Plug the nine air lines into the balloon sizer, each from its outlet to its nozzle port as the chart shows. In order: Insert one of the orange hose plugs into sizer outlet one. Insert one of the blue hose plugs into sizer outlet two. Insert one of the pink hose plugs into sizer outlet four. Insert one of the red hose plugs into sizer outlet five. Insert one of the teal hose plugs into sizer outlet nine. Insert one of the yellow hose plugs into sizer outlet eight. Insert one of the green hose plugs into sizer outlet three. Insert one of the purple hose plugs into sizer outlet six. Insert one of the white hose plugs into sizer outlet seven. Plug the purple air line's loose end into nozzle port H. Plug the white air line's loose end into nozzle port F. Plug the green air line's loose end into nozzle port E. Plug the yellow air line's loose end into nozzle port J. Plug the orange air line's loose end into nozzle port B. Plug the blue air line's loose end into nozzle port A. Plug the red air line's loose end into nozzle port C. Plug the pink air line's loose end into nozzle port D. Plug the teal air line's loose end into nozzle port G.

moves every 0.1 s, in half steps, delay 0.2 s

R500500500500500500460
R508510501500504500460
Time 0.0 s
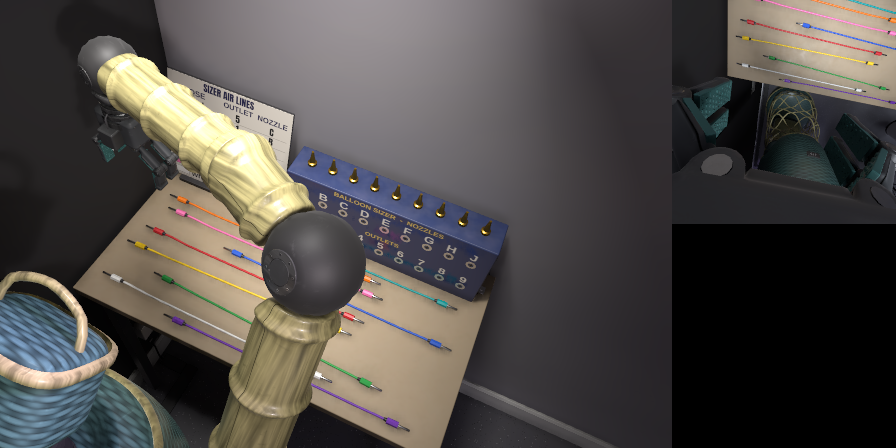C554 R424699424500600501586501449112e502632334

R525528503500512500460
R546548505501520498460
R564564509503526499474e526504490
R572576511503530499500e530506492
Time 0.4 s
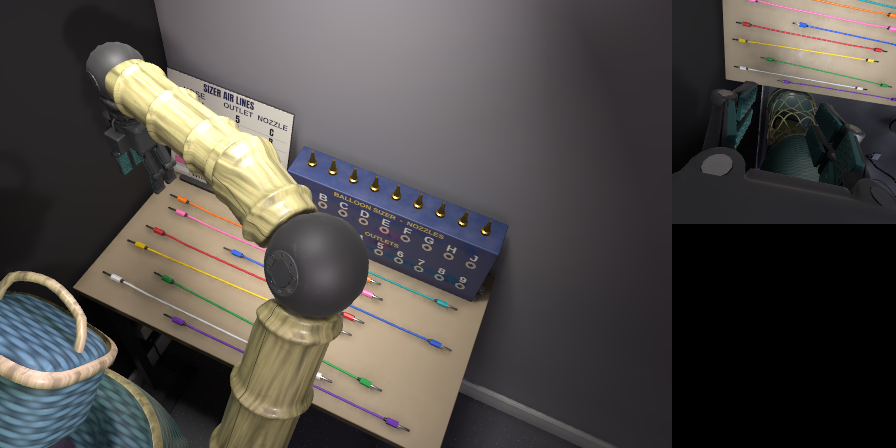C554 R429704425500600501582500442054e503632332

R576578511501532498500e526506492
R576578511502532496500e520506496
R576578512502532496500e519506498
R577578515502532496500e516506503
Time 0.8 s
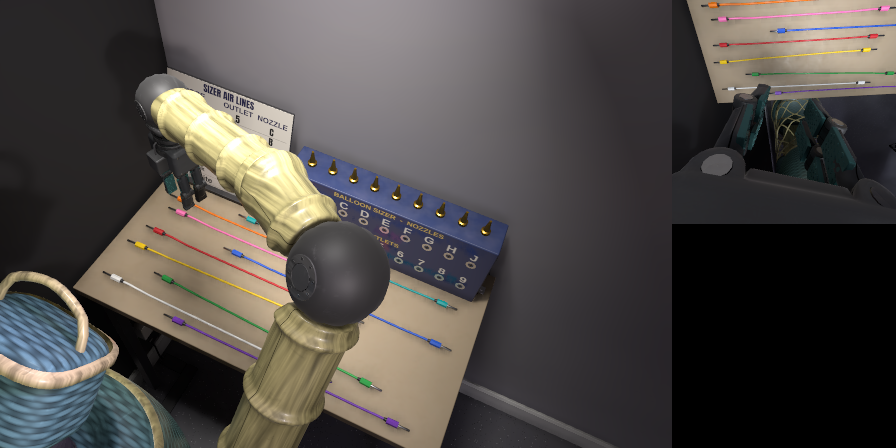C554 R445721427501600502566500425044e509633331

R578576516502532496500e513508506
R577576515502530496500e512508508
R577574515502530496500e510510511
R578574516502530496500e509512515
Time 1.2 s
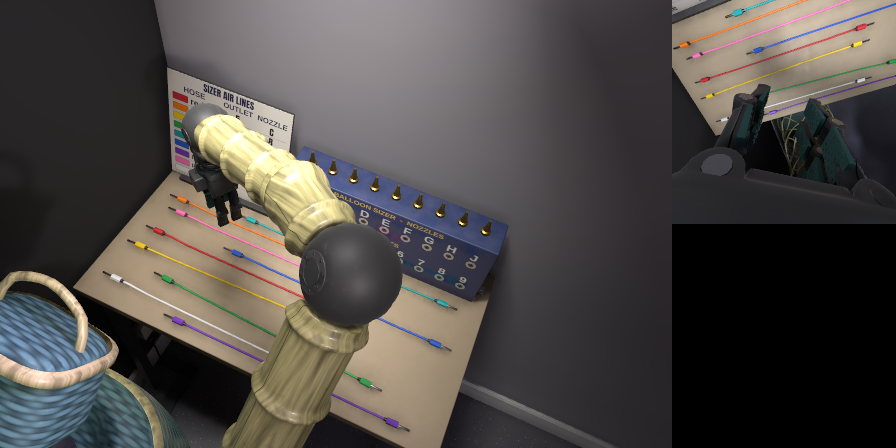C554 R460736430503600502549500413044e512635332

R578574516502530496500e509514519
R578574518502530496500e507516523
R578574518502530496500e508518526
R579574519502530496500
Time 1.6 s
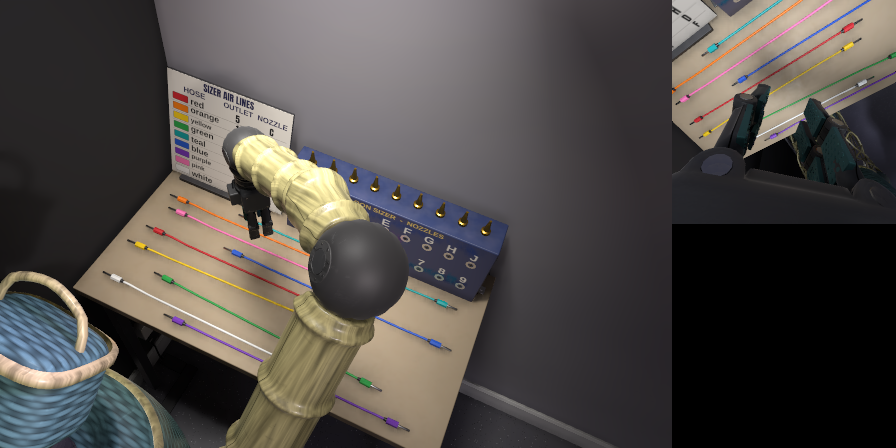C554 R477752434505600502528500404044e515638336

R582572518502530496500
R580572517501530498500e511526534
R579570519502530496500e515530535
R581572519500528496500
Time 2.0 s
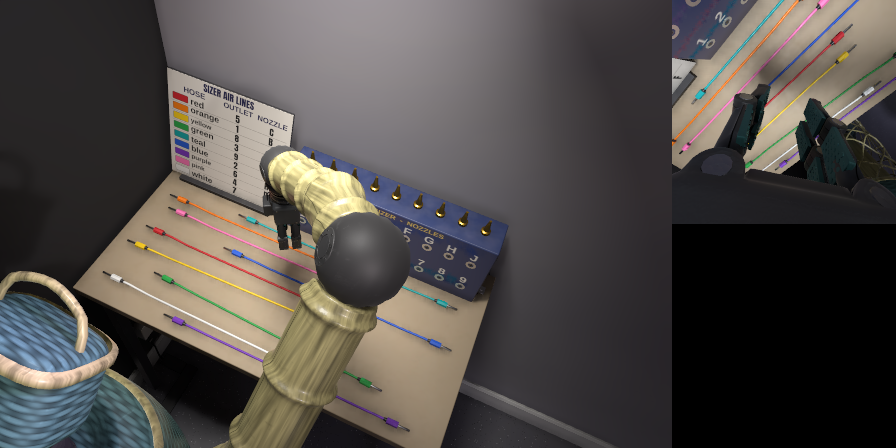C554 R497770438507600500503500400044e518644344

R582570518500528496500
R580570517502528496500
R582568518502528496500e521544536
R582568518499528497500
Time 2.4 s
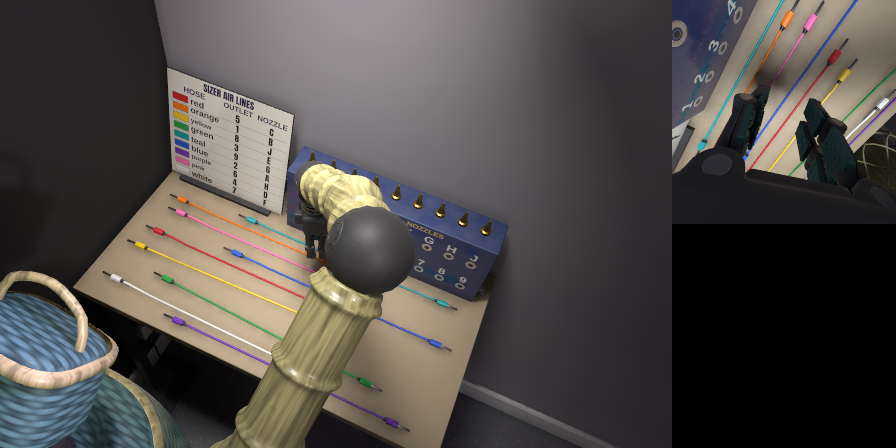C554 R513784441509600498484500401044e520650350

R580566517499528497500
R569556514502524496500
R548540511502516496500
R528522506501508498500
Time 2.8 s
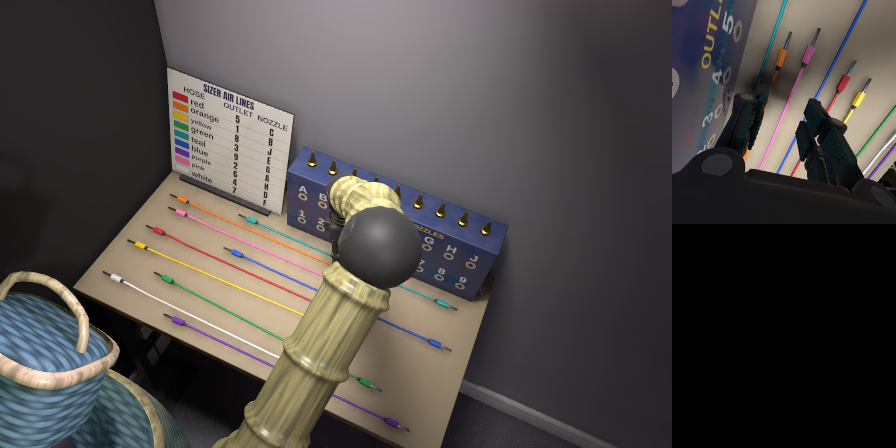C554 R532800445510599495462499408044e526662360

R512508503
hold
hold
hold
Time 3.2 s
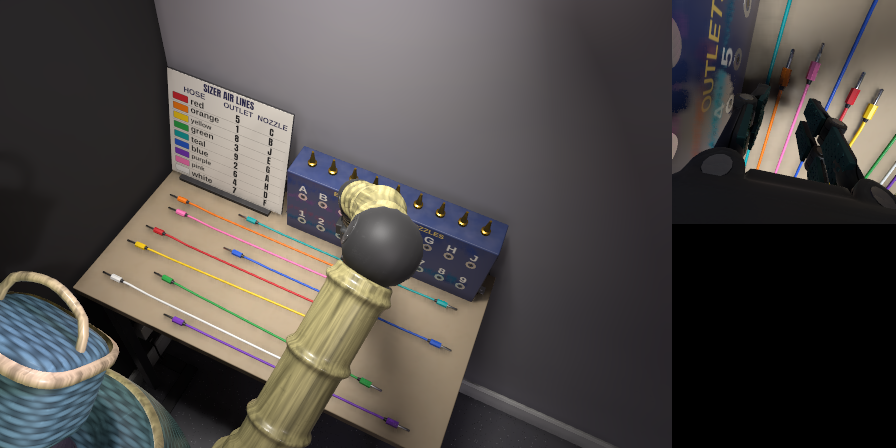C554 R536803446510599495458500409044e527665361

hold
R503518499500502500480e508512506
R505538498e511522514
R507560499e511534525
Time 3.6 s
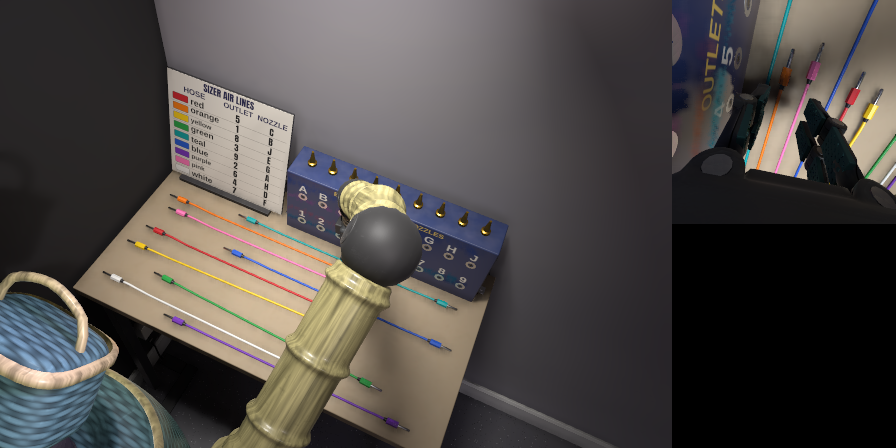C554 R536803446510599495458500409044e527664361

R509568500
R506564501
R504550502
R500534500
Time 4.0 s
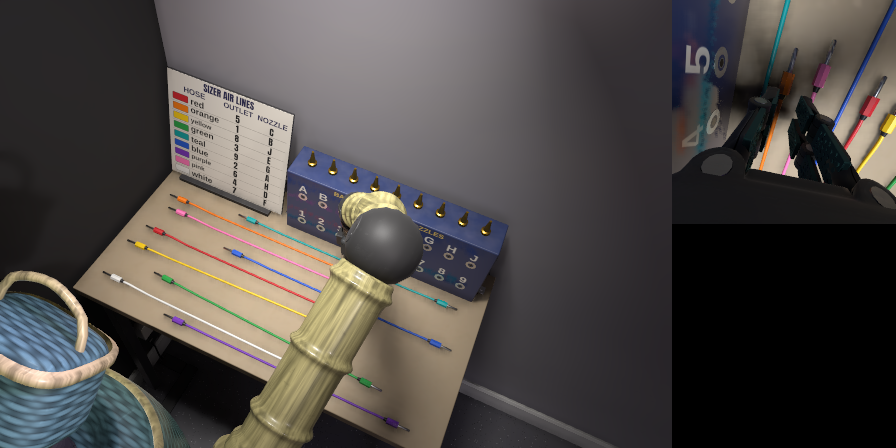C554 R538816446510599495458500409024e529671366

R498524499
R499510502
hold
hold
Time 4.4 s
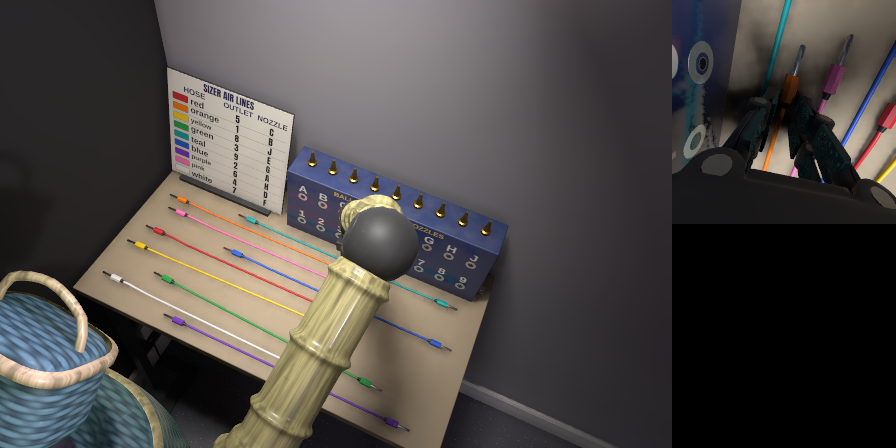C554 R538823446510599495458500409024e528676370

R498504499500500500490
R498504499500500500490
R498504499498500499490
R500504500498500499492
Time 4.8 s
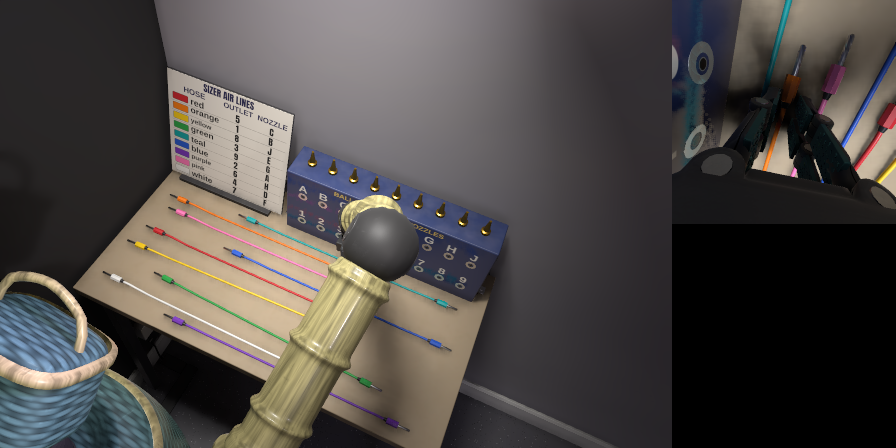C554 R538823446510599496458501409016e528676370

R500504500500500500492
R499504497500500500492
R495492498500496500500e508498493
R487474499497488501500e507486484
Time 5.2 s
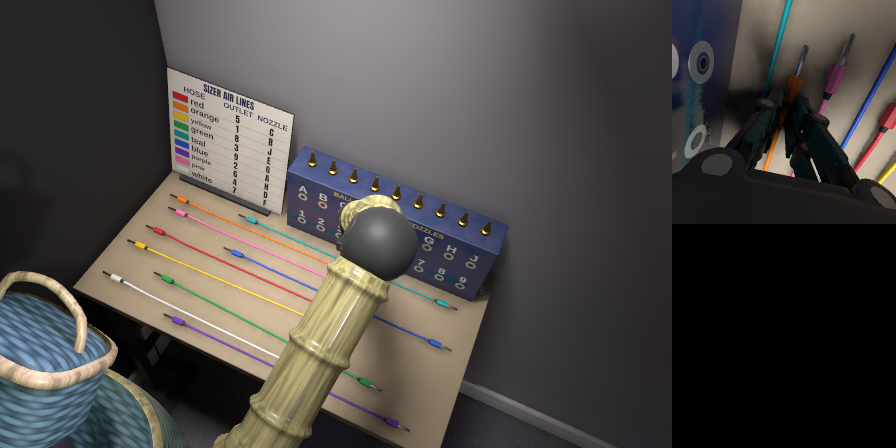C554 R538823446510599496458501409015e528676370

R492450490499480502500e508468468
R504434471500474500500e516452450
R525438450500474500500e532452433
R549458435500478500500e544462428
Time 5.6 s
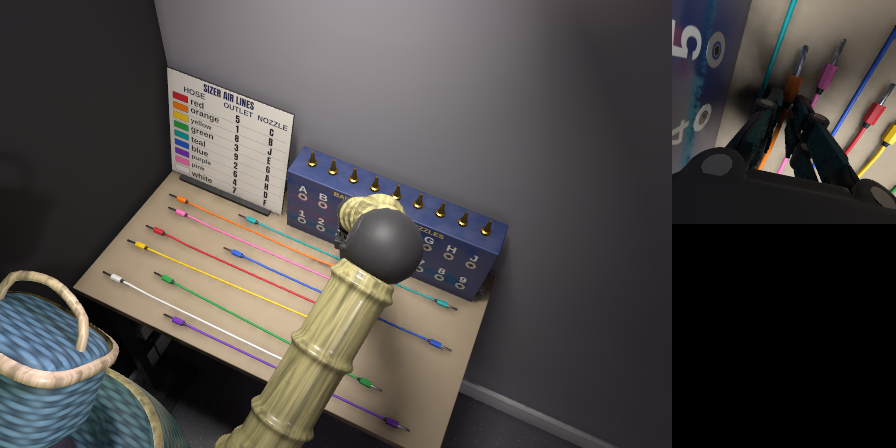C554 R536816444511599497468500405015e529672367

R565474424499482502500e552472425
R570478420497484501500e553476423
R563476419498482499500e548476419
R551474416498476499500e543474414
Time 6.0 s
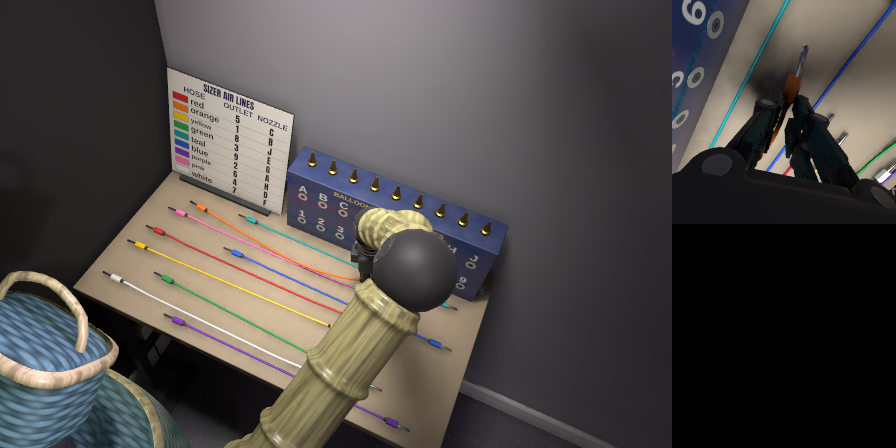C554 R547807430511599499483501401015e538663351

R531474422498470499500e535474419
R505476436500466500500
R479480453498464499500
R461480465498462499500
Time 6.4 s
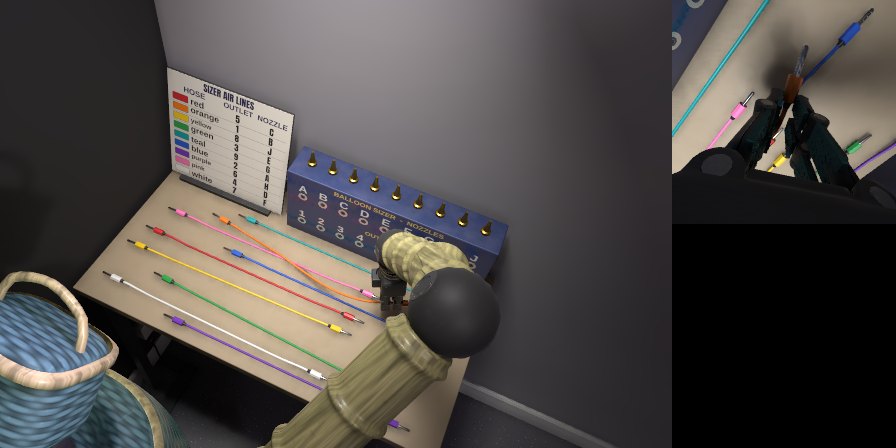C554 R556802411511599502506501400015e548657330

R450484475498462499500e501486470
R442486482500464500500
R438488487499464502500
R430486495499462502500
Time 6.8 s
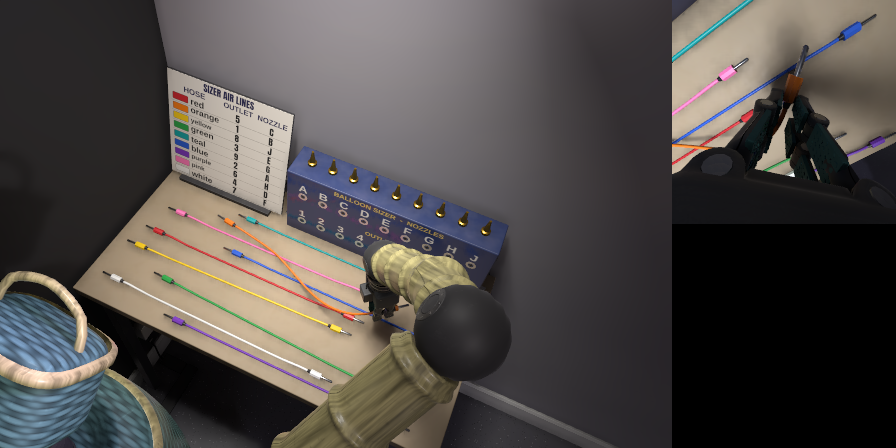C554 R547798406512599504531500405015e548653324

R428488498499462502500e495494498
R429490501499464502500e497496501
R430492503499464502500e496498505
R427492506500464500500e493500510
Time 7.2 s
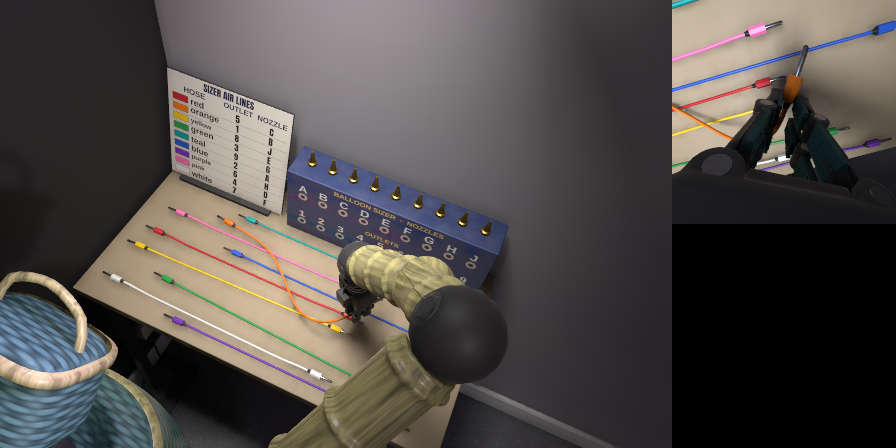C554 R533796404510599506556500417015e546651322

R424492512500462500500
R425494516499462502500
R423500524501464503500
R420504536501464503500e488514545
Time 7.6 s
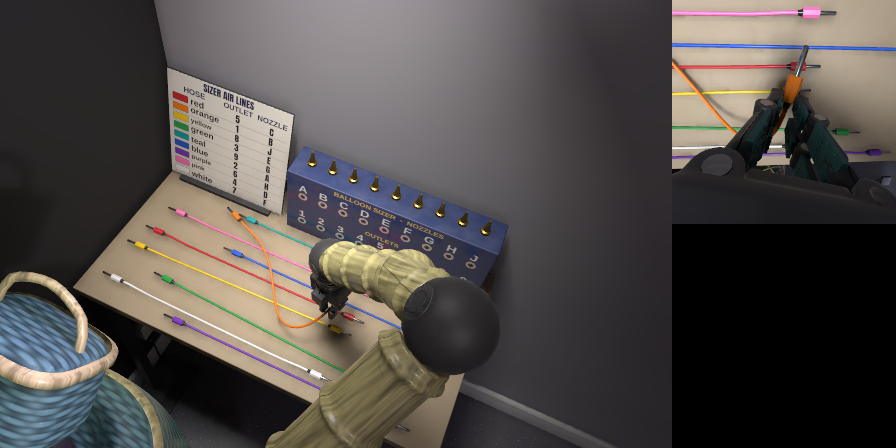C554 R515794407508599509579499439015e543650326

R415508547499466502500e484522559
R418514559500470500500e477526569
R422520570502476501500e471532579
R435522580501484503500e471534579
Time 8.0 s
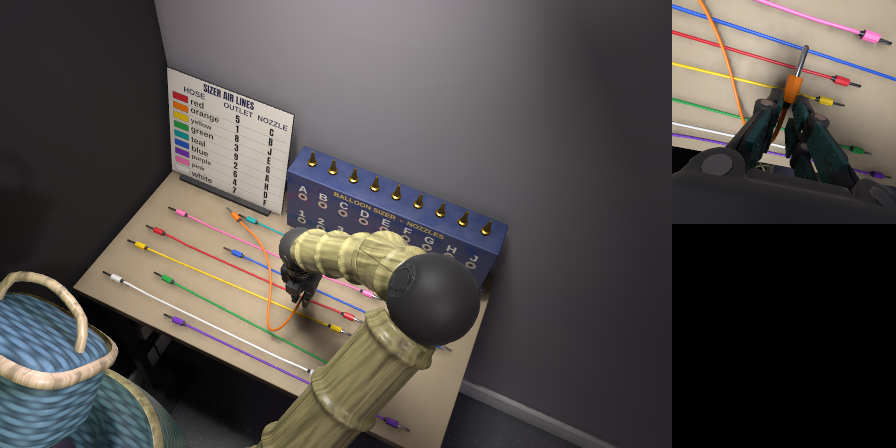C554 R500795415505599510591499458015e540652335

R451522592501494503500e469540578
R472522599502506501500e472542571
R490520603503516499500e475544565
R507518604502524501500
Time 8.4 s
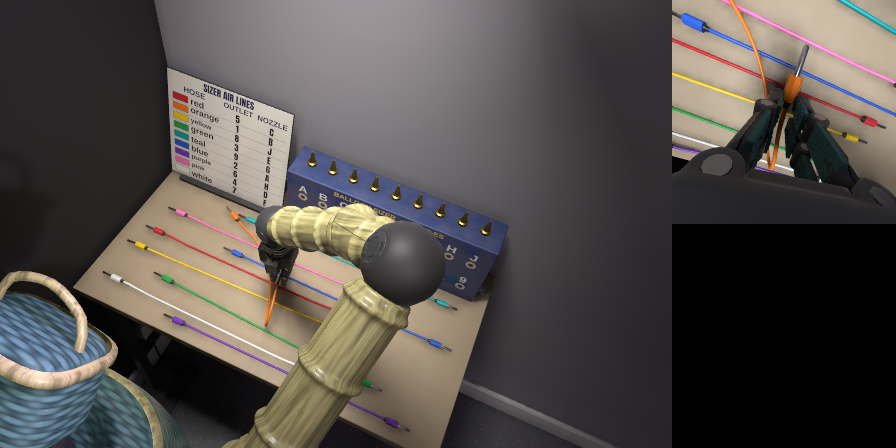C554 R487800436504599510594500465015e532663356

R514522594502520501500
R515536577
R512540556503498499500e497548540
R511532543503494499500e507542527
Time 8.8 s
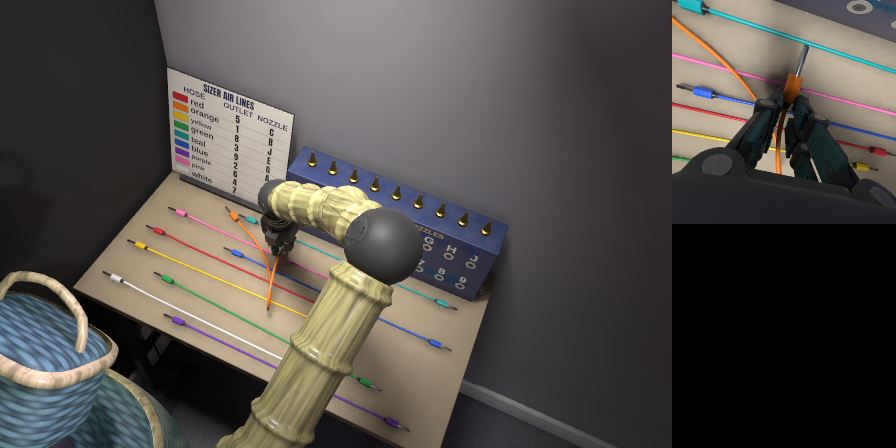C554 R488805454505599509589500454015e528670365

R510520526500494500500e506528516
Re501512507
hold
hold
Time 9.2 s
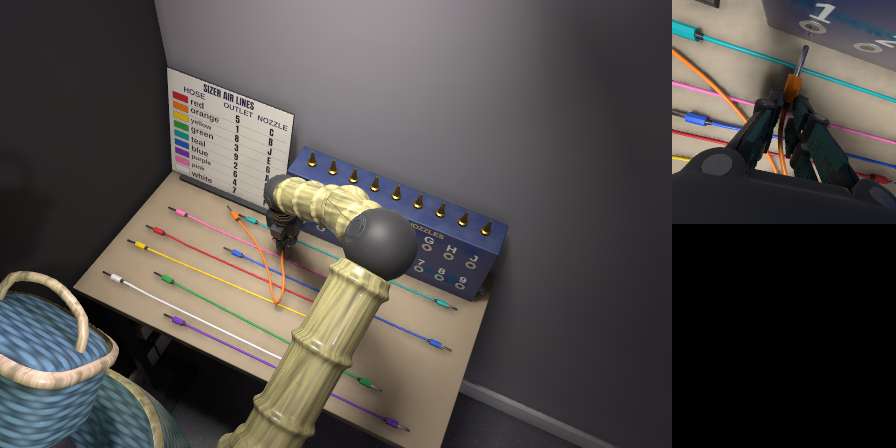C554 R491811462504599509591500458015e529679372

hold
hold
R505500509
R510500518
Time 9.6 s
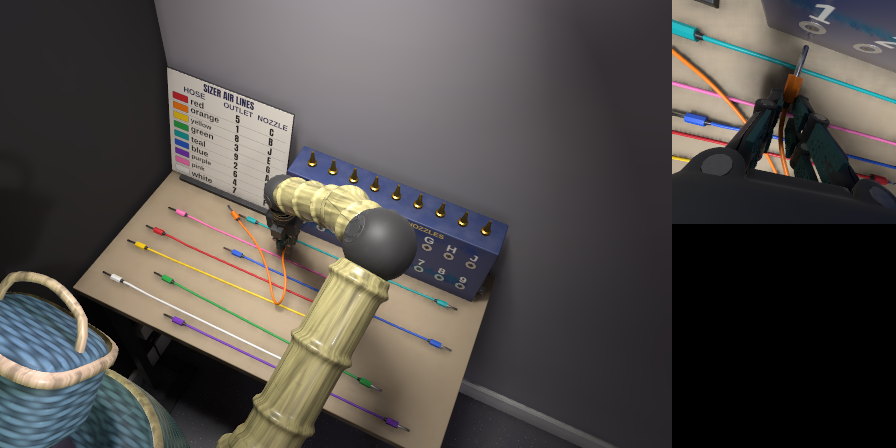C554 R491811462504599509591500458015e529679372

R511502520
R507502519
R508498521
R511498525
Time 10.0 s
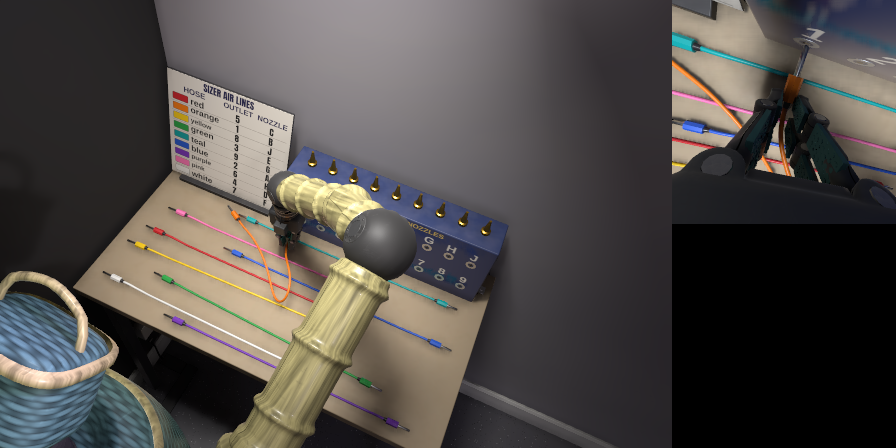C554 R492811465504600509591500458015e529681373

R513500525e508518506
R514500528
R514502526
R514500528
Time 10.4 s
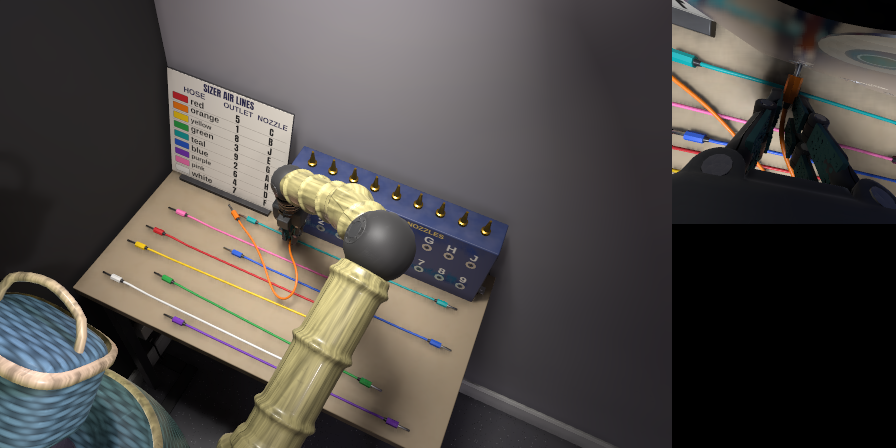C554 R494811469504600508591500458015e530684375

R509500519
R504500511
R502500505
R500500500
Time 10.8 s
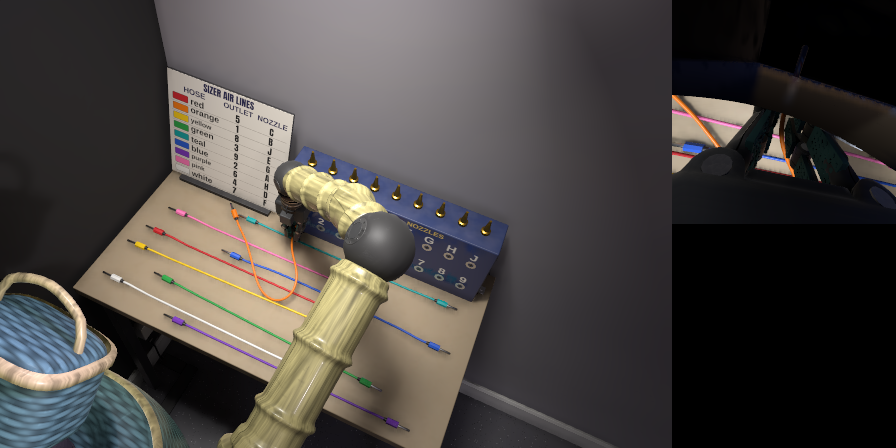C554 R496811472504600508591500458015e530687376

hold
R500500500
hold
hold
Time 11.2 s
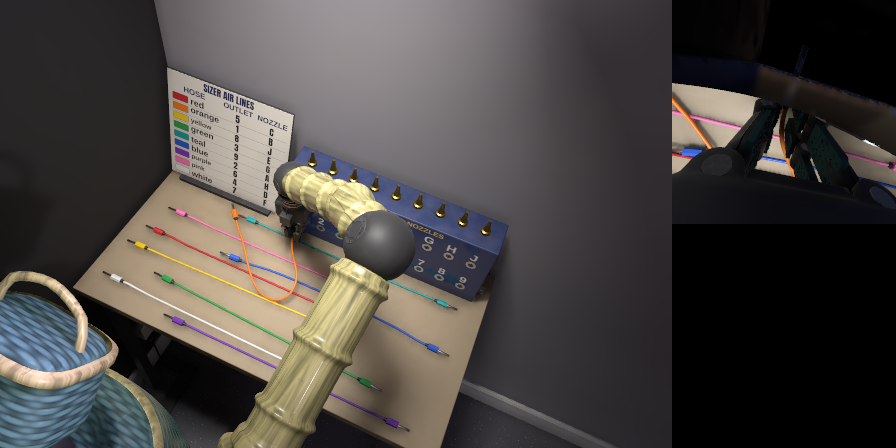C554 R496811472504600509591500458015e530686376

hold
hold
hold
hold
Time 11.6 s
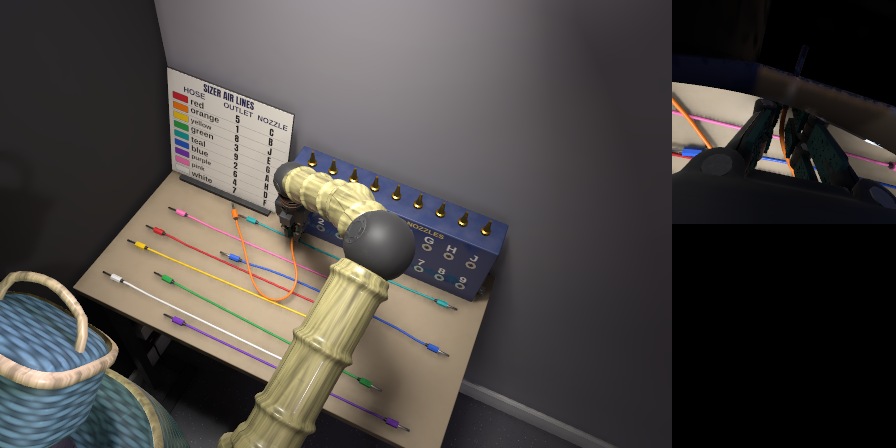C554 R496811472504600509591500458015e530686376

hold
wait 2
R500500500500500500529
hold
hold
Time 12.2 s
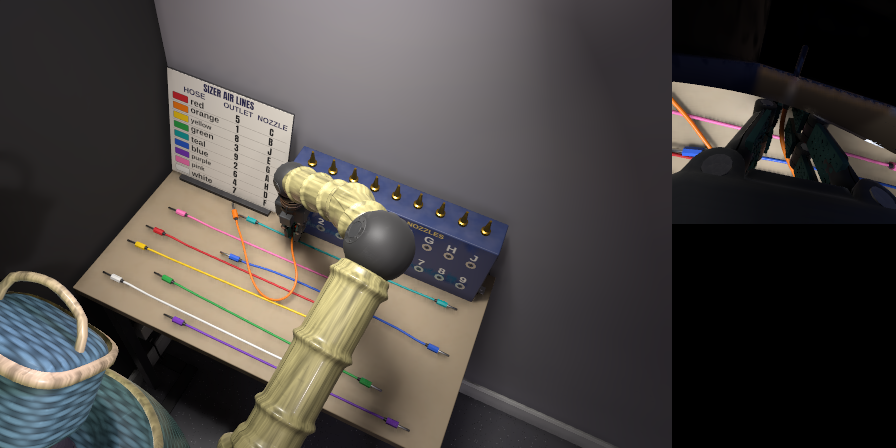C554 R496811472504600509591500458015e530686376

hold
R498498499
hold
R497490497
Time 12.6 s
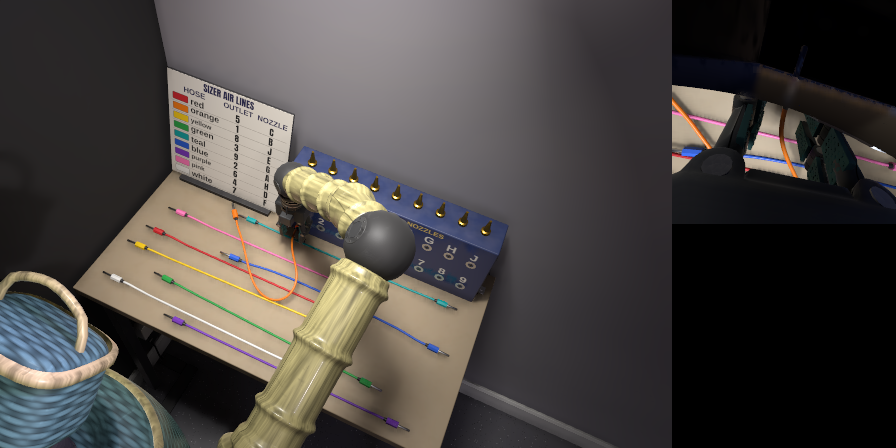C554 R496811472504600509591500458044e530686376

R496470489
R503456475500506500500e509464471
R519458454500518500500e516456459
R538472440500528500500e517452453
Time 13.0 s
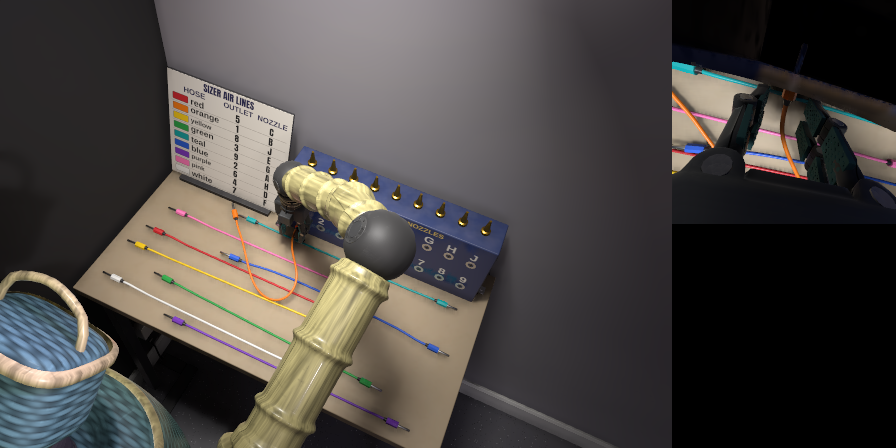C554 R495808471504599509591500458044e529683374

R551488435500534500500e517456453
R555498437500536500500e517462457
R559500437498538499500e515464458
R561500438498538499500e514468460
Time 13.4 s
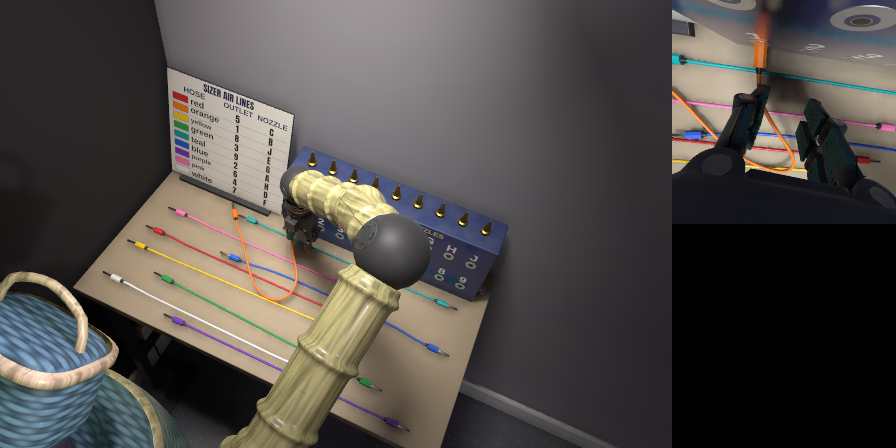C554 R502802459506599509581500442044e533674365

R563500439498538499500e514470460
R564500441500538500500e511472461
R563500443500538500500e510474463
R563500443498538499500e512476464
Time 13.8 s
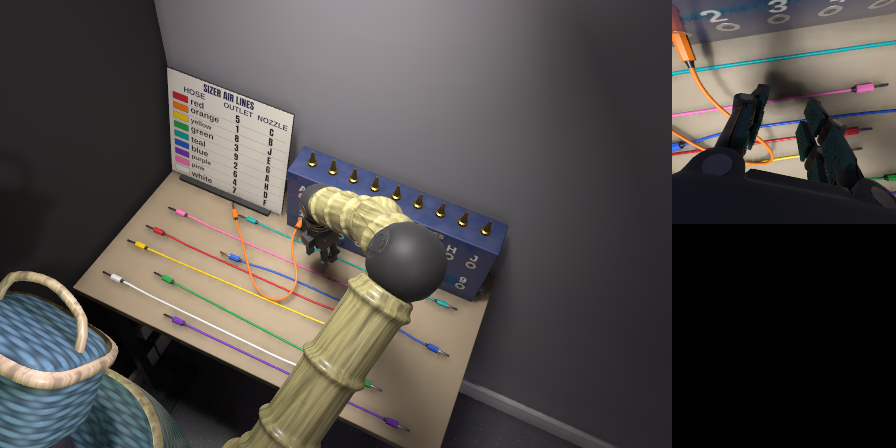C554 R515802446508599507562501421044e536666356

R565498444499536497500e512478464
R568500443499538497500e512482464
R571500445498538499500
R571500445498538499500
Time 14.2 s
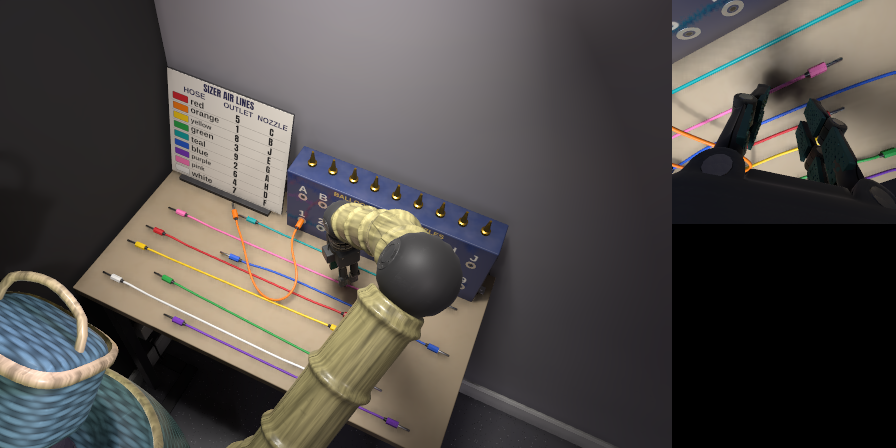C554 R529802433510599505537501407044e539661348

R573500445498538499500e513486466
R575500446499536497500e518490464
R575500446501536498500
R578500445500538500500
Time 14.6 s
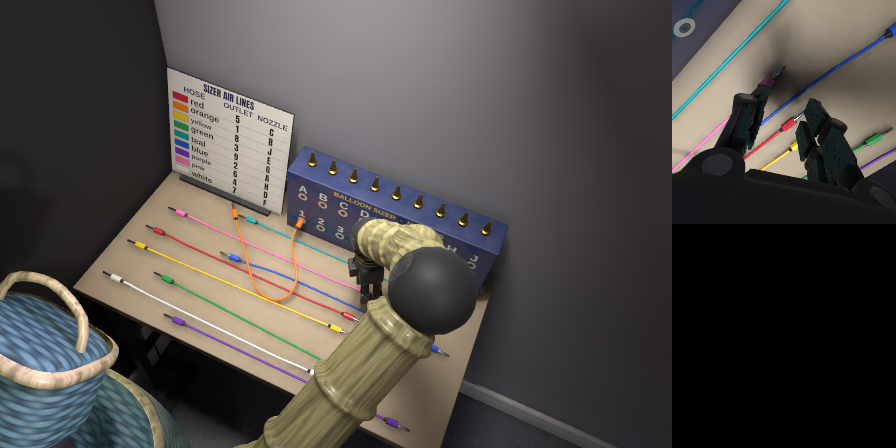C554 R545803421510599501509500400044e542658340

R579500446498538499500e519496467
R579500446498538499500e521498468
R579500448499536497500e519498467
R572498453499532497500
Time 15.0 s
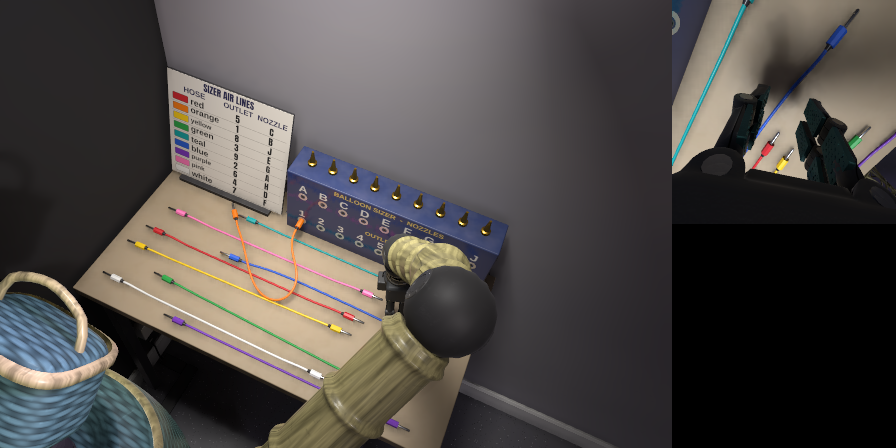C554 R561803409510599498481500402044e547656331

R556498464498524499500
R534500478498516499500
R513500491
hold
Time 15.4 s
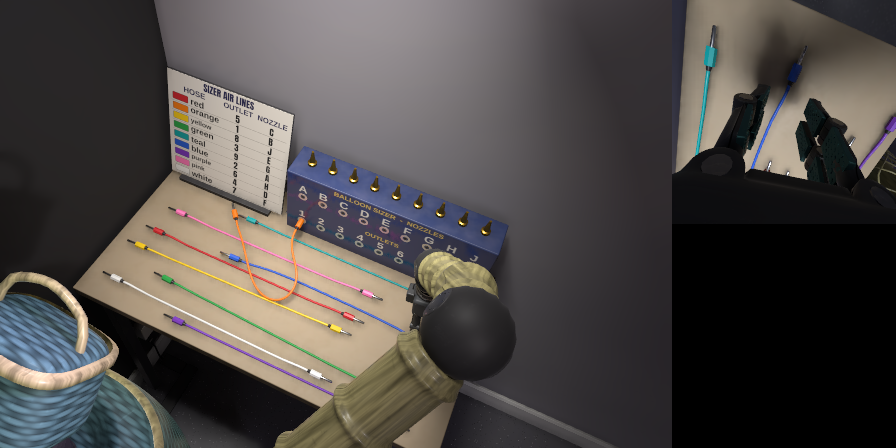C554 R576803399510599496459500409044e551656325

hold
hold
R501518498500502500482
R501538498500506500500
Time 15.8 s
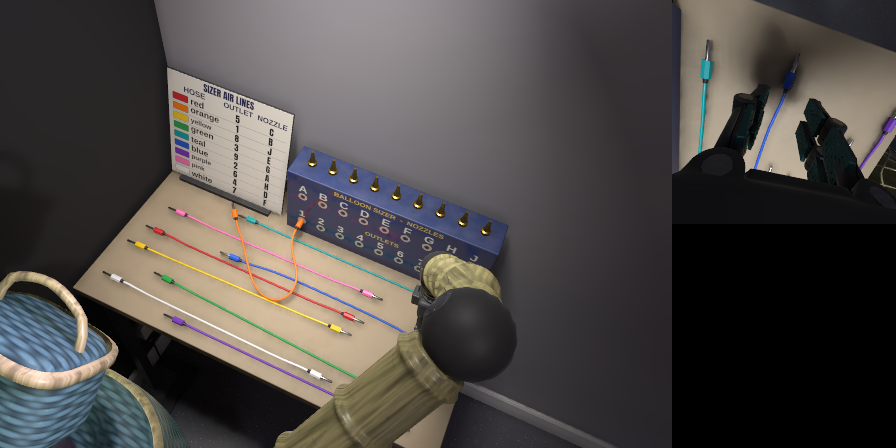C554 R578803398510599495456500410044e551656325

R501560498500510500500e509528533
R501570498500510500500e511536538
R499564497e509534537
R499550497501502498500e506526531
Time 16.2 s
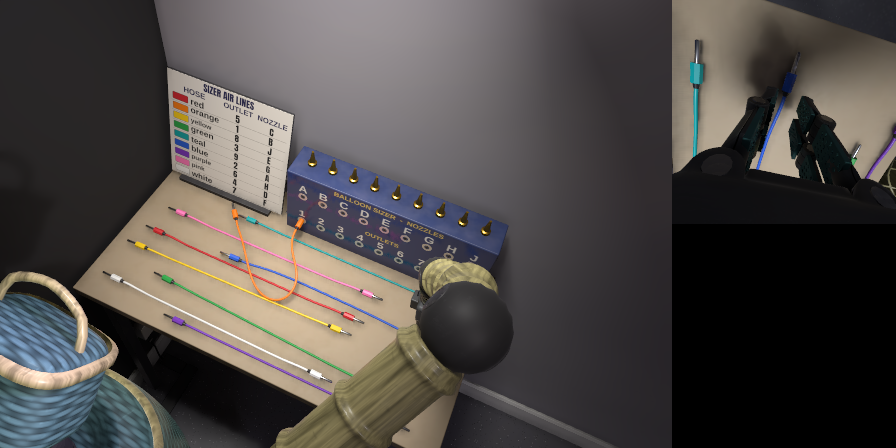C554 R579810398510599494452500412026e552660329

R498534499e503518521
R498524499e502514514
R500510500e501506507
Re499502502
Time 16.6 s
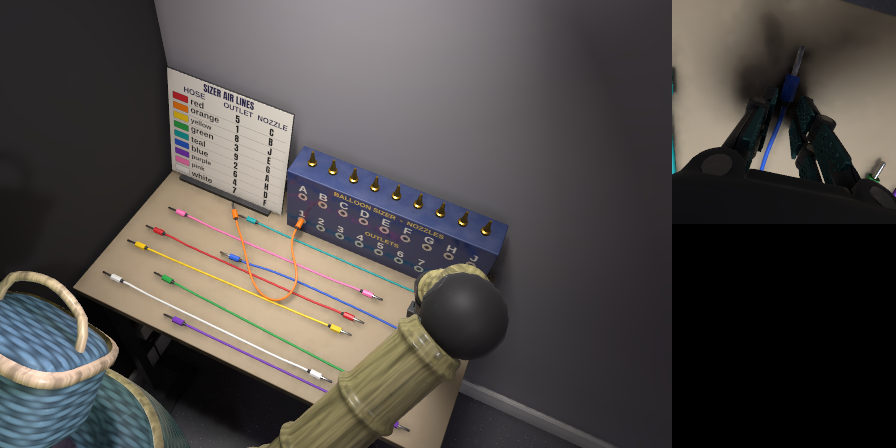C554 R579822397510599494450500413026e553666336

hold
hold
R500504500500500500474
hold
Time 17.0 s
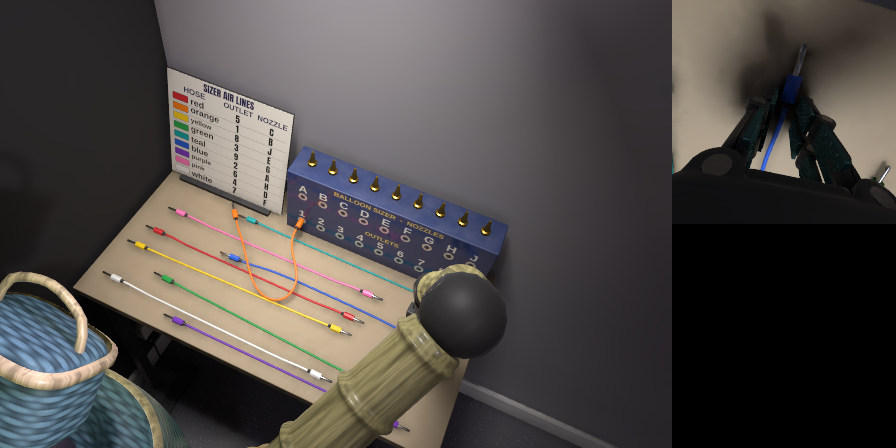C554 R579823397510599495450500413026e553667337

hold
hold
R498500499
R488482501499492502500
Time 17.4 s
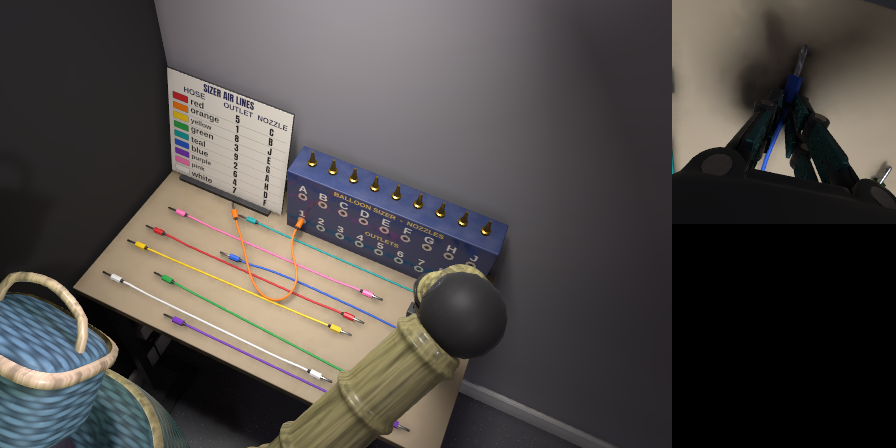C554 R579823398510599495450501413015e553667337

R477462507499484502500
R459446517500474500500
R444444527500466500500
R431458535500462500500e477474498
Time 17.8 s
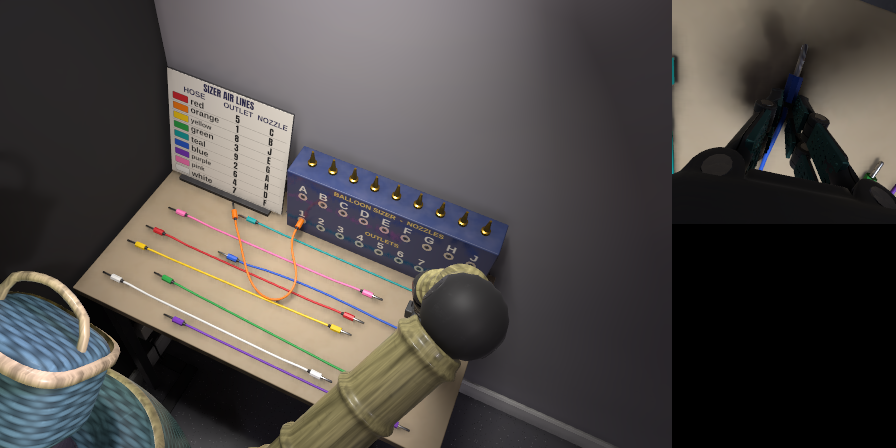C554 R577820398510599495455500411015e552664335

R426478541500462500500e482488511
R424492542500462500500e481496522
R425494545499464502500e482500525
R425492545499464502500e482502525
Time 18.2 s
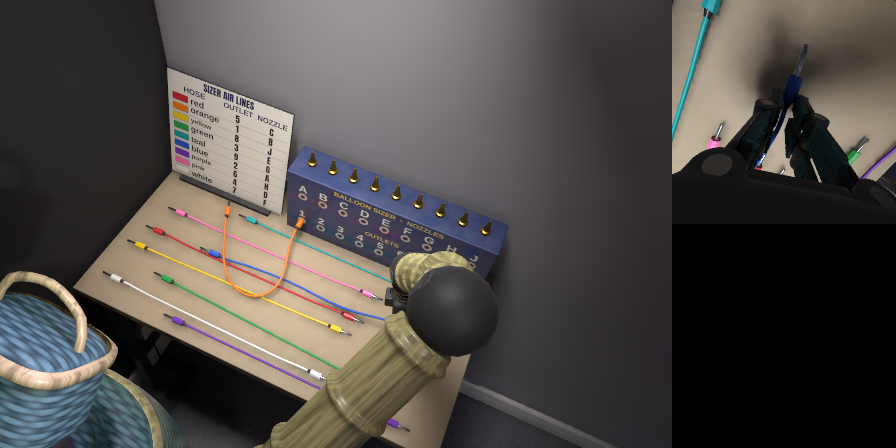C554 R561811406512599499484501401015e546658336

R426492543500462500500e483502523
R428494542502462501500
R429494545501462503500
R431492546499462502500e492510523
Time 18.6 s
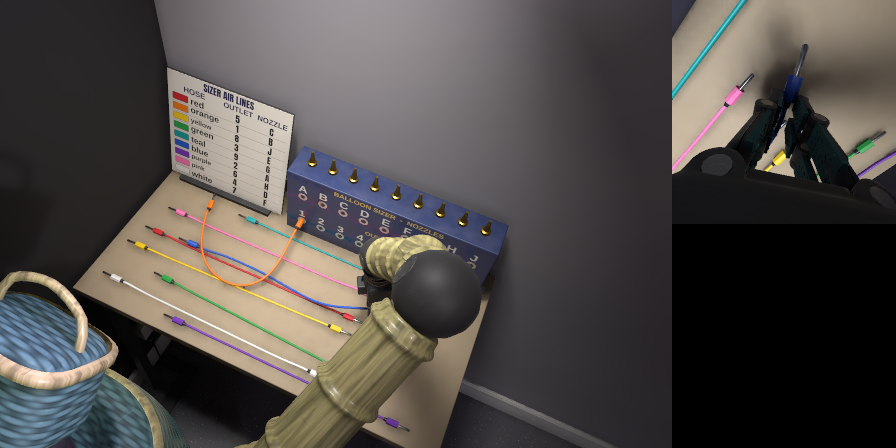C554 R545809416512599501512500401015e541659342

R433492546500462500500e492512523
R435494545502462501500
R435494545501462503500
R439492547501462503500e496516524
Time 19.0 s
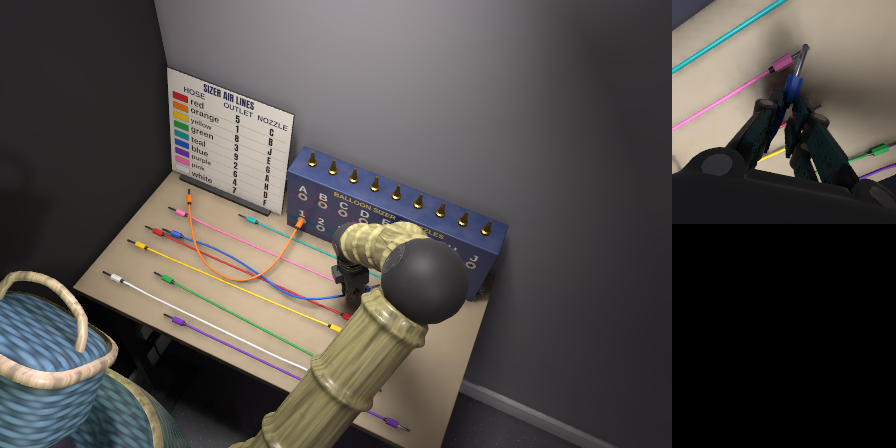C554 R532808425511599504536499407015e539660346

R441492548500464500500e496518524
R441494548500464500500e497522527
R442494550502462501500e496522529
R444492551502462501500e496524529
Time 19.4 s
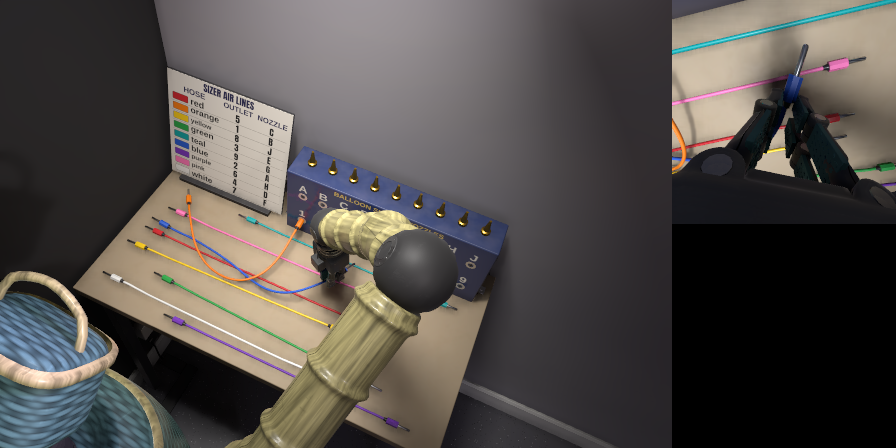C554 R519806435509599507561500421015e538663351

R446496550499462502500e498530530
R458512549497464503500e507544534
R473528549496466505500e516556538
R492530542496476505500e516554532
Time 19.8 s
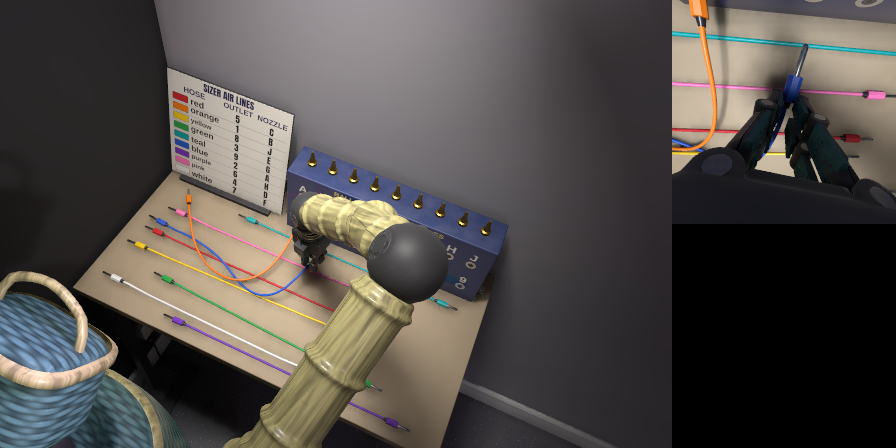C554 R507805446507599509581500441015e536669358

R503524532497486503500e512542521
R503512517e507522510
hold
hold
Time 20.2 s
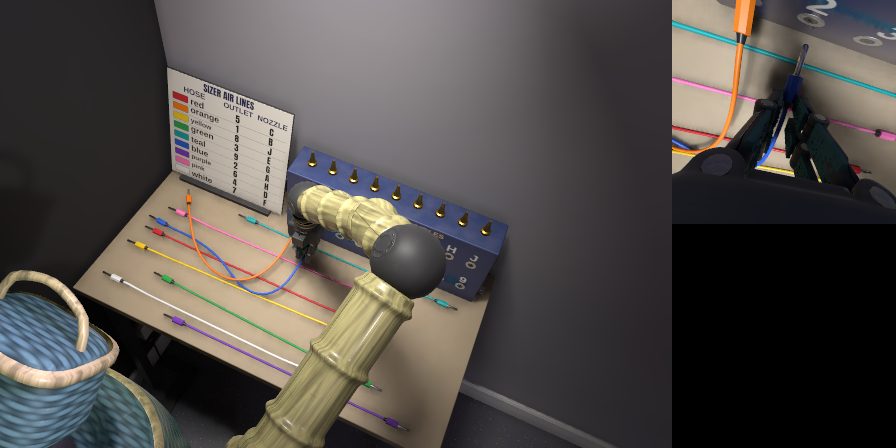C554 R504811455503600506590500457015e539680365

hold
R503500508
R508498517
R507500519
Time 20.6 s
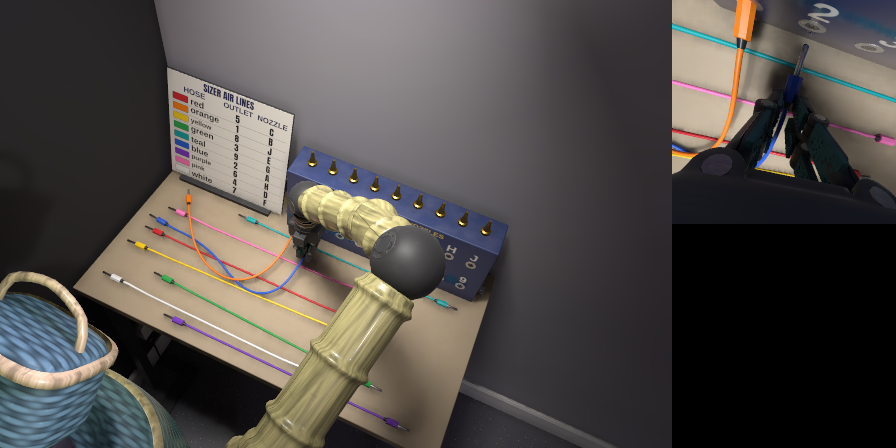C554 R504811456503600506591500457015e539681365

R507500519
R509498519
R512498523
R512500527503500499500
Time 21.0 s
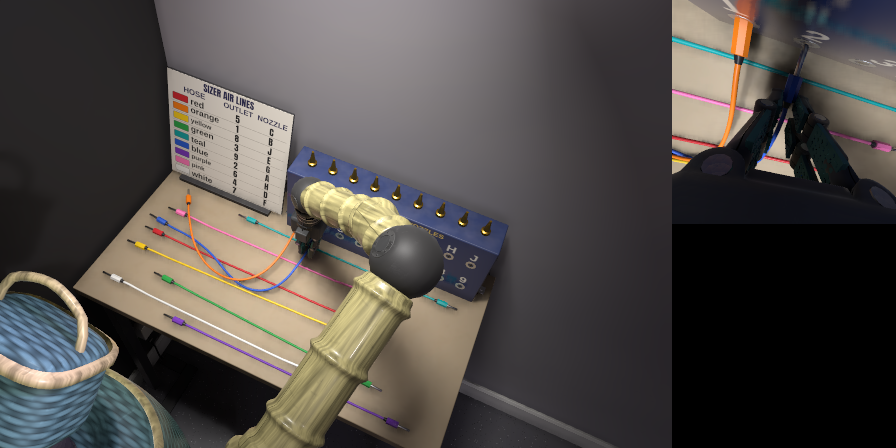C554 R506811460503600506590500457015e539683367

R514500528
R512500527504500500500e504514506
R514500528505500498500e505512504
R511500520e500506504
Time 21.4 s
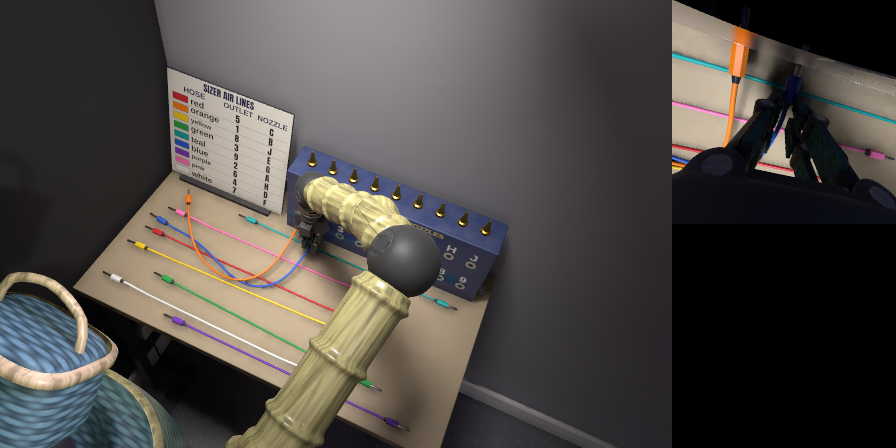C554 R508811463503600505591500458015e539685369

R506500511e499500502
R503500503e499494497
R501500498e498490495
R499500497
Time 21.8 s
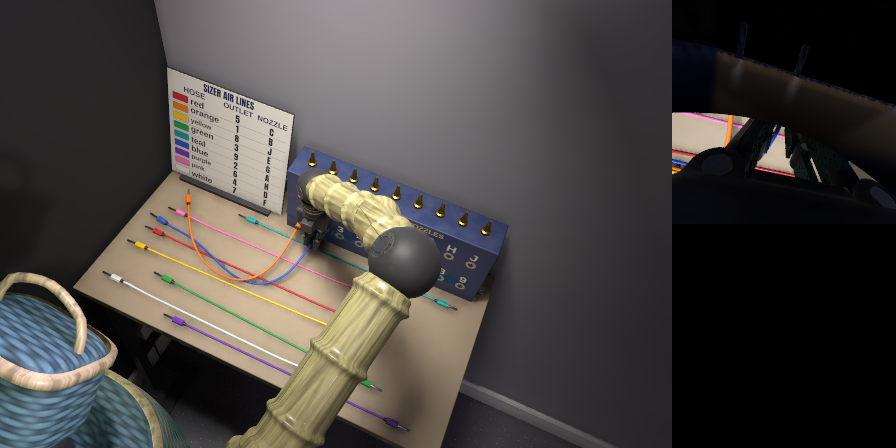C554 R509811466503600506591500458015e540687369

hold
hold
R499498497500500500529
hold
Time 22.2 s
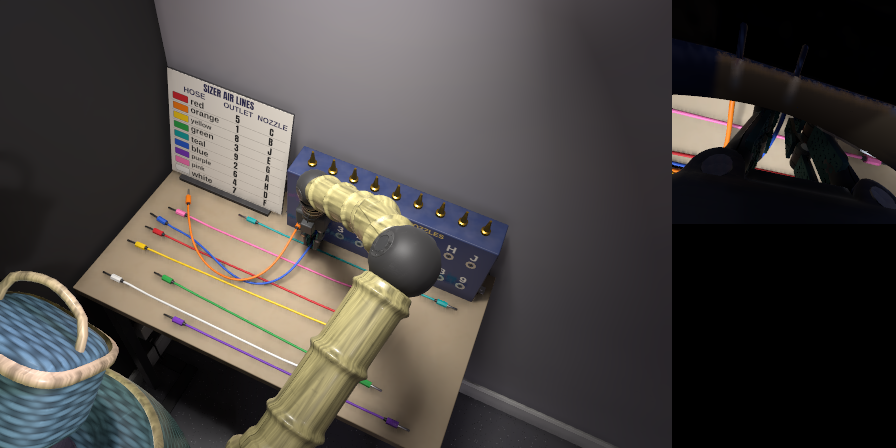C554 R509811466504600508591500458015e539686369

hold
hold
hold
hold
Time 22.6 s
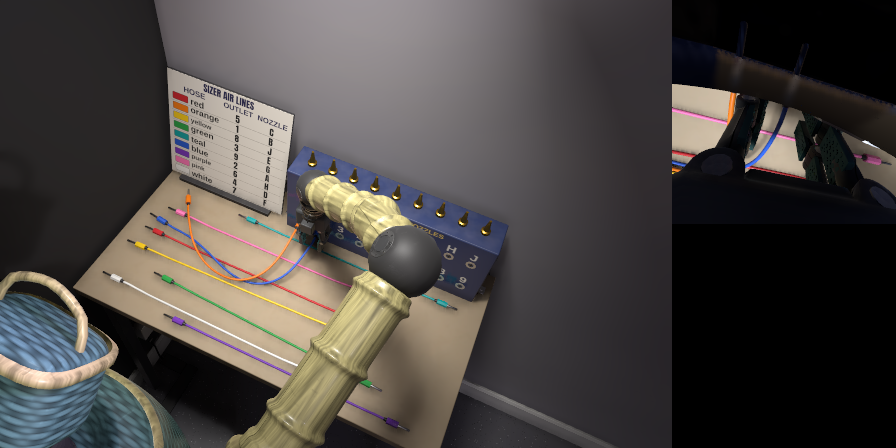C554 R509811465504600508591500458044e539685369

R497490497
R493470490
R494456480500506500500
R500460467500520500500
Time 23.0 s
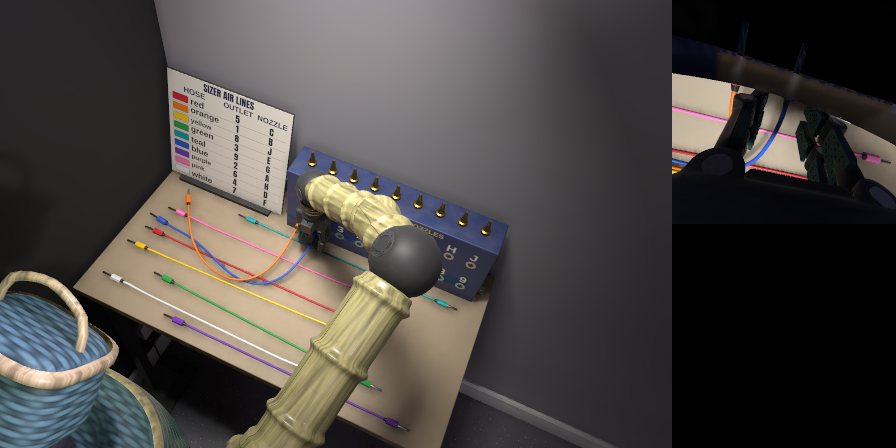C554 R508808464504600508591500458044e539683367

R508472464500532500500
R510488467500536500500e491468481
R513498471501536498500e491474487
R514500474501536498500
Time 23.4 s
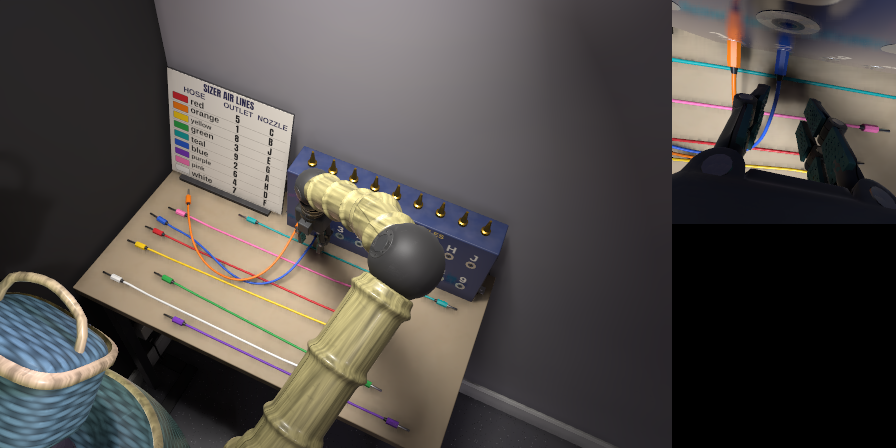C554 R509802458505600507582500443044e538676363

R515500472500536500500
R516500474500538500500
R518502475498538499500
R519500478499536497500e487482494
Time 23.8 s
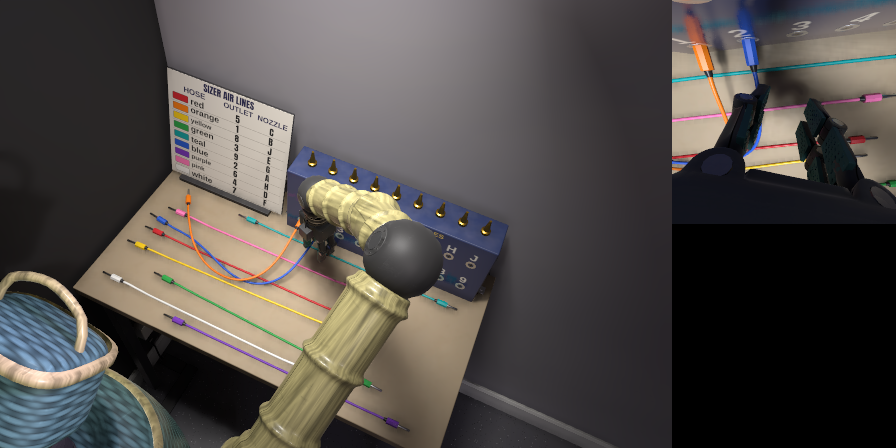C554 R512802452507600507564501423044e535670360

R519498478501536498500
R522500477500536500500
R523500478500538500500
R524500480498538499500
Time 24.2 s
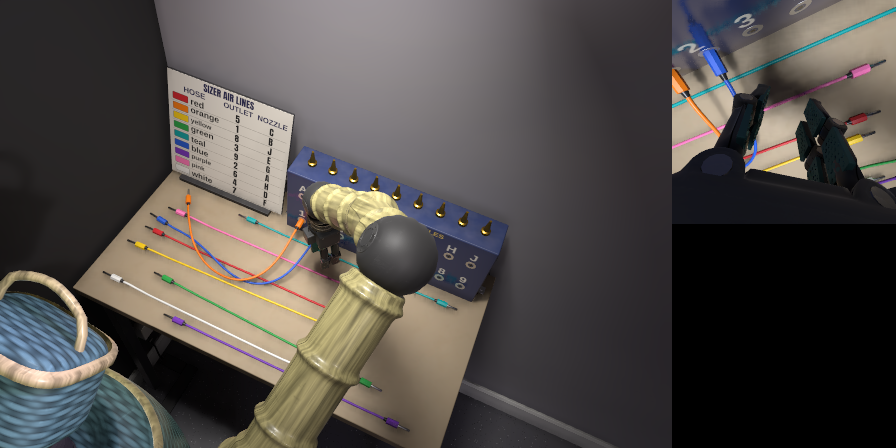C554 R516802447509599505540501408044e532666359

R524500482499536497500e488488497
R528500482501536498500
R529500480500536500500
R531500479498536499500
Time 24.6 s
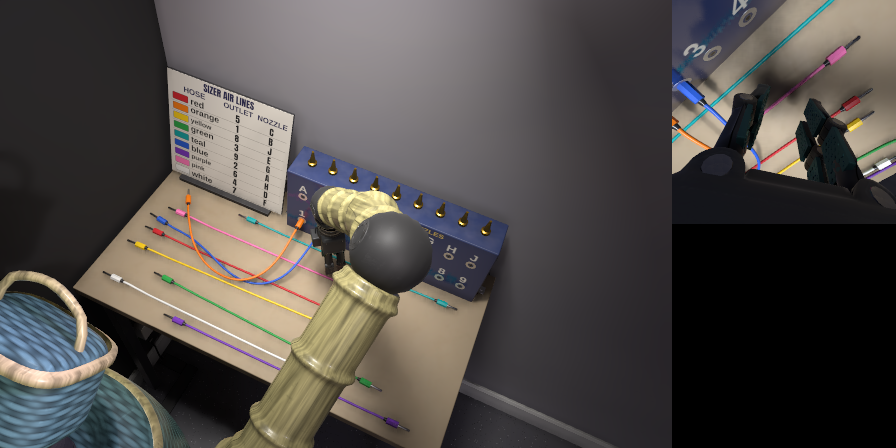C554 R521803443510599502513500401044e530663358

R531500479499538497500
R533500480501538498500
R535500481501536498500e501494494
R535500481498534499500
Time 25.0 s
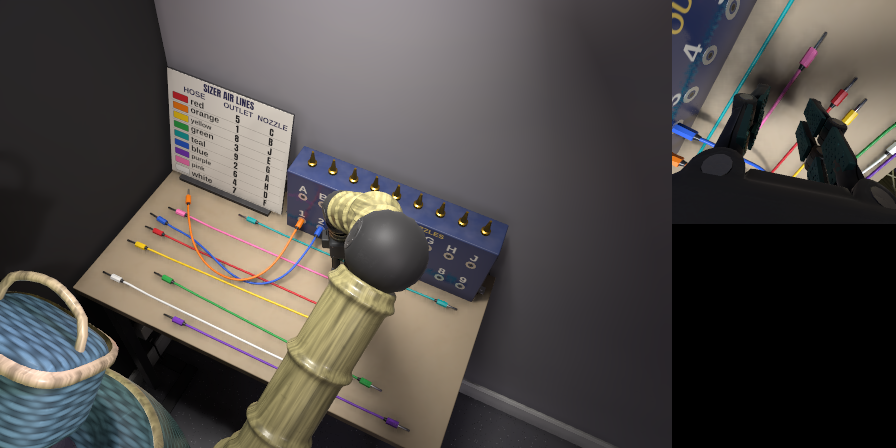C554 R529803438511599499481501402044e527659356

R532500482498530499500
R524500487500524500500
R513500491501514498500
R506500496
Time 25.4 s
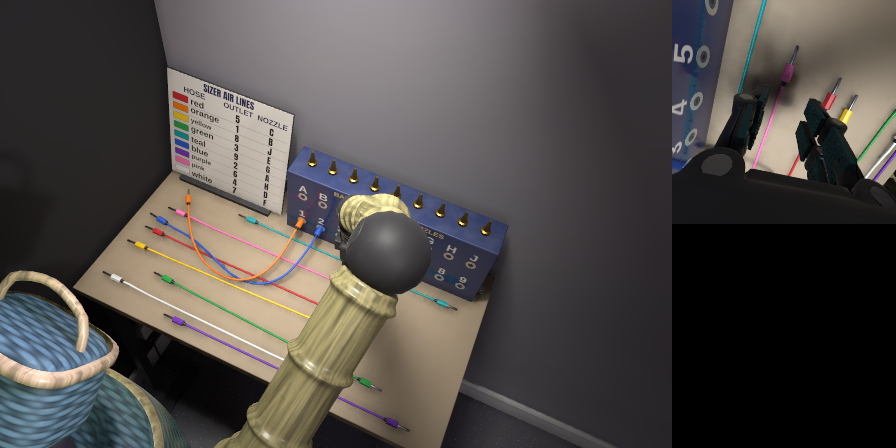C554 R536803435510599496462500408044e528659355

R500500500498502499500
hold
hold
R502518501500500500482
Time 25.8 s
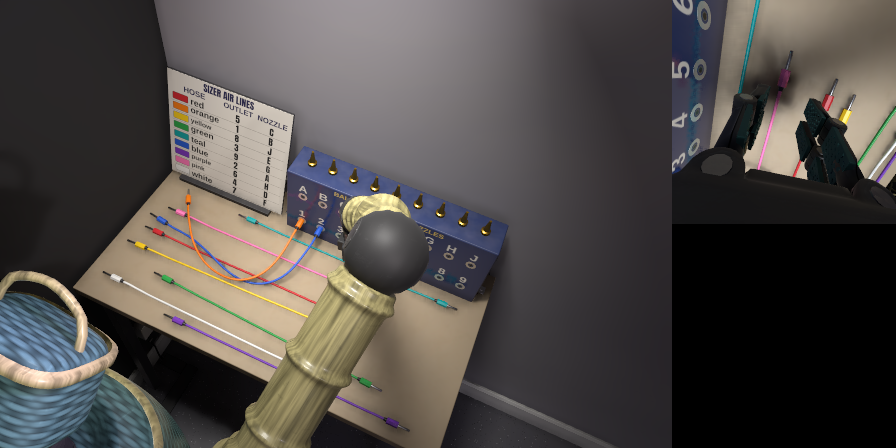C554 R537803434510599495457500410044e527658355

R505538502
R508558506500502500500e510536526
R508568506e512544532
R505564502500502500500
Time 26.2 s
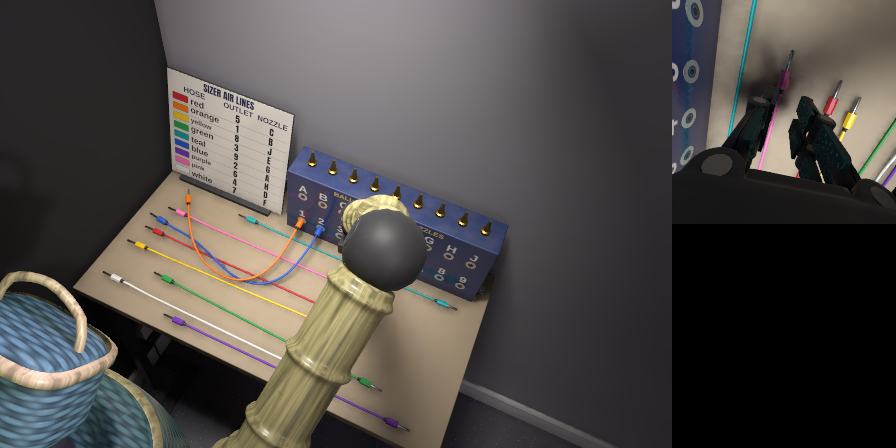C554 R538808434510599495457500410026e527661358

R502552501
R498536499
R498522499
R500510500
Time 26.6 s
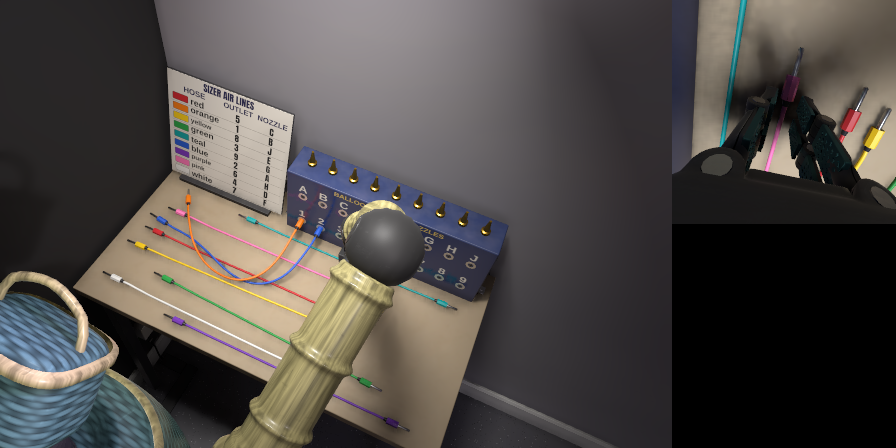C554 R539821435510599494456499410026e529669364

hold
R500506500500500500500
hold
R500504500500500500490
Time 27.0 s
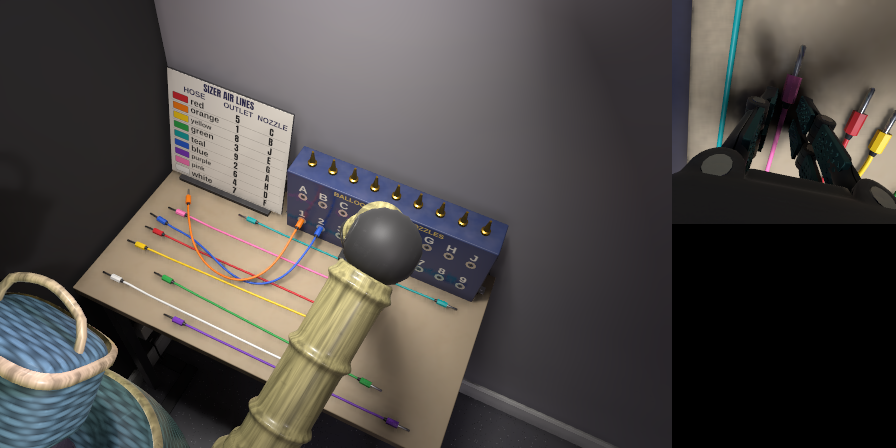C554 R539823435510599495456500410026e528671366

R500504500498500499490
R500504500498500499490
R499504497498500499484
hold
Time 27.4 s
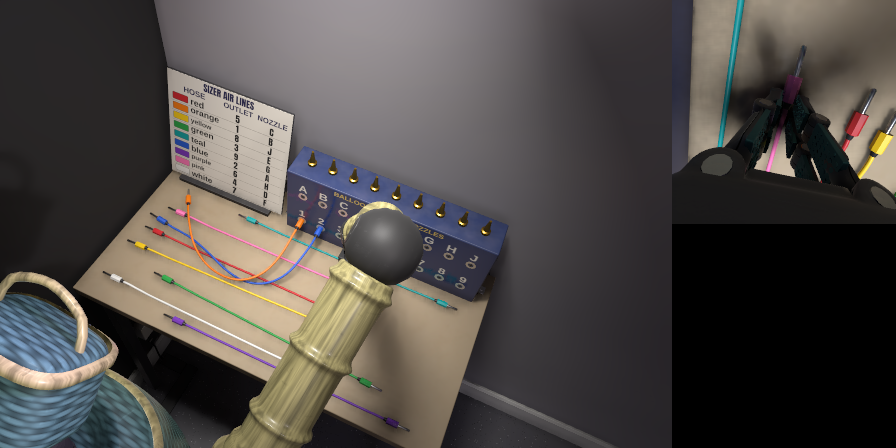C554 R539823435510599495456500410016e529671366

hold
R498500499500498500500
R496484498500492500500
R493464497500484500500e505478478
R486450496500476500500e510472469
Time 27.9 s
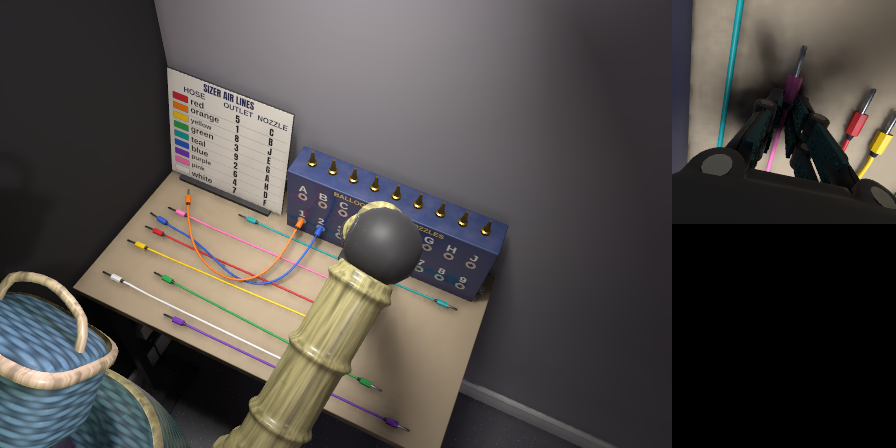C554 R539823435510599496456501410015e528670366

R482450496498470499500e510472467
R483462499498466499500e511480472
R482476501499464502500e512488479
R482484501499464502500e512492483
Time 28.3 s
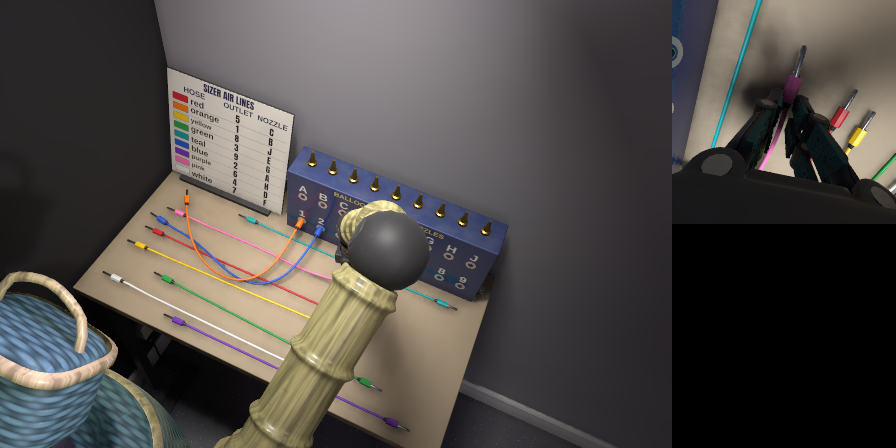C554 R536814434511599497472501404015e530665360

R485488500500464500500e514496484
R485490500500464500500
R485492500499464502500
R487492500499464502500
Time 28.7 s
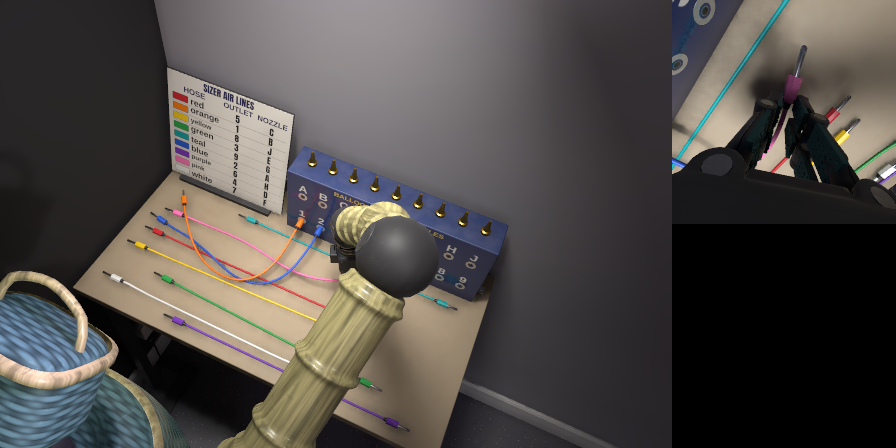C554 R533810434512599500499500400015e532663356

R489494500500462500500
R491492500502464501500e523504484
R491492500502464501500e528506482
R493492501500464500500e527508484
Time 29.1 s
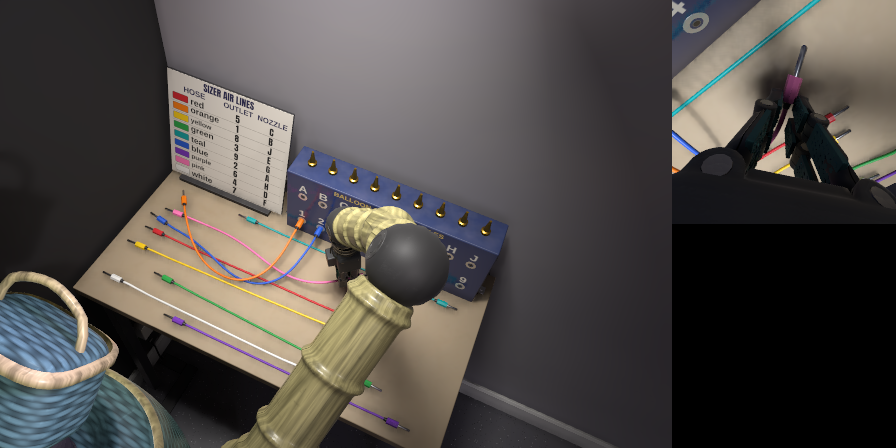C554 R530808434511599503530500404015e537663352

R495492502500464500500
R496492505500464500500
R498492504500464500500
R500492504500464500500
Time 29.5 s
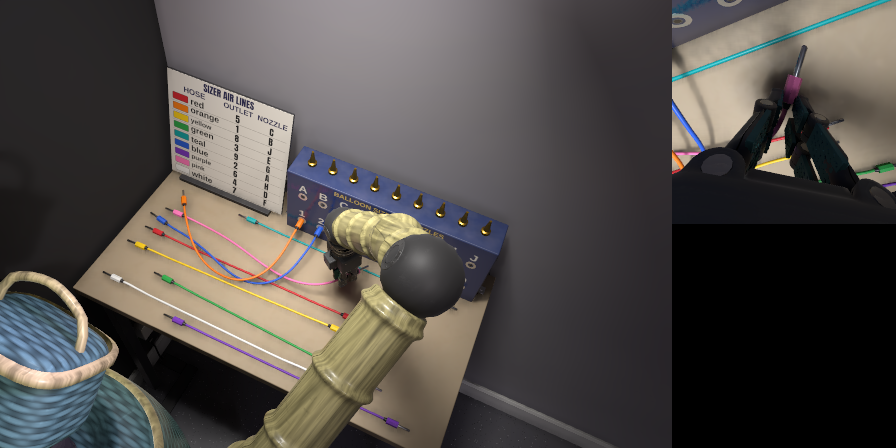C554 R528807434510599506551500414015e541664349

R499492506499464502500e532518482
R500494509500462500500e535524485
R503500512500464500500
R503516517500466500500
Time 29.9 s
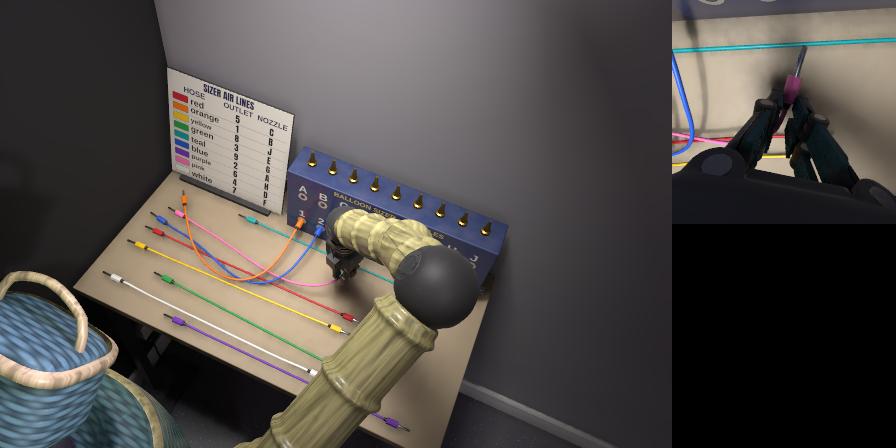C554 R528805436508599508572500431015e546667346

R503528523499468502500
R505530528499478502500
R507524527500488500500
R503512517
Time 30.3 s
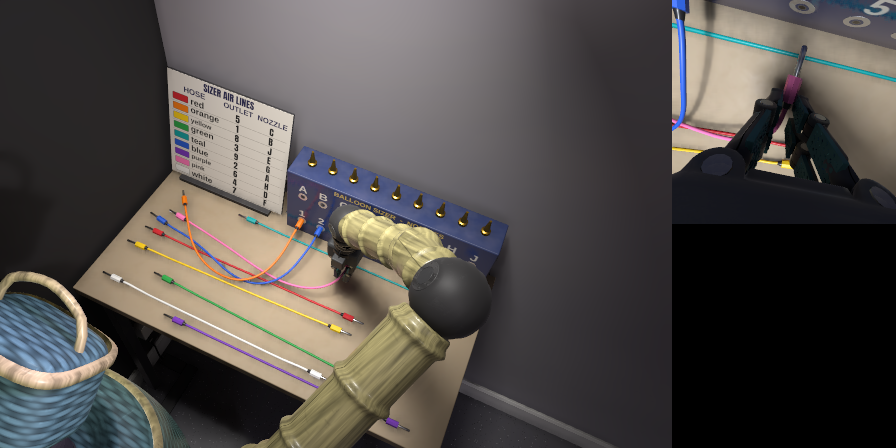C554 R529808439505599509588500452015e552674347

R499502506
hold
hold
R505500509
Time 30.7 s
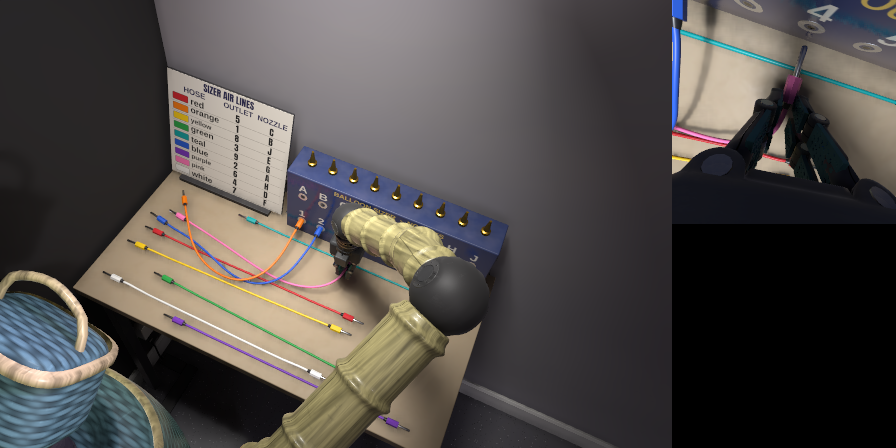C554 R530811443505599510590500457015e553677350

R507500519e506516505
R508500521500498500500
R510500518
R509500519
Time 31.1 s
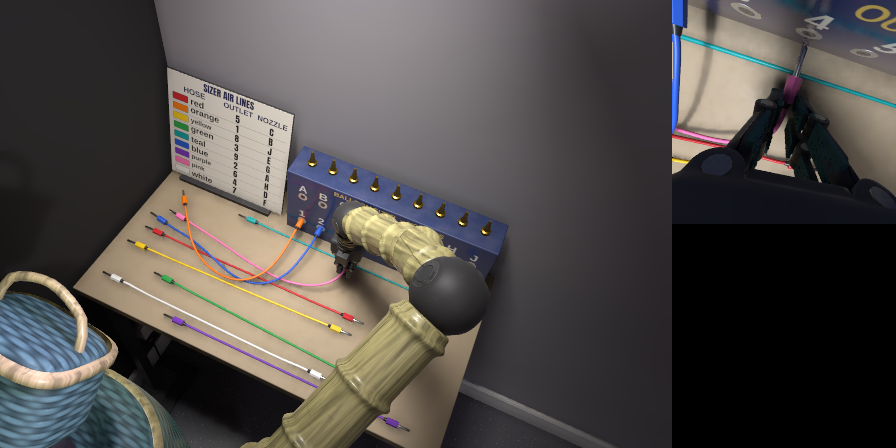C554 R531811445505599510590500457015e553679350

R509500524
R510500526
R514498528
R512498527
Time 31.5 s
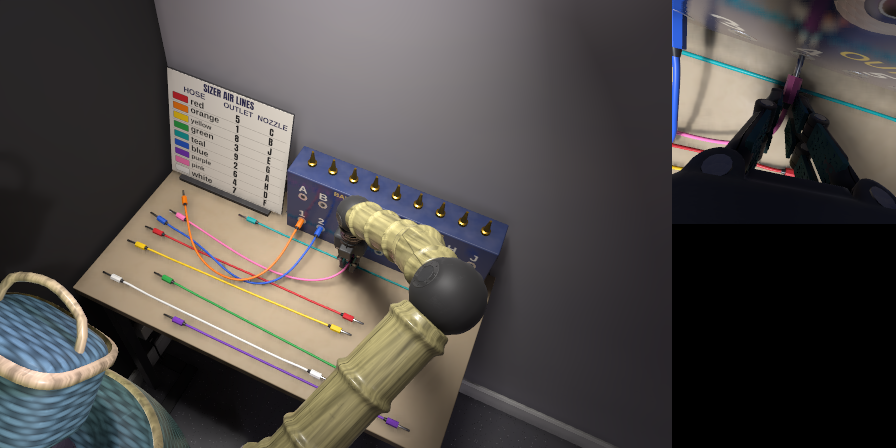C554 R533811449505599509591500457015e553681352

R513500530
R510502522
R505500509
R501500503
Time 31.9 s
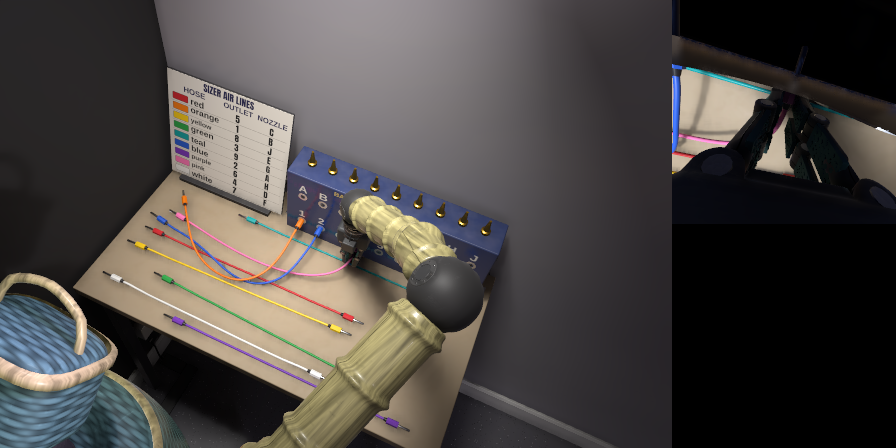C554 R535811453504600509590500457015e553684354

R499500497e503496493
hold
R499498497
hold
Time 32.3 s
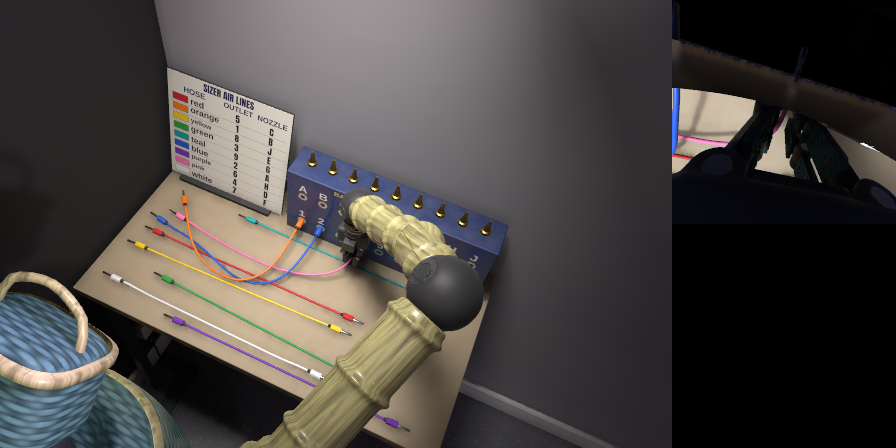C554 R535811454505599509590500457015e553684354

hold
R499498497500500500529
hold
hold
R498500499
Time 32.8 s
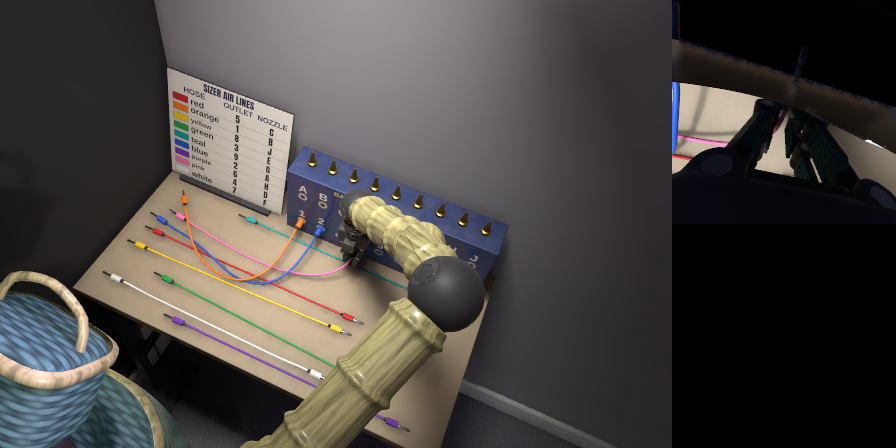C554 R535811453504599509591500458017e554684354

hold
hold
R497488497
R496470489
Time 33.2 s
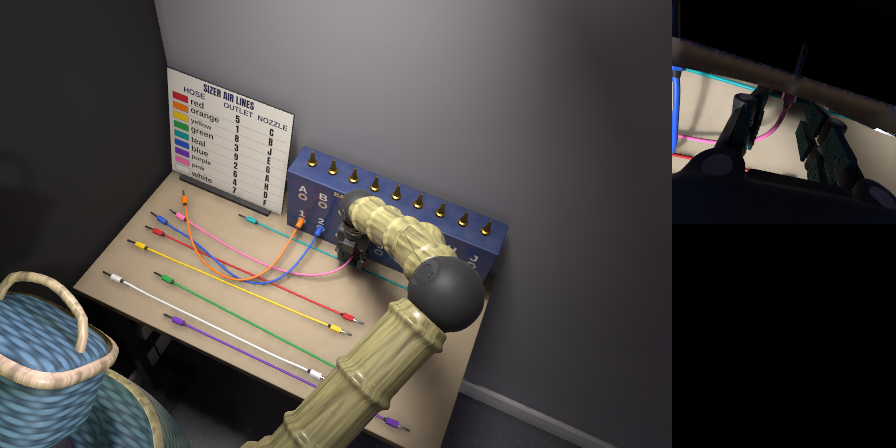C554 R535811453505599510591500458044e554684354

R490458478500508500500
R483458466501522498500e487454475
R476470461501530498500e480452480
R477486463500534500500
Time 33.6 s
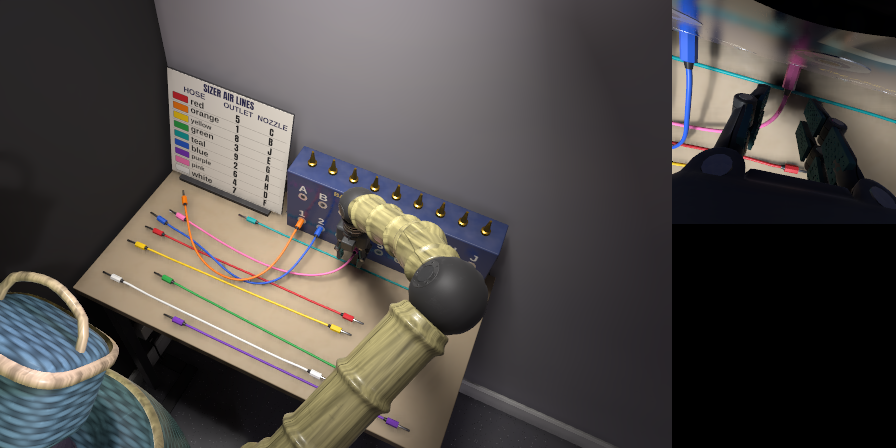C554 R533805450505599510588500453044e553679351

R482498468499536502500
R483502470500536500500
R483500470498536499500
R483498470498538499500
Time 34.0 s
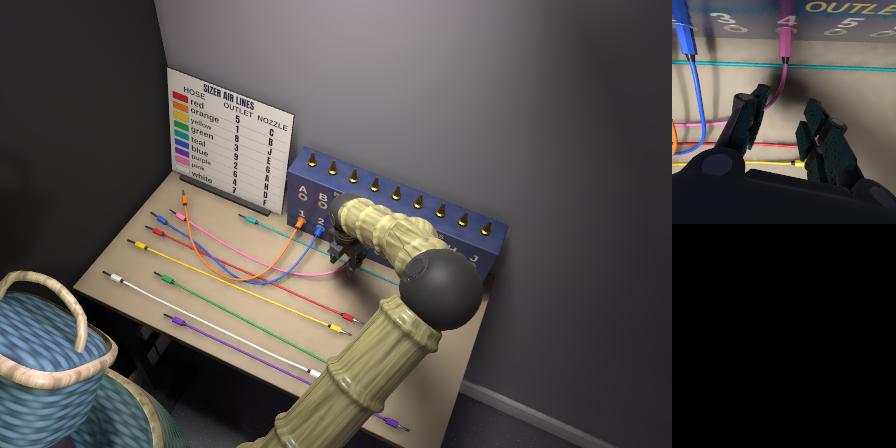C554 R529802442507599509574501432044e548670348

R485500471500538500500e471474502
R487500475500536500500e473478501
R488500473500536500500e471478502
R489500475500536500500
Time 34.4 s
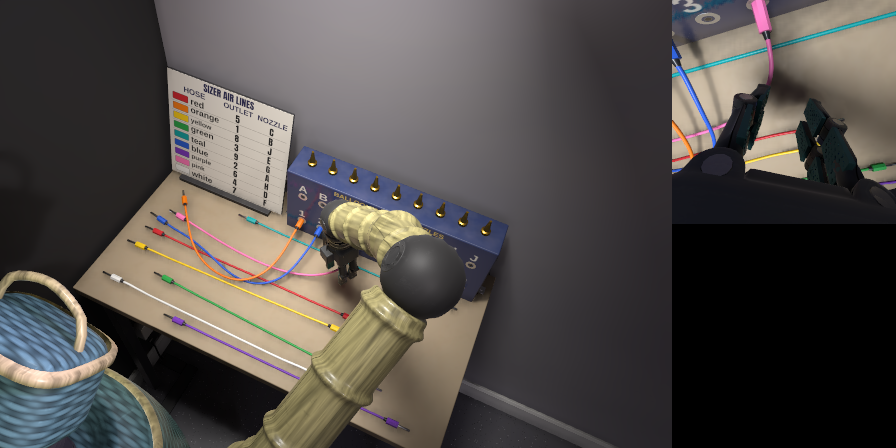C554 R525802436510599506552500414044e540663349

R490498474498536499500
R492500474498536499500
R493500477500538500500
R496500476500538500500e475484502
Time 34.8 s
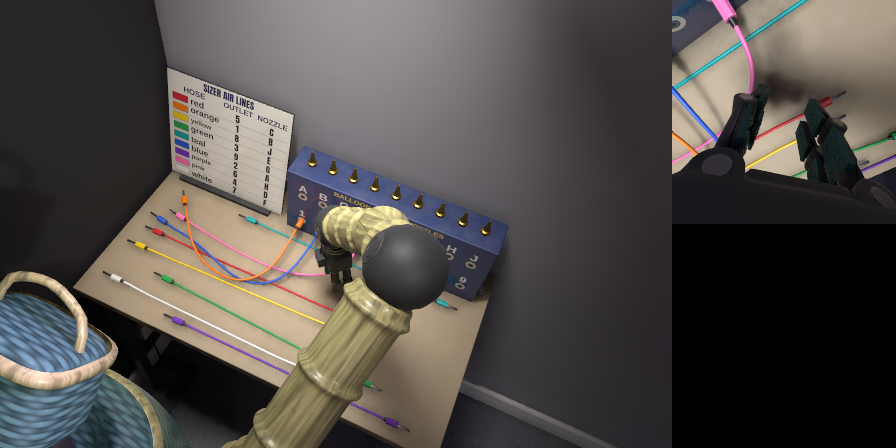C554 R523803430511599503524500403044e531657349

R497500477500536500500e480486500
R500500476500536500500e478486501
R500500476498536499500e475486502
R500500476498536499500e478488501
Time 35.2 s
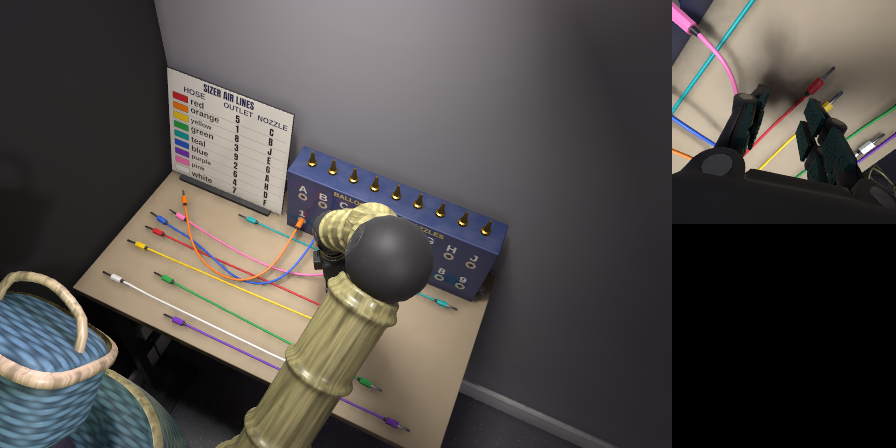C554 R523803425511599501499501400044e527654350

R504500477500536500500
R505500478500534500500
R505500480500530500500
R503500484500524500500
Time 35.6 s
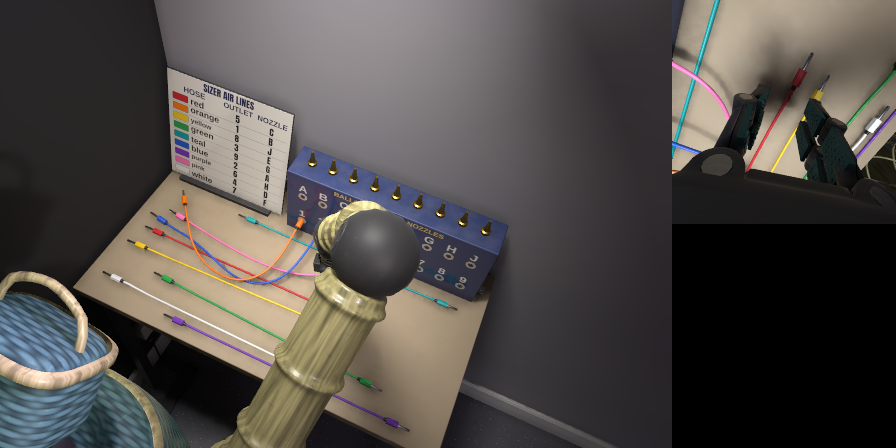C554 R523803420511599497472500404044e522651350

R502500490498516499500
hold
hold
R498498499
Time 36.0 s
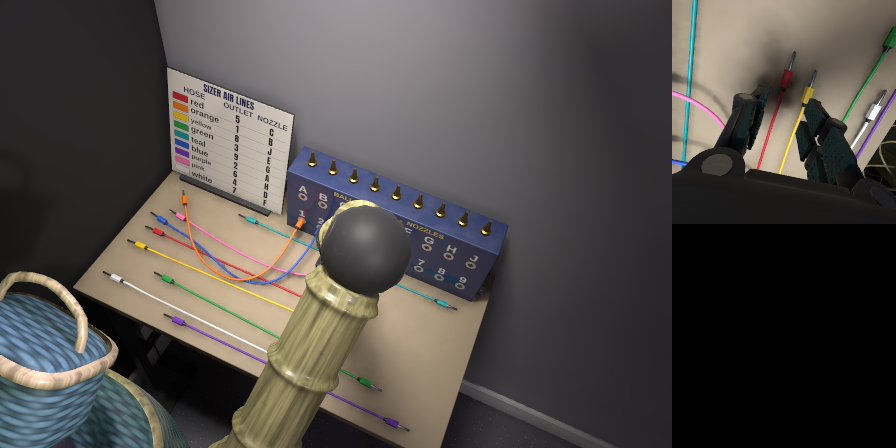C554 R524803417510599495457500410044e519649350

hold
R500508500500500500482
R504526502e506516516
R505548502500502500500e506526529
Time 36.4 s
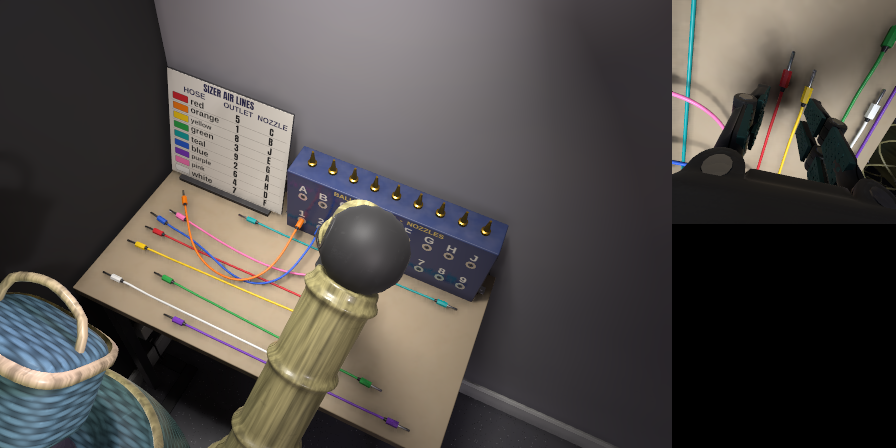C554 R524803417510599495458500409044e519649350

R506566501500504500500e504536544
R504570500e499538546
R503558499e498534539
R500542500
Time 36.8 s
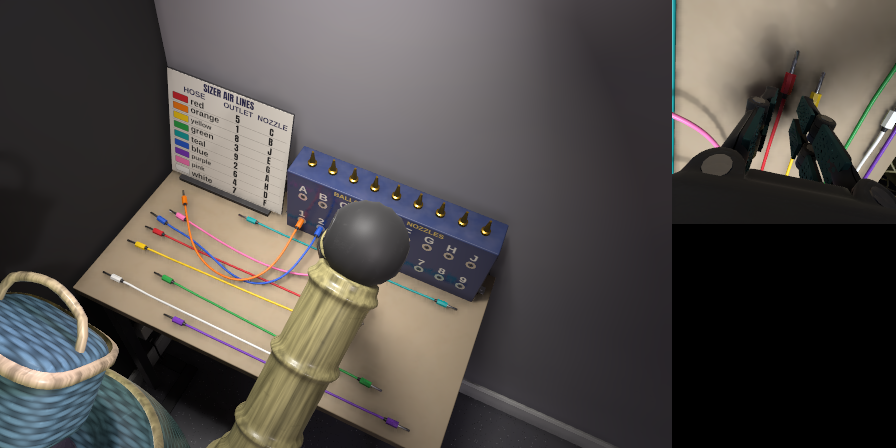C554 R525814417510599495456500410026e520655356

R498528499
R498518499
hold
R500504500
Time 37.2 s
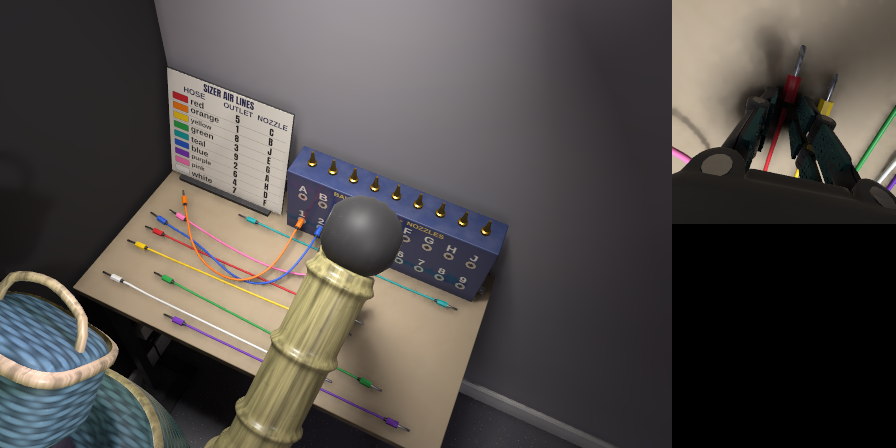C554 R525823417510599495456500410026e519661363

R500504500500500500500
hold
R500504500500500500474
hold
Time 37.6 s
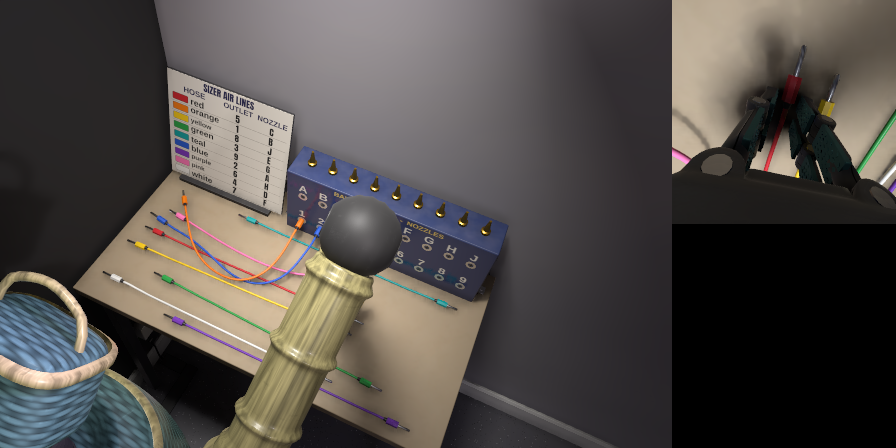C554 R525823417510599495456500410026e519661363

hold
hold
R499492497498496499500
R499474497498488499500
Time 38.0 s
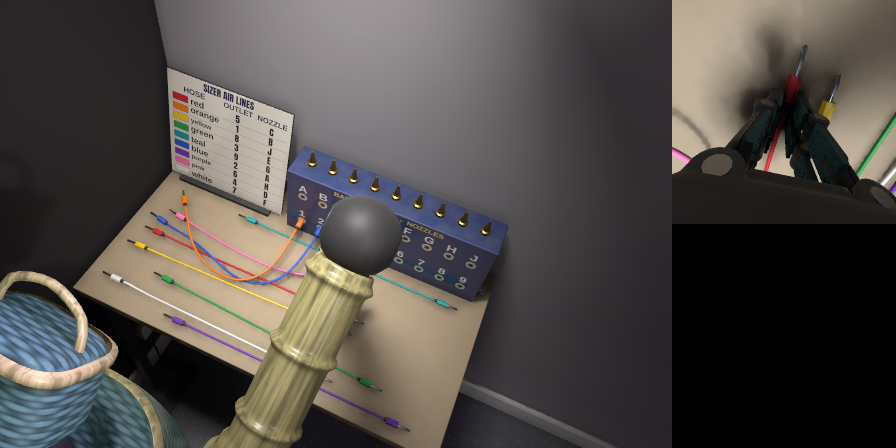C554 R525823418510599496456501410015e519661363

R497456501500480500500
R497446503500472500500e523474455
R500454504500466500500e530482459
R503468508499464502500
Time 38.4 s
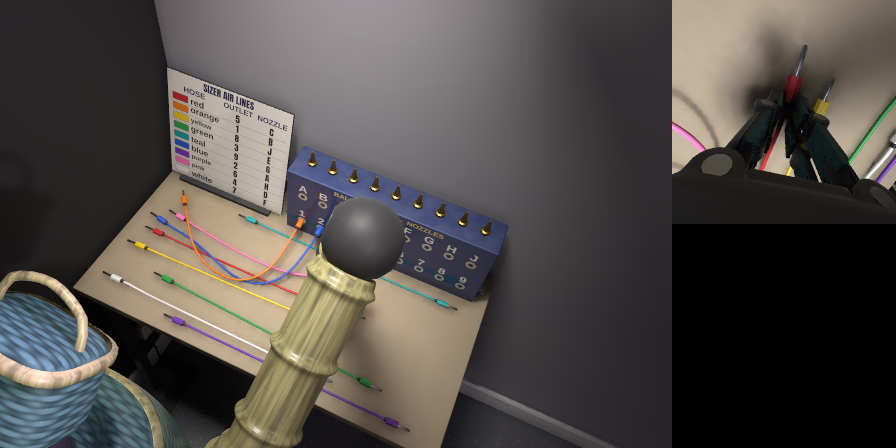C554 R525817418511599497466501406015e519658360

R504482511499464502500
R506488511500464500500
R506490511500464500500
R506492511500464500500e532508484
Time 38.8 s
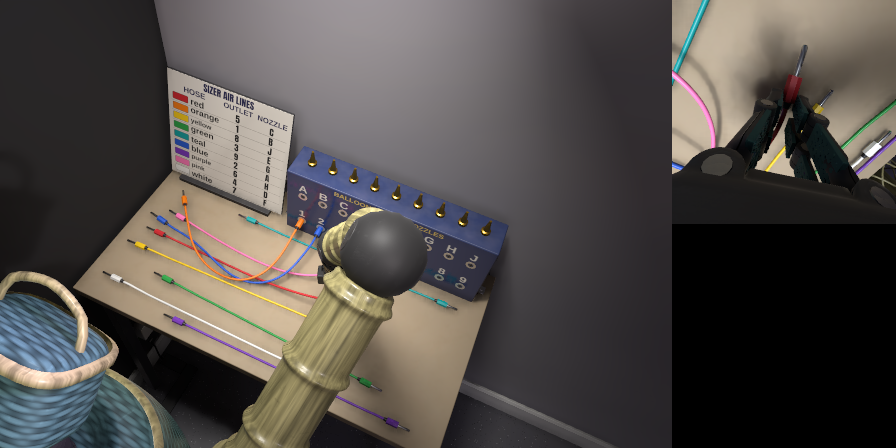C554 R526810420511599500495500400015e527655352

R510492511500464500500e537512482
R513494510500464500500e535512481
R513492510500464500500e535512481
R513492510500464500500
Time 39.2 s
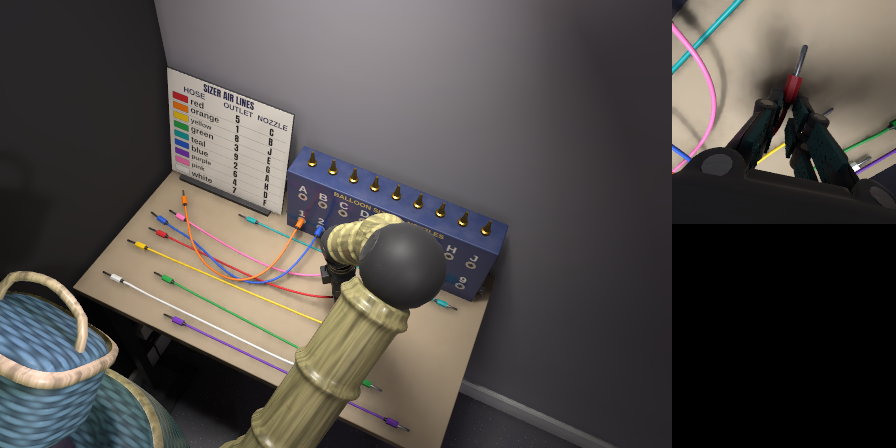C554 R528809422511599502519500402015e532657349

R516492514500464500500
R518492515500464500500
R518492513500462500500e544520476
R518492513502464501500
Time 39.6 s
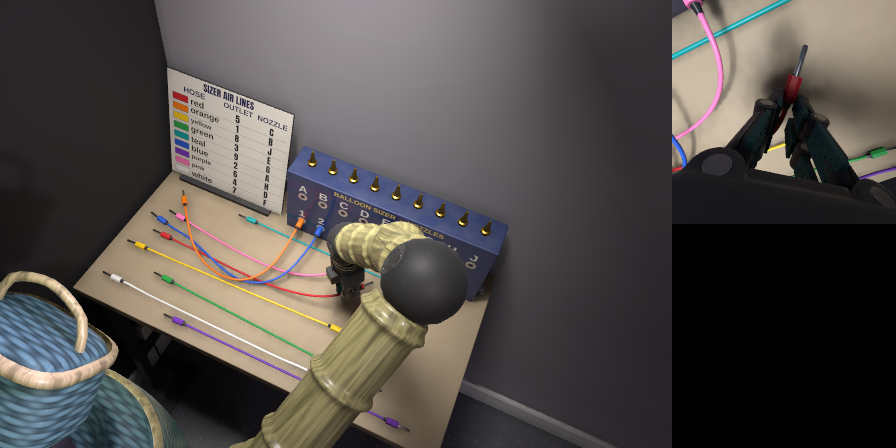C554 R531807424510599505545500411015e539660345

R521492516502464501500
R523492517500464500500
R522494519500464500500
R522496519500462500500e541532483
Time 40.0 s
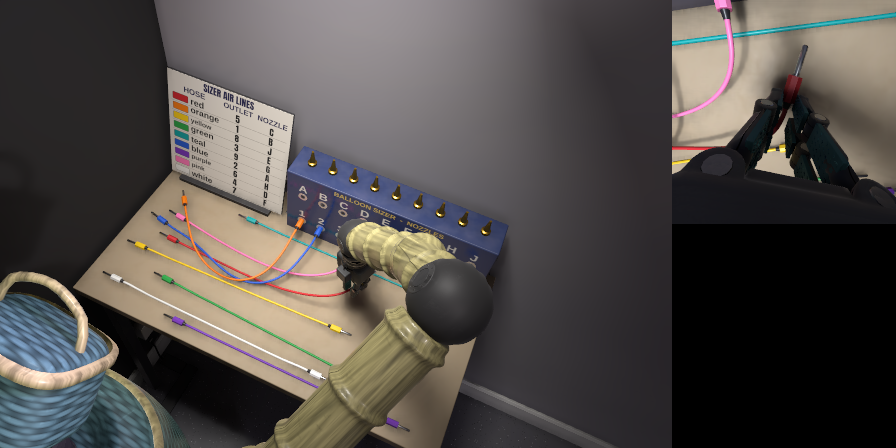C554 R535805427508599508568500426015e548664340

R523506522500464500500e542540490
R522522525500466500500
R518532528500474500500
R513528530500484500500
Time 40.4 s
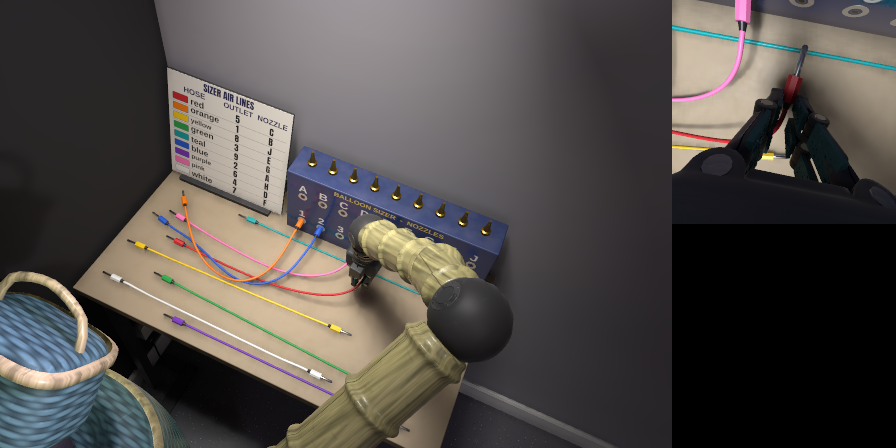C554 R540806432506599509585500447015e557671337

R509518524500492500500
R504508511500496500500
hold
hold
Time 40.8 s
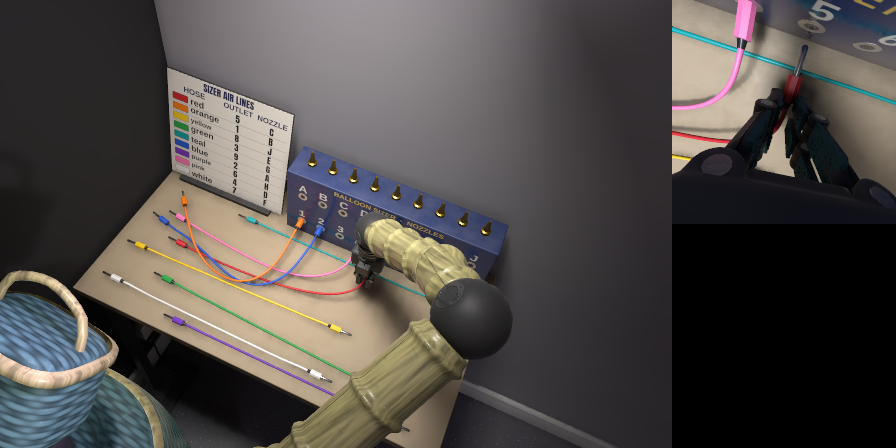C554 R543811437505599509590500457015e560678341

hold
hold
R503498508
R506498516
R509500519
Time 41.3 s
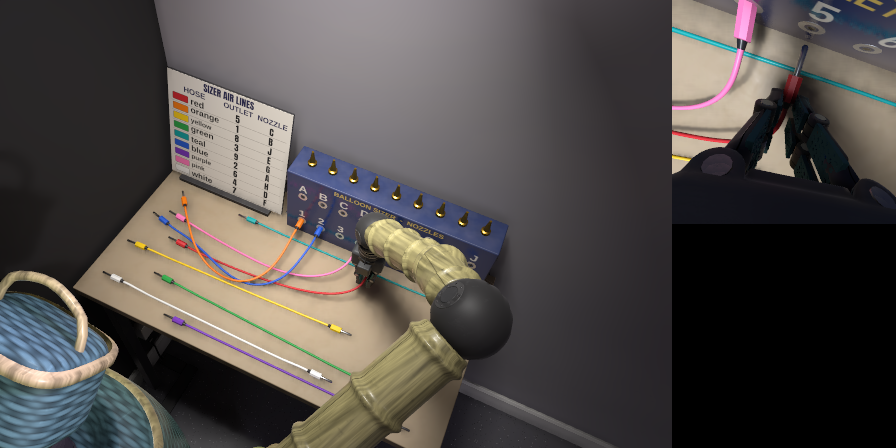C554 R543811437505599510591500458015e560679341

R509500519
R508500521e506516507
R509498524e505518509
R513500525
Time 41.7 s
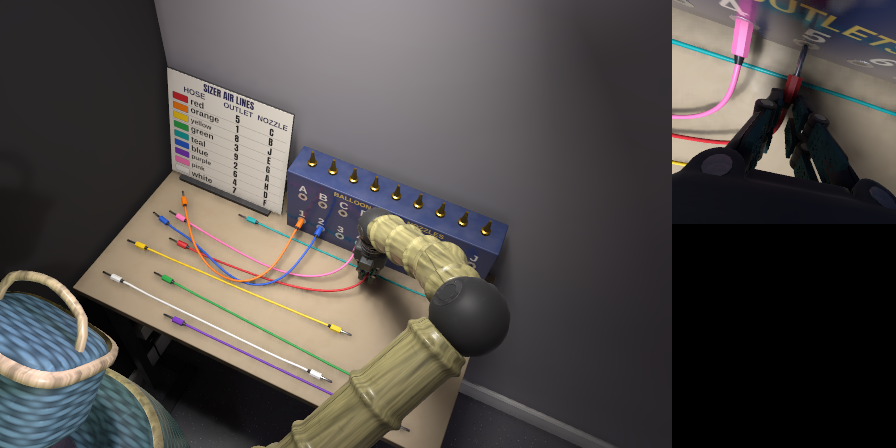C554 R545811441504599509591500458015e560680343

R514500528
R512500527
R514498528
R510500522
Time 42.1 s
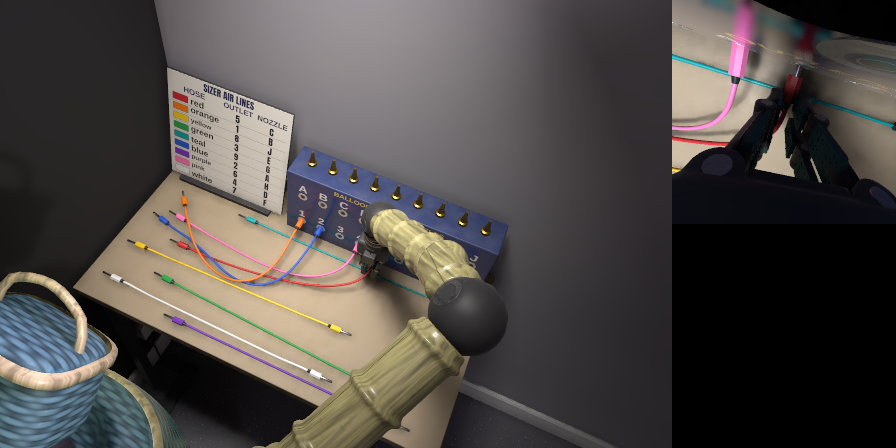C554 R547811445504600508591500457015e561684345

hold
R501500503
R499500497
hold
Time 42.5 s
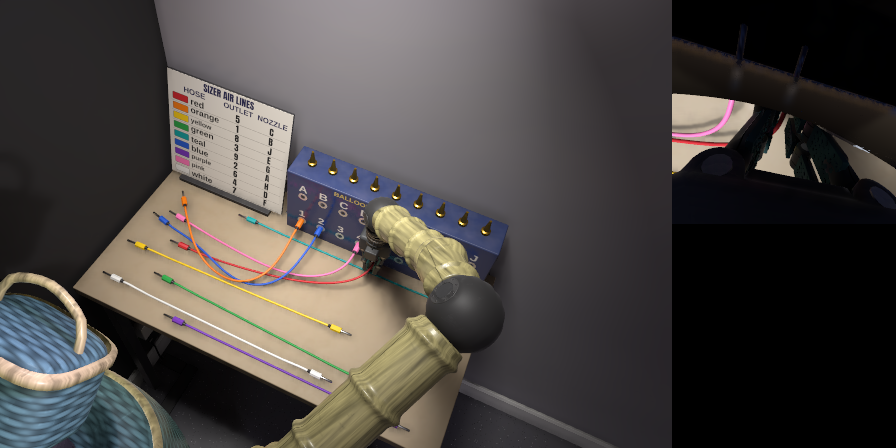C554 R548811447504600508591500457015e560685347

hold
R498498499
hold
R496496498
R497496497
hold
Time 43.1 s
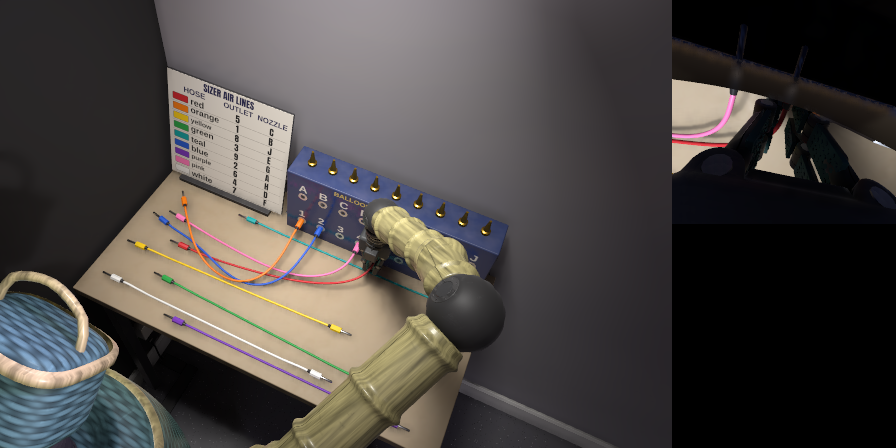C554 R548811447505599509590500457015e560684346

R497496497
hold
hold
R497496497500500500517
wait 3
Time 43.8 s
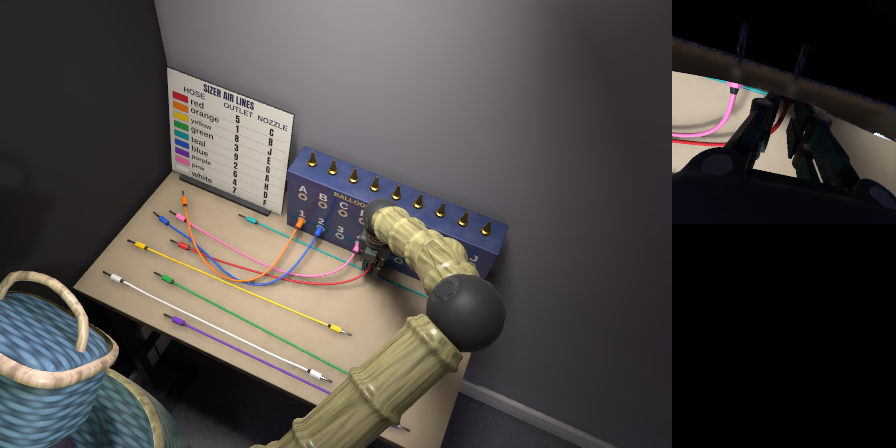C554 R548811447504599509590500457029e560684346

R497490497
R494468489
R496456480500508500500e502472472
R503458473500520500500
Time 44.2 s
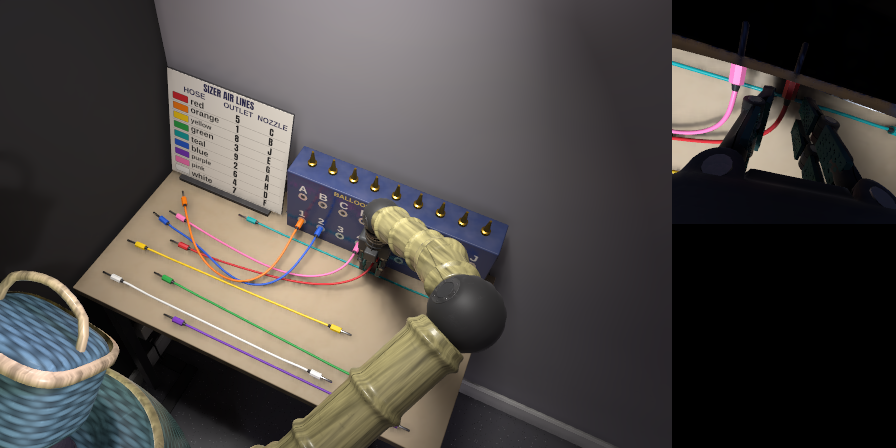C554 R548809446504599510590500457032e560683345

R512474473500530500500
R519488478499536502500
R522498481499538502500
R524500482500538500500e492486494
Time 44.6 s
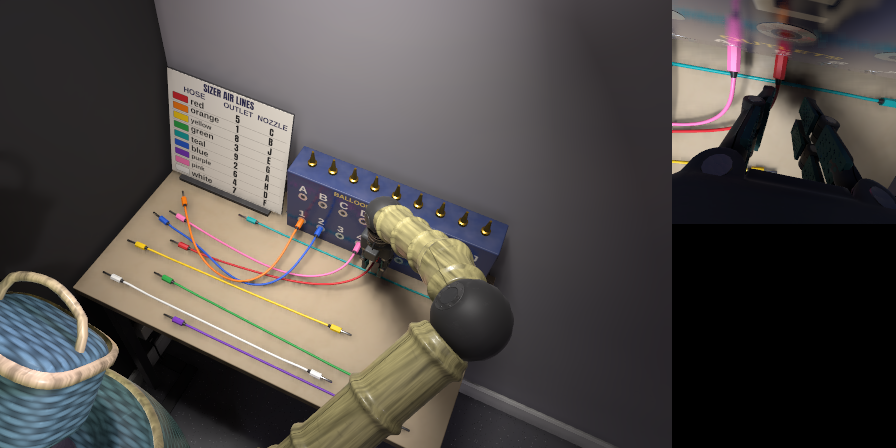C554 R549802441506599509582501443032e559676340

R523500484500538500500e494488495
R524500485500538500500e493486497
R526500486501536498500e489486500
R525500487501536498500
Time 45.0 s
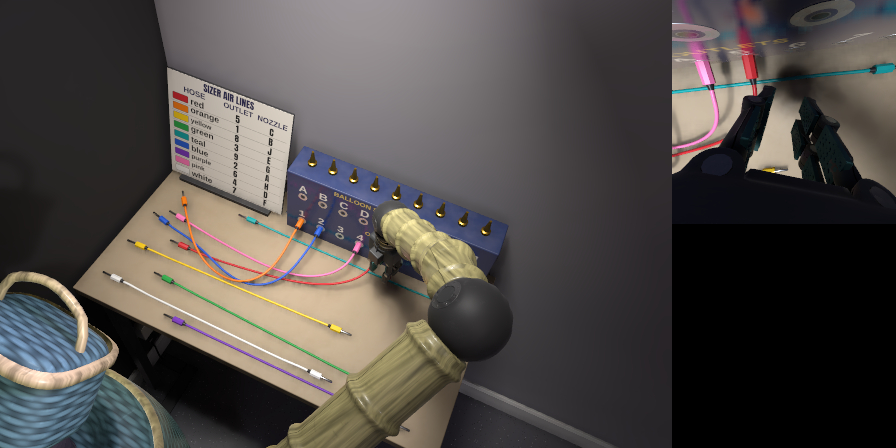C554 R554802437507599508563501422032e558673338

R527500488500538500500
R529498489502538501500
R532500488502536501500
R534500489501536498500e495494502
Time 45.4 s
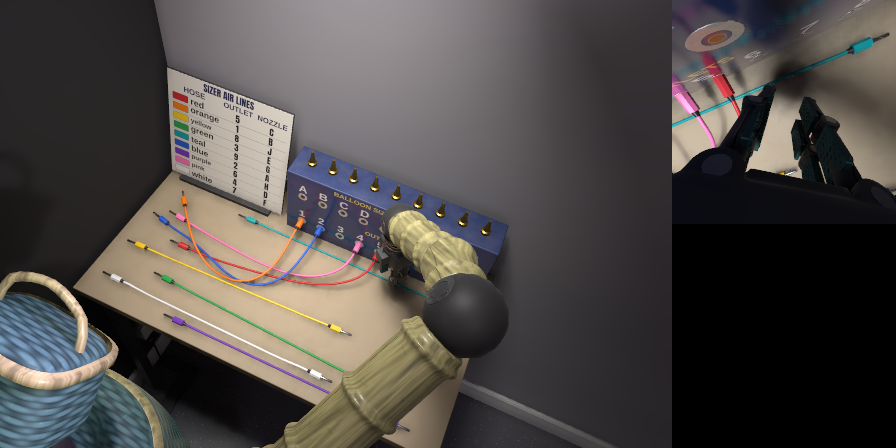C554 R560802434509599506539502408032e555670338

R533500491501538498500
R535500490500538500500
R537500491500536500500
R539500491501536498500
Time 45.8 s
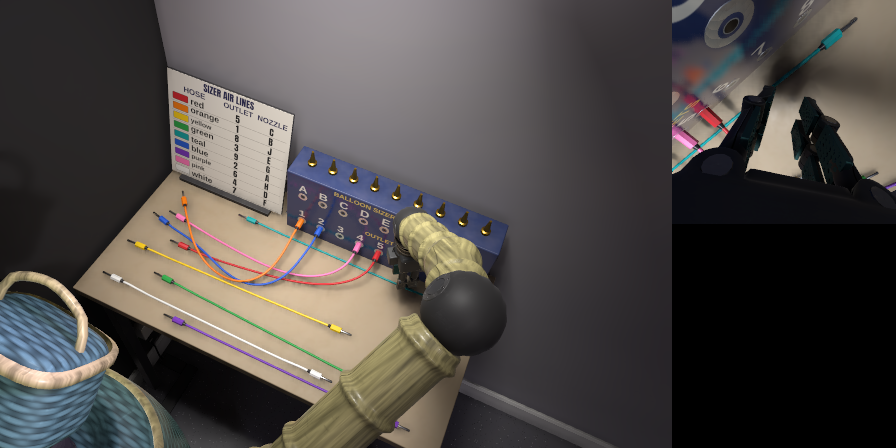C554 R567802432510599504512503401032e554669338

R541500492501536498500
R542498490501538498500e499502502
R542500490501536498500
R544500489501534498500
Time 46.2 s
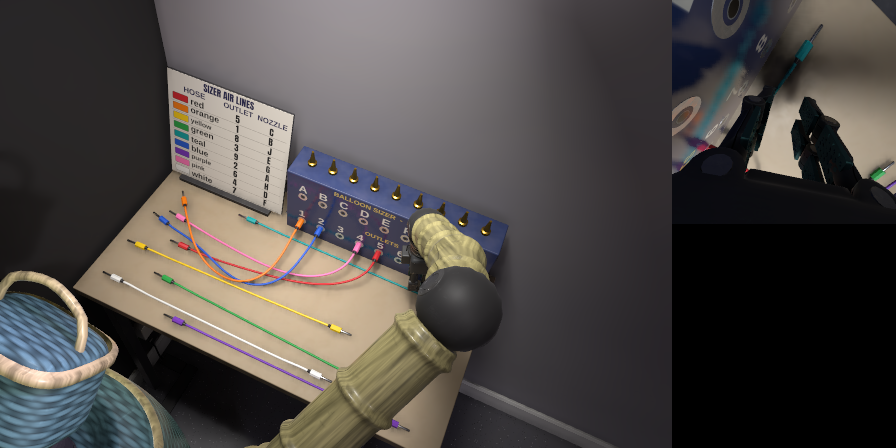C554 R576802430511599502484503401032e553668339

R537500491501530498500
R529500494501524498500
R518498495500516500500
hold
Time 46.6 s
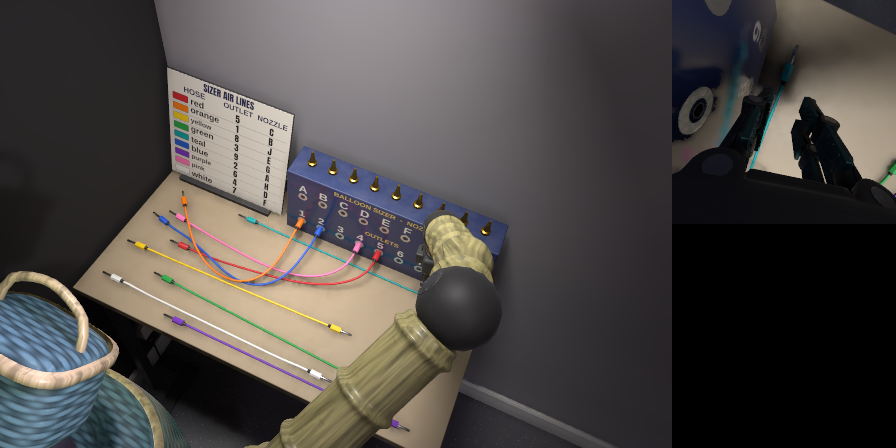C554 R585803428512599500461504408032e553669340

hold
hold
hold
R500500500
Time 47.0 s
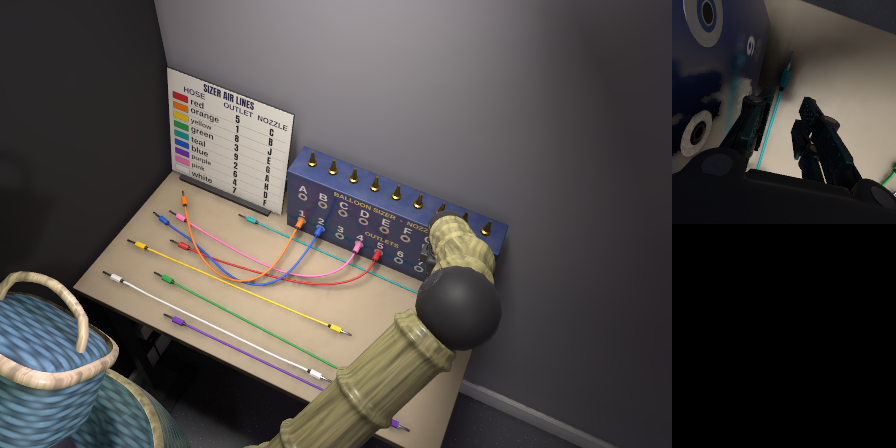C554 R586802427512599499457504410032e553669340

R501502503
hold
hold
R498498499
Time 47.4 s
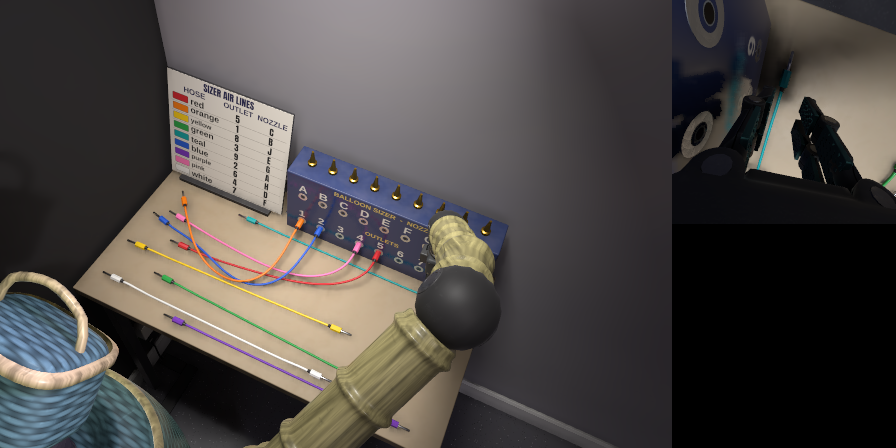C554 R587803428512599499457504410032e553669341

hold
R500502500500500500494
R501518498
R502538496500498500500e512520508
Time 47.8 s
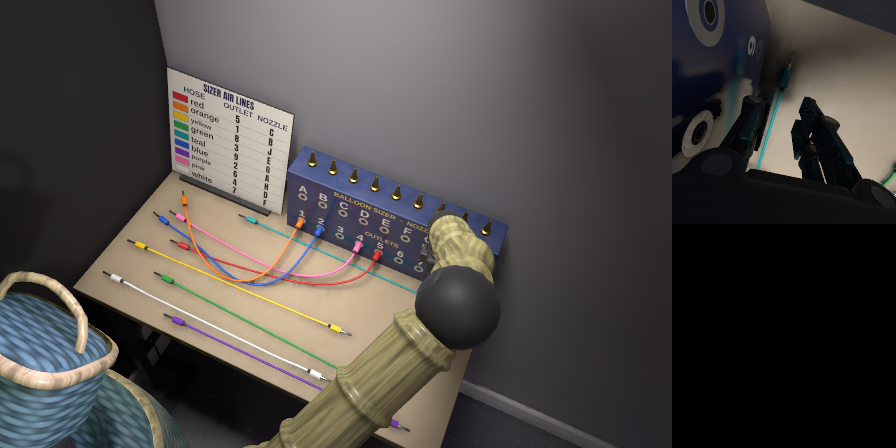C554 R586803428512599499457504410032e553669341

R503558499500494500500e518534515
R506570501500494500500e516540523
R504566500500496500500e511538525
R502552501e507528519
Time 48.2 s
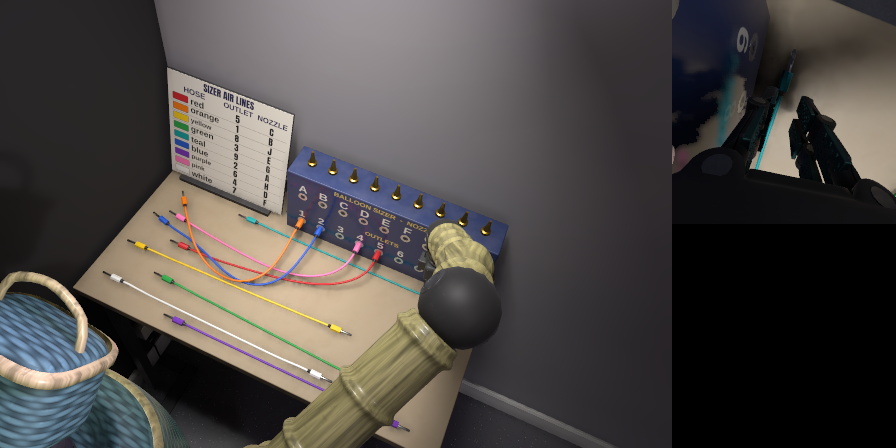C554 R587812427512599499459504409026e555673343

R501534503
R501520507
R500510504
hold
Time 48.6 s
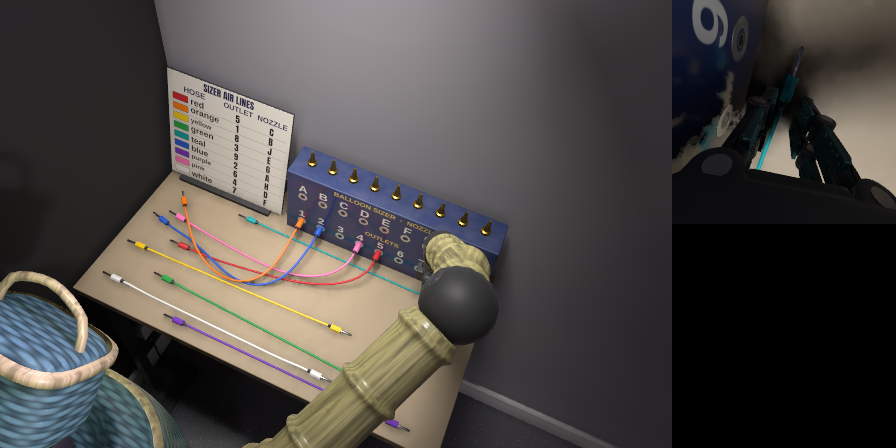C554 R588823428512599499460504408026e557681348

hold
R499504502501500498474
hold
hold
hold
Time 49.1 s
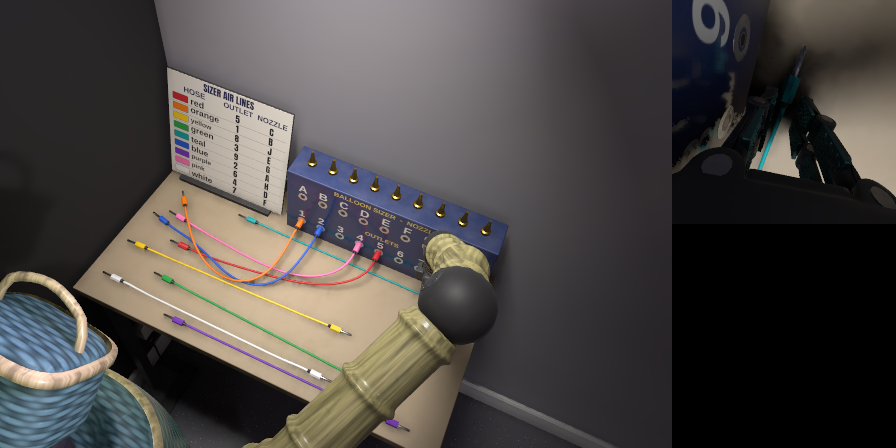C554 R588823428512599499460504408026e557681348

hold
hold
R499492497502496501500
R497472492502488501500
R495452487500478500500
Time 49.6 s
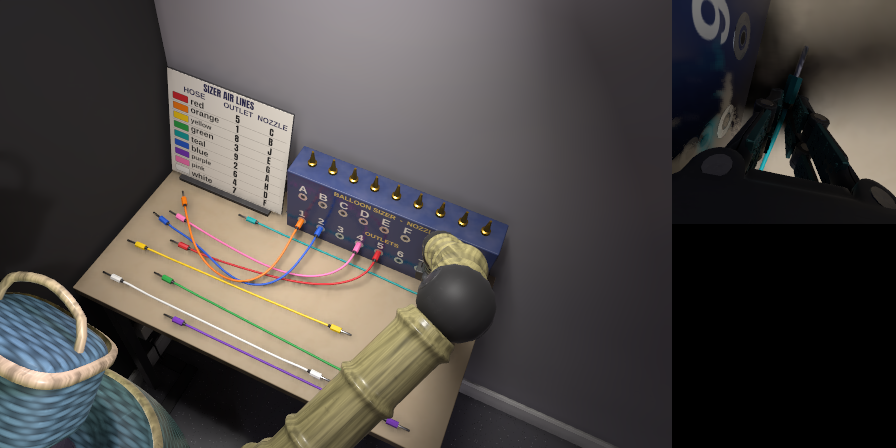C554 R588823428512599499460504408015e556681348

R492444483500470500500e513470451
R493454481497464501500e520478447
R494470480497462501500e522488453
R496482480497462501500
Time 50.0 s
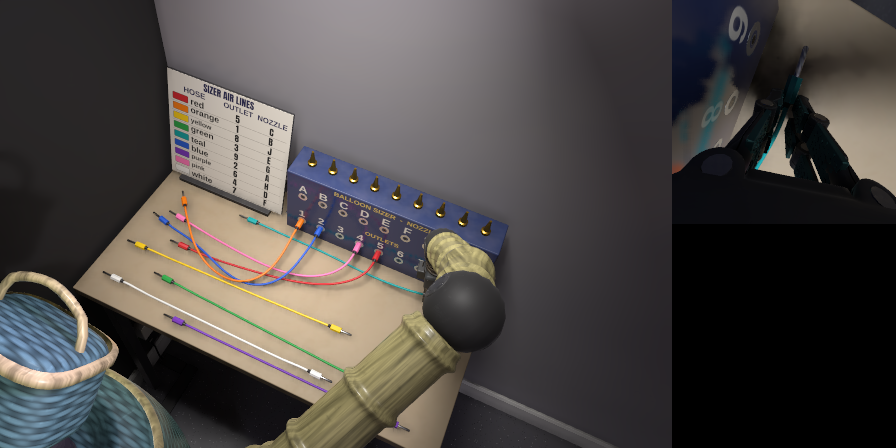C554 R587814426513599502474505403015e557675341

R497488479497462501500
R497488479499460502500
R499490478500460500500
R502492477498462499500e524504458
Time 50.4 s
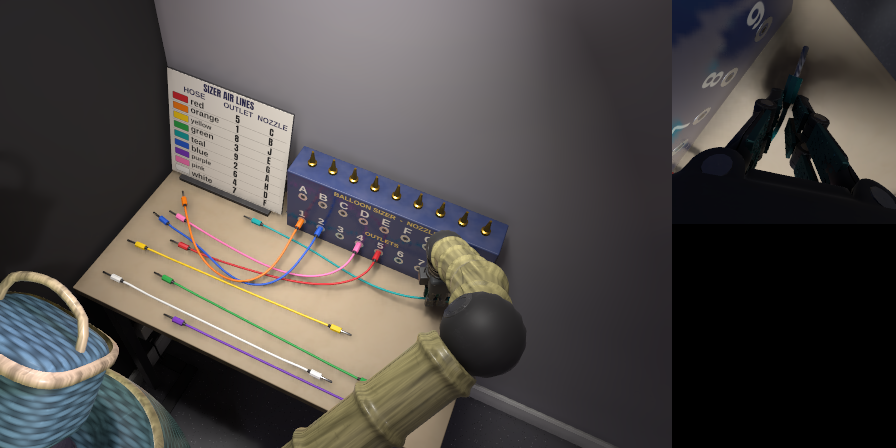C554 R586810421511599504503503400015e562673332

R504492477497462501500
R505490480497462501500
R505490480498462499500
R507492479498462499500
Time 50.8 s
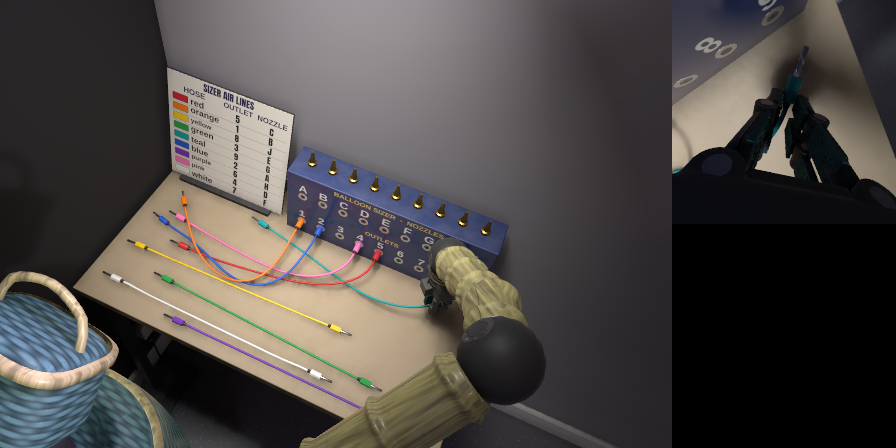C554 R586808416510599506532502405015e567674323

R508492482500462500500e526514457
R511490481500462500500e528518453
R512490483498462499500e524518458
R511492485498462499500
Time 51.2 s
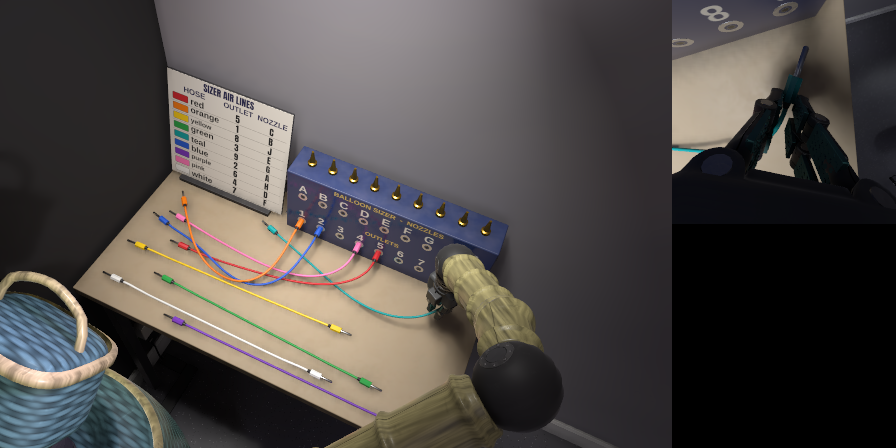C554 R588806412509599508557501418015e572676314

R512494488498462499500
R517504492500462500500
R519518502498464499500
R520530514497472501500
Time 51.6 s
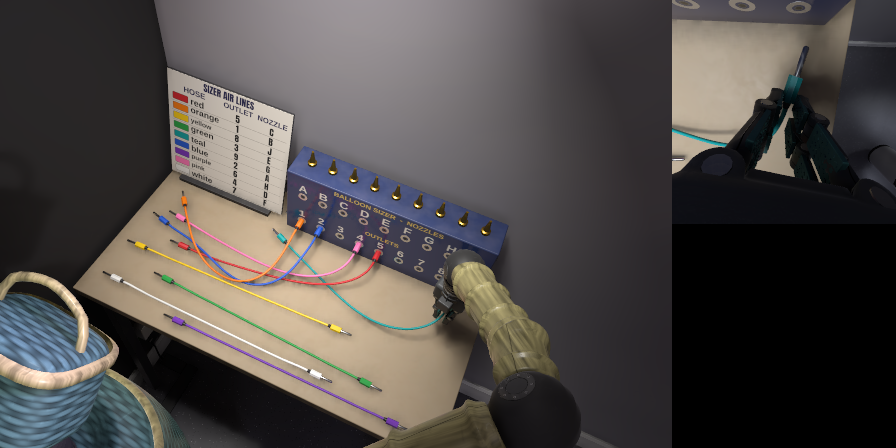C554 R591805409507599509578500438015e576680306

R517530525499482502500
R512520523500490500500e510526516
hold
hold
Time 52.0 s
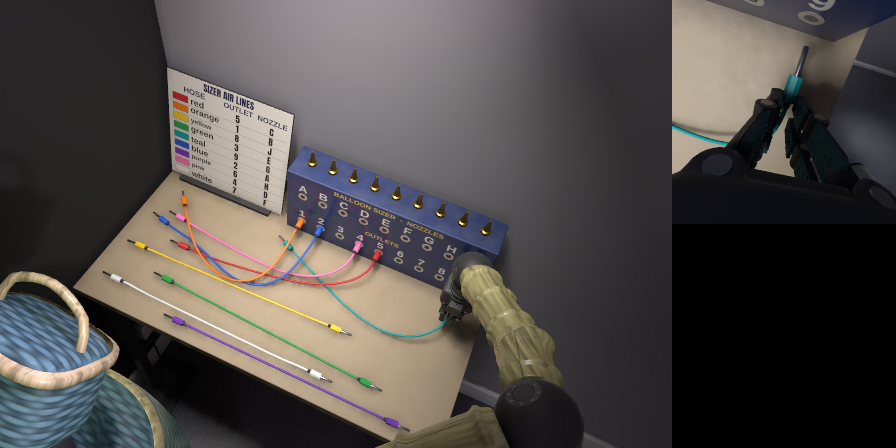C554 R595810411504600509590501456015e580687307

hold
hold
R502498510
R506498516500498500500
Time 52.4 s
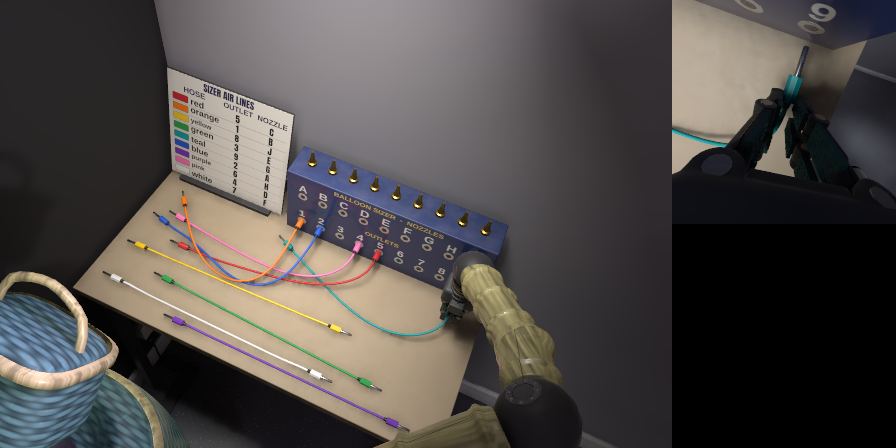C554 R596811412504599509591500458015e580688308

R507498519
R507500519
R508498521
R509498524503500499500
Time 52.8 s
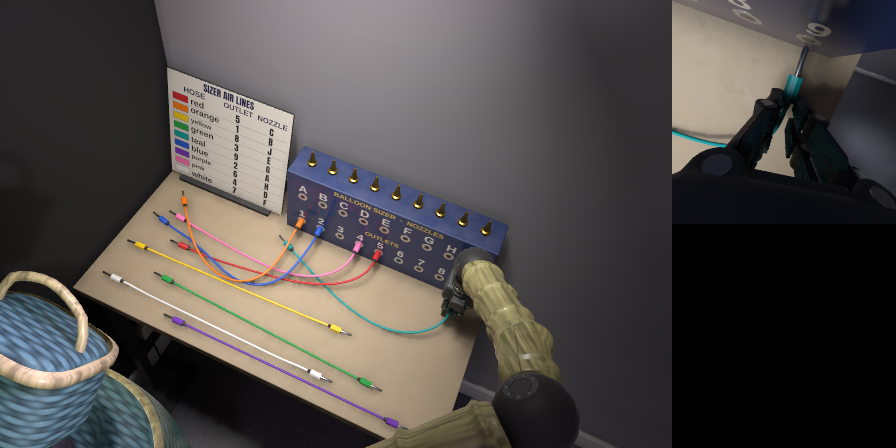C554 R597811415504599509591500458015e580689310

R510498526
R512500527
R512500527
R512498527e500512513
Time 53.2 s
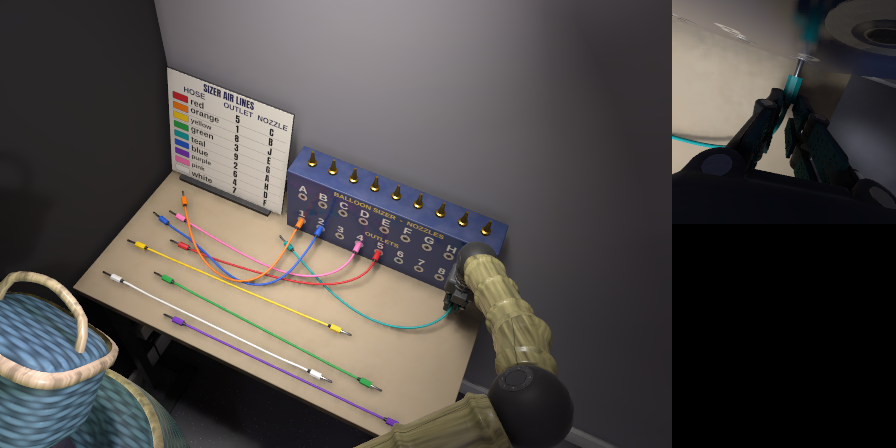C554 R599811419504599510591500458015e580691314

R508498521e500508509
R502498510e501504503
R499498502
R497498497
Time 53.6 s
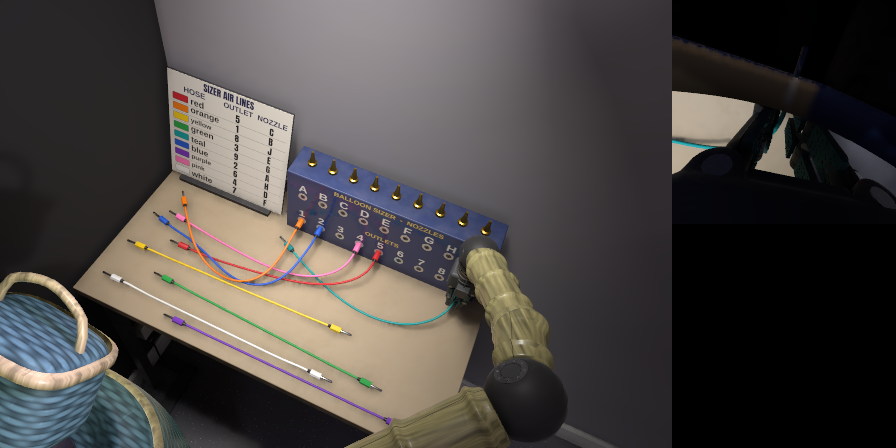C554 R601811423504600509591500458015e580693317

hold
hold
R496496500500500500529
hold
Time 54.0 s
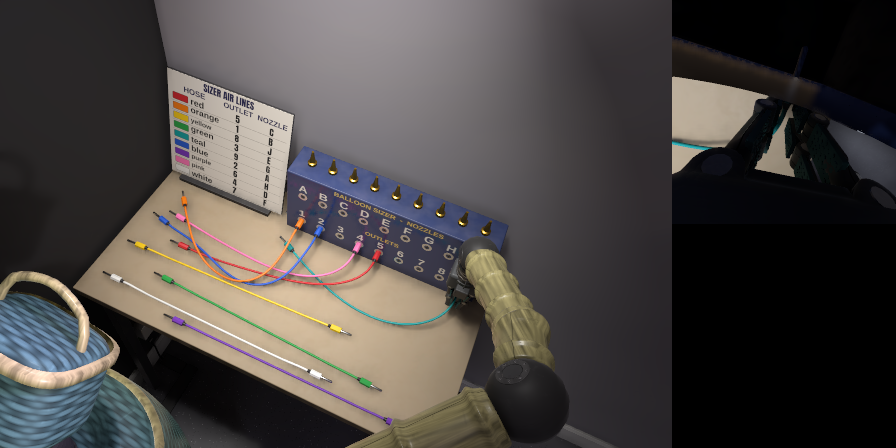C554 R601811423505599510591500458015e580692316

R496498498
hold
R501496498
R496478494
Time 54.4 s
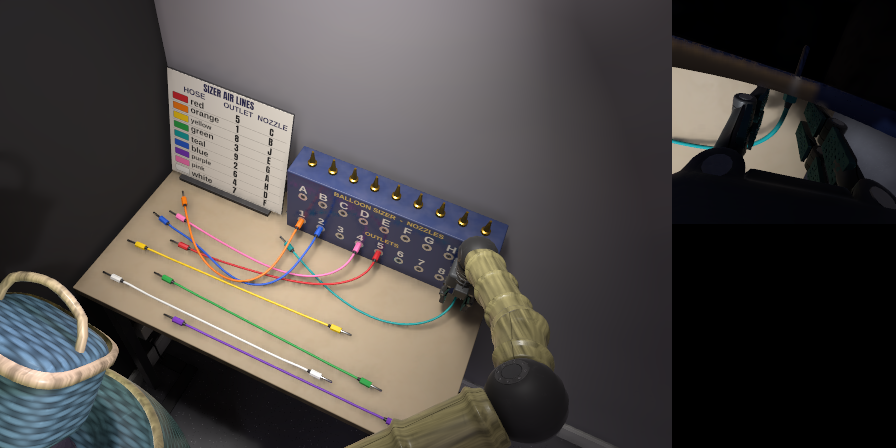C554 R600811422505599510591500458044e580692316

R487460485500502500500
R463454479500512500500
R441464475500522500500e481452483
R424480479498532499500e473450497
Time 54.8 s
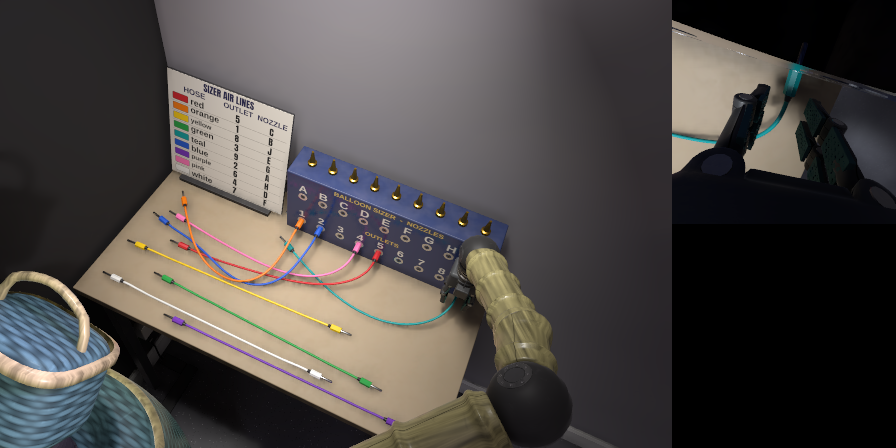C554 R599807421505599510590500457044e579689313

R421494481498536499500
R422500484500536500500
R423498487500536500500
R420500488499538502500e457454531
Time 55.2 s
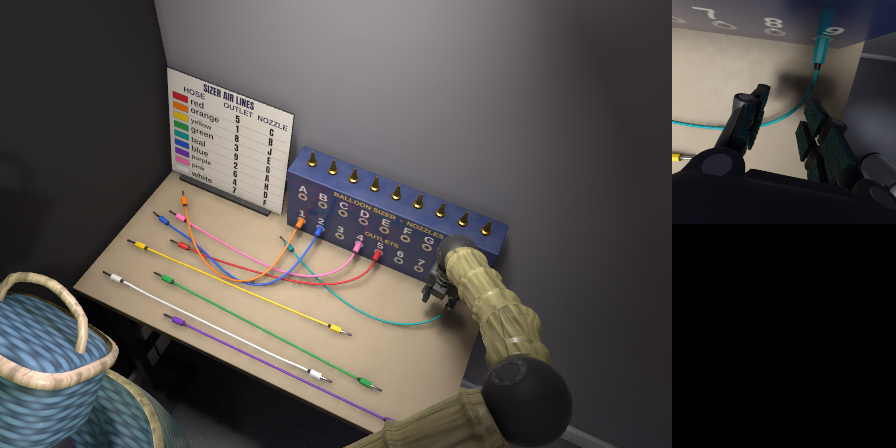C554 R585802416507599509579500439044e573678313

R422500489499536502500e456458533
R424500489500536500500e451458535
R425500490498536499500e448460538
R427500491498536499500
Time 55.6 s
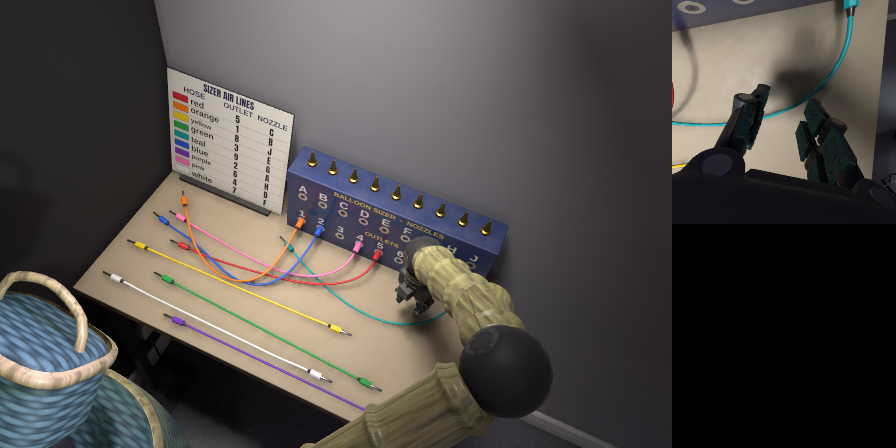C554 R568802414509599507559501420044e564667319

R429500492500536500500
R429500492499538502500
R431500493499538502500
R433500494500536500500e442472535
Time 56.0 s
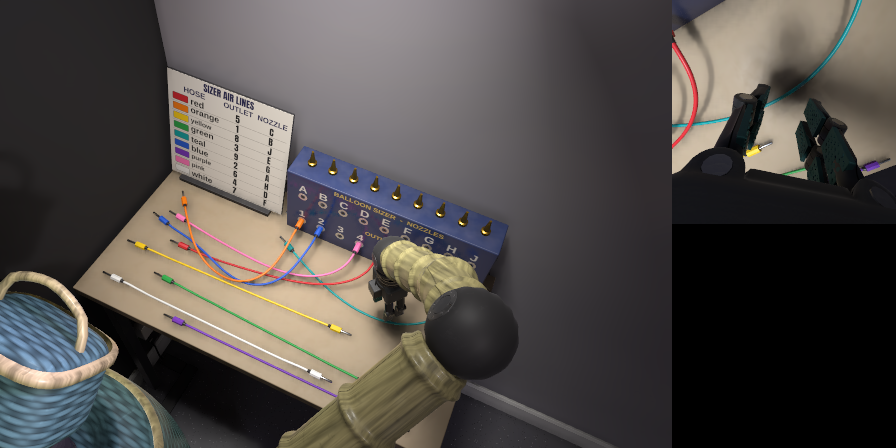C554 R552802412511599504535500406044e551658328

R434500494500536500500
R437500493500536500500
R437500493500536500500
R439500494500536500500e443482529
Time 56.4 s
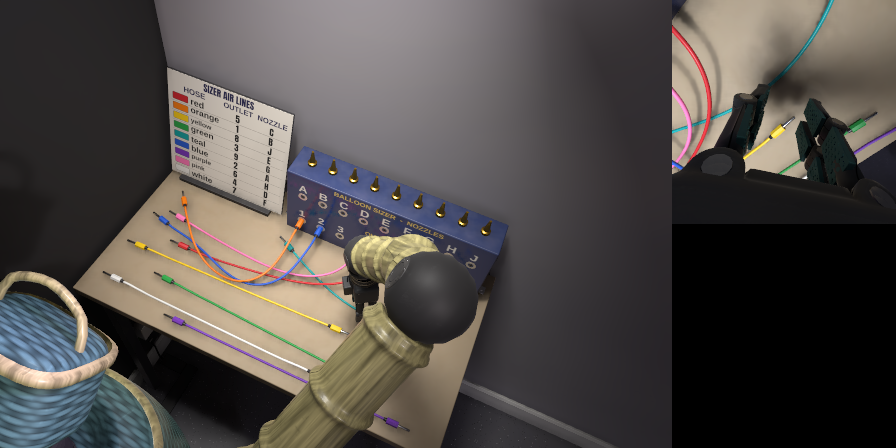C554 R538802410511599501508500400044e537652336

R441500495500536500500
R444502492499536502500
R449502492499534502500
R460500495500526500500
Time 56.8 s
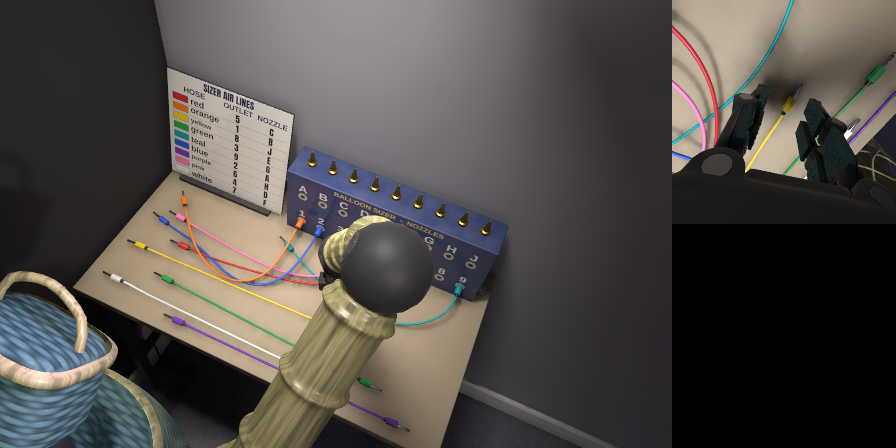C554 R523803409511599498477500403044e520646345

R473498497500518500500
R486500496500510500500
hold
R500500500
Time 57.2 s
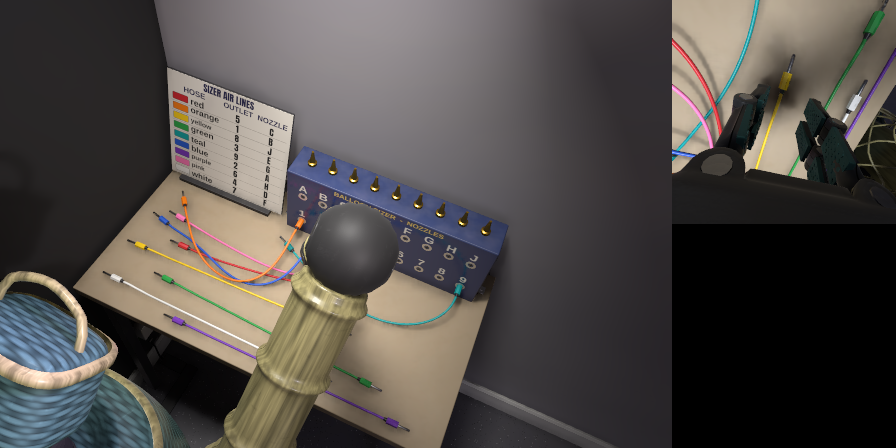C554 R516803408511599496461500408044e513644347

hold
R500502500500500500482
R502518501e509512513
R503536503
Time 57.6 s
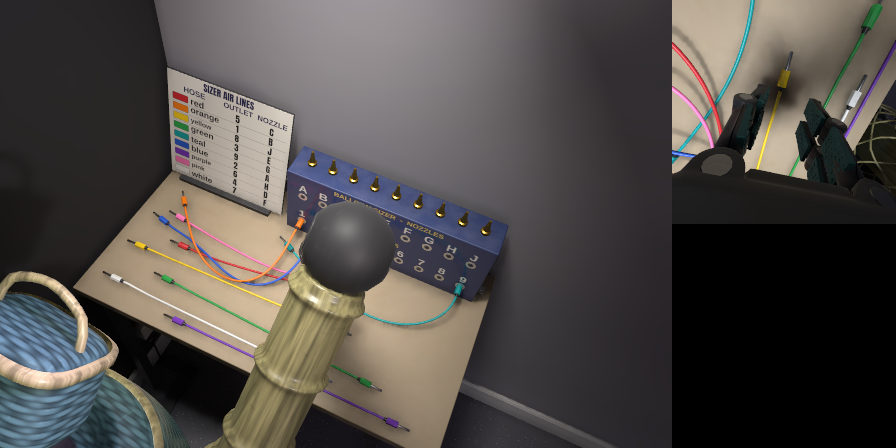C554 R515803408511599496460500409044e513644347

R506558505
R506570505
R503564503
R501552503e499534537
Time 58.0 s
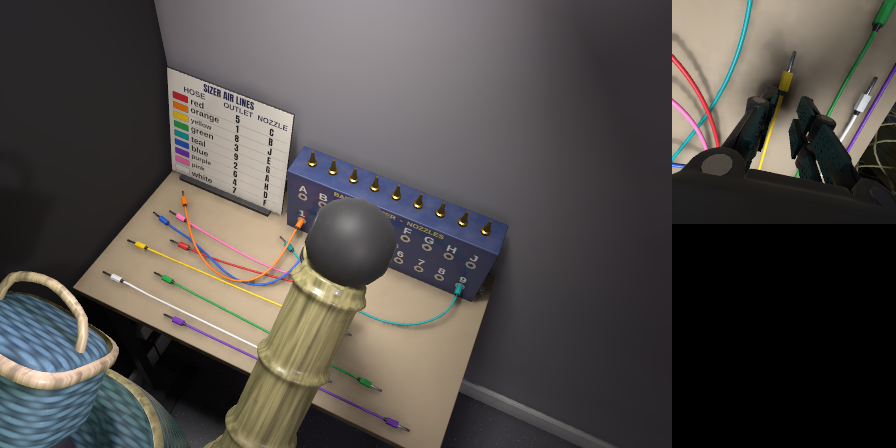C554 R516810408511599495459500409026e513649353

R500536500e502526525
R500522500e499514517
R498510499e496506509
Re497502503
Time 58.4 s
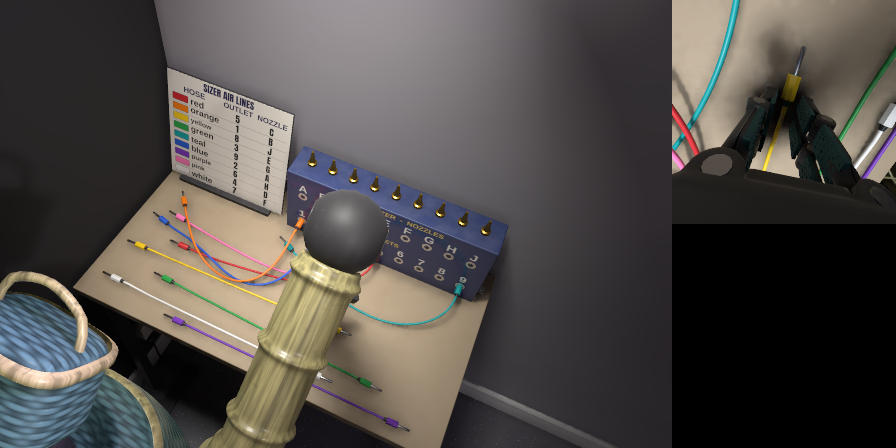C554 R517822409511599495459500409026e513656362

hold
hold
R498504499499500502490
R498504499499500502490
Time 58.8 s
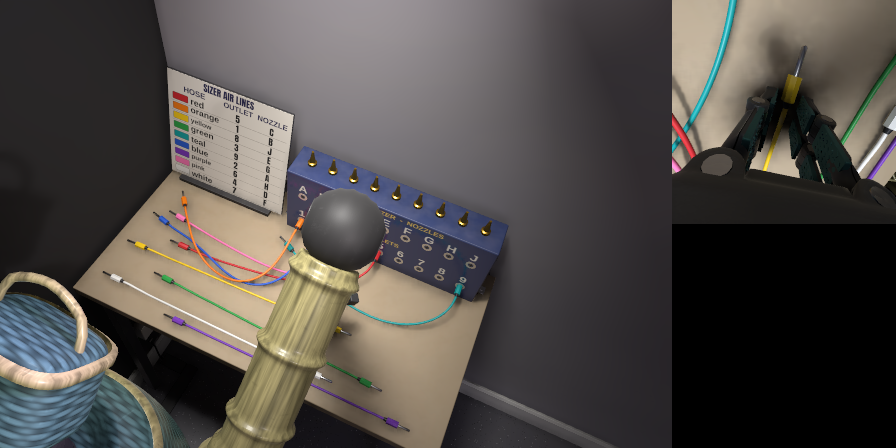C554 R517823409511599496459501409026e513657363

R498504499498498499477
hold
hold
R501502498
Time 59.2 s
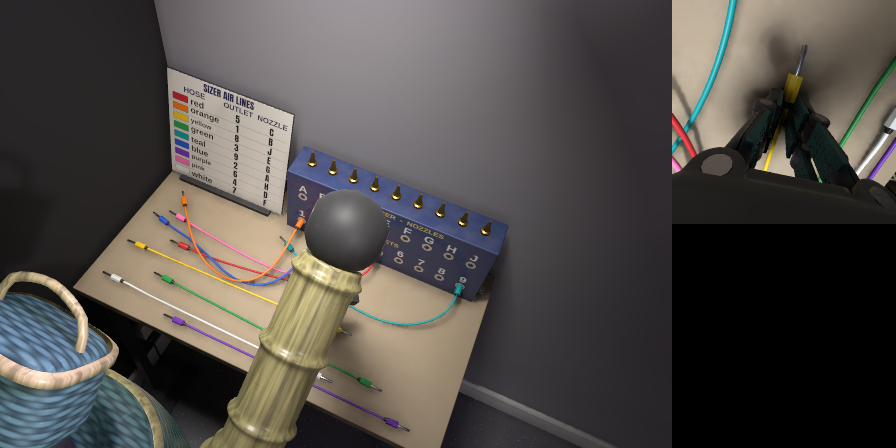C554 R517823409510599496459501409016e513657363

R503490497500496500500
R508468497498488499500
R516450499500478500500
R524446500500468500500
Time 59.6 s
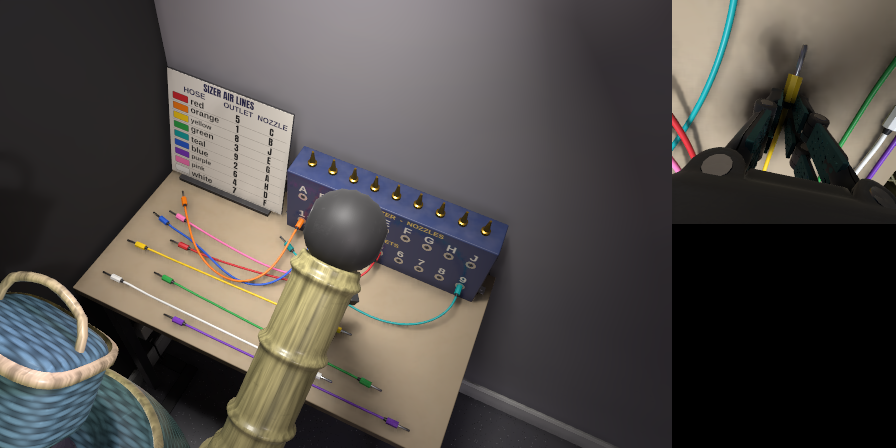C554 R517823409510599496461500408015e513656362

R535456500500464500500
R540472503499462502500
R547482504499460502500e566506455
R551488503500462500500e565512459
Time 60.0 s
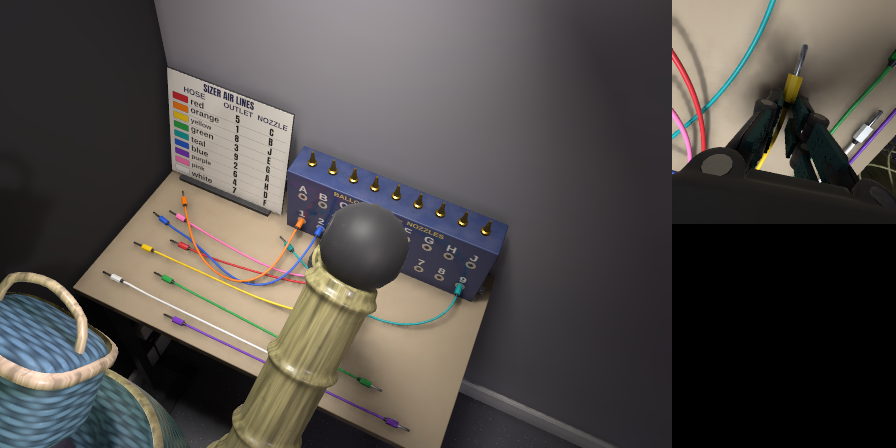C554 R522812409511599498481501402015e520651352

R553490504501462498500e562516460
R550492505500462500500
R552492506500462500500
R557492506500462500500
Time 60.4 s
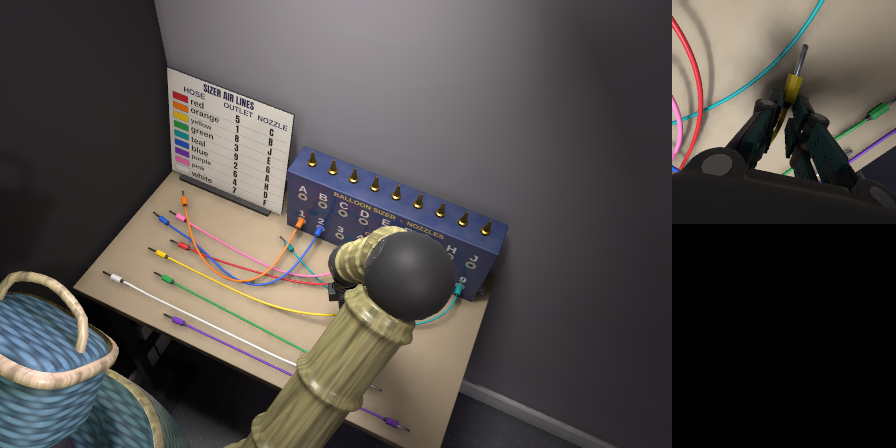C554 R533809409511599501511500401015e535653342

R557492504500460500500
R559490505501460498500e561528453
R560490508501460498500
R562492508500462500500
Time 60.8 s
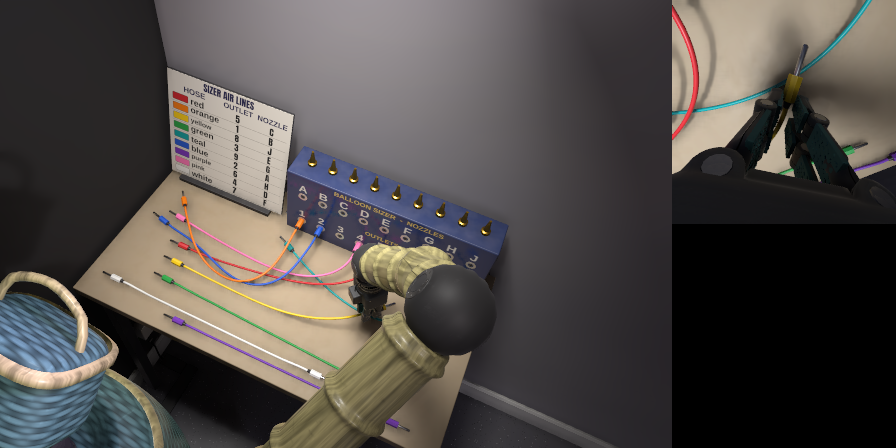C554 R545808410510599504539500408015e548658332

R564492509500462500500
R566492510500462500500e556540455
R566492510500462500500e552544458
R569494514500460500500e549546461
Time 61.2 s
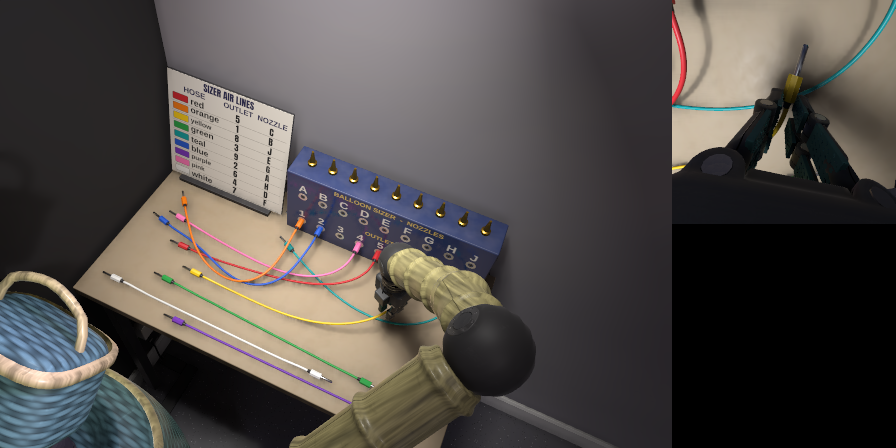C554 R558806412508599507564500423015e561666322

R568504515500462500500e544550472
R564522514501466498500e540552485
R554530516501472498500
R538528522500484500500
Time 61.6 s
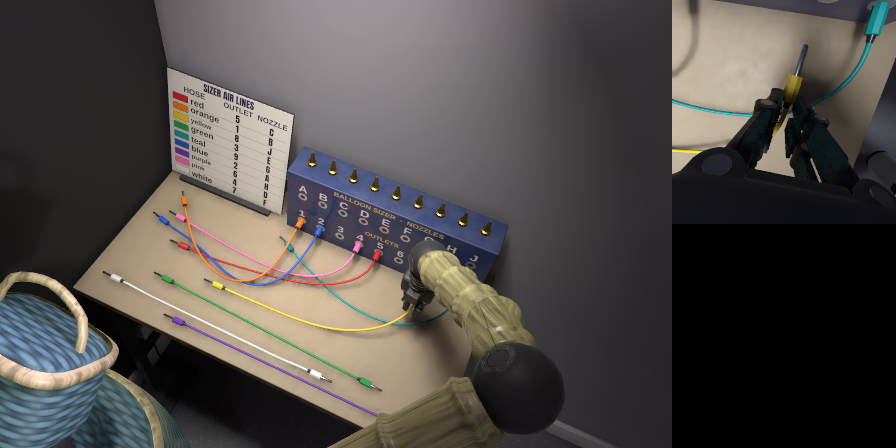C554 R575806415505599509585500447015e574679313

R522520519500492500500
hold
hold
R498496499
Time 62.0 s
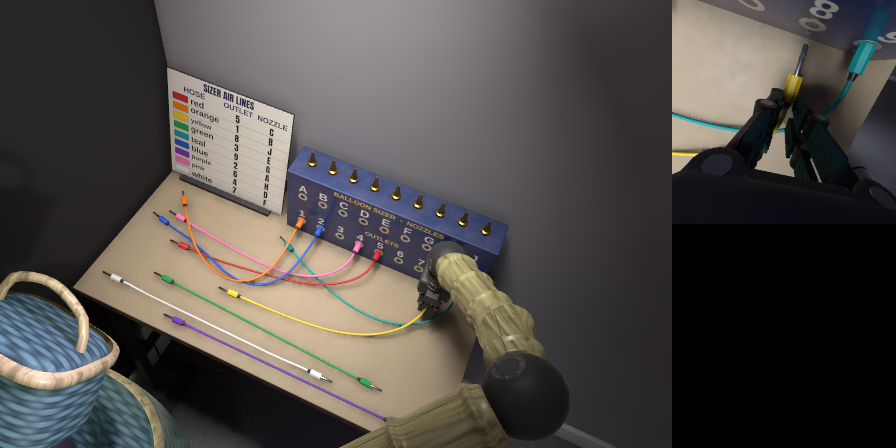C554 R582811418504599509590500457015e576685316

hold
R500500504
R504498511500498500500
R506498516
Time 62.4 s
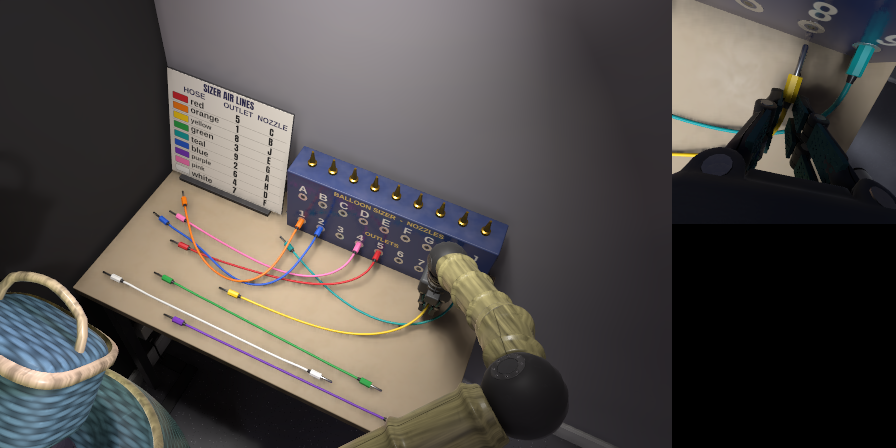C554 R583811418505599510590500457015e576685316

R507500519
R509500519
R510498522
R511498525500500500500
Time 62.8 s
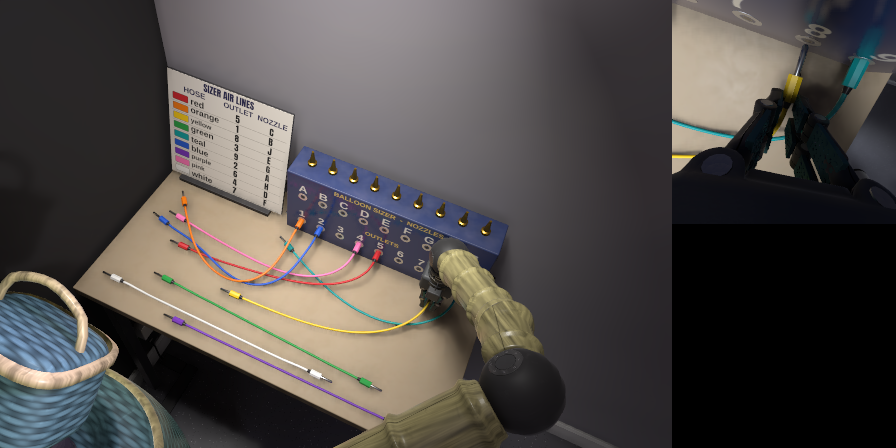C554 R584811421504599510591500458015e576686318

R510500526e501516518
R513500530
R512500527
R512496527
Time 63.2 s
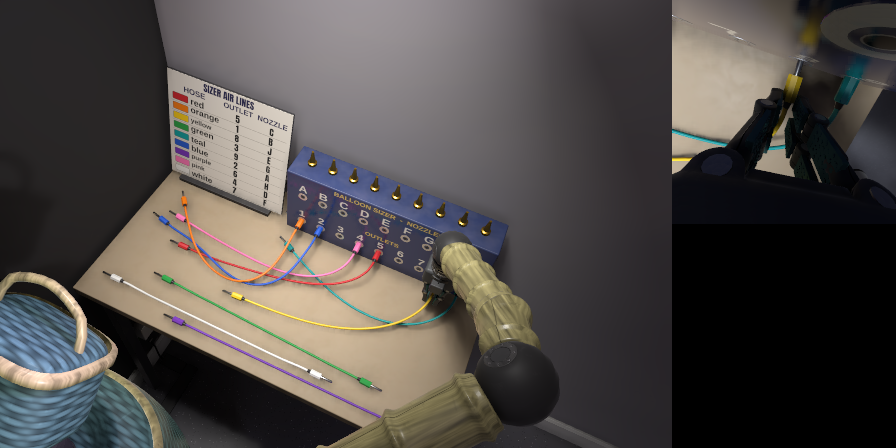C554 R586811426504600509591500458015e576688321

hold
R501498507
R499498502
R496498498
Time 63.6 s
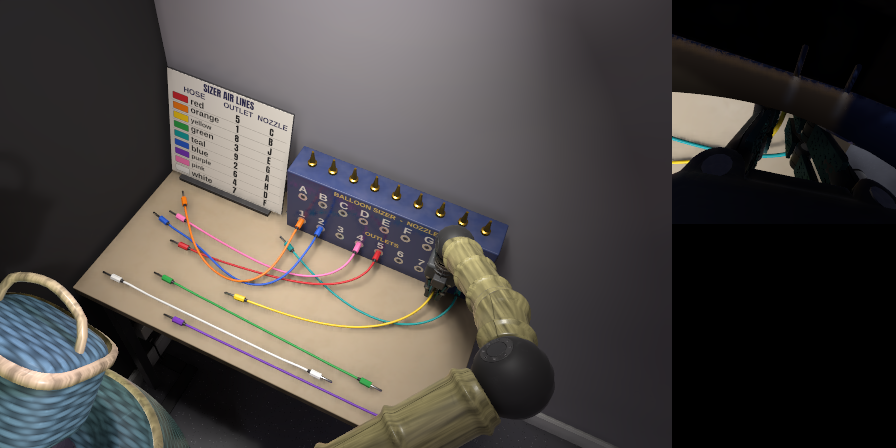C554 R587811429504600508591500458015e576690324

hold
R496498498
hold
hold
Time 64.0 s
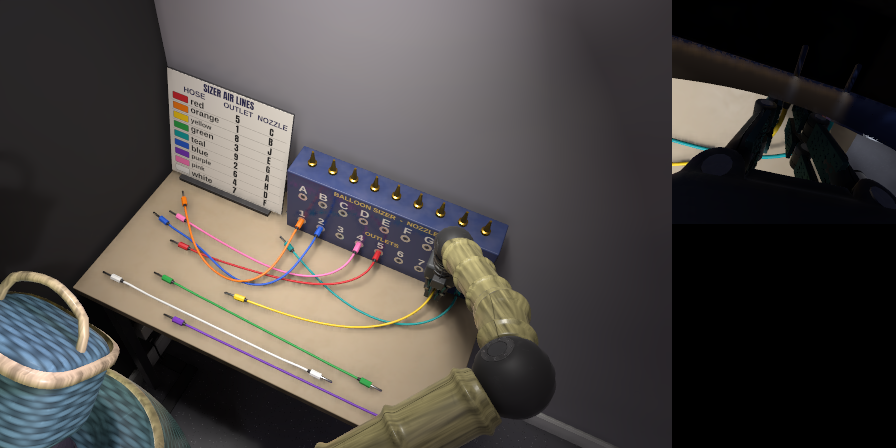C554 R587811429504599509591500458015e575689324

R496498498500498500529
hold
hold
hold
R499490497
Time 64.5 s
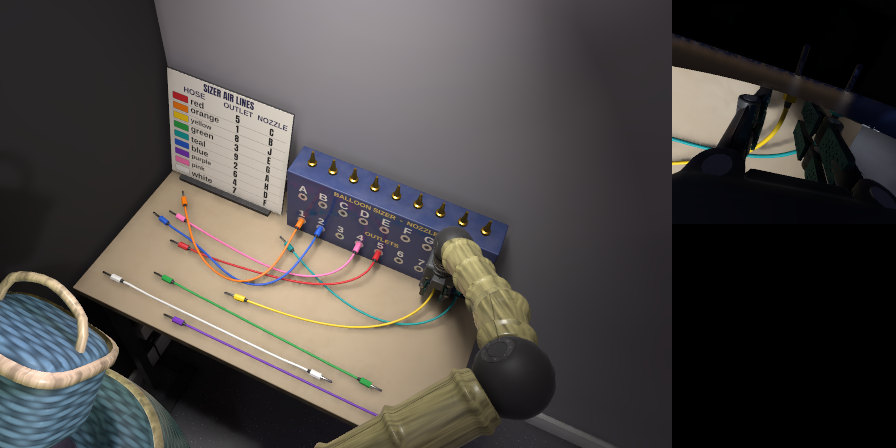C554 R587811428504599509591500458044e575689323

R495470491
R484456477500506500500e496470470
R465456460500518500500e491456463
R450468451500528500500e482446468
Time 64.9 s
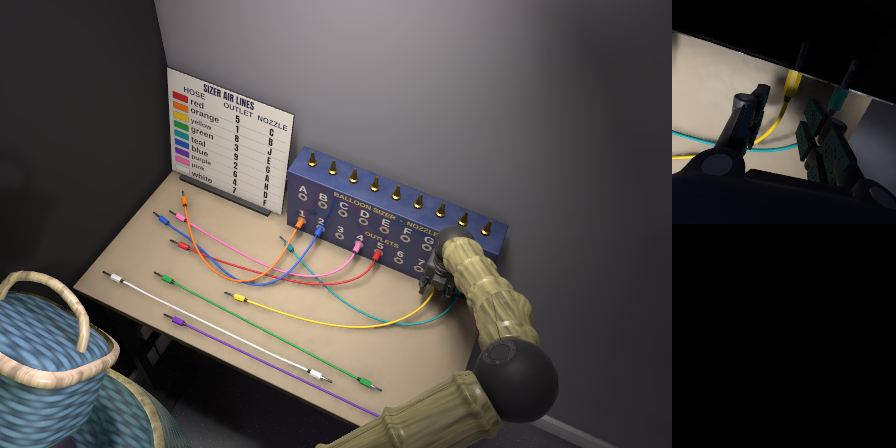C554 R586806426504599509590500457044e575685320

R444484450500536500500e474446479
R443496452498538499500e469450490
R445500453498538499500e466450498
R446500454500538500500e465450500
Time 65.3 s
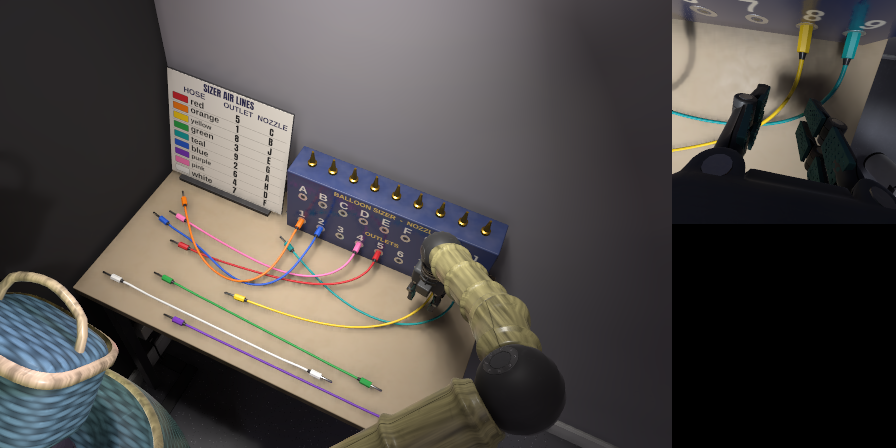C554 R576802417506599509579500439044e572677315

R448500454500540500500e463452503
R450500455498538499500e460454506
R451500458498538499500
R451500458500538500500
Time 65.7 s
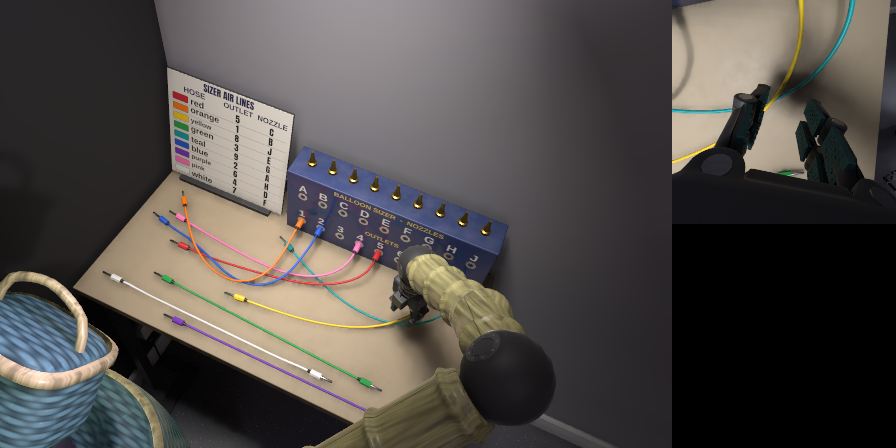C554 R565802407509599507558500419044e564666315

R451500458499538502500
R453500459499538502500e457464511
R456500460498538499500e454464514
R459500459498538499500e451464515
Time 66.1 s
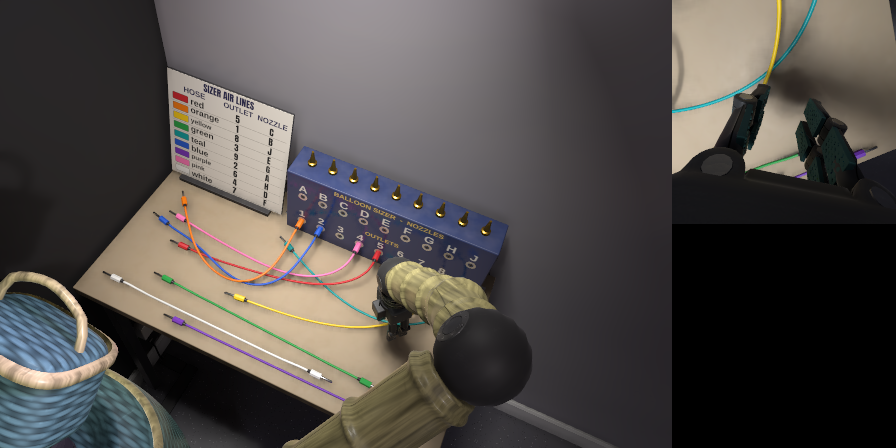C554 R554802398510599504533501406044e554656317

R458500461500538500500e451466517
R461500460500540500500e451468517
R464500459498538499500
R465500462498538499500
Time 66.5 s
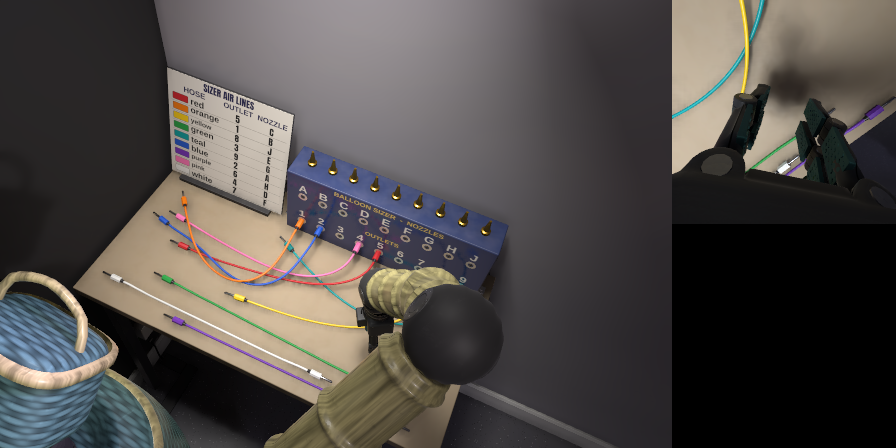C554 R545803389511599501505501400044e543648321

R465500462500538500500
R467500461500538500500e459478508
R472500461500538500500e464482506
R475500464499534502500e466484507
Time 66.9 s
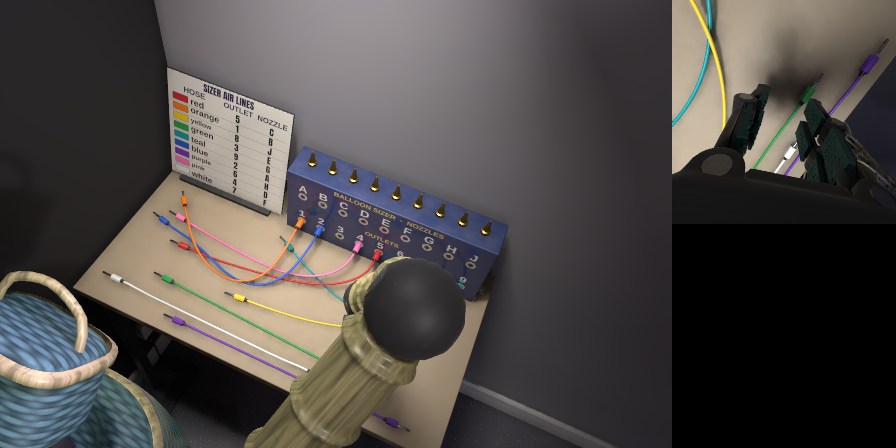C554 R538803381511599498476501403044e531641325

R480500471497526501500e473488505
R489500482498516499500e484492501
R495500491e496496500
R499500497500502500500e500498500
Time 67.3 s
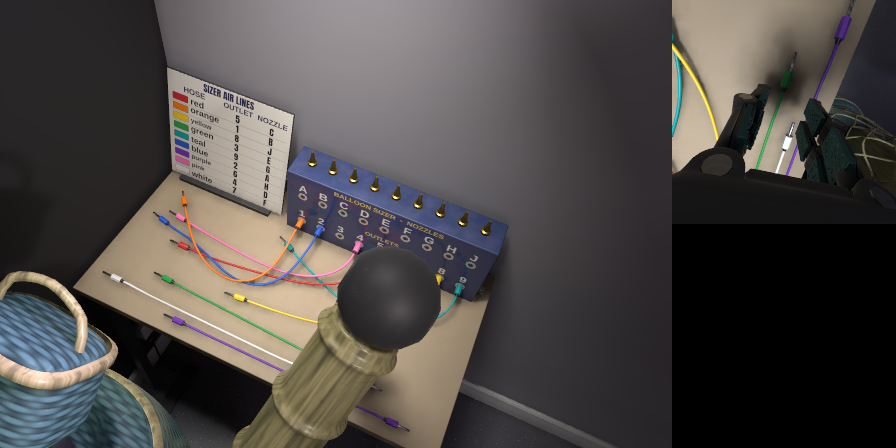C554 R533803374510599495455500411044e523638327

Re502500501
hold
R499506502500500500482
R501522503
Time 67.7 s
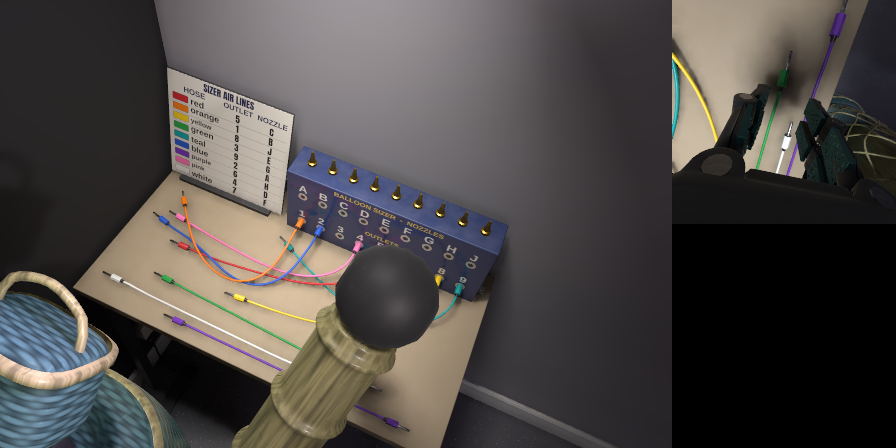C554 R533803373510599495453500412044e522637327

R505542504
R506562505500502500500
R506568505
R505560502e499542565
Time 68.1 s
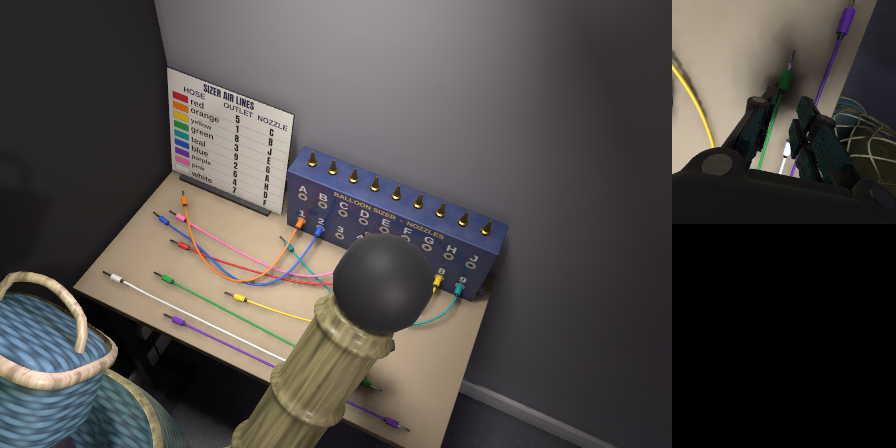C554 R533810374510599495453500412026e522640333

R502548501e499534550
R500532500e494524537
R498518499e491514524
R498506499500500500500e495506511
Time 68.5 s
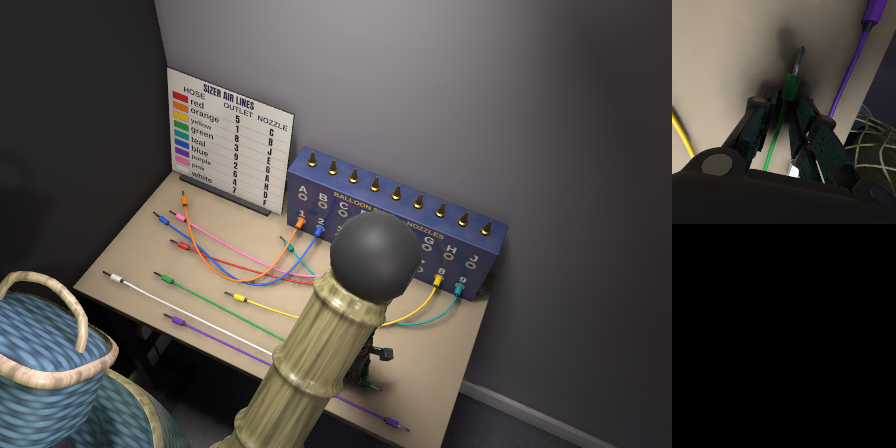C554 R535823375510599495452500412026e521650349

Re498502504
hold
R500502500
R500502500500500500474
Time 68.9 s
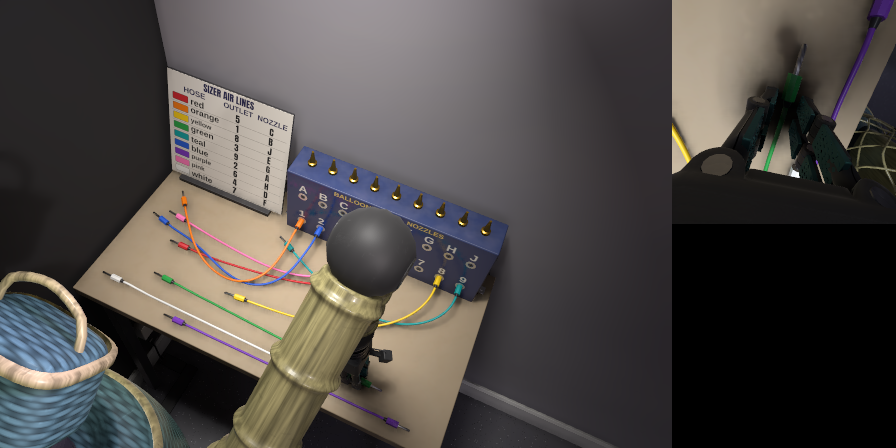C554 R534823375510599495452500412026e521650350

hold
hold
hold
R497494501498498499500
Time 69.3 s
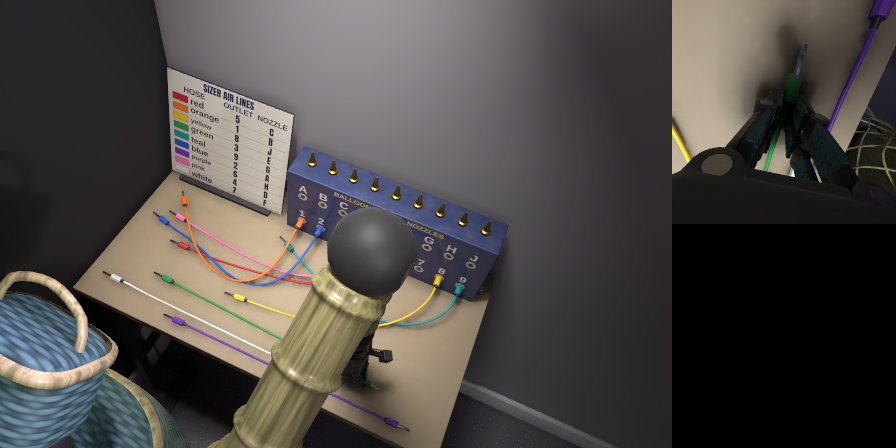C554 R534823375510599495452500412015e521650350

R493476506498490499500
R487456518500482500500
R482440534500472500500
R478442554500466500500
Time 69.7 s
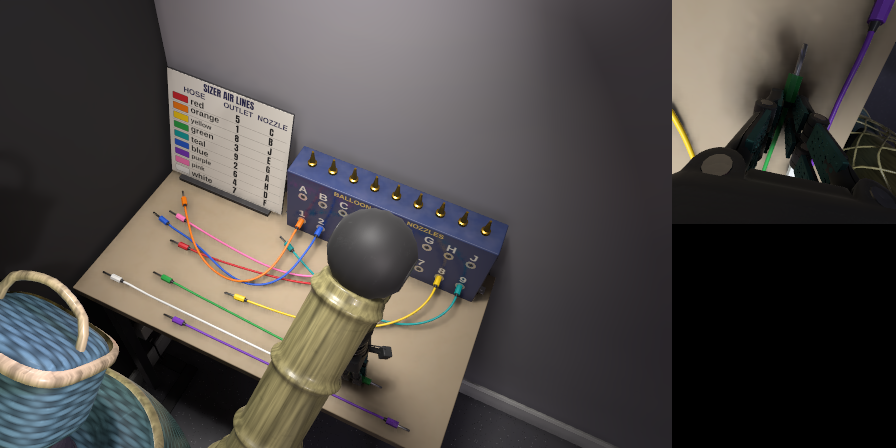C554 R533818377511599495458500409015e521647345

R475460579499464502500e529498469
R472474595499462502500e534516493
R473482598499462502500e532524508
R476484592502462501500e526524516
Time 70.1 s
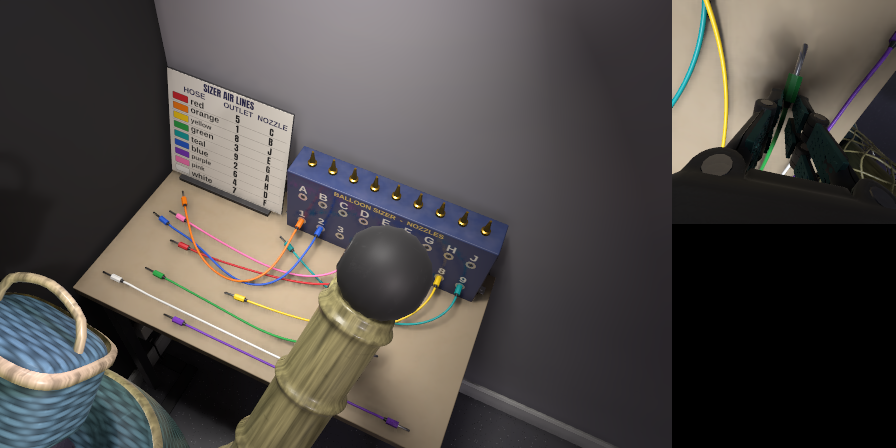C554 R529809389511599497480499402015e524644339

R476488581502464501500e521524516
R478490572502464501500e519524515
R480492563502462501500e520524514
R481492557502462501500e523524513
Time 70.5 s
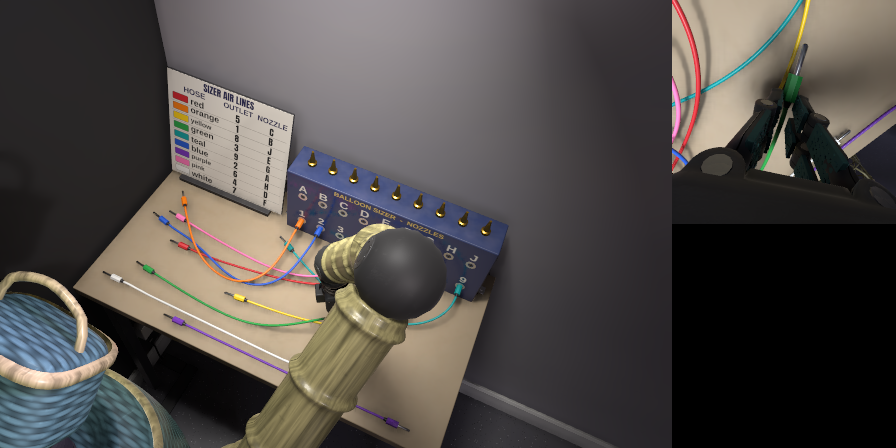C554 R524806408511599500508499400015e529650342

R482494553502462501500
R483496552502462501500
R485498548500462500500
R486498544500464500500
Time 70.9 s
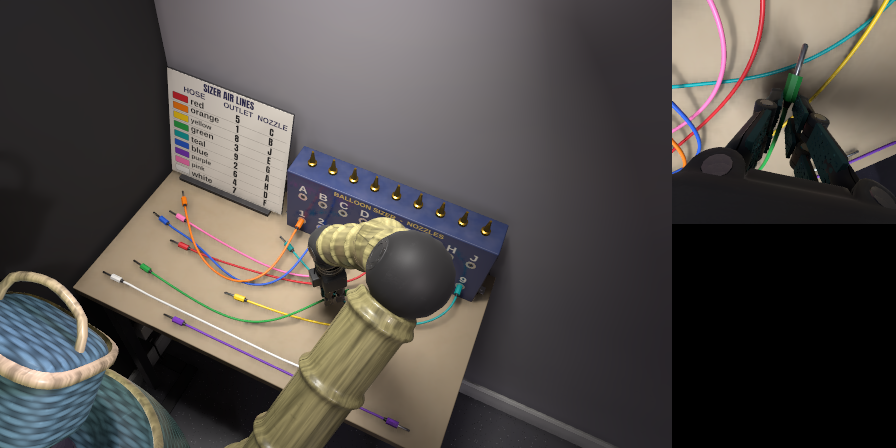C554 R520805420511599504536500407015e534655345

R487498543502464501500e527530508
R490498542502462501500
R494498543500462500500
R493498545500462500500
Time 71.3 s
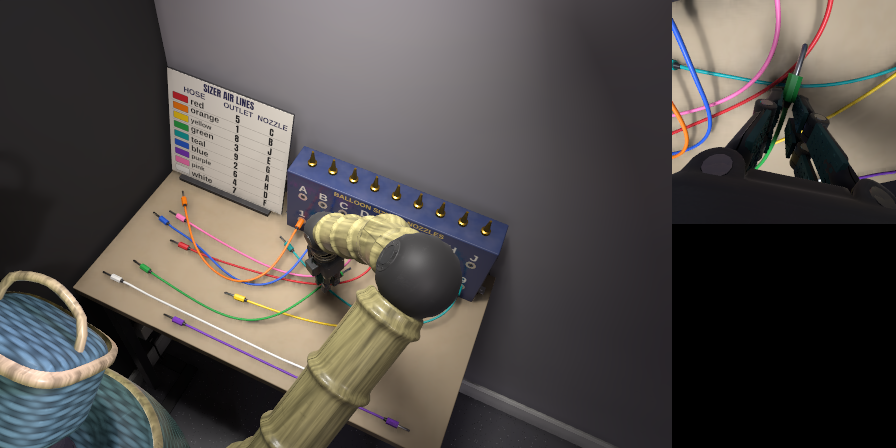C554 R517804431509599507563500422015e540662348

R492500547502464501500
R495508546502464501500e526540516
R497522545499464502500
R501534542499470502500
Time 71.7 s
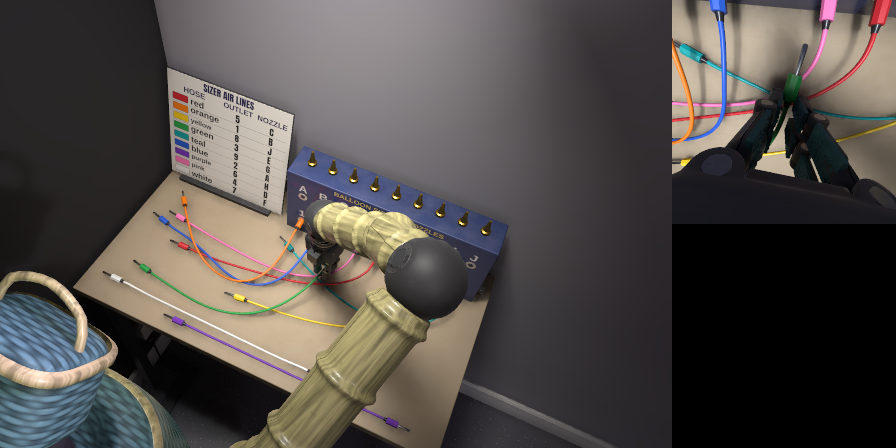C554 R516804440507599509580500440015e542667350

R505534537500480500500
R505522528503490499500
R502508514503496499500
hold
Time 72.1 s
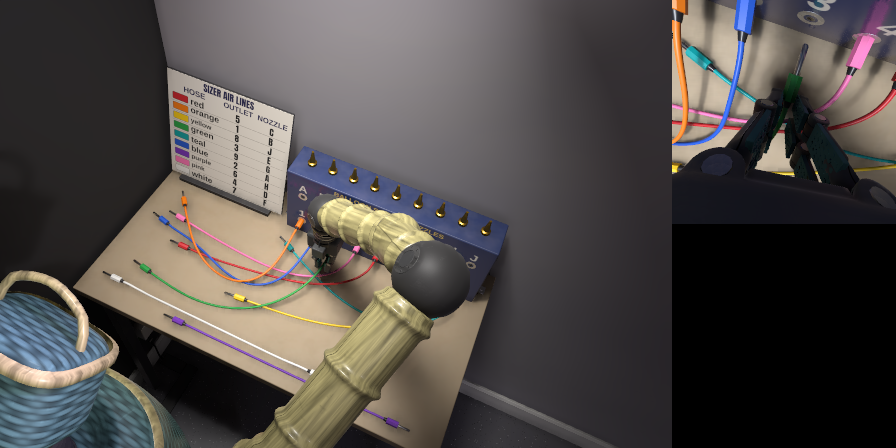C554 R516811448505599509590500456015e546677356

hold
R504500506499498502500
R509498515497498501500
R510500518e509518504
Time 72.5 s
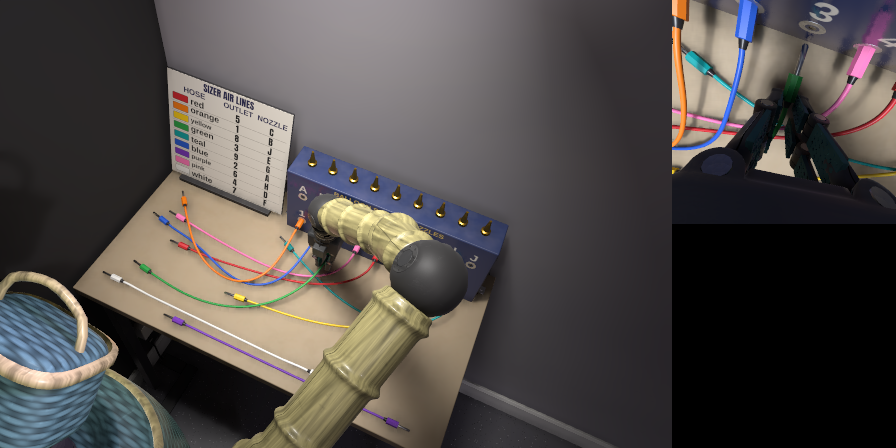C554 R517811449505599510591500458015e546678357

R507500519e506514505
R509500519
R509498524
R512500527
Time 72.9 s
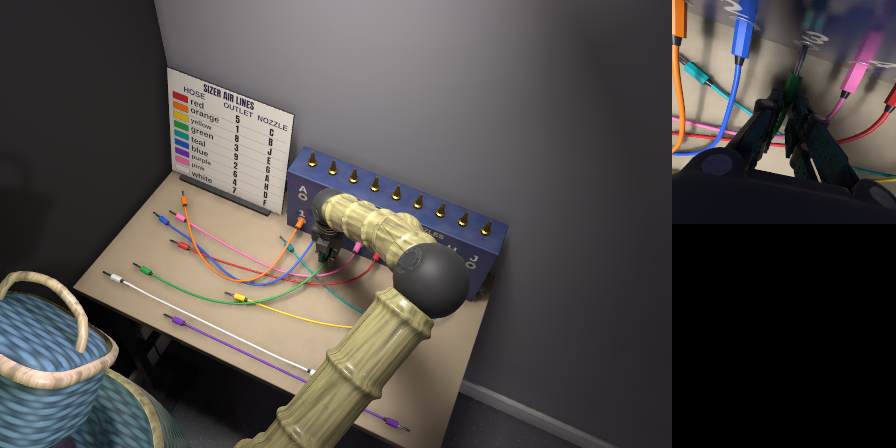C554 R519811454504599509591500458015e548682359

R514500528
R512500527
R512498527
R512500523
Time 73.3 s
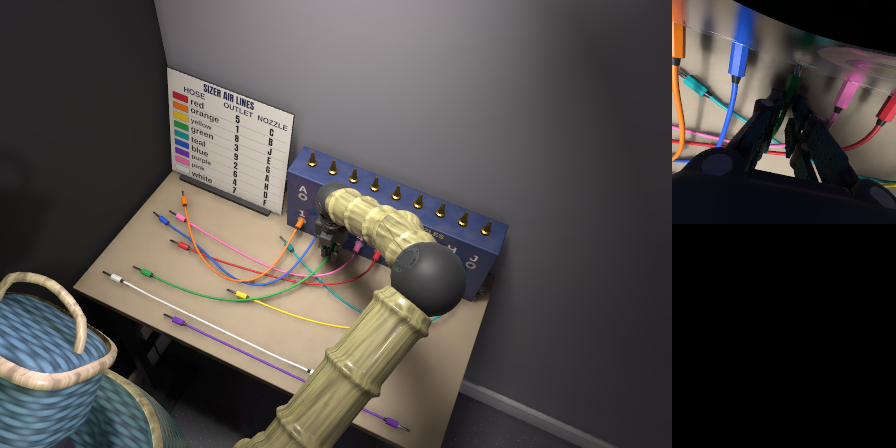C554 R521811457504600507591500458015e548684360

R504500511
R501500503
R499500497
R497500497
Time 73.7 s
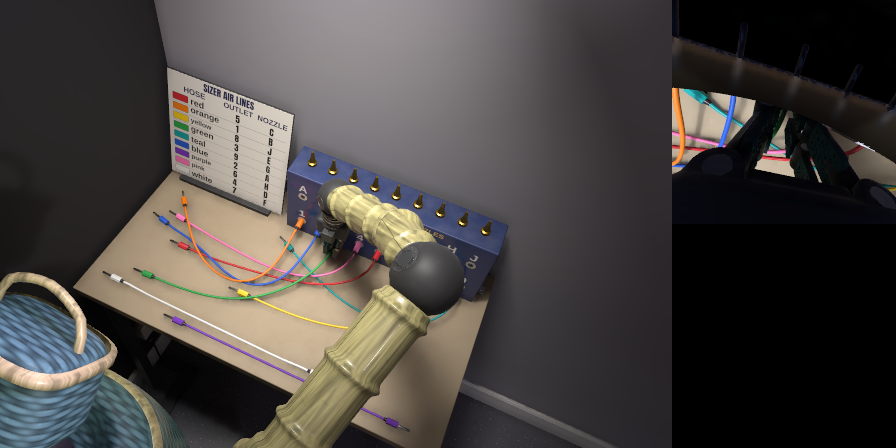C554 R522811459504600508591500458015e547685362

hold
hold
R497498497500500500529
hold
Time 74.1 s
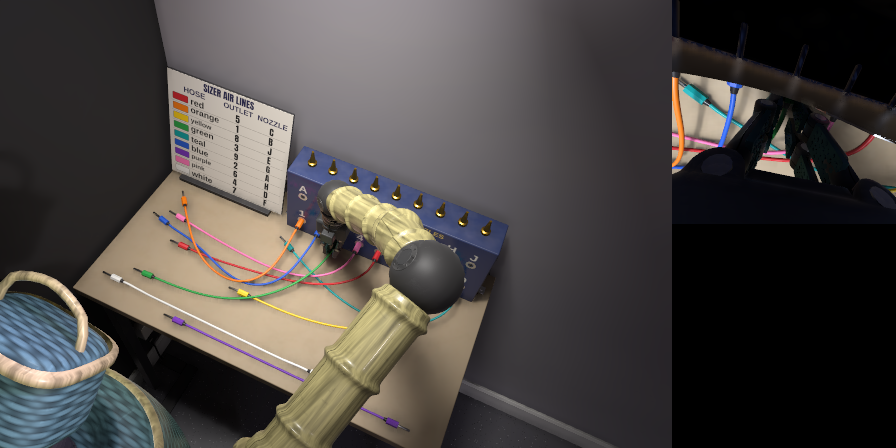C554 R522811459505599509591500458015e547684361

hold
hold
R499488497e506498492
R496468489e506484481
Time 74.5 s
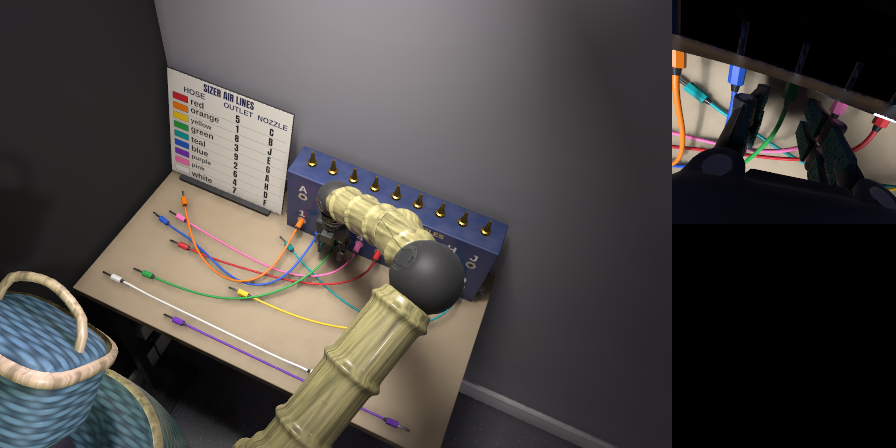C554 R521811459505599509591500458044e547684361

R494456469500506500500e504464467
R498458442500516500500e503448455
R501472419500526500500e502442448
R508488409500534500500e497444448
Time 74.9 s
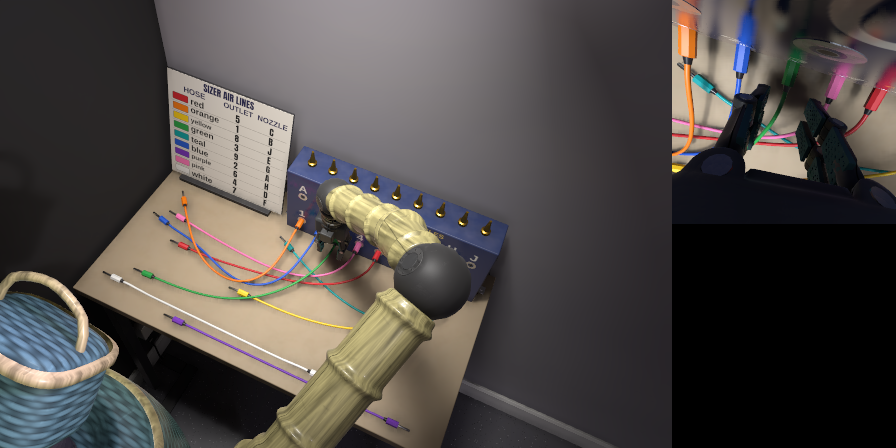C554 R521805454505599509589500455044e548680357

R513500405498538499500e494448451
R514500407498538499500e492450455
R514500405498538499500e490450454
R515500408498538499500
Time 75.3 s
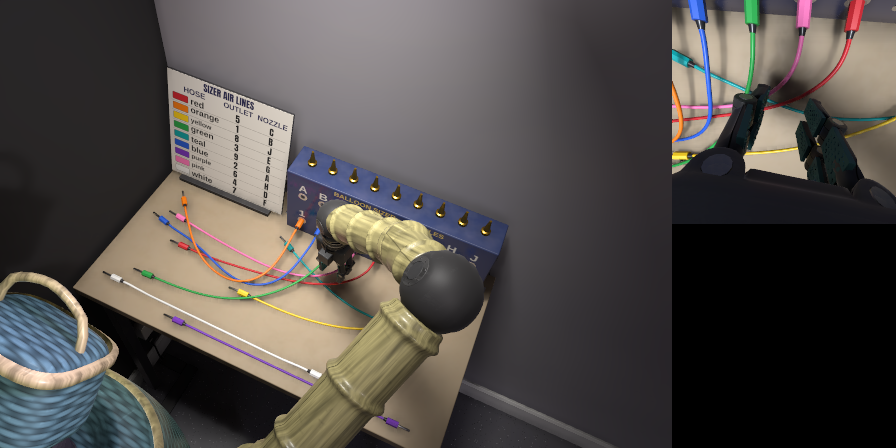C554 R523802435507599508575500434044e547668346

R517500409498538499500
R518500412498538499500e486458458
R518500412500538500500
R520500412500538500500
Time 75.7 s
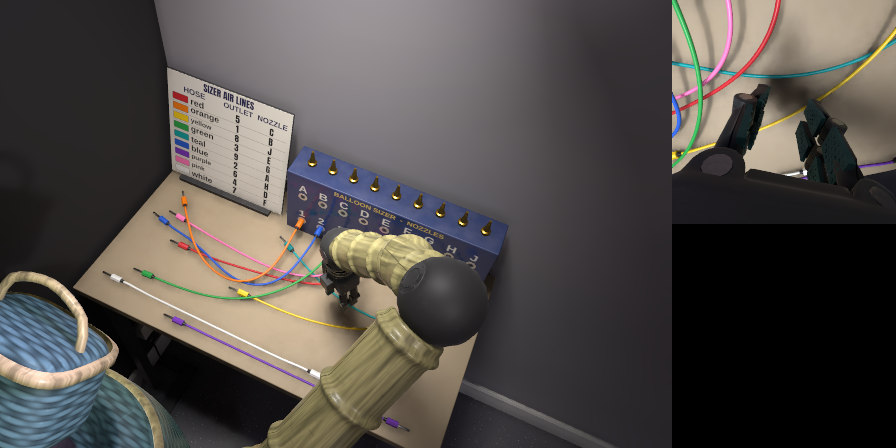C554 R526802415509599506554500416044e544657337

R523500411498538499500
R523500416498538499500e487470461
R525500417498538499500
R528500414498538499500
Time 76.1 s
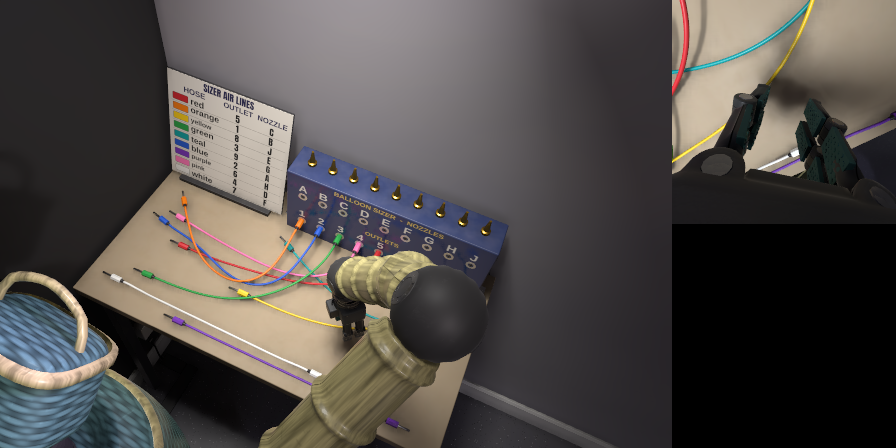C554 R530803396511599504528501404044e540649328

R528500414498538499500
R527498416498536499500e488476464
R530500415498536499500e491480461
R534500415498538499500e488480464
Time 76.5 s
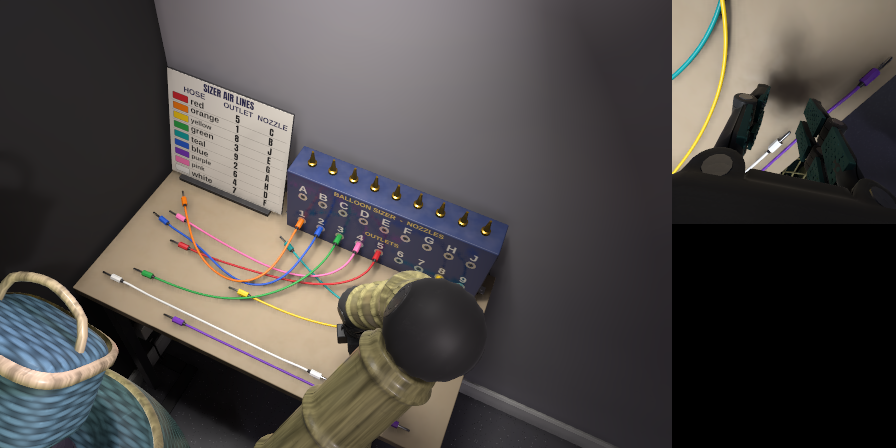C554 R536803378511599501500501400044e536642320

R535500417498538499500e489482466
R535498419498536499500e491484467
R530500428498532499500e494488471
R522500446498524499500e494492480
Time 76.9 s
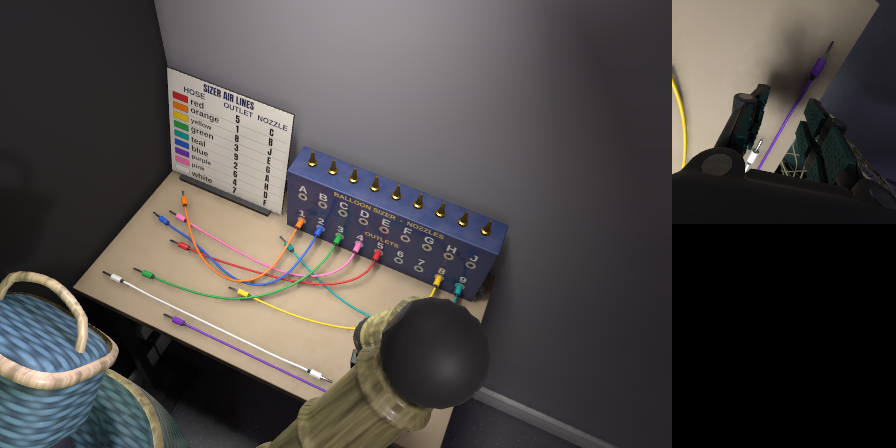C554 R543803359510599497472500404044e534638311

R514500469498514499500e496494489
R505498489e496498498
Re498500504
hold
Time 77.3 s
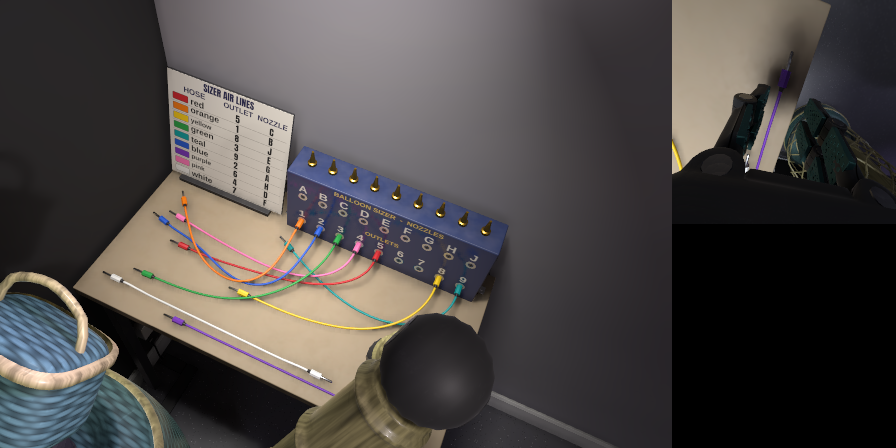C554 R548803349510599496458500409044e534636305

hold
R501518503500500500482e500508529
R502538505e500518557
R504558506e499530590
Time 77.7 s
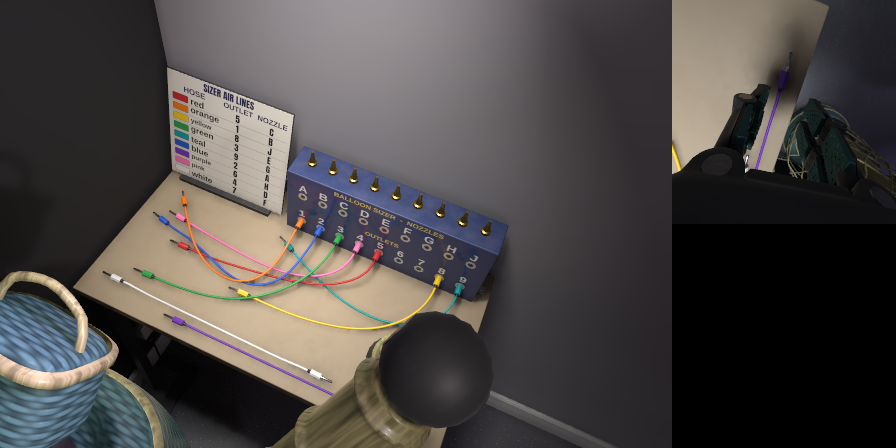C554 R548803349510599495458500409044e533636305

R504568506500502500500e492538609
R502564505e486540608
R499552502e481536595
R498536499e479526570
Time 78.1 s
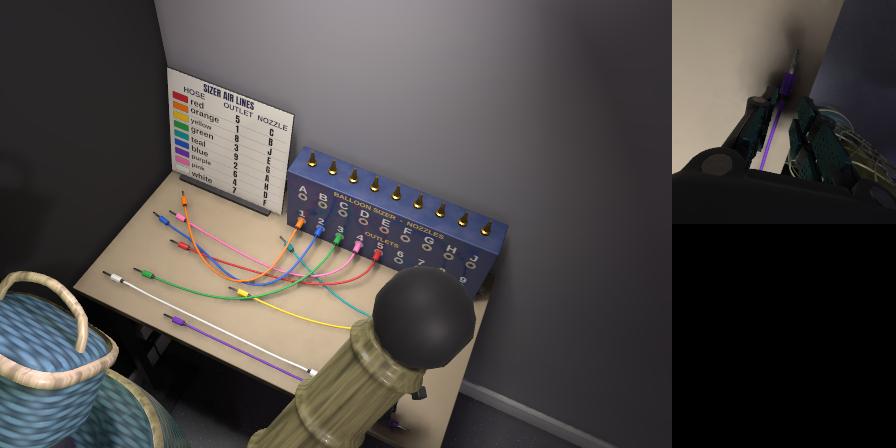C554 R549818351510599495457499410026e533644328

R498522499e482518549
R500510500e491510524
R500502500e496502509
Re498502504
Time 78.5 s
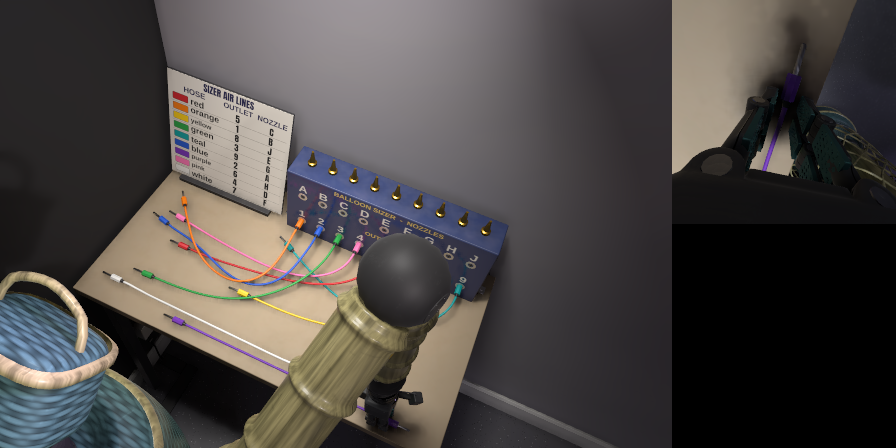C554 R549823351510599495457500410026e530648339

Re498502504
Re498502504
Re498502505
R500502500498500499474e498502505
Re498502504
hold
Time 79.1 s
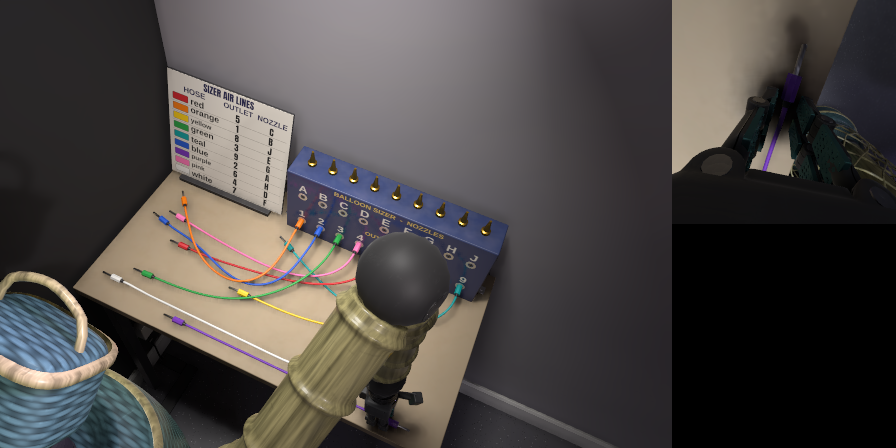C554 R549823351510599496457500410026e530648339

hold
R500498500e500498500
R498480505501492498500e508484468
R497458516501484498500e520472428
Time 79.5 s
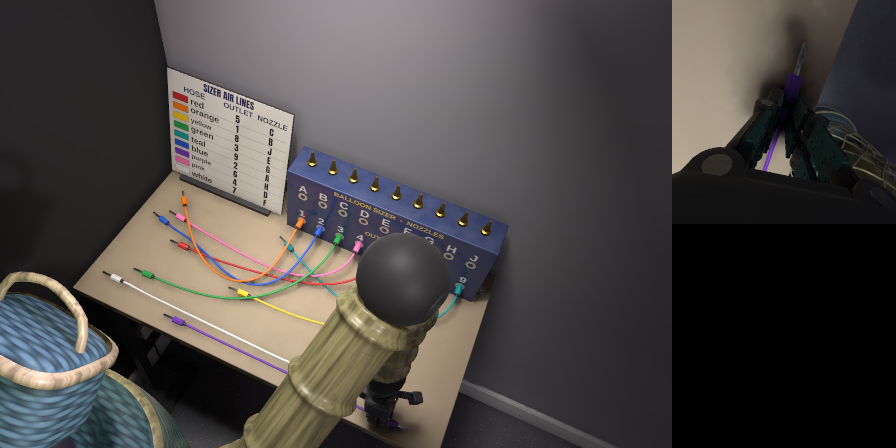C554 R549823351510599495457500410015e530648339

R497442536500476500500e536470398
R499440556499468502500e547482396
R502456582499466502500e549504430
R505474599500468500500e547522475
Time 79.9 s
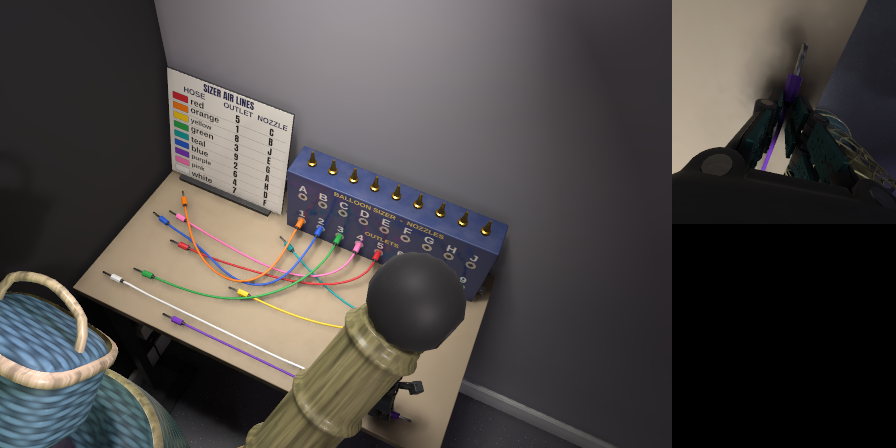C554 R548814356511599497470500405015e536642321

R508484609500470500500e542532499
R510486608502468501500e537534510
R509488601502466501500e536536512
R508488594502464501500e533534515
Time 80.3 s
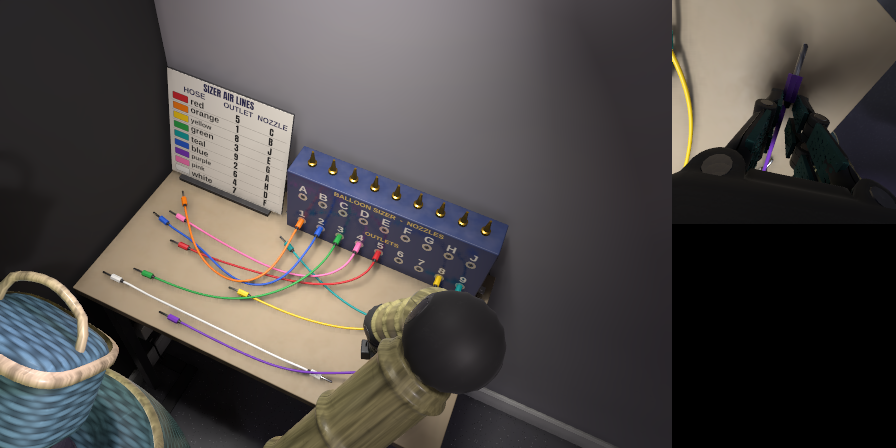C554 R549809374512599498491499400015e543646318

R504490583502462501500e531532514
R502492573502462501500e527530512
R502494563502464501500e524530509
R503496556502462501500e525530507
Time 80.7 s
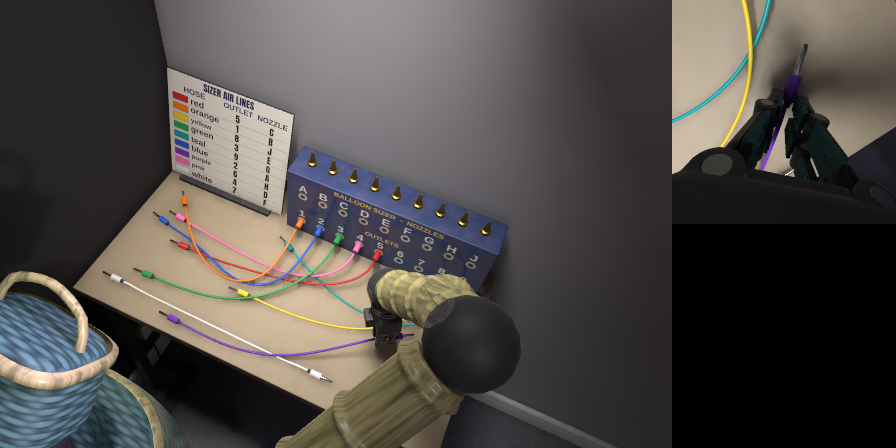C554 R551806394511599501517499402015e551654321

R504496550503462499500e526528505
R502498545501462498500
R503496541500464500500
R504498539500464500500
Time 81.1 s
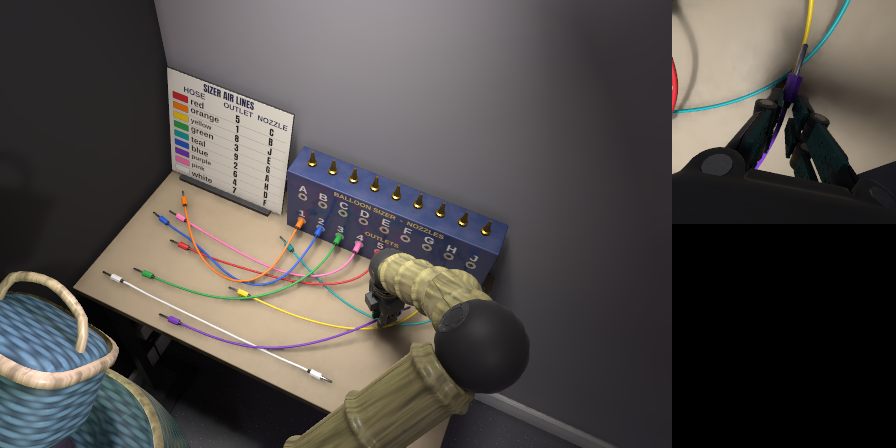C554 R552805407510599505544500410015e556661323

R504498539502462501500e527532499
R504500539502462501500e529536500
R506500540502464501500
R507504543500464500500
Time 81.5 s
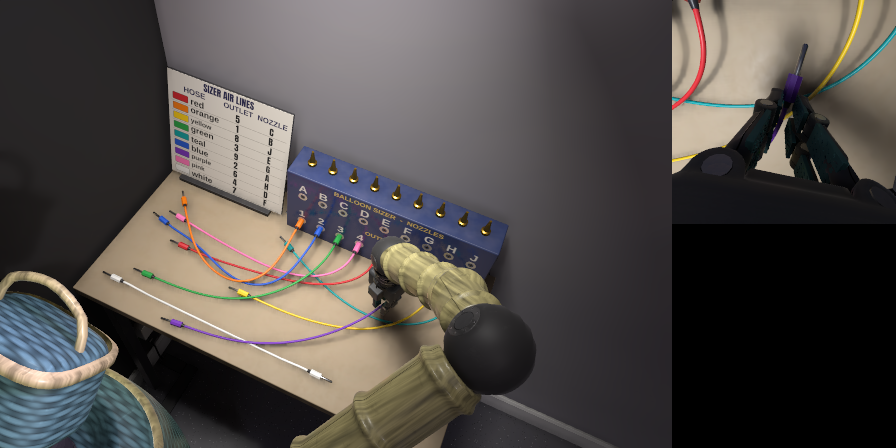C554 R553804416508599508570500428015e562669324

R507516543499464502500
R505530542499466502500
R508534536499476502500e516544527
R508526530500488500500e509534524
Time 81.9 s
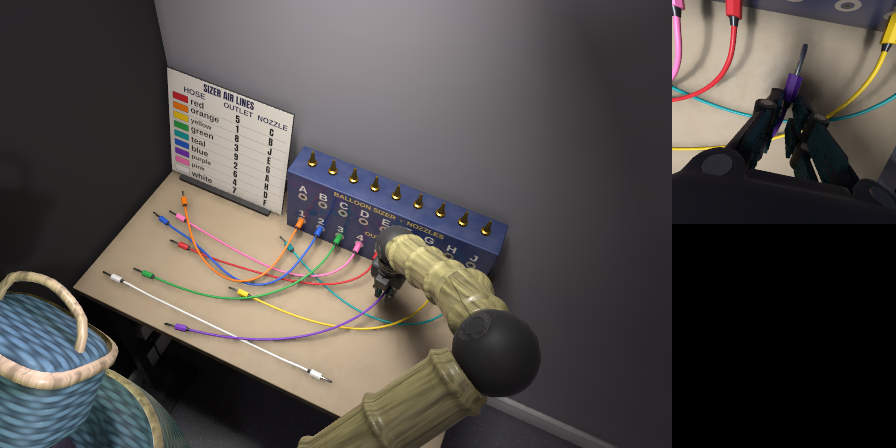C554 R554806424506599509585500447015e565675327

R504512520
R499502506500498500500
hold
hold
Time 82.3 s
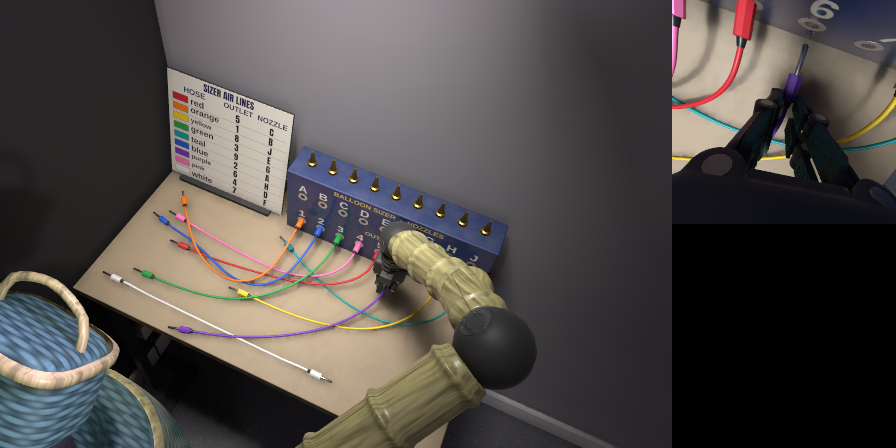C554 R556811431504600509590500457015e567682332

hold
R505500509501500498500
R508500517
R509500519
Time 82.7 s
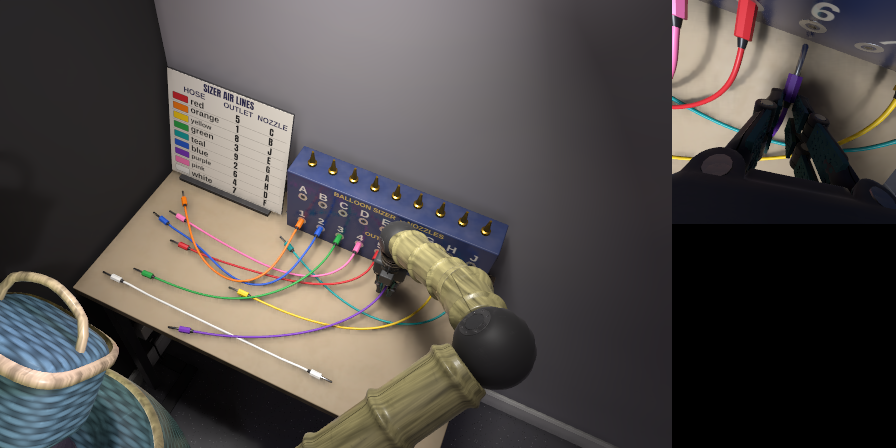C554 R556811431504600509591500458015e568682332

R507500519
R509498519
R509498524
R512500527e503516512
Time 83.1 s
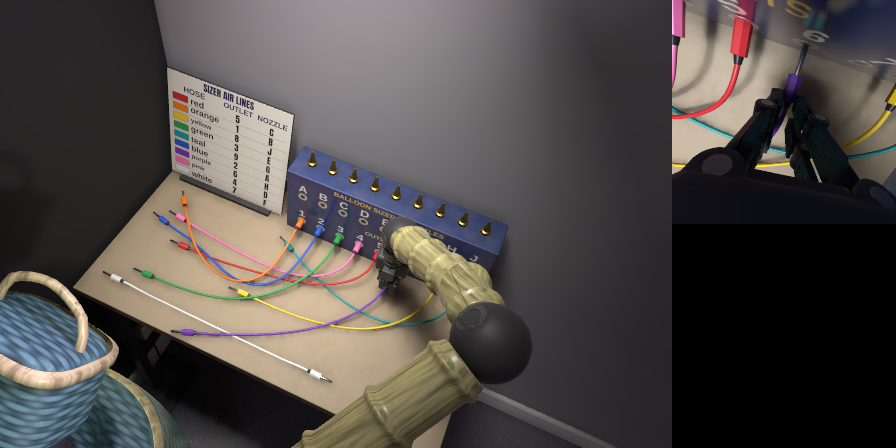C554 R558811434505600509591500458015e567683334

R513500530
R512500527
R513500530
R513500525
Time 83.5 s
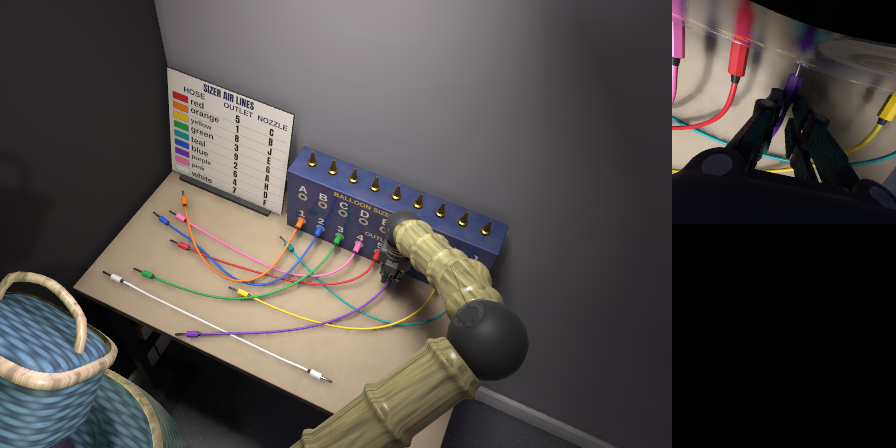C554 R560811438504600507591500458015e567686337

R506500511
R500500500
R498500495
hold
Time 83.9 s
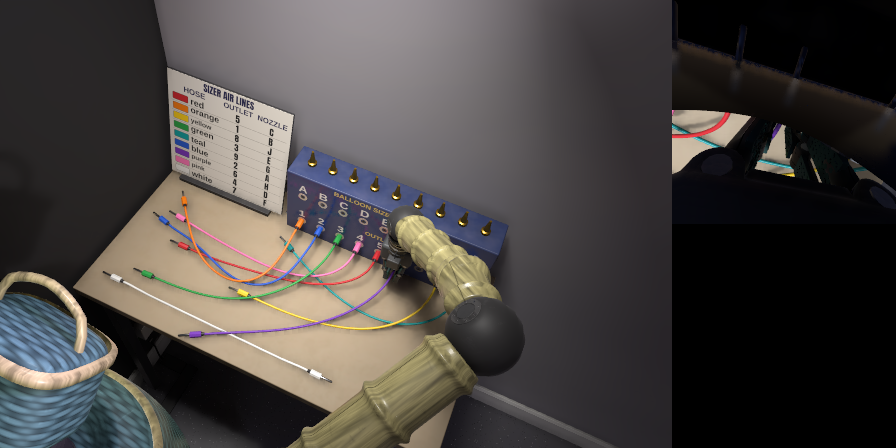C554 R561811441504600508591500458015e567687338

hold
R497498497500500500529
hold
hold
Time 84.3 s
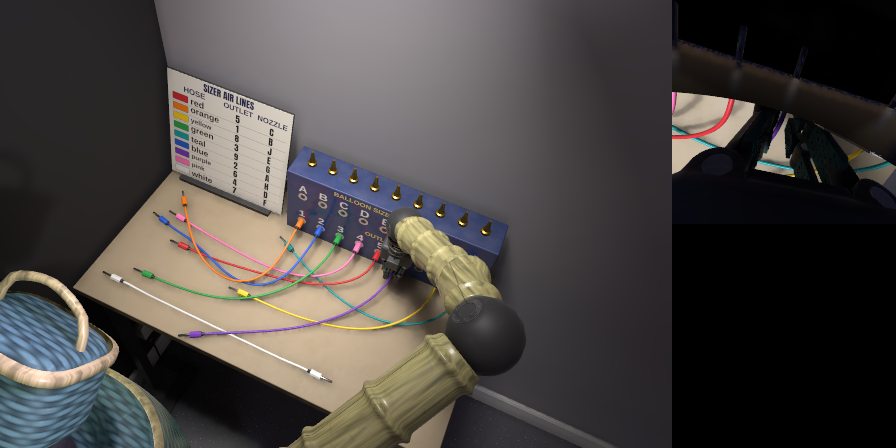C554 R561811441505599509591500458015e567686338

hold
R498496499
R495478491
R490460482500502500500
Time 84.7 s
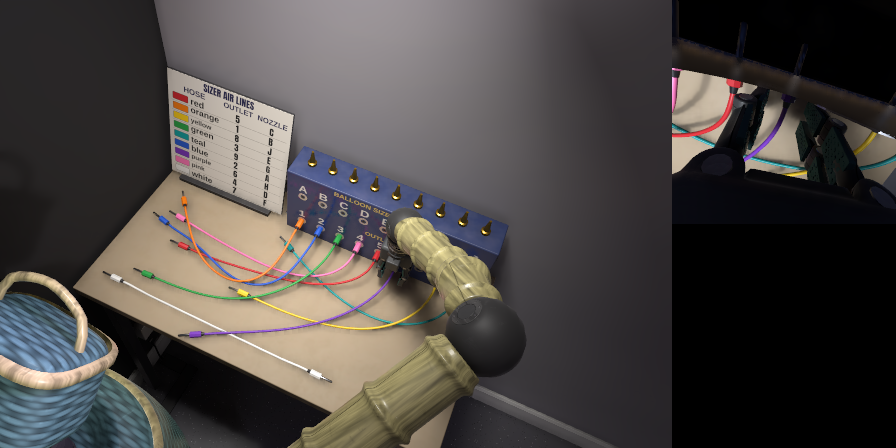C554 R561811441505599509590500457044e567686338

R472456465500512500500e493460468
R454466451500524500500e484450468
R444480444500532500500e472444479
R442492445500536500500e465444491
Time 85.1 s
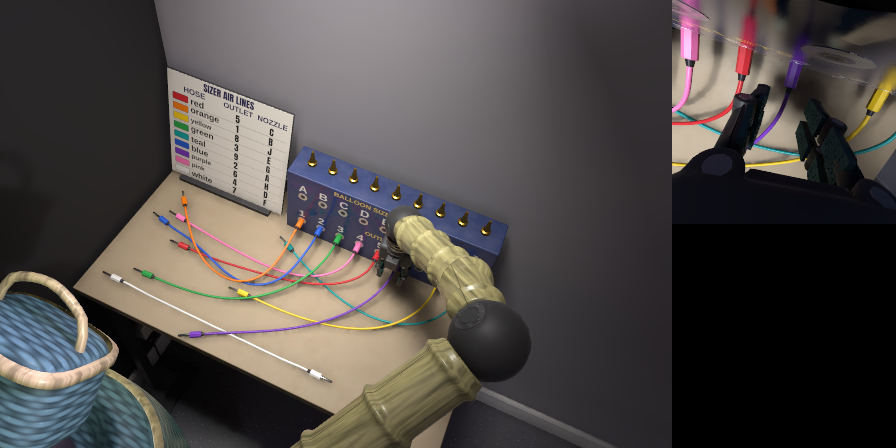C554 R558805437505599509589500454044e566681333

R442500445498538499500e461448500
R442500445498538499500e457450502
R443500448500538500500
R446500449500538500500
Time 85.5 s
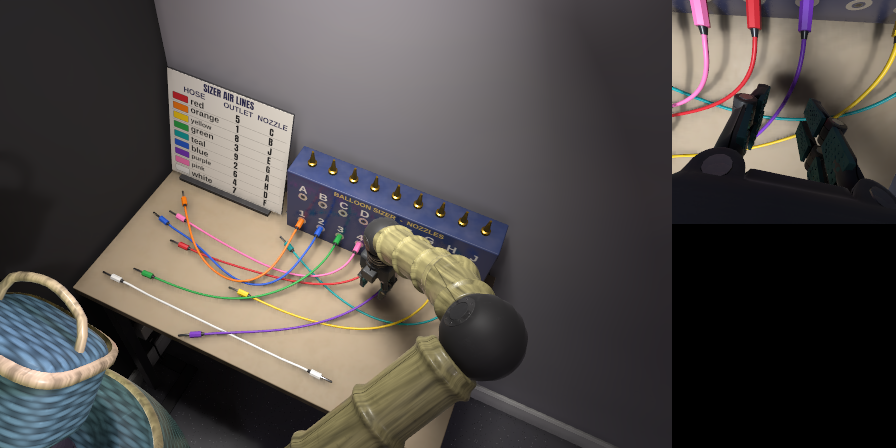C554 R546803425507599508574500433044e559669330

R446500449497538501500
R447498452497536501500e450460508
R449500453500538500500e448460507
R451500453500538500500e445460510
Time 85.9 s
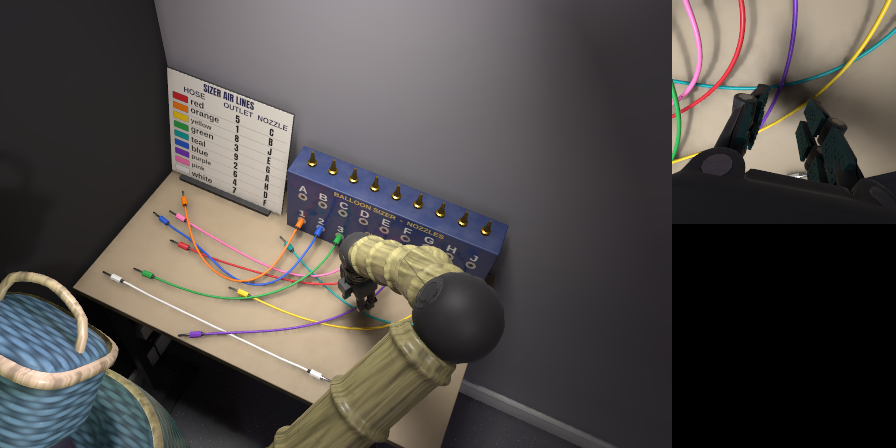C554 R534803414509599506552500415044e547657332

R452500452498538499500e441462513
R453498454498536499500
R455500453500536500500
R459500455500538500500
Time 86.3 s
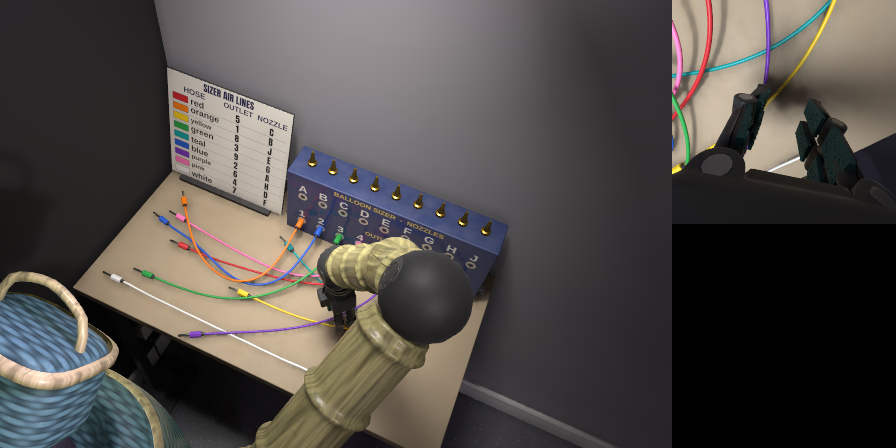C554 R524803403511599503526500403044e535649334

R459500455500538500500e446474508
R459500455500536500500
R462500452499536502500
R464500453497538501500
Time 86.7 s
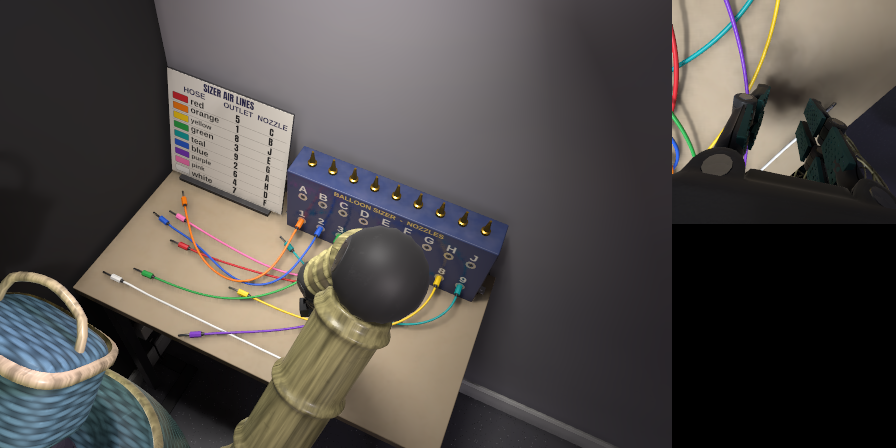C554 R514803394512599500498501400044e521641337

R467500456498538499500
R469500457500534500500e453484503
R476500465500526500500e470488499
R485500476500520500500e480492500
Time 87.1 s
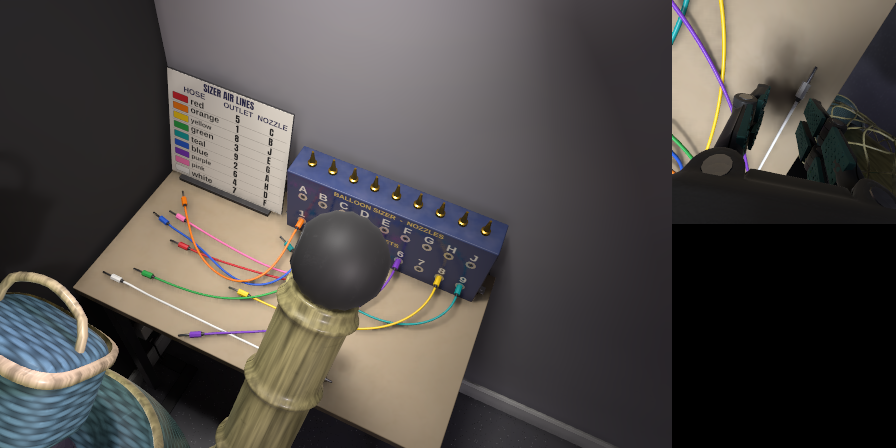C554 R506803384511599497470500405044e507636338

R492500488e492498499
Re501500498
hold
R500500500
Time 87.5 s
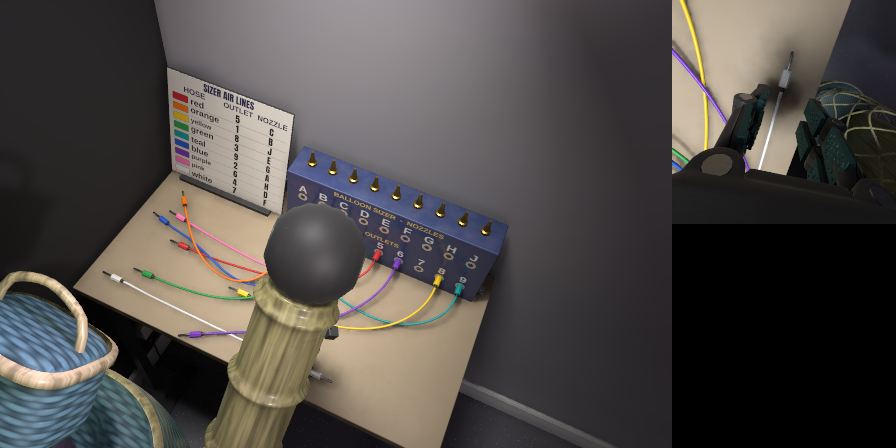C554 R503803378511599495456501410044e502634338

R500504500500500500482
R502518501
R504536502
R507556503
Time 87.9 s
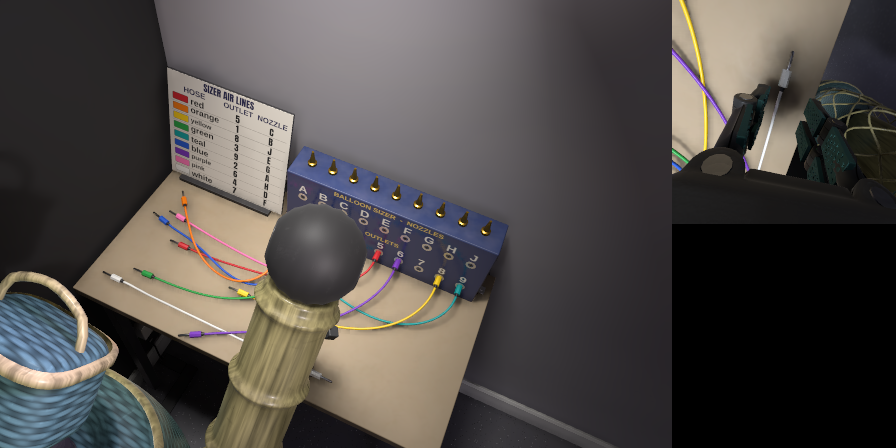C554 R503803378510599495456500410041e502635339

R507568503
R504564502500498500500
R501552498e480540559
R501536498500500500500e486530540
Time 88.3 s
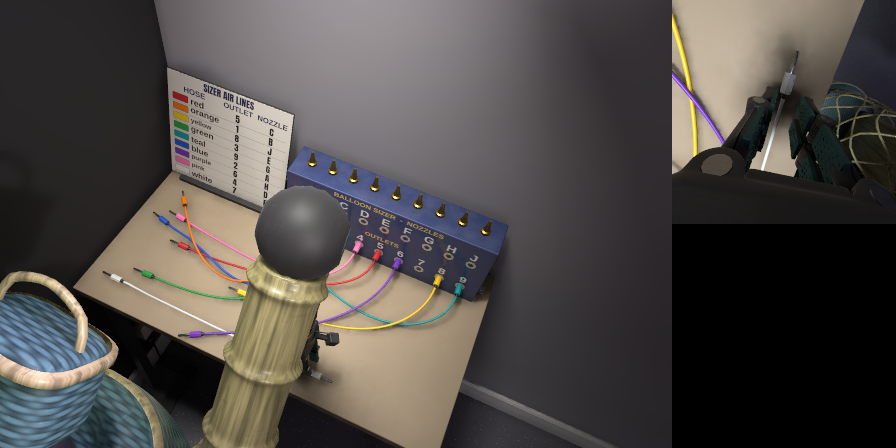C554 R504814379510599495456500410026e498642352

R501524498
R499510502
hold
hold
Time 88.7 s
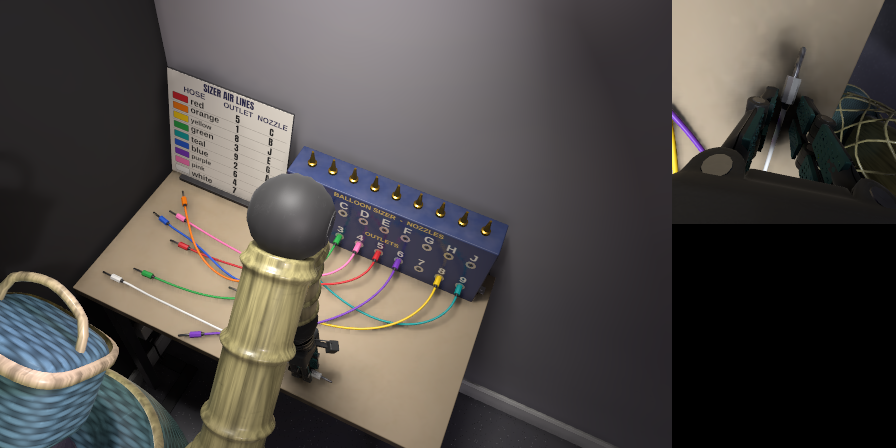C554 R505823379510599495457500410026e494648361

R498504499500500500474
R498504499
hold
hold
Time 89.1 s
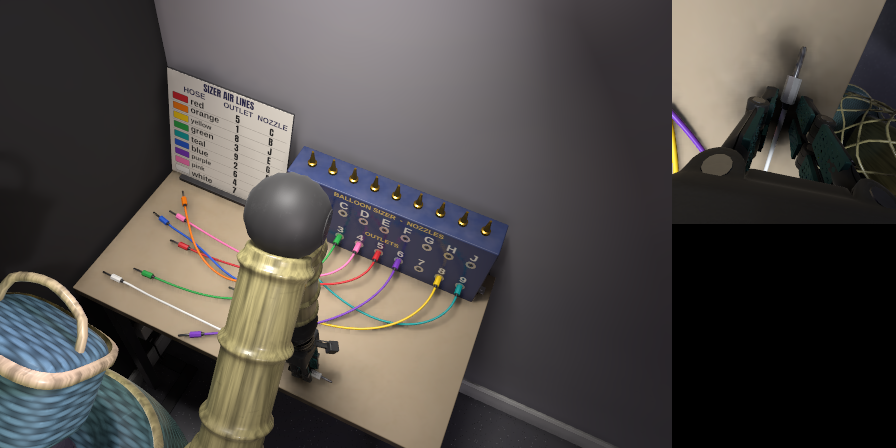C554 R505823379510599496457501410024e493648362

R500500500497498501500
R503484503497492501500
R508462506500484500500
R517446512502476501500
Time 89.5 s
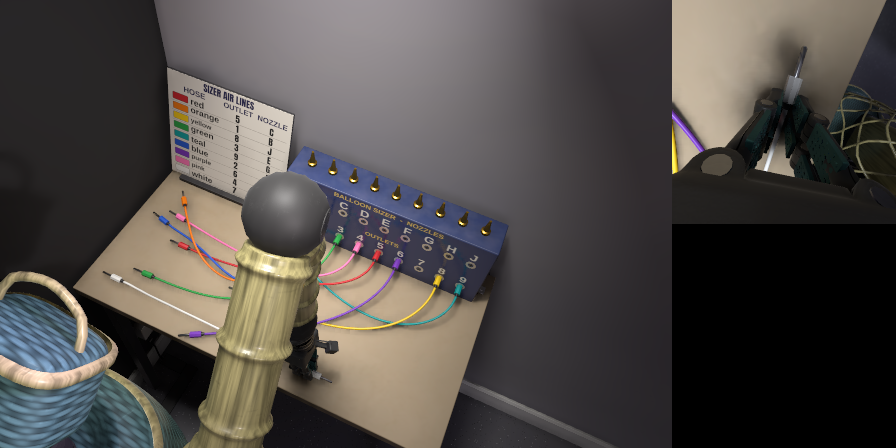C554 R504823379510599495457500410015e494648362

R524444520500468500500e571468427
R535462529500464500500e577486441
R540480533500464500500e574502459
R541488536500464500500
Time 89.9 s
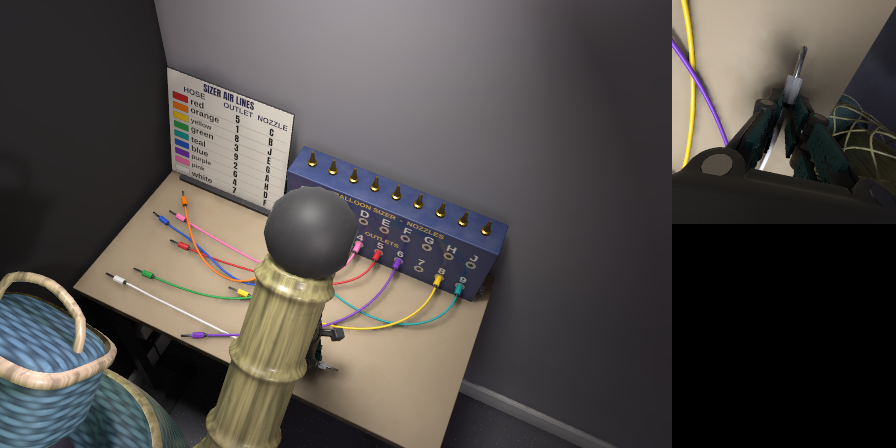C554 R508813381511599497473500404015e504642349

R544490538500464500500
R547492537500464500500
R547492537500462500500
R548492539501462498500e569526470
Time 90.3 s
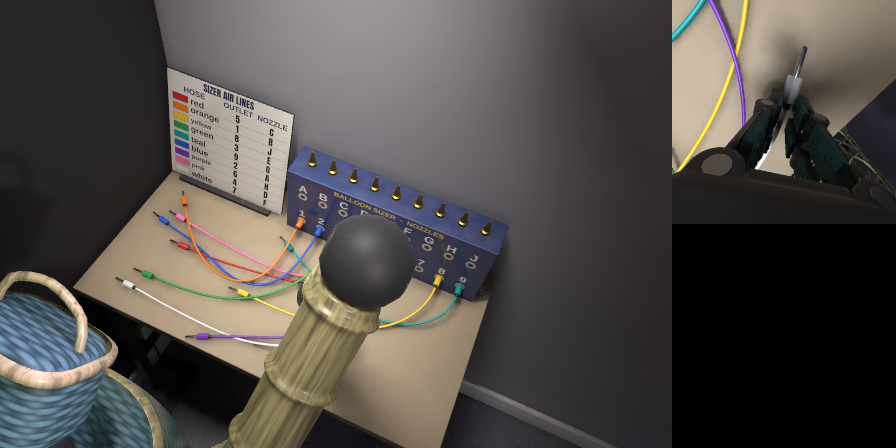C554 R517810389511599500500500400015e520644341

R549492538501464498500e569528470
R553492537500464500500
R555492538500464500500
R554494540500464500500
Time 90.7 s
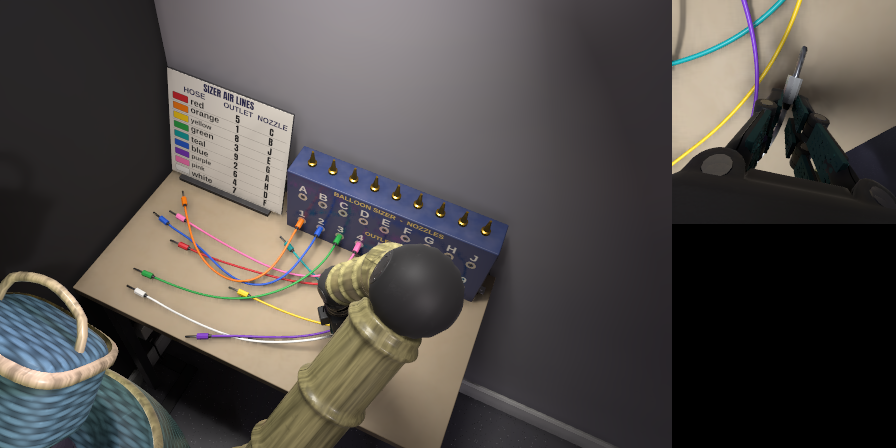C554 R527808397511599503528500404015e536649334

R554492540502464501500e562538469
R556492541502464501500e562542469
R559492540503464499500e556544473
R561492541501464498500e552544477
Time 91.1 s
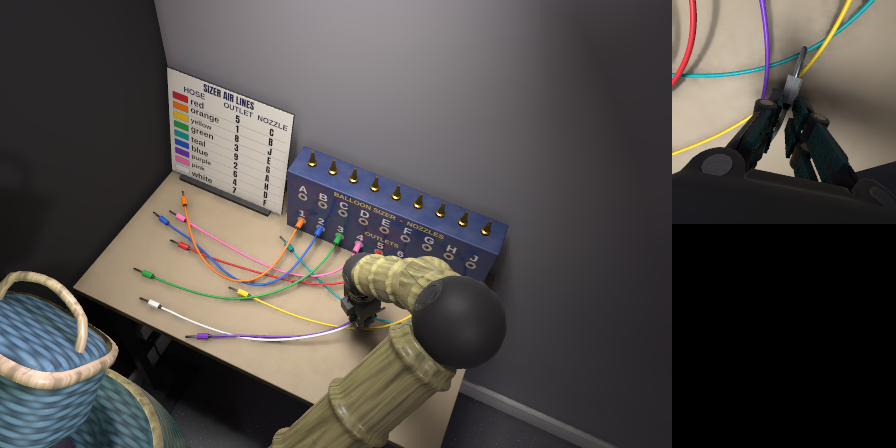C554 R539807405509599505553500415015e550657328

R559492544500464500500e548546482
R561494545500464500500e546548486
R562500543500464500500e542550490
R560516536500466500500e538552498
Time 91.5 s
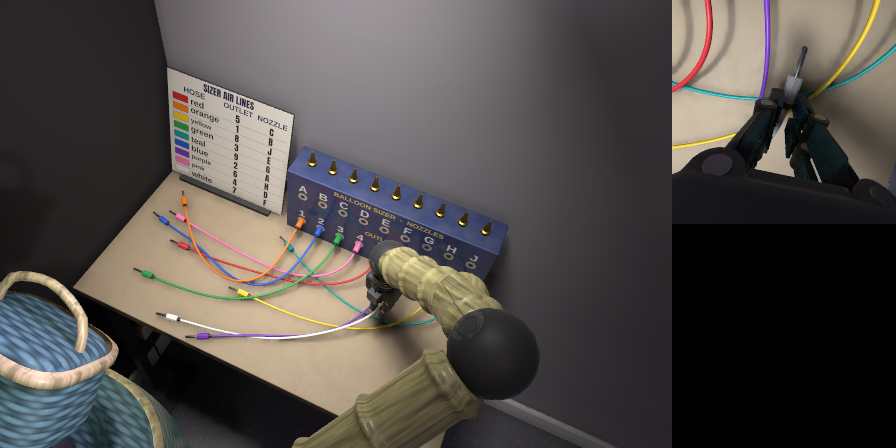C554 R553805414507599508574500433015e562667322

R554532527500472500500e533552504
R540532523503480499500e523542508
R528522521503488499500e513530510
R511510514
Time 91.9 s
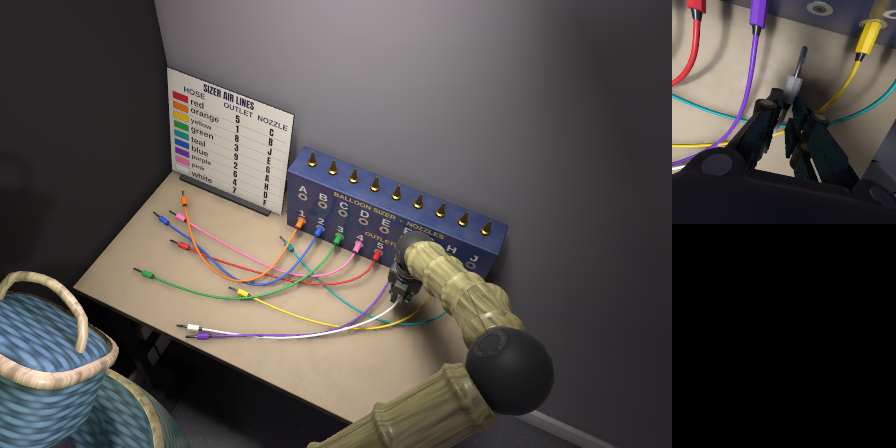C554 R567809422505600509589500454015e572681322

R502502505
hold
hold
hold
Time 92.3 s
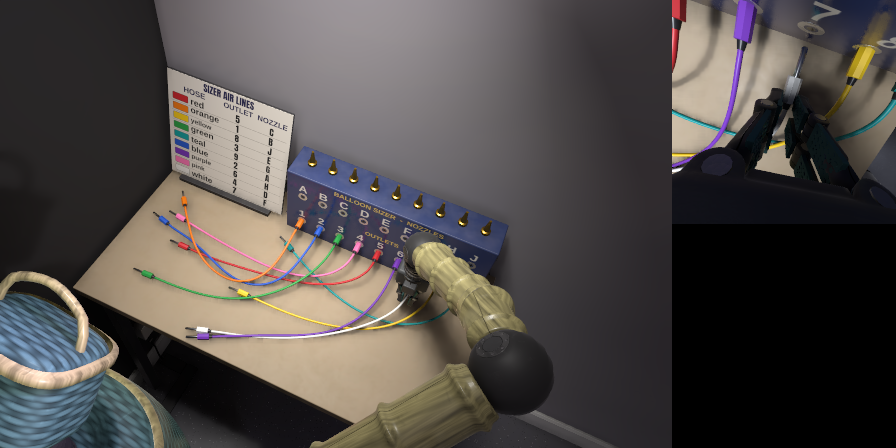C554 R570811425505599510590500457015e572683323

R502498510
R507498519
R508498521
R509498519
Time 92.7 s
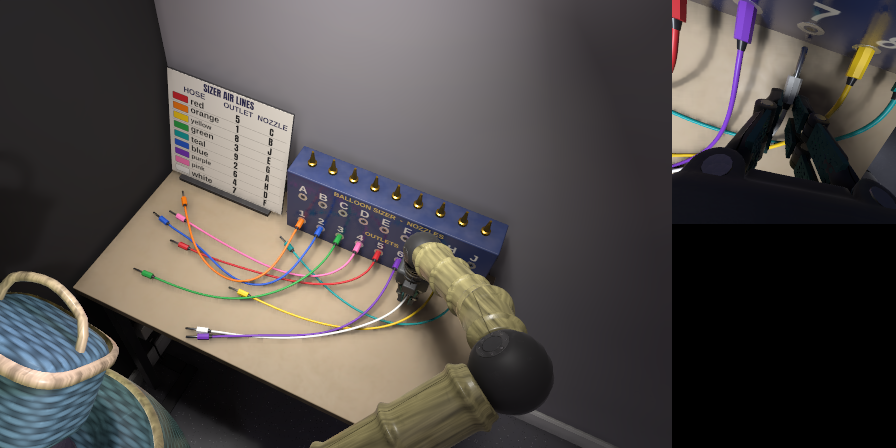C554 R570811425505599510590500457015e572683324

R509498519
R512500523
R510500526
R513500530e501516516
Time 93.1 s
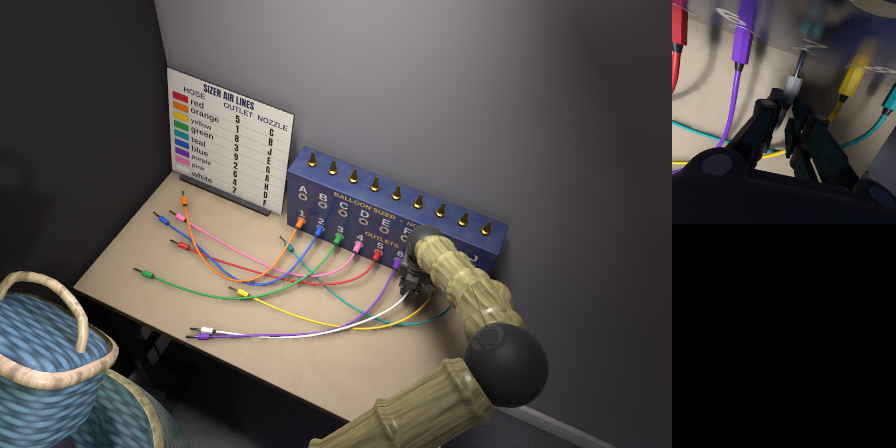C554 R572811430505599510590500457015e572685328

R512500527
R512498527
R507500519
hold
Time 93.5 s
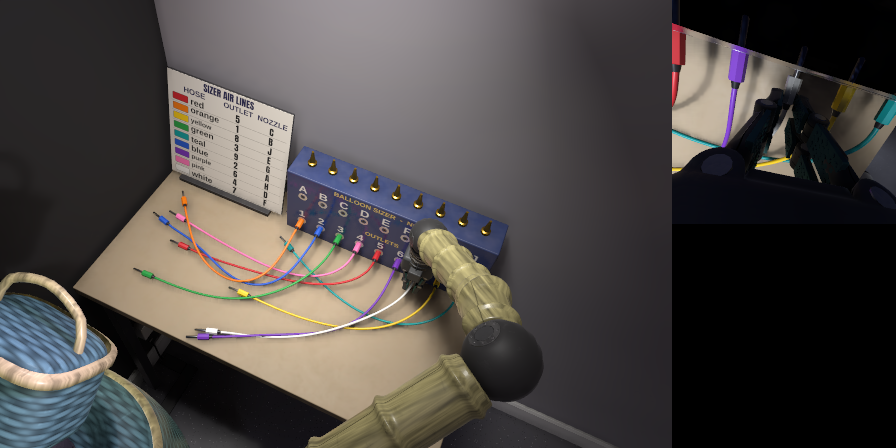C554 R574811434504600509591500458015e572688330

R502498505
R498498499
R499498497
hold
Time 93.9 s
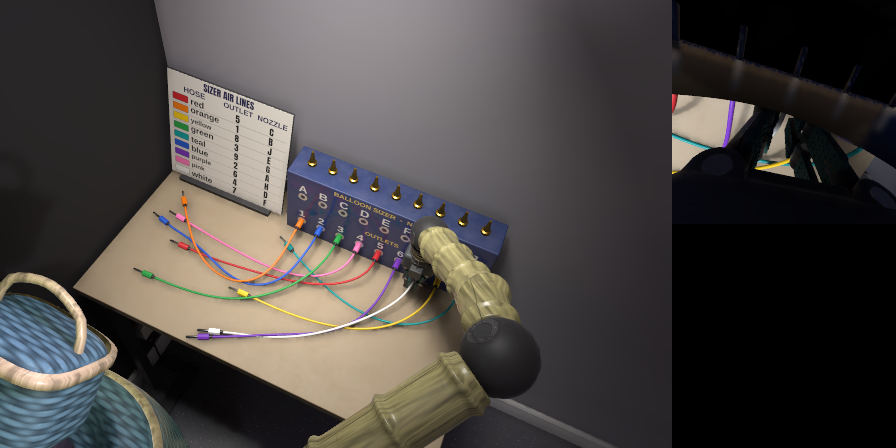C554 R574811435504600509590500457015e572688331

hold
R497498501500498500529
hold
hold
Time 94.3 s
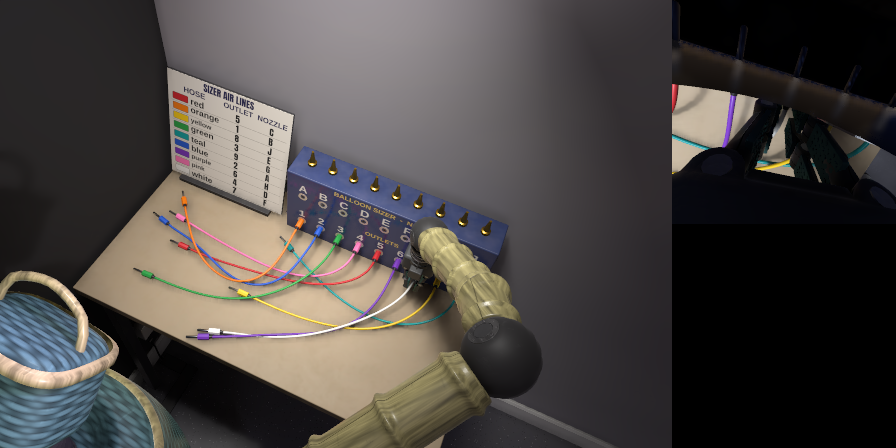C554 R574811435504599510590500457015e572687330

hold
R498488495
R495468487
R478454477501494498500e500472467
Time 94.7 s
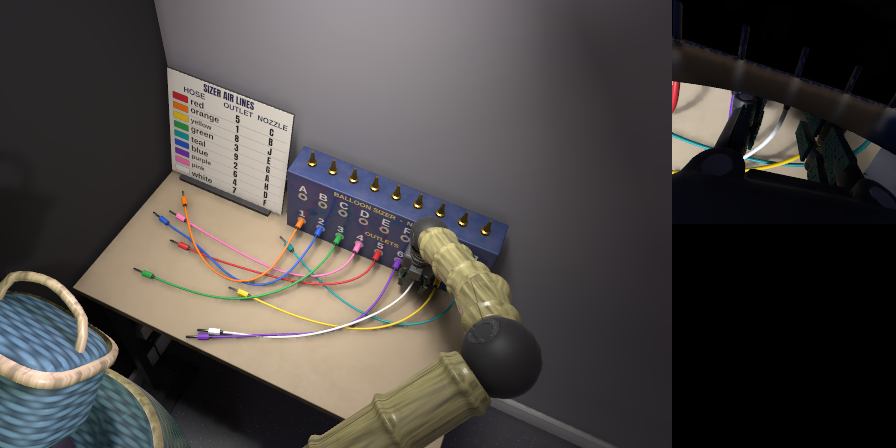C554 R574811435504599510591500458044e572687330

R454458466500482500500
R434474461500470500500
R429488463500464500500
R424498463497462501500e503490479
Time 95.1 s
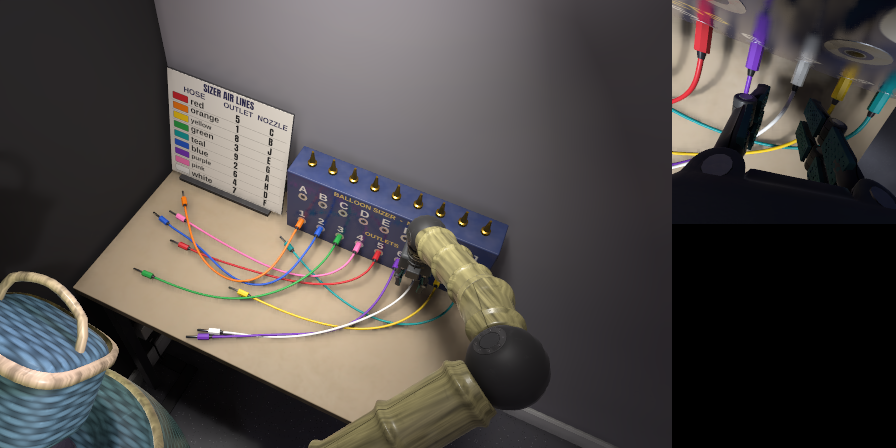C554 R569803430504599510593500464044e572682324

R424500465497462501500e506498483
R425500468497462501500
R426500471499460502500
R423500472499460502500
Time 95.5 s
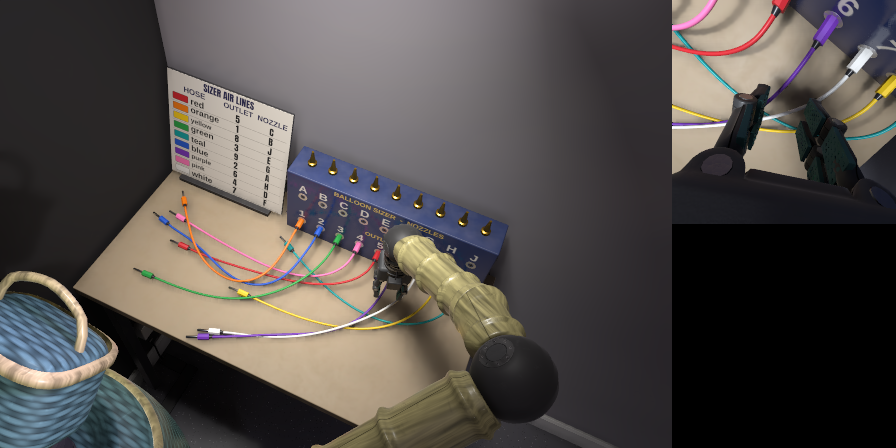C554 R551802422501599511600499494044e571678318

R422500473499462502500e500500500
R426500475497462501500e500502504
R426502475497462501500e496500509
R422500478499462502500e492498514
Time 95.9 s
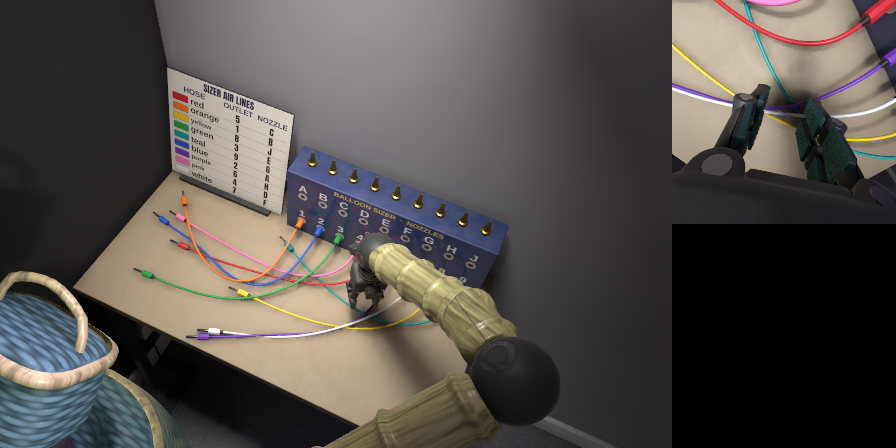C554 R535802416498599510597499523044e571677318

R423500480499462502500e493500516
R422500482500462500500e490500522
R422502482498462499500e488500527
R420500483497462501500
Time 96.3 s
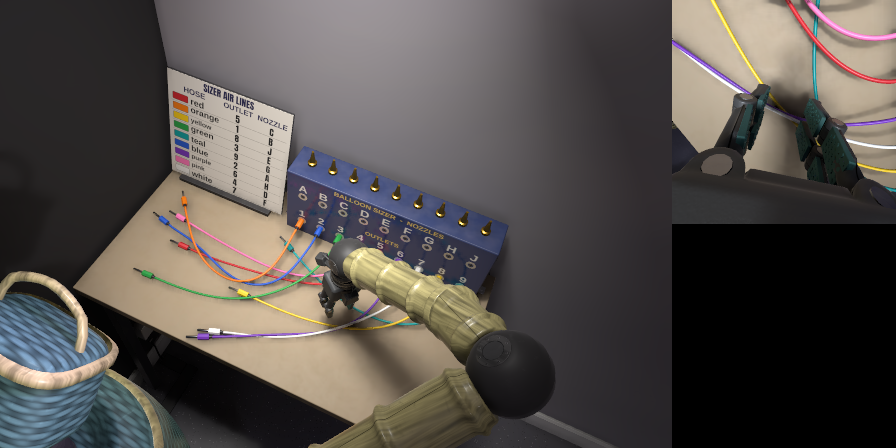C554 R519803411496600508587500550044e569676322

R417500484499462502500
R416500486499460502500
R415500488500462500500e479502541
R416500491500462500500
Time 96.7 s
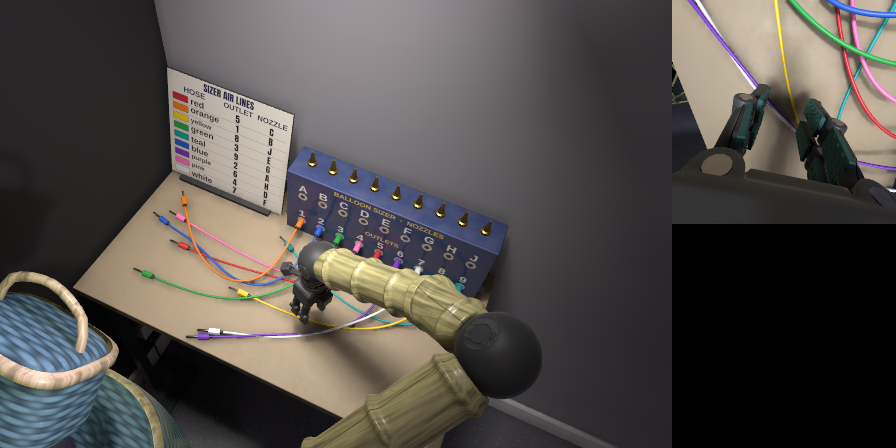C554 R503803408494600506572500570044e566676328

R415500490499462502500
R412500491499462502500
R410502490500462500500e466504555
R407502491500462500500
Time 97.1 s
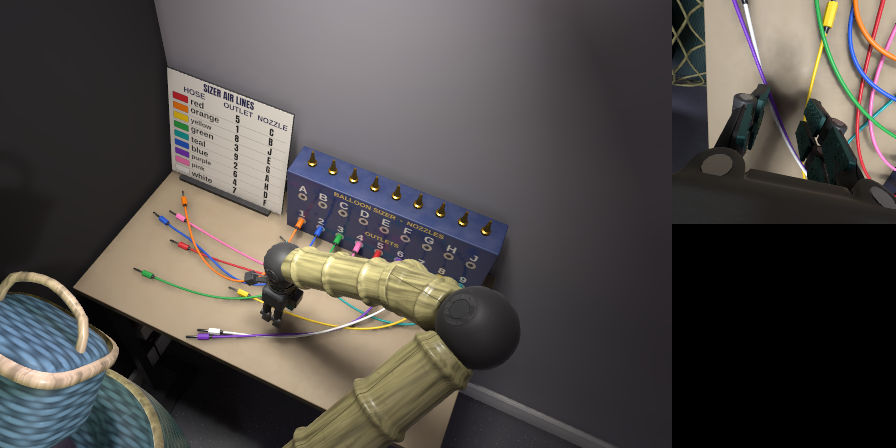C554 R483803406493600504545500589044e557675340

R407500491499462502500
R407500493499462502500e454506558
R408500494500462500500e453510560
R419500494500468500500
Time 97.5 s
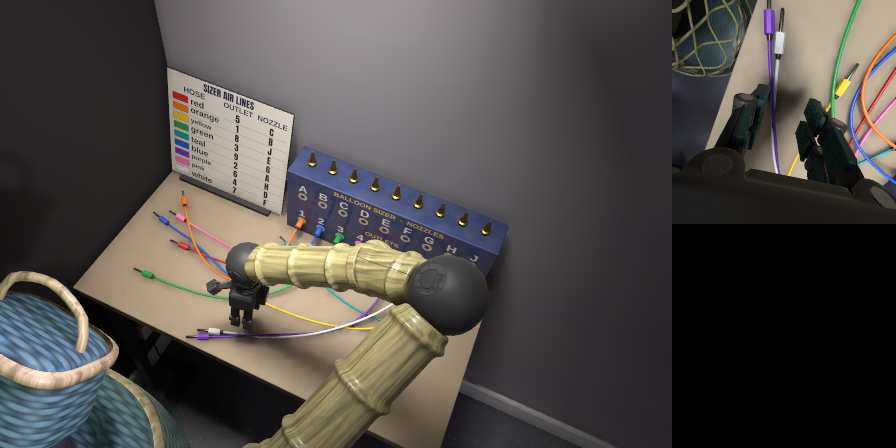C554 R465803404493600502522500598044e550675350

R436500495499476502500
R461500498499486502500
R485500500
R498500499502498501500
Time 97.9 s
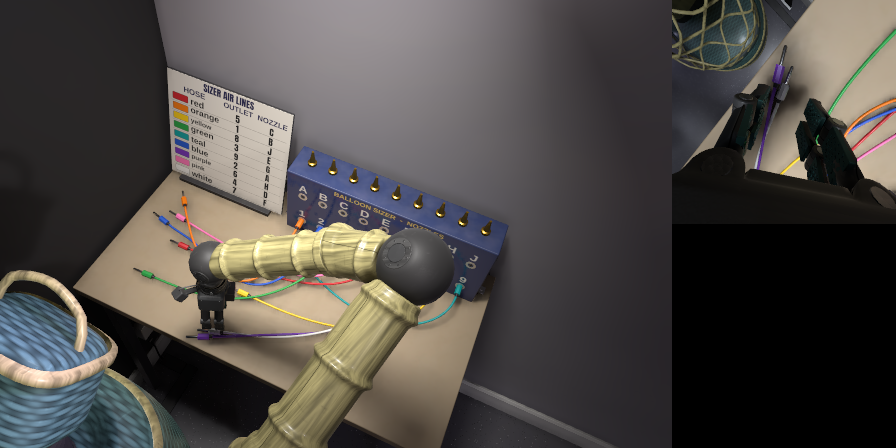C554 R448803403493600500498500600044e540676361

hold
hold
R480510495500502500477
R459522488e465508533
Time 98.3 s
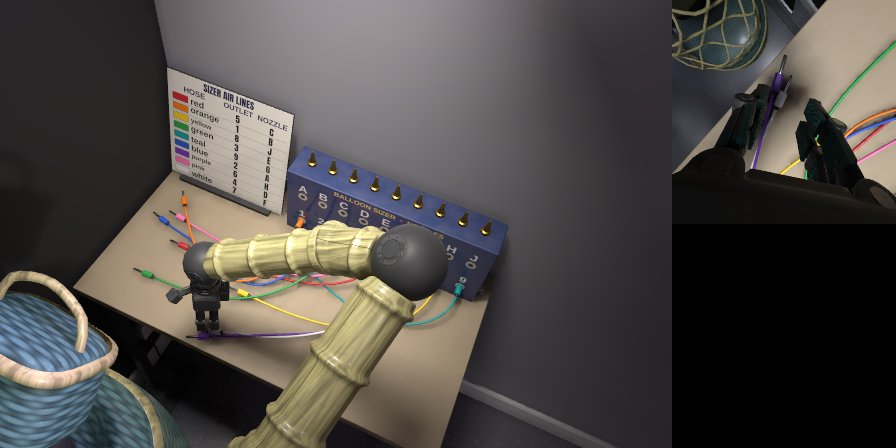C554 R447803403493600500495500600044e539676362

R438534483500502500500
R429542481500504500500
R442552482
R462558487e452526547
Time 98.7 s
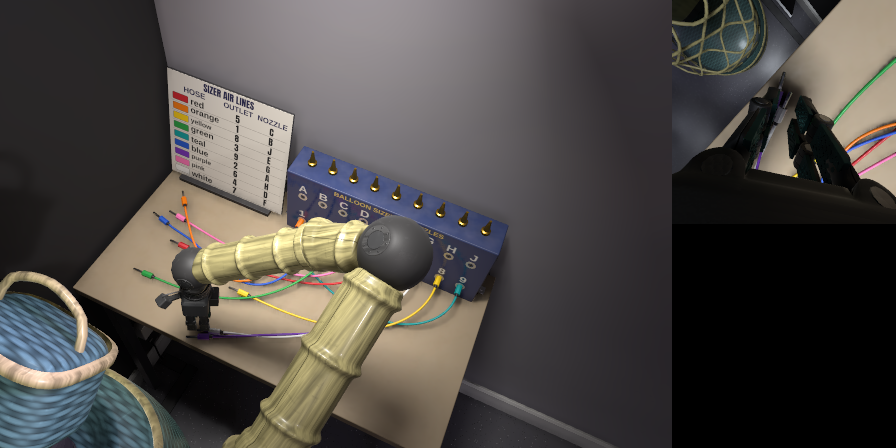C554 R439808400493600500496500600021e532677369

R483554490
R498542490
R502522481
R503508475
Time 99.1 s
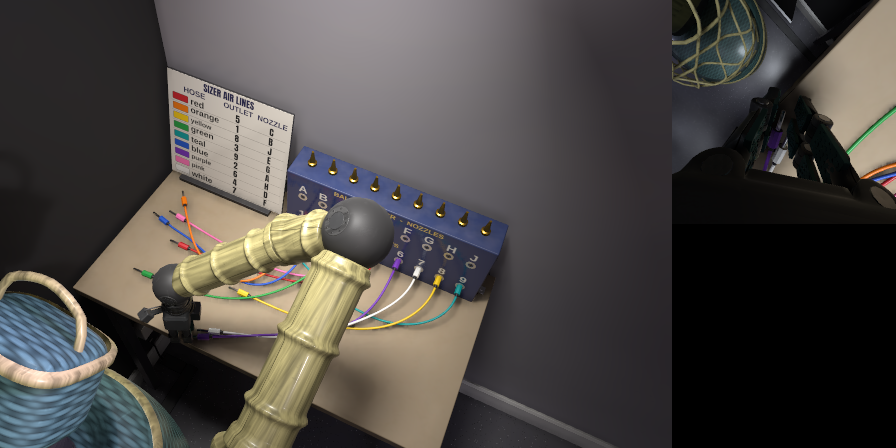C554 R430819398493600500498500600021e520682379

R504500486
R503500499
R502500505
hold
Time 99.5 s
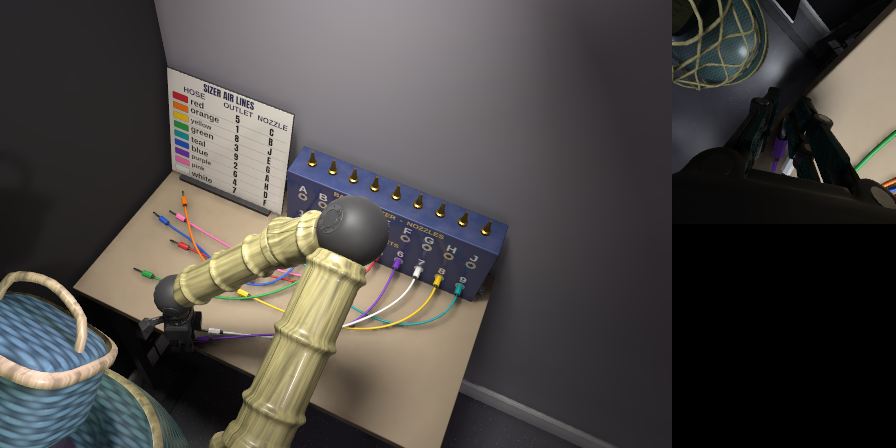C554 R430822394493600500498500600021e519682380

R500498500
hold
hold
R500500504
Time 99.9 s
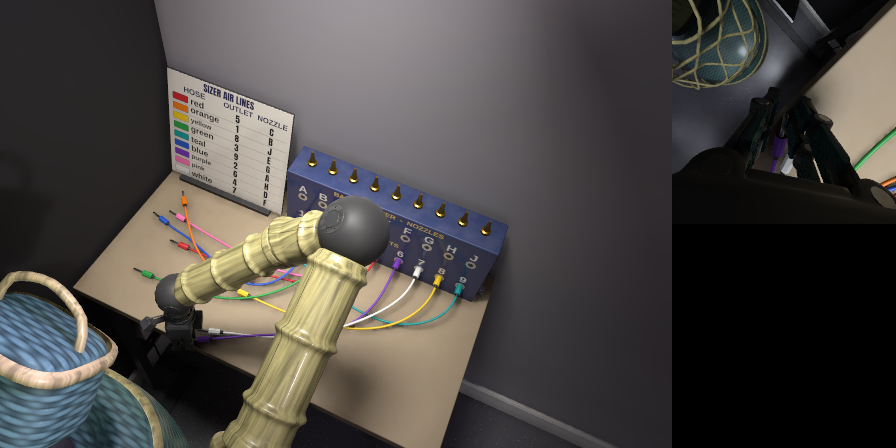C554 R431822395493600500498500600021e519682380

R500500509
R501500507
R505500502
R514500502
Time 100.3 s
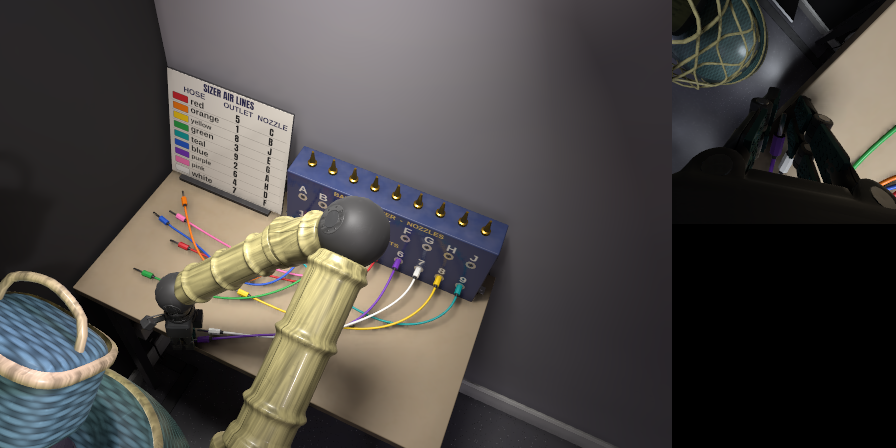C554 R431822396493600500498500600021e519682380

R520500500e524506491
R520500494e525504489
R516500490e515498491
R512498488e510494492
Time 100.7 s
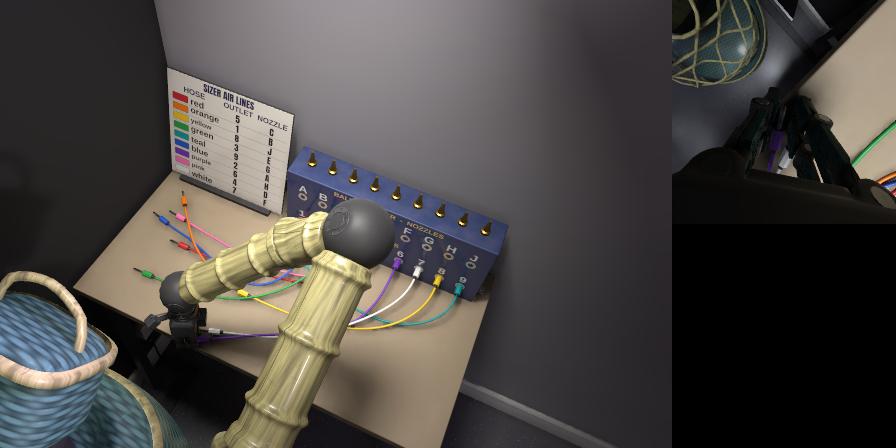C554 R433822396493600500498500600021e522682378

R513500491e510496492
R527502495
R539500500
R544500505500496500500
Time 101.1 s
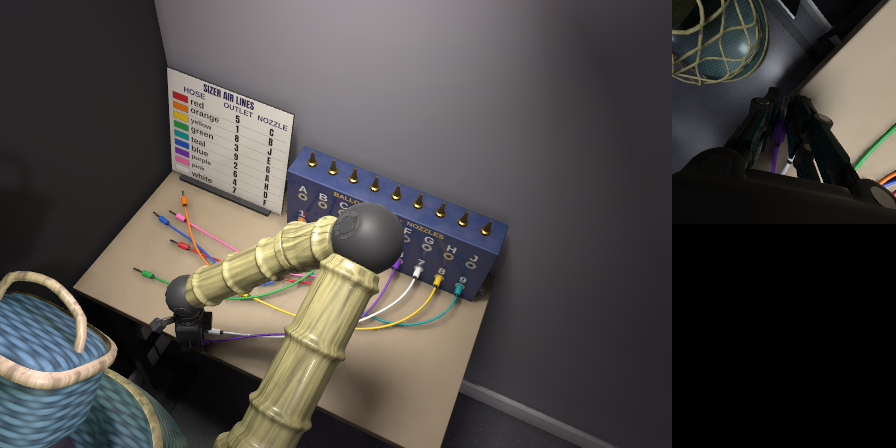C554 R437822394493600500498500600021e525682376

R542500508500494500500
R533502510500494500500
R521504507500494500500
R509506504
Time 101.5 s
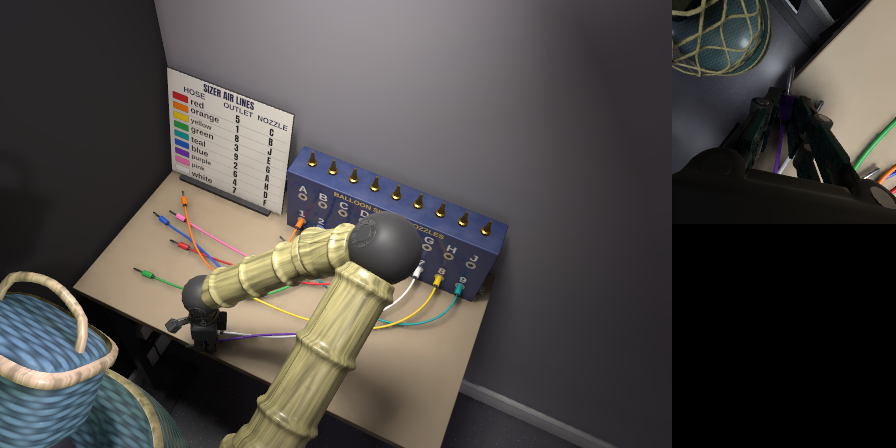C554 R445823394492600500495500600021e532682372

R502506501e505510502
R500504500e503508503
hold
hold
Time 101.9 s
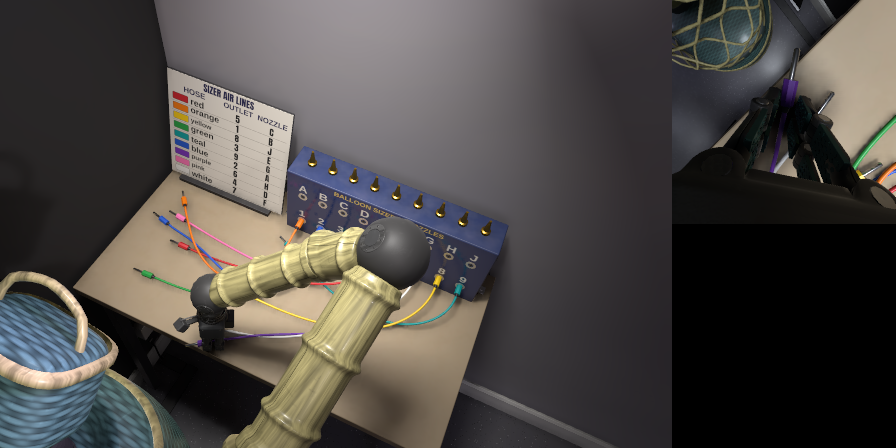C554 R448824395492600500493500600021e535683371

hold
R500502500500500500490
R500502500500500500490
R500502500500500500490
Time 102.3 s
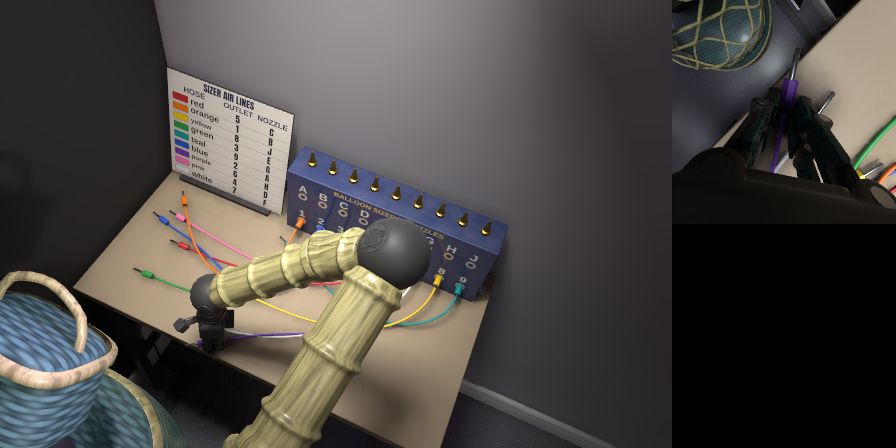C554 R448824395493600500493500600021e535683371

R497502501500500500492
R497502501500500500492
R500502500500500500493
R507492499500504500500
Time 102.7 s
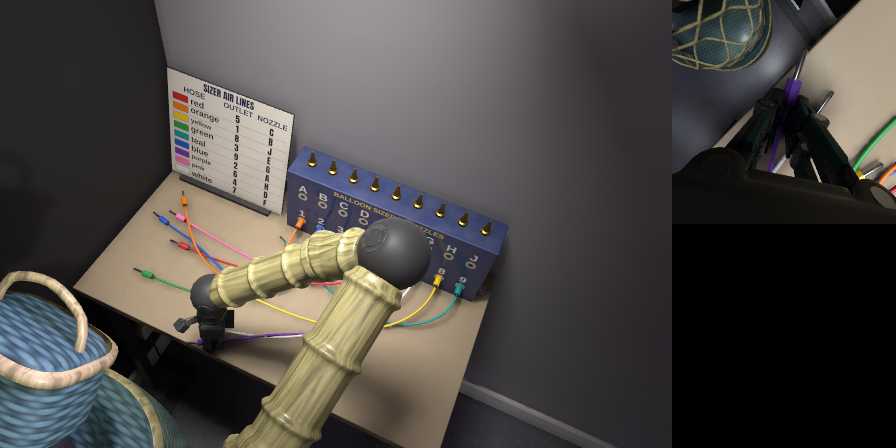C554 R448824395493600500493500600015e535683371

R519476498500512500500
R530452501500520500500
R537432506498528499500e540460437
R525424527499526502500e535468443
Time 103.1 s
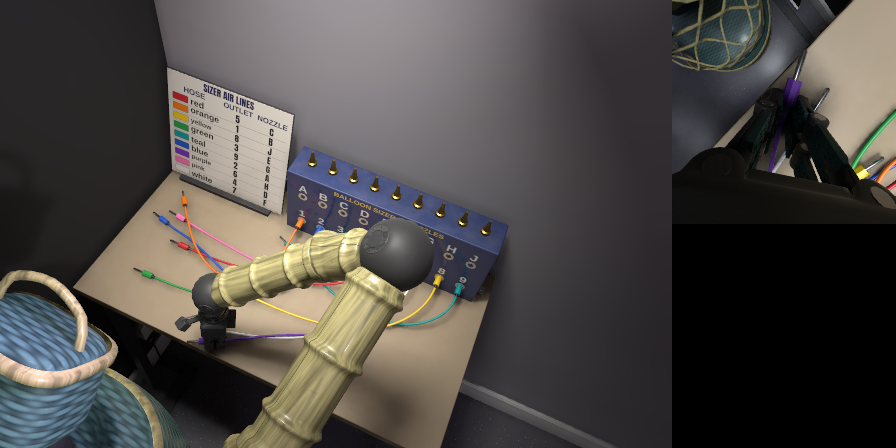C554 R450821395492600500497499600015e536681368

R497428556499516502500e512482473
R484432574499512502500e500490491
R490432579499512502500e501492492
R520430566501518503500e520488472
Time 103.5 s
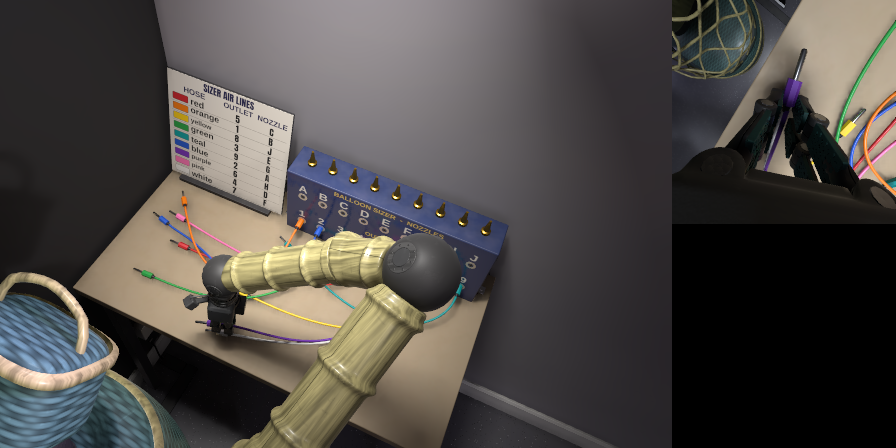C554 R455806401491600502513500599015e542674358

R558436542501526503500
R584446518501532503500
R597452504502534501500e553482417
R601460495500534500500e551484416
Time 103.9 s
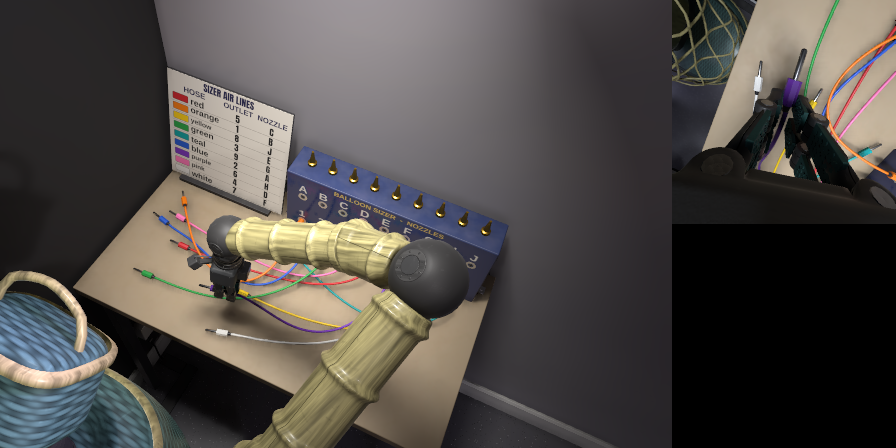C554 R459792414490599503527500596015e546672352

R603466490499536497500e545486415
R602470487499536497500e540488417
R603472485499536497500e535490417
R601474485501538498500e532490420
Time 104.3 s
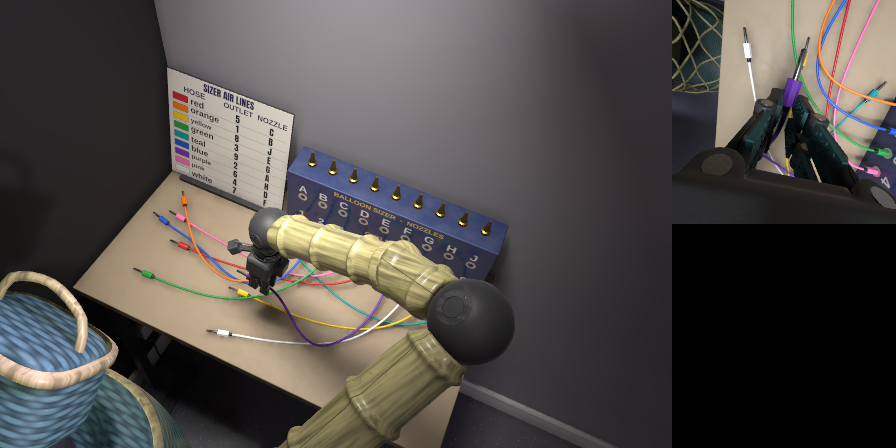C554 R481783414490599506551500586015e557669333

R598480483501538498500e528494425
R593486483499538497500e523494431
R592488482499538497500e520498437
R590492481499538497500e518500440
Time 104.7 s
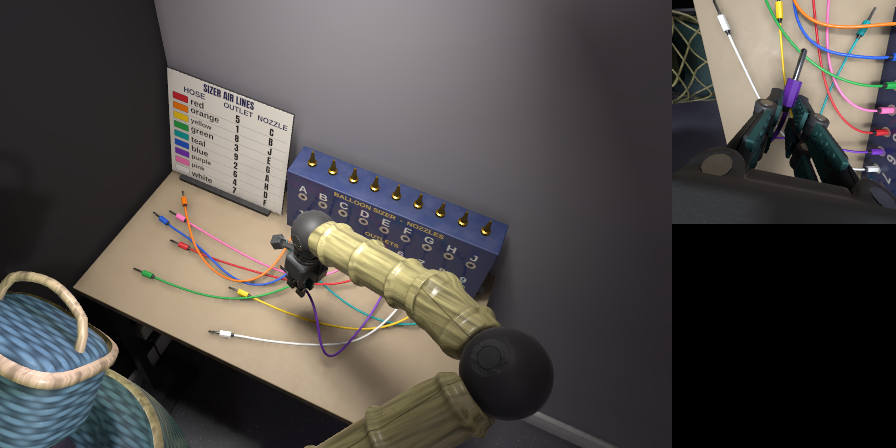C554 R505777410492599509575500566015e567668311

R588496481499538497500
R585500482498538499500
R582500484499538497500
R583502487499538497500e510504458
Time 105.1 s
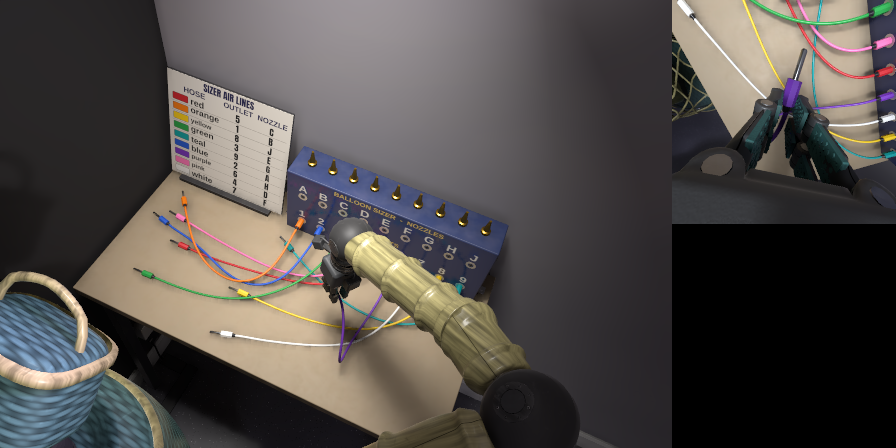C554 R522776406494599510589500545015e570668301

R584502490501538498500e512508464
R588502496501538498500e508506473
R591502504499538497500e505504485
R593504514499536497500
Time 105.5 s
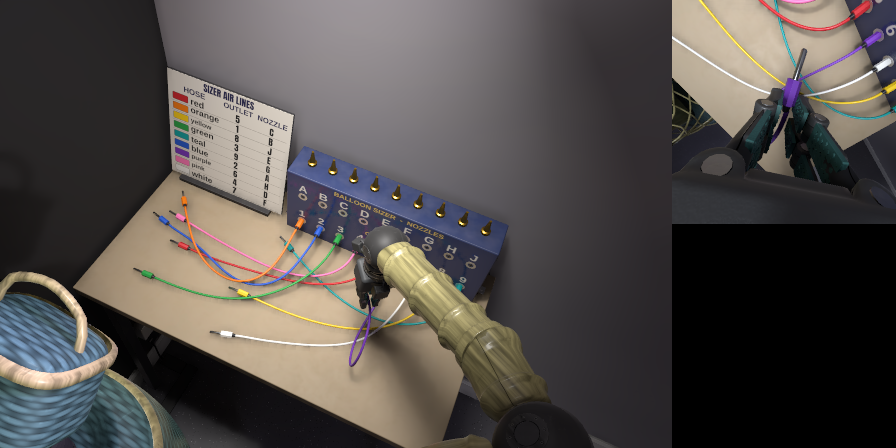C554 R540776403497599511598501518015e572669292

R595506523498536499500
R596506535501536498500
R596508544501534498500e502510534
R583516544499532497500e503516546
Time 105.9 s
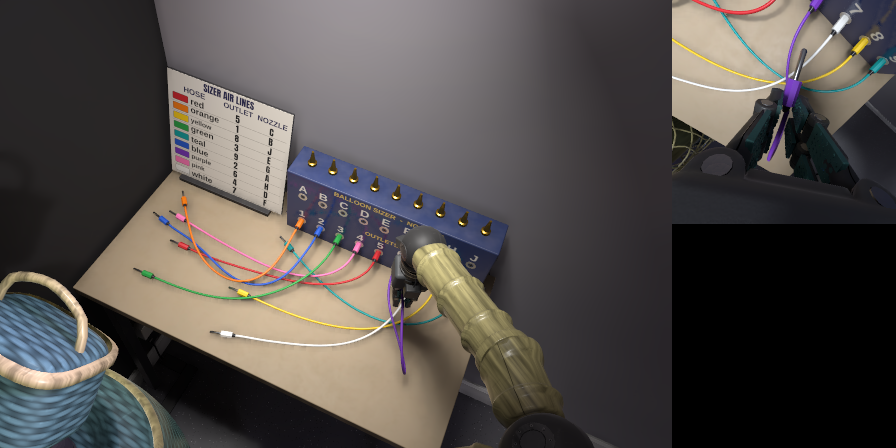C554 R560777405500599511600501491015e574671291

R566532543496534498500
R544538540496528498500
R525530536498518499500
R511516525500510500500
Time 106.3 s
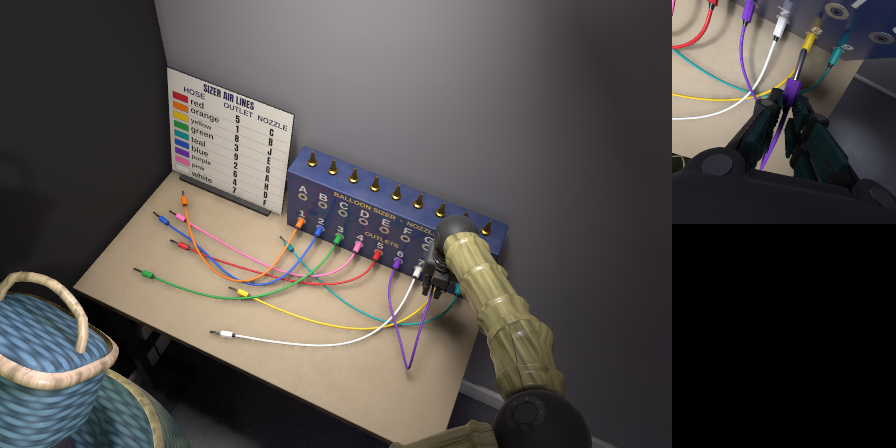C554 R579781414503600509594500466015e574674300

R504504511
R499500502
hold
hold
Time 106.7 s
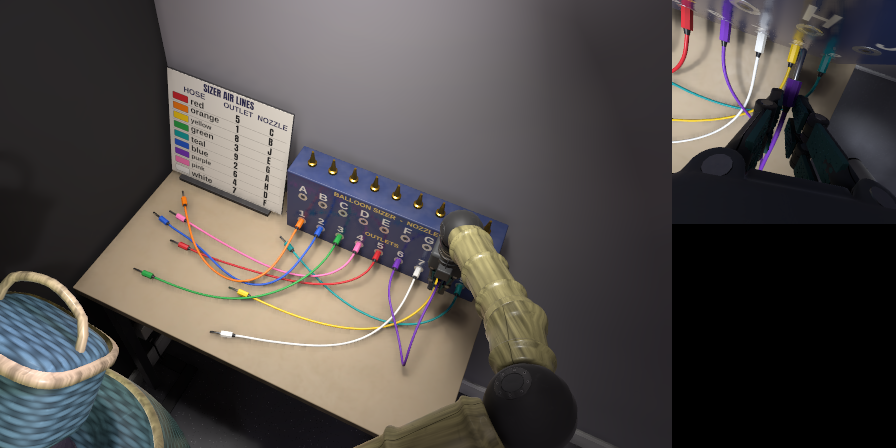C554 R583785419503600507590500457015e573676308

hold
R501498507
R504498515
R504498520
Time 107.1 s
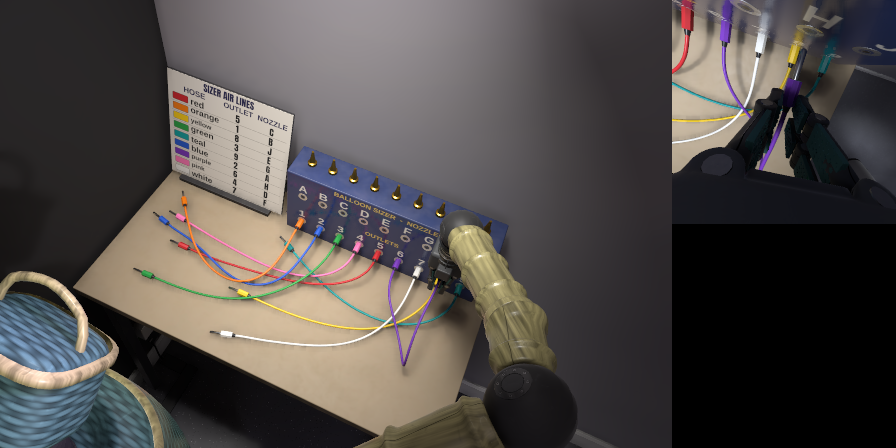C554 R583785419503600508590500457015e573676308

R507500519
R508498521e502510514
R509498524
R510500526
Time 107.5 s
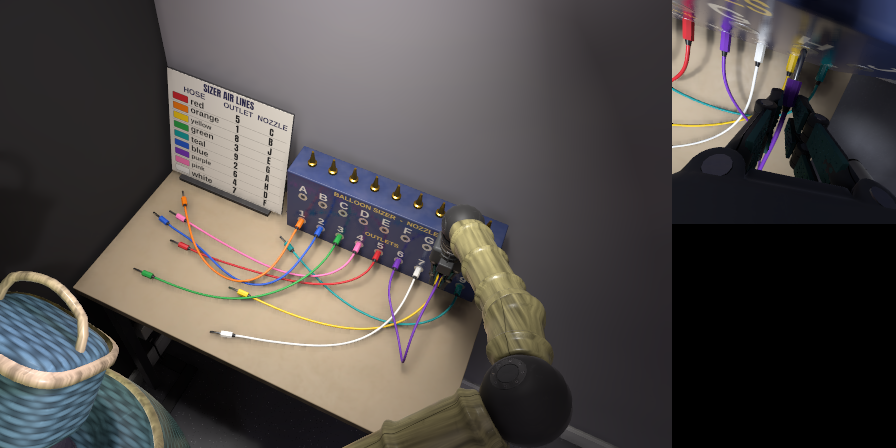C554 R585785423503600507590500457015e573676311

R512500527
R512498527
R512498527
hold
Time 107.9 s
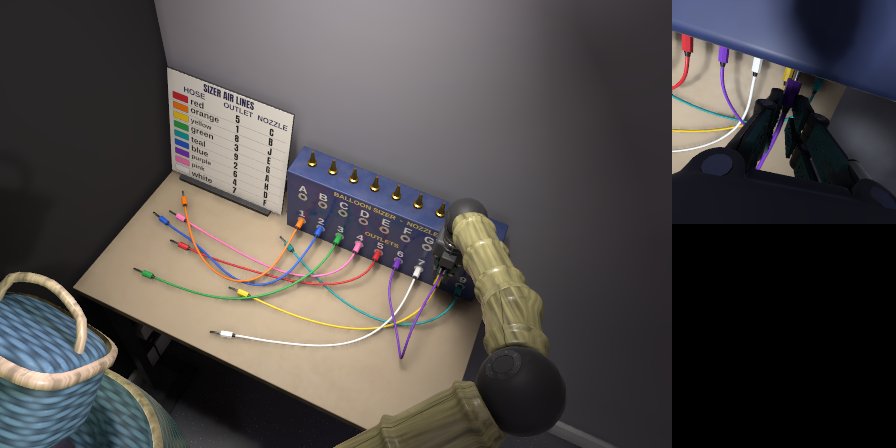C554 R587785427503600506590500457015e573679315

R505498513503500497500
R500496500
R495496496
R495496496
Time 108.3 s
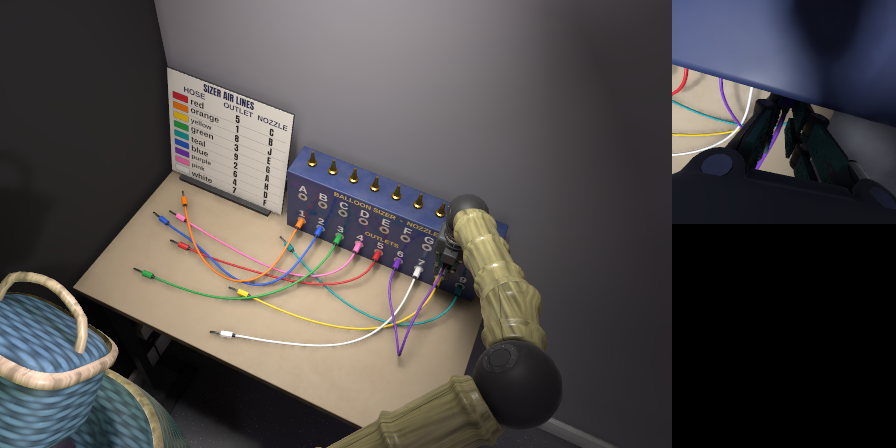C554 R588785430503600507590500457015e572679318

R495496496
hold
hold
R495496496500498500529
hold
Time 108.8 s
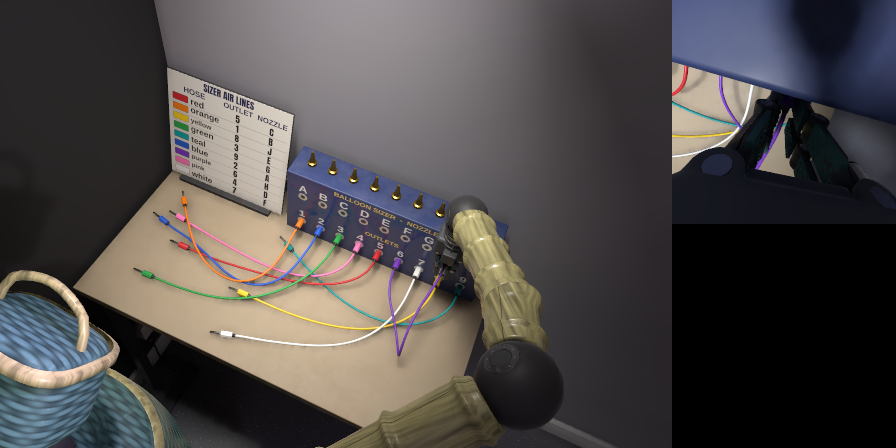C554 R588785430504600508590500457015e572679317

hold
hold
hold
hold
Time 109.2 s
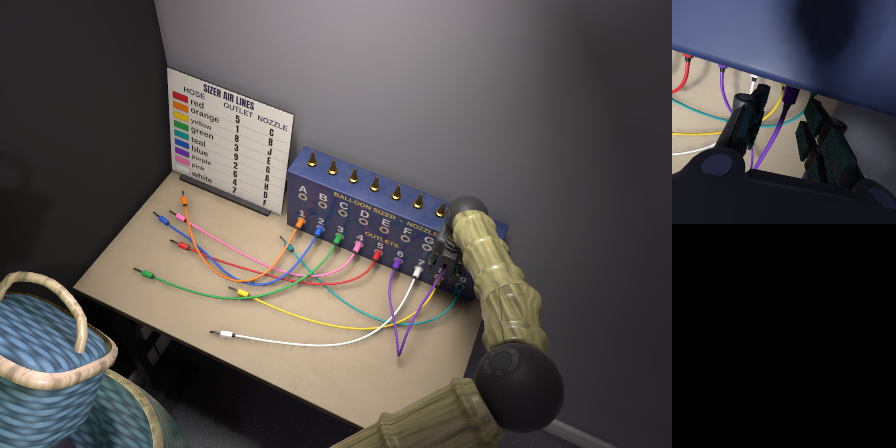C554 R587785429504600508591500458044e572678316

R497488497
R493468490e500490480
R479454479500494500500
R455454469500484500500
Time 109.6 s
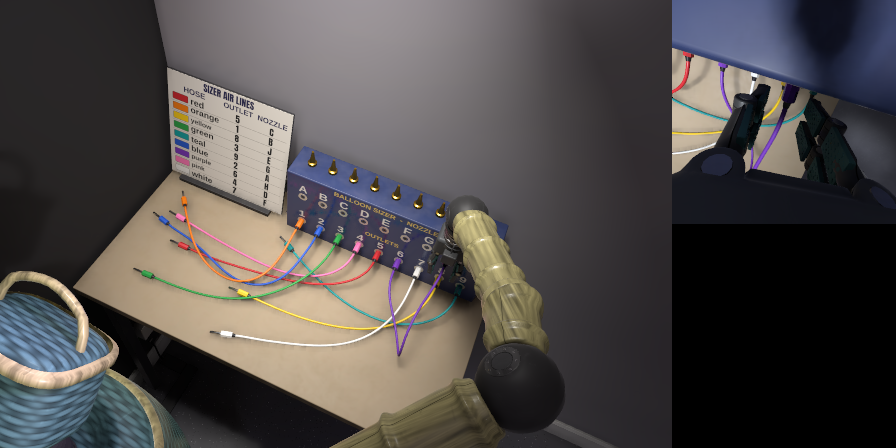C554 R587783428504600508591500458044e572678316

R432466465500474500500
R421482466500468500500e501486463
R417494469499464502500e503494469
R417498469497464501500e503494475
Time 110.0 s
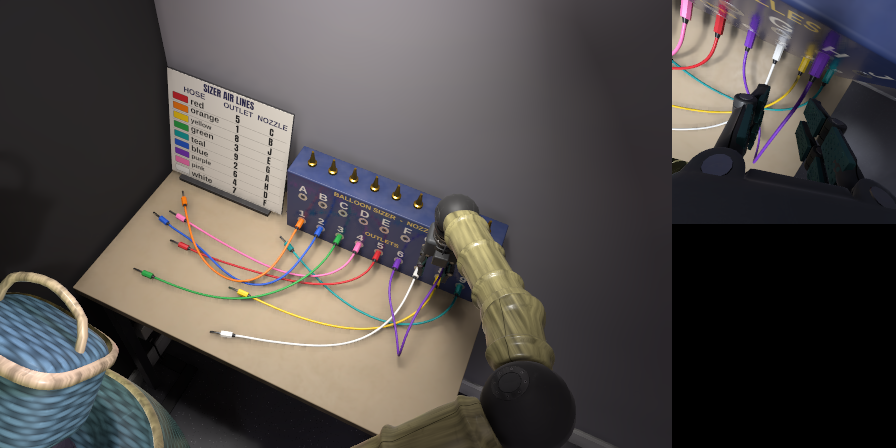C554 R574775421503600509597500474044e572672306

R417496469497462501500
R416494473499462502500
R415496475499464502500
R417496475499464502500
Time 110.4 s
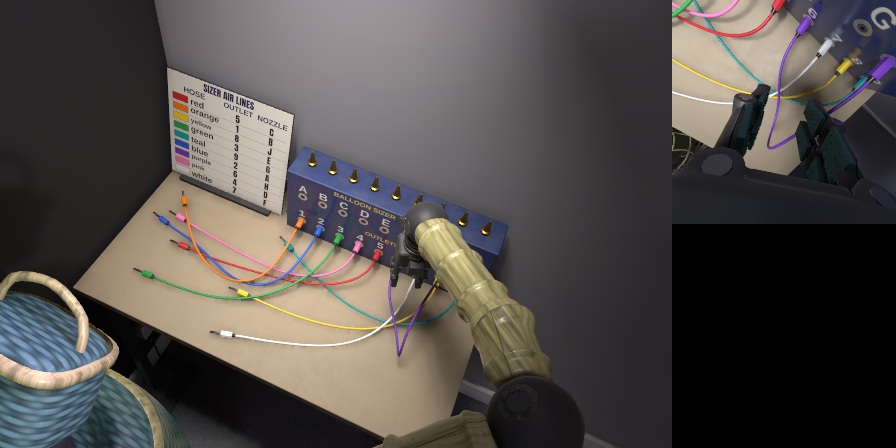C554 R559775415501600509600499498044e572671302

R416498477499462502500e499500497
R417502480499462502500e501502503
R416508482499462502500e500502511
R416512482499464502500e496500518
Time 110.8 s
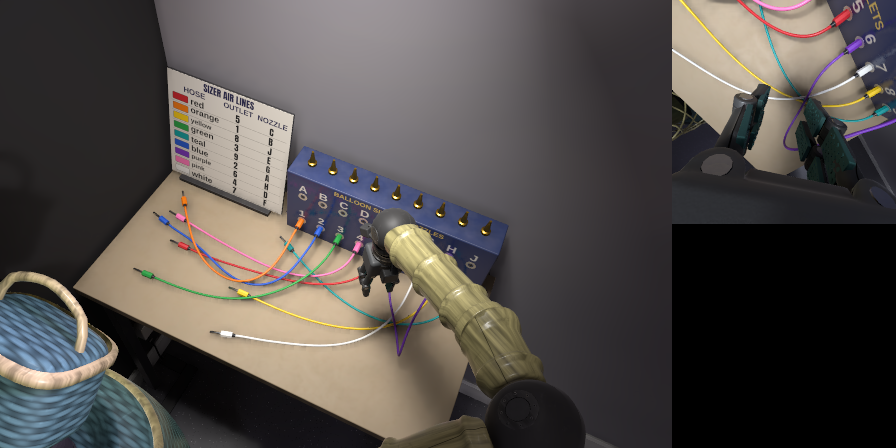C554 R540774410498600508597500526044e571669300

R413516483499464502500e494500524
R413520484500464500500e492500532
R412524486500462500500e492504538
R412530486499462502500e488504545
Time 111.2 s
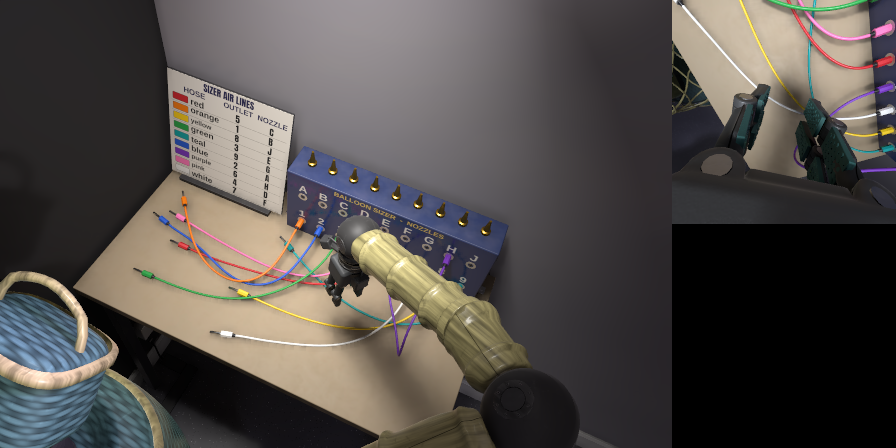C554 R522777406496600507586500551044e570669303

R411536488499464502500e487506553
R410540490499464502500e483508561
R407544491499462502500e477508569
R407544491499462502500e473510573
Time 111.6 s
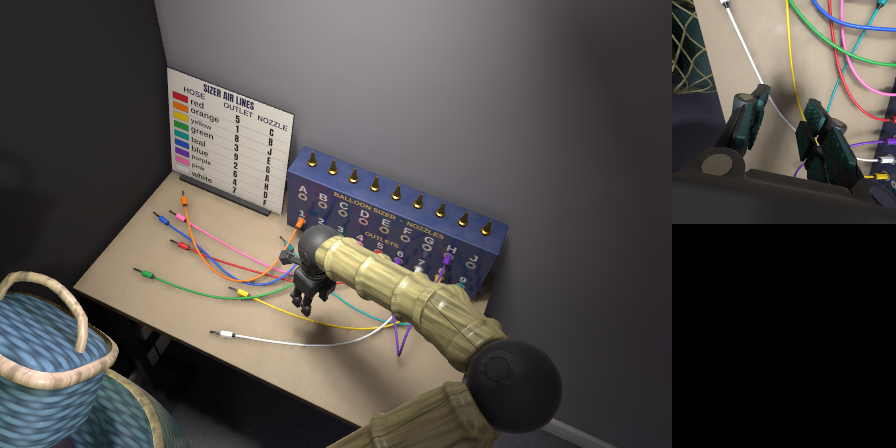C554 R503784404495600506569499573044e567669313

R407544493500464500500e471510579
R403546491502464501500
R404544494501464503500
R406542495499464502500e456518583
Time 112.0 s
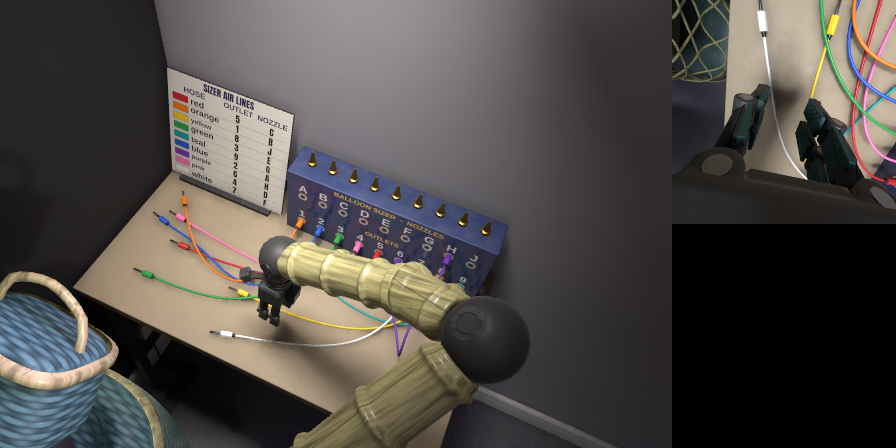C554 R483794402494600503546500589044e561670330

R421536495499470502500e461518572
R440526497501478503500e467514553
R463514499502486501500e481510531
R486506498e494506513
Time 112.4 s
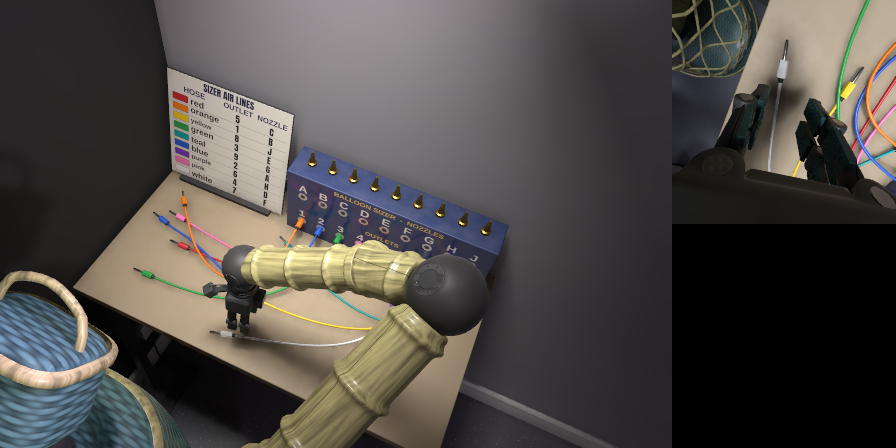C554 R465802401493600501523500597044e551673347

hold
R500500500
hold
R500508500500500500482
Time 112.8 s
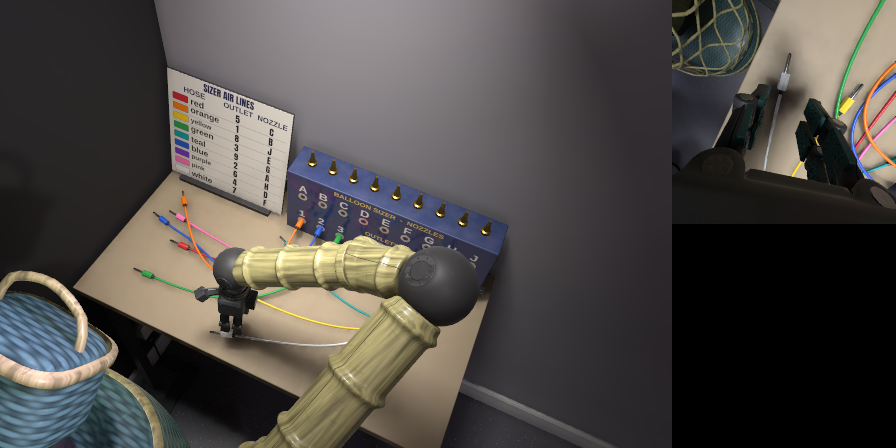C554 R462804401493600502519500598044e548674352

R501526498500498500500
R500548496500494500500
R500564496500492500500e495536535
R500566496500492500500
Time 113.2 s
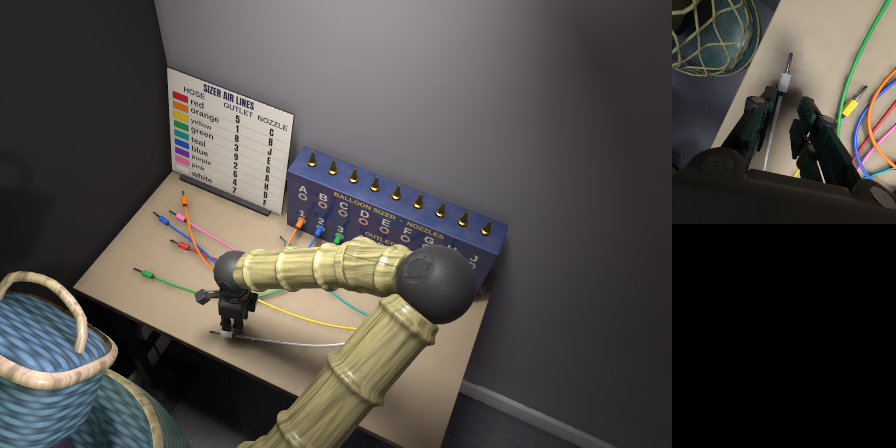C554 R462808400493600502518500598025e548675353

R500560496
R499544497
R498528499
R500516500500500500500
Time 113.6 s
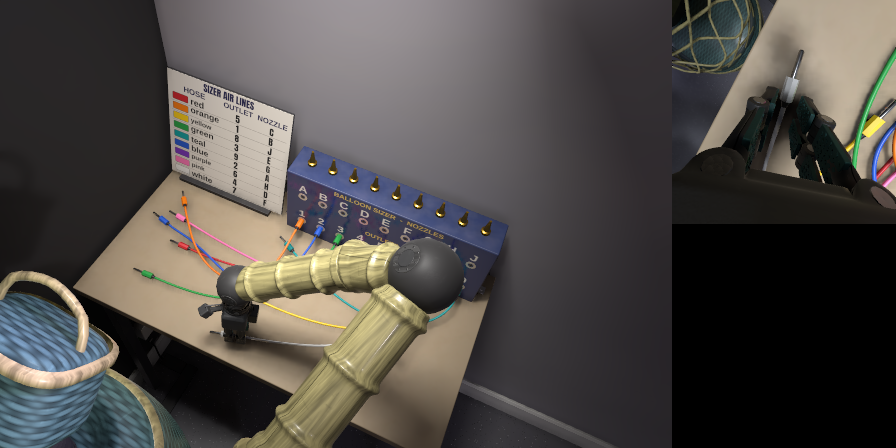C554 R462822400493600501514500599026e546683362

R500506500
hold
hold
R500504500500500500490
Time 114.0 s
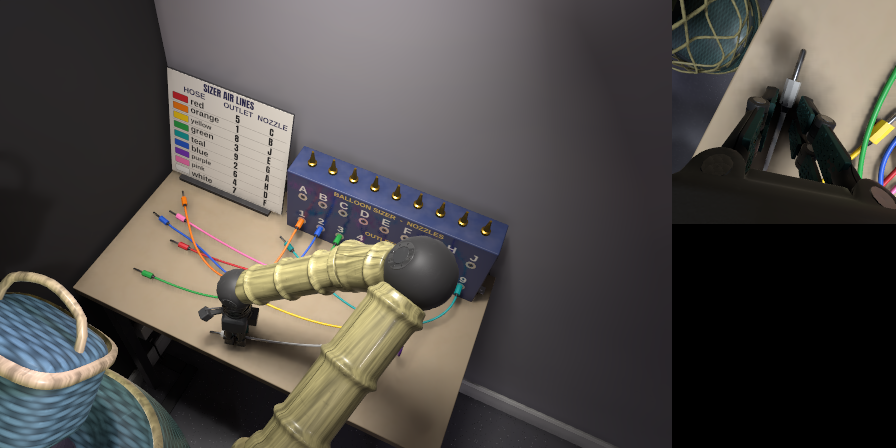C554 R462824400493600501514500599026e545684363

R500504500499500502490
R500504500499500502490
R500504500500500500492
R500504500500500500492
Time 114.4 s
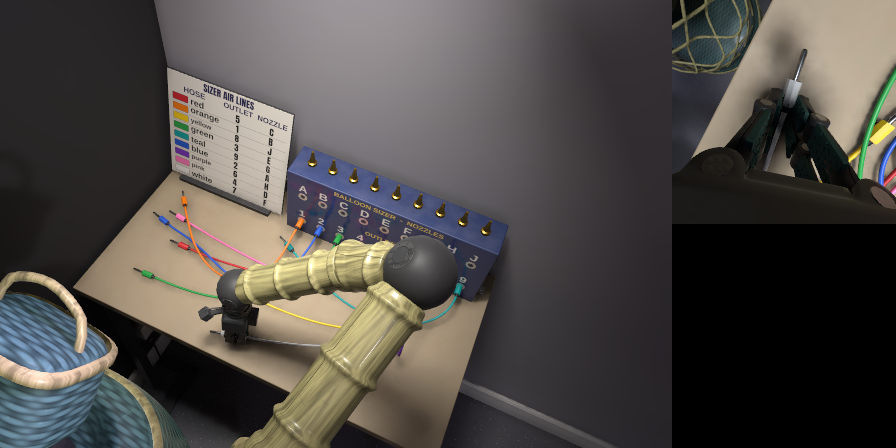C554 R462824400493600501514500599016e545684363

R498504499499500502493e509510500
R504494500499504502500e513502491
R514476498500512500500e516488474
R525452498500520500500
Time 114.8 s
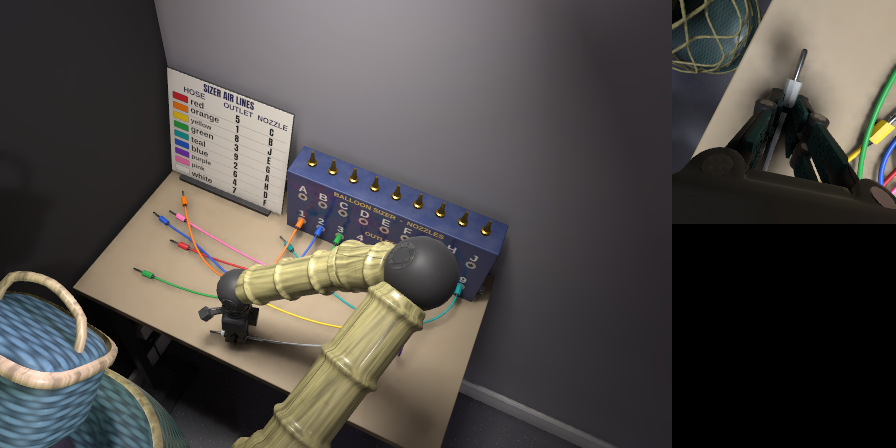C554 R462824400493600501514500599015e545684363

R538436498500528500500
R552434502500534500500
R564444505500536500500e541470424
R570454505500538500500e543480425
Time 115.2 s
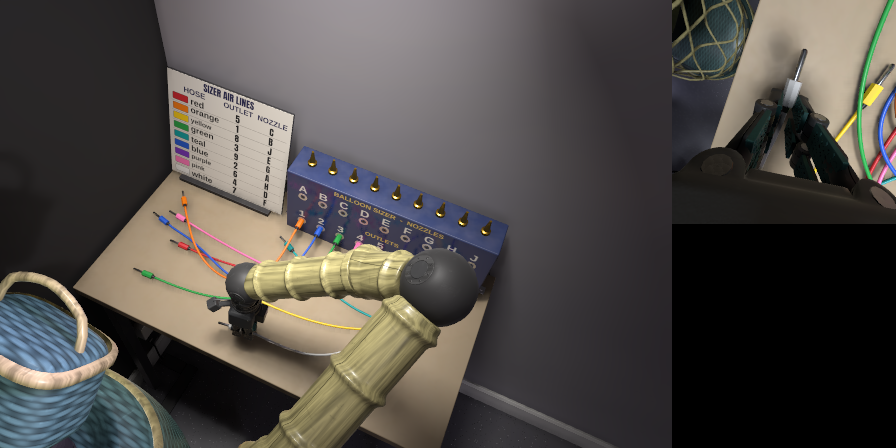C554 R470811399493600503534500594015e552676350

R572462506500536500500
R570462510500536500500
R569462512500536500500
R569462512500538500500e524488438
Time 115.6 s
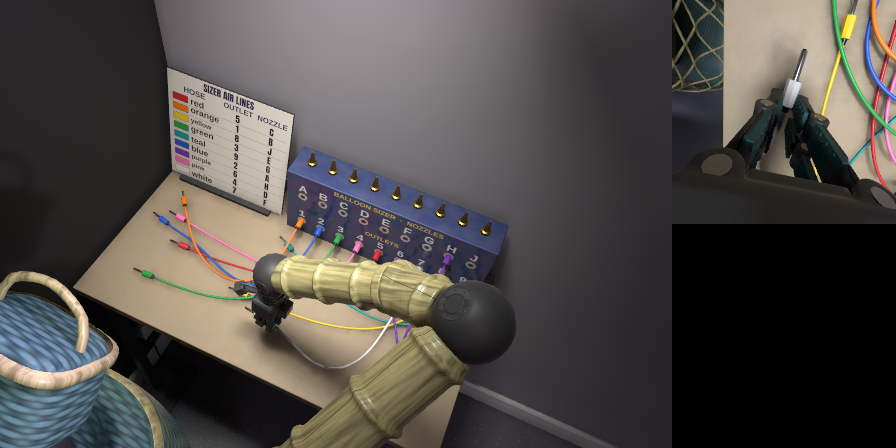C554 R484803400493600505555500583015e559673337

R570464510500538500500e522490442
R568464511501536498500e516488446
R566462515501536498500
R563462516500536500500
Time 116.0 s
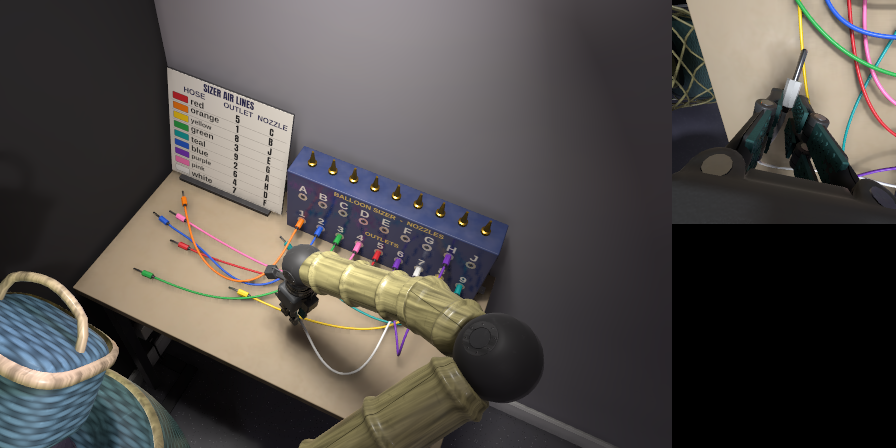C554 R501794403494599508578500562015e565670320

R564464518500536500500
R564466518501536498500
R563468522501538498500e502490472
R564470525501538498500e504494477
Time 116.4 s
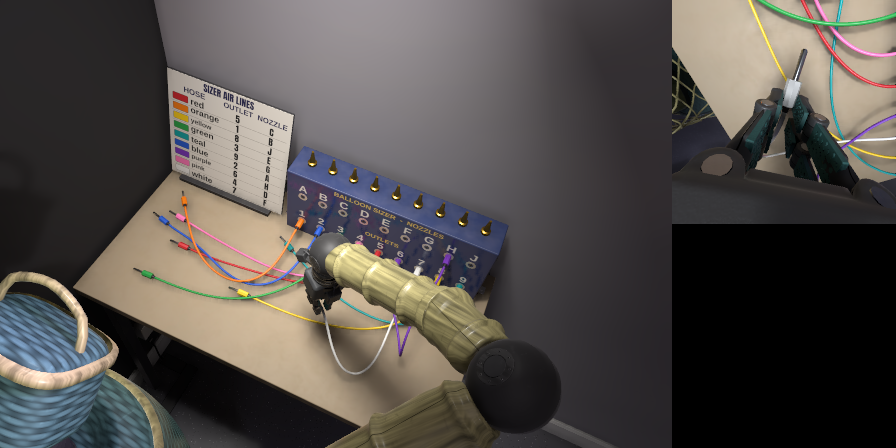C554 R513787406495599509591501542015e566668313

R565474525501536498500
R566478530501536498500
R563482531501536498500
R563486535501536498500
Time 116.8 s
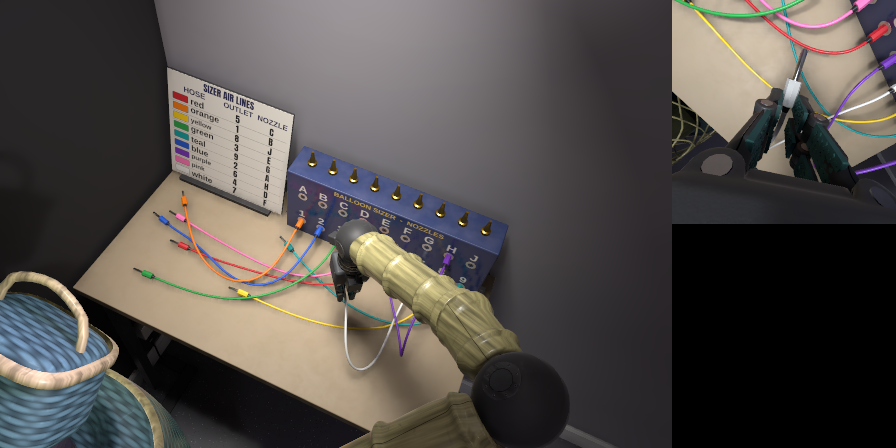C554 R527781411498599511599500515015e567667308

R566492539501536498500e496502514
R569496542500538500500e500506520
R568500544500536500500e497506527
R562510543498536499500e492506538
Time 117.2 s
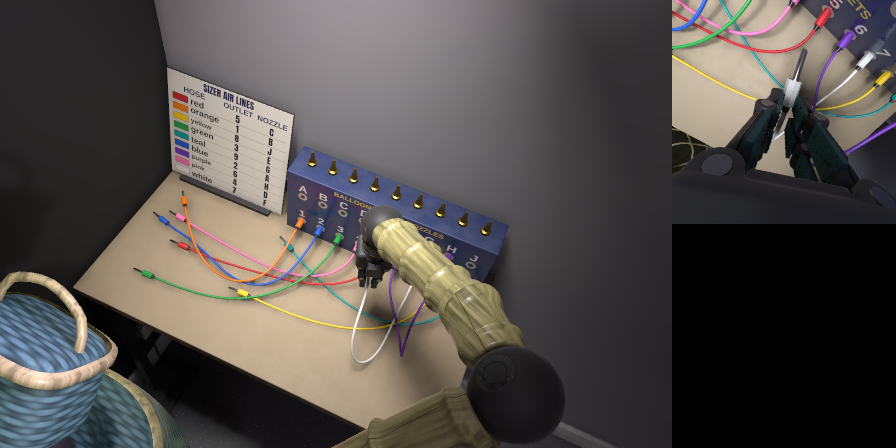C554 R541779419501599511599500488015e566666309

R548528539494534499500e490514550
R535532538494526499500e492518551
R524528533496516500500
R514516522497508501500
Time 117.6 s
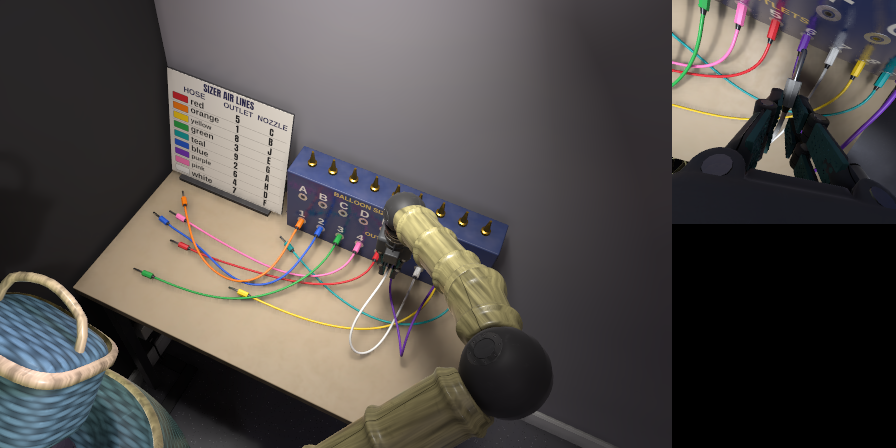C554 R554782428503600507593500463015e565668317

R503504508500504500500
R499500502
hold
hold
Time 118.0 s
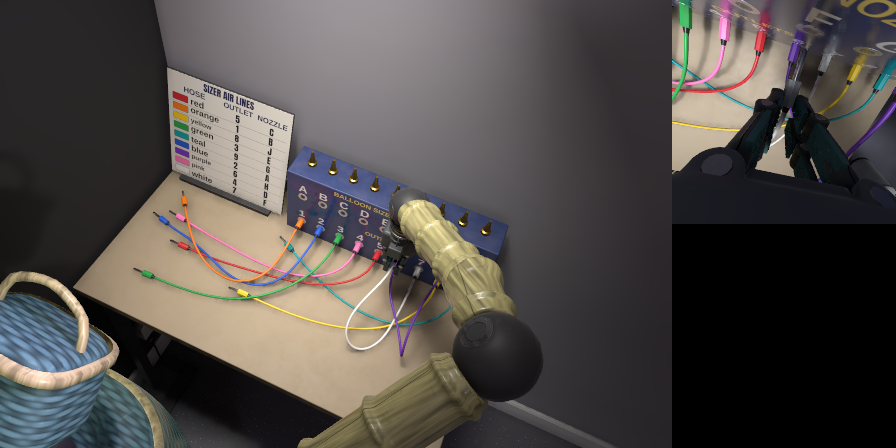C554 R557785432503600506590500457015e564671324

hold
R502498510
R505496518500498500500
R506498520
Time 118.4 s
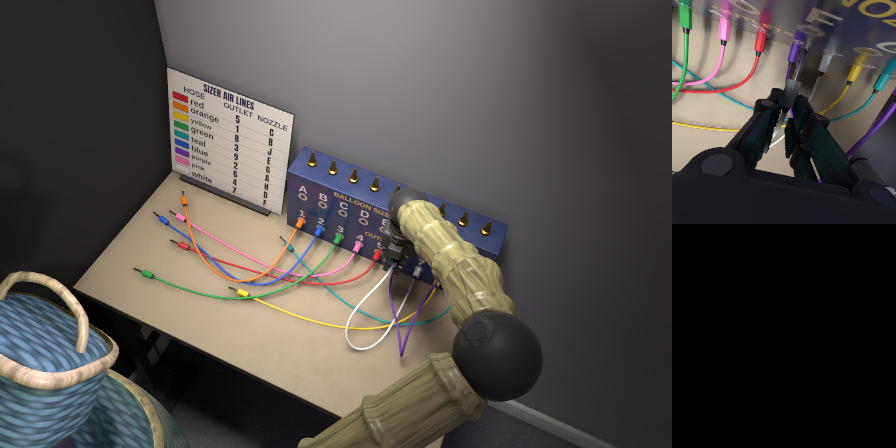C554 R557785432503600506590500457015e564671324

R507500519
R509498519
R509498524
R509500528
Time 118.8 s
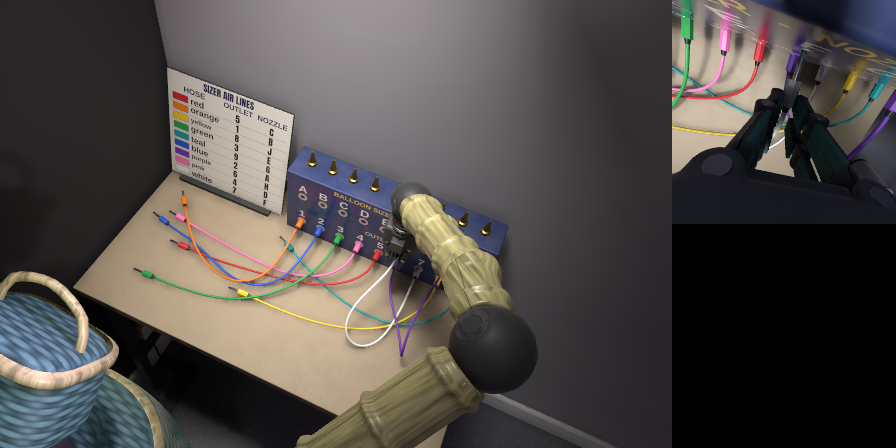C554 R559785436503600505591500458015e563672327

R511500529
R512500527e503516517
R512500527
R508500521
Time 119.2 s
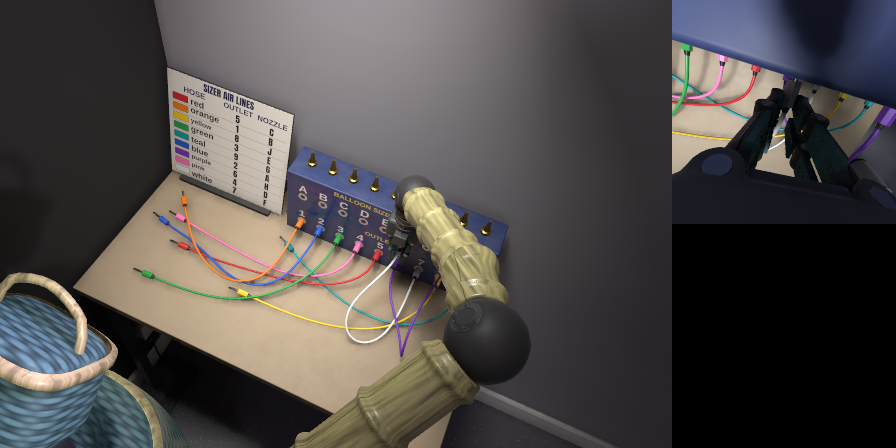C554 R561785440502600504591500458015e563674331

R502498510
R500498504
R496498498
R497498497
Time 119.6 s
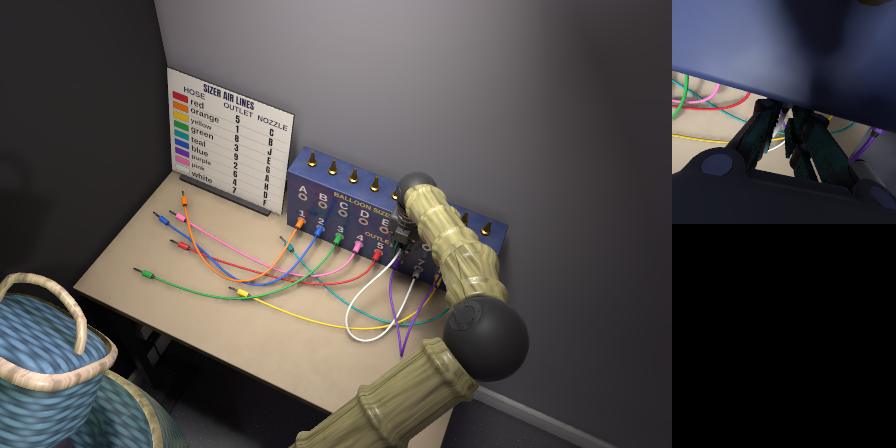C554 R562785442502600504591500458015e563676333

hold
hold
R496498498500500500529
hold
hold
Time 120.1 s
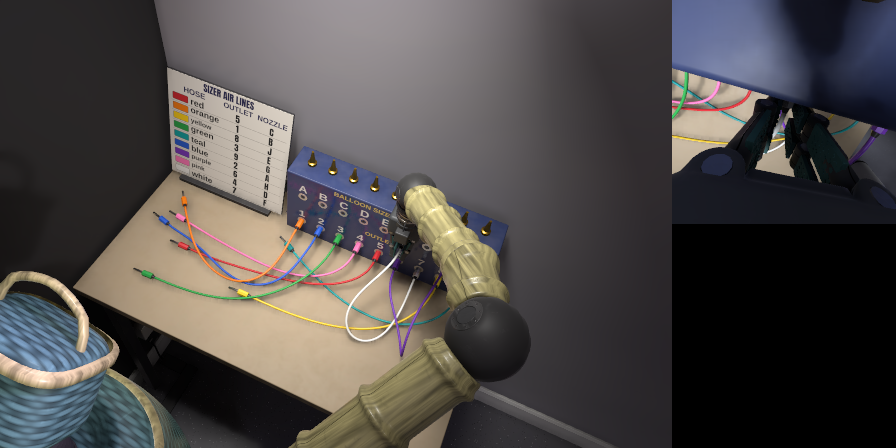C554 R562785442503600505591500458015e563675332

hold
R500500500
hold
R497490497
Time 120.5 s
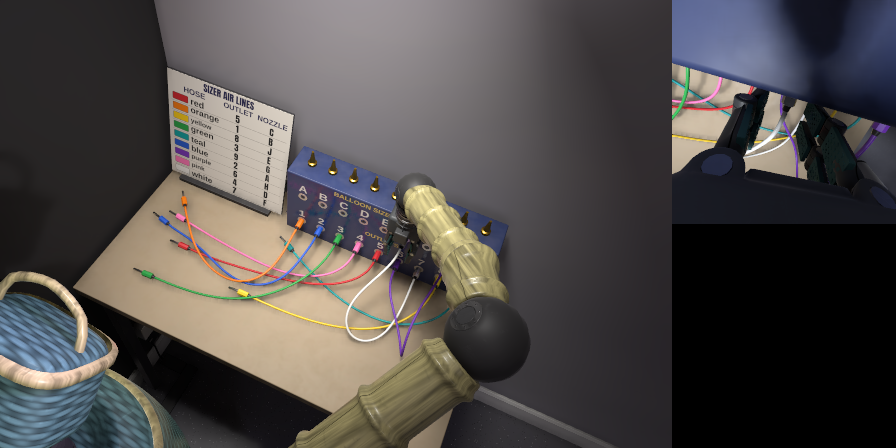C554 R561785442503600505591500458044e563675332

R493470490
R479456484500496500500
R450452479500486500500e492472474
R421462481500478500500e489474480
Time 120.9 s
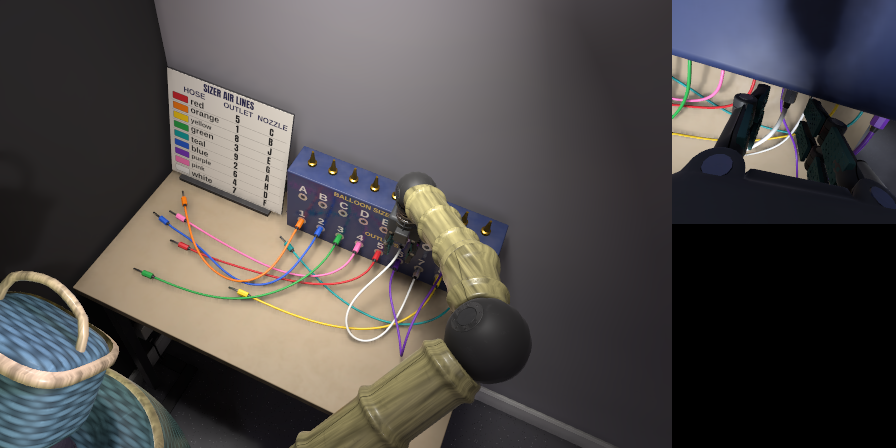C554 R561783441502600505591500458044e563673330

R403476487500470500500e485476493
R390490490500466500500e481480507
R387498493500466500500e480484515
R390506492499466502500e480490520
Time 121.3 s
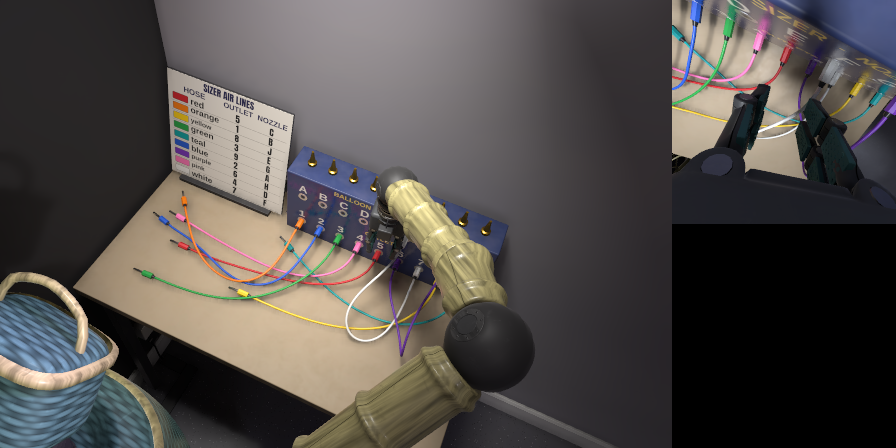C554 R546775437502600506596500472044e560668326

R390512492499466502500e479494526
R391516494499466502500e479498532
R390522496499466502500e476502538
R392524497501468503500e474504543
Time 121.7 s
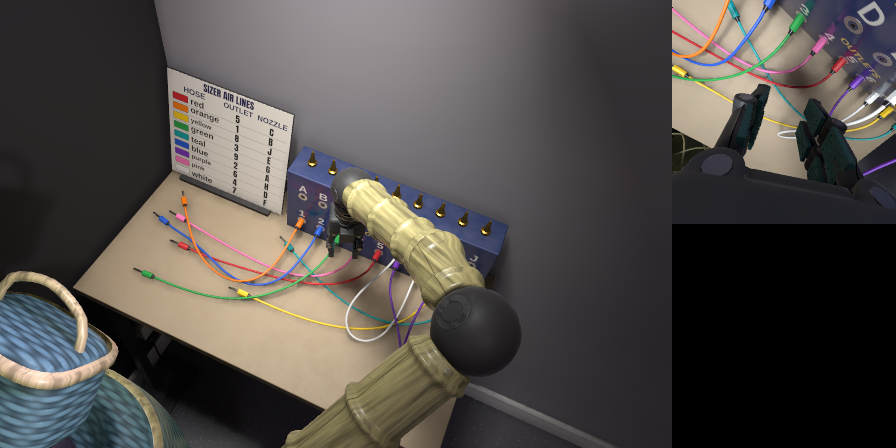C554 R522776435501600506600499497044e555665331

R391526499501468503500e472506547
R393526499500466500500e468506551
R393528499500466500500e464510554
R392526501501468503500e462512555
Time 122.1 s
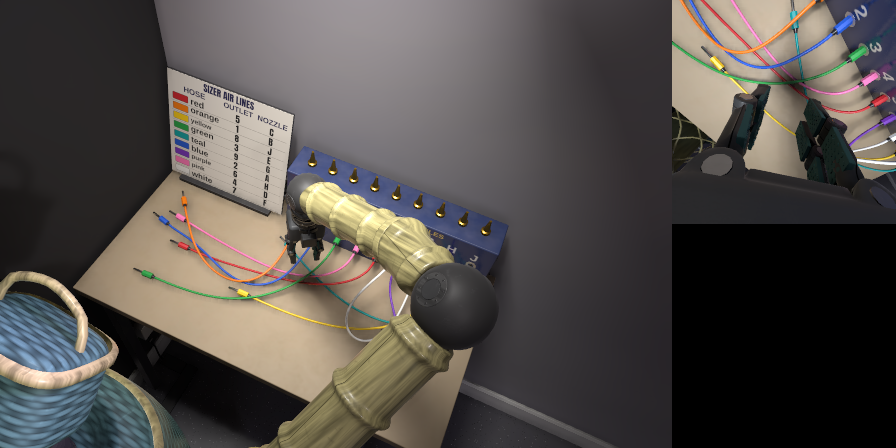C554 R498781435499600507598500522044e549665340

R392528501501468503500e460514559
R393528504501468503500e455516561
R390528505499468502500e452520562
R392526506500468500500e450522561
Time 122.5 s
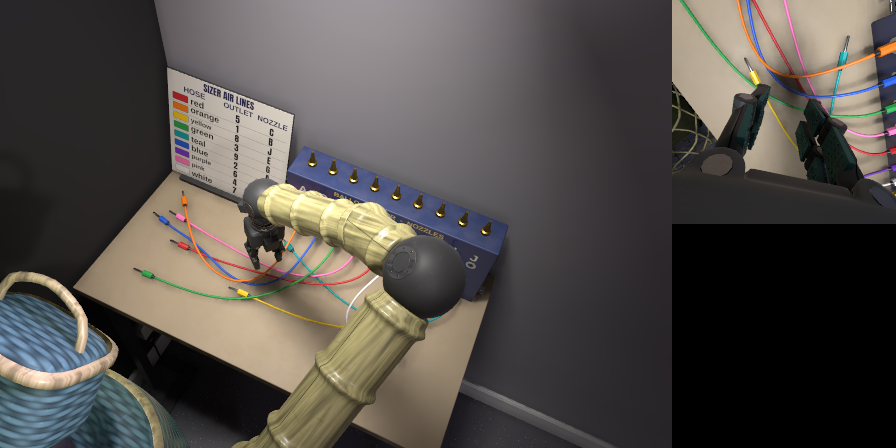C554 R475787435498600506589499545044e540667352

R391526508502468501500
R393526508501468503500
R393526508501468503500e443530558
R391526508501468503500e443534558
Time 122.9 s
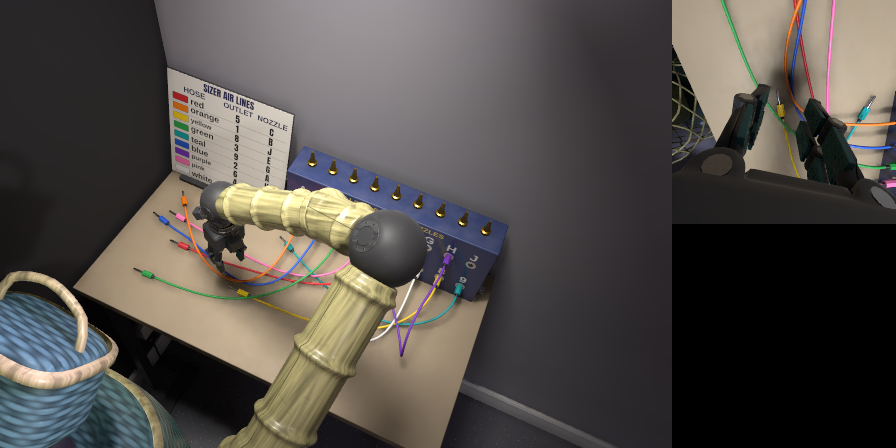C554 R452793437496600505576499565044e528671366

R393526508499470502500e437534557
R395524509500470500500e434534553
R397524510502470501500e434536549
R407522511501474503500e441534543
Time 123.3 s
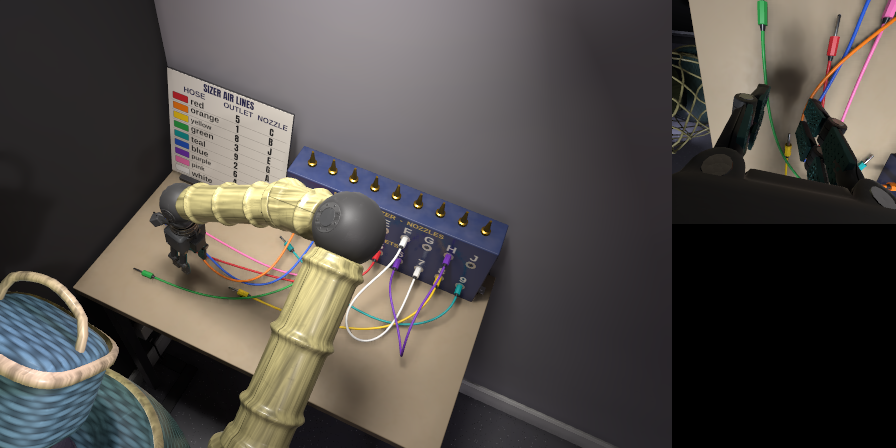C554 R428798439494600504558500581044e515677379

R429514507501480503500e453526531
R454510503502488501500e469516519
R479504502502494501500
hold
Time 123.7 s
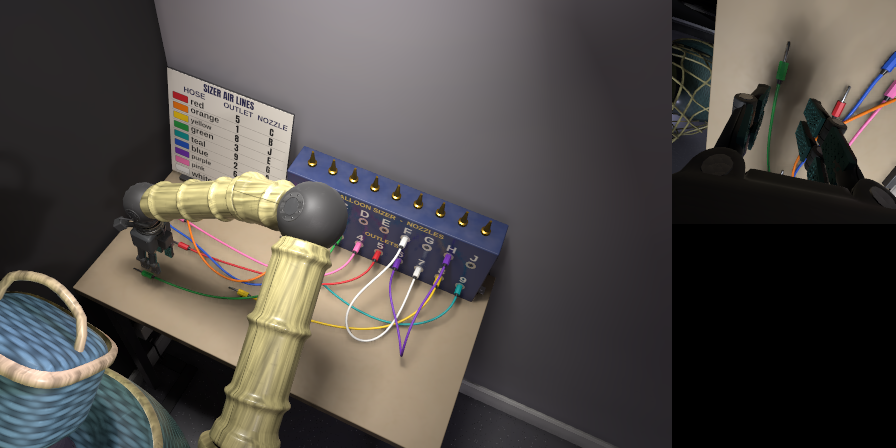C554 R409803441494600502542501591044e502684388

hold
hold
hold
R499518497500502500482
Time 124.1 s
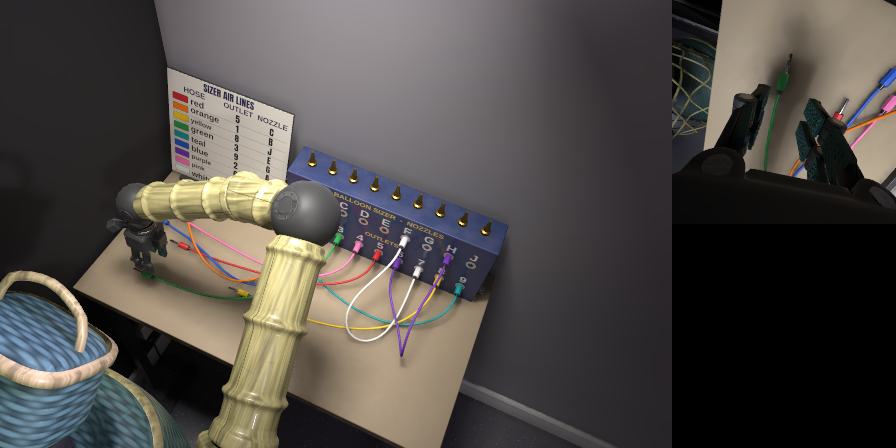C554 R406804441493600503539500592044e500685389

R498538495
R497558492500502500500
R498568490500502500500e485530518
R499564493500502500500e487532518
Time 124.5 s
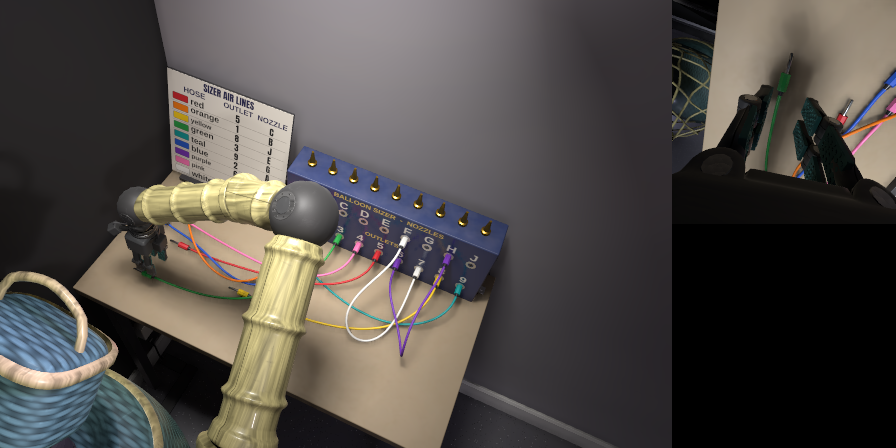C554 R406809441493600503540500592026e498688391

R502552496e489526515
R499536497
R498524499
R500510500
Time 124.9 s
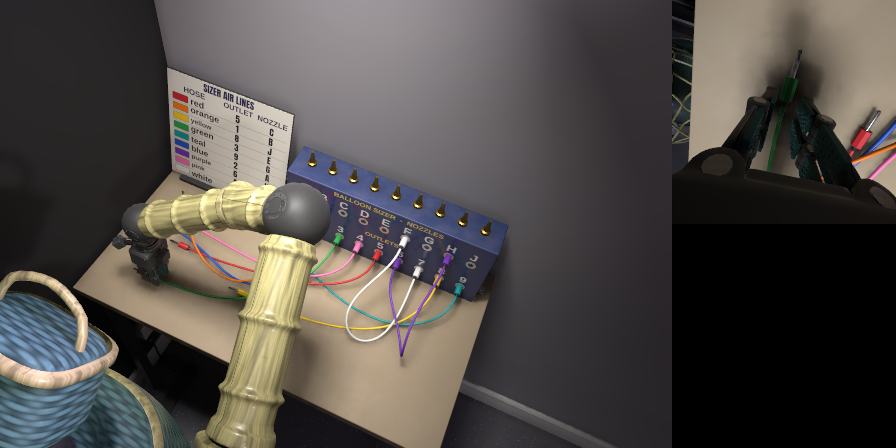C554 R406821439493600503541500591026e496693394

R500504500
hold
hold
R500504500499500502490
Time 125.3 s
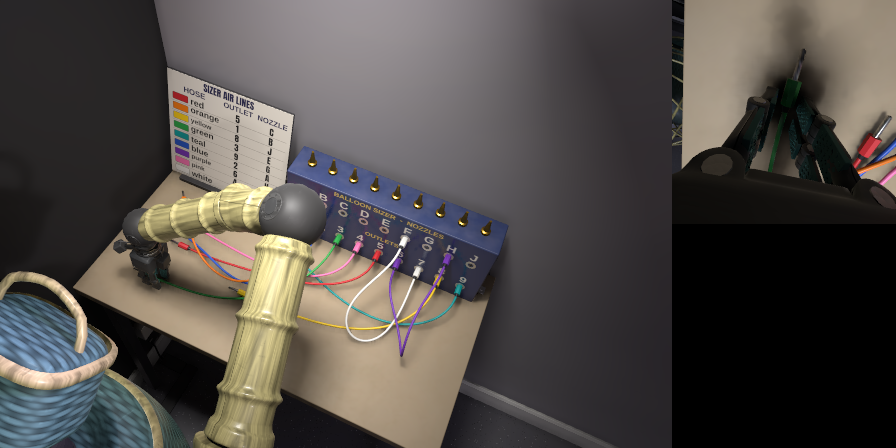C554 R406823439494600503541500591026e494694395

R500504500499500502490
R500504500500500500475
hold
hold
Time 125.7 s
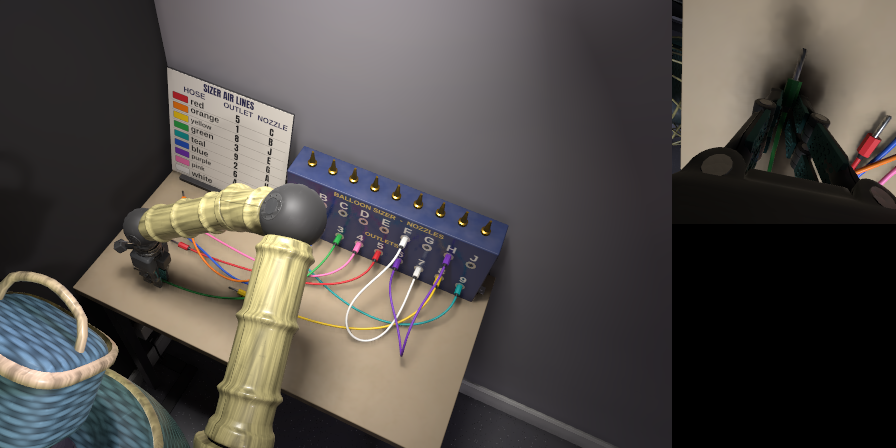C554 R406823440494600503541500591016e495694395

R499504497499500502500
R505494498499504502500
R518476495500510500500
R534454493500518500500e531462475
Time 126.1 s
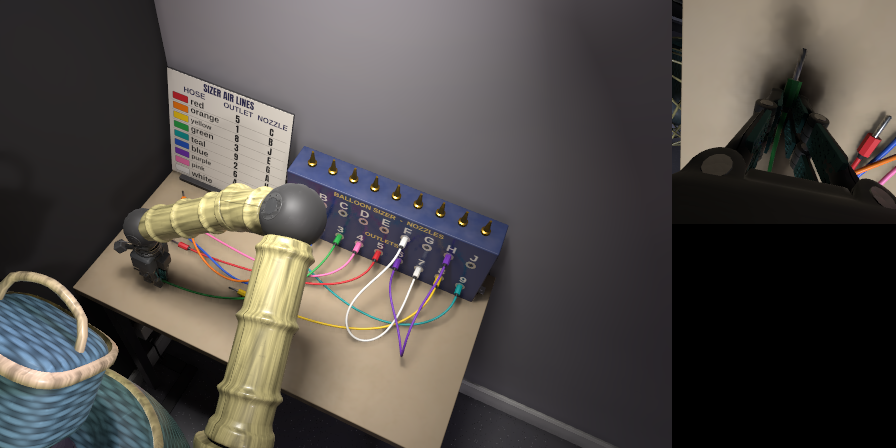C554 R406823439493600503541500591015e494694395

R549438489500524500500e545450463
R566438486500526500500e553446456
R581448486500528500500
R592458487500530500500
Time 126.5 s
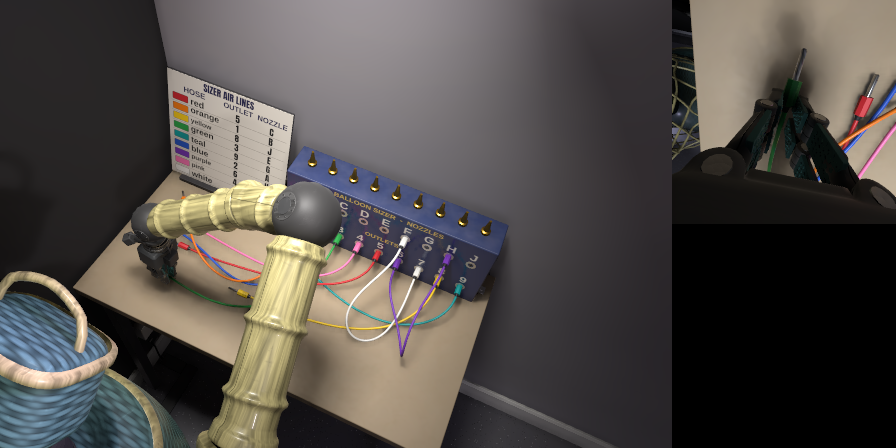C554 R414813437494600505554499584015e500686390

R599464486498532499500e567458445
R601466486498532499500e568466443
R600466488500530500500e562466440
R600466488500530500500e559464437
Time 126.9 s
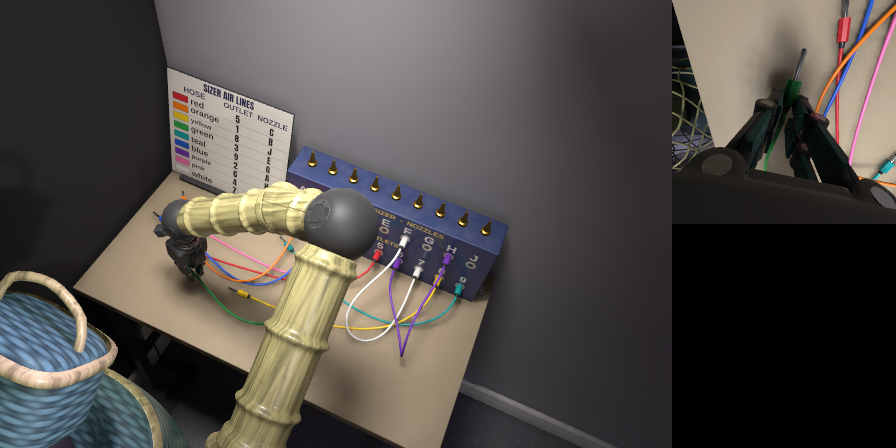C554 R434804434494600506572500570015e514675378

R598464487500532500500e557466438
R599466490500532500500e553470436
R599466490500532500500e551472435
R601466491501532498500e548476434
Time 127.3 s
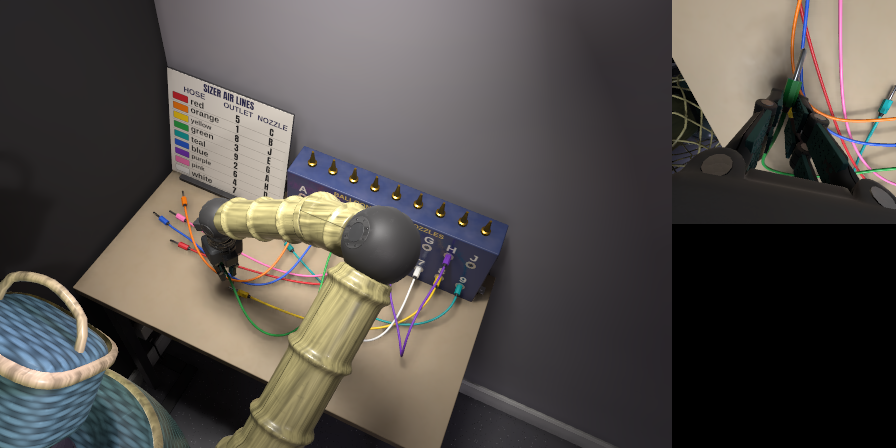C554 R456797431495600508586500551015e527668364

R600464493501532498500e542478436
R599464495500532500500e541480435
R599464495501532498500e537482438
R600468497499532497500
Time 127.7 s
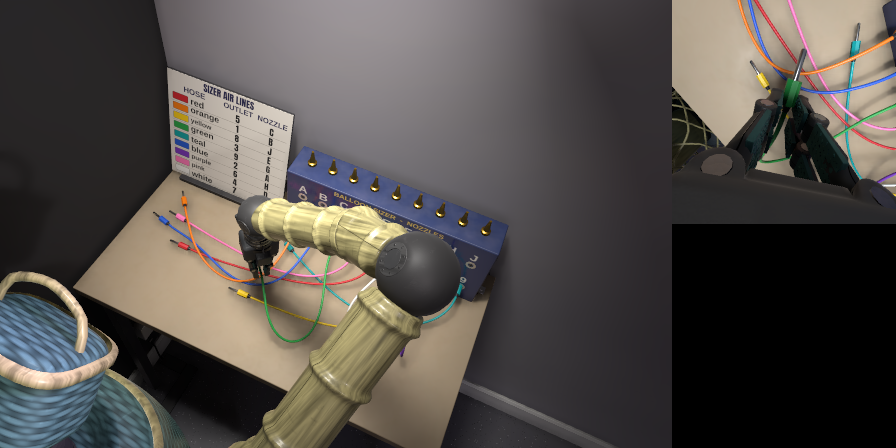C554 R478789429496599510596500529015e538663350

R601468500501532498500
R602472502501532498500e530492448
R602476502501532498500e530498454
R603482505501532498500e526502461
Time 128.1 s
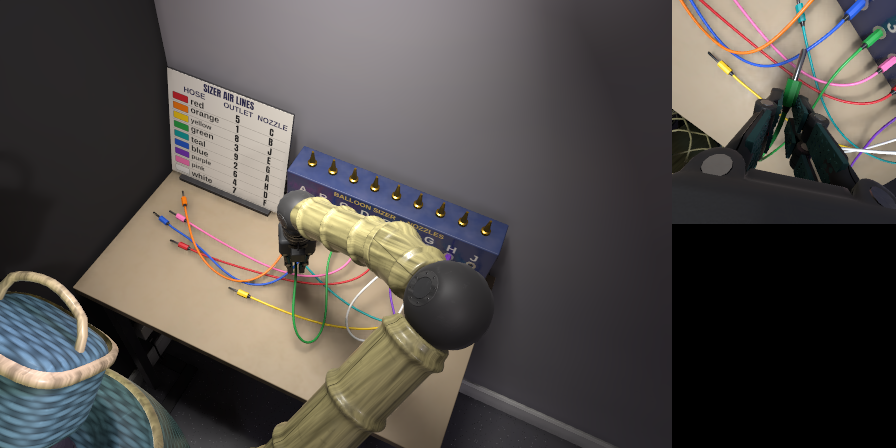C554 R502782429499599511600500502015e548659333

R605488510499530497500
R604494512498528499500
R603496514500528500500
R593508518498528499500e517518497
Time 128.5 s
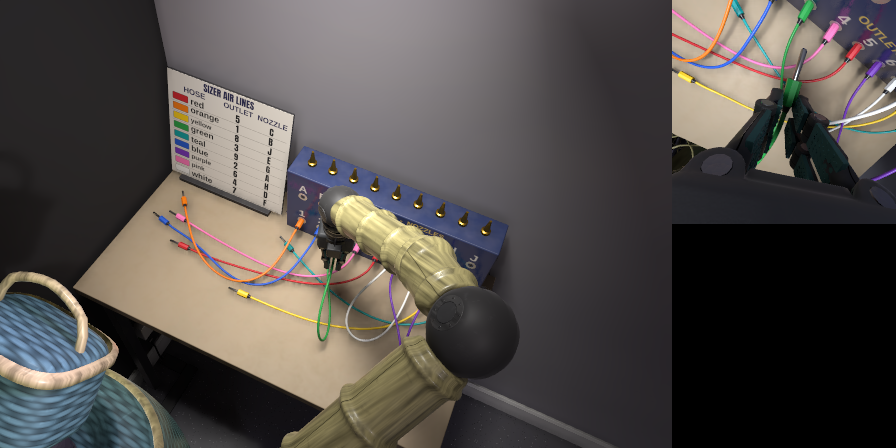C554 R522779430502599511598500482015e553660327

R573526522494528499500e510526522
R550534529493524501500e502526538
R530528531494516499500e498522539
R514516522e498516528
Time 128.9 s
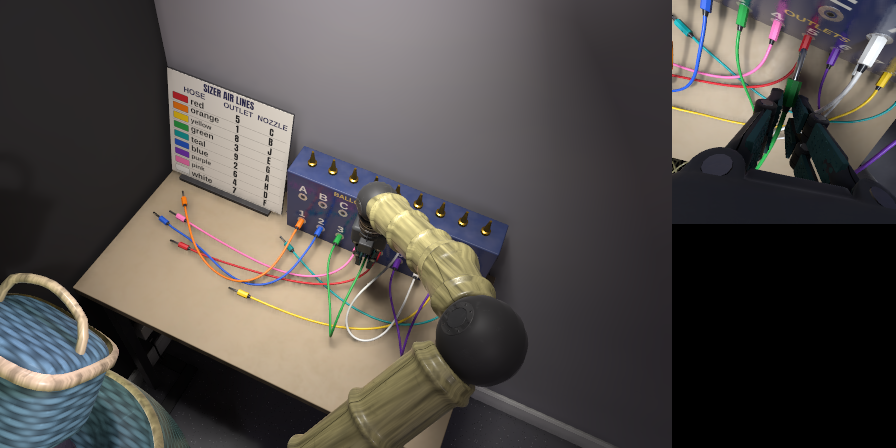C554 R541782434502600507593501462015e557664327

R504506511500502500500e499506513
Re499500502
hold
hold
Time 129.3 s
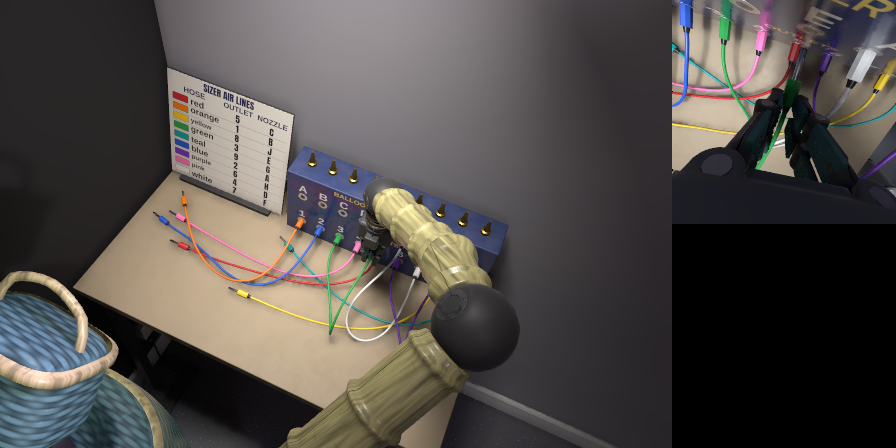C554 R544785438502600505590500457015e557668333

R501498507
R504498515501500498500
R506498520
R507498519
R509498519
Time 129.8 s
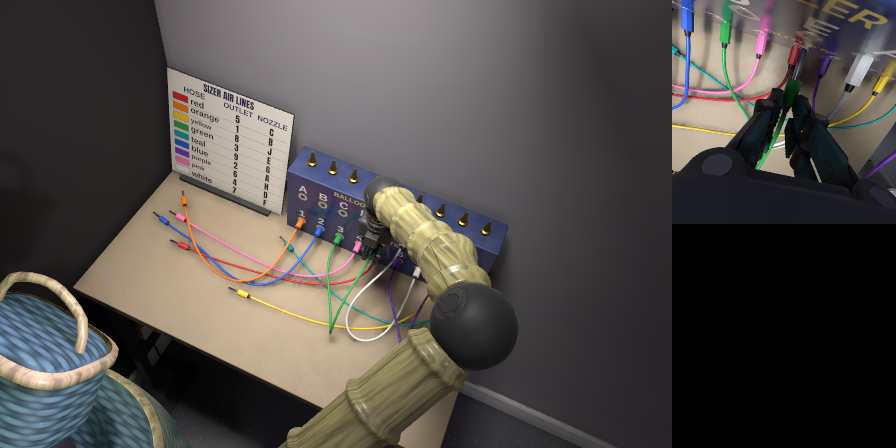C554 R544785439503600506590500457015e556668334

R510500522
R511500529
R511500529e504516515
R511500529
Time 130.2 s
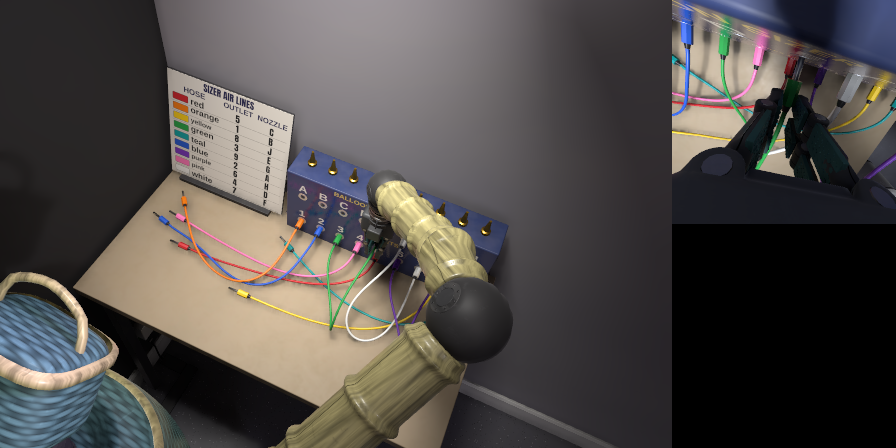C554 R546785444503600505590500457015e556670337

R512500527
R510500522
R502498510
R499498502
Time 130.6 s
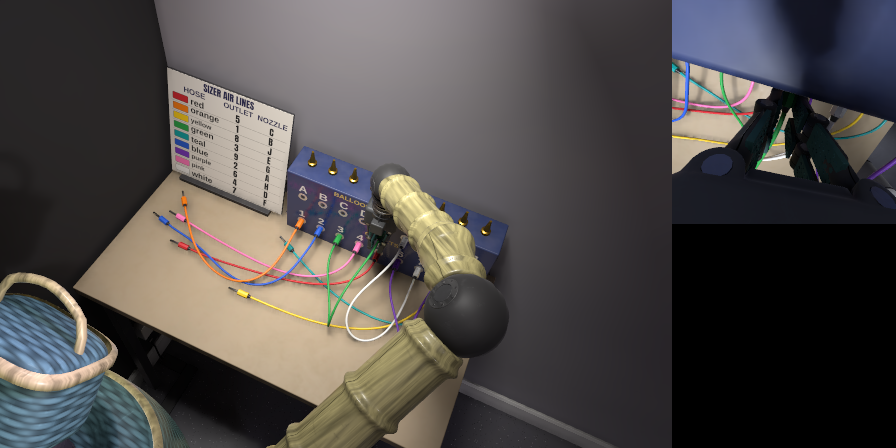C554 R548785448502600504590500457015e556673340

R497498497
hold
hold
R496496498502500501529
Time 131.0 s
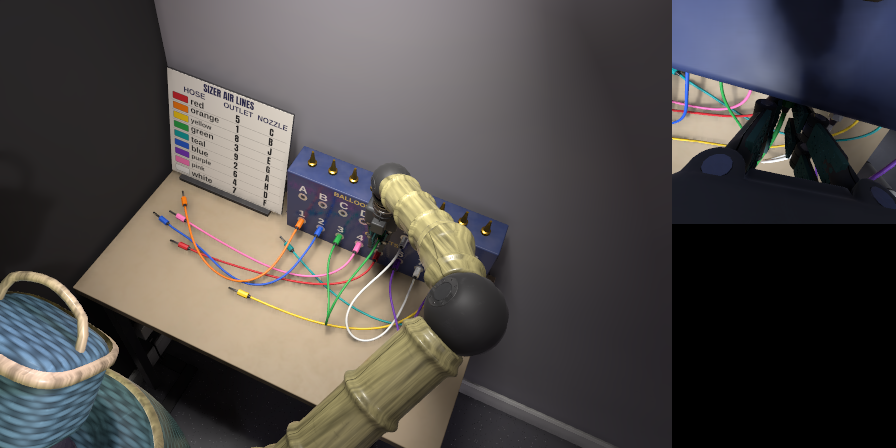C554 R548785448503600505590500457015e556672340

hold
hold
R498500499
R498498499
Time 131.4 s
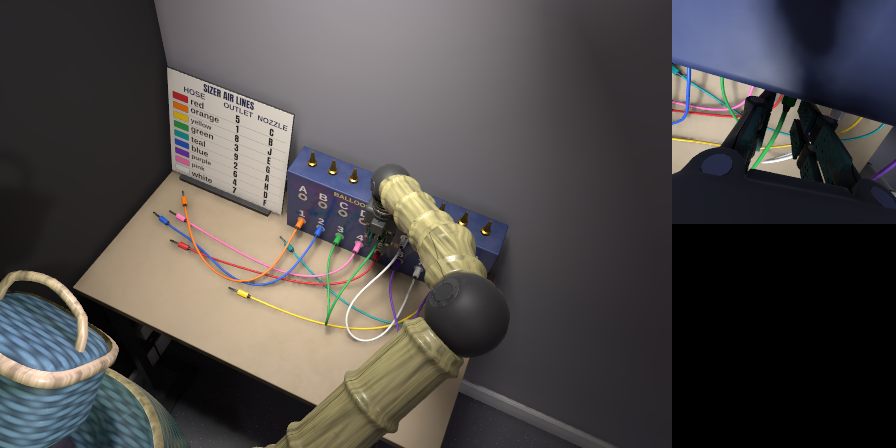C554 R548785448502600506590500457041e556672339

R495478491
R488458483500498500500
R469454473500486500500e499474469
R451464467498472499500e502480466
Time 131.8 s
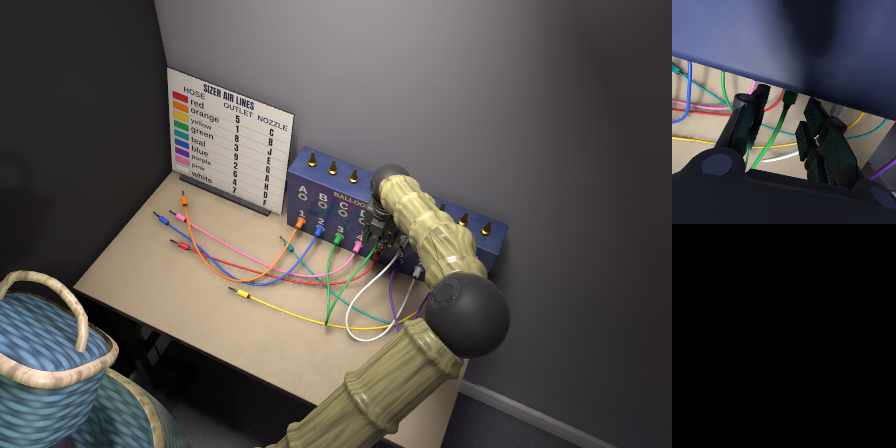C554 R548783447502600506590500457044e556671338

R444478468498466499500e503486473
R440490473500462500500e505492480
R437496474500460500500e505496485
R439496475499460502500
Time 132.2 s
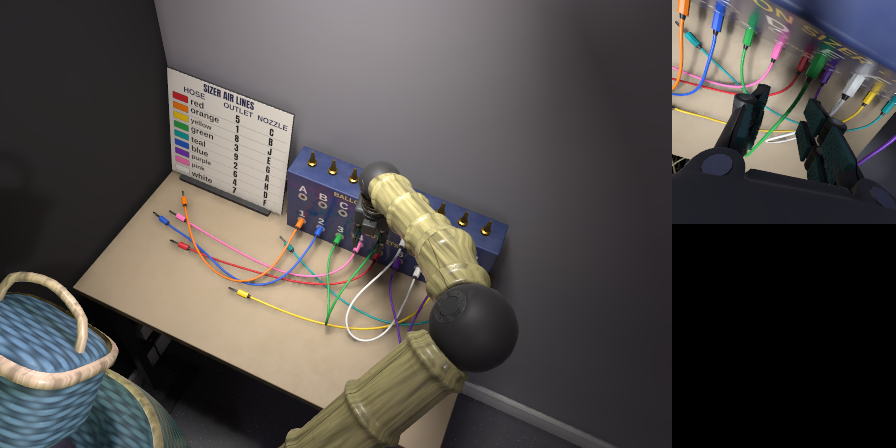C554 R539775441502600506596500473044e556666331

R440496477499462502500
R439496479499462502500
R438498481500462500500
R439498483500460500500e505506502
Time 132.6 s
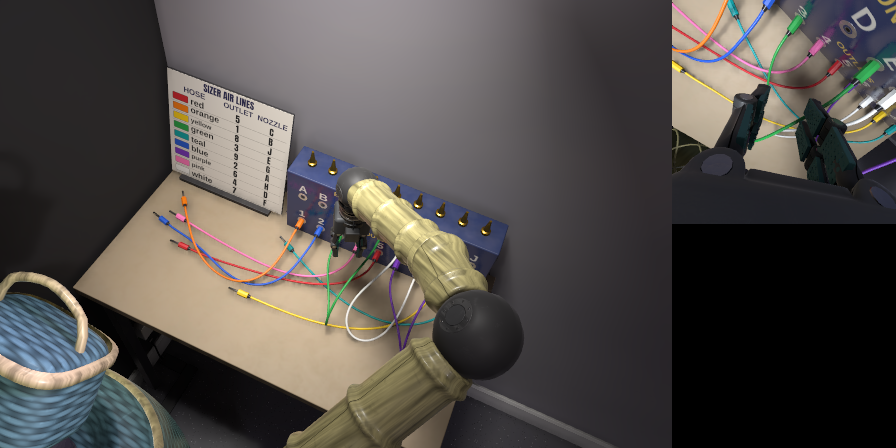C554 R526775435500600507600500502044e557665329

R439498485499460502500
R439498485499462502500
R438500487499462502500
R435504488499460502500
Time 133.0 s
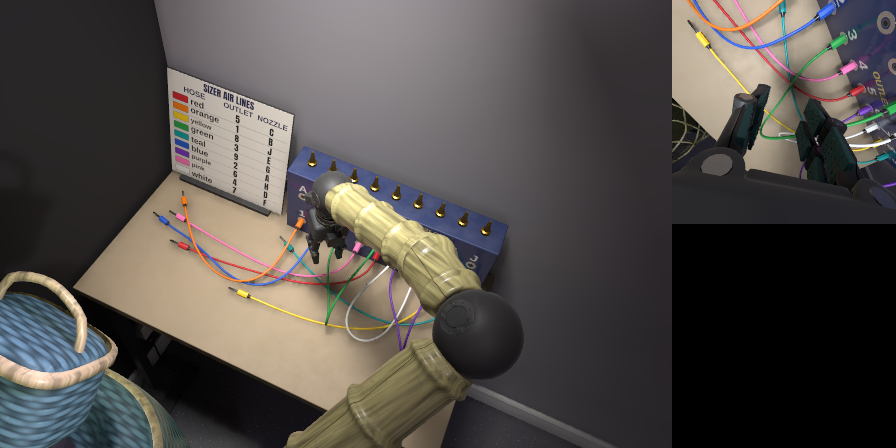C554 R512774432498600507595499531044e557666329

R436510491500460500500e498514523
R435518493500462500500
R433528494501462503500
R432538495501462503500
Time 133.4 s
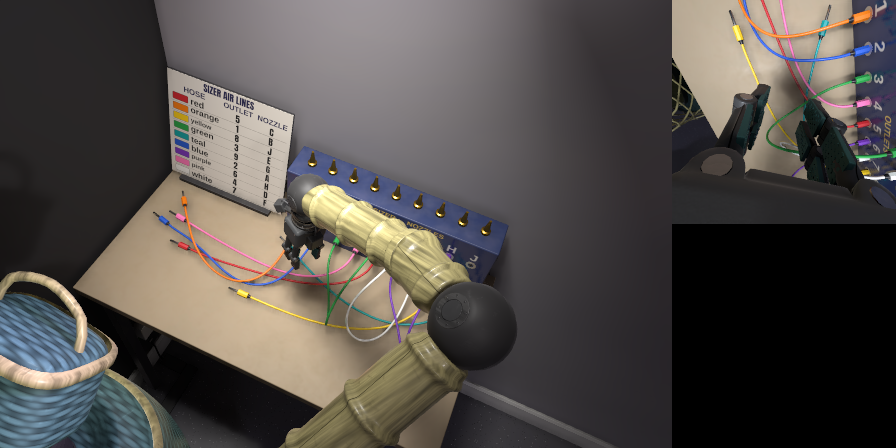C554 R499775429497600506582499558044e556667333

R433554494499462502500e488530551
R434570496499462502500e485538561
R435582497499466502500e483544567
R442584498502470501500e480542563
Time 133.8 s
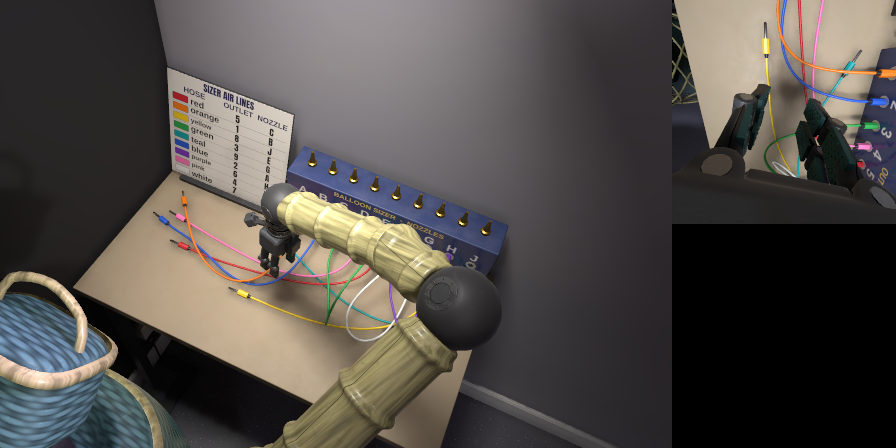C554 R482786428494600504559500581044e552673346

R454568499502476501500e481536551
R468548499502482501500e486526535
R483522499
R495508498
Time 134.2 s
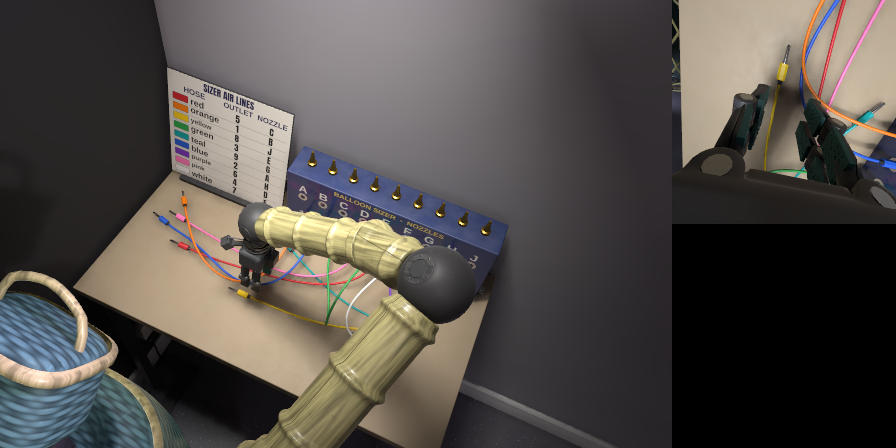C554 R472801428494600503542500591044e549680356

R500500500500500500500
hold
R500502500500500500482
R499518497500502500500
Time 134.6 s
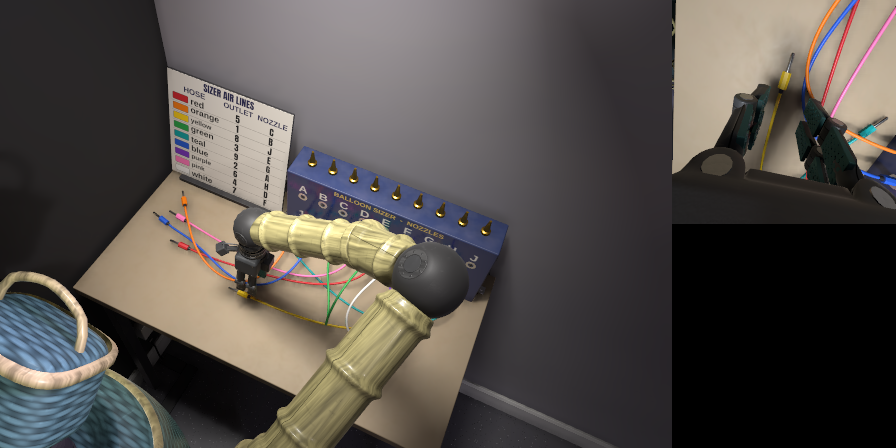C554 R470804428493600503539500592044e548681358

R497536492
R493558490500504500500e494524524
R493568490500506500500
R494564493
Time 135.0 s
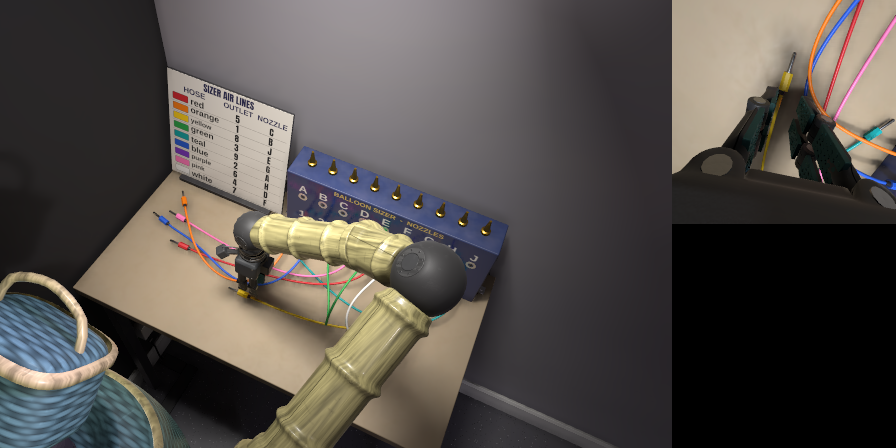C554 R470808427493600503539500592026e547682360

R499550497
R500536500
R501524503
R501510503e505512504
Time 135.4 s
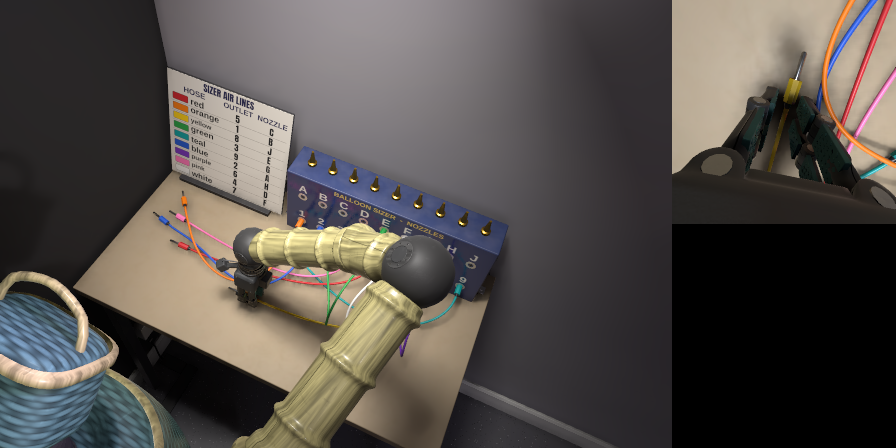C554 R469822426493600503542500591026e544689367

Re506508501
hold
hold
R500506500500500500490
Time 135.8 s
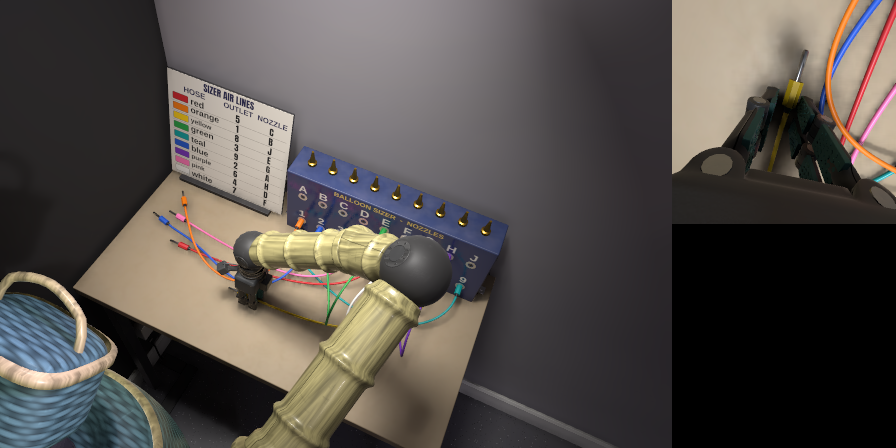C554 R469823426494600503542500591026e544690367

R500506500500500500490
R500506500499500502490
R501504498501500503484
hold
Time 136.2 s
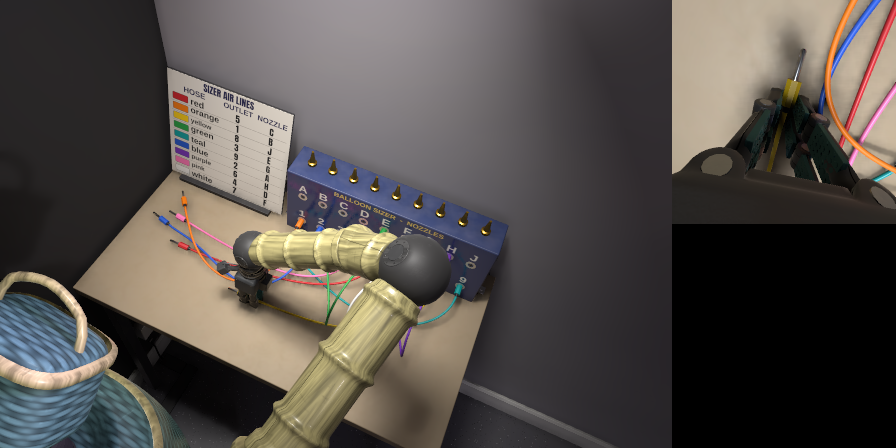C554 R469823426494600503542500591016e544690367

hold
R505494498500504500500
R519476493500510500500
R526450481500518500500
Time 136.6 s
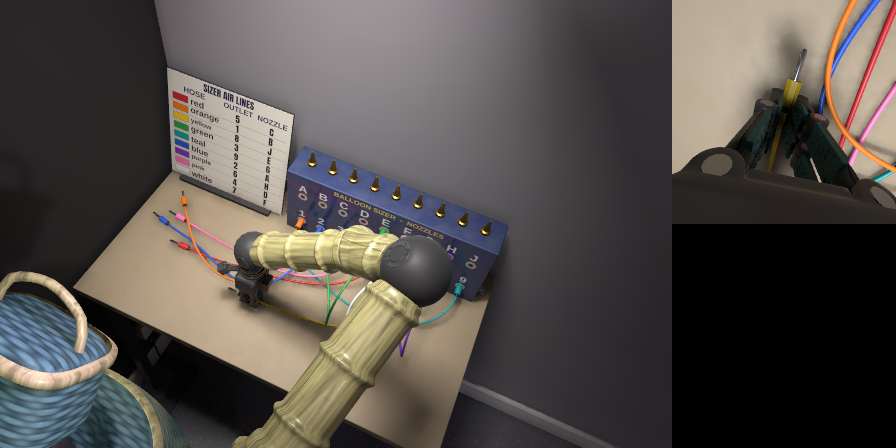C554 R469823426493600504542499591015e545690367

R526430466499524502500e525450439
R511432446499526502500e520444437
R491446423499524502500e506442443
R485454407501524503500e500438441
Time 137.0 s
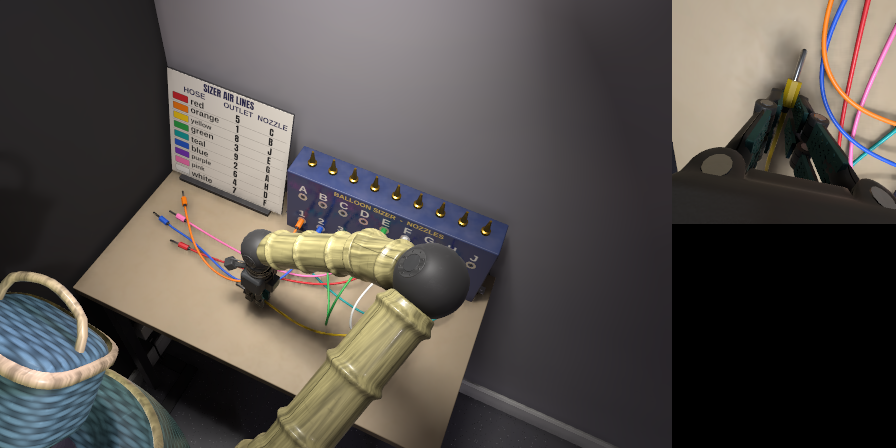C554 R474812421493600505555500583015e548682358

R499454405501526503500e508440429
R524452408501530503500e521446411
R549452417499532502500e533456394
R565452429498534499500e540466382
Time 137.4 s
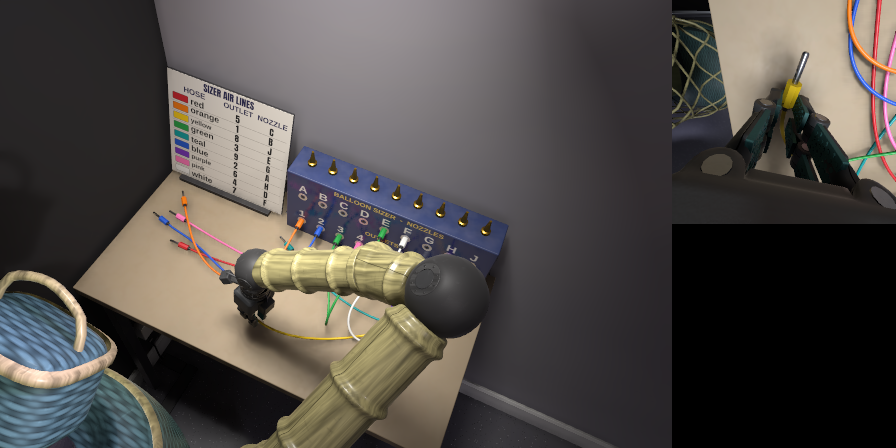C554 R473802401492599508570499571016e549668344

R577452436498534499500e544476375
R581452442498534499500e542482370
R587452445498534499500e539490366
R587454449499534497500e534498368
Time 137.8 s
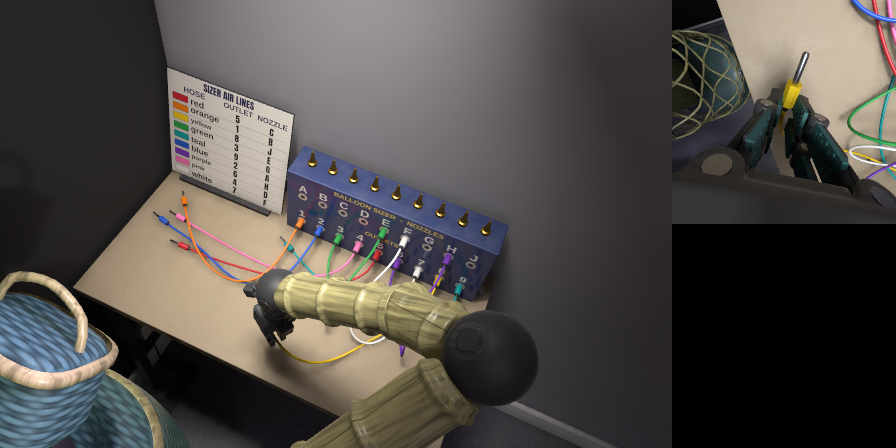C554 R488792386494599510586500552015e558661319

R591454455499536497500e530504366
R594456462496536498500e524512375
R601458471496534498500e519518386
R604464488499532497500e514522405
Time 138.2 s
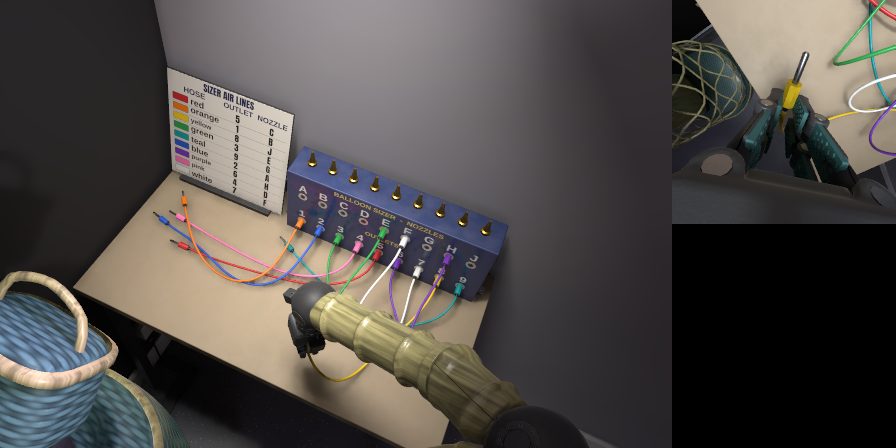C554 R506782375496599512596501528015e566661289

R607468502499532497500e512520431
R606476518497528497500e510516458
R607482531499524497500e507512484
R606490542499522497500e507510503
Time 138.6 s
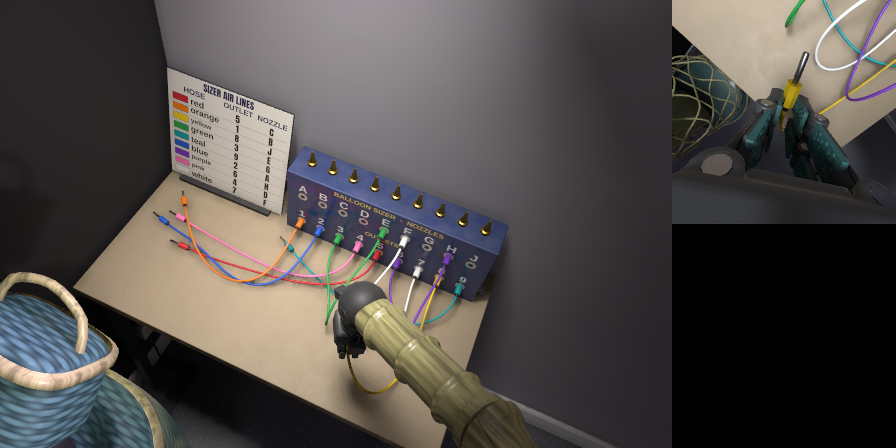C554 R528774373498599512600501505015e570666267

R600494550499520497500e507506523
R597498557499518497500e508506535
R595498561501516498500e508506541
R594500560501516498500e507506543
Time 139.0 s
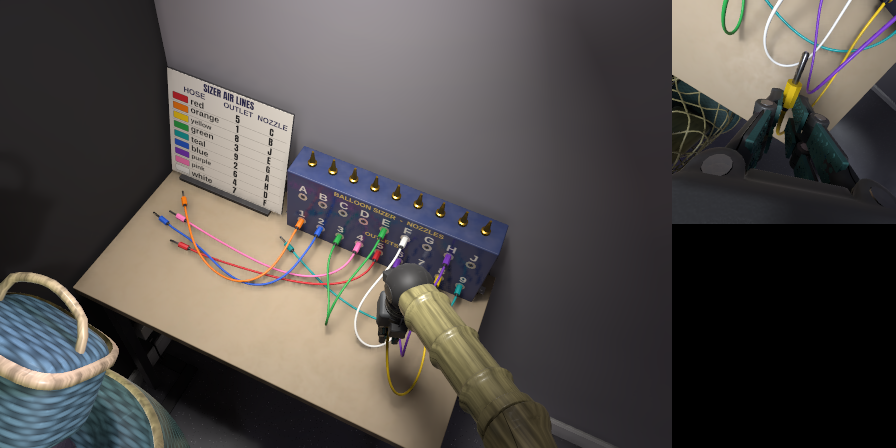C554 R551773382500599511599501489015e573669267

R596500559502516496500e507508547
R597500562501516498500e507510552
R595500561501514498500e506510553
R592506559499514497500e507514558
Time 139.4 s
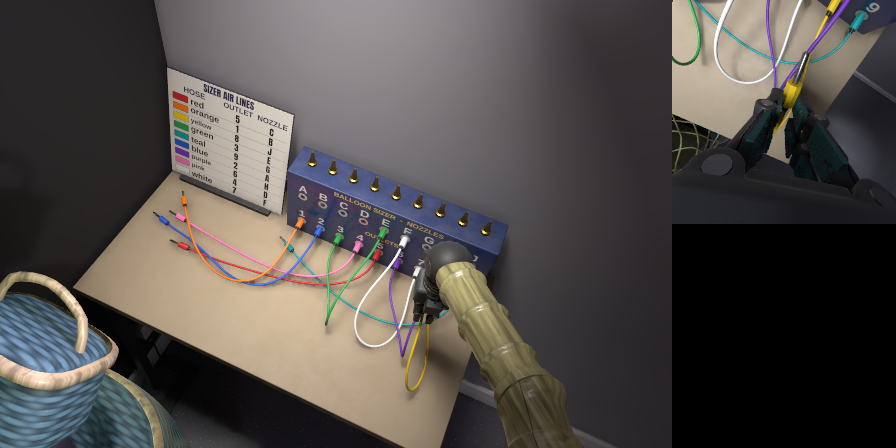C554 R571772394502599511597501477015e574671276

R584514556499516497500e504516563
R568532549498518499500e503518565
R543550535496516500500e505520562
R527554528494512499500e504520559
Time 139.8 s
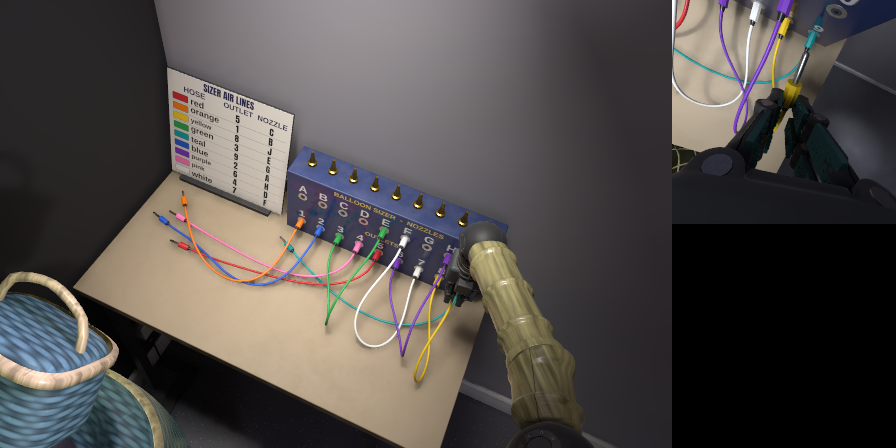C554 R590775406503600509594501466015e576674288

R518542528496510500500
R512524523497506501500
R504510511
hold
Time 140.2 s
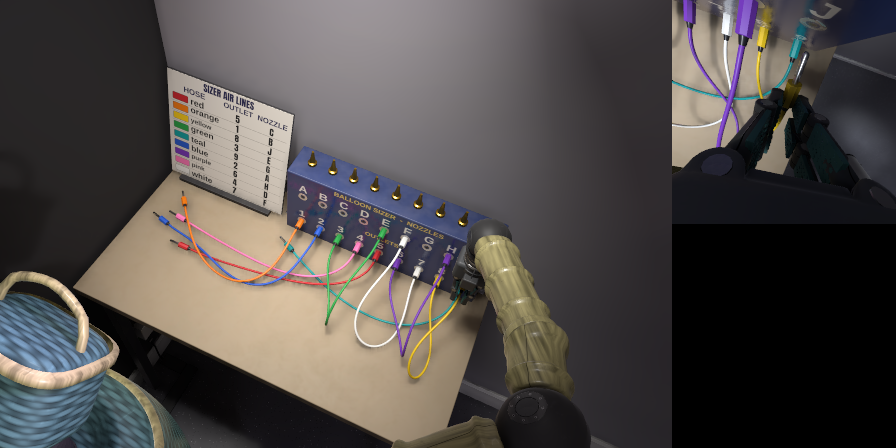C554 R596785412502600505591500458015e577678301

hold
hold
hold
hold
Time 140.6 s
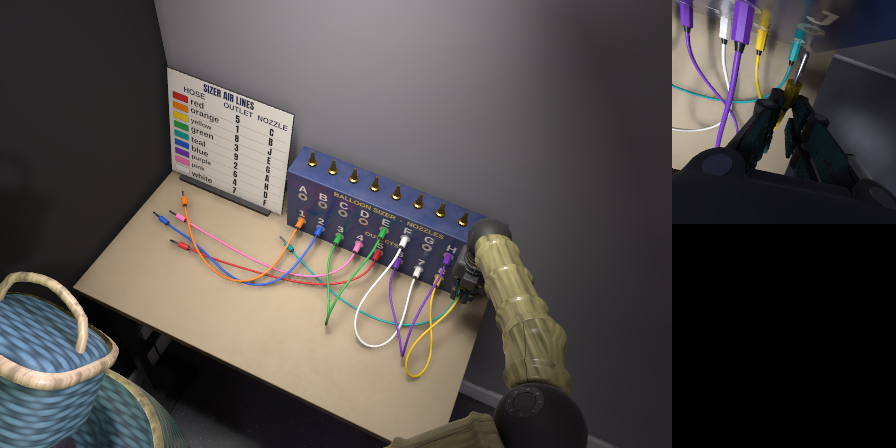C554 R596785413502600505590500457015e577679303

hold
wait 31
R493496477500496500500
R485492451498494499500
R476488421497490501500e507492426
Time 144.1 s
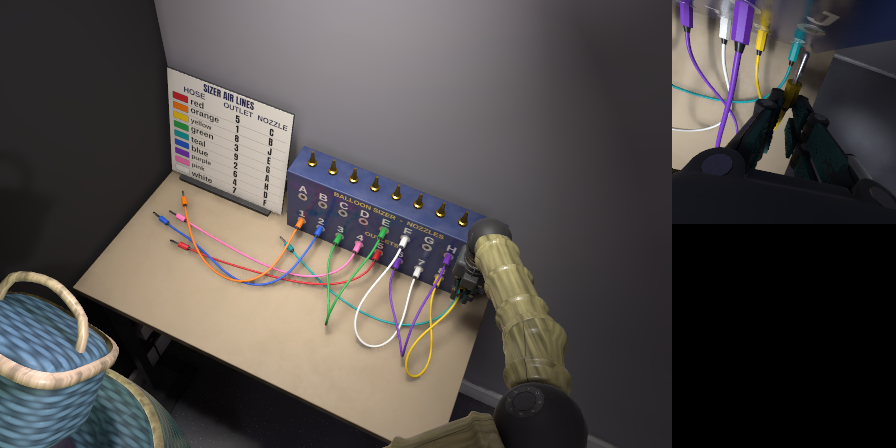C554 R596785412502600505591500458015e577679301

R469486404495486502500e509496407
R467490395494484504500e508498400
R462494395492480503500e504500403
R452500397490476502500e503506411
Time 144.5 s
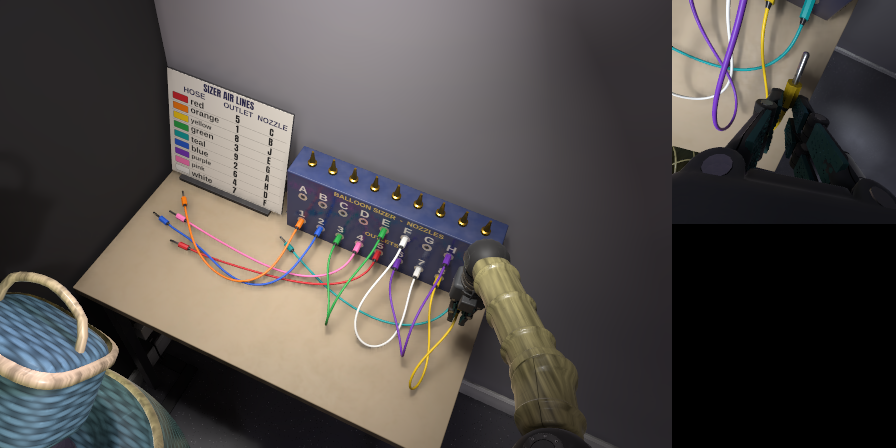C554 R590783395501600503594500466015e578677288

R445508403488470501500e502510422
R442516414486466502500e502512442
R440522424486464502500
R439526437486464502500
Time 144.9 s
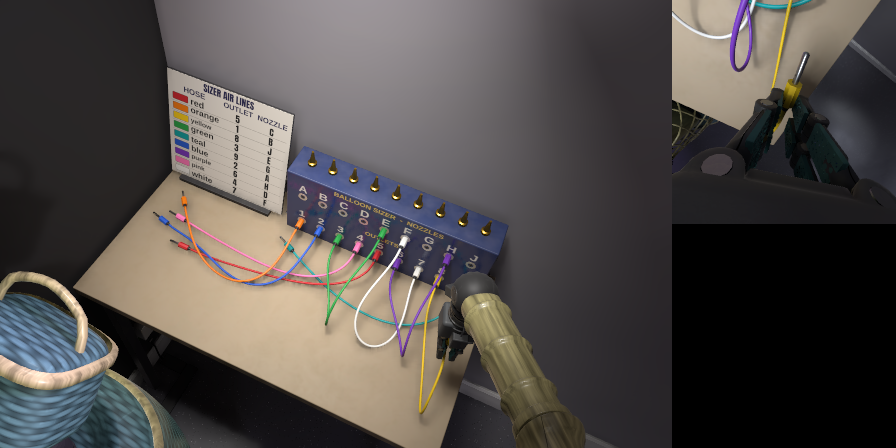C554 R580784374500600498599499485015e579678268

R438528448487464500500e500500496
R437532460485462500500e501498516
R437536474486462498500
R433540487486464498500
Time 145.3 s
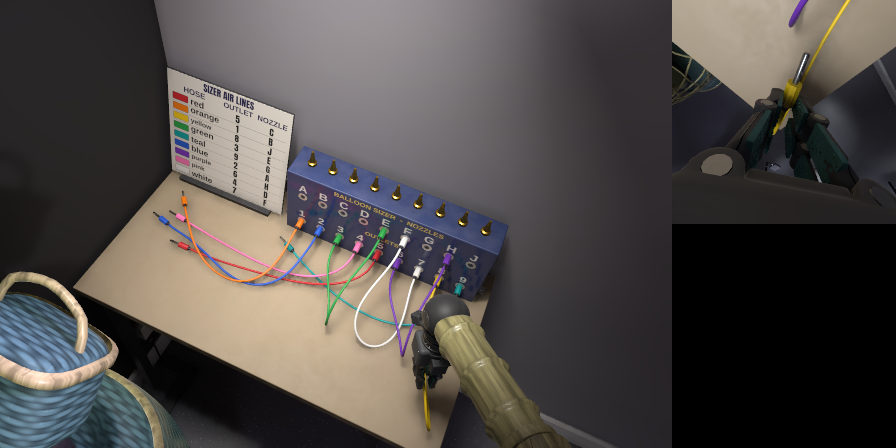C554 R567790361502599489599499512015e579680261

R428540500488464497500e494480581
R425544516488464497500e491482606
R425548530487464494500e484484631
R422552541487466494500e473488650
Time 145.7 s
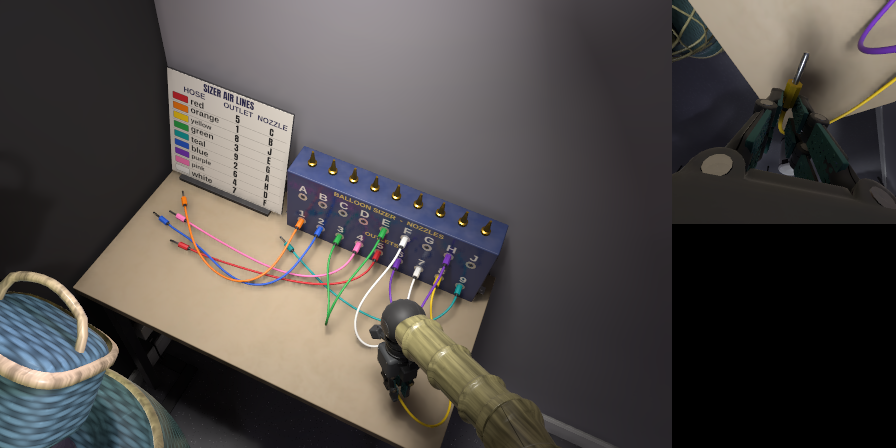C554 R552799359509598480592499539015e578676274

R420554545489466495500e466496656
R432554537494472495500e470508634
R453554525497482497500e481520599
R475550513498492499500e492526567
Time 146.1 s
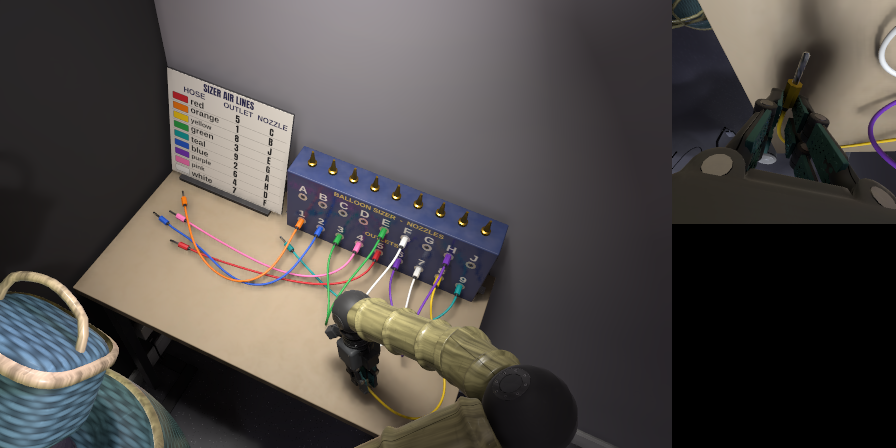C554 R536811368520594474579500561015e572673306

R490540507
R497524503
hold
hold
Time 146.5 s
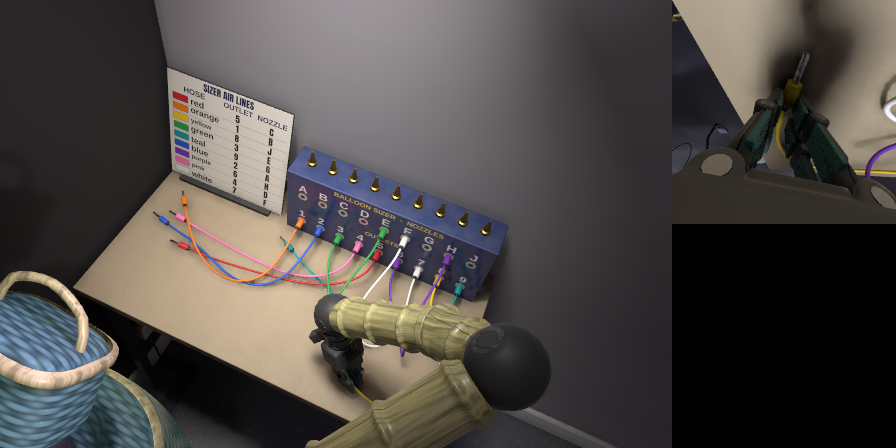C554 R531821370523594474576500565015e569678323

hold
R499500502500500500510
R499498502500500500509
hold
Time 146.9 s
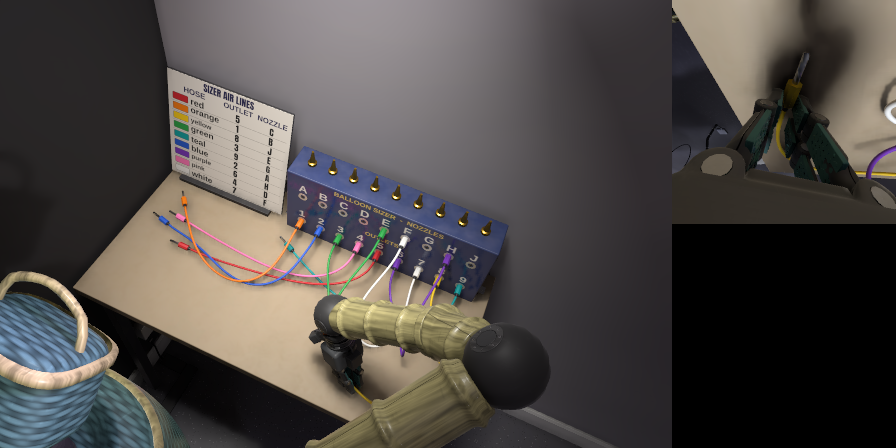C554 R531821370522594474576500565015e569678324

hold
R501502498502500501500
R502504496511500509500
R502506495522500519500
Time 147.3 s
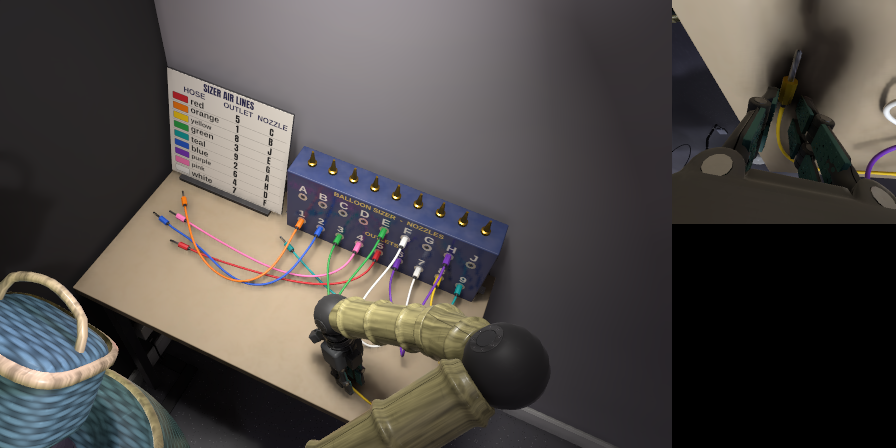C554 R531821371522594474576500565024e569678324

R505506494529500524500e558536386
R504508495530500527500
R502506496528500526500
R501502498527500523500
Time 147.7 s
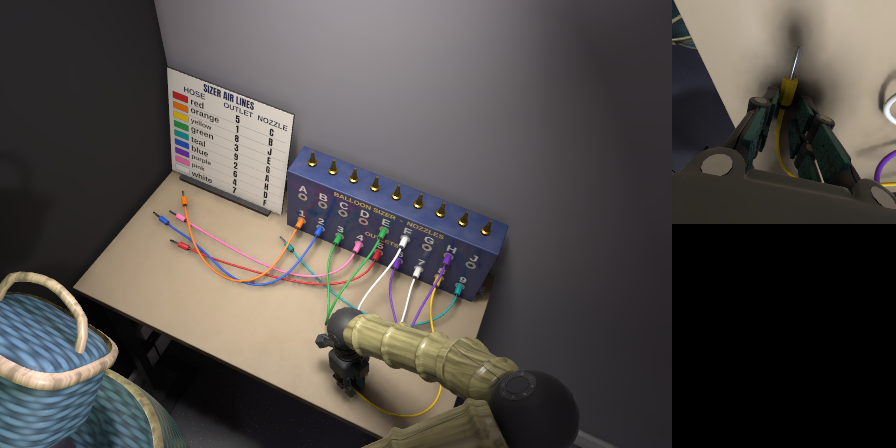C554 R532822370509599490576500565024e577682309

R501504498518500515500
R501508498
R499506502502500501500
hold
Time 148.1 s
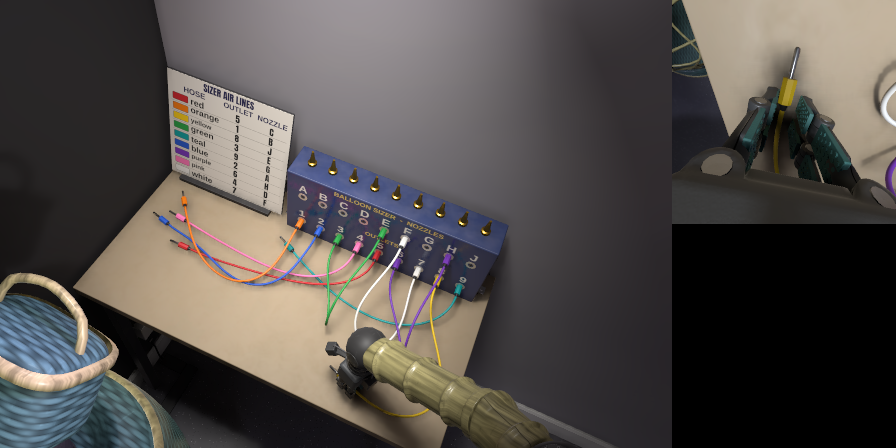C554 R532824369495600506575500566024e585692288

hold
hold
hold
hold
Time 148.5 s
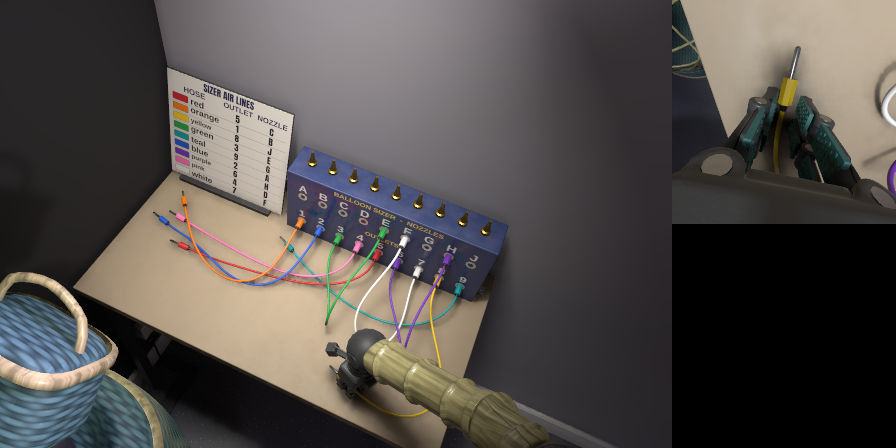C554 R532824369495600506576500566024e586692287

R498502499500500500490
R500502500500500500476
hold
hold
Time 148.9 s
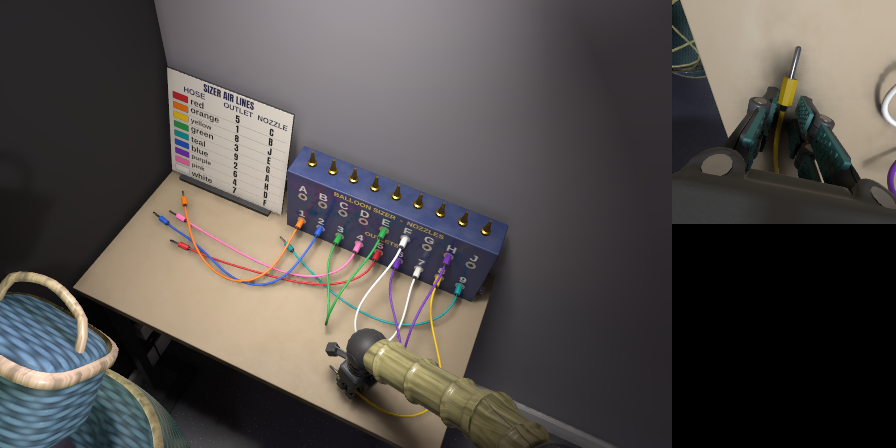C554 R532824369495600506575500566018e586692287

R502490501500504500500
R507468503500510500500e497492477
R518442504500516500500e495486454
R529422498500520500500e492482430
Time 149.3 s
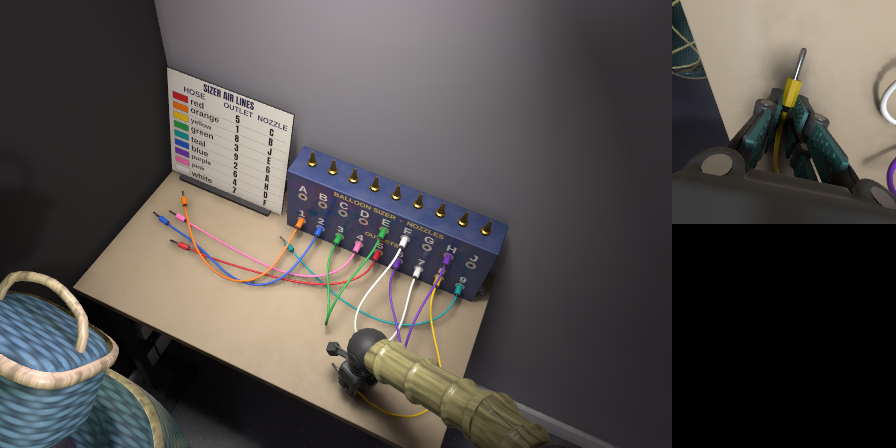C554 R533822369495600506577500564015e586692286

R543416487500522500500e494488407
R554418472502524501500e493502385
R565422464502526501500e493518376
R569426463500526500500e493530385
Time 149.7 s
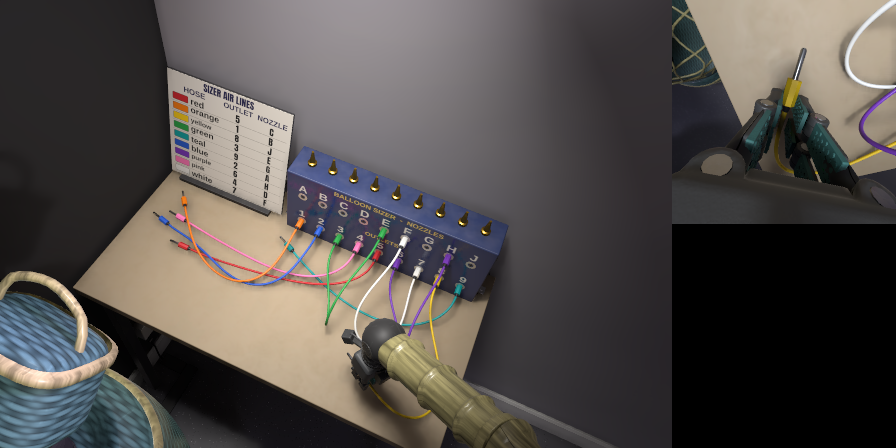C554 R540806368495600508585500552015e584689271

R572430476500530500500
R573438489500534500500
R570448505499536497500
R564458518499538497500e492482499
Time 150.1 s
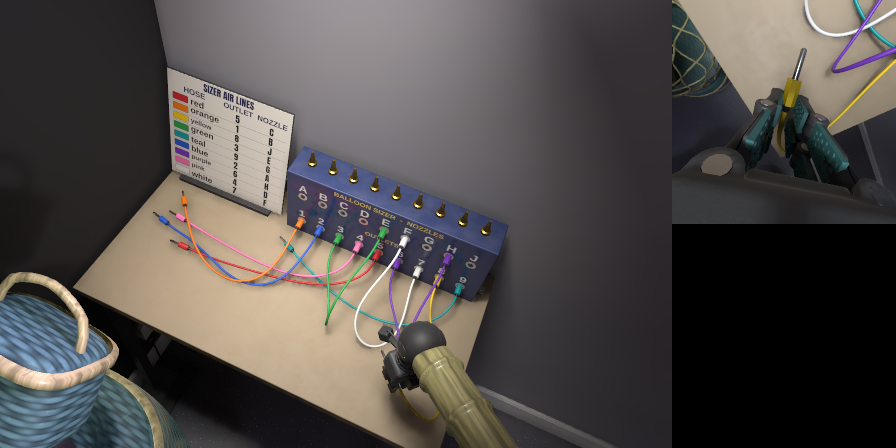C554 R555791361496599511594500533015e583695246

R561466530499538497500e494474517
R557472539500538500500e494466532
R556474552500538500500e494456552
R556474565501536498500e494454567
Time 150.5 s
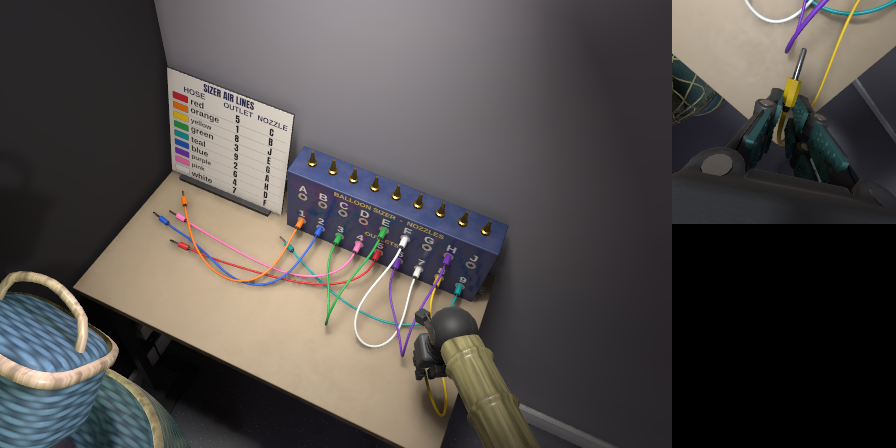C554 R569782365499599511600500506015e581693244

R554476579501534498500e492452580
R549478590501530498500e492456595
R544482597501522498500e491466601
R538484601501516498500e491474601
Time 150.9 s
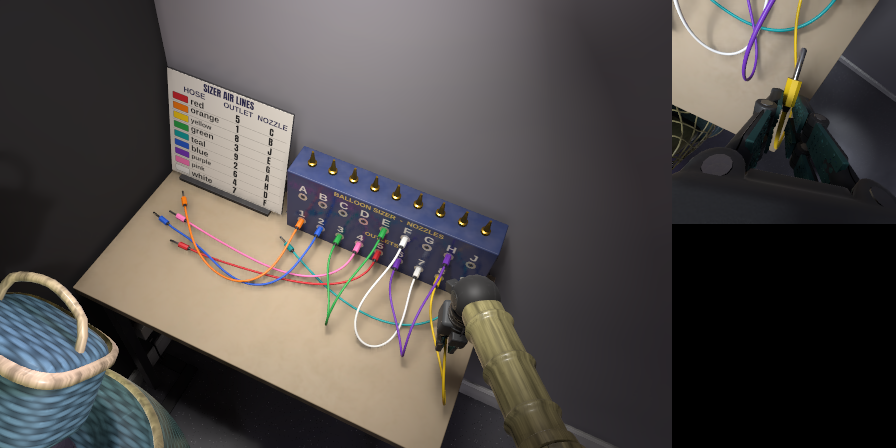C554 R581777380502599511598501479015e580683258

R532492598501514498500e491484601
R530504593501514498500e492492600
R528524574500514500500e496504586
R524546548497512503500e501514571
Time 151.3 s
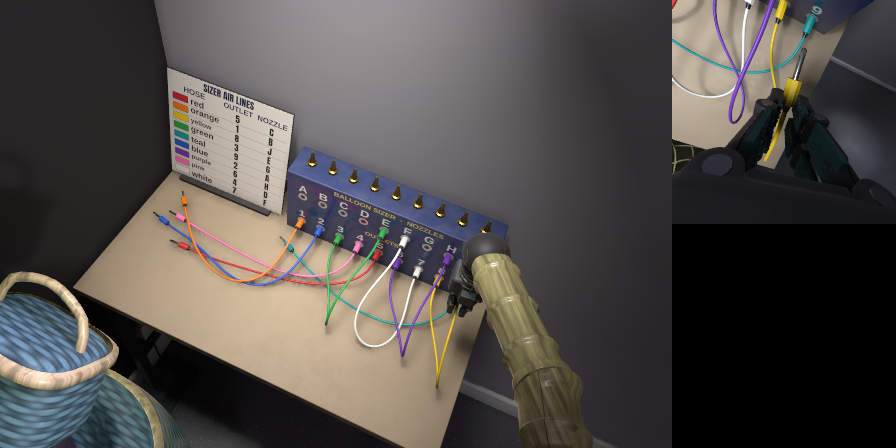C554 R589774401503600509594500466015e578677281

R520552529495510502500e504520554
R518540524497506501500
R511522518498504499500
R505508509
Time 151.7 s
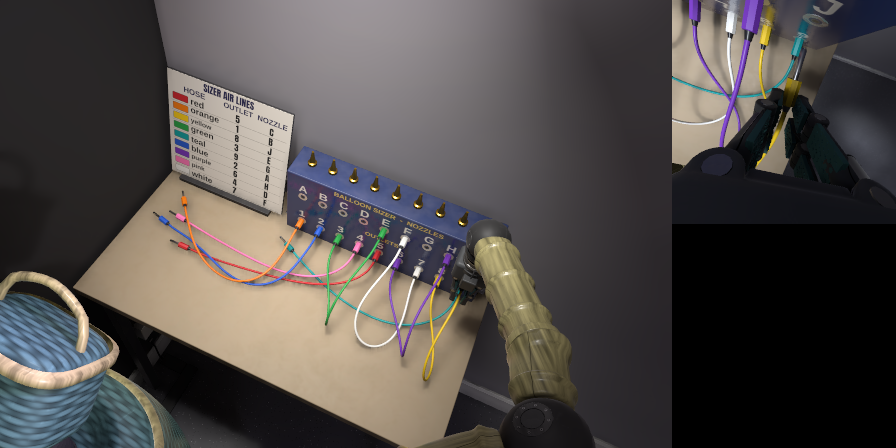C554 R595783411502600506591500458015e578679298

hold
hold
hold
hold
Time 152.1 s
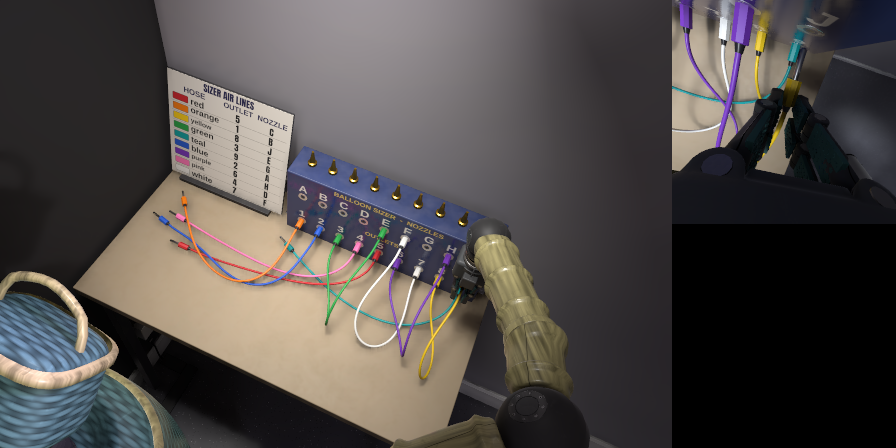C554 R596785413503600505590500457015e578681302

hold
R501498507
R504498515
R507500519
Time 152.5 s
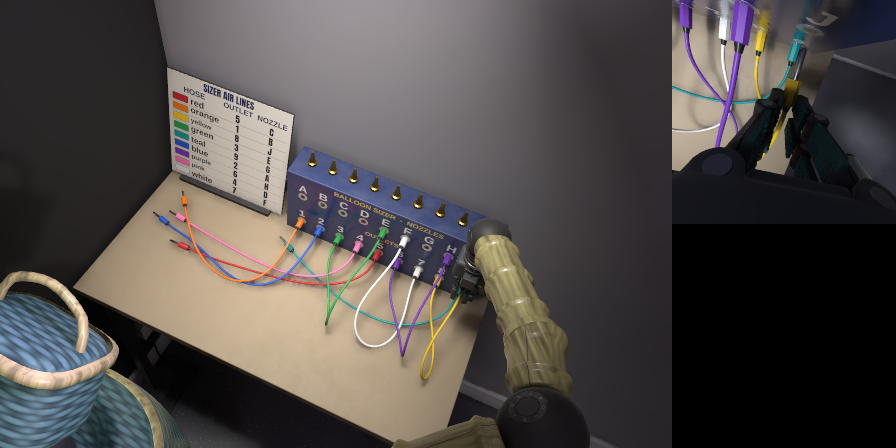C554 R596785413503600505590500457015e578681302

R507500519
R506498520503500499500
R509498524
R510498526
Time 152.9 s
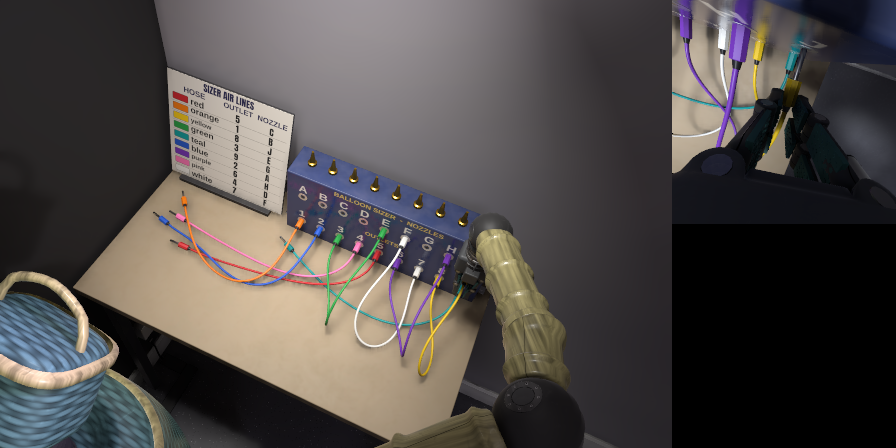C554 R598785417503600505590500457015e577681305

R511498529e501512522
R512500527
R512498527503500499500
R510498522
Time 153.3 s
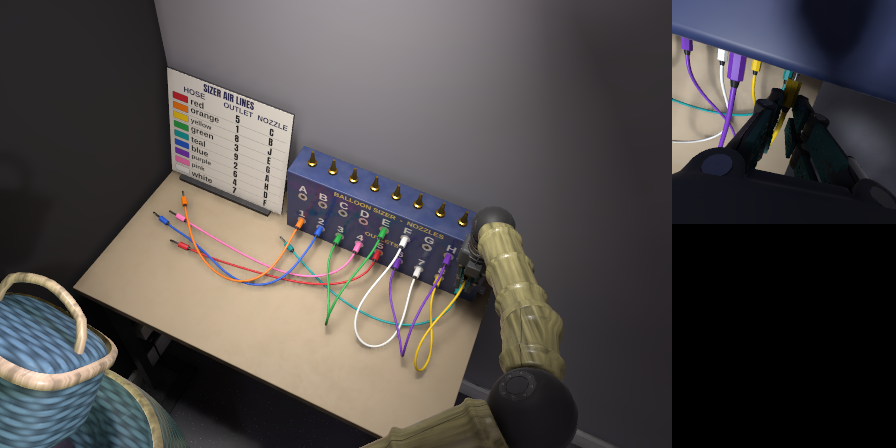C554 R600785421502600505590500457015e577683310

R504498511
R500498500
R497498497
R495498496
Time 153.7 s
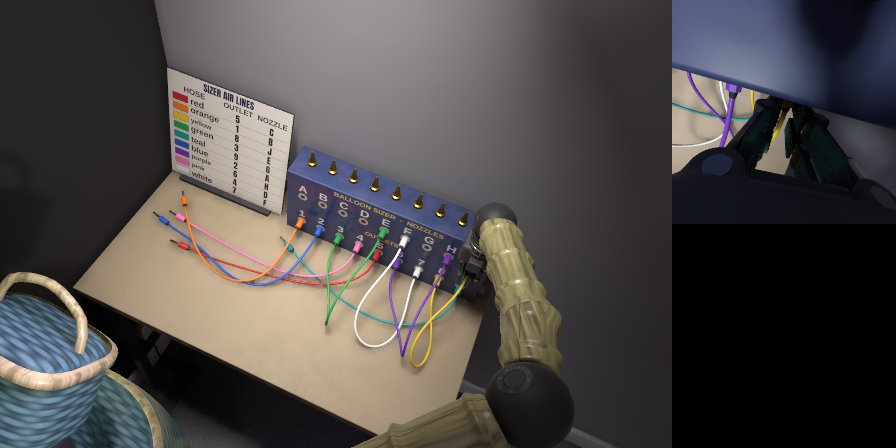C554 R601785423502600505590500457015e577684312

R495496496
hold
hold
R495496496500500500517
hold
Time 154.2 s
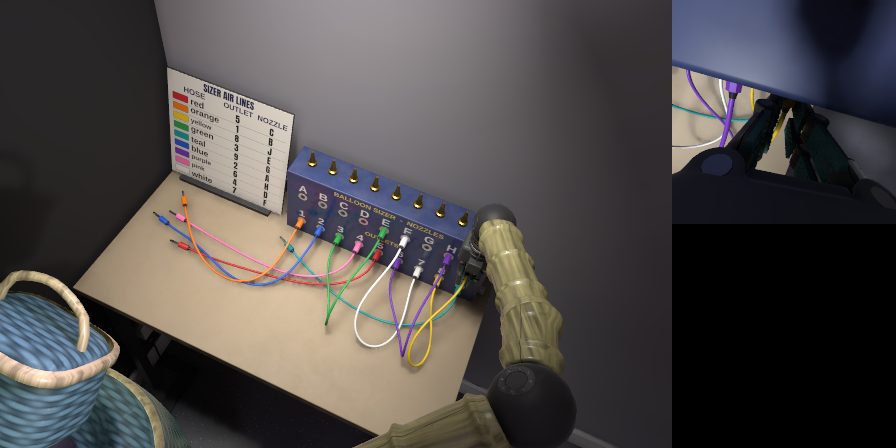C554 R601785423503600506590500457015e577683311

hold
R498498499
R497488497
R493468490
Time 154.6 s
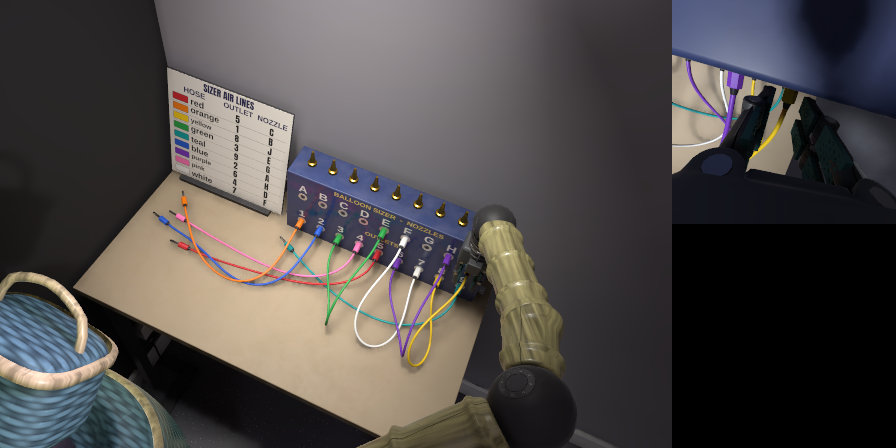C554 R600785422503600506590500457032e577683310

R475454493500498500500
R445456506500494500500e487474494
R418470522500490500500e482476511
R403486535498490499500e476478529
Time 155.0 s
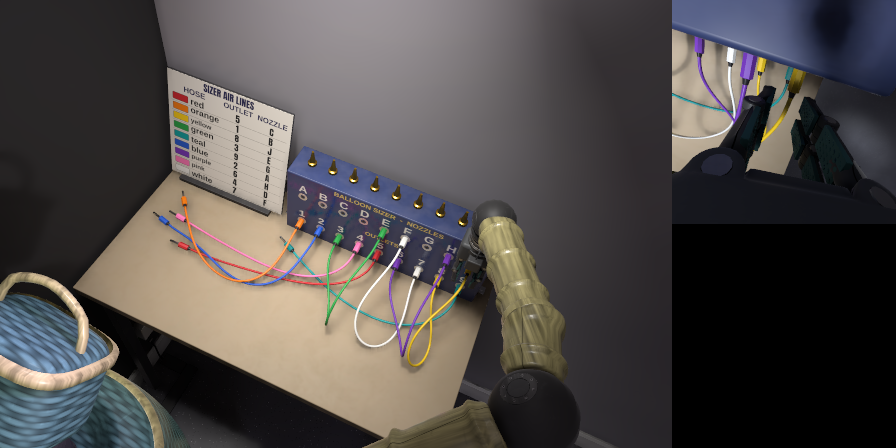C554 R597778421503600506591500458032e576680308

R399494540500490500500e475480541
R398496541500488500500e473480545
R398496541500488500500e470482546
R396498541499488502500e470486548
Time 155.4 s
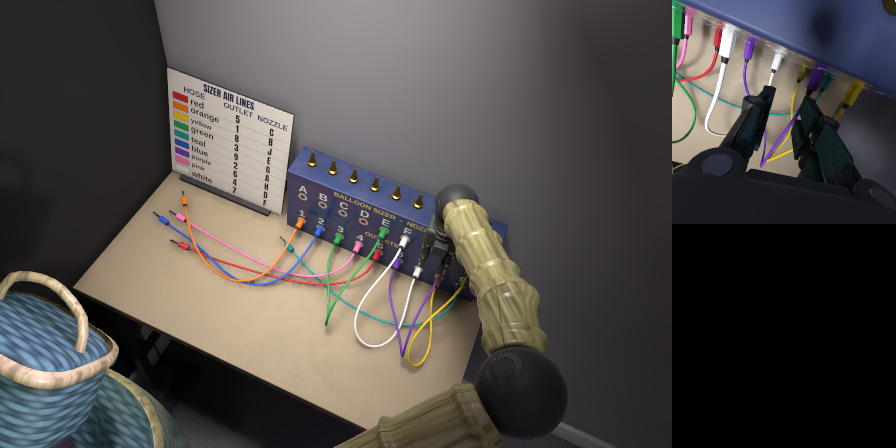C554 R576775429503600506594500465032e571675313

R398498541501488503500e469486549
R400498542502490501500e466486550
R400498542500490500500e465490552
R398496541500488500500e463492553
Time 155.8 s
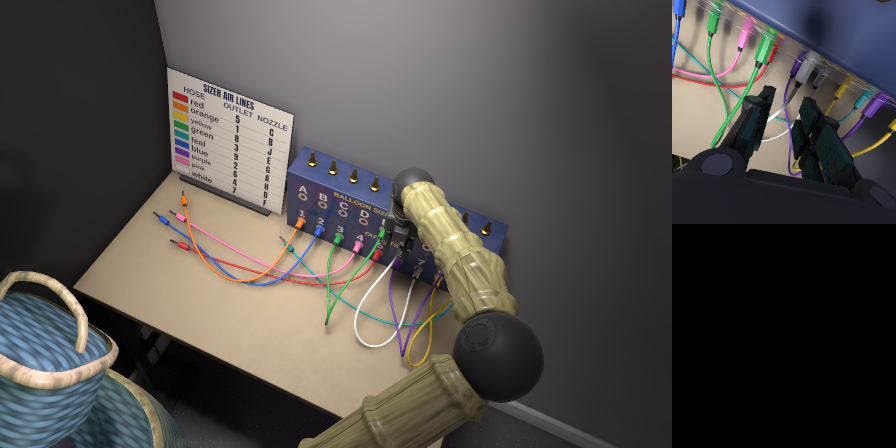C554 R552775439502600507597500474032e562670326

R397496543502488501500e461492552
R398496541501488503500e458492553
R398496541499488502500e457494555
R399498544500488500500e455498556
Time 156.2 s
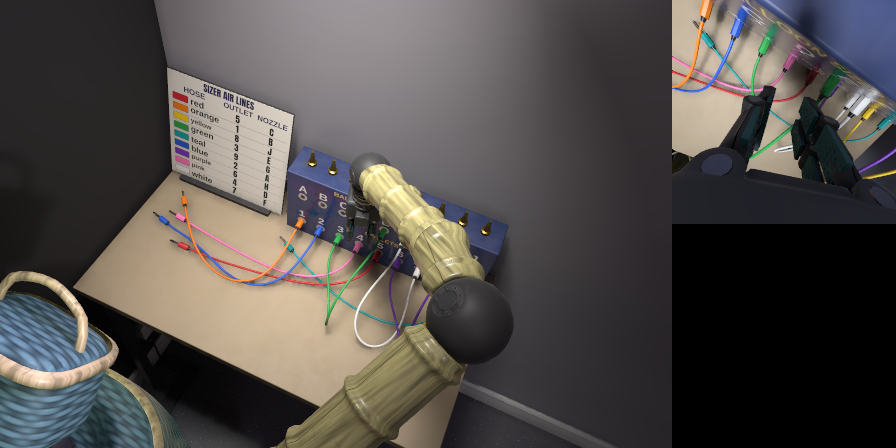C554 R530774448502600507599500483032e553668338

R399502544502490501500e452500557
R400504542502490501500e453502555
R398508541502488501500e449506558
R400512542502488501500e447510559
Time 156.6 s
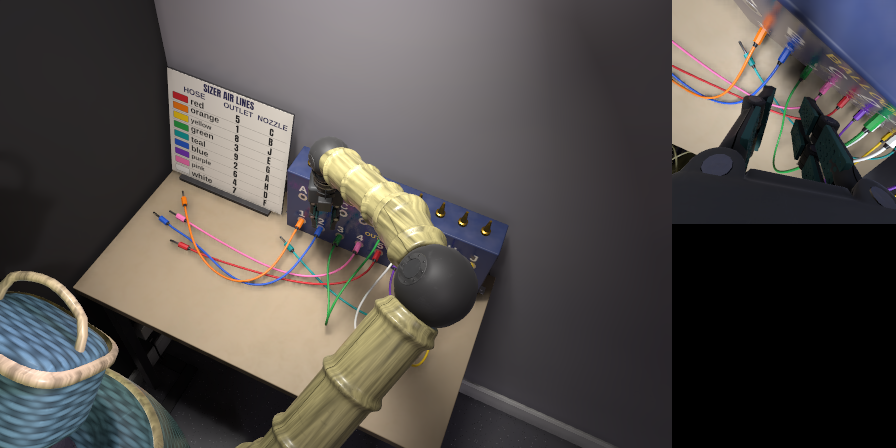C554 R511774457501600507599500490032e545668348

R400518542500488500500e447514559
R402520541500490500500e447518559
R401526543501490503500
R401528543501488503500
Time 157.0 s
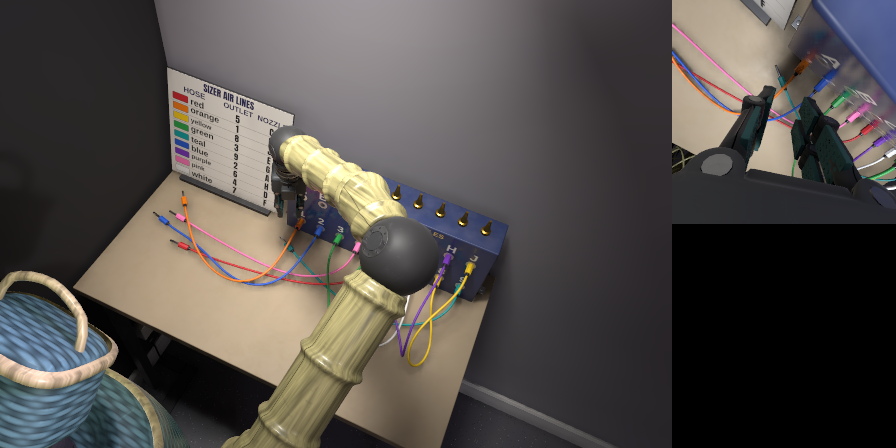C554 R489777466501600507600499499032e534670361

R402532541502488501500e440530559
R405534540502490501500e442534555
R407536539502490501500e440536554
R405538540502490501500e434538553
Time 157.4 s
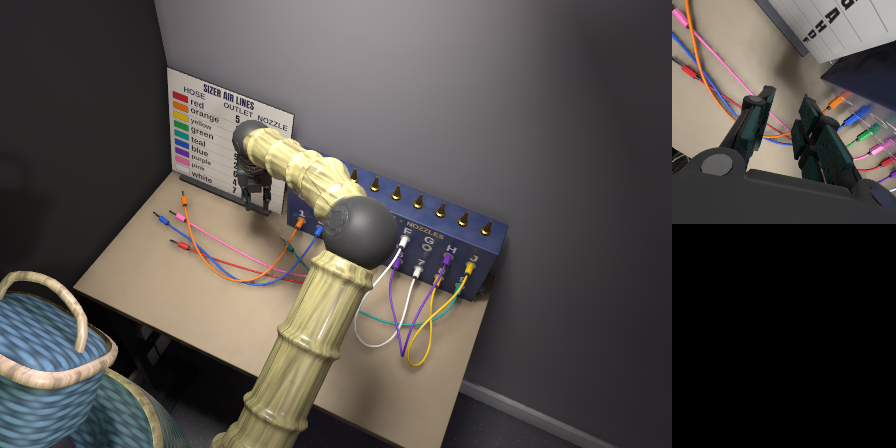C554 R468783475500600507600500507032e521675374

R405536540502490501500e433540551
R405536540500490500500e431544550
R407536541502490501500e432548548
R404538542502488501500e427550544
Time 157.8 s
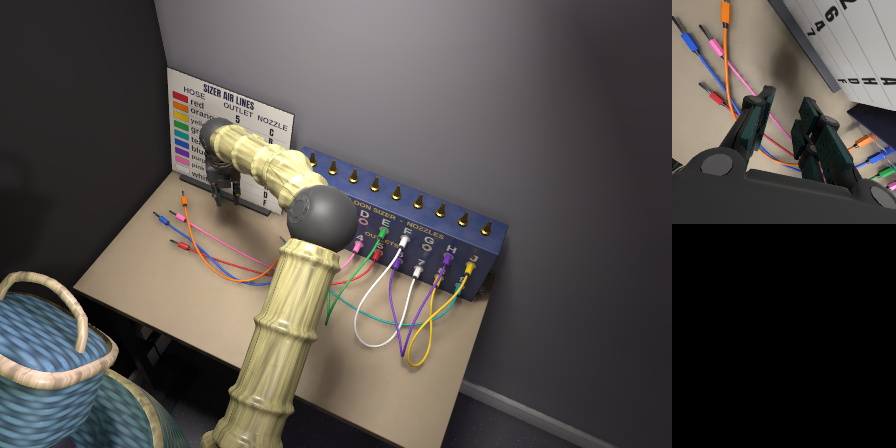C554 R445792485499600506599500515032e503686389

R407536541502490501500e426552541
R409534540502490501500e426554537
R423530535503492499500e434548529
R440524525503494499500
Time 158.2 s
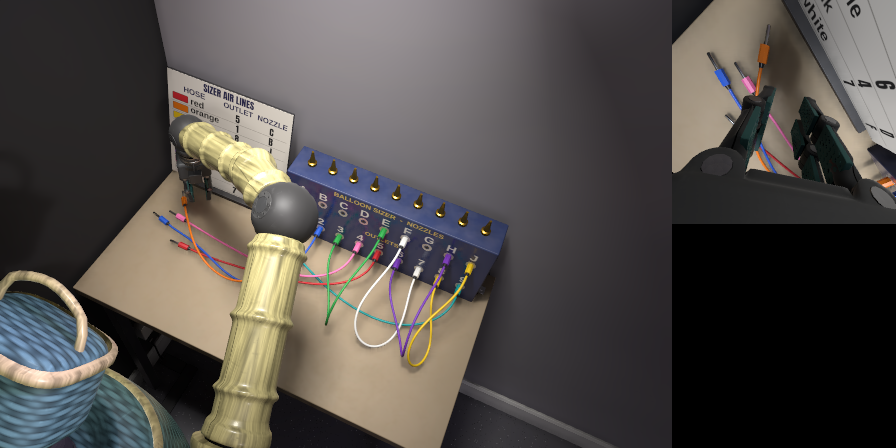C554 R428799494498600506598500522032e491695396

R467512516502496501500
R487504505
hold
hold
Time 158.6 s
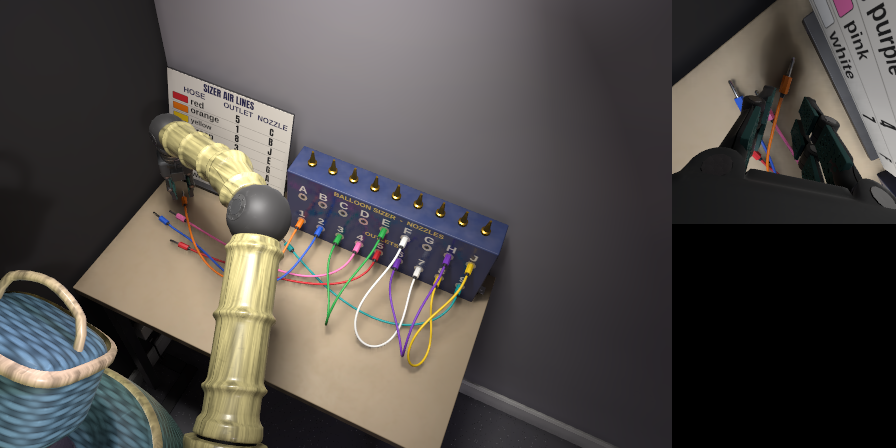C554 R417803499498600507597500526032e479704401

hold
R498522505500498500491
R498546510
R494568513500496500500
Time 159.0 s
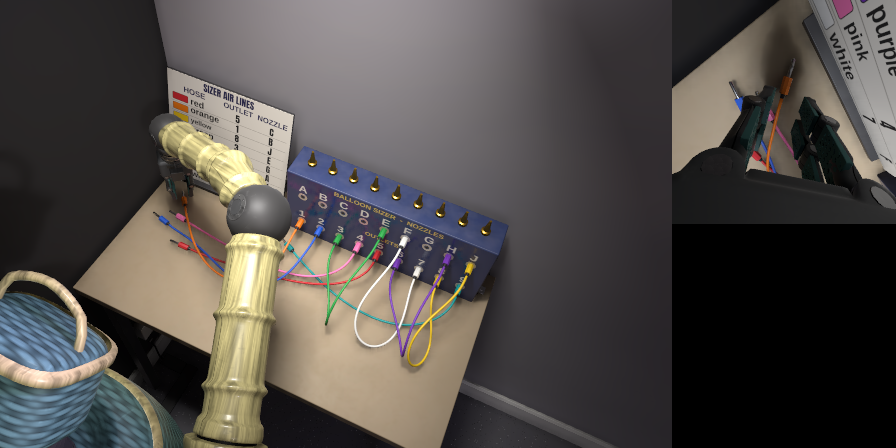C554 R417804499498600507596500526032e479703401

R494574513e499566517
R499564502e516564514
R503550493e519540506
R506528483502498501500
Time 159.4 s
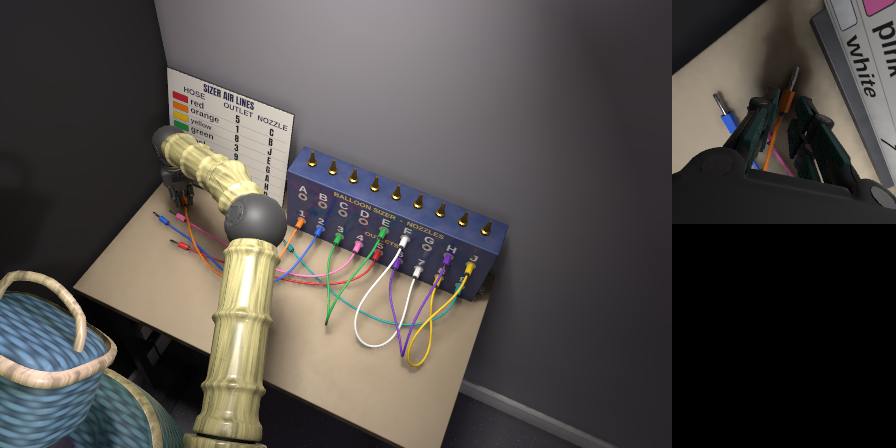C554 R416818501498600507596500528023e477714404

R505514478
R506508483
hold
hold
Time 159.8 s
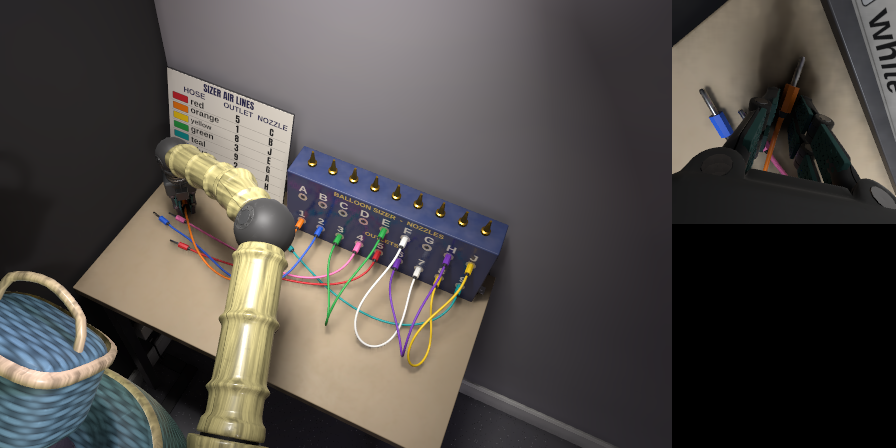C554 R417823498498600508596500529023e481718405

hold
R499508497500500500478
hold
hold
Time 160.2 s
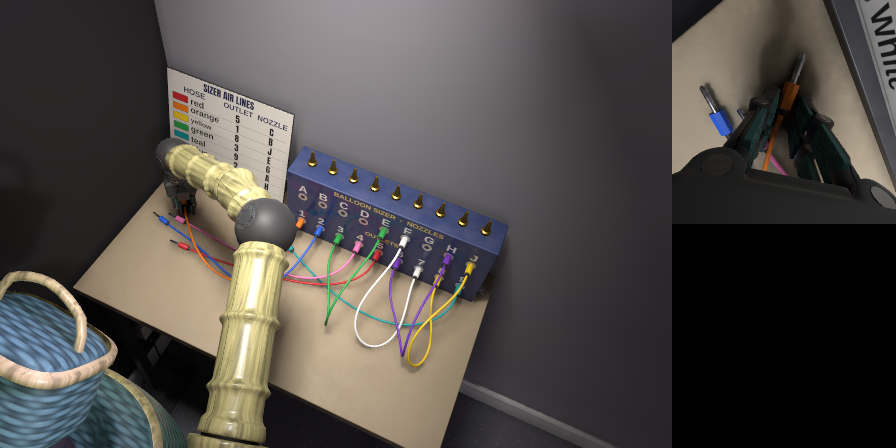C554 R417823498498600508596500529023e482717405

hold
hold
R504492495500502500500
R512472492500506500500
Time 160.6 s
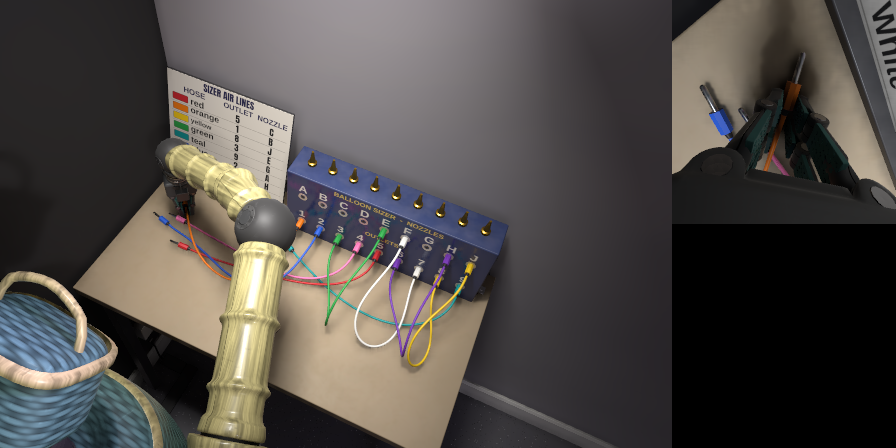C554 R417823498498600507596500529015e481717405

R525444483500510500500
R537426471500514500500e542432475
R552428458500516500500e557424467
R563440443500518500500e565422459
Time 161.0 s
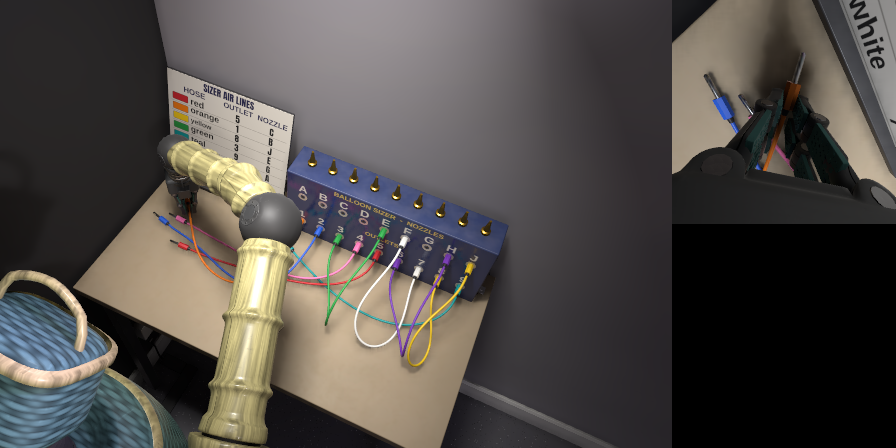C554 R421815495499600508597500524015e484711403

R570448433500520500500e568420452
R572452429500520500500
R573452430500518500500
R573452430497518501500e561432442
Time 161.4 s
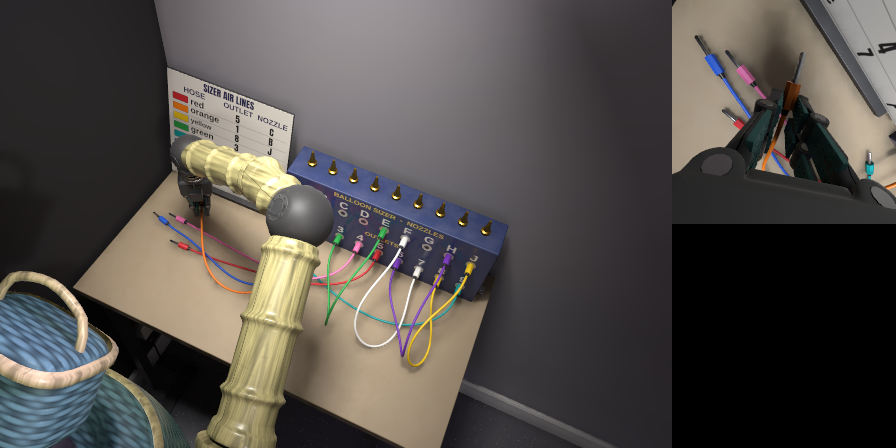C554 R434803482499600510599500510015e497693394

R573450430498520499500e561434438
R573452430498520499500e556438435
R575454431498520499500e551438431
R578454434500520500500e550442428
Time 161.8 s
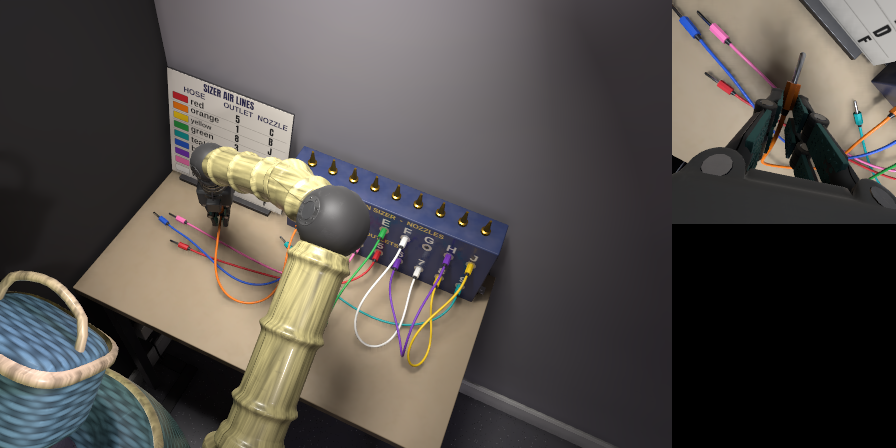C554 R449793467500599511600500496015e510677381

R583454439500520500500e551448427
R587458445498520499500e552458429
R594464457498522499500e553468432
R602472474499520497500e551480442
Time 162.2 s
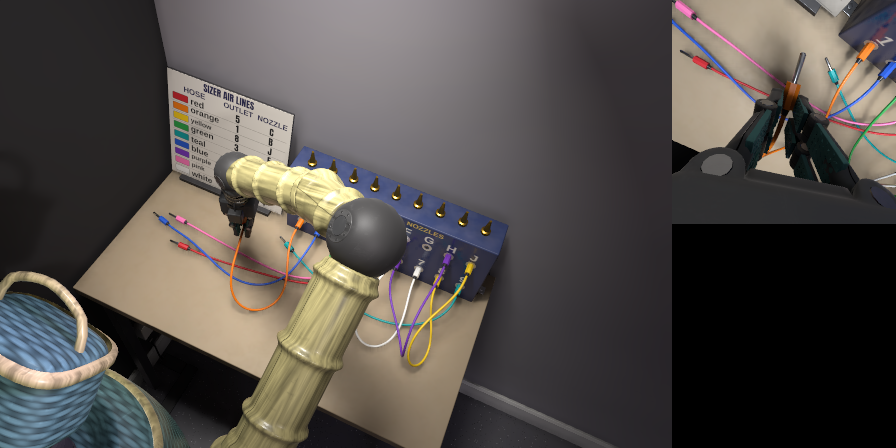C554 R466783453502599512598501481015e522664365

R606482493499518497500e548496453
R607492511498518499500e545510470
R596512522500516500500e535520490
R576532526501514498500e523524508
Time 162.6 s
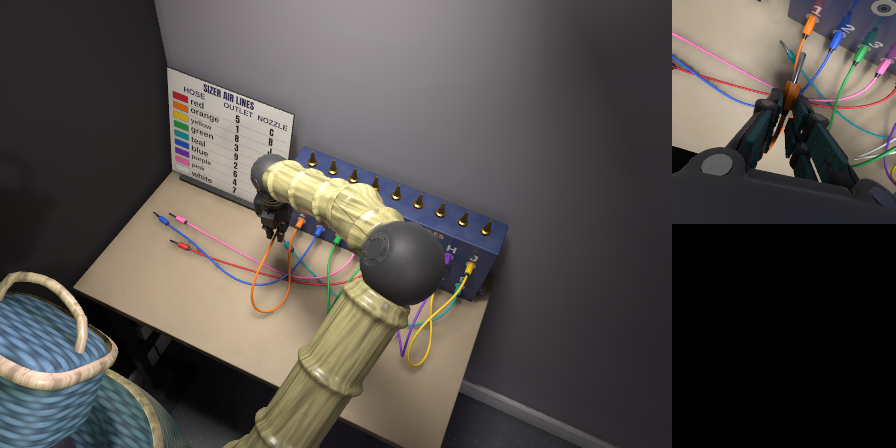C554 R491778449503599511594500466015e535661351

R551538528501512498500
R532530530501508498500
R516518523
hold
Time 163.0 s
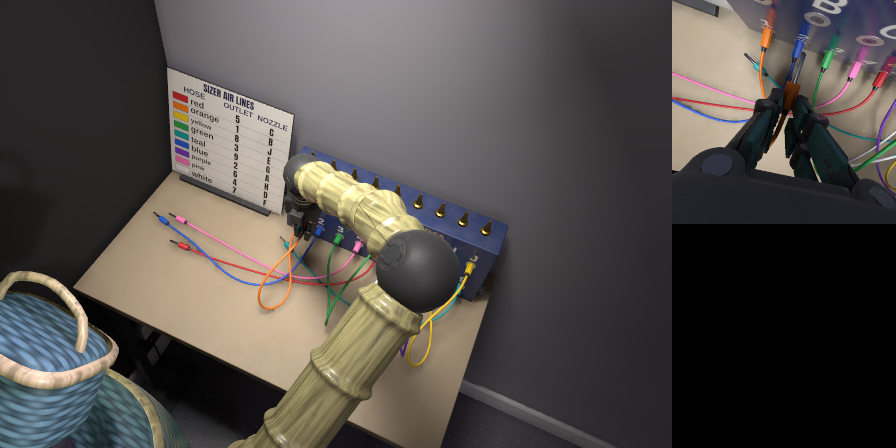C554 R503784454504599510591500458015e539665352

R500500500
hold
R500500500
R499500502
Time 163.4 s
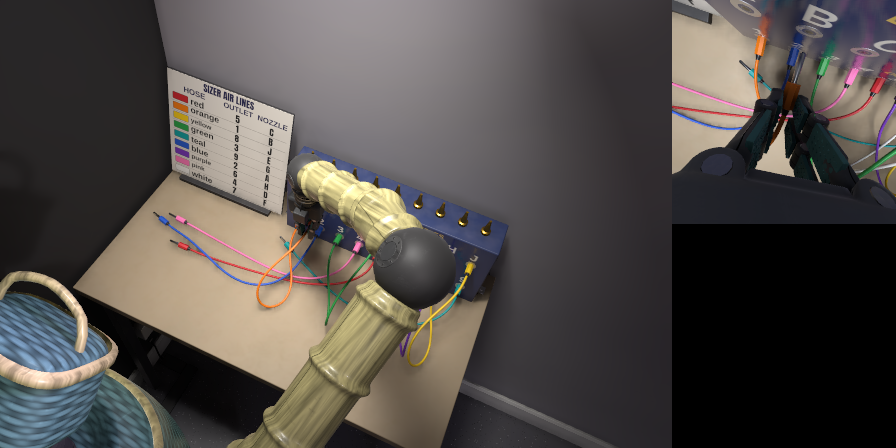C554 R504785456505599511591500458015e538667354

R502500510497500501500
R507498519
R510500522497500501500
R509500519
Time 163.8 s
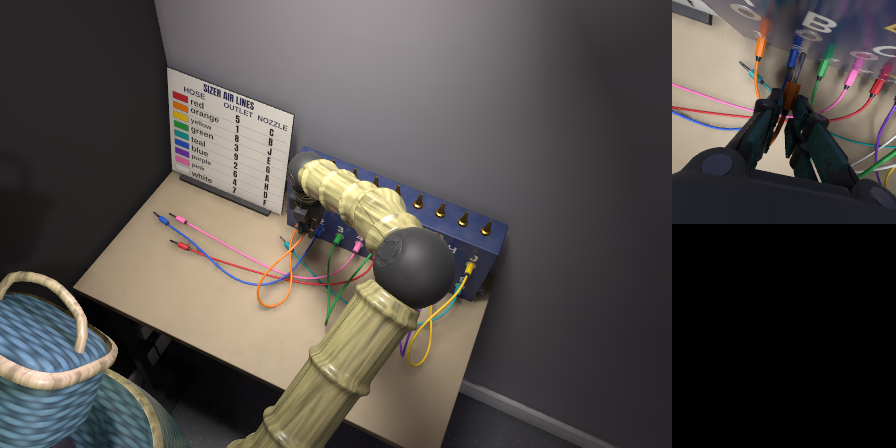C554 R505785458504599510591500458015e539668356

R508500521
R510500522e504516511
R511500525
R512500527
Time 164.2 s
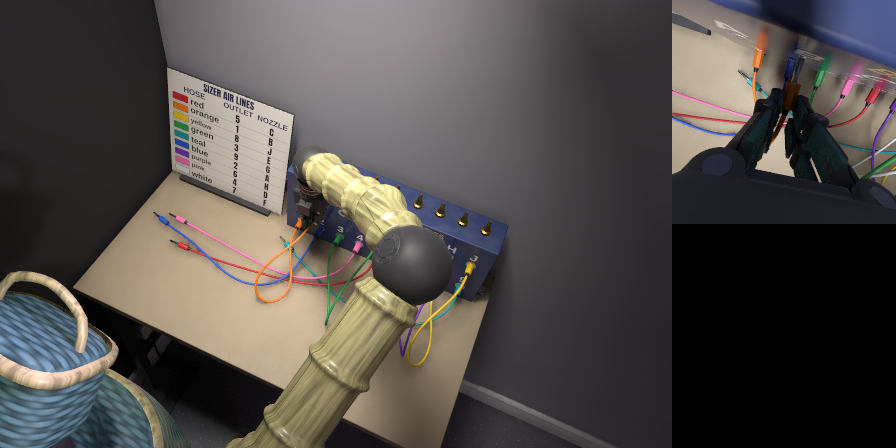C554 R507785462504600509590500457015e538670358

R513500530
R512498527
R512500523
hold
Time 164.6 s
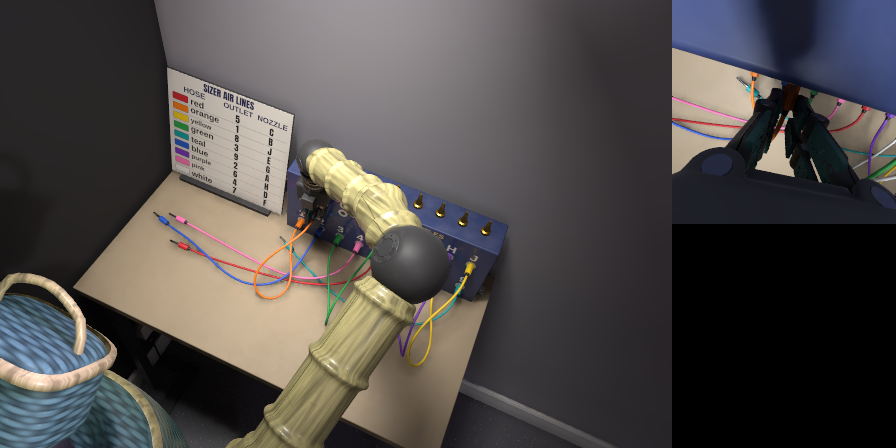C554 R509785466504600508590500457015e539674360

R503498503
R499498497
hold
R497498497
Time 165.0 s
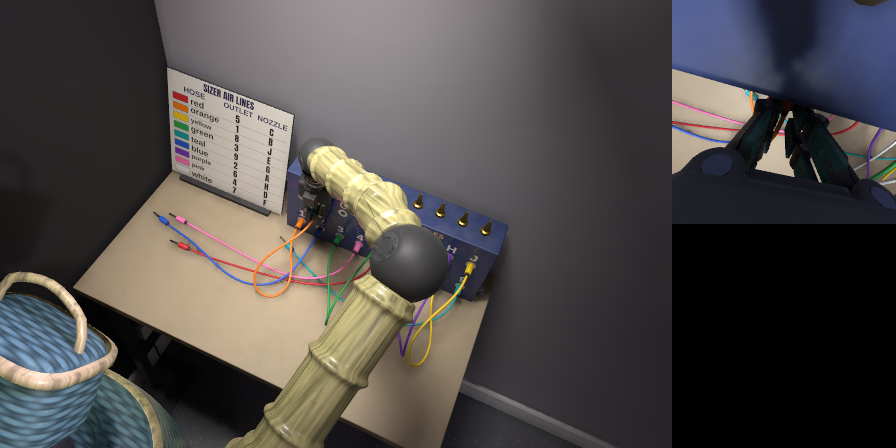C554 R509785467504600508591500458015e538674361

hold
hold
R499498497500500500529
hold
hold
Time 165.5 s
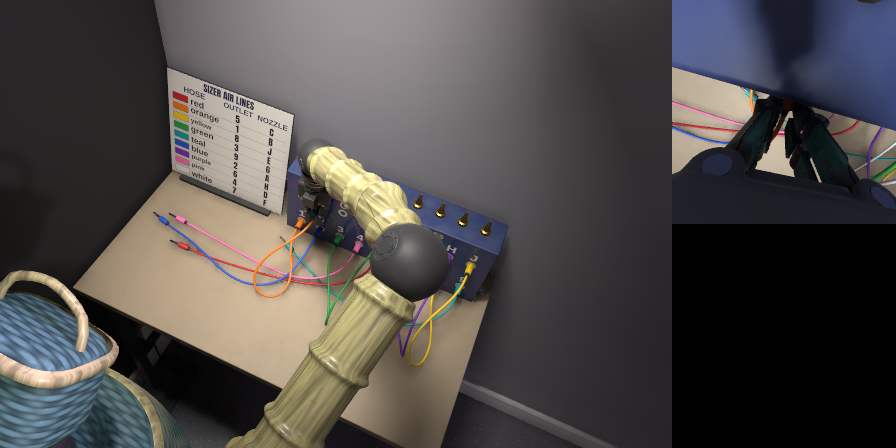C554 R509785467504600509591500458015e538673361

hold
hold
hold
R497492497
R495472491e504488486
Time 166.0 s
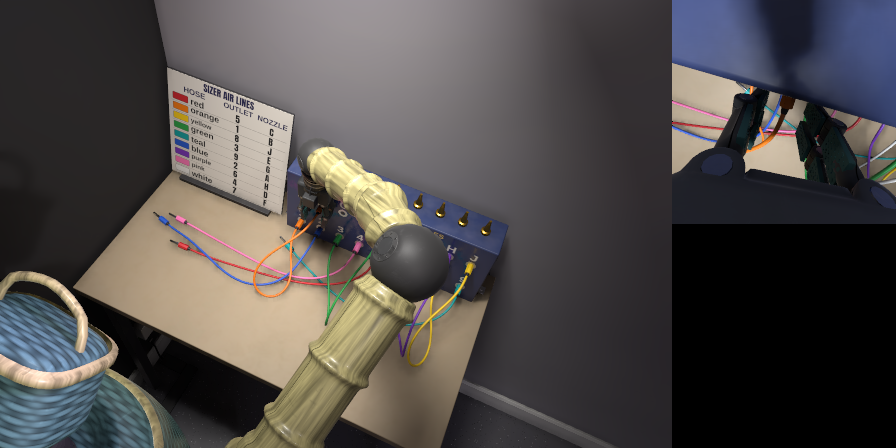C554 R509785467504600509591500457044e538673360

R482458485500496500500e502480481
R457454487500486500500e491476485
R433464492500476500500e483482499
R417478499498470499500e479494512
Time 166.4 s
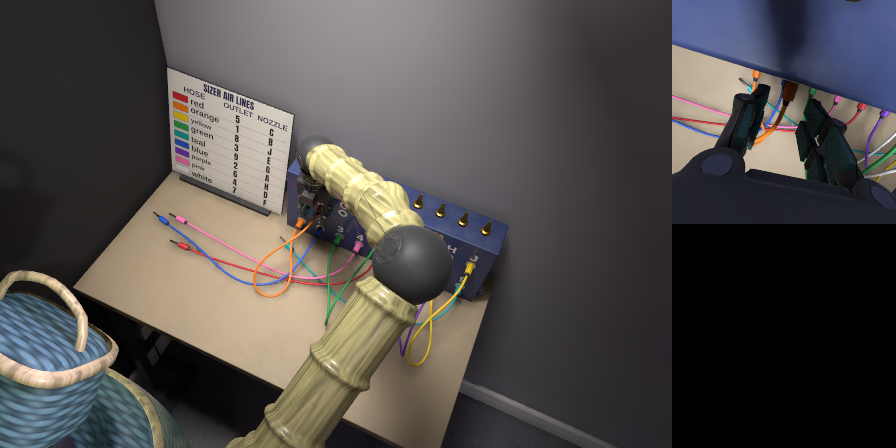C554 R508780465504600509591500458044e539671358

R412490506498466499500e477504522
R411496508499464502500
R408498509499462502500
R409504511499464502500
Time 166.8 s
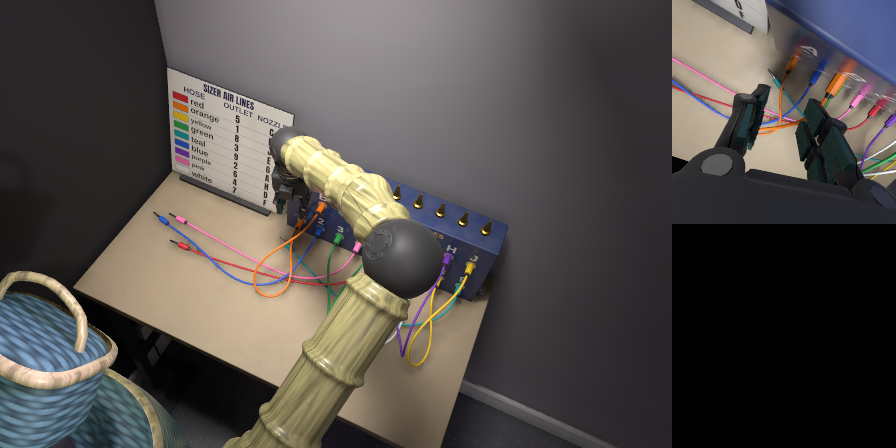C554 R492775465503600509598499478044e534669360

R410510514499464502500e471522540
R410518514500464500500e472528542
R412524515500464500500e467530544
R409530516499464502500e461534546
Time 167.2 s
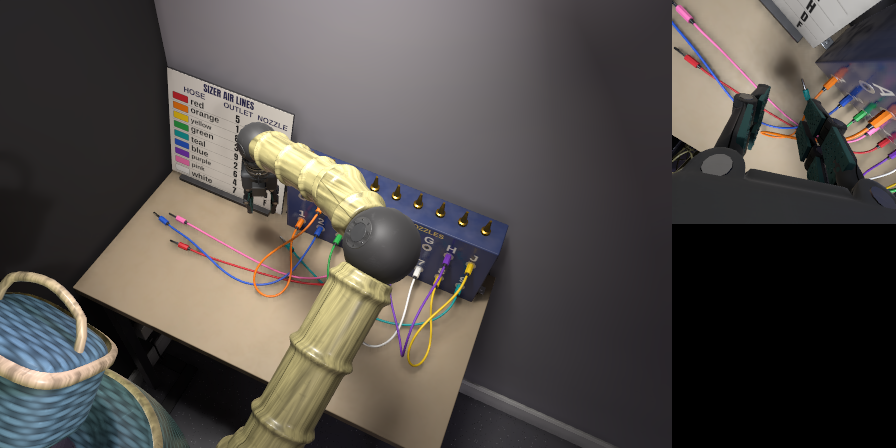C554 R472776467500600509600500506044e527672367

R408534520499464502500e460540550
R409540520500464500500e457542551
R408544520500464500500e453546551
R409546520502464501500
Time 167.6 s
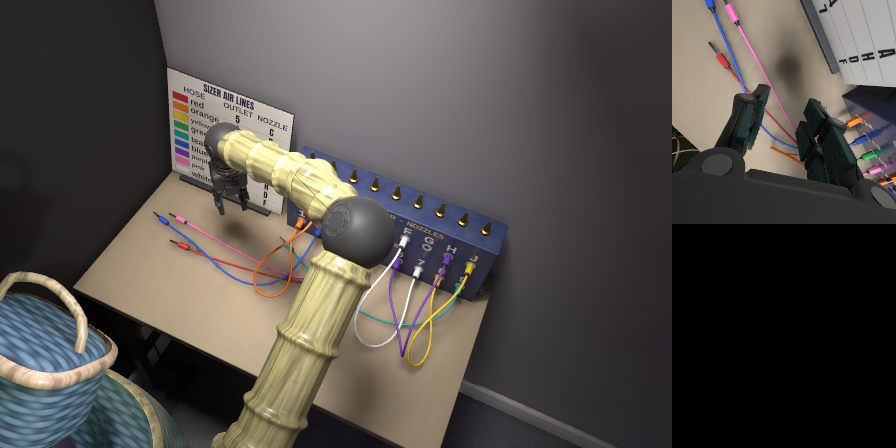C554 R453782471498600508595500532044e519679378

R408546524502464501500
R408546524500466500500e441554548
R410544525500466500500e443558544
R414542525501468503500e442554540
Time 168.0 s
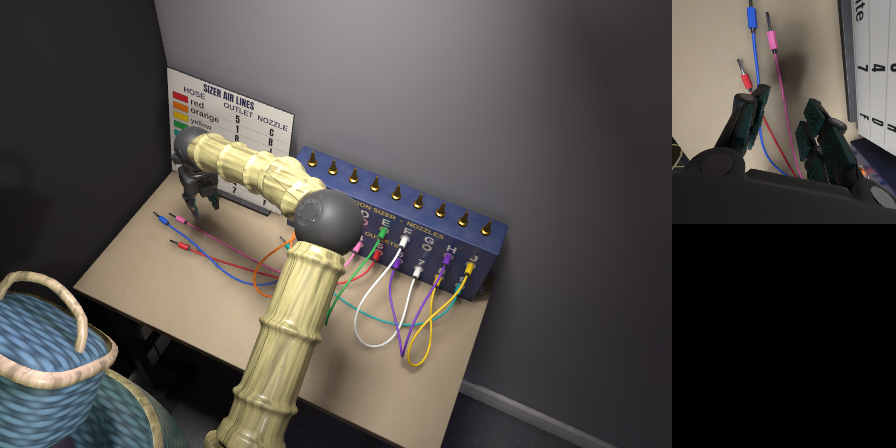C554 R431793477496600506580500560044e504692391

R422538522502470501500e445550534
R440530517502478501500
R462518511500486500500
R485506504
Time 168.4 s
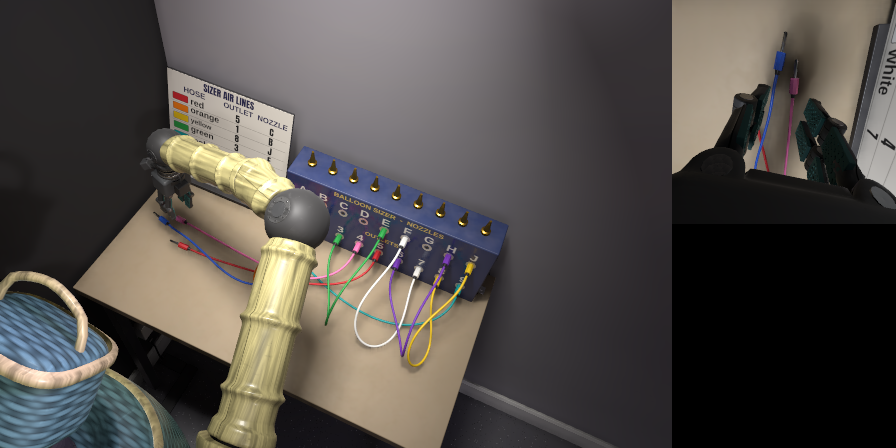C554 R415801481495600505566500575044e495701398

R496500500502498501500
hold
hold
R499518497500502500479
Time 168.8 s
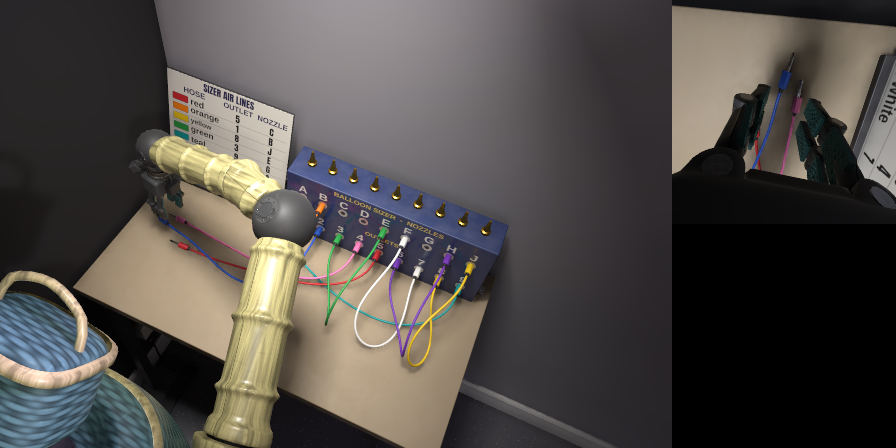C554 R410803483494600504561500579044e491704400

R497538497500504500500
R494558495500504500500
R493568492500504500500e492536512
R494566493e495538511
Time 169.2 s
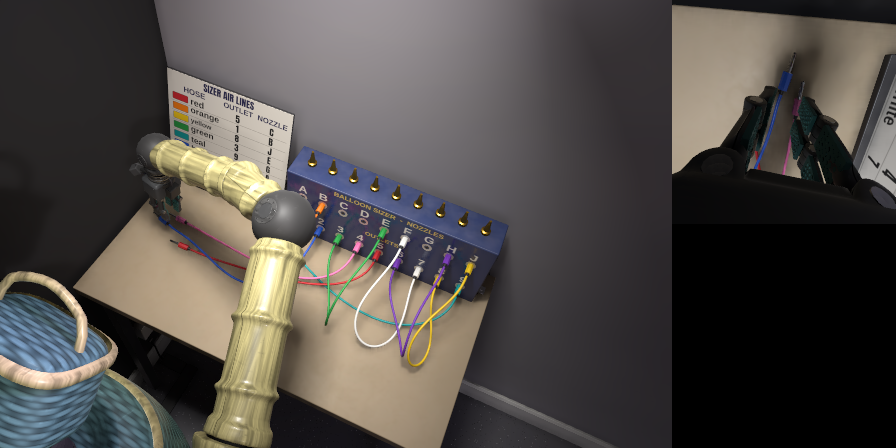C554 R409807482494600505562500578022e490706400

R499554497500502500500e496532509
R500536500
R500522500
R500510500
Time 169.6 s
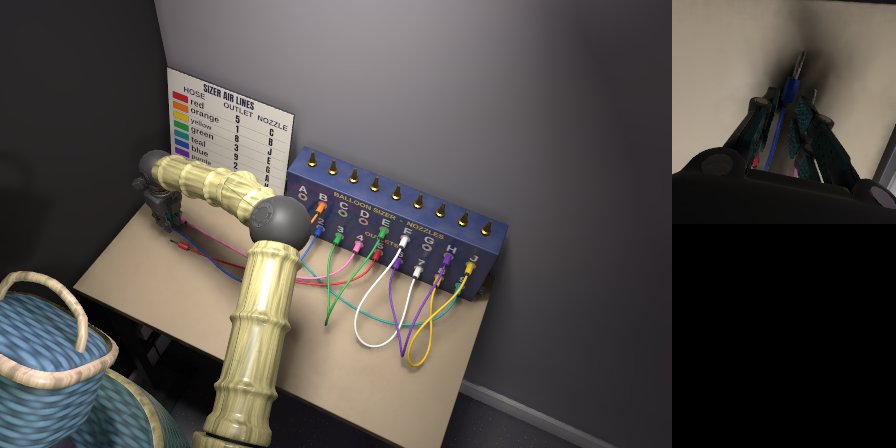C554 R408822482494600504564500577023e488714403

R500504500
hold
hold
R500504500500500500490
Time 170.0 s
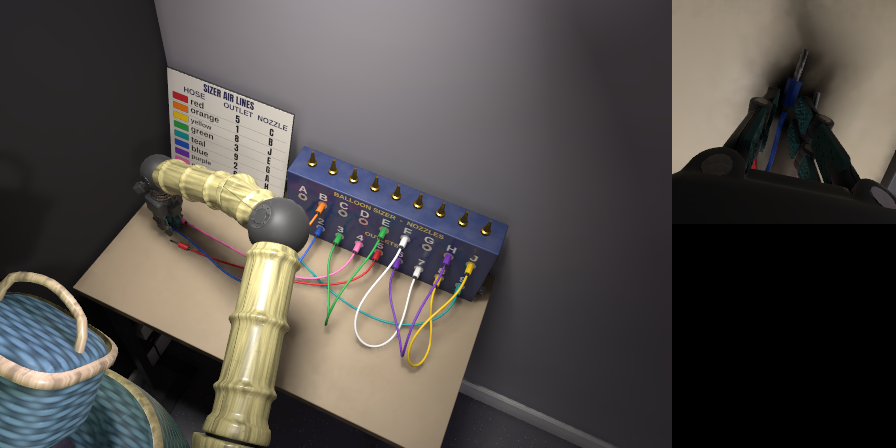C554 R408823482495600505564500577023e488715403

R500504500502500501490
R498504499501500503482
R498504499499500502500
hold
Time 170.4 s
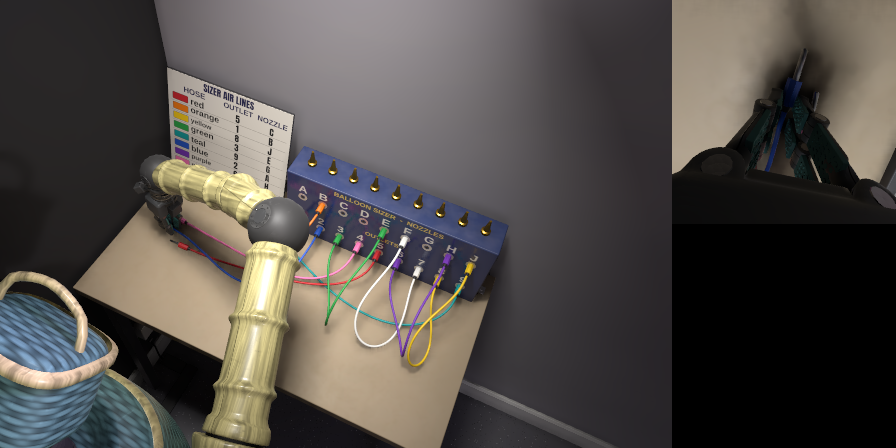C554 R408823482495600505564499577015e488714403

hold
R503492497500504500500
R512470492500510500500
R526446486500518500500
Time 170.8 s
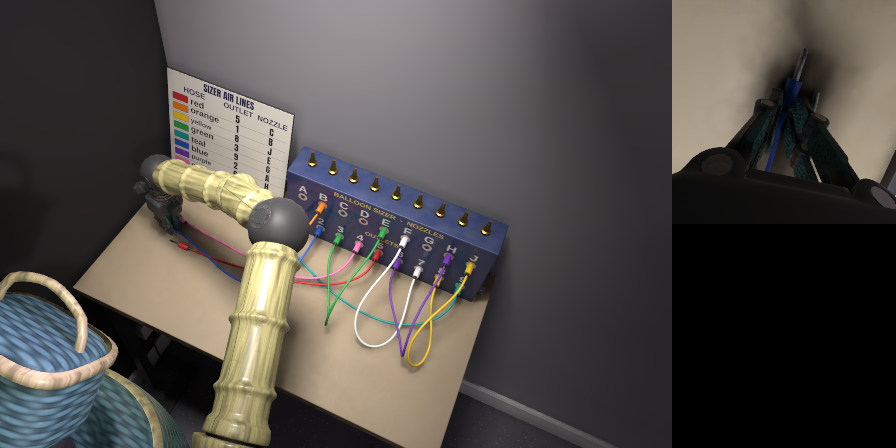C554 R408823482495600505564500577015e488714403

R539428476500526500500e542434471
R557426467500532500500e554426463
R572434458499534502500e562424456
R579442452499538502500e563422449
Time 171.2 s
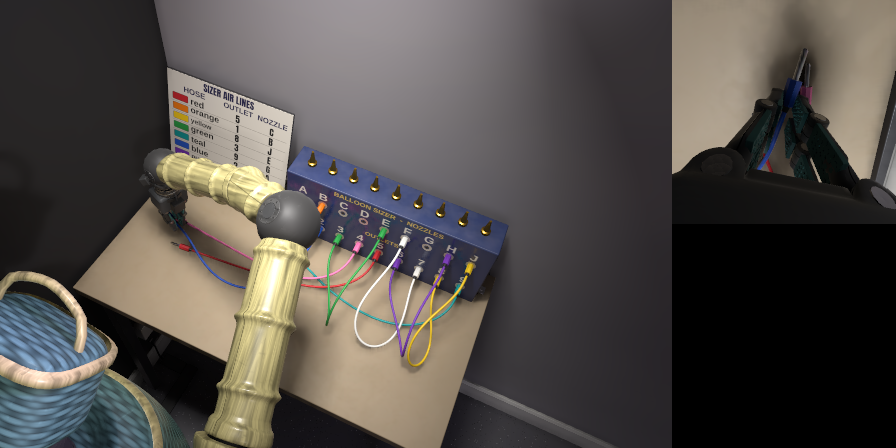C554 R415811478495600507575499566015e493704399

R582444450500540500500e561424444
R581446451500538500500
R581448453500538500500
R584448455500538500500e548432438
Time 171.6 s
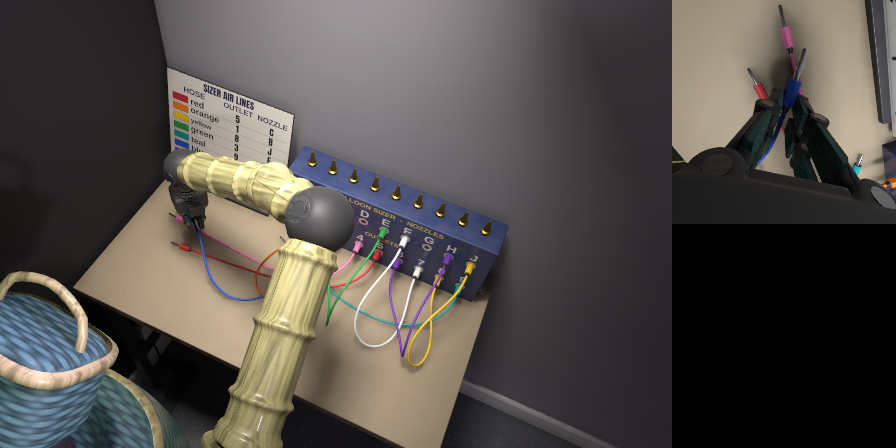C554 R431799467496599509590499543015e506687388

R583448458500538500500e548440438
R583450463500538500500e541446439
R585454468498540499500e536450440
R588458476498540499500e535458443
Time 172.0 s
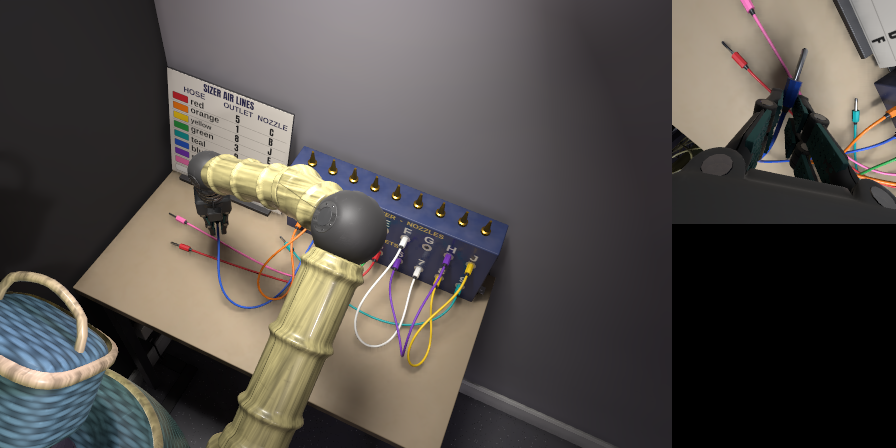C554 R449788458498599511599500515015e516673375

R593466485499538497500e532466449
R597476498501538498500e531478457
R604486512500538500500e529490469
R598504525497536501500e525508489
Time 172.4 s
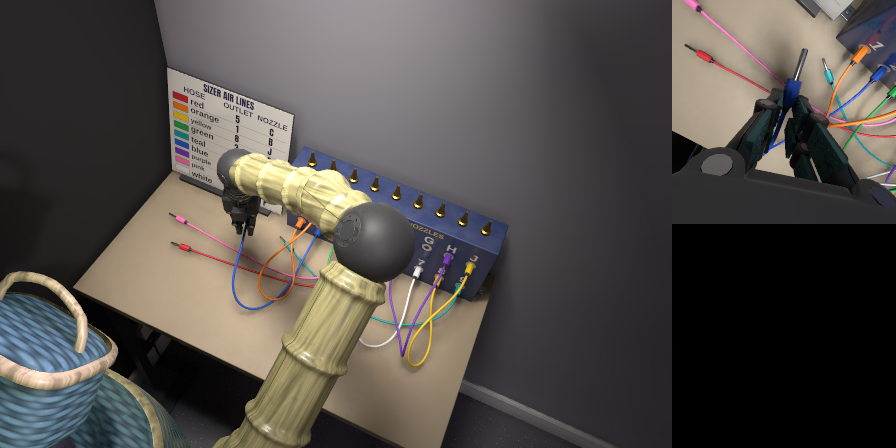C554 R468780453501599511599500487015e524663362

R581522530494530499500e519524511
R558534533491524500500
R536528532493516501500
R518518524
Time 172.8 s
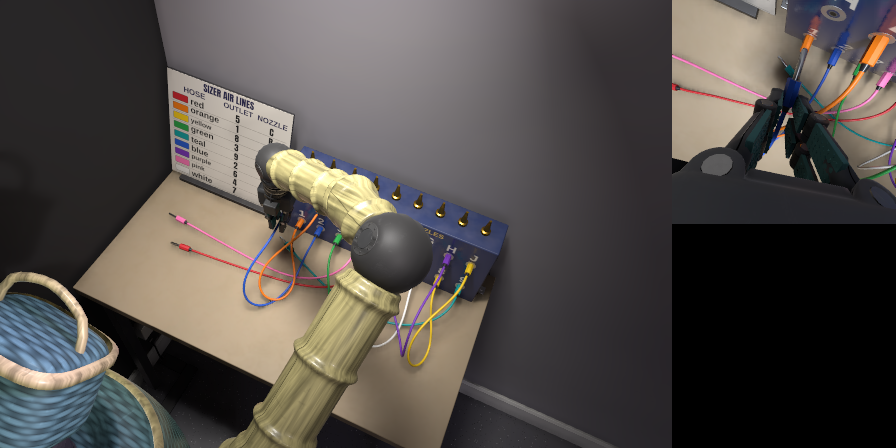C554 R488782458503600508593500463015e530665359

R506506511500502500500
hold
hold
R501498507497500501500
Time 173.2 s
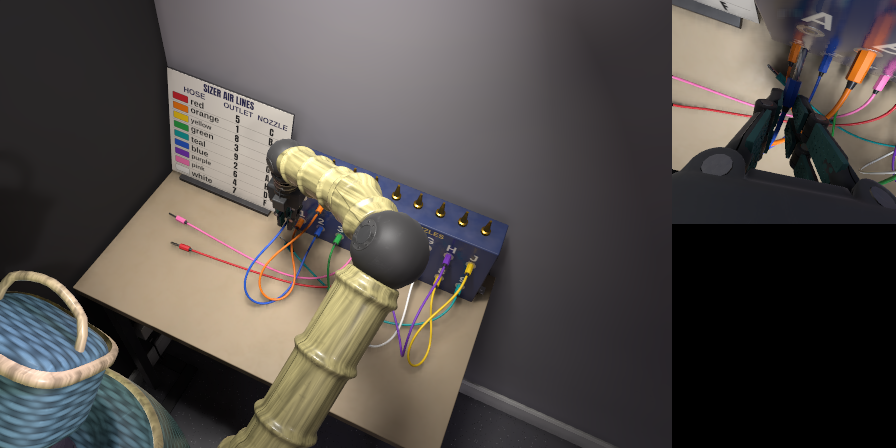C554 R491785463502600505590500457015e531670364

R506498516495500502500
R507500519
R507500519
R509498519
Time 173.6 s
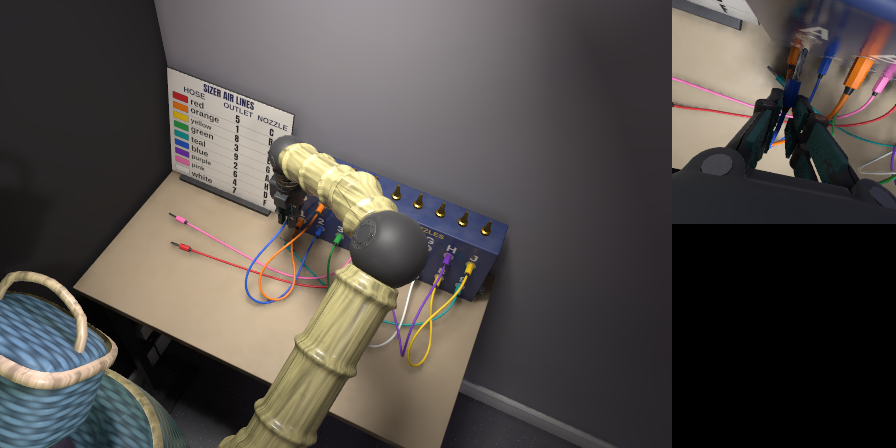C554 R492785465501600503590500457015e531671365

R511498525e504518511
R512500527
R514500528
R513500525
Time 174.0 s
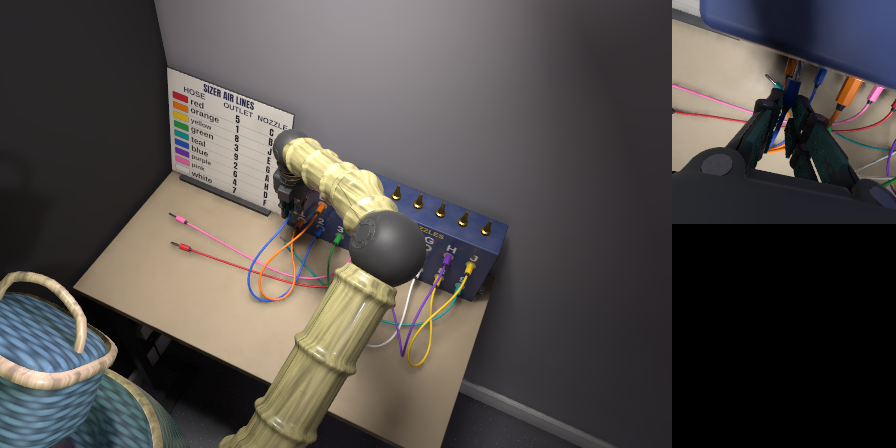C554 R494785469501600502590500457015e531674367

R512500527
R509500519
hold
R501500503
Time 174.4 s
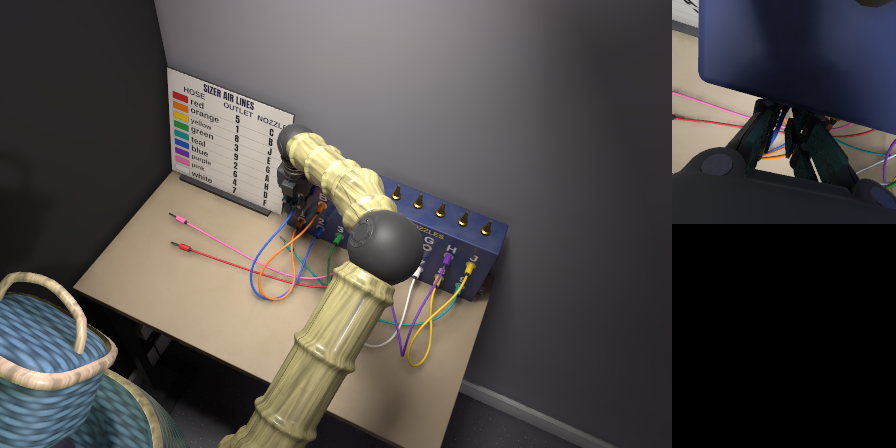C554 R496785473501600502590500457015e530677369

R499500497
hold
hold
hold
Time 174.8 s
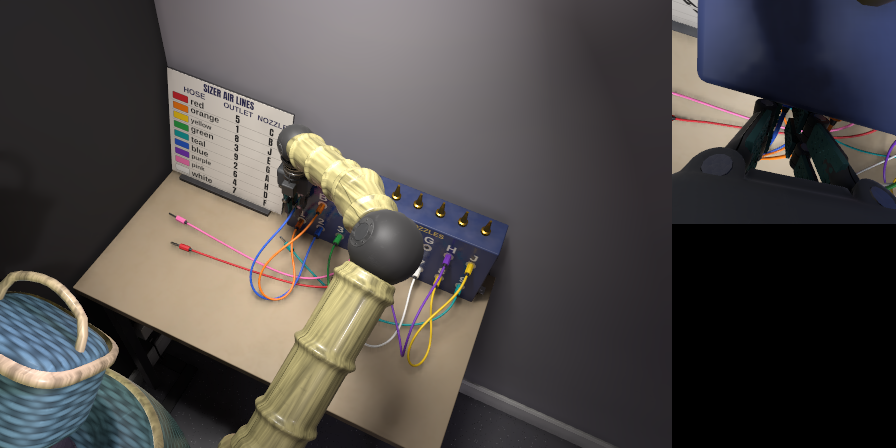C554 R496785473501600503591500458015e530677369

hold
R499498497500500500529
hold
hold
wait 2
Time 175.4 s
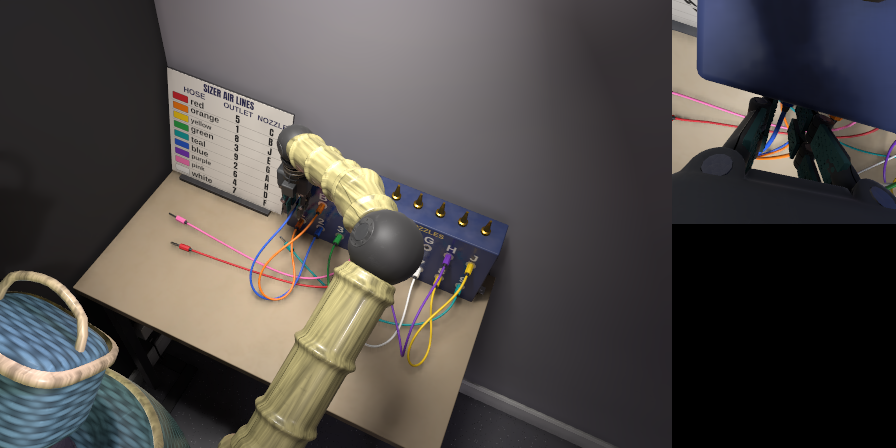C554 R496785472501600503591500458043e531676369

hold
R497488497
R493468490
R482456481500492500500e503476479
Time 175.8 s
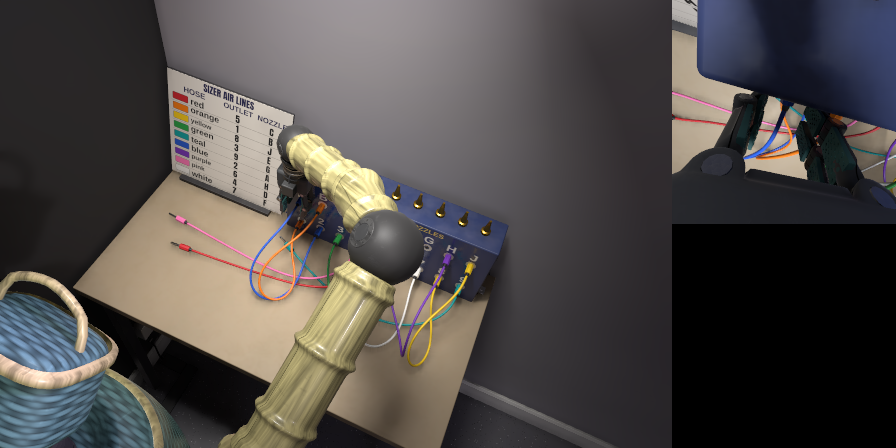C554 R496785472501600503591500457044e531676369

R466456474500480500500e503476479
R452468474500472500500e500482485
R447480480500466500500e497490492
R447490482500462500500e496496498
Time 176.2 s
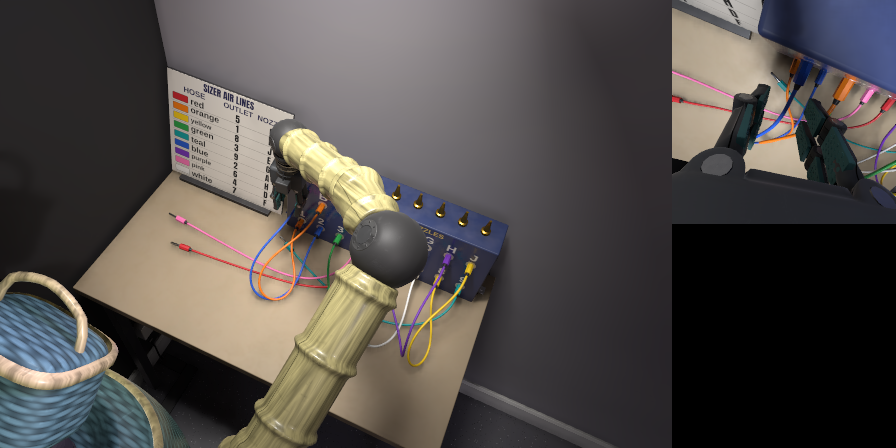C554 R491776468501600503594500466044e531672365

R447494482500462500500e497500501
R448496485502464501500e498502505
R449502488502464501500e497506507
R446506489502462501500e495510511
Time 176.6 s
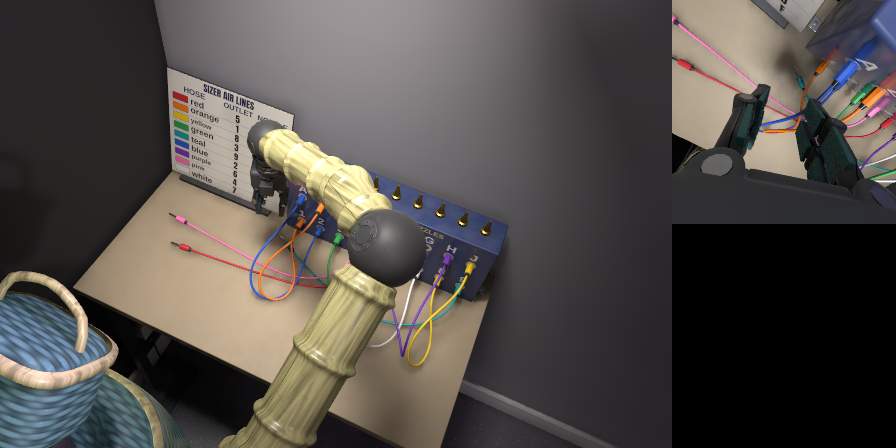C554 R479774464501600504600500493044e530670364

R445514490500462500500e495514515
R446518493500462500500
R446524493499464502500
R445526495501464503500
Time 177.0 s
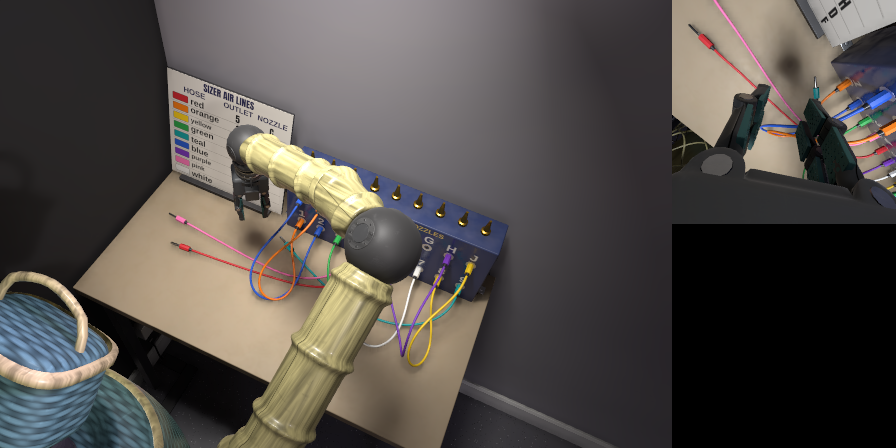C554 R468776462500600505598499521044e529672367

R447528496502464501500
R444534497502462501500e489532528
R444538499502462501500e490538531
R445542501501464503500
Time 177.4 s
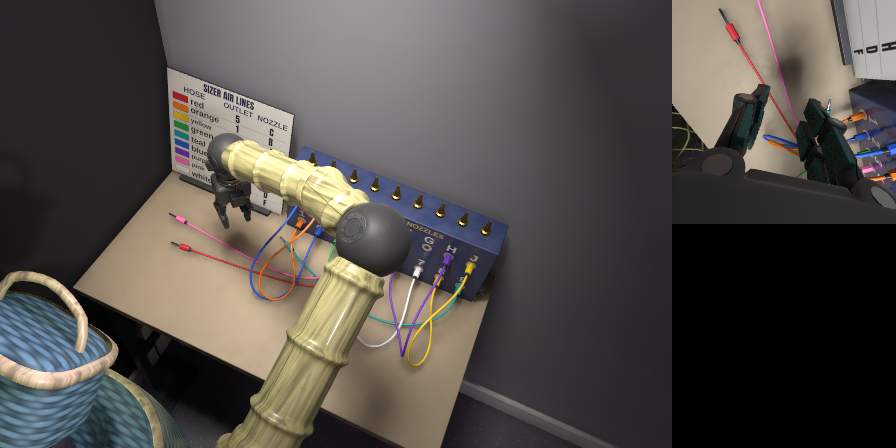C554 R456782461498600505588500547044e526676372

R443542500501464503500
R440544501502464501500
R439544503502462501500
R440542506501464503500e475546537
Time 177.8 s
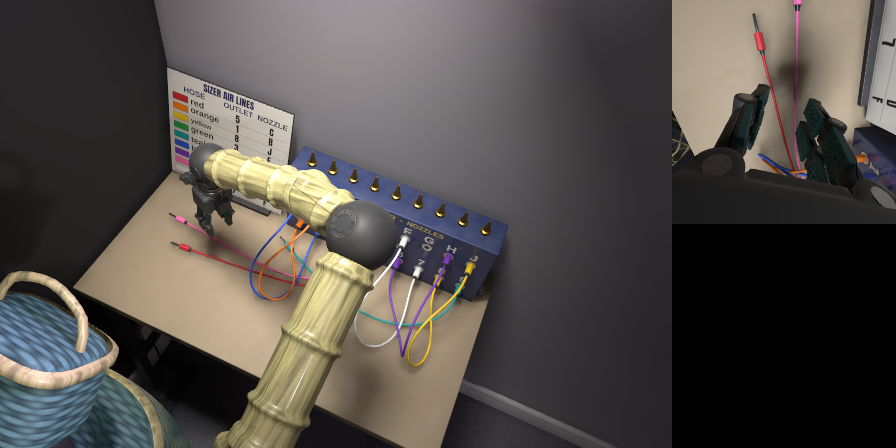C554 R444791461496600505572500570044e522684379

R440540506501464503500e475548535
R447536505502468501500e475540530
R459528503502476501500
R475516502500486500500
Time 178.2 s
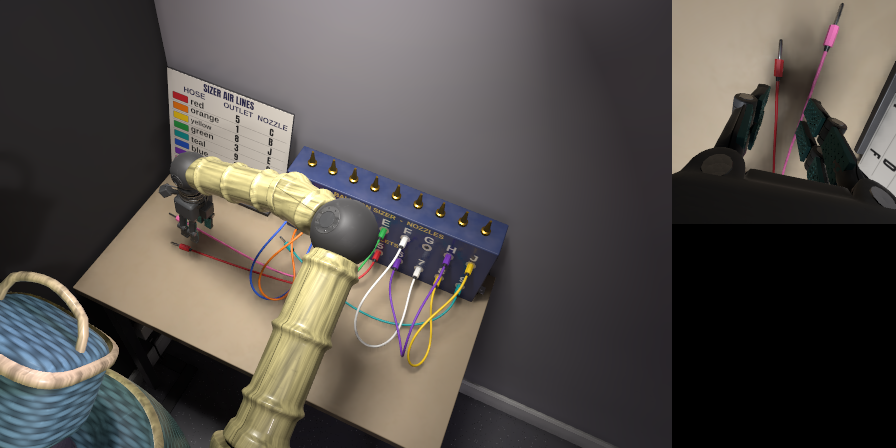C554 R431800462494600504550500586044e516693387

R491506500
hold
hold
R499518497502498501482
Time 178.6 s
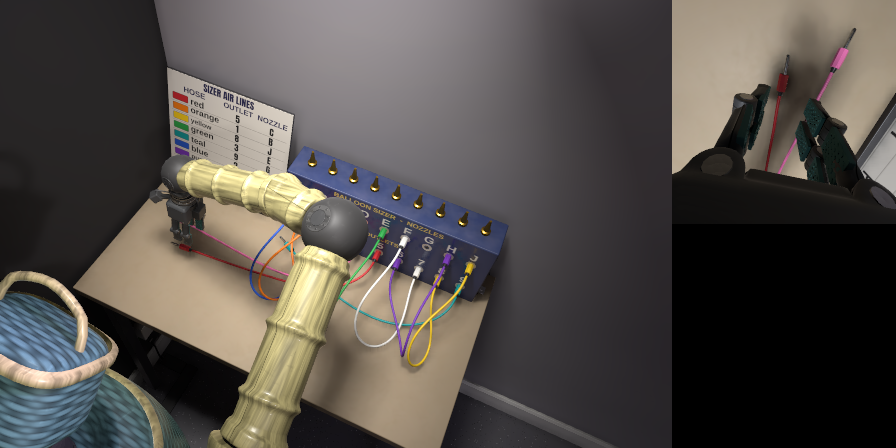C554 R427803463494600503542500591044e513697390

R500538496502494501500
R501558492500492500500e503534512
R503568493500490500500
R502566495
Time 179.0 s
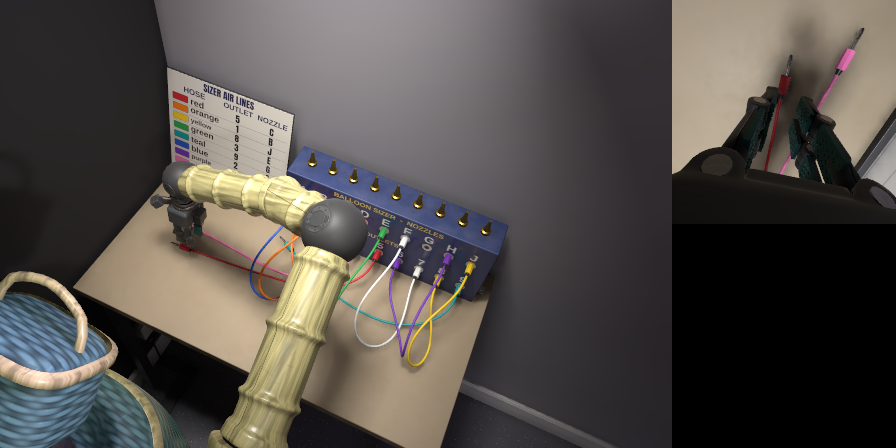C554 R427809462493600504540499592026e513698391

R502552496500498500500
R501536498
R500524500e502520505
R500512500e504512502
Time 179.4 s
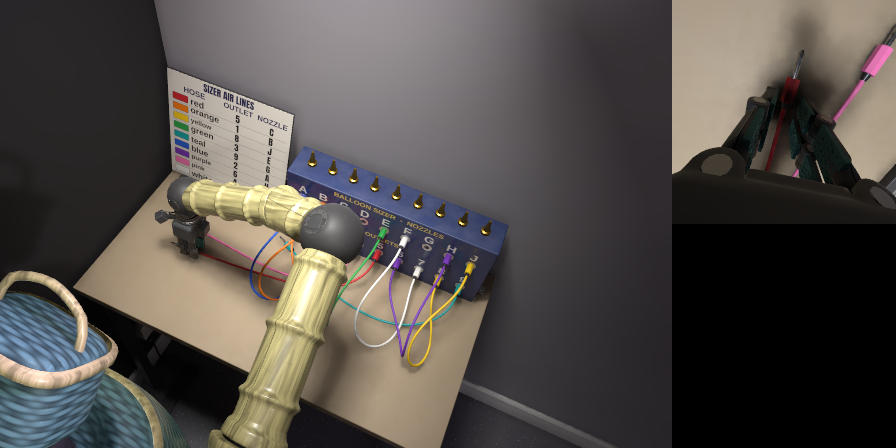C554 R427822461493600503536500593026e512706394

hold
hold
hold
R500504500499500502490
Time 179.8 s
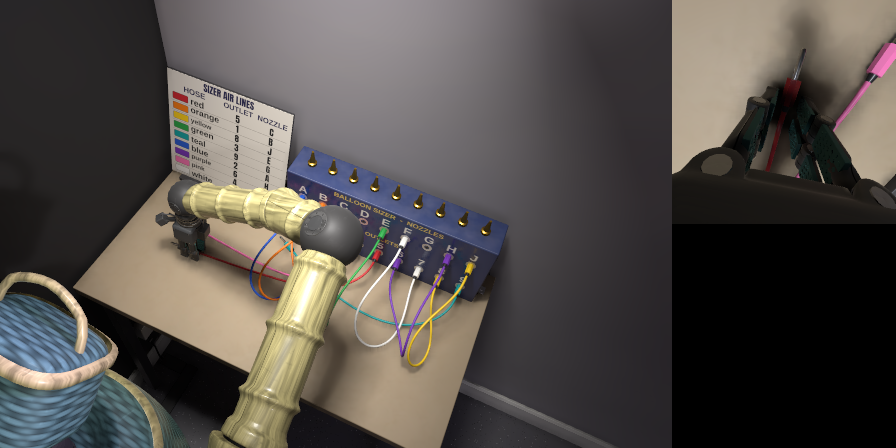C554 R427823462494600503536499593026e512708394

R500504500499500502490
R501506498500500500490
R499504497500500500492
R499504497500500500492
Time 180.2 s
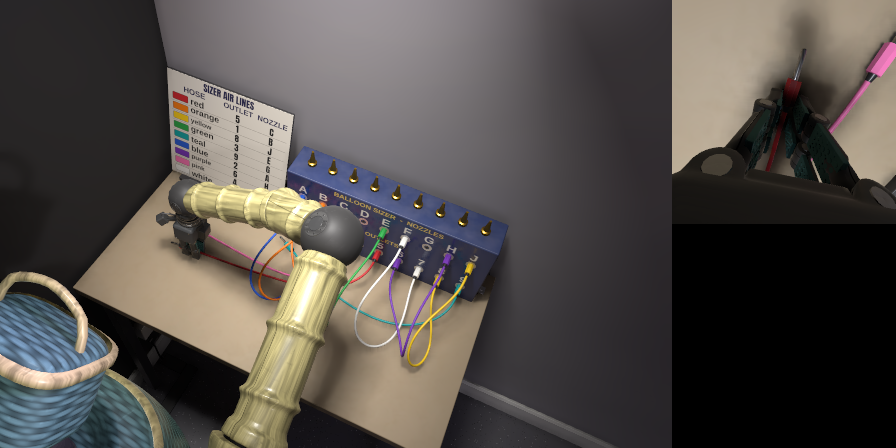C554 R427823462493600503536500593016e512708394

R499504497499500502492
R504492495499504502500
R515472491500512500500
R523448479500520500500
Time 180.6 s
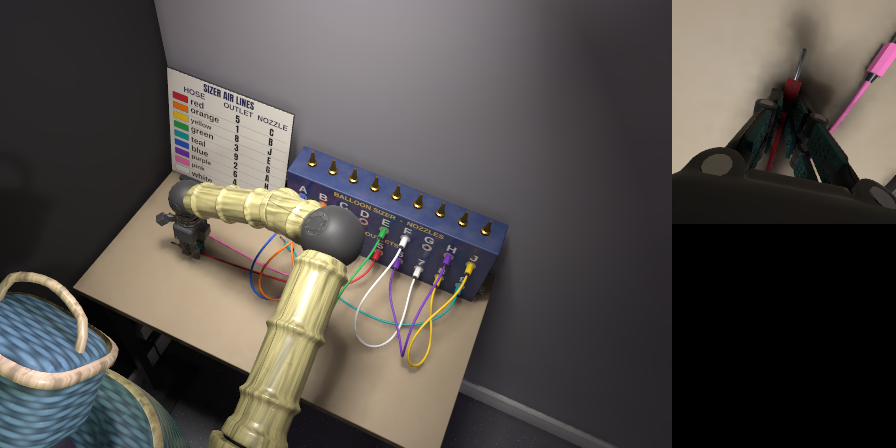C554 R427823461493600503536500593015e512708394

R524432458500526500500e527434464
R515440432500528500500e528428458
R504460409499524502500e521430459
R496476393499522502500e512434459
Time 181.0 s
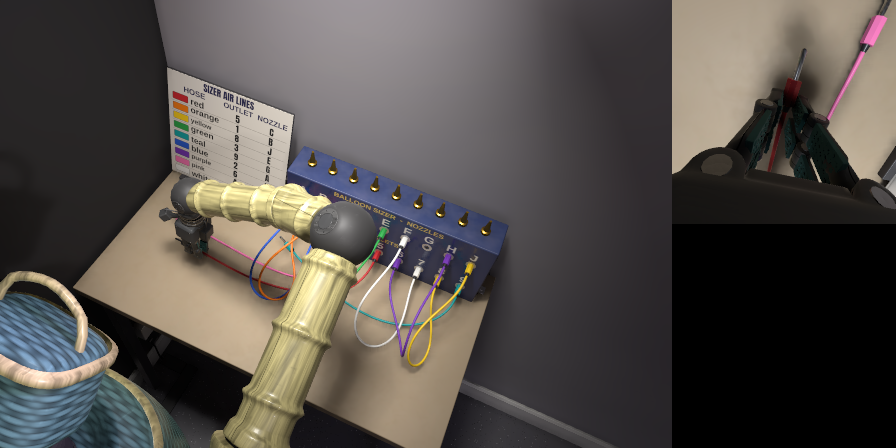C554 R432812455493600505551499586015e516698389

R495480390499520502500e507434459
R501478391499524502500e507432455
R515470395499528502500e511428448
R532464400499532502500e518426436
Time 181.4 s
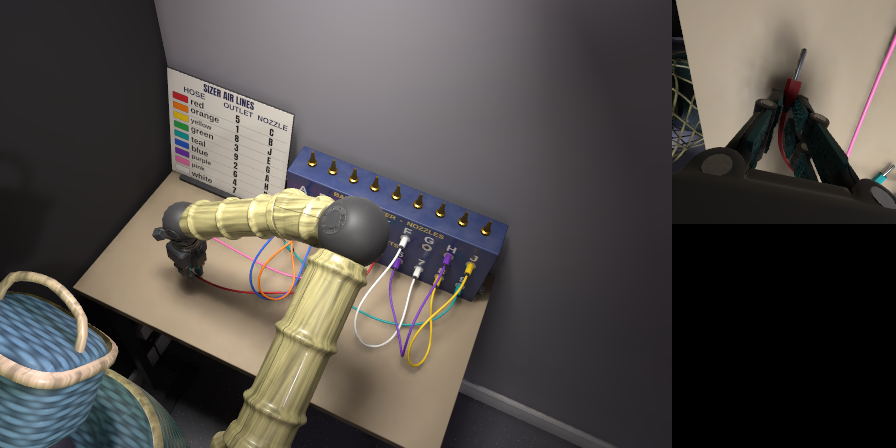C554 R431807432492599507564499576015e519683380

R546456409500534500500e525426426
R556452420498536499500
R565450430498540499500
R569450441498540499500e540444408
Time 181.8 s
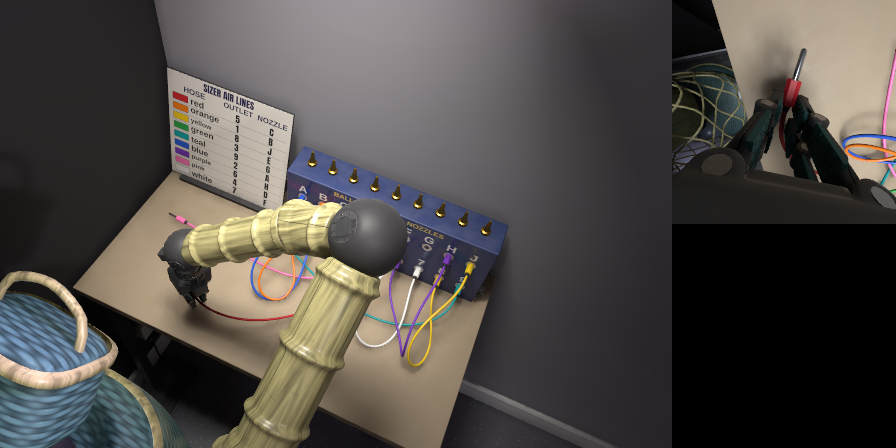C554 R438799412493599510581499559015e522666366

R571450451498538499500e546458409
R577450465498540499500e546464409
R582450478498540499500e544470412
R586454495498540499500e544480419
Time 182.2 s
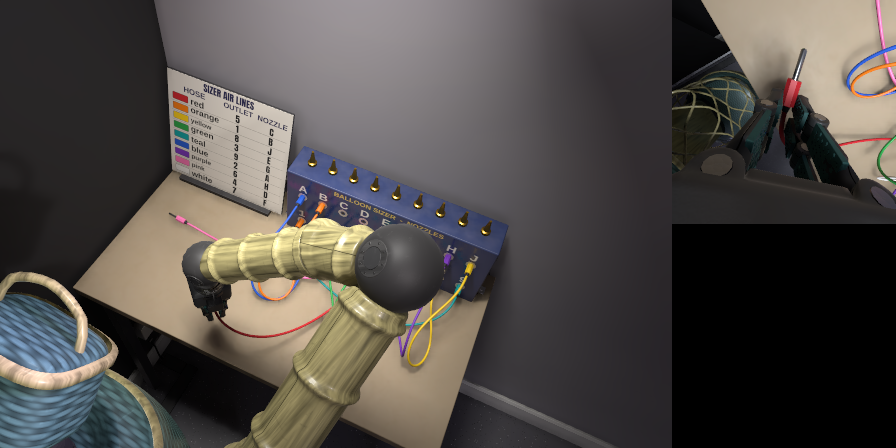C554 R453788399496599512594500533015e530654346

R591458517498538499500e541490429
R594466540499536497500e537502449
R592472559499532497500
R586480572499526497500
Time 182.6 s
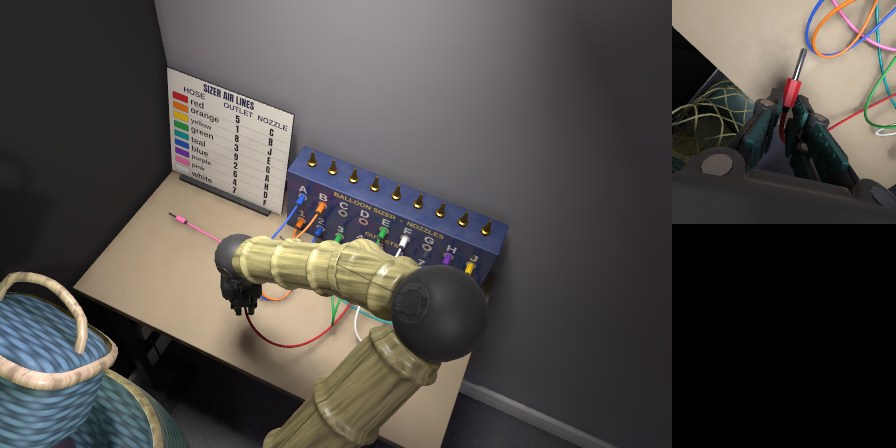C554 R472778400499599512600501505015e540649328

R577488581499522497500e517518512
R572492588501520498500e516524523
R573496590501518498500e511524529
R573494590501516498500e507526532
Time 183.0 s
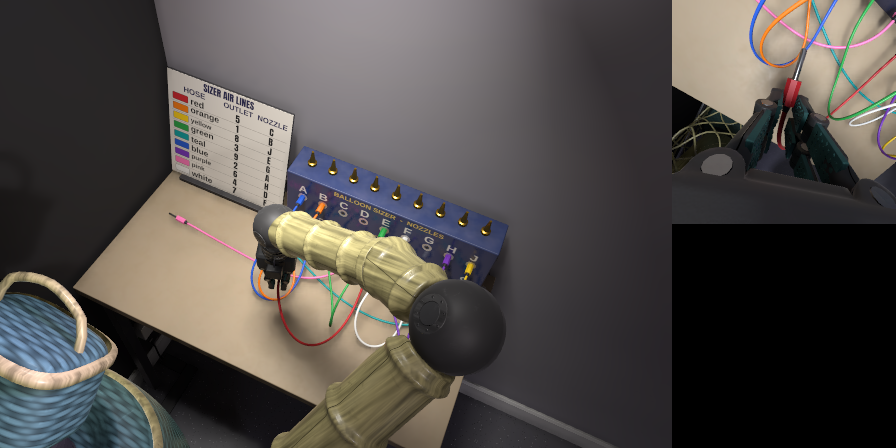C554 R489774415501599511599500486015e546653325

R569494591501516498500e504526535
R570500589501518498500e501528540
R565510584500518500500e500530544
R554528569498518499500e498532548
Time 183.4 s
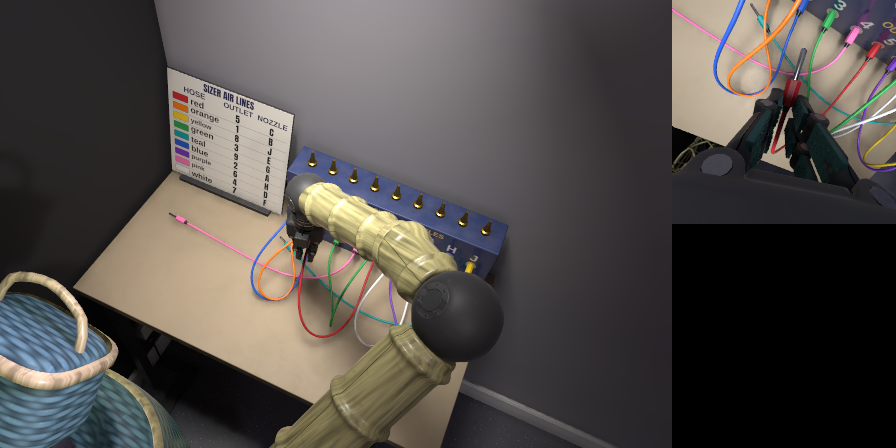C554 R505773434503599510596500473015e549659332

R536548547496518500500
R523554532496514500500
R518544528497510501500
R512526521
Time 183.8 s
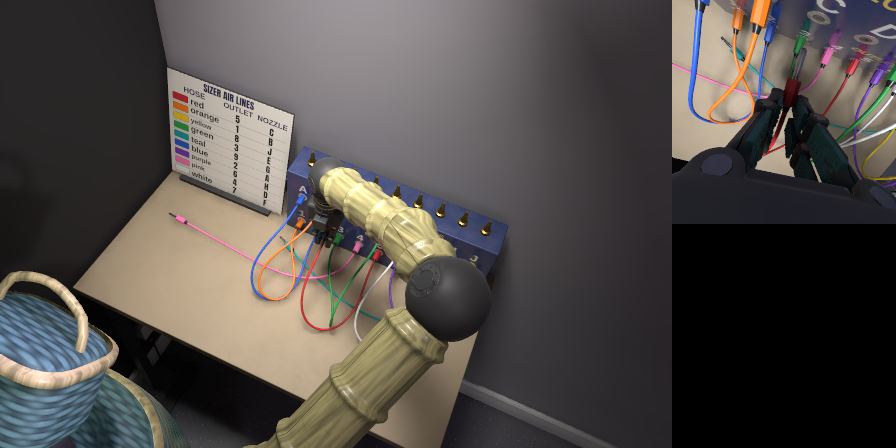C554 R515780446503600507592500461015e549666342

R507510510500502500500
R500502500
hold
hold
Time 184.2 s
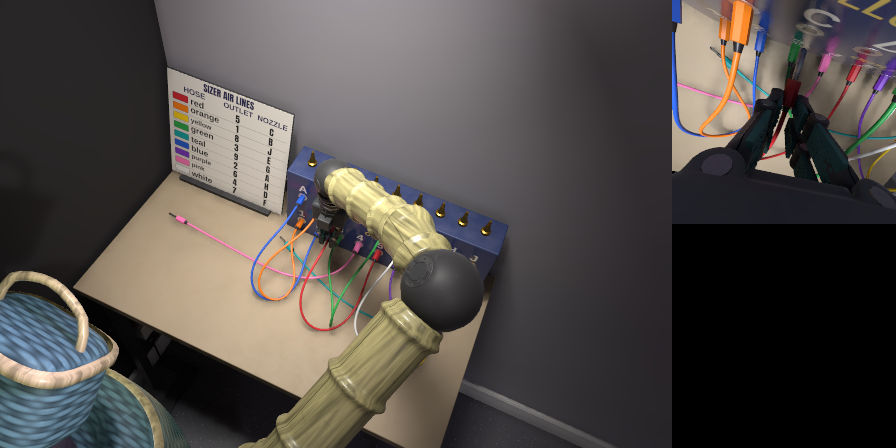C554 R518785450503600506590500457015e548670347

R504500511
R507498519
R508498521e504514511
R507500519
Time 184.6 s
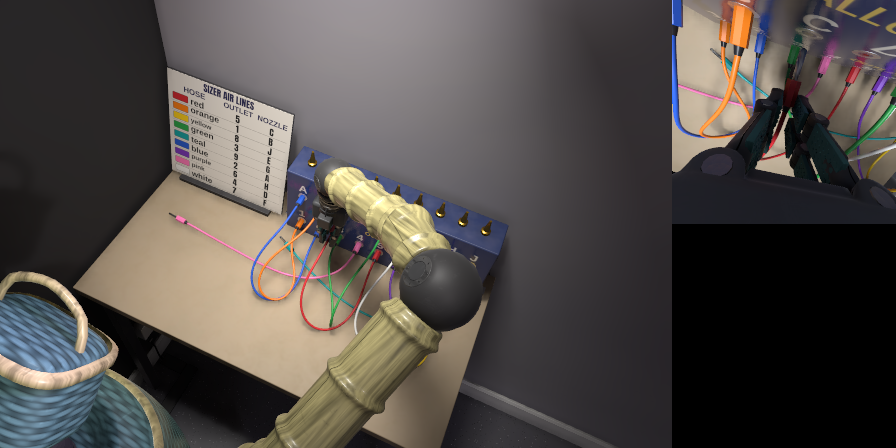C554 R518785451503600506591500457015e548670348

R509500519
R509500524
R510500526
R513500530
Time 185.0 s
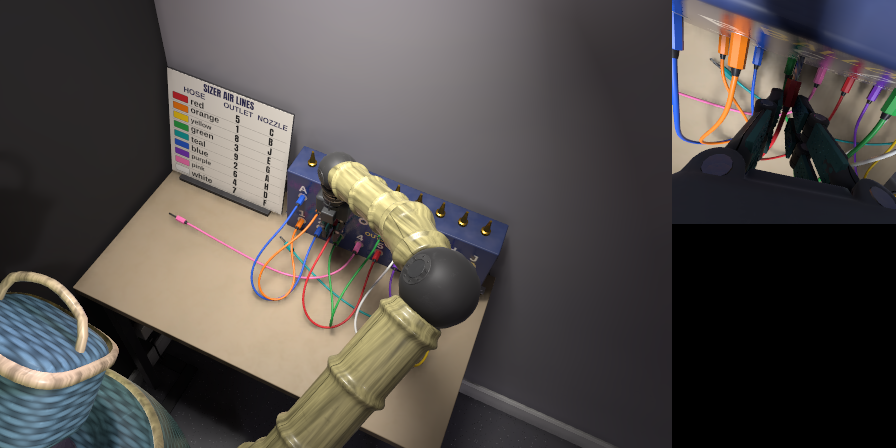C554 R520785456503600506590500457015e548673350

R512500527
R514500528
R509500519
hold
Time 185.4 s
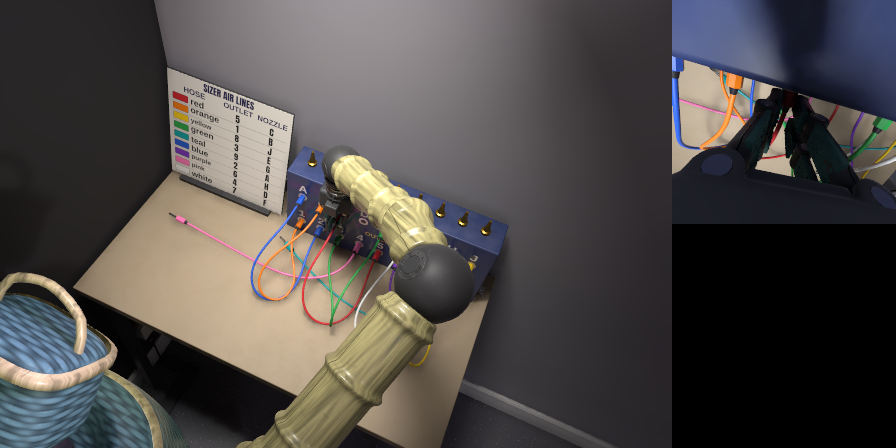C554 R522785460502600504590500457015e547675354

R502500505
R500500500
R499500497e506498492
R498498499503500499500
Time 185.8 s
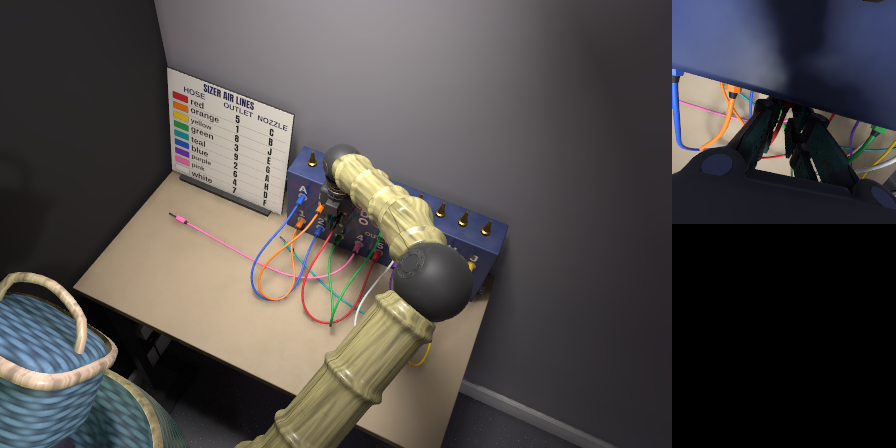C554 R522785460502600505590500457015e547675354

hold
hold
R500498500502500501529
hold
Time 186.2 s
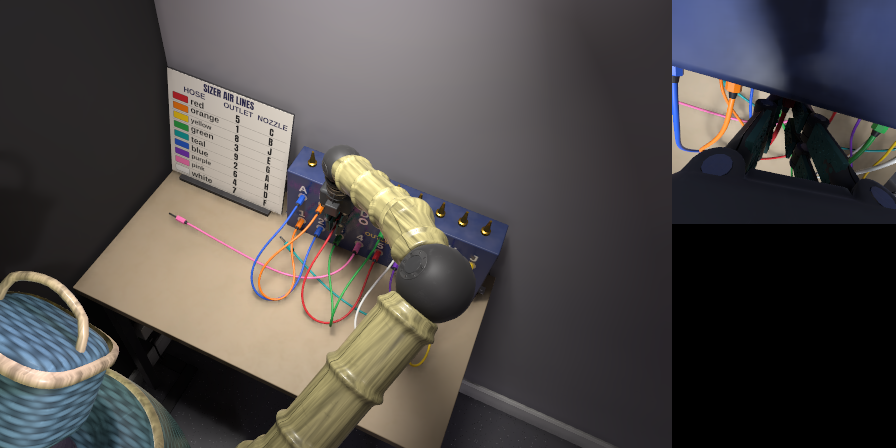C554 R522785460503600505590500457015e547675353

hold
R498500499
hold
hold
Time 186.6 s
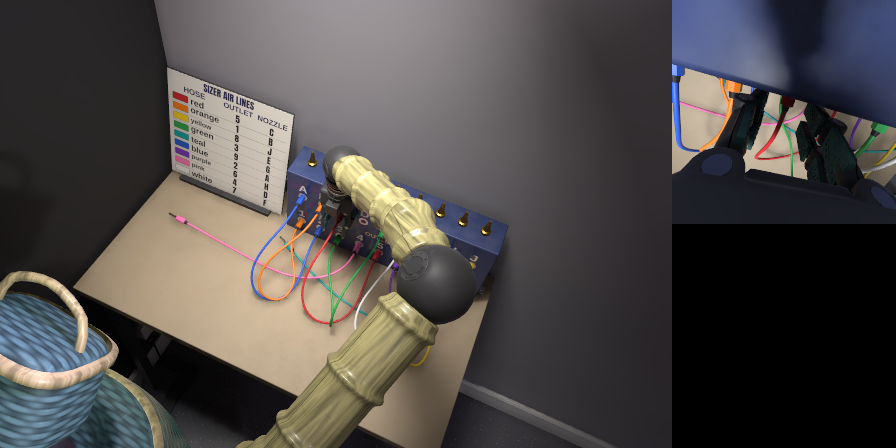C554 R522785460502600506590500457044e548675353

R498490495
R494470489
R480456486500494500500
R454454490500482500500
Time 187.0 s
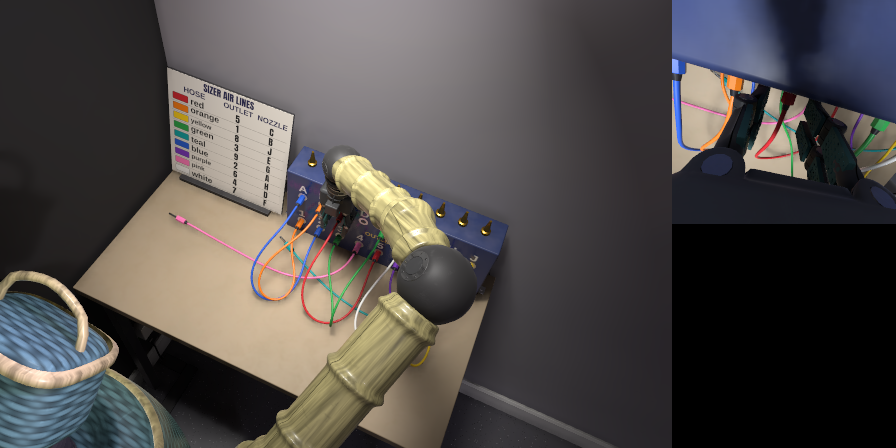C554 R522782459502600506590501457044e548673351

R435468499498474499500e485488504
R422482506498468499500e482498516
R418492511500464500500e480504524
R417496513500464500500e479506528
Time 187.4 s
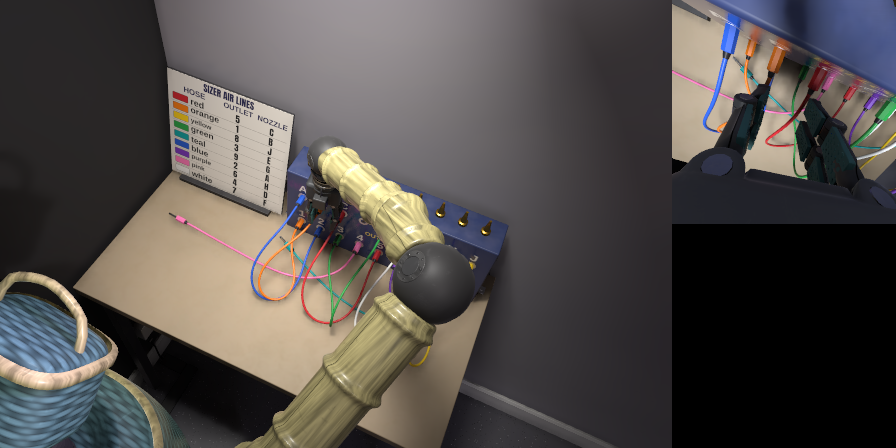C554 R511775458502600506596500470044e545670351

R418496516500464500500e477510531
R417498517502464501500e476512533
R418500520501464503500e474512534
R421502519499464502500e472516538
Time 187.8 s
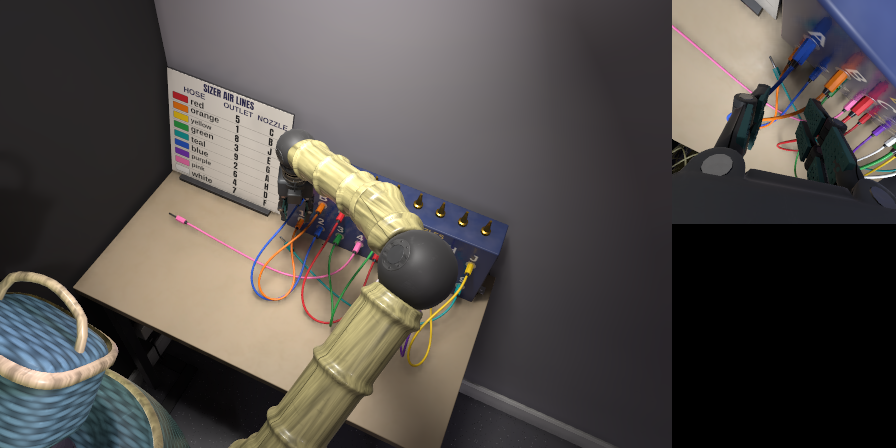C554 R494775461501600507600499497044e541671357

R418508520500464500500e470522541
R418516522502464501500e469524543
R417520524502464501500e466528546
R417526524500464500500e465532548
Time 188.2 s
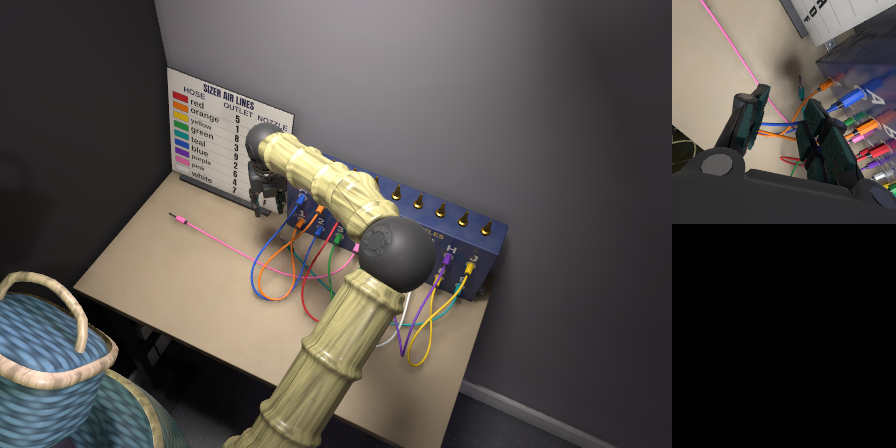C554 R476776466499600507597500525044e534675365

R418532526500464500500
R414538529501462503500
R414544529501464503500e456548553
R414548529502464501500e452552553
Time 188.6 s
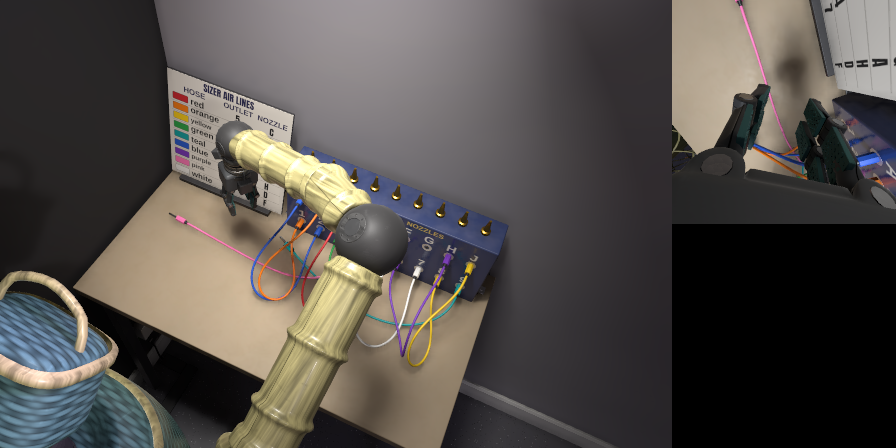C554 R458782471497600506587500550044e526681375

R413552531502464501500e447554553
R413552533502464501500e444556551
R415548532502466501500e441556548
R419548529502468501500e441556543
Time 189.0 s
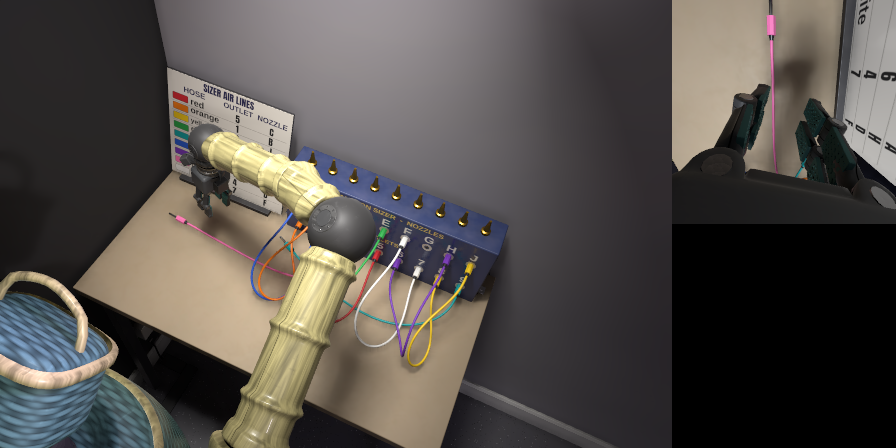C554 R440792478495600505570500571044e515692387

R429540525502472501500e447548535
R447530520502478501500e460538526
R468516512502488501500
R487506505
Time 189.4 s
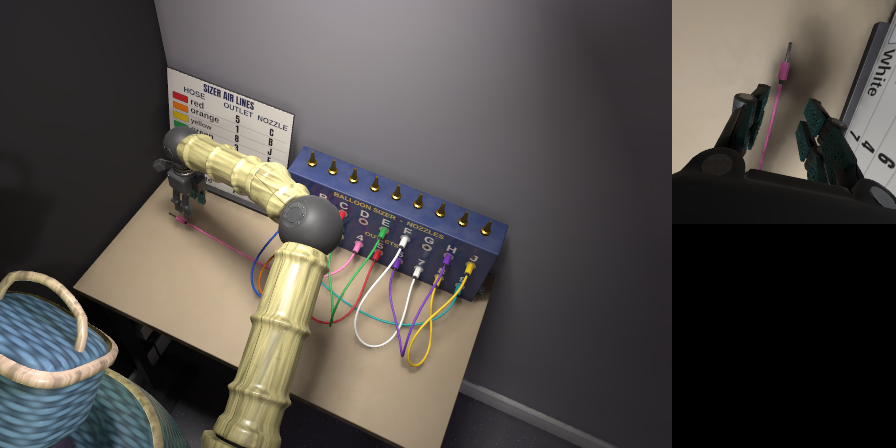C554 R424802484494600504552500585044e502704397

R499500502
hold
hold
hold
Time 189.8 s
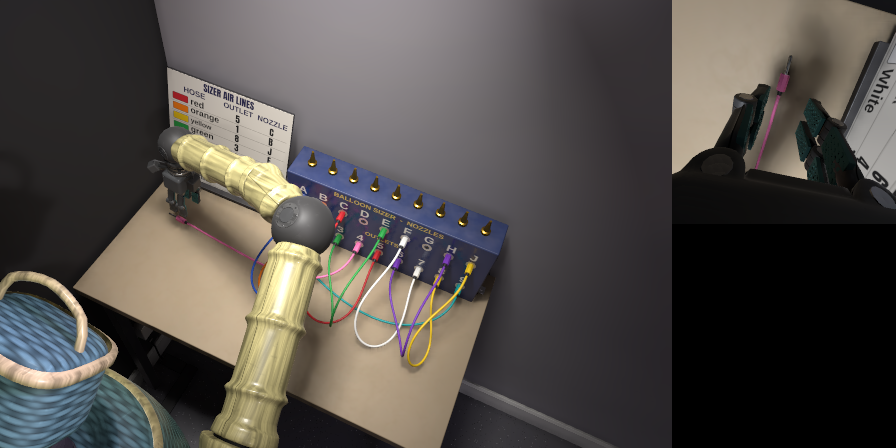C554 R421803486494600504549500587044e499707398

R499518497500500500482
R498538495
R498560490500502500500
R500568491500504500500e500534509
R501564494e500536509
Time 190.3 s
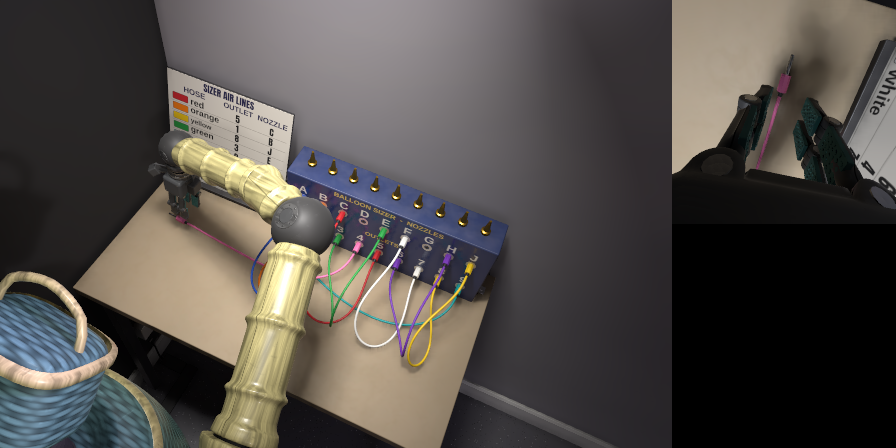C554 R421807485494600504549500587028e499708399

R499552497500502500500e499532508
R499536497e498520505
R501524498
hold
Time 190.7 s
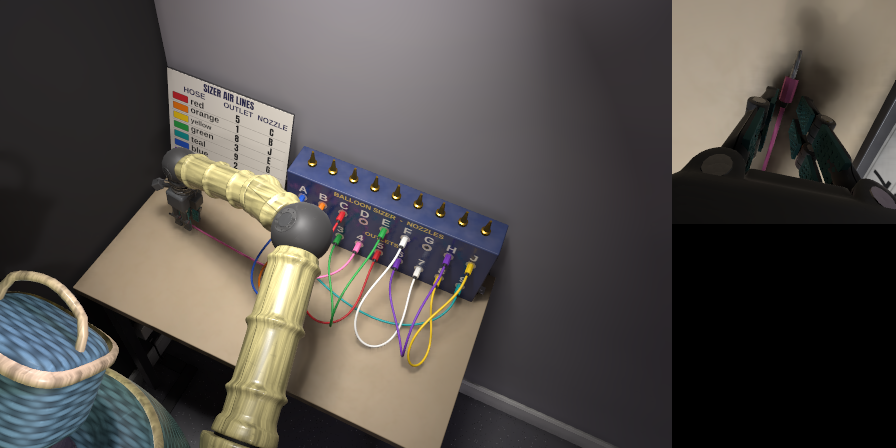C554 R421821484494600504551500586026e498716401

hold
R500506500
hold
R500506500500500500490
R500506500500500500490
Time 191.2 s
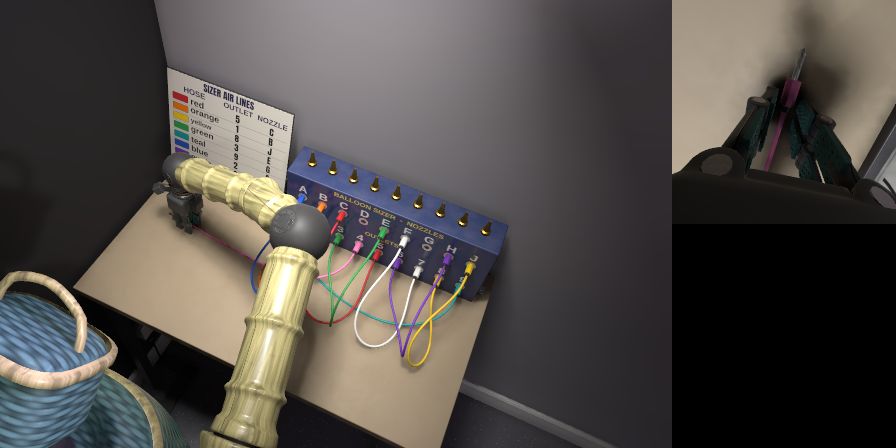C554 R421823484494600504551500586026e498717401

R500506500499500502490
R500504500501500503484
hold
hold
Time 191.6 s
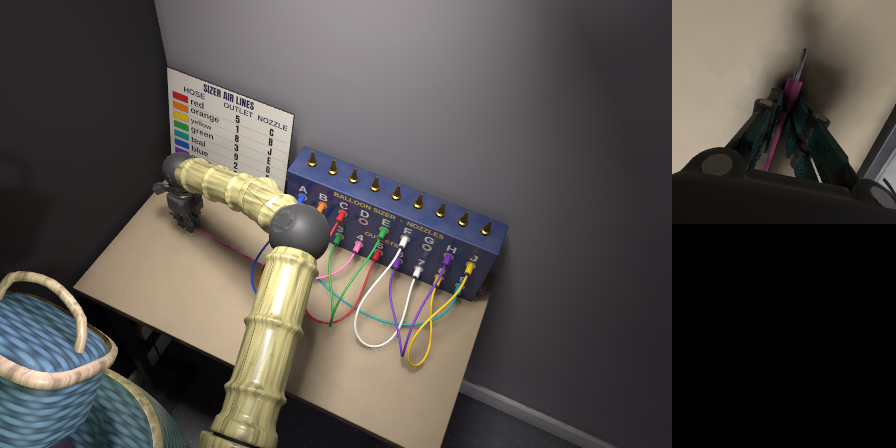C554 R421823484494600504551500586016e498717401

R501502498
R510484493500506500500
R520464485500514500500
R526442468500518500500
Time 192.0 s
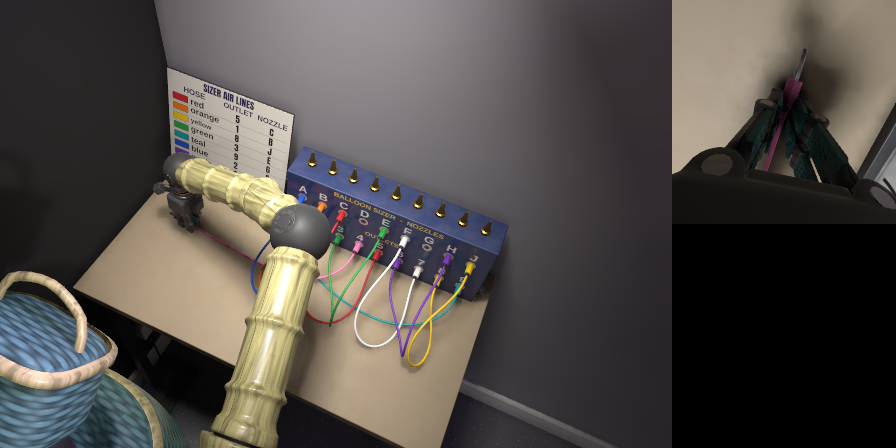C554 R421823484494600504551499586015e498717401

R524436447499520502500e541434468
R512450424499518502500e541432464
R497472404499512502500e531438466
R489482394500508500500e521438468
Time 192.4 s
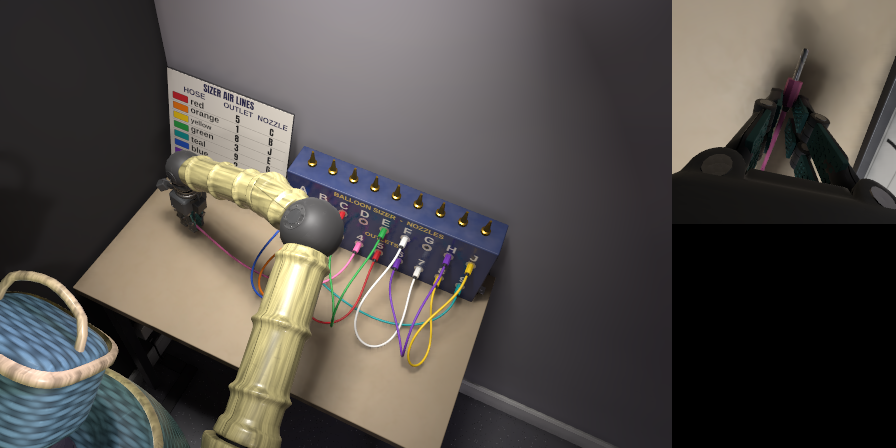C554 R426812475494600506563499578016e506701394

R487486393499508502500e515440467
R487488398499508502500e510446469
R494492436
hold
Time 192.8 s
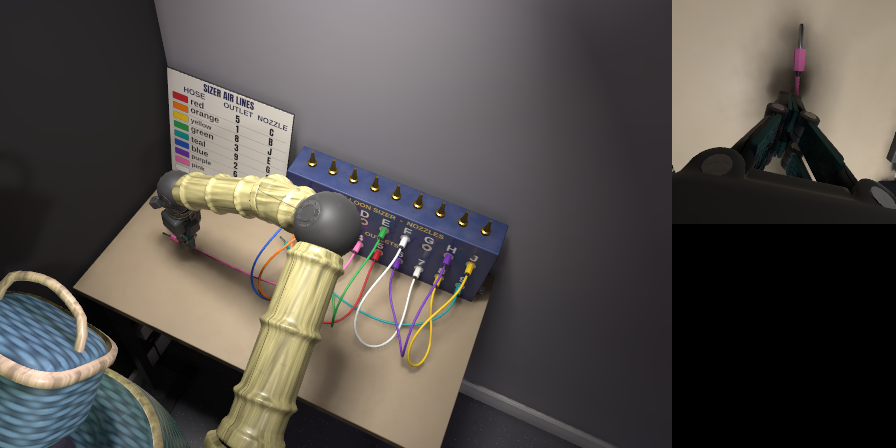C554 R424808456493599508568499574000e509691389

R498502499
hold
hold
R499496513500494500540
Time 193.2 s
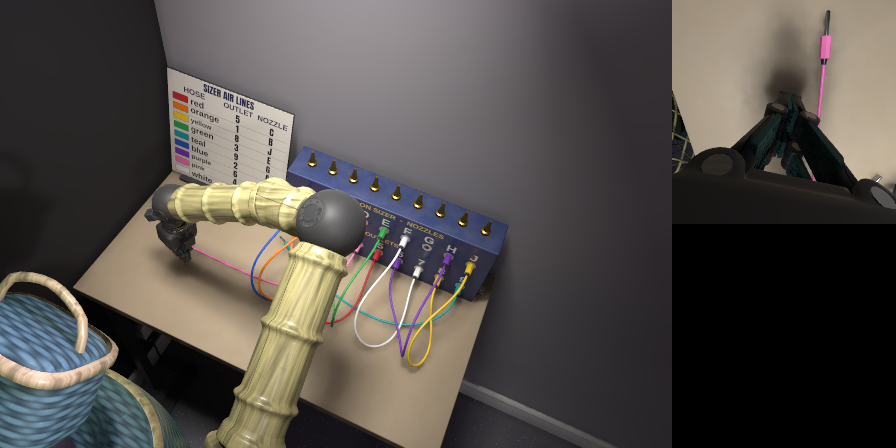C554 R423808448493599507569499572000e510686386

R497494531500488500540
R493490549498482499540
R492488560498476499532
R493488565499474497500e492542523
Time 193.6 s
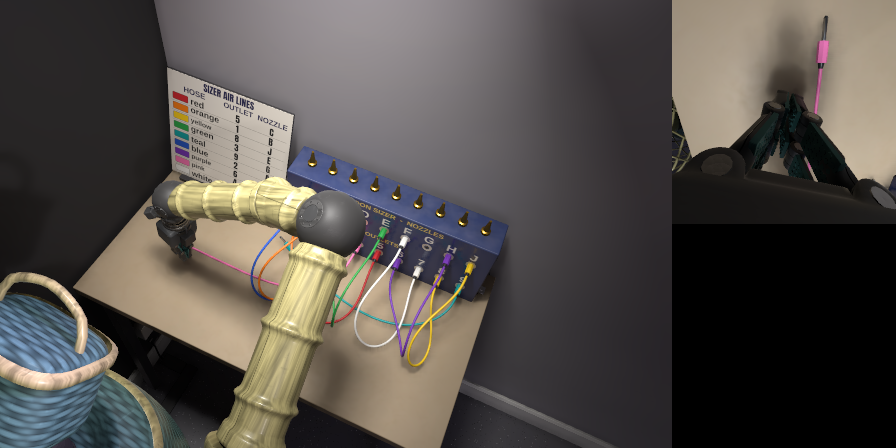C554 R423807451493600507566500575012e510688387

R492488562499476497500
R491490549500482500500
R493492534500486500500
R497496516
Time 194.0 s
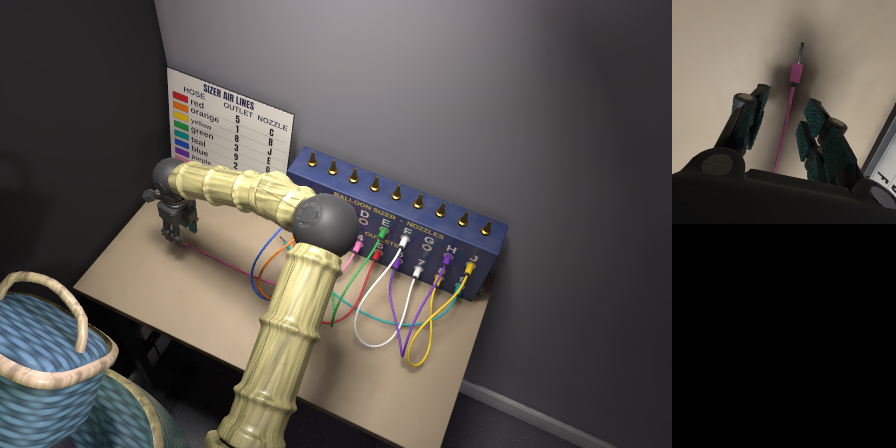C554 R422804464493600504551500586044e508697392

hold
hold
hold
R498516499500498500482
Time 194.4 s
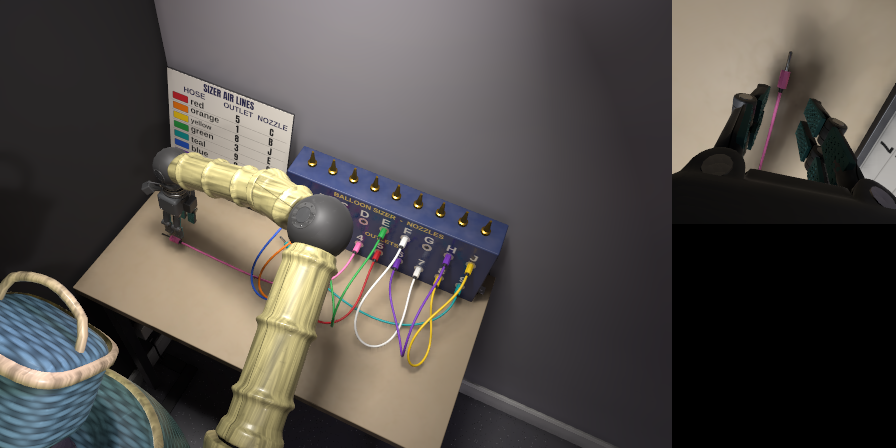C554 R421803468493600503546501589044e506699393

R497538497
R495560496503498499500e494530513
R494570495503496499500e495540515
R496564494
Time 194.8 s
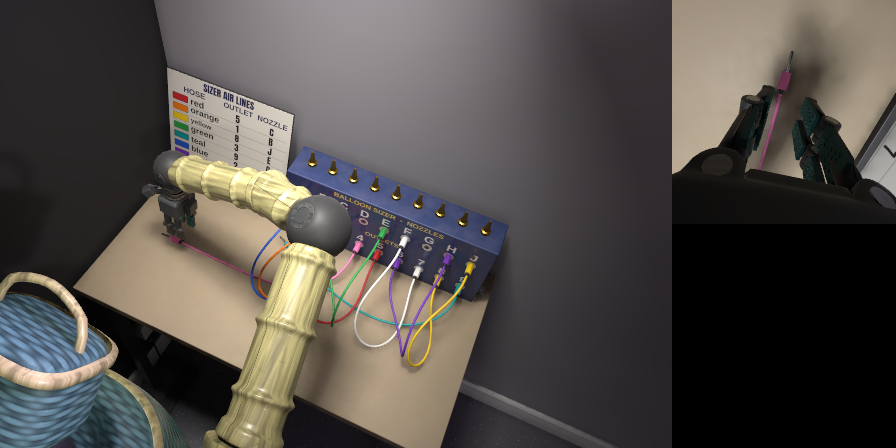C554 R421807468493600503545500589026e506701394

R497552497
R498536499
R500522500
R500510500
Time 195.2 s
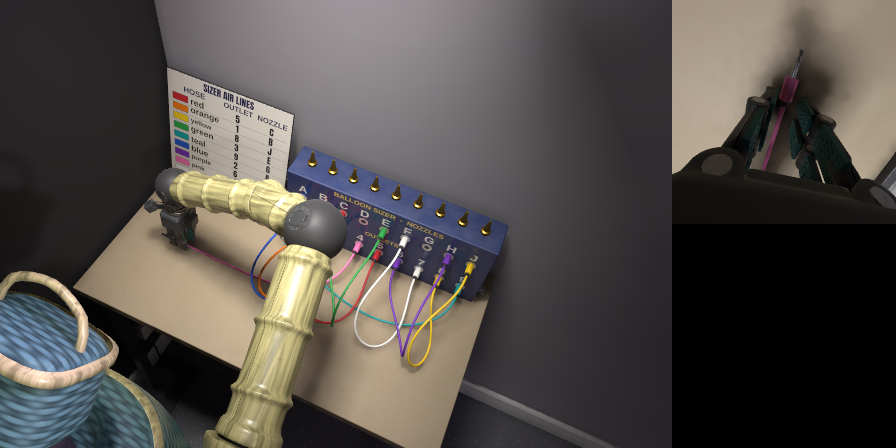C554 R420822467494600504543499590026e504709398

hold
hold
R500504500500500500490
R501504498500500500490
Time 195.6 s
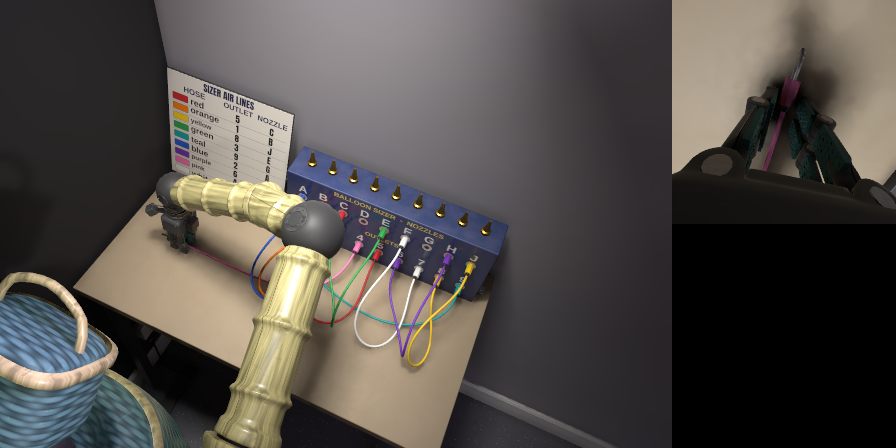C554 R420823468494600504543499590026e504709398

R500504500500500500490
R500504500500500500492
R500504500500500500492
R500504500502500501492
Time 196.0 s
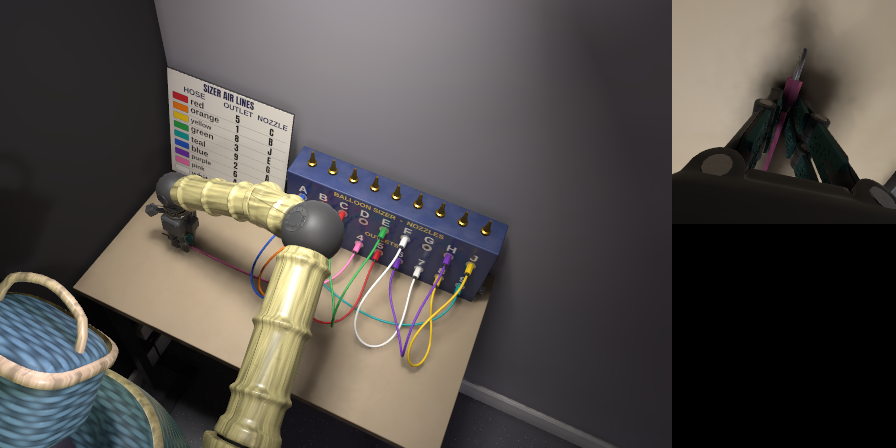C554 R420823467494600503544500590016e503709398

R506492496502504501500
R517472492500510500500
R525450478500518500500e530458476
R531434457499524502500
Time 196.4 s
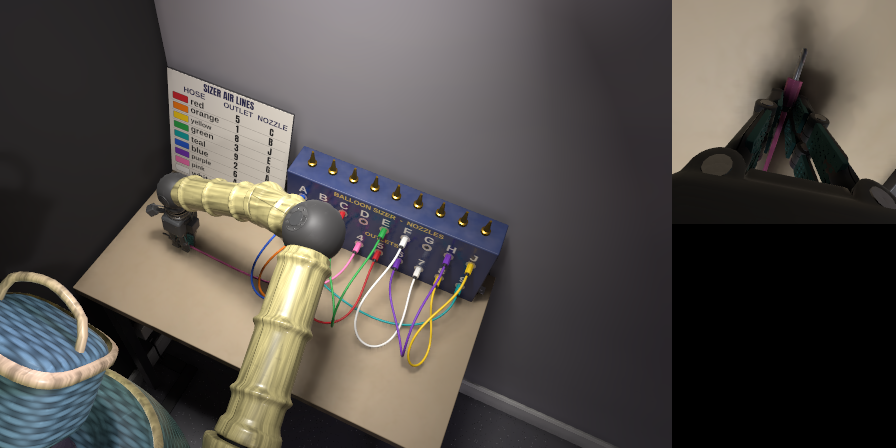C554 R421822467494600504545499589015e504708397

R524442432499524502500
R508460409499520502500
R498478394500518500500e516434461
R496482388499516502500
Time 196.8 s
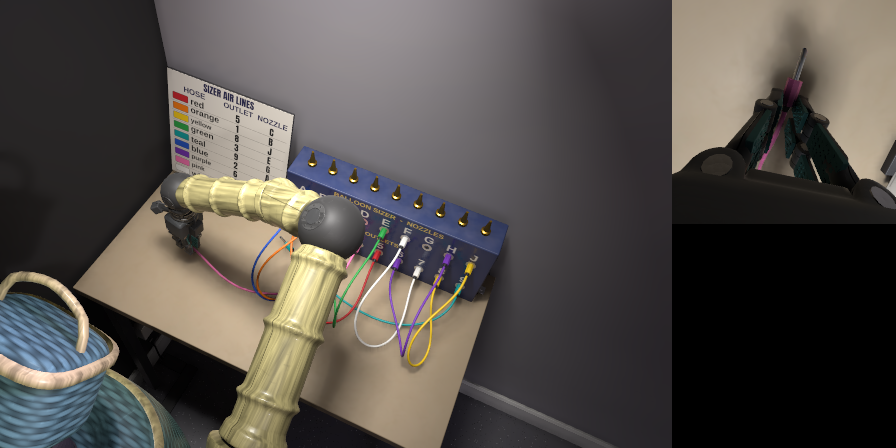C554 R426810456493600506560499580015e511696390

R504482390499518502500
R516476393499520502500e511430452
R528472394499524502500e519430443
R542466403499528502500e527432435
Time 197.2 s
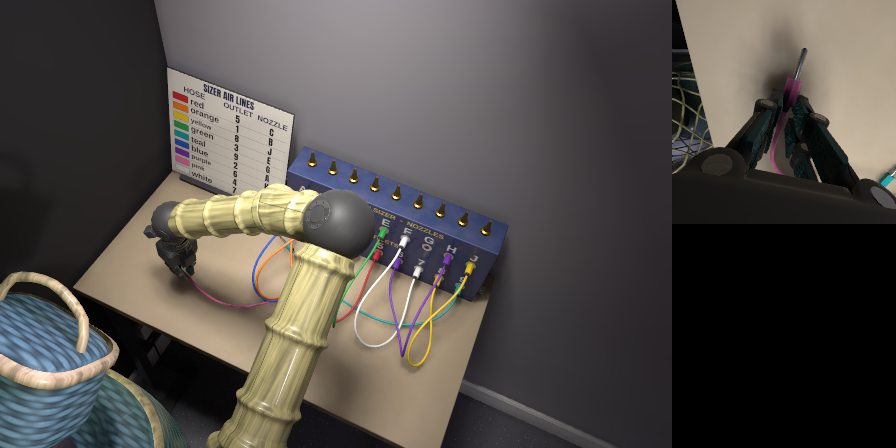C554 R426806429493599509571499570015e514676378

R555460413500530500500e533434427
R567456421498532499500
R576454429498534499500
R583450439498536499500e552446405
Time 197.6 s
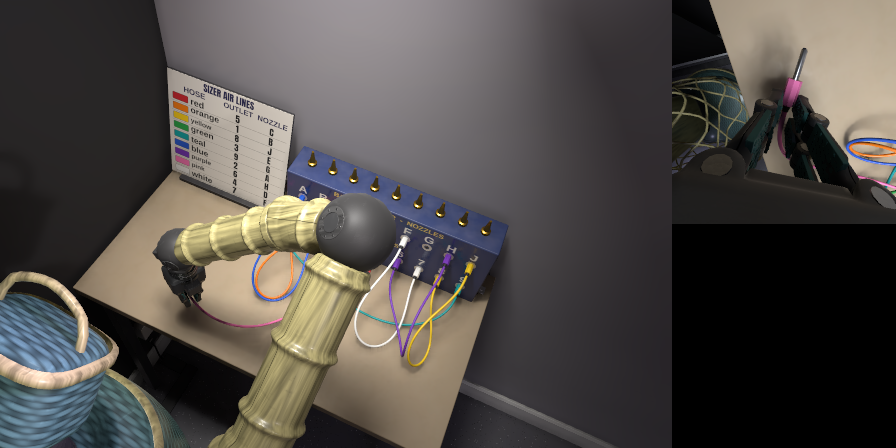C554 R435799412494599511583499556015e518665367

R588450446498536499500e558456401
R591450454498536499500e558464397
R595452464498538499500e558472397
R599454479498538499500e558482401
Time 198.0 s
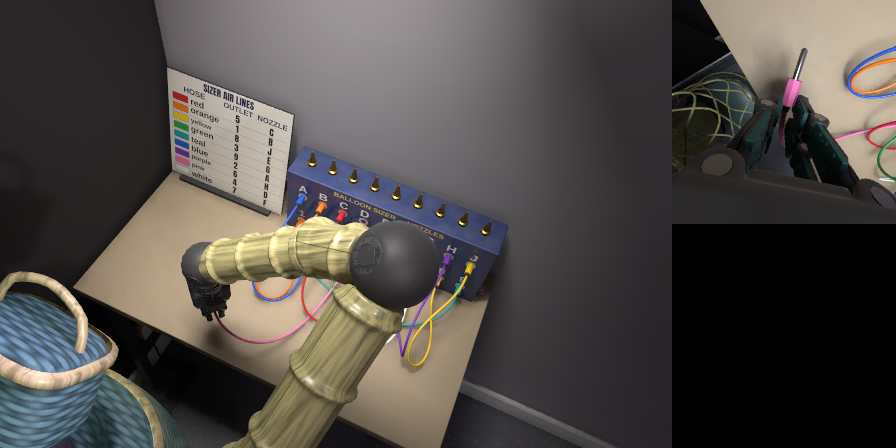C554 R456787398496599512596500529015e532651341

R603460501498536499500e555494413
R605466521499532497500e548504429
R603472540499530497500e540510450
R596478555499526497500e531514475
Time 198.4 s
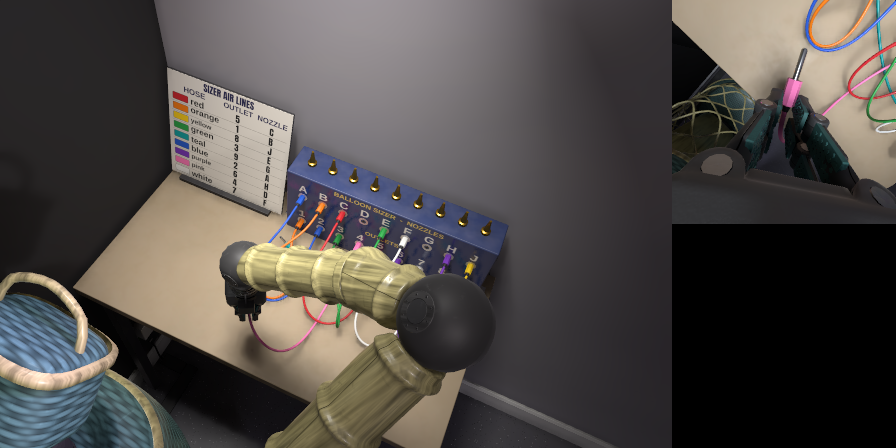C554 R474779396498599512600501506015e542649325

R592486568499522497500e525518494
R588492577499518497500e518522508
R584492580501518498500e515522516
R582494581501518498500e512522521
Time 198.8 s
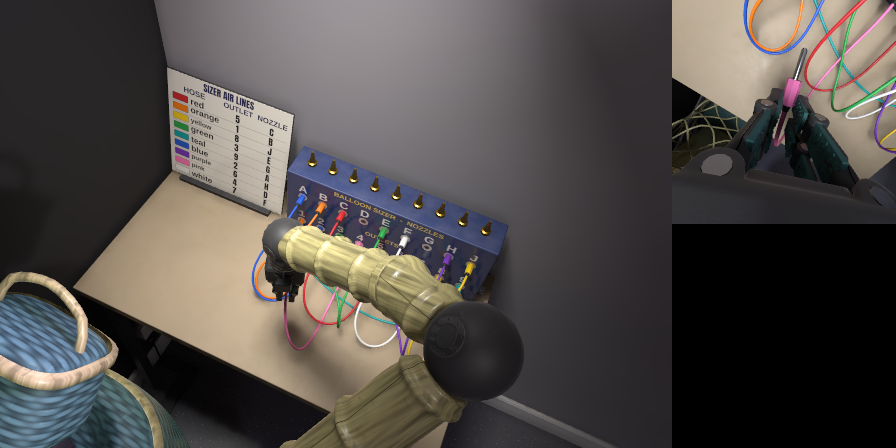C554 R497775410501599511599501487015e551654318

R584494582501518498500e512524527
R582494581501516498500e508524530
R580500580501516498500e506526536
R575510576501518498500e505528542
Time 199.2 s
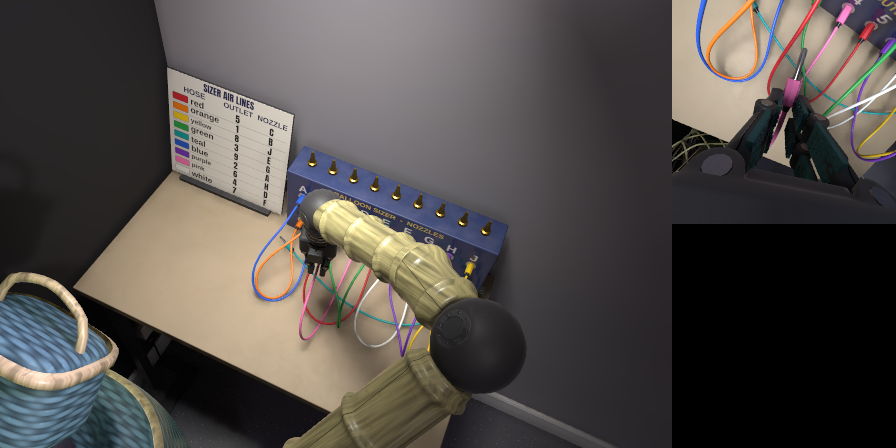C554 R512773424502599511597501475015e553658322

R561526563498518499500e503530546
R543548546496516500500
R525556531496512500500
R518544528497510501500
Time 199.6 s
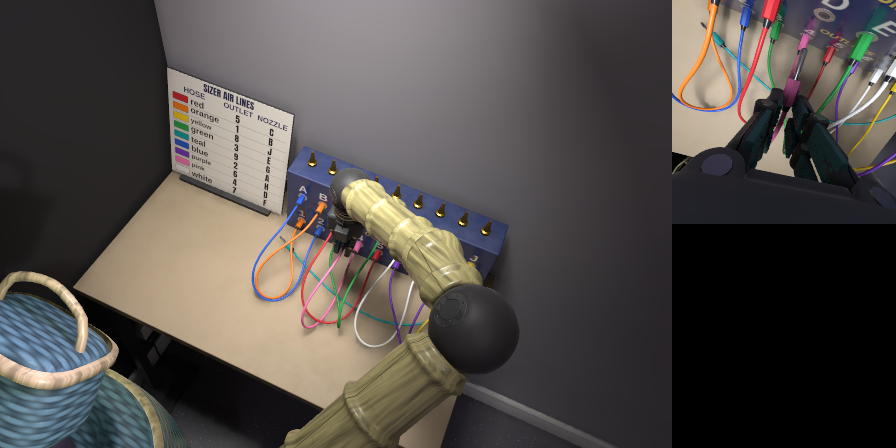C554 R528779439503600508592500462015e555666333

R512524521497506501500
R507510510
hold
hold
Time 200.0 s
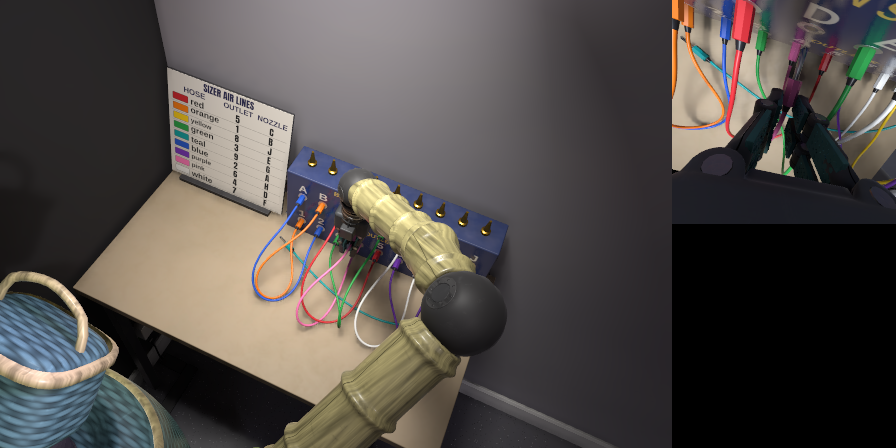C554 R530785444502600506590500457015e555670339

R502498510
R504498520
R506498520e501512512
R507500519e503512508
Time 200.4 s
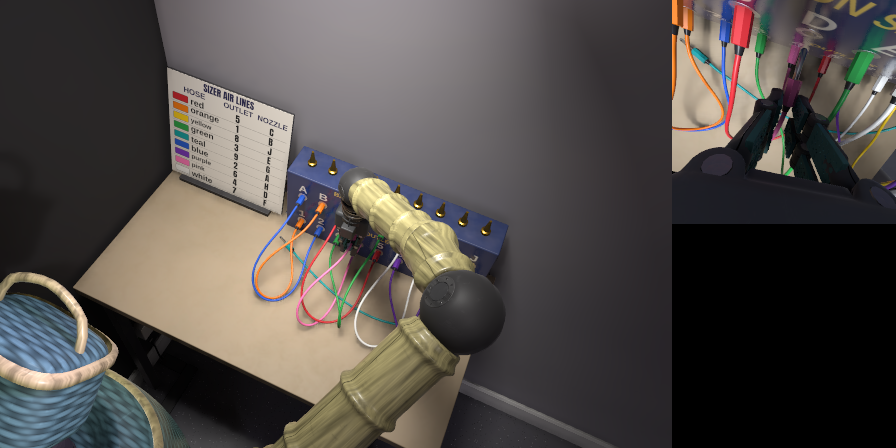C554 R531785446503600506590500457015e554671340

R509500519e501512512
R510500522
R512498527
R511498529
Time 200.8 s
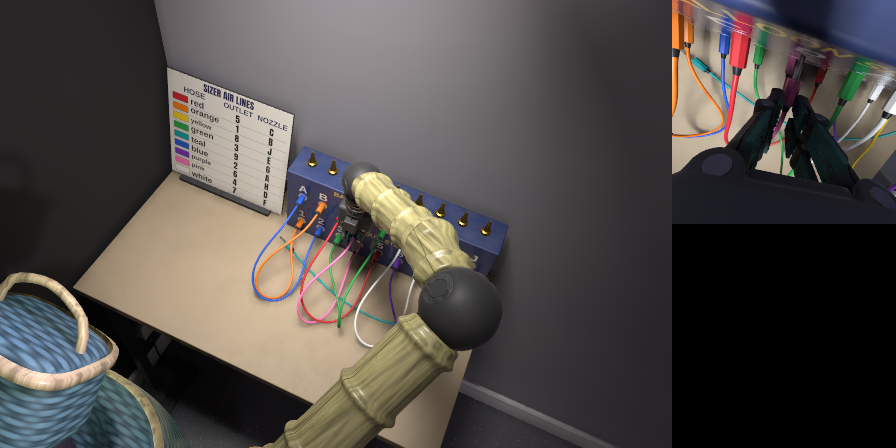C554 R533785450503600505590500457015e554673343

R511500529
R512500527
R510500522505500498500
hold
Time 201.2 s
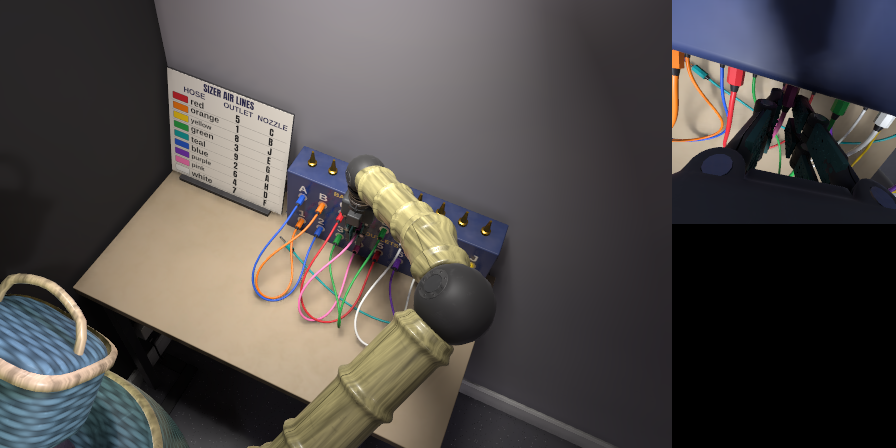C554 R535785453502600504590500457015e554675346

R500498504
R498498499
R497498497
hold
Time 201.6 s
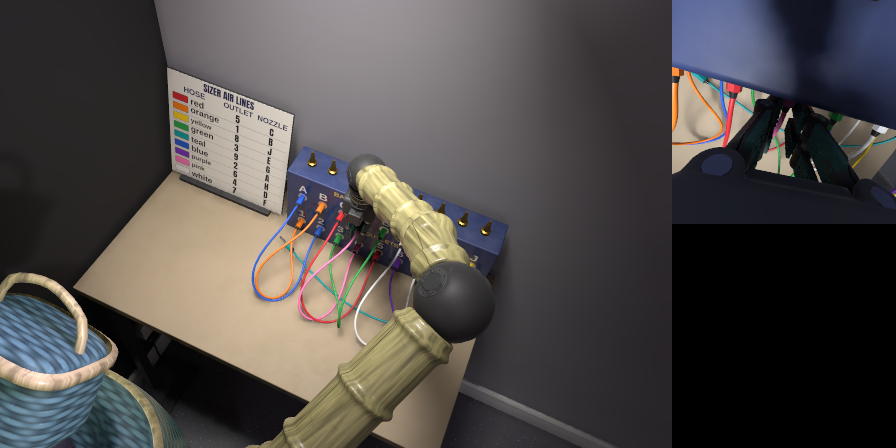C554 R535785454503600506590500457015e553675346

hold
R496496498500500500511
hold
hold
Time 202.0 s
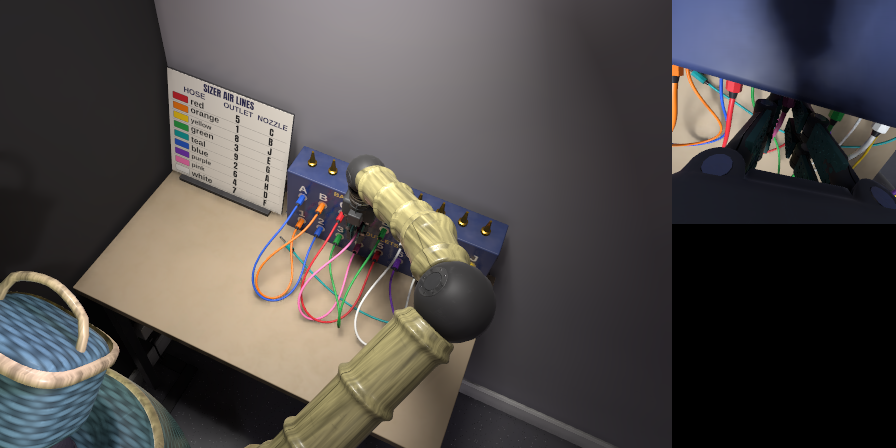C554 R535785454503600506590500457015e553675346

hold
R499490497
R494470489e504488482
R478454486497494501500e499484482
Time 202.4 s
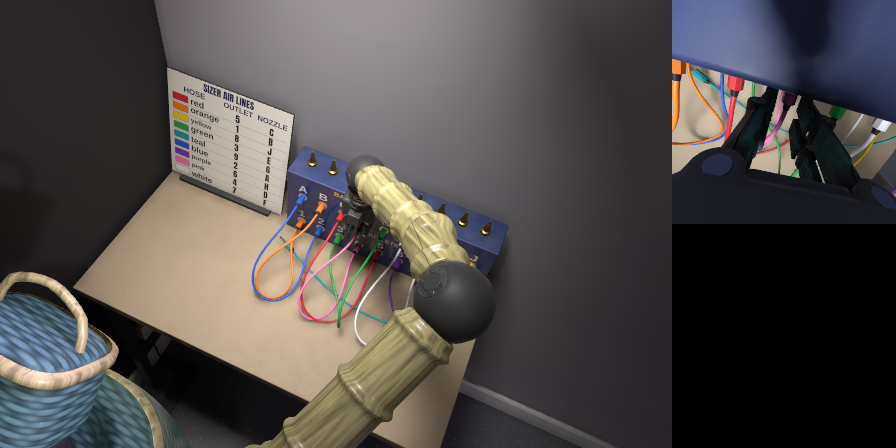C554 R535784454503600506590500457026e553674345

R454454486492484503500e491486496
R433466494487474505500e484494515
R422482502482470505500e478506534
R419492505480468504500e472512547
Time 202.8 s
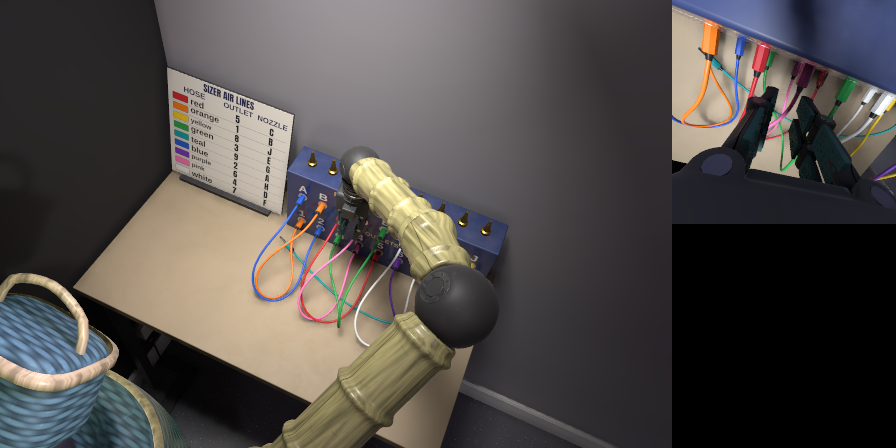C554 R528776451501600503593500464026e553671343

R420494507481468502500e466512550
R419492509481466502500e460512554
R418494511481466502500e456514557
R417494513482468501500e450512556
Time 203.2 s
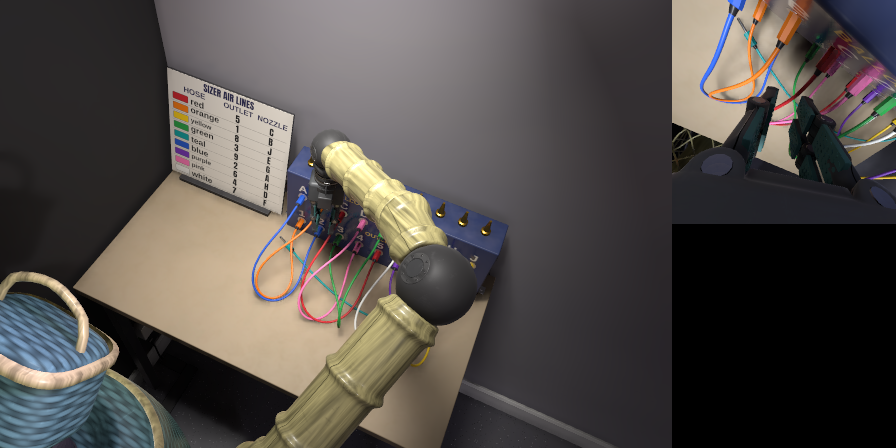C554 R511774452500599489599499488026e547673351

R417494513482468501500e445512558
R416494515483468499500e440514559
R418494516482468496500e433514560
R420498516482468496500e429518560
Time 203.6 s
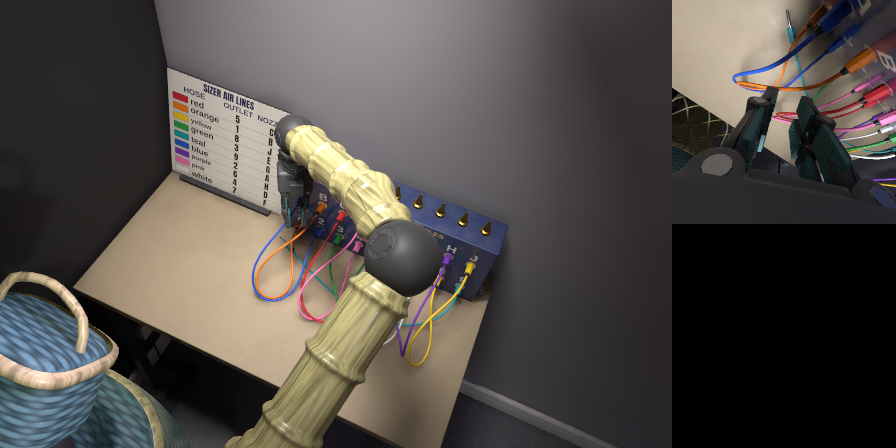C554 R493772455503597476599500513026e536675364

R424500518483468494500e426518556
R432506520484468493500e426524556
R442512522482468492500
R456522524482468492500
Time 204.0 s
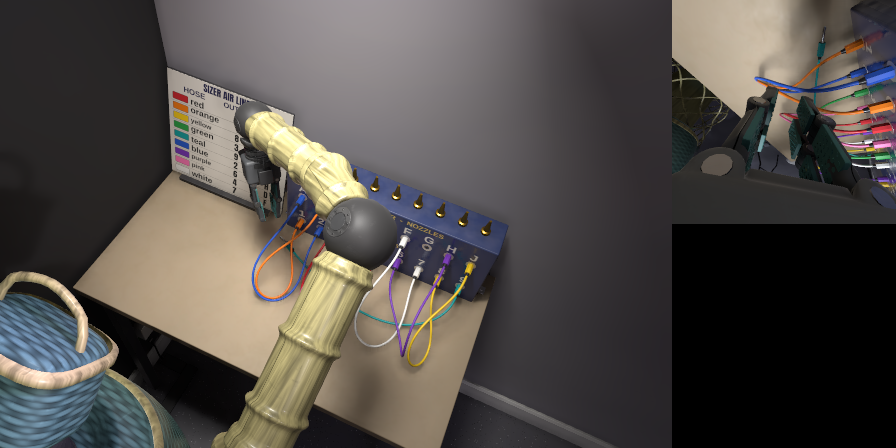C554 R477772459514593466593499536026e521679376

R467528524483468490500
R478536523483468488500
R489542524484470486500
R499552526485470484500e448550538
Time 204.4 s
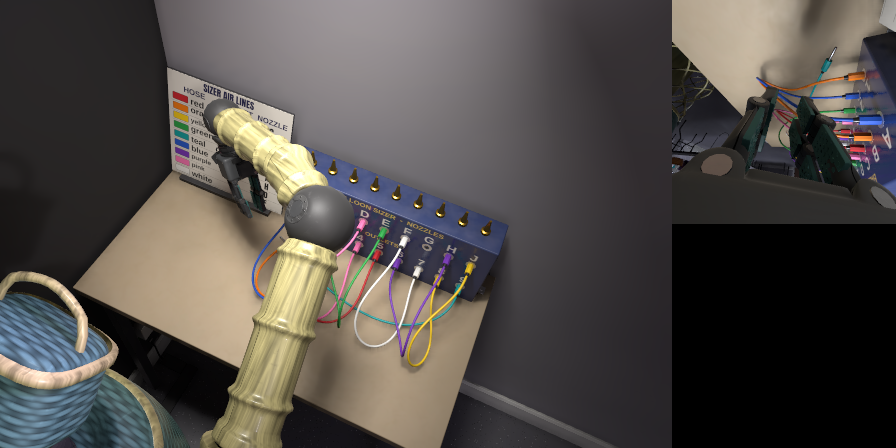C554 R468777464529586459582500558026e506686388

R512560527485468484500e453554536
R521568527485468484500e455554530
R524570524489470482500e457552527
R525570522489470482500e458550525
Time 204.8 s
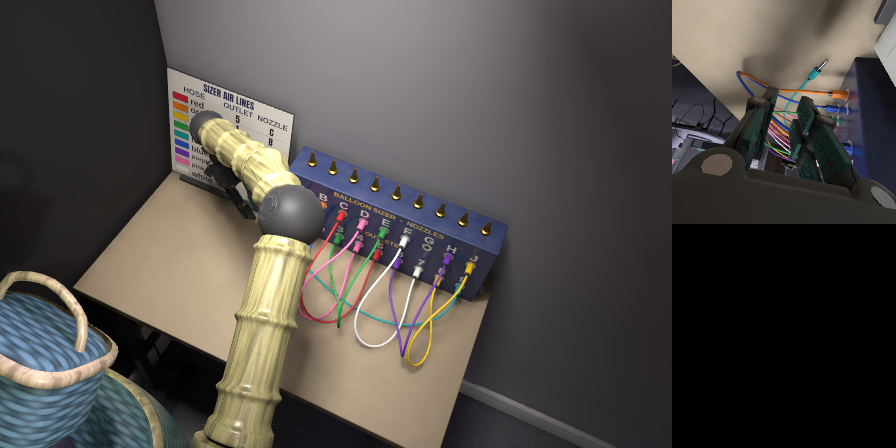C554 R469788470547577457567500575026e494696396

R525568522489470482500e461550522
R523560522492474483500e465544519
R519546517495480487500e475534513
R512528512500488491500
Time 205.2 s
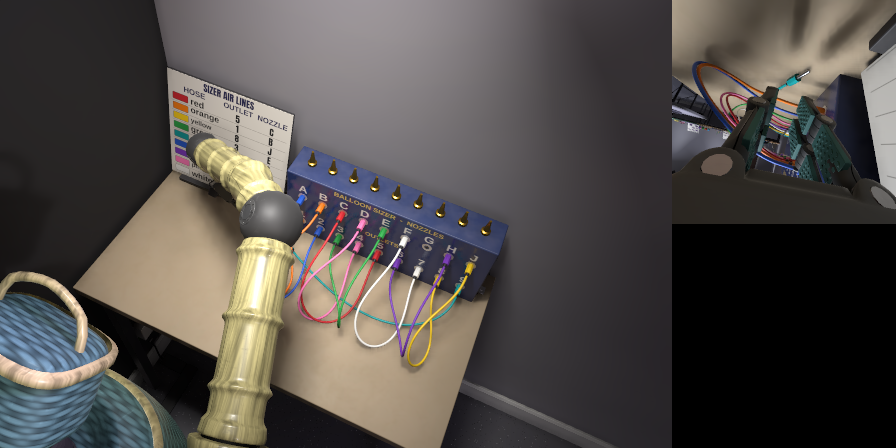C554 R475805476567565463548501588026e483710403

R506512505502494496500
R502502501
hold
R500500500500500500500
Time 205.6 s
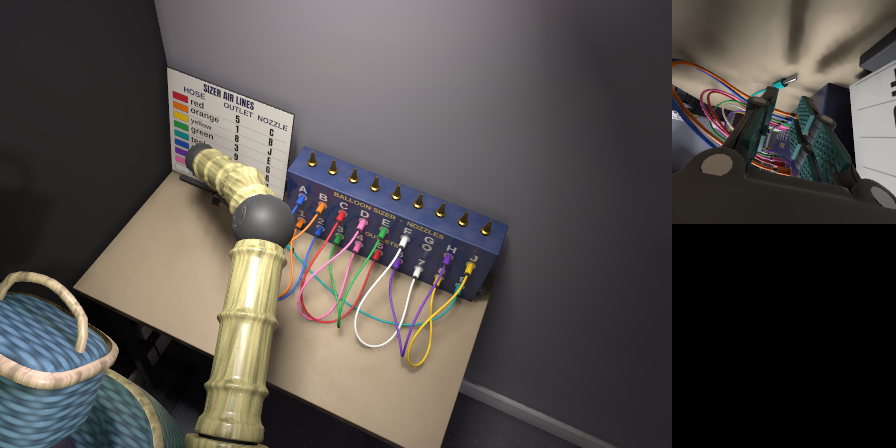C554 R476808477571562467543499590026e481713404

hold
R504508495
R511518490
R521532488
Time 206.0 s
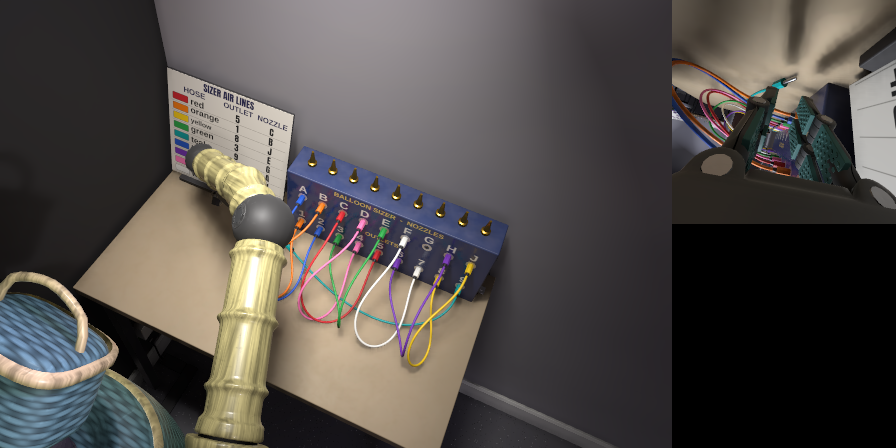C554 R476808477571562467543499590026e481713404

R530544487
R534544487e526518501
R534534489e529516500
R527522493
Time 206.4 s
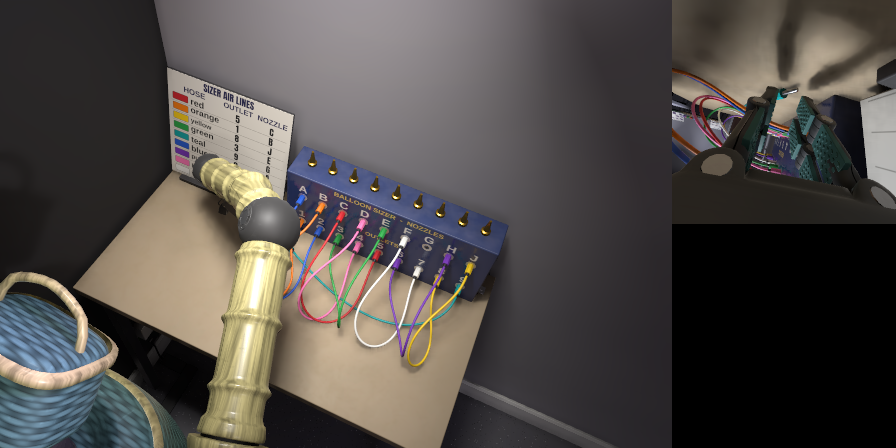C554 R481816474572561467543500590026e483715404

R523514497
R515506500
R509504500
hold
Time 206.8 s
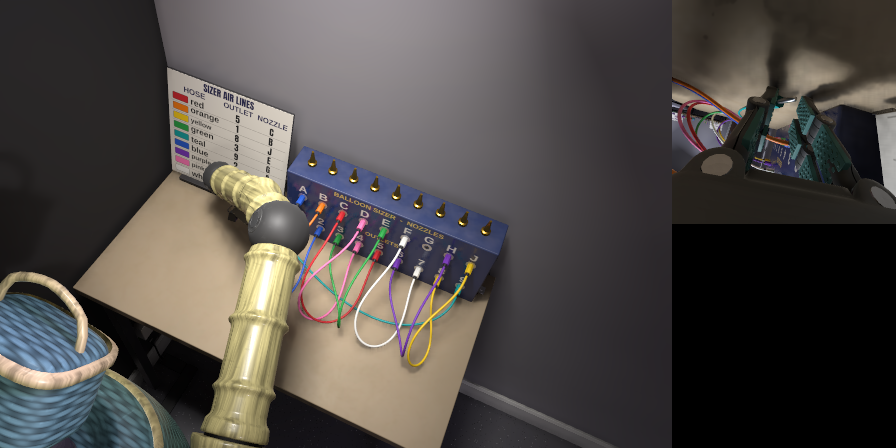C554 R487820473572561467543499590026e488718404

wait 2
R504502500500500500490
R504504500500500500490
R503504499500500500474
hold
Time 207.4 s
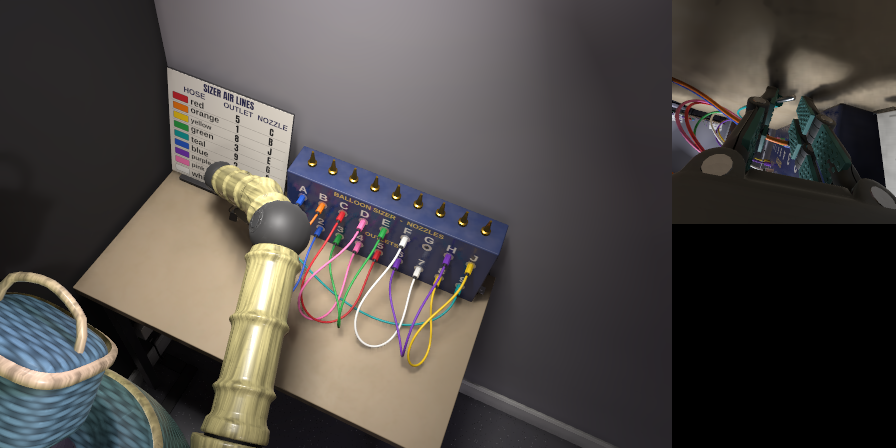C554 R488820473571562467543499590023e488717403

hold
hold
R489500495
R468494488500496500500
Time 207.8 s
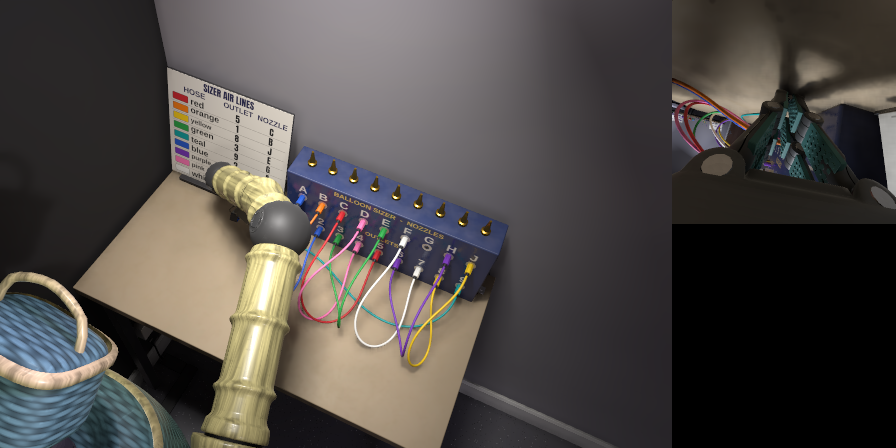C554 R488820473571562467543499590005e489717403

R451492473500492500500
R438494457500490500500e486472496
R435496444500490500500e487468494
R440500438498490499500e485468493
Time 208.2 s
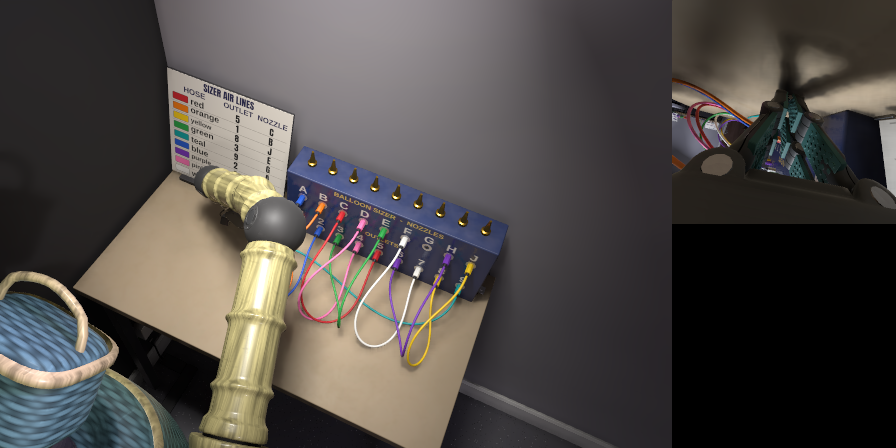C554 R478820468573562471538499593005e486713403

R446498431498490499500e486466492
R452500426499490502500e492464490
R461498421499490502500e518478490
R467498417499490502500e536492492
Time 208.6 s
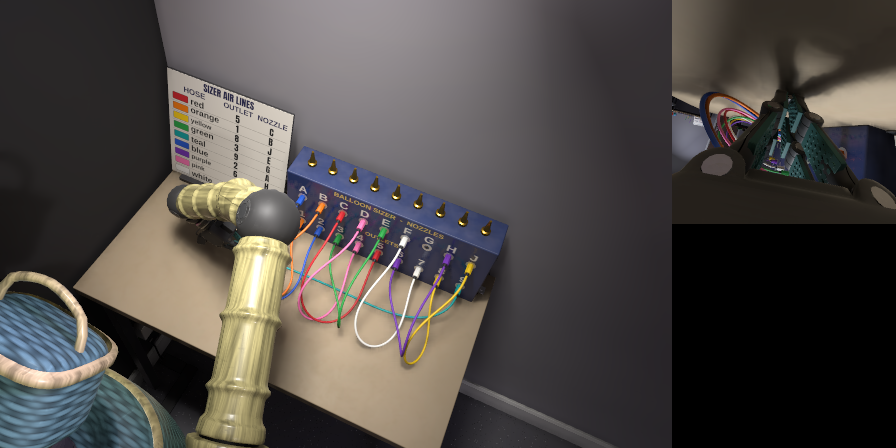C554 R468820455575561476531499595005e483707402

R474500418499490502500e530488492
R479500416499490502500e518476489
R487498413500490504500e517470486
R497498411501490507500e530470483
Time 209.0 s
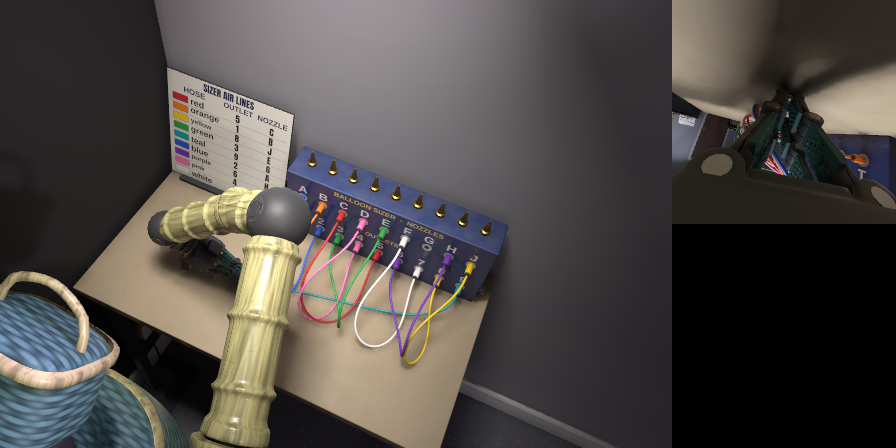C554 R461820438576562483522499597005e488702399

R512500411500494509500
R523502411500498511500
R532500416500500513500e563476474
R539500419500504513500e575482470
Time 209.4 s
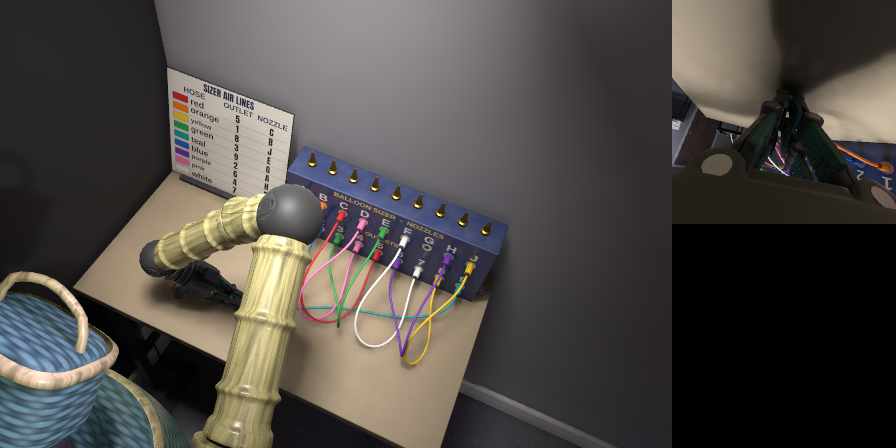C554 R462820416573567489515499599005e496694394

R542502427500506513500e558476469
R534504445500504509500e531470475
R518500464499502506500
R509500484
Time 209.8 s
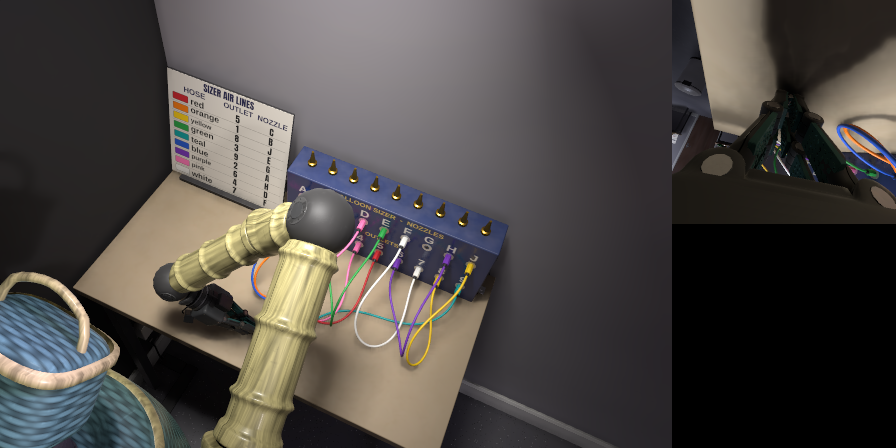C554 R469821402567573489517499599005e506690390

hold
hold
hold
R498500499500500500538
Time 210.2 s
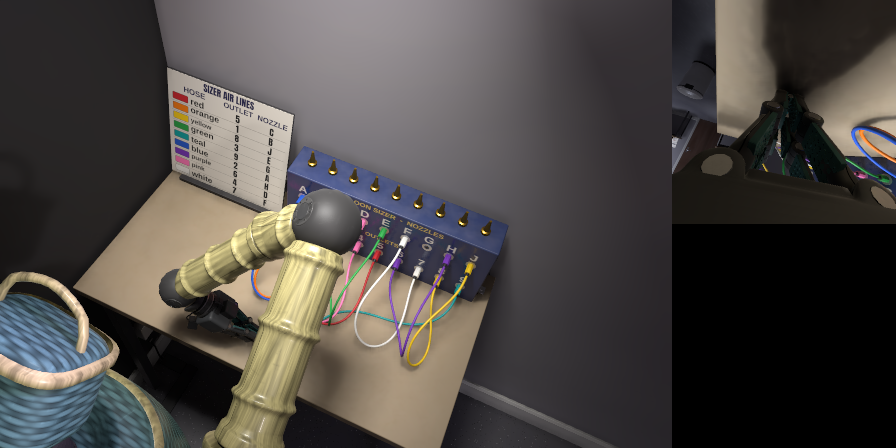C554 R471821399566574488518500598005e508688387

hold
hold
hold
hold
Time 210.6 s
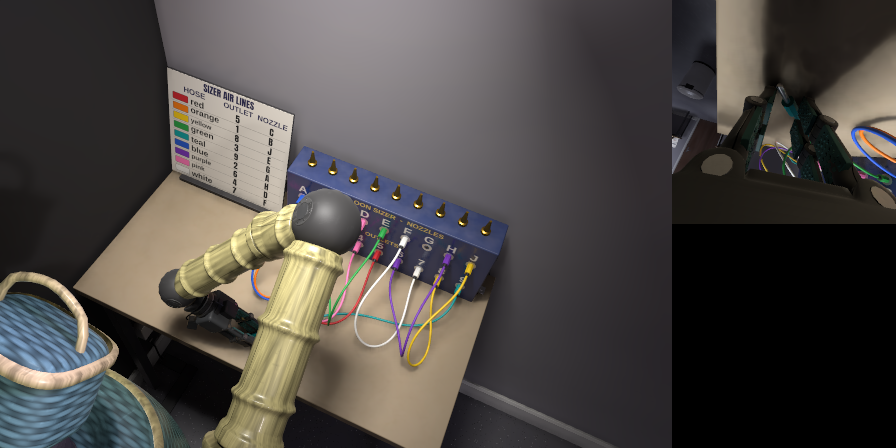C554 R471821399566574488518500598042e508688387

hold
R502492501501500503500
R504480500502498510500
R509472500503496521500
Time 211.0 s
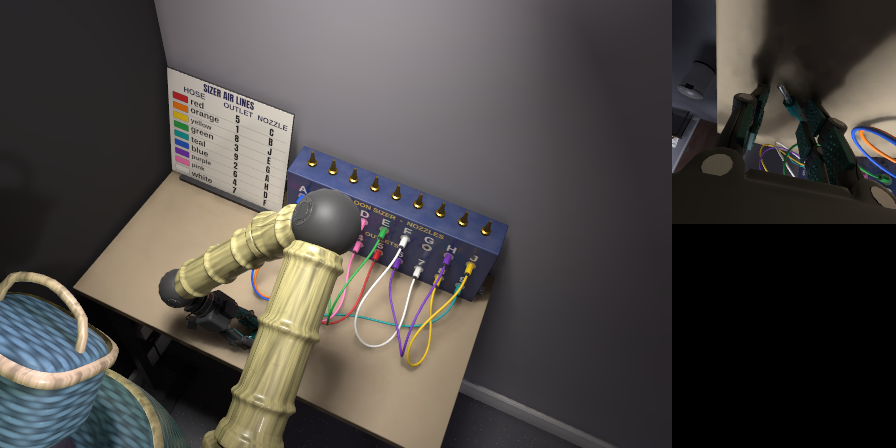C554 R471821399566574488518500598044e508688387

R516470499504496530500e595478440
R523472497505496533500e614484429
R526478496506494536500e617494421
R526484496505494537500e620504416
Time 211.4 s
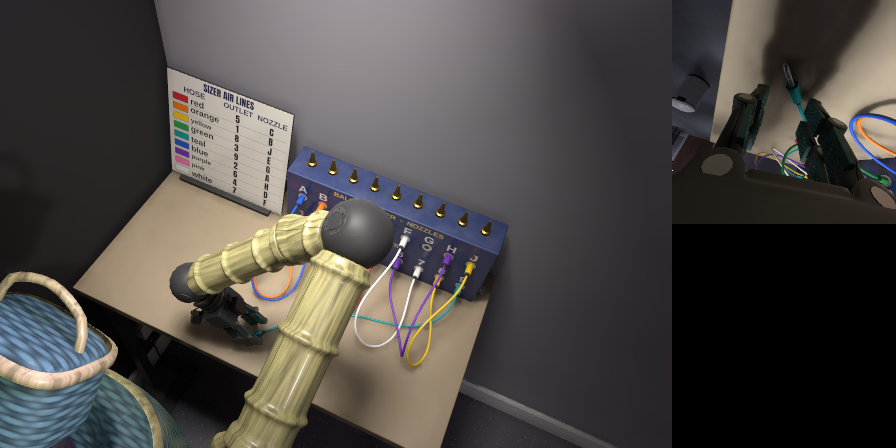C554 R474814398550586493514500599044e527682375

R525486498503494537500e616516414
R524486500503494537500e610524412
R524488500503494537500e608532408
R522488499503494537500
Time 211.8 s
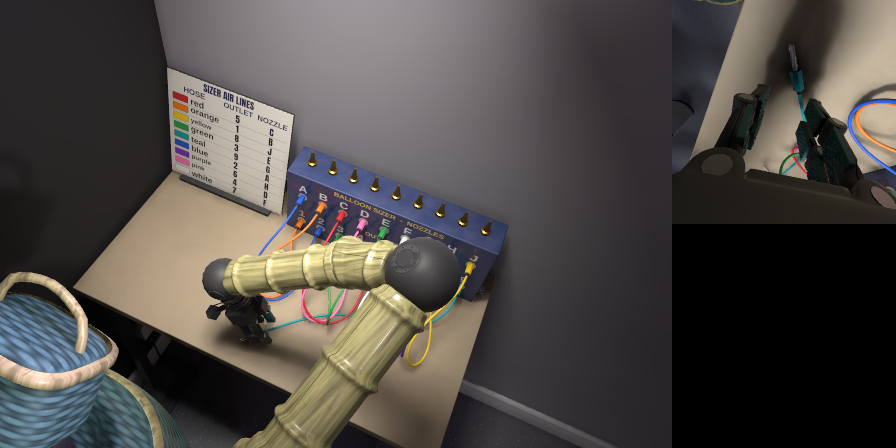C554 R479811398525597498509500600044e551685357

R520490500501494536500
R515490500501494531500
R511492500502496525500
R506496501501498516500
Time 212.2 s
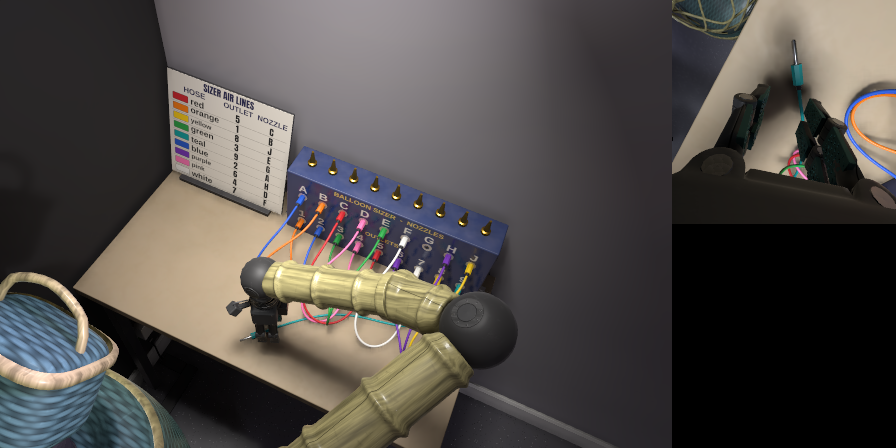C554 R483809398502600500505500600044e566691343

hold
hold
hold
R497500503500492500482
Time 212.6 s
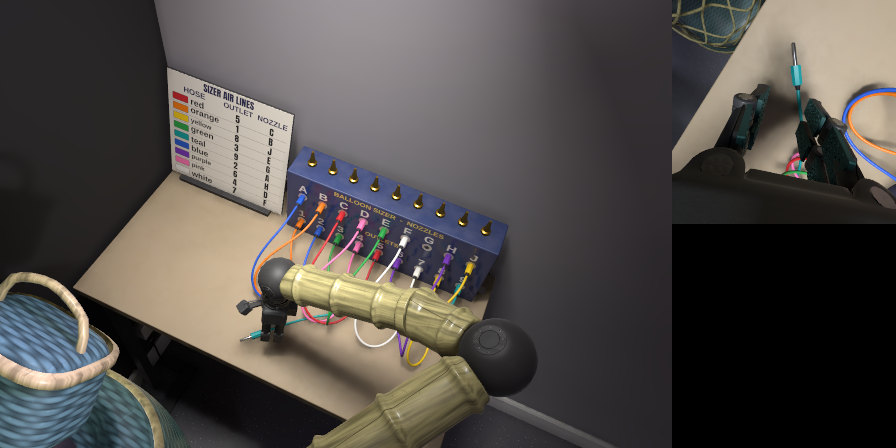C554 R484808398492600501504499600044e574696334

R495500506498482499500e497508512
R492500512498474499500e498512514
R489500515500466500500e494510517
R488500517500462500500e493508521
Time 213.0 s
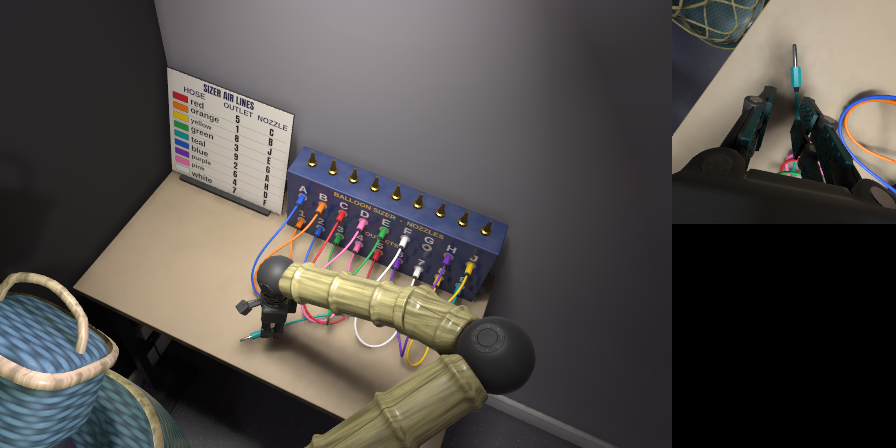C554 R483808399493600499492500600026e573697336

R486504516500464500500e492510523
R487522514500470500500e492518527
R490544508500478500500e492528532
R494560504500486500500e495534531
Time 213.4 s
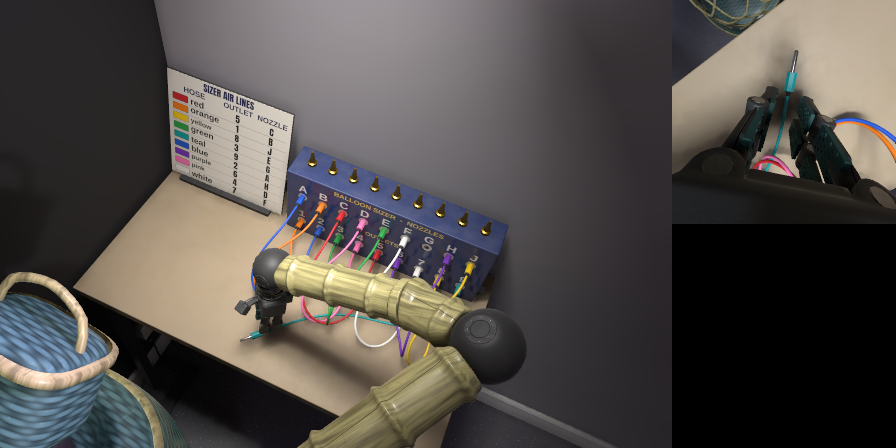C554 R481809402493600498469500595026e572699340

R499562502e497536525
R500550500e498528519
R498530499e500516511
R498512499
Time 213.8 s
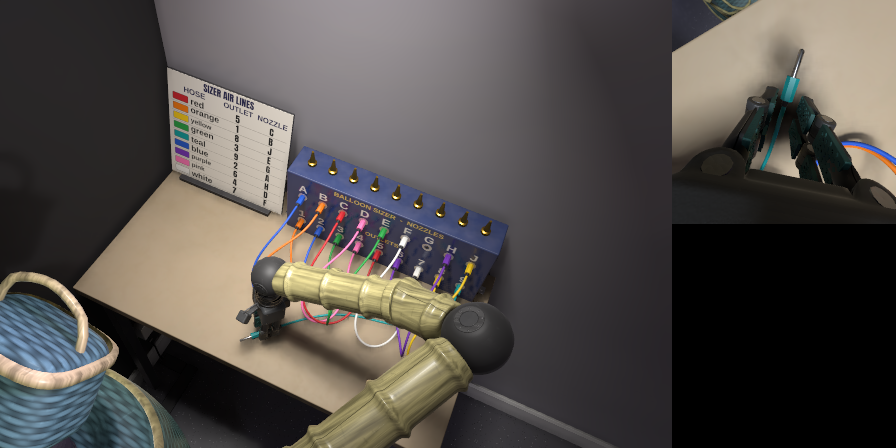C554 R480821403493600497461501592026e571706346

hold
hold
R500504500500500500474
hold
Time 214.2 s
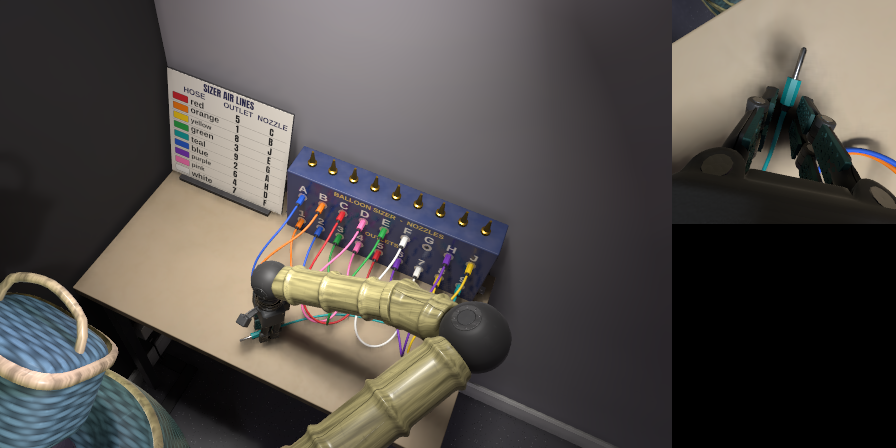C554 R480824403494600497461500592026e570708347

hold
hold
R500494491497502501500
R497476477496504500500
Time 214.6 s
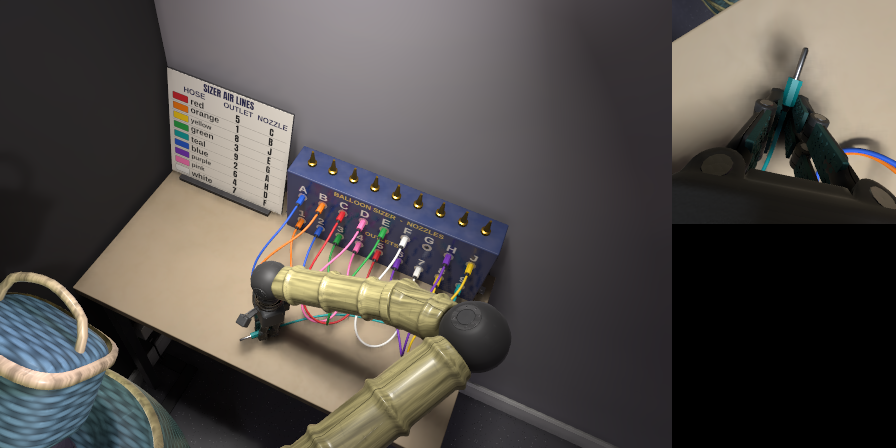C554 R480824403494600498461500592015e570707348

R504464453490506498500
R513464427483512494500e514476465
R524474408476518496500e521486454
R532484396471522496500e526490448
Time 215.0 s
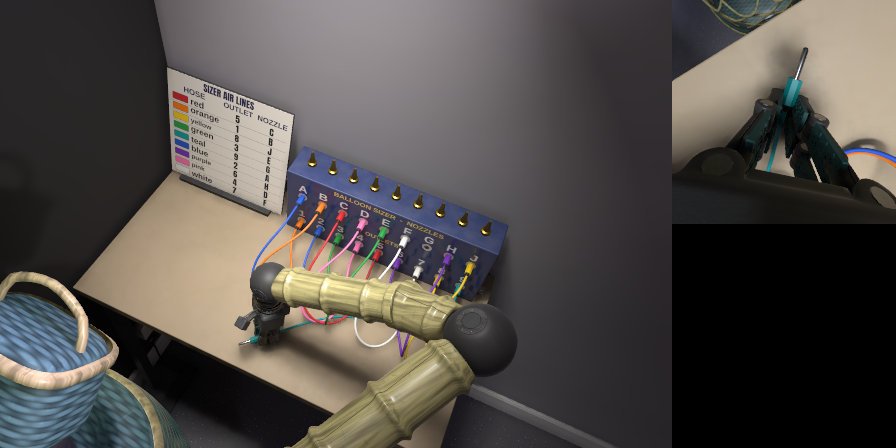C554 R481819396495600493465505593015e571704344

R537490394470524498500e529496441
R538492397470526498500e532498435
R543494401472528498500e533506427
R549492408473530497500e538510416
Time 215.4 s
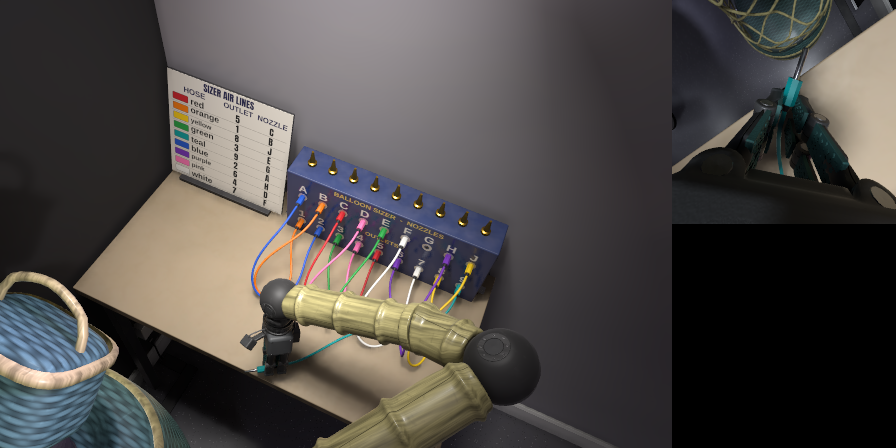C554 R488815371493596473483526595015e579702329

R551492416477532498500
R556492420478534499500
R562490423483534499500e536516373
R566488427487536499500e530524357
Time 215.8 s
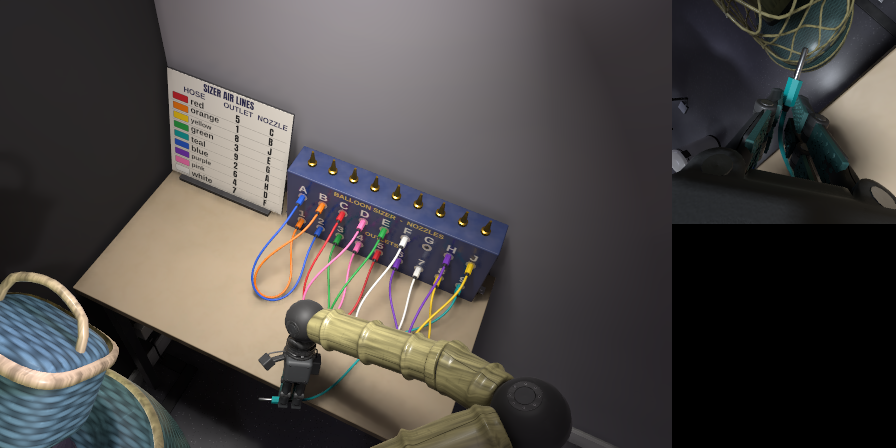C554 R498814355487591461502540592015e585703314

R568484438491536496500e524526351
R564478450495538496500e514532348
R558472465498538495500e505534357
R554468478502538495500
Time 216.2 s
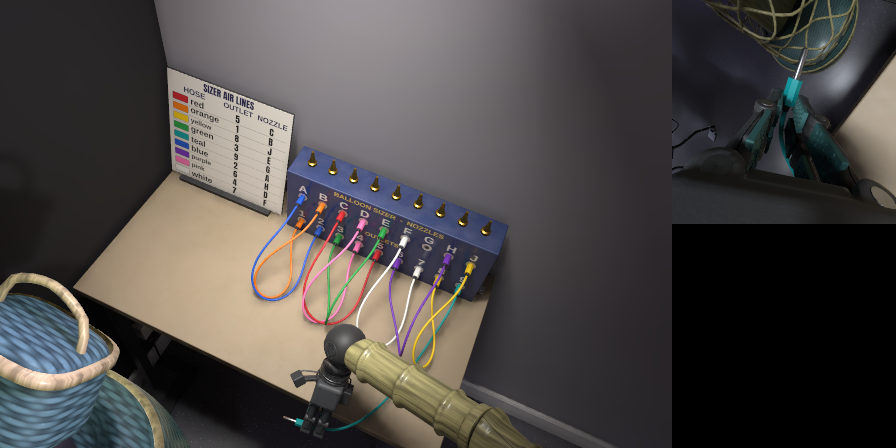C554 R512811341476588460526546585015e592708283

R549464494505536494500
R546458505506536492500
R542456515507536490500
R538454522509536489500
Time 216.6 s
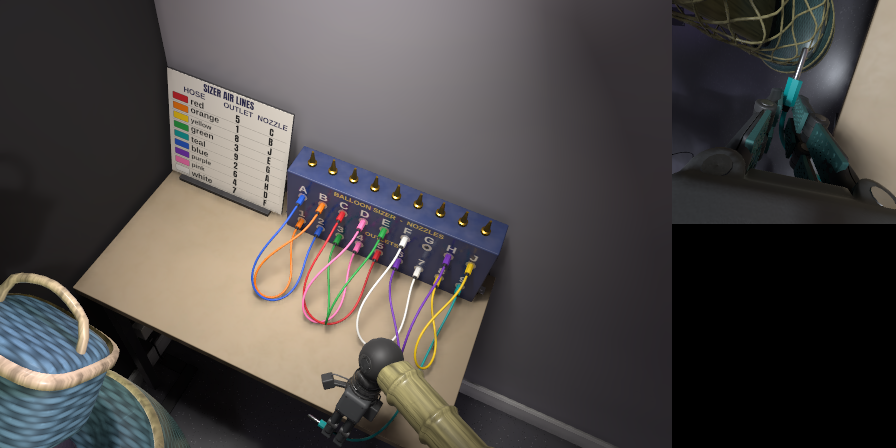C554 R524803337469591472553541574015e591718249

R535454525509534489500
R532454526508534488500
R530456527508534488500
R530456527508534488500
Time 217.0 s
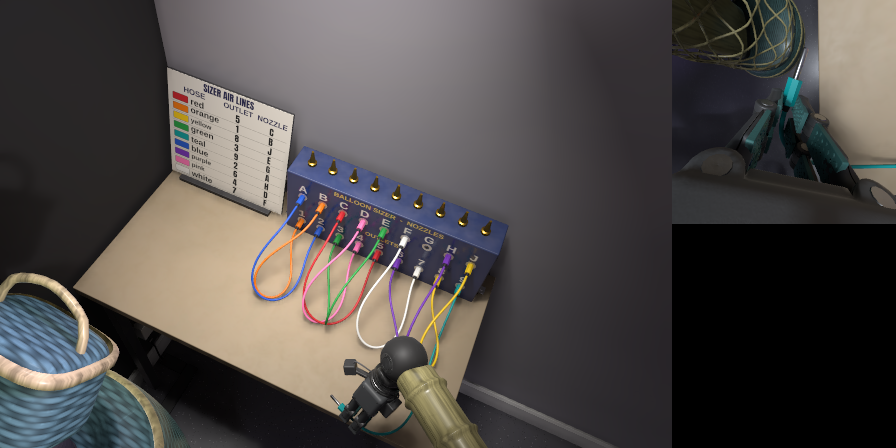C554 R531794341470594484572533561015e589722240

R527460523508530488500
R518472519504522491500
R509484513502514495500
R504492506
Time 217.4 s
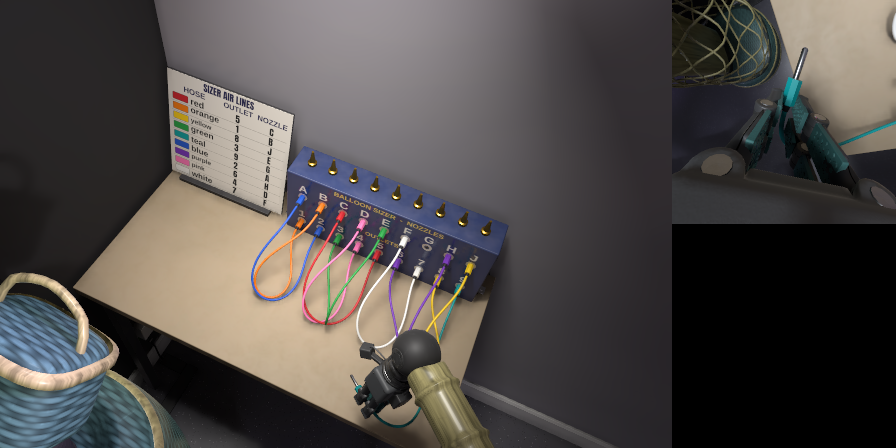C554 R537785346475597496586524544015e588723235

hold
hold
hold
R504494515499508497500
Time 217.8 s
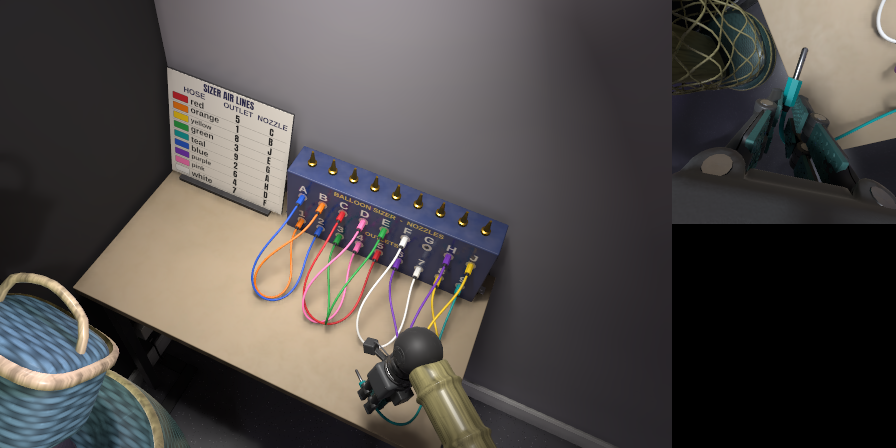C554 R538784347477597498589522541015e588722235

R512488532501516494500
R520482553504524491500e503462537
R526478564505532489500e502456543
R528476570504534486500e501442551
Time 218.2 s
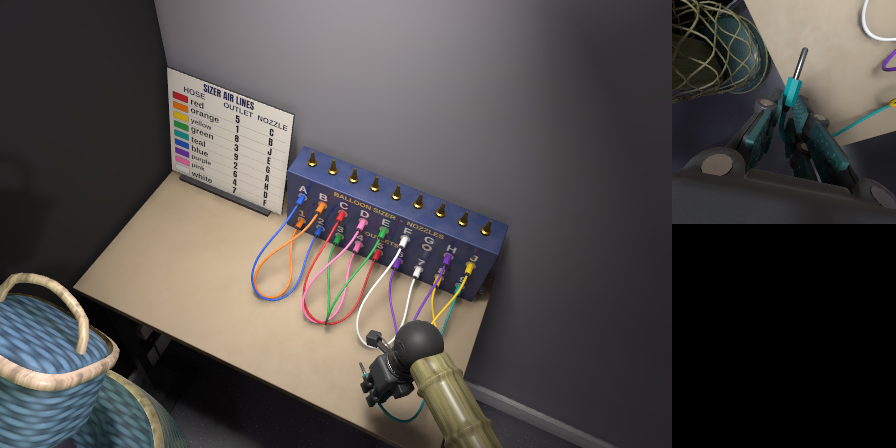C554 R540782352479598499592520534015e588718237

R528476574504534486500
R529476581504536486500
R532478585504536486500
R535478593503536488500e488434585
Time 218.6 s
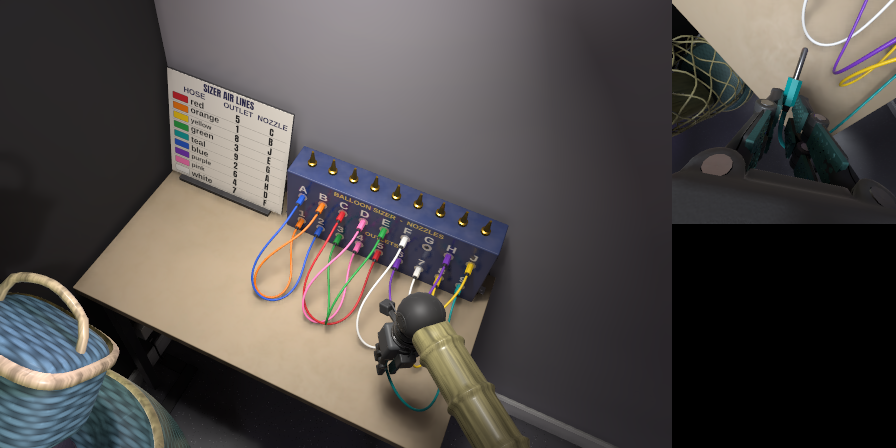C554 R547777369490599506599509506015e588703253

R535482597500536489500e486440593
R537488602502532490500e485448596
R537492602504528491500e484458594
R540496601504526495500e486472595
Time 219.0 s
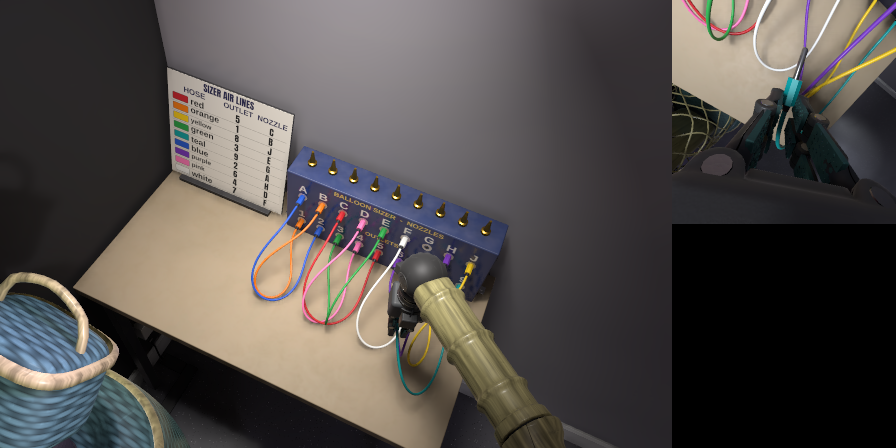C554 R554773387499600507599503483015e585692267

R540504600503522497500e487482591
R540514600503518497500e487490591
R536524591503516497500e487498586
R524540568500514500500e491510573
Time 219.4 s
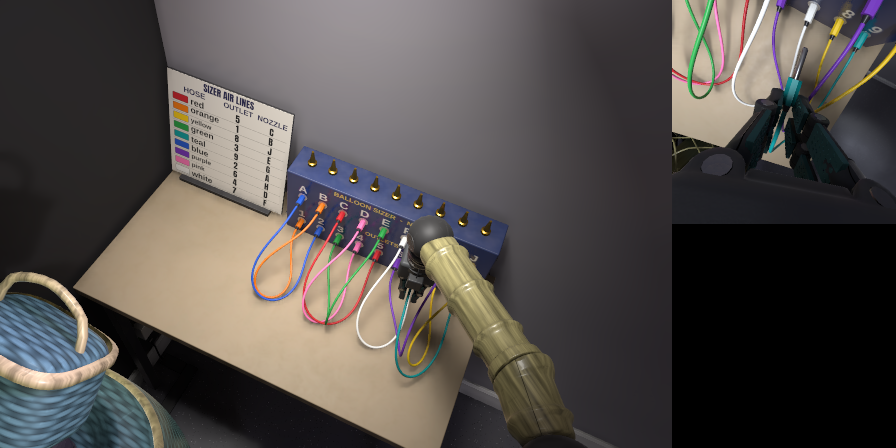C554 R564774411503600509594500465015e582685293

R517552545496510500500e496518562
R514548533496506500500
R512532527497502501500
R506514516
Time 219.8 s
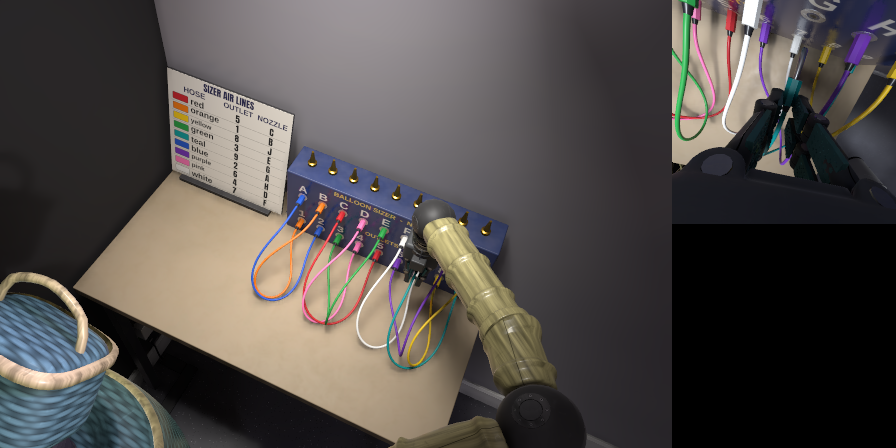C554 R569783423503600506591499458015e580688307

R500504504
hold
hold
R503500508
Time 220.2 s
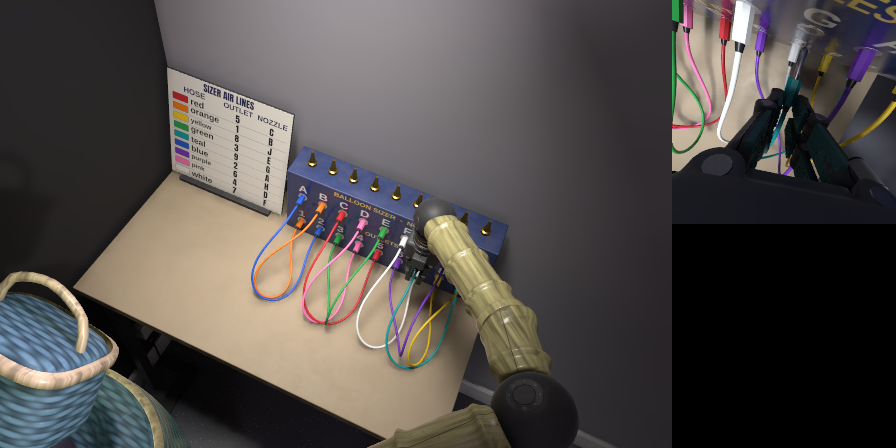C554 R570785425503600506591500458015e580689310

R505500518
R506498520
R505498518
R509500519
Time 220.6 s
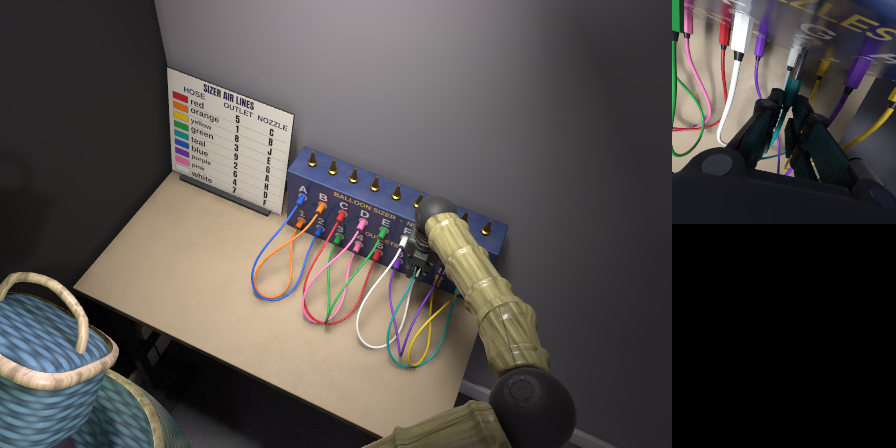C554 R571785428503600506591500458015e580689312

R512500523
R510500526e498510519
R511500529
R511500529
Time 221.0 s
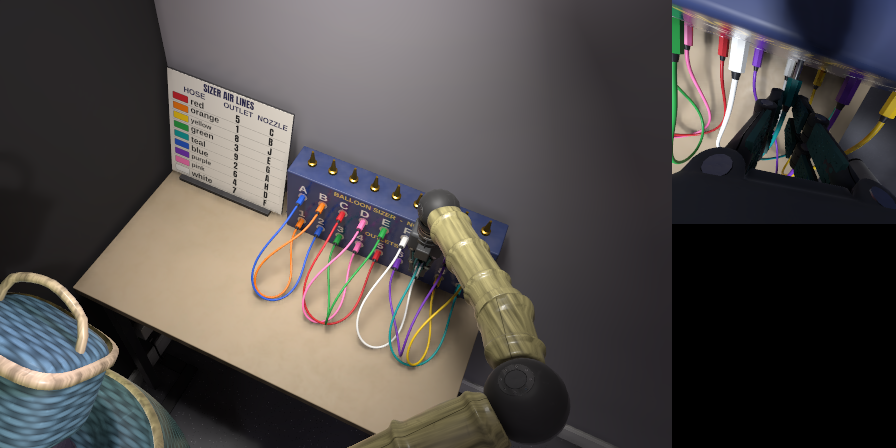C554 R573785432503600505591500458015e579689315

R512498527
R507500519
hold
R501498503
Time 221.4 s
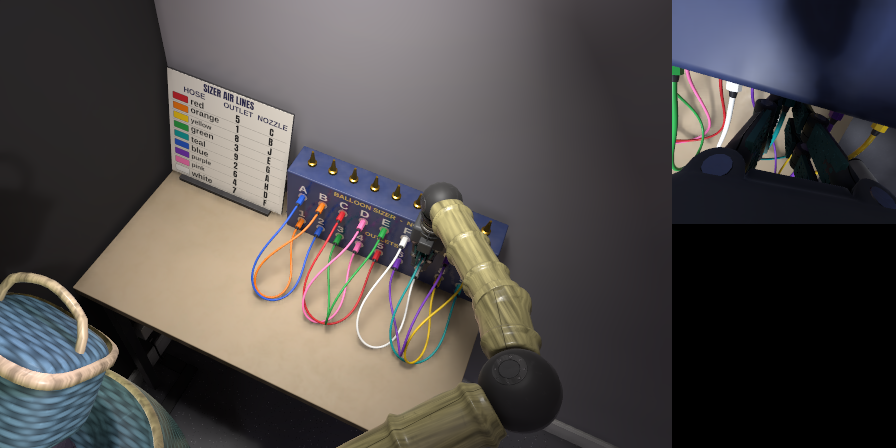C554 R574785435502600504590500457015e578691320

R499498497
hold
R496498498503498499500
hold
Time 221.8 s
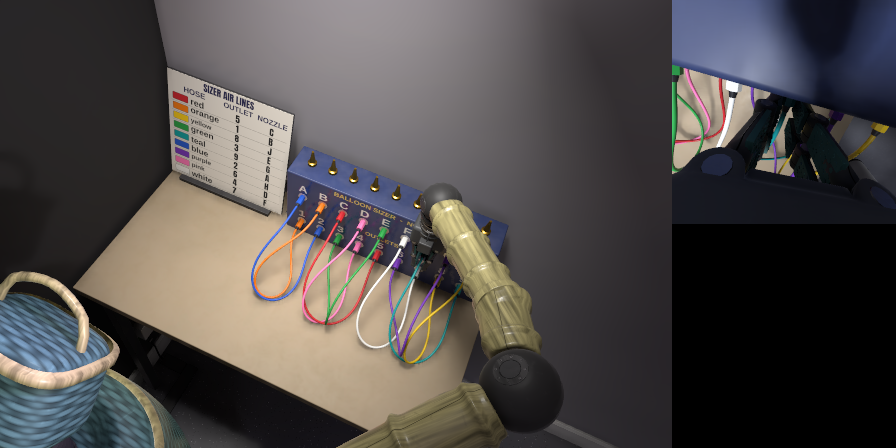C554 R574785435503600505591499457015e578690319

hold
R498496499500500500529
hold
R498498499
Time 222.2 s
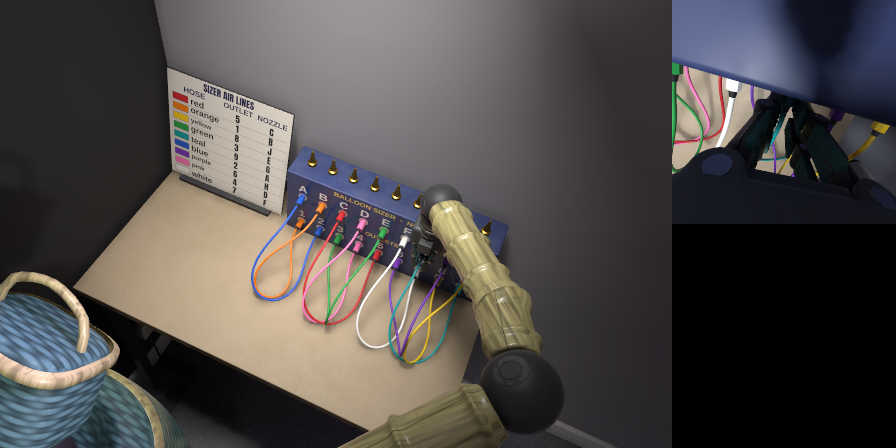C554 R574785435503600505591500458017e578690319

hold
hold
hold
R497488497
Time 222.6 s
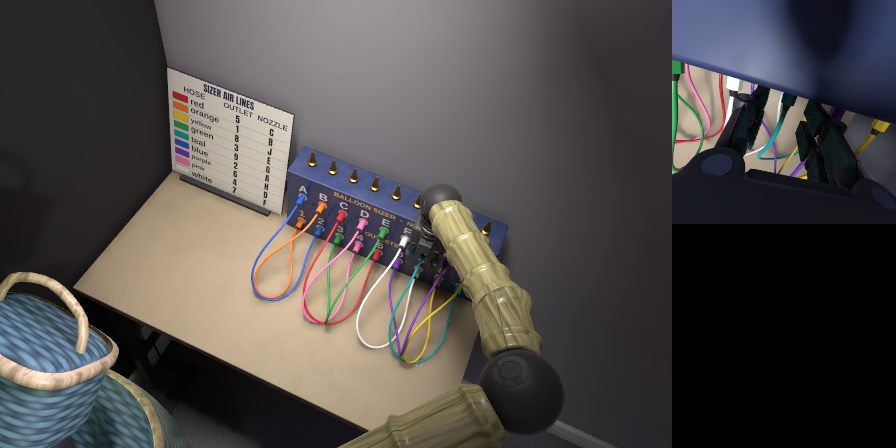C554 R574785435503600506591500458044e578690319

R493470490
R489454480e502484470
R483442466e504478452
R476442447503500499500e504472438
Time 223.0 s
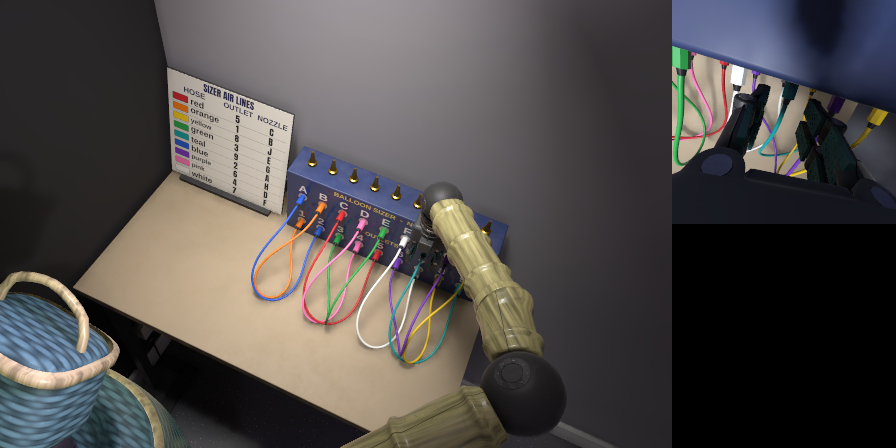C554 R574781434503600506591500458044e578689317

R467448432e506472424
R461454421503500499500e507476417
R460456418e506480415
R462458419501500498500e505486417
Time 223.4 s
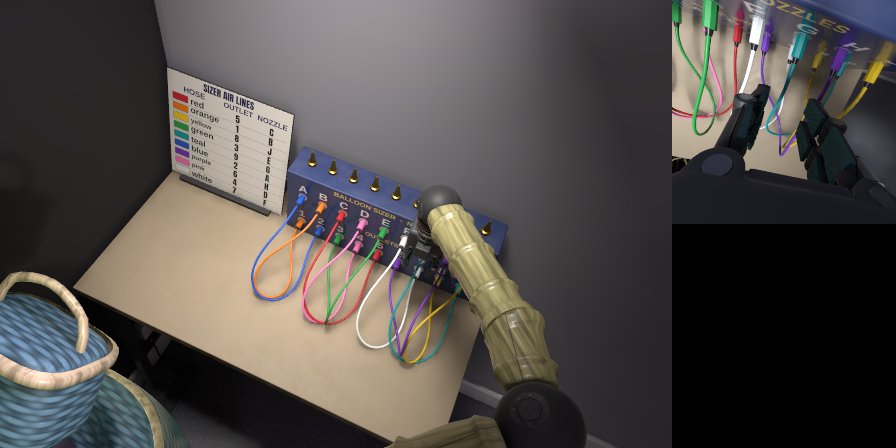C554 R567769419504600508591500458044e579682300

R463460422503500499500
R468466435
R476474452
R485486471
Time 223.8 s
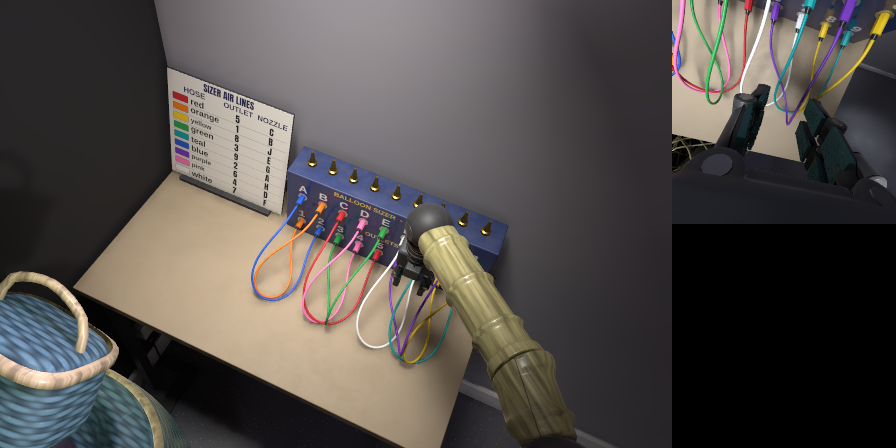C554 R560761405505599511591500458044e580680286

hold
hold
R500500500500502500500
hold
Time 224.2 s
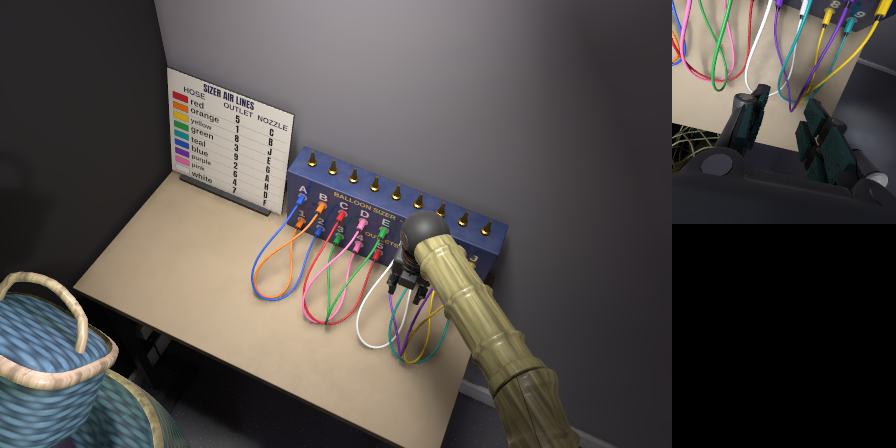C554 R557759399505599510591500458044e580679279

hold
R499498502
hold
hold
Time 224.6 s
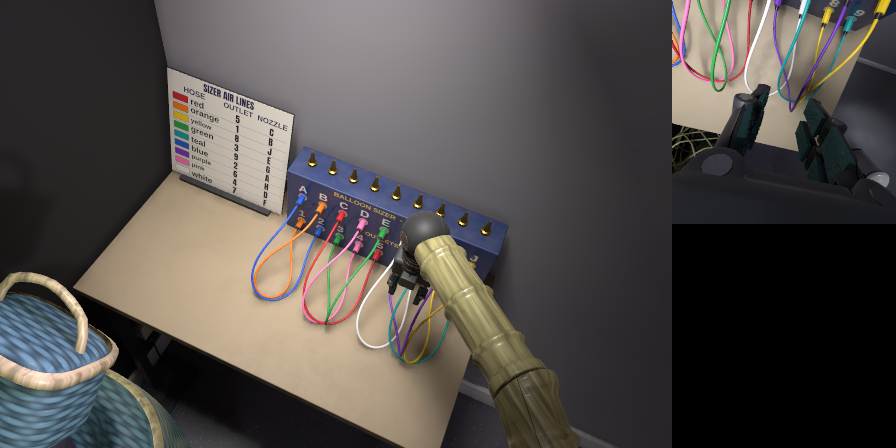C554 R557759399505599511590500457044e579679279

hold
hold
hold
hold
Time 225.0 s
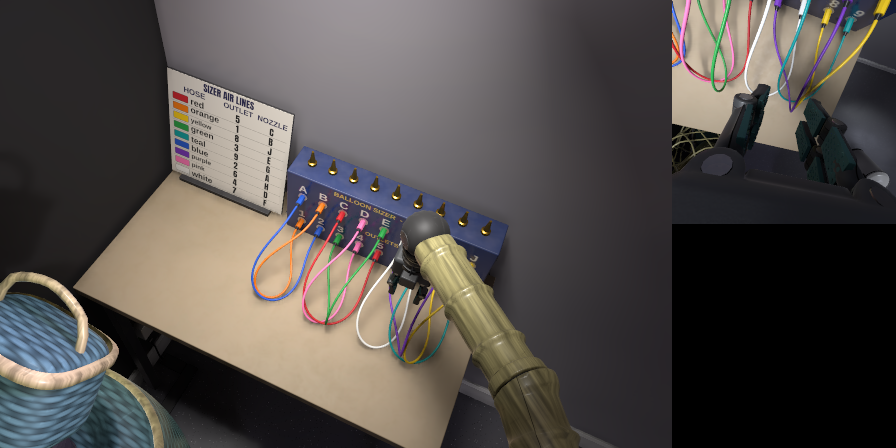C554 R557759399505599511590500457044e579679279

hold
hold
hold
hold
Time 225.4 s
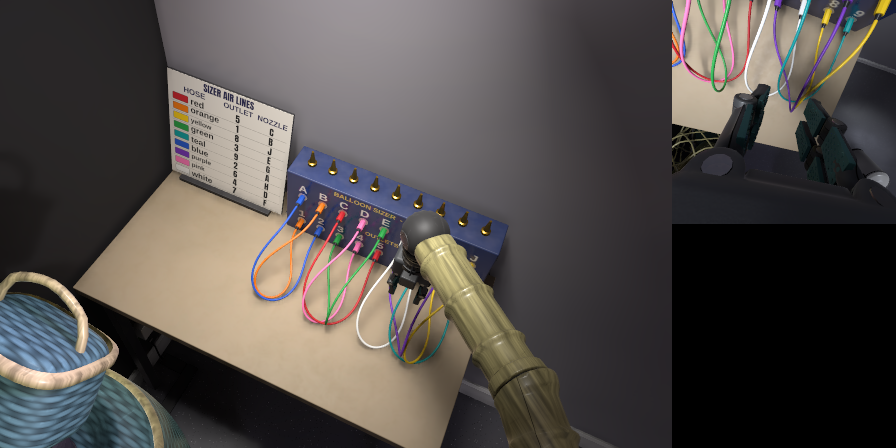C554 R557759399505599511590500457044e579679279

done
